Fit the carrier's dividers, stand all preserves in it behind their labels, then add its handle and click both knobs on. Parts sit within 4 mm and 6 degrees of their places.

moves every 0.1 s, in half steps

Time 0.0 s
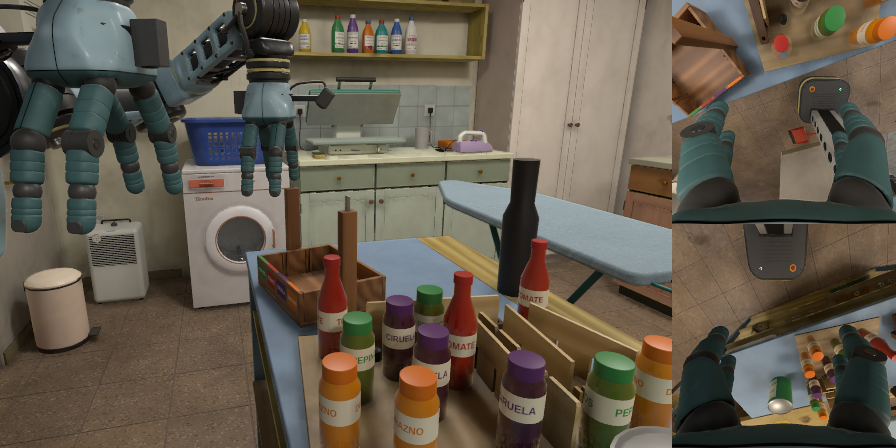C515 R456517339500600500511500599111t519434631i519566631m481566631r481434631e459473263 L477526416500600500489500401112t519566631i519434631m481434631r481566631e419498458

R498500498 L498498498
B501501503
B503504509
B506509519
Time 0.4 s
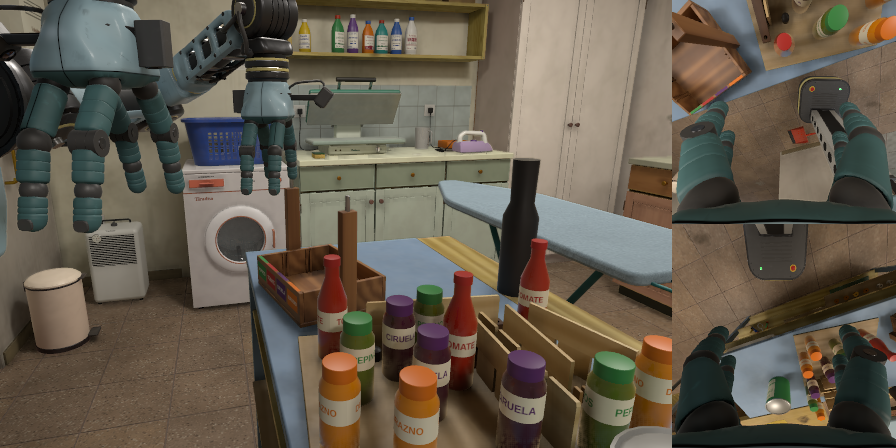C515 R456517341500600500509500600111t519434631i519566631m481566631r481434631e460473265 L476526418500600500490500400112t519566631i519434631m481434631r481566631e418498459

B509514529
B512519539
B515523548
B517526556
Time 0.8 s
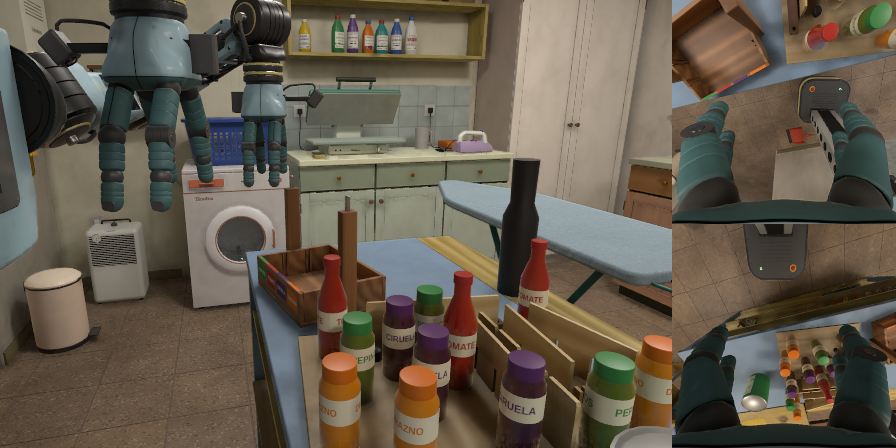C515 R461517357500600500497500600111t519434631i519566631m481566631r481434631e472473280 L471526436500600500503500400112t519566631i519434631m481434631r481566631e410498469

B519530563
B521533570
R496498499 B522536575
B523538579
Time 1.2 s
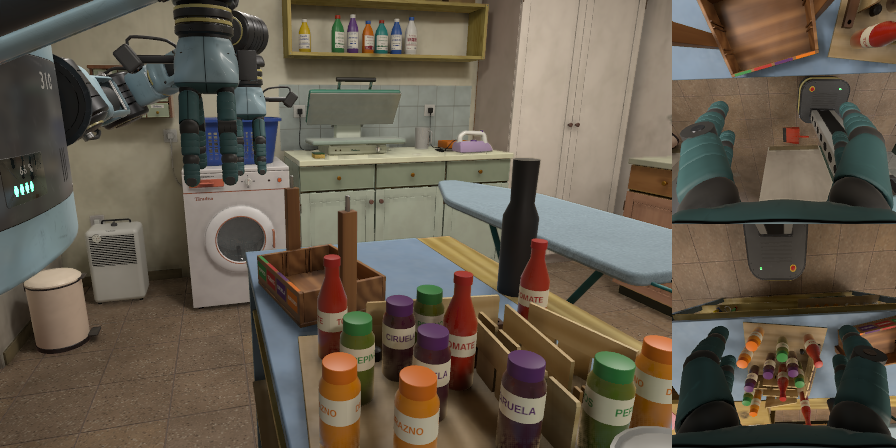C515 R465517386500600500477500597111t519434631i519566631m481566631r481434631e491473311 L458526465500600500523500403112t519566631i519434631m481434631r481566631e392498484

B524539581
B524540583
B524540584
B524540584
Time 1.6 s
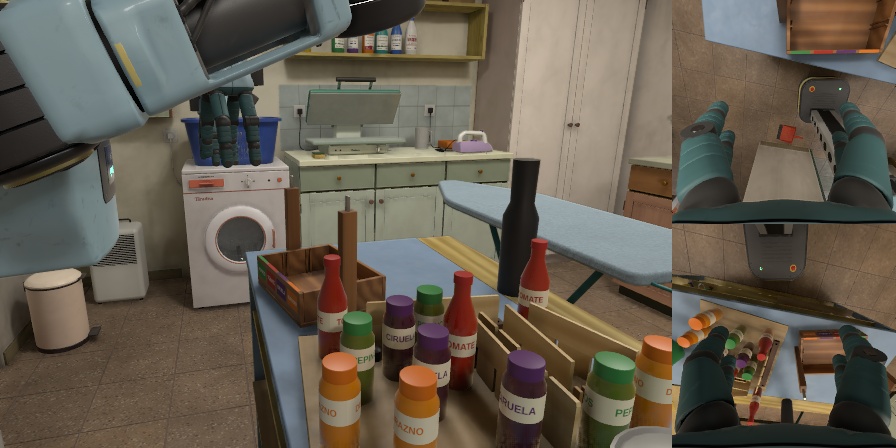C515 R461517420500600500454500589111t519434631i519566631m481566631r481434631e504473353 L435526496500600500546500411112t519566631i519434631m481434631r481566631e367498497

B524539582
B523538578
B522536574
B520533569
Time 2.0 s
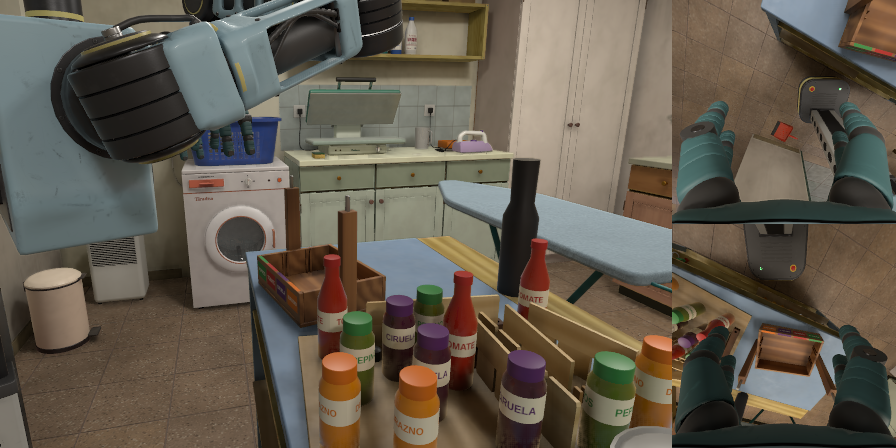C515 R450517450500600500435500576111t519434631i519566631m481566631r481434631e507473395 L408526518500600500565500424112t519566631i519434631m481434631r481566631e341498504

B518529563
B516526555
B514522547
B512518538
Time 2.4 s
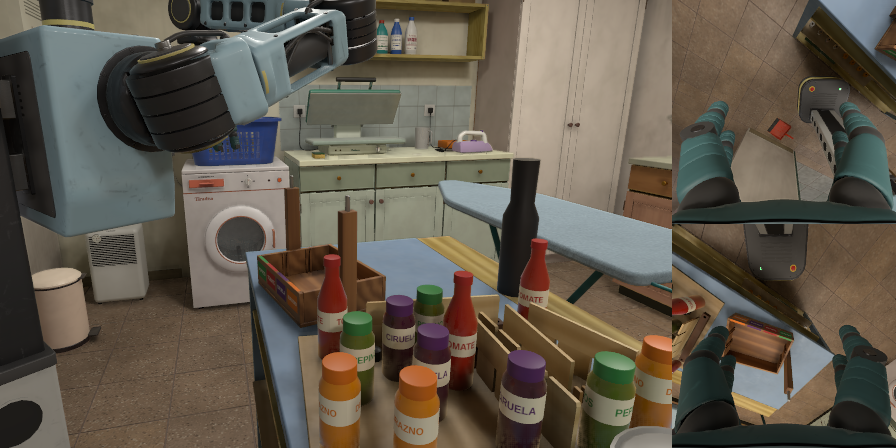C515 R438517468500600500424500565111t519434631i519566631m481566631r481434631e503473425 L386526529500600500576500435112t519566631i519434631m481434631r481566631e321498505

B509513528
B506508518
B503504509
hold
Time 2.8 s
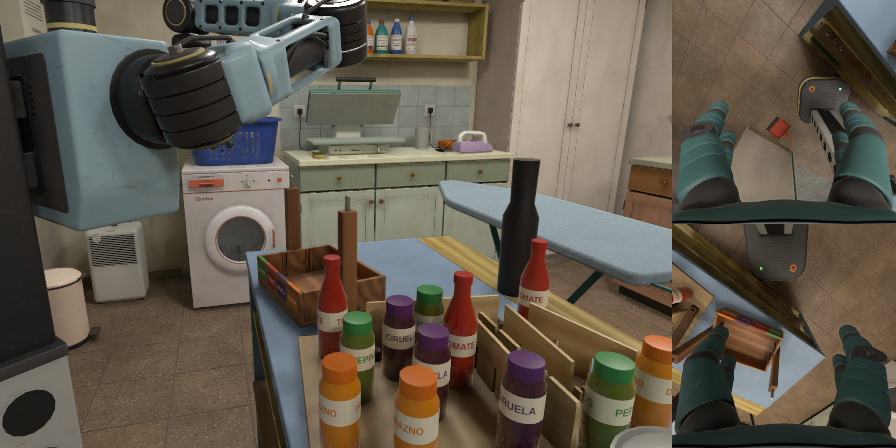C515 R434517473500600500421500562111t519434631i519566631m481566631r481434631e501473436 L380526531500600500579500438112t519566631i519434631m481434631r481566631e314498505

hold
hold
hold
R512502496500502500500t500503500i500497500m500497500r500503500
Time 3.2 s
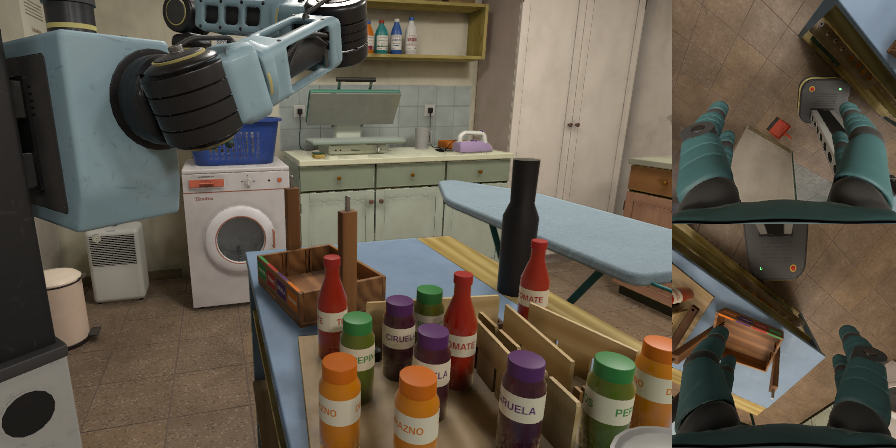C515 R435517473500600500421500562111t519434631i519566631m481566631r481434631e500473436 L380526531500600500579500438112t519566631i519434631m481434631r481566631e314498505

R529504492500506500500t500512500i500488500m500488500r500512500
R561510486500512500500t500512500
R588514480500516500500t500511500i500489500m500489500r500511500
R614518475500520500500t500511499i500490499m500490499r500510499
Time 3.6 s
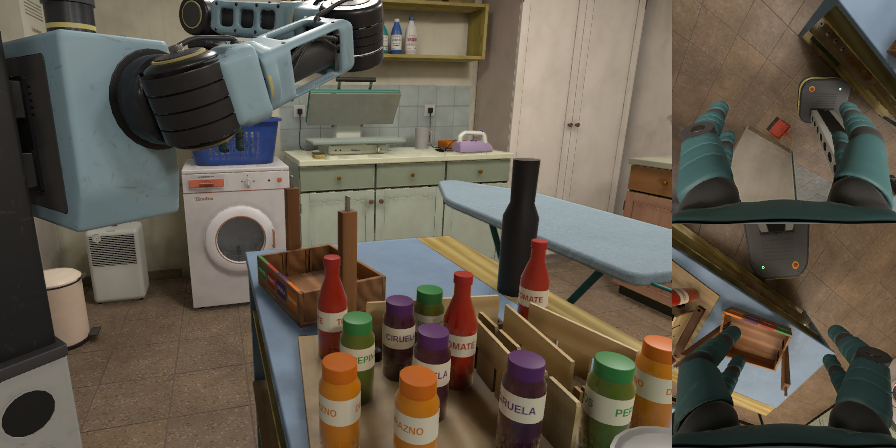C515 R442518472500600500424500565091t519447631i519554632m481554632r481446632e506475431 L380526531500600500579500438112t519566631i519434631m481434631r481566631e314498505

R629522470500524500500t500511500i500489500m500489500r500511500
R637524465500526500500t500511500i500489500m500489500r500511500e575530399
R640524461500528498500t500512500i500488500m500488500r500512500e570532390
R639524457500528498500t500512500i500489500m500489500r500511500e559530385
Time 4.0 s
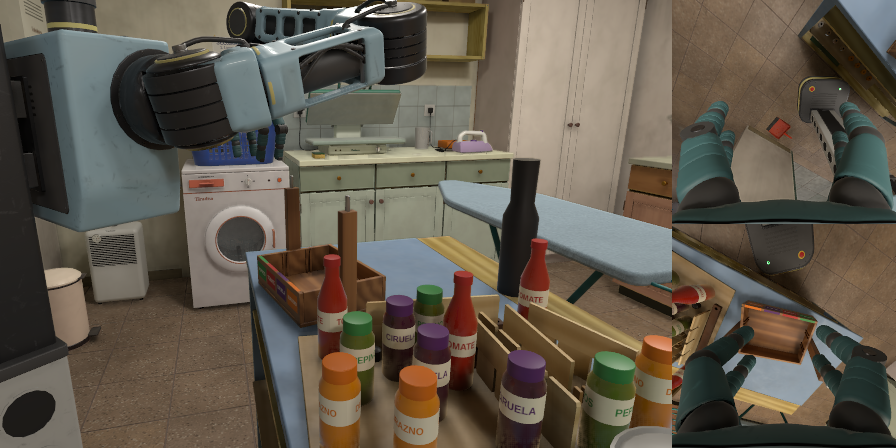C515 R466522467499600500436499576060t519463631i519540631m481540631r481460631e519480416 L380526531500600500579500438112t519566631i519434631m481434631r481566631e314498505

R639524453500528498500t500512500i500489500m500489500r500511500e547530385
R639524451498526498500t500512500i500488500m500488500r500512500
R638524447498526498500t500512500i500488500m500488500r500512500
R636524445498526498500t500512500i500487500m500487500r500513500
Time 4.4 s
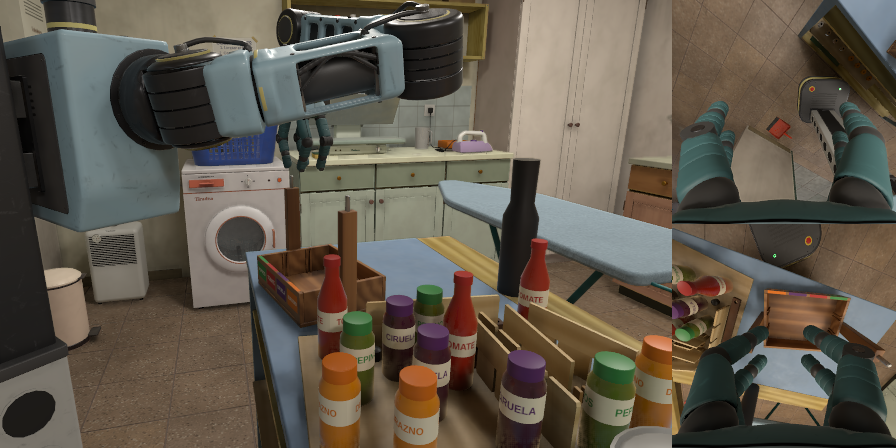C515 R485525460499600500446499584035t519477631i519528632m481528632r481472632e526486397 L380526531500600500579500438112t519566631i519434631m481434631r481566631e314498504

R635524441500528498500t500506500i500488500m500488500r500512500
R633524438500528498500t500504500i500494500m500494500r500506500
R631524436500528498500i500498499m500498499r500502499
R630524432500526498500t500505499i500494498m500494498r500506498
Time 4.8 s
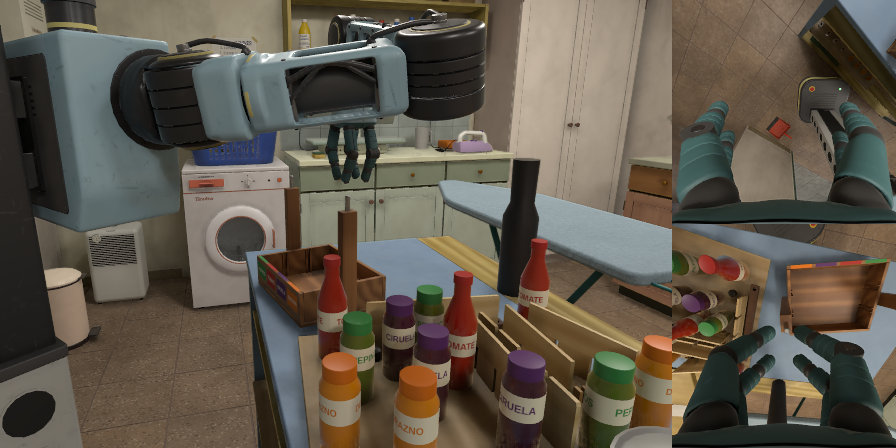C515 R509530450499600500461499592018t519484631i519518631m481518631r481482631e527491379 L380526531500600500579500438112t519566631i519434631m481434631r481566631e314498504

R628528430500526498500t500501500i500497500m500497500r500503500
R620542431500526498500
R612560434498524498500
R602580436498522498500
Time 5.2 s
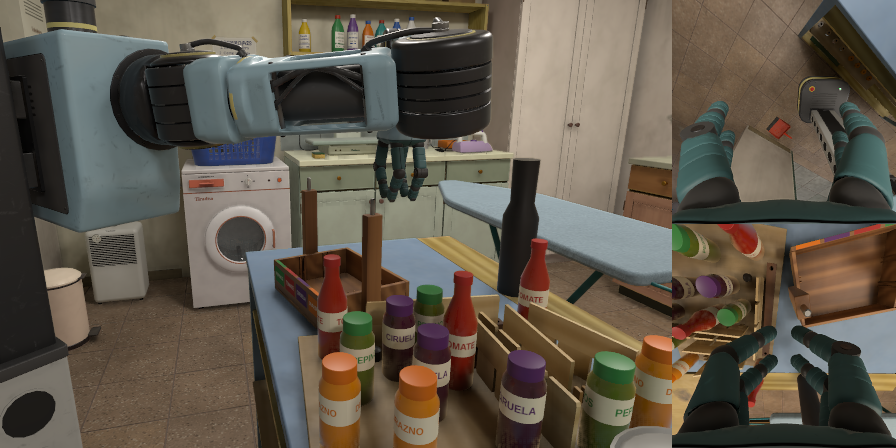C515 R528537440499600500474500597014t519485631i519515631m481515631r481485631e524495366 L380526531500600500579500438112t519566631i519434631m481434631r481566631e314498505

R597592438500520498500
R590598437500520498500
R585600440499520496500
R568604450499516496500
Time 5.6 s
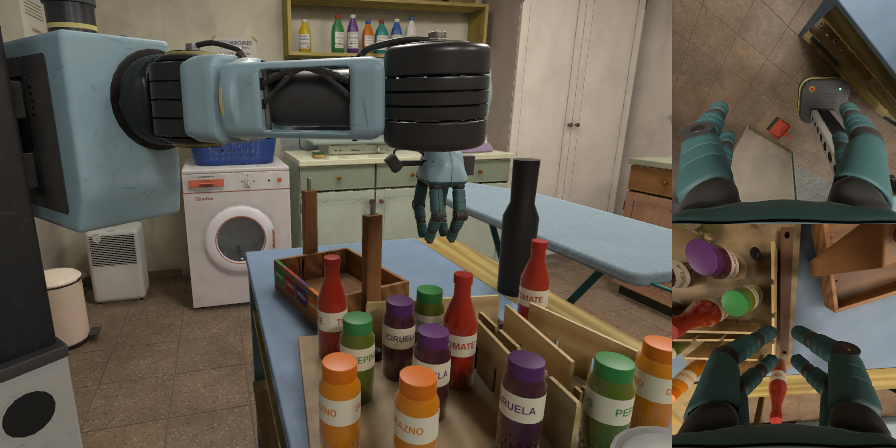C515 R542553430499600500485500599014t519485631i519515631m481515631r481485631e521499358 L380526531500600500579500438112t519566631i519434631m481434631r481566631e314498505

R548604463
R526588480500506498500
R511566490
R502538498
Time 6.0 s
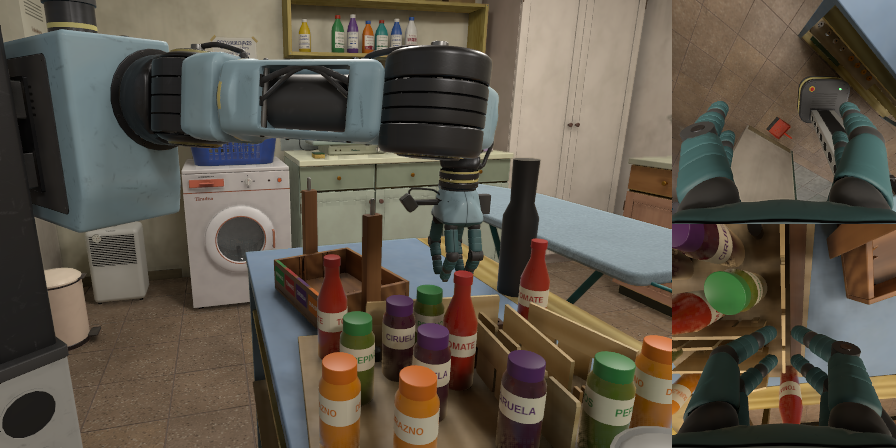C515 R547566427500600499489501599014t519485631i519515631m481515631r481485631e520501356 L380526531500600500579500438112t519566631i519434631m481434631r481566631e314498505

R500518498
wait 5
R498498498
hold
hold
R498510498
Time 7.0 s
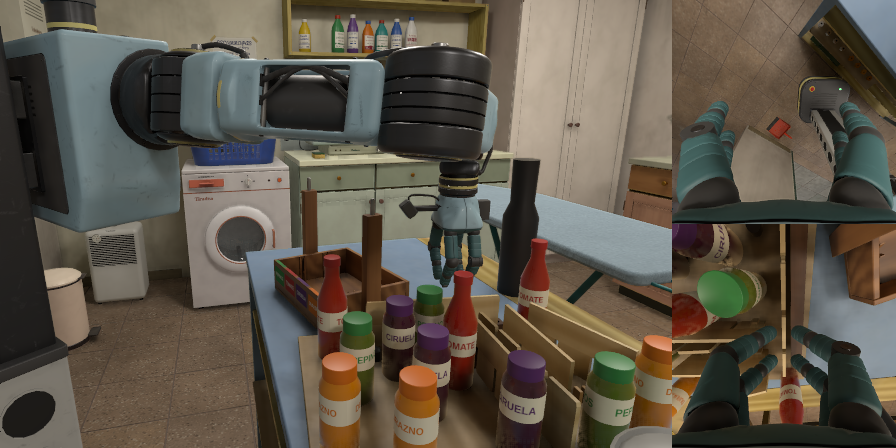C515 R547568427500600499489501599014t519485631i519515631m481515631r481485631e520501356 L380526531500600500579500438112t519566631i519434631m481434631r481566631e314498505

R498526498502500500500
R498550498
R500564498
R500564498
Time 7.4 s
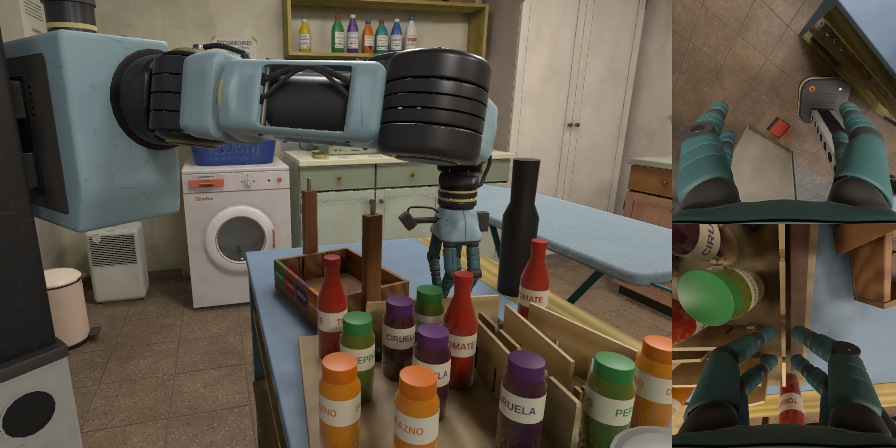C515 R547573427500600500489500599014t519485631i519515631m481515631r481485631e521502357 L380526531500600500579500438112t519566631i519434631m481434631r481566631e314498505

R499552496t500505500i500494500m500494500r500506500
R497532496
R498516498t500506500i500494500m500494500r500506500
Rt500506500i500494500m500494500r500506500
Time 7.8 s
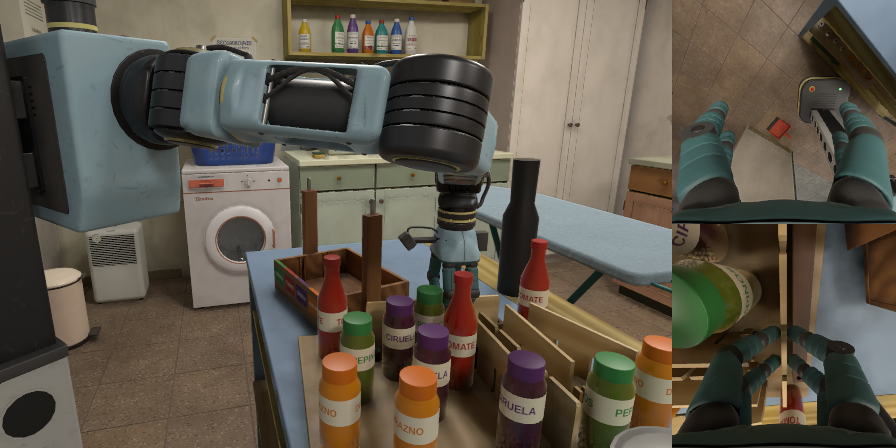C515 R547581427500600500489500599005t519489631i519511631m481511631r481489631e521503358 L380526531500600500579500438112t519566631i519434631m481434631r481566631e314498505

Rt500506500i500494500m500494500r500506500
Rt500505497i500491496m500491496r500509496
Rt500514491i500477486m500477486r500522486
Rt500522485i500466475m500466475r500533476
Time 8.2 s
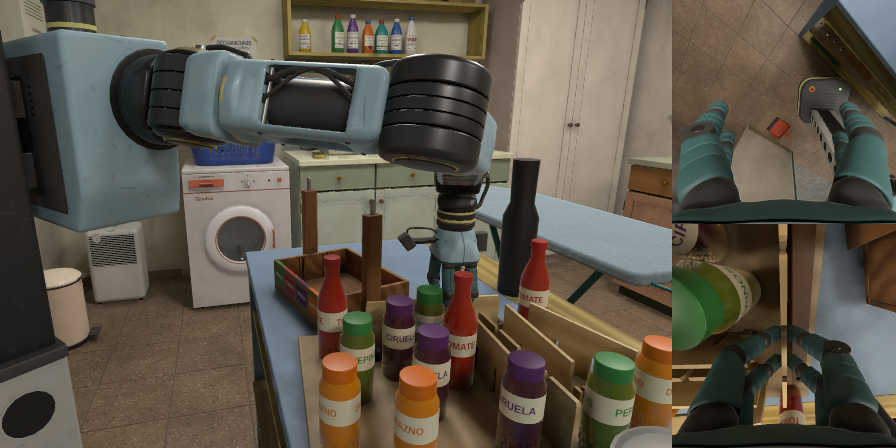C515 R547581427500600500489500599000t519492631i519508631m481508631r481492631e521503358 L380526531500600500579500438112t519566631i519434631m481434631r481566631e314498505

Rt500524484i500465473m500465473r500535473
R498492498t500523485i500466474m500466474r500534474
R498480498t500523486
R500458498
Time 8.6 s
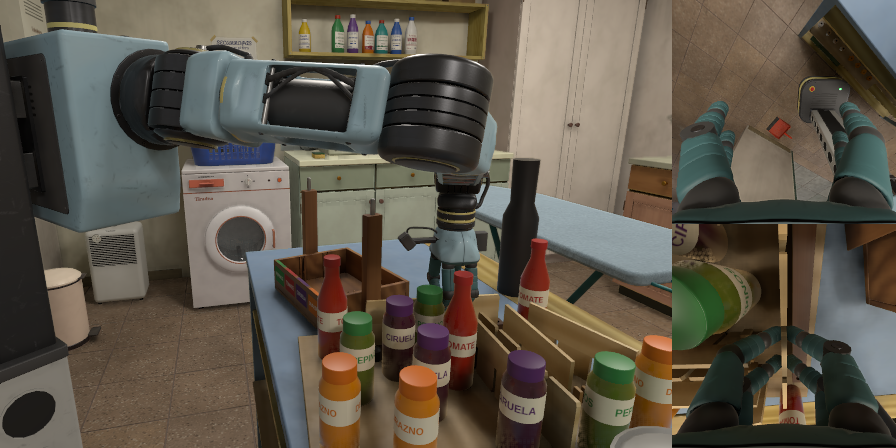C515 R547580427500600500489500599000t519493630i519507631m481507631r481493631e521503358 L380526531500600500579500438112t519566631i519434631m481434631r481566631e314498505

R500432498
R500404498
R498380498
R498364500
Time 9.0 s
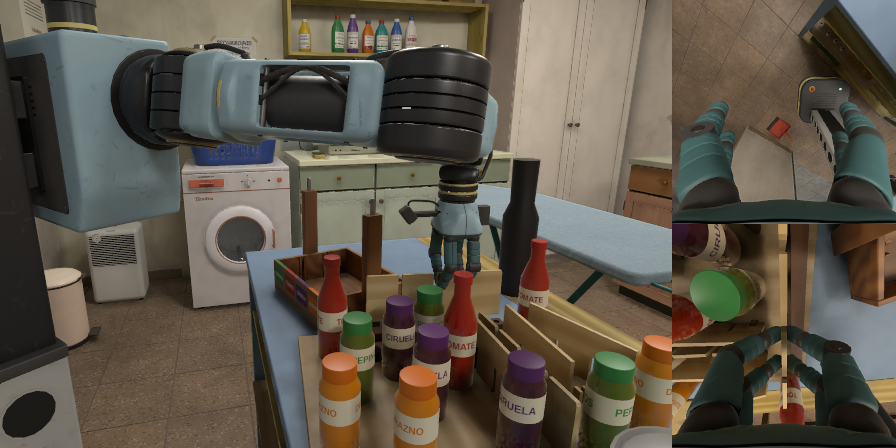C515 R547567427500600500489500599000t519493630i519507631m481507631r481493631e520501355 L380526531500600500579500438112t519566631i519434631m481434631r481566631e314498505

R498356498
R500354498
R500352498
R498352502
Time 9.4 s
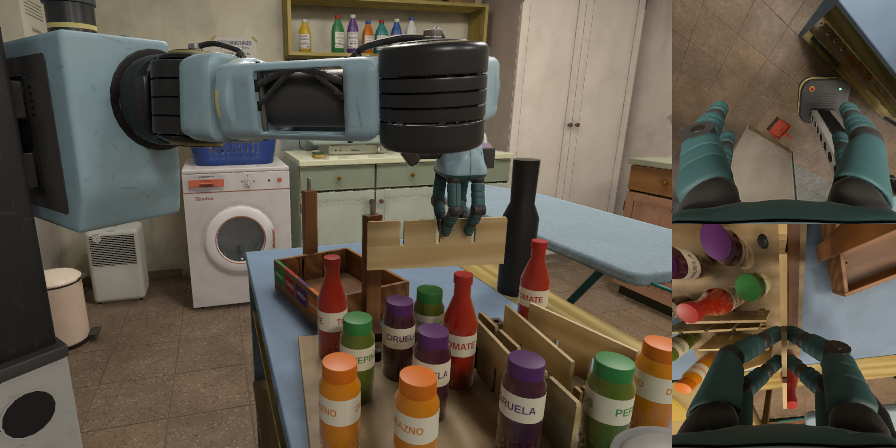C515 R547544426501600501489499599000t519493630i519507631m481507631r481493631e520498355 L380526531500600500579500438112t519566631i519434631m481434631r481566631e314498505

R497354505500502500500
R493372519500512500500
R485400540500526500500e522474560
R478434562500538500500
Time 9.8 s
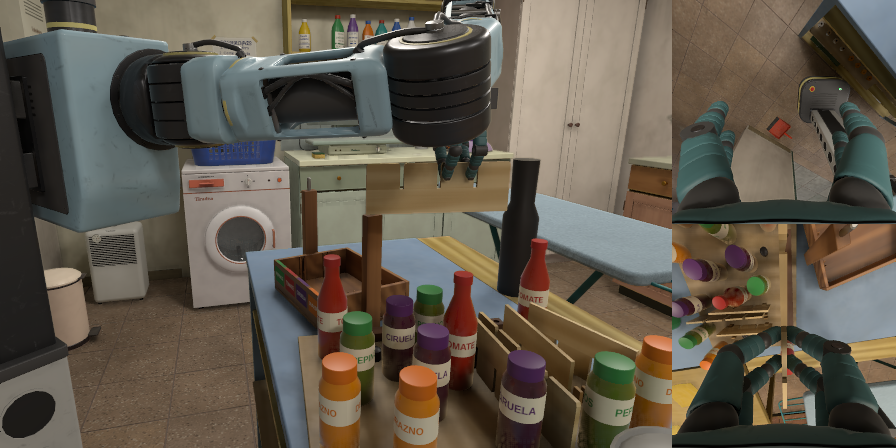C515 R547524429501600501494499600000t519493630i519507631m481507631r481493631e523496361 L380526531500600500579500438112t519566631i519434631m481434631r481566631e314498505

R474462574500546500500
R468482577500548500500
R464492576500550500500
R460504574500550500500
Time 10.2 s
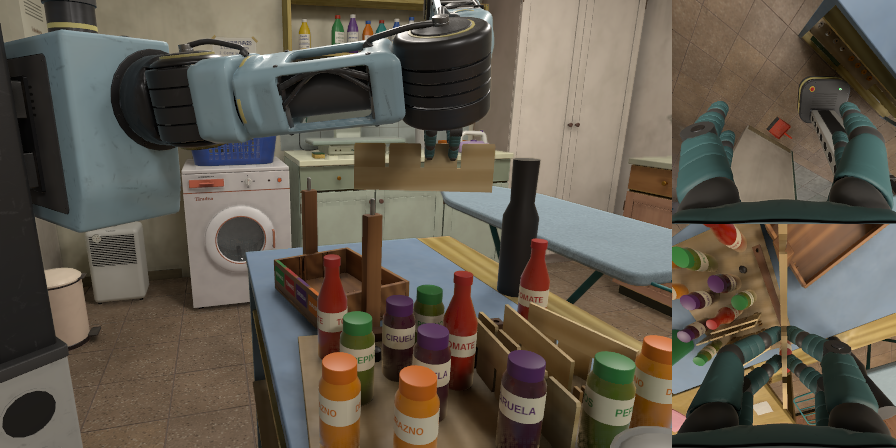C515 R542519441501600500520500598000t519493630i519507631m481507631r481493631e526493372 L380526531500600500579500438112t519566631i519434631m481434631r481566631e314498505

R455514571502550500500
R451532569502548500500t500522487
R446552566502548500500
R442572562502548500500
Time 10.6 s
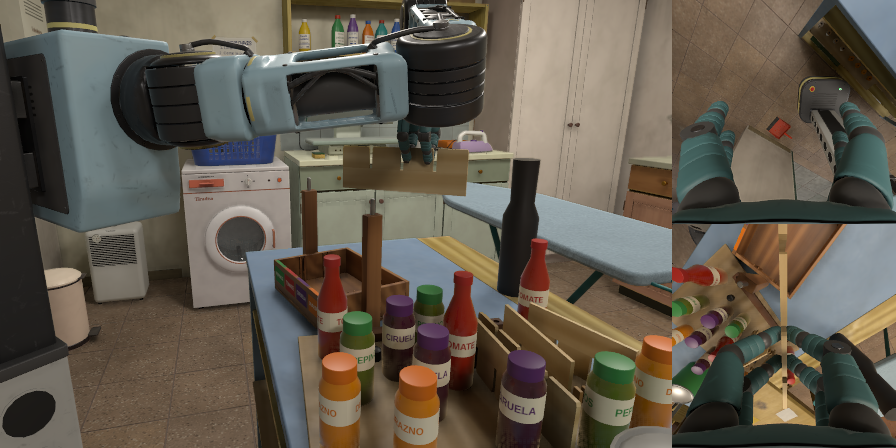C515 R535523453501600500545500589000t519493630i519507631m481507631r481493631e527493381 L380526531500600500579500438112t519566631i519434631m481434631r481566631e314498505

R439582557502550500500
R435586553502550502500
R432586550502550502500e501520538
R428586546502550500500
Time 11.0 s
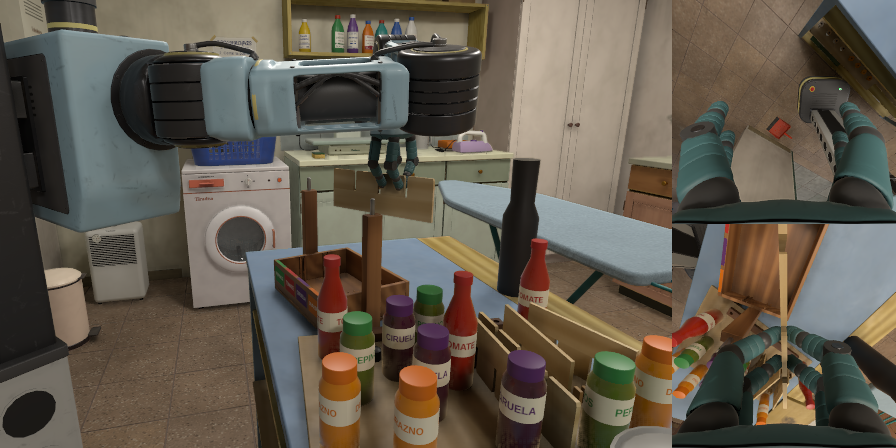C515 R525537462501600500568499573000t519493630i519507631m481507631r481493631e528497387 L380526531500600500579500438112t519566631i519434631m481434631r481566631e314498505

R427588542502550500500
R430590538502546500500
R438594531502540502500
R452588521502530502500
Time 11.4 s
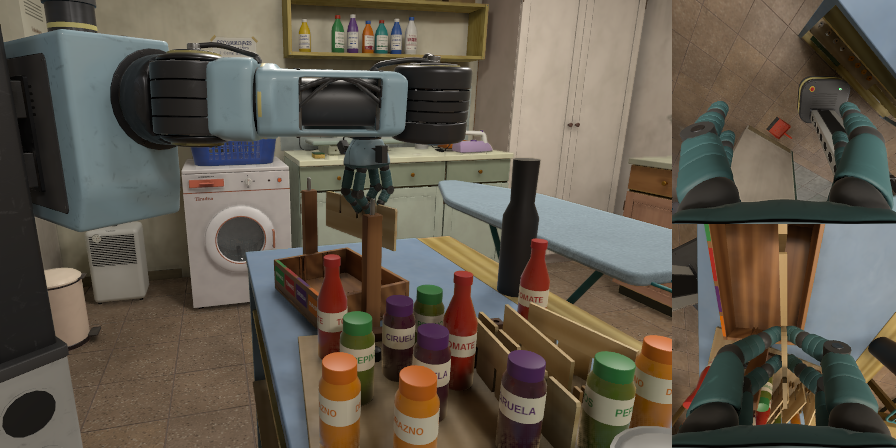C515 R514551469502600500585499553000t519493630i519507631m481507631r481493631e527501394 L380526531500600500579500438112t519566631i519434631m481434631r481566631e314498504

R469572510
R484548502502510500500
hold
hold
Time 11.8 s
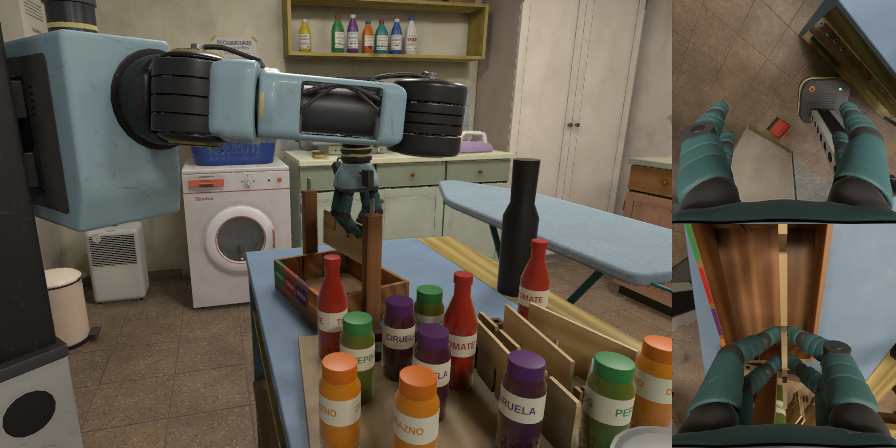C515 R510561471501600500589499546000t519493630i519507631m481507631r481493631e527505396 L380526531500600500579500438112t519566631i519434631m481434631r481566631e314498504

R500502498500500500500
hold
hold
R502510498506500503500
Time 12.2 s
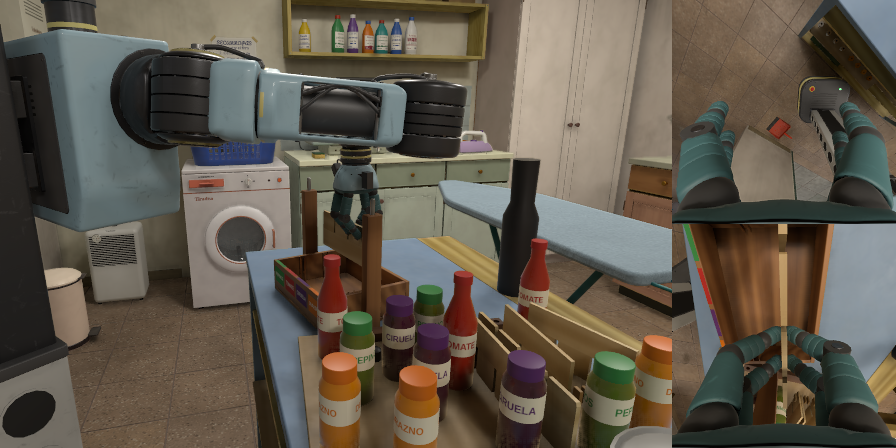C515 R510561471501600500589499546000t519493630i519507631m481507631r481493631e527505396 L380526531500600500579500438112t519566631i519434631m481434631r481566631e314498504

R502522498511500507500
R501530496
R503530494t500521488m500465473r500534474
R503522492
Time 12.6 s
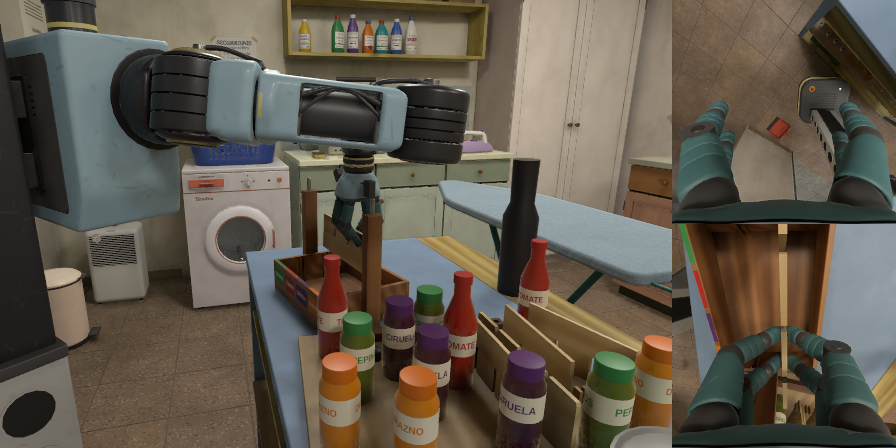C515 R510565471499600504589499546000t519493630i519507631m481507631r481493631e527507394 L380526531500600500579500438112t519566631i519434631m481434631r481566631e314498504

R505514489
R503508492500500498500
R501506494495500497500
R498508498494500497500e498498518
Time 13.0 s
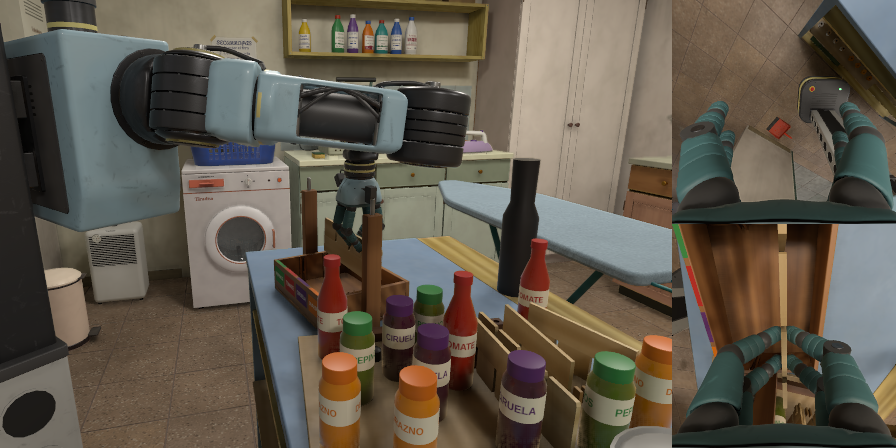C515 R511567470499600504589499546000t519493630i519507631m481507631r481493631e527507393 L380526531500600500579500438112t519566631i519434631m481434631r481566631e314498504

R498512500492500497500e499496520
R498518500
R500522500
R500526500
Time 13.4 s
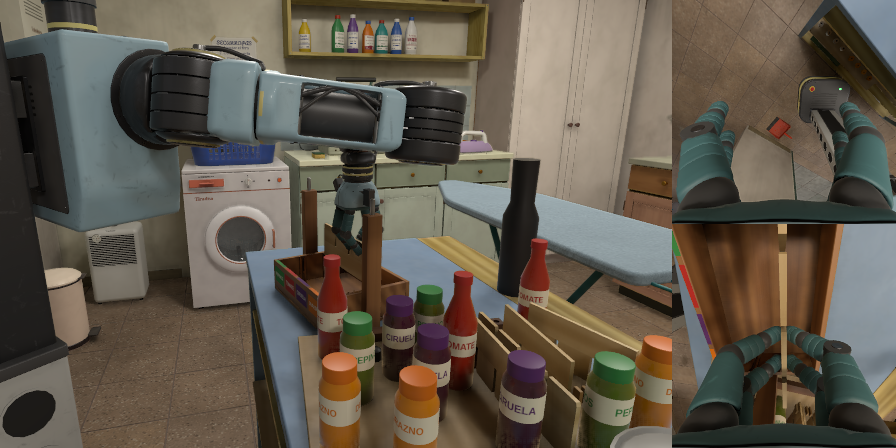C515 R510570471500600501589500546000t519493630i519507631m481507631r481493631e527507396 L380526531500600500579500438112t519566631i519434631m481434631r481566631e314498504

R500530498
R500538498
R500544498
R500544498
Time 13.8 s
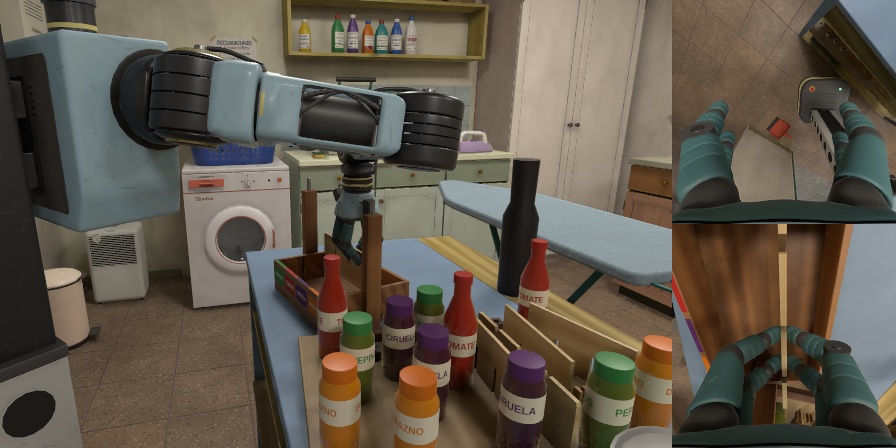C515 R510574471500600500589500546000t519493630i519507631m481507631r481493631e526510396 L380526531500600500579500438112t519566631i519434631m481434631r481566631e314498504

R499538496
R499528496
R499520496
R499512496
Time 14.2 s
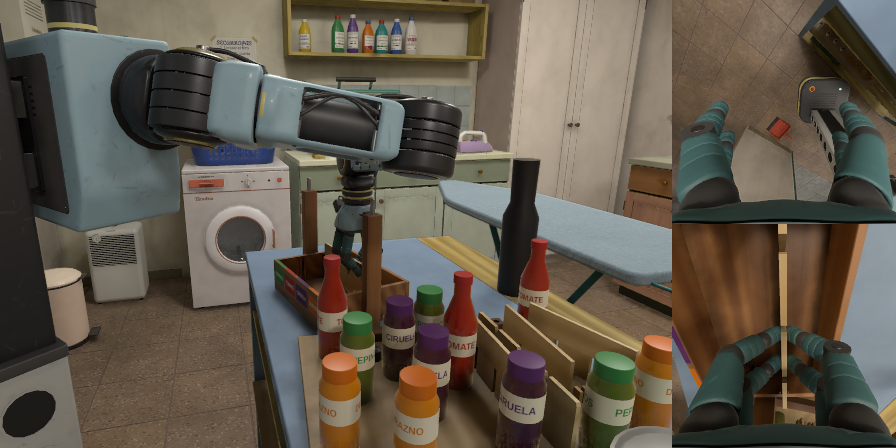C515 R510581471500600500589500546000t519493630i519507631m481507631r481493631e526512397 L380526531500600500579500438112t519566631i519434631m481434631r481566631e314498504

hold
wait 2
Rt500516492i500472482m500472481r500528482
Rt500506498i500490495m500490495r500510495
Rt500499500i500501500m500501500r500499500
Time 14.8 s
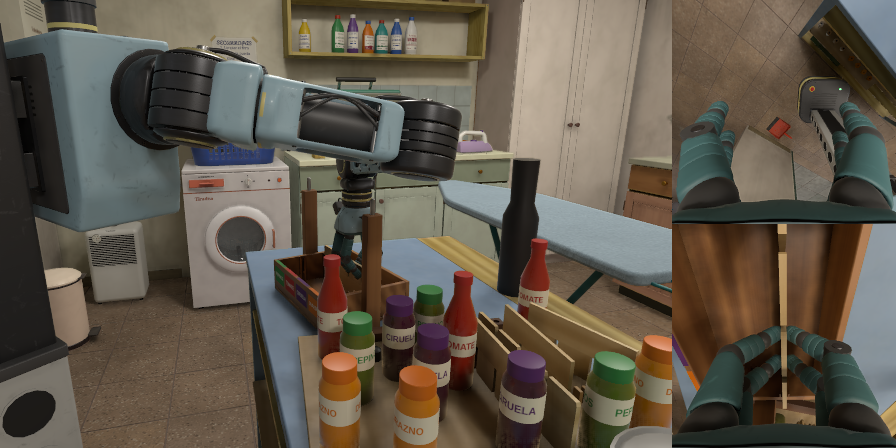C515 R510582471500600500589499546000t519492631i519508631m481508631r481492631e526512397 L380526531500600500579500438112t519566631i519434631m481434631r481566631e314498504

Rt500497500i500503500m500503500r500497500
Rt500495500i500504500m500504500r500495500
Rt500494500i500506500m500507500r500494500
Rt500496500m500505500
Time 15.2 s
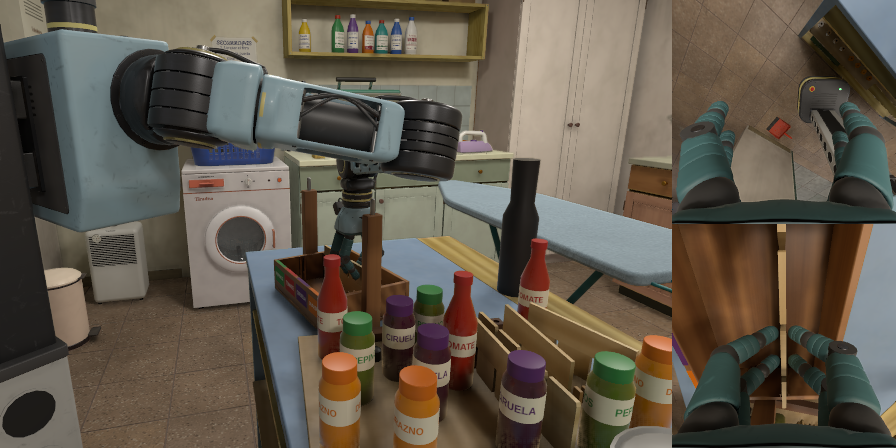C515 R510582471500600500589500546011t519486631i519513631m481514631r481486631e526512397 L380526531500600500579500438112t519566631i519434631m481434631r481566631e314498504

hold
hold
hold
R500486498
R500468498
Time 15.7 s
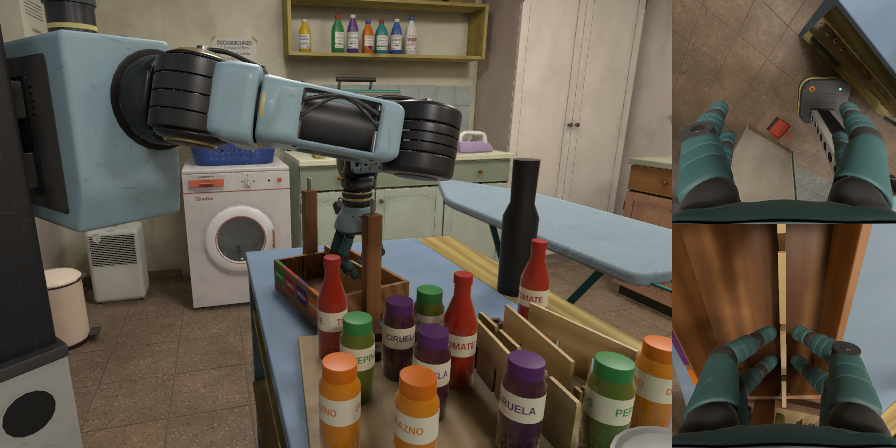C515 R510581471500600500589500546014t519485631i519516631m481515631r481484631e526512397 L380526531500600500579500438112t519566631i519434631m481434631r481566631e314498505

R500440498
R504416497i500499500m500499500r500501500
R515390494t500503499i500493498m500494498r500506498e507456491
R531374490500502500500t500499501i500499500m500499500r500501500
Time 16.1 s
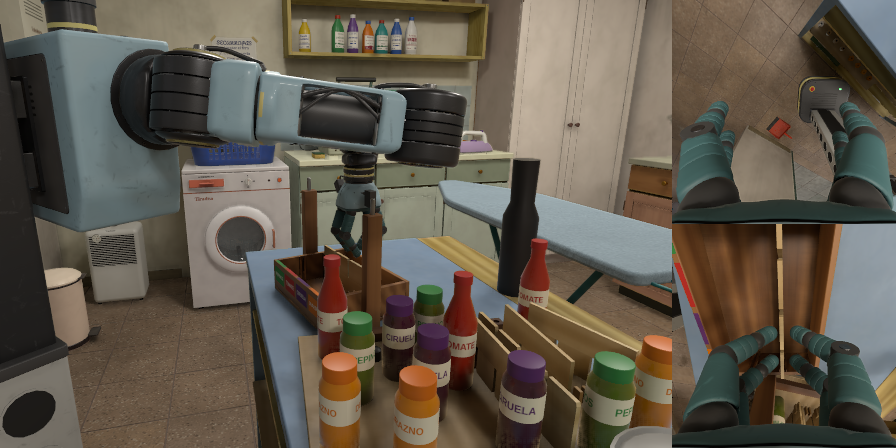C515 R512567470500600501589499546010t519486630i519513631m481513630r481487630e527508395 L380526531500600500579500438112t519566631i519434631m481434631r481566631e314498504

R552376481500504500500t500502499i500495498m500495498r500505498
R573390470500506500500t500500501i500502501m500502501r500498501
R597424457498508500500
R618458444498510500500i500503501
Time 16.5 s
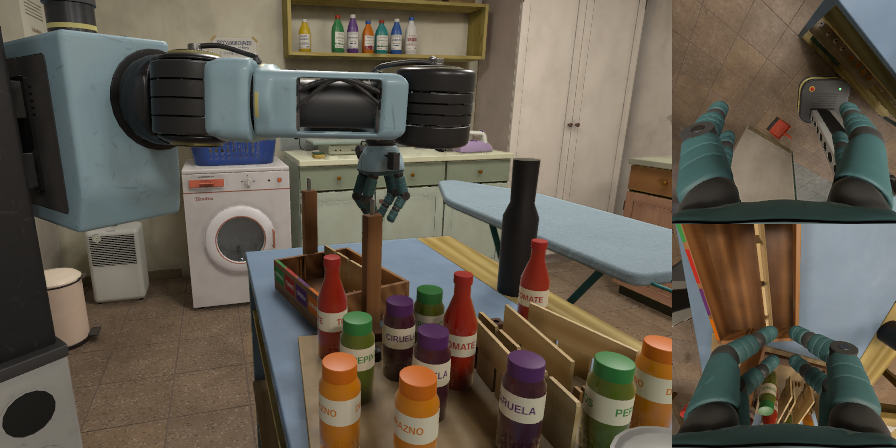C515 R524551466500600501590499543011t519486631i519513631m481514631r481486631e528501390 L380526531500600500579500438112t519566631i519434631m481434631r481566631e314498504

R626488432498510500500
R627508424500512498500
R622520415500512498500e496498438
R614524406500512498500
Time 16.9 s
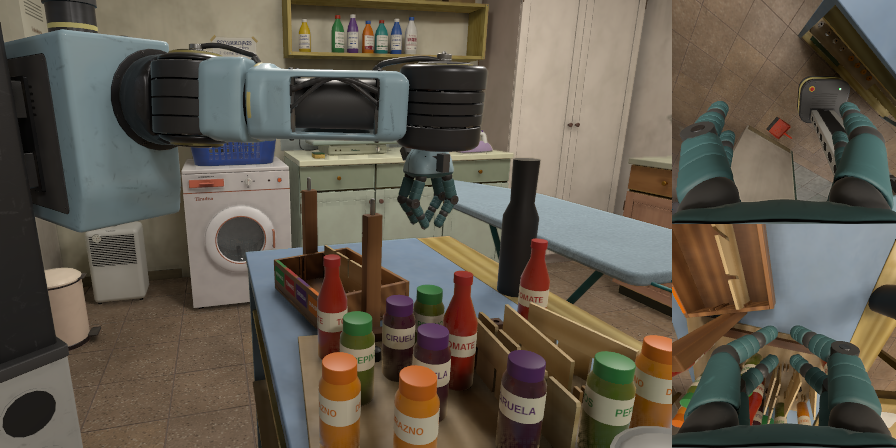C515 R544552454500600501593500537012t519486631i519514631m481514631r481486631e527501380 L380526531500600500579500438112t519566631i519434631m481434631r481566631e314498504

R605526395500510498500
R594526386500510500500
R582526378500510500500
R569526370498512500500
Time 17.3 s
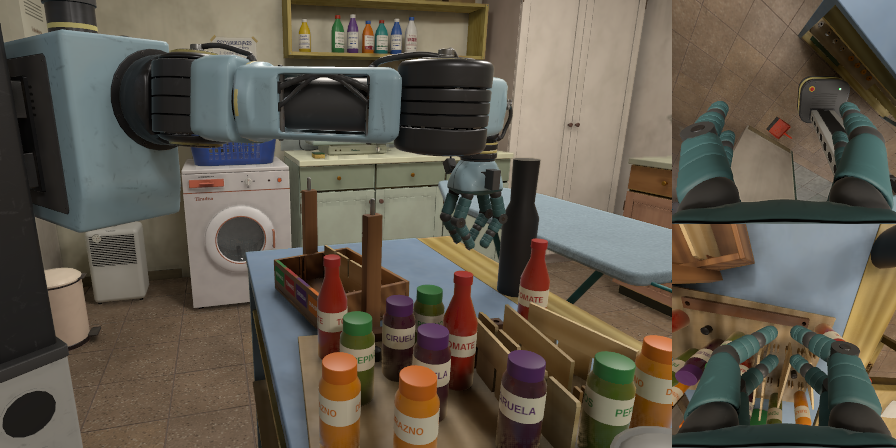C515 R559556436500600501595500531012t519486631i519514631m481514631r481486631e525501369 L380526531500600500579500438112t519566631i519434631m481434631r481566631e314498504

R556526363498512498500
R543526359498512498500
R529526355500512498500
R516526352500512500500
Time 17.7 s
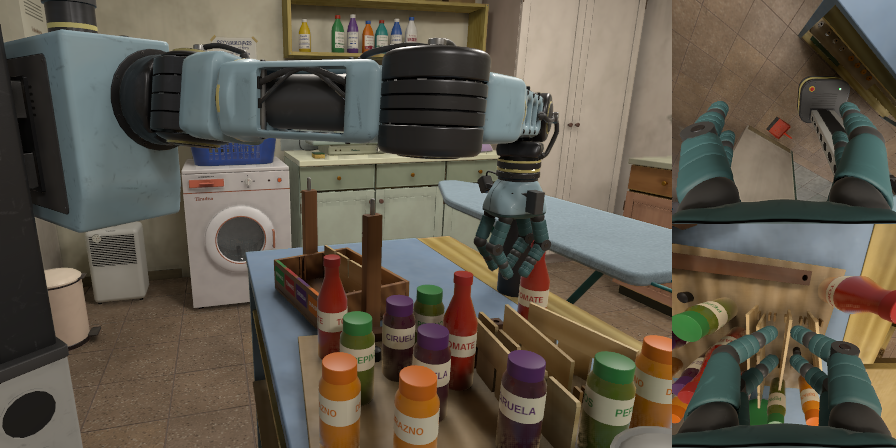C515 R566560417500600500597500526012t519486631i519514631m481514631r481486631e520500355 L380526531500600500579500438112t519566631i519434631m481434631r481566631e314498505

R506526352500512500500
R496526353498510500500
R487524360498510500500e439488423
R483522371498510500500
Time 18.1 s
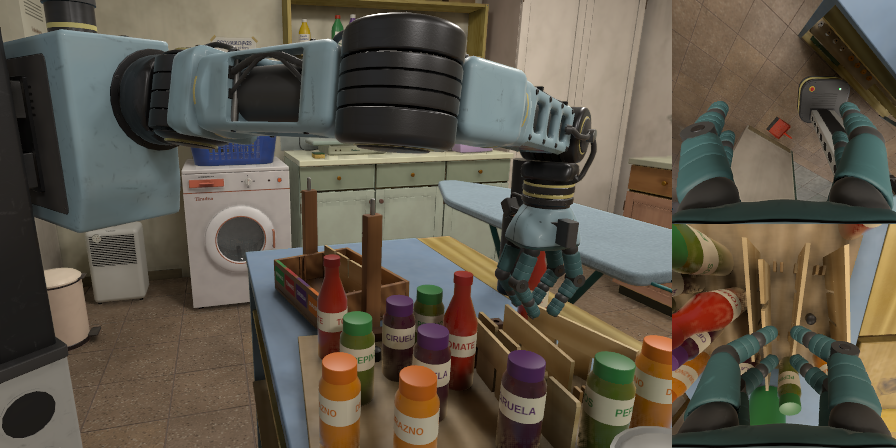C515 R566565391500600500598500519012t519486631i519514631m481514631r481486631e511498342 L380526531500600500579500438112t519566631i519434631m481434631r481566631e314498505

R482518399500508500500
R484512427
R490506459
hold
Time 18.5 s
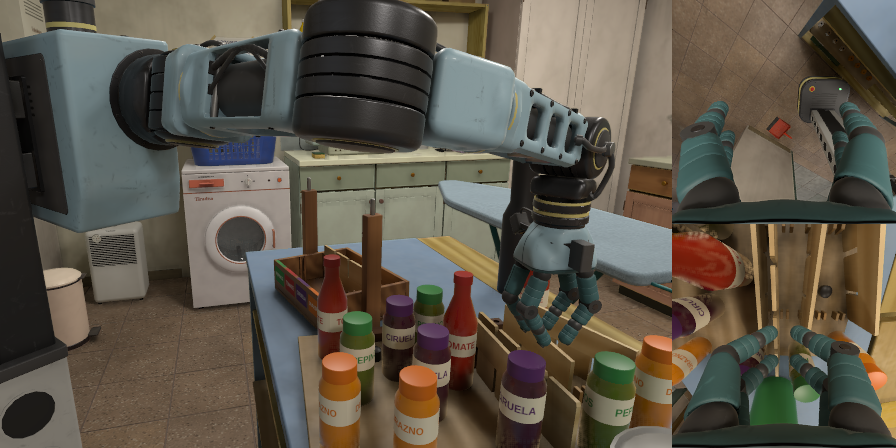C515 R564567379500600500599500517012t519486631i519514631m481514631r481486631e504496335 L380526531500600500579500438112t519566631i519434631m481434631r481566631e314498505

R497500494
hold
hold
R494510499500502500500
R492520499
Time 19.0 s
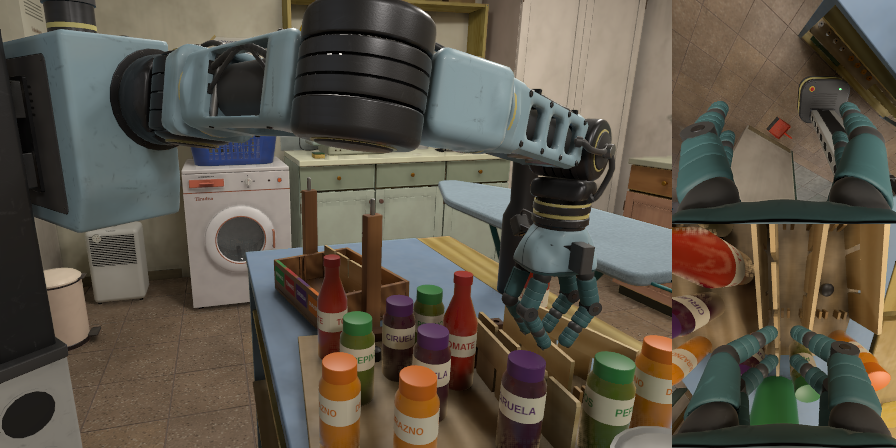C515 R564568379500600500599500516012t519486631i519514631m481514631r481486631e503496335 L380526531500600500579500438112t519566631i519434631m481434631r481566631e314498505

R488534498
R488542498500502500500
R492540499
R496536499498502502500
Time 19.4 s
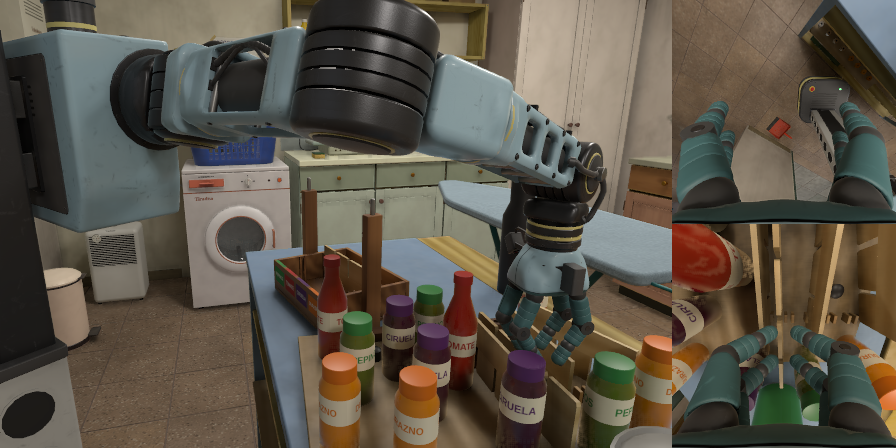C515 R562574379500600500599500515012t519486631i519514631m481514631r481486631e504496335 L380526531500600500579500438112t519566631i519434631m481434631r481566631e314498505

R502528500499500506500
R506522501499500508500
R508520501499500508500
R508516501499500508500
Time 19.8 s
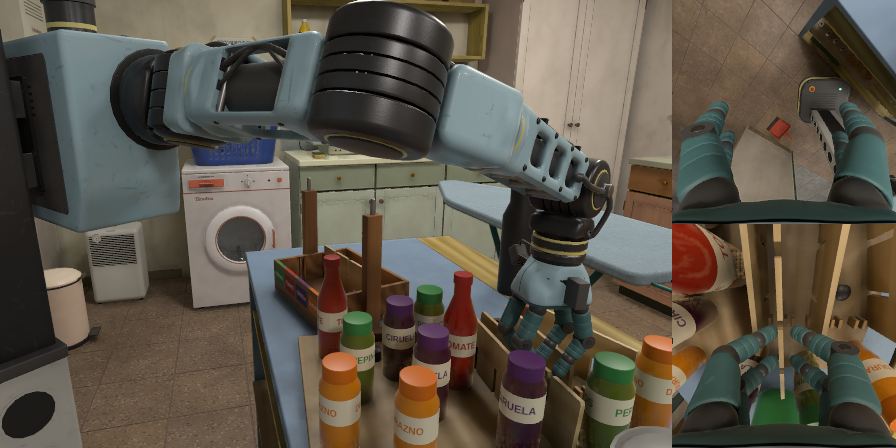C515 R563578379495600499599505515012t519486631i519514631m481514631r481486631e506497337 L380526531500600500579500438112t519566631i519434631m481434631r481566631e314498505

R504510499499500506500
R502504500
hold
Rt500505500i500495500m500495500r500505500
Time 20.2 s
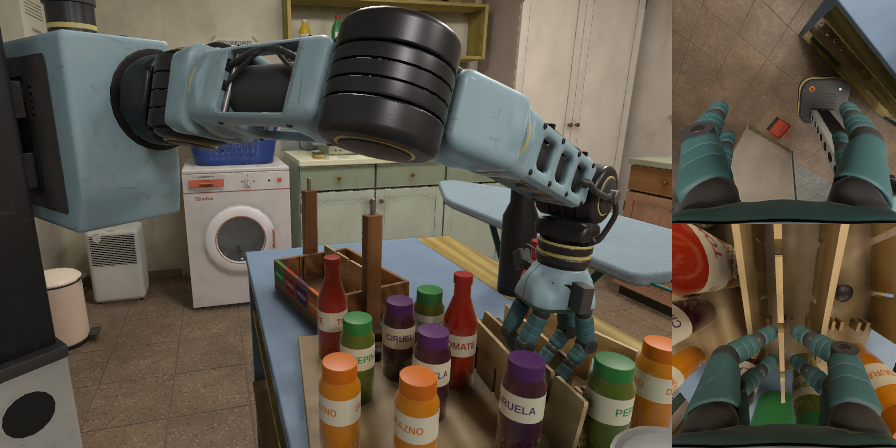C515 R564579379493600499599507515012t519486631i519514631m481514631r481486631e508498339 L380526531500600500579500438112t519566631i519434631m481434631r481566631e314498505

hold
Rt500506500i500495500m500494500r500506500
Rt500506500i500495500m500494500r500506500
Rt500501500i500499500m500499500r500506500
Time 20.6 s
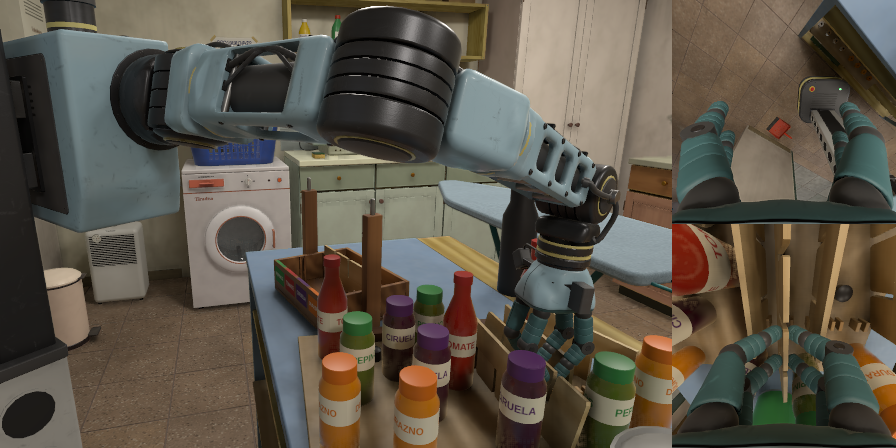C515 R564579379493600499599507515002t519492632i519510632m481510632r481491632e508498339 L380526531500600500579500438112t519566631i519434631m481434631r481566631e314498505

Rt500509495i500485493m500485493r500514493
R498500498t500518489i500472482m500471482r500526483
Rt500525484i500463473m500463472r500535473
Rt500523485r500534474
Rr500533475
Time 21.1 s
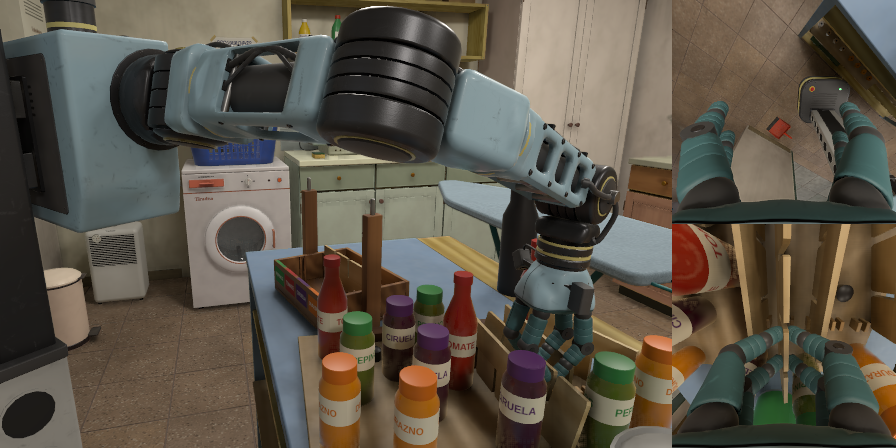C515 R564580379493600499599507515000t519494630i519508631m481508631r481494631e508498339 L380526531500600500579500438112t519566631i519434631m481434631r481566631e314498505

Rt500522486
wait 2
R498486498
R498470498
R498442498
R498416498
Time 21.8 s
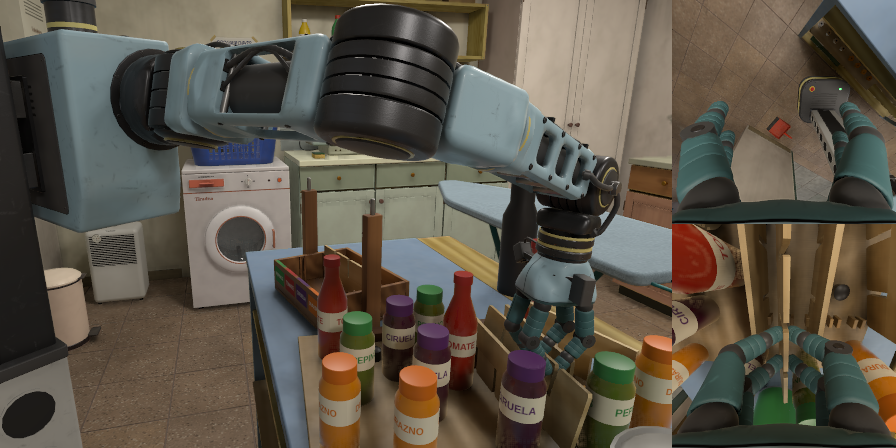C515 R564577379493600499599507515000t519494630i519508631m481508631r481494631e507497338 L380526531500600500579500438112t519566631i519434631m481434631r481566631e314498505

R498388498
R498368500
R498358500e491500491
R496354501
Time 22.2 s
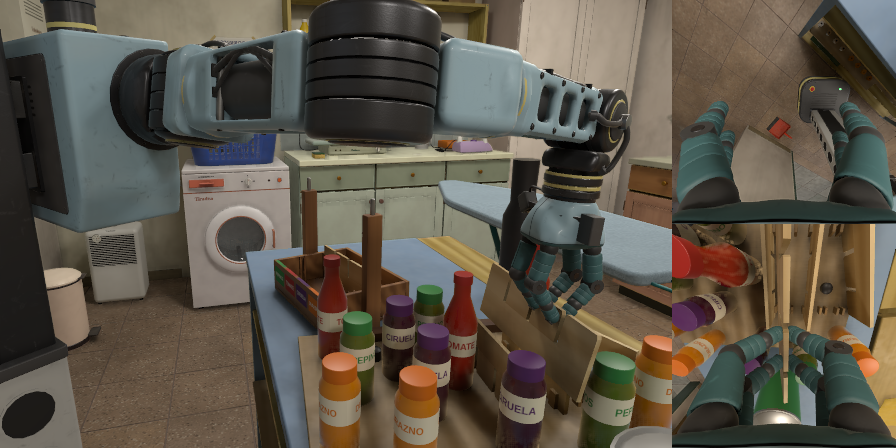C515 R564557379494600499599506515000t519494630i519508631m481508631r481494631e505496336 L380526531500600500579500438112t519566631i519434631m481434631r481566631e314498505

R483360506500498500500
R461368513
R431390529500494498500
R405410543499492496500
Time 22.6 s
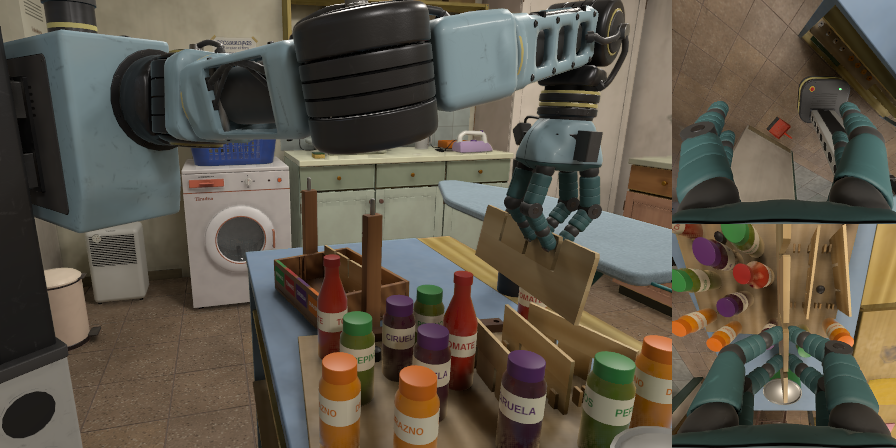C515 R560536381495600499599506516000t519494630i519508631m481508631r481494631e504496335 L381526531500600500579500438112t519566631i519434631m481434631r481566631e314498505

R388426555499490494500e475484481
R382434564501488494500e480470489
R383436572501488496500e489464495
R385440578501488496500t500521488e499458504
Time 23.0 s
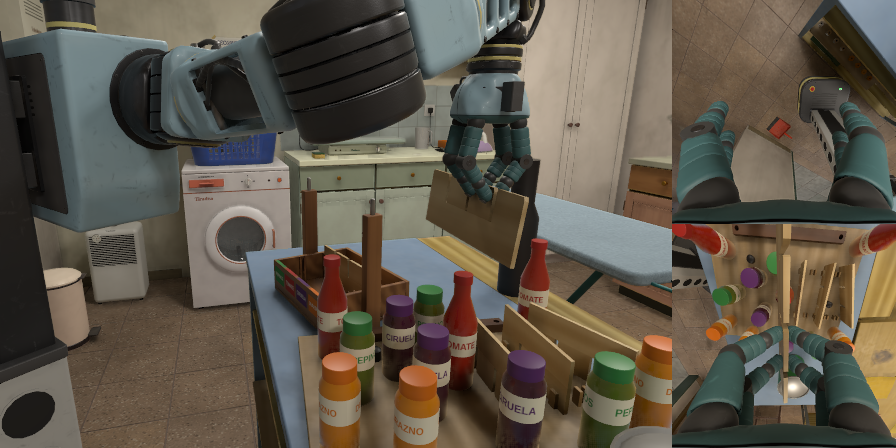C515 R542524391499600499598501522000t519494630i519508631m481508631r481494631e500492332 L380526531500600500579500438112t519566631i519434631m481434631r481566631e314498505

R389452586502488498500e512458516
R390468594504488497500e524464527
R393488601504488497500e546486542
R397504607503488495500
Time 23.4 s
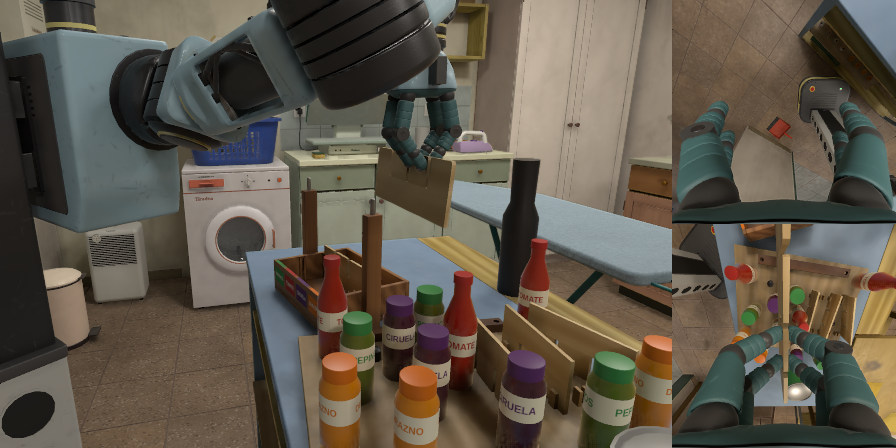C515 R525518405503600499596498528000t519494630i519508631m481508631r481494631e504487336 L380526531500600500579500438112t519566631i519434631m481434631r481566631e314498505

R406526610503488495500
R416544612504488497500
R423556615506488497500e592596643
R429558619506488497500e575586649
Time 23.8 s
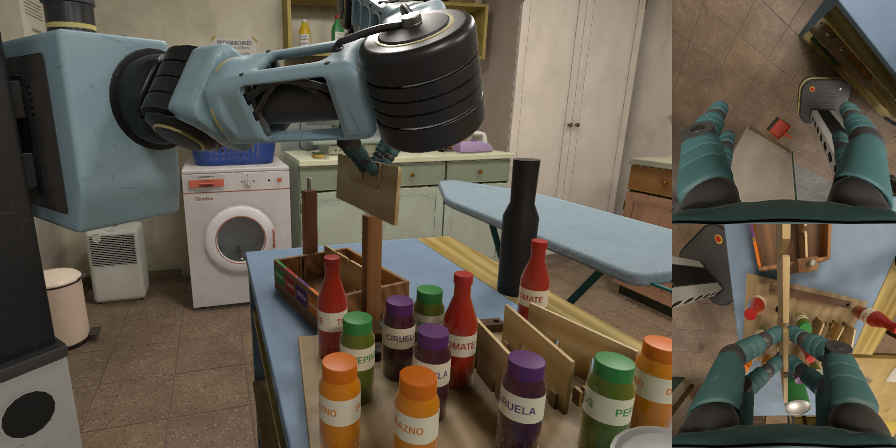C515 R512523423506600500594495535000t519494630i519508631m481508631r481494631e519498354 L380526531500600500579500438112t519566631i519434631m481434631r481566631e314498505

R434558622505488495500e555562650
R440558623505488493500e539534638
R446558626505488493500e526510632
R454562625505488493500e515496623
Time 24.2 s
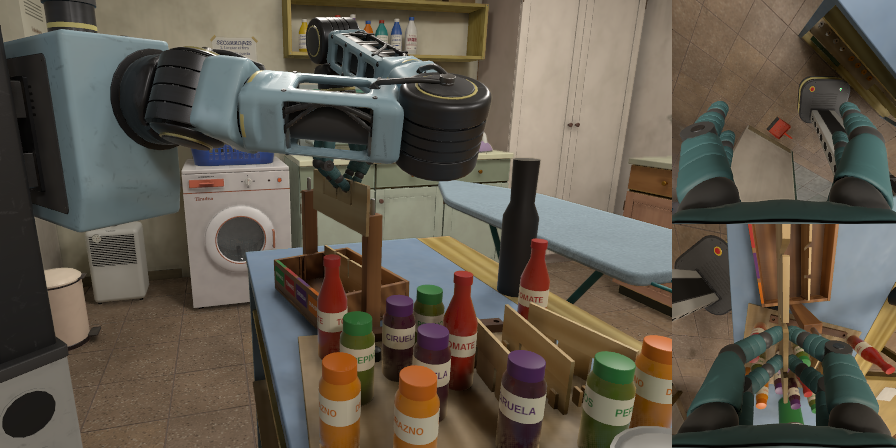C515 R502533443509600502591491540000t519494630i519508631m481508631r481494631e527506377 L380526531500600500579500438112t519566631i519434631m481434631r481566631e314498505

R464572618505490495500e506490606
R472586605505490495500e498502591
R482602577e496520557
R488608546504494497500
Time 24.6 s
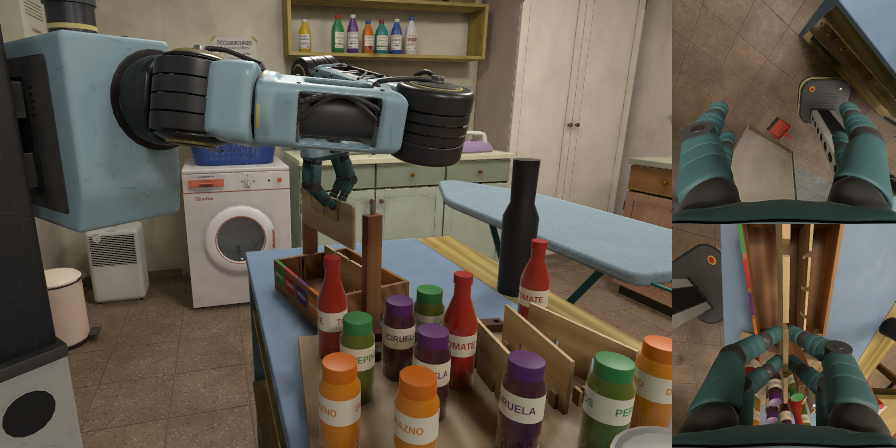C515 R497546461511599504589488545000t519494630i519508631m481508631r481494631e527506393 L380526531500600500579500438112t519566631i519434631m481434631r481566631e314498505

R495594521
R497570506
R500542502
hold
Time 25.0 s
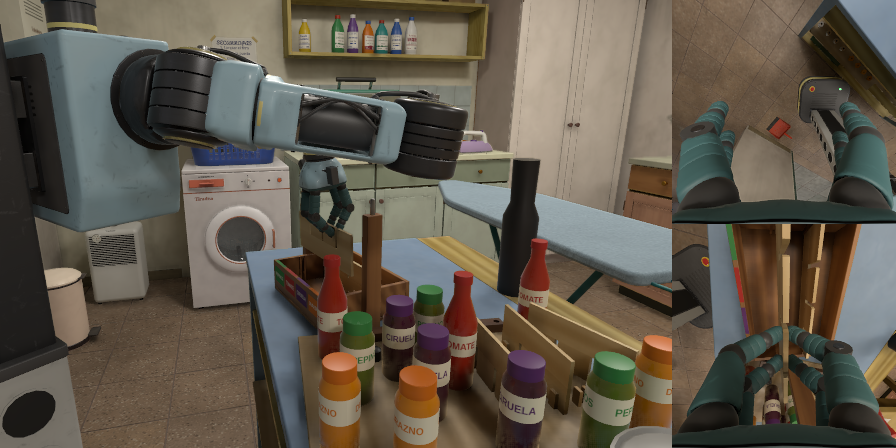C515 R496558464512599505588487546000t519494630i519508631m481508631r481493631e526511395 L380526531500600500579500438112t519566631i519434631m481434631r481566631e314498504

hold
hold
hold
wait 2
R501498496
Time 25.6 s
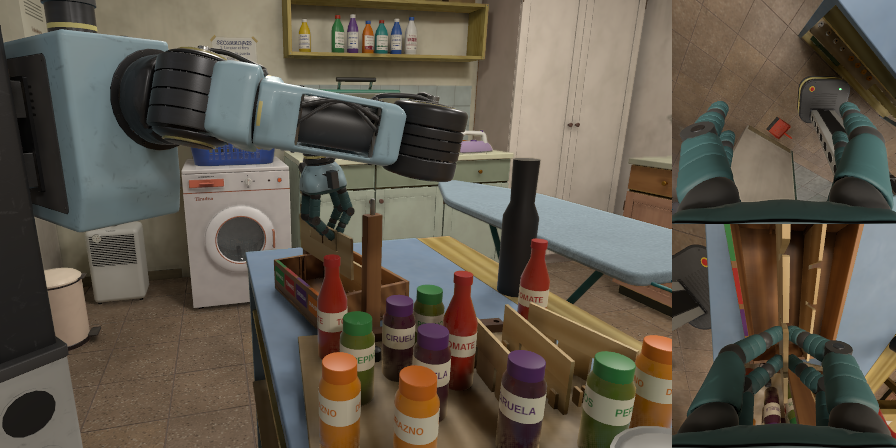C515 R497559464512599505588487546000t519494630i519508631m481508631r481493631e526511394 L380526531500600500579500438112t519566631i519434631m481434631r481566631e314498505

hold
hold
hold
R501512496507500505500
R501524496509500509500
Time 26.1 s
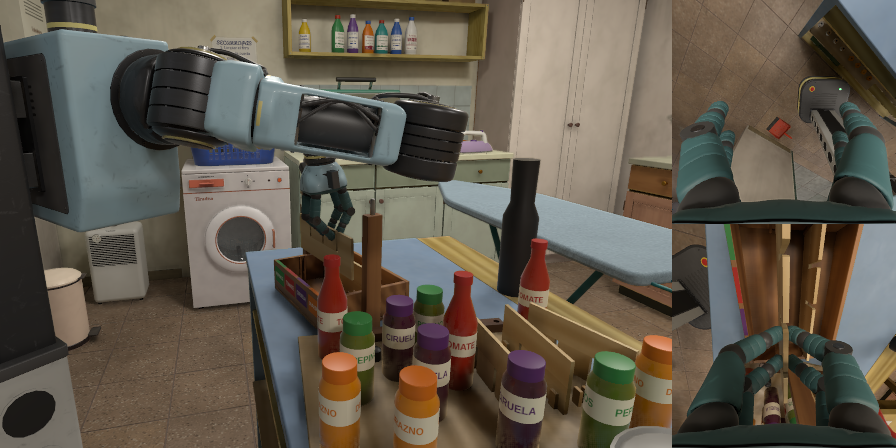C515 R497560464511599506588487546000t519494630i519508631m481508631r481493631e526511394 L380526531500600500579500438112t519566631i519434631m481434631r481566631e314498505

R501532496509500509500
R501530494
R503522492
R505514489t500520488i500464473m500464472r500533474
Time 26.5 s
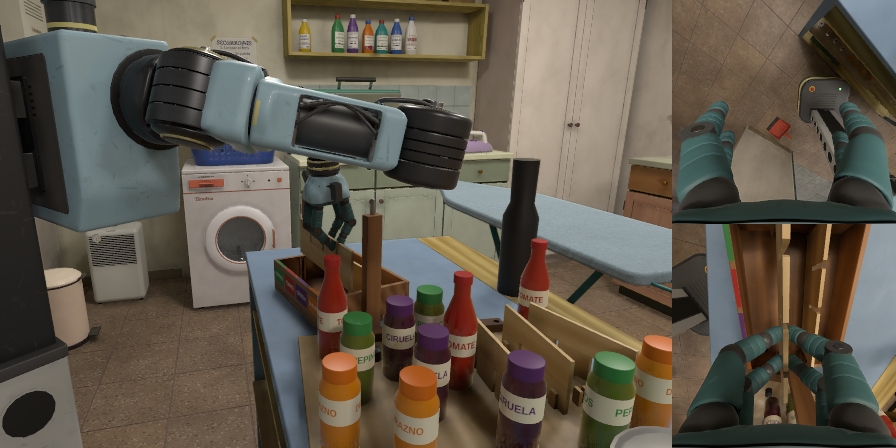C515 R497564464507599510588489546000t519494630i519508631m481508631r481493631e526513390 L380526531500600500579500438112t519566631i519434631m481434631r481566631e314498505

R503508490498500498500
R501506494495502497500
R498508498494502497500
R498512502492500497500
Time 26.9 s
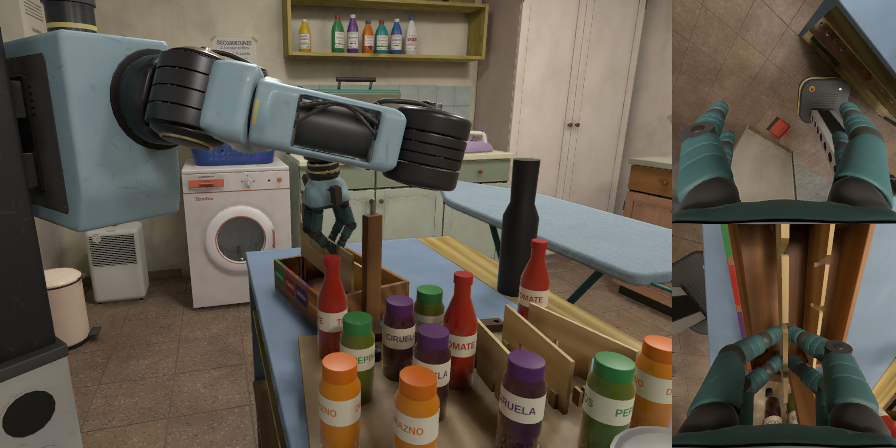C515 R497566463508599508588489545000t519493630i519508631m481508631r481493630e526513390 L380526531500600500579500438112t519566631i519434631m481434631r481566631e314498505

R498518502494500497500
R498522500
R500526498
R500530498
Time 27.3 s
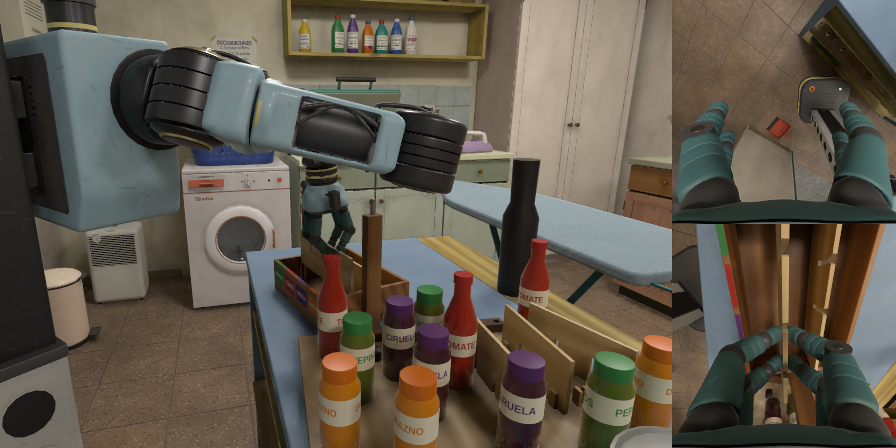C515 R497569464510599505588489546000t519493630i519508631m481508631r481493630e526515392 L380526531500600500579500438112t519566631i519434631m481434631r481566631e314498505

R500540498
R500546498
R499544496
R499538496
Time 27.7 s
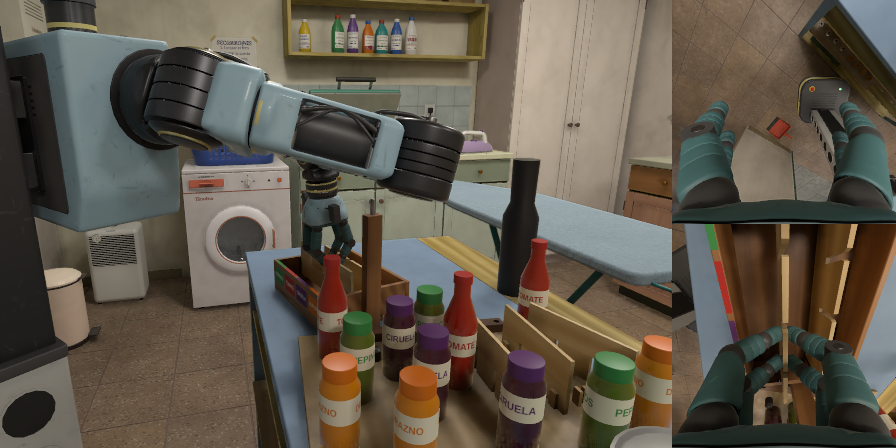C515 R497576464510599505588489546000t519493630i519508631m481508631r481493630e525518392 L380526531500600500579500438112t519566631i519434631m481434631r481566631e314498505

R499528496
R502520498
hold
hold
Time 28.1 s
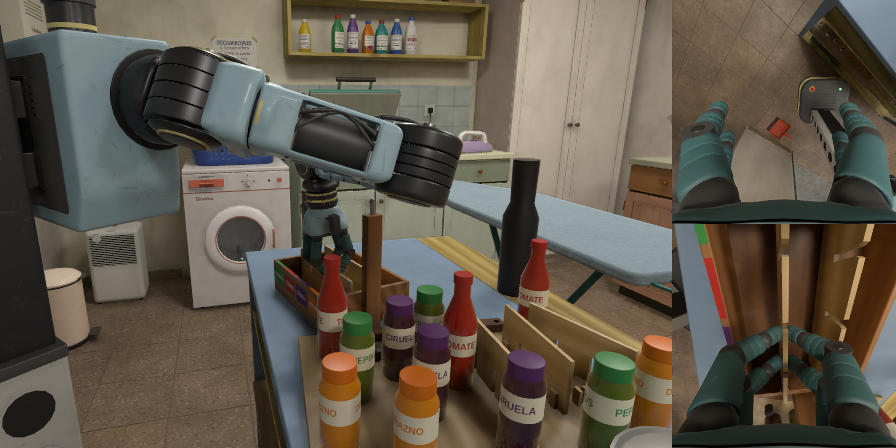C515 R497580464510599505588489546000t519493630i519508631m481508631r481493630e525519392 L380526531500600500579500438112t519566631i519434631m481434631r481566631e314498505

R499502496
R499500496
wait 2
Rt500511495i500480489m500480488r500519489
Rt500501500i500501500m500501500r500501500
Rt500498500i500502500m500502500r500498500
Rt500496500i500504500m500504500r500496500
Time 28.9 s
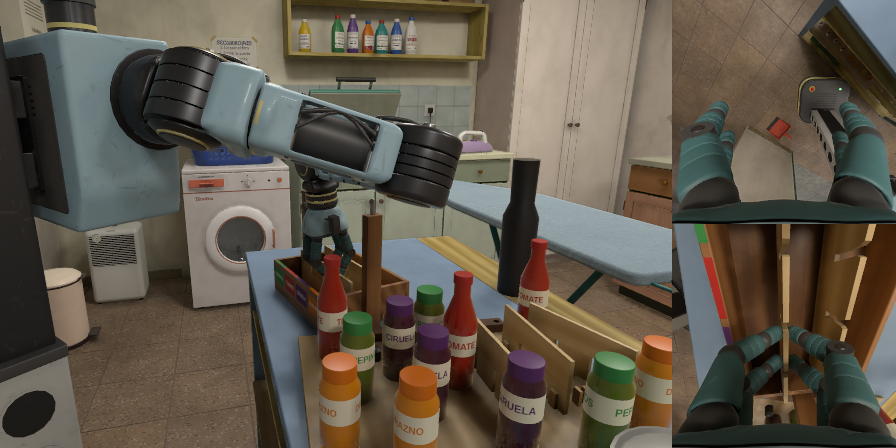C515 R497580464510599505588489546001t519492631i519510631m481510631r481492631e525519392 L380526531500600500579500438112t519566631i519434631m481434631r481566631e314498505

Rt500496500r500496500
Rt500497500
Rt500498500m500502500r500497500
R500498498t500498500i500501500
Ri500501500r500498500
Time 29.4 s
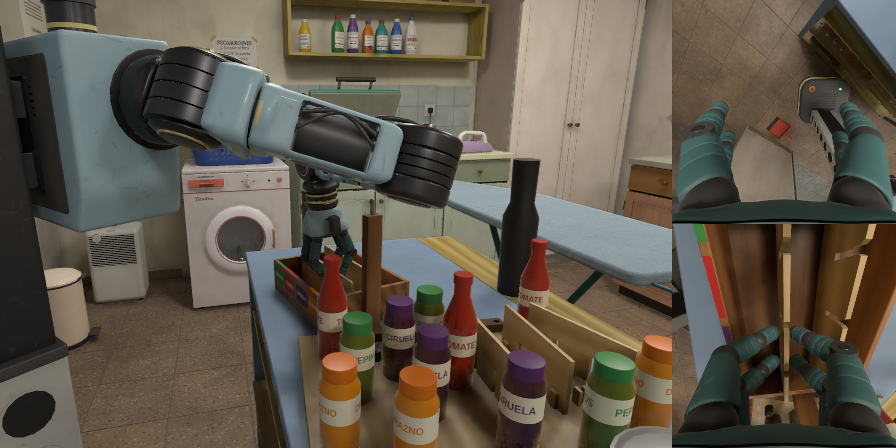C515 R497580464510599505588489546010t519487631i519513631m481514631r481487631e525519392 L380526531500600500579500438112t519566631i519434631m481434631r481566631e314498505

Ri500501500
Ri500501500
hold
Rt500499500
hold
R500498498
R500486498
R500470498e505484503
R502444498e506474503
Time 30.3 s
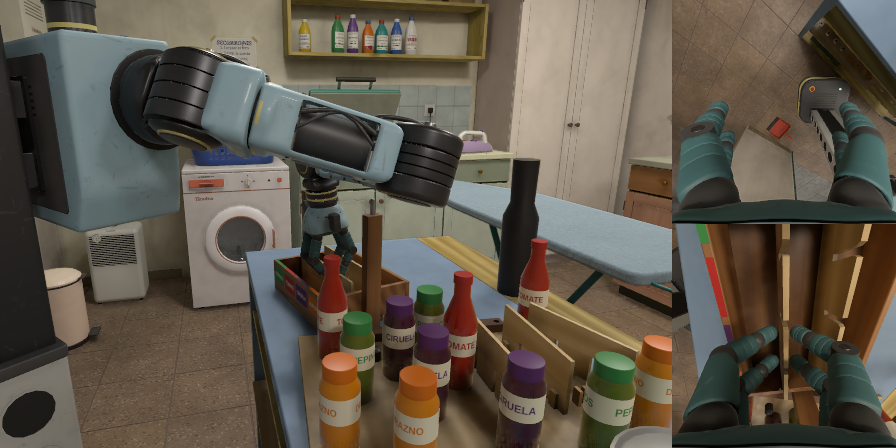C515 R497578464510599505588489546012t519485631i519514631m481514631r481486631e525518392 L380526531500600500579500438112t519566631i519434631m481434631r481566631e314498505

R510422499t500499500i500501500m500502500r500499500e508466501
R534402501e509458495
R559392502498500502500i500501500r500499500
R581388503
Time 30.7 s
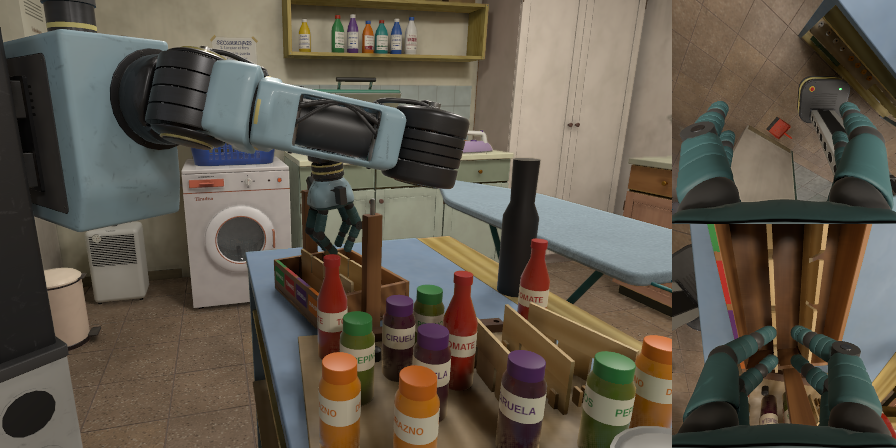C515 R501564464510599505588489546014t519485631i519515631m481515631r481485631e526512391 L380526531500600500579500438112t519566631i519434631m481434631r481566631e314498505

R593390502
R607410498498500502500
R622434492
R633462484498500502500
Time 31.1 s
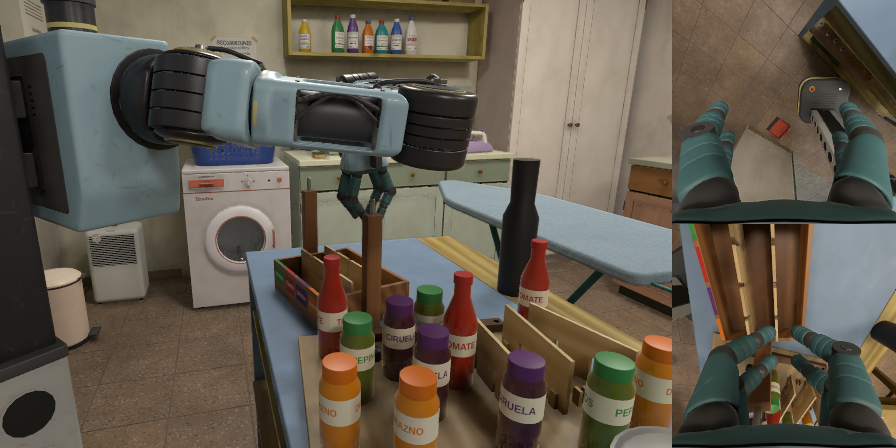C515 R515550465508600504588491546014t519485631i519515631m481516631r481485631e527506388 L380526531500600500579500438112t519566631i519434631m481434631r481566631e314498504

R640482475498500502500
R643496467
R641502457498502502500
R638502443
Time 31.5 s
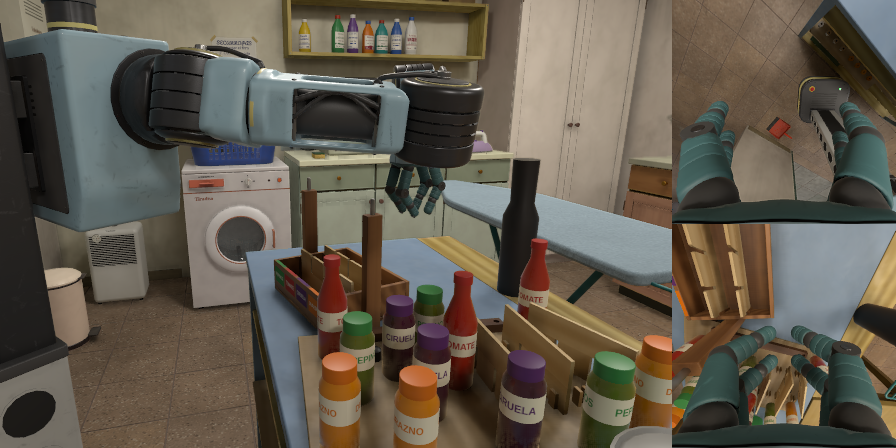C515 R540547460506600503589493546014t519485631i519515631m481516631r481485631e527505383 L380526531500600500579500438112t519566631i519434631m481434631r481566631e314498504

R632502434e498490468
R626502420498500500500e498488468
R619504411498500500500
R612502400498500502500
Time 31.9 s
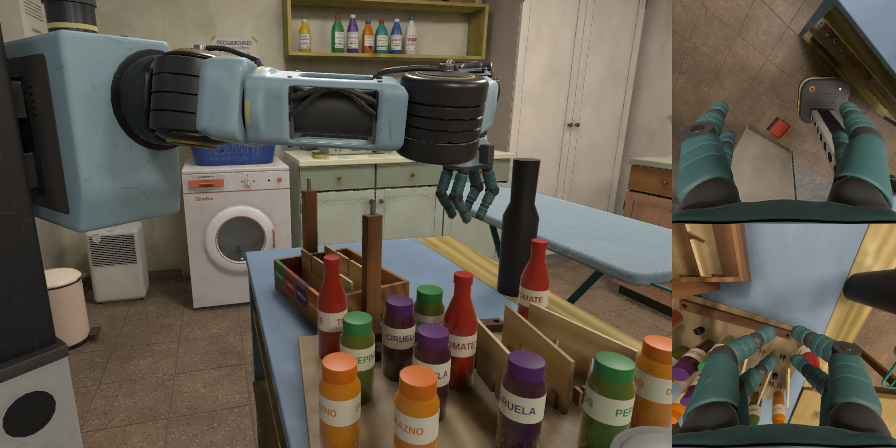C515 R561547449504600503589495546014t519485631i519515631m481516631r481485631e527503378 L380526531500600500579500438112t519566631i519434631m481434631r481566631e314498504

R603504393
R593502382498502502500
R584504376
R573502371
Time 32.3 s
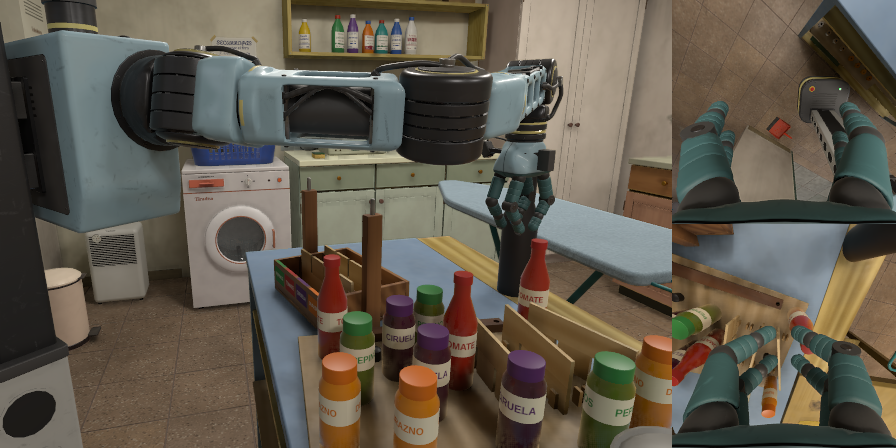C515 R576548431502600502589497545014t519485631i519515631m481516631r481485631e526503372 L380526531500600500579500438112t519566631i519434631m481434631r481566631e314498505

R565506368496500501500
R554528374
R544554381496500503500
R534576396
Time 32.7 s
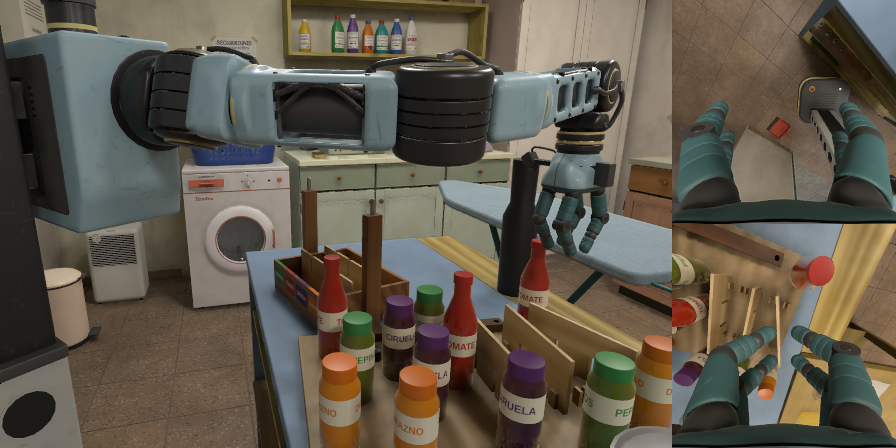C515 R586551411501600501589499545014t519485631i519515631m481516631r481485631e524502365 L380526531500600500579500438112t519566631i519434631m481434631r481566631e314498505

R525584414
R515572435
R510552454
R503530475
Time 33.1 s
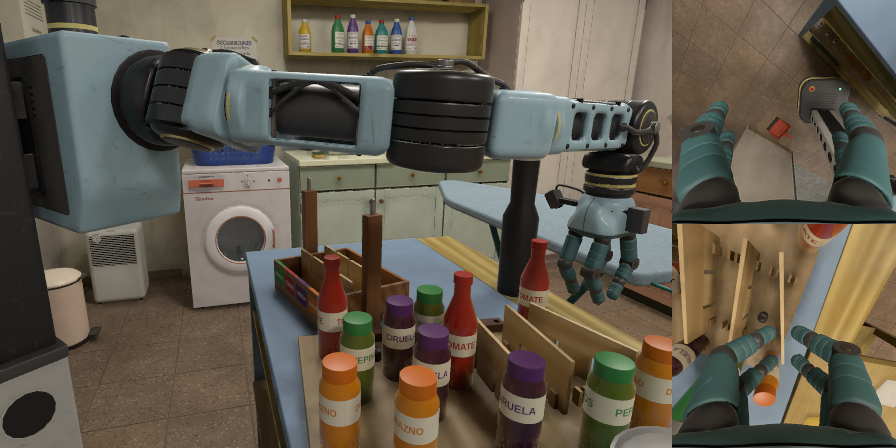C515 R590564399500600501589500545014t519485631i519515631m481516631r481485631e523504362 L380526531500600500579500438112t519566631i519434631m481434631r481566631e314498505

R500514488
hold
hold
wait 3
R496498501
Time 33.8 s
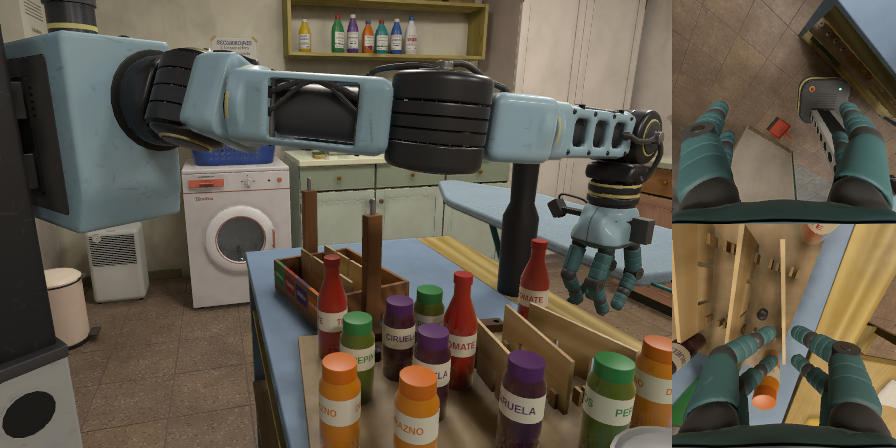C515 R590566398501600500589499545014t519485631i519515631m481516631r481485631e523504361 L380526531500600500579500438112t519566631i519434631m481434631r481566631e314498505

hold
R496498501
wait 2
R498506498
R499518496
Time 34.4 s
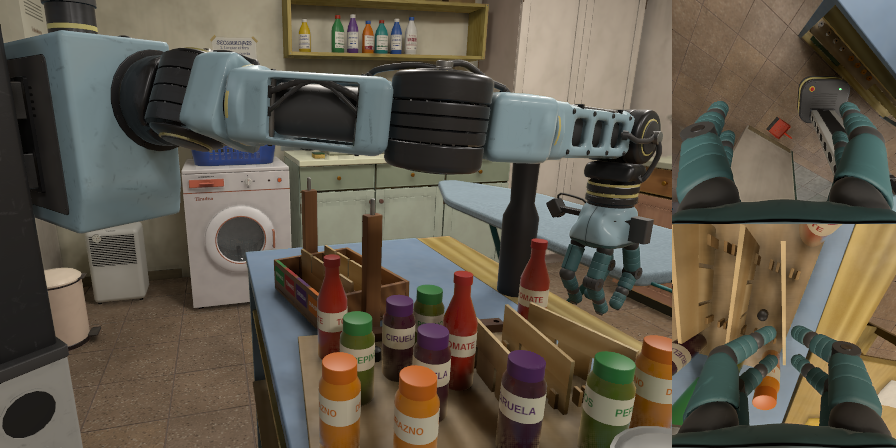C515 R590566398501600500589499545014t519485631i519515631m481516631r481485631e522504361 L380526531500600500579500438112t519566631i519434631m481434631r481566631e314498505

R501538494
R503556492498500502500
R503566492
R501566494
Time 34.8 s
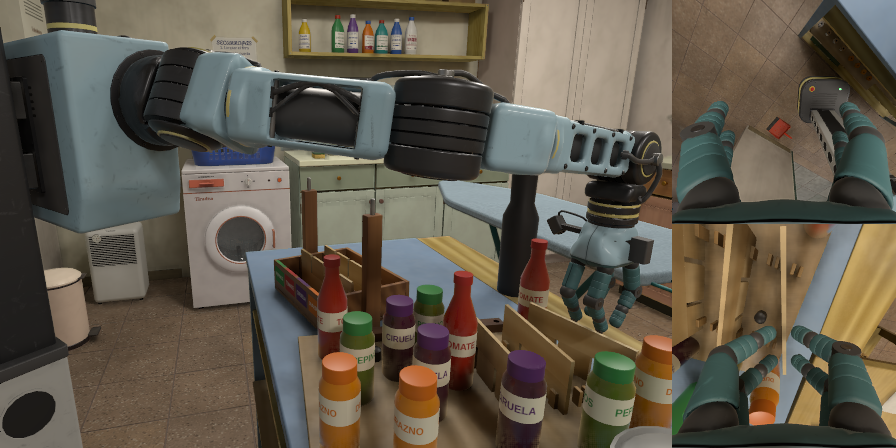C515 R590573397499600500589501545014t519485631i519515631m481516631r481485631e523507363 L380526531500600500579500438112t519566631i519434631m481434631r481566631e314498505

R499552496e504510514
R497538496t500504500i500495500m500495500r500505500
R498522498
R498512498t500504500i500495500m500495500r500505500
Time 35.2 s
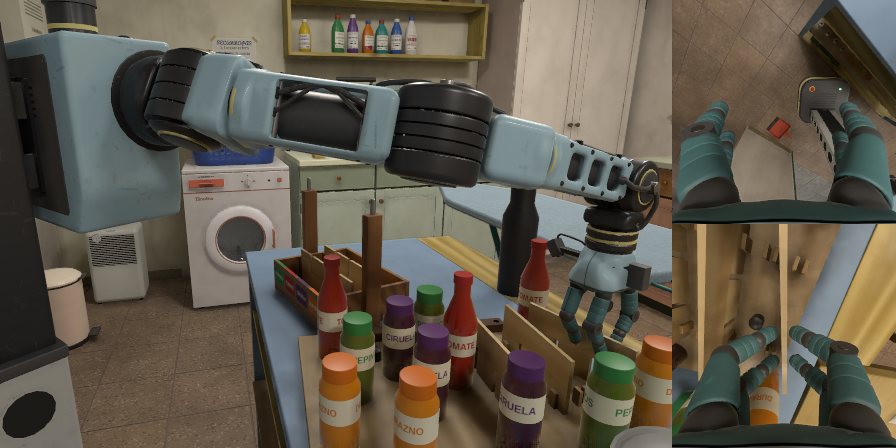C515 R591581397499600499589501545008t519487631i519512631m481513631r481488631e523508365 L380526531500600500579500438112t519566631i519434631m481434631r481566631e314498505

Rt500504500i500495500m500495500r500505500
Rt500504500i500495500m500495500r500505500
Rt500504500i500498500m500495500r500501500
Rt500504498i500492496m500492496r500508496
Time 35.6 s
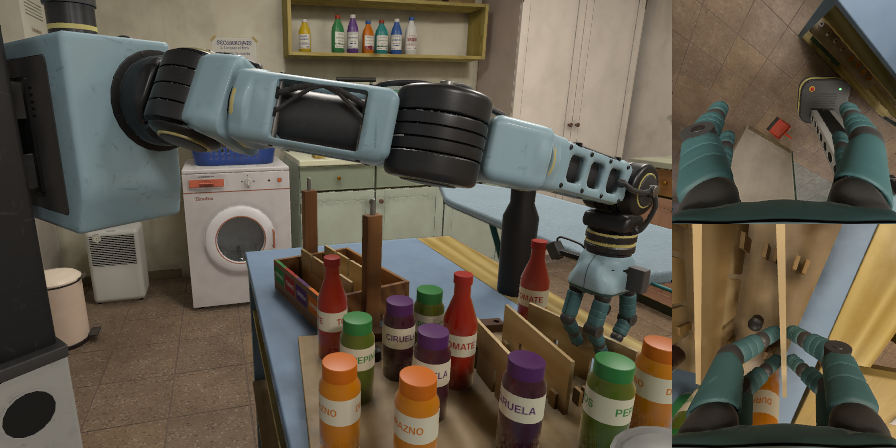C515 R591581397500600500589501545002t519491631i519509632m481509632r481491632e524508365 L380526531500600500579500438112t519566631i519434631m481434631r481566631e314498505

Rt500513493i500478488m500478488r500522488
Rt500521487i500467477m500467477r500534477
R498492500t500523486i500465474m500466474r500535474
R498480498
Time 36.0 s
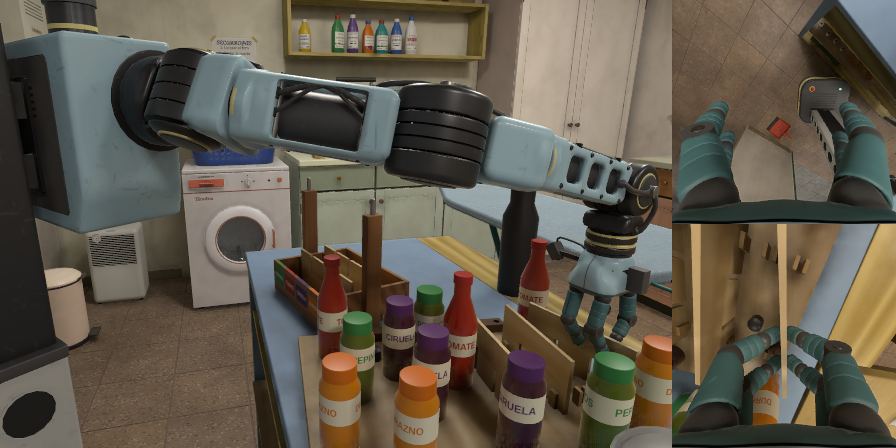C515 R591582397499600499589501545000t519493630i519507630m481507631r481493631e524508365 L380526531500600500579500438112t519566631i519434631m481434631r481566631e314498505

R498456498t500521487i500466475
R498430498
R495404505
R490384514500494500500
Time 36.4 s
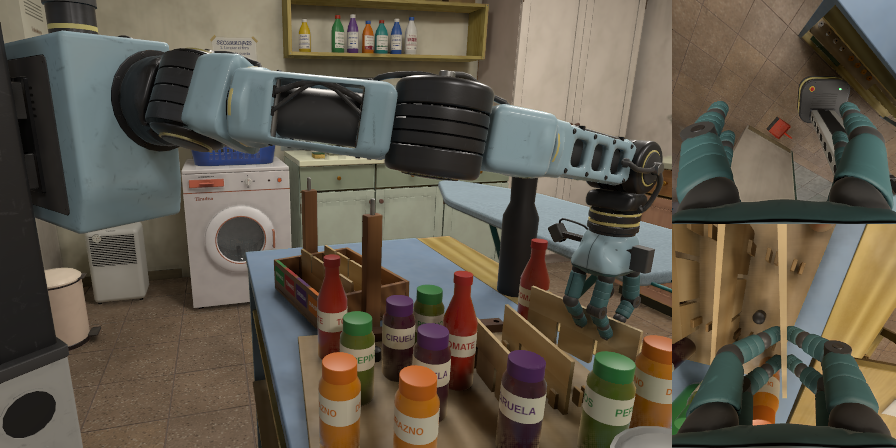C515 R591573397500600500589500545000t519493630i519507630m481507631r481493630e523506363 L380526531500600500579500438112t519566631i519434631m481434631r481566631e314498505

R473388538500484500500
R453408569500472500500
R434432596500462500500
R424450609500454500500
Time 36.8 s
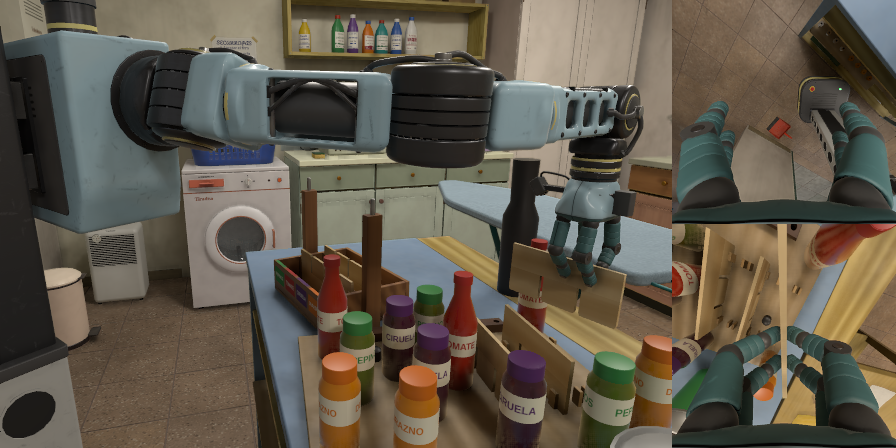C515 R585557406500600499583500555000t519493630i519507630m481507631r481493630e523502361 L380526531500600500579500438112t519566631i519434631m481434631r481566631e314498505

R417458614500450502500
R413462615500450502500
R409466615500450502500e516498540
R406472614500450502500e514500545
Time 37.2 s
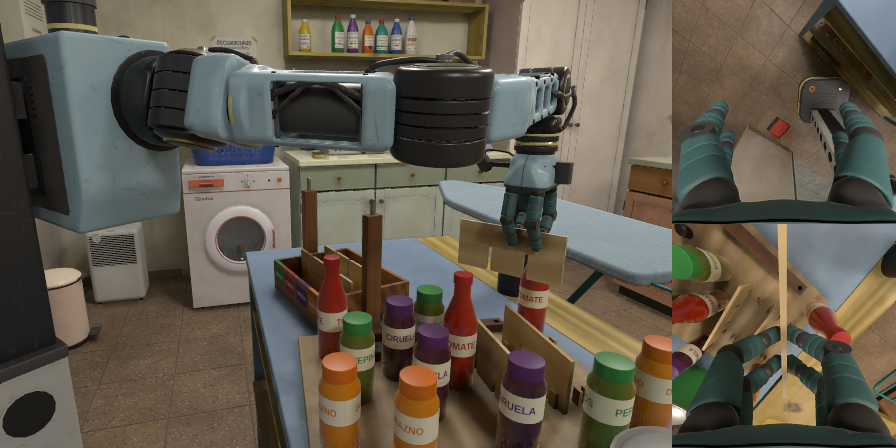C515 R572551424500600499566500576000t519493630i519507630m481507631r481493630e524502365 L380526531500600500579500438112t519566631i519434631m481434631r481566631e314498505

R404482612500448502500e515502550
R402494610500448502500e513506553
R402504608500450502500
R399512604500450502500
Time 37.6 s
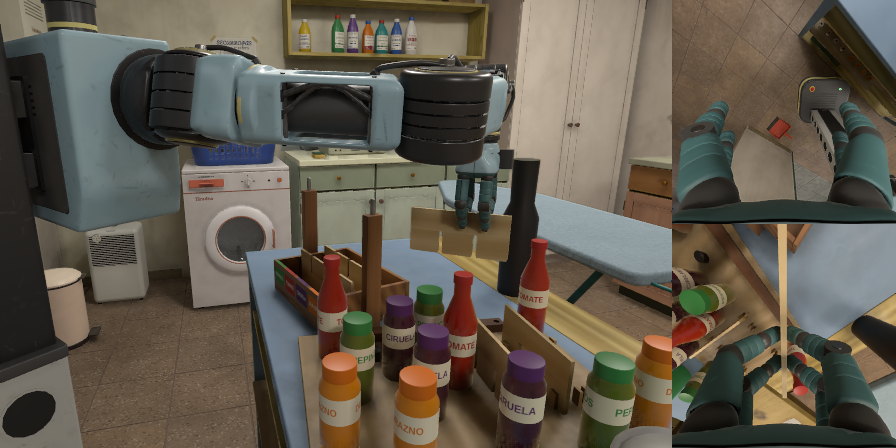C515 R557549442500600499542501591000t519493630i519507630m481507631r481493630e526503373 L380526531500600500579500438112t519566631i519434631m481434631r481566631e314498505

R397514603500450502500
R394516599500450500500
R392516597500450500500
R390516596500450500500e499514585
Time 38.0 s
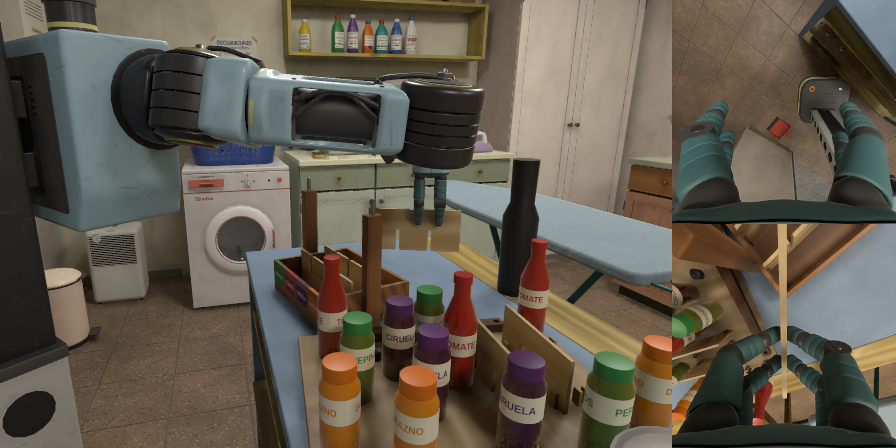C515 R541552458501600498515502599000t519493630i519507630m481507631r481493630e527506384 L380526531500600500579500438112t519566631i519434631m481434631r481566631e314498505

R390516594500450502500e496510587
R387516592500450502500e490510592
R385516588500450502500e485510595
R383516587502450502500e479512596
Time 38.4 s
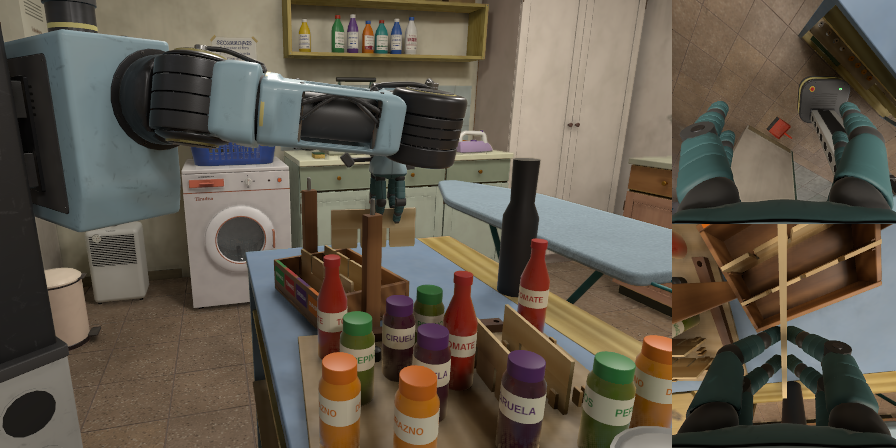C515 R525554472501600498491503600000t519493630i519507630m481507631r481493630e526507399 L380526531500600500579500438112t519566631i519434631m481434631r481566631e314498504

R386516582502452502500e474510592
R391516575502454500500
R407512561502460500500
R427508544500470500500
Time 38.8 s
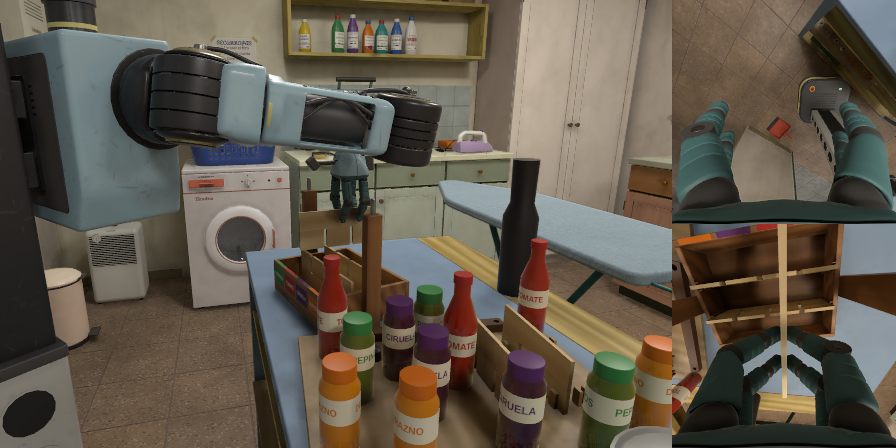C515 R505557487501600498462502593000t519493630i519507630m481507631r481493630e522509413 L380526531500600500579500438112t519566631i519434631m481434631r481566631e314498504

R453504527500480502500
hold
R492500503
hold
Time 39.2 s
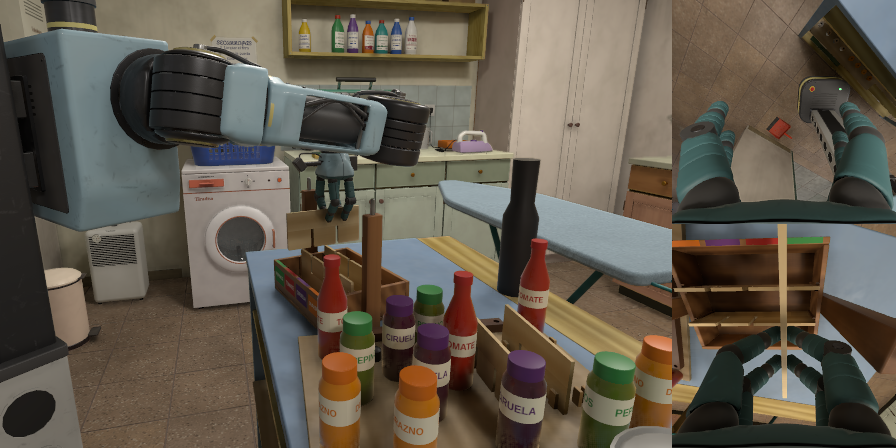C515 R499558490501600498454502589000t519493630i519507630m481507631r481493630e520510418 L380526531500600500579500438112t519566631i519434631m481434631r481566631e314498504

R500500498502500500500
hold
hold
R501526496497500506500
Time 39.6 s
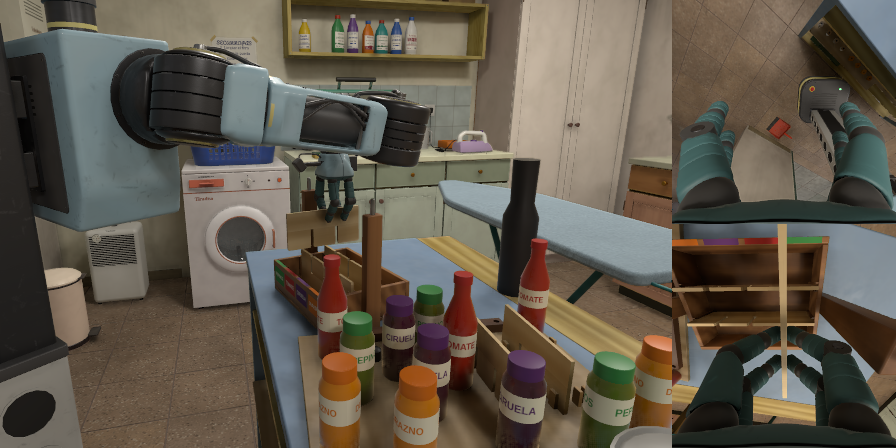C515 R499558491501600498454502589000t519493630i519507630m481507631r481493630e520510418 L380526531500600500579500438112t519566631i519434631m481434631r481566631e314498504

R503550494496500513500
R503558494496500513500
R503548495497500508500
R508530499
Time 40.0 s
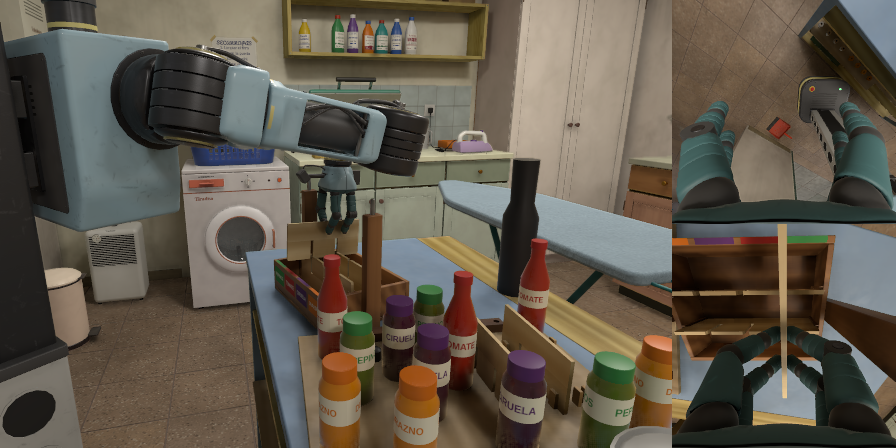C515 R500566490495600496454501589000t519493630i519507630m481507631r481493630e519513417 L380526531500600500579500438112t519566631i519434631m481434631r481566631e314498504

R508516501
R506508501502500498500
R502506500505500493500
R497508496507500491500
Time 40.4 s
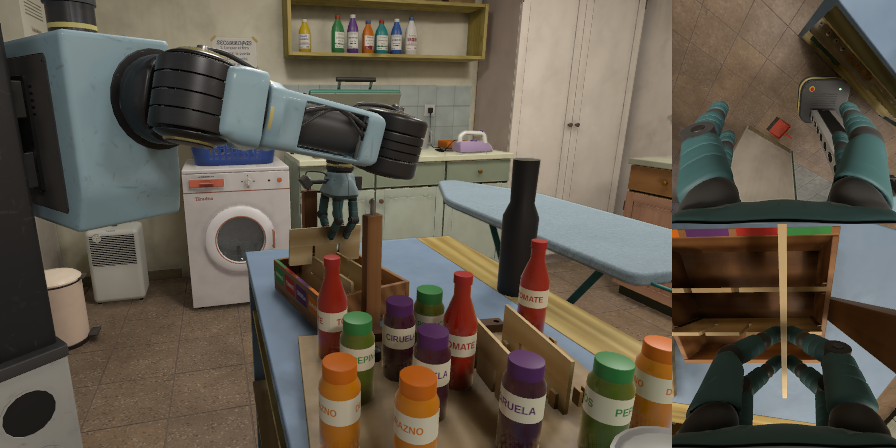C515 R500568491496600496454501589000t519493630i519507630m481507631r481493630e519514417 L380526531500600500579500438112t519566631i519434631m481434631r481566631e314498504

R495510495507500489500t500520488i500466474m500466474
R495516493
R497522494
R497526496
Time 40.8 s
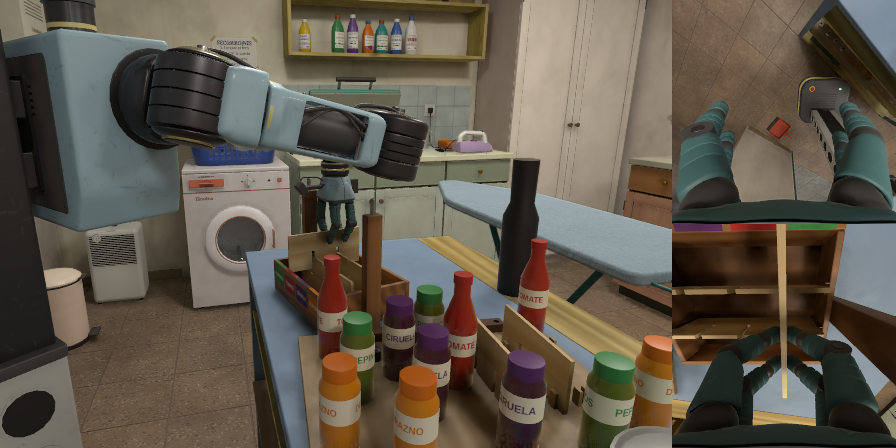C515 R500570490501600499454501589000t519492630i519507630m481507631r481493630e519515416 L380526531500600500579500438112t519566631i519434631m481434631r481566631e314498504

R499530496
R499536496
R499544496
R499544496
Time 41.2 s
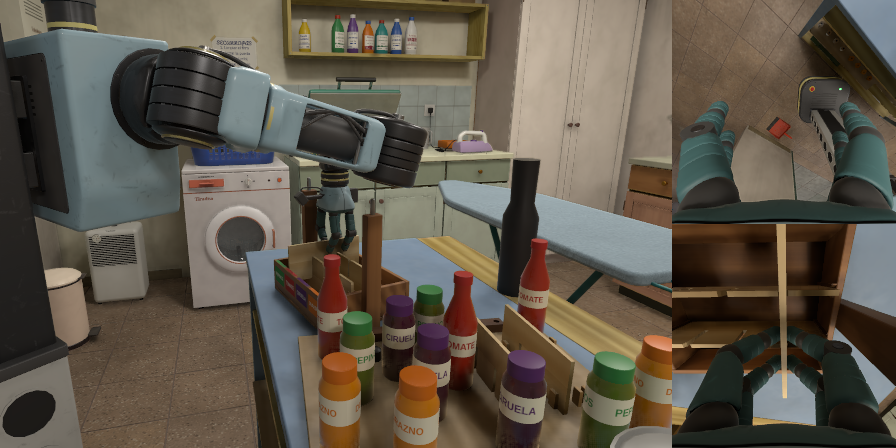C515 R500576490501600499454501589000t519492630i519507630m481507631r481493630e519517416 L380526531500600500579500438112t519566631i519434631m481434631r481566631e314498504

R499538496
R500528498
R500520498e498502502
hold
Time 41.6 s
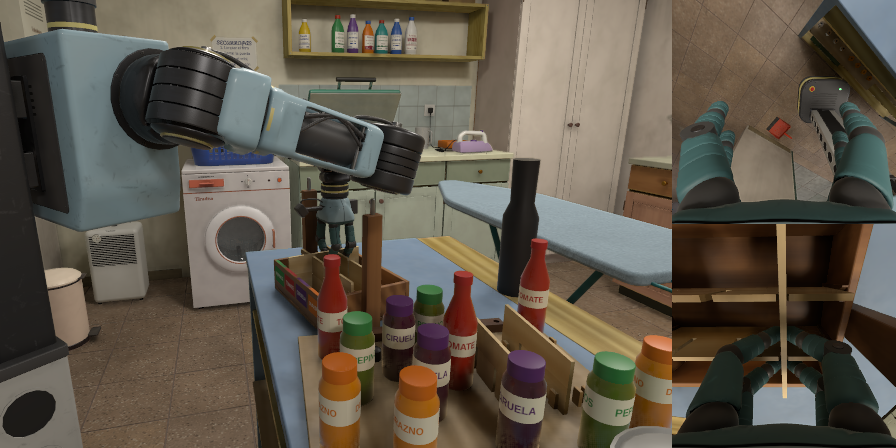C515 R500582490501600499454501589000t519492630i519507630m481507631r481493630e518520416 L380526531500600500579500438112t519566631i519434631m481434631r481566631e314498504

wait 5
R501500496
hold
hold
R501500496
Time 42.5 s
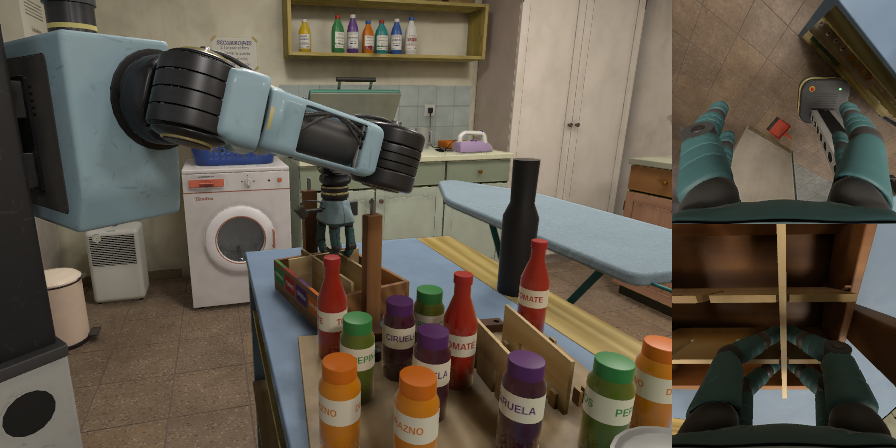C515 R500582490501600499454501589000t519492630i519507630m481507631r481493630e518519416 L380526531500600500579500438112t519566631i519434631m481434631r481566631e314498504

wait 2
Rt500511495i500481489m500481489r500519489
Rt500499500i500499500m500501500r500501500
Rt500498500i500502500m500502500r500498500
Rt500496500i500504500m500504500r500496500
R502500498t500496500r500496500
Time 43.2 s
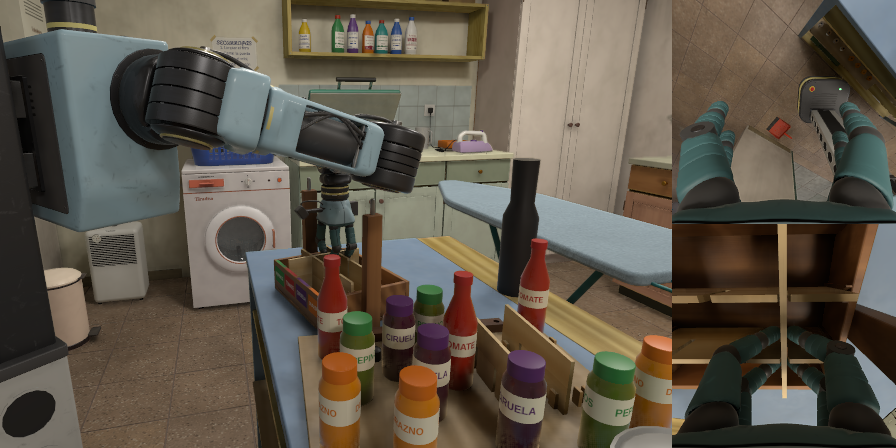C515 R500582490501600499454501589005t519489630i519511631m481511631r481489631e518519416 L380526531500600500579500438112t519566631i519434631m481434631r481566631e314498505

hold
Rt500499500i500503500m500503500r500497500
Rt500499501i500503500m500503500r500497500
Rt500498501
Ri500502500m500502500
hold
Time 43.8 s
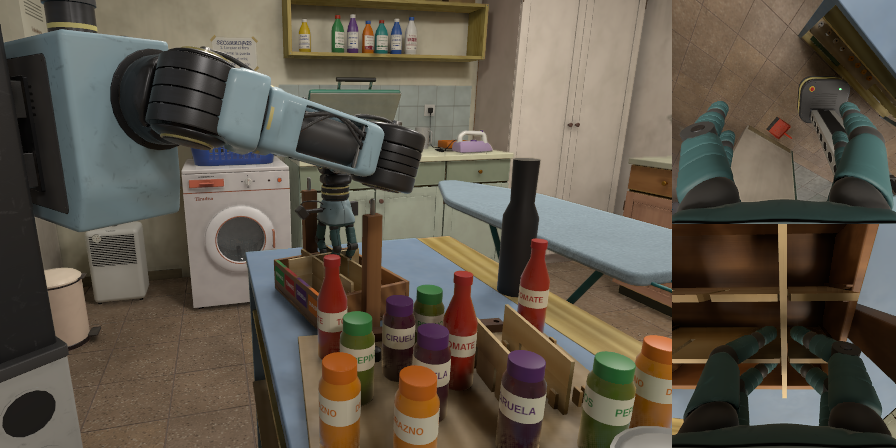C515 R500582490501600499454501589013t519485631i519515631m481515631r481485631e518519416 L380526531500600500579500438112t519566631i519434631m481434631r481566631e314498504

hold
R500486498
R500470498
R500444498
R505424493
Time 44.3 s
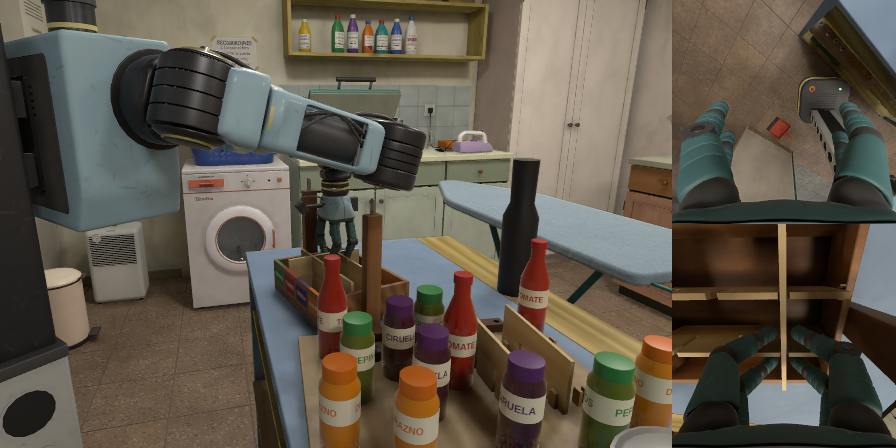C515 R500579490501600499454501589014t519485631i519515631m481515631r481485631e519518416 L380526531500600500579500438112t519566631i519434631m481434631r481566631e314498504

R525410478500492500500
R551410459500480500500
R576424437500470500500
R594440423500462500500
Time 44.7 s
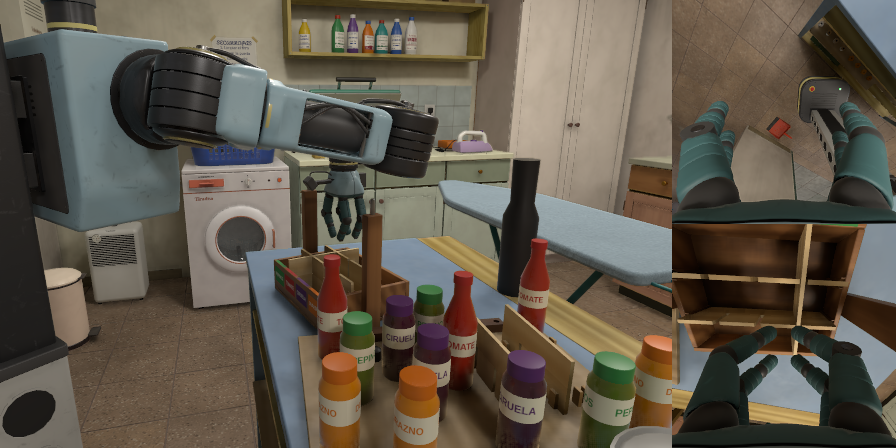C515 R506565485501600500447501585014t519485631i519515631m481515631r481485631e522512410 L380526531500600500579500438112t519566631i519434631m481434631r481566631e314498504

R603454411500458500500e530468409
R604462405498456500500
R604474401498456500500
R603486397498456500500
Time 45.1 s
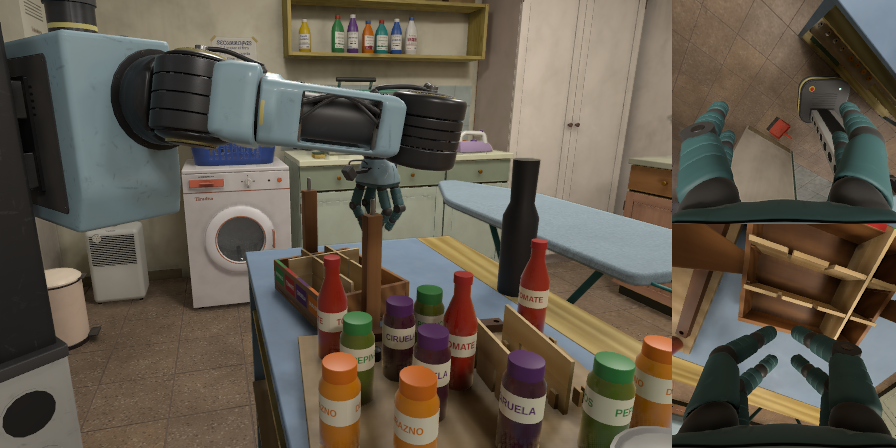C515 R522558471501600500429500570014t519485631i519515631m481515631r481485631e527508395 L380526531500600500579500438112t519566631i519434631m481434631r481566631e314498504

R601494394500456500500
R598500390500454500500
R594506388500454500500
R589512385500454498500
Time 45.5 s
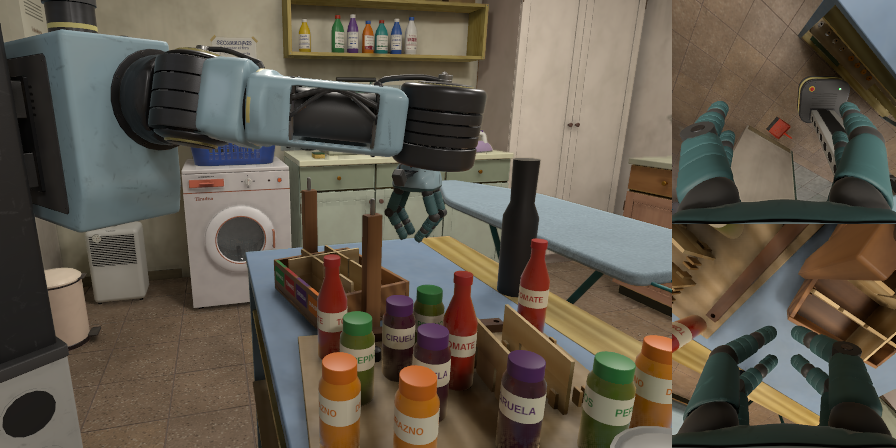C515 R539558454500600501414500550014t519485631i519515631m481515631r481485631e527506378 L380526531500600500579500438112t519566631i519434631m481434631r481566631e314498504

R585516384500456498500
R583516382500456498500
R581518380498454500500
R578516378498454500500
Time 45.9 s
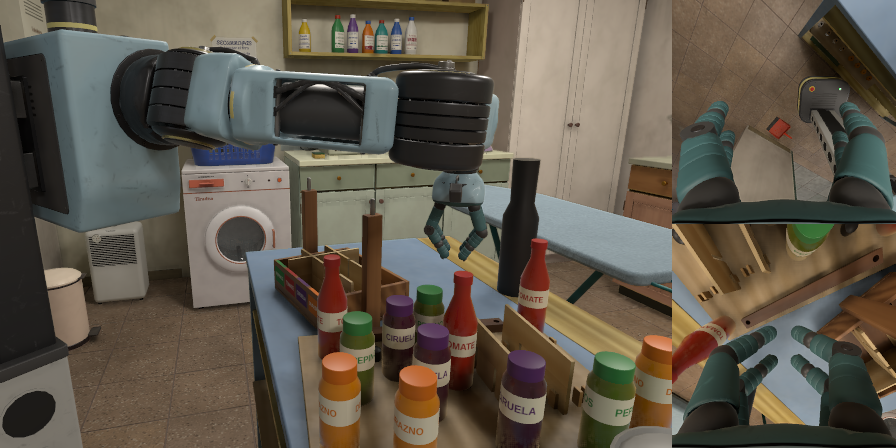C515 R552561436500600501404500528014t519485631i519515631m481515631r481485631e524504364 L380526531500600500579500438112t519566631i519434631m481434631r481566631e314498505

R574518375498454500500
R570516375500456498500
R562516379500458498500
R555514388500460498500
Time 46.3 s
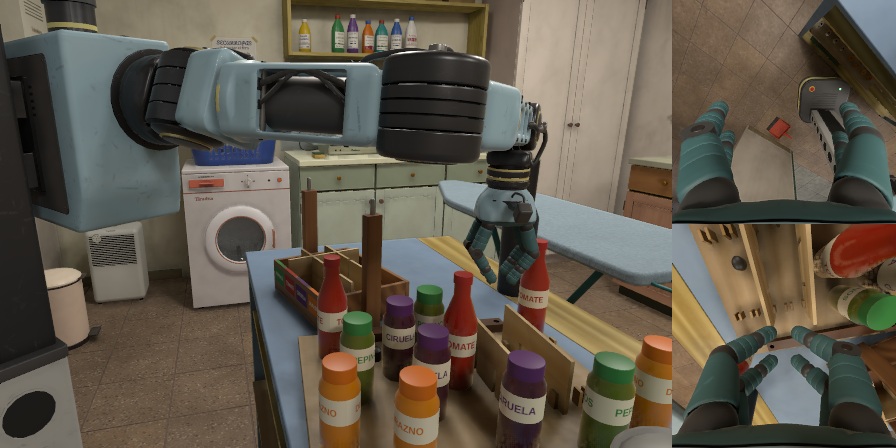C515 R564564416500600501400500503014t519485631i519515631m481515631r481485631e519501354 L380526531500600500579500438112t519566631i519434631m481434631r481566631e314498505

R541512412500468500500
R528508438500478500500
R515504464
R506500483498494498500
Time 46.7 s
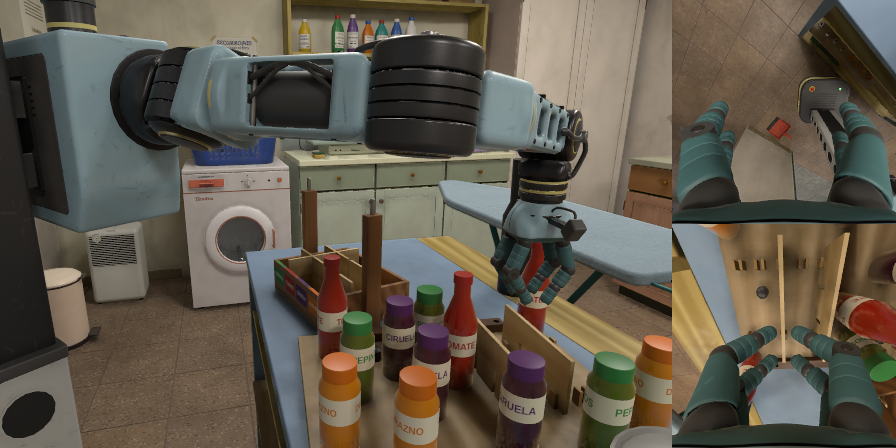C515 R570566404499600501401499489014t519485631i519515631m481515631r481485631e517500350 L380526531500600500579500438112t519566631i519434631m481434631r481566631e314498505

R501498494
hold
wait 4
R496498501
hold
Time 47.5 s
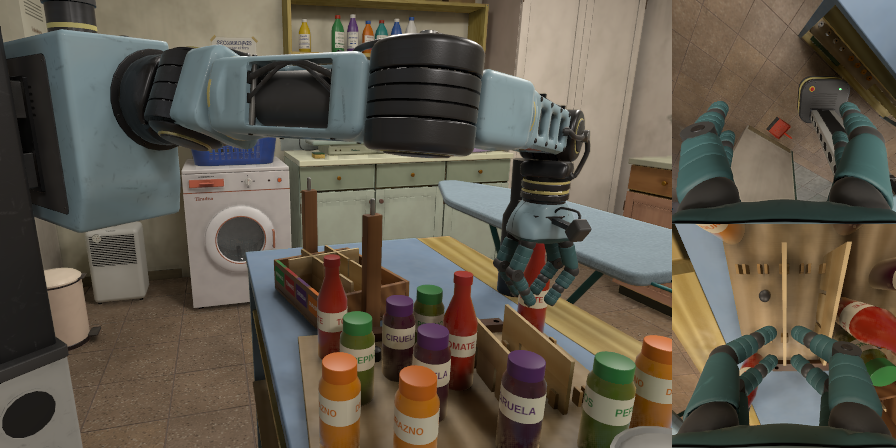C515 R570565404500600500401500487014t519485631i519515631m481515631r481485631e517499350 L380526531500600500579500438112t519566631i519434631m481434631r481566631e314498505

hold
hold
R498508500
R496520503
R497540506
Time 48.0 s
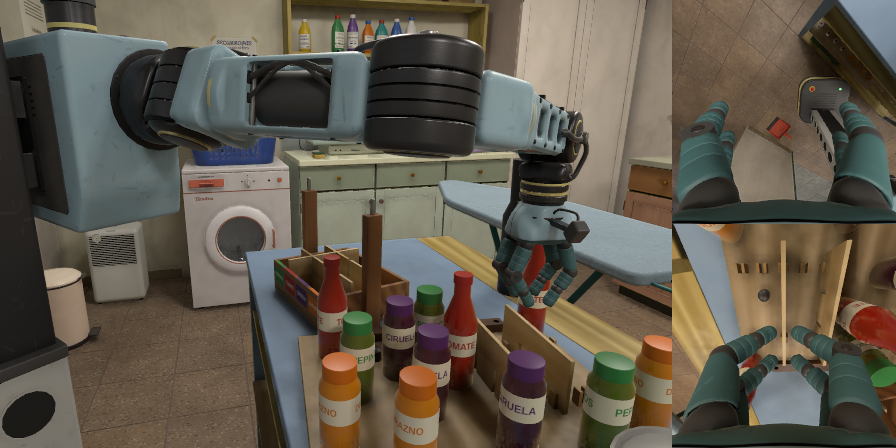C515 R570567404500600500401500487014t519485631i519515631m481515631r481485631e517500350 L380526531500600500579500438112t519566631i519434631m481434631r481566631e314498505

R495556511
R495566509
R497566506
R498556502
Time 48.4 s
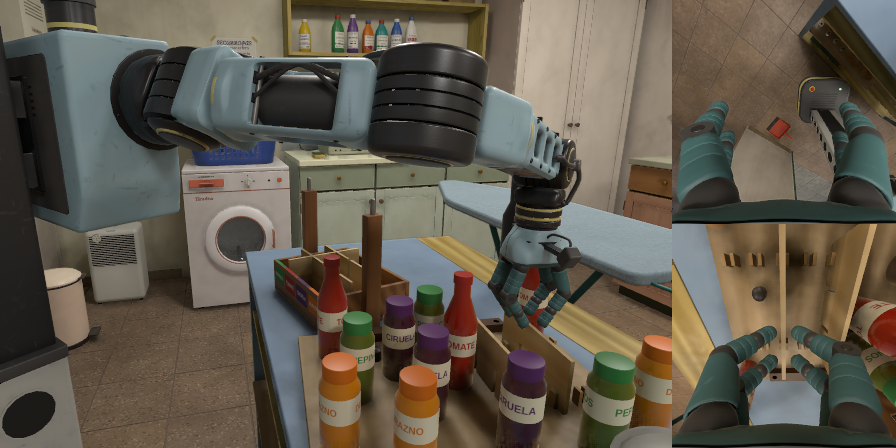C515 R569576405500600500401500487014t519485631i519515631m481515631r481485631e518502352 L380526531500600500579500438112t519566631i519434631m481434631r481566631e314498505

R498540502t500505500i500496500m500495500r500505500
R498524500
R498512498t500505500i500496500r500505500
Rt500505500i500496500m500495500r500505500
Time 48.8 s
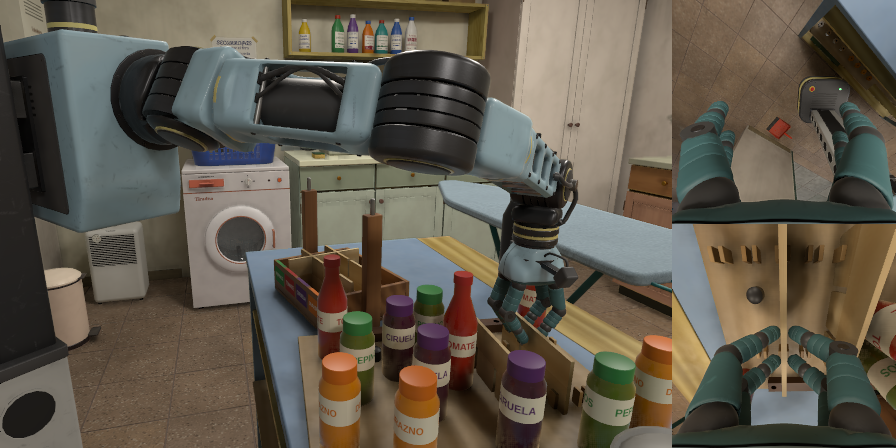C515 R570582406500600500401500487006t519490631i519512631m481511631r481489631e519503353 L380526531500600500579500438112t519566631i519434631m481434631r481566631e314498505

R498502498t500505500i500496500m500495500r500505500
Rt500499500i500496500m500500501r500505500
Rt500505498i500493497m500492497r500507497
Rt500515492i500479489m500478488r500521488
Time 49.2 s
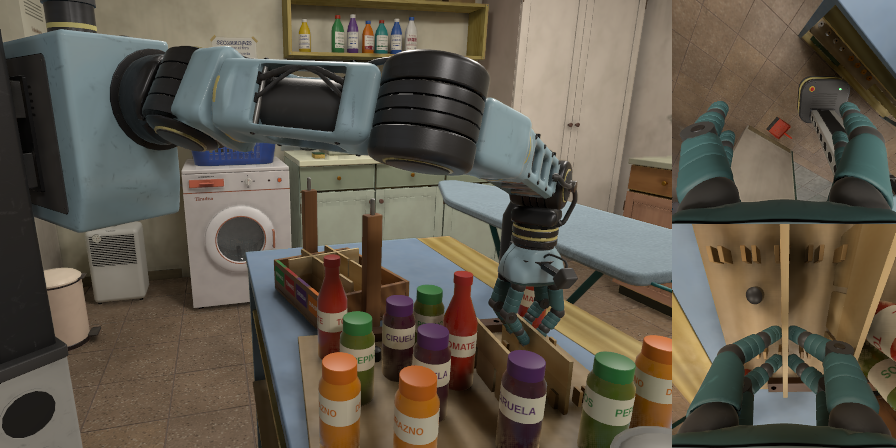C515 R569582406500600500401500487001t519492631i519509631m481509631r481492631e519503353 L380526531500600500579500438112t519566631i519434631m481434631r481566631e314498505

Rt500523486i500468478m500467477r500532477
R498492500t500524485i500466475m500465474r500534474
R498480500t500523486
R498456500r500533475
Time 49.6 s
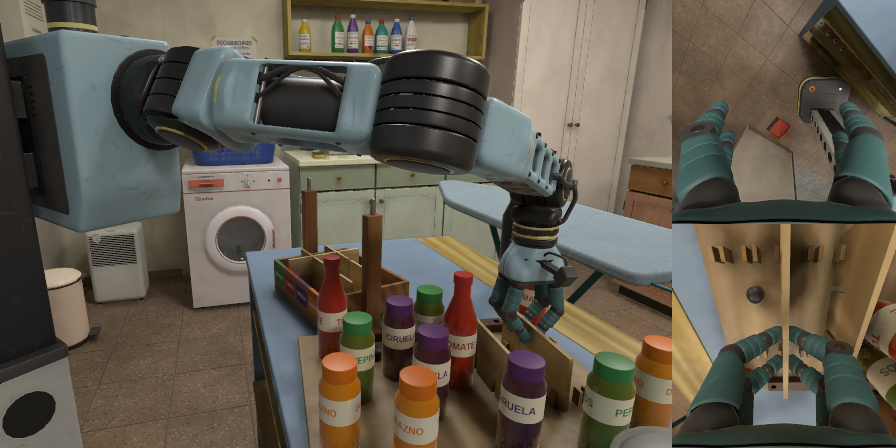C515 R569581406500600500401500487000t519494630i519508630m481508631r481494630e519503353 L380526531500600500579500438112t519566631i519434631m481434631r481566631e314498505

R498432500500502500500t500522486i500467476
R492410515500508500500
R484398545500518500500
R475394572500526500500
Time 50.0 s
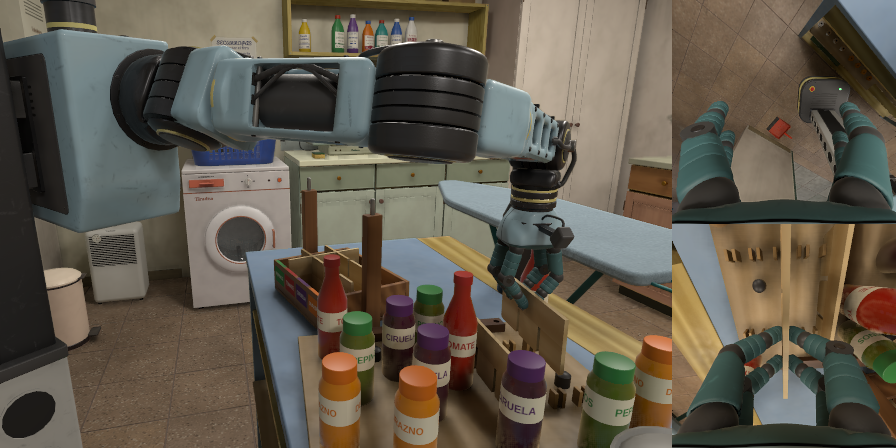C515 R568567409500600500400500493000t519494630i519508630m481508631r481494630e518501352 L380526531500600500579500438112t519566631i519434631m481434631r481566631e314498505

R466398591500534502500
R459400598500538502500e527500549
R453402599500540502500e530496555
R449404598500540502500
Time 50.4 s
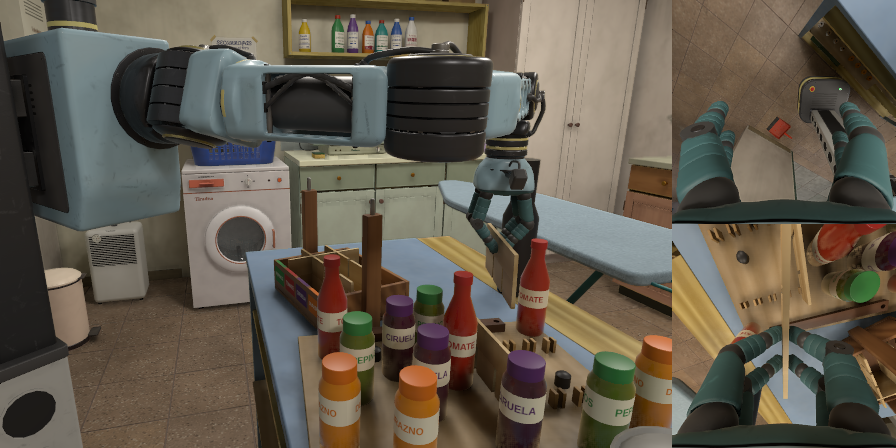C515 R562551425500600500401500514000t519494630i519508630m481508631r481494630e521501358 L380526531500600500579500438112t519566631i519434631m481434631r481566631e314498505

R444404596500540500500
R440404595500538500500
R436404593500538500500
R431404590500540502500
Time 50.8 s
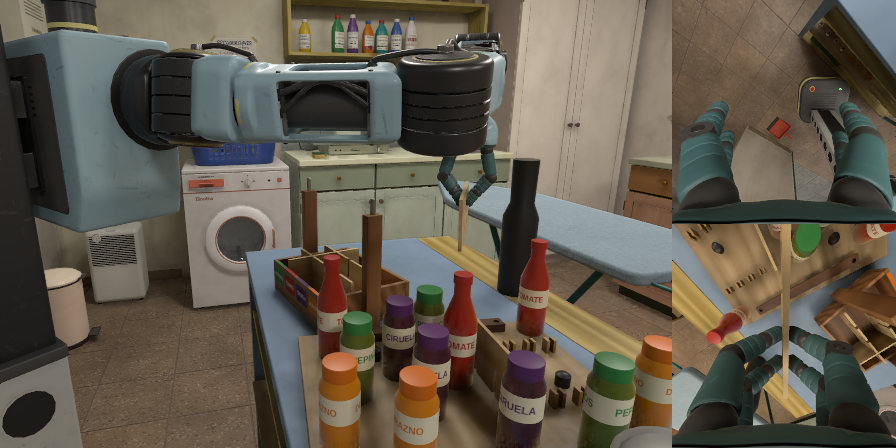C515 R553536441500600500406500535000t519494630i519508630m481508631r481494630e526500369 L380526531500600500579500438112t519566631i519434631m481434631r481566631e314498505

R429406586500540502500
R423412585500542502500e509472582
R415426586502542502500e505460578
R407446587502546502500e500450575
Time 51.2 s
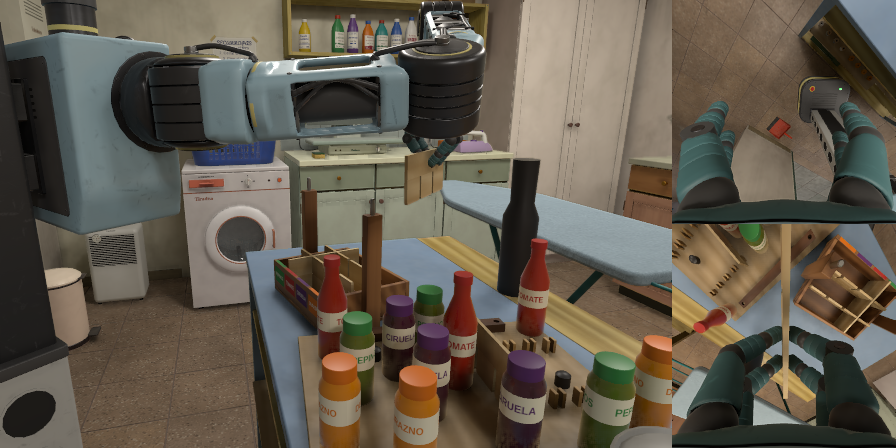C515 R540522455499600501417499555000t519494630i519508630m481508631r481494630e528496383 L380526531500600500579500438112t519566631i519434631m481434631r481566631e314499505

R398468584500548502500e497460569
R392496581500548502500e495474567
R391522573502546502500
R401556562502542502500
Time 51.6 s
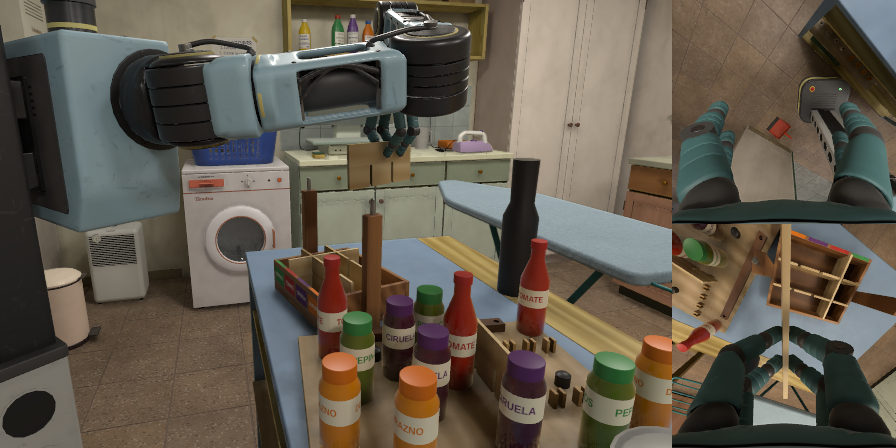C515 R524522468500600501434499575000t519494630i519508630m481508631r481494630e527491394 L380526531500600500579500438112t519566631i519434631m481434631r481566631e314498505

R419590545502534502500
R436616533502526502500
R445632524502522502500
R450634519502518502500
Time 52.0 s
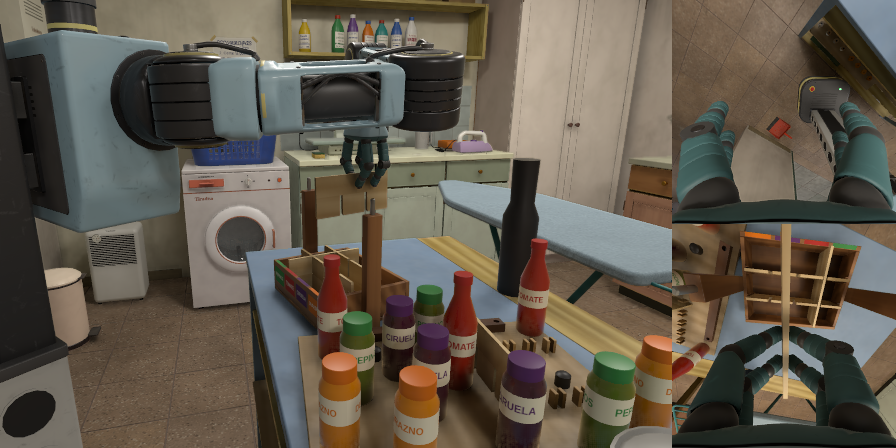C515 R513539474500600501446499584000t519494630i519508630m481508631r481494630e527496399 L380526531500600500579500438112t519566631i519434631m481434631r481566631e314498505

R454628516502518502500t500521487i500466475m500465474e496544519
R461608511502514502500
R469582508502510502500
R480552503
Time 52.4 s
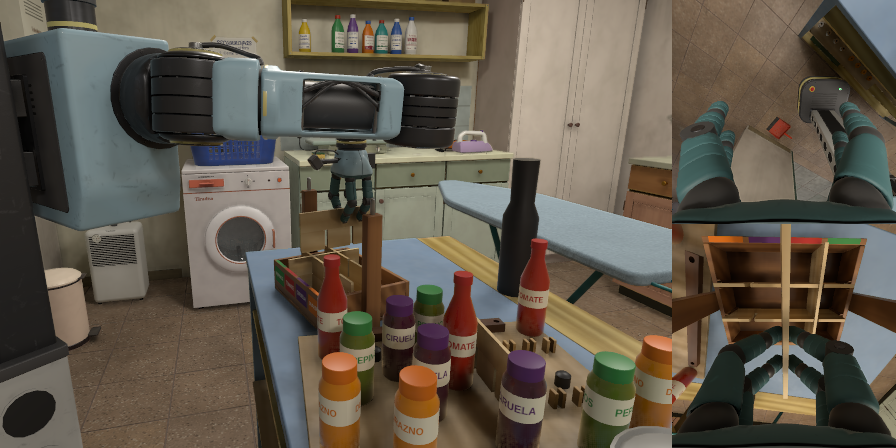C515 R507556477499600502453498588000t519494630i519508630m481508631r481494630e526502401 L380526531500600500579500438112t519566631i519434631m481434631r481566631e314498504

R490528499500504500500
hold
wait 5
R501498496
hold
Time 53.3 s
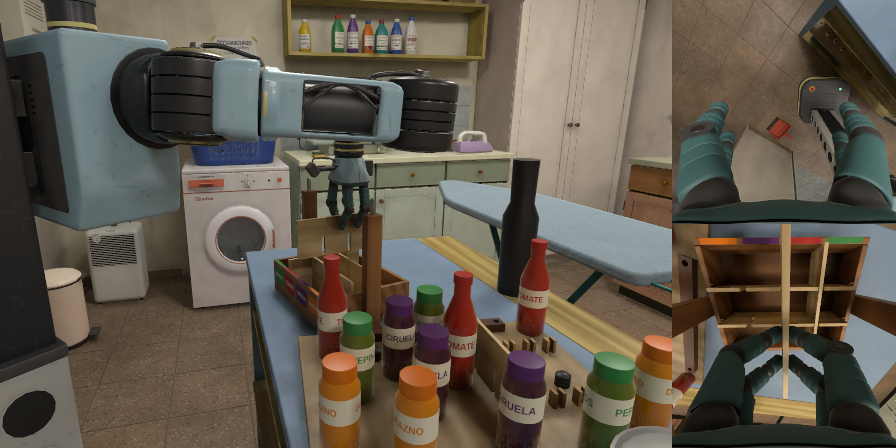C515 R506558477499600502454498589000t519494630i519508630m481508631r481494630e526504402 L380526531500600500579500438112t519566631i519434631m481434631r481566631e314498504

hold
R502498498
hold
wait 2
R502526498499498508500
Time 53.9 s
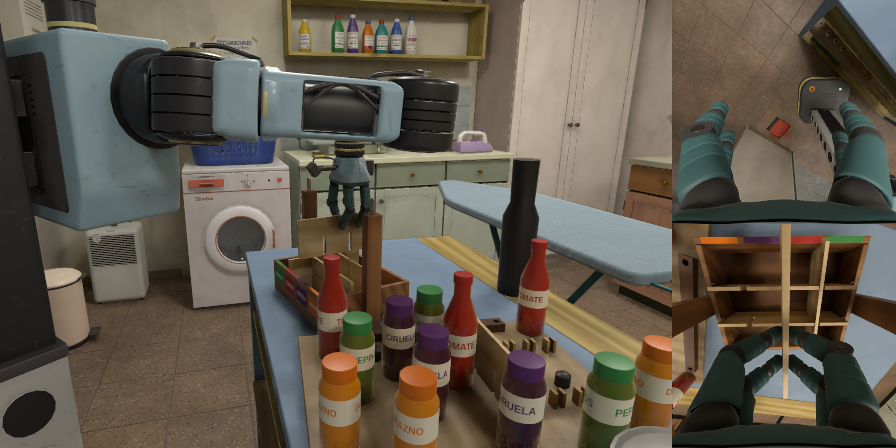C515 R506558477499600502454498589000t519494630i519508630m481508631r481494630e526504402 L380526531500600500579500438112t519566631i519434631m481434631r481566631e314498504

R502550498496498515500
R504558497
R504548497497500508500
R506530499
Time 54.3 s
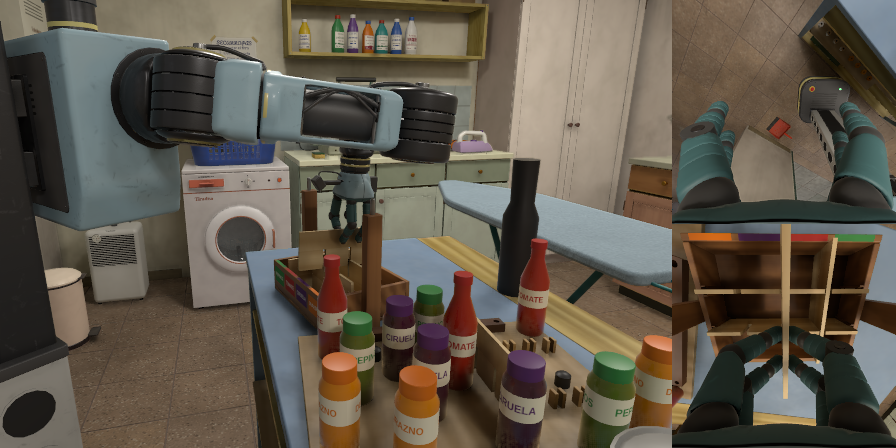C515 R507567477493600499454497589000t519494630i519508630m481508631r481494630e526507402 L380526531500600500579500438112t519566631i519434631m481434631r481566631e314498504

R508516501
R504508501504500497500
R500506498505500493500t500521488m500465473
R495508497507500491500
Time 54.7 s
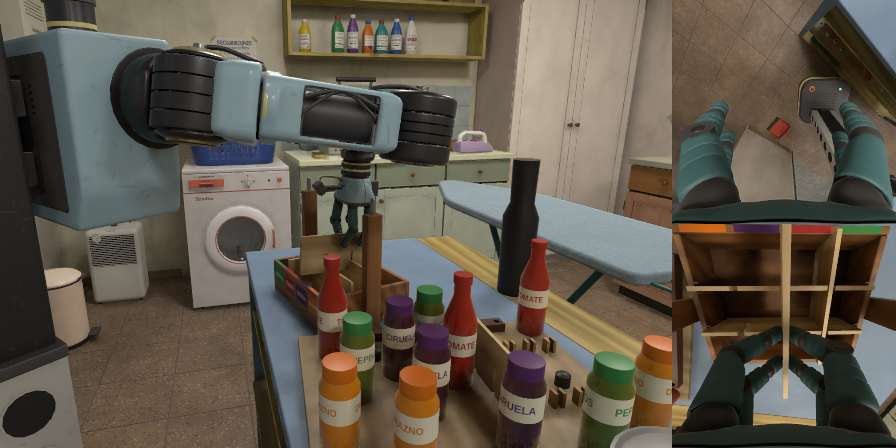C515 R507568477494600501454497589000t519494630i519508630m481508631r481493630e526508402 L380526531500600500579500438112t519566631i519434631m481434631r481566631e314498504

R495510495507500489500
R495516495
R497520494
R497526496
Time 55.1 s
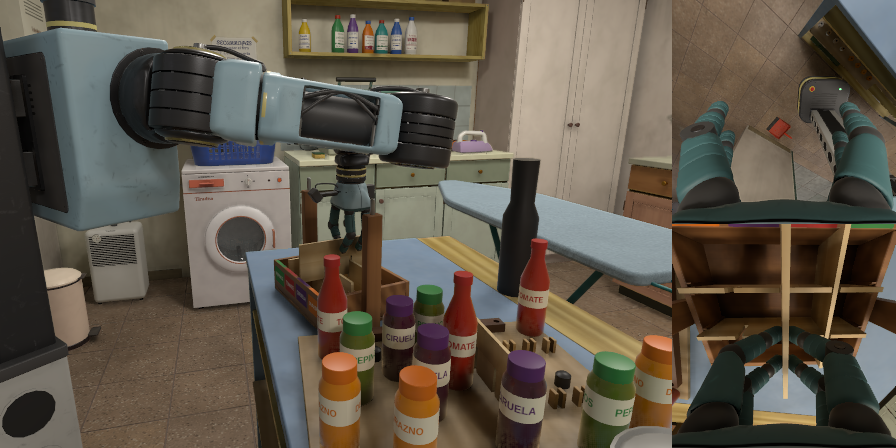C515 R507571477498600503453497588000t519494630i519508630m481508630r481493630e526509401 L380526531500600500579500438112t519566631i519434631m481434631r481566631e314498504

R497530496
R497538496
R499544496
R499544496
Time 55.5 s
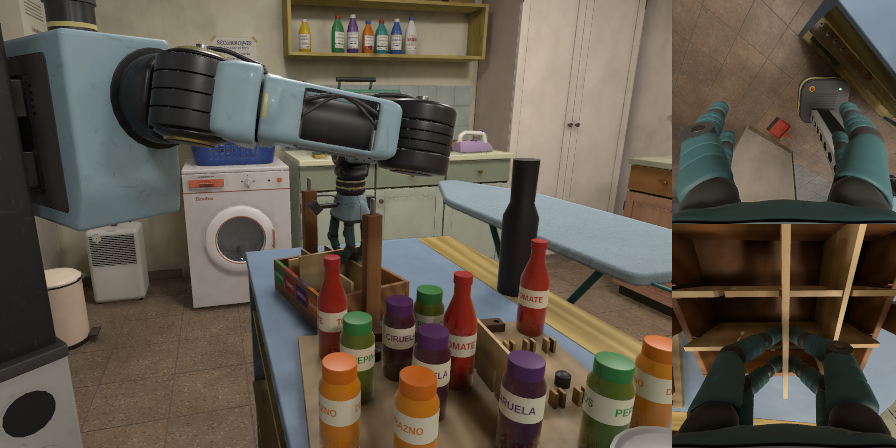C515 R507577477498600503453497588000t519494630i519508630m481508630r481493630e525511401 L380526531500600500579500438112t519566631i519434631m481434631r481566631e314498504

R500538498
R500528498
R500518498
R500510498e501496504
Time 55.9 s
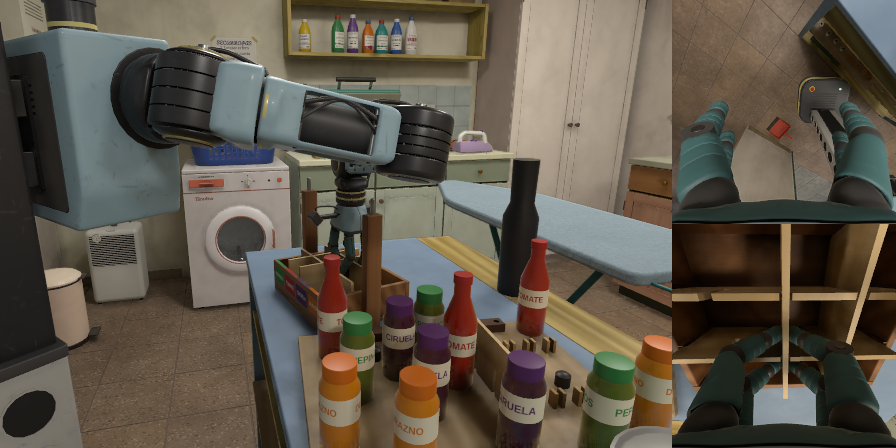C515 R507582477498600503453497588000t519494630i519508630m481508630r481493630e525513401 L380526531500600500579500438112t519566631i519434631m481434631r481566631e314498504

Re501496504
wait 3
Rt500511495i500481489m500480489r500519489
Rt500501500i500501500m500501500r500501500
Rt500498500i500502500m500502500r500498500
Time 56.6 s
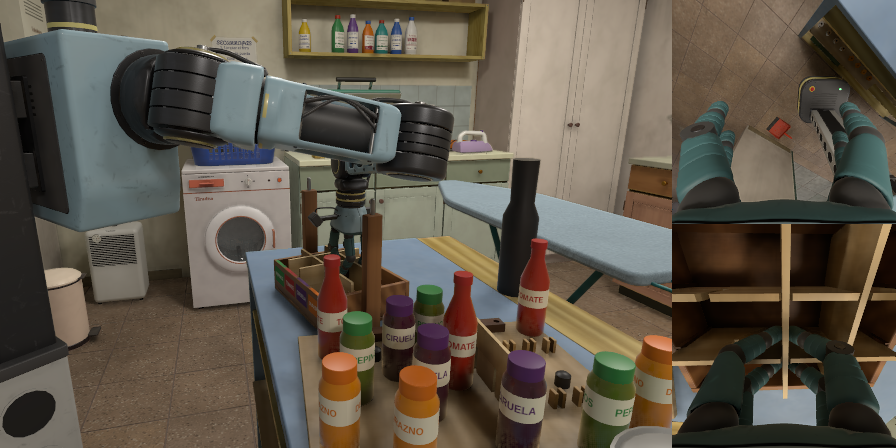C515 R507582477499600503453496588000t519493630i519509630m481509631r481493631e525513402 L380526531500600500579500438112t519566631i519434631m481434631r481566631e314498504

Rt500496500i500504500m500504500r500496500
Rt500494500i500505500m500505500r500493500
Rt500493500i500505500m500505500r500493500
Rt500496500i500502500m500503500r500496500
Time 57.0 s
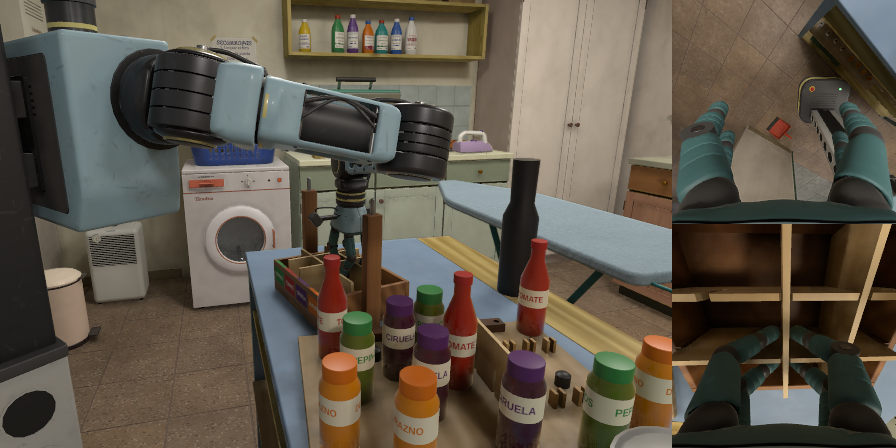C515 R507582477498600503453496588011t519487631i519515631m481514631r481486631e525513402 L380526531500600500579500438112t519566631i519434631m481434631r481566631e314498504

Rr500498500
hold
hold
R500486498
R500470498
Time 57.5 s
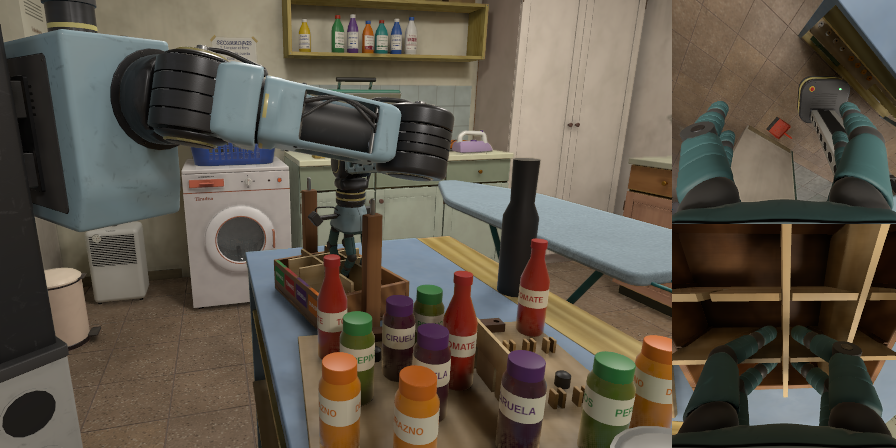C515 R507582477498600503453496588014t519485630i519515631m481515631r481485631e525513402 L380526531500600500579500438112t519566631i519434631m481434631r481566631e314498504

R500442498
R505420495t500493500i500507500m500507500r500493500
R530408486t500484500i500516500m500516500r500484500
R563408475m500514500
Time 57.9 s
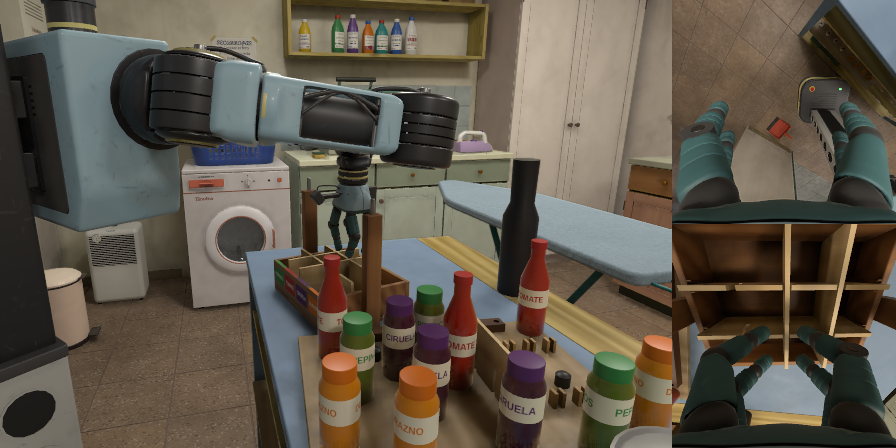C515 R508571476499600504453496588027t519478631i519521631m481522631r481479631e526509400 L380526531500600500579500438112t519566631i519434631m481434631r481566631e314498504

R595420459498500500500t500491500i500510500
R614436448r500496500
R622450435498500498500e507470434
R621460425
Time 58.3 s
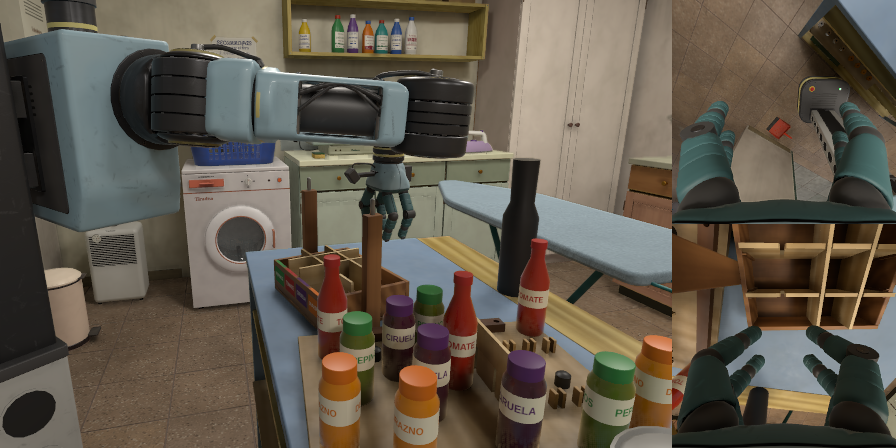C515 R527559468499600503453497588045t519469631i519531631m481531631r481469631e528504391 L380526531500600500579500438112t519566631i519434631m481434631r481566631e314498504

R615464412
R606470401498500498500
R594472388
R580474378
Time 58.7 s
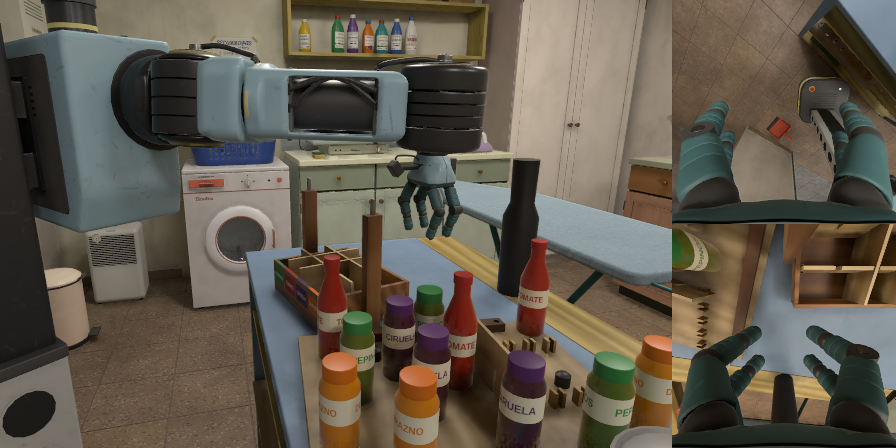C515 R544554452499600502453497588045t519469631i519531631m481531631r481469631e527501378 L380526531500600500579500438112t519566631i519434631m481434631r481566631e314498504

R561474369
R542474361
R521474354498500498500
R502476352
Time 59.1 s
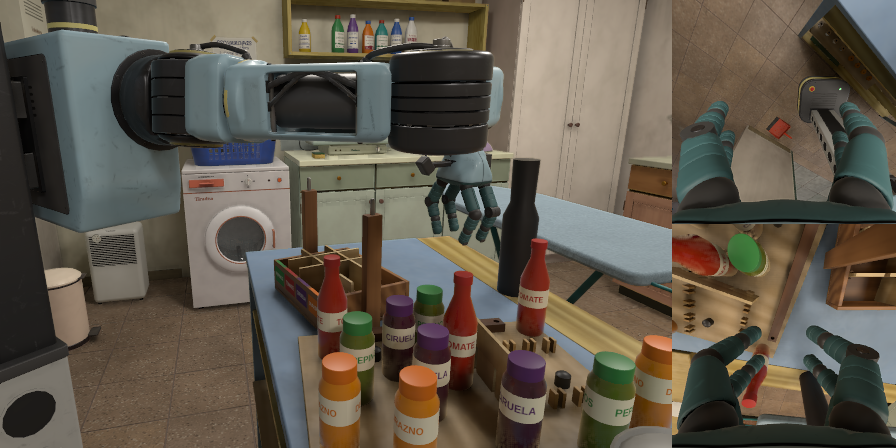C515 R551550430500600502453498588045t519469631i519531631m481531631r481469631e523500361 L380526531500600500579500438112t519566631i519434631m481434631r481566631e314498505

R486480353
R472484356496500501500
R463490364
R459494376e417496410 Le500498500
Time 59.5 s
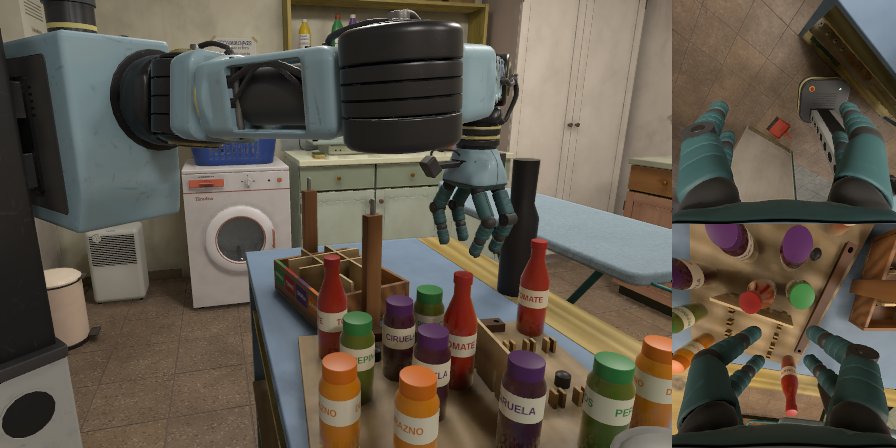C515 R547548408500600501453499588045t519469631i519531631m481531631r481469631e511497342 L380526531500600500579500438112t519566631i519434631m481434631r481566631e314498505

R463496402
R471498433
R481500462
R490500483498500500500
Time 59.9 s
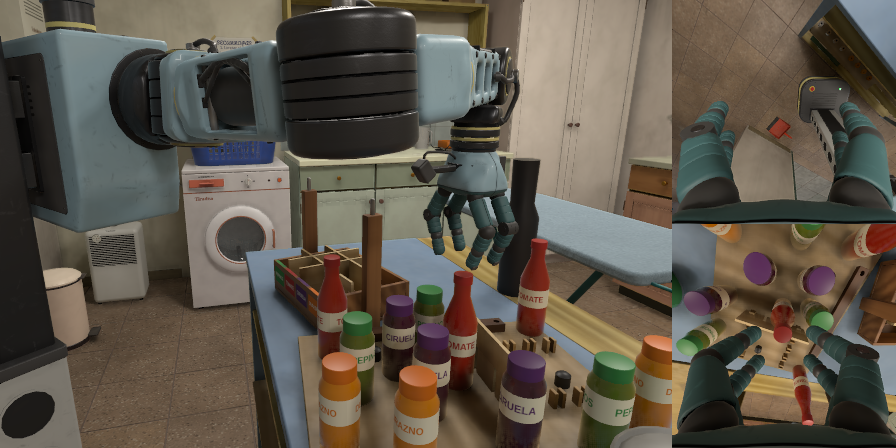C515 R543548397500600501453499588045t519469631i519531631m481531631r481469631e501497333 L380526531500600500579500438112t519566631i519434631m481434631r481566631e314498505

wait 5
R498500498
hold
hold
R498508498
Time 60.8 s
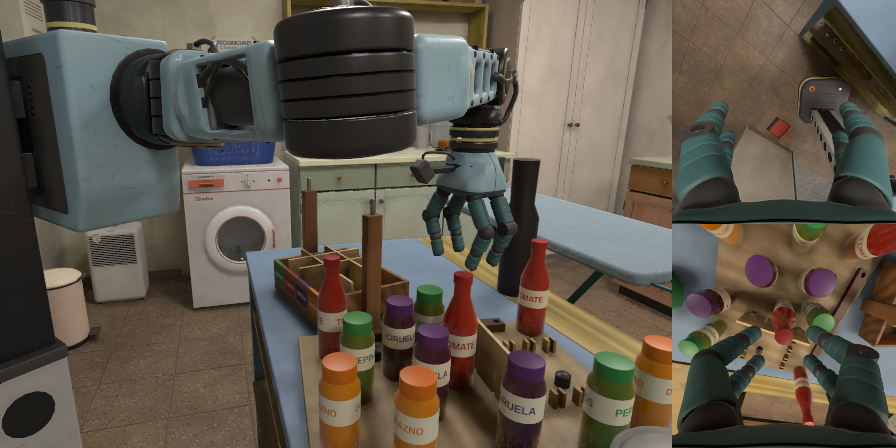C515 R542548397500600500453500588045t519469631i519531631m481531631r481469631e501497332 L380526531500600500579500438112t519566631i519434631m481434631r481566631e314498505

R498520498
R498542498
R498562500
R498578498
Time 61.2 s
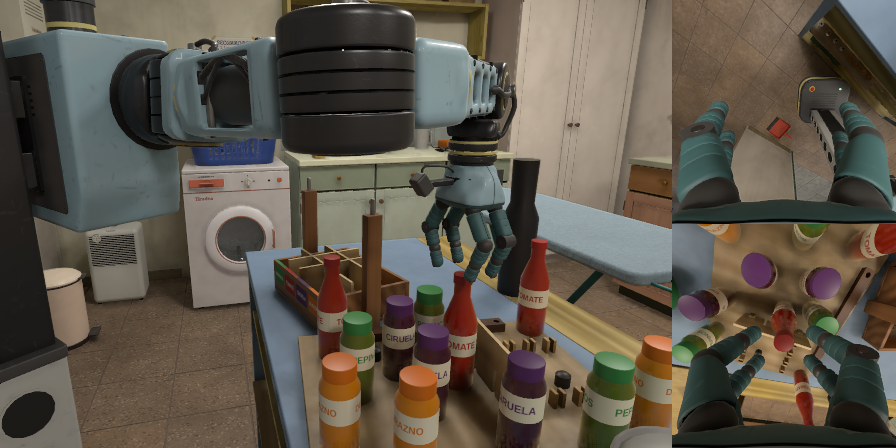C515 R542553397500600500453500588045t519469631i519531631m481531631r481469631e501497332 L380526531500600500579500438112t519566631i519434631m481434631r481566631e314498505

R498586498
R498582498
R498572498
R498556498
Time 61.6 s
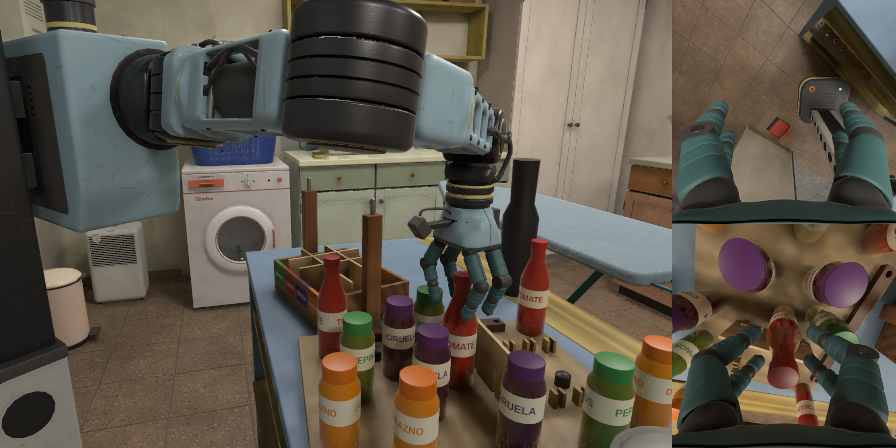C515 R542567397500600500453500588045t519469631i519531631m481531631r481469631e502497334 L380526531500600500579500438112t519566631i519434631m481434631r481566631e314498505

R498540498t500505500i500494500m500494500r500506500
R498524498500502498500t500511500i500488500m500488500r500512500
R498514498t500511500i500488500m500488500r500512500
Rt500502500i500495499m500495499r500505499
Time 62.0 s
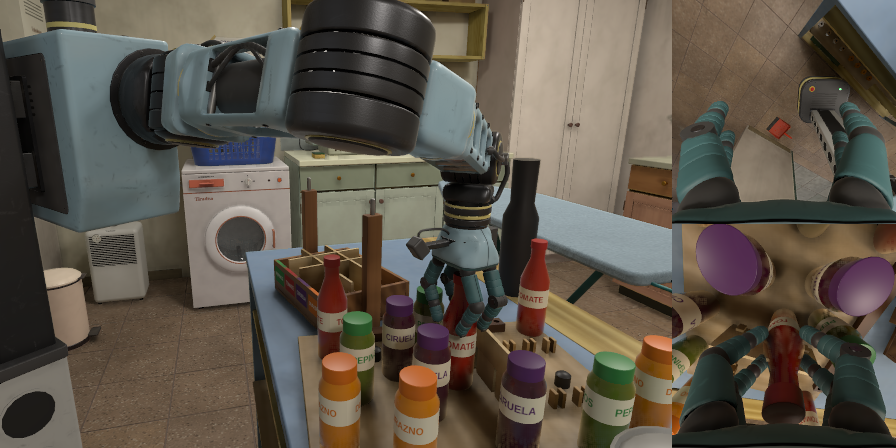C515 R542572397500600500454500589029t519478631i519523631m481523632r481476632e503497334 L380526531500600500579500438112t519566631i519434631m481434631r481566631e314498505

Rt500508497i500486495m500484494r500516494
Rt500518493i500472487m500470486r500530486
Rt500523489i500465481m500463480r500537480
Rt500522490i500467482
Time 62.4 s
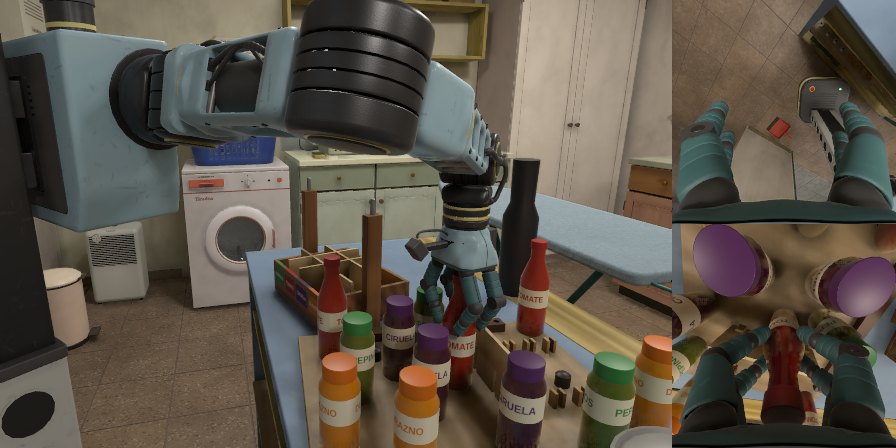C515 R542572397500600500454500589024t519480629i519520630m481521630r481478630e503497334 L380526531500600500579500438112t519566631i519434631m481434631r481566631e314498505

Rt499520491
R500492498
R500480500t499517493i500470485m500468484r500533484e495504495
R500454500t499512496i500477490m500475489r500525489e491508491
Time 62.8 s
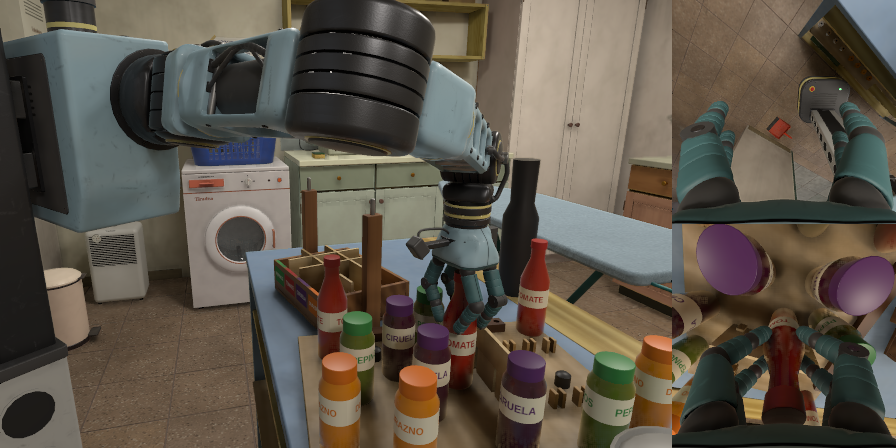C515 R542572397500600500454500589023t519480629i519520630m481521630r481479630e503497334 L380526531500600500579500438112t519566631i519434631m481434631r481566631e314498505

R498424500t499515494i500474488m500471486r500529486
R498392498t499518493i500470485m500468484r500533484
R498370498t499520492i500467483m500465481r500536481
R514368510
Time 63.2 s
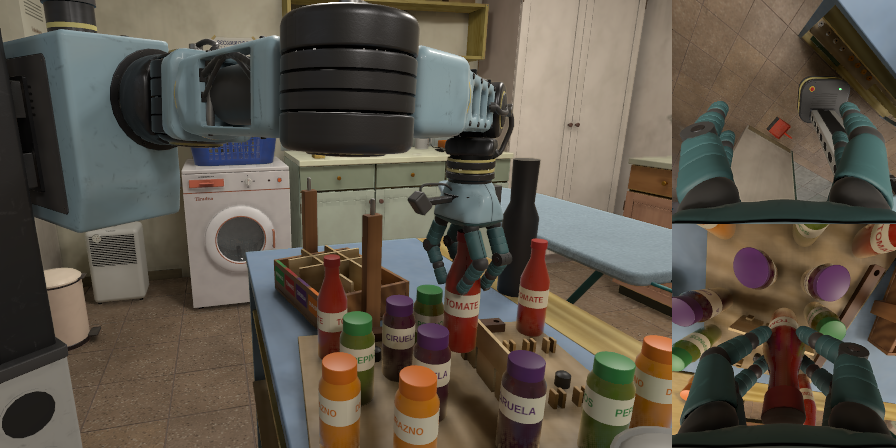C515 R543555397501600500454500589023t519480629i519520630m481521630r481478630e501497332 L380526531500600500579500438112t519566631i519434631m481434631r481566631e314498505

R543384533
R573422559500498502500
R590468583
R589506603
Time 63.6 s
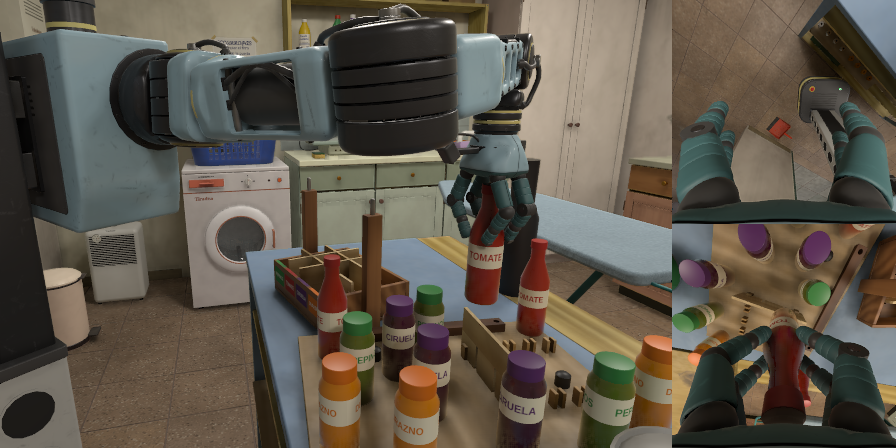C515 R554543406499600500453500588023t519480629i519520630m481521630r481478630e510497341 L380526531500600500579500438112t519566631i519434631m481434631r481566631e314498505

R575530619
R552542628
R524552634
R498560633501498496500
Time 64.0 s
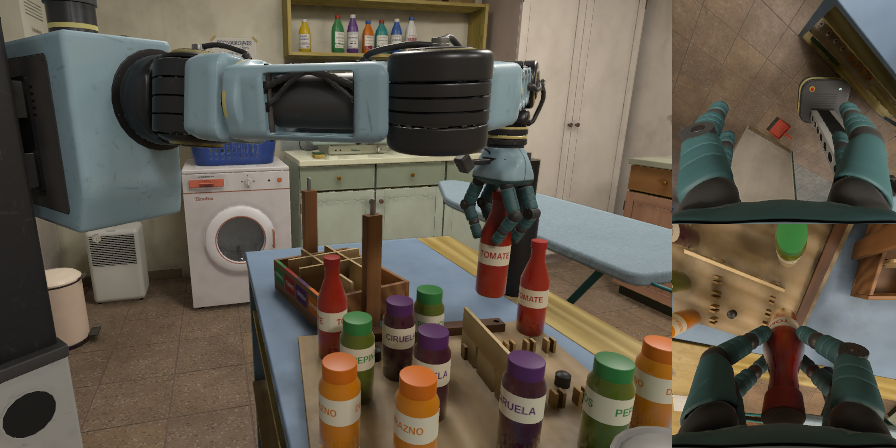C515 R562550426499600500453500588023t519480629i519520630m481521630r481479630e522499359 L381526531500600500579500438112t519566631i519434631m481434631r481566631e314498505

R475568630e533518594
R460572620e524518586
R450574608e516520576
R453568585e511522563
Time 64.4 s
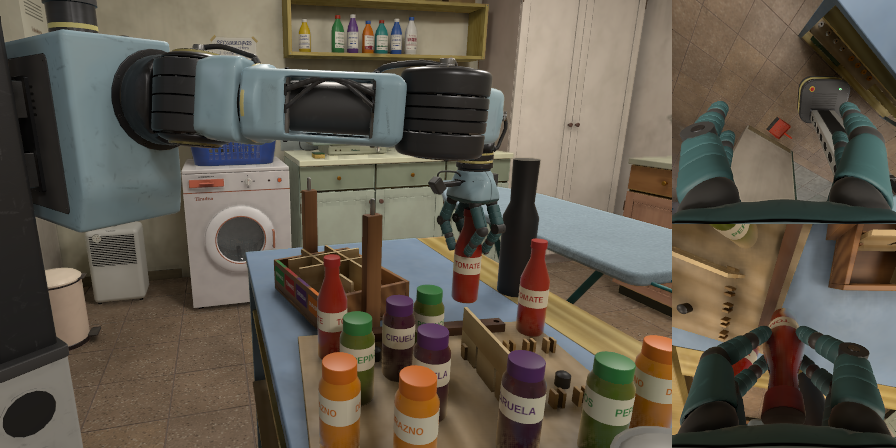C515 R557562445500600499452500588023t519480629i519520630m481521630r481479630e526503373 L380526531500600500579500438112t519566631i519434631m481434631r481566631e314498504

R461558558e506518546
R476542532
hold
R494508503
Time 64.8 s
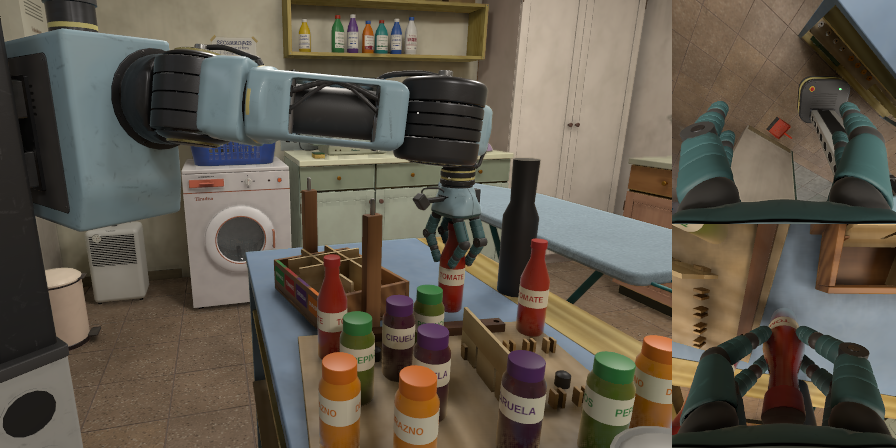C515 R553569451500600500452500588023t519480629i519520630m481521630r481479630e527505379 L380526531500600500579500438112t519566631i519434631m481434631r481566631e314498504

hold
hold
R498506498500498500500
R498514498
R498524498502498500500
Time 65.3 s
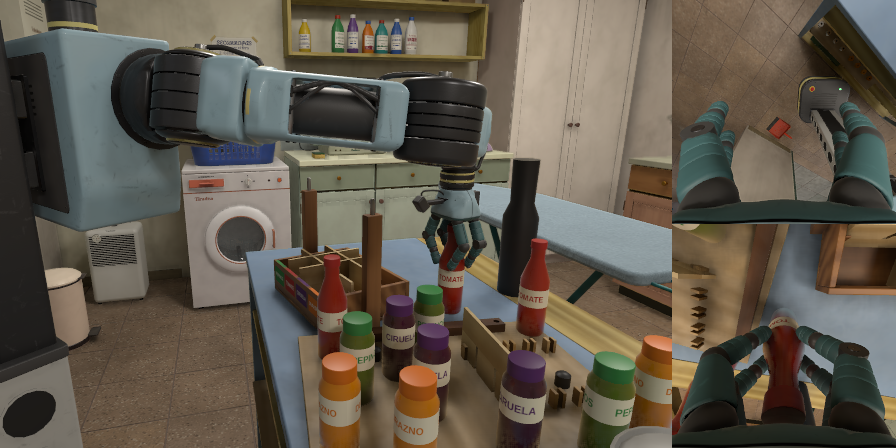C515 R553570451500600500452500588023t519480629i519520630m481521630r481479630e527505379 L380526531500600500579500438112t519566631i519434631m481434631r481566631e314498504

R498526498
R498526498
R498524498t499515494i501474488m501472487r501528487
Rt500505498i500491497m500490497r500510497
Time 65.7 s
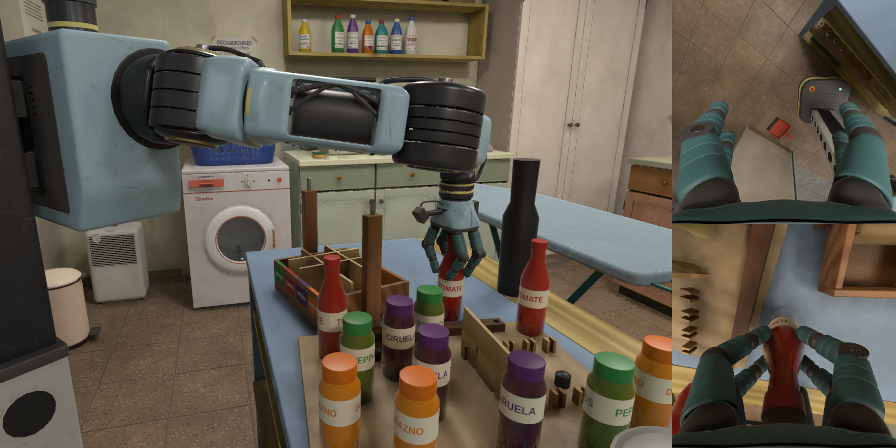C515 R553575451500600501451499587024t519480629i519520630m481521630r481478630e527507379 L380526531500600500579500438112t519566631i519434631m481434631r481566631e314498504

Rt500499500i500501500m500501500r500499500
Rt500497500i500503500m500503500r500497500
Rt500497500i500503500m500504500r500497500
hold
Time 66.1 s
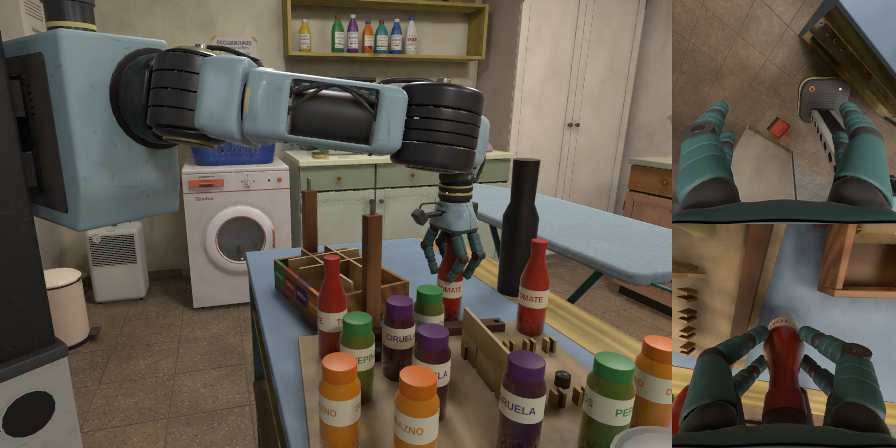C515 R553575451500600501451499587030t520477629i519523630m481524630r481475630e527507379 L380526531500600500579500438112t519566631i519434631m481434631r481566631e314498504

Rt500498500i500502500r500498500
Rt500499500
hold
Ri500502500m500501500r500499500
R500500498t499498501i500503500
R500500498i500503501m500502501r500498501
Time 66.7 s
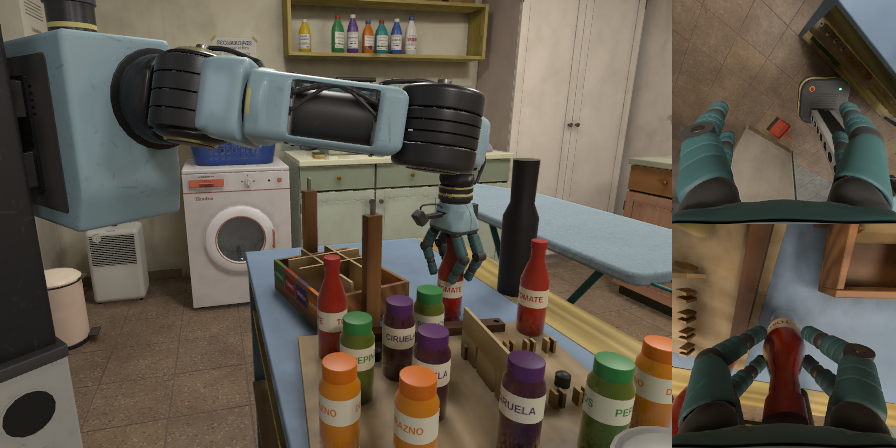C515 R553576451500600501452499587036t519474630i519526630m481527630r481473630e527507379 L380526531500600500579500438112t519566631i519434631m481434631r481566631e314498504

Rt499497501
Rt500498501
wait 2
R500484498
R500468498
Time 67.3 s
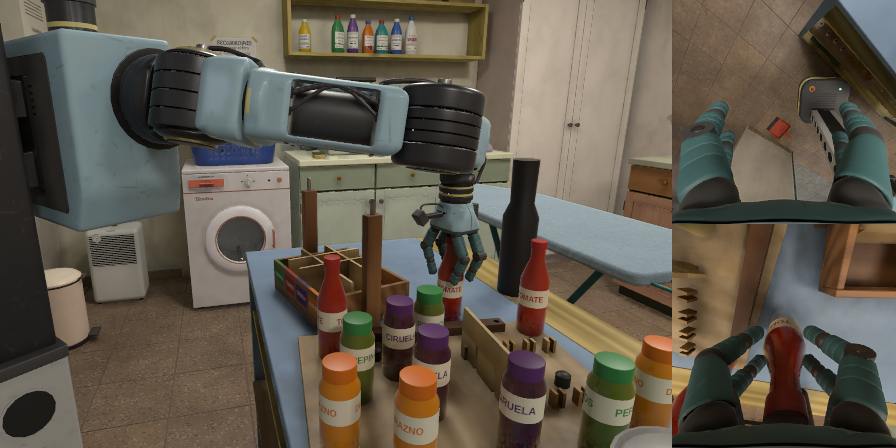C515 R553575451500600501451499587040t519472631i519528631m481528631r481471631e527507379 L380526531500600500579500438112t519566631i519434631m481434631r481566631e314498504

R500438498
R498412498
R498384498
R497368494500498500500t500506500i500494500m500493500r500507500
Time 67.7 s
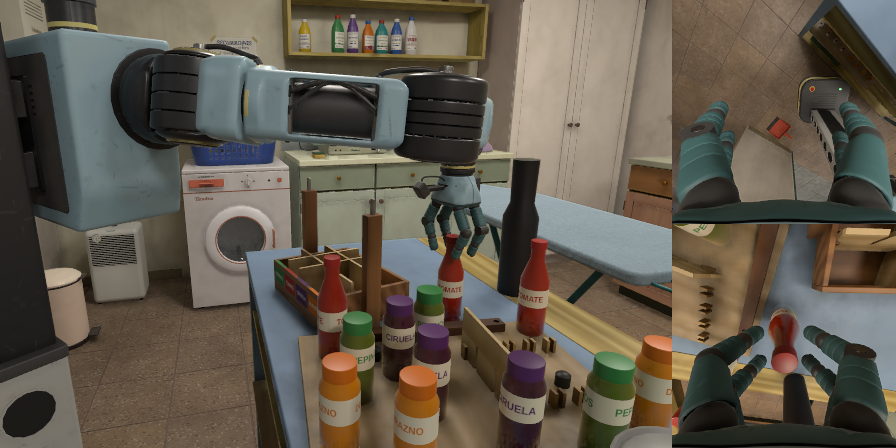C515 R553561451501600501452499587039t519472631i519528631m481528631r481472631e527504378 L380526531500600500579500438112t519566631i519434631m481434631r481566631e314498504

R500374474498486500500t500512500i500488500m500487500r500513500
R499394450498474500500t500511500
R500432427498462500500t500507498i500490497m500489497r500511497
R500466413498454500500t500503500i500496500m500497500r500503500
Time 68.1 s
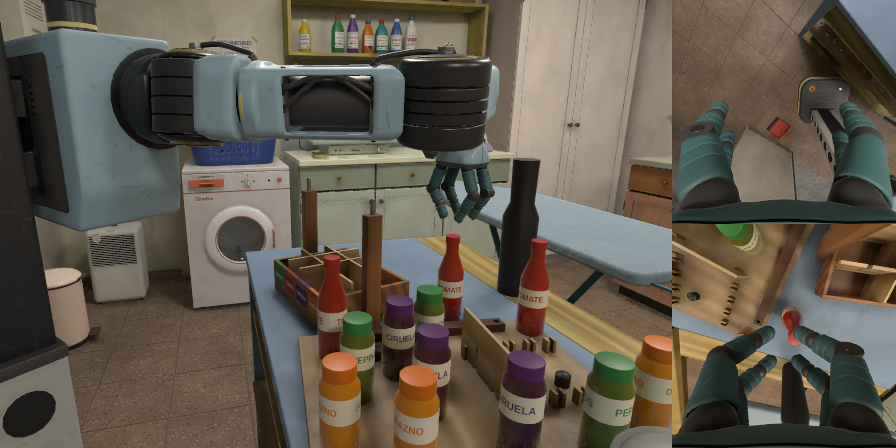C515 R553545443501600501440500580015t519484630i519516630m481515630r481485630e526500373 L380526531500600500579500438112t519566631i519434631m481434631r481566631e314498504

R501498405498450500500t500507498i500491497m500490496r500510496
R503520403498448500500t500500501i500500501m500501501r500499501
R501534403498448502500t500504499i500494498m500493498r500507498
R501538403498448502500t500497501i500504502m500504502r500496502
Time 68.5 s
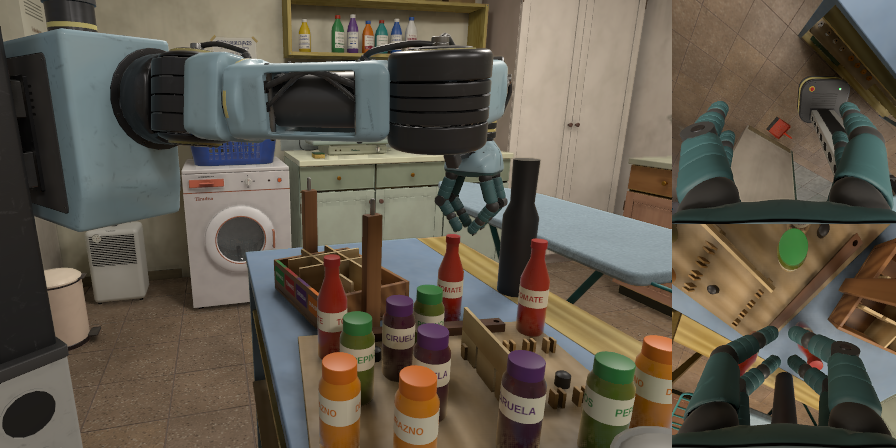C515 R554548428500600501420500559007t519487630i519511629m481510630r481489629e522499360 L380526531500600500579500438112t519566631i519434631m481434631r481566631e314498504

R501540403500448500500
R501540403500448500500i500504502
R499540403500448500500
R499540403498448500500e457494437
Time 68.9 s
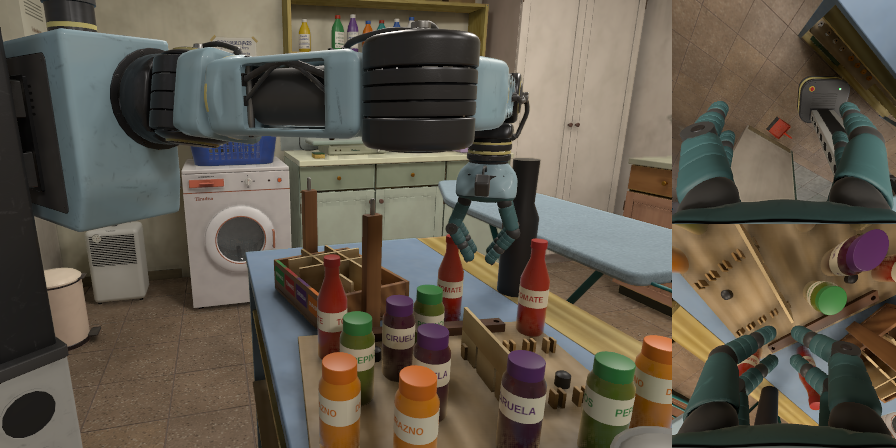C515 R554554413500600501406500534014t519485631i519515631m481515631r481485631e516498348 L380526531500600500579500438112t519566631i519434631m481434631r481566631e314498504

R499540403498448500500m500501500r500499500e456496441
R501540403500448500500e452498444
R501540403500448500500
R500538407500450500500
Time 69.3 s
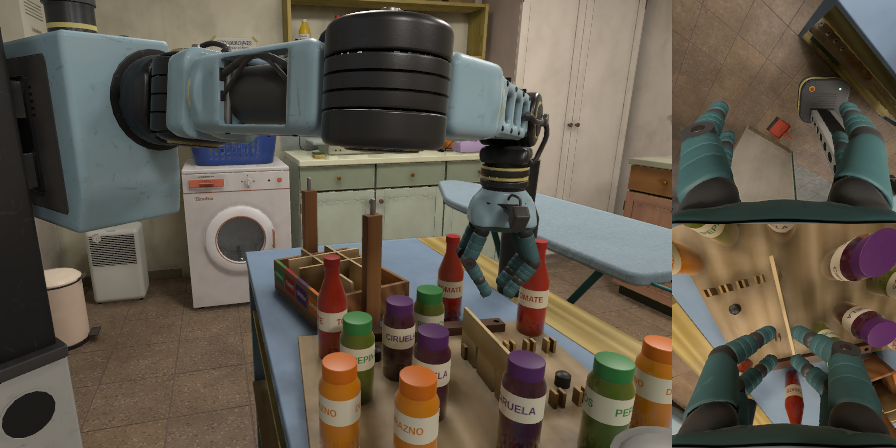C515 R554561398500600501400500506014t519485631i519515631m481515631r481485631e508497339 L380526531500600500579500438112t519566631i519434631m481434631r481566631e314498505

R499532421498458500500
R500524439500468498500
R499514464500480498500
hold
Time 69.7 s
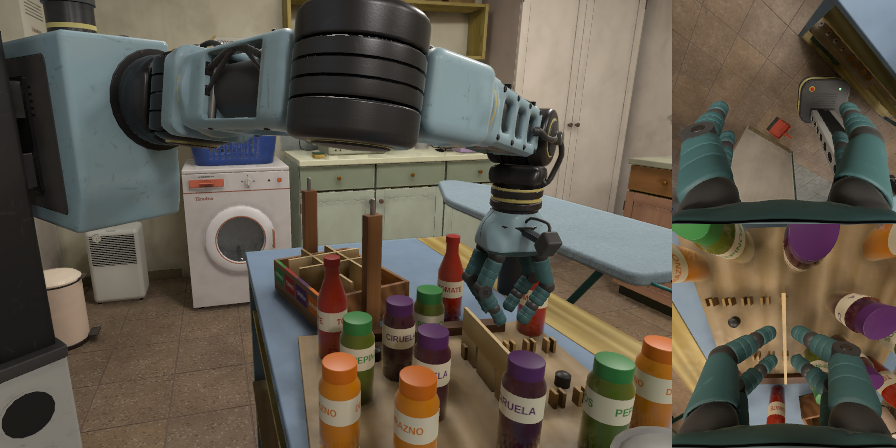C515 R555565388500600501401500488014t519485631i519515631m481515631r481485631e502496334 L380526531500600500579500438112t519566631i519434631m481434631r481566631e314498505

hold
hold
hold
R498508500
R498520502
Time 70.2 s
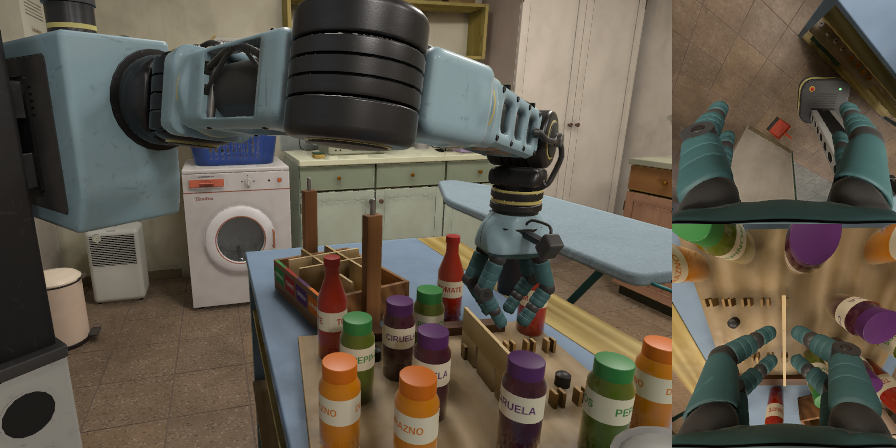C515 R554566388501600500401501487014t519485631i519515631m481515631r481485631e502496334 L380526531500600500579500438112t519566631i519434631m481434631r481566631e314498505

R497540505
R497558506498500500500
R497566508
R497566506
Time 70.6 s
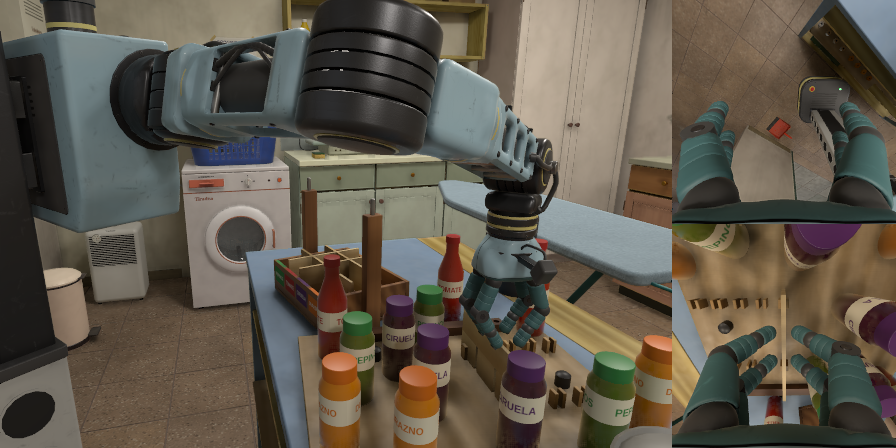C515 R554575389500600499401500487014t519485631i519515631m481515631r481485631e504497336 L380526531500600500579500438112t519566631i519434631m481434631r481566631e314498505

R498554502500500500500
R498540500t500504500i500495500m500495500r500505500
R498526498
Rt500504500i500495500m500495500r500505500
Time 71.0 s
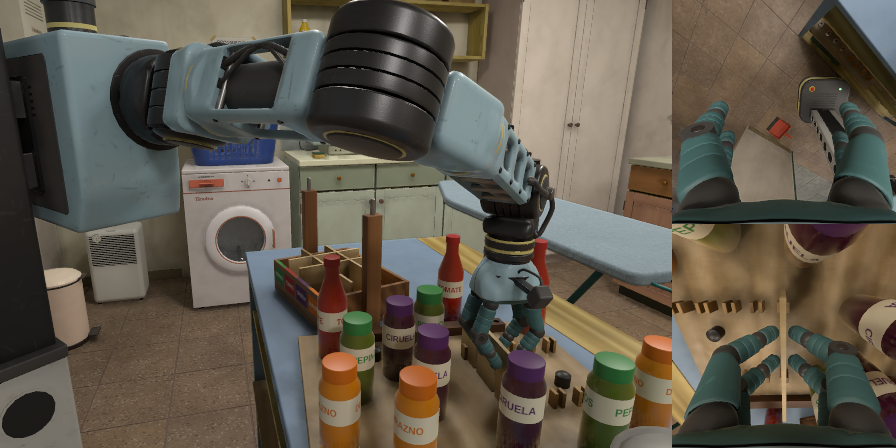C515 R554581390500600499401500487007t519488631i519512631m481512631r481488631e507497338 L380526531500600500579500438112t519566631i519434631m481434631r481566631e314498505

Rt500504500i500495500m500495500r500505500
Rt500504500i500495500m500495500r500505500
Rt500505500i500494500m500495500r500503500
R498500498t500504498i500492496m500492496r500508496
Rt500513492i500478487m500478487r500522487
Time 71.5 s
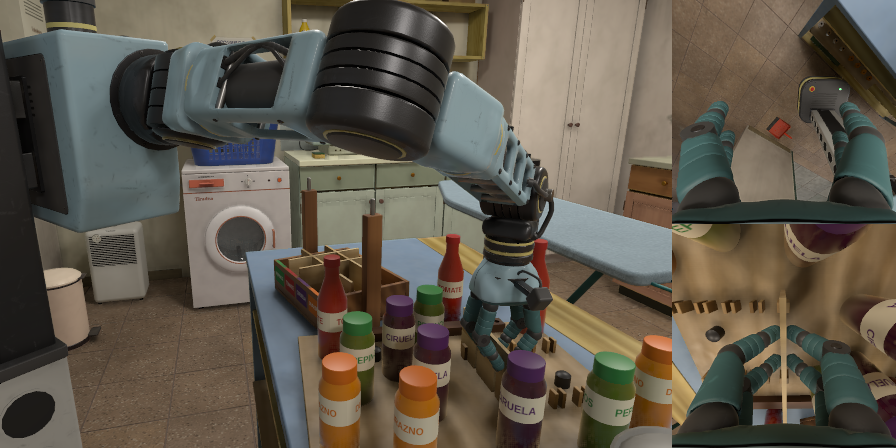C515 R554582390500600499401500487001t519491631i519508632m481509632r481491632e507497338 L380526531500600500579500438112t519566631i519434631m481434631r481566631e314498505

Rt500522486i500467476m500467476r500534476
Rt500523486i500465474m500465474r500535474
R498496498m500466475
R498486498i500466475
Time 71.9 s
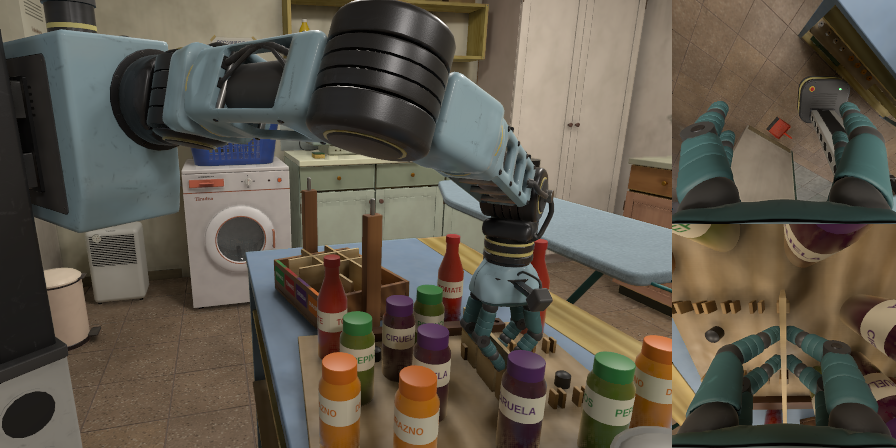C515 R554582390500600499401500487000t519492630i519507631m481507631r481492631e507497338 L380526531500600500579500438112t519566631i519434631m481434631r481566631e314498505

R498470500
R498442502
R497414506500504500500e484500484
R489390524500512500500
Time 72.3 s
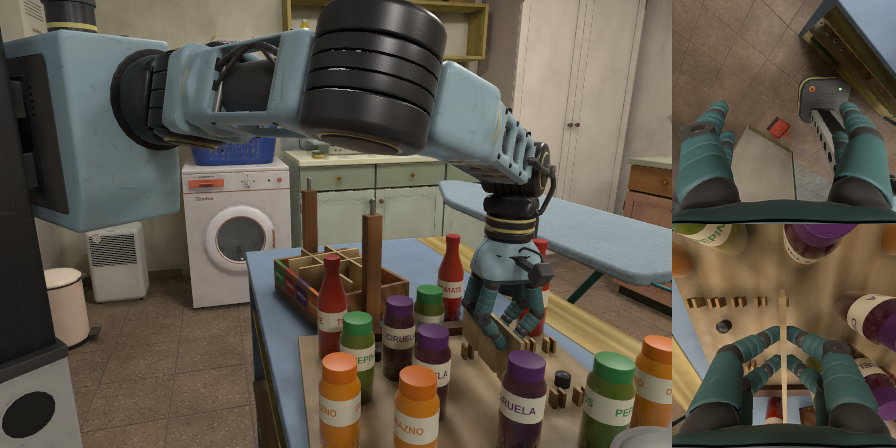C515 R554572390500600499401500489000t519492630i519507631m481507631r481492631e505497336 L380526531500600500579500438112t519566631i519434631m481434631r481566631e314498505

R482378543500520500500
R474372562500526500500
R469372571500530502500
R464374578500534502500
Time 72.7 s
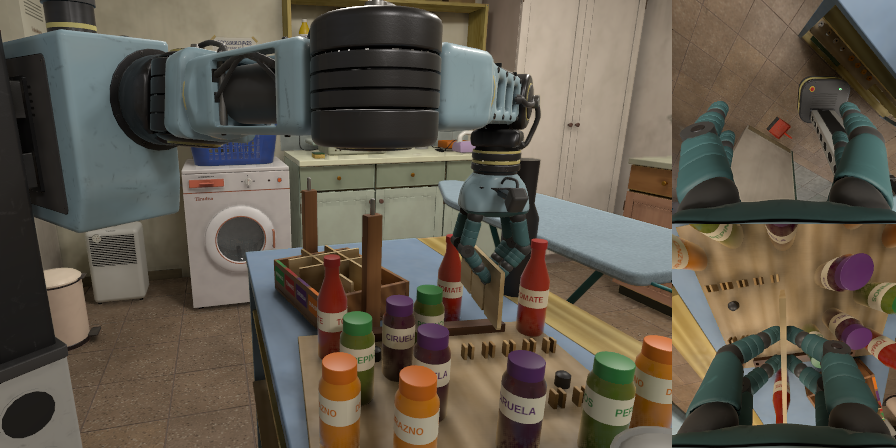C515 R550552400500600500400500503000t519492630i519507631m481507631r481492631e506497337 L380526531500600500579500438112t519566631i519434631m481434631r481566631e314498505

R459380582500536502500
R450396592500542502500
R441410601500546500500
R434422606500550500500
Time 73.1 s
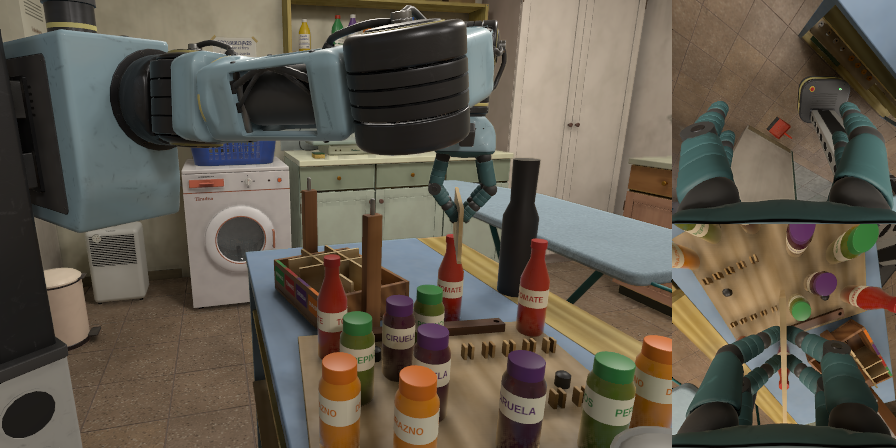C515 R544538412500600499403500522000t519492630i519507631m481507631r481492631e513497344 L380526531500600500579500438112t519566631i519434631m481434631r481566631e314498505

R426426607500550500500
R421428604500552502500
R419430600502552502500e546486599
R416440596502552502500e539480598
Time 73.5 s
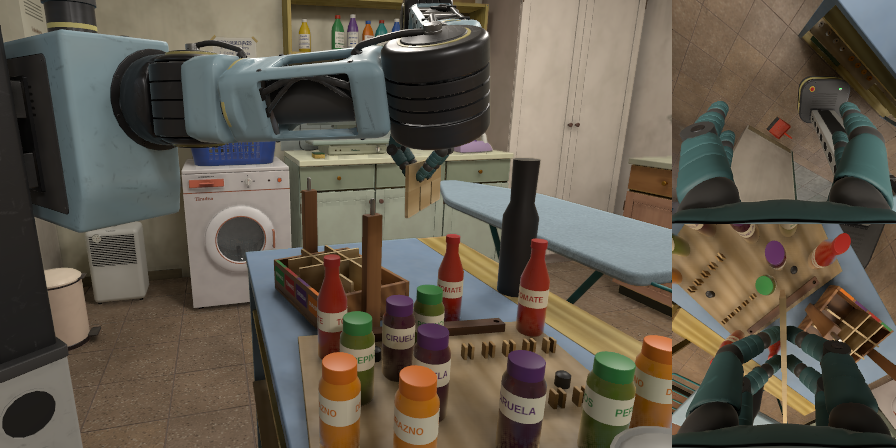C515 R531525431500600499415500552000t519492630i519507631m481507631r481492631e521496358 L380526531500600500579500438112t519566631i519434631m481434631r481566631e314498505

R412454593502550502500
R407472589500550502500
R403488586500552502500
R400502582500552502500
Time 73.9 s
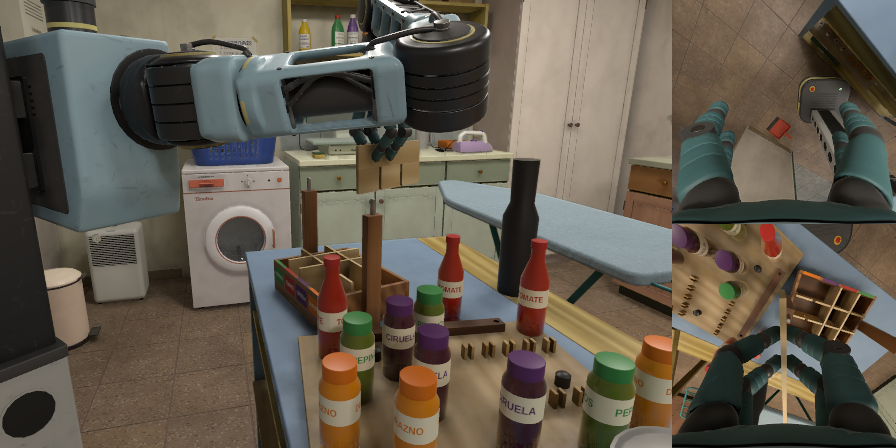C515 R518520444500600499430500571000t519492630i519507631m481507631r481492631e526493374 L380526531500600500579500438112t519566631i519434631m481434631r481566631e314498505

R401520576502550500500
R412554562502544500500
R428592548502534502500
R453624529502522502500e502534518
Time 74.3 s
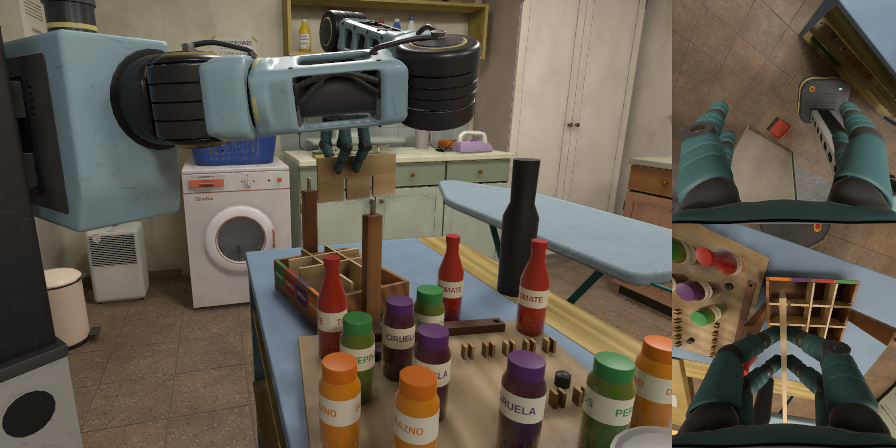C515 R503529456500600499451501587000t519492630i519507631m481507631r481492631e528494387 L380526531500600500579500438112t519566631i519434631m481434631r481566631e314498505

R476640513
R490642503
R496634499
R497608496
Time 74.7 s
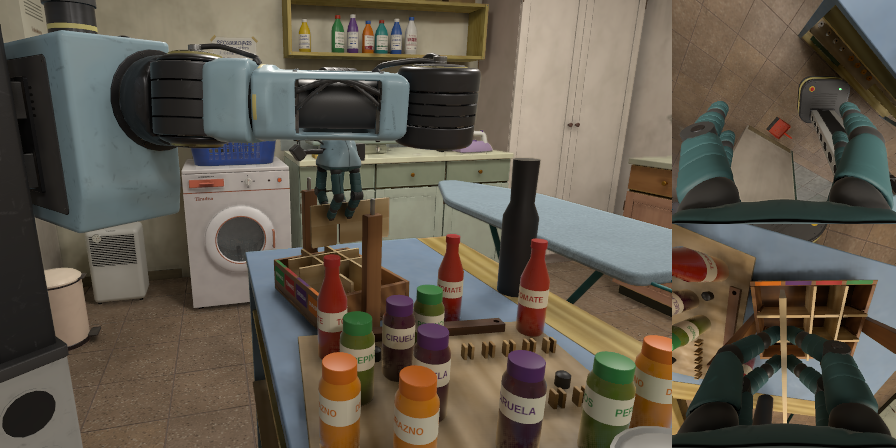C515 R501551458500600500454500589000t519492630i519507631m481507631r481492631e528501387 L380526531500600500579500438112t519566631i519434631m481434631r481566631e314498505

R499578496
R499544496
hold
hold
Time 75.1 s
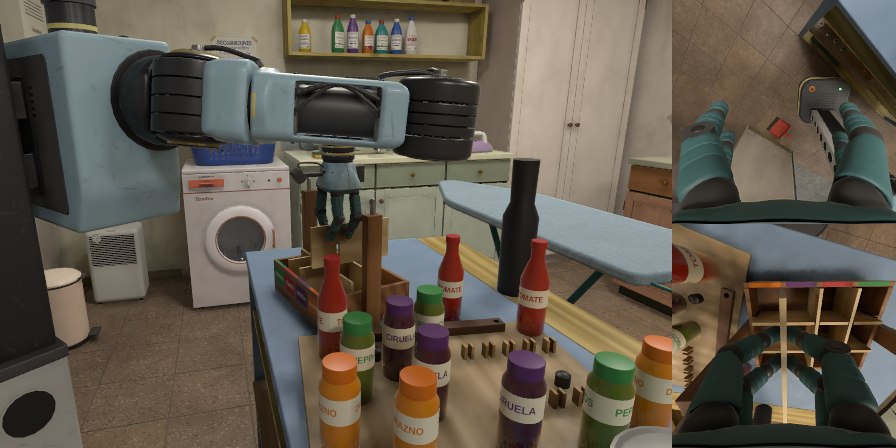C515 R501558458499600500454500589000t519492630i519507631m481507631r481492631e528504386 L380526531500600500579500438112t519566631i519434631m481434631r481566631e314498505

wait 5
R502498498
hold
Rt500521488i500466474m500466474
hold
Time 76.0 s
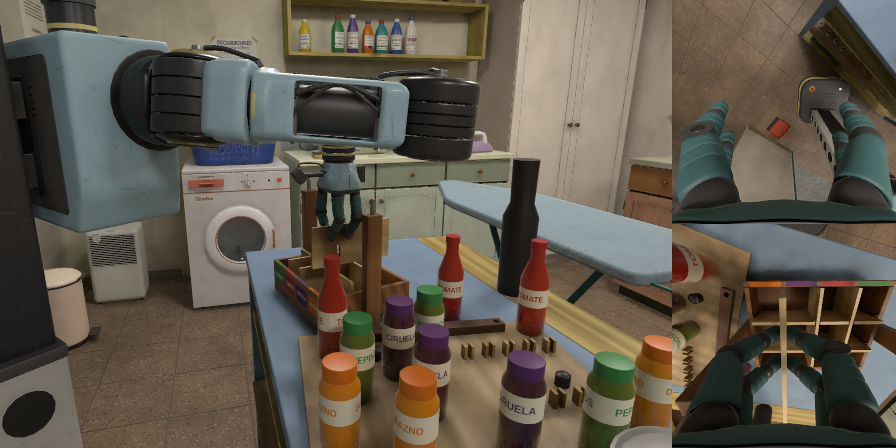C515 R501558458499600500454499589000t519492630i519507631m481507631r481492631e528505386 L380526531500600500579500438112t519566631i519434631m481434631r481566631e314498505

hold
R500522498497502506500
R502544498496502513500
R502552498496502513500
R502542500
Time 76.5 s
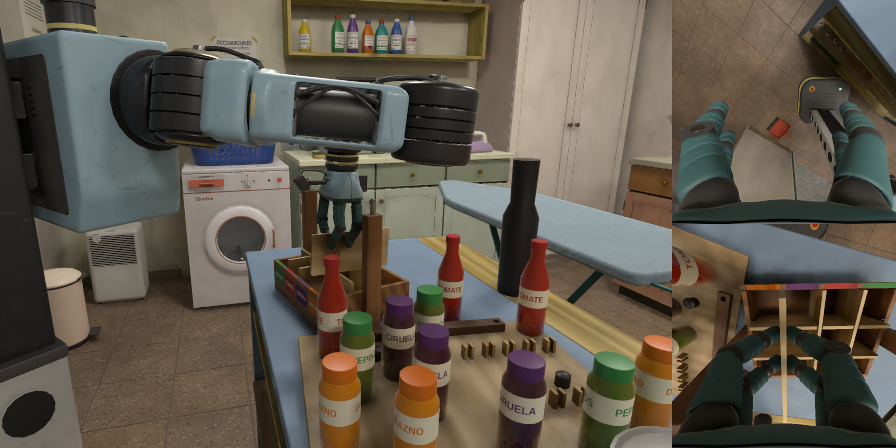C515 R501564458495600498455499589000t519492630i519507631m481507631r481492631e527507386 L380526531500600500579500438112t519566631i519434631m481434631r481566631e314498505

R504526499
R508516503
R506510501501500496500
R502510500503500494500
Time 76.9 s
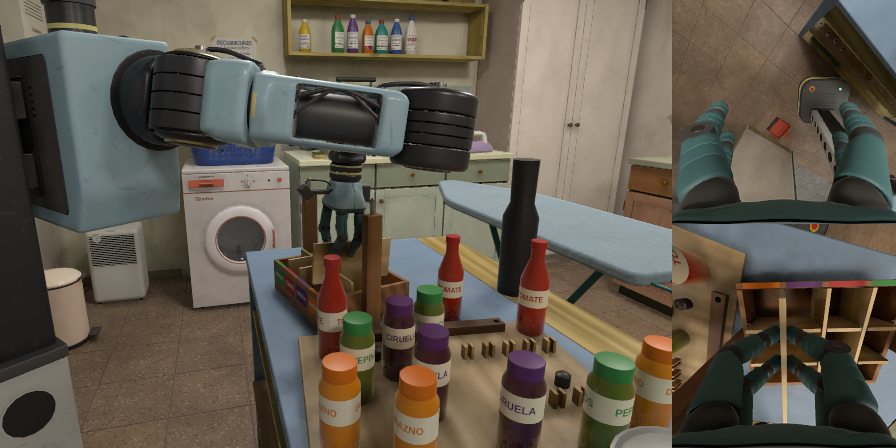C515 R502567458494600498455499589000t519492630i519507631m481507631r481492631e527508386 L380526531500600500579500438112t519566631i519434631m481434631r481566631e314498505

R495512497505500489500
R495516495507500489500
R495520495
R497524494
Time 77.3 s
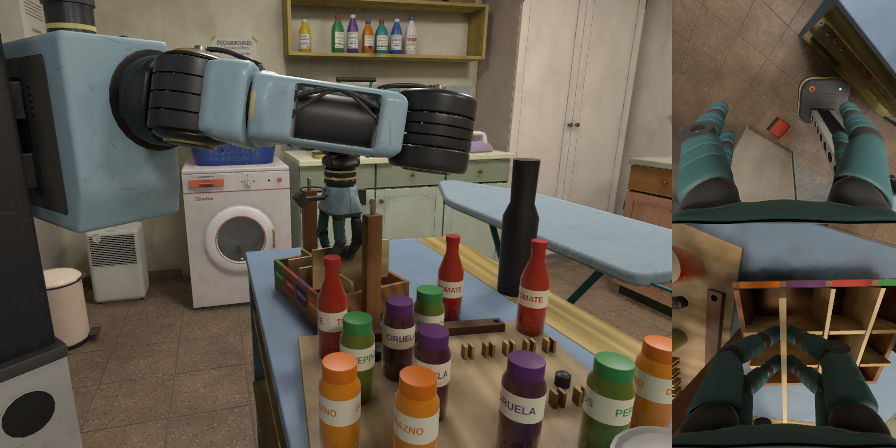C515 R501570458499600501455499589000t519492630i519507631m481507631r481492631e527509386 L380526531500600500579500438112t519566631i519434631m481434631r481566631e314498505

R497528496e500502500
R497532496
R498538498
R499544496
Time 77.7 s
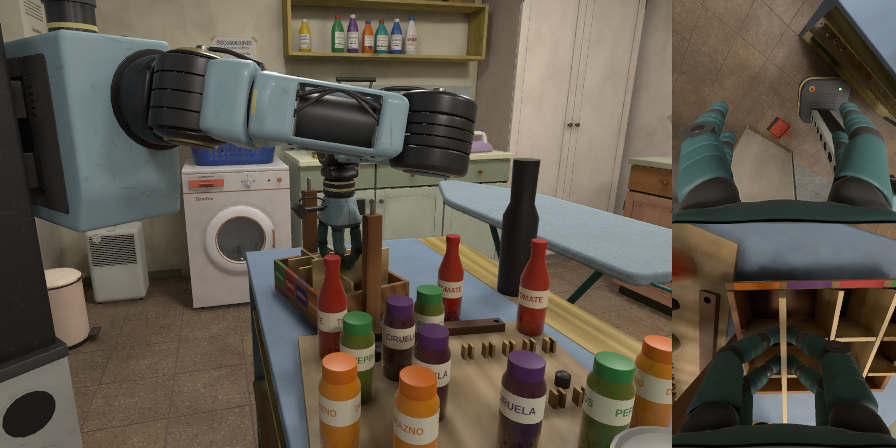C515 R501575458499600501455499589000t519492630i519507631m481507631r481492631e527509386 L380526531500600500579500438112t519566631i519434631m481434631r481566631e314498505

R500544498
R500538498
R500528498
R500518498
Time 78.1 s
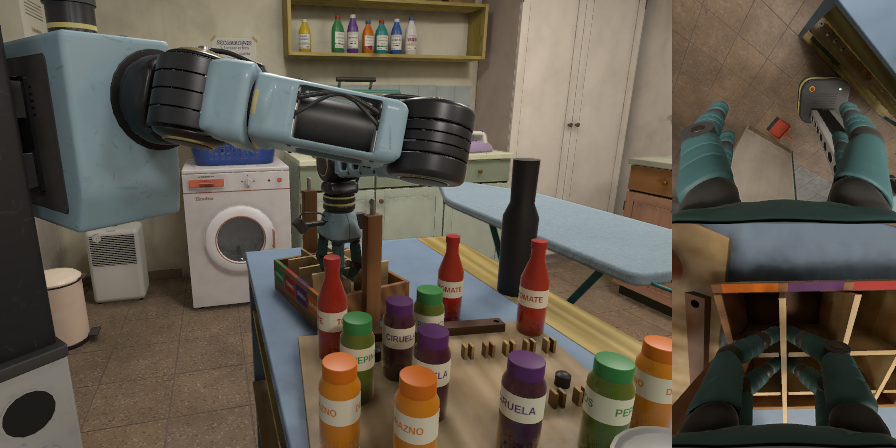C515 R501581458499600501455499589000t519492630i519507631m481507631r481492631e527512386 L380526531500600500579500438112t519566631i519434631m481434631r481566631e314498504

R500510498
hold
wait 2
Rt500511495i500481489m500481489r500520489
Rt500499500i500501500m500501500r500501500
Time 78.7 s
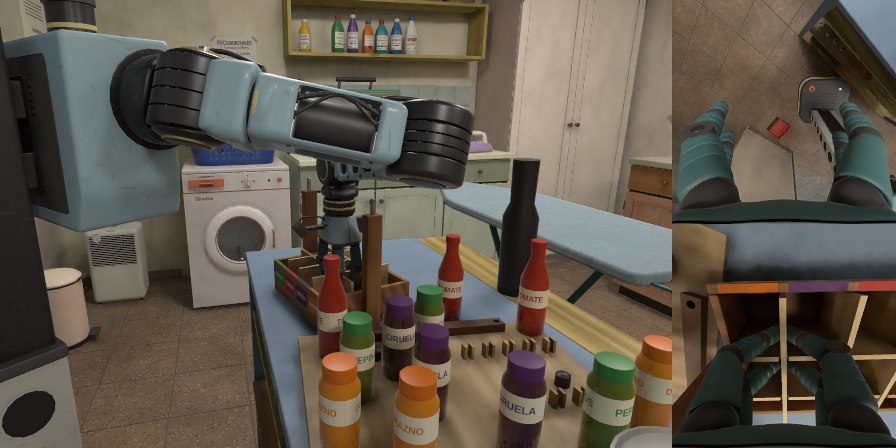C515 R501583458499600501455499589000t519492630i519507631m481508631r481492631e527512386 L380526531500600500579500438112t519566631i519434631m481434631r481566631e314498505

Rt500498500i500502500m500502500r500498500
Rt500496500i500504500m500503500r500496500
Rt500496500i500503500m500503500r500496500
hold
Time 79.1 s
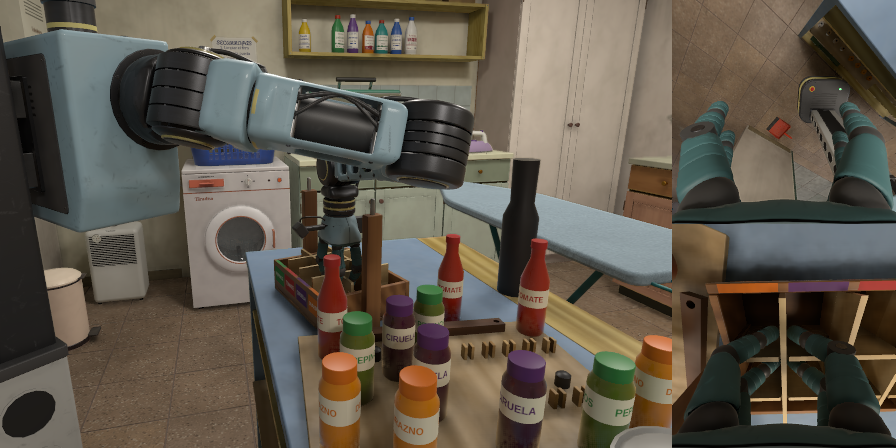C515 R501583458499600501455499589007t519488630i519511631m481511631r481488631e527512386 L380526531500600500579500438112t519566631i519434631m481434631r481566631e314498505

Ri500504500m500504500r500497500
Rt500499501
Rt500499501i500503500m500503500r500498500
Rt500499501
Rt500499500r500499500
hold
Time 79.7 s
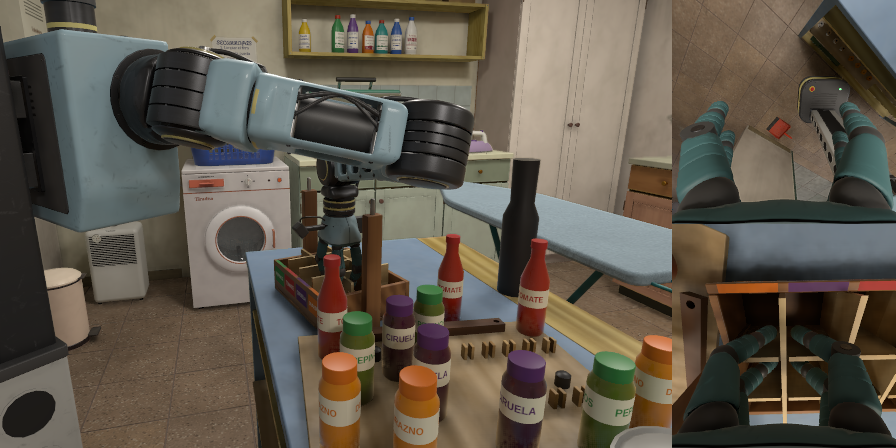C515 R501583458499600501455499589014t519485631i519515631m481515631r481485631e527512386 L380526531500600500579500438112t519566631i519434631m481434631r481566631e314498505

hold
R498484498
R498468498
R500438498
R500412498
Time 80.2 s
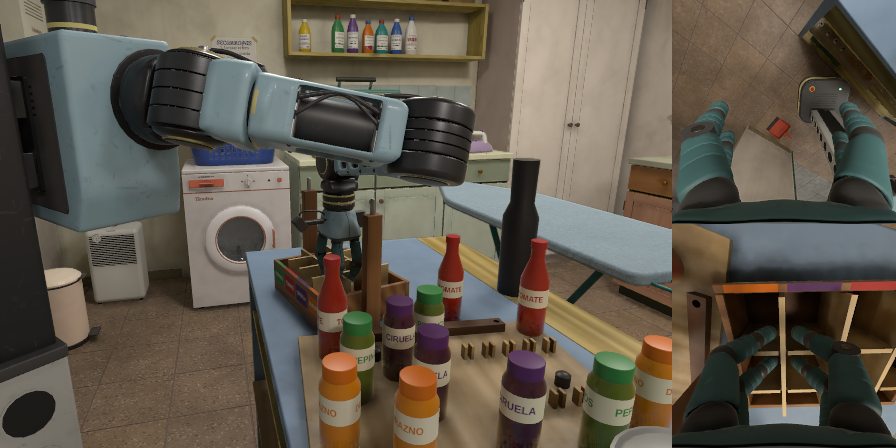C515 R501580458499600501455499589014t519485631i519515631m481515631r481485631e527511386 L380526531500600500579500438112t519566631i519434631m481434631r481566631e314498505

R500384498
R500364498t500494500i500506500m500506500r500494500
R502354500t500484500i500516500m500516500r500484500e505446505
R511354507
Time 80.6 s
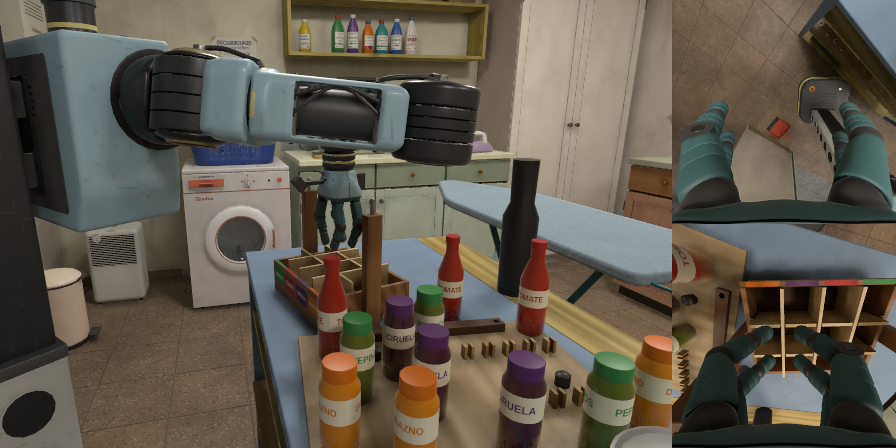C515 R501562458499600502455498589020t519481631i519518631m481518631r481482631e528505385 L380526531500600500579500438112t519566631i519434631m481434631r481566631e314498505

R540380527
R573414549498500500500
R605458560
R627490557
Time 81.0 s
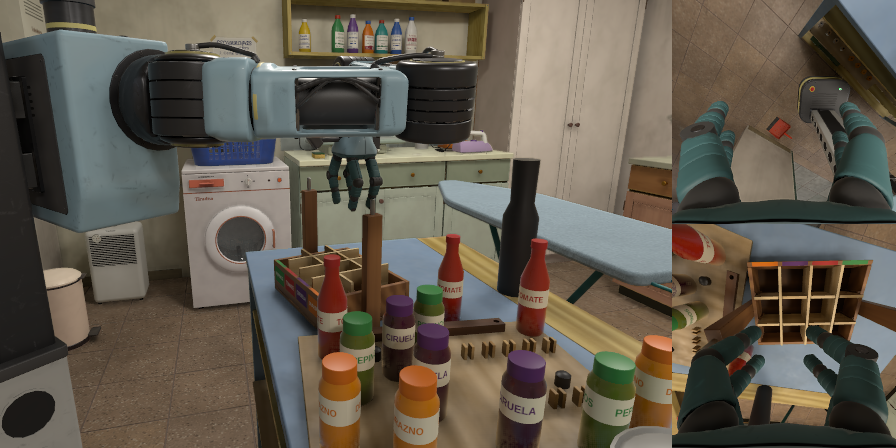C515 R510543464499600501455499589046t519469631i519531631m481531631r481469631e528499390 L380526531500600500579500438112t519566631i519434631m481434631r481566631e314498505

R638514534
R644524507500500498500
R641526471
R636526443e503498459
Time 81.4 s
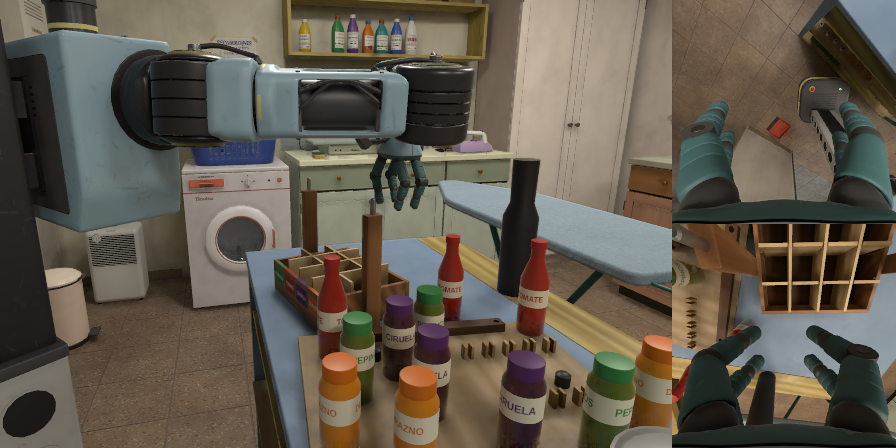C515 R532545468498600500455499589046t519469631i519531631m481531631r481469631e528500392 L380526531500600500579500438112t519566631i519434631m481434631r481566631e314498504

R620526421e500500443
R603524411499500496500
R576518421
R550512441
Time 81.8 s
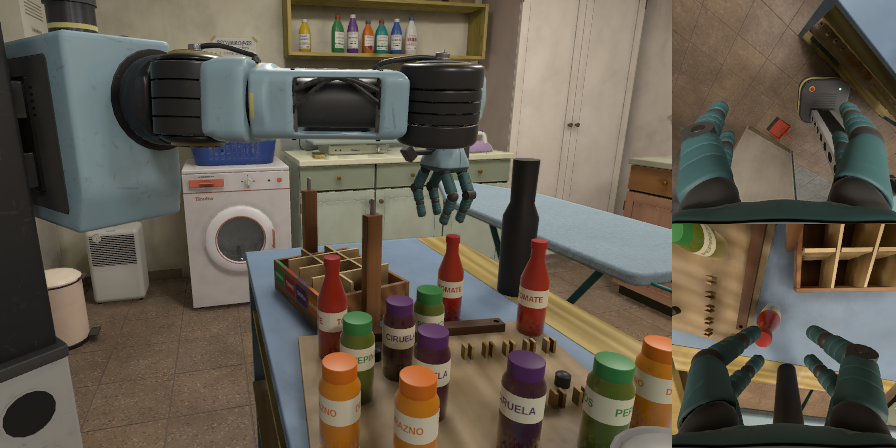C515 R550549455499600500455500589046t519469631i519531631m481531631r481469631e528500382 L380526531500600500579500438112t519566631i519434631m481434631r481566631e314498504

R525506464
hold
hold
R499500496
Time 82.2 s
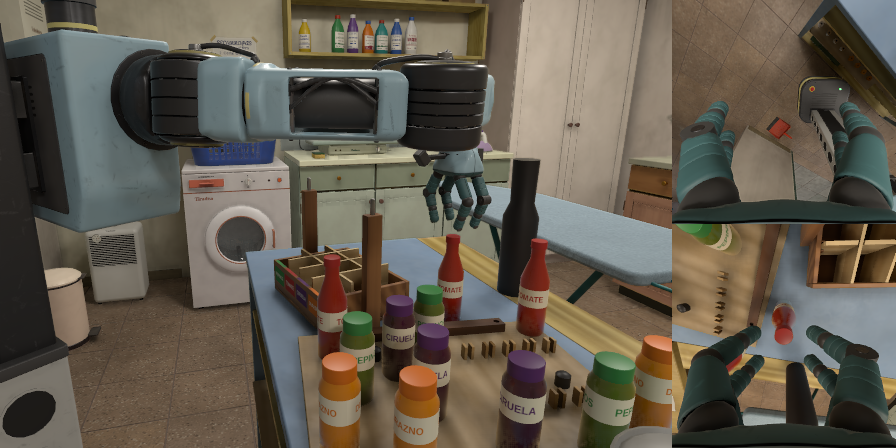C515 R553550451500600500455500589046t519469631i519531631m481531631r481469631e527501379 L380526531500600500579500438112t519566631i519434631m481434631r481566631e314498504

hold
hold
R500508498
R500520500
R498542500
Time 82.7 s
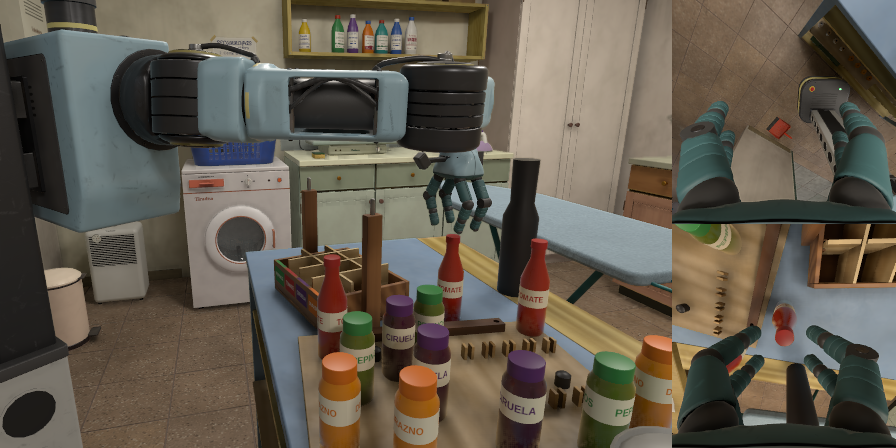C515 R553552451500600500455500589046t519469631i519531631m481531631r481469631e527501379 L380526531500600500579500438112t519566631i519434631m481434631r481566631e314498504

R498564500
R498580498
R500586498
R500582498
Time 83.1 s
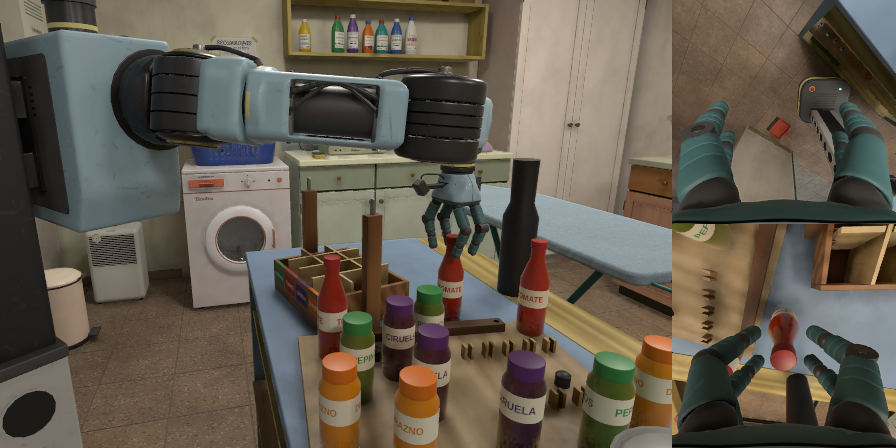C515 R553564451500600499455500589046t519469631i519531631m481531631r481469631e527504379 L380526531500600500579500438112t519566631i519434631m481434631r481566631e314498504

R499572496
R499556496
R498540498t500506500i500494500m500494500r500506500
R498524498t500512500i500488500m500488500r500512500
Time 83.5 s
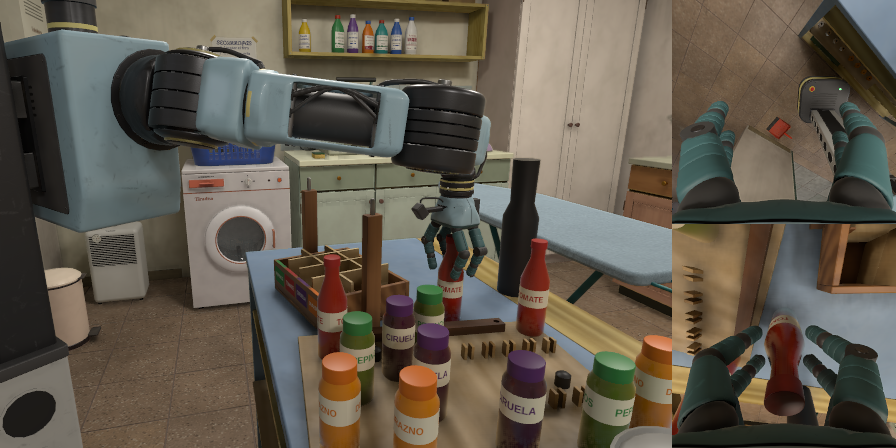C515 R553574451500600500455500589040t519472631i519529631m481529631r481471631e527507380 L380526531500600500579500438112t519566631i519434631m481434631r481566631e314498504

R498514498t500512500i500488500m500488500r500512500
Rt500503499i500494499m500494499r500506499
Rt500510496i500483494m500483494r500517494
Rt500519492i500470486m500469486r500530486
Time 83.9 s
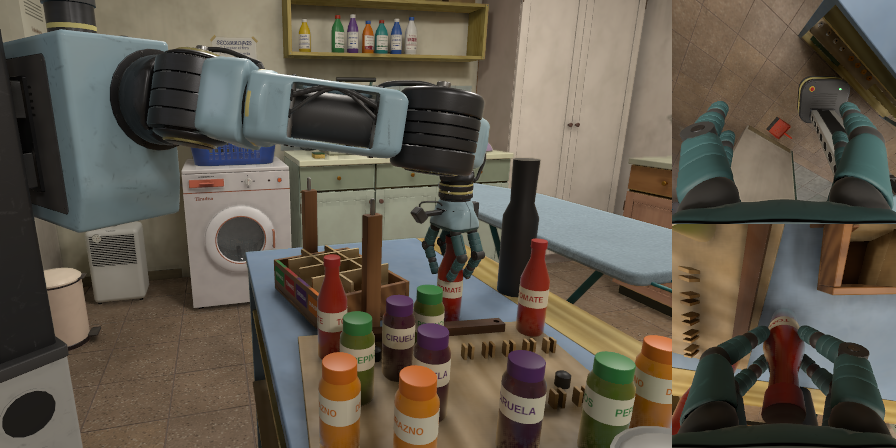C515 R553575451500600500455500589026t519479630i519522631m481522631r481478631e527508380 L380526531500600500579500438112t519566631i519434631m481434631r481566631e314498504

Rt500524489i500464480m500463480r500537480
hold
hold
R500488498t499522491
R498472500
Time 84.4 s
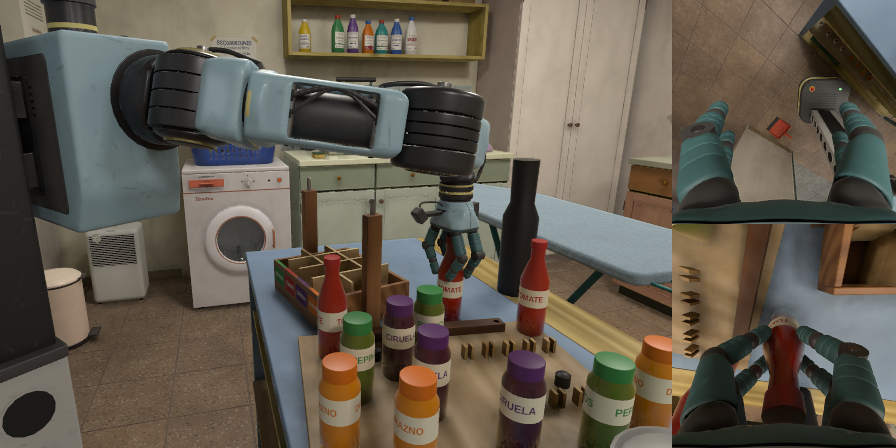C515 R553574451500600500455500589024t520480629i519520630m481521630r481479630e527508380 L380526531500600500579500438112t519566631i519434631m481434631r481566631e314498505

R495446509e503480506
R489424522e504474516
R474408548
R458406574
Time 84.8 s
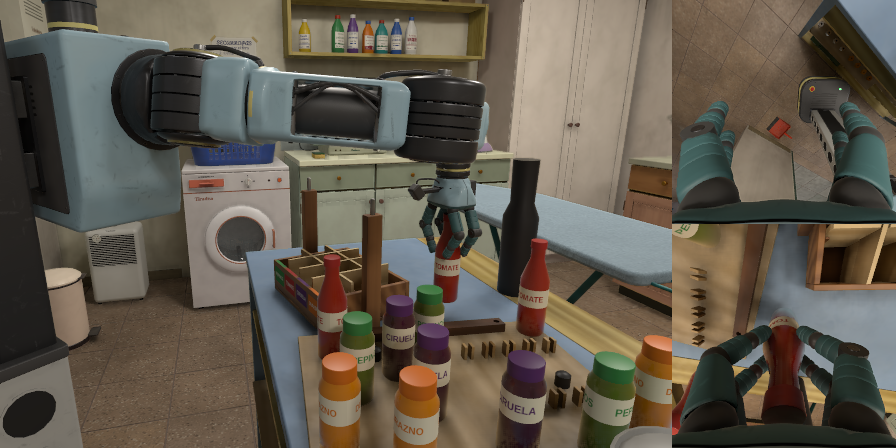C515 R552565454500600500455500589024t520480629i519520630m481521630r481479630e527505381 L380526531500600500579500438112t519566631i519434631m481434631r481566631e314498504

R442408593
R431414598
R416432596
R402452594e489484584
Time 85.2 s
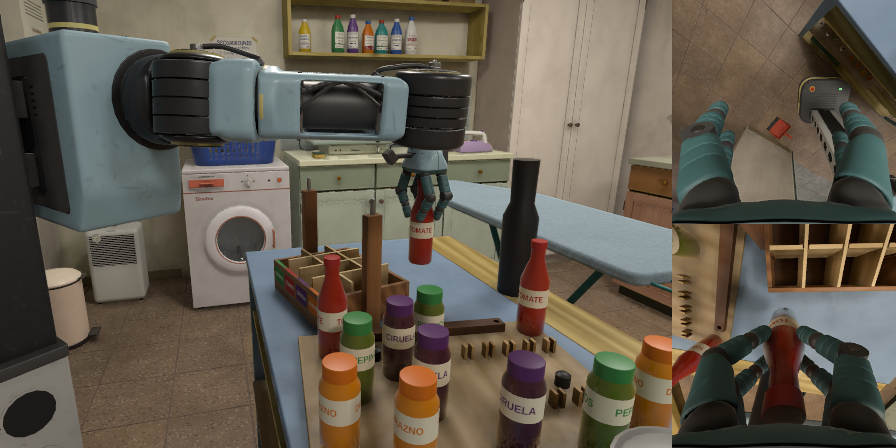C515 R540551471500600499455501589024t520480629i519520630m481521630r481479630e527502394 L380526531500600500579500438112t519566631i519434631m481434631r481566631e314498504

R387474586e486488579
R379486577
R377492561
R383494548
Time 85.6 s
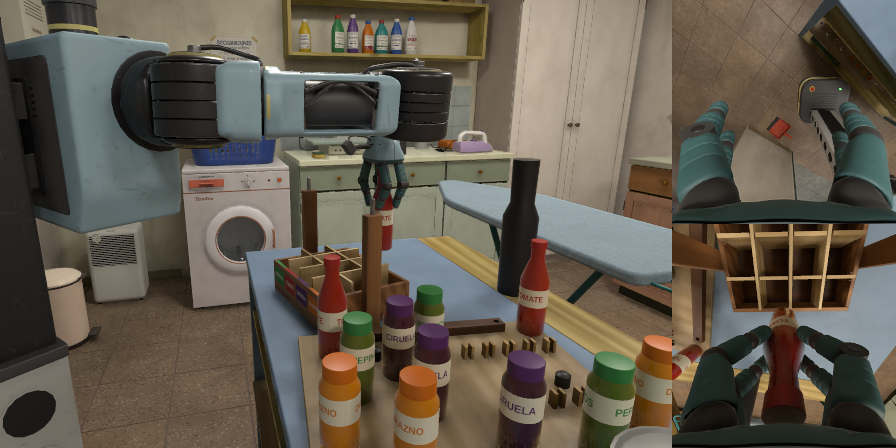C515 R521549484501600499455501589024t520480629i519520630m481521630r481479630e525500406 L380526531500600500579500438112t519566631i519434631m481434631r481566631e314499505

R403496531
R432496517500498502500
R461496507
hold
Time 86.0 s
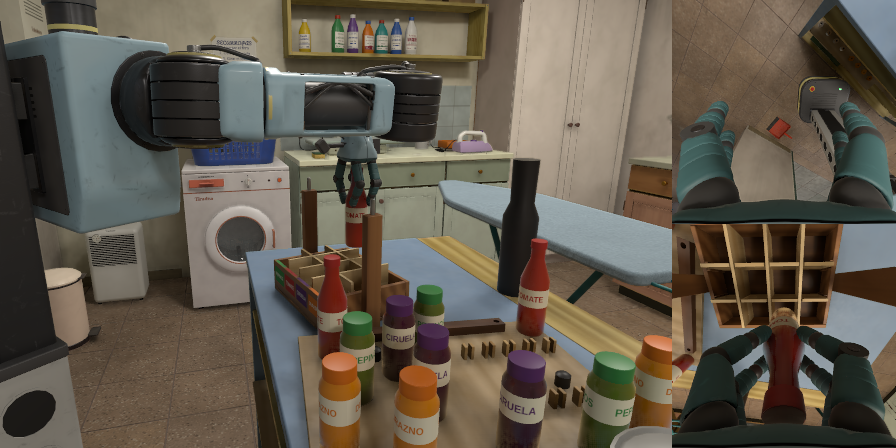C515 R510548487500600499454501589024t520480629i519520630m481521630r481479630e523501412 L380526531500600500579500438112t519566631i519434631m481434631r481566631e314499505

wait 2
R499498496
hold
R499502496502500500500
R499510496
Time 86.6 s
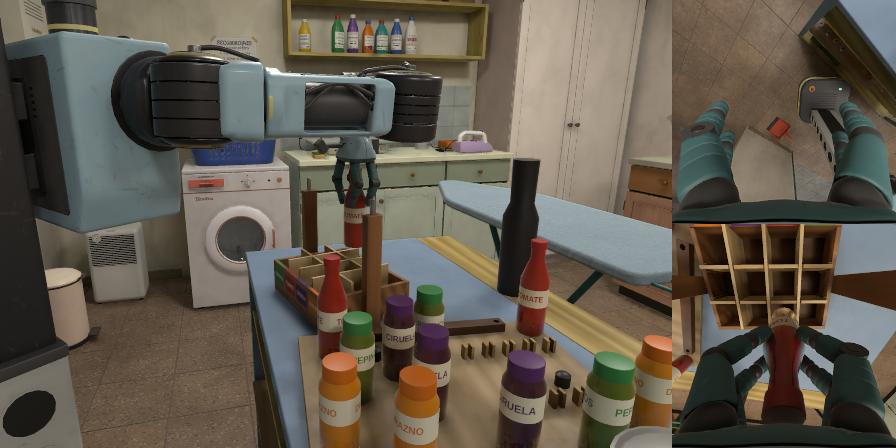C515 R510549487500600499454500589024t520480629i519520630m481521630r481479630e523501412 L380526531500600500579500438112t519566631i519434631m481434631r481566631e314499504

R499524496
R499536496502500500500t498521491i501465481m501465480r501536480
R499550496
R499560496
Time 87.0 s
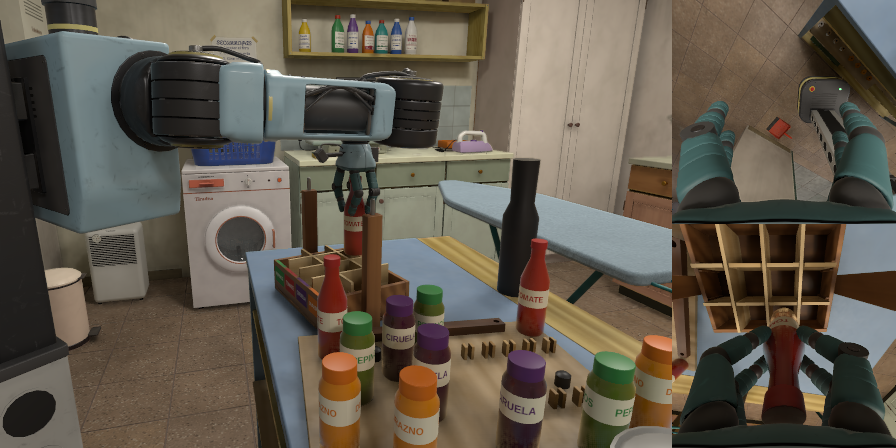C515 R510554487500600500454500589024t519480629i519520630m481521630r481479630e523503412 L380526531500600500579500438112t519566631i519434631m481434631r481566631e314499504

R499566496
R499570496e496526503
R499568496i501466481m501464480r501536480e496522503
R500560498i501466481m501464480r501536480e496518503
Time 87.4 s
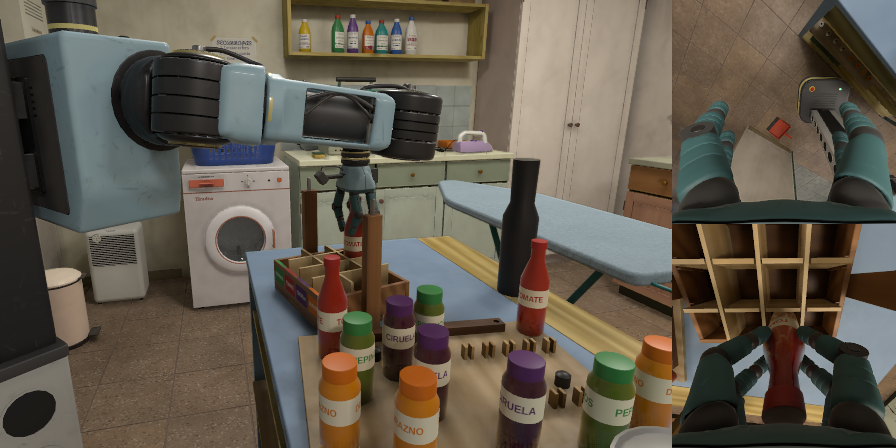C515 R510565487500600500454500589024t519480629i519520630m481521630r481479630e523508411 L380526531500600500579500438112t519566631i519434631m481434631r481566631e314498504

R499548496i501466481m501464480r501536480
R499534496i501466481m501464480r501536480
R499524496t499511496i501481492m501480492r501520492
R500514498t500501500i500501500m500501500r500501500
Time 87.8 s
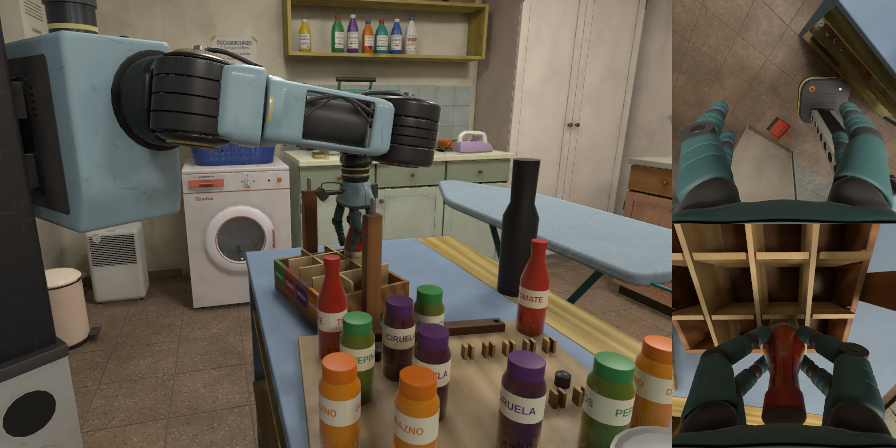C515 R510573487500600500454500589024t519480629i519521630m481521630r481479630e523510411 L380526531500600500579500438112t519566631i519434631m481434631r481566631e314498504

R500506498t500498500i500502500m500502500r500498500
Rt500496500i500503500m500504500r500496500
Ri500503500
R500504498i500502500
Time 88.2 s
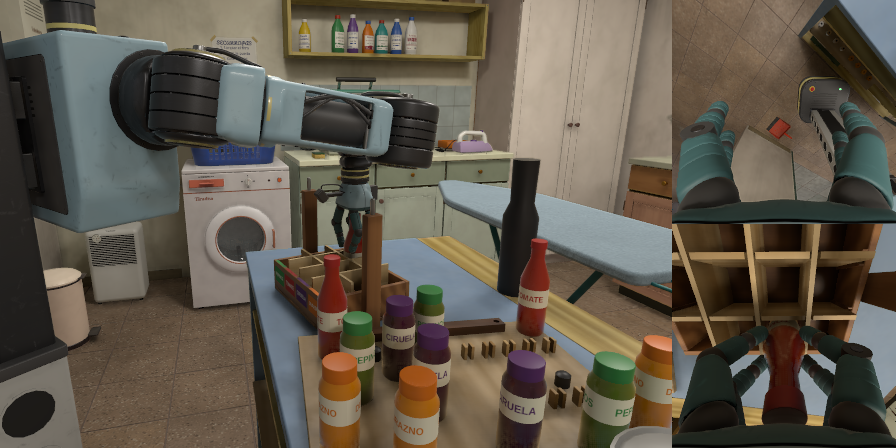C515 R510573487500600501454500589032t519476629i519524630m481525631r481475630e522510412 L380526531500600500579500438112t519566631i519434631m481434631r481566631e314498505

Ri500502500r500498500
Ri500501500r500499500
hold
Ri500501500m500501500r500499500
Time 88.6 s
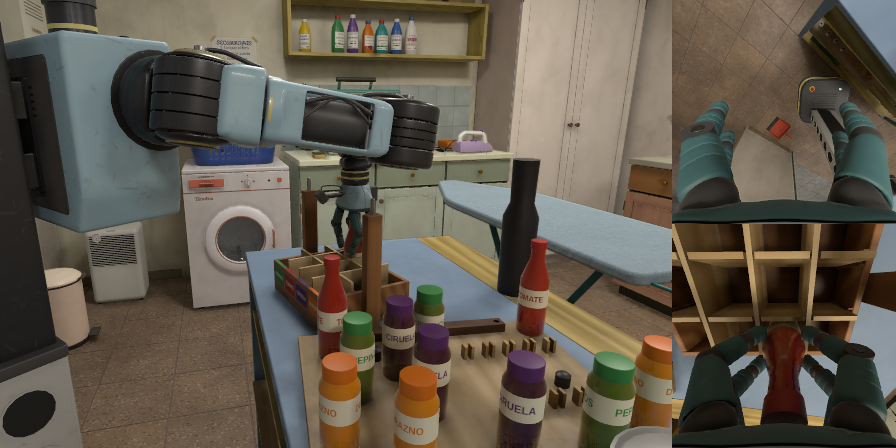C515 R510574487500600501454500589034t519475630i519526630m481526631r481474630e522511411 L380526531500600500579500438112t519566631i519434631m481434631r481566631e314498504

R500492498t500498501i500502500m500502500r500498500
R500480498
R500456498t499497501
R500430498i500501501
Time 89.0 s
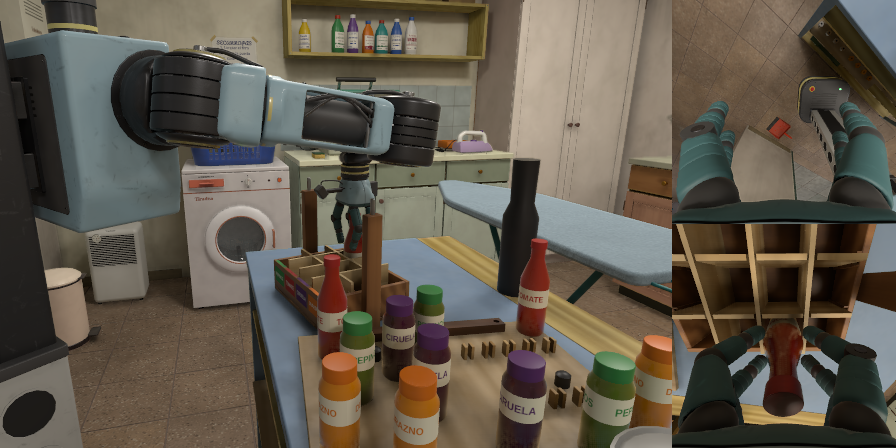C515 R510570487500600501454499589038t519473631i519527630m481528631r481472630e523510411 L380526531500600500579500438112t519566631i519434631m481434631r481566631e314498504

R501402496r500499501
R499378496
R513370488t500497500i500503500m500503500r500497500e506444497
R533378473
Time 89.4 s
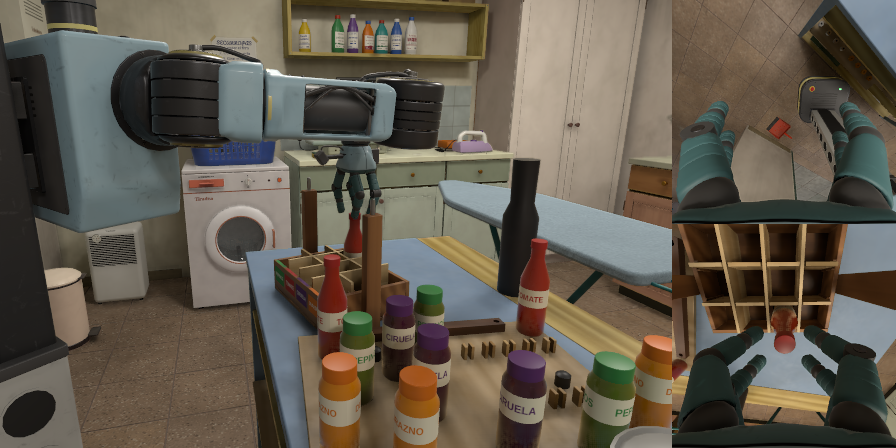C515 R511551487500600501454499589042t518471631i519529631m481529631r481471631e524503411 L380526531500600500579500438112t519566631i519434631m481434631r481566631e314498504

R562406453r500498500
R590444433
R608478421
R617498413
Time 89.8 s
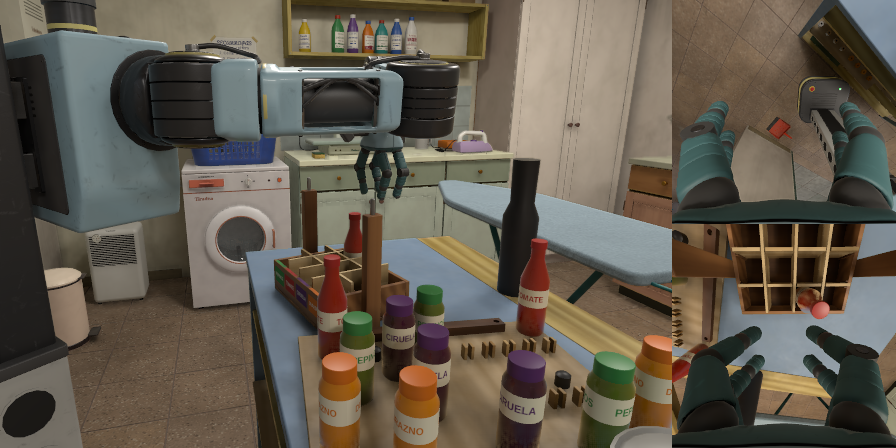C515 R525542477500600501454499589045t518469631i519531631m481530631r481469631e526499402 L380526531500600500579500438112t519566631i519434631m481434631r481566631e314498504

R621508411
R621510411e508502428
R621510411e505500435
R621510411e502498443
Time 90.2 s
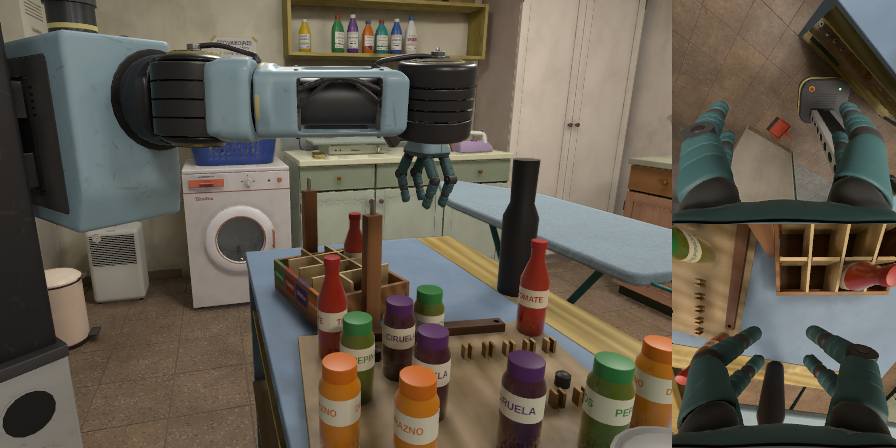C515 R544544463499600501454499589045t518469631i519531631m481530631r481469631e528499390 L380526531500600500579500438112t519566631i519434631m481434631r481566631e314498504

R621510411e499498452
R619510413
R619512413
R619512413
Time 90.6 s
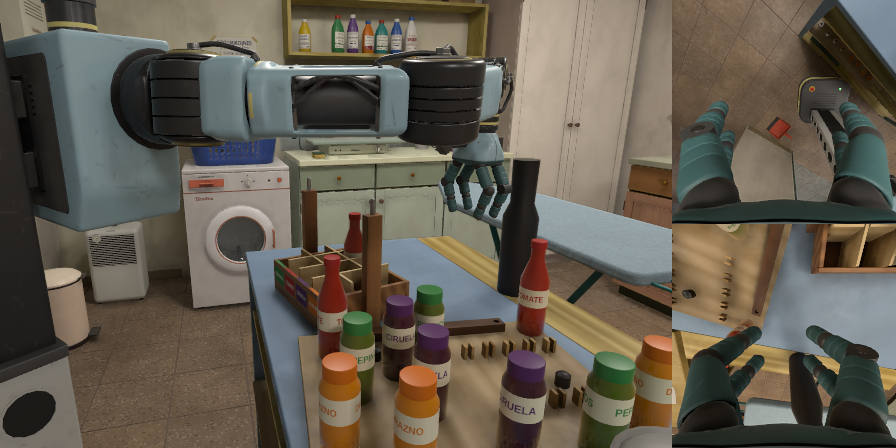C515 R561545451499600501454499589045t518469631i519531631m481530631r481469631e528499382 L380526531500600500579500438112t519566631i519434631m481434631r481566631e314498504

R618510415
R610508418497500496500
R594508431
R570506448
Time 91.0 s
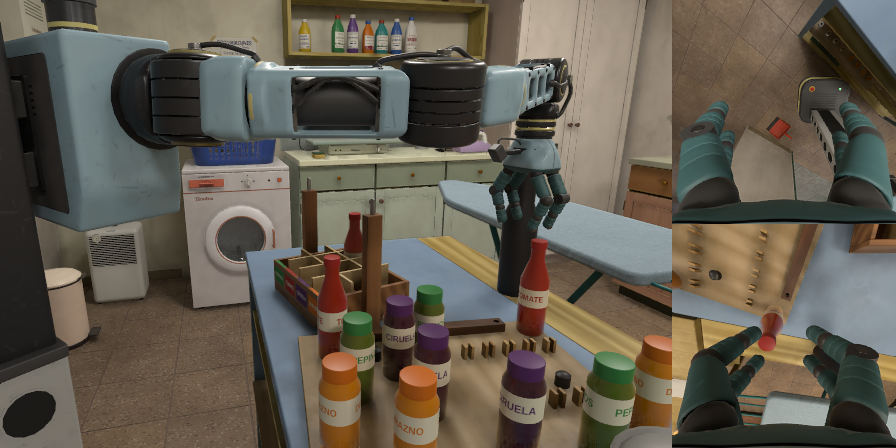C515 R581547437499600500454499589045t518469631i519531631m481530631r481469631e528499382 L380526531500600500579500438112t519566631i519434631m481434631r481566631e314498504

R544504468
hold
hold
R500498498
hold
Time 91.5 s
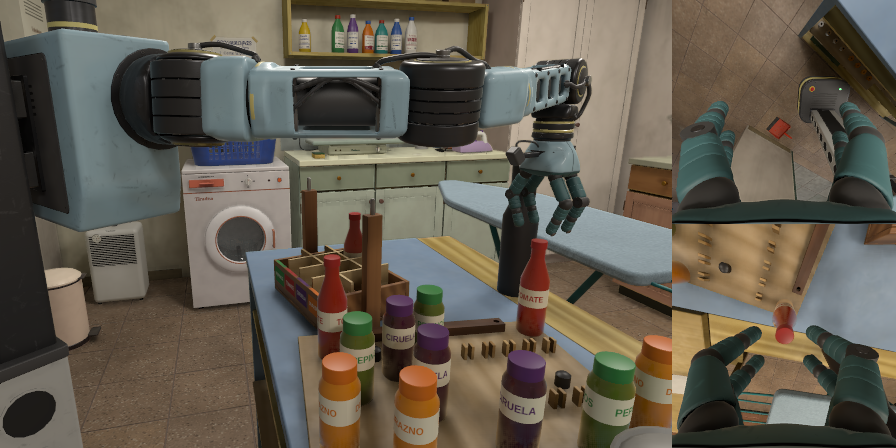C515 R585548434500600500454500589045t518469631i519531631m481530631r481469631e528499383 L380526531500600500579500438112t519566631i519434631m481434631r481566631e314498504

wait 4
R496498501
hold
hold
hold
R500508498
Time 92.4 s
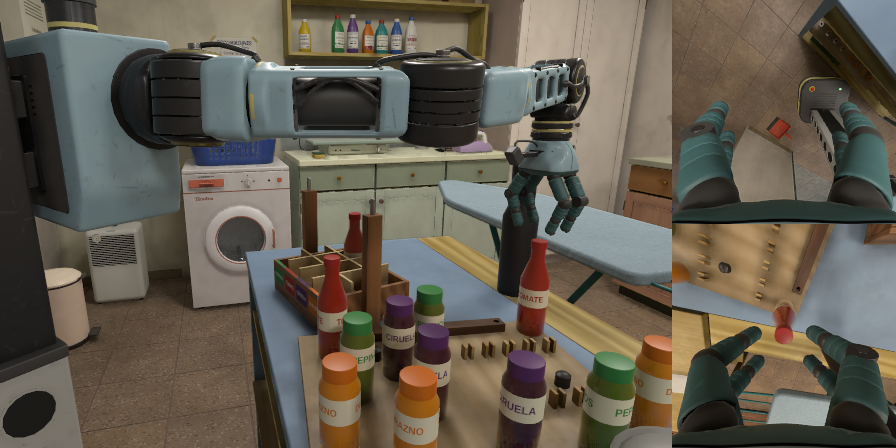C515 R585547434501600500454501589045t518469631i519531631m481530631r481469631e528499383 L380526531500600500579500438112t519566631i519434631m481434631r481566631e314498504

R500520498
R498544498
R498564498
R498580498e500520502
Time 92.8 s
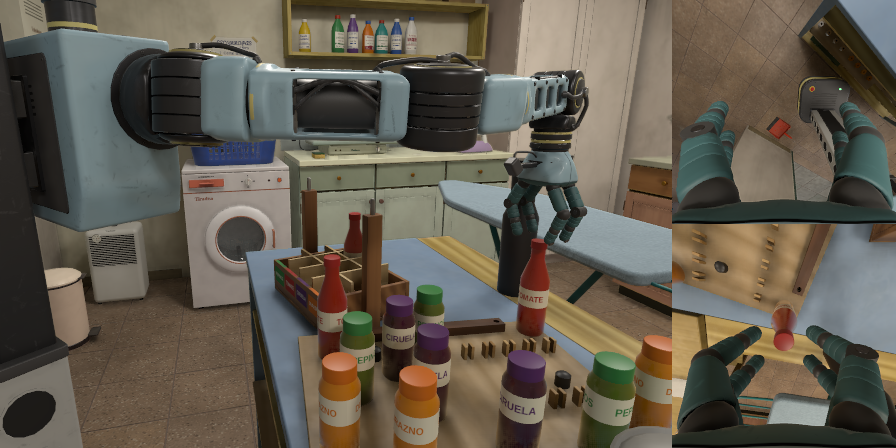C515 R585552434501600500454501589045t518469631i519531631m481530631r481469631e528501383 L380526531500600500579500438112t519566631i519434631m481434631r481566631e314498504

R498586498502500502500
R498582498
R498572498
R497556496
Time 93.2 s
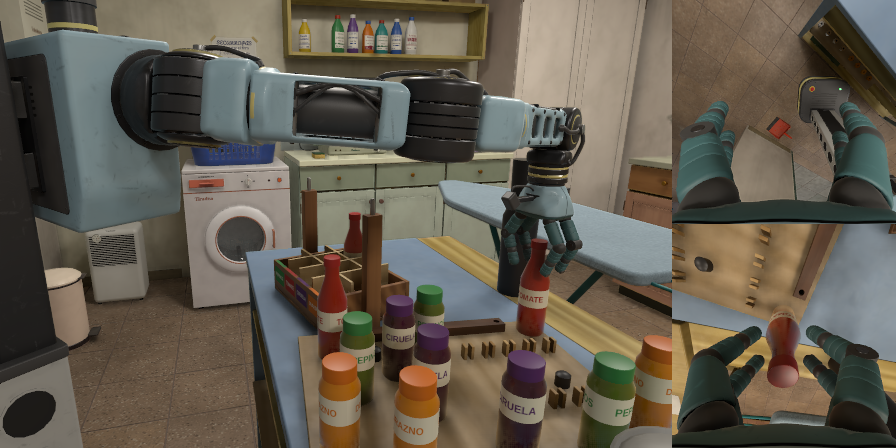C515 R585567434500600500454500589045t518469631i519531631m481530631r481469631e528505384 L380526531500600500579500438112t519566631i519434631m481434631r481566631e314498504

R497540496t500505500i500494500m500495500r500506500
R498524498t500511500i500488500m500489500r500512500
R498512498t500511500i500488500m500489500r500512500
Rt500502500i500496499m500496500r500504499
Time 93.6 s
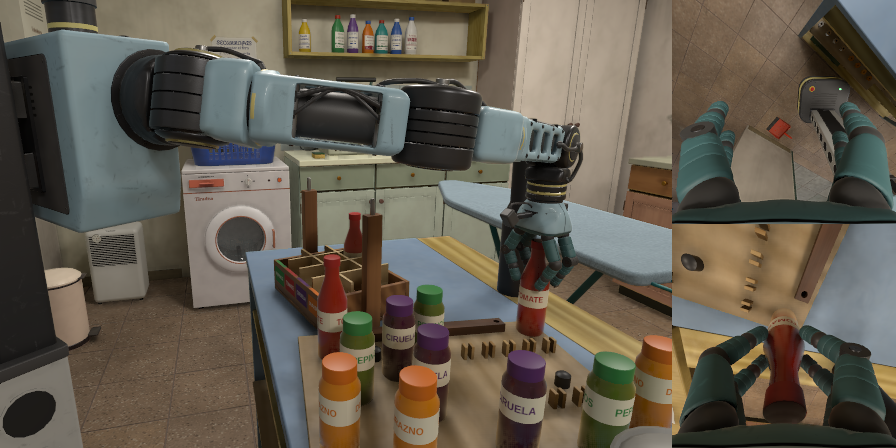C515 R585572434500600500454499589029t518477631i519523631m481524631r481477631e527507384 L380526531500600500579500438112t519566631i519434631m481434631r481566631e314498504

Rt500510497i500483494m500483495r500517494
Rt500519492i500470485m500469486r500531485
R500502498t500524489i500464481m500464481r500537480
hold
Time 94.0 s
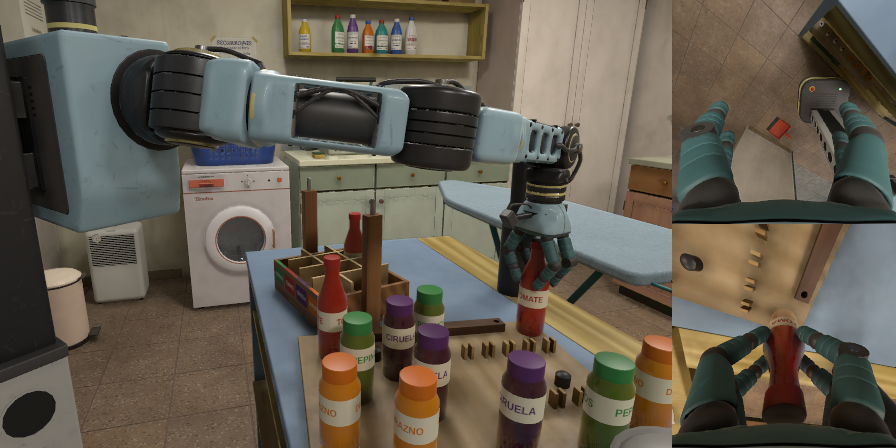C515 R585572434500600501454499589024t519479630i519520630m481521630r481479630e527507384 L380526531500600500579500438112t519566631i519434631m481434631r481566631e314498505

Ri500466482
R498494500t499521491
R498482500
R494462503
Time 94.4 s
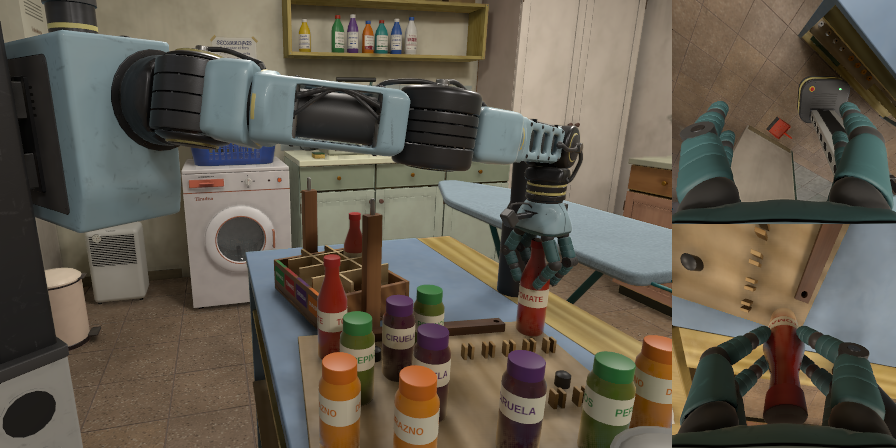C515 R585571434500600500454499589024t519480629i519520630m481521630r481479630e527507384 L381526531500600500579500438112t519566631i519434631m481434631r481566631e314498505

R485436506
R460422518
R430418534
R403424547
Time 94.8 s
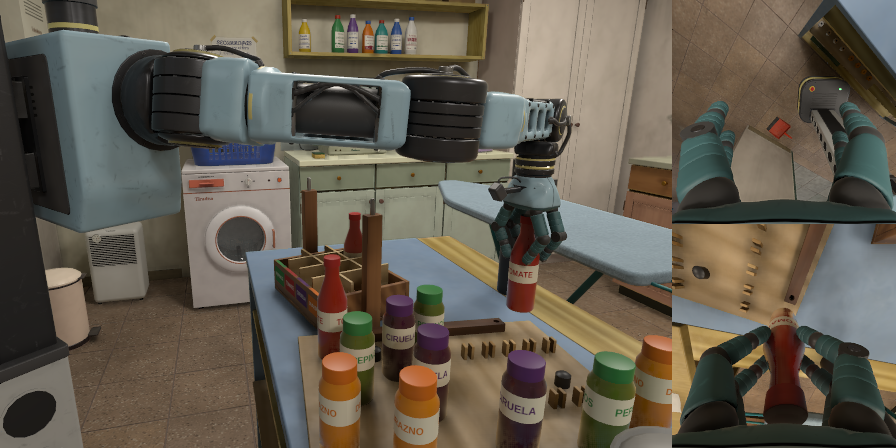C515 R579560438500600501454500589024t519480629i519520630m481521630r481479630e527504381 L380526531500600500579500438112t519566631i519434631m481434631r481566631e314498504

R388428555e499478480
R383432558e498482488
R381434559e502478500
R381436559
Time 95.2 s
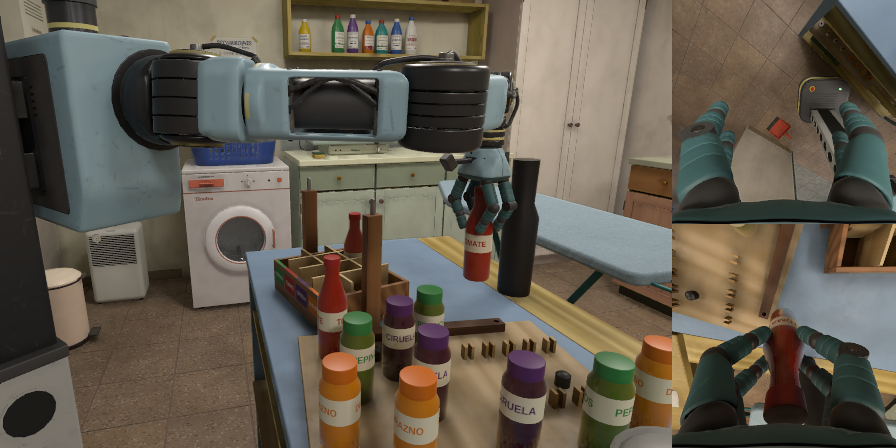C515 R561550447501600500454500589024t519480629i519520630m481521630r481479630e527501378 L380526531500600500579500438112t519566631i519434631m481434631r481566631e314498504

R381436559
R381434559
R381434559
R381434559
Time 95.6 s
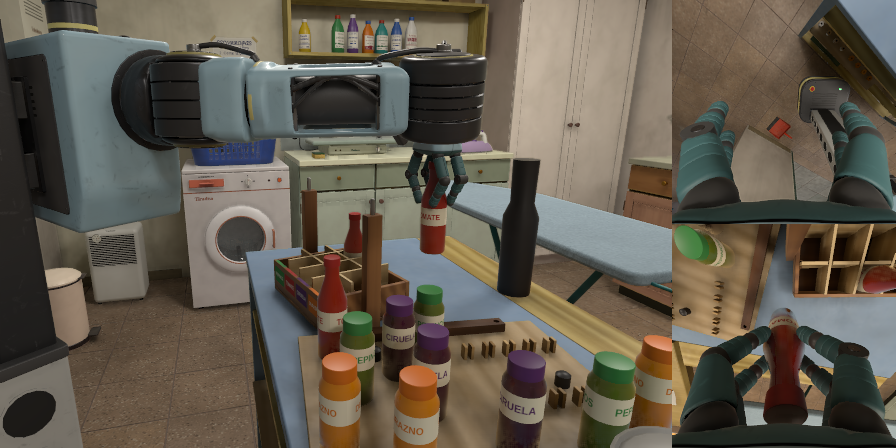C515 R542540457501600500454500589024t519480629i519520630m481521630r481479630e528498381 L380526531500600500579500438112t519566631i519434631m481434631r481566631e314498505

R381434561
R381436561
R381436561e496474573
R381436559e492470576
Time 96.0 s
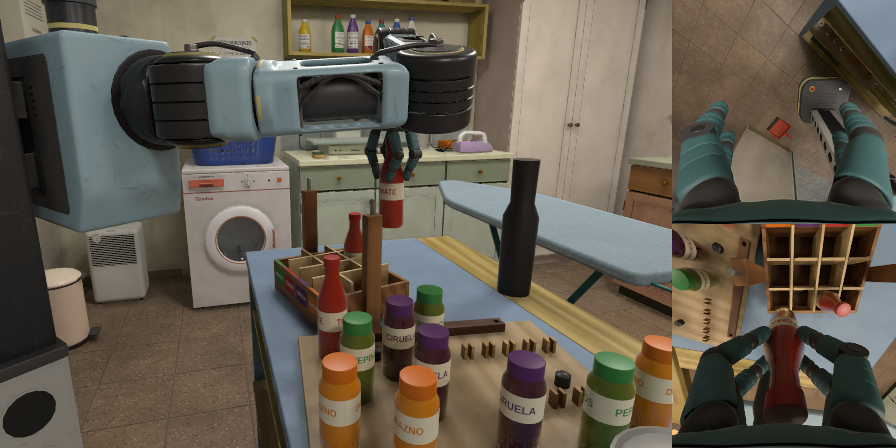C515 R524530467500600500454500589024t519480629i519520630m481521630r481479630e528496391 L380526531500600500579500438112t519566631i519434631m481434631r481566631e314498505

R381436559e487464581
R379450559502502502500e482458577
R379476561e478468580
R394520553e481486567
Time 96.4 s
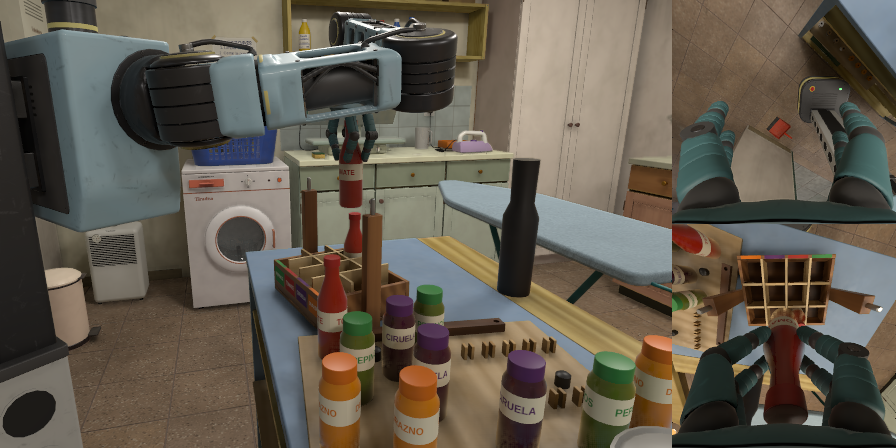C515 R505524476500600501455499589024t519480629i519520630m481521630r481479630e525490403 L380526531500600500579500438112t519566631i519434631m481434631r481566631e314498504

R421566539i501466482m501465481e488516548
R452602521e497534523
R477616507
R492604499
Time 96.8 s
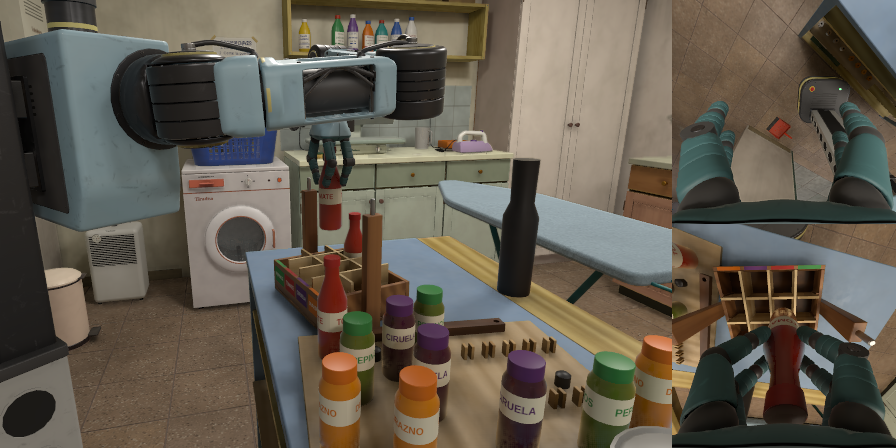C515 R497539481500600501455499589024t519480629i519520630m481521630r481479630e524493409 L380526531500600500579500438112t519566631i519434631m481434631r481566631e314498504

R497580496
R499550496
hold
R500508498
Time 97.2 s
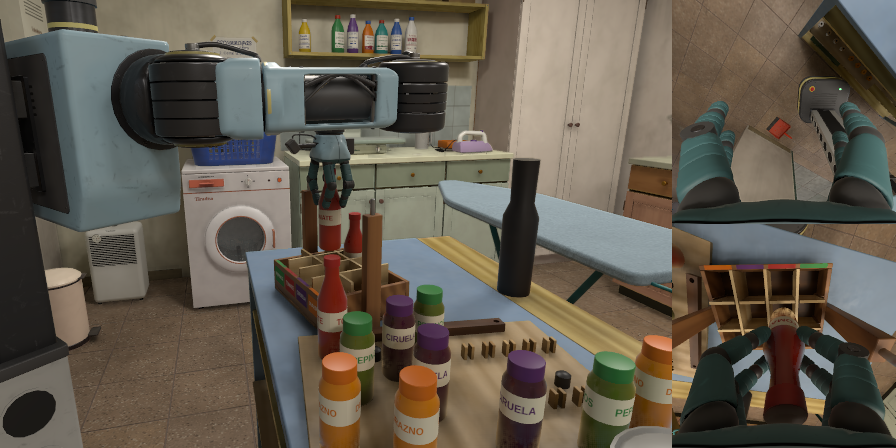C515 R497548481500600501455499589024t519480629i519520630m481521630r481479630e524498409 L380526531500600500579500438112t519566631i519434631m481434631r481566631e314498504

hold
hold
R499498496
R499498496
R499506496500498500500
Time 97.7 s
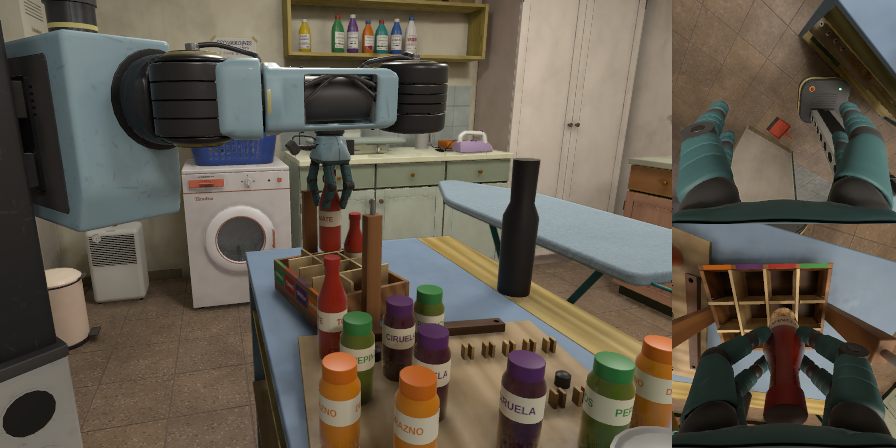C515 R497548481500600501455499589024t519480629i519520630m481521630r481479630e524498408 L380526531500600500579500438112t519566631i519434631m481434631r481566631e314498504

R501516496
R501530496
R501542496
R499554496i501466481m501465480r501535481
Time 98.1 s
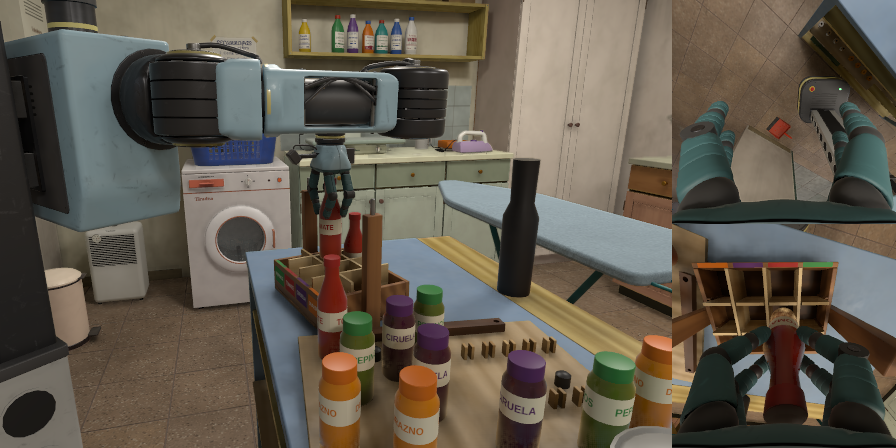C515 R497554481499600501454499589024t519480629i519520630m481521630r481479630e525500408 L380526531500600500579500438112t519566631i519434631m481434631r481566631e314498504

R499562496
R499568496i501466482m501465480r501535482
R499570496
R500564498e497522505
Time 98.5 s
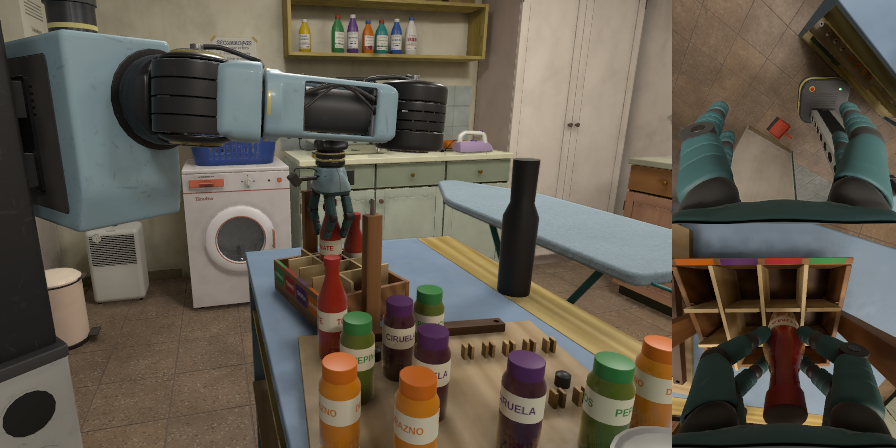C515 R497565480499600501454499589024t519480629i519520630m481521630r481479630e524505408 L380526531500600500579500438112t519566631i519434631m481434631r481566631e314498504

R500554498e497518505
R500540498t499520492i501466482m501465480r501535482e498510502
R499532496t499516494i501473488m501472487r501527488
R499520496t500505498i500490497m500490497r500510497
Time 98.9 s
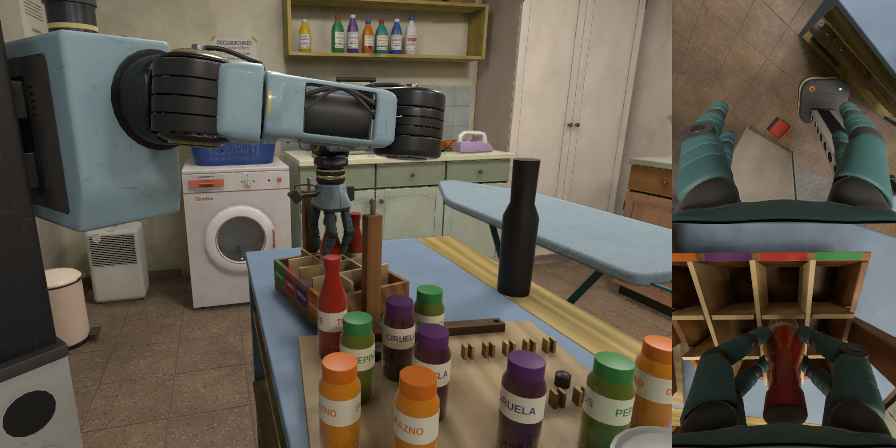C515 R497573480499600501454499589025t519479630i519521630m481521630r481479630e524507409 L380526531500600500579500438112t519566631i519434631m481434631r481566631e314498504

Rt500499500i500501500m500501500r500499500
Rt500497500i500503500m500503500r500497500
R500504498t500497500i500504500m500504500r500497500
hold
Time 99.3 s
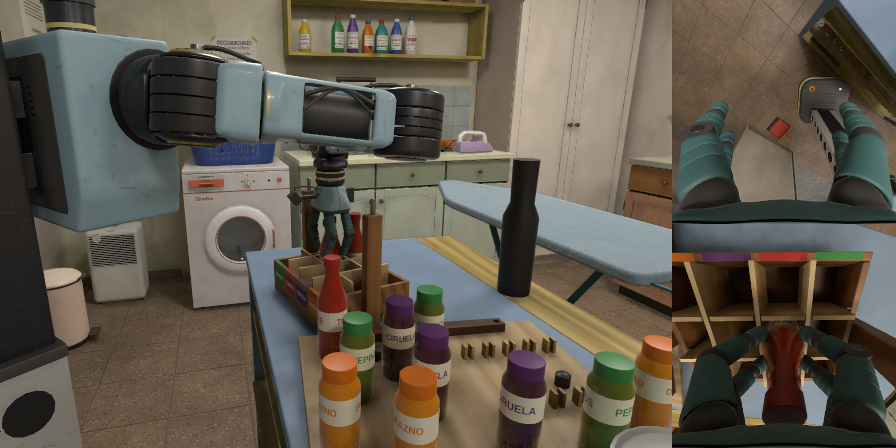C515 R497573480500600501454499589030t519476630i519523630m481524630r481476630e524507409 L380526531500600500579500438112t519566631i519434631m481434631r481566631e314498504

Rr500498500
hold
Rt500499500
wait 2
R501500496t500501500
hold
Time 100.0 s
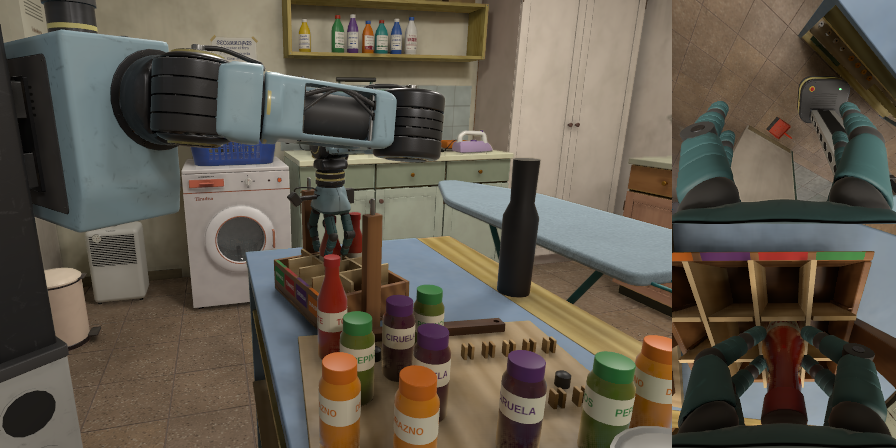C515 R497573480500600501454499589034t519475630i519525630m481526630r481474630e524508409 L380526531500600500579500438112t519566631i519434631m481434631r481566631e314498504

Rt500500501i500502500m500501500r500499500
Rt500498501
Ri500502501m500502501r500498501
Rt500498501i500502501
hold
R502492498
R502478498
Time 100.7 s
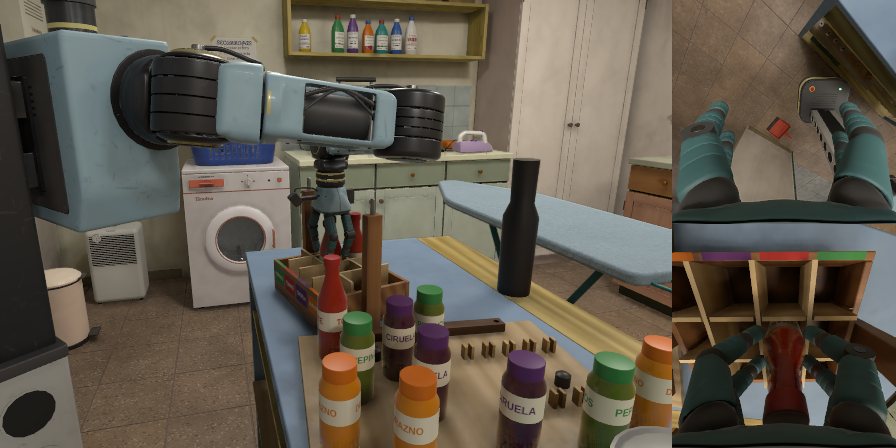C515 R497573480500600501454499589039t519472631i519528631m481528631r481472631e524508408 L380526531500600500579500438112t519566631i519434631m481434631r481566631e314498504

R502452498
R500422498t499499500
R500396498
R499384496
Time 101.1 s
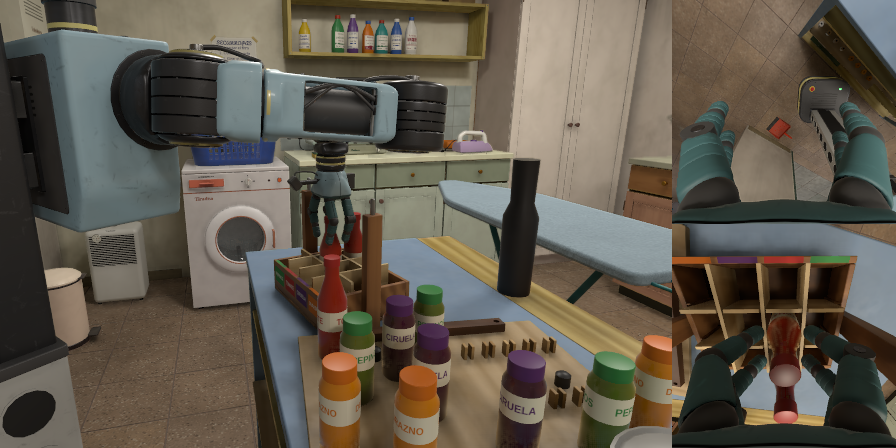C515 R497563480500600501454499589040t518472631i519528631m481528631r481472631e525504408 L380526531500600500579500438112t519566631i519434631m481434631r481566631e314498504

R499392496
R499414496
R500442498
hold
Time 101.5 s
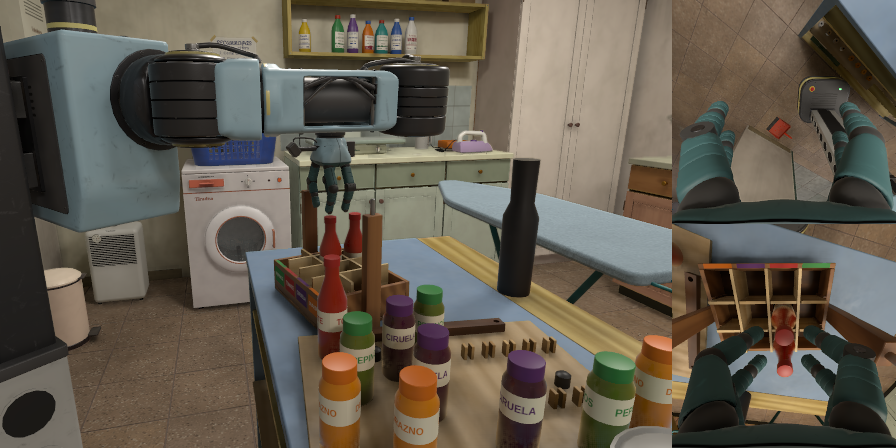C515 R497549480500600501454499589040t518471631i519528631m481528631r481472631e525499408 L380526531500600500579500438112t519566631i519434631m481434631r481566631e314498504

hold
hold
hold
B500501499
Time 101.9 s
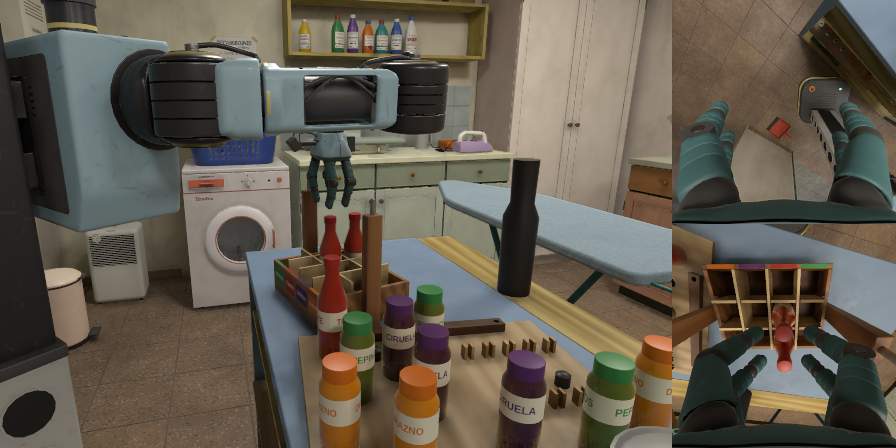C515 R497547480500600501454499589040t518471631i519528631m481528631r481472631e525498408 L380526531500600500579500438112t519566631i519434631m481434631r481566631e314498504

B500505490
B501512473
B502520454
B502527442
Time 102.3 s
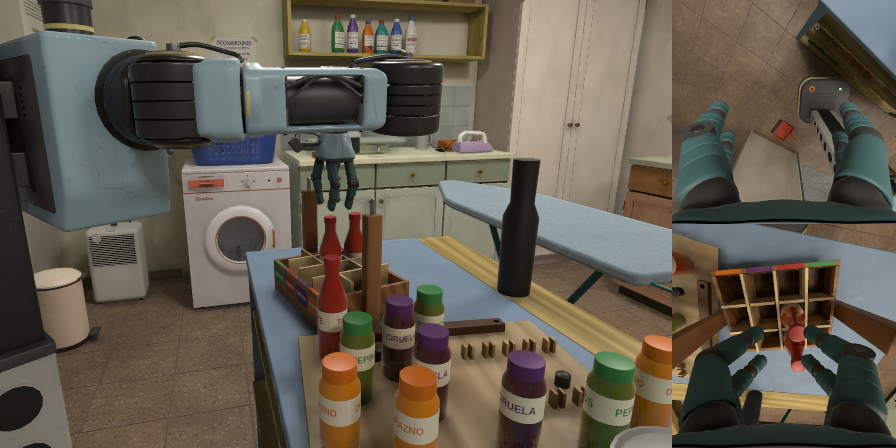C515 R499547475499600501462499593040t518471631i519528631m481528631r481472631e521498403 L388526536500600500572500431112t519566631i519434631m481434631r481566631e317498514

B502529437
B502528440
B502522450
B501515467
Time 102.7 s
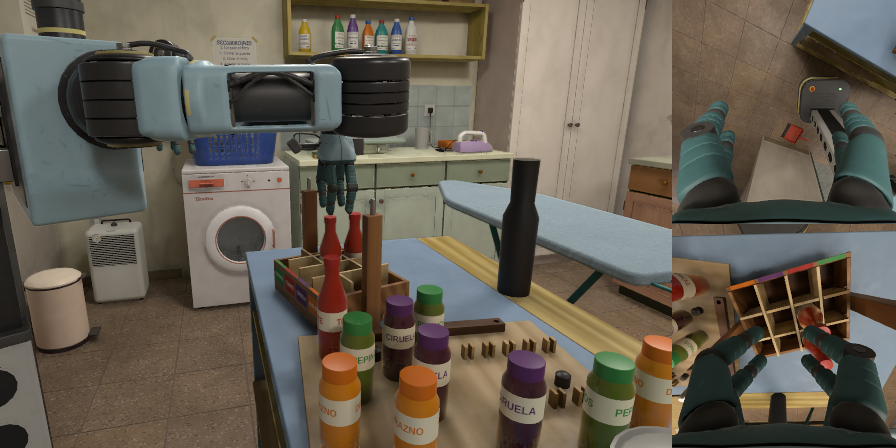C515 R500547467500600501478499597040t518471631i519528631m481528631r481472631e510498390 L400526546500600500561500420112t519566631i519434631m481434631r481566631e328498534

hold
hold
hold
hold
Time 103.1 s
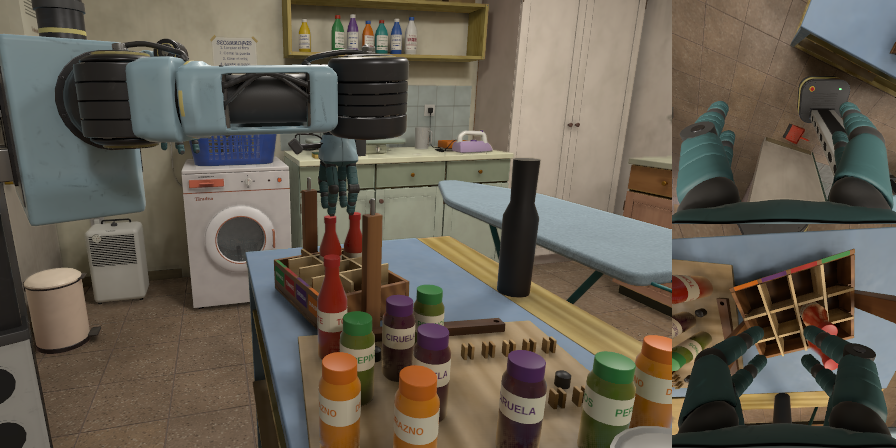C515 R501547465500600501479499598040t518471631i519528631m481528631r481472631e508498389 L401526545500600500560500420112t519566631i519434631m481434631r481566631e330498537

hold
R498500498i500501500m500501500r500499500
R492500487t500498500i500503500m500503500r500497500
R484500468
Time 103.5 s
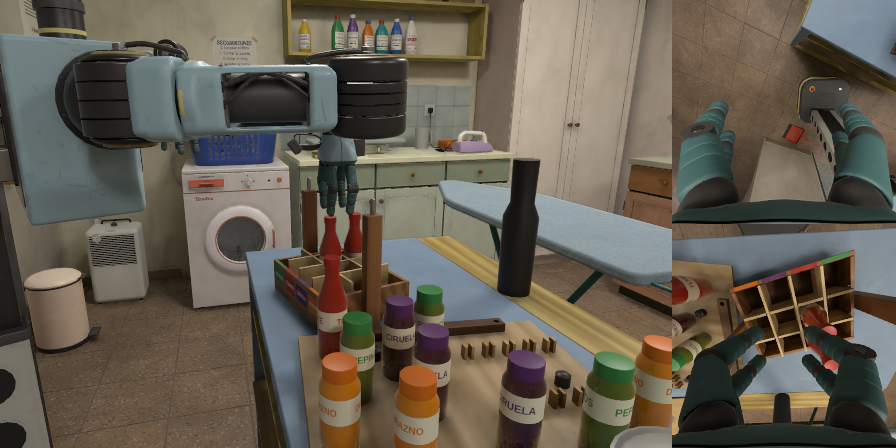C515 R500547465500600501479499598042t518471631i519529631m481529631r481470631e508498388 L401526546500600500560500420112t519566631i519434631m481434631r481566631e330498537

R469500438
R457500409
R456500381
R461502362498500500500
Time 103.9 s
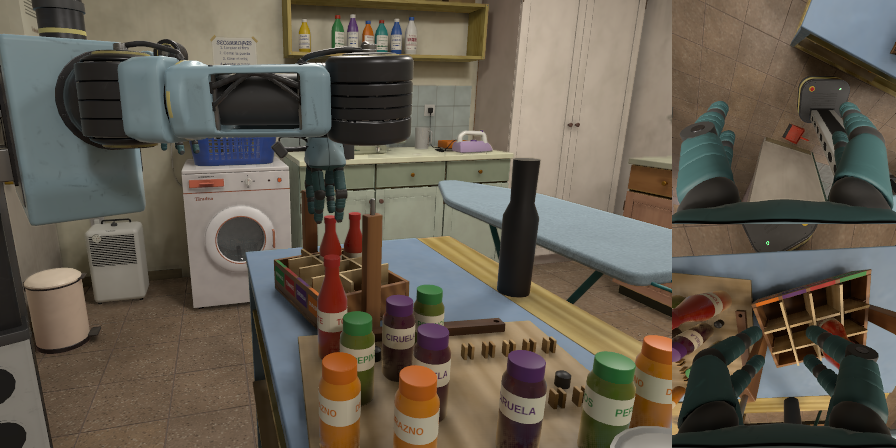C515 R495547454500600502479498598045t518470631i519531631m481531631r481469631e508499377 L401526546500600500560500420112t519566631i519434631m481434631r481566631e330498537

R478502350
R495502347
R514502353
R526502365496500501500
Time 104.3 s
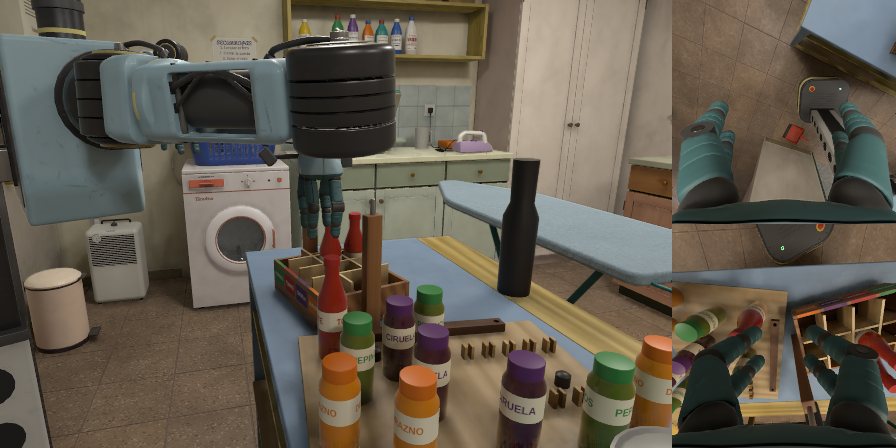C515 R493547430500600502479498598045t518470631i519531631m481531631r481469631e500499353 L401526545500600500560500420112t519566631i519434631m481434631r481566631e330498537

R528502393
R524500426
R516500457
hold
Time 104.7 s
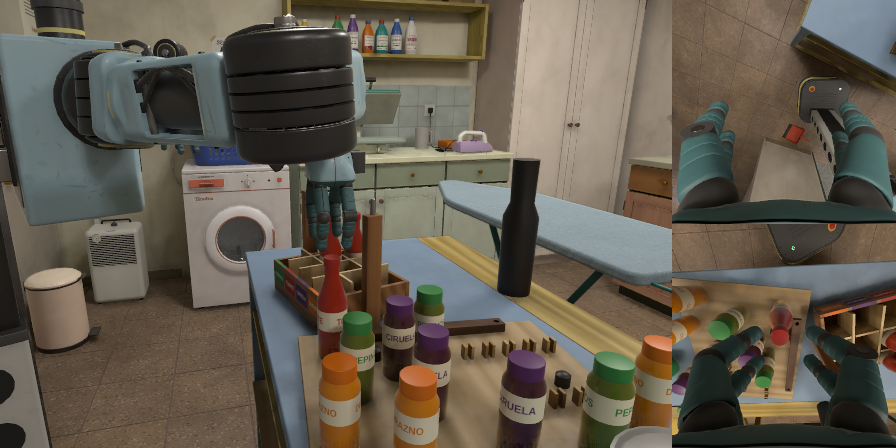C515 R497548416500600500479500598045t518470631i519531631m481531631r481469631e491499340 L401526545500600500560500420112t519566631i519434631m481434631r481566631e330498537

hold
hold
hold
R500508498
R500520498
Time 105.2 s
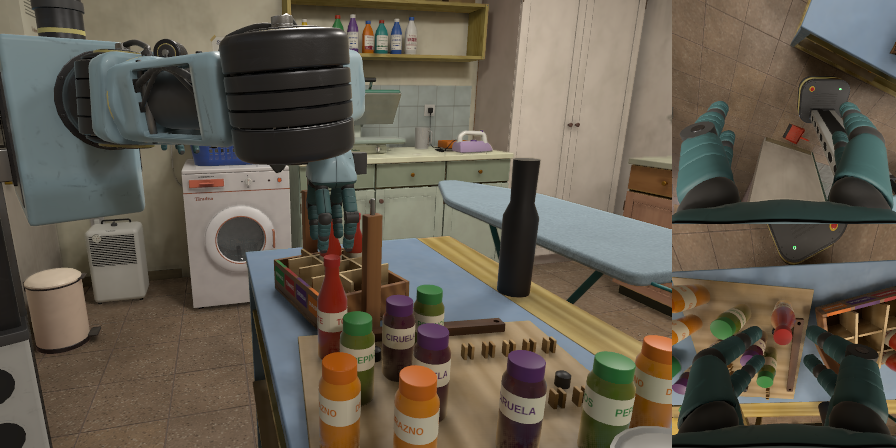C515 R498548415500600500479500598045t518470631i519531631m481531631r481469631e490499339 L401526545500600500560500420112t519566631i519434631m481434631r481566631e330498537

R500544498
R499562496
R499580496
R499584496
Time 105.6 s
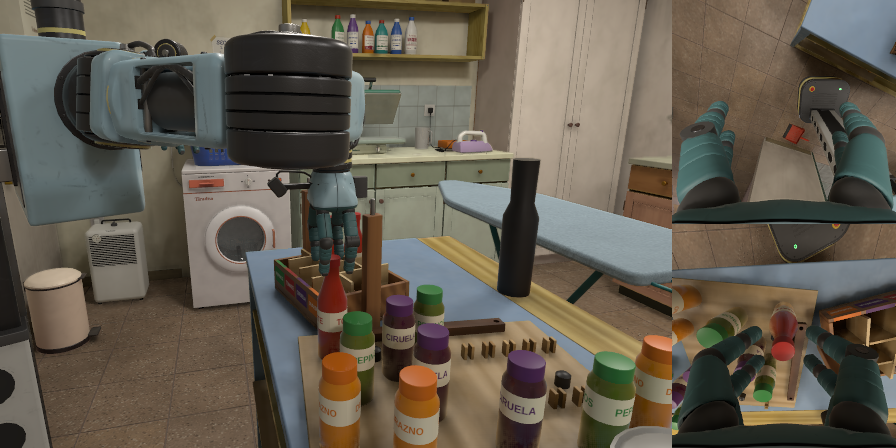C515 R498558415500600500479500598045t518470631i519531631m481531631r481469631e490500339 L401526545500600500560500420112t519566631i519434631m481434631r481566631e330498537

R499582496
R499572496
R500556498
R498540498t500506500i500494500m500494500r500506500
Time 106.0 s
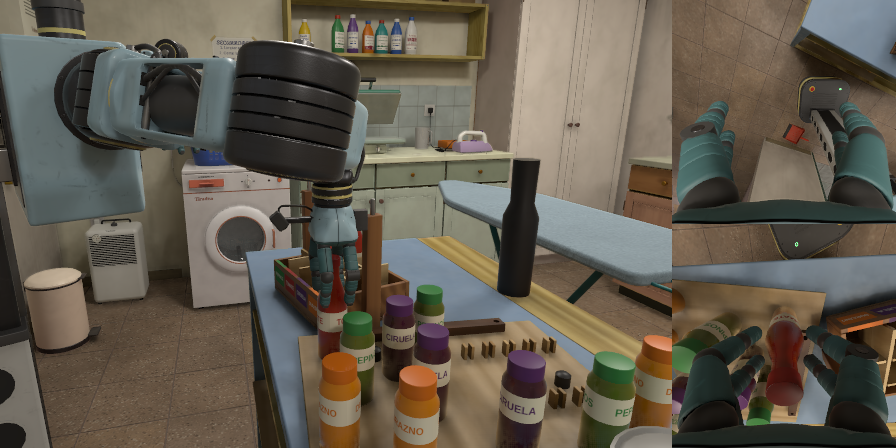C515 R498570415500600500479500598044t518470631i519531631m481531631r481469631e490502340 L401526545500600500560500420112t519566631i519434631m481434631r481566631e330498537

R498524498t500512500i500488500m500488500r500512500
R498514498t500512500i500488500m500488500r500512500
Rt500507498i500490497m500490497r500511497
Rt500513495i500479492m500479492r500520492
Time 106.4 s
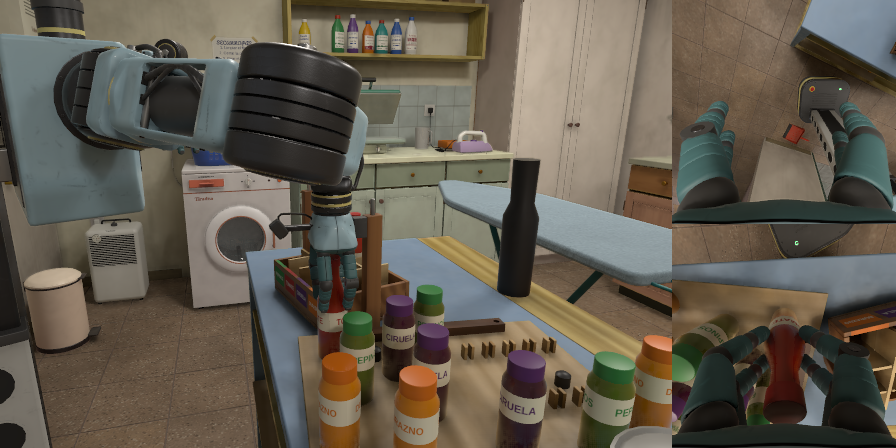C515 R498572415500600500479500598028t518478631i519523631m481523631r481478631e491503340 L401526545500600500560500420112t519566631i519434631m481434631r481566631e330498537

Rt500521490i500467484m500467484r500531484
Rt500523489i500465481m500464481r500534482
Rt500523489i500465481m500464481r500534482
Ri500465481
R498494498
R498480498t499522490
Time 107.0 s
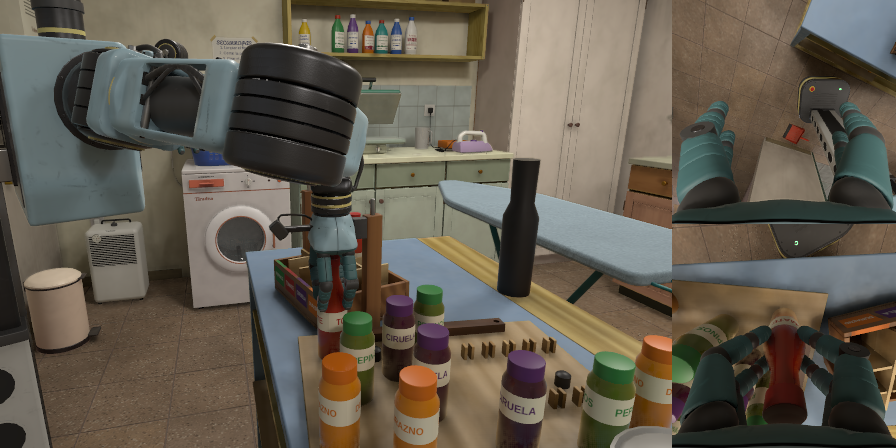C515 R498572415500600500479500598025t519480630i519521630m481521630r481480630e491503340 L401526545500600500560500420112t519566631i519434631m481434631r481566631e330498537

R498454498
R498422500
R494402519
R487400552e541486547
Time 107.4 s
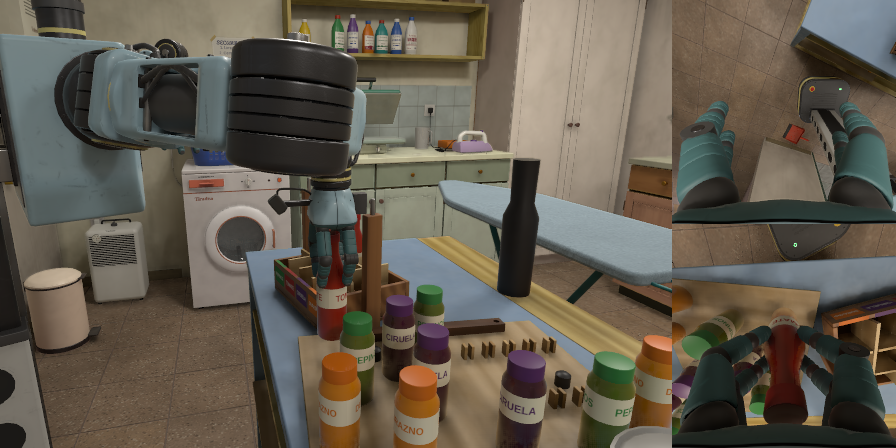C515 R498561416500600500479500598025t519480630i519521630m481521630r481480630e490501339 L401526545500600500560500420112t519566631i519434631m481434631r481566631e330498537

R478412590e567488590
R472430619e581486624
R466448636
R463466644
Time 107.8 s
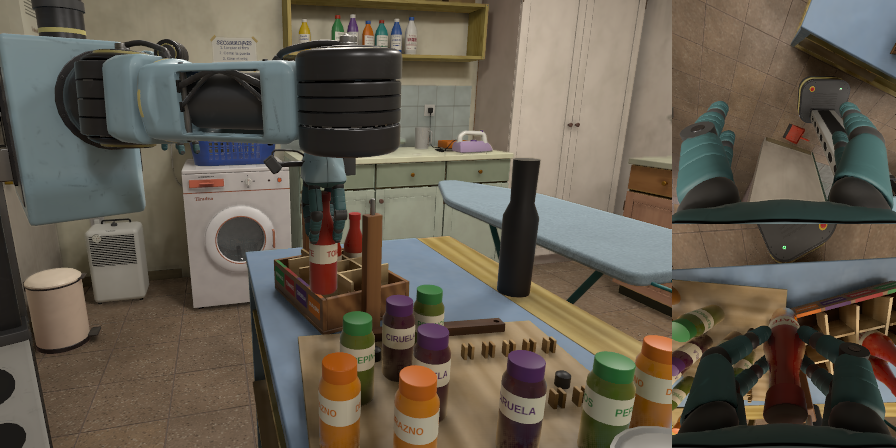C515 R494550435500600499479501598025t519480630i519521630m481521630r481480630e502500356 L401526545500600500560500420112t519566631i519434631m481434631r481566631e330498537

R461478647
R460488649
R461494645
R464496638e502498649
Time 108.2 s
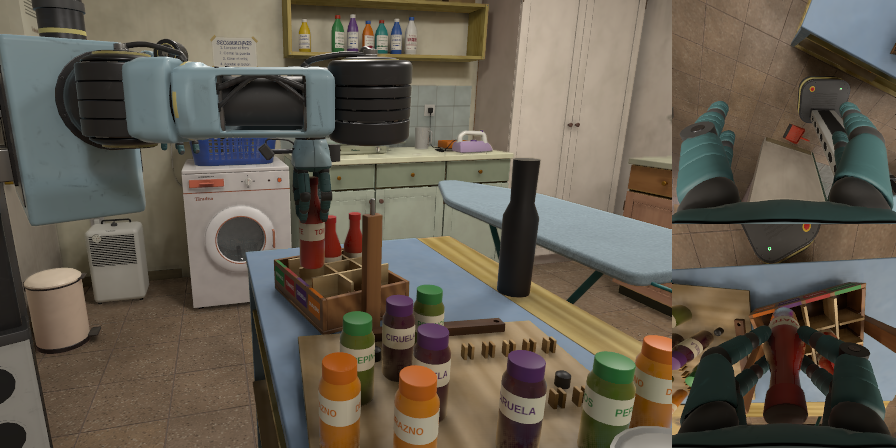C515 R488548458500600499479501598025t519480630i519521630m481521630r481480630e508499383 L401526545500600500560500420112t519566631i519434631m481434631r481566631e330498537

R470496619e491494624
R476496590e488494592
R485496556e491496554
Ri501465481m501464481r501534482e495500525
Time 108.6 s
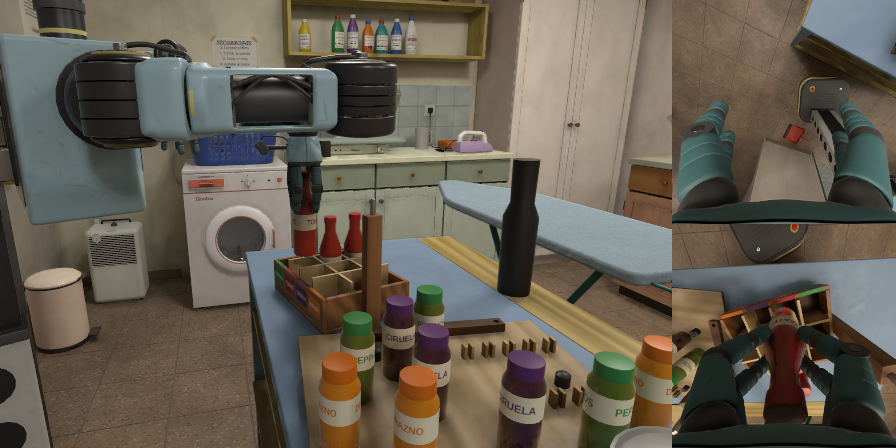C515 R484548473500600499479501598025t519480630i519521630m481521630r481480630e507498400 L401526546500600500560500420112t519566631i519434631m481434631r481566631e330498537

R499498508
hold
hold
hold
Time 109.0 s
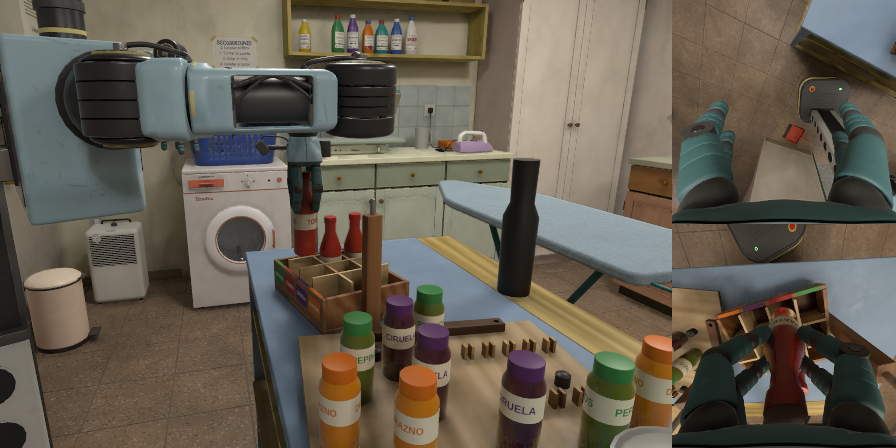C515 R484548474500600500479500598025t519480630i519521630m481521630r481480630e507499401 L401526546500600500560500420112t519566631i519434631m481434631r481566631e330498537

R497506496502500500500t499522491i501465481m501464481r501534482
R497518496i501465481m501464481r501534482
R499532494i501465481m501464481r501534482
R499542496502500502500i501465480m501464480r501534481
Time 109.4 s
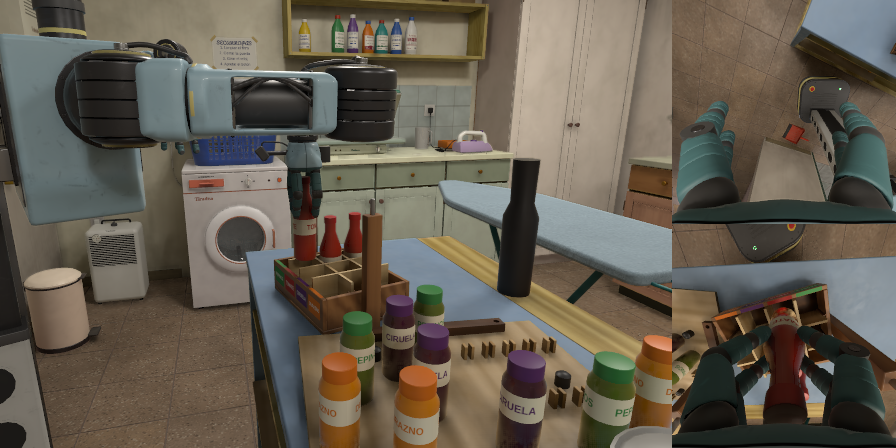C515 R484551474500600500479500598025t519480630i519521630m481521630r481480630e507500401 L401526546500600500560500420112t519566631i519434631m481434631r481566631e330498537

R499554496i501465480m501464480r501534481
R499562496i501465481m501464481r501534482
R499570496i501465481m501464481r501534482
R499570496i501465481m501464481r501534482e498524500
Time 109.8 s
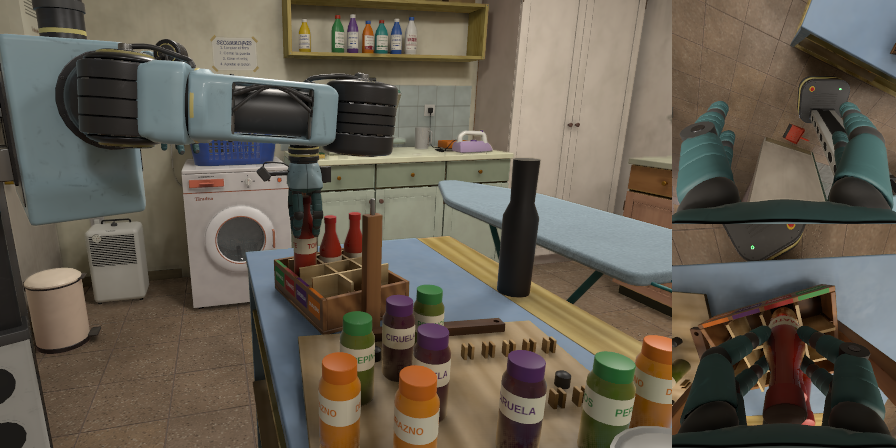C515 R484562474500600501479499598025t519480630i519521630m481521630r481480630e507505400 L401526546500600500560500420112t519566631i519434631m481434631r481566631e330498537

R499564496i501465480m501464480r501534481
R498552498i501465480m501464480r501534481
R498540498i502465481m502464481r502534482
R497532496t499517494i501472488m501472487r501527488
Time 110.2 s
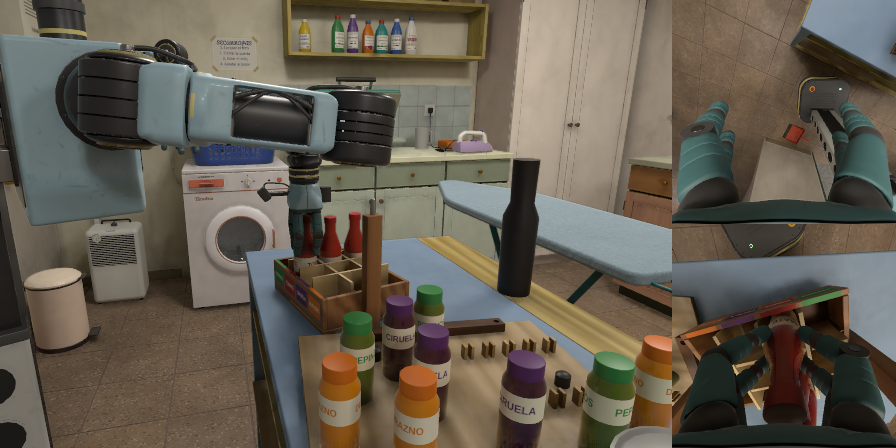C515 R484571474500600501479499598025t519480630i519521630m481521630r481480630e506508400 L401526546500600500560500420112t519566631i519434631m481434631r481566631e330498537

R499520496t500506498i500490497m500490497r500510497
R499510496t500499500i500501500m500501500r500499500 L499498496
Rt500497500i500503500m500503500r500497500
Rt500496500i500504500m500504500r500496500
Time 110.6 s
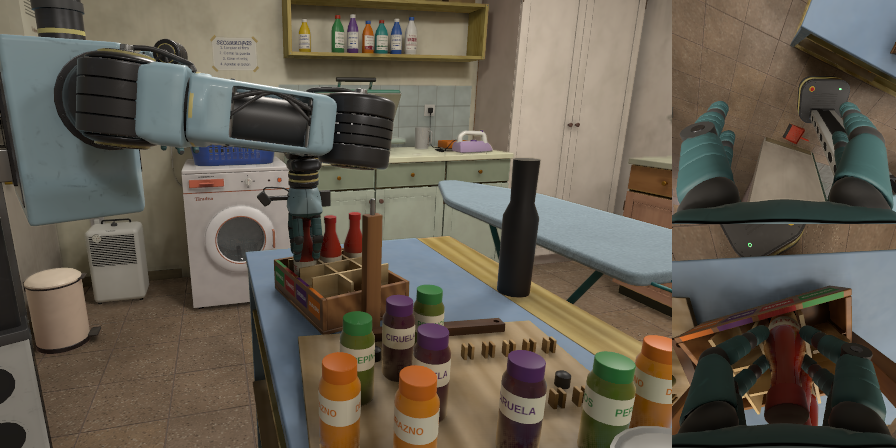C515 R484573474500600501479499598030t519478630i519524631m481524631r481478630e506509400 L401526545500600500560500420112t519566631i519434631m481434631r481566631e330498537

hold
Rr500497500
hold
Rr500499500
R500492498
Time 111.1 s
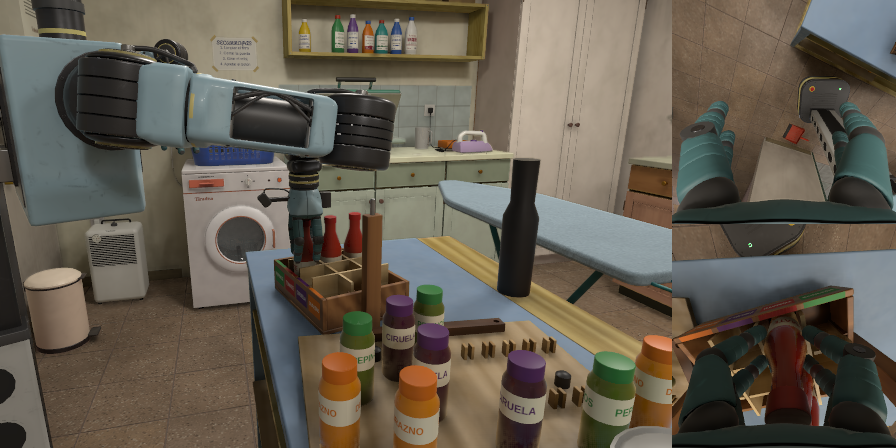C515 R484573474500600501479499598035t519475630i519526630m481526631r481474630e506509400 L401526545500600500560500420112t519566631i519434631m481434631r481566631e330498537

R500480498
R500458498
R499432496
R500406498t500499500m500501500r500499500
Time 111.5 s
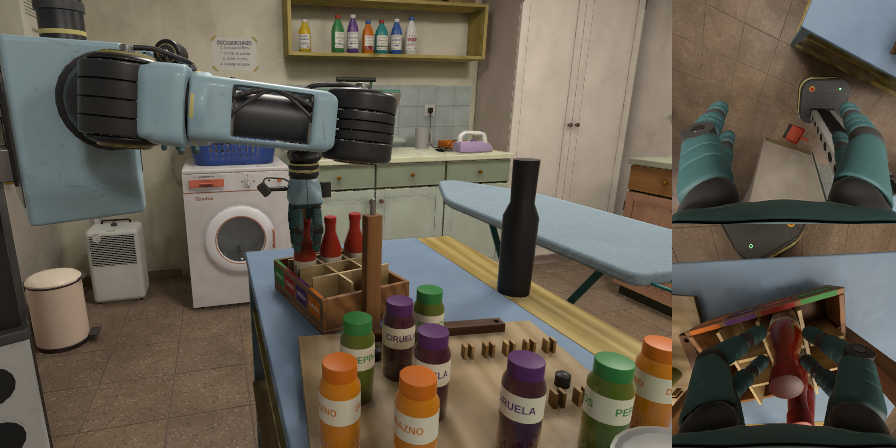C515 R484566474500600501479499598036t519475630i519527631m481527631r481474630e506507400 L401526546500600500560500420112t519566631i519434631m481434631r481566631e330498537

R500382498t499498500i500501500r500498500
R500372484t499499501i500500501m500500501r500499501
R502378457e506444469
R508404422500502500500
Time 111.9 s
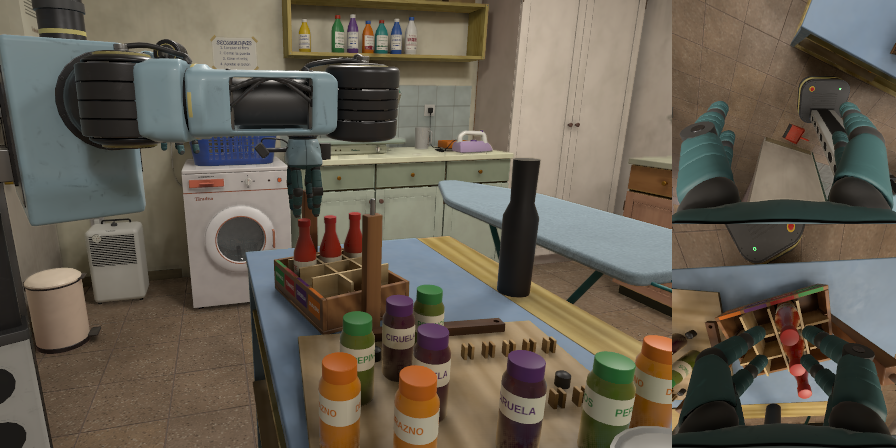C515 R484547471500600501479499598037t518473631i519527631m481527631r481473631e507500398 L401526546500600500560500420112t519566631i519434631m481434631r481566631e330498537

R515442389
R526476367498504500500
R537498358498504500500
R548506360498506500500
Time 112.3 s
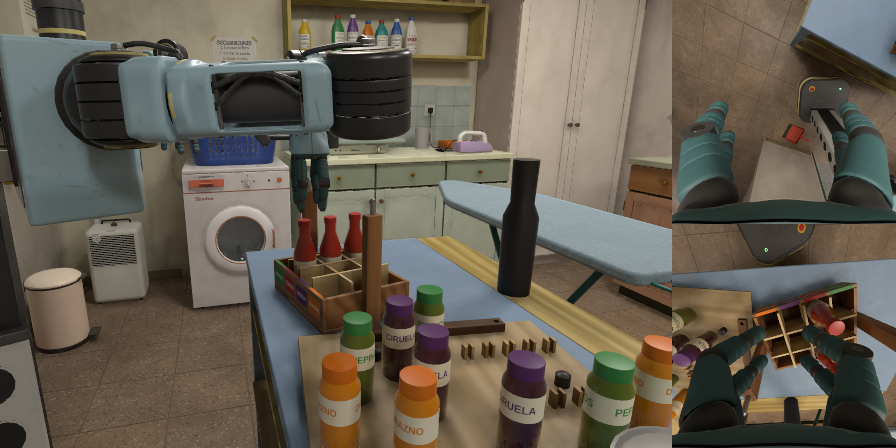C515 R489542451500600502481498598037t518473631i519527631m481527632r481473631e508497380 L401526545500600500560500420112t519566631i519434631m481434631r481566631e330498537

R560510365
R571510371496504501500
R585510380496504501500
R596514390496504499500
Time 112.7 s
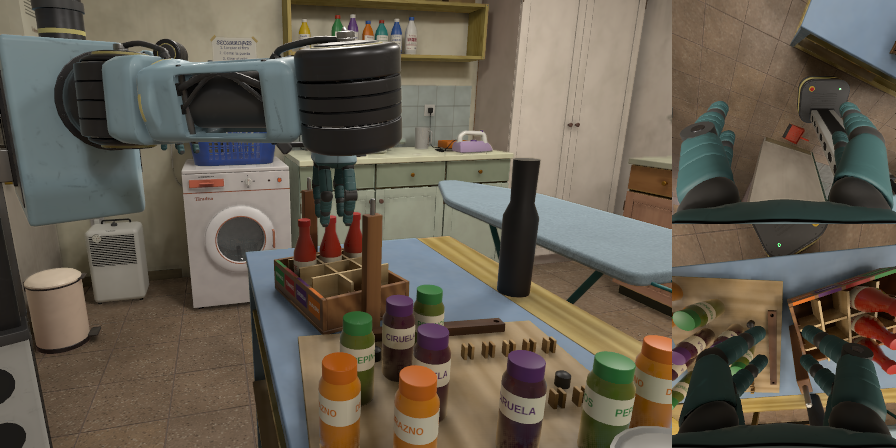C515 R500543431500600502483498599037t518473631i519527631m481527632r481473631e502499357 L401526545500600500560500420112t519566631i519434631m481434631r481566631e330498537

R608520401498504498500
R613532412498504498500
R617548426498504498500
R615558438498504498500
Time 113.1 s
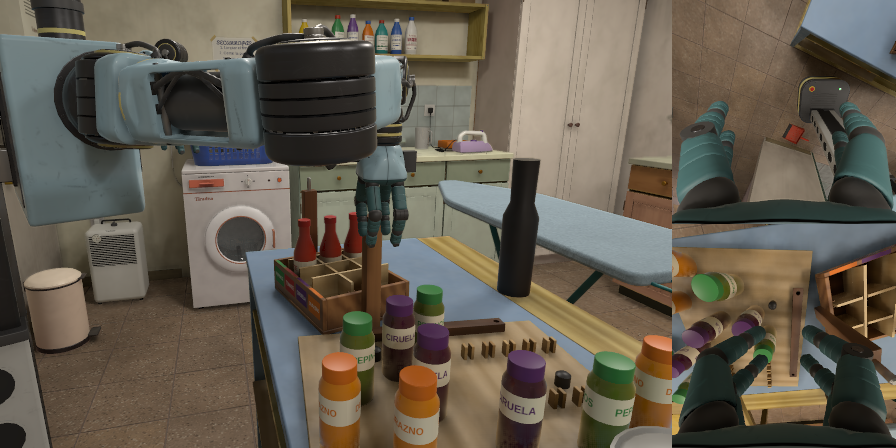C515 R518549418500600501485499599037t518473631i519527631m481527632r481473631e495500346 L401526545500600500560500420112t519566631i519434631m481434631r481566631e330498537

R610564449498504498500
R594556461498504498500
R571544472e507504507
R546528482e507496507
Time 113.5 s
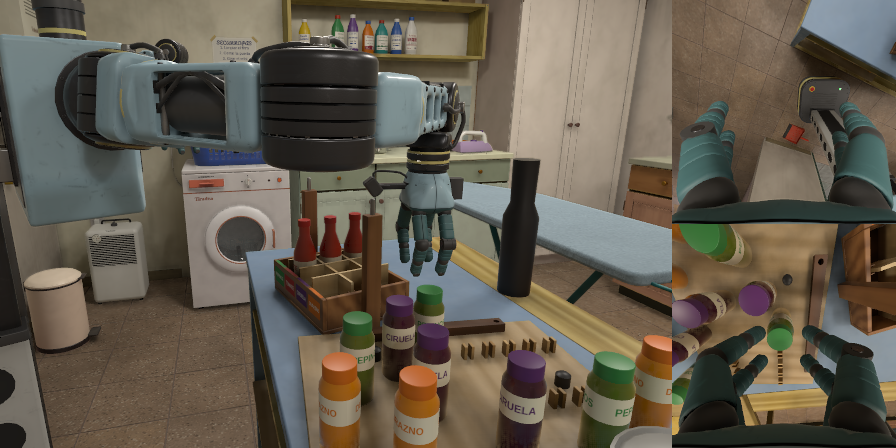C515 R533557413499600500487500599037t518473631i519527631m481527632r481473631e495501346 L401526545500600500560500420112t519566631i519434631m481434631r481566631e330498537

Re503496504
hold
R502502498
hold
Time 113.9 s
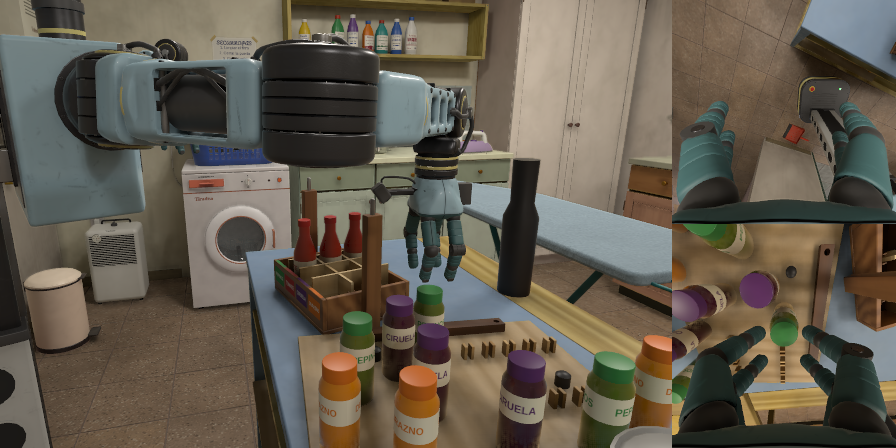C515 R535558412500600500487500599037t518473631i519527631m481527632r481473631e496501346 L401526545500600500560500420112t519566631i519434631m481434631r481566631e330498537

hold
hold
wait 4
R498508500
R498520500
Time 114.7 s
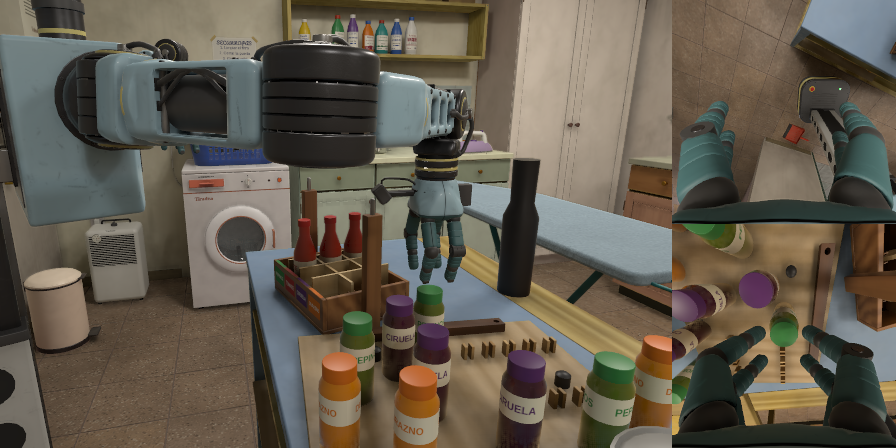C515 R535559412500600500487500599037t518473631i519527631m481527632r481473631e496501346 L401526545500600500560500420112t519566631i519434631m481434631r481566631e330498537

R498540500
R498552498
R498552498
R498542498t500506500i500493500m500493500r500507500
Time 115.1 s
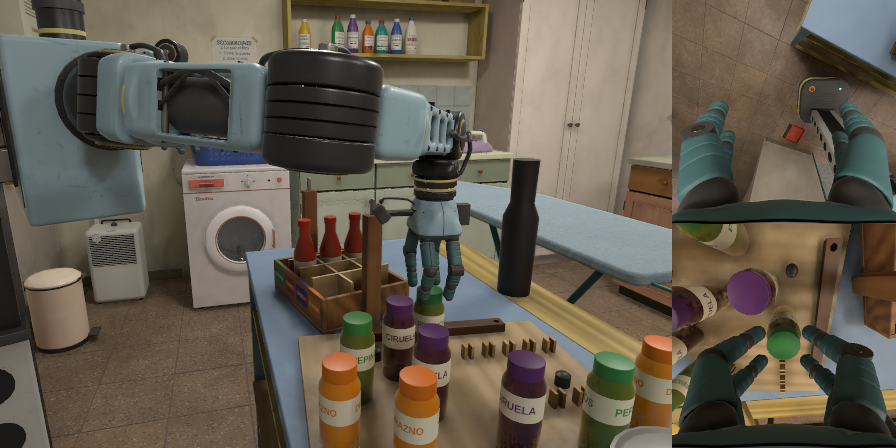C515 R535567412500600500487500599036t518474631i519526631m481527632r481473631e496502347 L401526545500600500560500420112t519566631i519434631m481434631r481566631e330498537

R498528498t500512500i500487500m500487500r500513500
Rt500512500i500487500m500487500r500513500
Rt500503499i500494498m500494498r500505498
Rt500509496i500484493m500483493r500516493
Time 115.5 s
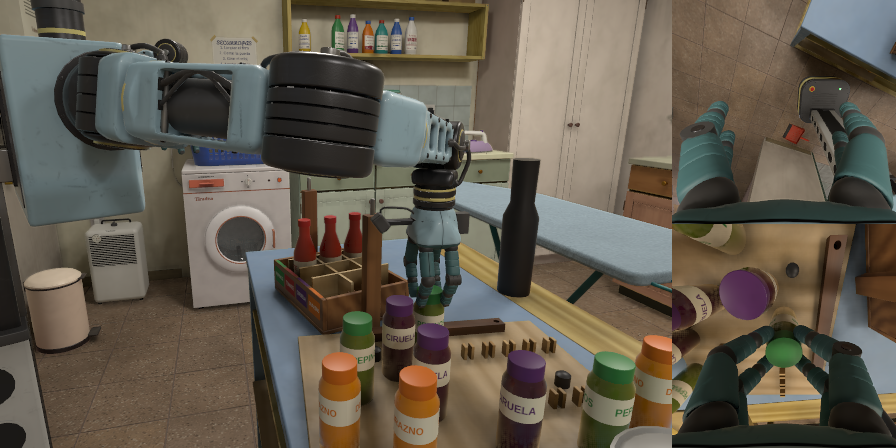C515 R535569412500600500487500599019t518482631i519517631m481517632r481482631e496503347 L401526545500600500560500420112t519566631i519434631m481434631r481566631e330498537

Rt500518491i500471484m500471484r500529485
Rt500524488i500465479m500465478r500535479
Ri500466479r500535479
hold
R498492500t499521489
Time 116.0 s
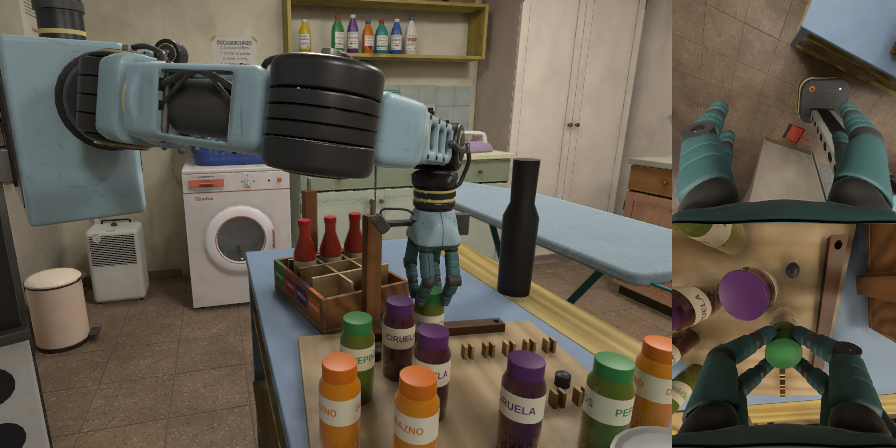C515 R535570412500600500487500599013t519485629i519515630m481515630r481485630e496503347 L401526545500600500560500420112t519566631i519434631m481434631r481566631e330498537

R498482500
R501462508502504500500
R503444522500508500500
R507428550500514500500
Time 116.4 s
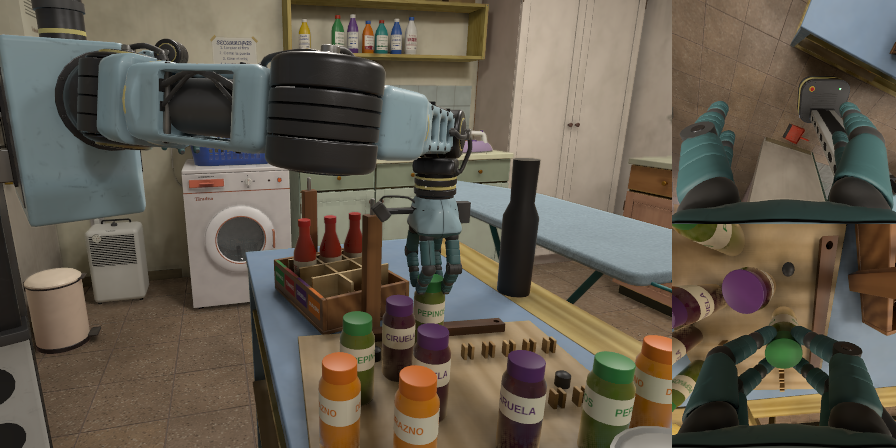C515 R535564414500600500489500599013t519485629i519515630m481515630r481485630e496502347 L401526545500600500560500420112t519566631i519434631m481434631r481566631e330498537

R511424579500522500500
R512424605500528500500
R510426618500532498500
R503426623500534498500
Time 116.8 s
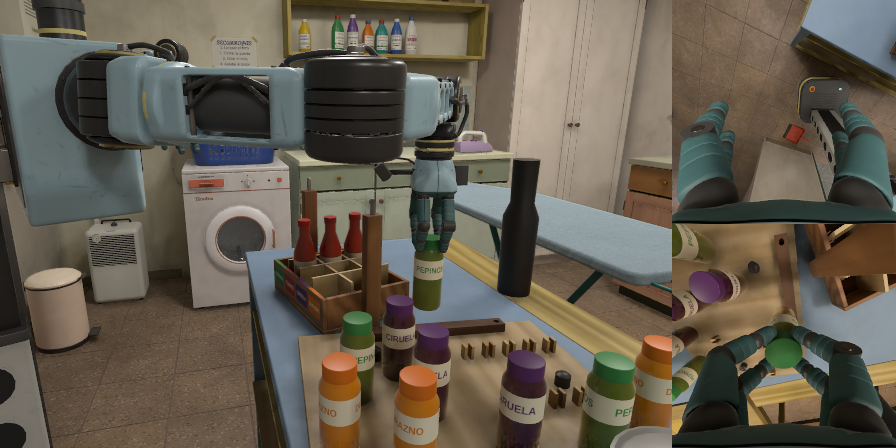C515 R538552430500600500505500600013t519485629i519515630m481515630r481485630e503501359 L401526545500600500560500420112t519566631i519434631m481434631r481566631e330498537

R497424624500536498500e533474613 Le498500500
R488424623502534500500e525470614
R482424621502534500500e518468617
R474426621502534498500e510468618
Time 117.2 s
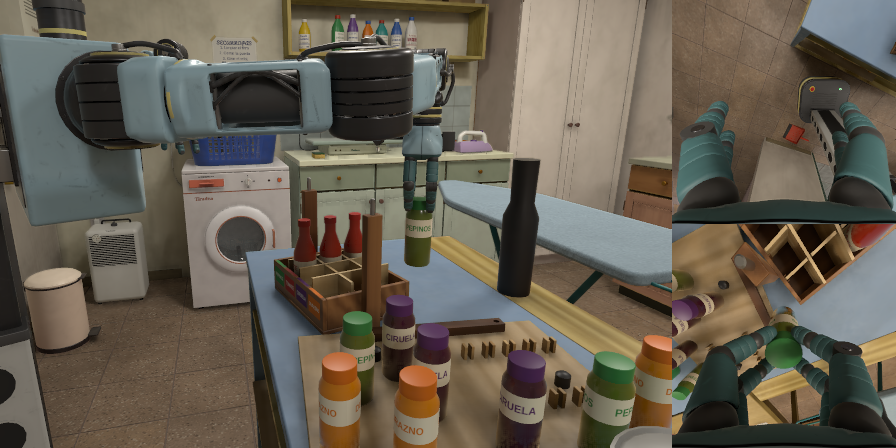C515 R537542447500600499521501598013t519485629i519515630m481515630r481485630e508497377 L401526545500600500560500420112t519566631i519434631m481434631r481566631e330498537

R466426620502534498500e499464613
R457426617502534498500
R451426612500534498500
R442430611500534500500
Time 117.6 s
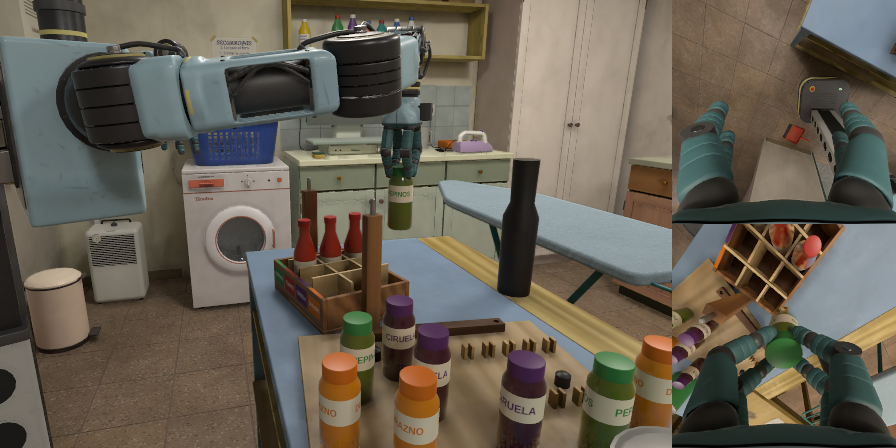C515 R530529469501600499542501591013t519485629i519515630m481515630r481485630e507491396 L401526545500600500560500420112t519566631i519434631m481434631r481566631e330499537

R432442610500536500500
R422452607502538500500
R413460605502538498500
R408474599502538498500
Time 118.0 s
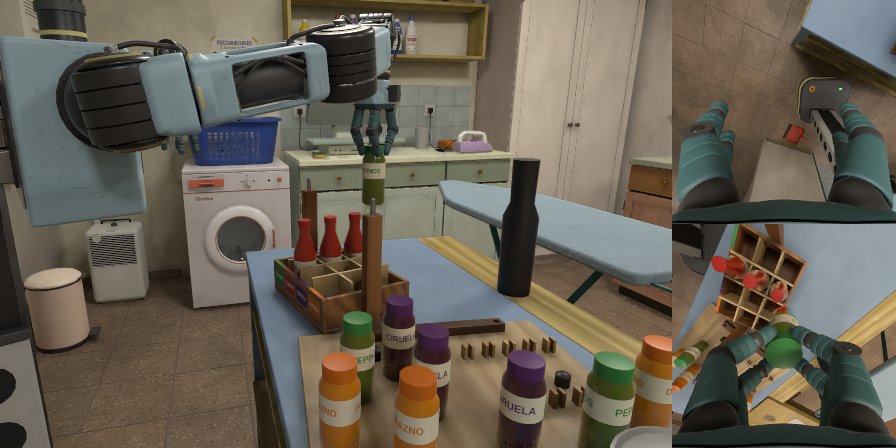C515 R520522485500600499558501582013t519485629i519515630m481515630r481485630e501487413 L401526546500600500560500420112t519566631i519434631m481434631r481566631e330499537

R402492594502538498500e449486588
R412528579502532500500e460504566
R433570556502524500500e478524545
R462602529
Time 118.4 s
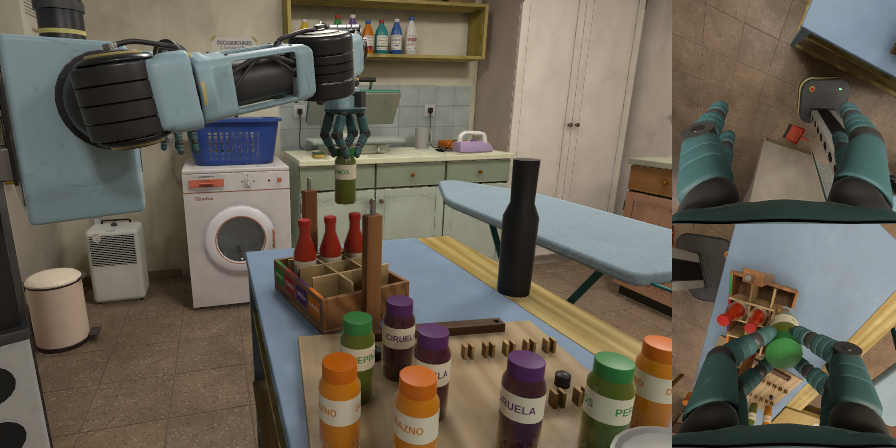C515 R504527500501600499573500569013t519485629i519515630m481515630r481485630e495487425 L401526546500600500560500420112t519566631i519434631m481434631r481566631e330498537

R483616510
R494604501
R497580496
R497550496
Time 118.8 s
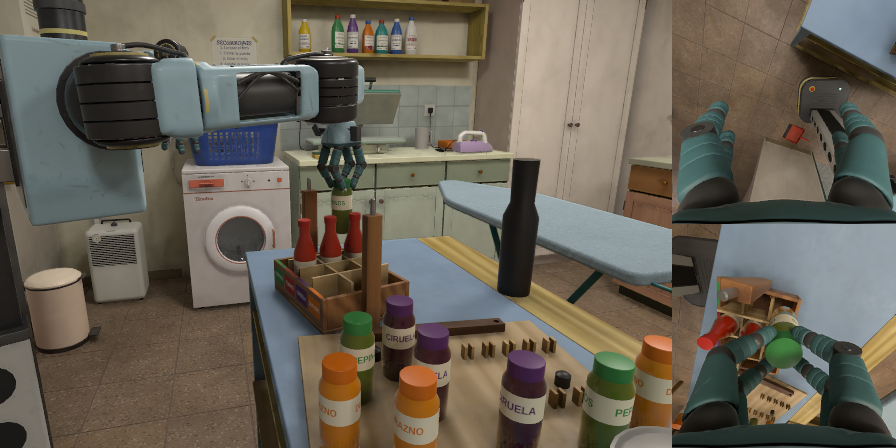C515 R503543501501600499574500568013t519485629i519515630m481515630r481485630e496495425 L401526545500600500560500420112t519566631i519434631m481434631r481566631e330498537

R497524494500502500500t499520491i501466479m501466479r501534479
hold
R499500496
hold
Rt499520490i501466479m501466479r501534478
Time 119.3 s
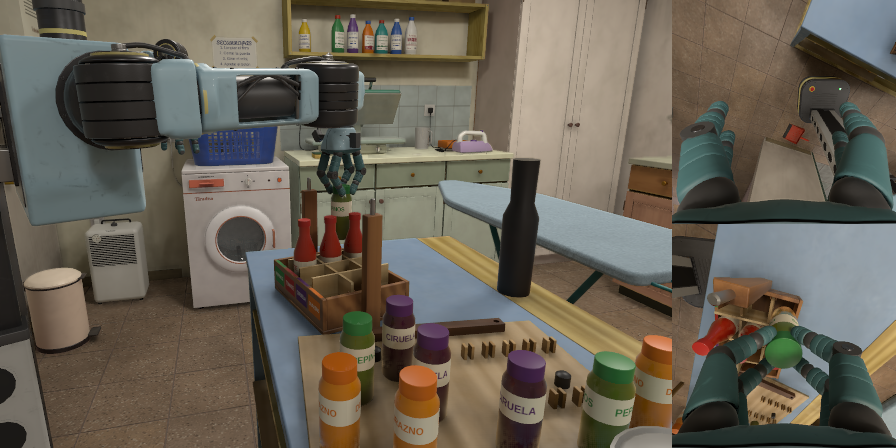C515 R503545501501600499574500567013t519485629i519515630m481515630r481485630e496497425 L401526546500600500560500420112t519566631i519434631m481434631r481566631e330498537

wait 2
Ri501466479m501466479r501534479
R499496494i501466479m501466479r501534479
Ri501466479m501466479r501534479
Ri501466479m501466479r501534479
Ri501466479m501466479r501534479
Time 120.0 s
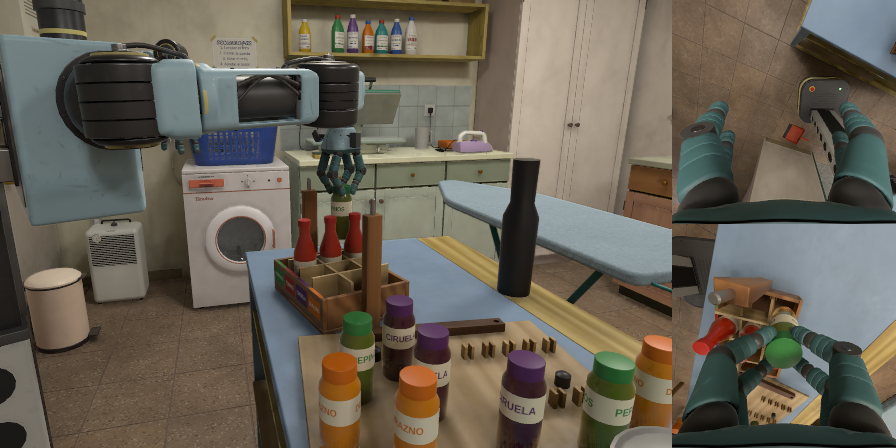C515 R503545500501600499574500567013t519485629i519515630m481515630r481485630e496497425 L401526546500600500560500420112t519566631i519434631m481434631r481566631e330498537

Ri501466479m501466479r501534479
Ri501466479m501466479r501534479
R499500496i501466479m501466479r501534479
R499508496502498500500i501466479m501466479r501534479
R499518496i502466479m502466479r502534479
R499532496i502466479m502466479r502534479
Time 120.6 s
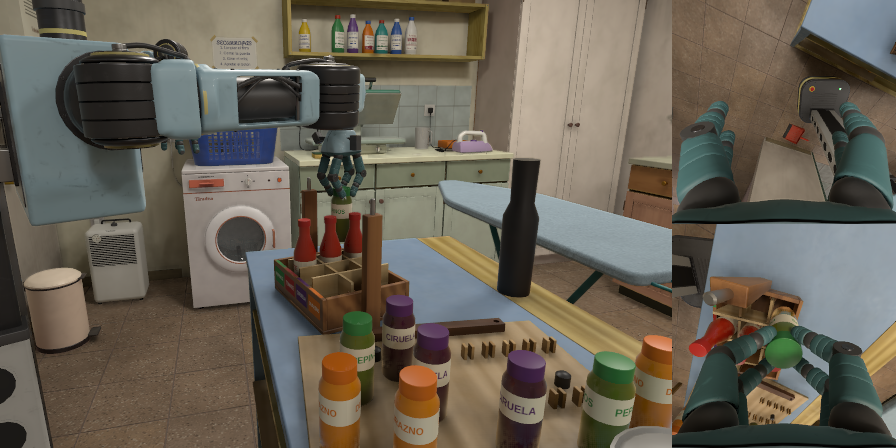C515 R503547500501600500574500568013t519485629i519515630m481515630r481485630e497497424 L401526546500600500560500420112t519566631i519434631m481434631r481566631e330498537

R499542496i502466479m502466479r502534479
R499554496i502466479m502466479r502534479
R499562496i502466479m502466479r502534479
R499568496i502466479m502466479r502534479e498526498
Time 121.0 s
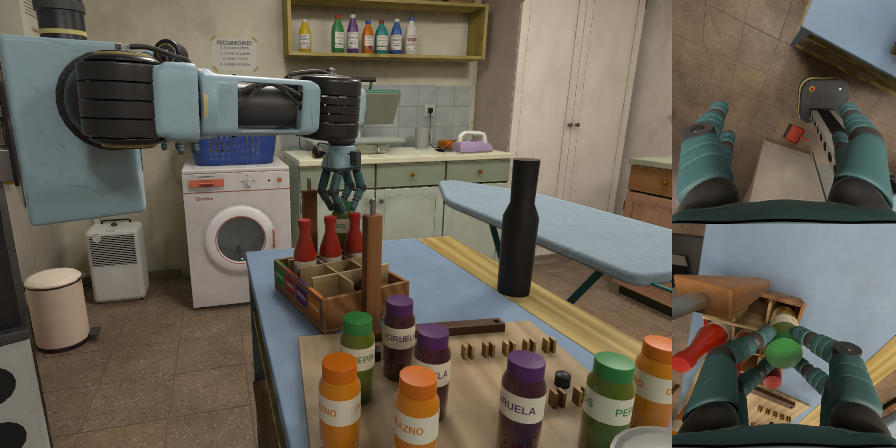C515 R503556500501600500574500568013t519485629i519515630m481515630r481485630e497501424 L401526546500600500560500420112t519566631i519434631m481434631r481566631e330498537

R499572496i502466479m502466479r502534479
R499566496i502466479m502466479r502534479
R499556496i502466479m502466479r502534479
R499540496i502466479m502466479r502534479
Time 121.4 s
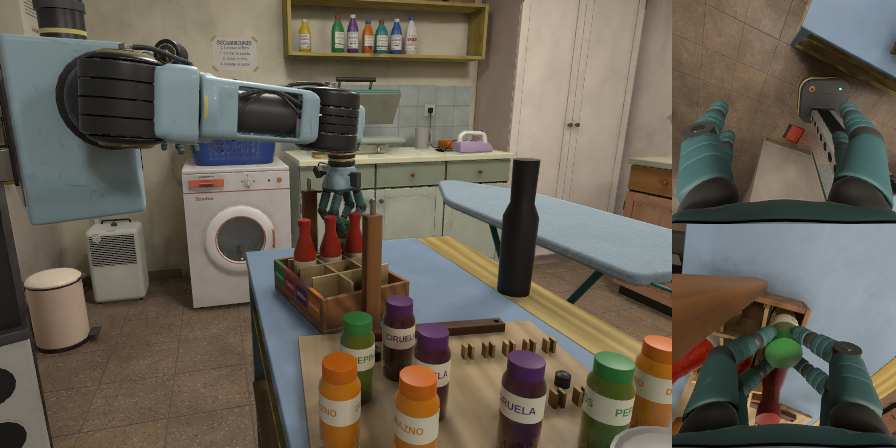C515 R504567500501600499574500568013t519485629i519515630m481515630r481485630e496506424 L401526546500600500560500420112t519566631i519434631m481434631r481566631e330498537

R497532496t499515493i502473485m502473485r502527485
R497520496t500505498i501490496m501490496r501510496
Rt500499500i500501500m500501500r500499500
Rt500497500i500503500m500503500r500497500
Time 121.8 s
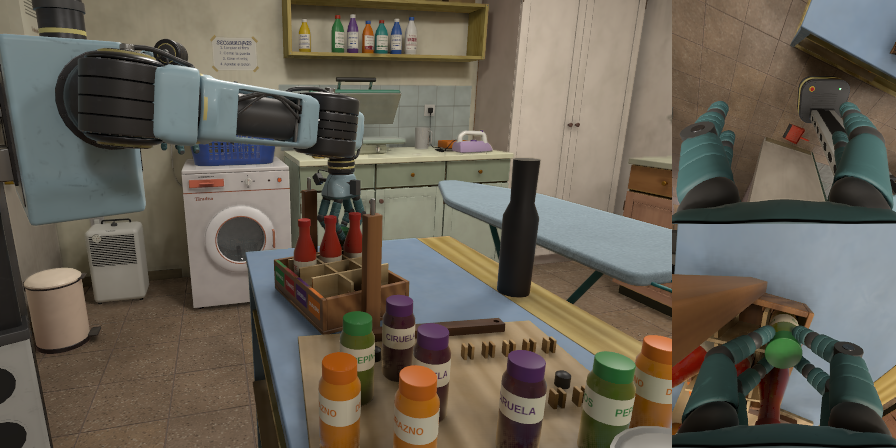C515 R503570500501600500574500568017t519483630i519517630m481517630r481483630e496508424 L401526545500600500560500420112t519566631i519434631m481434631r481566631e330498537

Rt500496500i500505500m500505500r500496500
Rt499493501i500508500m500508500r500493500
Rt499492502i500509501m500509501r500492501
Rt499496501i500506501r500495501
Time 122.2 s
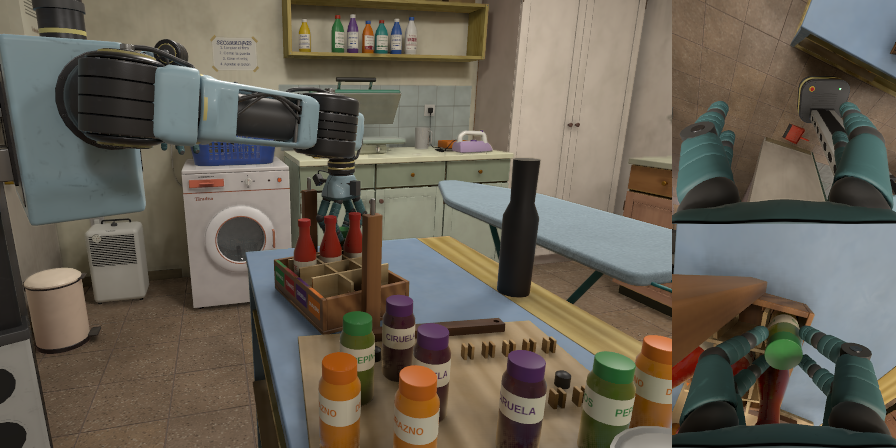C515 R503571500501600500574500568033t519475631i519524631m481524631r481476631e496508424 L401526546500600500560500420112t519566631i519434631m481434631r481566631e330498537

Ri500502500m500502500r500498500
R499492496
R499480496m500499500
R500460498
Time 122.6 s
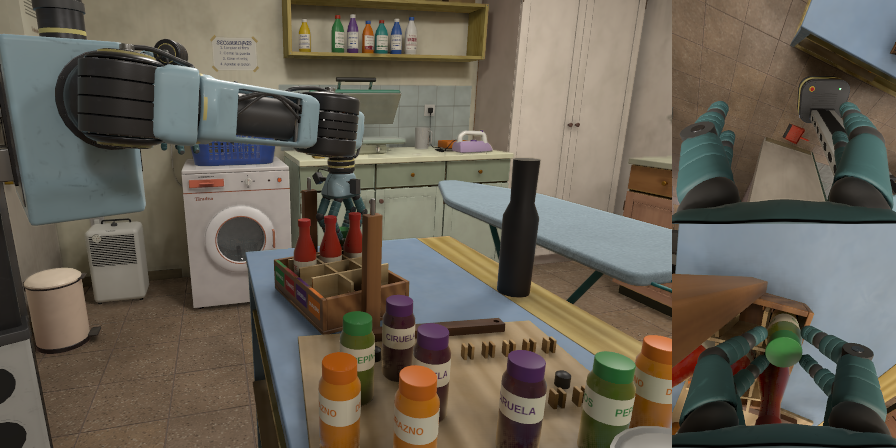C515 R503569500501600500574499568033t518475631i519525631m481525631r481475631e496508424 L401526545500600500560500420112t519566631i519434631m481434631r481566631e330498537

R500434498
R499408494t500498500i500501500m500501500r500499500
R499382490500498502500e509444495
R491384467500488502500
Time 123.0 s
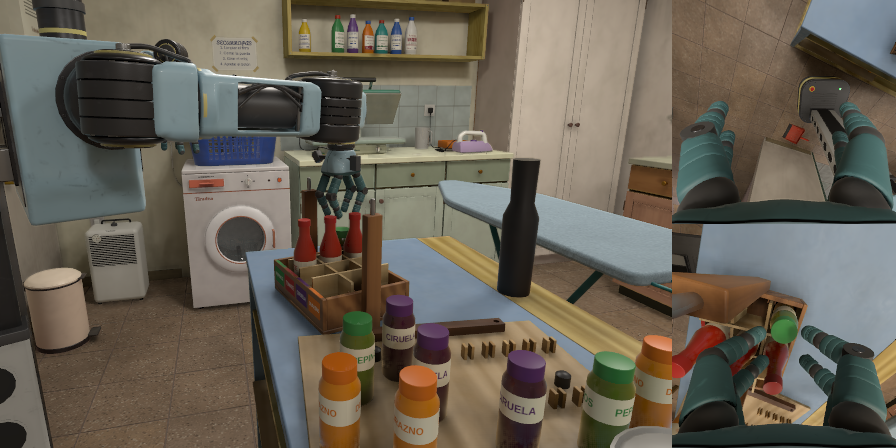C515 R503555500501600500573499568035t518474631i519526631m481526631r481474631e497502423 L401526546500600500560500420112t519566631i519434631m481434631r481566631e330498537

R487406431500476500500m500501500
R480442396500464500500
R479476372500456500500
R479500362498452502500
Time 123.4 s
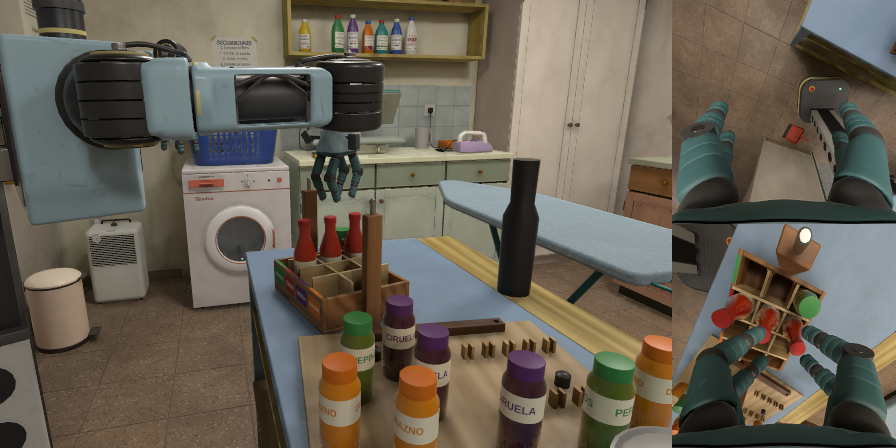C515 R500545485501600501559498581036t518473631i519526631m481526631r481474631e504497410 L401526545500600500560500420112t519566631i519434631m481434631r481566631e330498537

R481514357498450502500
R483518359498450502500e523510370
R485520359498450502500e511508369
R489520358496450503500e502504367
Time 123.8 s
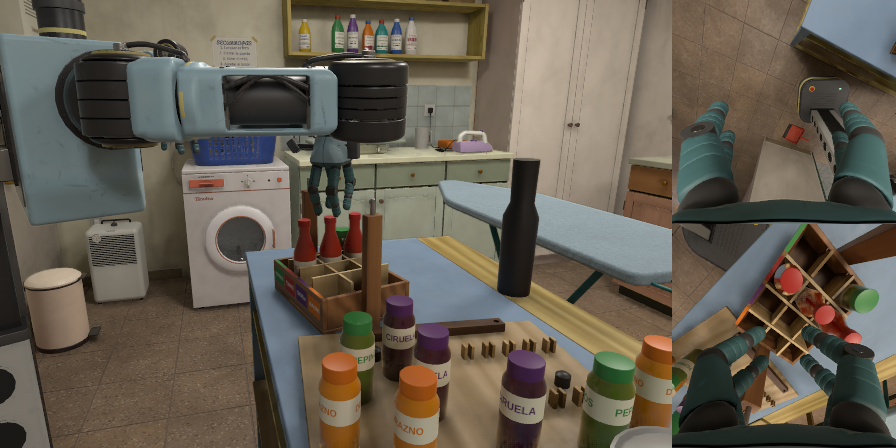C515 R498548463501600502535498594036t518473631i519526631m481526631r481474631e508499389 L401526546500600500560500420112t519566631i519434631m481434631r481566631e330498537

R493520356496450503500
R497520357496450503500
R501522357498450500500
R505522358498450500500
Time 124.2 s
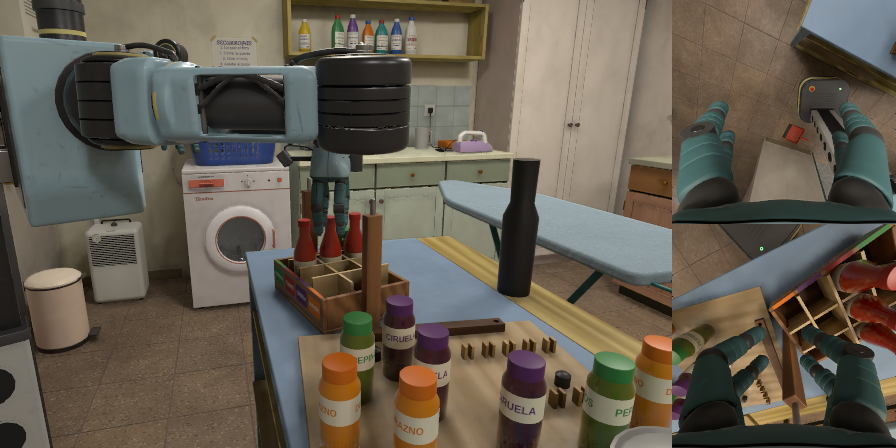C515 R498551440500600501508499600036t518473631i519526631m481526631r481474631e506500367 L401526545500600500560500420112t519566631i519434631m481434631r481566631e330499537

R507522358498450500500
R511520359498450500500
R515520359498450502500
R519520360496450503500
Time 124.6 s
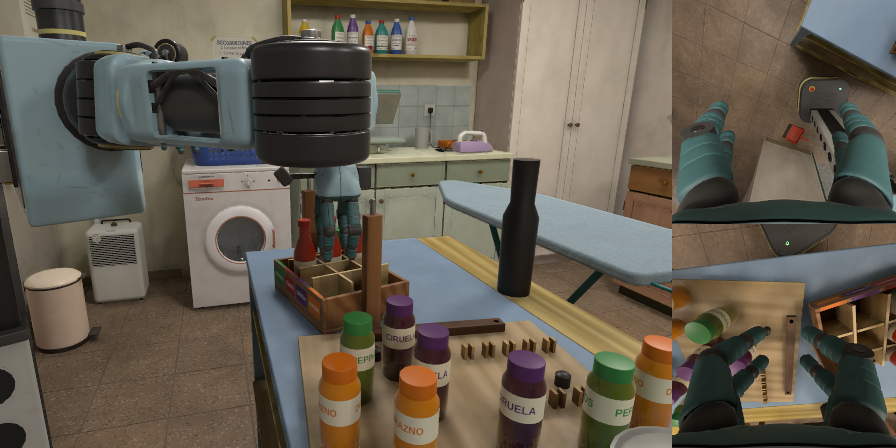C515 R500554418500600501481499598036t518473631i519526631m481526631r481474631e494500344 L401526545500600500560500420112t519566631i519434631m481434631r481566631e330499537

R521520360496450501500
R524520366498452500500
R525518371498454500500
R523516390498460500500
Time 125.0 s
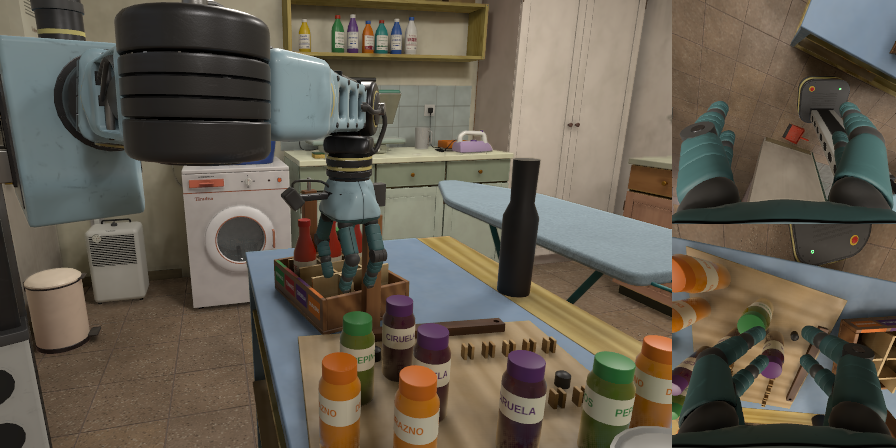C515 R504557398499600501456499590036t518473631i519526631m481526631r481474631e477498328 L401526545500600500560500420112t519566631i519434631m481434631r481566631e330498537

R519512417498470500500
R513508446498480500500
hold
R502502488
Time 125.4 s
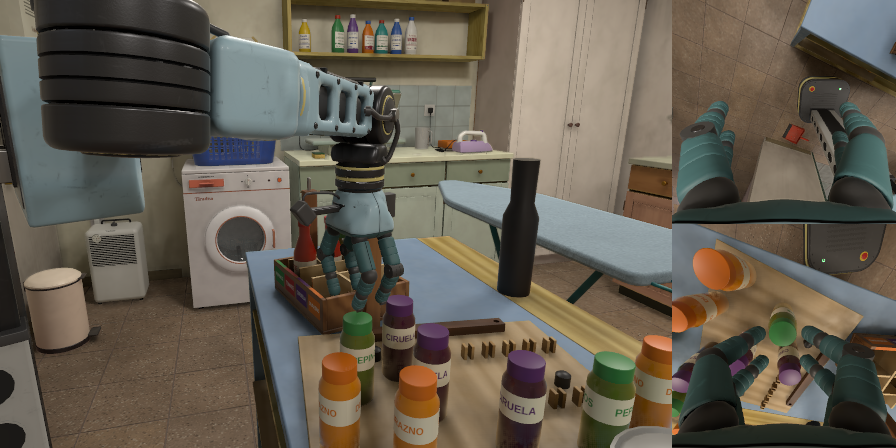C515 R506558389499600500446499584036t518473631i519526631m481526631r481474631e468496323 L401526545500600500560500420112t519566631i519434631m481434631r481566631e330498537

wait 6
R498500500
hold
hold
hold
R498510500505500491500
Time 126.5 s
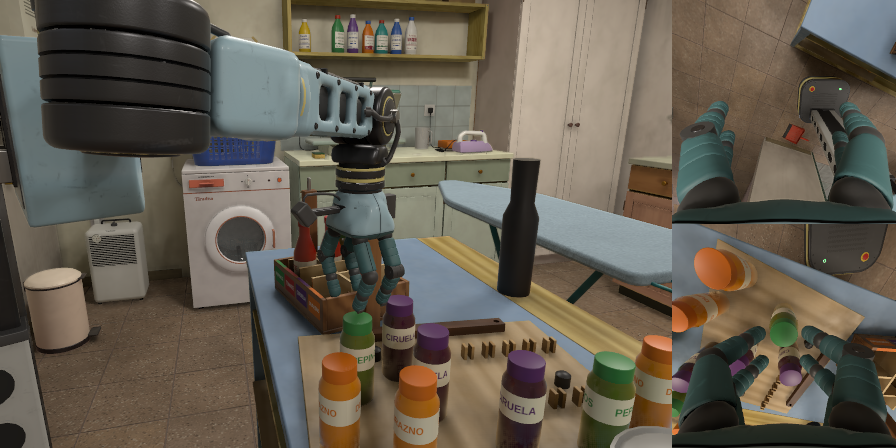C515 R506559389499600500446500584036t518473631i519526631m481526631r481474631e468496323 L401526545500600500560500420112t519566631i519434631m481434631r481566631e330498537

R496522499510500483500e466502484
R494538499511500480500
R494546499512500482500
R496546499
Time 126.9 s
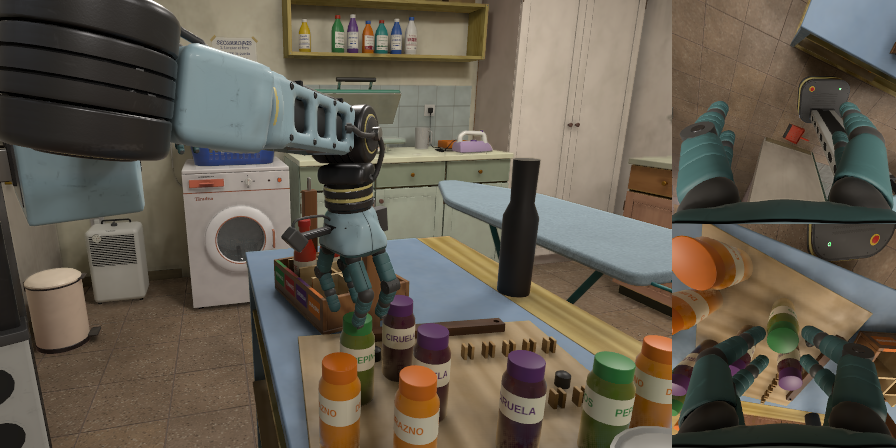C515 R506565389509599505446500584036t518473631i519526631m481526631r481474631e463496321 L401526545500600500560500420112t519566631i519434631m481434631r481566631e330498537

R498540498503500494500t500505500i500495500m500494500r500505500
R500528498t500512500i500489500m500488500r500511500
Ri500489500m500488500r500511500
Rt500505500i500495500m500495500r500505500
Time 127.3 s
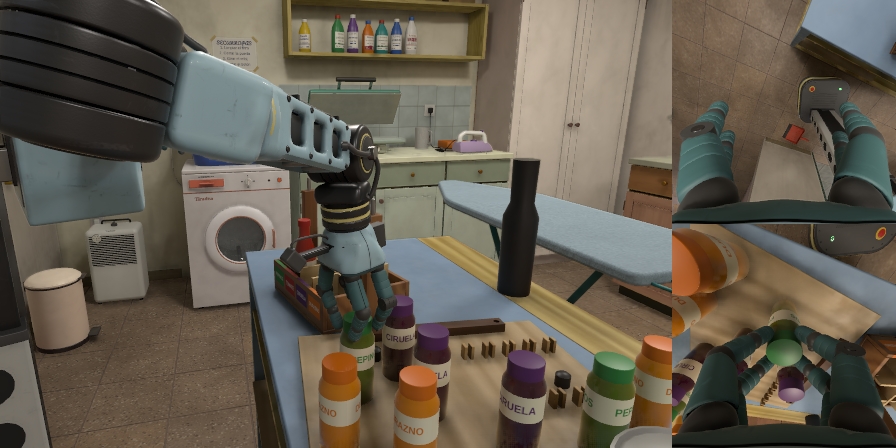C515 R506569389511599506446501584020t518482631i519519631m481518632r481482631e463496321 L401526545500600500560500420112t519566631i519434631m481434631r481566631e330498537

R498502498t500504497i500491496m500491496r500507497
Rt500514493i500477488m500477488r500521489
Rt500522488i500466479m500466479r500533480
Rt500516493i500475488m500475487r500524488
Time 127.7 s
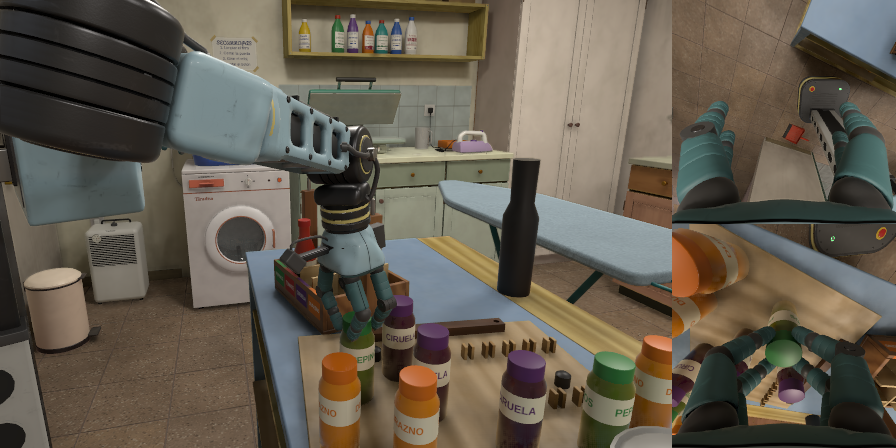C515 R506569389511599506446501584015t519484629i519516629m481515629r481485629e463496321 L401526545500600500560500420112t519566631i519434631m481434631r481566631e330498537

Rt500513495i500479490m500480490r500520490
R498492500
R498482500
R497462508502498500500
R495442523500490500500
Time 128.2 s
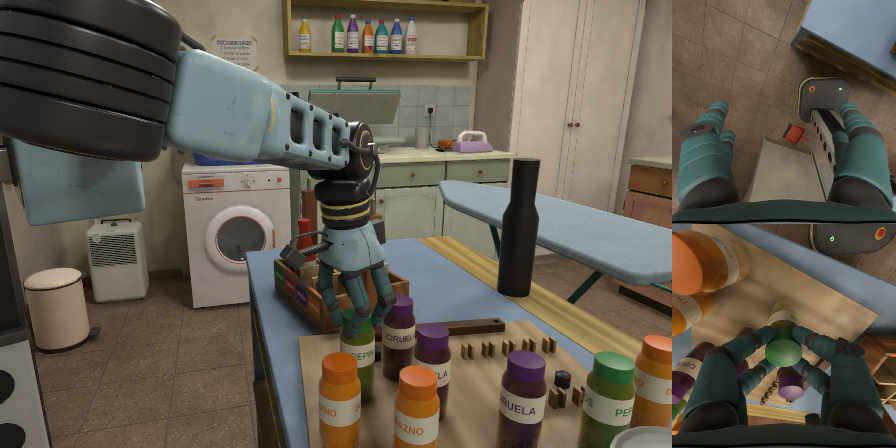C515 R506567389511599506446500584015t519484629i519516629m481515629r481485629e463496321 L401526545500600500560500420112t519566631i519434631m481434631r481566631e330498537

R491430552500480500500
R485428583500468500500t499515494i500476488m500476488r500524488
R482430607500460500500t499518492i500472485m500473485r500527485
R480432622500454500500t499520490i500469482m500470482r500530482
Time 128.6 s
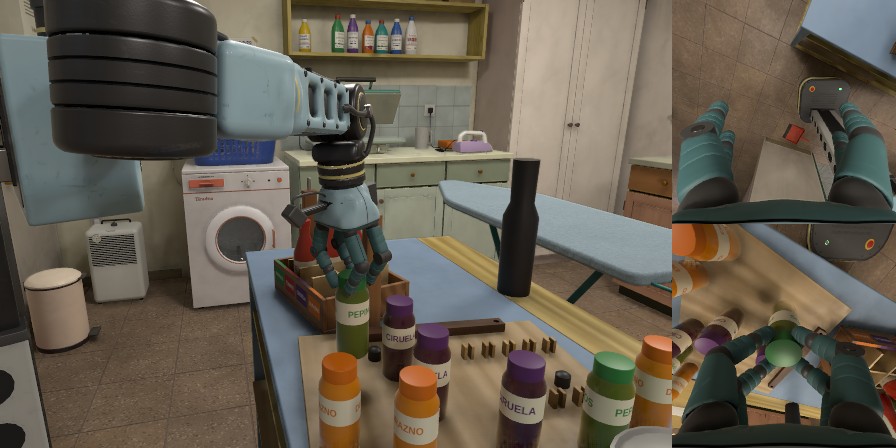C515 R504556400510599508434501576015t519484629i519516629m481515629r481485629e471497325 L401526545500600500560500420112t519566631i519434631m481434631r481566631e330498537

R479432626500452500500
R479430626502450500500
R479430626502450500500
R477430626502450500500e597490618 Le502500500
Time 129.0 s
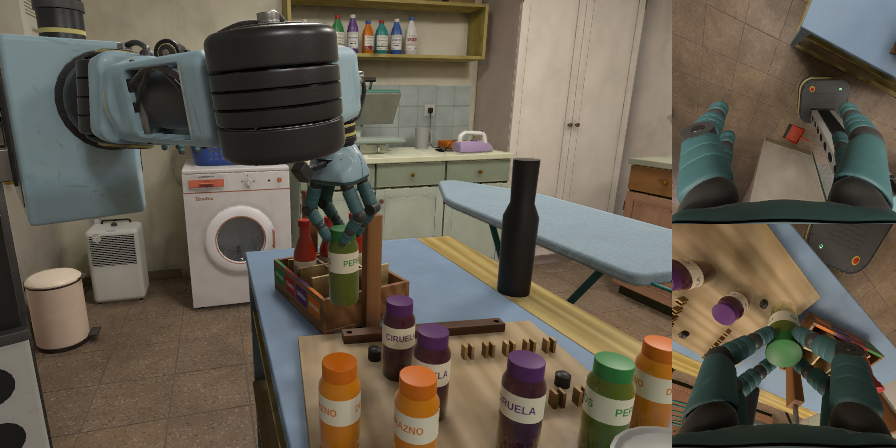C515 R502546420507599510417501555015t519485629i519516629m481515629r481485629e490499339 L401526545500600500560500420112t519566631i519434631m481434631r481566631e330498537

R477432626502452500500
R479434626500452500500
R479434626500452500500
R477434628502450500500
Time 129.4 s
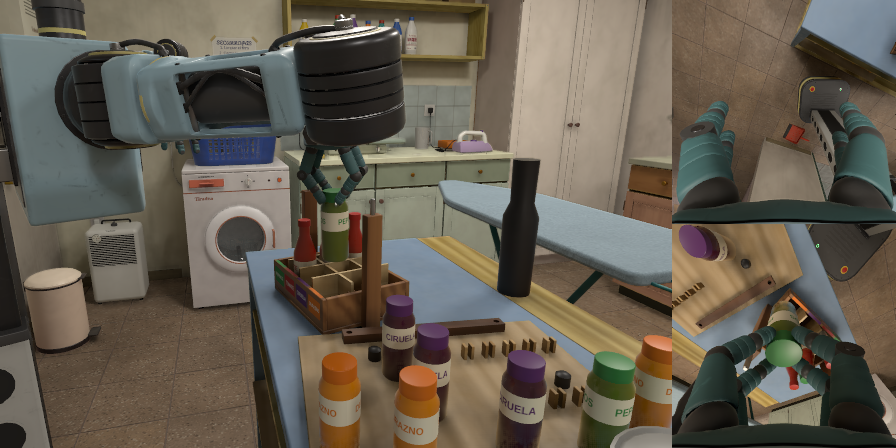C515 R499535441504599511405501531015t519485629i519516629m481515629r481485629e503496361 L401526545500600500560500420112t519566631i519434631m481434631r481566631e330498537

R477434628502450500500
R477436626502450500500e519466639
R479438626502450500500e506464636
R479442626502450500500e495466630
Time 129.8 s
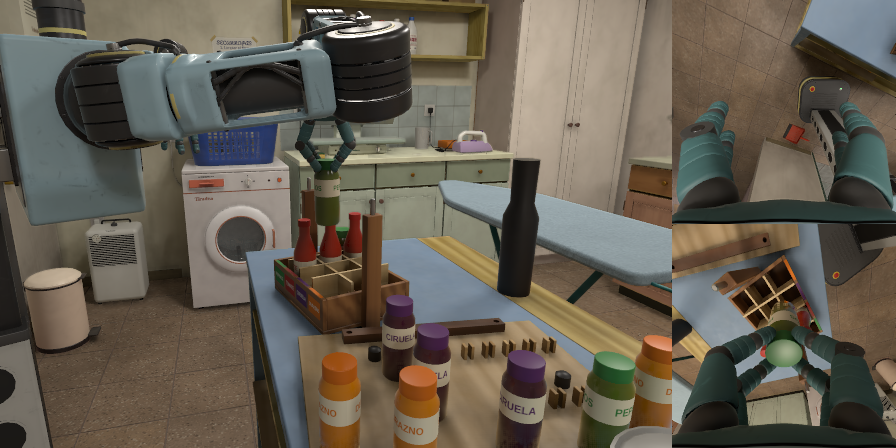C515 R495525462500599511400500504015t519485629i519516629m481515629r481485629e508491383 L401526545500600500560500420112t519566631i519434631m481434631r481566631e330498537

R479448626504452499500e485472629
R479458626504452499500e475474629
R480484622504454499500e469486617
R483524611502456498500
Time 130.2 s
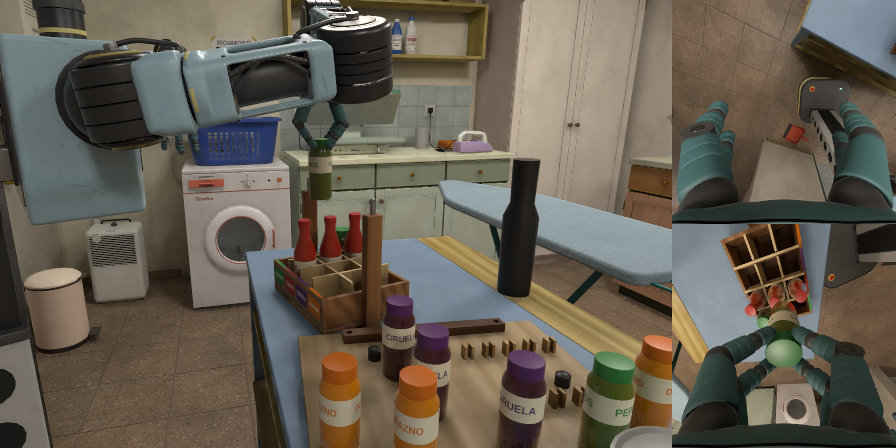C515 R492518483497599511403499477015t519485629i519516629m481515629r481485629e505486404 L401526546500600500560500420112t519566631i519434631m481434631r481566631e330498537

R487562586502466498500
R493592549
R499596520
R502580502504498499500
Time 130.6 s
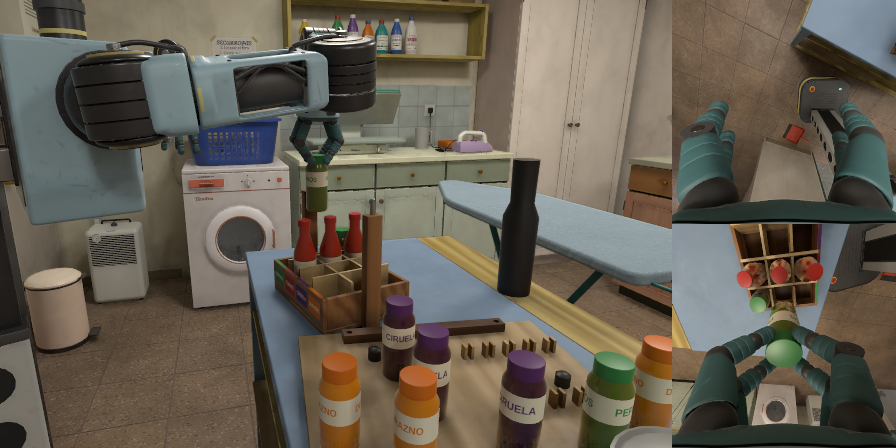C515 R490528494496599510407500463015t519485629i519516629m481515629r481485629e502491414 L401526546500600500560500420112t519566631i519434631m481434631r481566631e330498537

R501554496t499519492i501469482m501470482r501529483
hold
R499510496
hold
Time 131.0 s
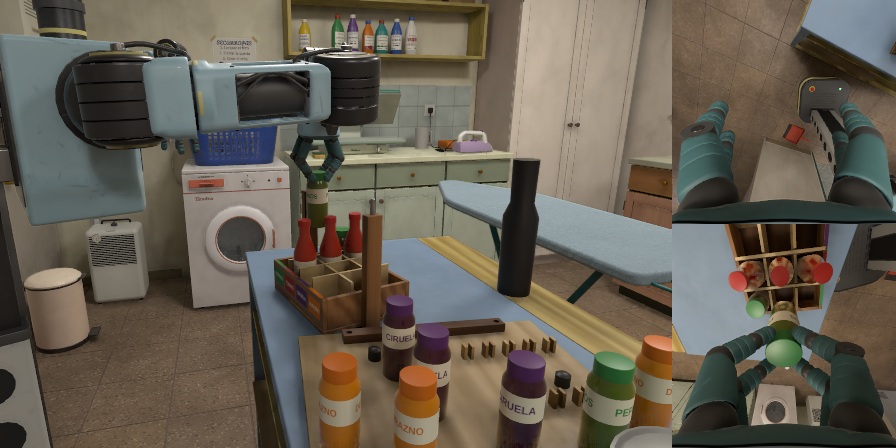C515 R490537494496599511407500462015t519484629i519515629m481514629r481485629e503495413 L401526545500600500560500420112t519566631i519434631m481434631r481566631e330498537

hold
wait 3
R499498496
R499498494
Rt499519491i501469482m501470482r501530483
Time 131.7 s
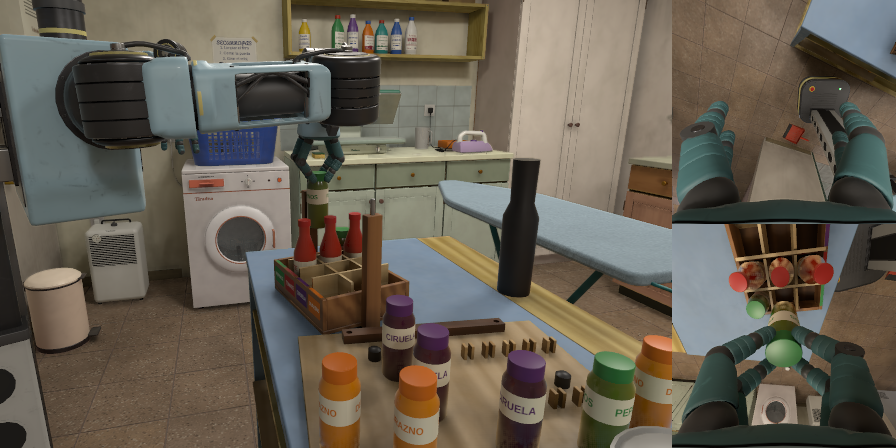C515 R490537494496599512407501462015t519484629i519515629m481514629r481485629e503495413 L401526546500600500560500420112t519566631i519434631m481434631r481566631e330498537

Ri501469482m501470482r501530483
R499496496i501469481m501470482r501530483
Ri501469481m501470482r501529483
Ri501469481m501470482r501529483
R499498496i501469481m501470482r501529483
R499508496498498500500i501469481m501470482r501529483
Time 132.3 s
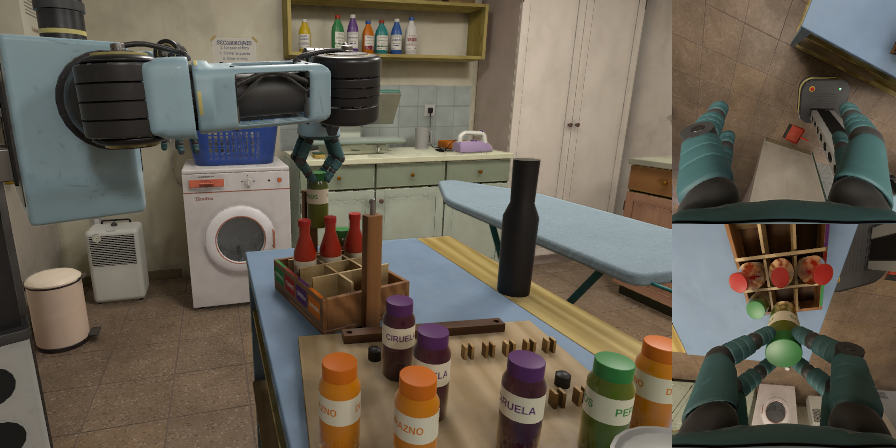C515 R490537494496599512407501462015t519484629i519515629m481514629r481485629e503495412 L401526546500600500560500420112t519566631i519434631m481434631r481566631e330498537

R499520496498498498500i501469481m501470482r501529483
R499540496i501469481m501470482r501529483e500510500
R499558496i501469481m501470482r501529483
R499566496i501469481m501470482r501529483
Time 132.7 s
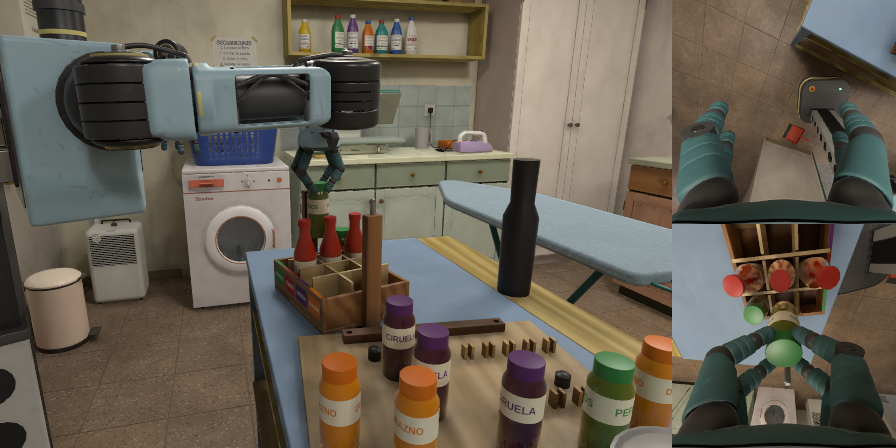C515 R490544494497599510408501462015t519484629i519515629m481514629r481485629e503497412 L401526546500600500560500420112t519566631i519434631m481434631r481566631e330499537

R499568494i501469481m501470482r501529483
R499566496500500500500i501469481m502470482r502529483
R499570496i502469481m502470482r502529483
R499572496i502469481m502470482r502529483
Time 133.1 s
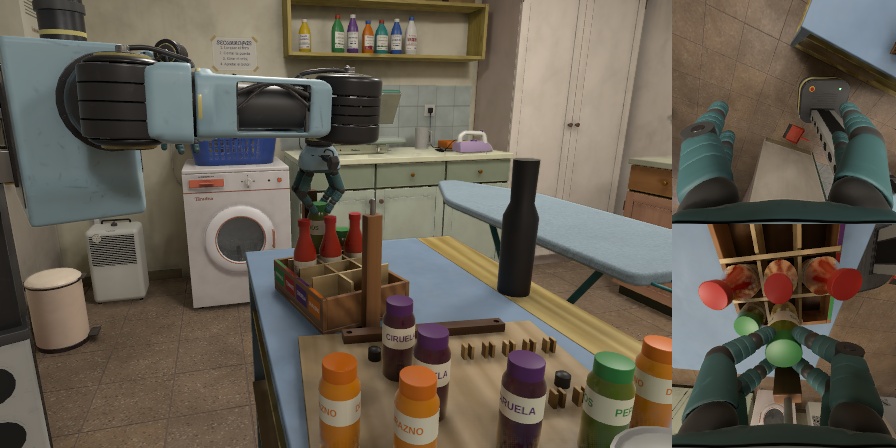C515 R490554494496599510408501462015t519484629i519515629m481514629r481485629e503502412 L401526545500600500560500420112t519566631i519434631m481434631r481566631e330499537

R499574496i502469481m502470482r502529483
R499568496i502469481m502470482r502529483
R499558496i502469481m502470482r502529483
R499546496i502469481m502470482r502529483
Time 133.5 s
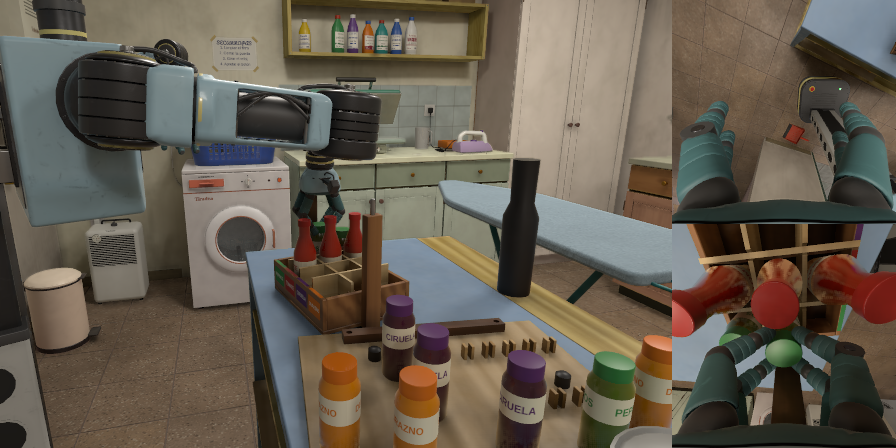C515 R490566494496599510408500462015t519484629i519515629m481514629r481485629e503507412 L401526546500600500560500420112t519566631i519434631m481434631r481566631e330499537

R497536496t499514494i501476487m501476488r501523488
R498522498t500505498i501491497m501492497r501508497
Rt500499500i500501500m500501500r500499500
Rt500497500i500503500m500503500r500497500
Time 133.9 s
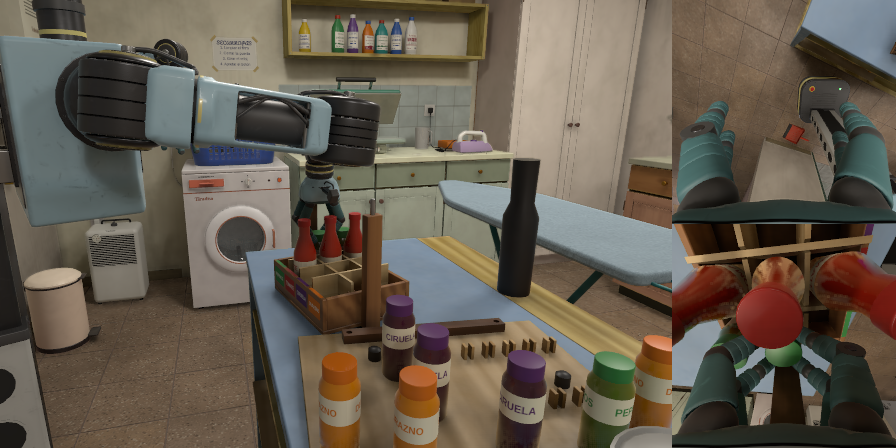C515 R490570494496599510408501462019t519482629i519517630m481516630r481483629e502510412 L401526545500600500560500420112t519566631i519434631m481434631r481566631e330499537

R499502496t500496500i500504500m500504500r500497500
hold
Rr500498500
Ri500502500r500498500
Ri500501500
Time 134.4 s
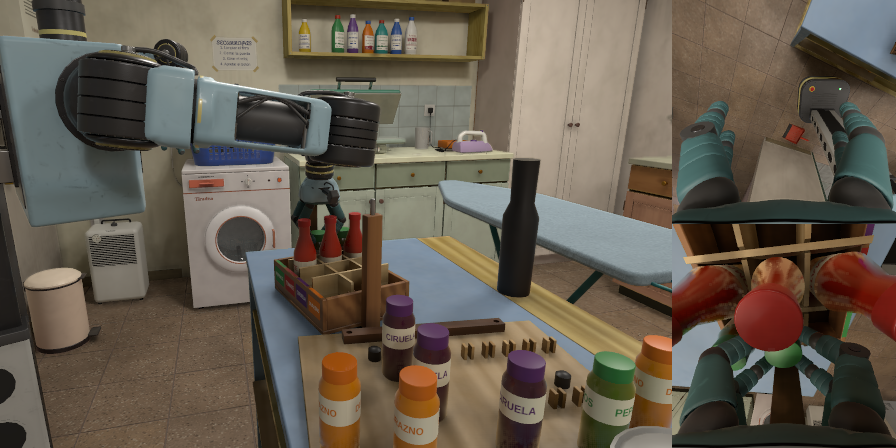C515 R490570494496599510408501461025t519479629i519520629m481519630r481481629e502510412 L401526546500600500560500420112t519566631i519434631m481434631r481566631e330499537

R499492496t500501500
R499478496e501486504
R500454498e502474502
R500424498e504462499
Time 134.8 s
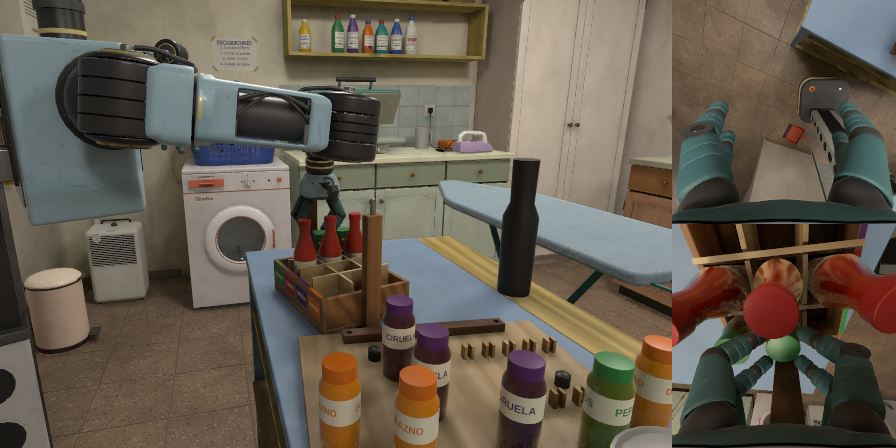C515 R490568493496599510408500462025t519480629i519521629m481520630r481479629e502508412 L401526546500600500560500420112t519566631i519434631m481434631r481566631e330498537

R501396496t500496501i500503501m500505501r500497501e504452501
R503372492500502500500t500495501i500504501m500506501r500496501e506442497
R516374472498510500500t500495501i500504501r500495501
R536390439498524500500i500503501r500496501
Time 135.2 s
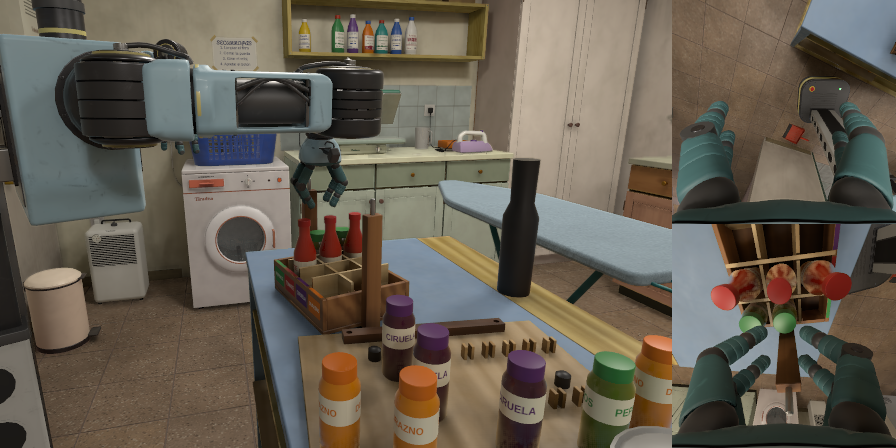C515 R492548492497599510407501464033t519475630i519524630m481525631r481476630e504500411 L401526546500600500560500420112t519566631i519434631m481434631r481566631e330498537

R556416408498536500500m500502501
R571436385498544500500i500502501
R578448376496548501500m500501500
R580454372496550501500t499499501i500501500e512480391
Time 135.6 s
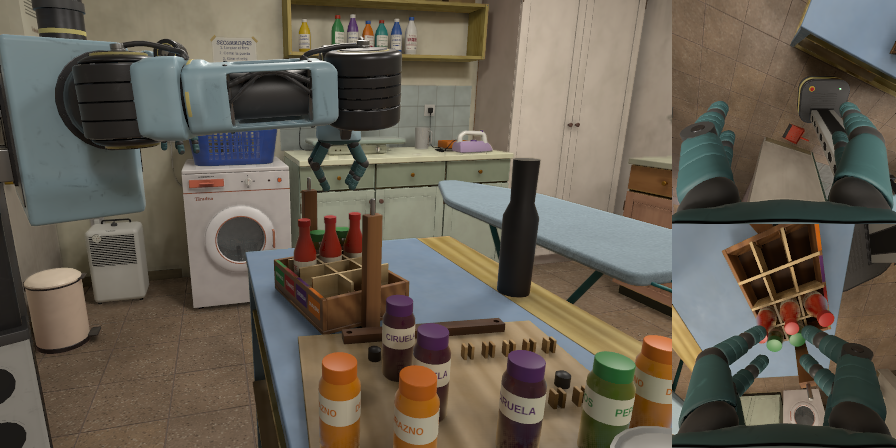C515 R503537475499599510401501487035t519474630i519526631m481526631r481474631e507496396 L401526545500600500560500420112t519566631i519434631m481434631r481566631e330498537

R580460372494550501500
R579470370494550501500
R581482368494552501500
R583492368496552501500
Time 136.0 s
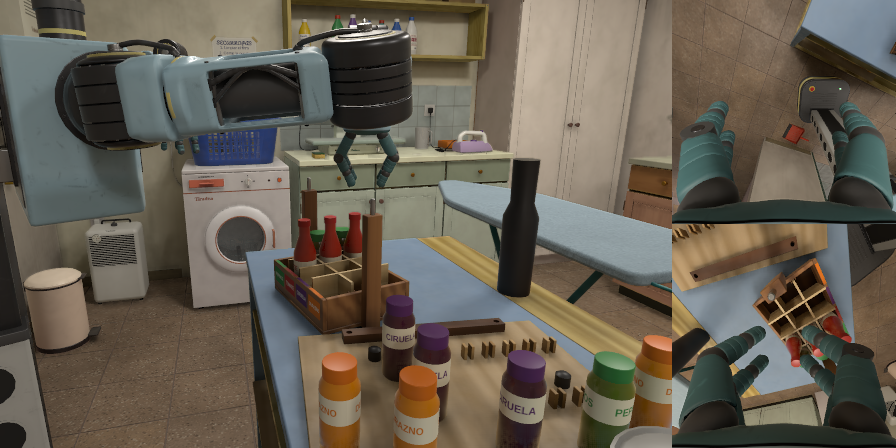C515 R515532455501600508401500515037t518473631i519526631m481526631r481474631e508494378 L401526545500600500560500420112t519566631i519434631m481434631r481566631e330499537

R583498366496552501500
R583502366496552501500
R583508368494552501500e470502411
R581520370496552501500
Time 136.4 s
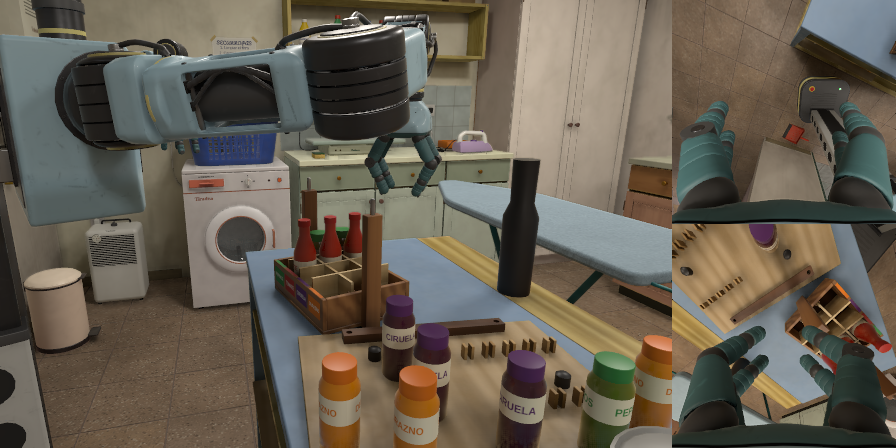C515 R529532434502600506409500542037t518473631i519526631m481526631r481474631e504495362 L401526545500600500560500420112t519566631i519434631m481434631r481566631e330498537

R582532372496552501500
R580542372496552501500
R580546372496550503500
R578548372496550503500
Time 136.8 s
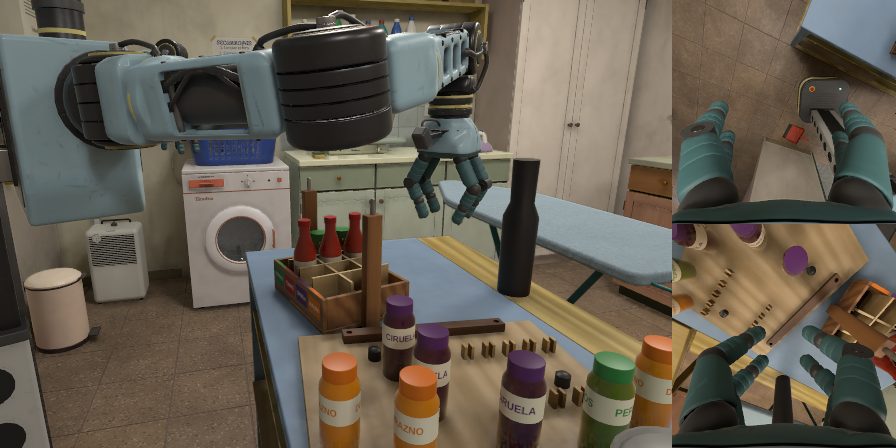C515 R542539414502600504424499566037t518473631i519526631m481526631r481474631e498497350 L401526545500600500560500420112t519566631i519434631m481434631r481566631e330498537

R578546374496550501500
R578546374496550501500
R578546374496550501500
R578546374498550500500
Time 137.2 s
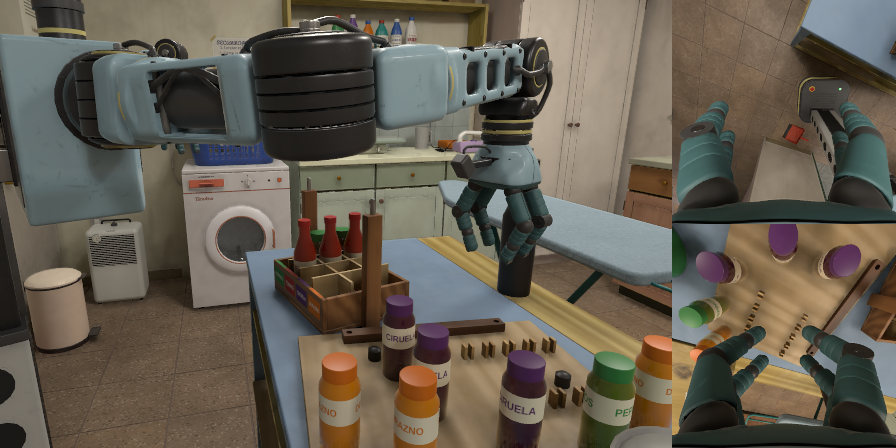C515 R555546394502600502445499584037t518473631i519526631m481526631r481474631e495499345 L401526545500600500560500420112t519566631i519434631m481434631r481566631e330498537

R578548374498550500500
R578546374498550500500
R576546377496548503500
R573544383496546501500e524504531
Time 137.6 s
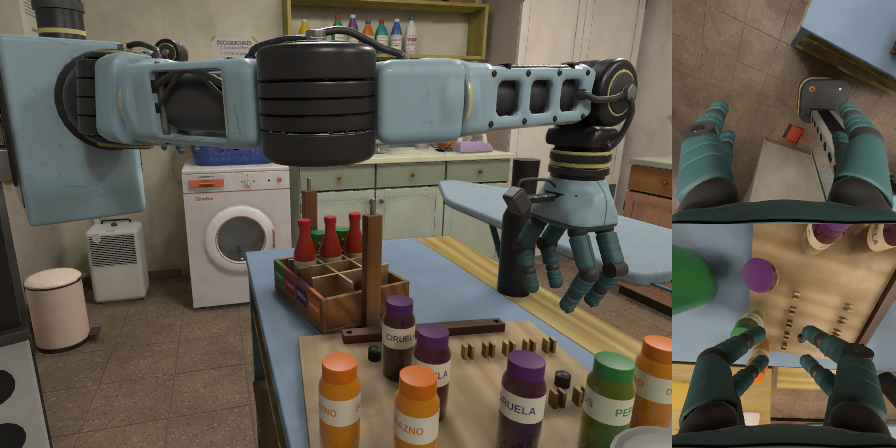C515 R567554374500600501470499595037t518473631i519526631m481526631r481474631e495500345 L401526545500600500560500420112t519566631i519434631m481434631r481566631e330498537

R561538401498538500500
R546526425498530498500
R530516452498520498500
hold
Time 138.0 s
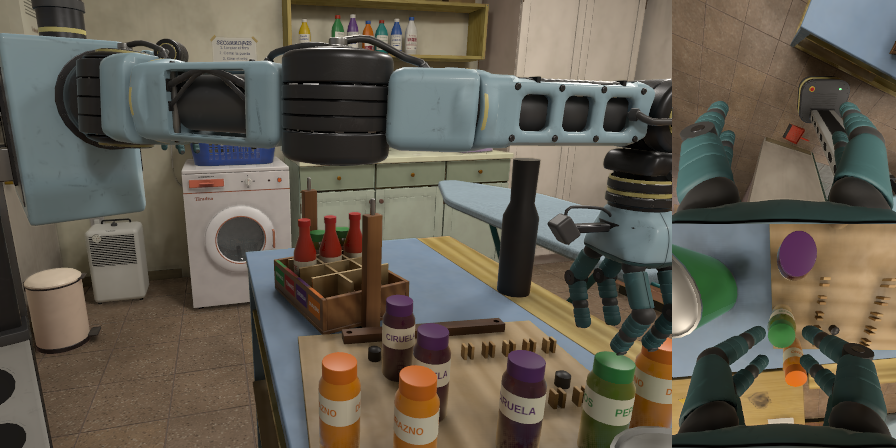C515 R575558362499600501486499599037t518473631i519526631m481526631r481474631e499501351 L401526545500600500560500420112t519566631i519434631m481434631r481566631e330498537

hold
hold
hold
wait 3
R496498503
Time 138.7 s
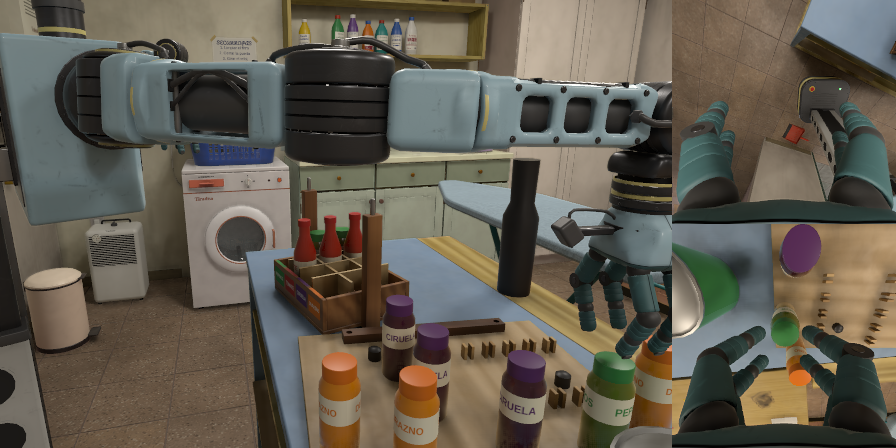C515 R575559362500600500487500599037t518473631i519526631m481526631r481474631e499501352 L401526545500600500560500420112t519566631i519434631m481434631r481566631e330498537

hold
hold
hold
hold
R498508500
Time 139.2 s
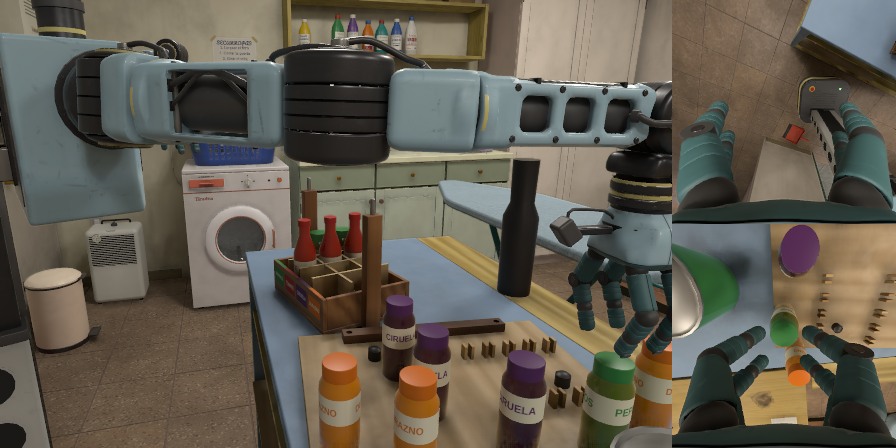C515 R575559362500600500487500599037t518473631i519526631m481526631r481474631e499501352 L401526545500600500560500420112t519566631i519434631m481434631r481566631e330498537

R498520500
R496540501
R496552501
R496552501
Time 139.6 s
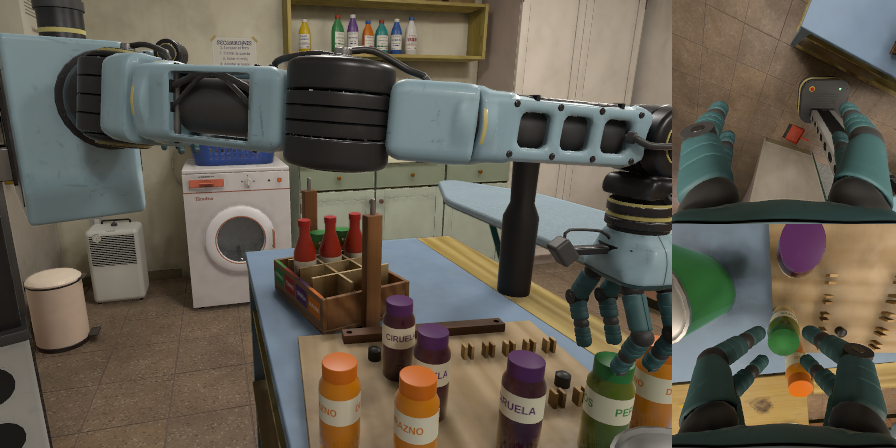C515 R575565362500600500487500599037t518473631i519526631m481526631r481474631e499502352 L401526545500600500560500420112t519566631i519434631m481434631r481566631e330498537

R498542500t500507500i500494500m500495500r500505500
R498526500t500513500i500488500m500488500r500511500
R498514498t500513500i500488500r500511500
Rt500506499i500493500m500490500r500510500
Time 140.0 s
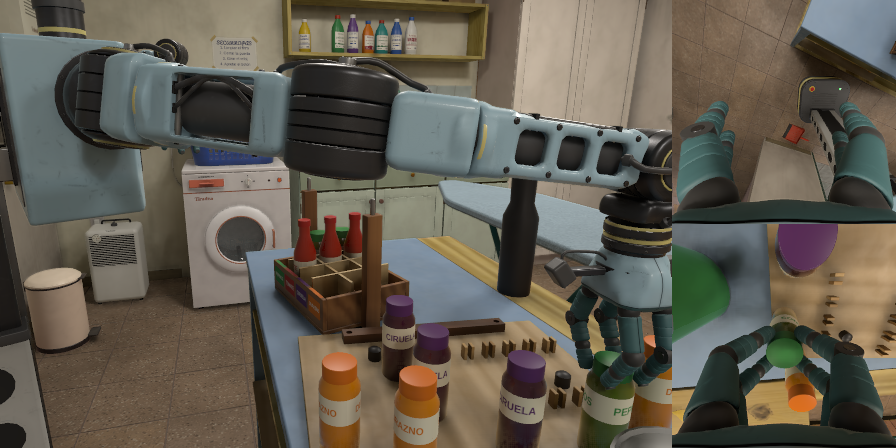C515 R575569362500600500487500599018t518484632i519518632m481519631r481482631e500504353 L401526545500600500560500420112t519566631i519434631m481434631r481566631e330498537

Ri500498500m500499500r500501500
Rt500511495i500484493m500485493r500513494
Rt500520491i500472486m500472486r500526487
Rt500525487i500465479m500465479r500533480
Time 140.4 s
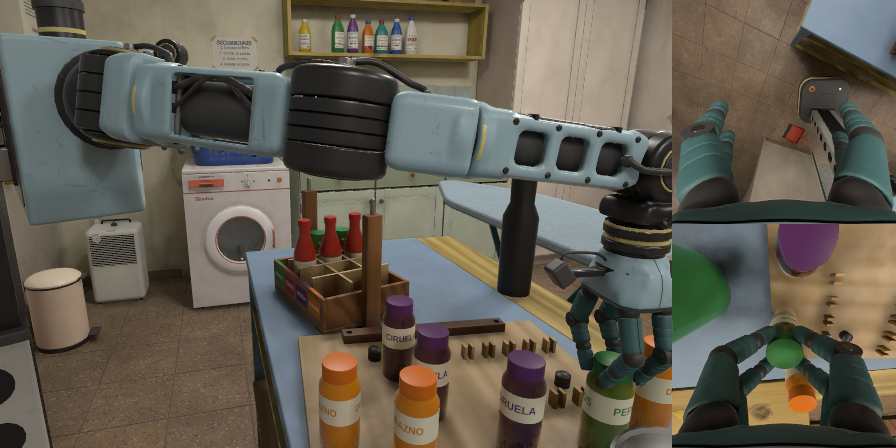C515 R575570362500600500487500599014t519486630i519516631m481517631r481485630e500504353 L401526545500600500560500420112t519566631i519434631m481434631r481566631e330498537

Rt500525487i500465478m500464478r500534479
R498492500i500465478
R498480500i500465478r500534479
R497460510500502500500
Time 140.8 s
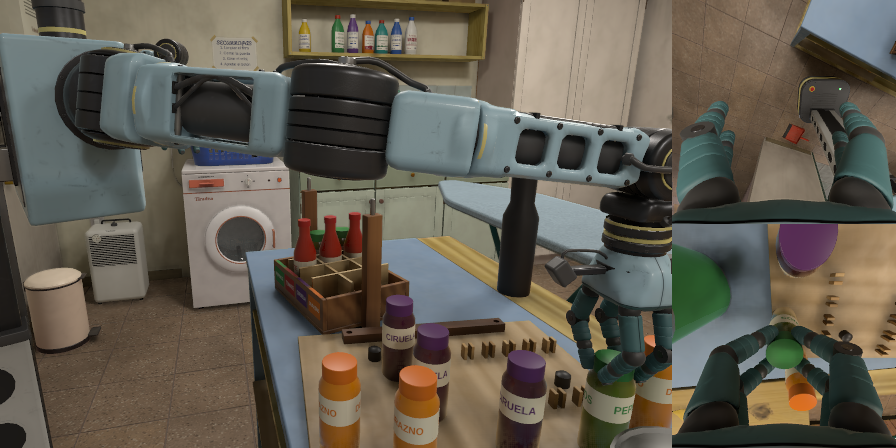C515 R575569362500600500487500599012t520487630i519515630m481516630r481485630e499504352 L401526545500600500560500420112t519566631i519434631m481434631r481566631e330498537

R494440529500506500500
R488430560500512500500
R483436595500520500500
R476444622500526500500
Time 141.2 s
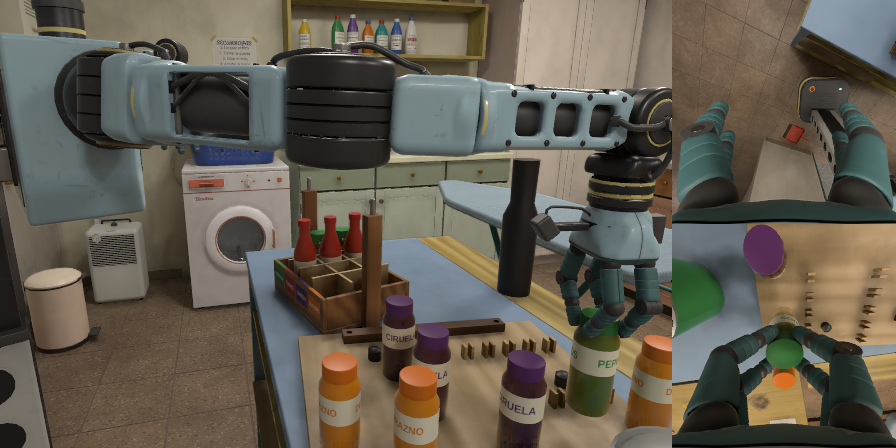C515 R574559372500600500494500600012t520487630i519515630m481516630r481485630e499502352 L401526545500600500560500420112t519566631i519434631m481434631r481566631e330498537

R472452637500528500500e513484522
R464456640500530500500
R460456639502530500500
R454456637502530500500
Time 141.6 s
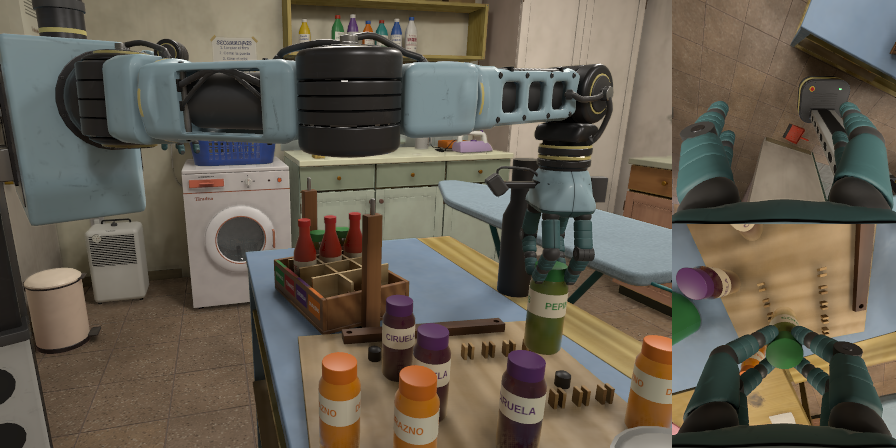C515 R570553392500600499508501600012t520487630i519515630m481516630r481485630e501499356 L401526545500600500560500420112t519566631i519434631m481434631r481566631e330498537

R450454636502530500500
R446456635502530500500
R439456633502530502500
R435456630500530502500e518486556
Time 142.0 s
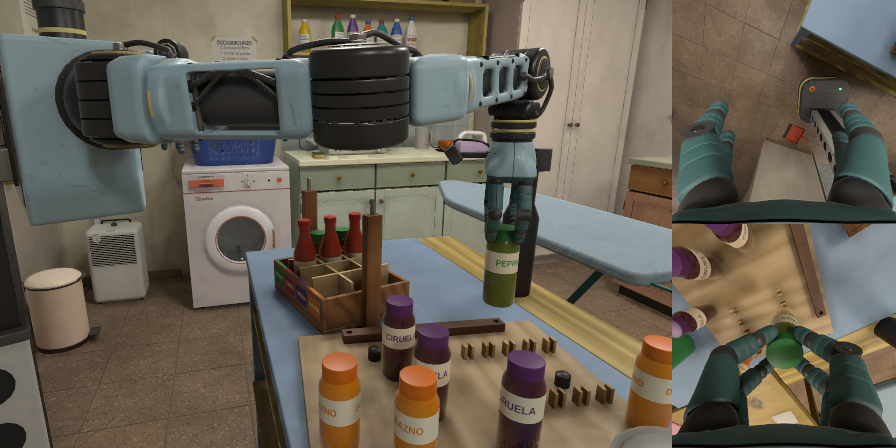C515 R560545416501600500527500596012t520487630i519515630m481516630r481485630e504498362 L401526545500600500560500420112t519566631i519434631m481434631r481566631e330498537

R428456627500530502500e516480558
R424456621500530500500
R417456618502530500500
R413456615502530500500
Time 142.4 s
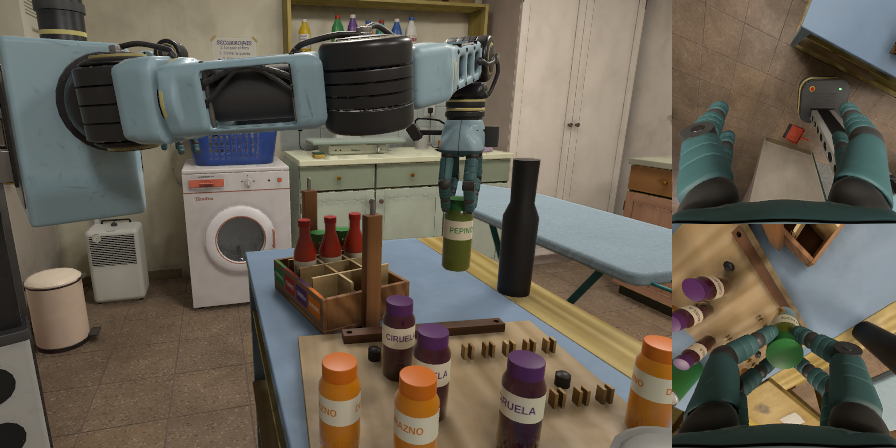C515 R548539436501600500543500590012t520487630i519515630m481516630r481485630e507495371 L401526545500600500560500420112t519566631i519434631m481434631r481566631e330499537

R408456611502530500500
R403456606502530500500
R399456601500530500500
R394458597500532502500e501480570
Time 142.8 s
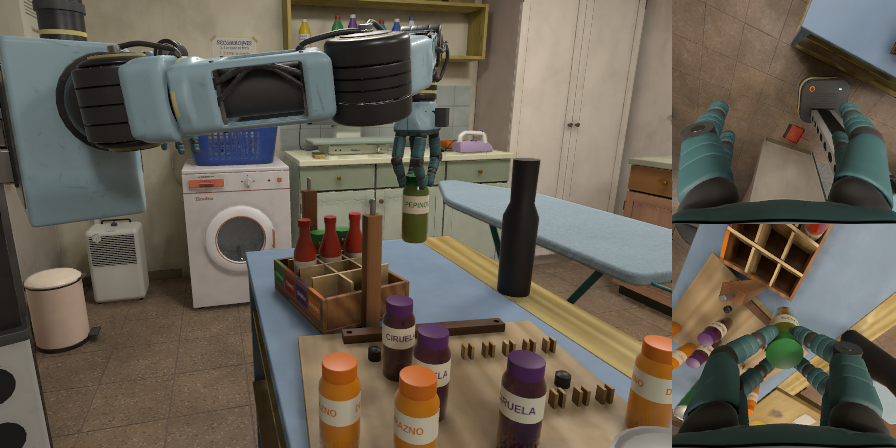C515 R533532454501600500557500582012t520487630i519515630m481516630r481485630e508493381 L401526545500600500560500420112t519566631i519434631m481434631r481566631e330499537

R389458592500532502500e498474571
R385458588502530502500e493470570
R382458583502530500500e490474572
R379458577502530500500e486474577
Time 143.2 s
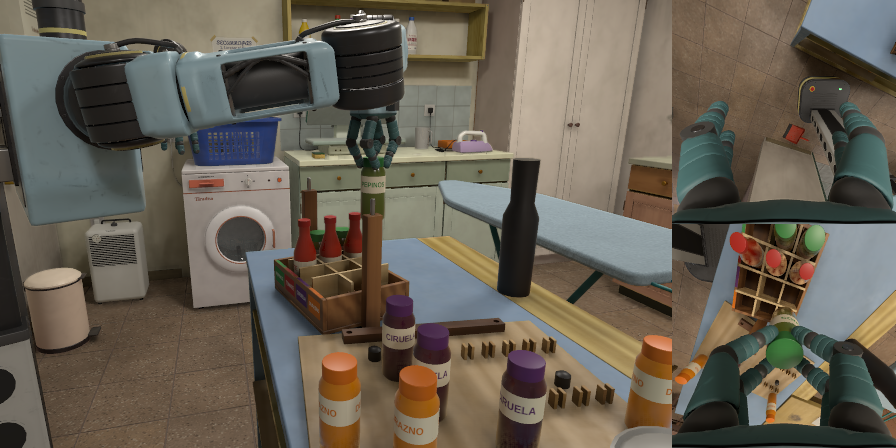C515 R515525468501600500570500571012t520487630i519515630m481516630r481485630e507489393 L401526545500600500560500420112t519566631i519434631m481434631r481566631e330498537

R377458573502530500500
R372458568500530502500e476464574
R369460564500530502500e469452573
R369474558500530502500e467458569
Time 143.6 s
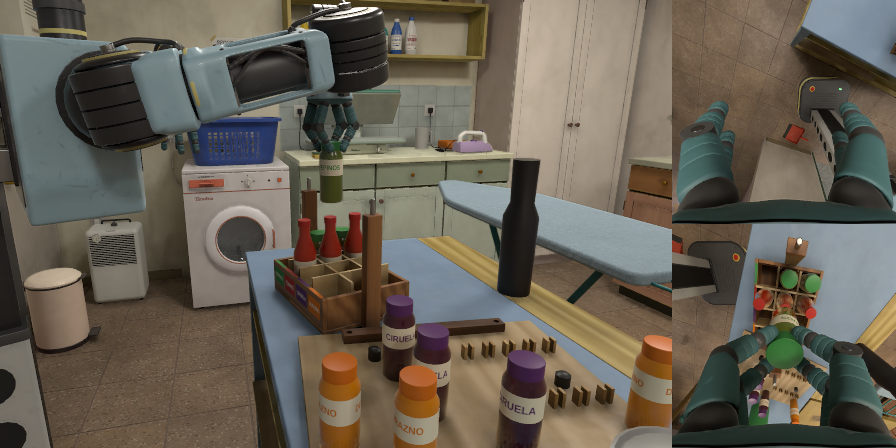C515 R497520479501600499580500560012t520487630i519515630m481516630r481485630e504484405 L401526546500600500560500420112t519566631i519434631m481434631r481566631e330498537

R370496552502530500500e468472565
R389536541502526500500
R423580527502518500500
R457612514500510502500
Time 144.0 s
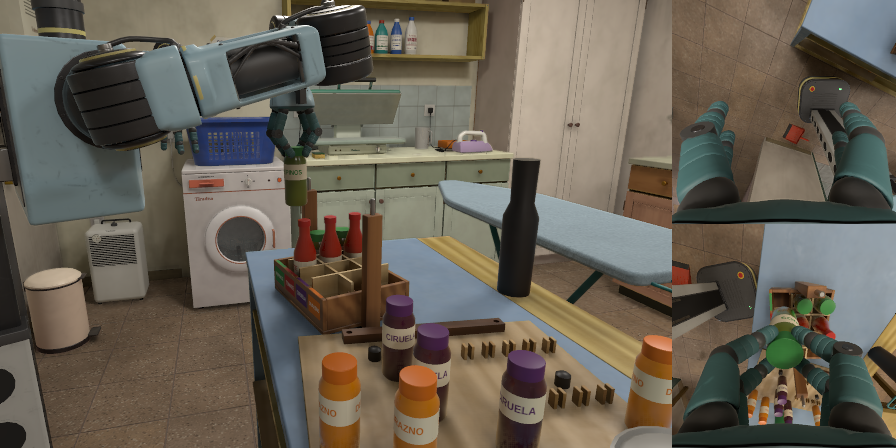C515 R479523487502600499588499548012t520487630i519515630m481516630r481485630e500481414 L401526546500600500560500420112t519566631i519434631m481434631r481566631e330498537

R484628502
R495614497
R497588496
R497554496e504518497
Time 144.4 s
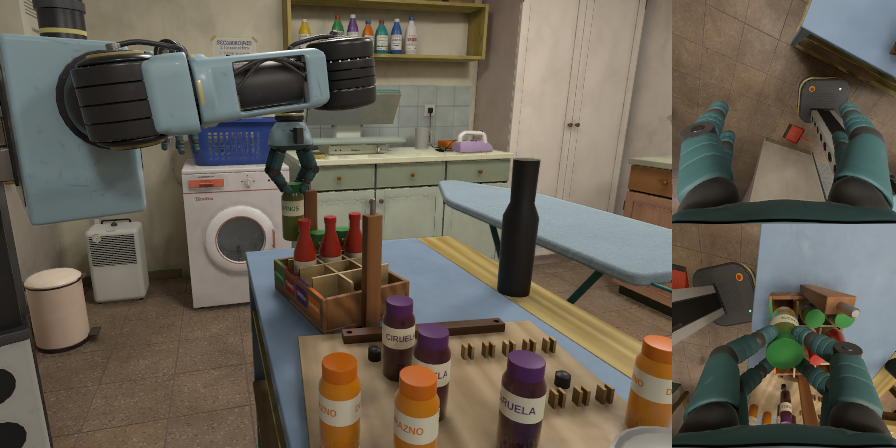C515 R477543487501600499589500546012t520487630i519515630m481516630r481485630e501490415 L401526545500600500560500420112t519566631i519434631m481434631r481566631e330498537

R497526496502500500500e502506498
hold
hold
hold
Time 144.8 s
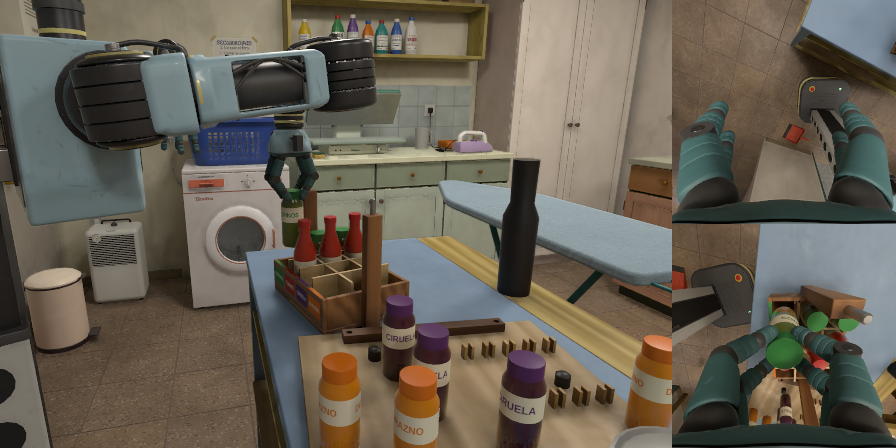C515 R477546487501600500589499546012t520487630i519515630m481516630r481485630e501491415 L401526545500600500560500420112t519566631i519434631m481434631r481566631e330498537

hold
hold
R499498496
hold
R501498494
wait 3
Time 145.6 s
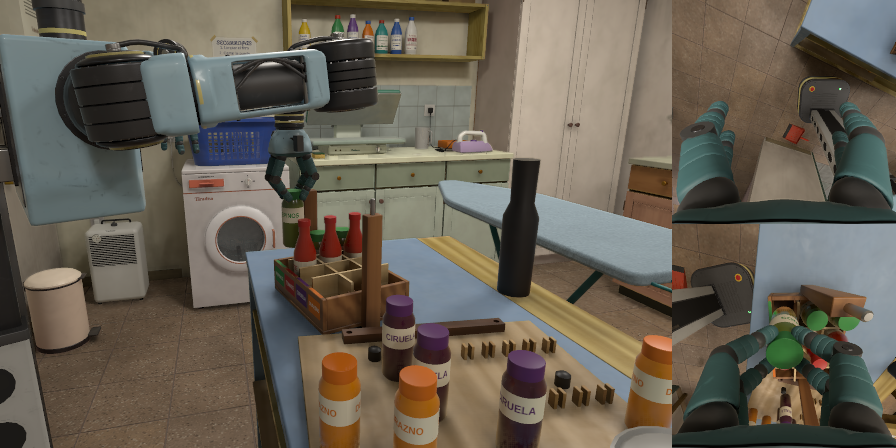C515 R477546487501600500589499546012t520487630i519515630m481516630r481485630e502491414 L401526545500600500560500420112t519566631i519434631m481434631r481566631e330498537

hold
R500508498
R500518498
R500534498
R500544498
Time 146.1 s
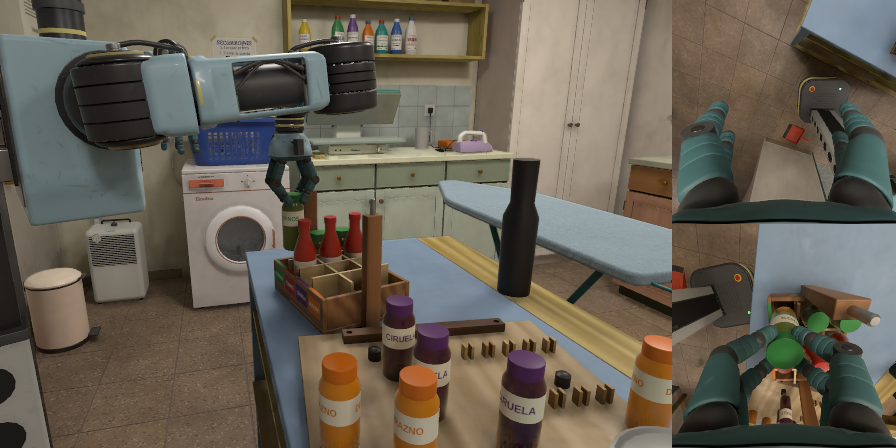C515 R477548487501600500589499546012t520487630i519515630m481516630r481485630e502492414 L401526546500600500560500420112t519566631i519434631m481434631r481566631e330498537

R499556496
R499562496
R499570496
R499572496
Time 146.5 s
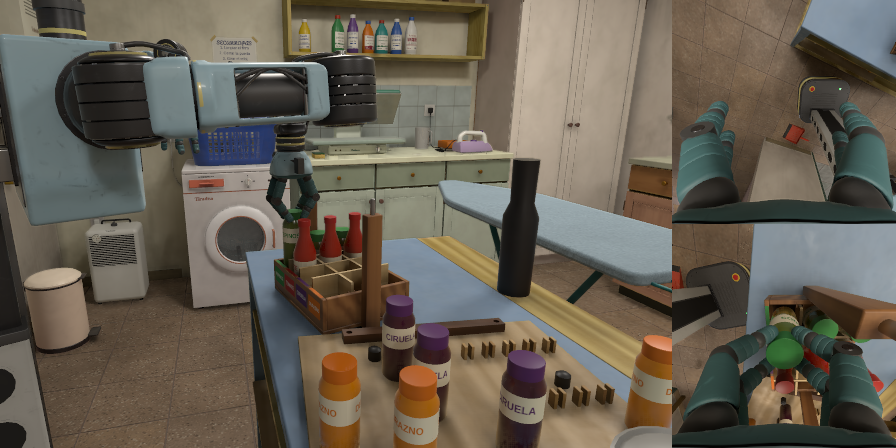C515 R477558487501600500589500546012t520487630i519515630m481516630r481485630e502497415 L401526546500600500560500420112t519566631i519434631m481434631r481566631e330498537

R497564496
R497554496
R499542496e497514506
R500532498
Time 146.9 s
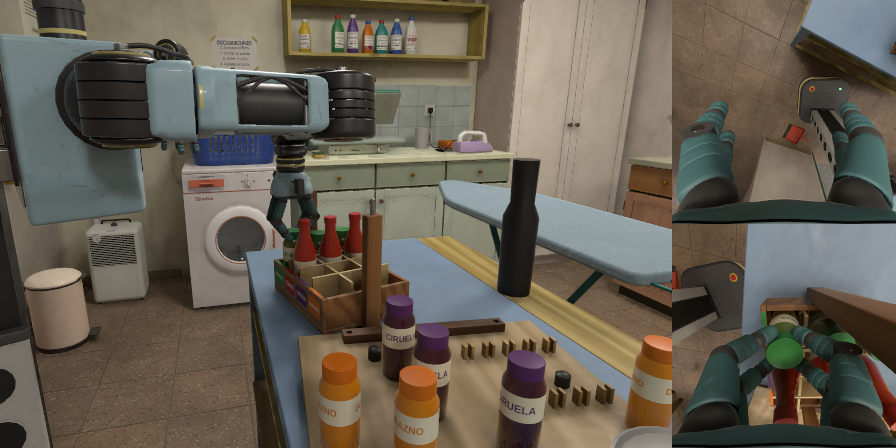C515 R477568487501600500589500546012t520487630i519515630m481516630r481485630e501502415 L401526546500600500560500420112t519566631i519434631m481434631r481566631e330498537

R500520498t499516492i500474486m500474486r500525487
R500510498t499501499i500493497m500493497r500506497
Rt499490501i500508501m500507501r500492501
R499502496500502500500t499489501i500510501m500509501r500490501
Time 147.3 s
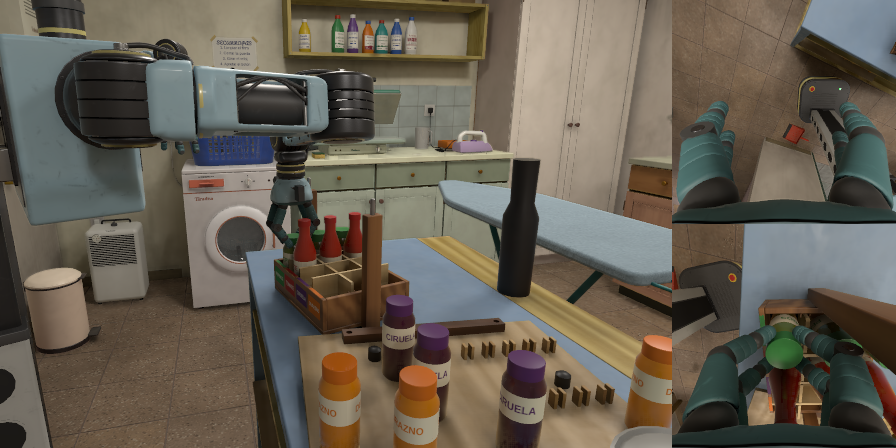C515 R477570487501600500589499546015t519484630i519516630m481517630r481484630e501502416 L401526545500600500560500420112t519566631i519434631m481434631r481566631e330498537

Rt499489501i500510501m500510501r500490501
Rt500495500r500494500
Rt500499500i500502500m500502500r500498500
Rt500501500
R499492496i500499500m500499500r500501500
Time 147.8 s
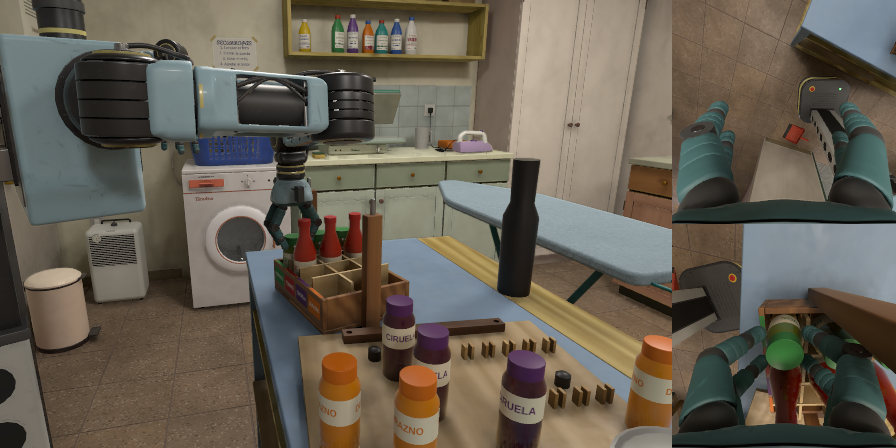C515 R477571487501600500589500545035t518474631i519526631m481526631r481474631e501502416 L401526546500600500560500420112t519566631i519434631m481434631r481566631e330498537

R500480498t500501500m500499500
R500456498
R500428498
R501400494t500499500i500501500m500501500r500499500
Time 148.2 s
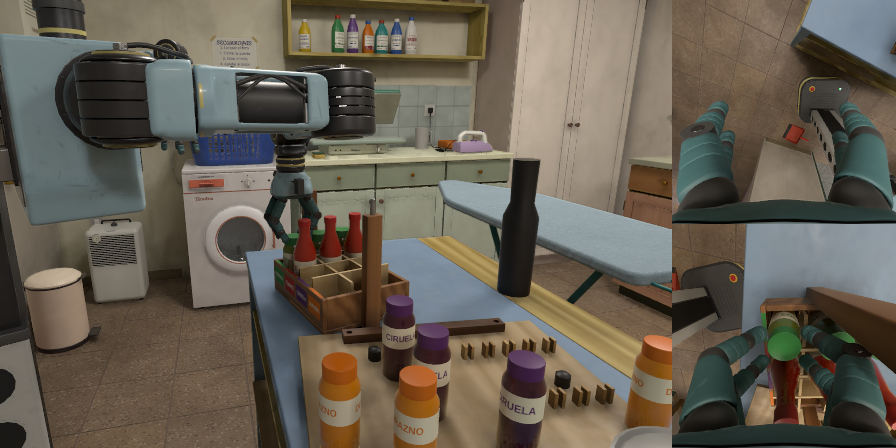C515 R477565487501600500589500545034t518475631i519525631m481525631r481475631e502500415 L401526546500600500560500420112t519566631i519434631m481434631r481566631e330498537

R502378486
R509384458e513448462
R517410419t500499500r500499500e523454428
R527446385
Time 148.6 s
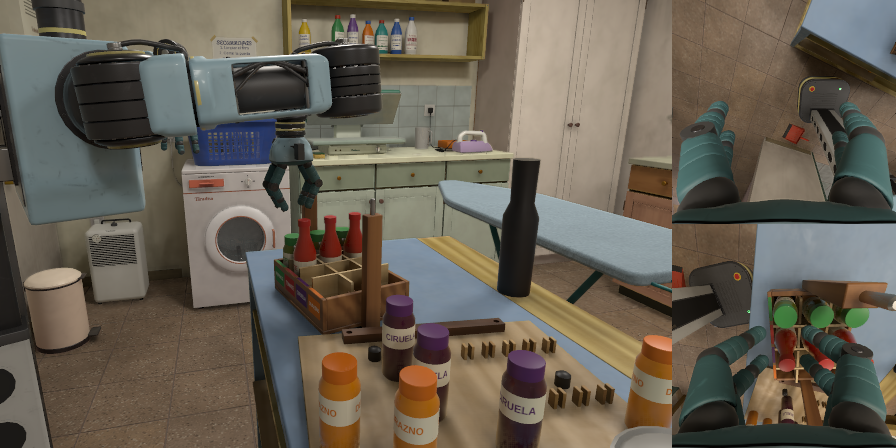C515 R478548482501600500589499545036t518474631i519526631m481526631r481474631e504492410 L401526546500600500560500420112t519566631i519434631m481434631r481566631e330498537

R536478364
R543496355
R549506354
R553508356
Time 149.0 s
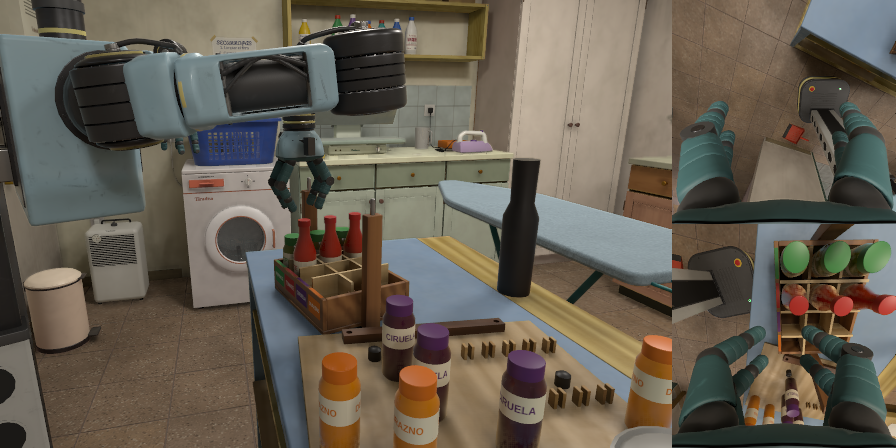C515 R485545461501600501589499545036t518473631i519526631m481526631r481474631e508492387 L401526545500600500560500420112t519566631i519434631m481434631r481566631e330498537

R557508357
R564510360
R570510361
R575512365
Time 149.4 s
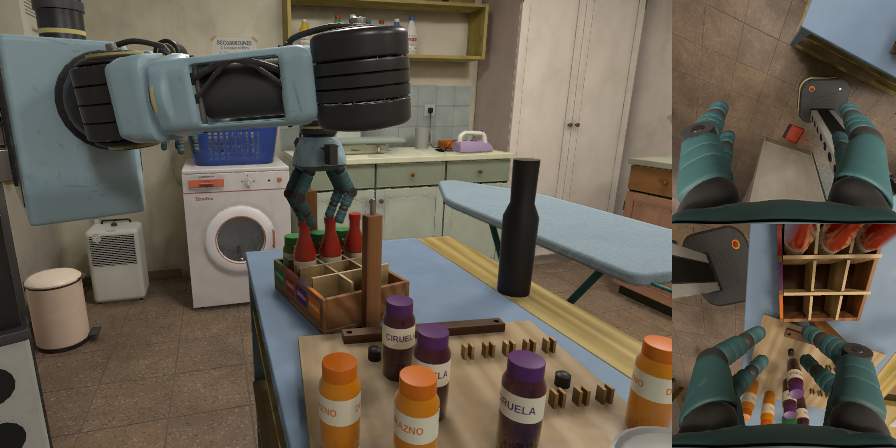C515 R495546439501600501589499545036t518473631i519526631m481526631r481474631e504495363 L401526545500600500560500420112t519566631i519434631m481434631r481566631e330498537

R579514368
R582524374498500500500
R585538380
R586548387
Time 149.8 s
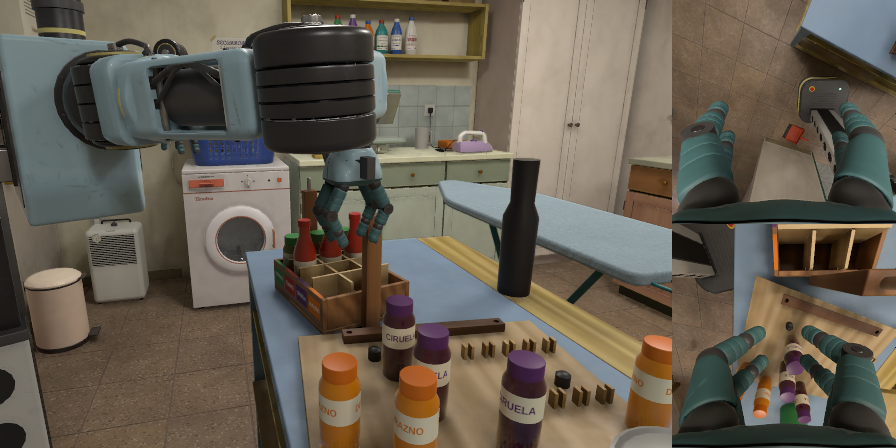C515 R508549419500600501589500546036t518473631i519526631m481526631r481474631e494498343 L401526545500600500560500420112t519566631i519434631m481434631r481566631e330498537

R583552398
R573546413
R556536434
R537524457
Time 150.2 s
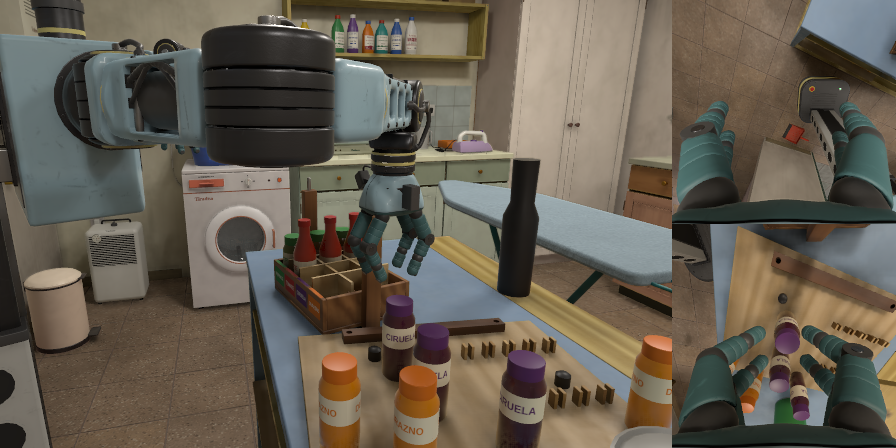C515 R520557405500600500589500545036t518473631i519526631m481526631r481474631e487499336 L401526545500600500560500420112t519566631i519434631m481434631r481566631e330498537

hold
hold
hold
hold
hold
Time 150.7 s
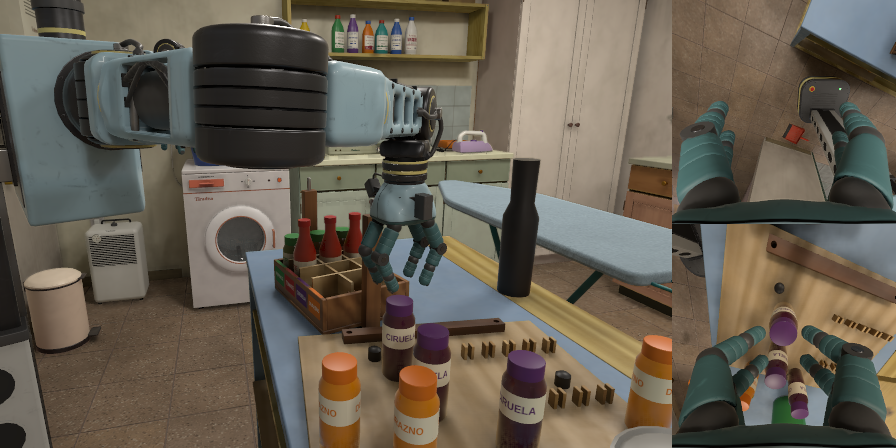C515 R522558402500600500589500545036t518473631i519526631m481526631r481474631e486499335 L401526545500600500560500420112t519566631i519434631m481434631r481566631e330498537

hold
hold
R498500500
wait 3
R498510498
R496522499
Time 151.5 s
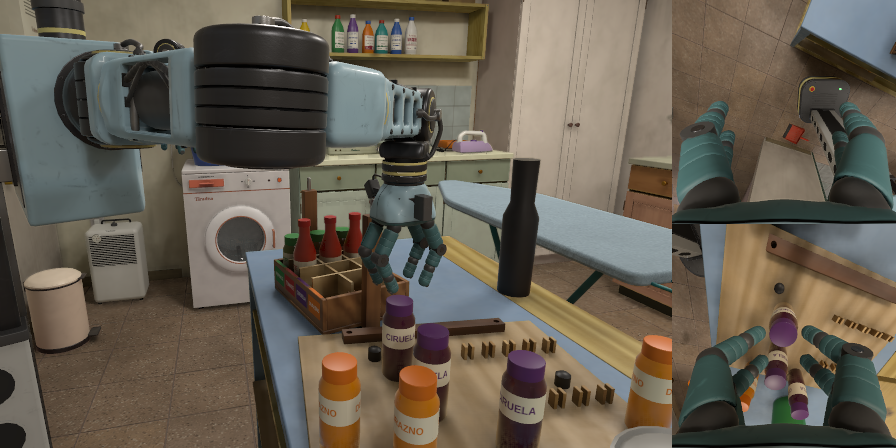C515 R522559402500600500589500545036t518473631i519526631m481526631r481474631e486500335 L401526545500600500560500420112t519566631i519434631m481434631r481566631e330498537

R496540501
R498552500
R498552498500500502500
R498542498t500506500i500494500m500494500r500506500
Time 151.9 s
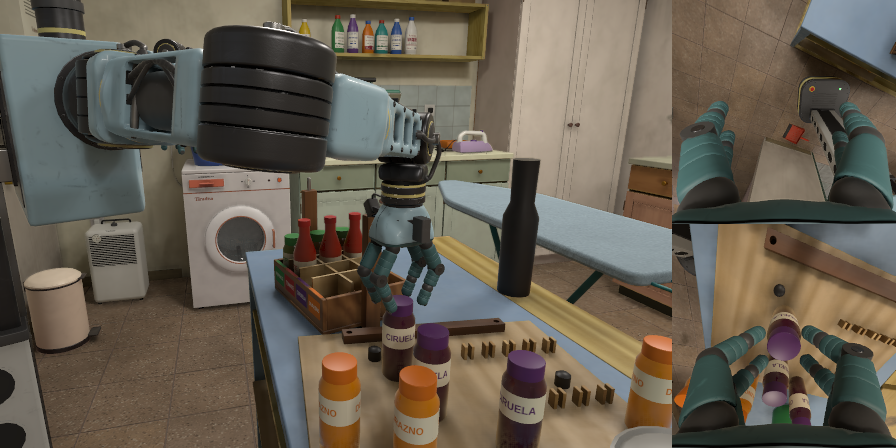C515 R522566402500600500589500545036t518473631i519526631m481526631r481474631e486500336 L401526545500600500560500420112t519566631i519434631m481434631r481566631e330498537

R498526498t500512500i500488500m500488500r500512500
R498514498t500512500i500488500m500488500
Rt500502499i500496499m500496499r500503499
Rt500508496i500485493m500484493r500515494
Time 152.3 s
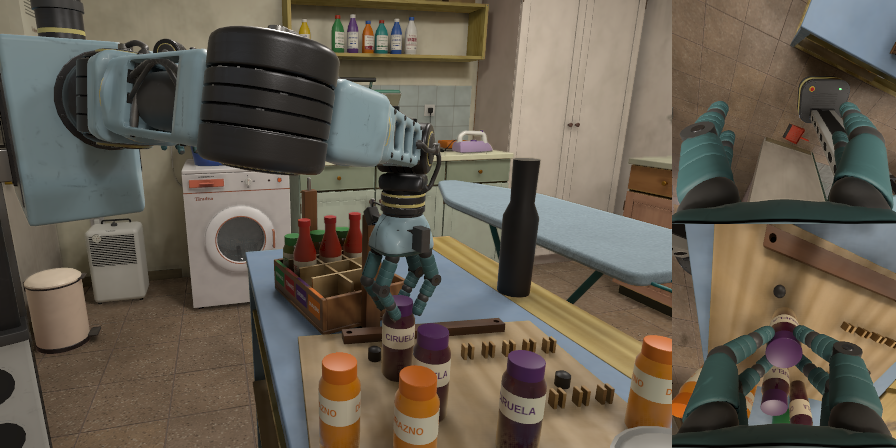C515 R522569402500600500589500545018t518482631i519517631m481518631r481481631e487501336 L401526545500600500560500420112t519566631i519434631m481434631r481566631e330498537

Rt500518491i500472484m500471484r500529485
R500502498t500523488i500466479m500464478r500536479
Rt500516493i500474487m500473486r500528486
Rt500513495i500478489m500476488r500525488
R498492500
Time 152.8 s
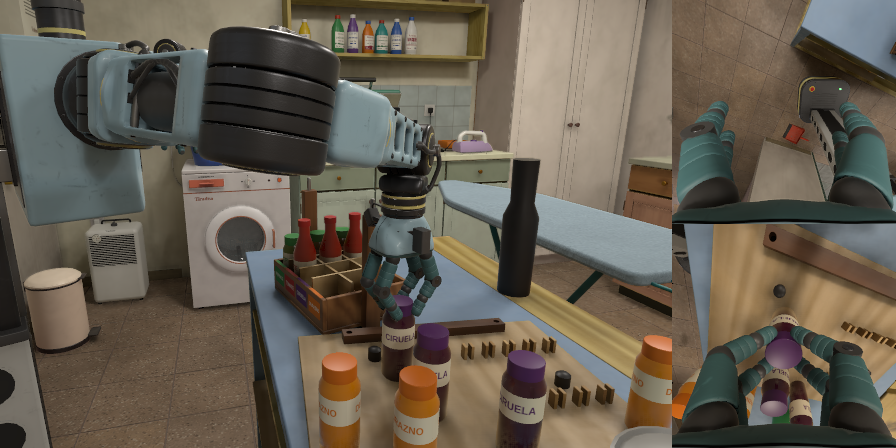C515 R522570402500600500589501545012t519485629i519514630m481516630r481484630e487501336 L401526545500600500560500420112t519566631i519434631m481434631r481566631e330498537

R498482500
R503460504
R508438511
R521422534
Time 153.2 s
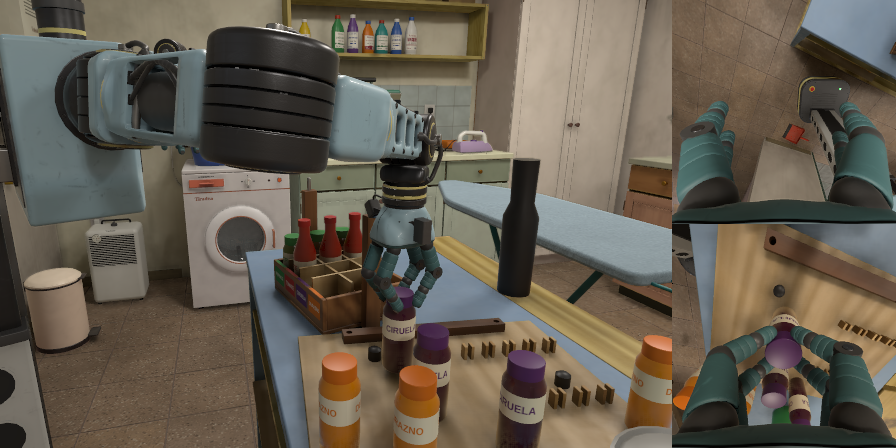C515 R522565403499600500589501545013t519485629i519514630m481516630r481483630e487500336 L401526545500600500560500420112t519566631i519434631m481434631r481566631e330498537

R537418564t499515493i500474487m500473486r500528485e550486554 Le500502500
R549422590t499518492i500471484m500469483r500532482e567482580
R551426608t499520490i500468481m500467480r500535479e572476597
R544428615e567474606
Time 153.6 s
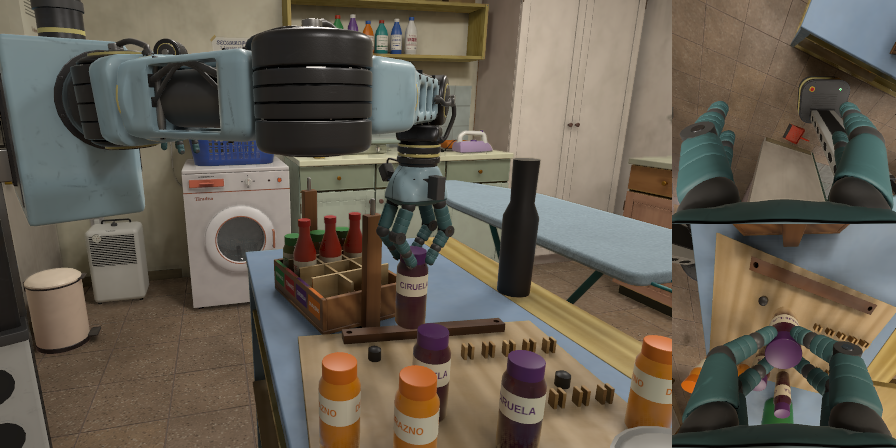C515 R528554413499600500589501545012t519486629i519514629m481515630r481484630e496498346 L401526545500600500560500420112t519566631i519434631m481434631r481566631e330498537

R533428621e560474613
R521434624e550472616
R508446632e540474620
R492464636
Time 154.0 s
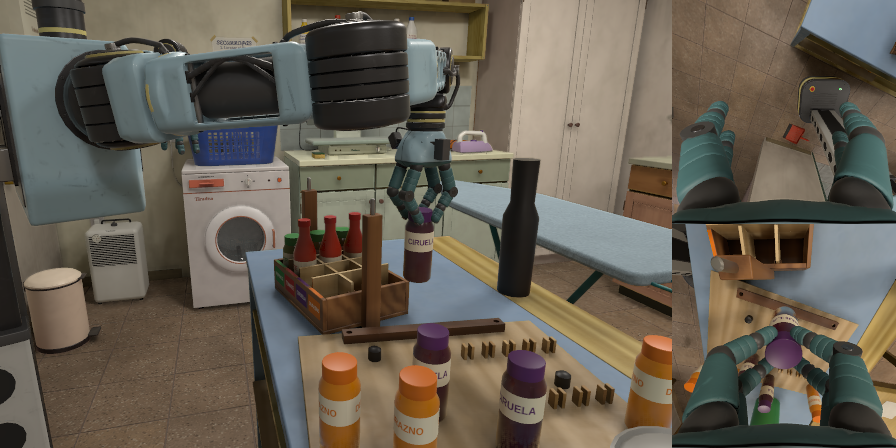C515 R534543435499600499589501545012t519486629i519514629m481515630r481484630e505494365 L401526545500600500560500420112t519566631i519434631m481434631r481566631e330499537

R474480639
R458494635
R443506629
R431516618
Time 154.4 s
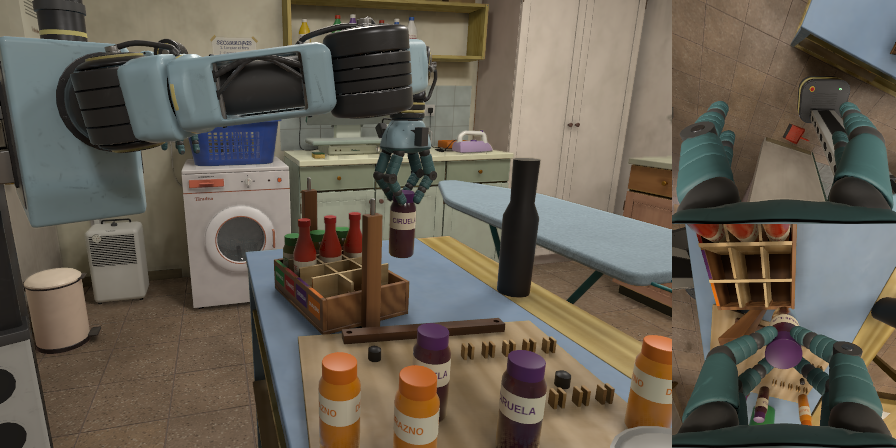C515 R529541457499600499589501545012t519486629i519514629m481515630r481484630e508492384 L401526545500600500560500420112t519566631i519434631m481434631r481566631e330499537

R428524607502498500500e496504589
R433526586e494506573
R448522560e493502555
R464516535
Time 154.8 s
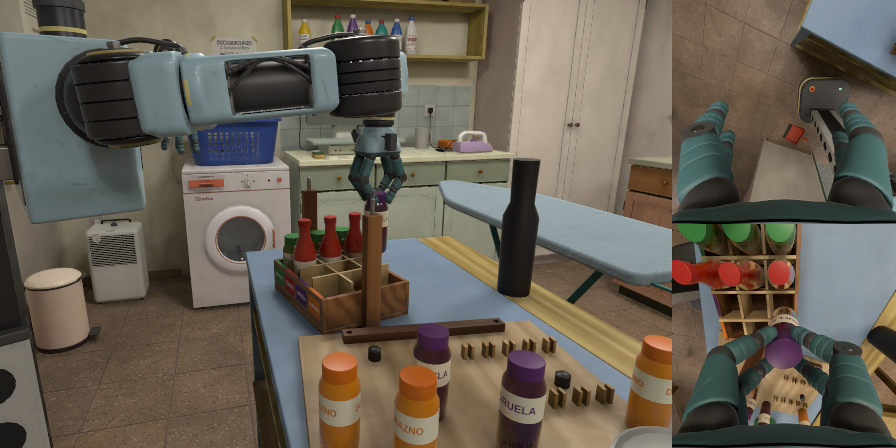C515 R519544472499600499589501546012t519486629i519514629m481515630r481484630e507492397 L401526546500600500560500420112t519566631i519434631m481434631r481566631e330498537

hold
hold
hold
hold
Rt499519491i501469481m501467480r501535478
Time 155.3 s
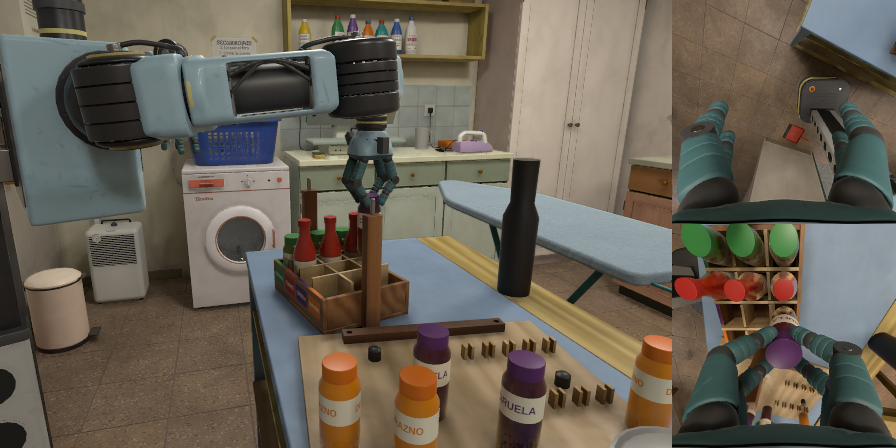C515 R517546475499600500589501546012t519486629i519514629m481515630r481484630e507493399 L401526545500600500560500420112t519566631i519434631m481434631r481566631e330499537

hold
R499498496
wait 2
R499506496498502498500
R499518496
R499532496
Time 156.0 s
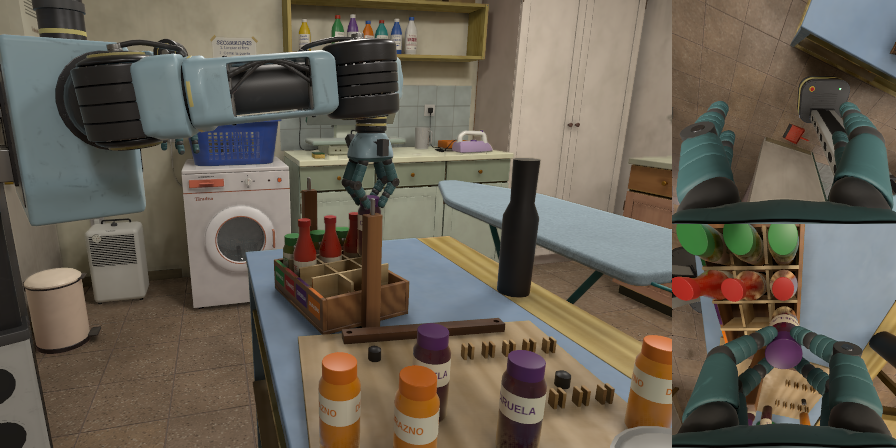C515 R517547474500600499589501545012t519486629i519514629m481515630r481484630e507493399 L401526545500600500560500420112t519566631i519434631m481434631r481566631e330499537

R499544496
R499554496
R499562496
R497570496
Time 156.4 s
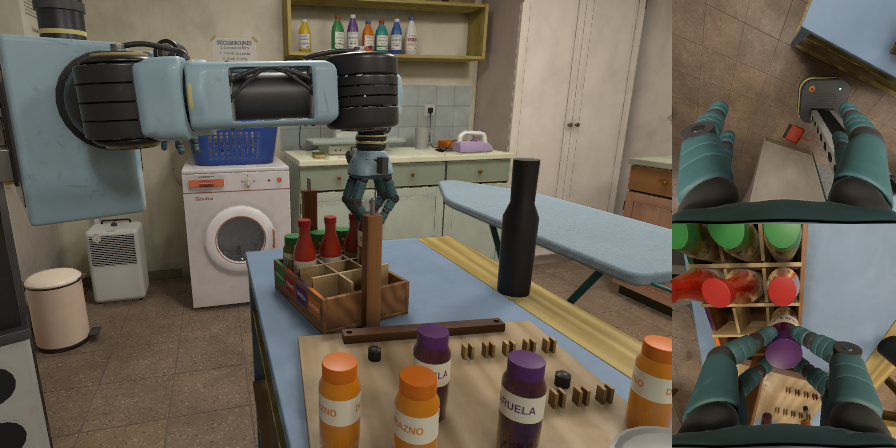C515 R517556474500600499589501545012t519486629i519514629m481515630r481484630e507497399 L401526545500600500560500420112t519566631i519434631m481434631r481566631e330499537

R499572496
R497566496
R499554496
R499542496e499512506
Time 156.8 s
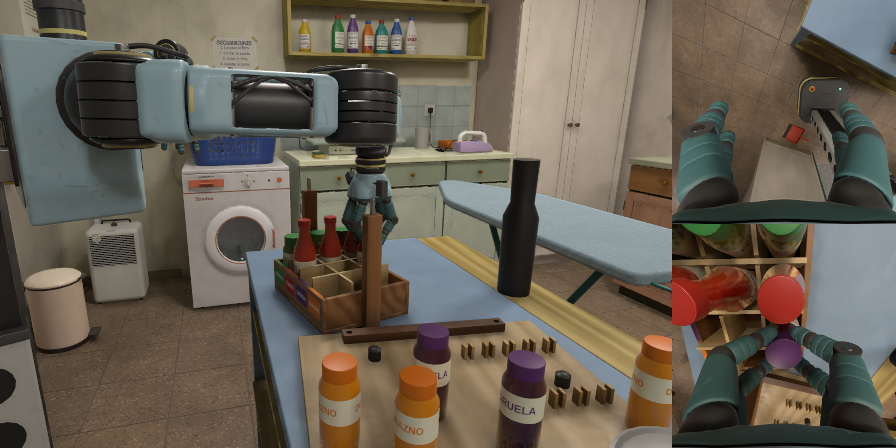C515 R517567474500600499589501545012t519486629i519514629m481515630r481484630e507502399 L401526546500600500560500420112t519566631i519434631m481434631r481566631e330499537

R499532496t499514494i501476487m501474486r501528485
R500520498t500505498i500491496m500490496r500510496
Rt500499500i500501500m500501500r500499500
Rt500497500i500503500m500503500r500497500
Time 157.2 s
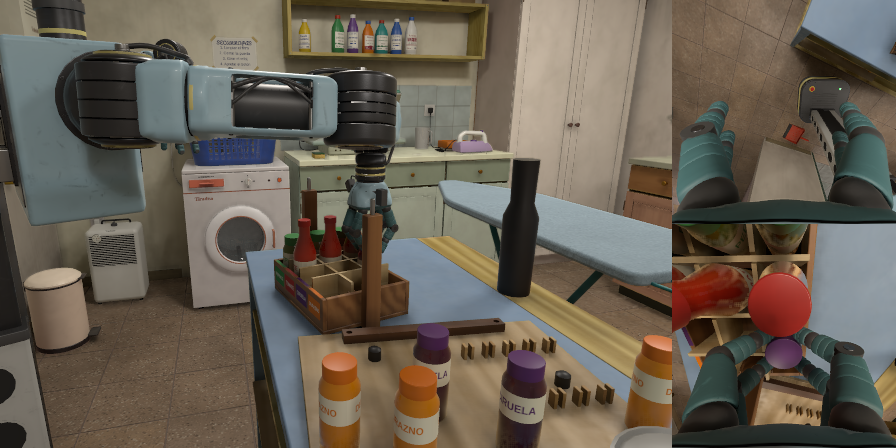C515 R517570474500600499589501545016t519484629i519516630m481517630r481482630e507503400 L401526545500600500560500420112t519566631i519434631m481434631r481566631e330499537

Rt500496500i500504500m500504500r500496500
Rt500493501i500507501m500507501r500494501
Rt499491502i500509501m500508501r500493501
Rt499495501i500508501m500507501r500496501
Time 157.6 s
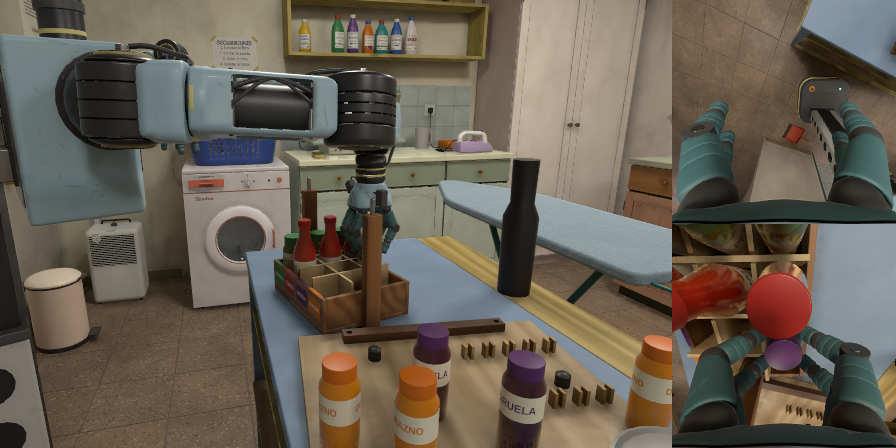C515 R517571474500600499589501545028t519477630i519522630m481523631r481477631e507503400 L401526546500600500560500420112t519566631i519434631m481434631r481566631e330499537

Ri500503501m500503501
R497492496m500500501
R499480496m500499500
R499460496t500500501
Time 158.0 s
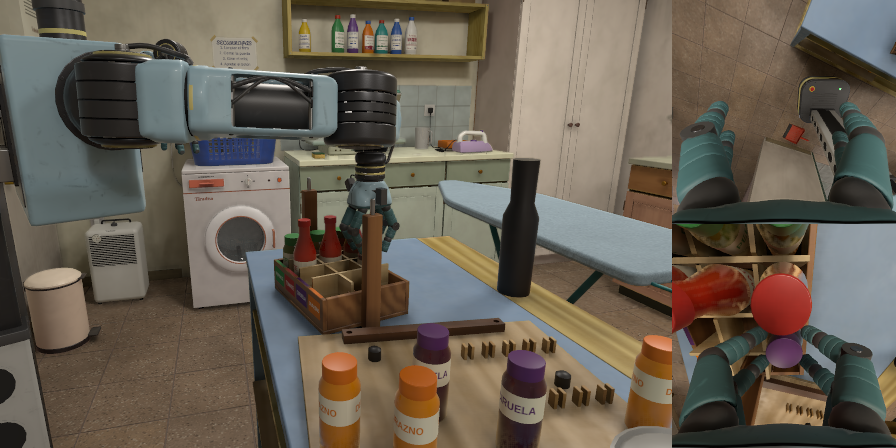C515 R517569474500600499589501545033t518475631i519525631m481525631r481475631e507502400 L401526545500600500560500420112t519566631i519434631m481434631r481566631e330499537

R501436496
R511412488t500498501i500501500m500502500r500498500
R529394476t500498500m500502500
R552400455
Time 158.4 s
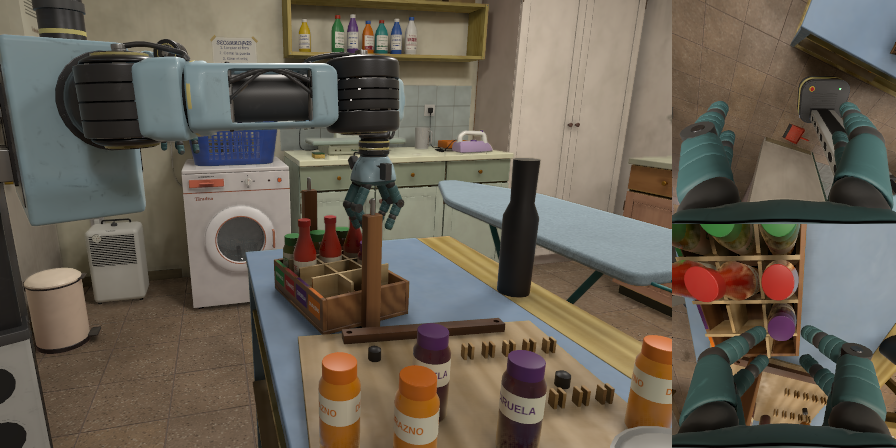C515 R519555472500600499589500545035t518474631i519526631m481526631r481474631e507498398 L401526546500600500560500420112t519566631i519434631m481434631r481566631e330499537

R574422433i500501500e503466451
R589454413 Le502498500
R595482400
R592500391
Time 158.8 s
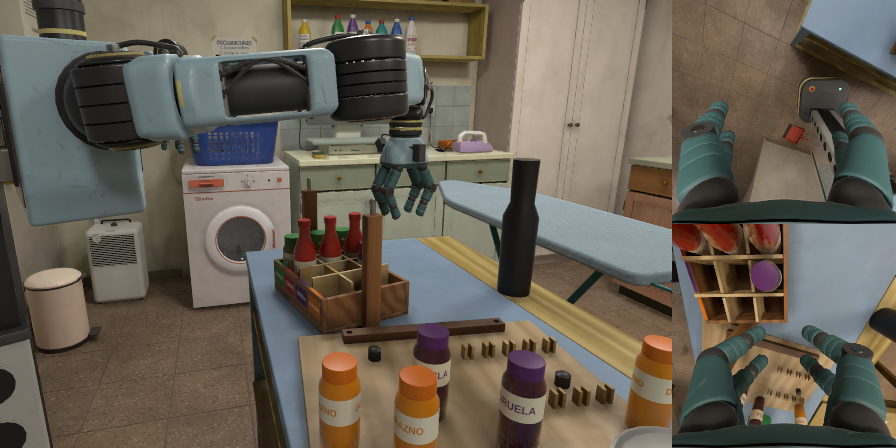C515 R533548459500600499589501545036t518473631i519526631m481527631r481473631e508494389 L401526545500600500560500420112t519566631i519434631m481434631r481566631e330499537

R583510384
R572516375500500498500
R561516369
R546518365
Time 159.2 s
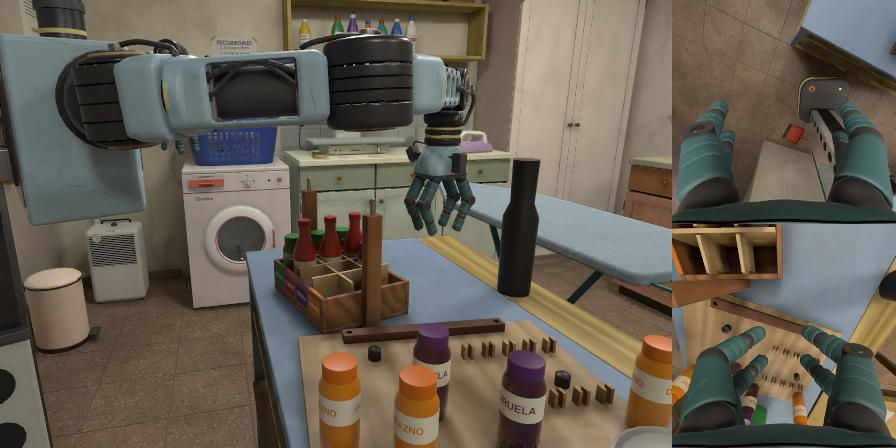C515 R544550442500600499589500546037t518473631i519526631m481527631r481473631e507495375 L401526545500600500560500420112t519566631i519434631m481434631r481566631e330499537

R532516360
R513518359
R495516357
R479516358
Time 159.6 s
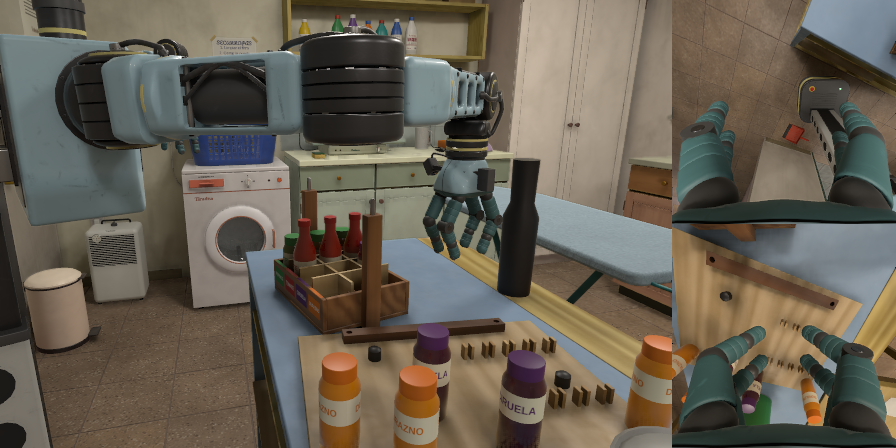C515 R547553417501600500589500546037t518473631i519526631m481527631r481473631e502498358 L401526545500600500560500420112t519566631i519434631m481434631r481566631e330499537

R465516359500500500500
R451516363
R440516369
R433516378
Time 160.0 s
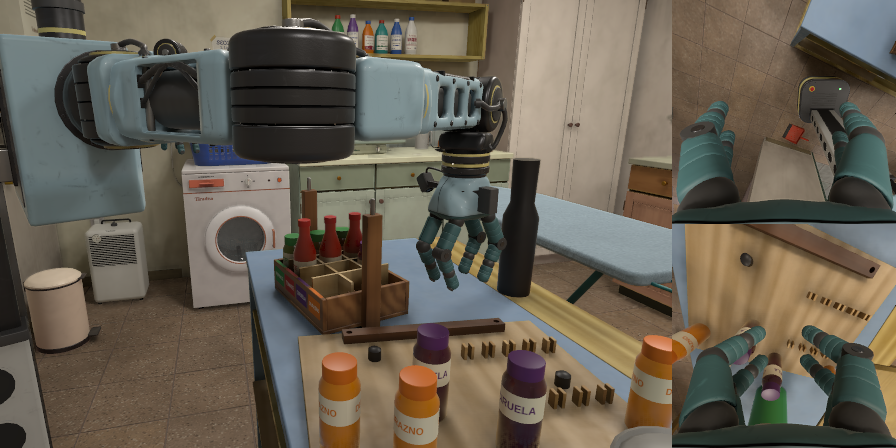C515 R540556396501600500589499546037t518473631i519526631m481527631r481473631e491499340 L401526545500600500560500420112t519566631i519434631m481434631r481566631e330499537

R430516388
R437514408e417506437
R448510432e435508454 Le502502502
R466506458
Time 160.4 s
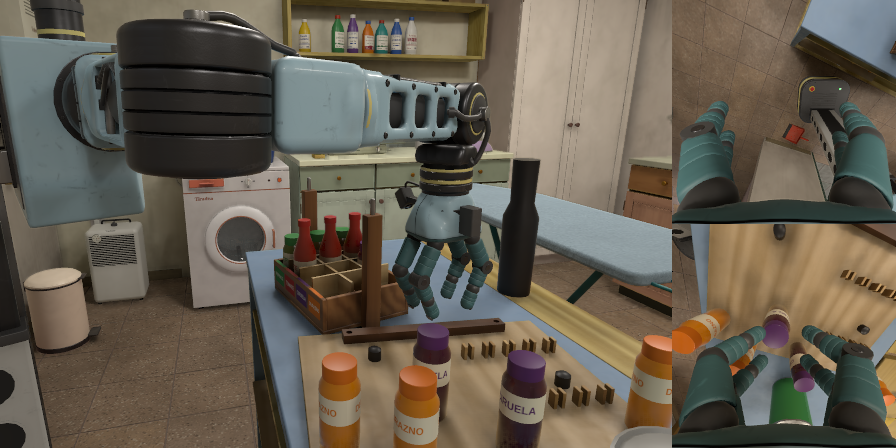C515 R531558381501600500589499546037t518473631i519526631m481527631r481473631e477500328 L401526545500600500560500420112t519566631i519434631m481434631r481566631e330499537

R481502480
hold
hold
hold
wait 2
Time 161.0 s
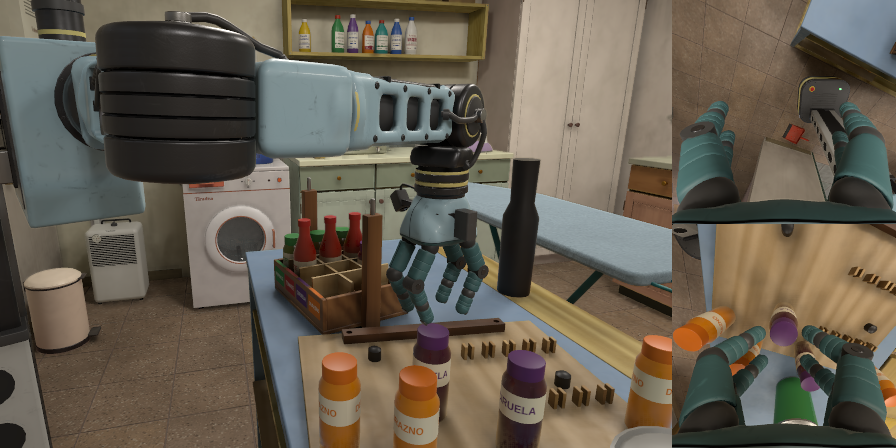C515 R529558380500600500589500545037t518473631i519526631m481527631r481473631e474500326 L401526545500600500560500420112t519566631i519434631m481434631r481566631e330499537

hold
hold
R498500500
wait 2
R496508501
R496520501
R498540500
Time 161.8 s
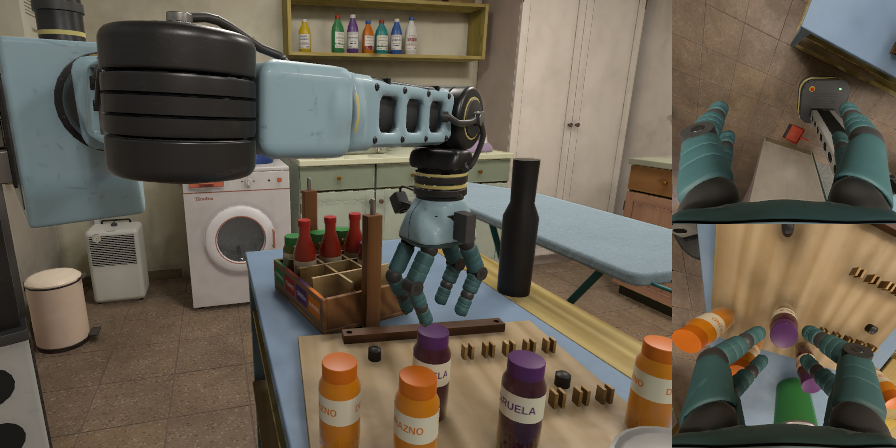C515 R529560380500600499589500545037t518473631i519526631m481527631r481473631e474500327 L401526545500600500560500420112t519566631i519434631m481434631r481566631e330499537

R498552500502500500500
R498552498
R498542498t500506500i500494500m500494500r500506500
R498528498t500512500i500487500m500488500r500512500
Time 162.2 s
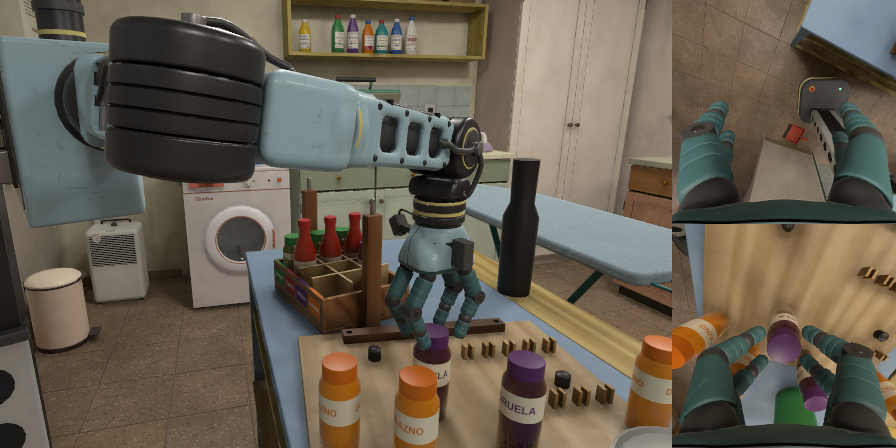C515 R529568380500600500589500546034t518475631i519525631m481526631r481474631e475500327 L401526545500600500560500420112t519566631i519434631m481434631r481566631e330499537

Rt500512500m500488500r500512500
Rt500503499i500496499m500496499r500504499
Rt500508496i500486494m500484494r500515494
R500502498t500517491i500473485m500471485r500529485
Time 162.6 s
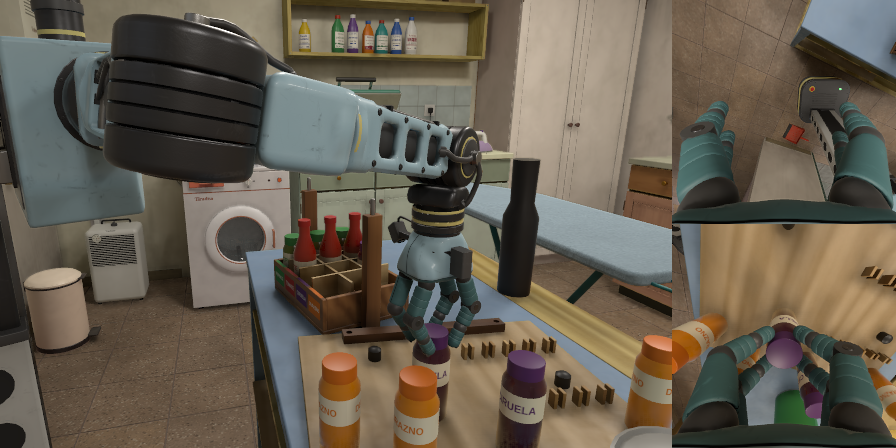C515 R529569380500600500589500545016t518484631i519516631m481518631r481482631e475500327 L401526545500600500560500420112t519566631i519434631m481434631r481566631e330499537

Rt500523488i500466479m500464478r500536478
Rt500516493i500476487m500472485r500528485
Rt500513495i500479490m500476488r500525488
R498492500
R498480500
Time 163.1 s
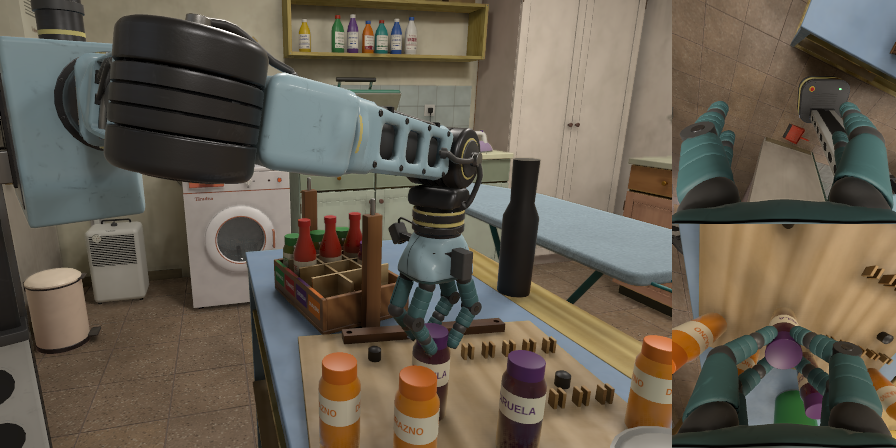C515 R529570380500600500589500546011t519486629i519514630m481516630r481483630e475500327 L401526545500600500560500420112t519566631i519434631m481434631r481566631e330499537

R491460507
R474440520t499515493i500475487m500472485r500529485
R451428543t499512495i500479490m500476488r500525488
R429430568t499515493i500475487m500472485r500529485
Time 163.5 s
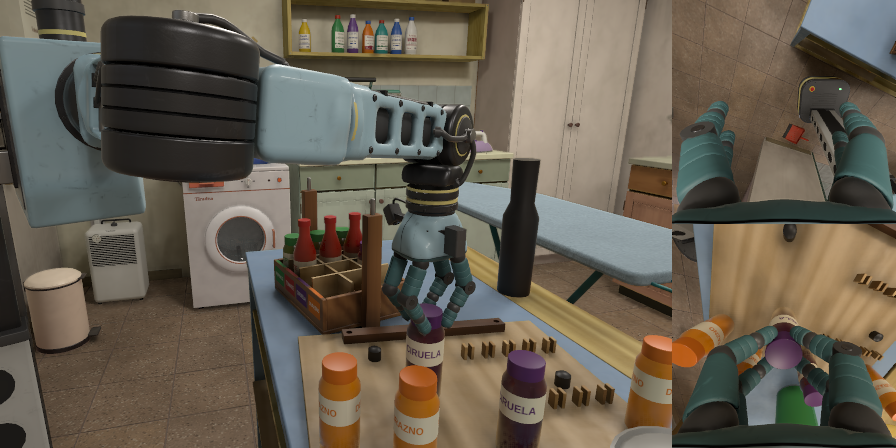C515 R526562383501600501589499545011t519486629i519514630m481516630r481483630e474500326 L401526545500600500560500420112t519566631i519434631m481434631r481566631e330499537

R413436590t499517492i500472484m500469482r500532482
R409440605t499519490i500469481m500466479r500535479
R412442613
R419442618
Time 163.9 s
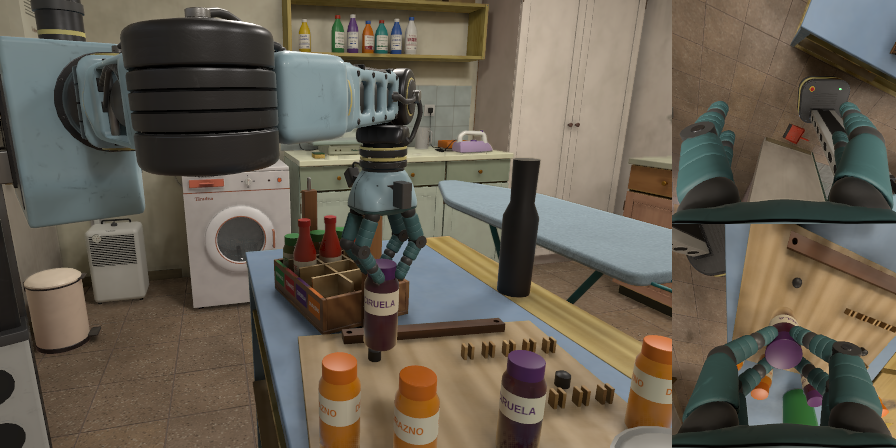C515 R513552398501600500589499545010t519487629i519513630m481516630r481484630e479499329 L401526545500600500560500420112t519566631i519434631m481434631r481566631e330499537

R428444623e587486577
R437444630e594476596 Le498496498
R448444634e594466614
R458444637
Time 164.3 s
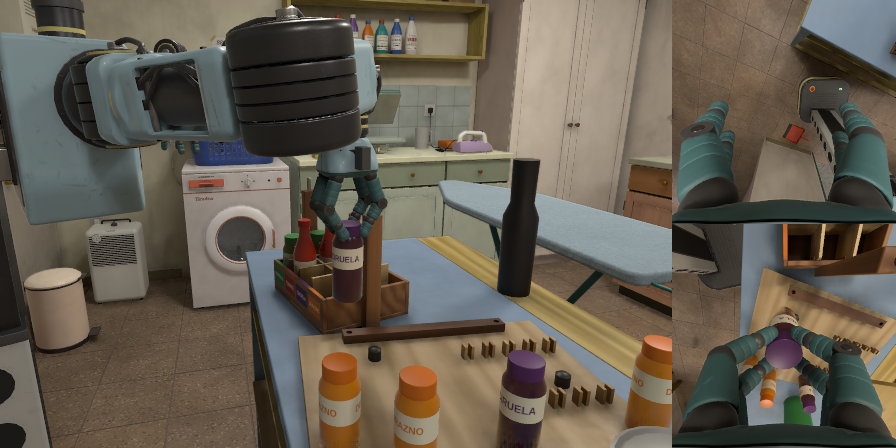C515 R503544418501600500589499545010t519487629i519513630m481516630r481484630e493497343 L401526545500600500560500420112t519566631i519434631m481434631r481566631e330498537

R470446639
R481450644
R492466646
R502492647
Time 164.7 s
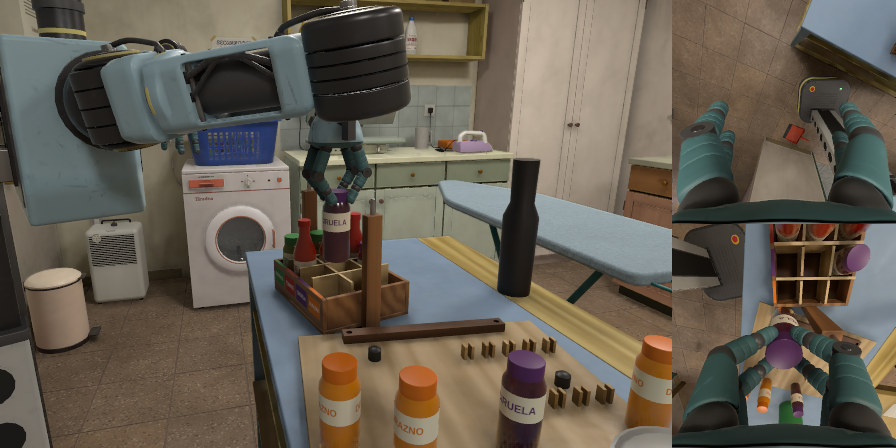C515 R500536441500600499589500545010t519487629i519513630m481516630r481484630e505491365 L401526545500600500560500420112t519566631i519434631m481434631r481566631e330499537

R509520640
R515546627
R516554603e505512598
R514548575e500510575
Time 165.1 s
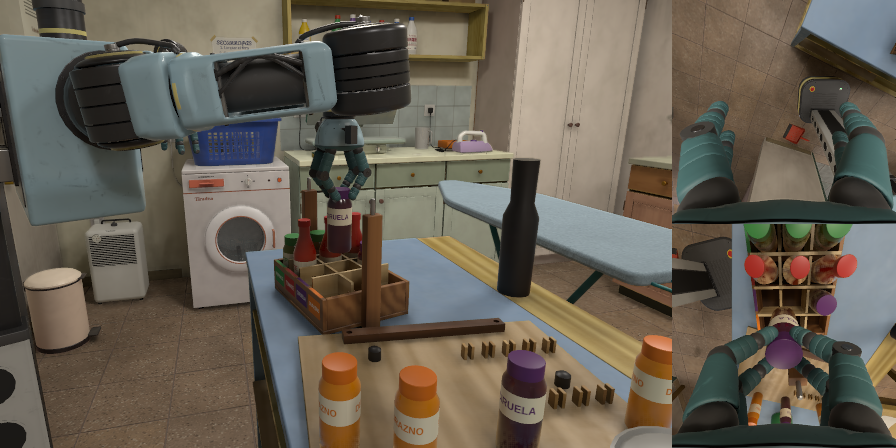C515 R502541462500600499589501545010t519487629i519513630m481516630r481484630e508491386 L401526546500600500560500420112t519566631i519434631m481434631r481566631e330499537

R510532545
R505518522
hold
hold
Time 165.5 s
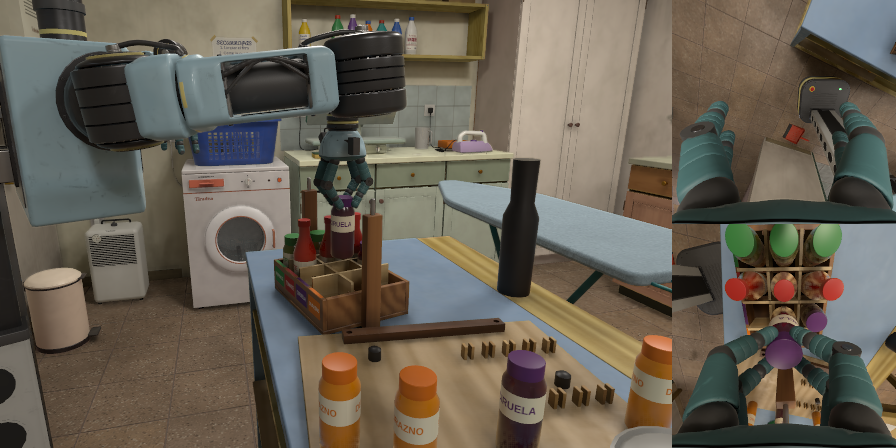C515 R503545468500600500589500545010t519487629i519513630m481516630r481484630e508492391 L401526545500600500560500420112t519566631i519434631m481434631r481566631e330499537

R500498498t499518491i501470481m501466478r501535478
hold
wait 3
R501498496
hold
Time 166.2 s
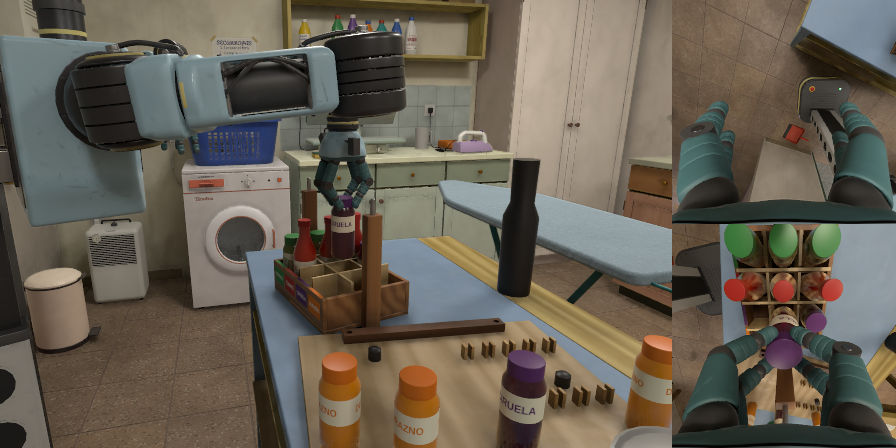C515 R503545468500600500589499546010t519486629i519513629m481516630r481484630e508492391 L401526545500600500560500420112t519566631i519434631m481434631r481566631e330499537

hold
Rt499518492i501470482m501466479r501535478
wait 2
R497506496498498498500
R497518496i501470482m501466479r501535478
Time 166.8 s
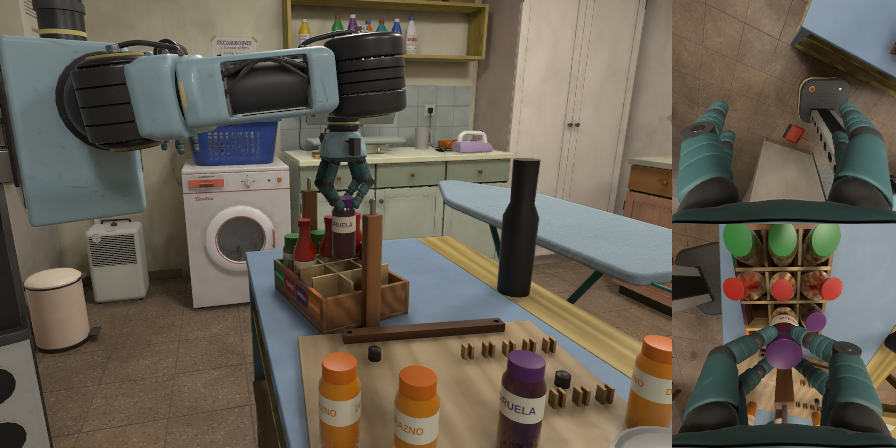C515 R504546468501600500589499546011t519486629i519513629m481516630r481484630e508492391 L401526545500600500560500420112t519566631i519434631m481434631r481566631e330499537

R497532496i501470482m501466479r501535478
R499542496i501470482m501466479r501535478
R499554496i501470482m501466479r501535478
R499562496i501470482m501466479r501535478
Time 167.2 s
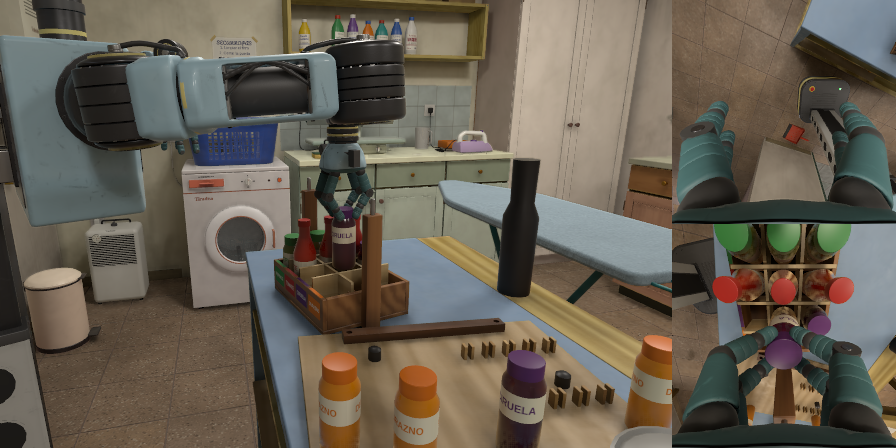C515 R504552468501600499589499546011t519486629i519513629m481516630r481484630e508495392 L401526546500600500560500420112t519566631i519434631m481434631r481566631e330499537

R497570496i501470482m501466479r501535478
R498572498i501470482m501466479r501535478
R500564498i502470482m501466479r501535478
R499554496i502470482m501466479r501535478
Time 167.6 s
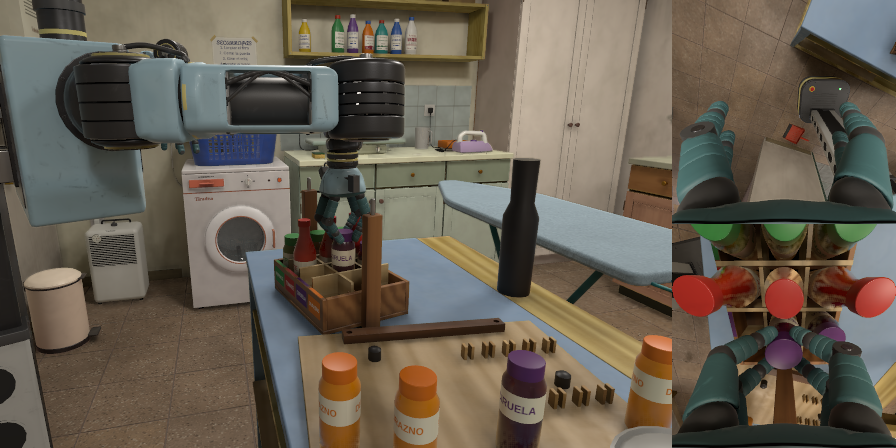C515 R503564468501600499589500546011t519486629i519513629m481516630r481484630e508500392 L401526545500600500560500420112t519566631i519434631m481434631r481566631e330499537

R499542496i502470482m502466478r502535477e499512508
R499532496t499514494i501477487m501473485r501528484
R498520498t500505498i500492496m500490496r500510496
R498510498t500499500i500501500m500501500r500499500
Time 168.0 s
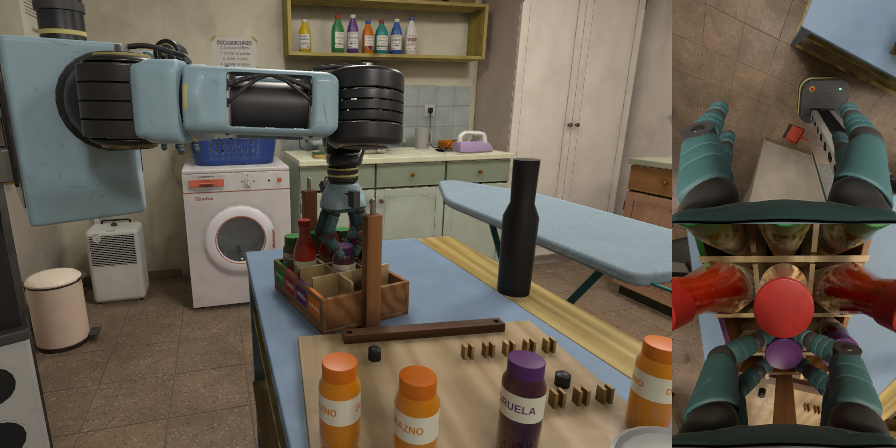C515 R504570468501600499589499546012t519486629i519514629m481517630r481483630e508502393 L401526545500600500560500420112t519566631i519434631m481434631r481566631e330499537

Rt500497500i500503500m500503500r500497500
Rt500495500i500504500m500504500r500496500
Rt499492501i500508501m500506500r500494500
Rt499491502i500510502m500507501r500493501
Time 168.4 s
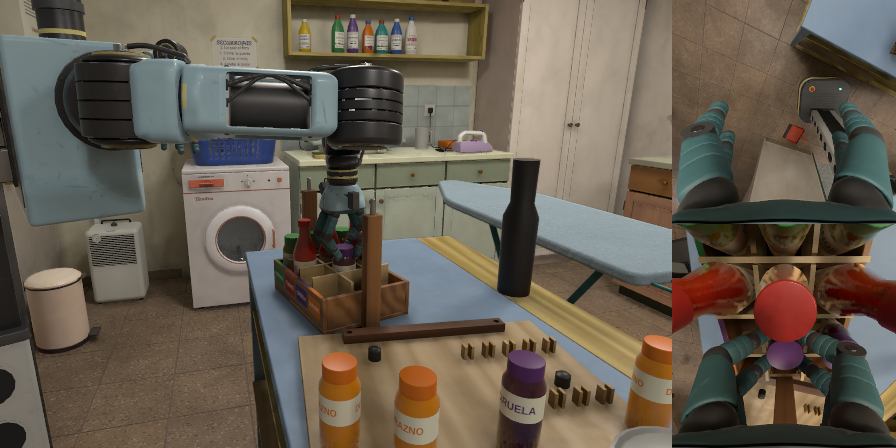C515 R503570468501600499589499546019t519482629i519517630m481520630r481479630e508502393 L401526545500600500560500420112t519566631i519434631m481434631r481566631e330499537

Rt500495502i500510502m500507501r500496501
Rt500498501i500504501m500503501r500499501
Rm500500501
R499492496i500499500m500499500
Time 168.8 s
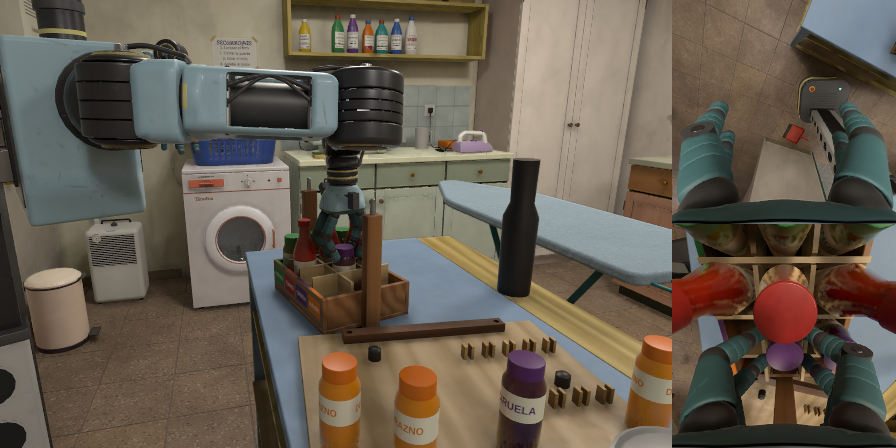C515 R503571468501600499589499546034t519475631i519526631m481526631r481475631e508502393 L401526545500600500560500420112t519566631i519434631m481434631r481566631e330499537

R499480496
R500456498
R500432498
R502404498
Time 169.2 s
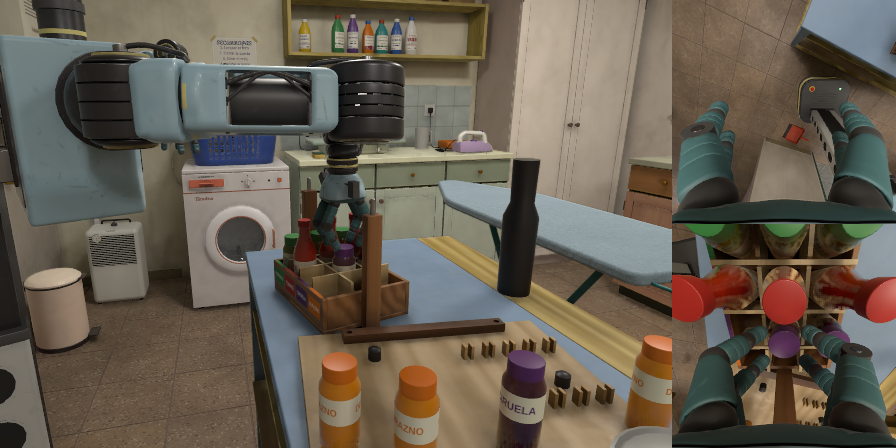C515 R503565468501600499589499546034t519475631i519525631m481525631r481475631e508500392 L401526545500600500560500420112t519566631i519434631m481434631r481566631e330499537

R501382496t500499500r500499500
R504366487t500498500i500501500m500501500r500498500e497444492
R510362472
R521378449
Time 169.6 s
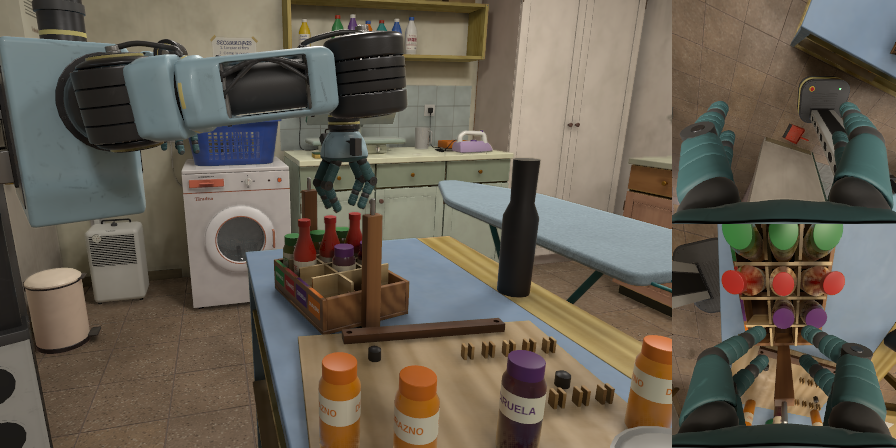C515 R505543466501600500589499546036t519474631i519526631m481526631r481474631e508492390 L401526546500600500560500420112t519566631i519434631m481434631r481566631e330499537

R534400421
R544434395
R554464378
R559484369
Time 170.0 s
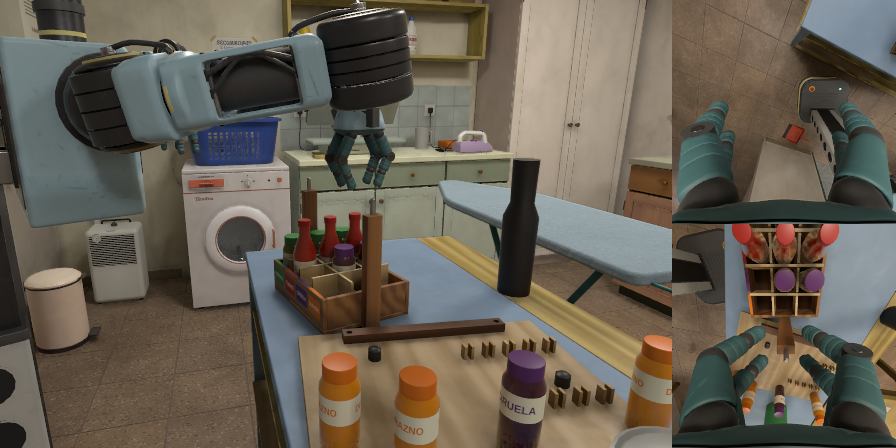C515 R512532450501600500589499546036t519473631i519526631m481526631r481473631e507489377 L401526545500600500560500420112t519566631i519434631m481434631r481566631e330499537

R561496367e475512386
R561506367e467514387
R559518367
R557530367
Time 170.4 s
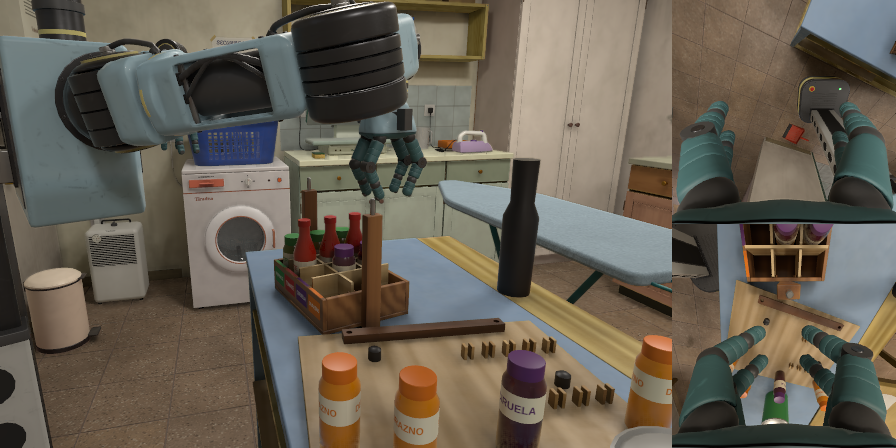C515 R521533429501600500589499546036t519473631i519526631m481526631r481473631e502491358 L401526545500600500560500420112t519566631i519434631m481434631r481566631e330499537

R557540369
R557546371
R556548373
R556550373
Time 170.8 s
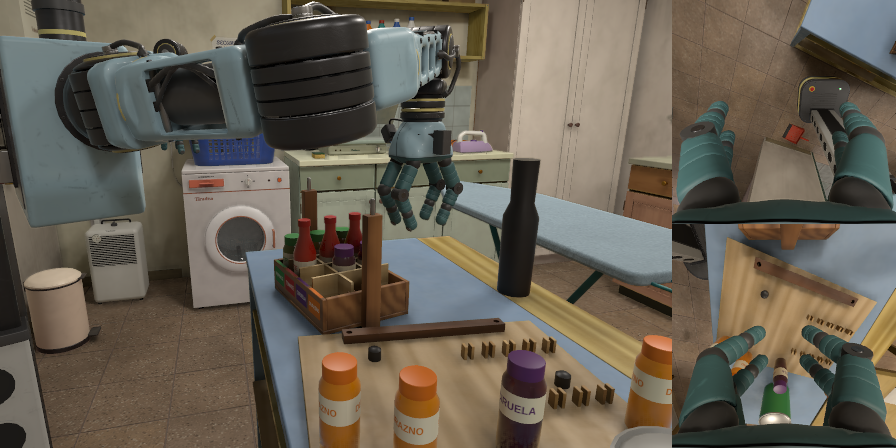C515 R531540409501600500589499546036t519473631i519526631m481526631r481473631e494496344 L401526545500600500560500420112t519566631i519434631m481434631r481566631e330499537

R556550373
R555550371
R556548373500500500500
R556548373
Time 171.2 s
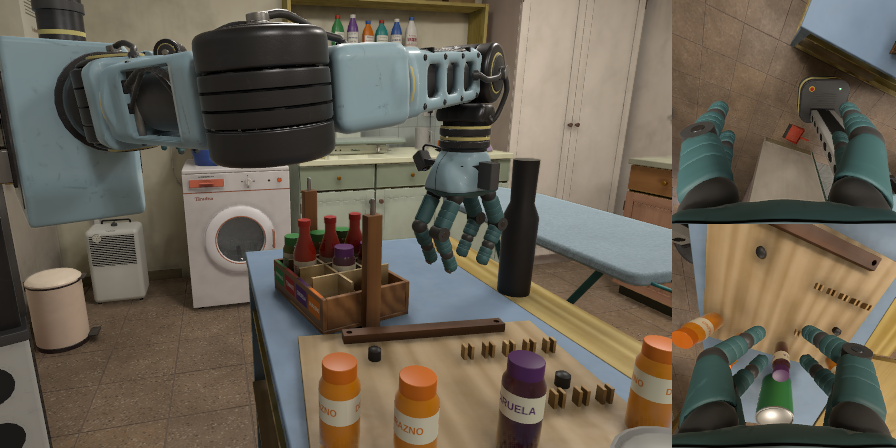C515 R540548389500600500589500546036t519473631i519526631m481526631r481473631e486499336 L401526545500600500560500420112t519566631i519434631m481434631r481566631e330499537

R556548373
R554546378
R549544384
R539536404
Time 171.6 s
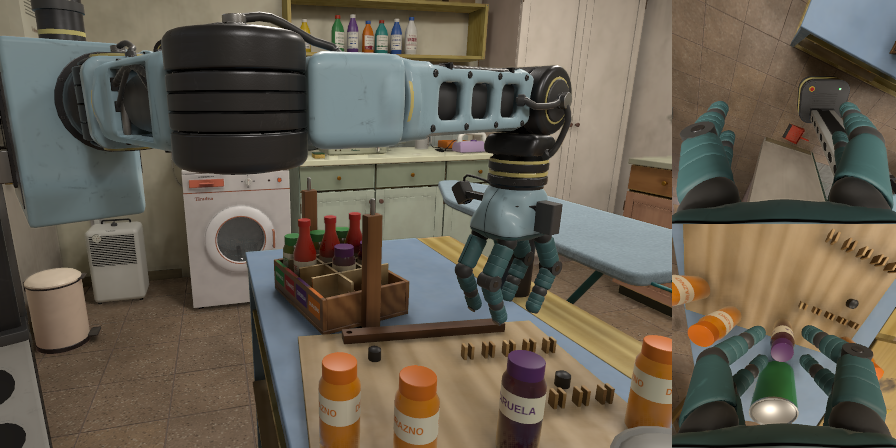C515 R548556370500600501589500547036t519473631i519526631m481526631r481473631e482500332 L401526545500600500560500420112t519566631i519434631m481434631r481566631e330499537

R529526429
R518516455
hold
hold
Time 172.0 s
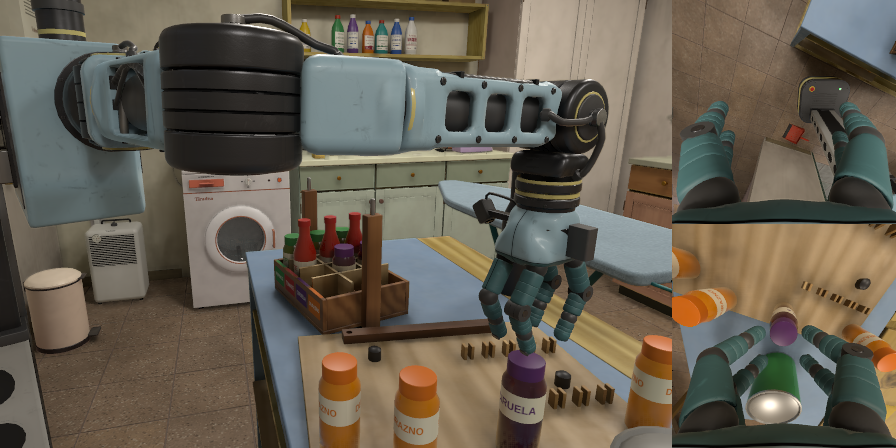C515 R552558363500600500589500546036t519473631i519526631m481526631r481473631e482500331 L401526545500600500560500420112t519566631i519434631m481434631r481566631e330499537

hold
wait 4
R496500503
hold
hold
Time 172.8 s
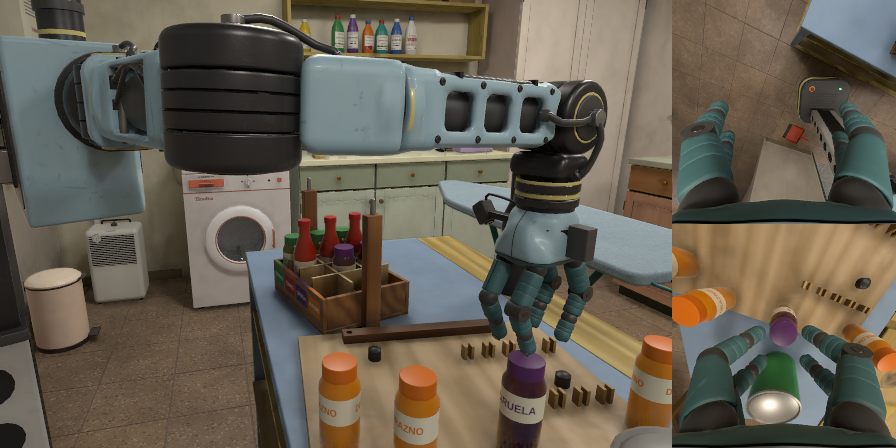C515 R552559363501600500589500546036t519473631i519526631m481526631r481473631e481500331 L401526545500600500560500420112t519566631i519434631m481434631r481566631e330499537

R498498500
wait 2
R498508500
R498520500
R498540500
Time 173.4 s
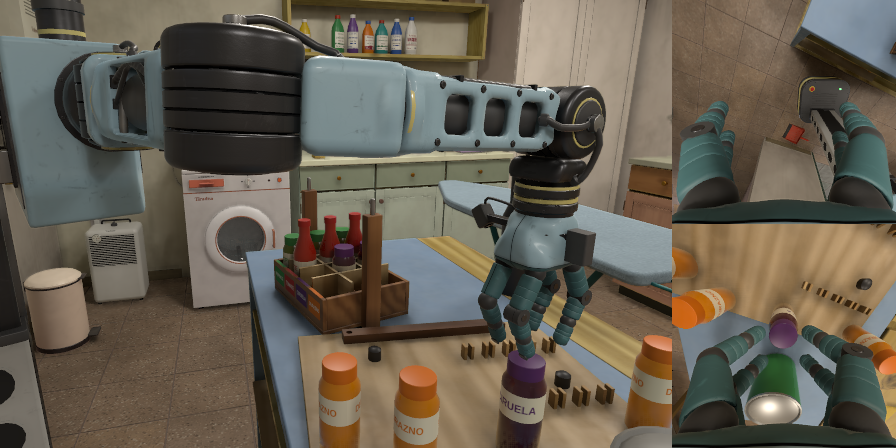C515 R552560363501600500589499546036t519473631i519526631m481526631r481473631e482500331 L401526545500600500560500420112t519566631i519434631m481434631r481566631e330499537

R498552500500500502500
R498552498
R498542498t500506500i500493500m500494500r500507500
R498526498t500512500i500487500m500488500r500513500
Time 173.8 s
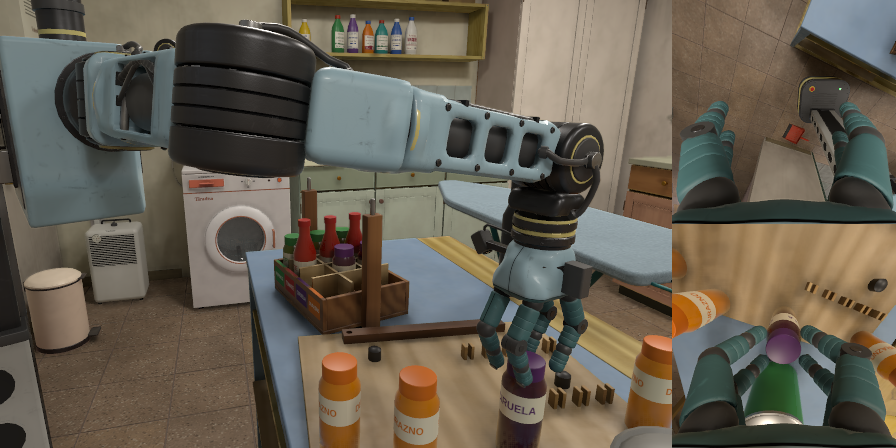C515 R552568363499600500589501546034t519475631i519525631m481525631r481474631e483500332 L401526545500600500560500420112t519566631i519434631m481434631r481566631e330499537

R498514500t500512500i500487500m500488500r500513500
Rt500503499i500495499m500495499r500505499
Rt500510495i500483492m500483493r500517492
Rt500519490i500470483m500470484r500530483
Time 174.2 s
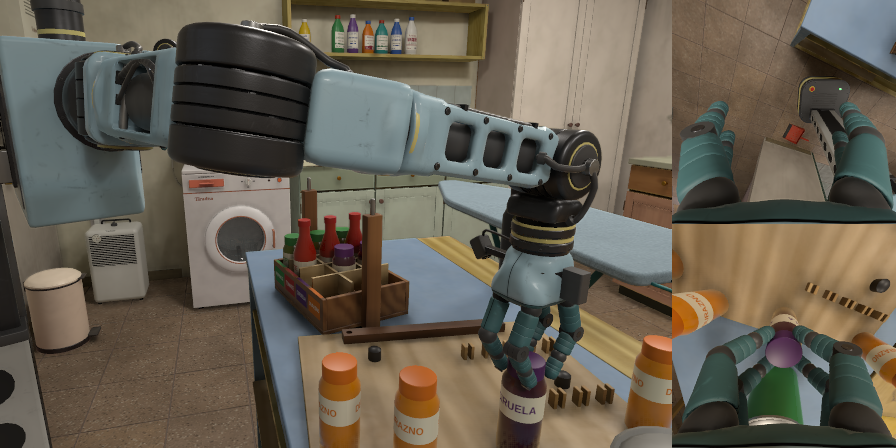C515 R551569363500600500589500546017t519483631i519517631m481517631r481483631e483500332 L401526545500600500560500420112t519566631i519434631m481434631r481566631e330499537

Rt500523488i500465478m500466479r500535478
hold
Rt499520490r500534479
R498492498
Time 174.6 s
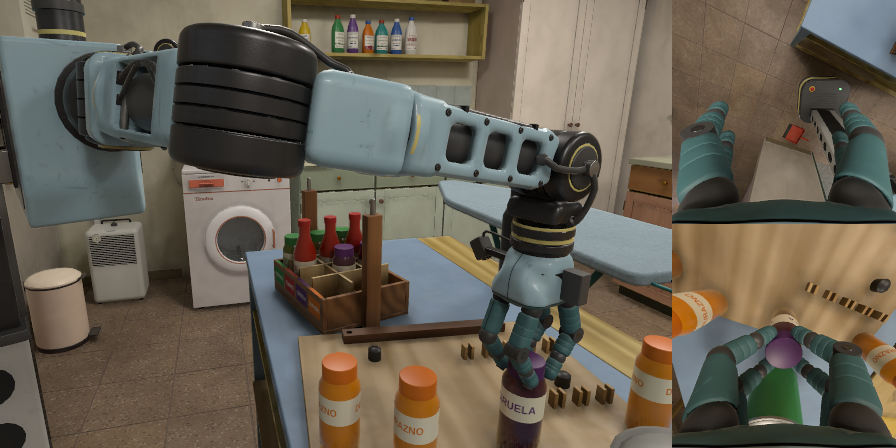C515 R552570363500600500589500546013t519486629i519515630m481515630r481485630e483501332 L401526545500600500560500420112t519566631i519434631m481434631r481566631e330499537

R498480498
R491462505
R480442517
R461434538
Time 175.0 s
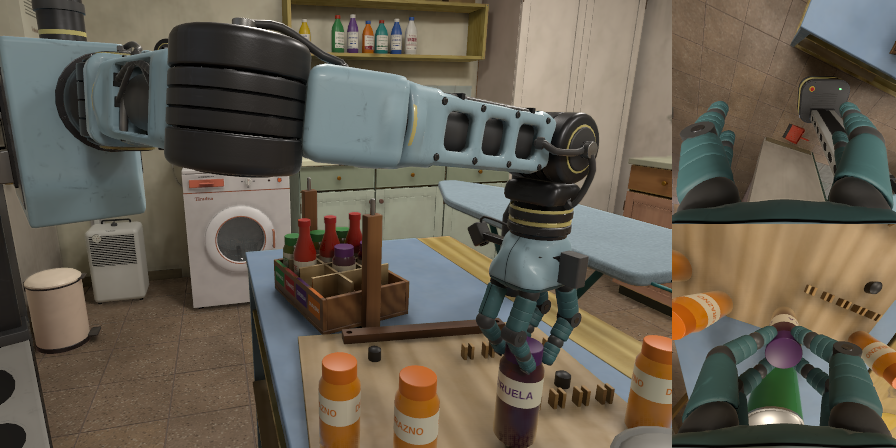C515 R550564364500600500589500546013t519486629i519515630m481515630r481485630e482500332 L401526545500600500560500420112t519566631i519434631m481434631r481566631e330499537

R436440561e480504485 Le500498500
R417450584
R408458595
R405462604
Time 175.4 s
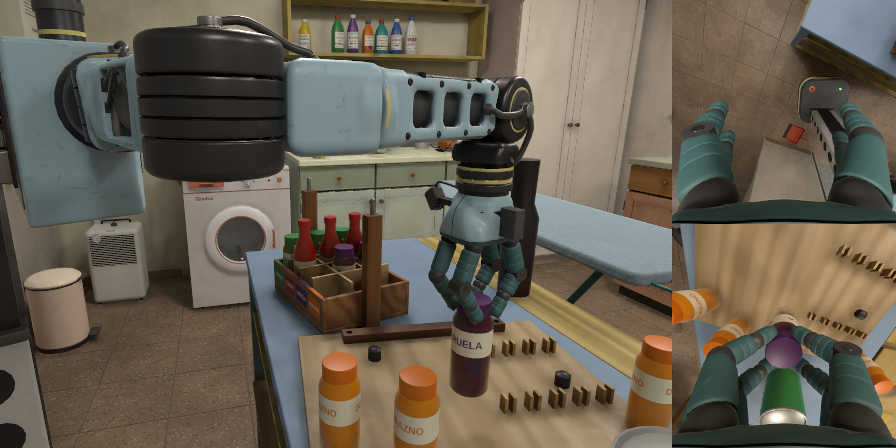C515 R538556377500600500589500546013t519486629i519515630m481515630r481485630e479500329 L401526545500600500560500420112t519566631i519434631m481434631r481566631e330499537

R407464605
R410466609
R412466609
R414466613
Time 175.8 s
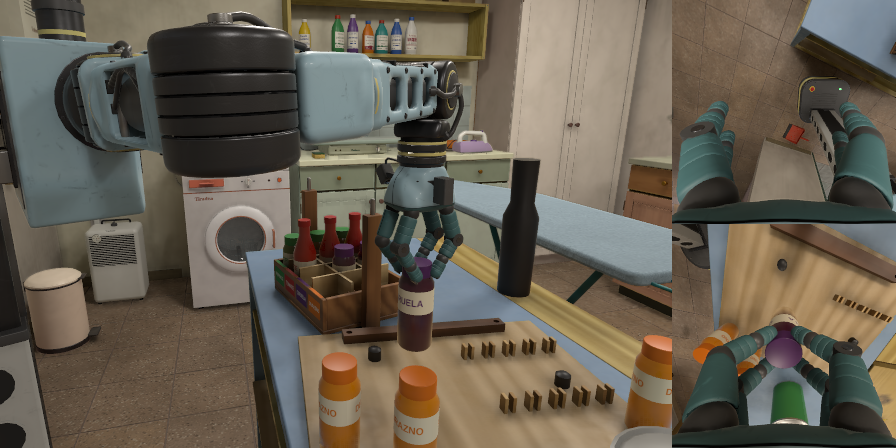C515 R524551395500600500589500546013t519486629i519515630m481515630r481485630e481500331 L401526545500600500560500420112t519566631i519434631m481434631r481566631e330499537

R417466614
R419466618
R421466620e564484570
R426466621e570476581
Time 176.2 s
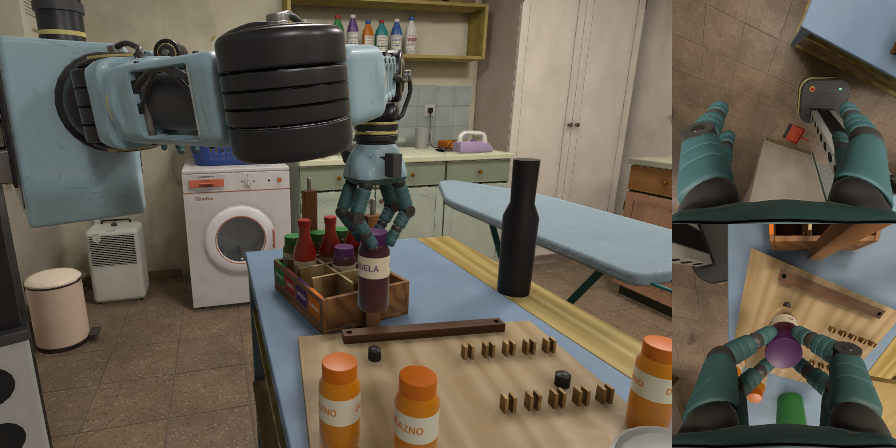C515 R512546413500600500589500546013t519486629i519515630m481515630r481485630e490498339 L401526545500600500560500420112t519566631i519434631m481434631r481566631e330499537

R428466621
R432466622502502500500
R434470626
R437480630
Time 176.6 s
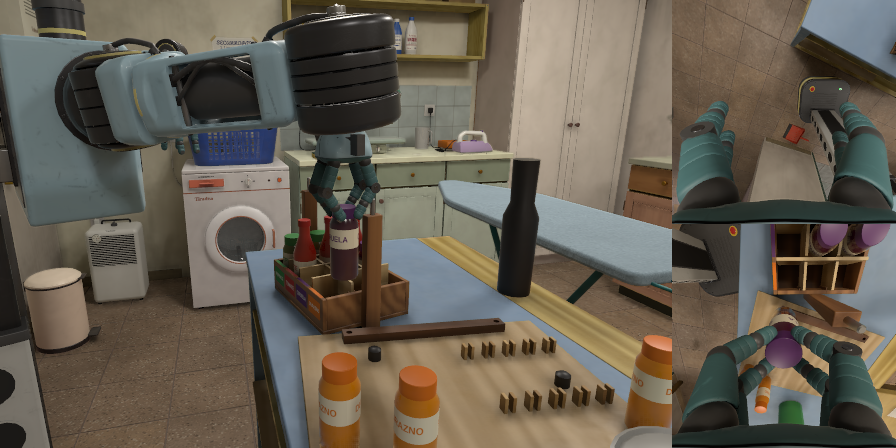C515 R502541433501600499589500546013t519486629i519515630m481515630r481485630e501494355 L401526545500600500560500420112t519566631i519434631m481434631r481566631e330498537

R441492631e545474637
R444506627
R451520618
R461526598
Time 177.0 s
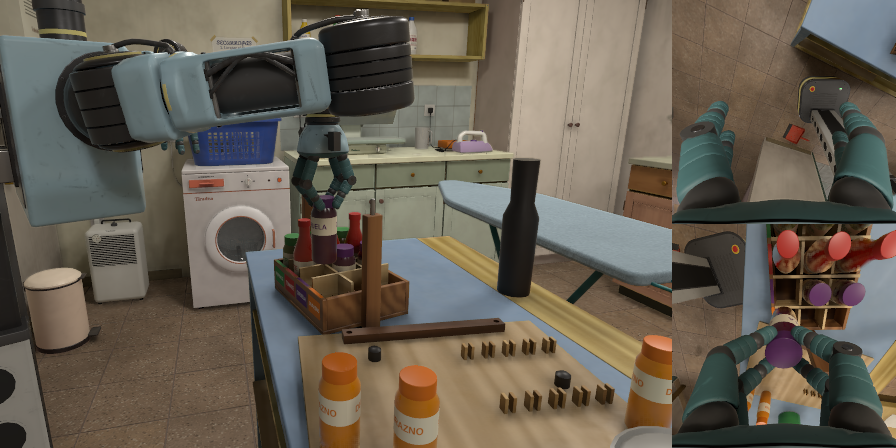C515 R494542453500600499589500546013t519486629i519515630m481515630r481485630e507491376 L401526546500600500560500420112t519566631i519434631m481434631r481566631e330499537

R471524572t499519491i501466478m501468480r501534478
R482516545
R489508522
hold
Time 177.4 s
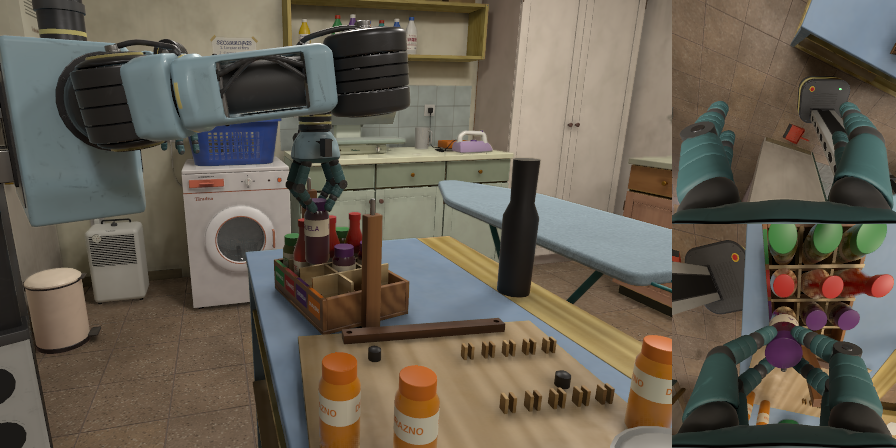C515 R491545461500600500589500546013t519486629i519515630m481515630r481485630e508492386 L401526546500600500560500420112t519566631i519434631m481434631r481566631e330499537

hold
hold
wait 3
R501498496
hold
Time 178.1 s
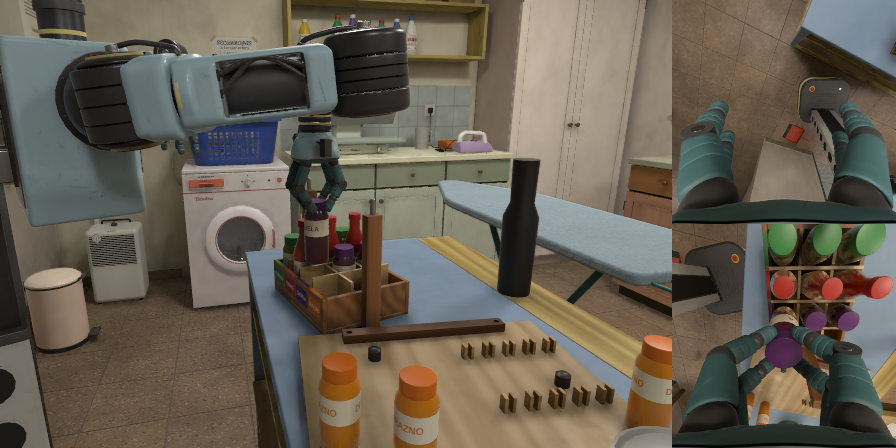C515 R491545461500600500589500546013t519486629i519515630m481515630r481485630e508492386 L401526545500600500560500420112t519566631i519434631m481434631r481566631e330499537

hold
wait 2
R500506498
R498518498
R497532496498498500500
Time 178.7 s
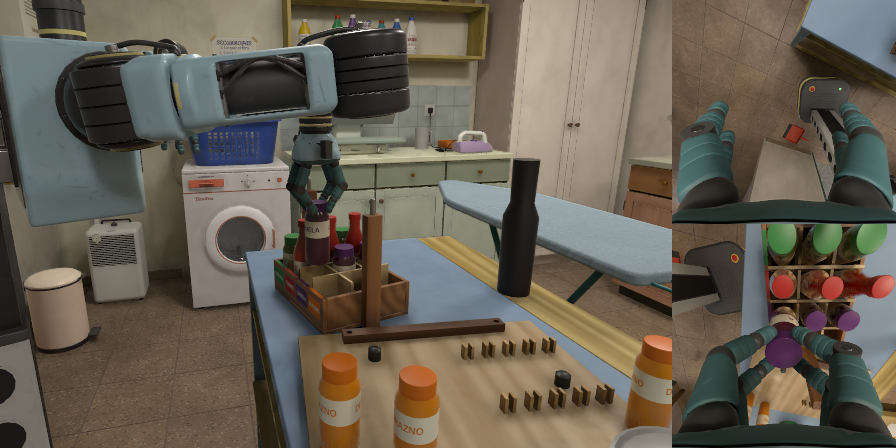C515 R491546461500600500589500546013t519486629i519515630m481515630r481485630e508492386 L401526545500600500560500420112t519566631i519434631m481434631r481566631e330499537

R497544496t499518492i501466478m501468480r501534478
R499554496i501466478m501468480r501534478
R500562498i501466478m501468480r501534478
R500570498i501466478m501468480r501534478e501524506
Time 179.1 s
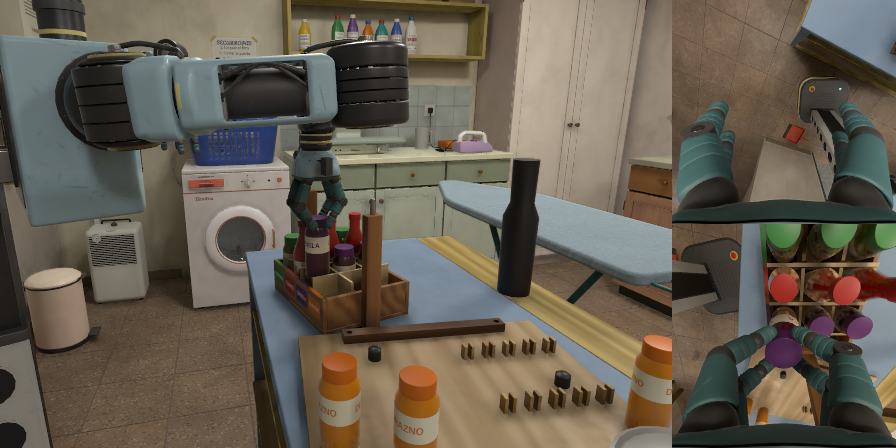C515 R491555461500600499589500546013t519485629i519515630m481515630r481485630e508496387 L401526545500600500560500420112t519566631i519434631m481434631r481566631e330499537

R499572496i501466478m501468480r501534478
R497566496i501466478m501468480r501534478
R497554496i501466478m501468480r501534478
R497540496i501466478m501468480r501535478
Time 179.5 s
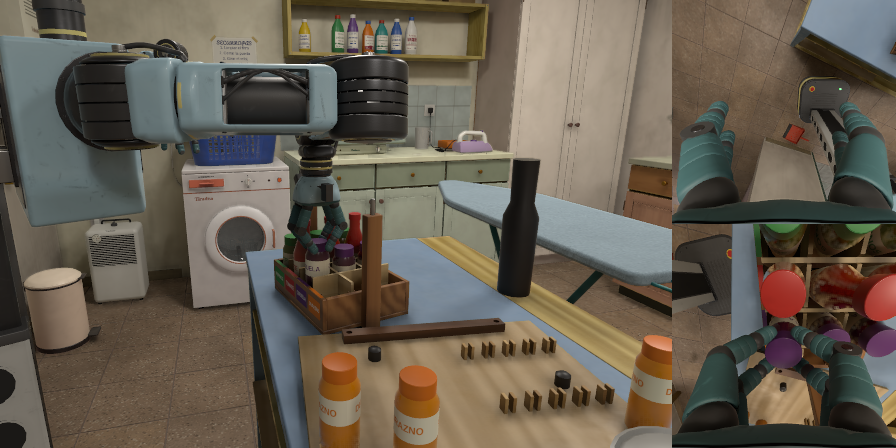C515 R491565461500600499589501546013t519485629i519515630m481514630r481485630e508500387 L401526545500600500560500420112t519566631i519434631m481434631r481566631e330499537

R500530498t499514494i501473485m501475486r501527485
R498520498t500505498i500490496m500491496r500510496
R500512498t500499500i500501500m500501500r500499500
Rt500497500i500503500m500503500r500497500
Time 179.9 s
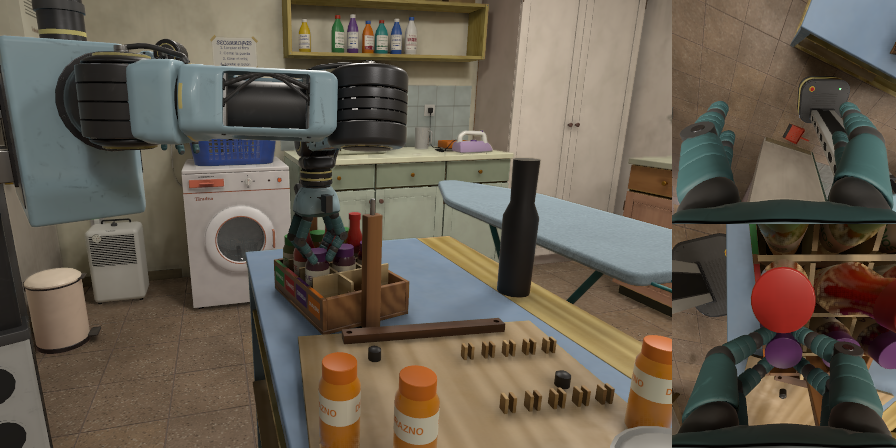C515 R491570461500600499589500546016t520484629i519516630m481516630r481483630e508502388 L401526545500600500560500420112t519566631i519434631m481434631r481566631e330499537

Rt500495500i500504500m500504500r500496500
Rt499492501i500507500m500507500r500493500
Rt499491502i500509501m500509501r500492501
Rt499496502m500508502r500495501
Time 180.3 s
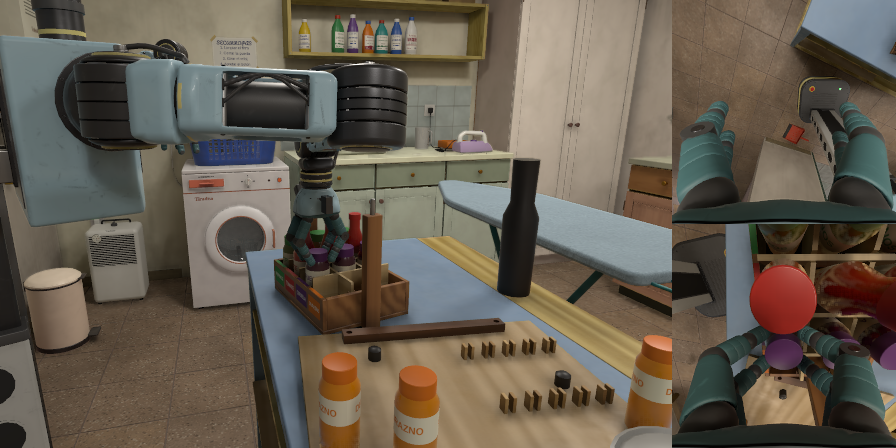C515 R491571461500600499589500546030t519476630i519523630m481522630r481477631e508502388 L401526545500600500560500420112t519566631i519434631m481434631r481566631e330499537

Ri500503500m500503501r500498500
R497490496t500501500
R500478498i500499500
R500456498
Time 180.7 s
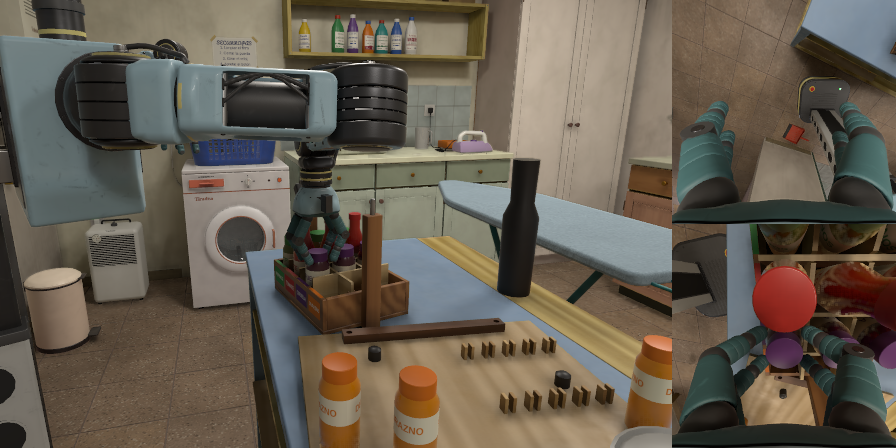C515 R491570461500600499589500546034t519475631i519526631m481526631r481475631e508502387 L401526545500600500560500420112t519566631i519434631m481434631r481566631e330499537

R500430498
R501402492t500498500i500501500m500501500r500499500e500458486
R503382479e498448474
R510378456500502500500
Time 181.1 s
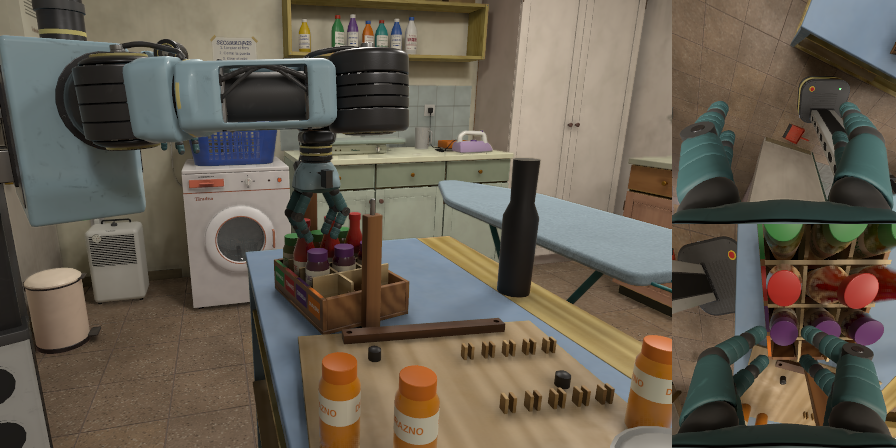C515 R491556460500600500589500546035t519474631i519526631m481526631r481474631e508496385 L401526546500600500560500420112t519566631i519434631m481434631r481566631e330499537

R520390425
R528418395500504500500
R535452372
R537484360498504502500
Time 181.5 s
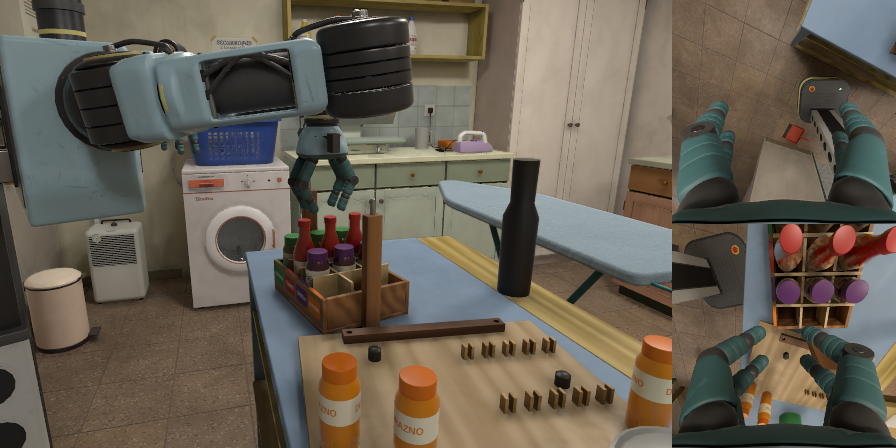C515 R495542446500600501589499545036t519474631i519526631m481526631r481474631e506492370 L401526546500600500560500420112t519566631i519434631m481434631r481566631e330499537

R539506353498504500500
R539520353
R539528353498504500500
R539530353498504500500
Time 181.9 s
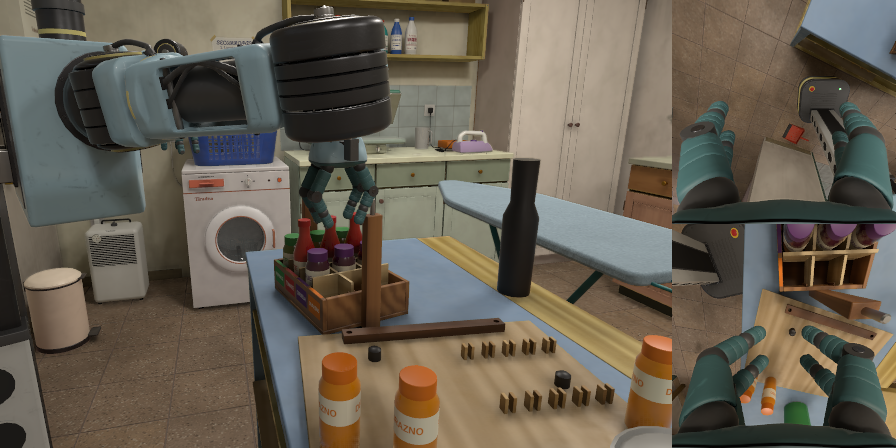C515 R501543424500600501590499544036t519474631i519526631m481526631r481474631e496496347 L401526545500600500560500420112t519566631i519434631m481434631r481566631e330499537

R537532354498504500500
R537532354498504500500
R537532354e387522414
R539532353498504500500e390522430
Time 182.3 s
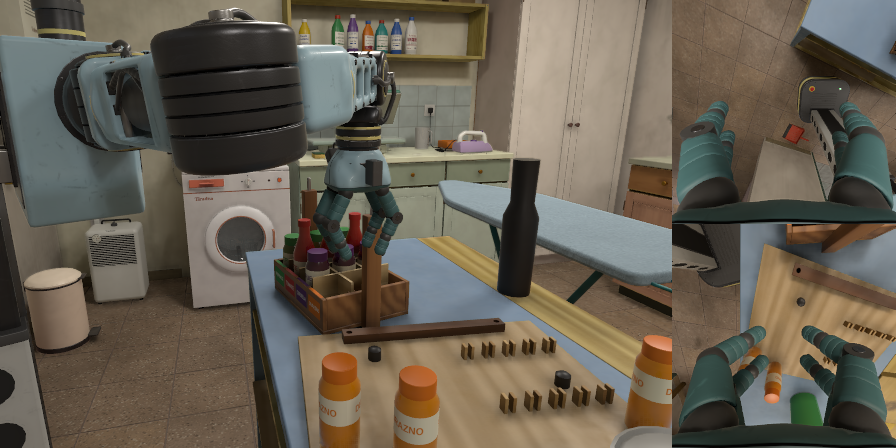C515 R508548401500600501591500542036t519474631i519526631m481526631r481474631e479500330 L401526545500600500560500420112t519566631i519434631m481434631r481566631e330499537

R539532353e395522444
R539532353498504500500
R537532354498504498500
R537532358498504498500
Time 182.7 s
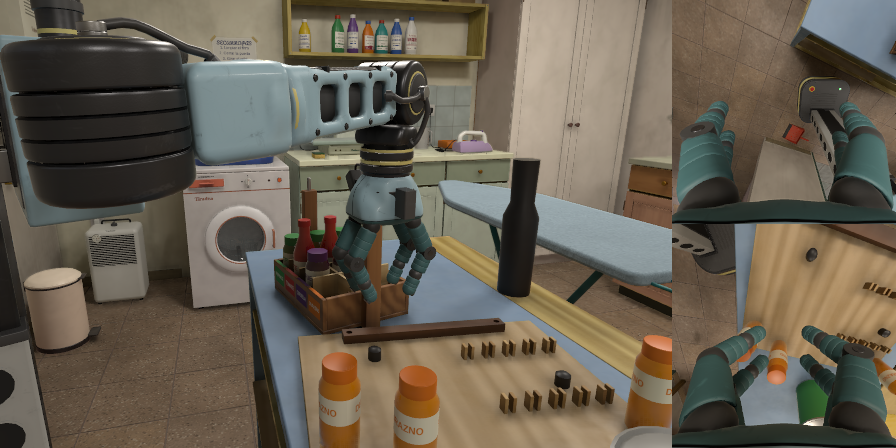C515 R514553378499600501592500540036t519474631i519526631m481526631r481474631e463503321 L401526545500600500560500420112t519566631i519434631m481434631r481566631e330498537

R534530364e435506481
R529526383e456506490
R522520410498502498500
R512512442
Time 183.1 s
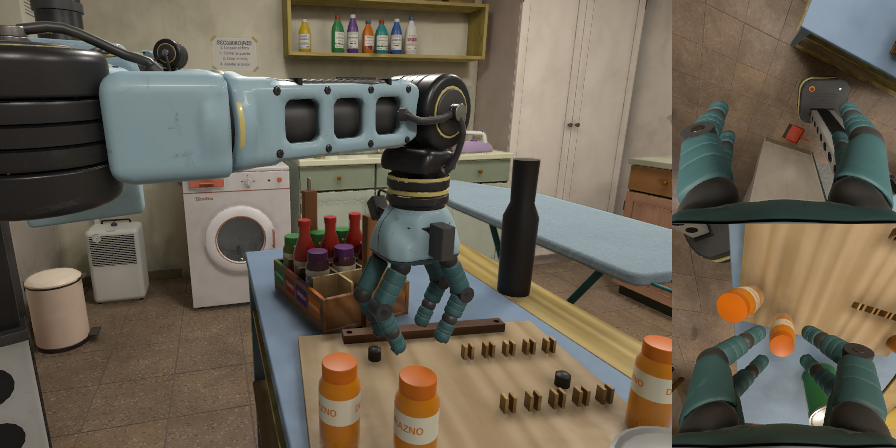C515 R519557359500600501592500539036t519474631i519526631m481526631r481474631e454503319 L401526545500600500560500420112t519566631i519434631m481434631r481566631e330499537

R506506469
R502502486
hold
hold
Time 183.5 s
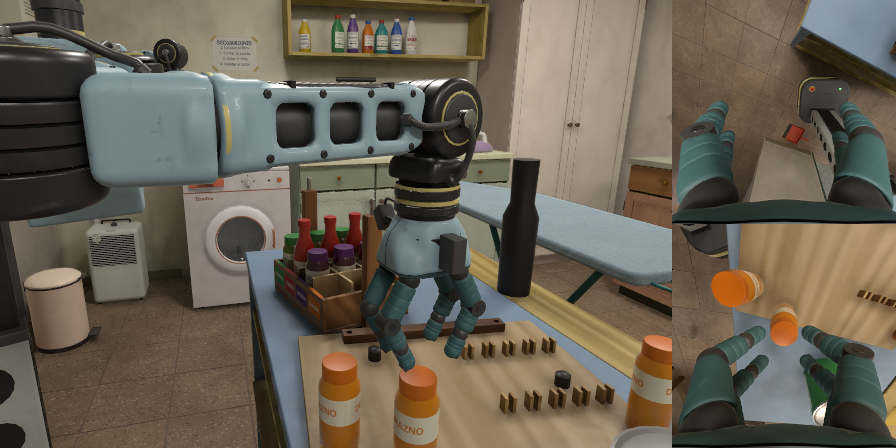C515 R520558355500600500592500539036t519474631i519526631m481526631r481474631e453503318 L401526545500600500560500420112t519566631i519434631m481434631r481566631e330499537

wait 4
R496500503
hold
hold
hold
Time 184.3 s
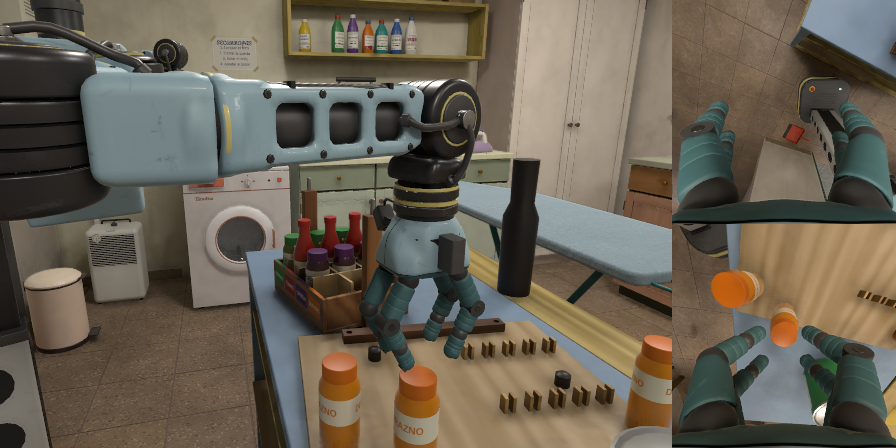C515 R520558356500600500592500539036t519474631i519526631m481526631r481474631e453503318 L401526545500600500560500420112t519566631i519434631m481434631r481566631e330499537

hold
R500508500494500497500
R500522500485500494500
R498538500481500493500
R498548500483500494500
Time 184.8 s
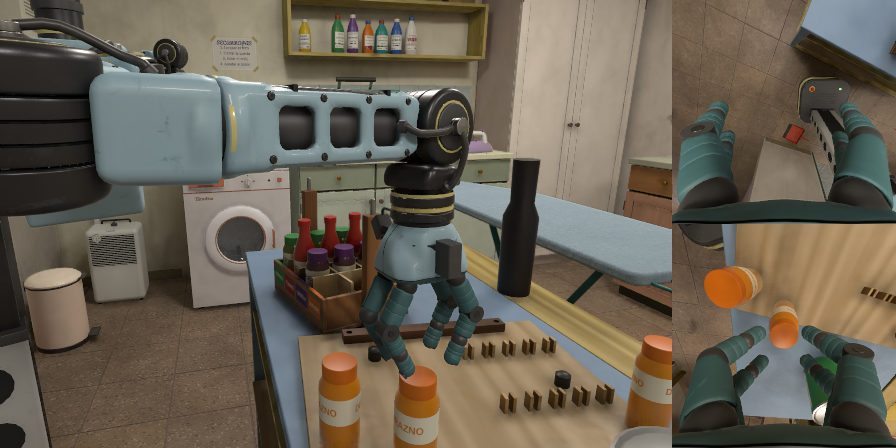C515 R520561356503600494592500538036t519474631i519526631m481526631r481474631e454503319 L401526545500600500560500420112t519566631i519434631m481434631r481566631e330499537

R498548502489500495500
R498542500t500506500i500495500m500494500r500505500
R498528498t500512500i500489500m500488500r500511500
R498516498t500512500i500489500m500488500r500511500
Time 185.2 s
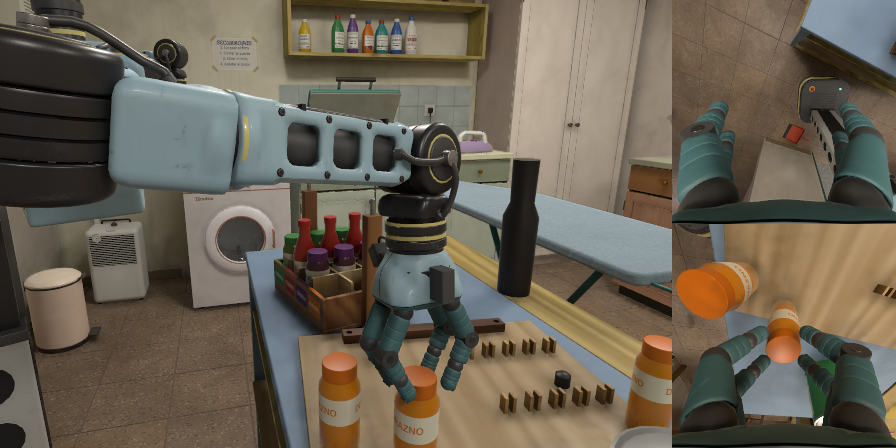C515 R520568356504599489592500538026t519479631i519522631m481522631r481478631e455502319 L401526545500600500560500420112t519566631i519434631m481434631r481566631e330499537

Rt500505500i500490500m500495500r500510500
Ri500499500r500500501
Rt500511496i500485494m500484494r500513495
Rt500520491i500472486m500470485r500527486
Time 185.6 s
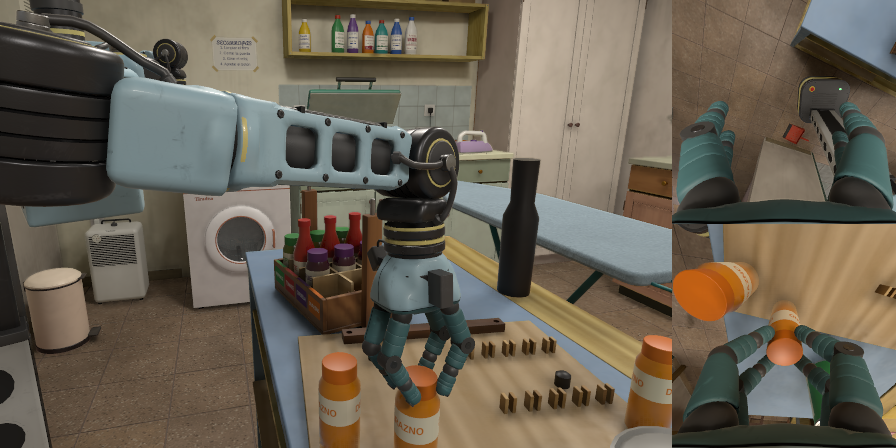C515 R520569356505599489592500538018t519484631i519518631m481517631r481483631e455502319 L401526545500600500560500420112t519566631i519434631m481434631r481566631e330499537

Rt500525487i500464479m500464478r500534479
Ri500466480m500466479
R500494500t499520490i500469483m500470483r500529483
R500482500t499516493i500475487m500475487r500524488
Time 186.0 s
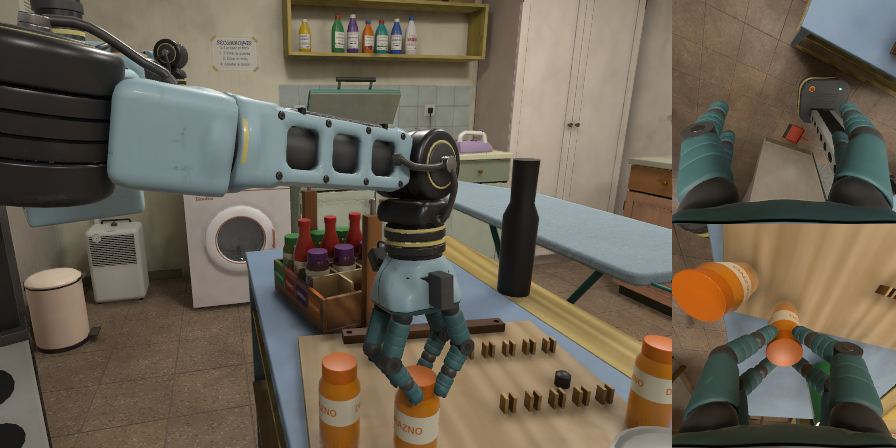C515 R520569356504599490592500539013t520486630i519516630m481515630r481485630e455502319 L401526545500600500560500420112t519566631i519434631m481434631r481566631e330499537

R499462508i500474487e502506502
R495442523e504508501
R492424547
R490414576t499519491i500471484m500471484r500528485
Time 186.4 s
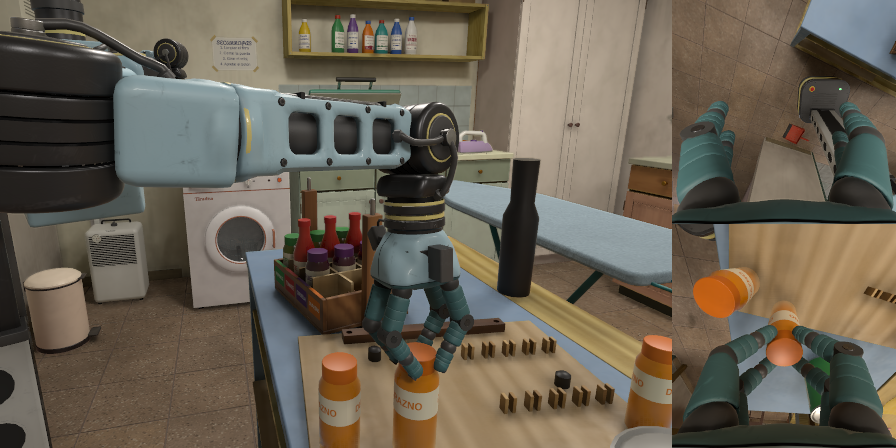C515 R520562359505599490592500538014t520486630i519516630m481515630r481485630e456502319 L401526545500600500560500420112t519566631i519434631m481434631r481566631e330498537

R489408596t499521490i500467481m500468481r500531482
R488408609t499523488i500465478m500465478r500534479
R487406611
R487408613
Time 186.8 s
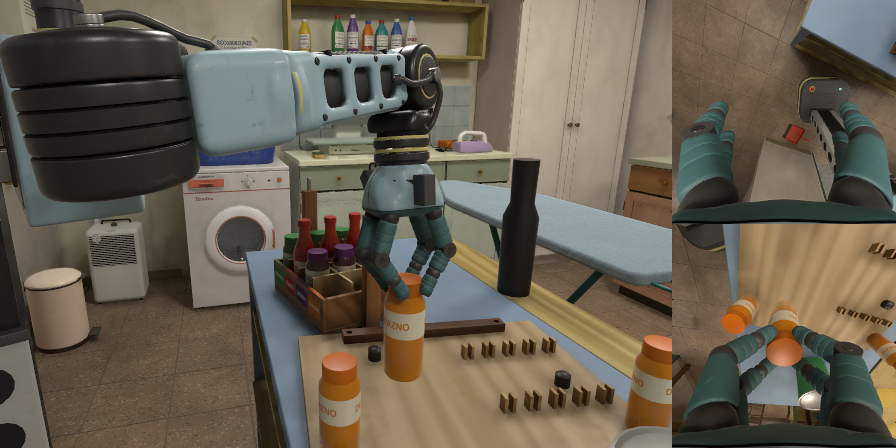C515 R519547375505599489592500538013t520486630i519516630m481515630r481485630e467501323 L401526545500600500560500420112t519566631i519434631m481434631r481566631e330498537

R485406613
R485408613
R485406613
R485406613
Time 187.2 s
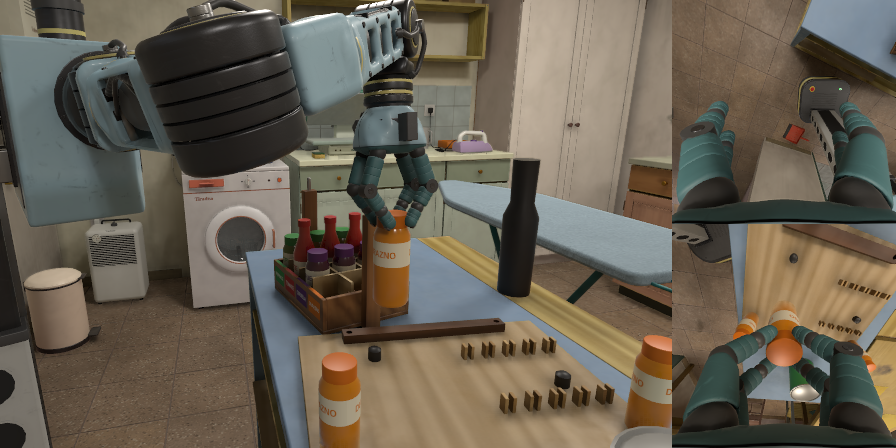C515 R517532393505599489592500538013t520486630i519516630m481515630r481485630e483498332 L401526545500600500560500420112t519566631i519434631m481434631r481566631e330499537

R485406611
R485408611e576446597
R485410611e562430601
R487408613e548416602
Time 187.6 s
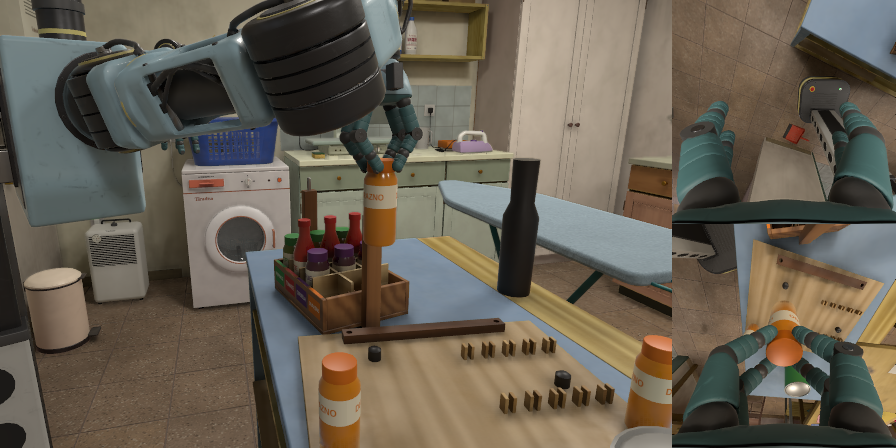C515 R515518411504599489592500539013t520486630i519516630m481514630r481485630e496491348 L401526545500600500560500420112t519566631i519434631m481434631r481566631e330499537

R486418617e534410604
R485436625502502500500e523410610
R483454631e507404612
R484468637e500414617
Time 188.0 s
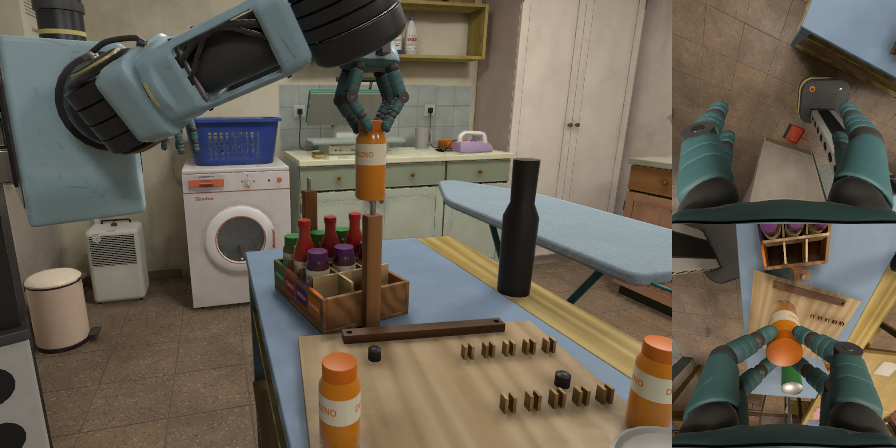C515 R513507431504599489592501538013t520486630i519516630m481514630r481485630e501476365 L401526545500600500560500420112t519566631i519434631m481434631r481566631e330499537

R486492633e497438615
R486526623e502470605
R489568594e508502578
R493606555t498522488i501465478m501466478r501534478e516528540
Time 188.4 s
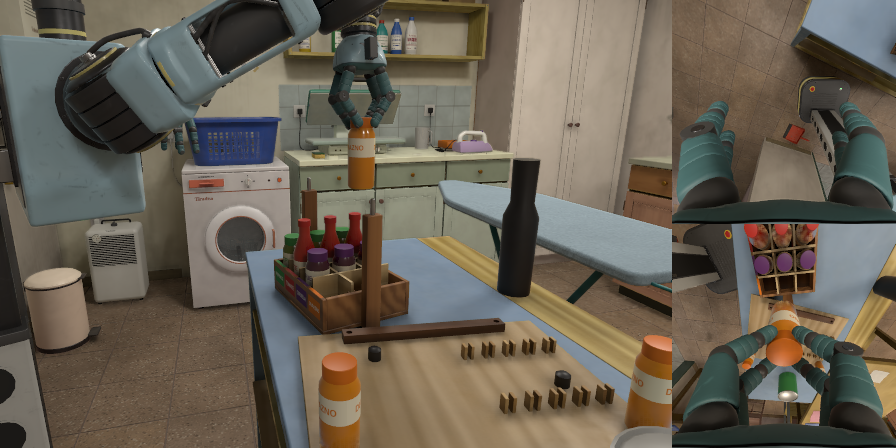C515 R511509452504599489593501537013t520486630i519516630m481515630r481485630e501468382 L401526546500600500560500420112t519566631i519434631m481434631r481566631e330499537

R497626523e520542511
R498630502e520546497
R499614496
R499586494t499522489i501465478m501465478r501533479
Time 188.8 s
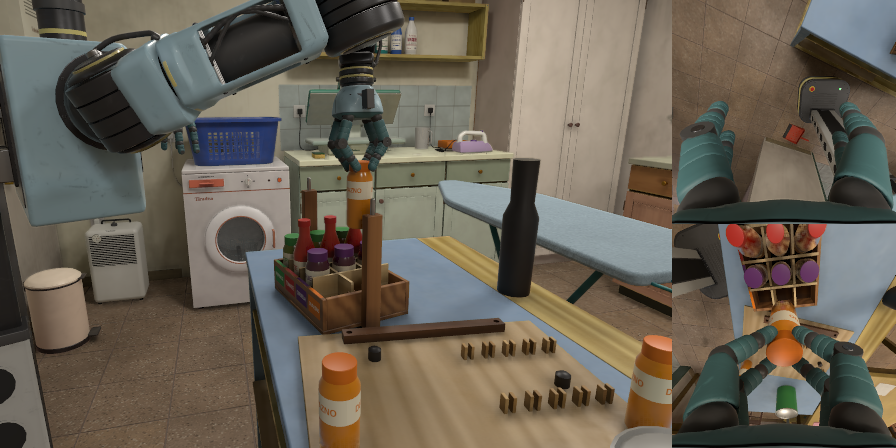C515 R510528455504599489593500538013t519486630i519516630m481515630r481486630e504475384 L401526545500600500560500420112t519566631i519434631m481434631r481566631e330499537

R497554496i501465478m501465478r501533479
Ri501465478m501465478r501534479
Ri501465478m501465478r501534479
Ri501465478m501465478r501534479
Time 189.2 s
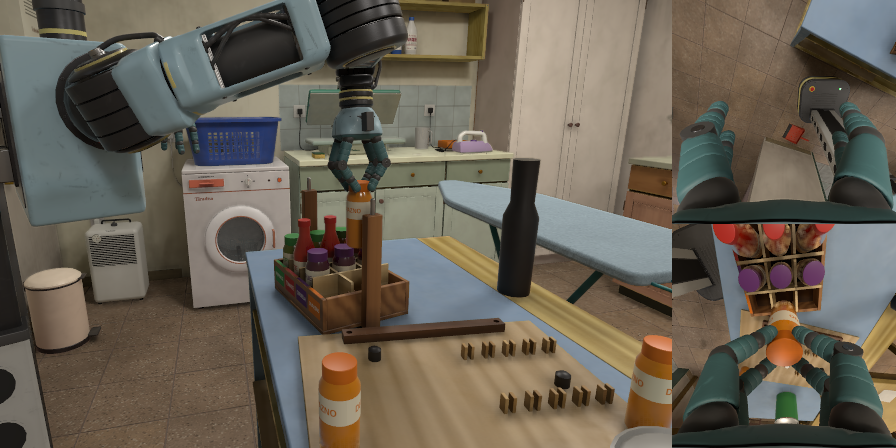C515 R510535455504599490593500538013t520486630i519516630m481515630r481486630e505477384 L401526545500600500560500420112t519566631i519434631m481434631r481566631e330499537

Ri501465478m501465478r501534478
Rt498522489i501465478m501465478r501534478
Ri501465478m501465478r501534479
Ri501465478m501465478r501534479
R499498496i501465478m501465478r501534479
Ri502465478m502465478r502534479
Ri502465478m502465478r502534479
R499498496i502465478m502465478r502534478
Ri502465478m502465478r502534478
Ri502465477m502465478r502534478
Ri502465477m502465478r502534478
R500500498i502465478m502465478r502534478
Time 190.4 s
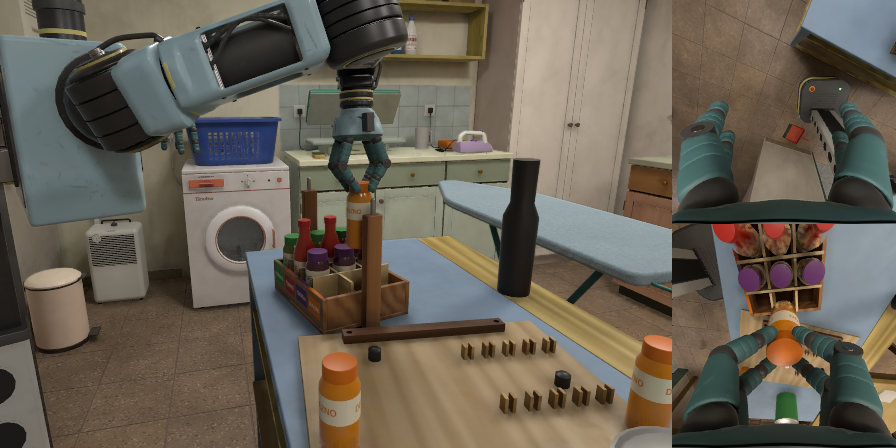C515 R510535454504599490593500538013t519486630i519516630m481515630r481486630e505478383 L401526545500600500560500420112t519566631i519434631m481434631r481566631e330499537

R498508498i502465478m502465478r502534478
R498522498502498498500i502465478m502465478r502534478
R497542496i502465478m502465478r502534478
R499560496i502465478m502465478r502534478
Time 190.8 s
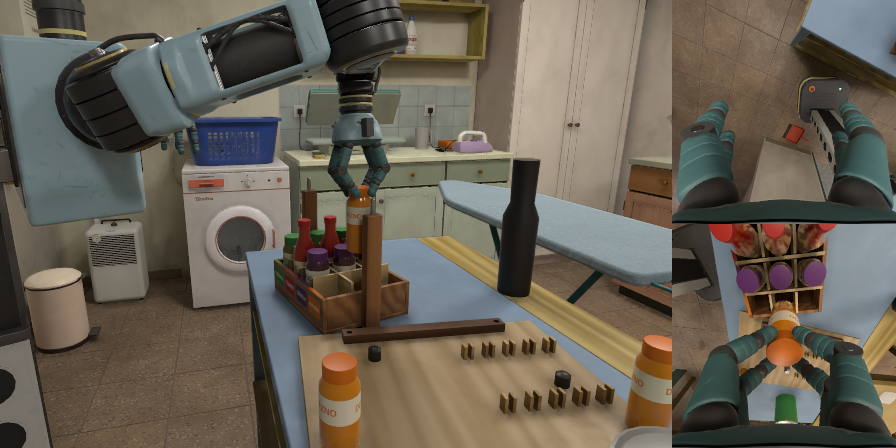C515 R510539455505599490592499538013t519486630i519516630m481515630r481486630e505479383 L401526545500600500560500420112t519566631i519434631m481434631r481566631e330499537

R497570496502500500500i502465478m502465478r502534478
R498572498i502465478m502465478r502534478e507524505
R498570498i502465478m502465478r502534478e505520507
R498570498i502465478m502465478r502534478
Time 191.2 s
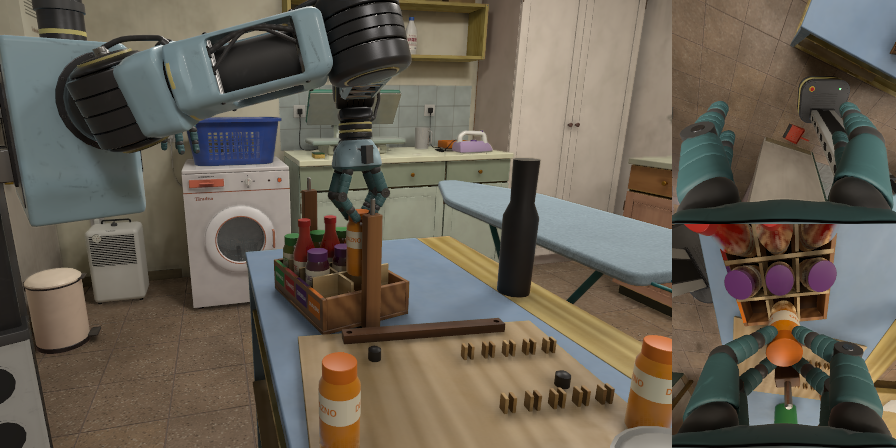C515 R510550455505599491592499538013t519486630i519516630m481515630r481486630e506483384 L401526545500600500560500420112t519566631i519434631m481434631r481566631e330499537

R497574496i502465478m502465478r502534478
R499576496i502465478m502465478r502534478
R499570496i502465477m502465478r502534478
R500560498i502465477m502465478r502534478
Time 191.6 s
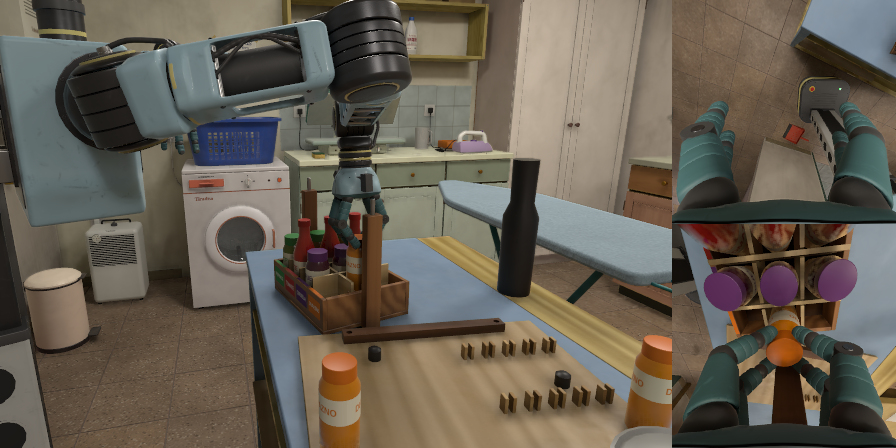C515 R510562454505599491592499538013t519486630i519516630m481515630r481486630e507487385 L401526545500600500560500420112t519566631i519434631m481434631r481566631e330499537

R498548498i502465478m502465478r502534478
R498536498t499517493i502472485m502472485r502527485
R500522498t500506498i501490496m501490496r501510496
R499512496t500499500i500501500m500501500r500499500
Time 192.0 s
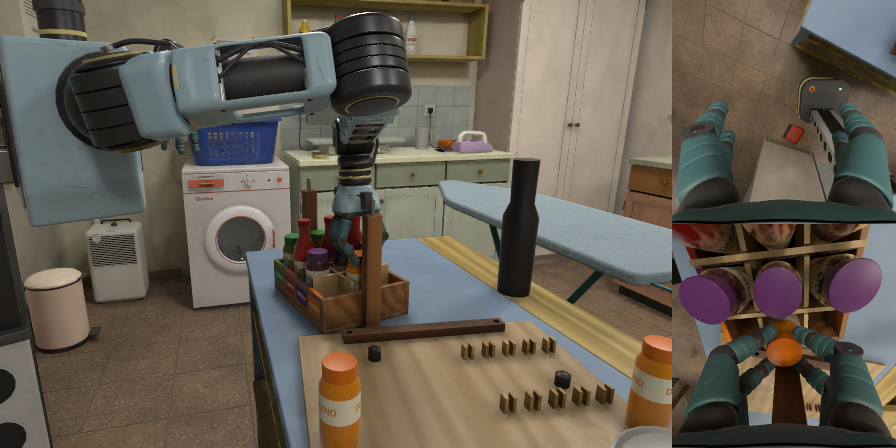C515 R510569455505599491592499538015t519485630i519516630m481515631r481485630e508490387 L401526545500600500560500420112t519566631i519434631m481434631r481566631e330499537

Rt500497500i500503500m500503500r500497500
Rt500495500i500504500m500504500r500496500
Rt499491500i500507500m500508500r500492500
R500502498t499490500i500509500m500509500r500491500
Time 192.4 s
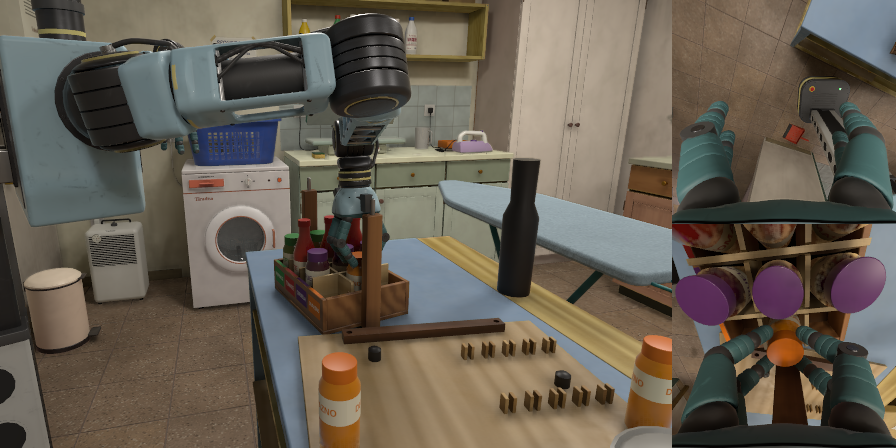C515 R510570454505599491592499538025t519480630i519521630m481520631r481480630e508491386 L401526545500600500560500420112t519566631i519434631m481434631r481566631e330499537

Rt499495500m500509500r500494500
Ri500501500m500503500r500498500
R498492498t500501501m500500501r500500501
R498480498
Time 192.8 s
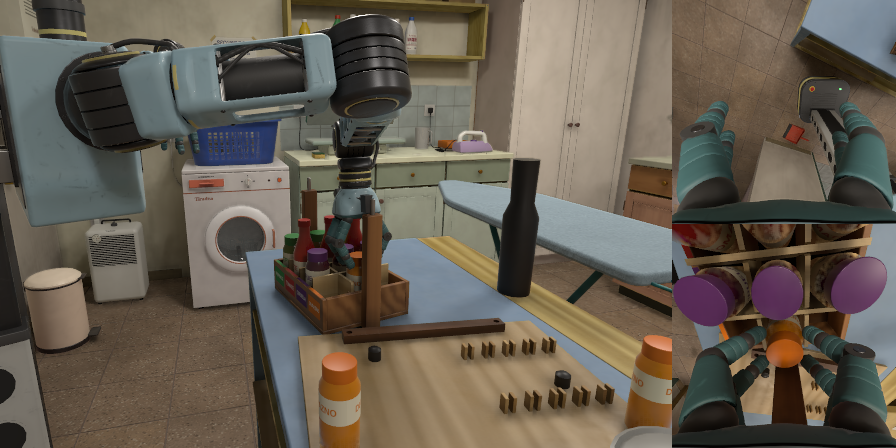C515 R510570454505599491592499538035t519475631i519526631m481526631r481475631e508491387 L401526545500600500560500420112t519566631i519434631m481434631r481566631e330499537

R500458498e497480494
R500432498m500499500e495468493
R500406498e492458489
R500380498
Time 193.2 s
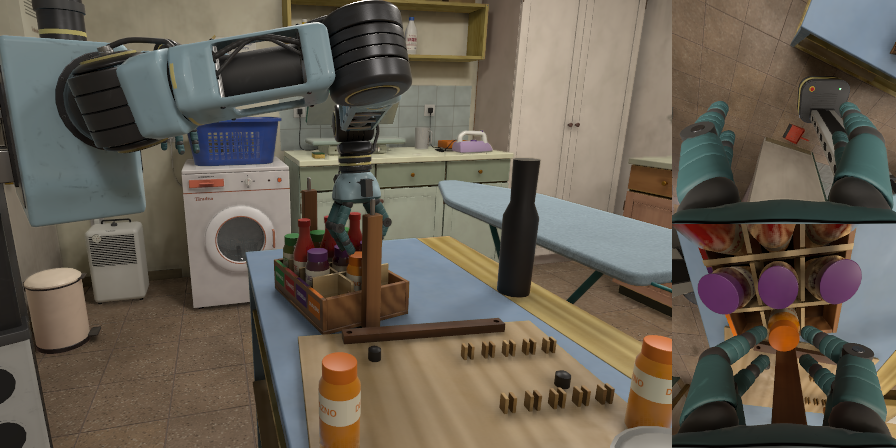C515 R510561455505599491592499538034t519475631i519525631m481525631r481475631e507487385 L401526545500600500560500420112t519566631i519434631m481434631r481566631e330499537

R498364498
R497356496
R500360486t500498500i500501501m500501500r500498500
R506368467e484456468
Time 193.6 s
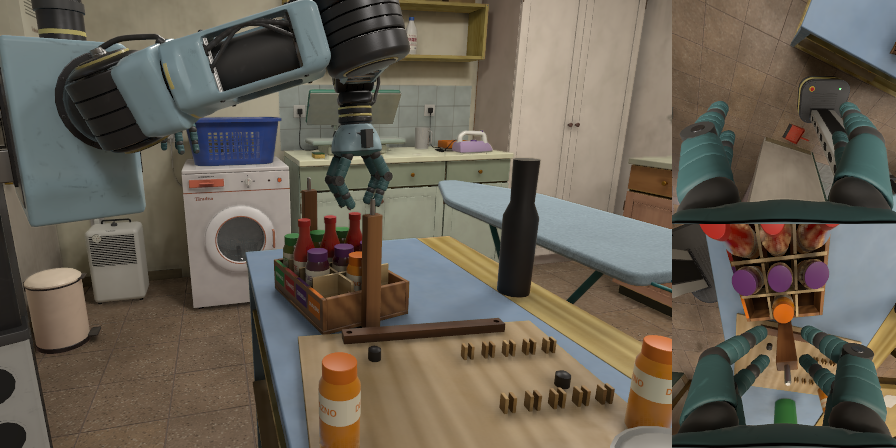C515 R510539454505600492592498538034t519475631i519525631m481525631r481475631e505479382 L401526545500600500560500420112t519566631i519434631m481434631r481566631e330499537

R510398436500500502500
R515440401502500502500
R515484375
R514520363502500502500
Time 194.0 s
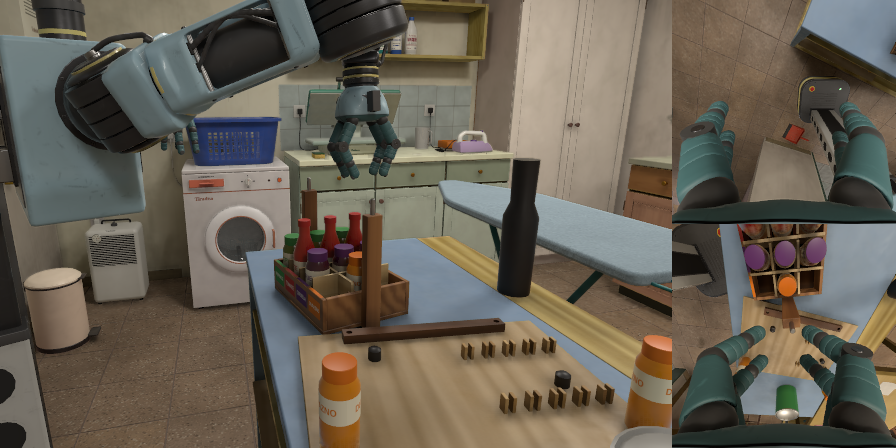C515 R512527442505600493592498538037t519473631i519526631m481526631r481473631e503477369 L401526546500600500560500420112t519566631i519434631m481434631r481566631e330499537

R509542359502500502500
R503554360503500504500
R497556361
R491558362503502504500
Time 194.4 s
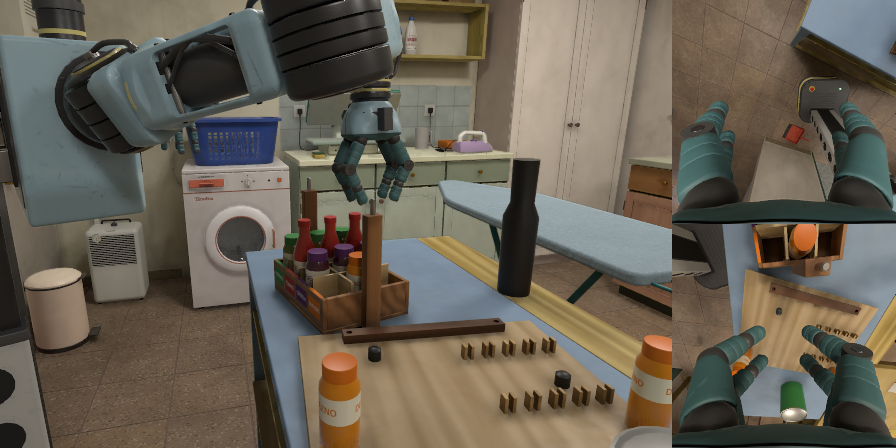C515 R514534420504600495592499539037t519473631i519526632m481526631r481473631e496488348 L401526545500600500560500420112t519566631i519434631m481434631r481566631e330499537

R485558363
R481558361502502502500
R475558362502500502500e383596409
R472558365e370592419
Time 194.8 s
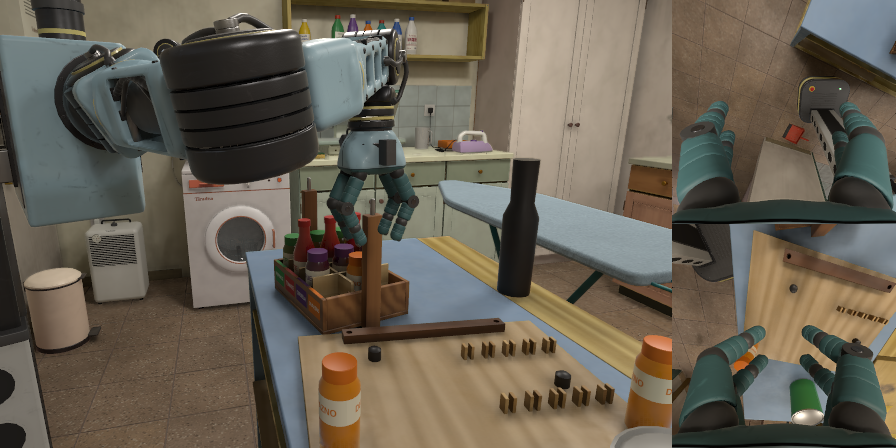C515 R511543398503600497593499538037t519473631i519526632m481526631r481473631e480502331 L401526545500600500560500420112t519566631i519434631m481434631r481566631e330499537

R464558368503500504500e362574436
R460558368e351542443
R456554371501500504500e346508452
R457550377500500502500
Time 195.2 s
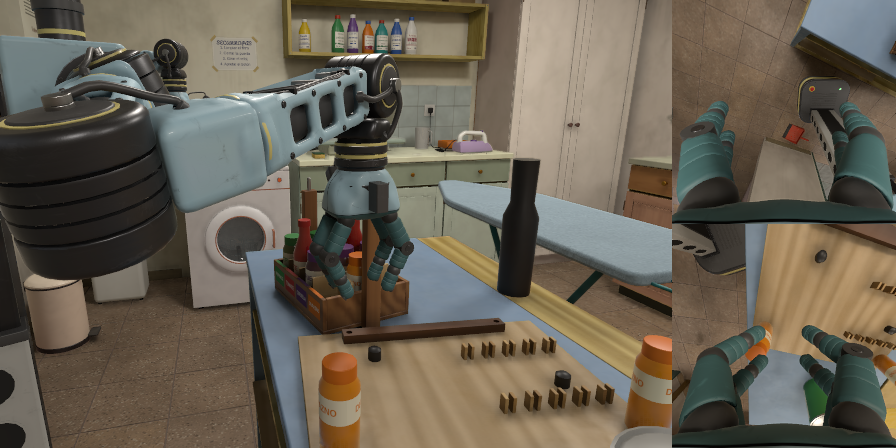C515 R506552378501600500592499538037t519473631i519526632m481526631r481473631e457512321 L401526545500600500560500420112t519566631i519434631m481434631r481566631e330499537

R460542396
R467532422
R479520450e443488496
R488512473e471484498
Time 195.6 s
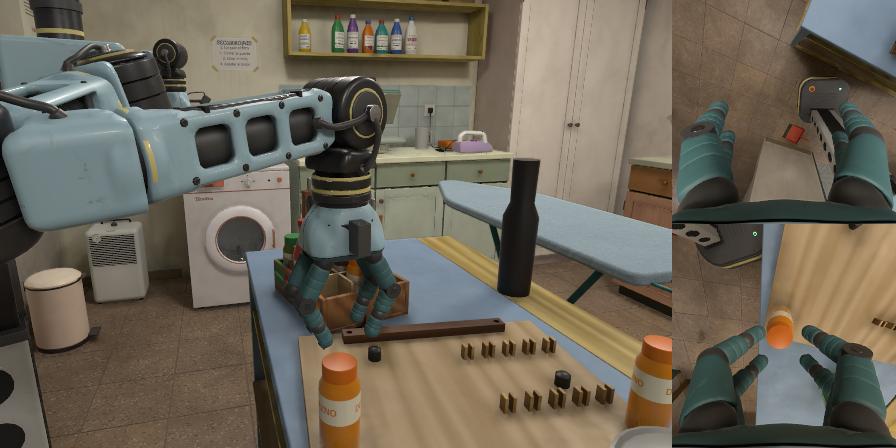C515 R500558364501600500592499538037t519473631i519526632m481526631r481473631e440511318 L401526545500600500560500420112t519566631i519434631m481434631r481566631e330498537

Re488488498
hold
hold
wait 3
R500500502
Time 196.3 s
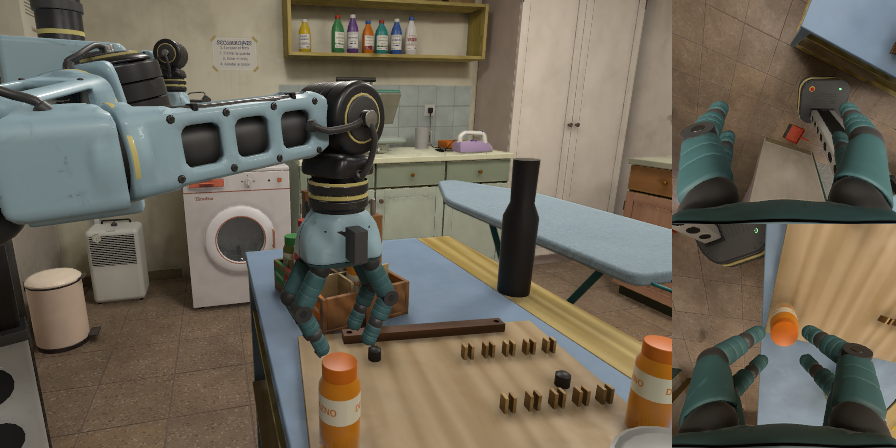C515 R500558363500600500592500538037t519473631i519526632m481526631r481473631e438510318 L401526545500600500560500420112t519566631i519434631m481434631r481566631e330499537

hold
hold
hold
R500510498
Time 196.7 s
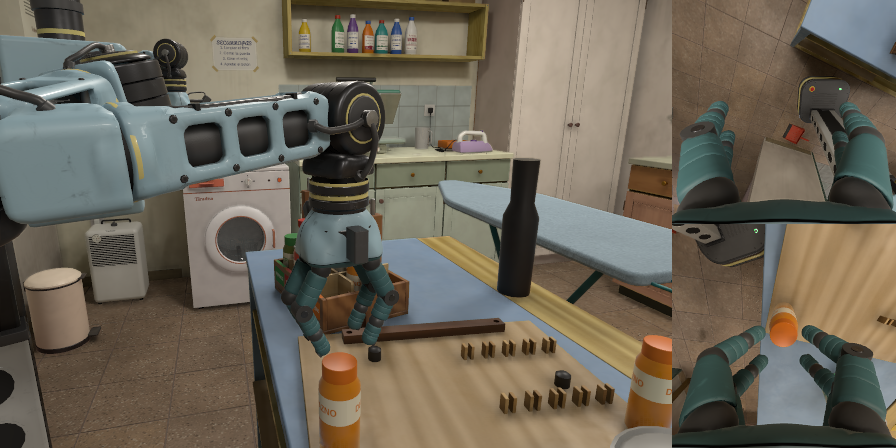C515 R500559363500600500592500538037t519473631i519526632m481526631r481473631e439510318 L401526545500600500560500420112t519566631i519434631m481434631r481566631e330499537

R498522498
R498540498
R498552498502500500500
R500552498e496502501
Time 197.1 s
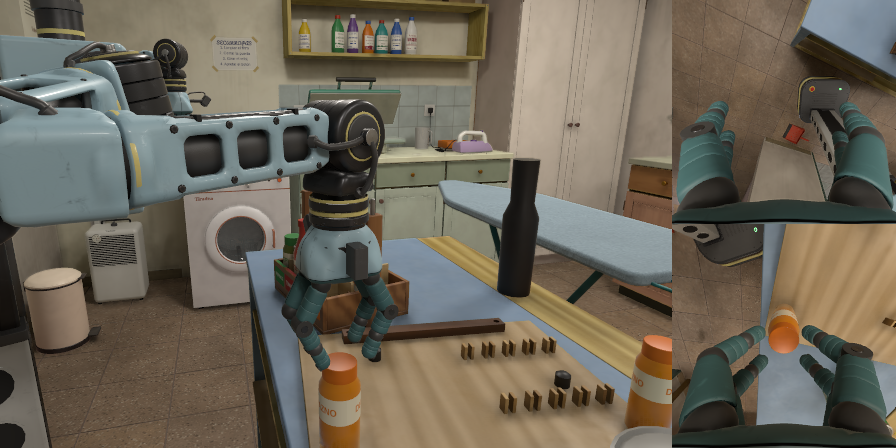C515 R500564363500600500592500538037t519473631i519526632m481526631r481473631e438509318 L401526545500600500560500420112t519566631i519434631m481434631r481566631e330499537

R500542498t500507500i500493500m500493500r500506500e500504502
R500528500t500513500i500487500m500487500r500512500e500502500
R500514500500500500500t500513500i500487500m500487500r500513500e502502500
R498506500t500504499i500494499m500495499r500505499
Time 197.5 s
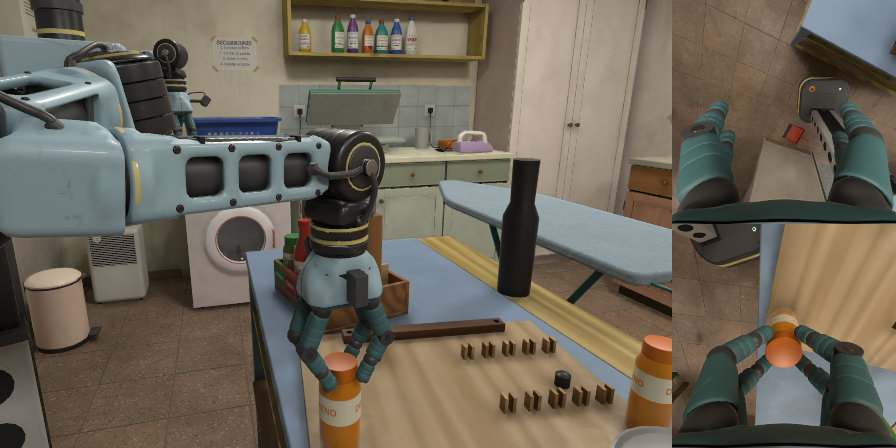C515 R500569363500600500592500538018t519483632i519517632m481518632r481481632e438509318 L401526545500600500560500420112t519566631i519434631m481434631r481566631e330499537

Rt500509496i500484493m500484493r500515494
Rt500518490i500472484m500471484r500527485
Rt500521489i500468481m500467481r500532482
Rt500522488i500467479m500466479r500534479
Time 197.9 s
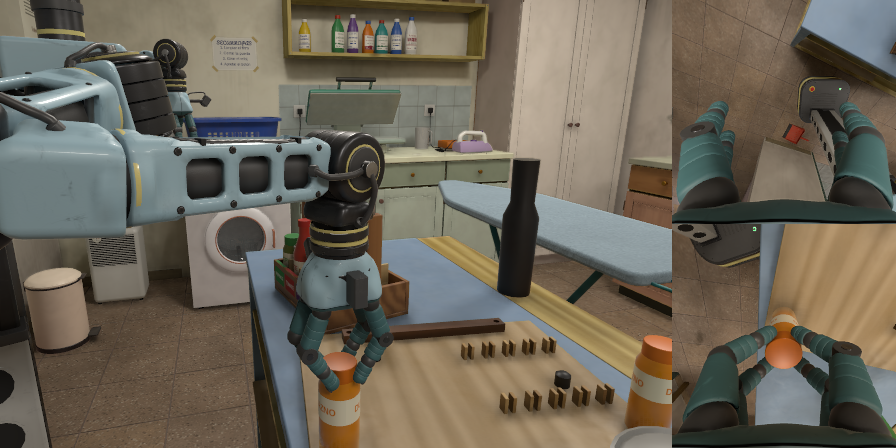C515 R500570363500600500592500538012t519486630i519515630m481515630r481484630e438510318 L401526545500600500560500420112t519566631i519434631m481434631r481566631e330499537

Rt499521489i500467479m500466479r500534479
R500494498
R500480498
R503462508
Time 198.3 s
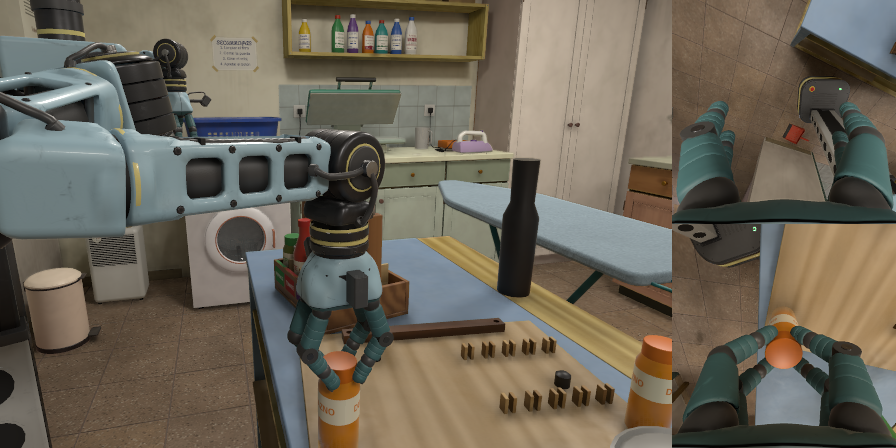C515 R500569363500600500592500538012t520486629i519514630m481515630r481484630e438510318 L401526545500600500560500420112t519566631i519434631m481434631r481566631e330499537

R505442525
R513432555500498500500e559502502
R522432588e600496509
R525438614500496500500e627490517
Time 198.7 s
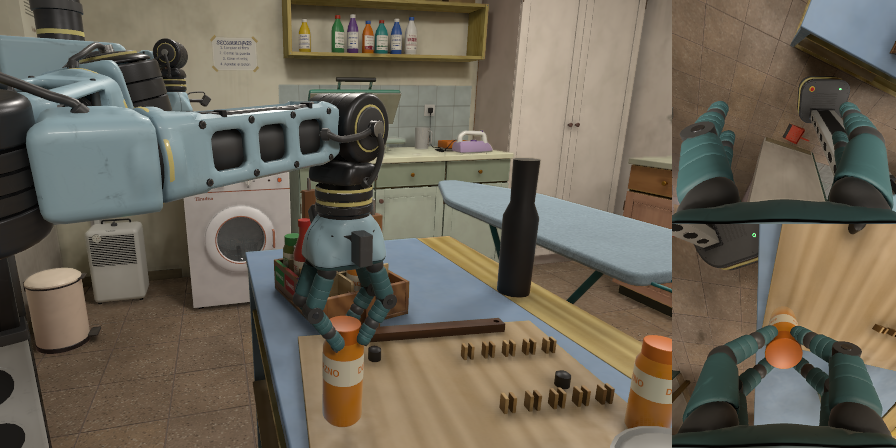C515 R502559370500600500592500539012t520486629i519514630m481515630r481484630e446509318 L401526545500600500560500420112t519566631i519434631m481434631r481566631e330499537

R526444630
R520444634500496500500
R515444637502496500500
R506444636502496500500
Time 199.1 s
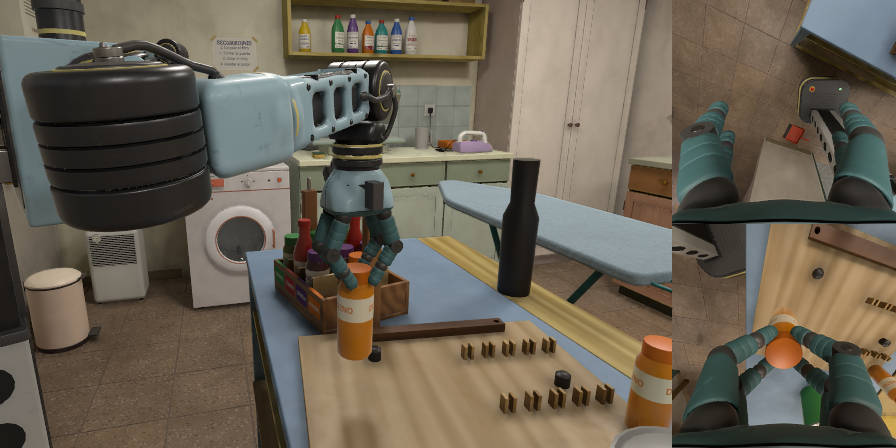C515 R506552388500600499592500540012t520486629i519514630m481515630r481484630e469505324 L401526545500600500560500420112t519566631i519434631m481434631r481566631e330499537

R498446637502496500500
R492446638502496500500
R489446639502496500500
R482444638502496500500e594444614
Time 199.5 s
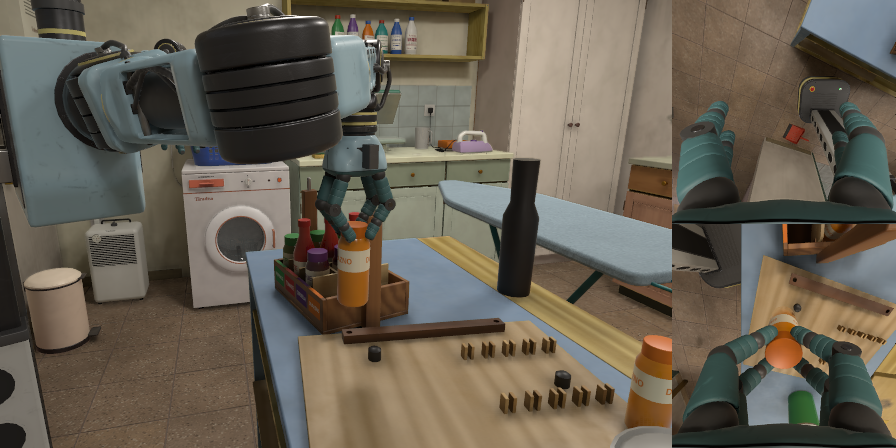C515 R506542412500600499590500543012t520486629i519514630m481515630r481484630e489497339 L401526545500600500560500420112t519566631i519434631m481434631r481566631e330499537

R476444636502496500500t498520490r501534479e581444620
R468452636502496500500e565440624
R462468636504496499500
R462500622504496499500
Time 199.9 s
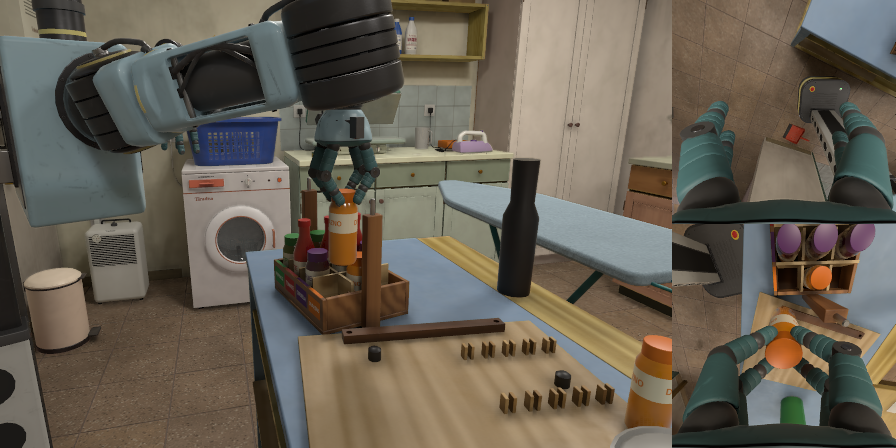C515 R502535434500600499590500545012t519486629i519514630m481515630r481484630e501488358 L401526545500600500560500420112t519566631i519434631m481434631r481566631e330499537

R467538597
R476562564
R486564532
R495546511
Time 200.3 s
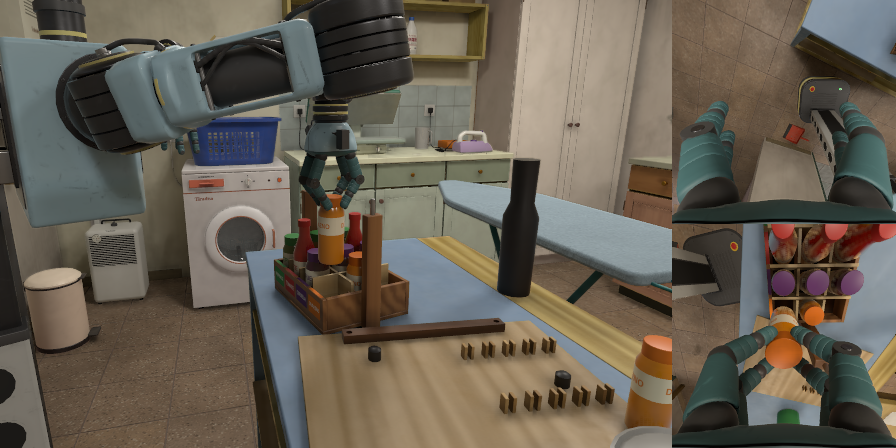C515 R498542448500600500589500546012t519486629i519514630m481515630r481484630e505487371 L401526546500600500560500420112t519566631i519434631m481434631r481566631e330499537

R498526500
hold
Ri501467478m501466478r501534478
hold
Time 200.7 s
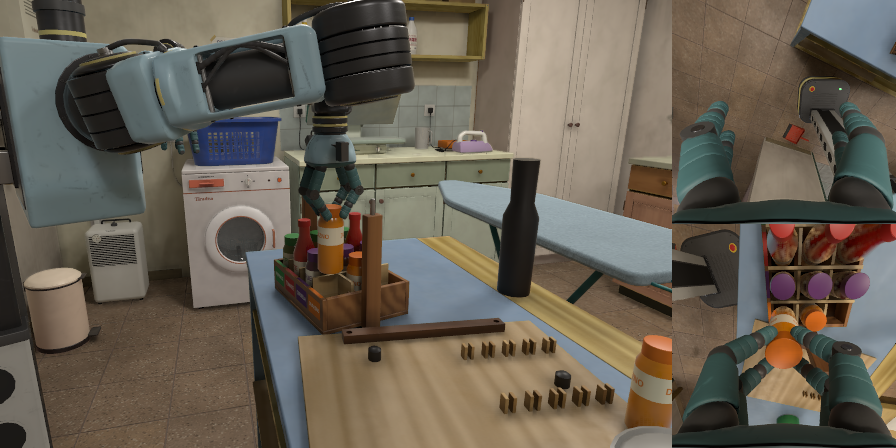C515 R497546448500600501589499546012t519486629i519514630m481515630r481484630e506488371 L401526545500600500560500420112t519566631i519434631m481434631r481566631e330499537

hold
R500508498
R500518498498498500500
R499532496498498498500
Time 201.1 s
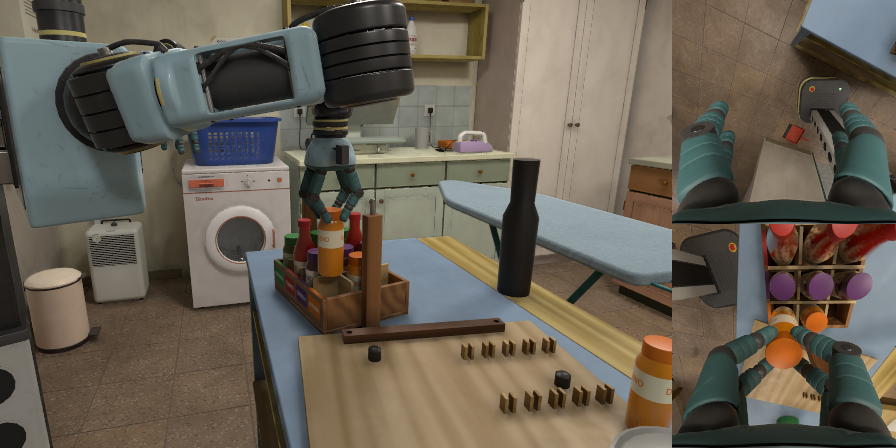C515 R498547448500600500589500546012t519486629i519514630m481515630r481484630e506489371 L401526545500600500560500420112t519566631i519434631m481434631r481566631e330499537

R500542498
R497556496
R497564496t499519491i501467479m501466478r501534479
R497570496e503518510
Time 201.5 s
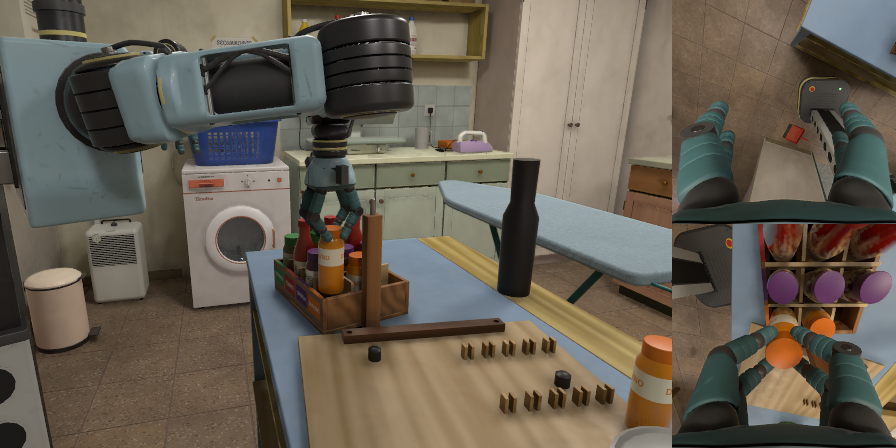C515 R498555448501600500589499546012t519486629i519514630m481515630r481484630e507492372 L401526545500600500560500420112t519566631i519434631m481434631r481566631e330499537

R500572498
R500564498
R500554498
R497540496i501467479m501466479r501534479
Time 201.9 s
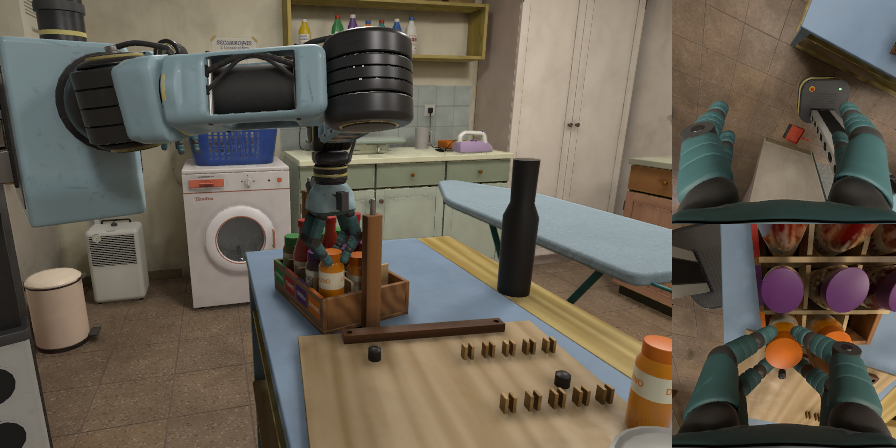C515 R498567448501600500589499546012t519486629i519514630m481515630r481484630e507495374 L401526545500600500560500420112t519566631i519434631m481434631r481566631e330499537

R498532498t499515493i501474485m501473485r501527485
R498520498t500505498i500490496m500490496r500510496
Rt500499500i500501500m500501500r500499500
Rt500497500i500503500m500503500r500497500
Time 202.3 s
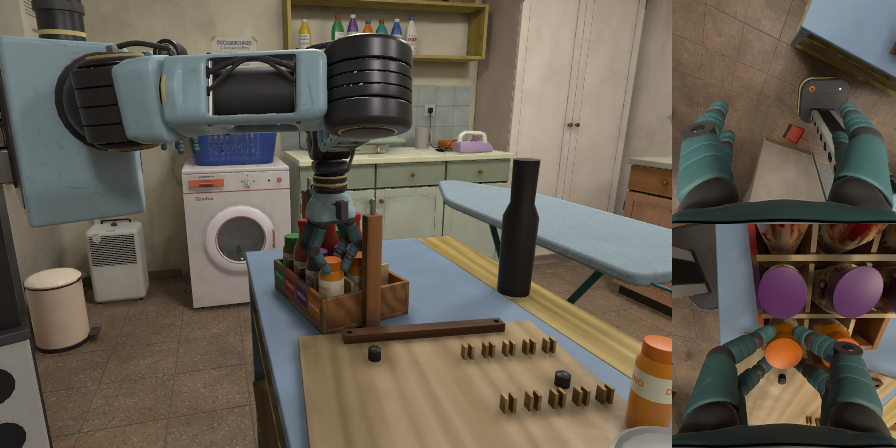C515 R498570448501600500589499546016t520484630i519516630m481516630r481482630e507497374 L401526545500600500560500420112t519566631i519434631m481434631r481566631e330499537

R500504498t500496500i500504500m500505500r500496500
Rt499492501i500508500m500508500r500493500
Rt499490502i500510501m500510501r500492501
Rt499494501i500507501r500496501
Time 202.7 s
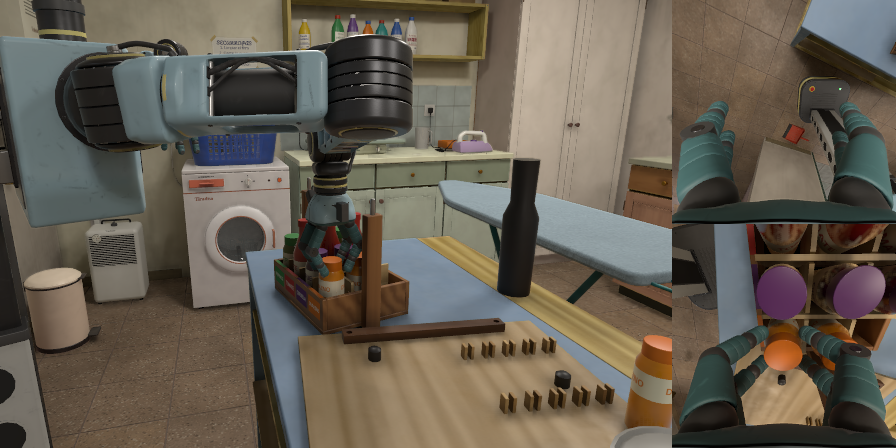C515 R498571448501600500589499546033t519475631i519524631m481524631r481475631e507497375 L401526545500600500560500420112t519566631i519434631m481434631r481566631e330499537

R497498496i500502501m500502501
R497492496t500501500
R497482496i500499500m500499500
R500462498
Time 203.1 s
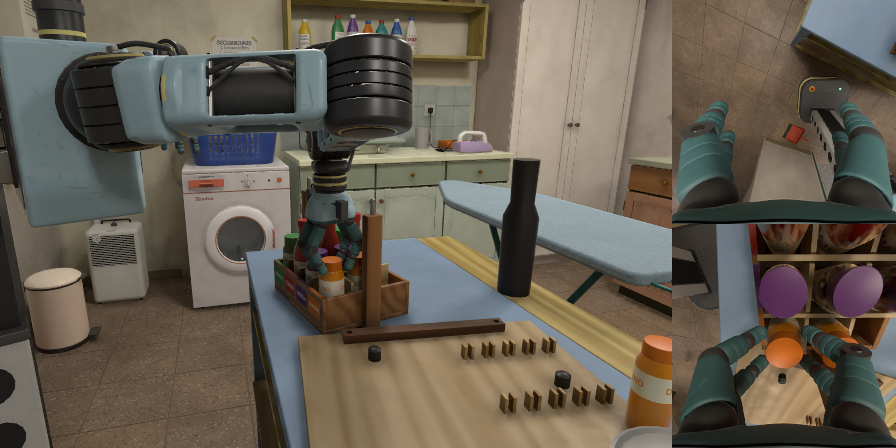C515 R497569448501600500589499546033t519475631i519525631m481525631r481475631e507497374 L401526545500600500560500420112t519566631i519434631m481434631r481566631e330499537

R500438498
R500414498
R500396498
R500386498e493454495
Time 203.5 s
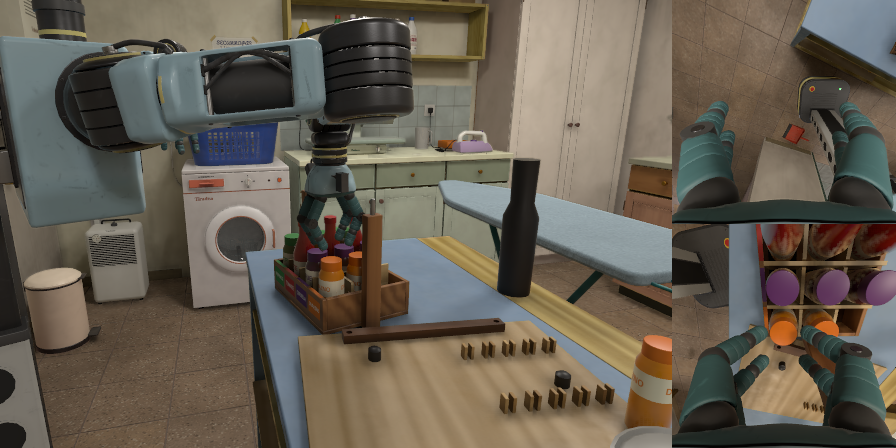C515 R498556448501600500589499546033t519476631i519525631m481525631r481475631e507493372 L401526545500600500560500420112t519566631i519434631m481434631r481566631e330499537

R498382498
R498384498
R498388498
R500406498
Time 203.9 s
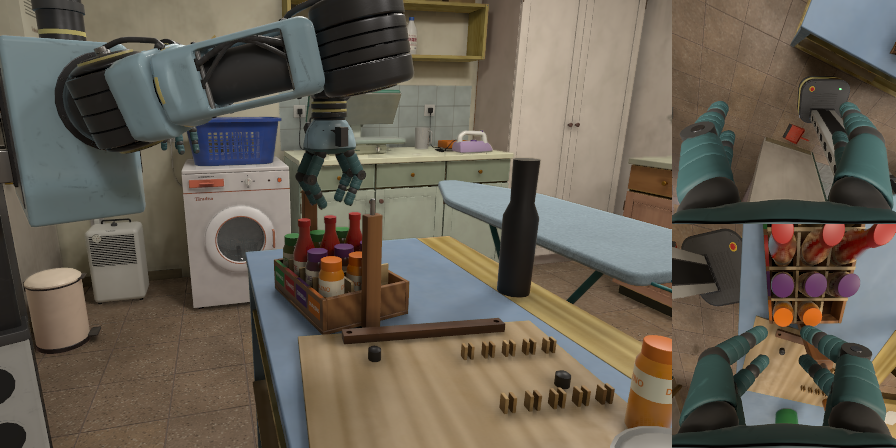C515 R498538448501600500589499546033t519476631i519525631m481525631r481475631e505486372 L401526545500600500560500420112t519566631i519434631m481434631r481566631e330499537

R500428498
R500456498
R499476496
hold
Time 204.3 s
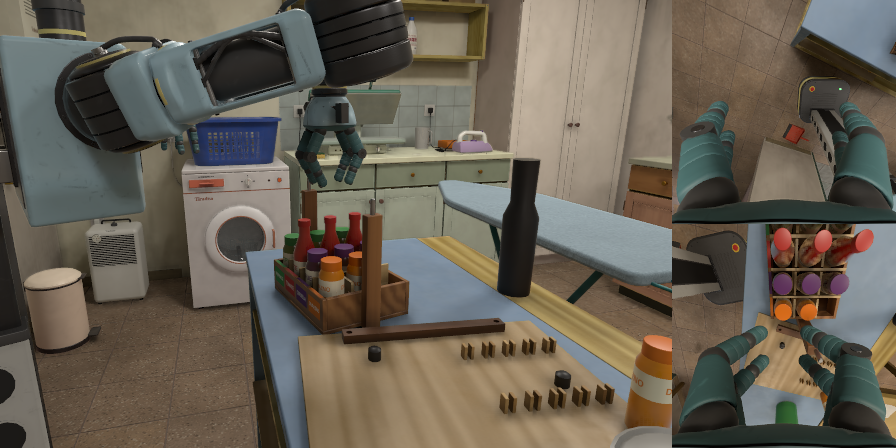C515 R498530448501600500589499546033t519476631i519525631m481525631r481475631e505483372 L401526545500600500560500420112t519566631i519434631m481434631r481566631e330499537

hold
hold
R498500498
B500499501
B499491506
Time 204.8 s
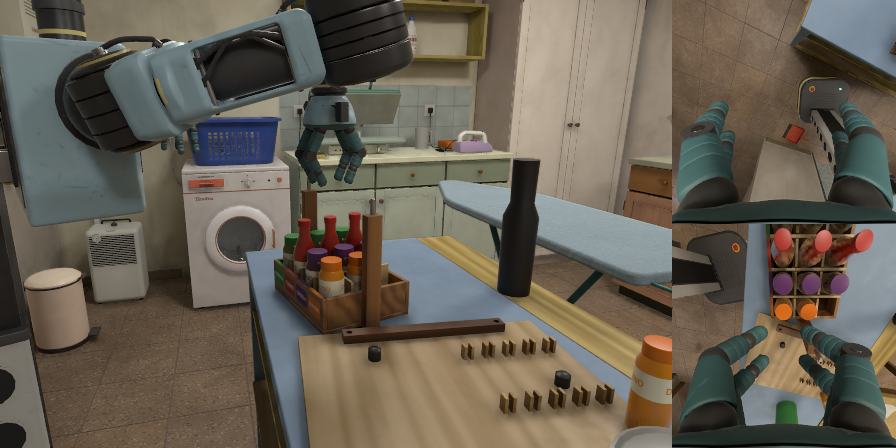C515 R498530448501600500588499547033t519476631i519525631m481525631r481475631e505483372 L401526545500600500560500420112t519566631i519434631m481434631r481566631e330499537

B498476517
B497460527
B497451534
B497450534
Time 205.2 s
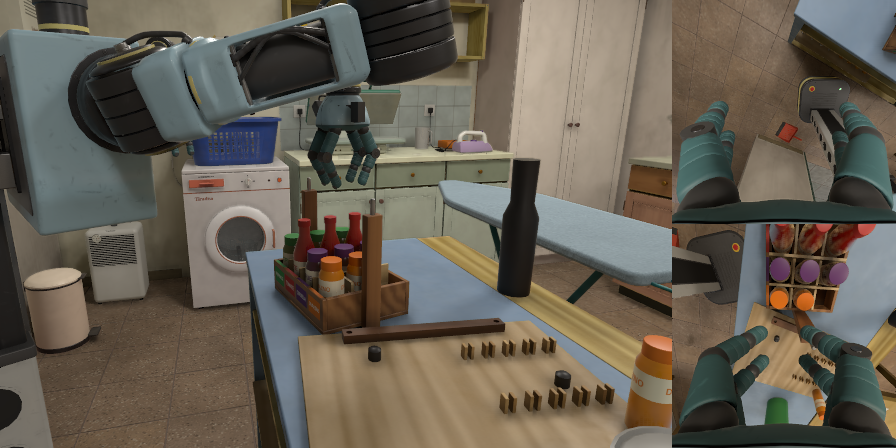C515 R505530442501600500584499554033t519476631i519525631m481525631r481475631e516483367 L400526531500600500566500425112t519566631i519434631m481434631r481566631e330498521

B497457529
B498471520
hold
hold
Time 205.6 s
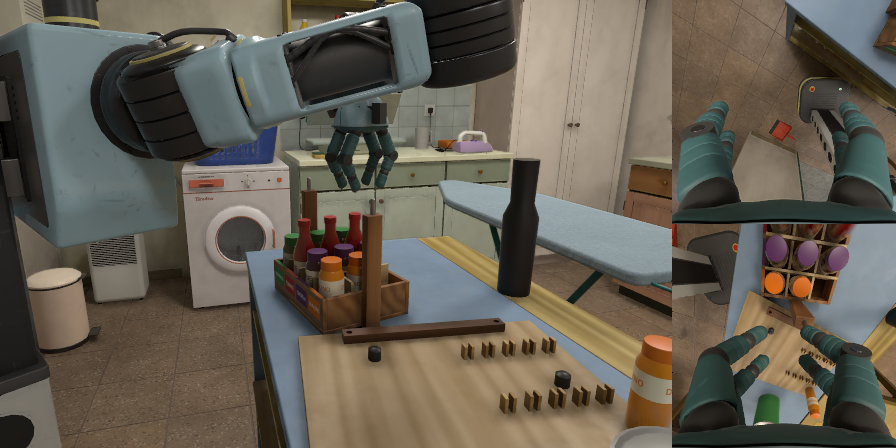C515 R510530439501600500582499558033t519476631i519525631m481525631r481475631e526483366 L401526523500600501570501428112t519566631i519434631m481434631r481566631e331499506

hold
hold
hold
hold
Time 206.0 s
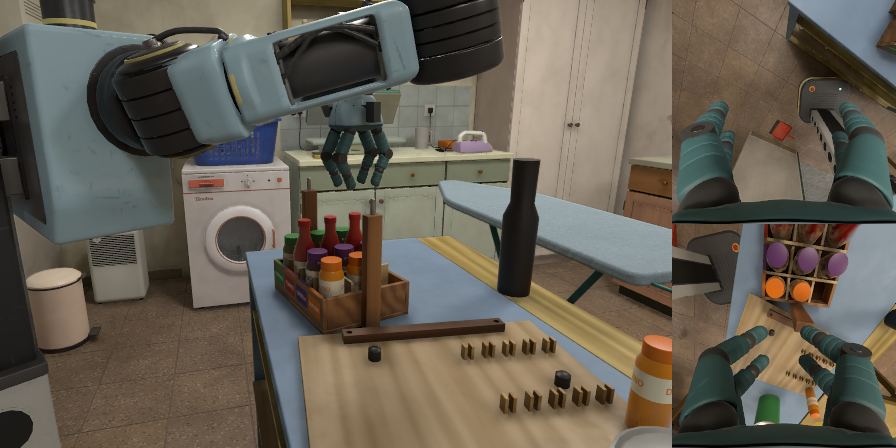C515 R509530440501600500582499557033t519476631i519525631m481525631r481475631e526483366 L400526524500600500570500428112t519566631i519434631m481434631r481566631e331499507

hold
hold
hold
hold
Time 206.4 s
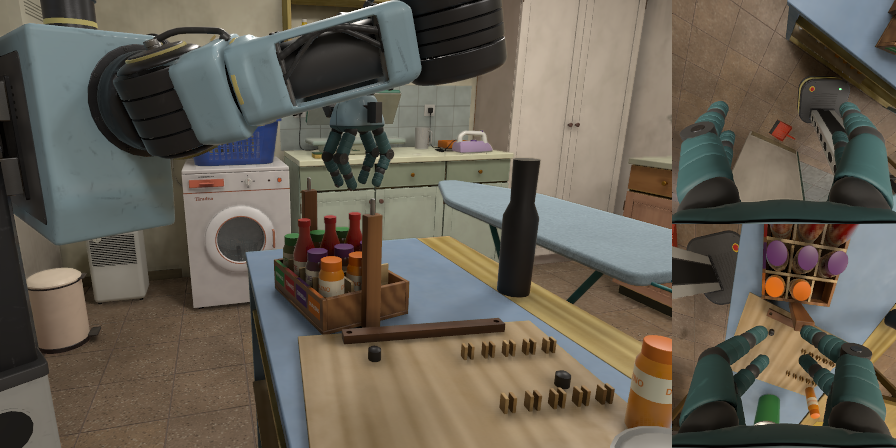C515 R509530440501600500582499557033t519476631i519525631m481525631r481475631e526483366 L400526524500600500570500428112t519566631i519434631m481434631r481566631e331499507

hold
hold
R511502488t500498500i500502500m500501500r500499500
R523504479
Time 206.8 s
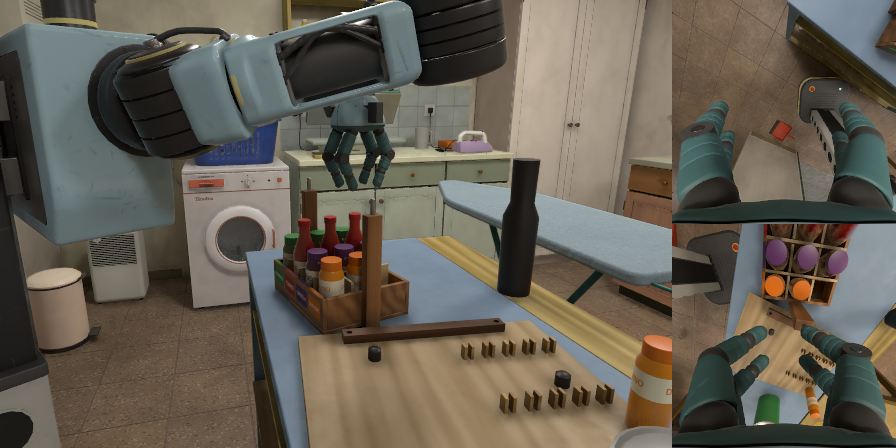C515 R509530439501600500582499558034t519475631i519526631m481525631r481474631e526483365 L400526524500600500570500428112t519566631i519434631m481434631r481566631e331499506

R551508457500502500500
R574510437m500501500
R596518418500504500500
R607526411
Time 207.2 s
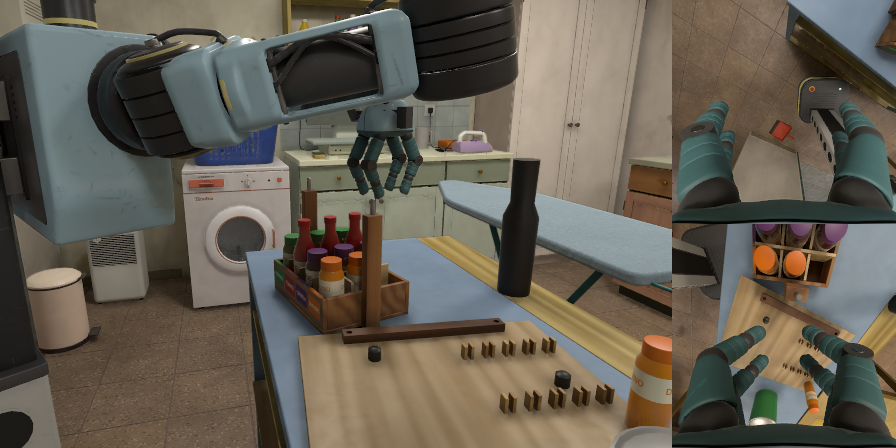C515 R521532430500600500583499556037t519474631i519527631m481526631r481474631e525487356 L400526524500600500570500428112t519566631i519434631m481434631r481566631e331499506

R612534406500504500500
R614538404
R616540404500504498500
R616542404498504498500
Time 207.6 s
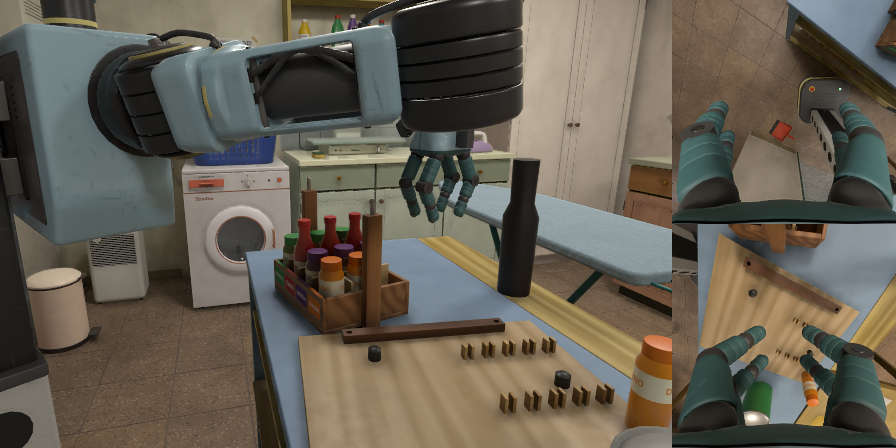C515 R540538415500600501583500555037t519474631i519527631m481526631r481474631e522493342 L401526524500600500570500428112t519566631i519434631m481434631r481566631e331499506

R614542404498504498500
R614542406
R614542406500504498500
R616542406
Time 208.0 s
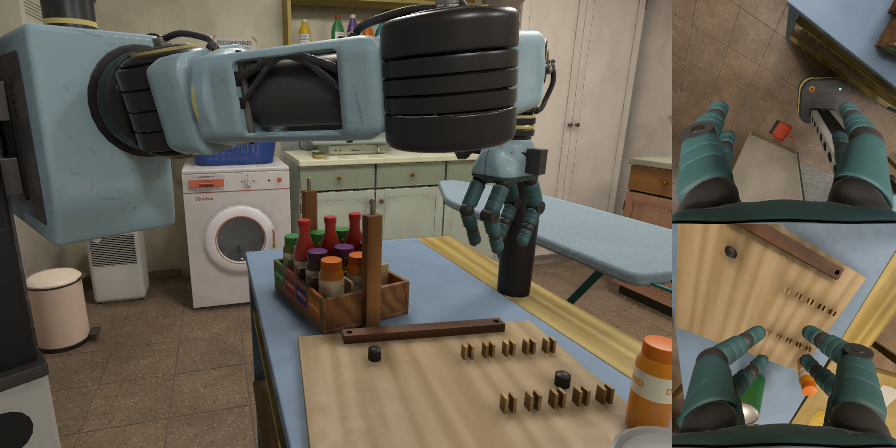C515 R558545400500600500585500553037t519474631i519527631m481526631r481474631e518496336 L401526524500600500570500428112t519566631i519434631m481434631r481566631e331499507

R614542404500504498500
R616540404e501500506
R614540406500504498500e508498517
R615540408e516496528
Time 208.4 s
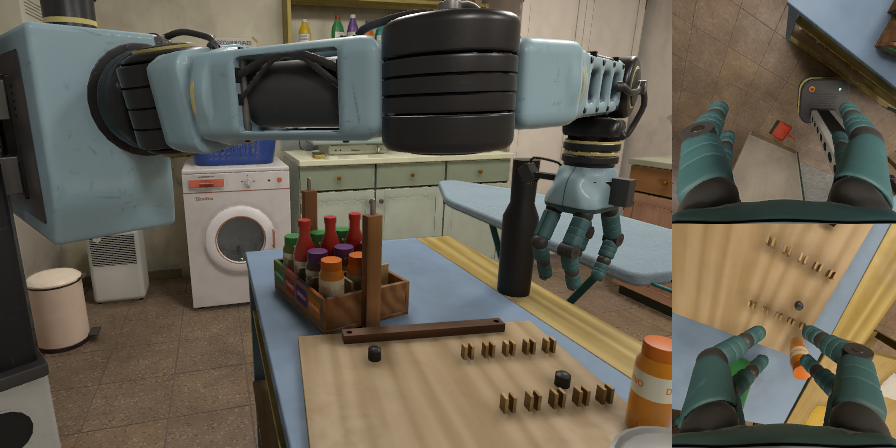C515 R576552385499600501586501552037t519474631i519527631m481526631r481474631e518497335 L401526524500600500570500428112t519566631i519434631m481434631r481566631e331498506

R609538411500504498500
R602534418
R580526435497502496500
R556518452497502496500
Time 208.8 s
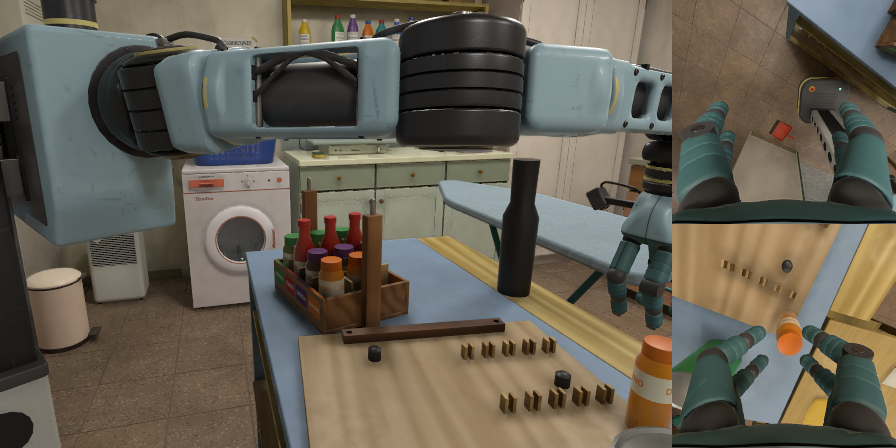C515 R591557374498600501586501551037t519474631i519527631m481526631r481474631e522497342 L401526524500600500570500428112t519566631i519434631m481434631r481566631e331499507

R533510473
hold
hold
hold
hold
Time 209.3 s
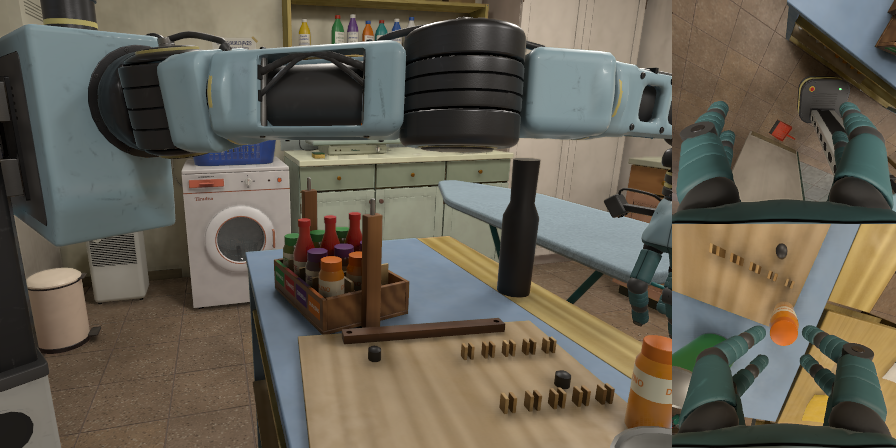C515 R595559371500600500587500550037t519474631i519527631m481526631r481474631e523498345 L401526524500600500570500428112t519566631i519434631m481434631r481566631e331499507

R498508500
R496520503
R496538503
R496550503
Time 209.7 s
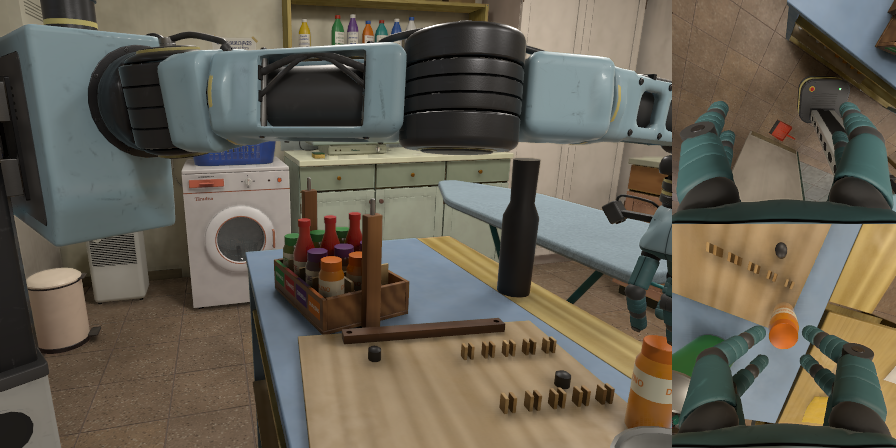C515 R595561371500600500587500550037t519474631i519527631m481526631r481474631e523499345 L401526524500600500570500428112t519566631i519434631m481434631r481566631e331499507

R496550501500500498500
R498542500t500506500i500494500m500494500r500506500
R498526500t500512500i500488500m500488500r500512500
R498514498t500512500i500488500m500488500r500512500
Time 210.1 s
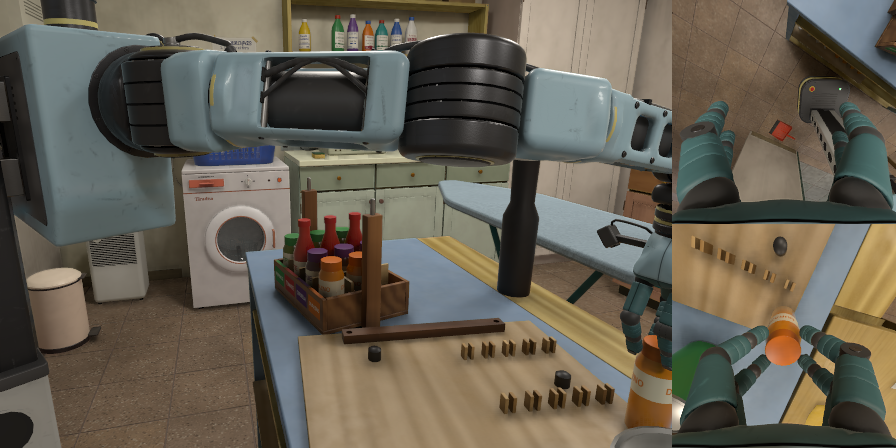C515 R595569371500600500587500550026t519479631i519522631m481522631r481479631e523501346 L401526524500600500570500428112t519566631i519434631m481434631r481566631e331499507

Rt500503500i500495499m500495499r500505499
Rt500509496i500483493m500483493r500517493
Rt500518490i500470483m500470483r500529483
Rt500522487i500465478m500465478r500535478
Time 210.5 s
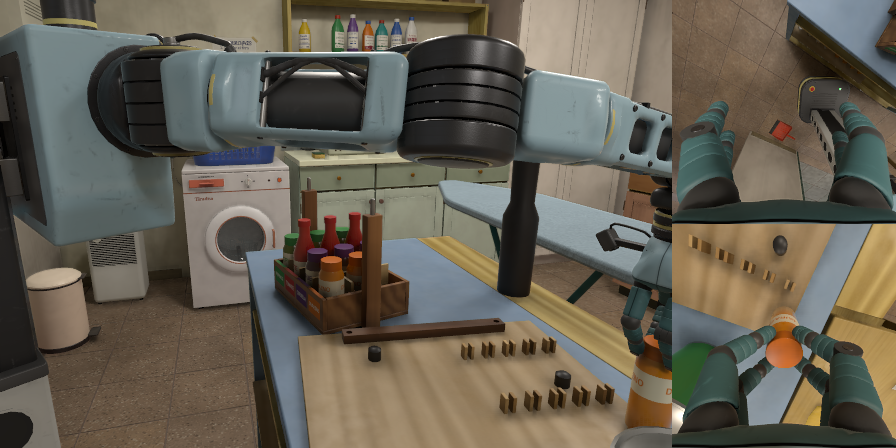C515 R595570371501600500587500550014t519485630i519516630m481516630r481484630e523501346 L401526524500600500570500428112t519566631i519434631m481434631r481566631e331499507

R498500500t499520489i500467480m500466479
Rm500467480r500533480
Rt499519491
hold
R496498499
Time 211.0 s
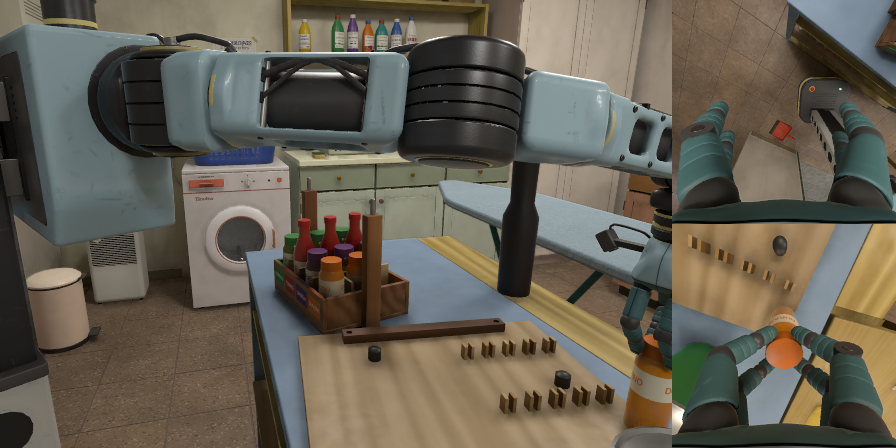C515 R595570371501600500587500550012t520486629i519515630m481515630r481485630e523501346 L401526524500600500570500428112t519566631i519434631m481434631r481566631e331499507

hold
hold
R498498500
hold
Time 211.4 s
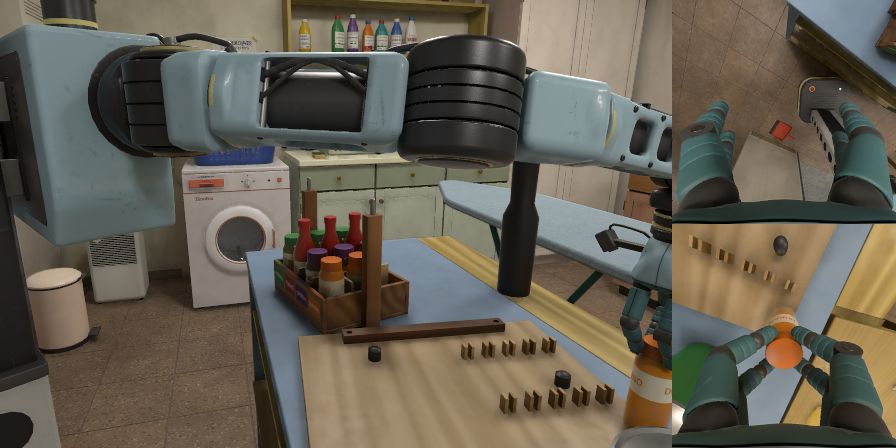C515 R594570371501600500587500550012t520486629i519515630m481515630r481485630e523501345 L401526524500600500570500428112t519566631i519434631m481434631r481566631e331499507

hold
hold
R498486498
R496470501
R493442507
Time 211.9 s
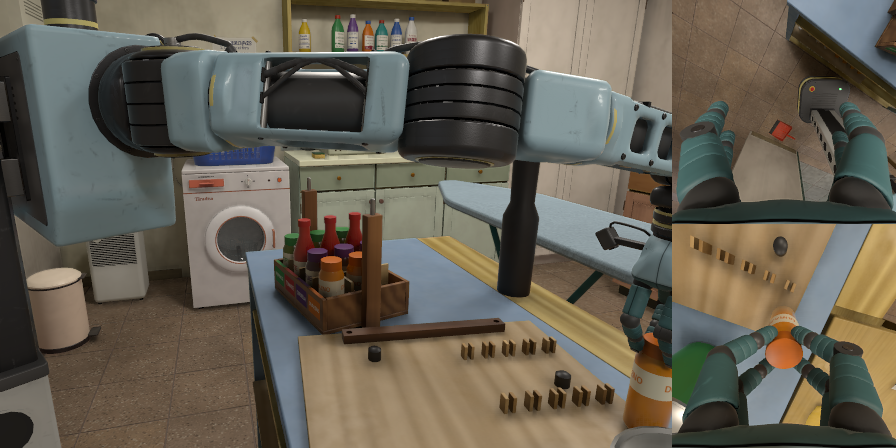C515 R595568371501600500587500550012t520486629i519515630m481515630r481485630e523501345 L401526524500600500570500428112t519566631i519434631m481434631r481566631e331499507

R487422522
R471420554
R454432589e501476504
R439448615500502500500
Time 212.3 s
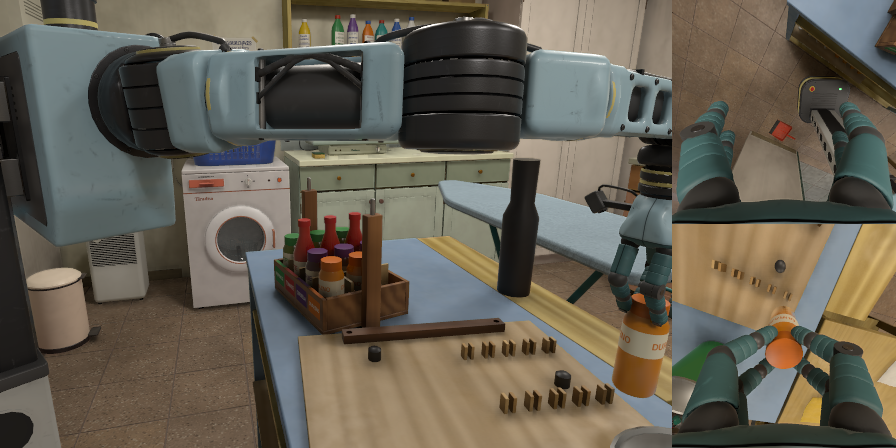C515 R591557378501600500587499550012t520486629i519515630m481515630r481485630e522498344 L401526524500600500570500428112t519566631i519434631m481434631r481566631e331499507

R432460626
R426464627
R422468626
R418466624
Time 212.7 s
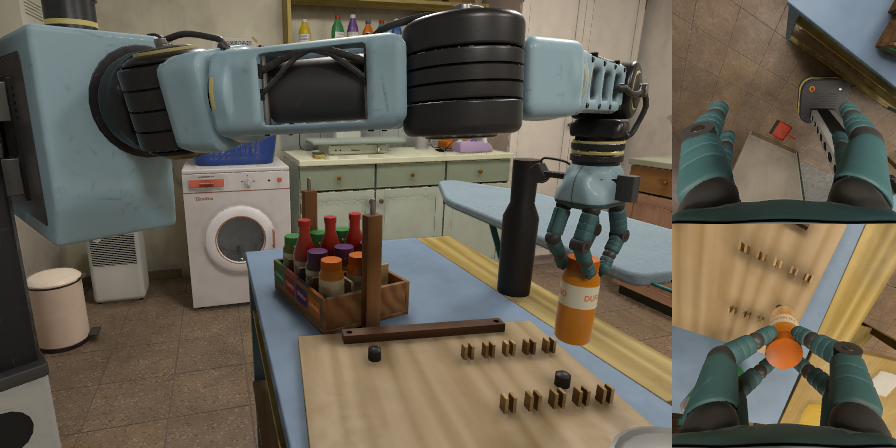C515 R581551398501600499587499549012t520486629i519515630m481515630r481485630e523495346 L401526524500600500570500428112t519566631i519434631m481434631r481566631e331499507

R414468623502502502500e512480541
R411468621
R407468620
R405468616500502500500
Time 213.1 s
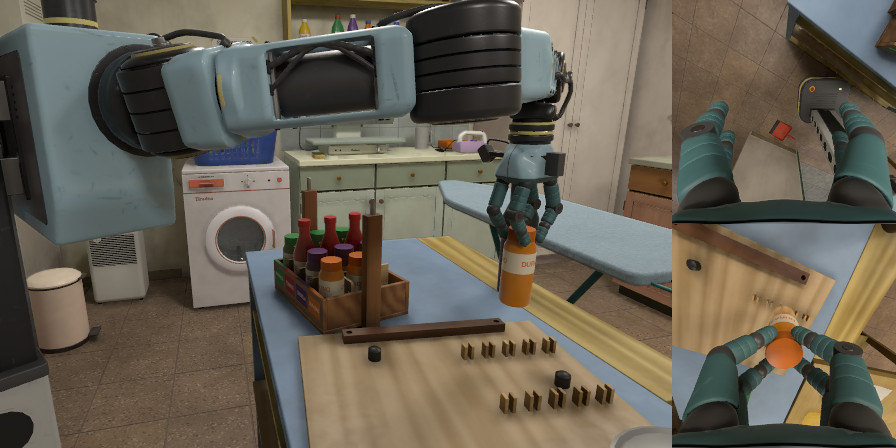C515 R567546418501600500588499548012t520486629i519515630m481515630r481485630e525492353 L401526524500600500570500428112t519566631i519434631m481434631r481566631e331499506

R402468612
R400468608500502500500
R397468607e506478574
R395468603t498518491i501468480m501467479r501533479e502476576
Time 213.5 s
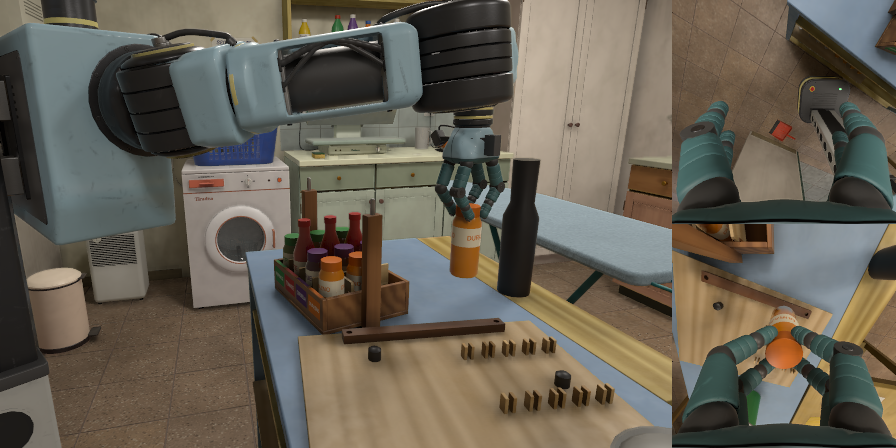C515 R552542436502600499588499547012t520486629i519515630m481515630r481485630e527490363 L401526524500600500570500428112t519566631i519434631m481434631r481566631e331499506

R393468601502502500500e499474579
R388472598e493474584
R390480594
R398506582
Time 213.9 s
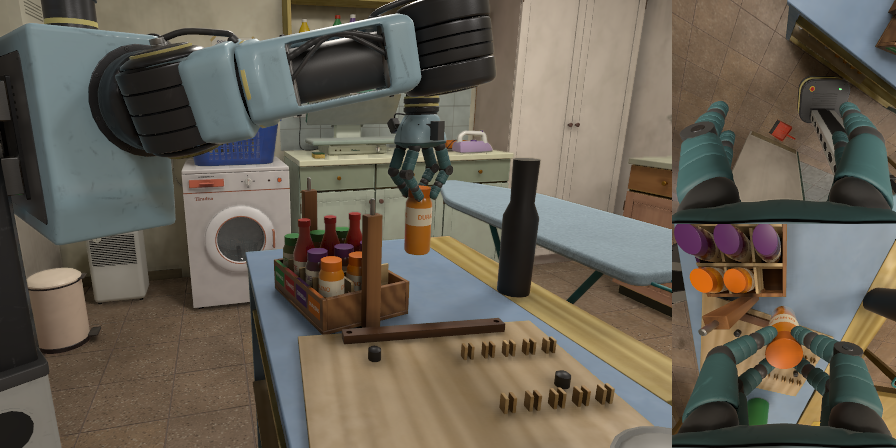C515 R535537452502600499588498547012t519486629i519515630m481515630r481485630e526485376 L400526524500600500570500428112t519566631i519434631m481434631r481566631e331499506

R414532566500502502500
R441548542
R468548520
R489532506
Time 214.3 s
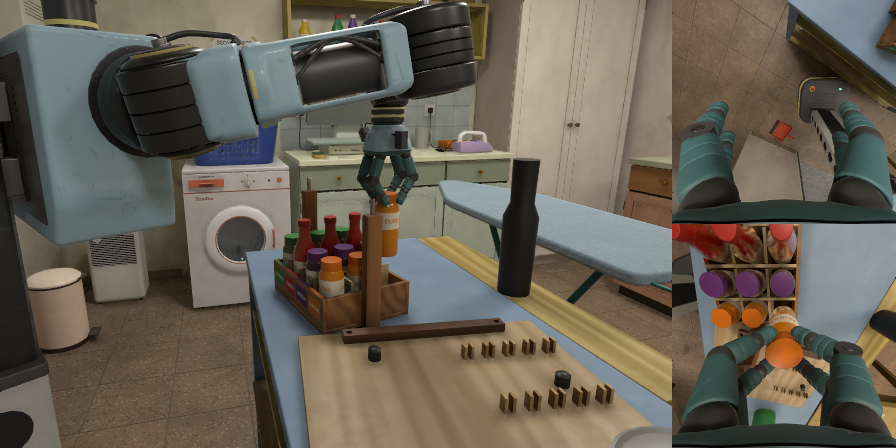C515 R523543462501600499589499546012t519486629i519515630m481515630r481485630e525487385 L400526524500600500570500428112t519566631i519434631m481434631r481566631e331499507

R498516498502500500500
hold
hold
hold
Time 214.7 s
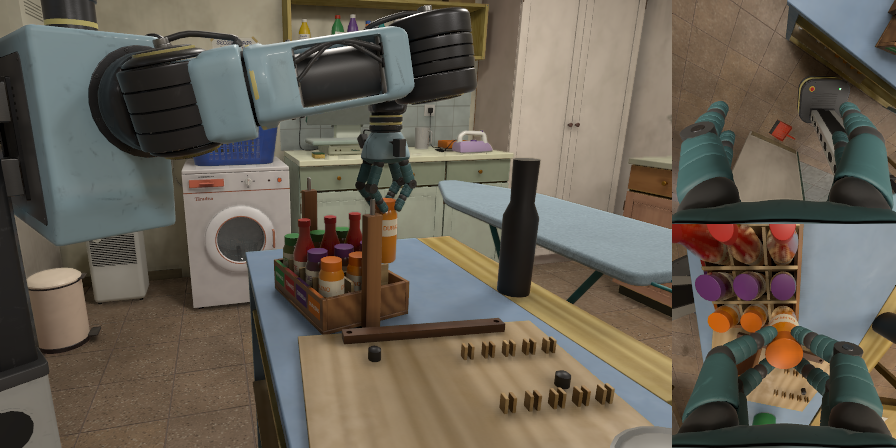C515 R523546462502600499589499546012t519486629i519515630m481515630r481485630e525488385 L400526524500600500570500428112t519566631i519434631m481434631r481566631e331499506

hold
hold
R501498494
hold
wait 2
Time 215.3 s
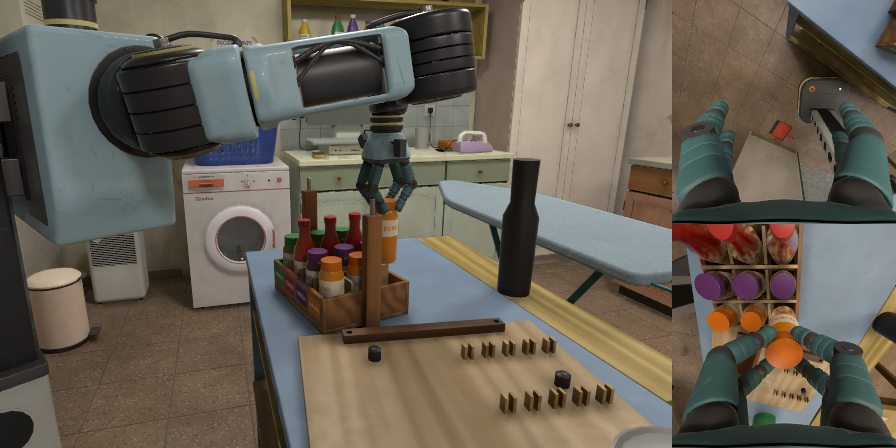C515 R523546461502600499589499546012t519486629i519515630m481515630r481485630e526488385 L400526524500600500570500428112t519566631i519434631m481434631r481566631e331499506

hold
R499506496
R499518496
R499532496
R499542496
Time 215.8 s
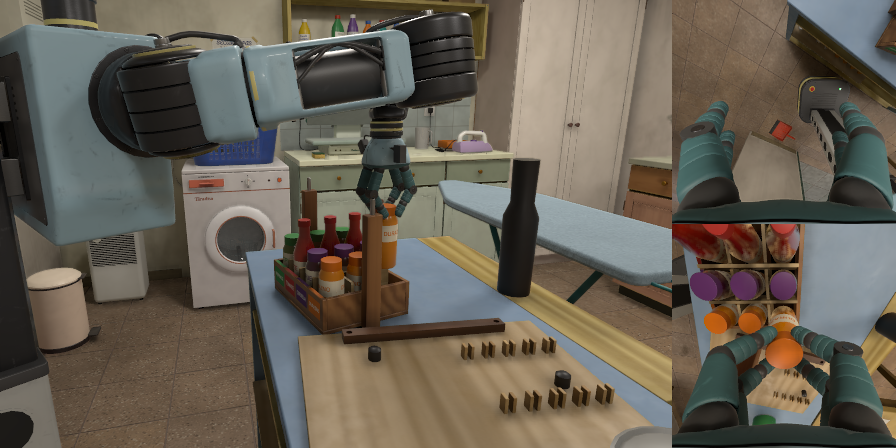C515 R523549461502600499589499546012t519486629i519515630m481515630r481485630e526489385 L400526524500600500570500428112t519566631i519434631m481434631r481566631e331499506

R499554496e502518502
R499564496e501518508
R500570498
R500572498t499518492i501468481m501466479r501533479
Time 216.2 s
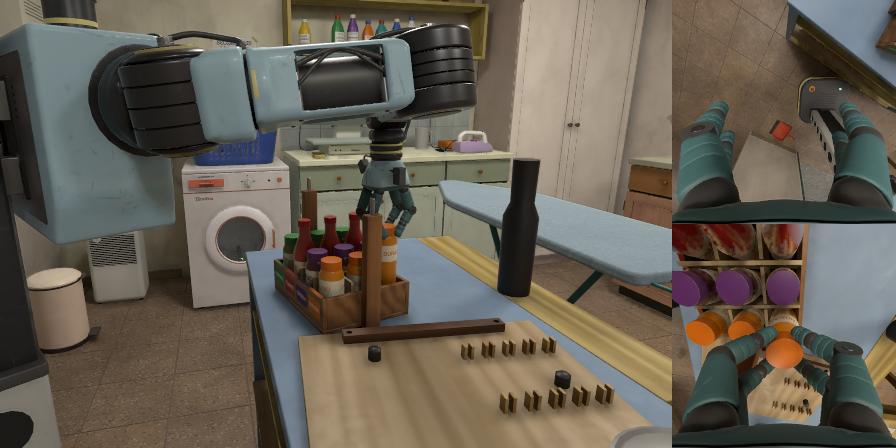C515 R523560461502600499589499546012t519486629i519515630m481515630r481485630e526492386 L400526524500600500570500428112t519566631i519434631m481434631r481566631e331499506

R499564496
R499554496
R499540496
R499532496t499514494i501475487m501474486r501526486
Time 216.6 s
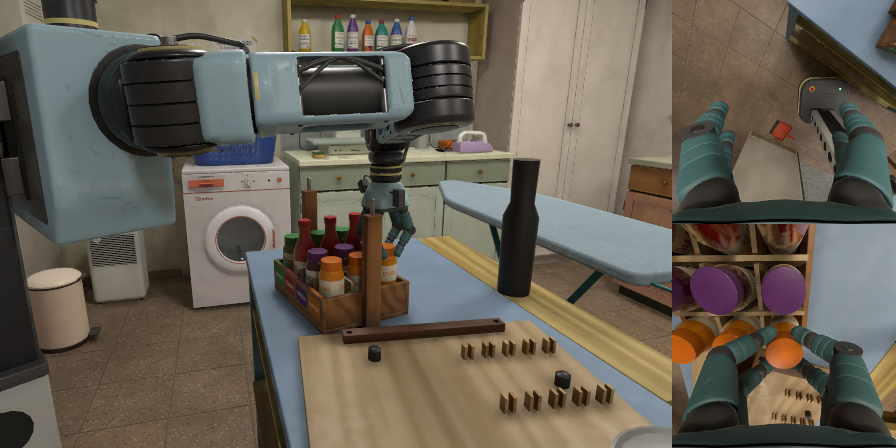C515 R523569461501600499589499546013t519486629i519515630m481515630r481485630e526497386 L400526524500600500570500428112t519566631i519434631m481434631r481566631e331499506

R500520498t500505498i500491496m500490496r500510496
Rt500499500i500501500m500501500r500499500
Rt500497500i500503500m500503500r500497500
Rt500495500i500504500m500504500r500496500
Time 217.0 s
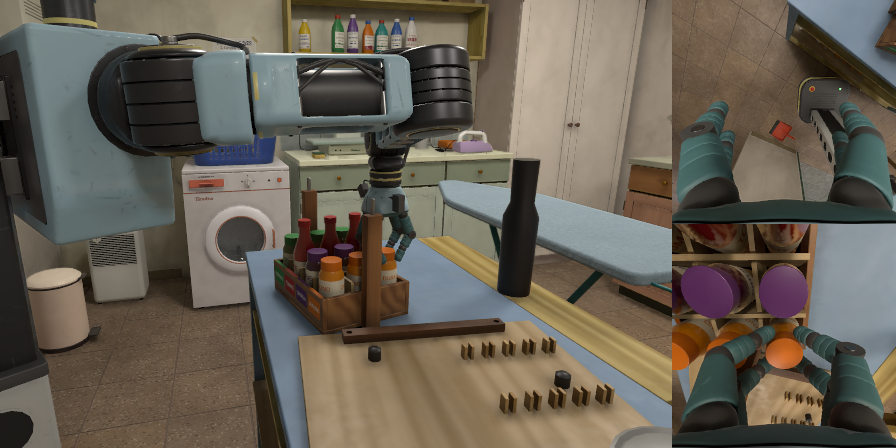C515 R523570461502600500589499546018t520483629i519518630m481518630r481482630e526498387 L400526524500600500570500428112t519566631i519434631m481434631r481566631e331499506

Rt499493501i500507500m500506500r500493500
R500502498t499491502i500508501m500508501r500492501
Rt499495501i500507501m500506501
Rt500498501i500503501m500502501r500498501
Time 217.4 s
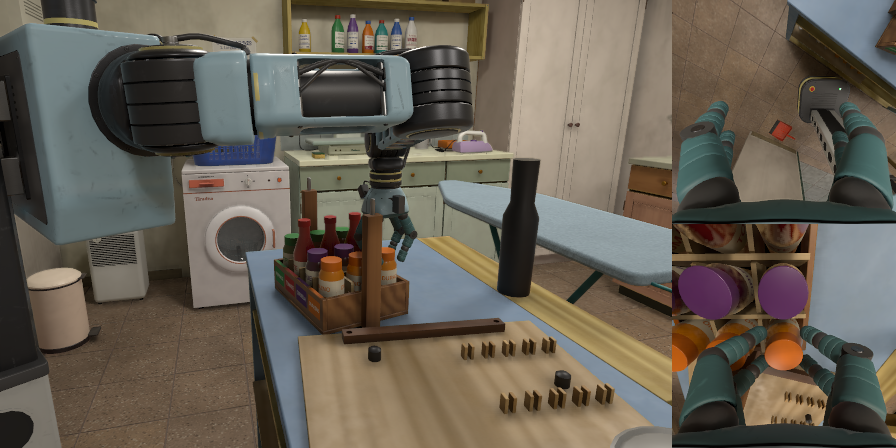C515 R523571461502600499589499546034t519475631i519525631m481525631r481475631e526498387 L400526524500600500570500428112t519566631i519434631m481434631r481566631e331499506

R499492496
R499480496
R500458498i500499500
R500434498
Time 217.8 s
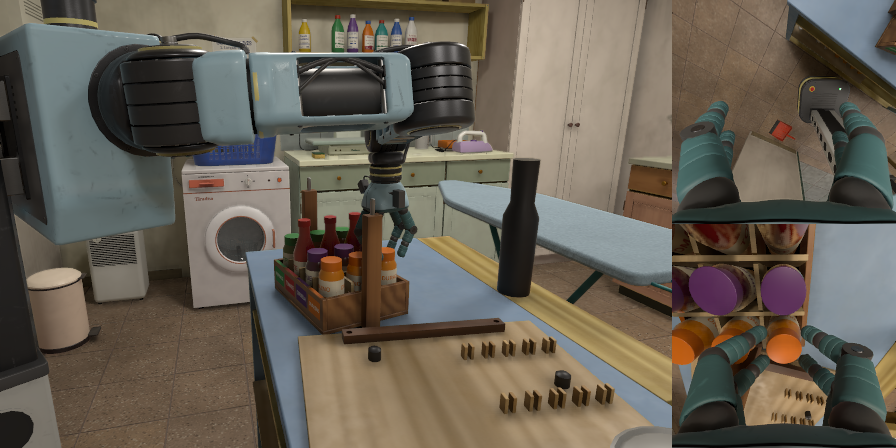C515 R523567461502600500589499546034t519475631i519525631m481525631r481475631e526497386 L400526524500600500570500428112t519566631i519434631m481434631r481566631e331499506

R500408498
R500382498e497452492
R503374495500496500500t500499500i500501500m500501500r500499500e495446493
R511380494500488500500
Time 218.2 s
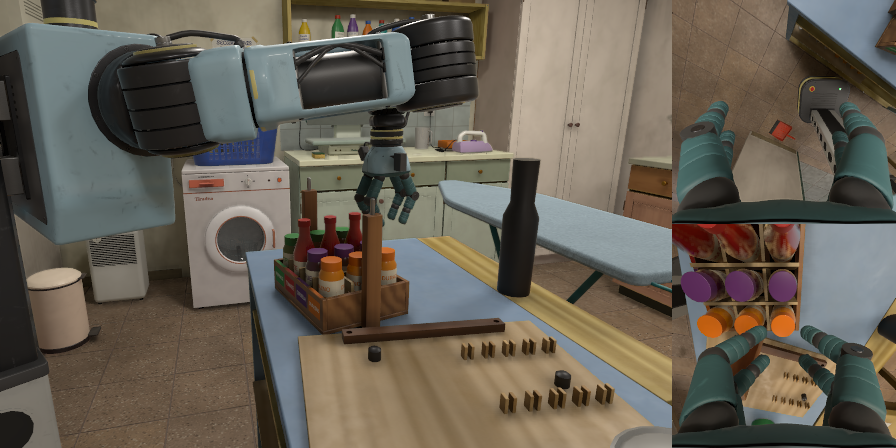C515 R524549461502600500588498547034t519475631i519525631m481525631r481475631e526490385 L400526524500600500570500428112t519566631i519434631m481434631r481566631e331499506

R521402489498478500500
R534430485498466500500m500501500r500499500
R542456480498458502500
R547476475500454502500
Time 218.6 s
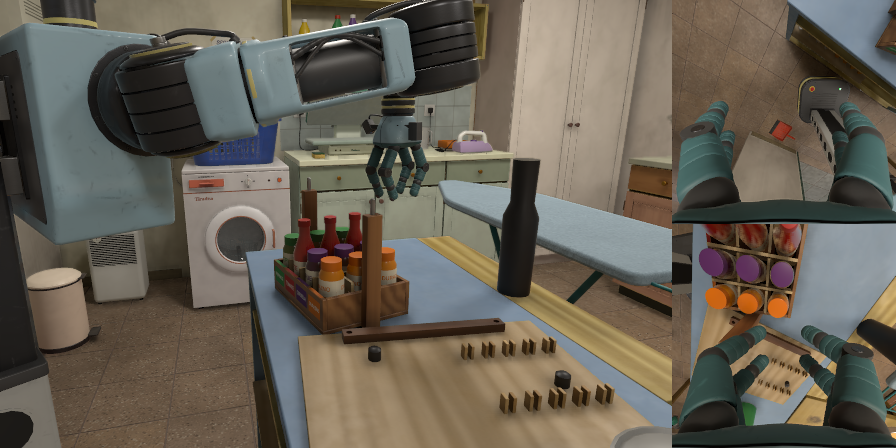C515 R528539460501600500580499560035t519474631i519526631m481526631r481474631e526486383 L400526524500600500570500428112t519566631i519434631m481434631r481566631e331499506

R547490471500452502500
R544500468500452500500
R542512464500452500500
R539522462500452500500
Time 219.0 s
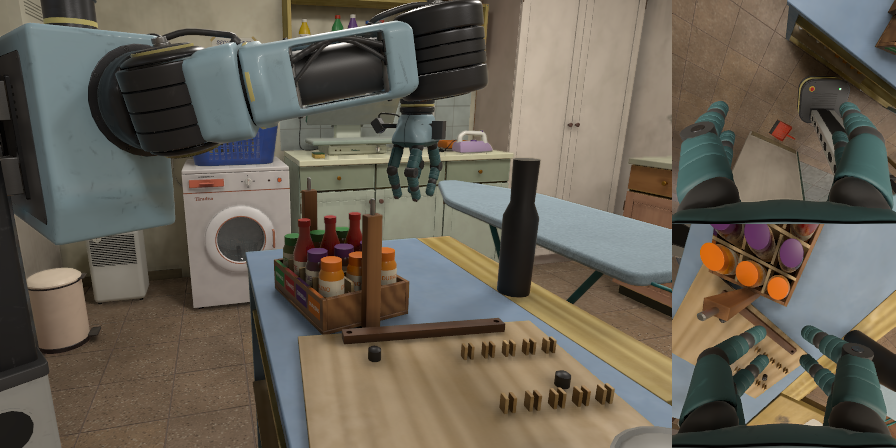C515 R536538454501600500559500581035t519474631i519526631m481526631r481474631e526487379 L400526524500600500570500428112t519566631i519434631m481434631r481566631e331499506

R535534459500452500500e505516465
R530546456500450500500e505518463
R526554452500450500500e505520459
R521556449500450500500e504524457
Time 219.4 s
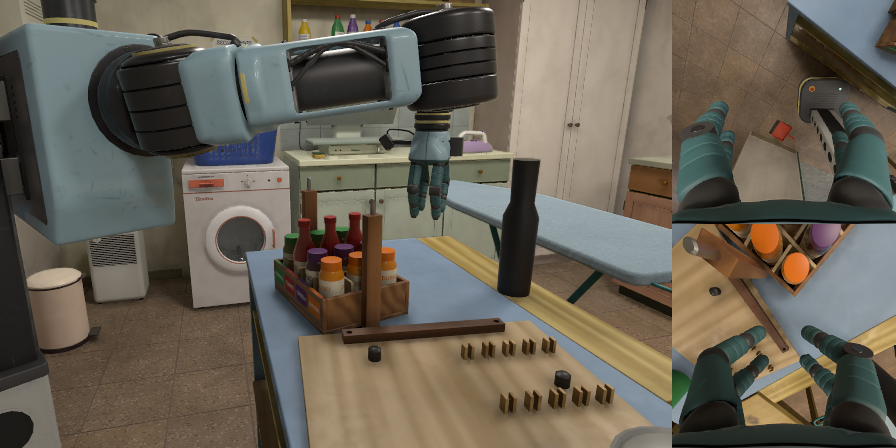C515 R541544449500600500538500592035t519474631i519526631m481526631r481474631e527490373 L400526524500600500570500428112t519566631i519434631m481434631r481566631e331499506

R517556447500452500500e502522455
R511558444500452500500
R507560445500452500500
R503560445500452500500
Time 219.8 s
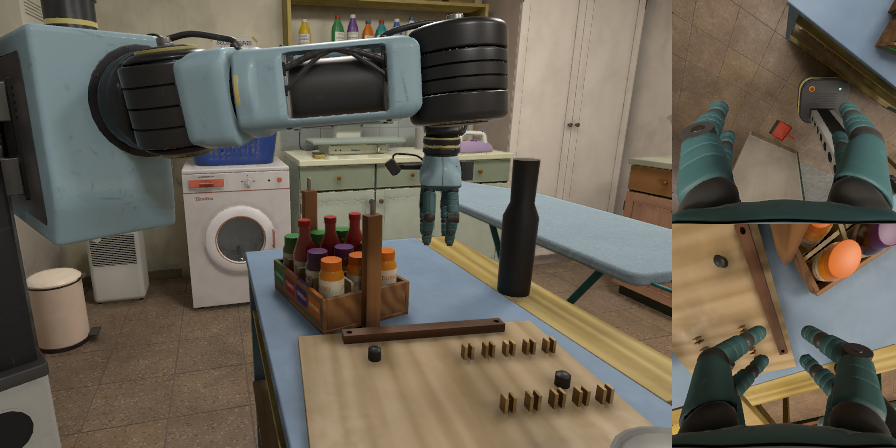C515 R543555439500600501508499600035t519474631i519526631m481526631r481474631e528494365 L400526524500600500570500428112t519566631i519434631m481434631r481566631e331499506

R499568450498456500500
R498578458500462500500
R498578470500474500500
R497566480500484500500
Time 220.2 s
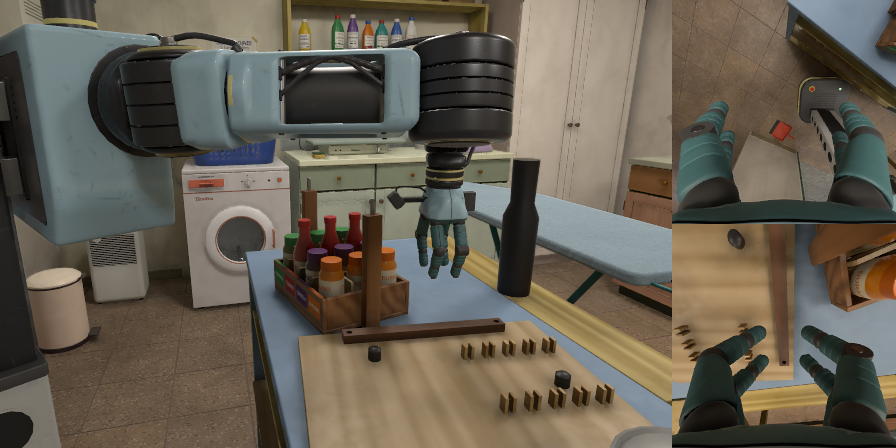C515 R543566433500600500490500599035t519474631i519526631m481526631r481474631e527498359 L400526524500600500570500428112t519566631i519434631m481434631r481566631e331499506

R498544488
R497524494
hold
hold
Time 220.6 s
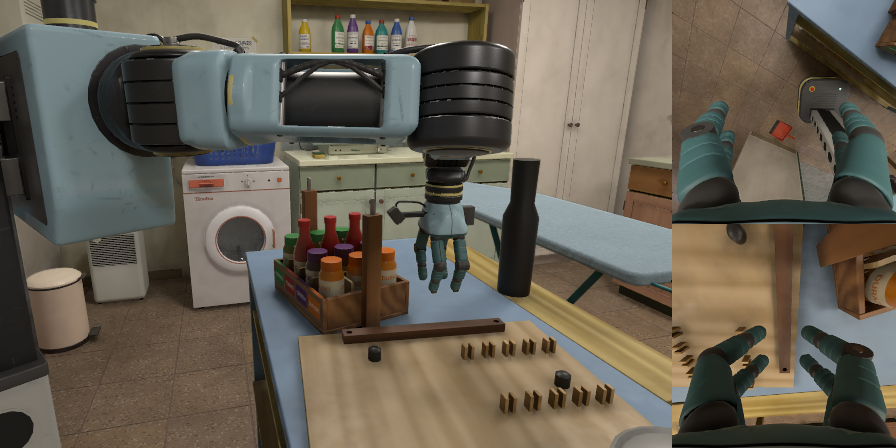C515 R543572432500600500486500599035t519474631i519526631m481526631r481474631e527500359 L400526524500600500570500428112t519566631i519434631m481434631r481566631e331499506

hold
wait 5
R498512500
R498528500
R498556500e502512514
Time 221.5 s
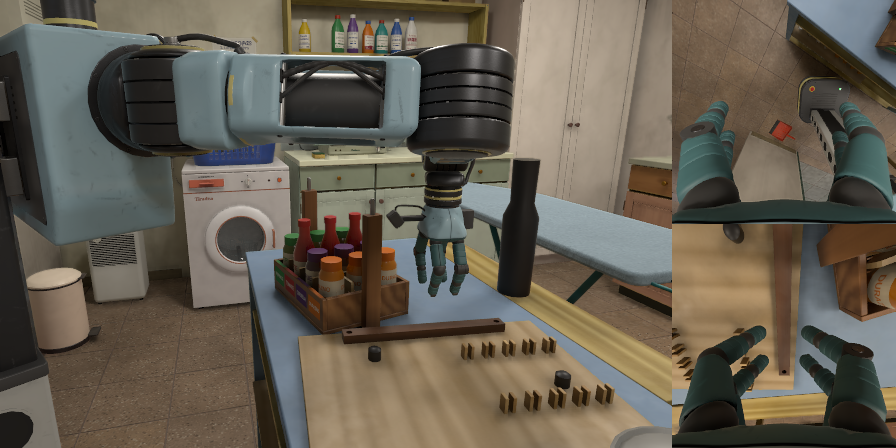C515 R543574433500600500486500599035t519474631i519526631m481526631r481474631e527501359 L400526524500600500570500428112t519566631i519434631m481434631r481566631e331499506

R498578500e503518524
R498590498
R498588498
R498574498
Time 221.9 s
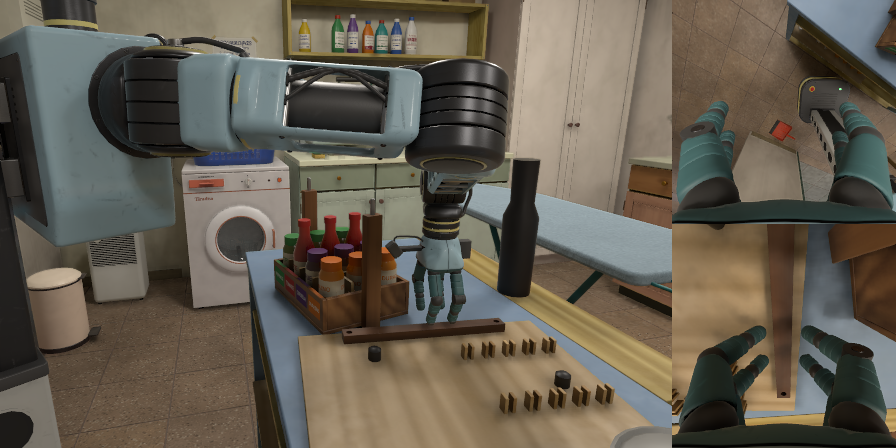C515 R543588433500600500486500599035t519474631i519526631m481526631r481474631e527504363 L401526524500600500570500428112t519566631i519434631m481434631r481566631e331499507

R500556498t500506500i500494500m500494500r500506500
R498534498t500512500i500488500m500488500r500512500
R500518498t500512500i500488500m500488500r500512500
Rt500503498i500496498m500495498r500505498
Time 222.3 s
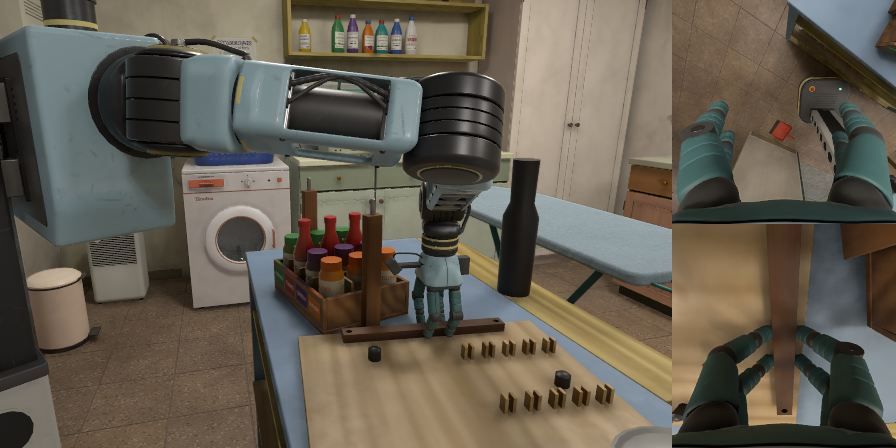C515 R543593433500600500486500599020t519482632i519519632m481519632r481482632e527507364 L400526524500600500570500428112t519566631i519434631m481434631r481566631e331499507

Rt500512495i500481492m500481492r500518492
Rt500520490i500468483m500468483r500531483
Rt500524488i500464479m500464479r500535479
Rr500535479
Rm500465479
R500494498
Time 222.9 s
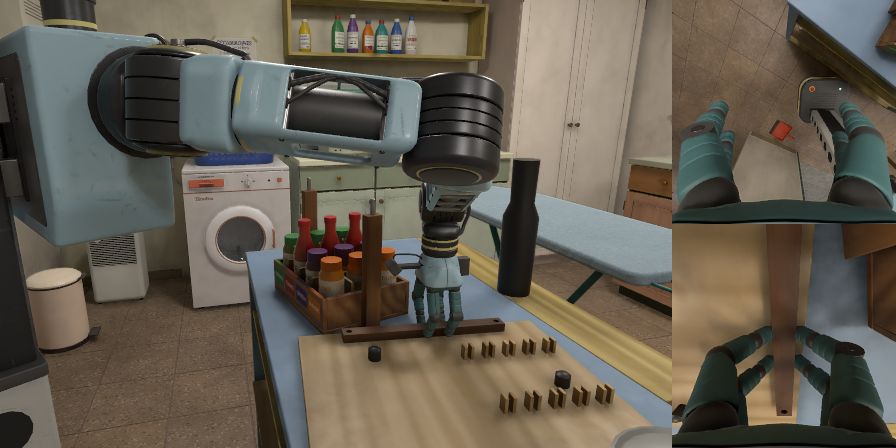C515 R543594433500600500486500599017t519484630i519517630m481517631r481483630e527507365 L400526524500600500570500428112t519566631i519434631m481434631r481566631e331499507

R500482498i500465479
R500458498
R500428498
R498400498
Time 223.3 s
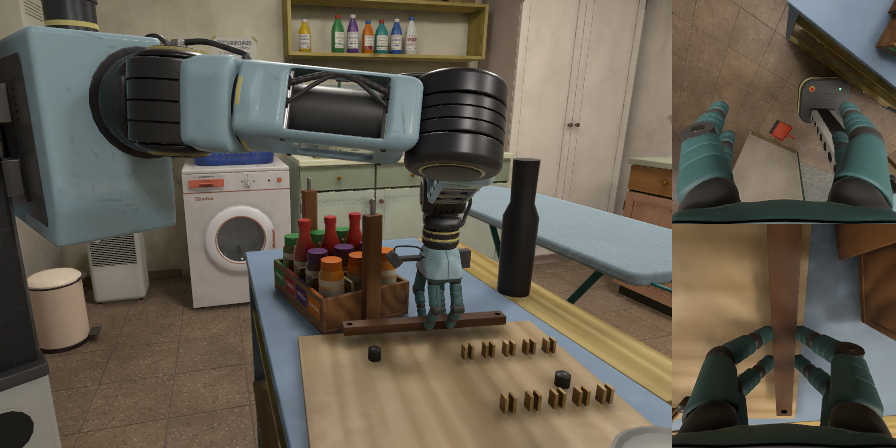C515 R543589433500600500486500599017t519484630i519517630m481517631r481483630e527505363 L401526524500600500570500428112t519566631i519434631m481434631r481566631e331499507

R498376498
R498360498e498454482
R498352498e498452486
R498350498e497448490
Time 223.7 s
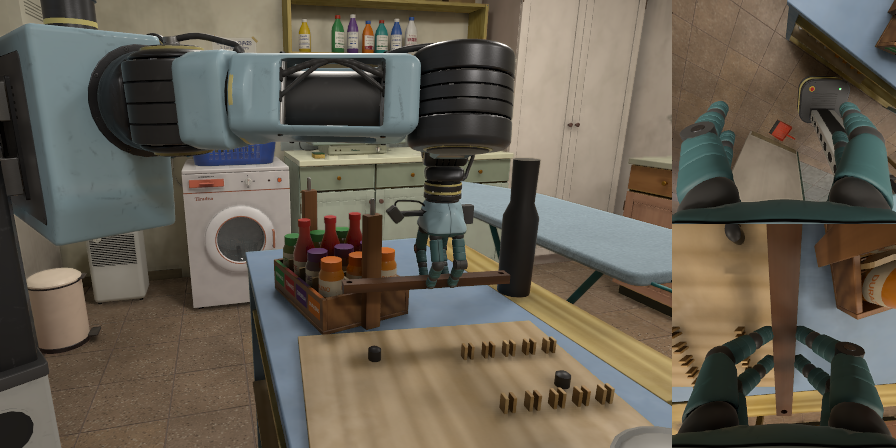C515 R543571433501600500486500599017t519484630i519517630m481517631r481483630e527499359 L400526524500600500570500428112t519566631i519434631m481434631r481566631e331498506

R500348498
R498350498
R494350501498502500500
R483370510498512500500
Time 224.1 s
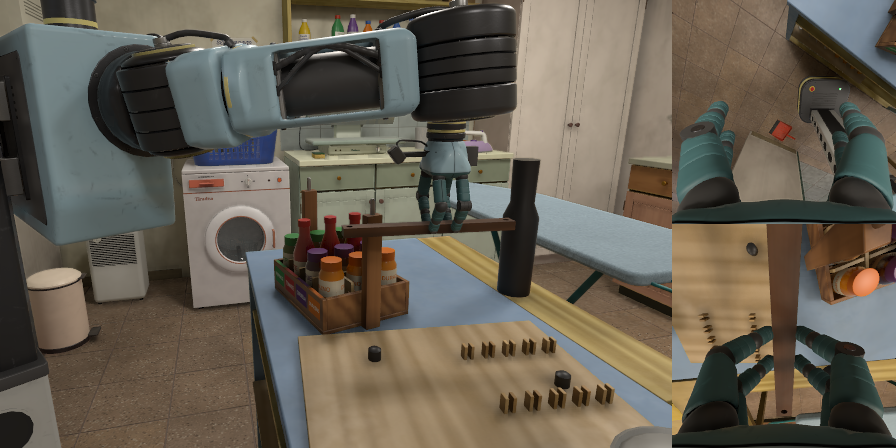C515 R543544433501600500487500599017t519484630i519517630m481517631r481483630e526492358 L401526524500600500570500428112t519566631i519434631m481434631r481566631e331499506

R469398526498526500500
R455434538500538502500
R446462548500546502500e500472546
R442484550500550500500
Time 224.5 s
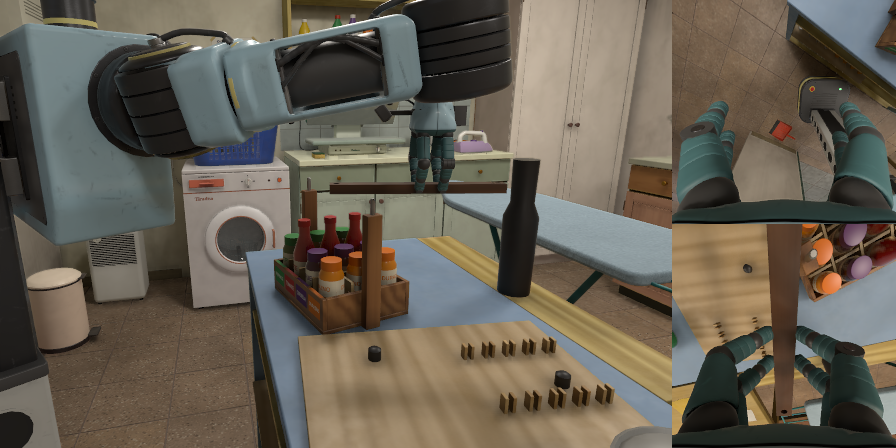C515 R538532437500600500501500600017t519484630i519517630m481517631r481483630e526487363 L400526524500600500570500428112t519566631i519434631m481434631r481566631e331499507

R441494552500550500500
R440498550500550500500
R440500550500550500500
R440500550502550500500
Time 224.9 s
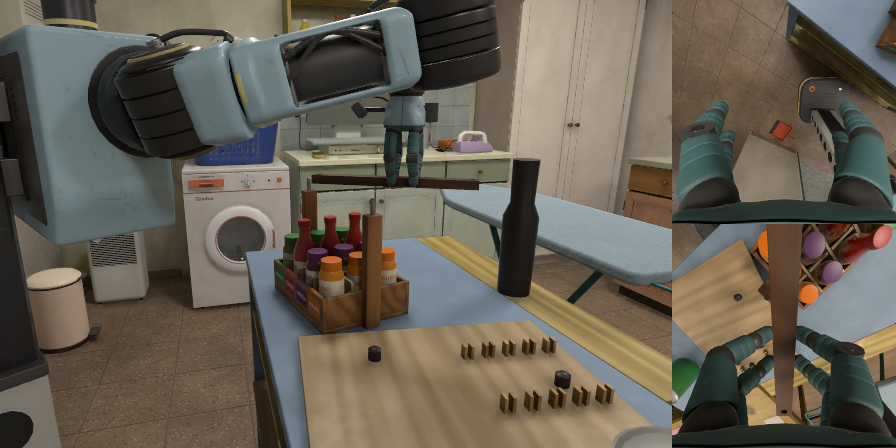C515 R528531447500600499531501595017t519484630i519517630m481517631r481483630e526484371 L400526524500600500570500428112t519566631i519434631m481434631r481566631e331499507

R440502550502550500500
R440502550502550500500
R440502550502552502500
R440500550502552502500e488484558
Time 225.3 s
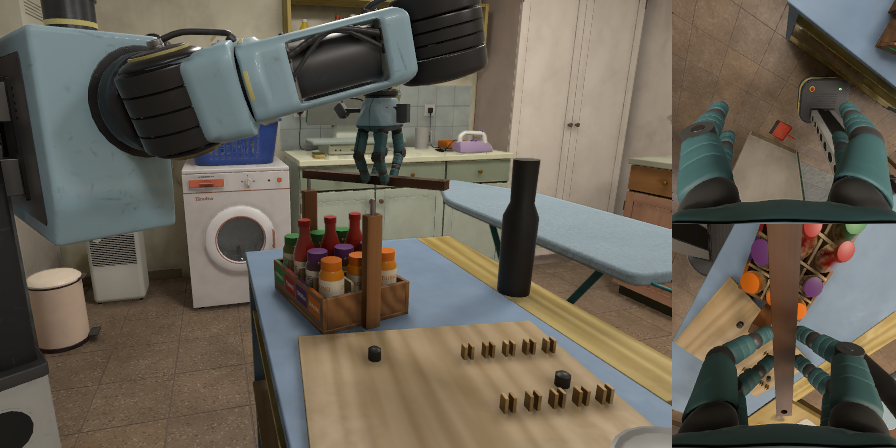C515 R518531455501600500557500582017t519484630i519517630m481517631r481483630e525483379 L400526524500600500570500428112t519566631i519434631m481434631r481566631e331499507

R440500550502552502500
R442500550500550500500
R442502550500550500500
R446502546500546500500
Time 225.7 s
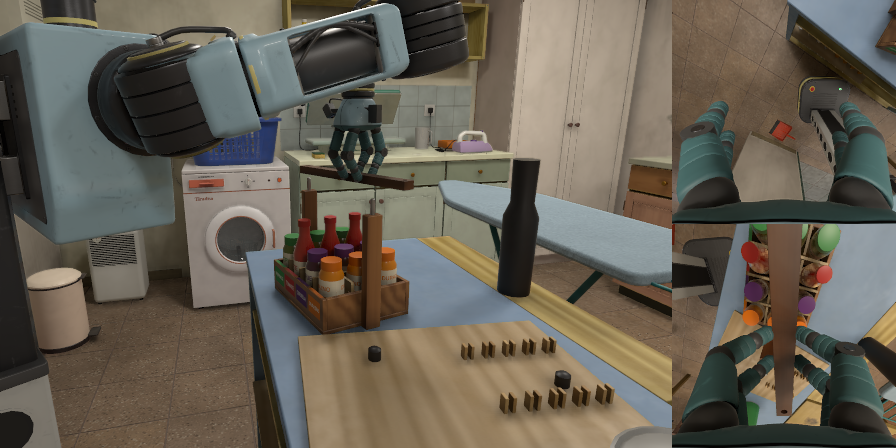C515 R509531464500600499578500563017t519484630i519517630m481517631r481483630e523480389 L400526524500600500570500428112t519566631i519434631m481434631r481566631e331499506

R453502539502540500500
R467500527502528500500
R482498513502516500500
R492498503
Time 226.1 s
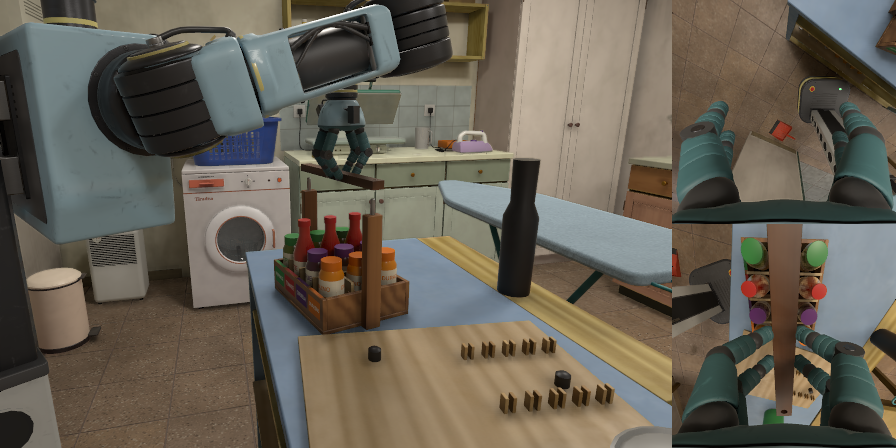C515 R503532470501600499588500548017t519484630i519517630m481517631r481483630e520480395 L400526524500600500570500428112t519566631i519434631m481434631r481566631e331499506

hold
hold
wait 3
Rt500522490i500464478m500465478
R501498494
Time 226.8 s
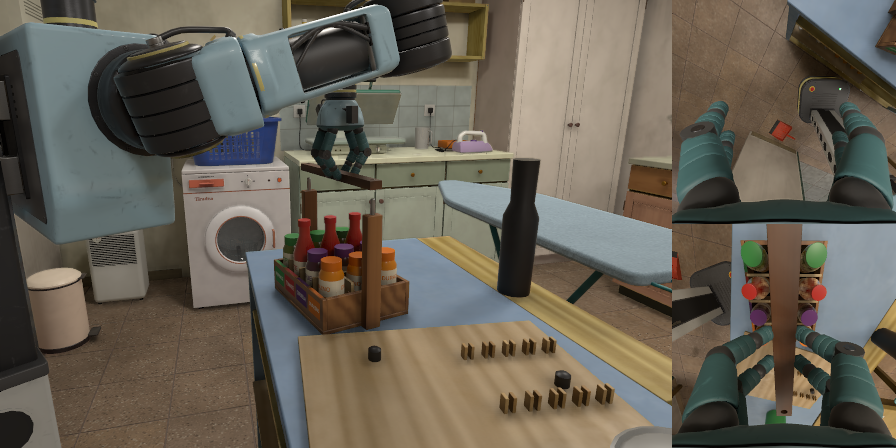C515 R502532470501600500588500547017t519484630i519517630m481517630r481483630e520479395 L400526524500600500570500428112t519566631i519434631m481434631r481566631e331499506

hold
hold
hold
hold
R500512498
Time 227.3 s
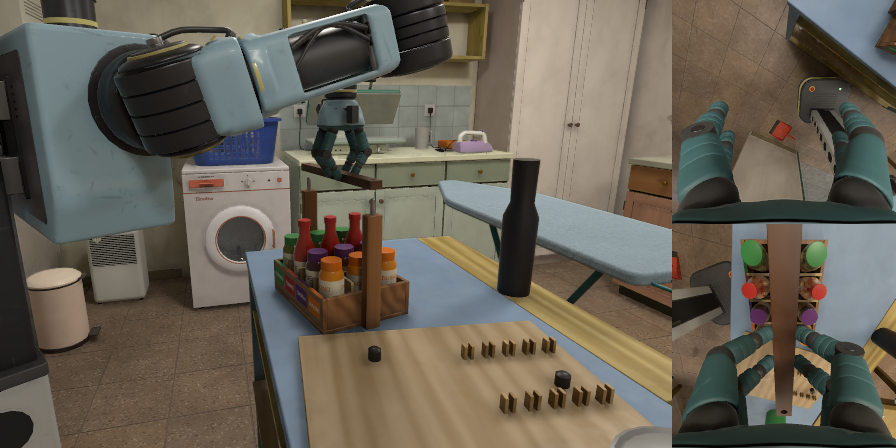C515 R502532470501600500588500547017t519484630i519517630m481517630r481483630e520479395 L400526524500600500570500428112t519566631i519434631m481434631r481566631e331499506

R500524498
R500528498
R500524498
R499514496502500500500
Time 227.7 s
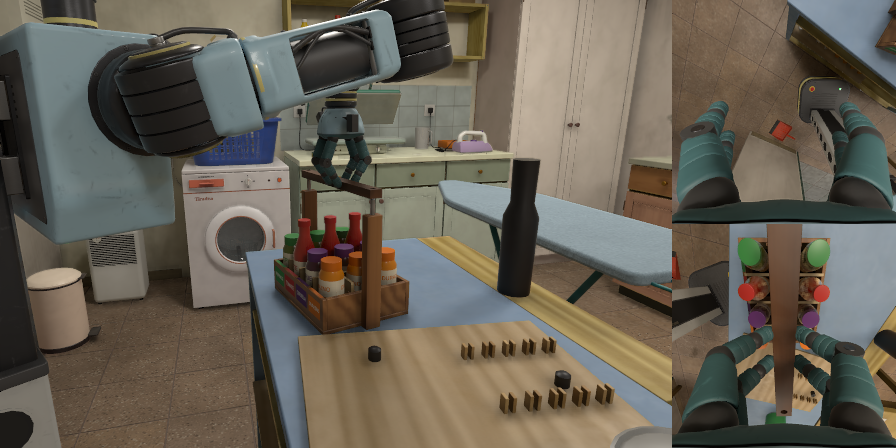C515 R502536470500600500588500547017t519484630i519517630m481517630r481483630e521481395 L400526524500600500570500428112t519566631i519434631m481434631r481566631e331499506

R499508494
R499504494e499496496
R501504496
hold
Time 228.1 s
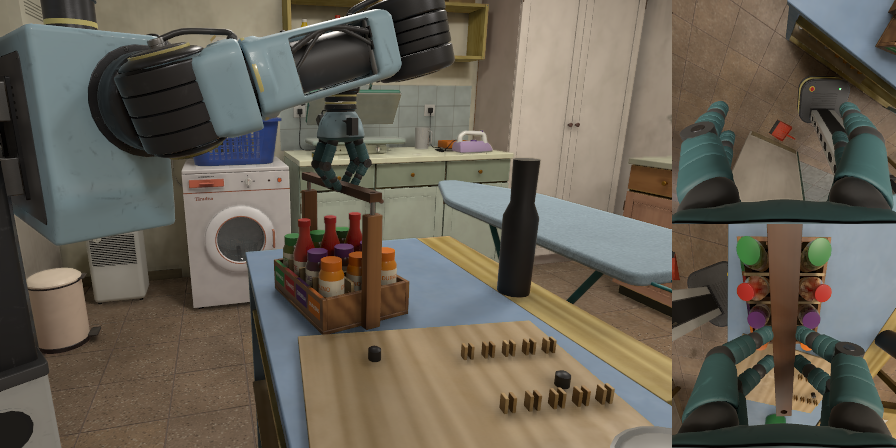C515 R502537470501600500588499547017t519484630i519517630m481517630r481483630e521481395 L400526524500600500570500428112t519566631i519434631m481434631r481566631e331499506

R502502500
hold
R500502498
R499504496
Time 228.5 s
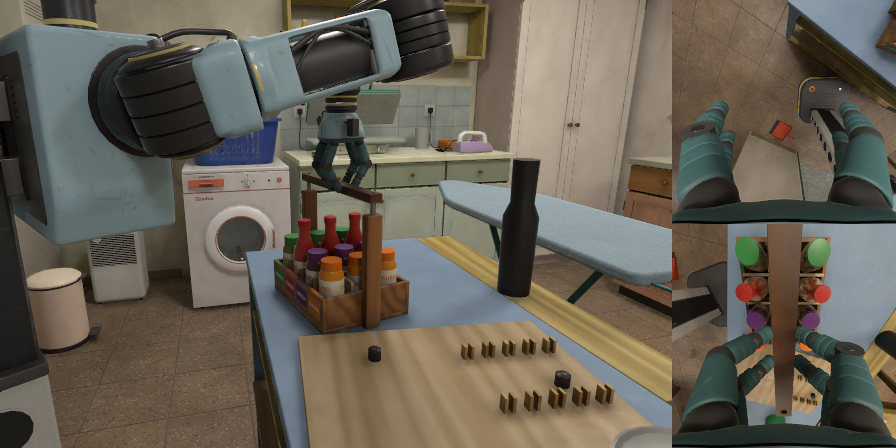C515 R503537470501600500588499547017t519484630i519517630m481517630r481483630e521481395 L400526524500600500570500428112t519566631i519434631m481434631r481566631e331499506

R499506496
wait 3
R499498496
hold
hold
R499504496
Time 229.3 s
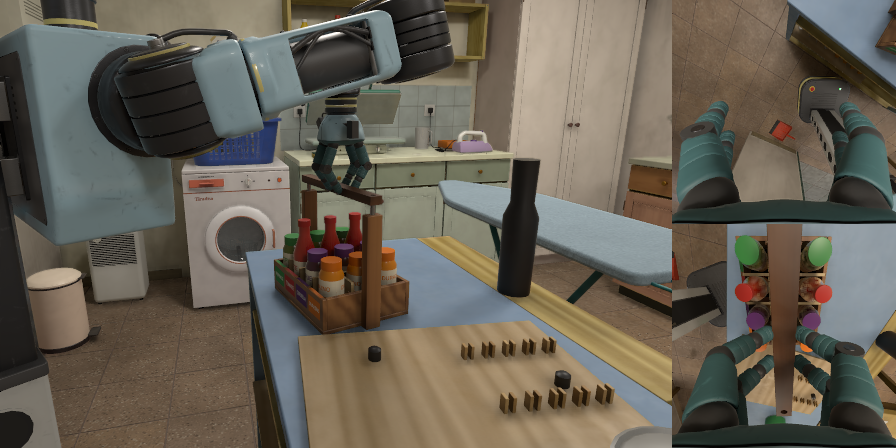C515 R503538470501600500588499547017t519484630i519517630m481517630r481483630e521482395 L400526524500600500570500428112t519566631i519434631m481434631r481566631e331499506

R499512496
R500518498
R500522498
R500522498
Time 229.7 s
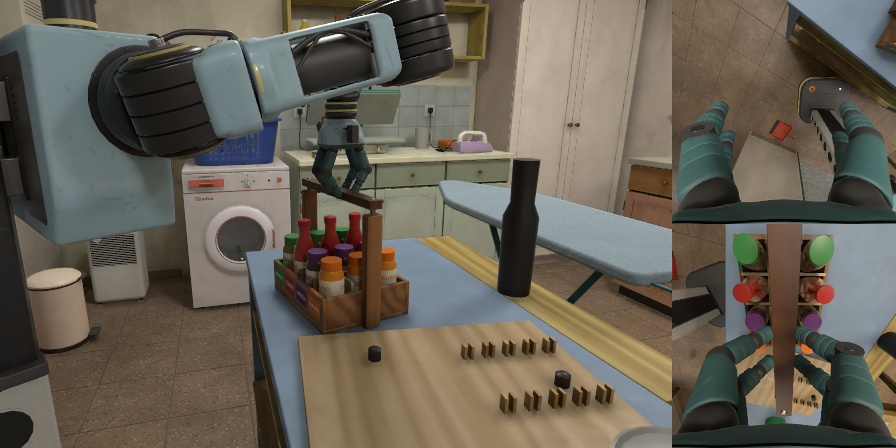C515 R503540470501600500588499547017t519484630i519517630m481517630r481483630e521483395 L400526524500600500570500428112t519566631i519434631m481434631r481566631e331499506

R500520498500500500500
hold
R499506496
hold
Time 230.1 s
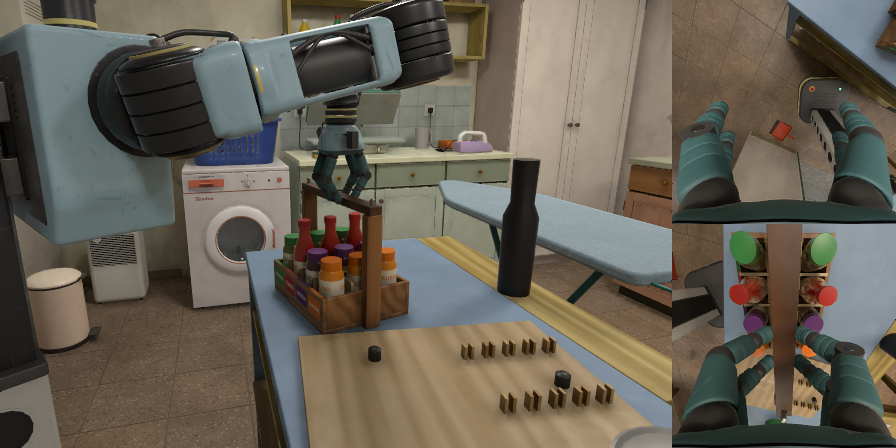C515 R503543470501600500588499547017t519484630i519517630m481517630r481483630e521484395 L400526524500600500570500428112t519566631i519434631m481434631r481566631e331499506

hold
hold
Rt500511496i500480491m500480491r500519492
Rt500501500i500501500m500501500r500501500
Rt500498500i500502500m500502500r500498500
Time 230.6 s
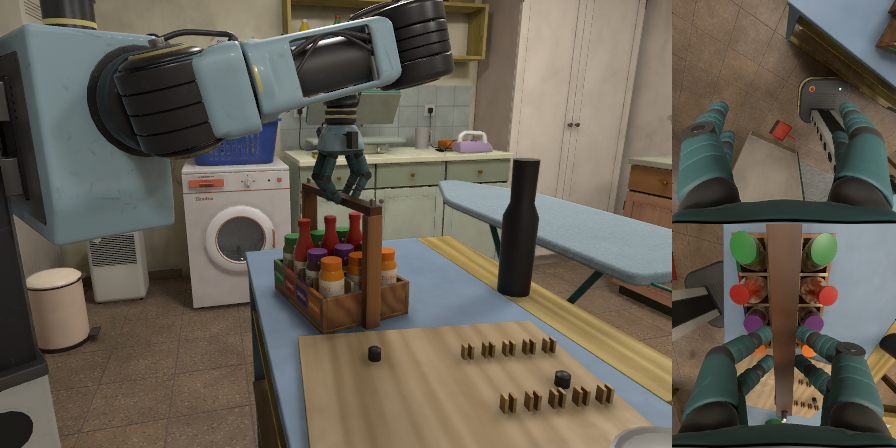C515 R502543470501600500588499547020t519483630i519519631m481519631r481482631e521484395 L400526524500600500570500428112t519566631i519434631m481434631r481566631e331499507

Rt500496500i500504500m500504500r500496500
Rt500493500i500506500m500506500r500493500
Rt500492500i500506500m500507500r500493500
Rt500495500m500505500
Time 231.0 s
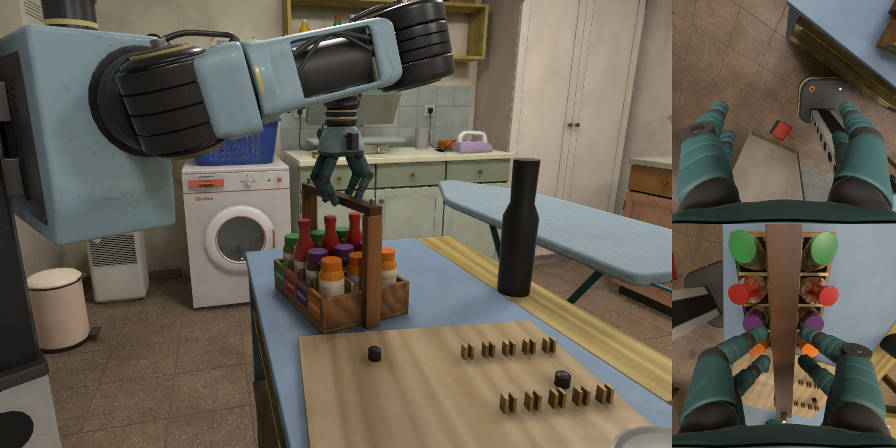C515 R503543470501600500588499547034t519475630i519525631m481525631r481475631e521484395 L400526524500600500570500428112t519566631i519434631m481434631r481566631e331499507

Rm500502500
Rt500500501
hold
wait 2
R500486498
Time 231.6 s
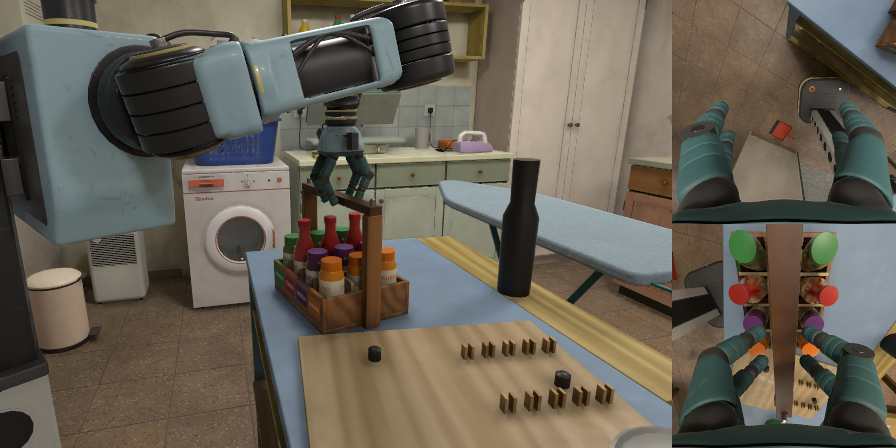C515 R503543470501600500588499547036t519474631i519526631m481526631r481474631e521484395 L400526524500600500570500428112t519566631i519434631m481434631r481566631e331499507

R499470496
R497442492t500505499i500494499m500494499r500506499
R494424483t500502500i500498501m500498501r500503501
R477424451t500506499i500492499m500492499r500508499e501464466
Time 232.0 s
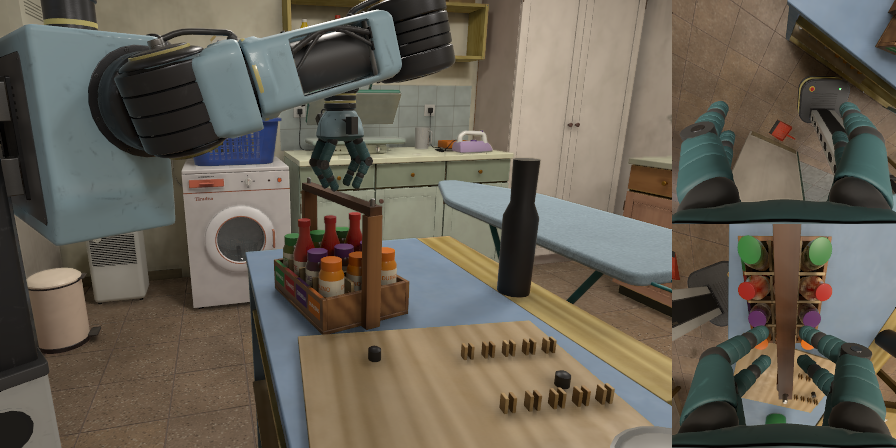C515 R502534469501600500588499547030t519477631i519523631m481523631r481477631e521481394 L400526524500600500570500428112t519566631i519434631m481434631r481566631e331499506

R462440416t500499501i500500501m500501501r500500501e510468438
R456480387t500499500e517482417
R460518372
R474548366i500502500r500498500
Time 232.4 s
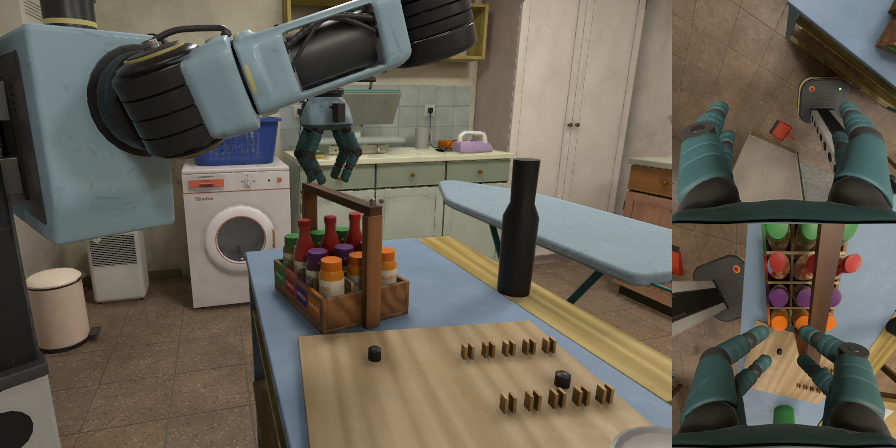C515 R496531452501600501588498547030t519477631i519523631m481523631r481477631e523478382 L400526524500600500570500428112t519566631i519434631m481434631r481566631e331499506

R488564366
R507574370
R521578374
R540582380
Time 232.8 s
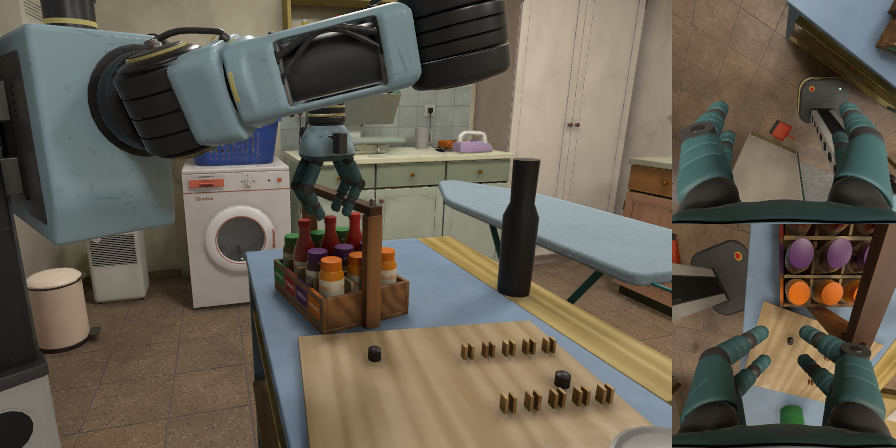C515 R497543432501600501588499547031t519477631i519524631m481524631r481476631e526485363 L400526524500600500570500428112t519566631i519434631m481434631r481566631e331499506

R551584388
R558596403
R558608420
R556620436498500500500
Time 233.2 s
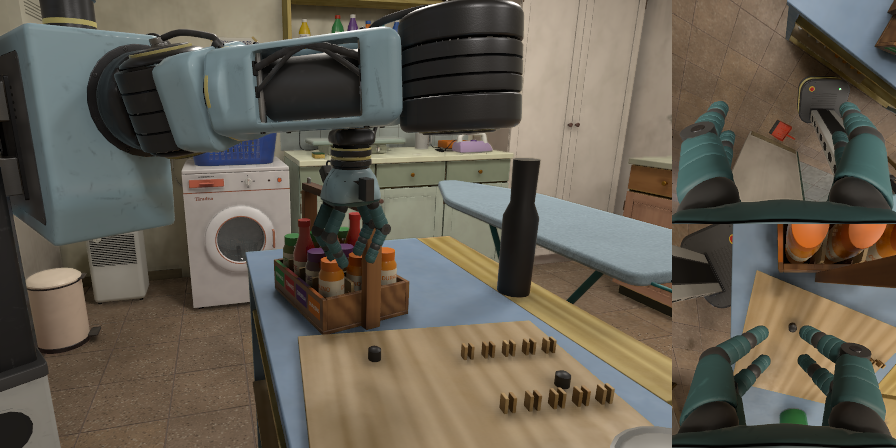C515 R505556419500600501588499547031t519477631i519524631m481524631r481476631e523494344 L400526524500600500570500428112t519566631i519434631m481434631r481566631e331499506

R553626446
R548624453
R545616460
R536592467
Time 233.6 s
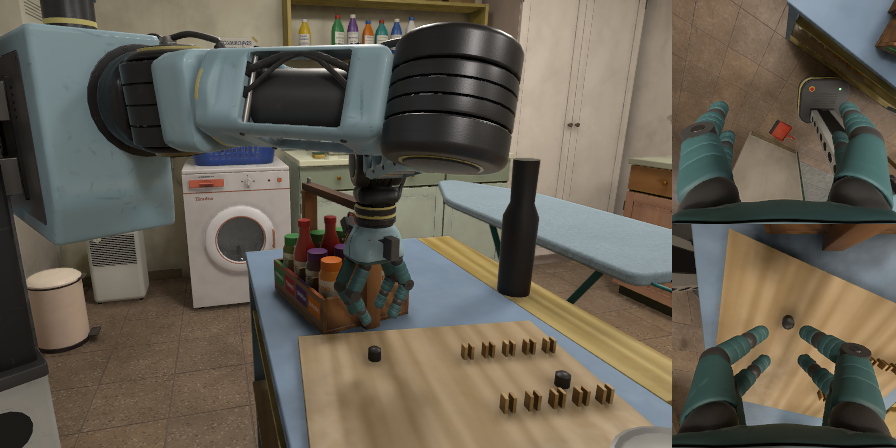C515 R514577411500600500588500547031t519477631i519524631m481524631r481476631e519501337 L401526524500600500570500428112t519566631i519434631m481434631r481566631e331499507

R525566476e500508498
R514538486
hold
hold
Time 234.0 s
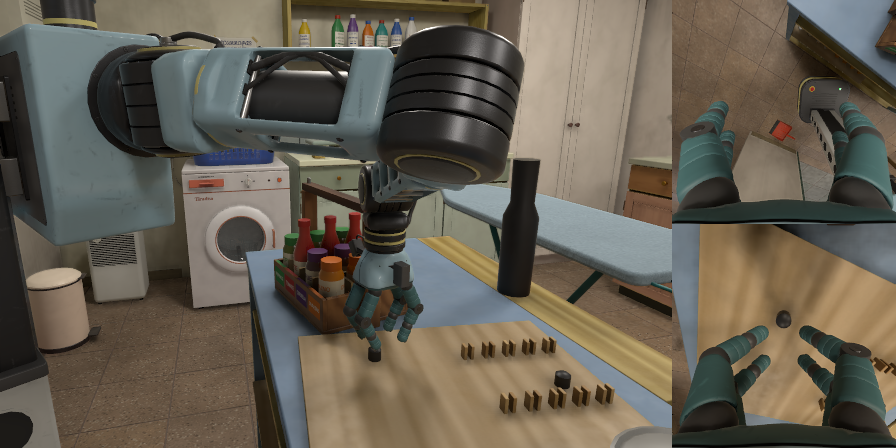C515 R517584408500600500588500547031t519477631i519524631m481524631r481476631e519502337 L401526524500600500570500428112t519566631i519434631m481434631r481566631e331499507

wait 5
R498500500
hold
hold
hold
R498508498
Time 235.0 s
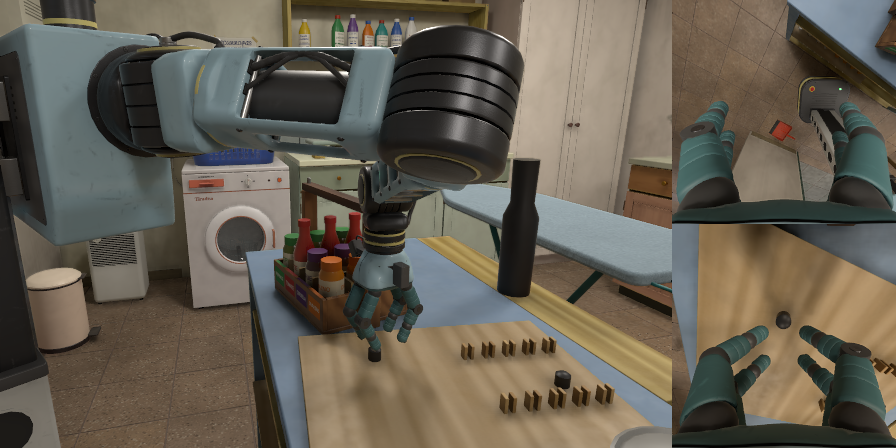C515 R517584409500600500588500547031t519477631i519524631m481524631r481476631e519502337 L401526524500600500570500428112t519566631i519434631m481434631r481566631e331499507

R498518498
R498534498
R500546498
R500546498500500500500
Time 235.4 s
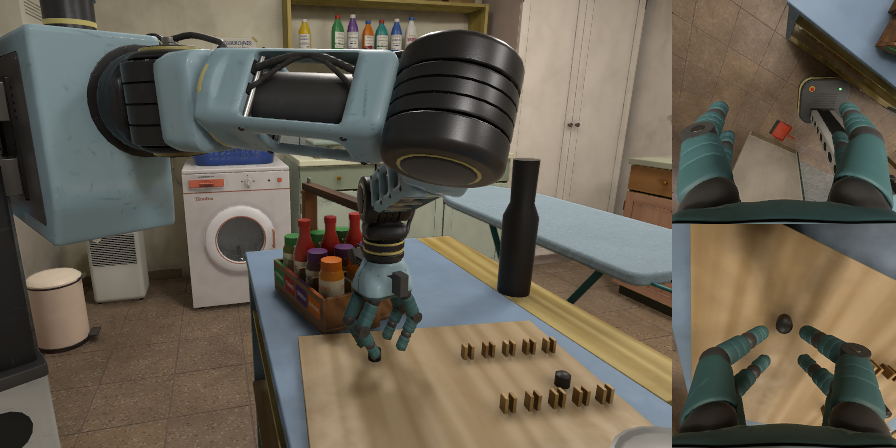C515 R517588409500600500588500547031t519477631i519524631m481524631r481476631e520502339 L400526524500600500570500428112t519566631i519434631m481434631r481566631e331499507

R498538498t500504500i500495500m500494499r500505500
R500524498
Rt500504500i500495500m500494500r500505500
Rt500504500i500495500m500495500r500505500
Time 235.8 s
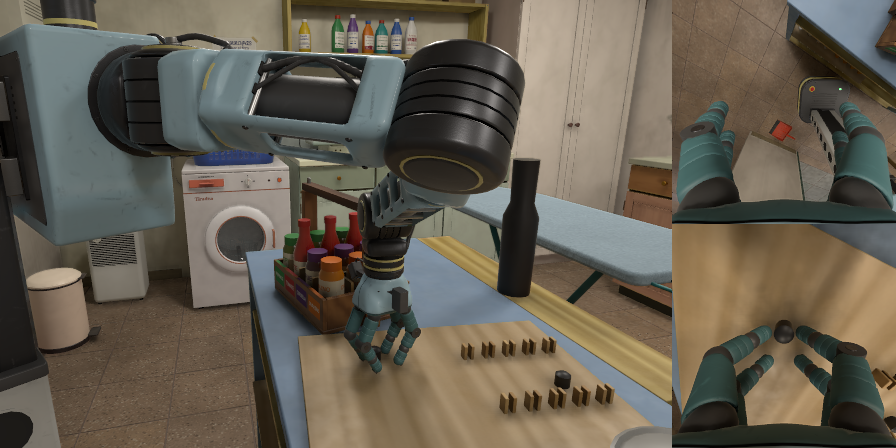C515 R517594409500600500588500547023t519480631i519519631m481519631r481481631e521504341 L401526524500600500570500428112t519566631i519434631m481434631r481566631e331499507

Rt500504500i500495500m500496500r500505500
Rt500504500i500495500m500495500r500505500
Rt500499500i500501500m500495500r500505500
Ri500501500m500495500r500505500
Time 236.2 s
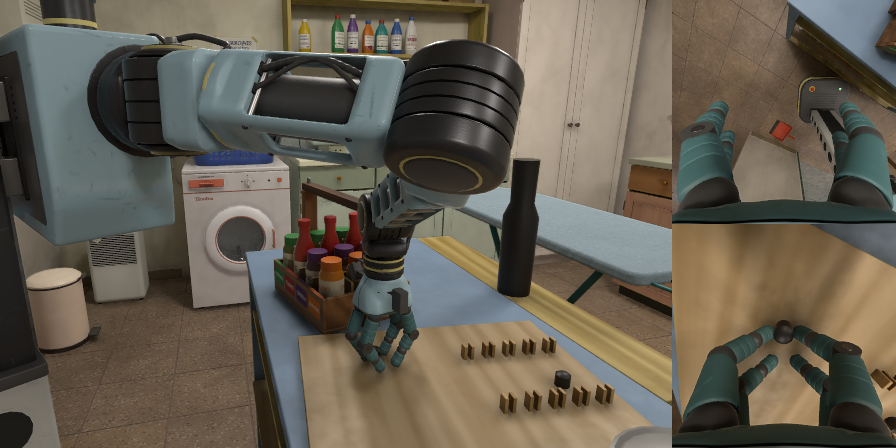C515 R517594409500600500588500547018t519483631i519517632m481513631r481486631e521504341 L400526524500600500570500428112t519566631i519434631m481434631r481566631e331499507

Rm500495500r500505500
R498494498m500495500r500505500
R498480498m500495500r500505500
R498456500m500495500r500505500
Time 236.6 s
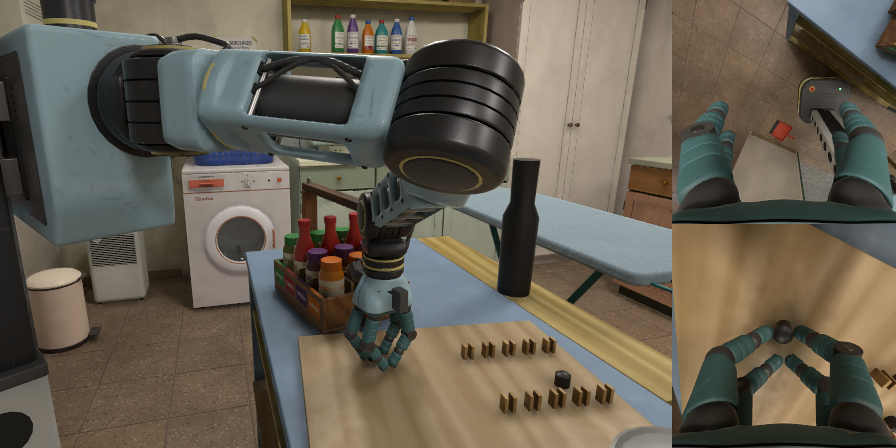C515 R517593408500600500588500547020t519482631i519518631m481508631r481492631e521503340 L401526524500600500570500428112t519566631i519434631m481434631r481566631e331499507

R500428500t500505498i500491497m500493497r500507497
R500400498t500515494i500476489m500480488r500520488
R500376498t500501500i500497499m500496499r500504499
R499360506t500510496i500485493m500483491r500517491
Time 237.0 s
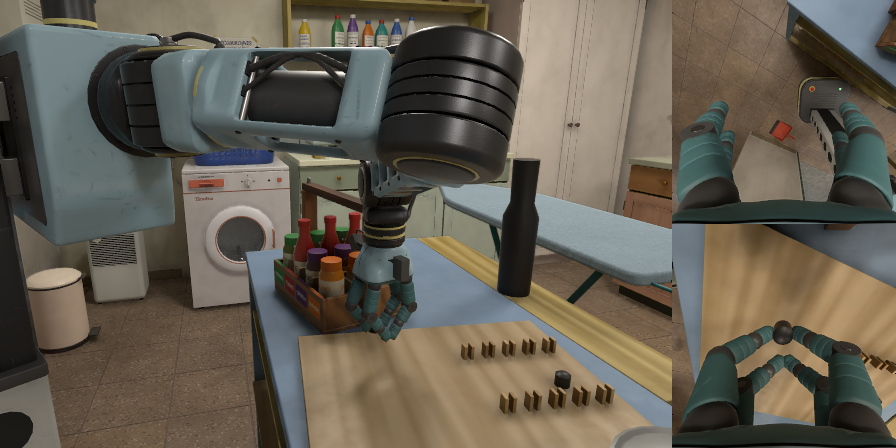C515 R517579409500600500588500547015t519483630i519514630m481505631r481494631e518501335 L401526524500600500570500428112t519566631i519434631m481434631r481566631e331499507

R501356520t500519492i500472485m500471481r500529481
R501360540t500524488i500465478m500465473r500535473e516464528
R504366562e530454557
R505370578e535442578
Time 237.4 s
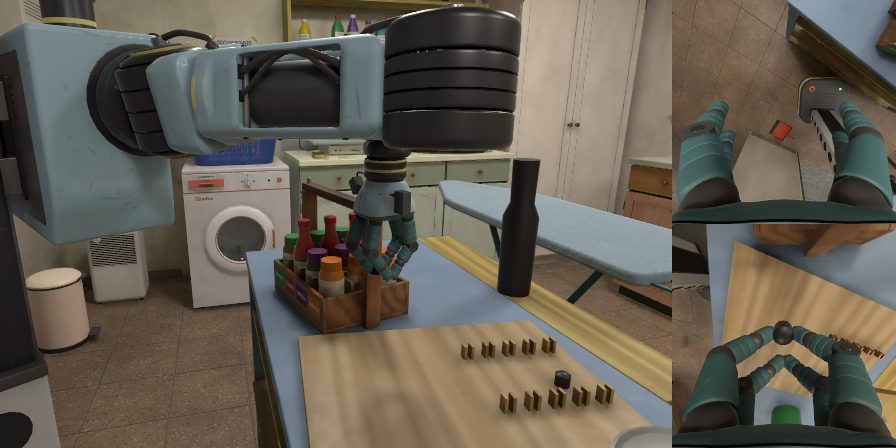C515 R517557414500600500588499547012t519485629i519514630m481504631r481495630e519496337 L401526524500600500570500428112t519566631i519434631m481434631r481566631e331498507

R506374586498502500500
R506380588
R504392590
R503416584
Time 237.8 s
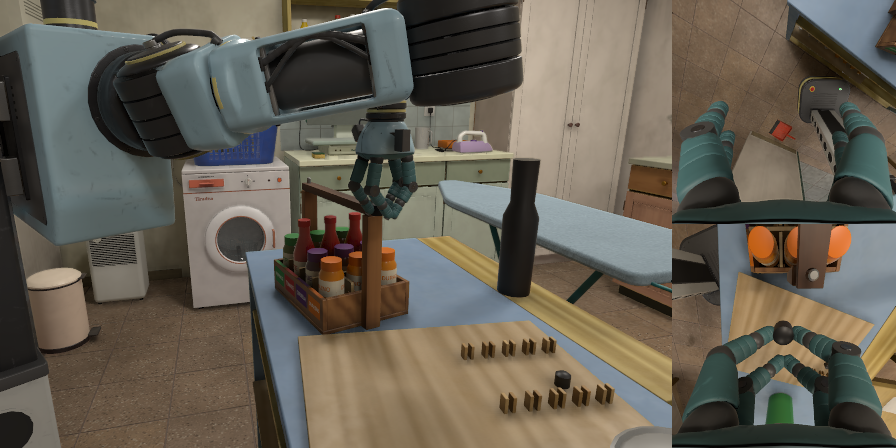C515 R519538428500600499589500546012t519485629i519514630m481504631r481495630e524487352 L401526524500600500570500428112t519566631i519434631m481434631r481566631e331499507

R501444570
R502472548
R502488526
hold
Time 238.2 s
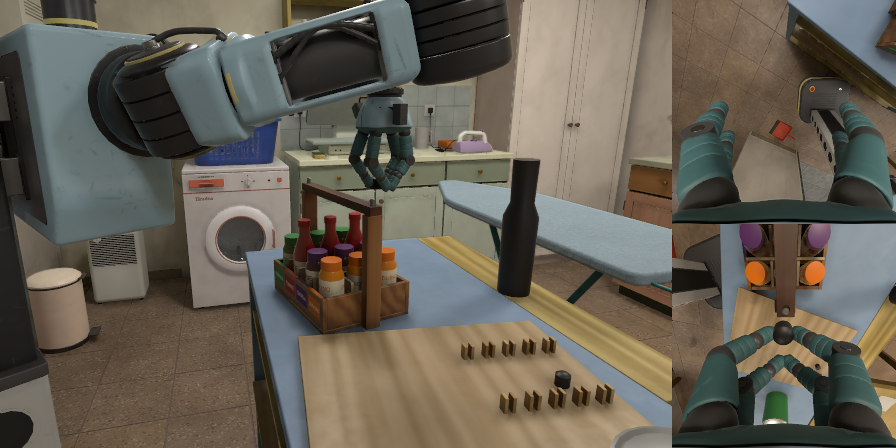C515 R519531438500600499589500546012t519485629i519514630m481504631r481495630e525483362 L400526524500600500570500428112t519566631i519434631m481434631r481566631e331499507

hold
hold
hold
R496508503
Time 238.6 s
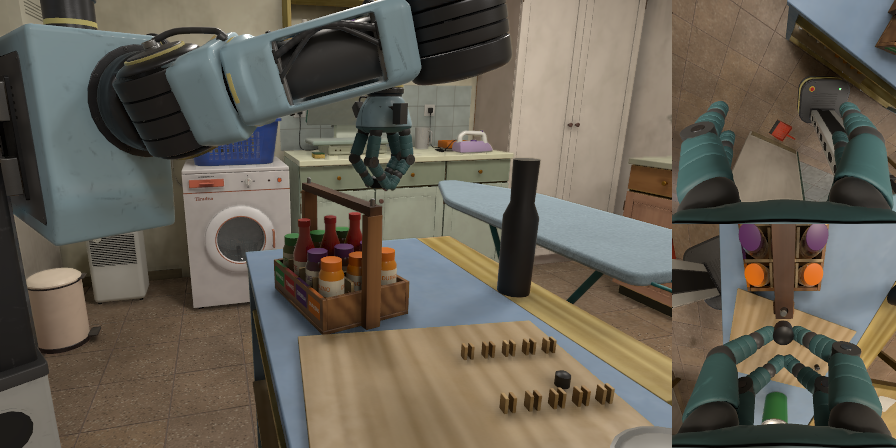C515 R519531438500600499589500546012t519485629i519514630m481504631r481495630e525483362 L400526524500600500570500428112t519566631i519434631m481434631r481566631e331499506

R493516509502502500500
R491524511
R493526511
R495528507
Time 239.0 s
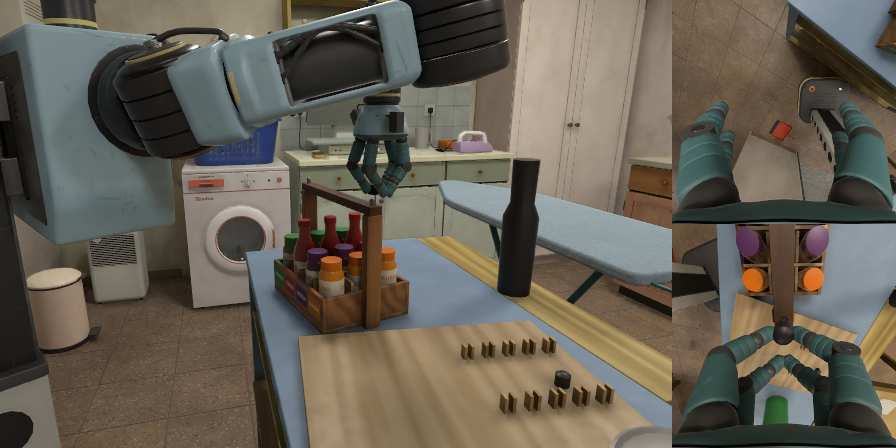C515 R518534440500600500589500545012t519485629i519514630m481504631r481495630e526484364 L400526524500600500570500428112t519566631i519434631m481434631r481566631e331499507

R496526503
R498524500
R500524498
R500524498e500500502
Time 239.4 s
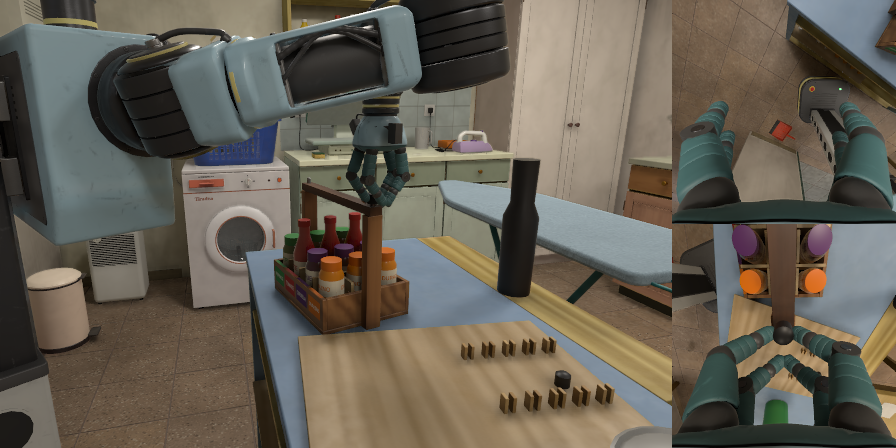C515 R518539440500600500589500545012t519485629i519514630m481504631r481495630e526485364 L400526524500600500570500428112t519566631i519434631m481434631r481566631e331499507

R500524498e500500502
R500522498
R499526496
hold
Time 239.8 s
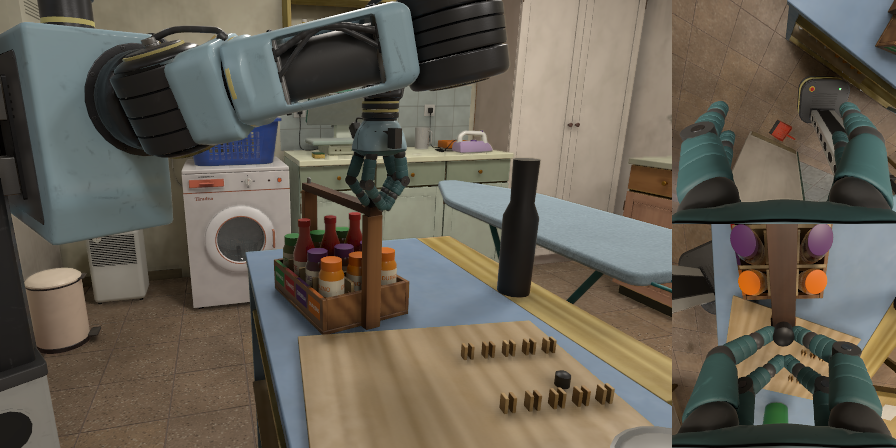C515 R518540440500600502589499545012t519486629i519514630m481504631r481495630e526485364 L400526524500600500570500428112t519566631i519434631m481434631r481566631e331499507

R500524498
hold
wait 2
R502514498
R502506498
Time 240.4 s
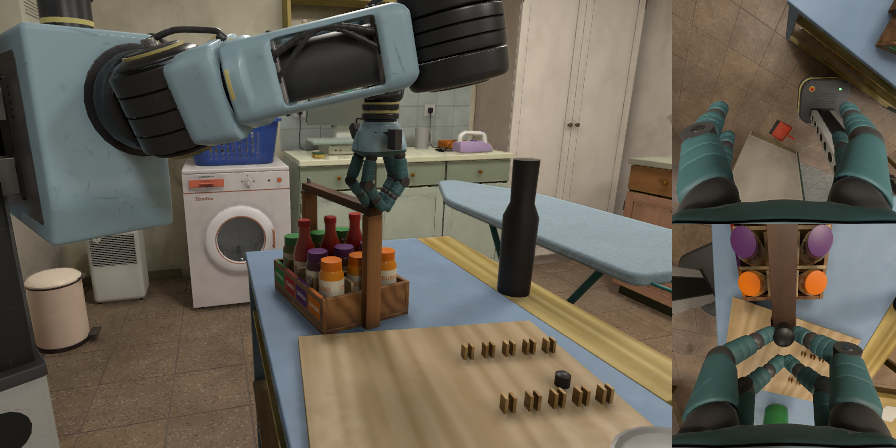C515 R518540440500600502589499545012t519486629i519514629m481504631r481495630e526485363 L400526524500600500570500428112t519566631i519434631m481434631r481566631e331499507

R502500498
R500494498
hold
R500496498
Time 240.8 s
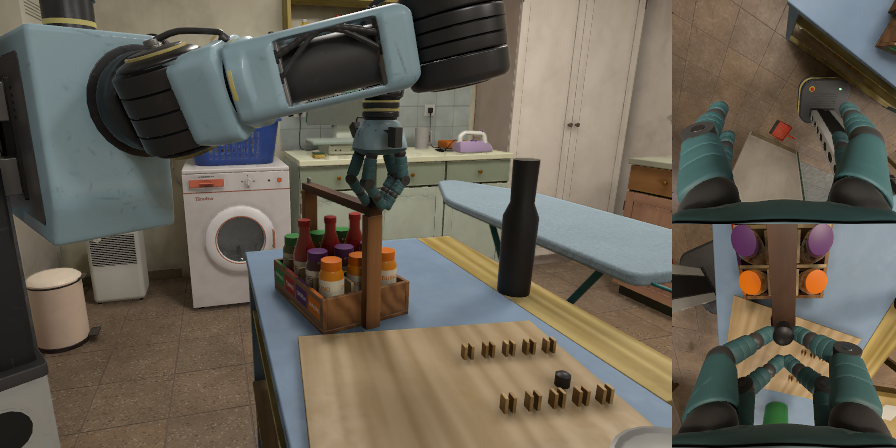C515 R518539440500600501589500545012t519485629i519514629m481504631r481495630e526485364 L400526524500600500570500428112t519566631i519434631m481434631r481566631e331499507

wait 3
R500496498
hold
R500494498
hold
hold
R500498498t500512495i500481491m500481489r500519489
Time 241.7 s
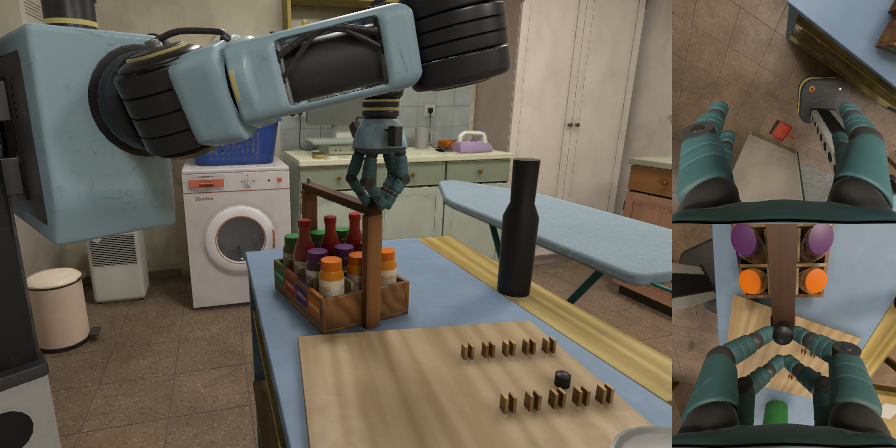C515 R518539440500600500589500545013t519484630i519514630m481505631r481495631e526485364 L400526524500600500570500428112t519566631i519434631m481434631r481566631e331499506

Rt500501500i500500499m500499500r500501500
R500500498t500498500i500502500m500502500r500498500
Rt500496500i500504500m500504500r500496500
Rt500493500i500507500m500512499r500488499
Rt500491501i500508501m500514500r500486500
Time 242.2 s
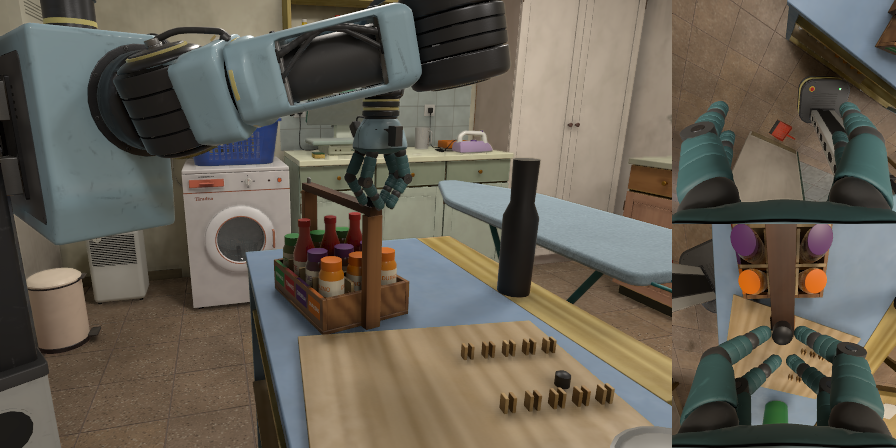C515 R518539441500600500589500545025t519478630i519520630m481513631r481487631e526485364 L400526524500600500570500428112t519566631i519434631m481434631r481566631e331499506

Rt500496501i500503501m500512500
R497500496t500502501i500501501
hold
Rt499502500
hold
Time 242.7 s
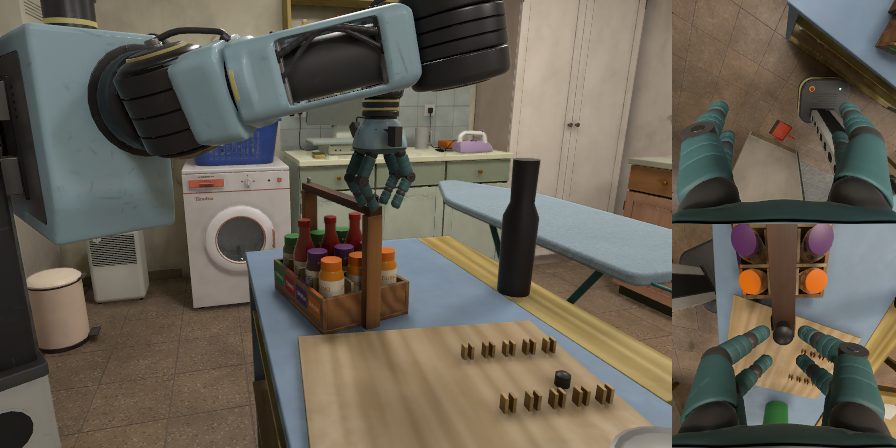C515 R518539440500600500589500545028t519478631i519522631m481522631r481478631e526485364 L400526524500600500570500428112t519566631i519434631m481434631r481566631e331499506

hold
R500486498
R500468498
R503442495500496502500
R509422491500490502500t500498500i500502500m500502500r500498500
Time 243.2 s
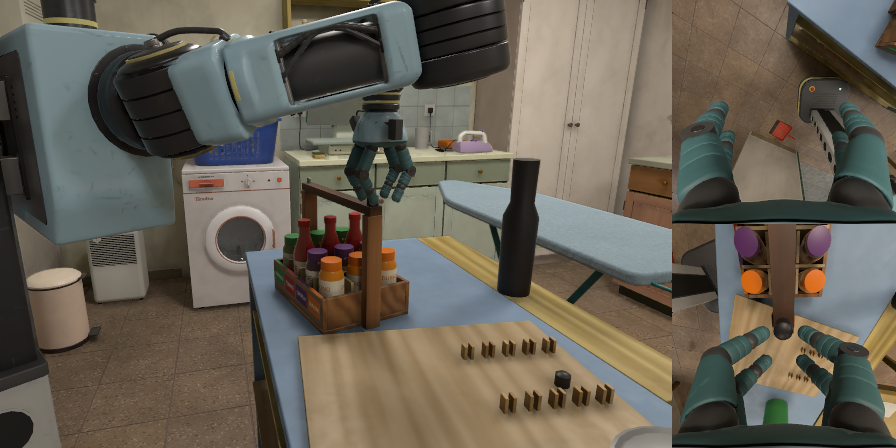C515 R518535440500600500589500546028t518478631i519522631m481522631r481478631e526484364 L400526524500600500570500428112t519566631i519434631m481434631r481566631e331499506

R526424480500478500500
R544438468500466500500
R557462460500456500500
R563486455500450500500
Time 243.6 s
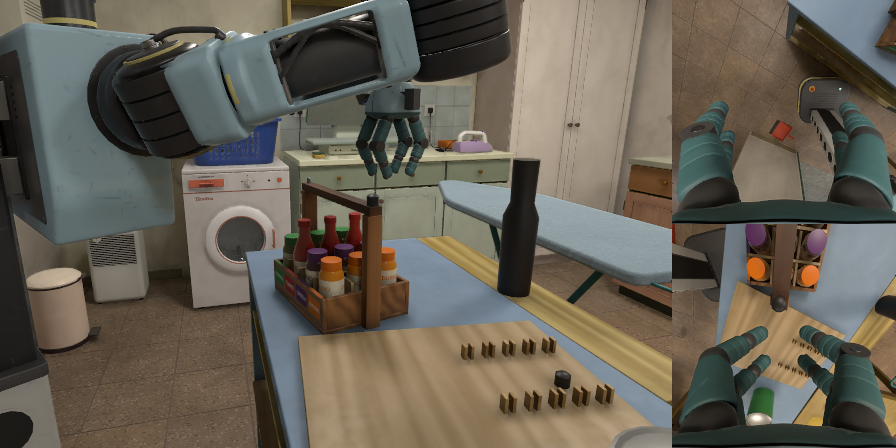C515 R524525437499600501581500559031t518476631i519524631m481524631r481476631e525482361 L400526524500600500570500428112t519566631i519434631m481434631r481566631e331499506

R565510455500448500500e497516464
R565530455500448498500e497520466
R565550457500448498500e497524466
R563562455500448498500e498530468
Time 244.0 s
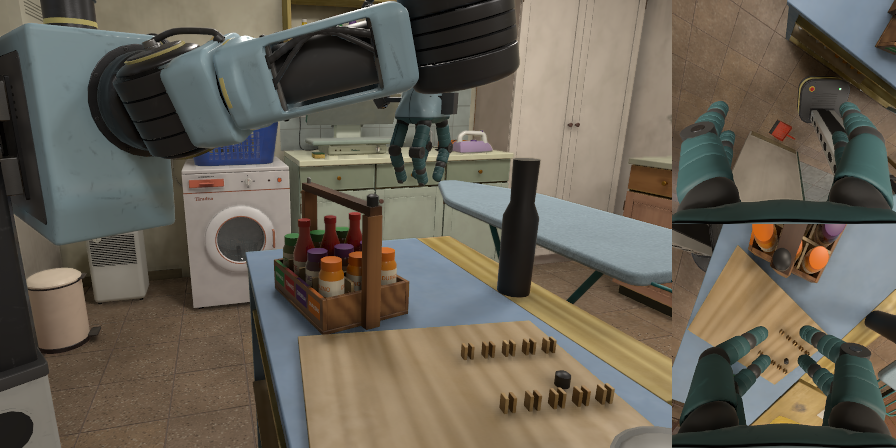C515 R534528430499600501561500580032t518476631i519524631m481524631r481476631e525486355 L400526524500600500570500428112t519566631i519434631m481434631r481566631e331499506

R563570455500448500500e495526466
R563572455500448500500e496528470
R565572455500448498500
R565572455500448498500
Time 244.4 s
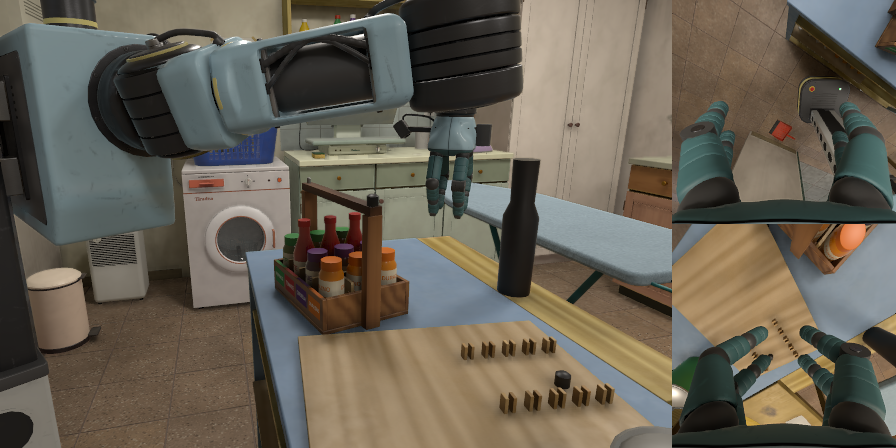C515 R544539423499600500535500594032t518476631i519524631m481524631r481476631e524490349 L401526524500600500570500428112t519566631i519434631m481434631r481566631e331499506

R565572455500446498500
R563572455500446498500
R563574455500446498500
R563574457500448498500
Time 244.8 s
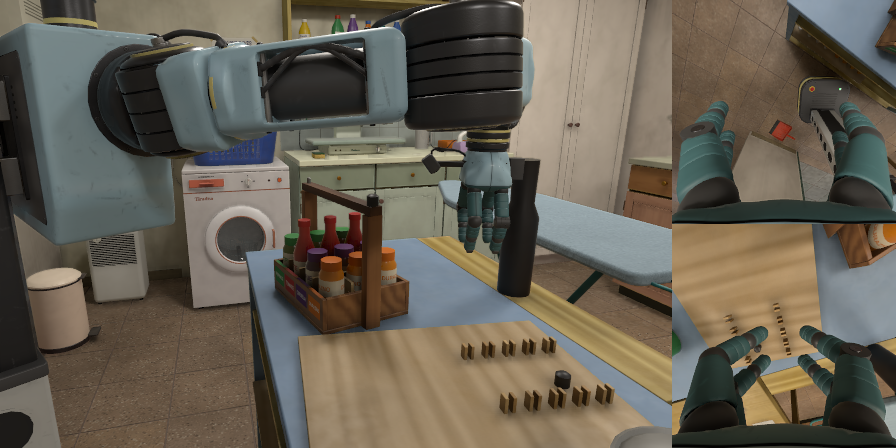C515 R555551416499600500506500600032t518476631i519524631m481524631r481476631e523494346 L401526524500600500570500428112t519566631i519434631m481434631r481566631e331499506

R565572457500448498500
R565572457500448498500
R563572455500448500500
R563572455500448498500
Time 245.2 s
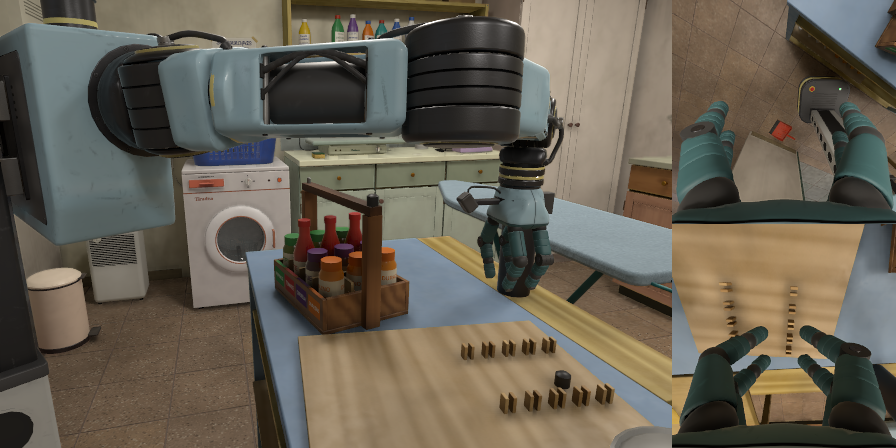C515 R566563410499600500478500597032t518476631i519524631m481524631r481476631e524498347 L401526524500600500570500428112t519566631i519434631m481434631r481566631e331499506

R563572455500448498500
R563572457500448498500
R563572457500448498500e510516529
R561570459502450498500
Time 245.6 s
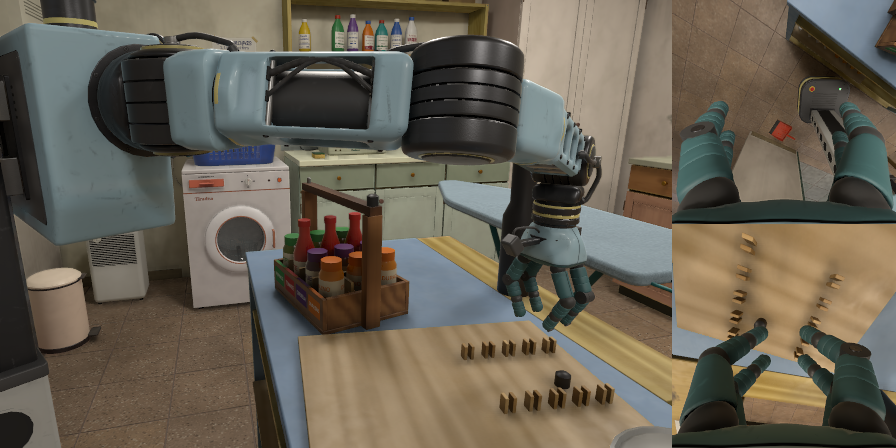C515 R576575402499600499451500587032t518476631i519524631m481524631r481476631e525501349 L401526524500600500570500428112t519566631i519434631m481434631r481566631e331499506

R552558467502456498500
R539544475502466498500
R522524485
hold
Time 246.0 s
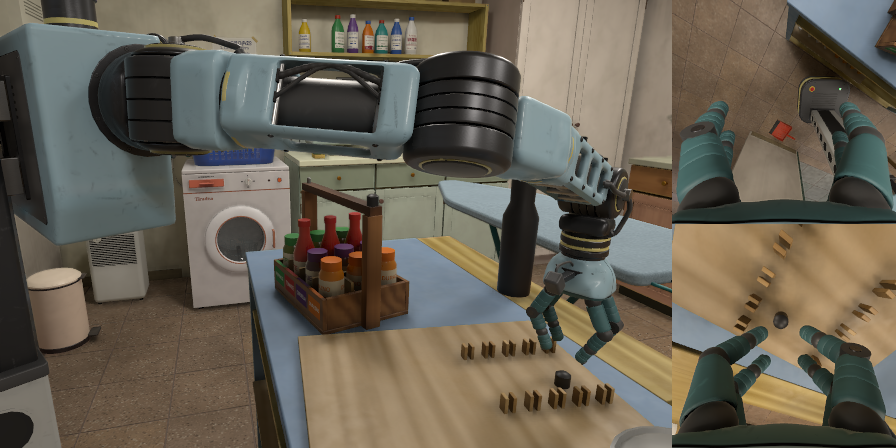C515 R583583398499600500434500575032t518476631i519524631m481524631r481476631e526504354 L401526524500600500570500428112t519566631i519434631m481434631r481566631e331499506

hold
R500500498
hold
hold
R498508500
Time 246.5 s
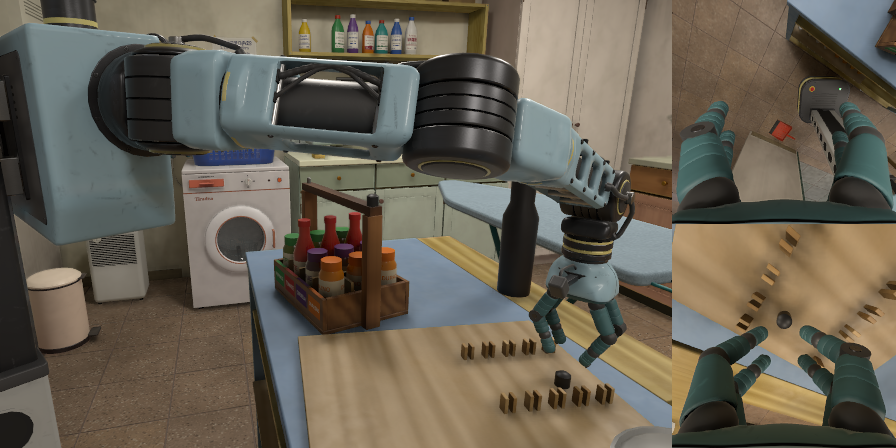C515 R584584398500600500433500574032t518476631i519524631m481524631r481476631e526504354 L401526524500600500570500428112t519566631i519434631m481434631r481566631e331499506

R498518500
R498534498
R498546498
R498546498
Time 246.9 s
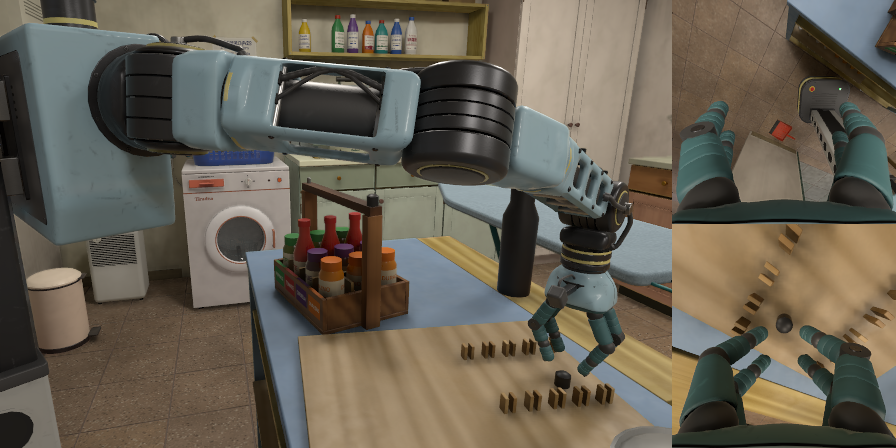C515 R584588397500600500433500574032t518476631i519524631m481524631r481476631e526506355 L401526524500600500570500428112t519566631i519434631m481434631r481566631e331499506

R498538500t500505500i500495500m500495500r500505500
R498524498
R498512500t500505500i500495500m500495500r500505500
Rt500505500i500495500m500495500r500505500
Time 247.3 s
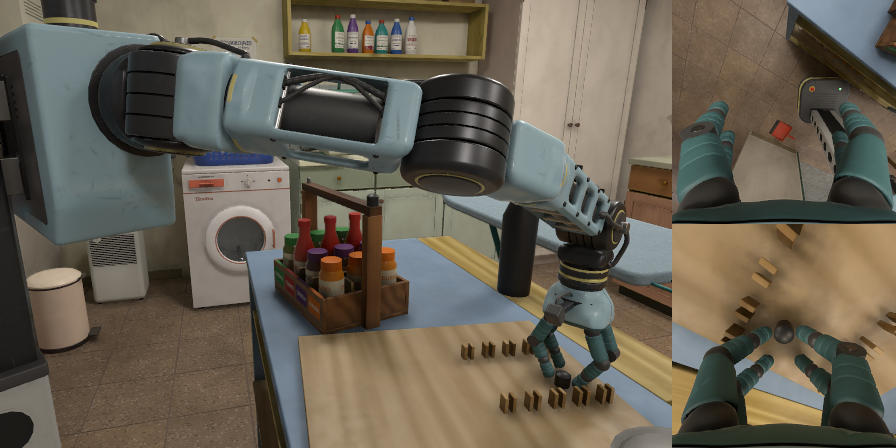C515 R584594398500600500433500574023t518481631i519520631m481519631r481481631e526508357 L401526524500600500570500428112t519566631i519434631m481434631r481566631e331499506

Rt500505500i500495500m500495500r500505500
Rt500505500i500495500m500495500r500505500
Rt501500500i500499500m500495500r500505500
Rm500495500r500505500
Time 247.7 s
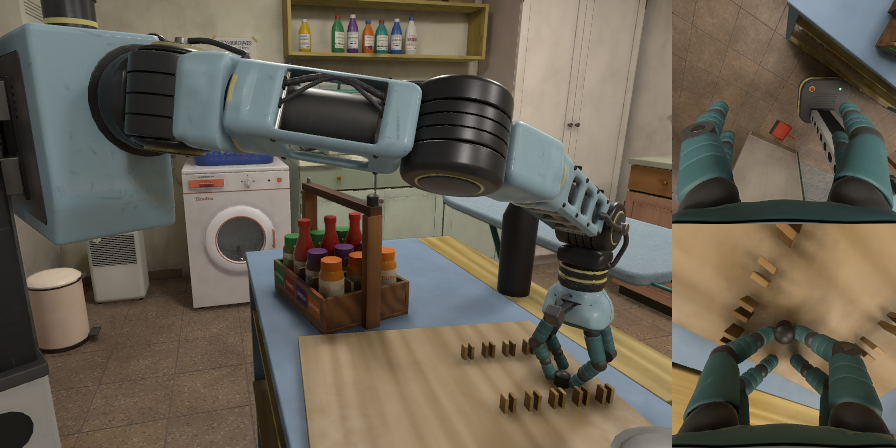C515 R584594398500600500433500574016t518484631i519517632m481514631r481486631e526508357 L401526524500600500570500428112t519566631i519434631m481434631r481566631e331499506

R498500498t500499500m500495500r500505500
R498492498m500495500r500505500
R498480498m500495500r500505500
R493460507500496500500m500495500r500505500
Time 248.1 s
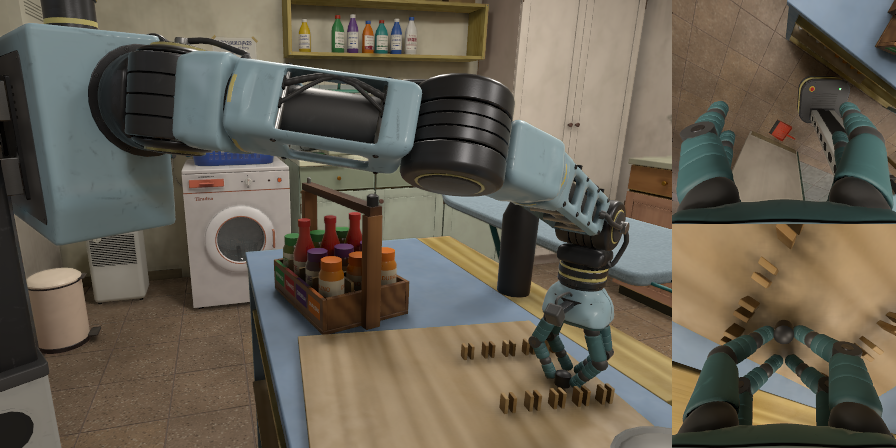C515 R584593398500600500433500574018t518483631i519517632m481508631r481492631e526508357 L401526524500600500570500428112t519566631i519434631m481434631r481566631e331499506

R483440524500492500500t500506498i500491497m500494497r500507497
R466428549500484500500t500516493i500477489m500480488r500520488
R450426575500476500500t500524488i500465480m500469478r500531478e502464502
R434428596500468500500t500525487i500463476m500467475r500533475
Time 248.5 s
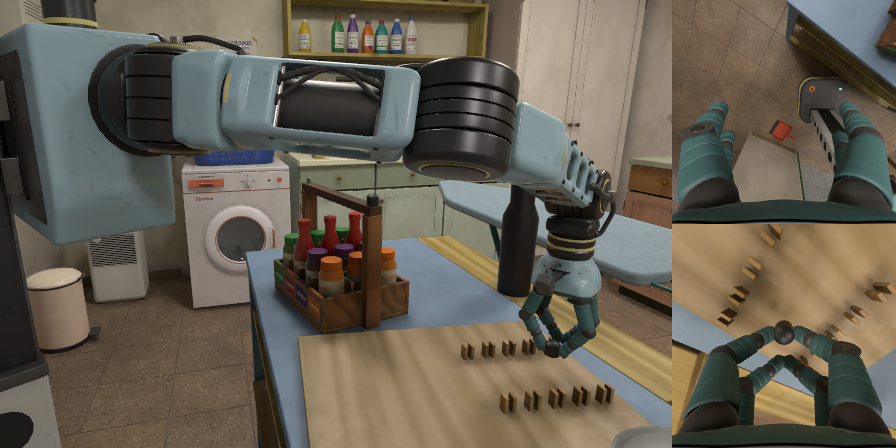C515 R581585402500600500429500571013t518485630i519515631m481505630r481495630e526504355 L401526524500600500570500428112t519566631i519434631m481434631r481566631e331499506

R428428607500464500500
R422430609500462500500t500523488
R420430608500462502500
R417430606500464502500
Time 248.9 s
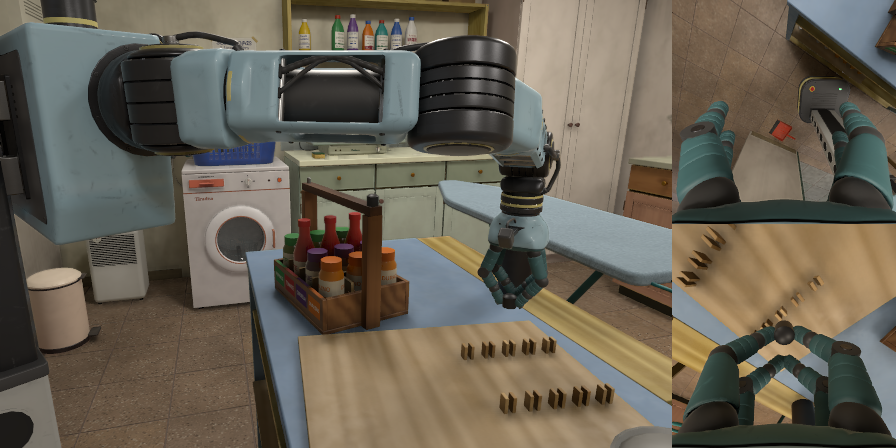C515 R568572421501600500415501553012t518486630i519515631m481505630r481495630e527499359 L401526524500600500570500428112t519566631i519434631m481434631r481566631e331499506

R416430606500464502500e505474554
R413430605500464500500e504470558
R413430603500462500500e503472568
R411430601500462500500e499472571
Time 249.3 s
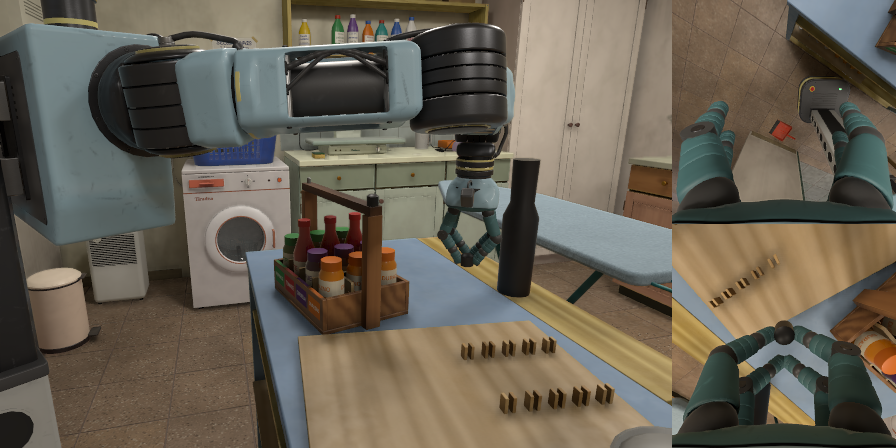C515 R555561439501600500406501535012t518486630i519515631m481505630r481495630e528495367 L401526524500600500570500428112t519566631i519434631m481434631r481566631e331499506

R410430599500462502500e496474575
R408430597500464502500e490468578
R406430595500464502500
R404430596500464500500
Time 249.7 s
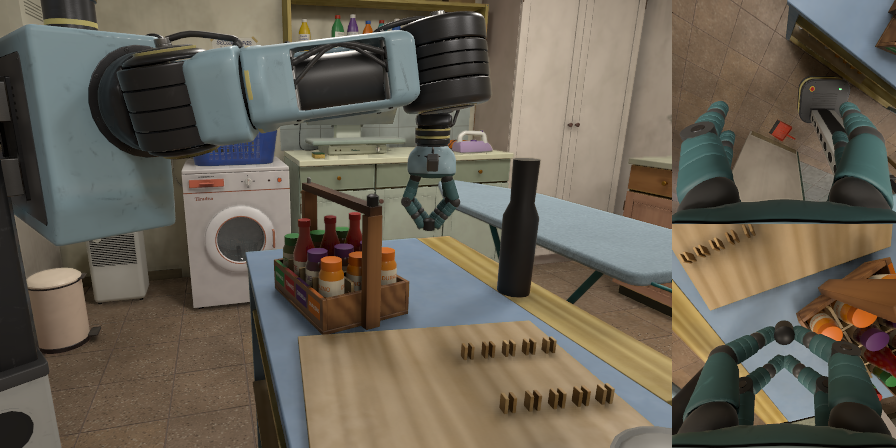C515 R540550455501600499401501515012t518486630i519515631m481505630r481495630e527490379 L400526524500600500570500428112t519566631i519434631m481434631r481566631e331499507

R404430594500462500500
R401432592502462500500
R399438590502462502500e464470590
R395446591502462502500
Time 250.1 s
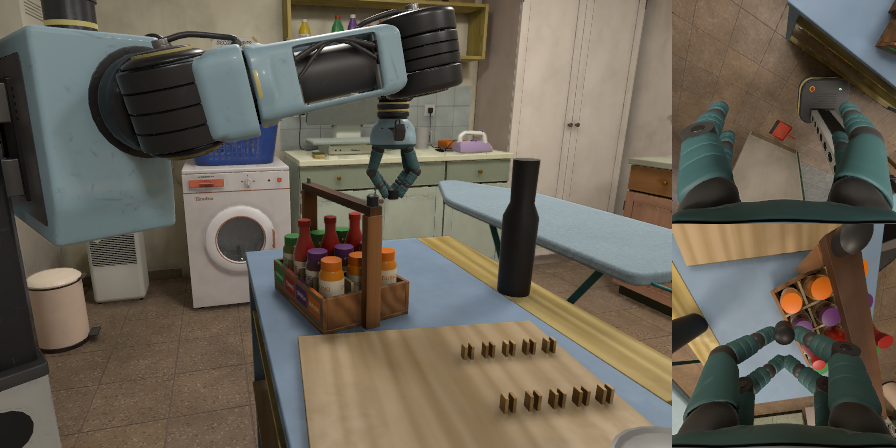C515 R525539470501600499400501494012t518486630i519515631m481505630r481495630e523486394 L400526524500600500570500428112t519566631i519434631m481434631r481566631e331499507

R391460591502460502500
R385472592500460500500
R383480591500458500500
R383484587502460500500e426496595
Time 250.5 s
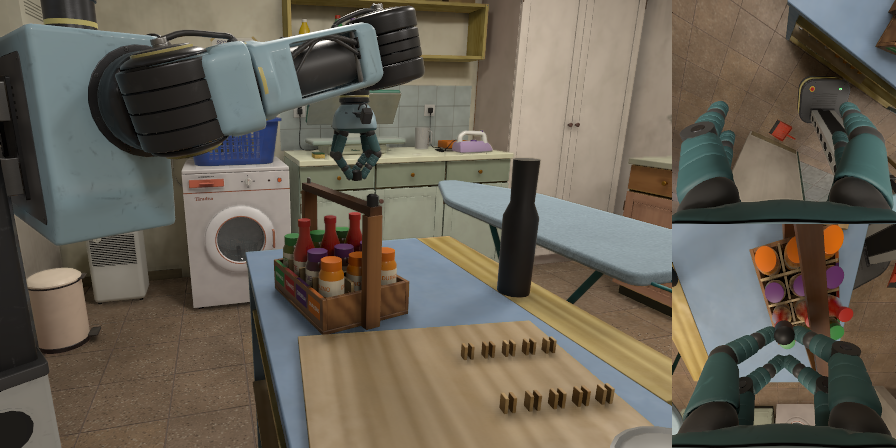C515 R507533486501600499404500473012t518486630i519515631m481505630r481495630e514483410 L400526524500600500570500428112t519566631i519434631m481434631r481566631e331499506

R388486580502462500500e421496587
R404486565502468502500e425496575
R426488548502476502500
R453492529502484502500
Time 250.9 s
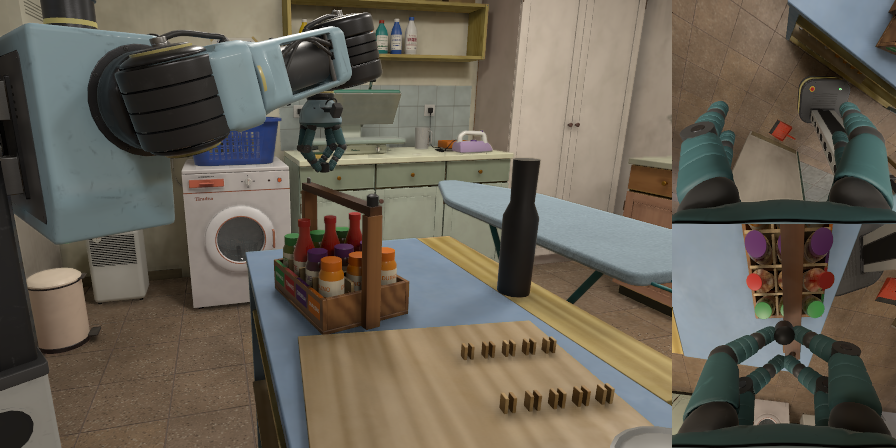C515 R491531498500600499411500455012t518486630i519515631m481505630r481495630e502483422 L400526524500600500570500428112t519566631i519434631m481434631r481566631e331499507

R478496513
hold
R498500498
hold
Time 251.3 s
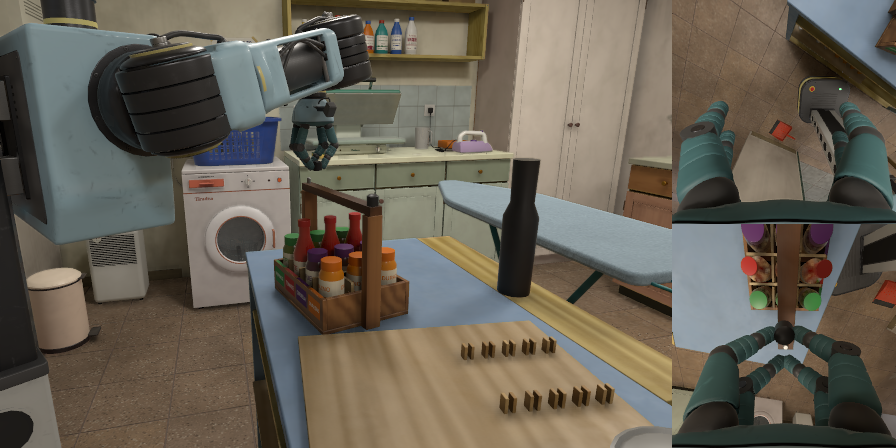C515 R488531500500600500413500452012t518486630i519515631m481505630r481495630e499483424 L400526524500600500570500428112t519566631i519434631m481434631r481566631e331499507

hold
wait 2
R501498494
hold
hold
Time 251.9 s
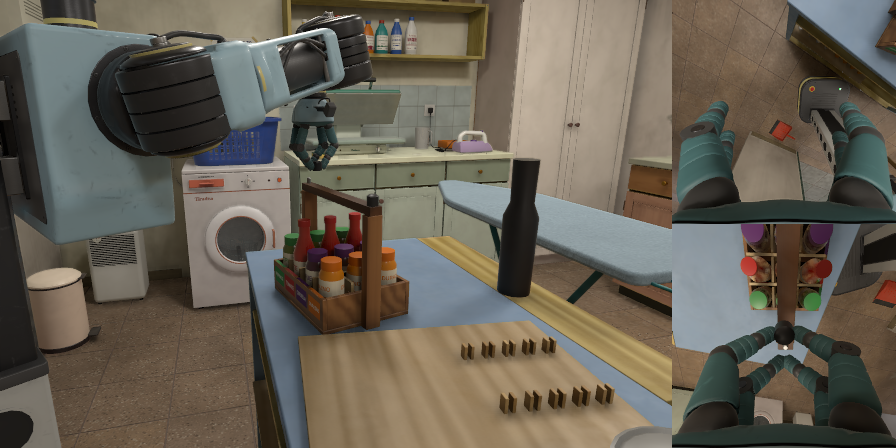C515 R488531500500600500412500452012t518486630i519515631m481505630r481495630e500483424 L400526524500600500570500428112t519566631i519434631m481434631r481566631e331499506

hold
hold
Ri500463475 B502503503
B506512511
B509520518
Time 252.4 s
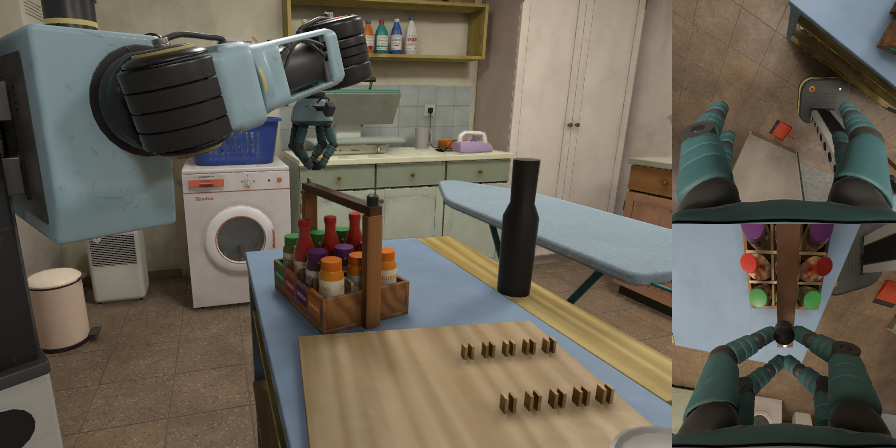C515 R487531501500600501413500451012t518486630i519515631m481505630r481495630e499483427 L399526525500600501570501429112t519566631i519434631m481434631r481566631e329499508

B509519518
B505510509
hold
hold
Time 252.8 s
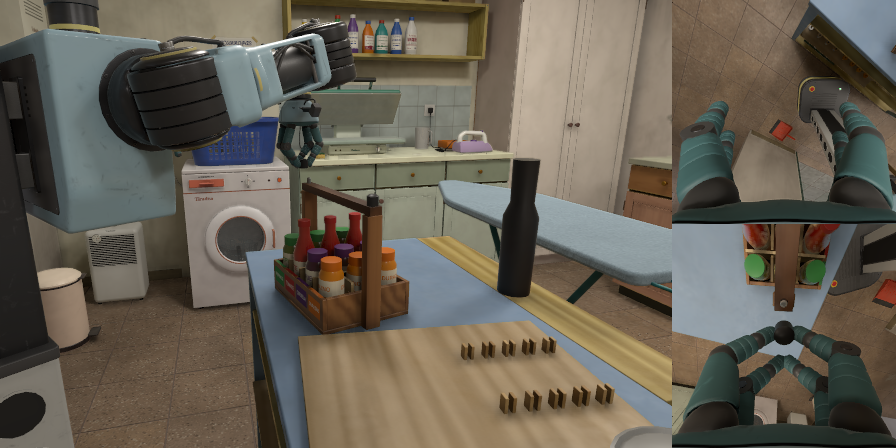C515 R480531512500600499415500448012t518486630i519515631m481505630r481495630e496483435 L391527533500600499573499431112t519566631i519434631m481434631r481566631e324499511

hold
hold
hold
hold
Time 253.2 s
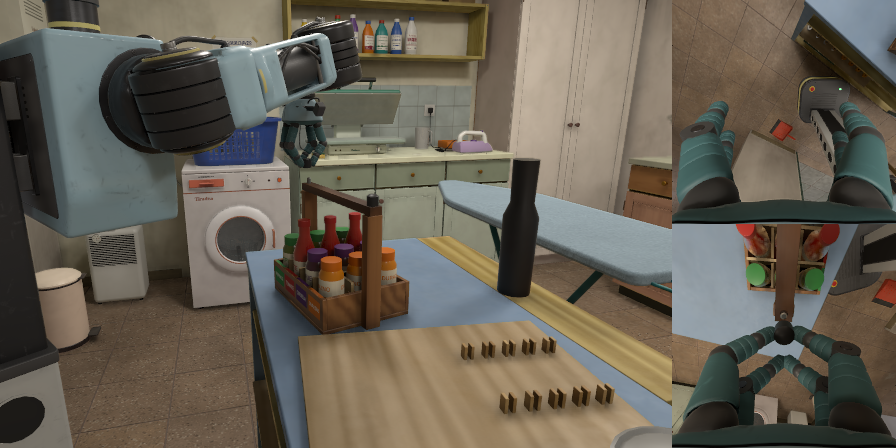C515 R481531510500600500415500448012t518486630i519515631m481505630r481495630e496483435 L393526531500600500573500431112t519566631i519434631m481434631r481566631e324499510

hold
hold
hold
hold
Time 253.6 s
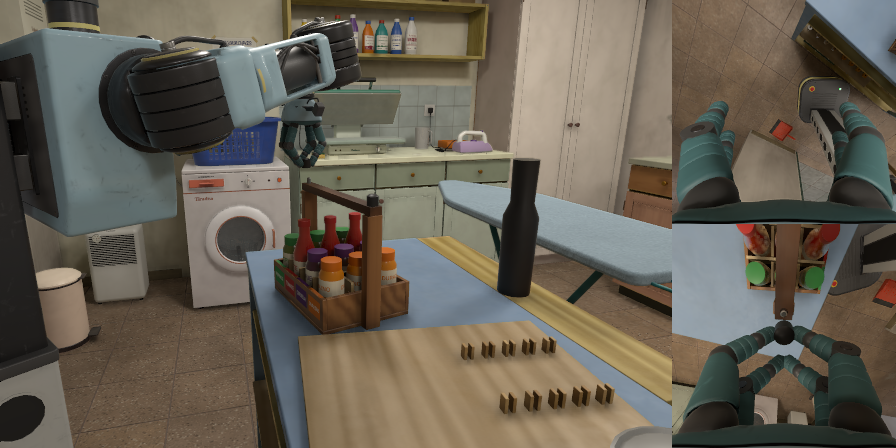C515 R481531510500600500415500448012t518486630i519515631m481505630r481495630e496483435 L393526530500600500573500431112t519566631i519434631m481434631r481566631e324499510

hold
hold
R499500496
R505506489
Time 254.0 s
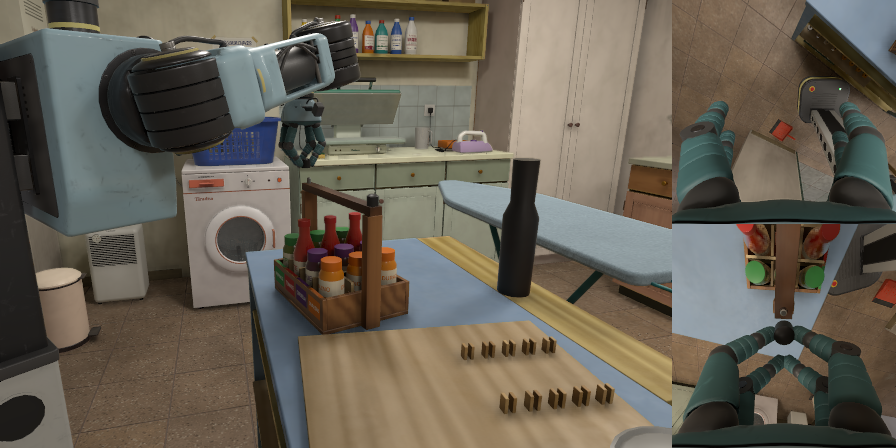C515 R481531510500600500415500448012t518486630i519515631m481505630r481495630e496483435 L393526531500600500573500431112t519566631i519434631m481434631r481566631e324499510

R506514485
R508522483
R508526485
R507528489
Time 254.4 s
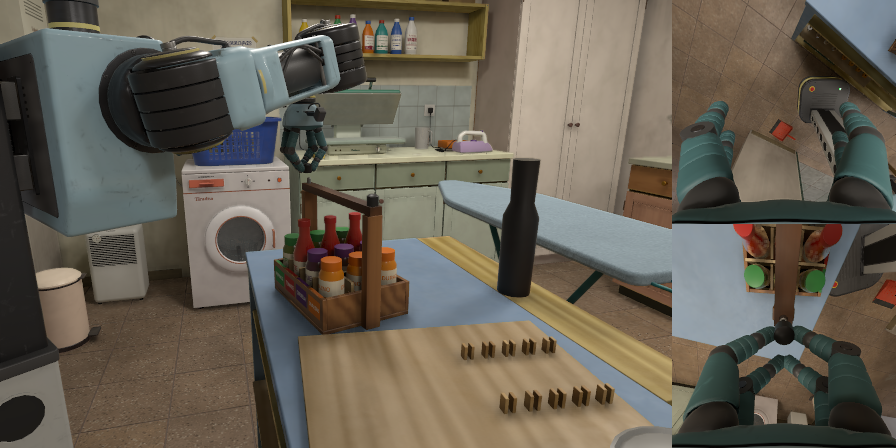C515 R482533509500600500415500448012t518486630i519515631m481505630r481495630e499484433 L393526531500600500573500431112t519566631i519434631m481434631r481566631e324499510

R503526492
R501524496
R501524496
R499524496
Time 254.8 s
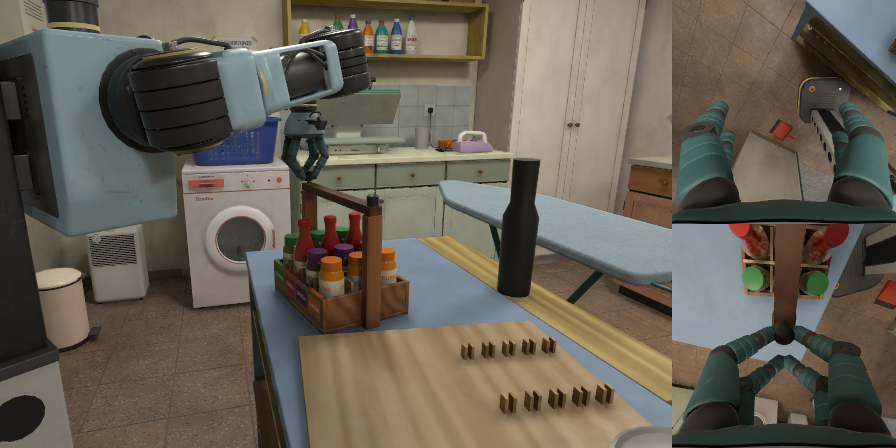C515 R483538508500600500415500448012t518486630i519515631m481505630r481495630e500486433 L393526531500600500573500431112t519566631i519434631m481434631r481566631e324499510

R499522496
R499522496
R500526498
R500524498
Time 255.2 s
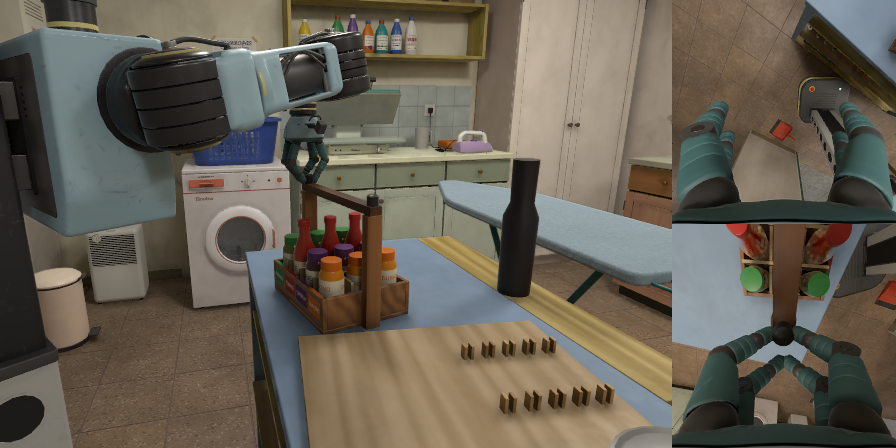C515 R482540507500600500415500448012t518485630i519513630m481505630r481495630e500487433 L392526530500600500573500431112t519566631i519434631m481434631r481566631e324499510

Ri500465478
hold
hold
R502514500
R502506500
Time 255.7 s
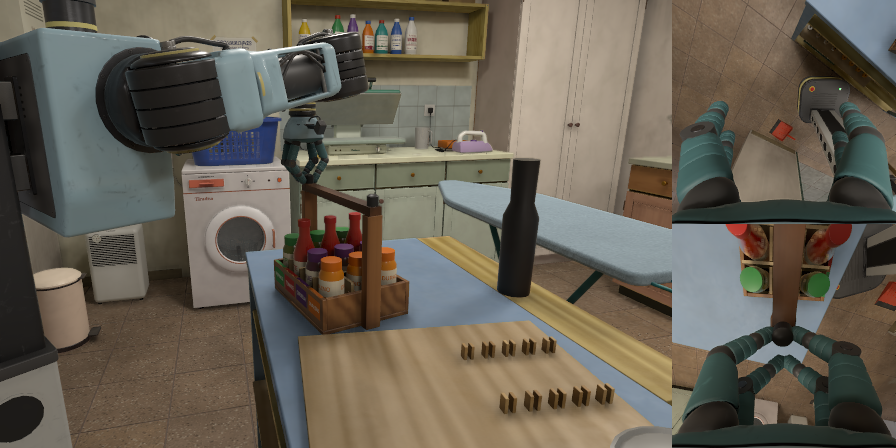C515 R482540507501600499415501448012t518485630i519513629m481505630r481495630e500487433 L392526530500600500573500431112t519566631i519434631m481434631r481566631e324498510

R502498498
R502494498
R502494498
hold
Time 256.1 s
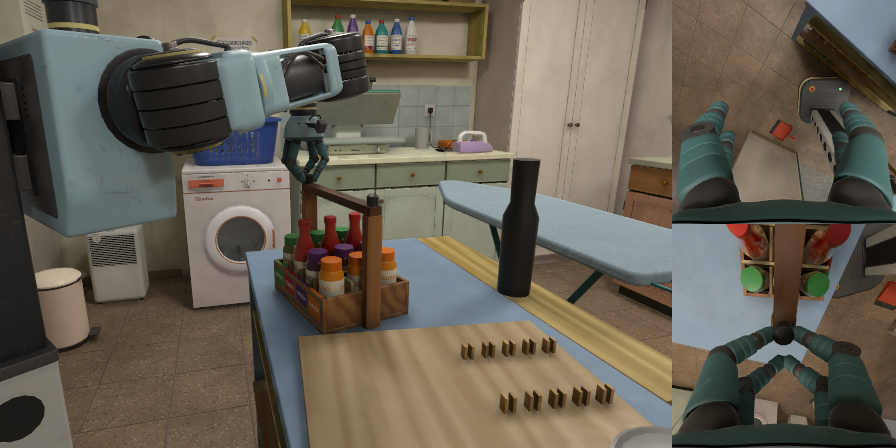C515 R483539508500600499415500448012t518486630i519514630m481505630r481495630e500487433 L393526531500600500573500431112t519566631i519434631m481434631r481566631e324499510

R500496498
hold
hold
R500496498
R500494498
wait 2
Ri500463476
R500494498
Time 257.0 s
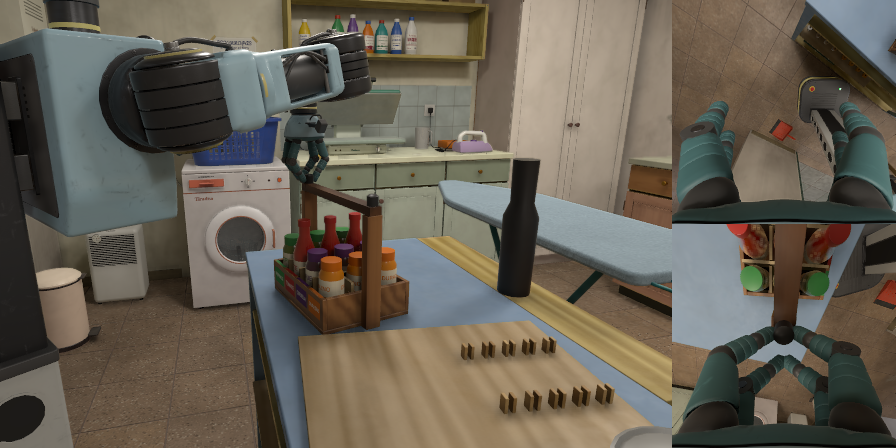C515 R483539508500600500415500448013t518485630i519515631m481505630r481495630e500487433 L393526531500600500573500431112t519566631i519434631m481434631r481566631e324499510

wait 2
R500496498t500512495i500480491m500482490r500518490
R500498498t499500500i500499500m500499500r500501500
Rt500498500i500502500m500502500r500498500
Rt500496500i500504500m500504500r500496500
Rt500492500i500507500m500513500r500487500
Rt500491500i500508499m500513500r500486500
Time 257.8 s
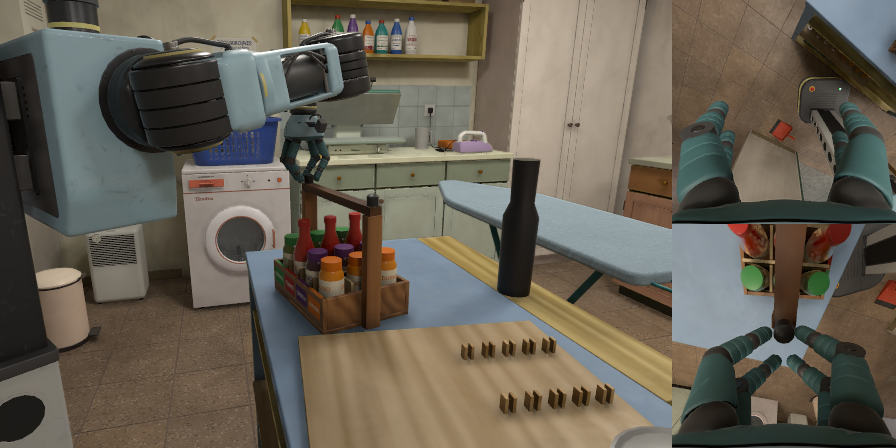C515 R482539508500600500415500448025t518479630i519520631m481513631r481487631e500487433 L393526531500600500573500431112t519566631i519434631m481434631r481566631e324499510

Rt500497501i500503500m500511500
Rt500501501m500506500r500494500
hold
hold
R499500496
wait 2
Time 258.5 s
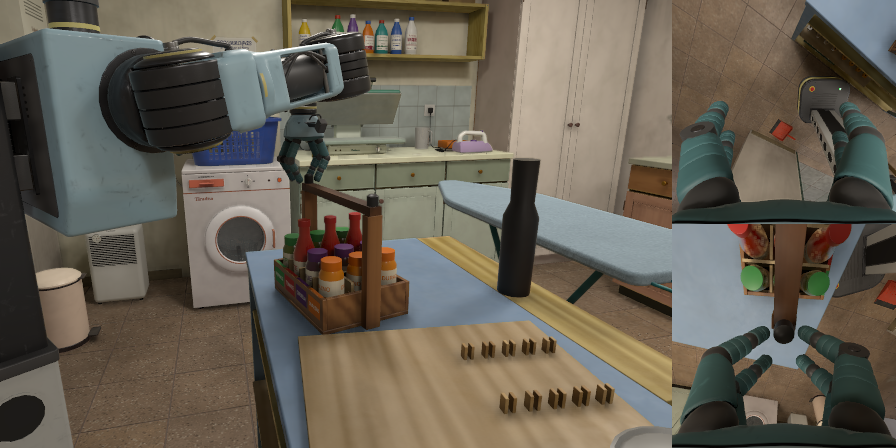C515 R482539508500600500415500448028t518478631i519522631m481522631r481478631e500487433 L393526531500600500573500431112t519566631i519434631m481434631r481566631e324499510

hold
R501488496
R499474496
R497452494e490472501
R489434491t500494500i500506500m500506500r500494500
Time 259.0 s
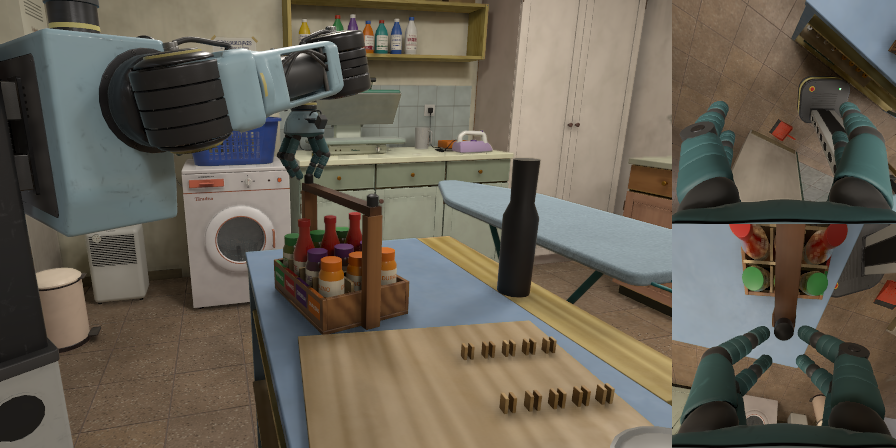C515 R482536508500600500415500448028t518478631i519522631m481522631r481478631e500485433 L393526531500600500573500431112t519566631i519434631m481434631r481566631e324499510

R467428482t500487500i500513500m500514500r500486500
R444432471
R416444459
R399454451i500504500
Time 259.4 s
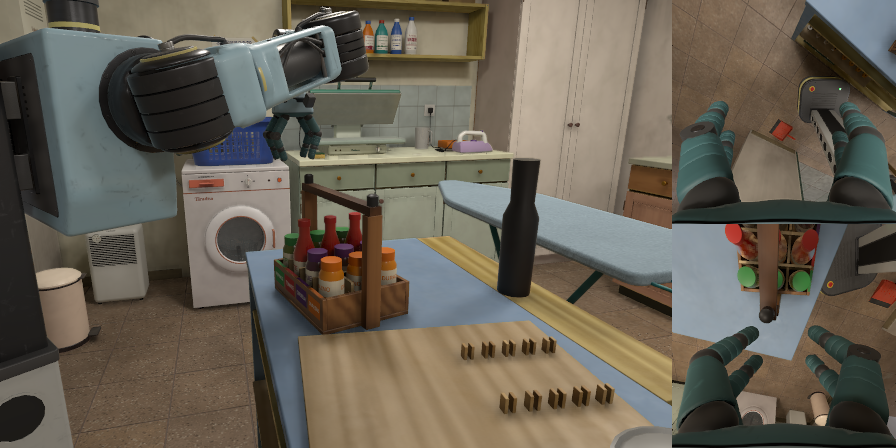C515 R475525504500600500415500448051t518466631i519534631m481534631r481466631e499479432 L393526531500600500573500431112t519566631i519434631m481434631r481566631e324499510

R392464450e486472498
R399470451e482470500
R420478460e482478504
R444484471
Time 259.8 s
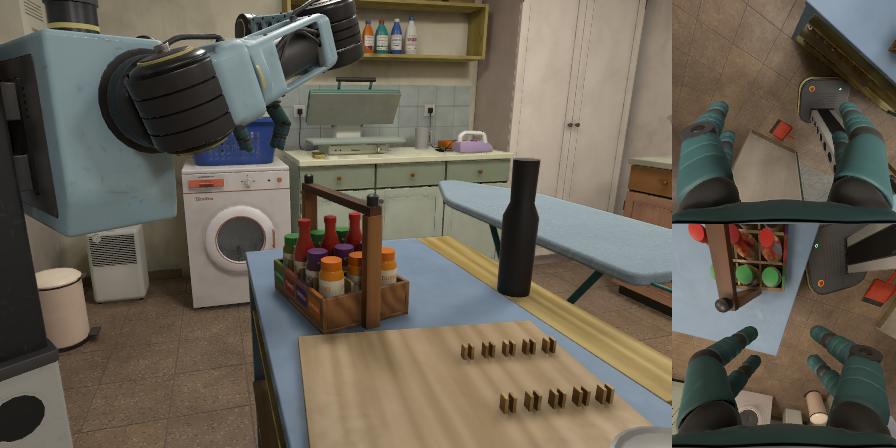C515 R459520497501600501415501448054t518465631i519535631m481535631r481465631e497475431 L392526531500600500573500431112t519566631i519434631m481434631r481566631e324499510

R469492482
hold
hold
hold
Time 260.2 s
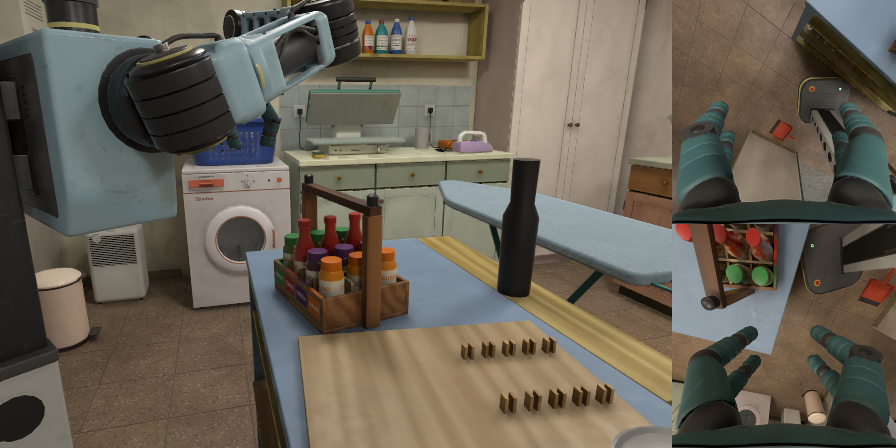C515 R455519496500600500415500448054t518465631i519535631m481535631r481465631e496474431 L393526531500600500573500431112t519566631i519434631m481434631r481566631e324499510

hold
hold
hold
hold
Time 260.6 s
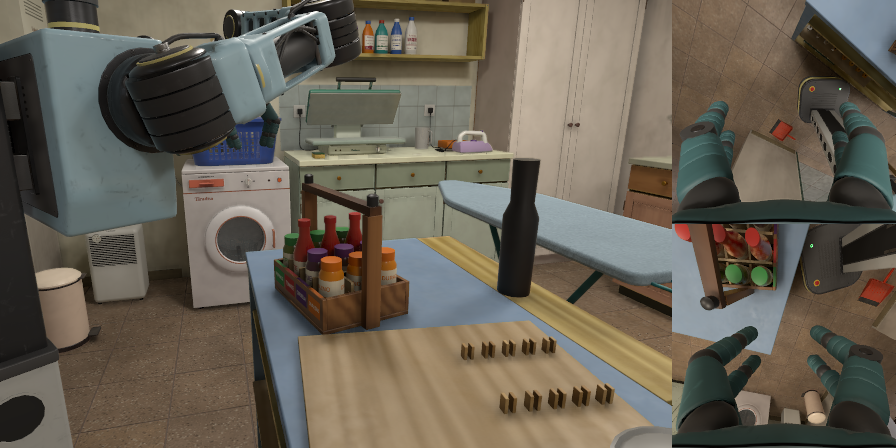C515 R455519496500600500415500448054t518465631i519535631m481535631r481465631e496474431 L393526531500600500573500431112t519566631i519434631m481434631r481566631e324499510

hold
hold
hold
hold
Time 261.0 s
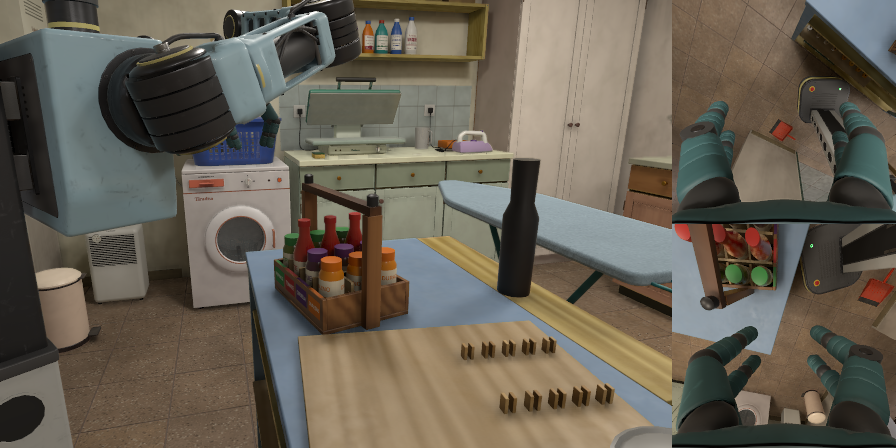C515 R455519496500600500415500448054t518465631i519535631m481535631r481465631e496474431 L393526531500600500573500431112t519566631i519434631m481434631r481566631e324499510

done
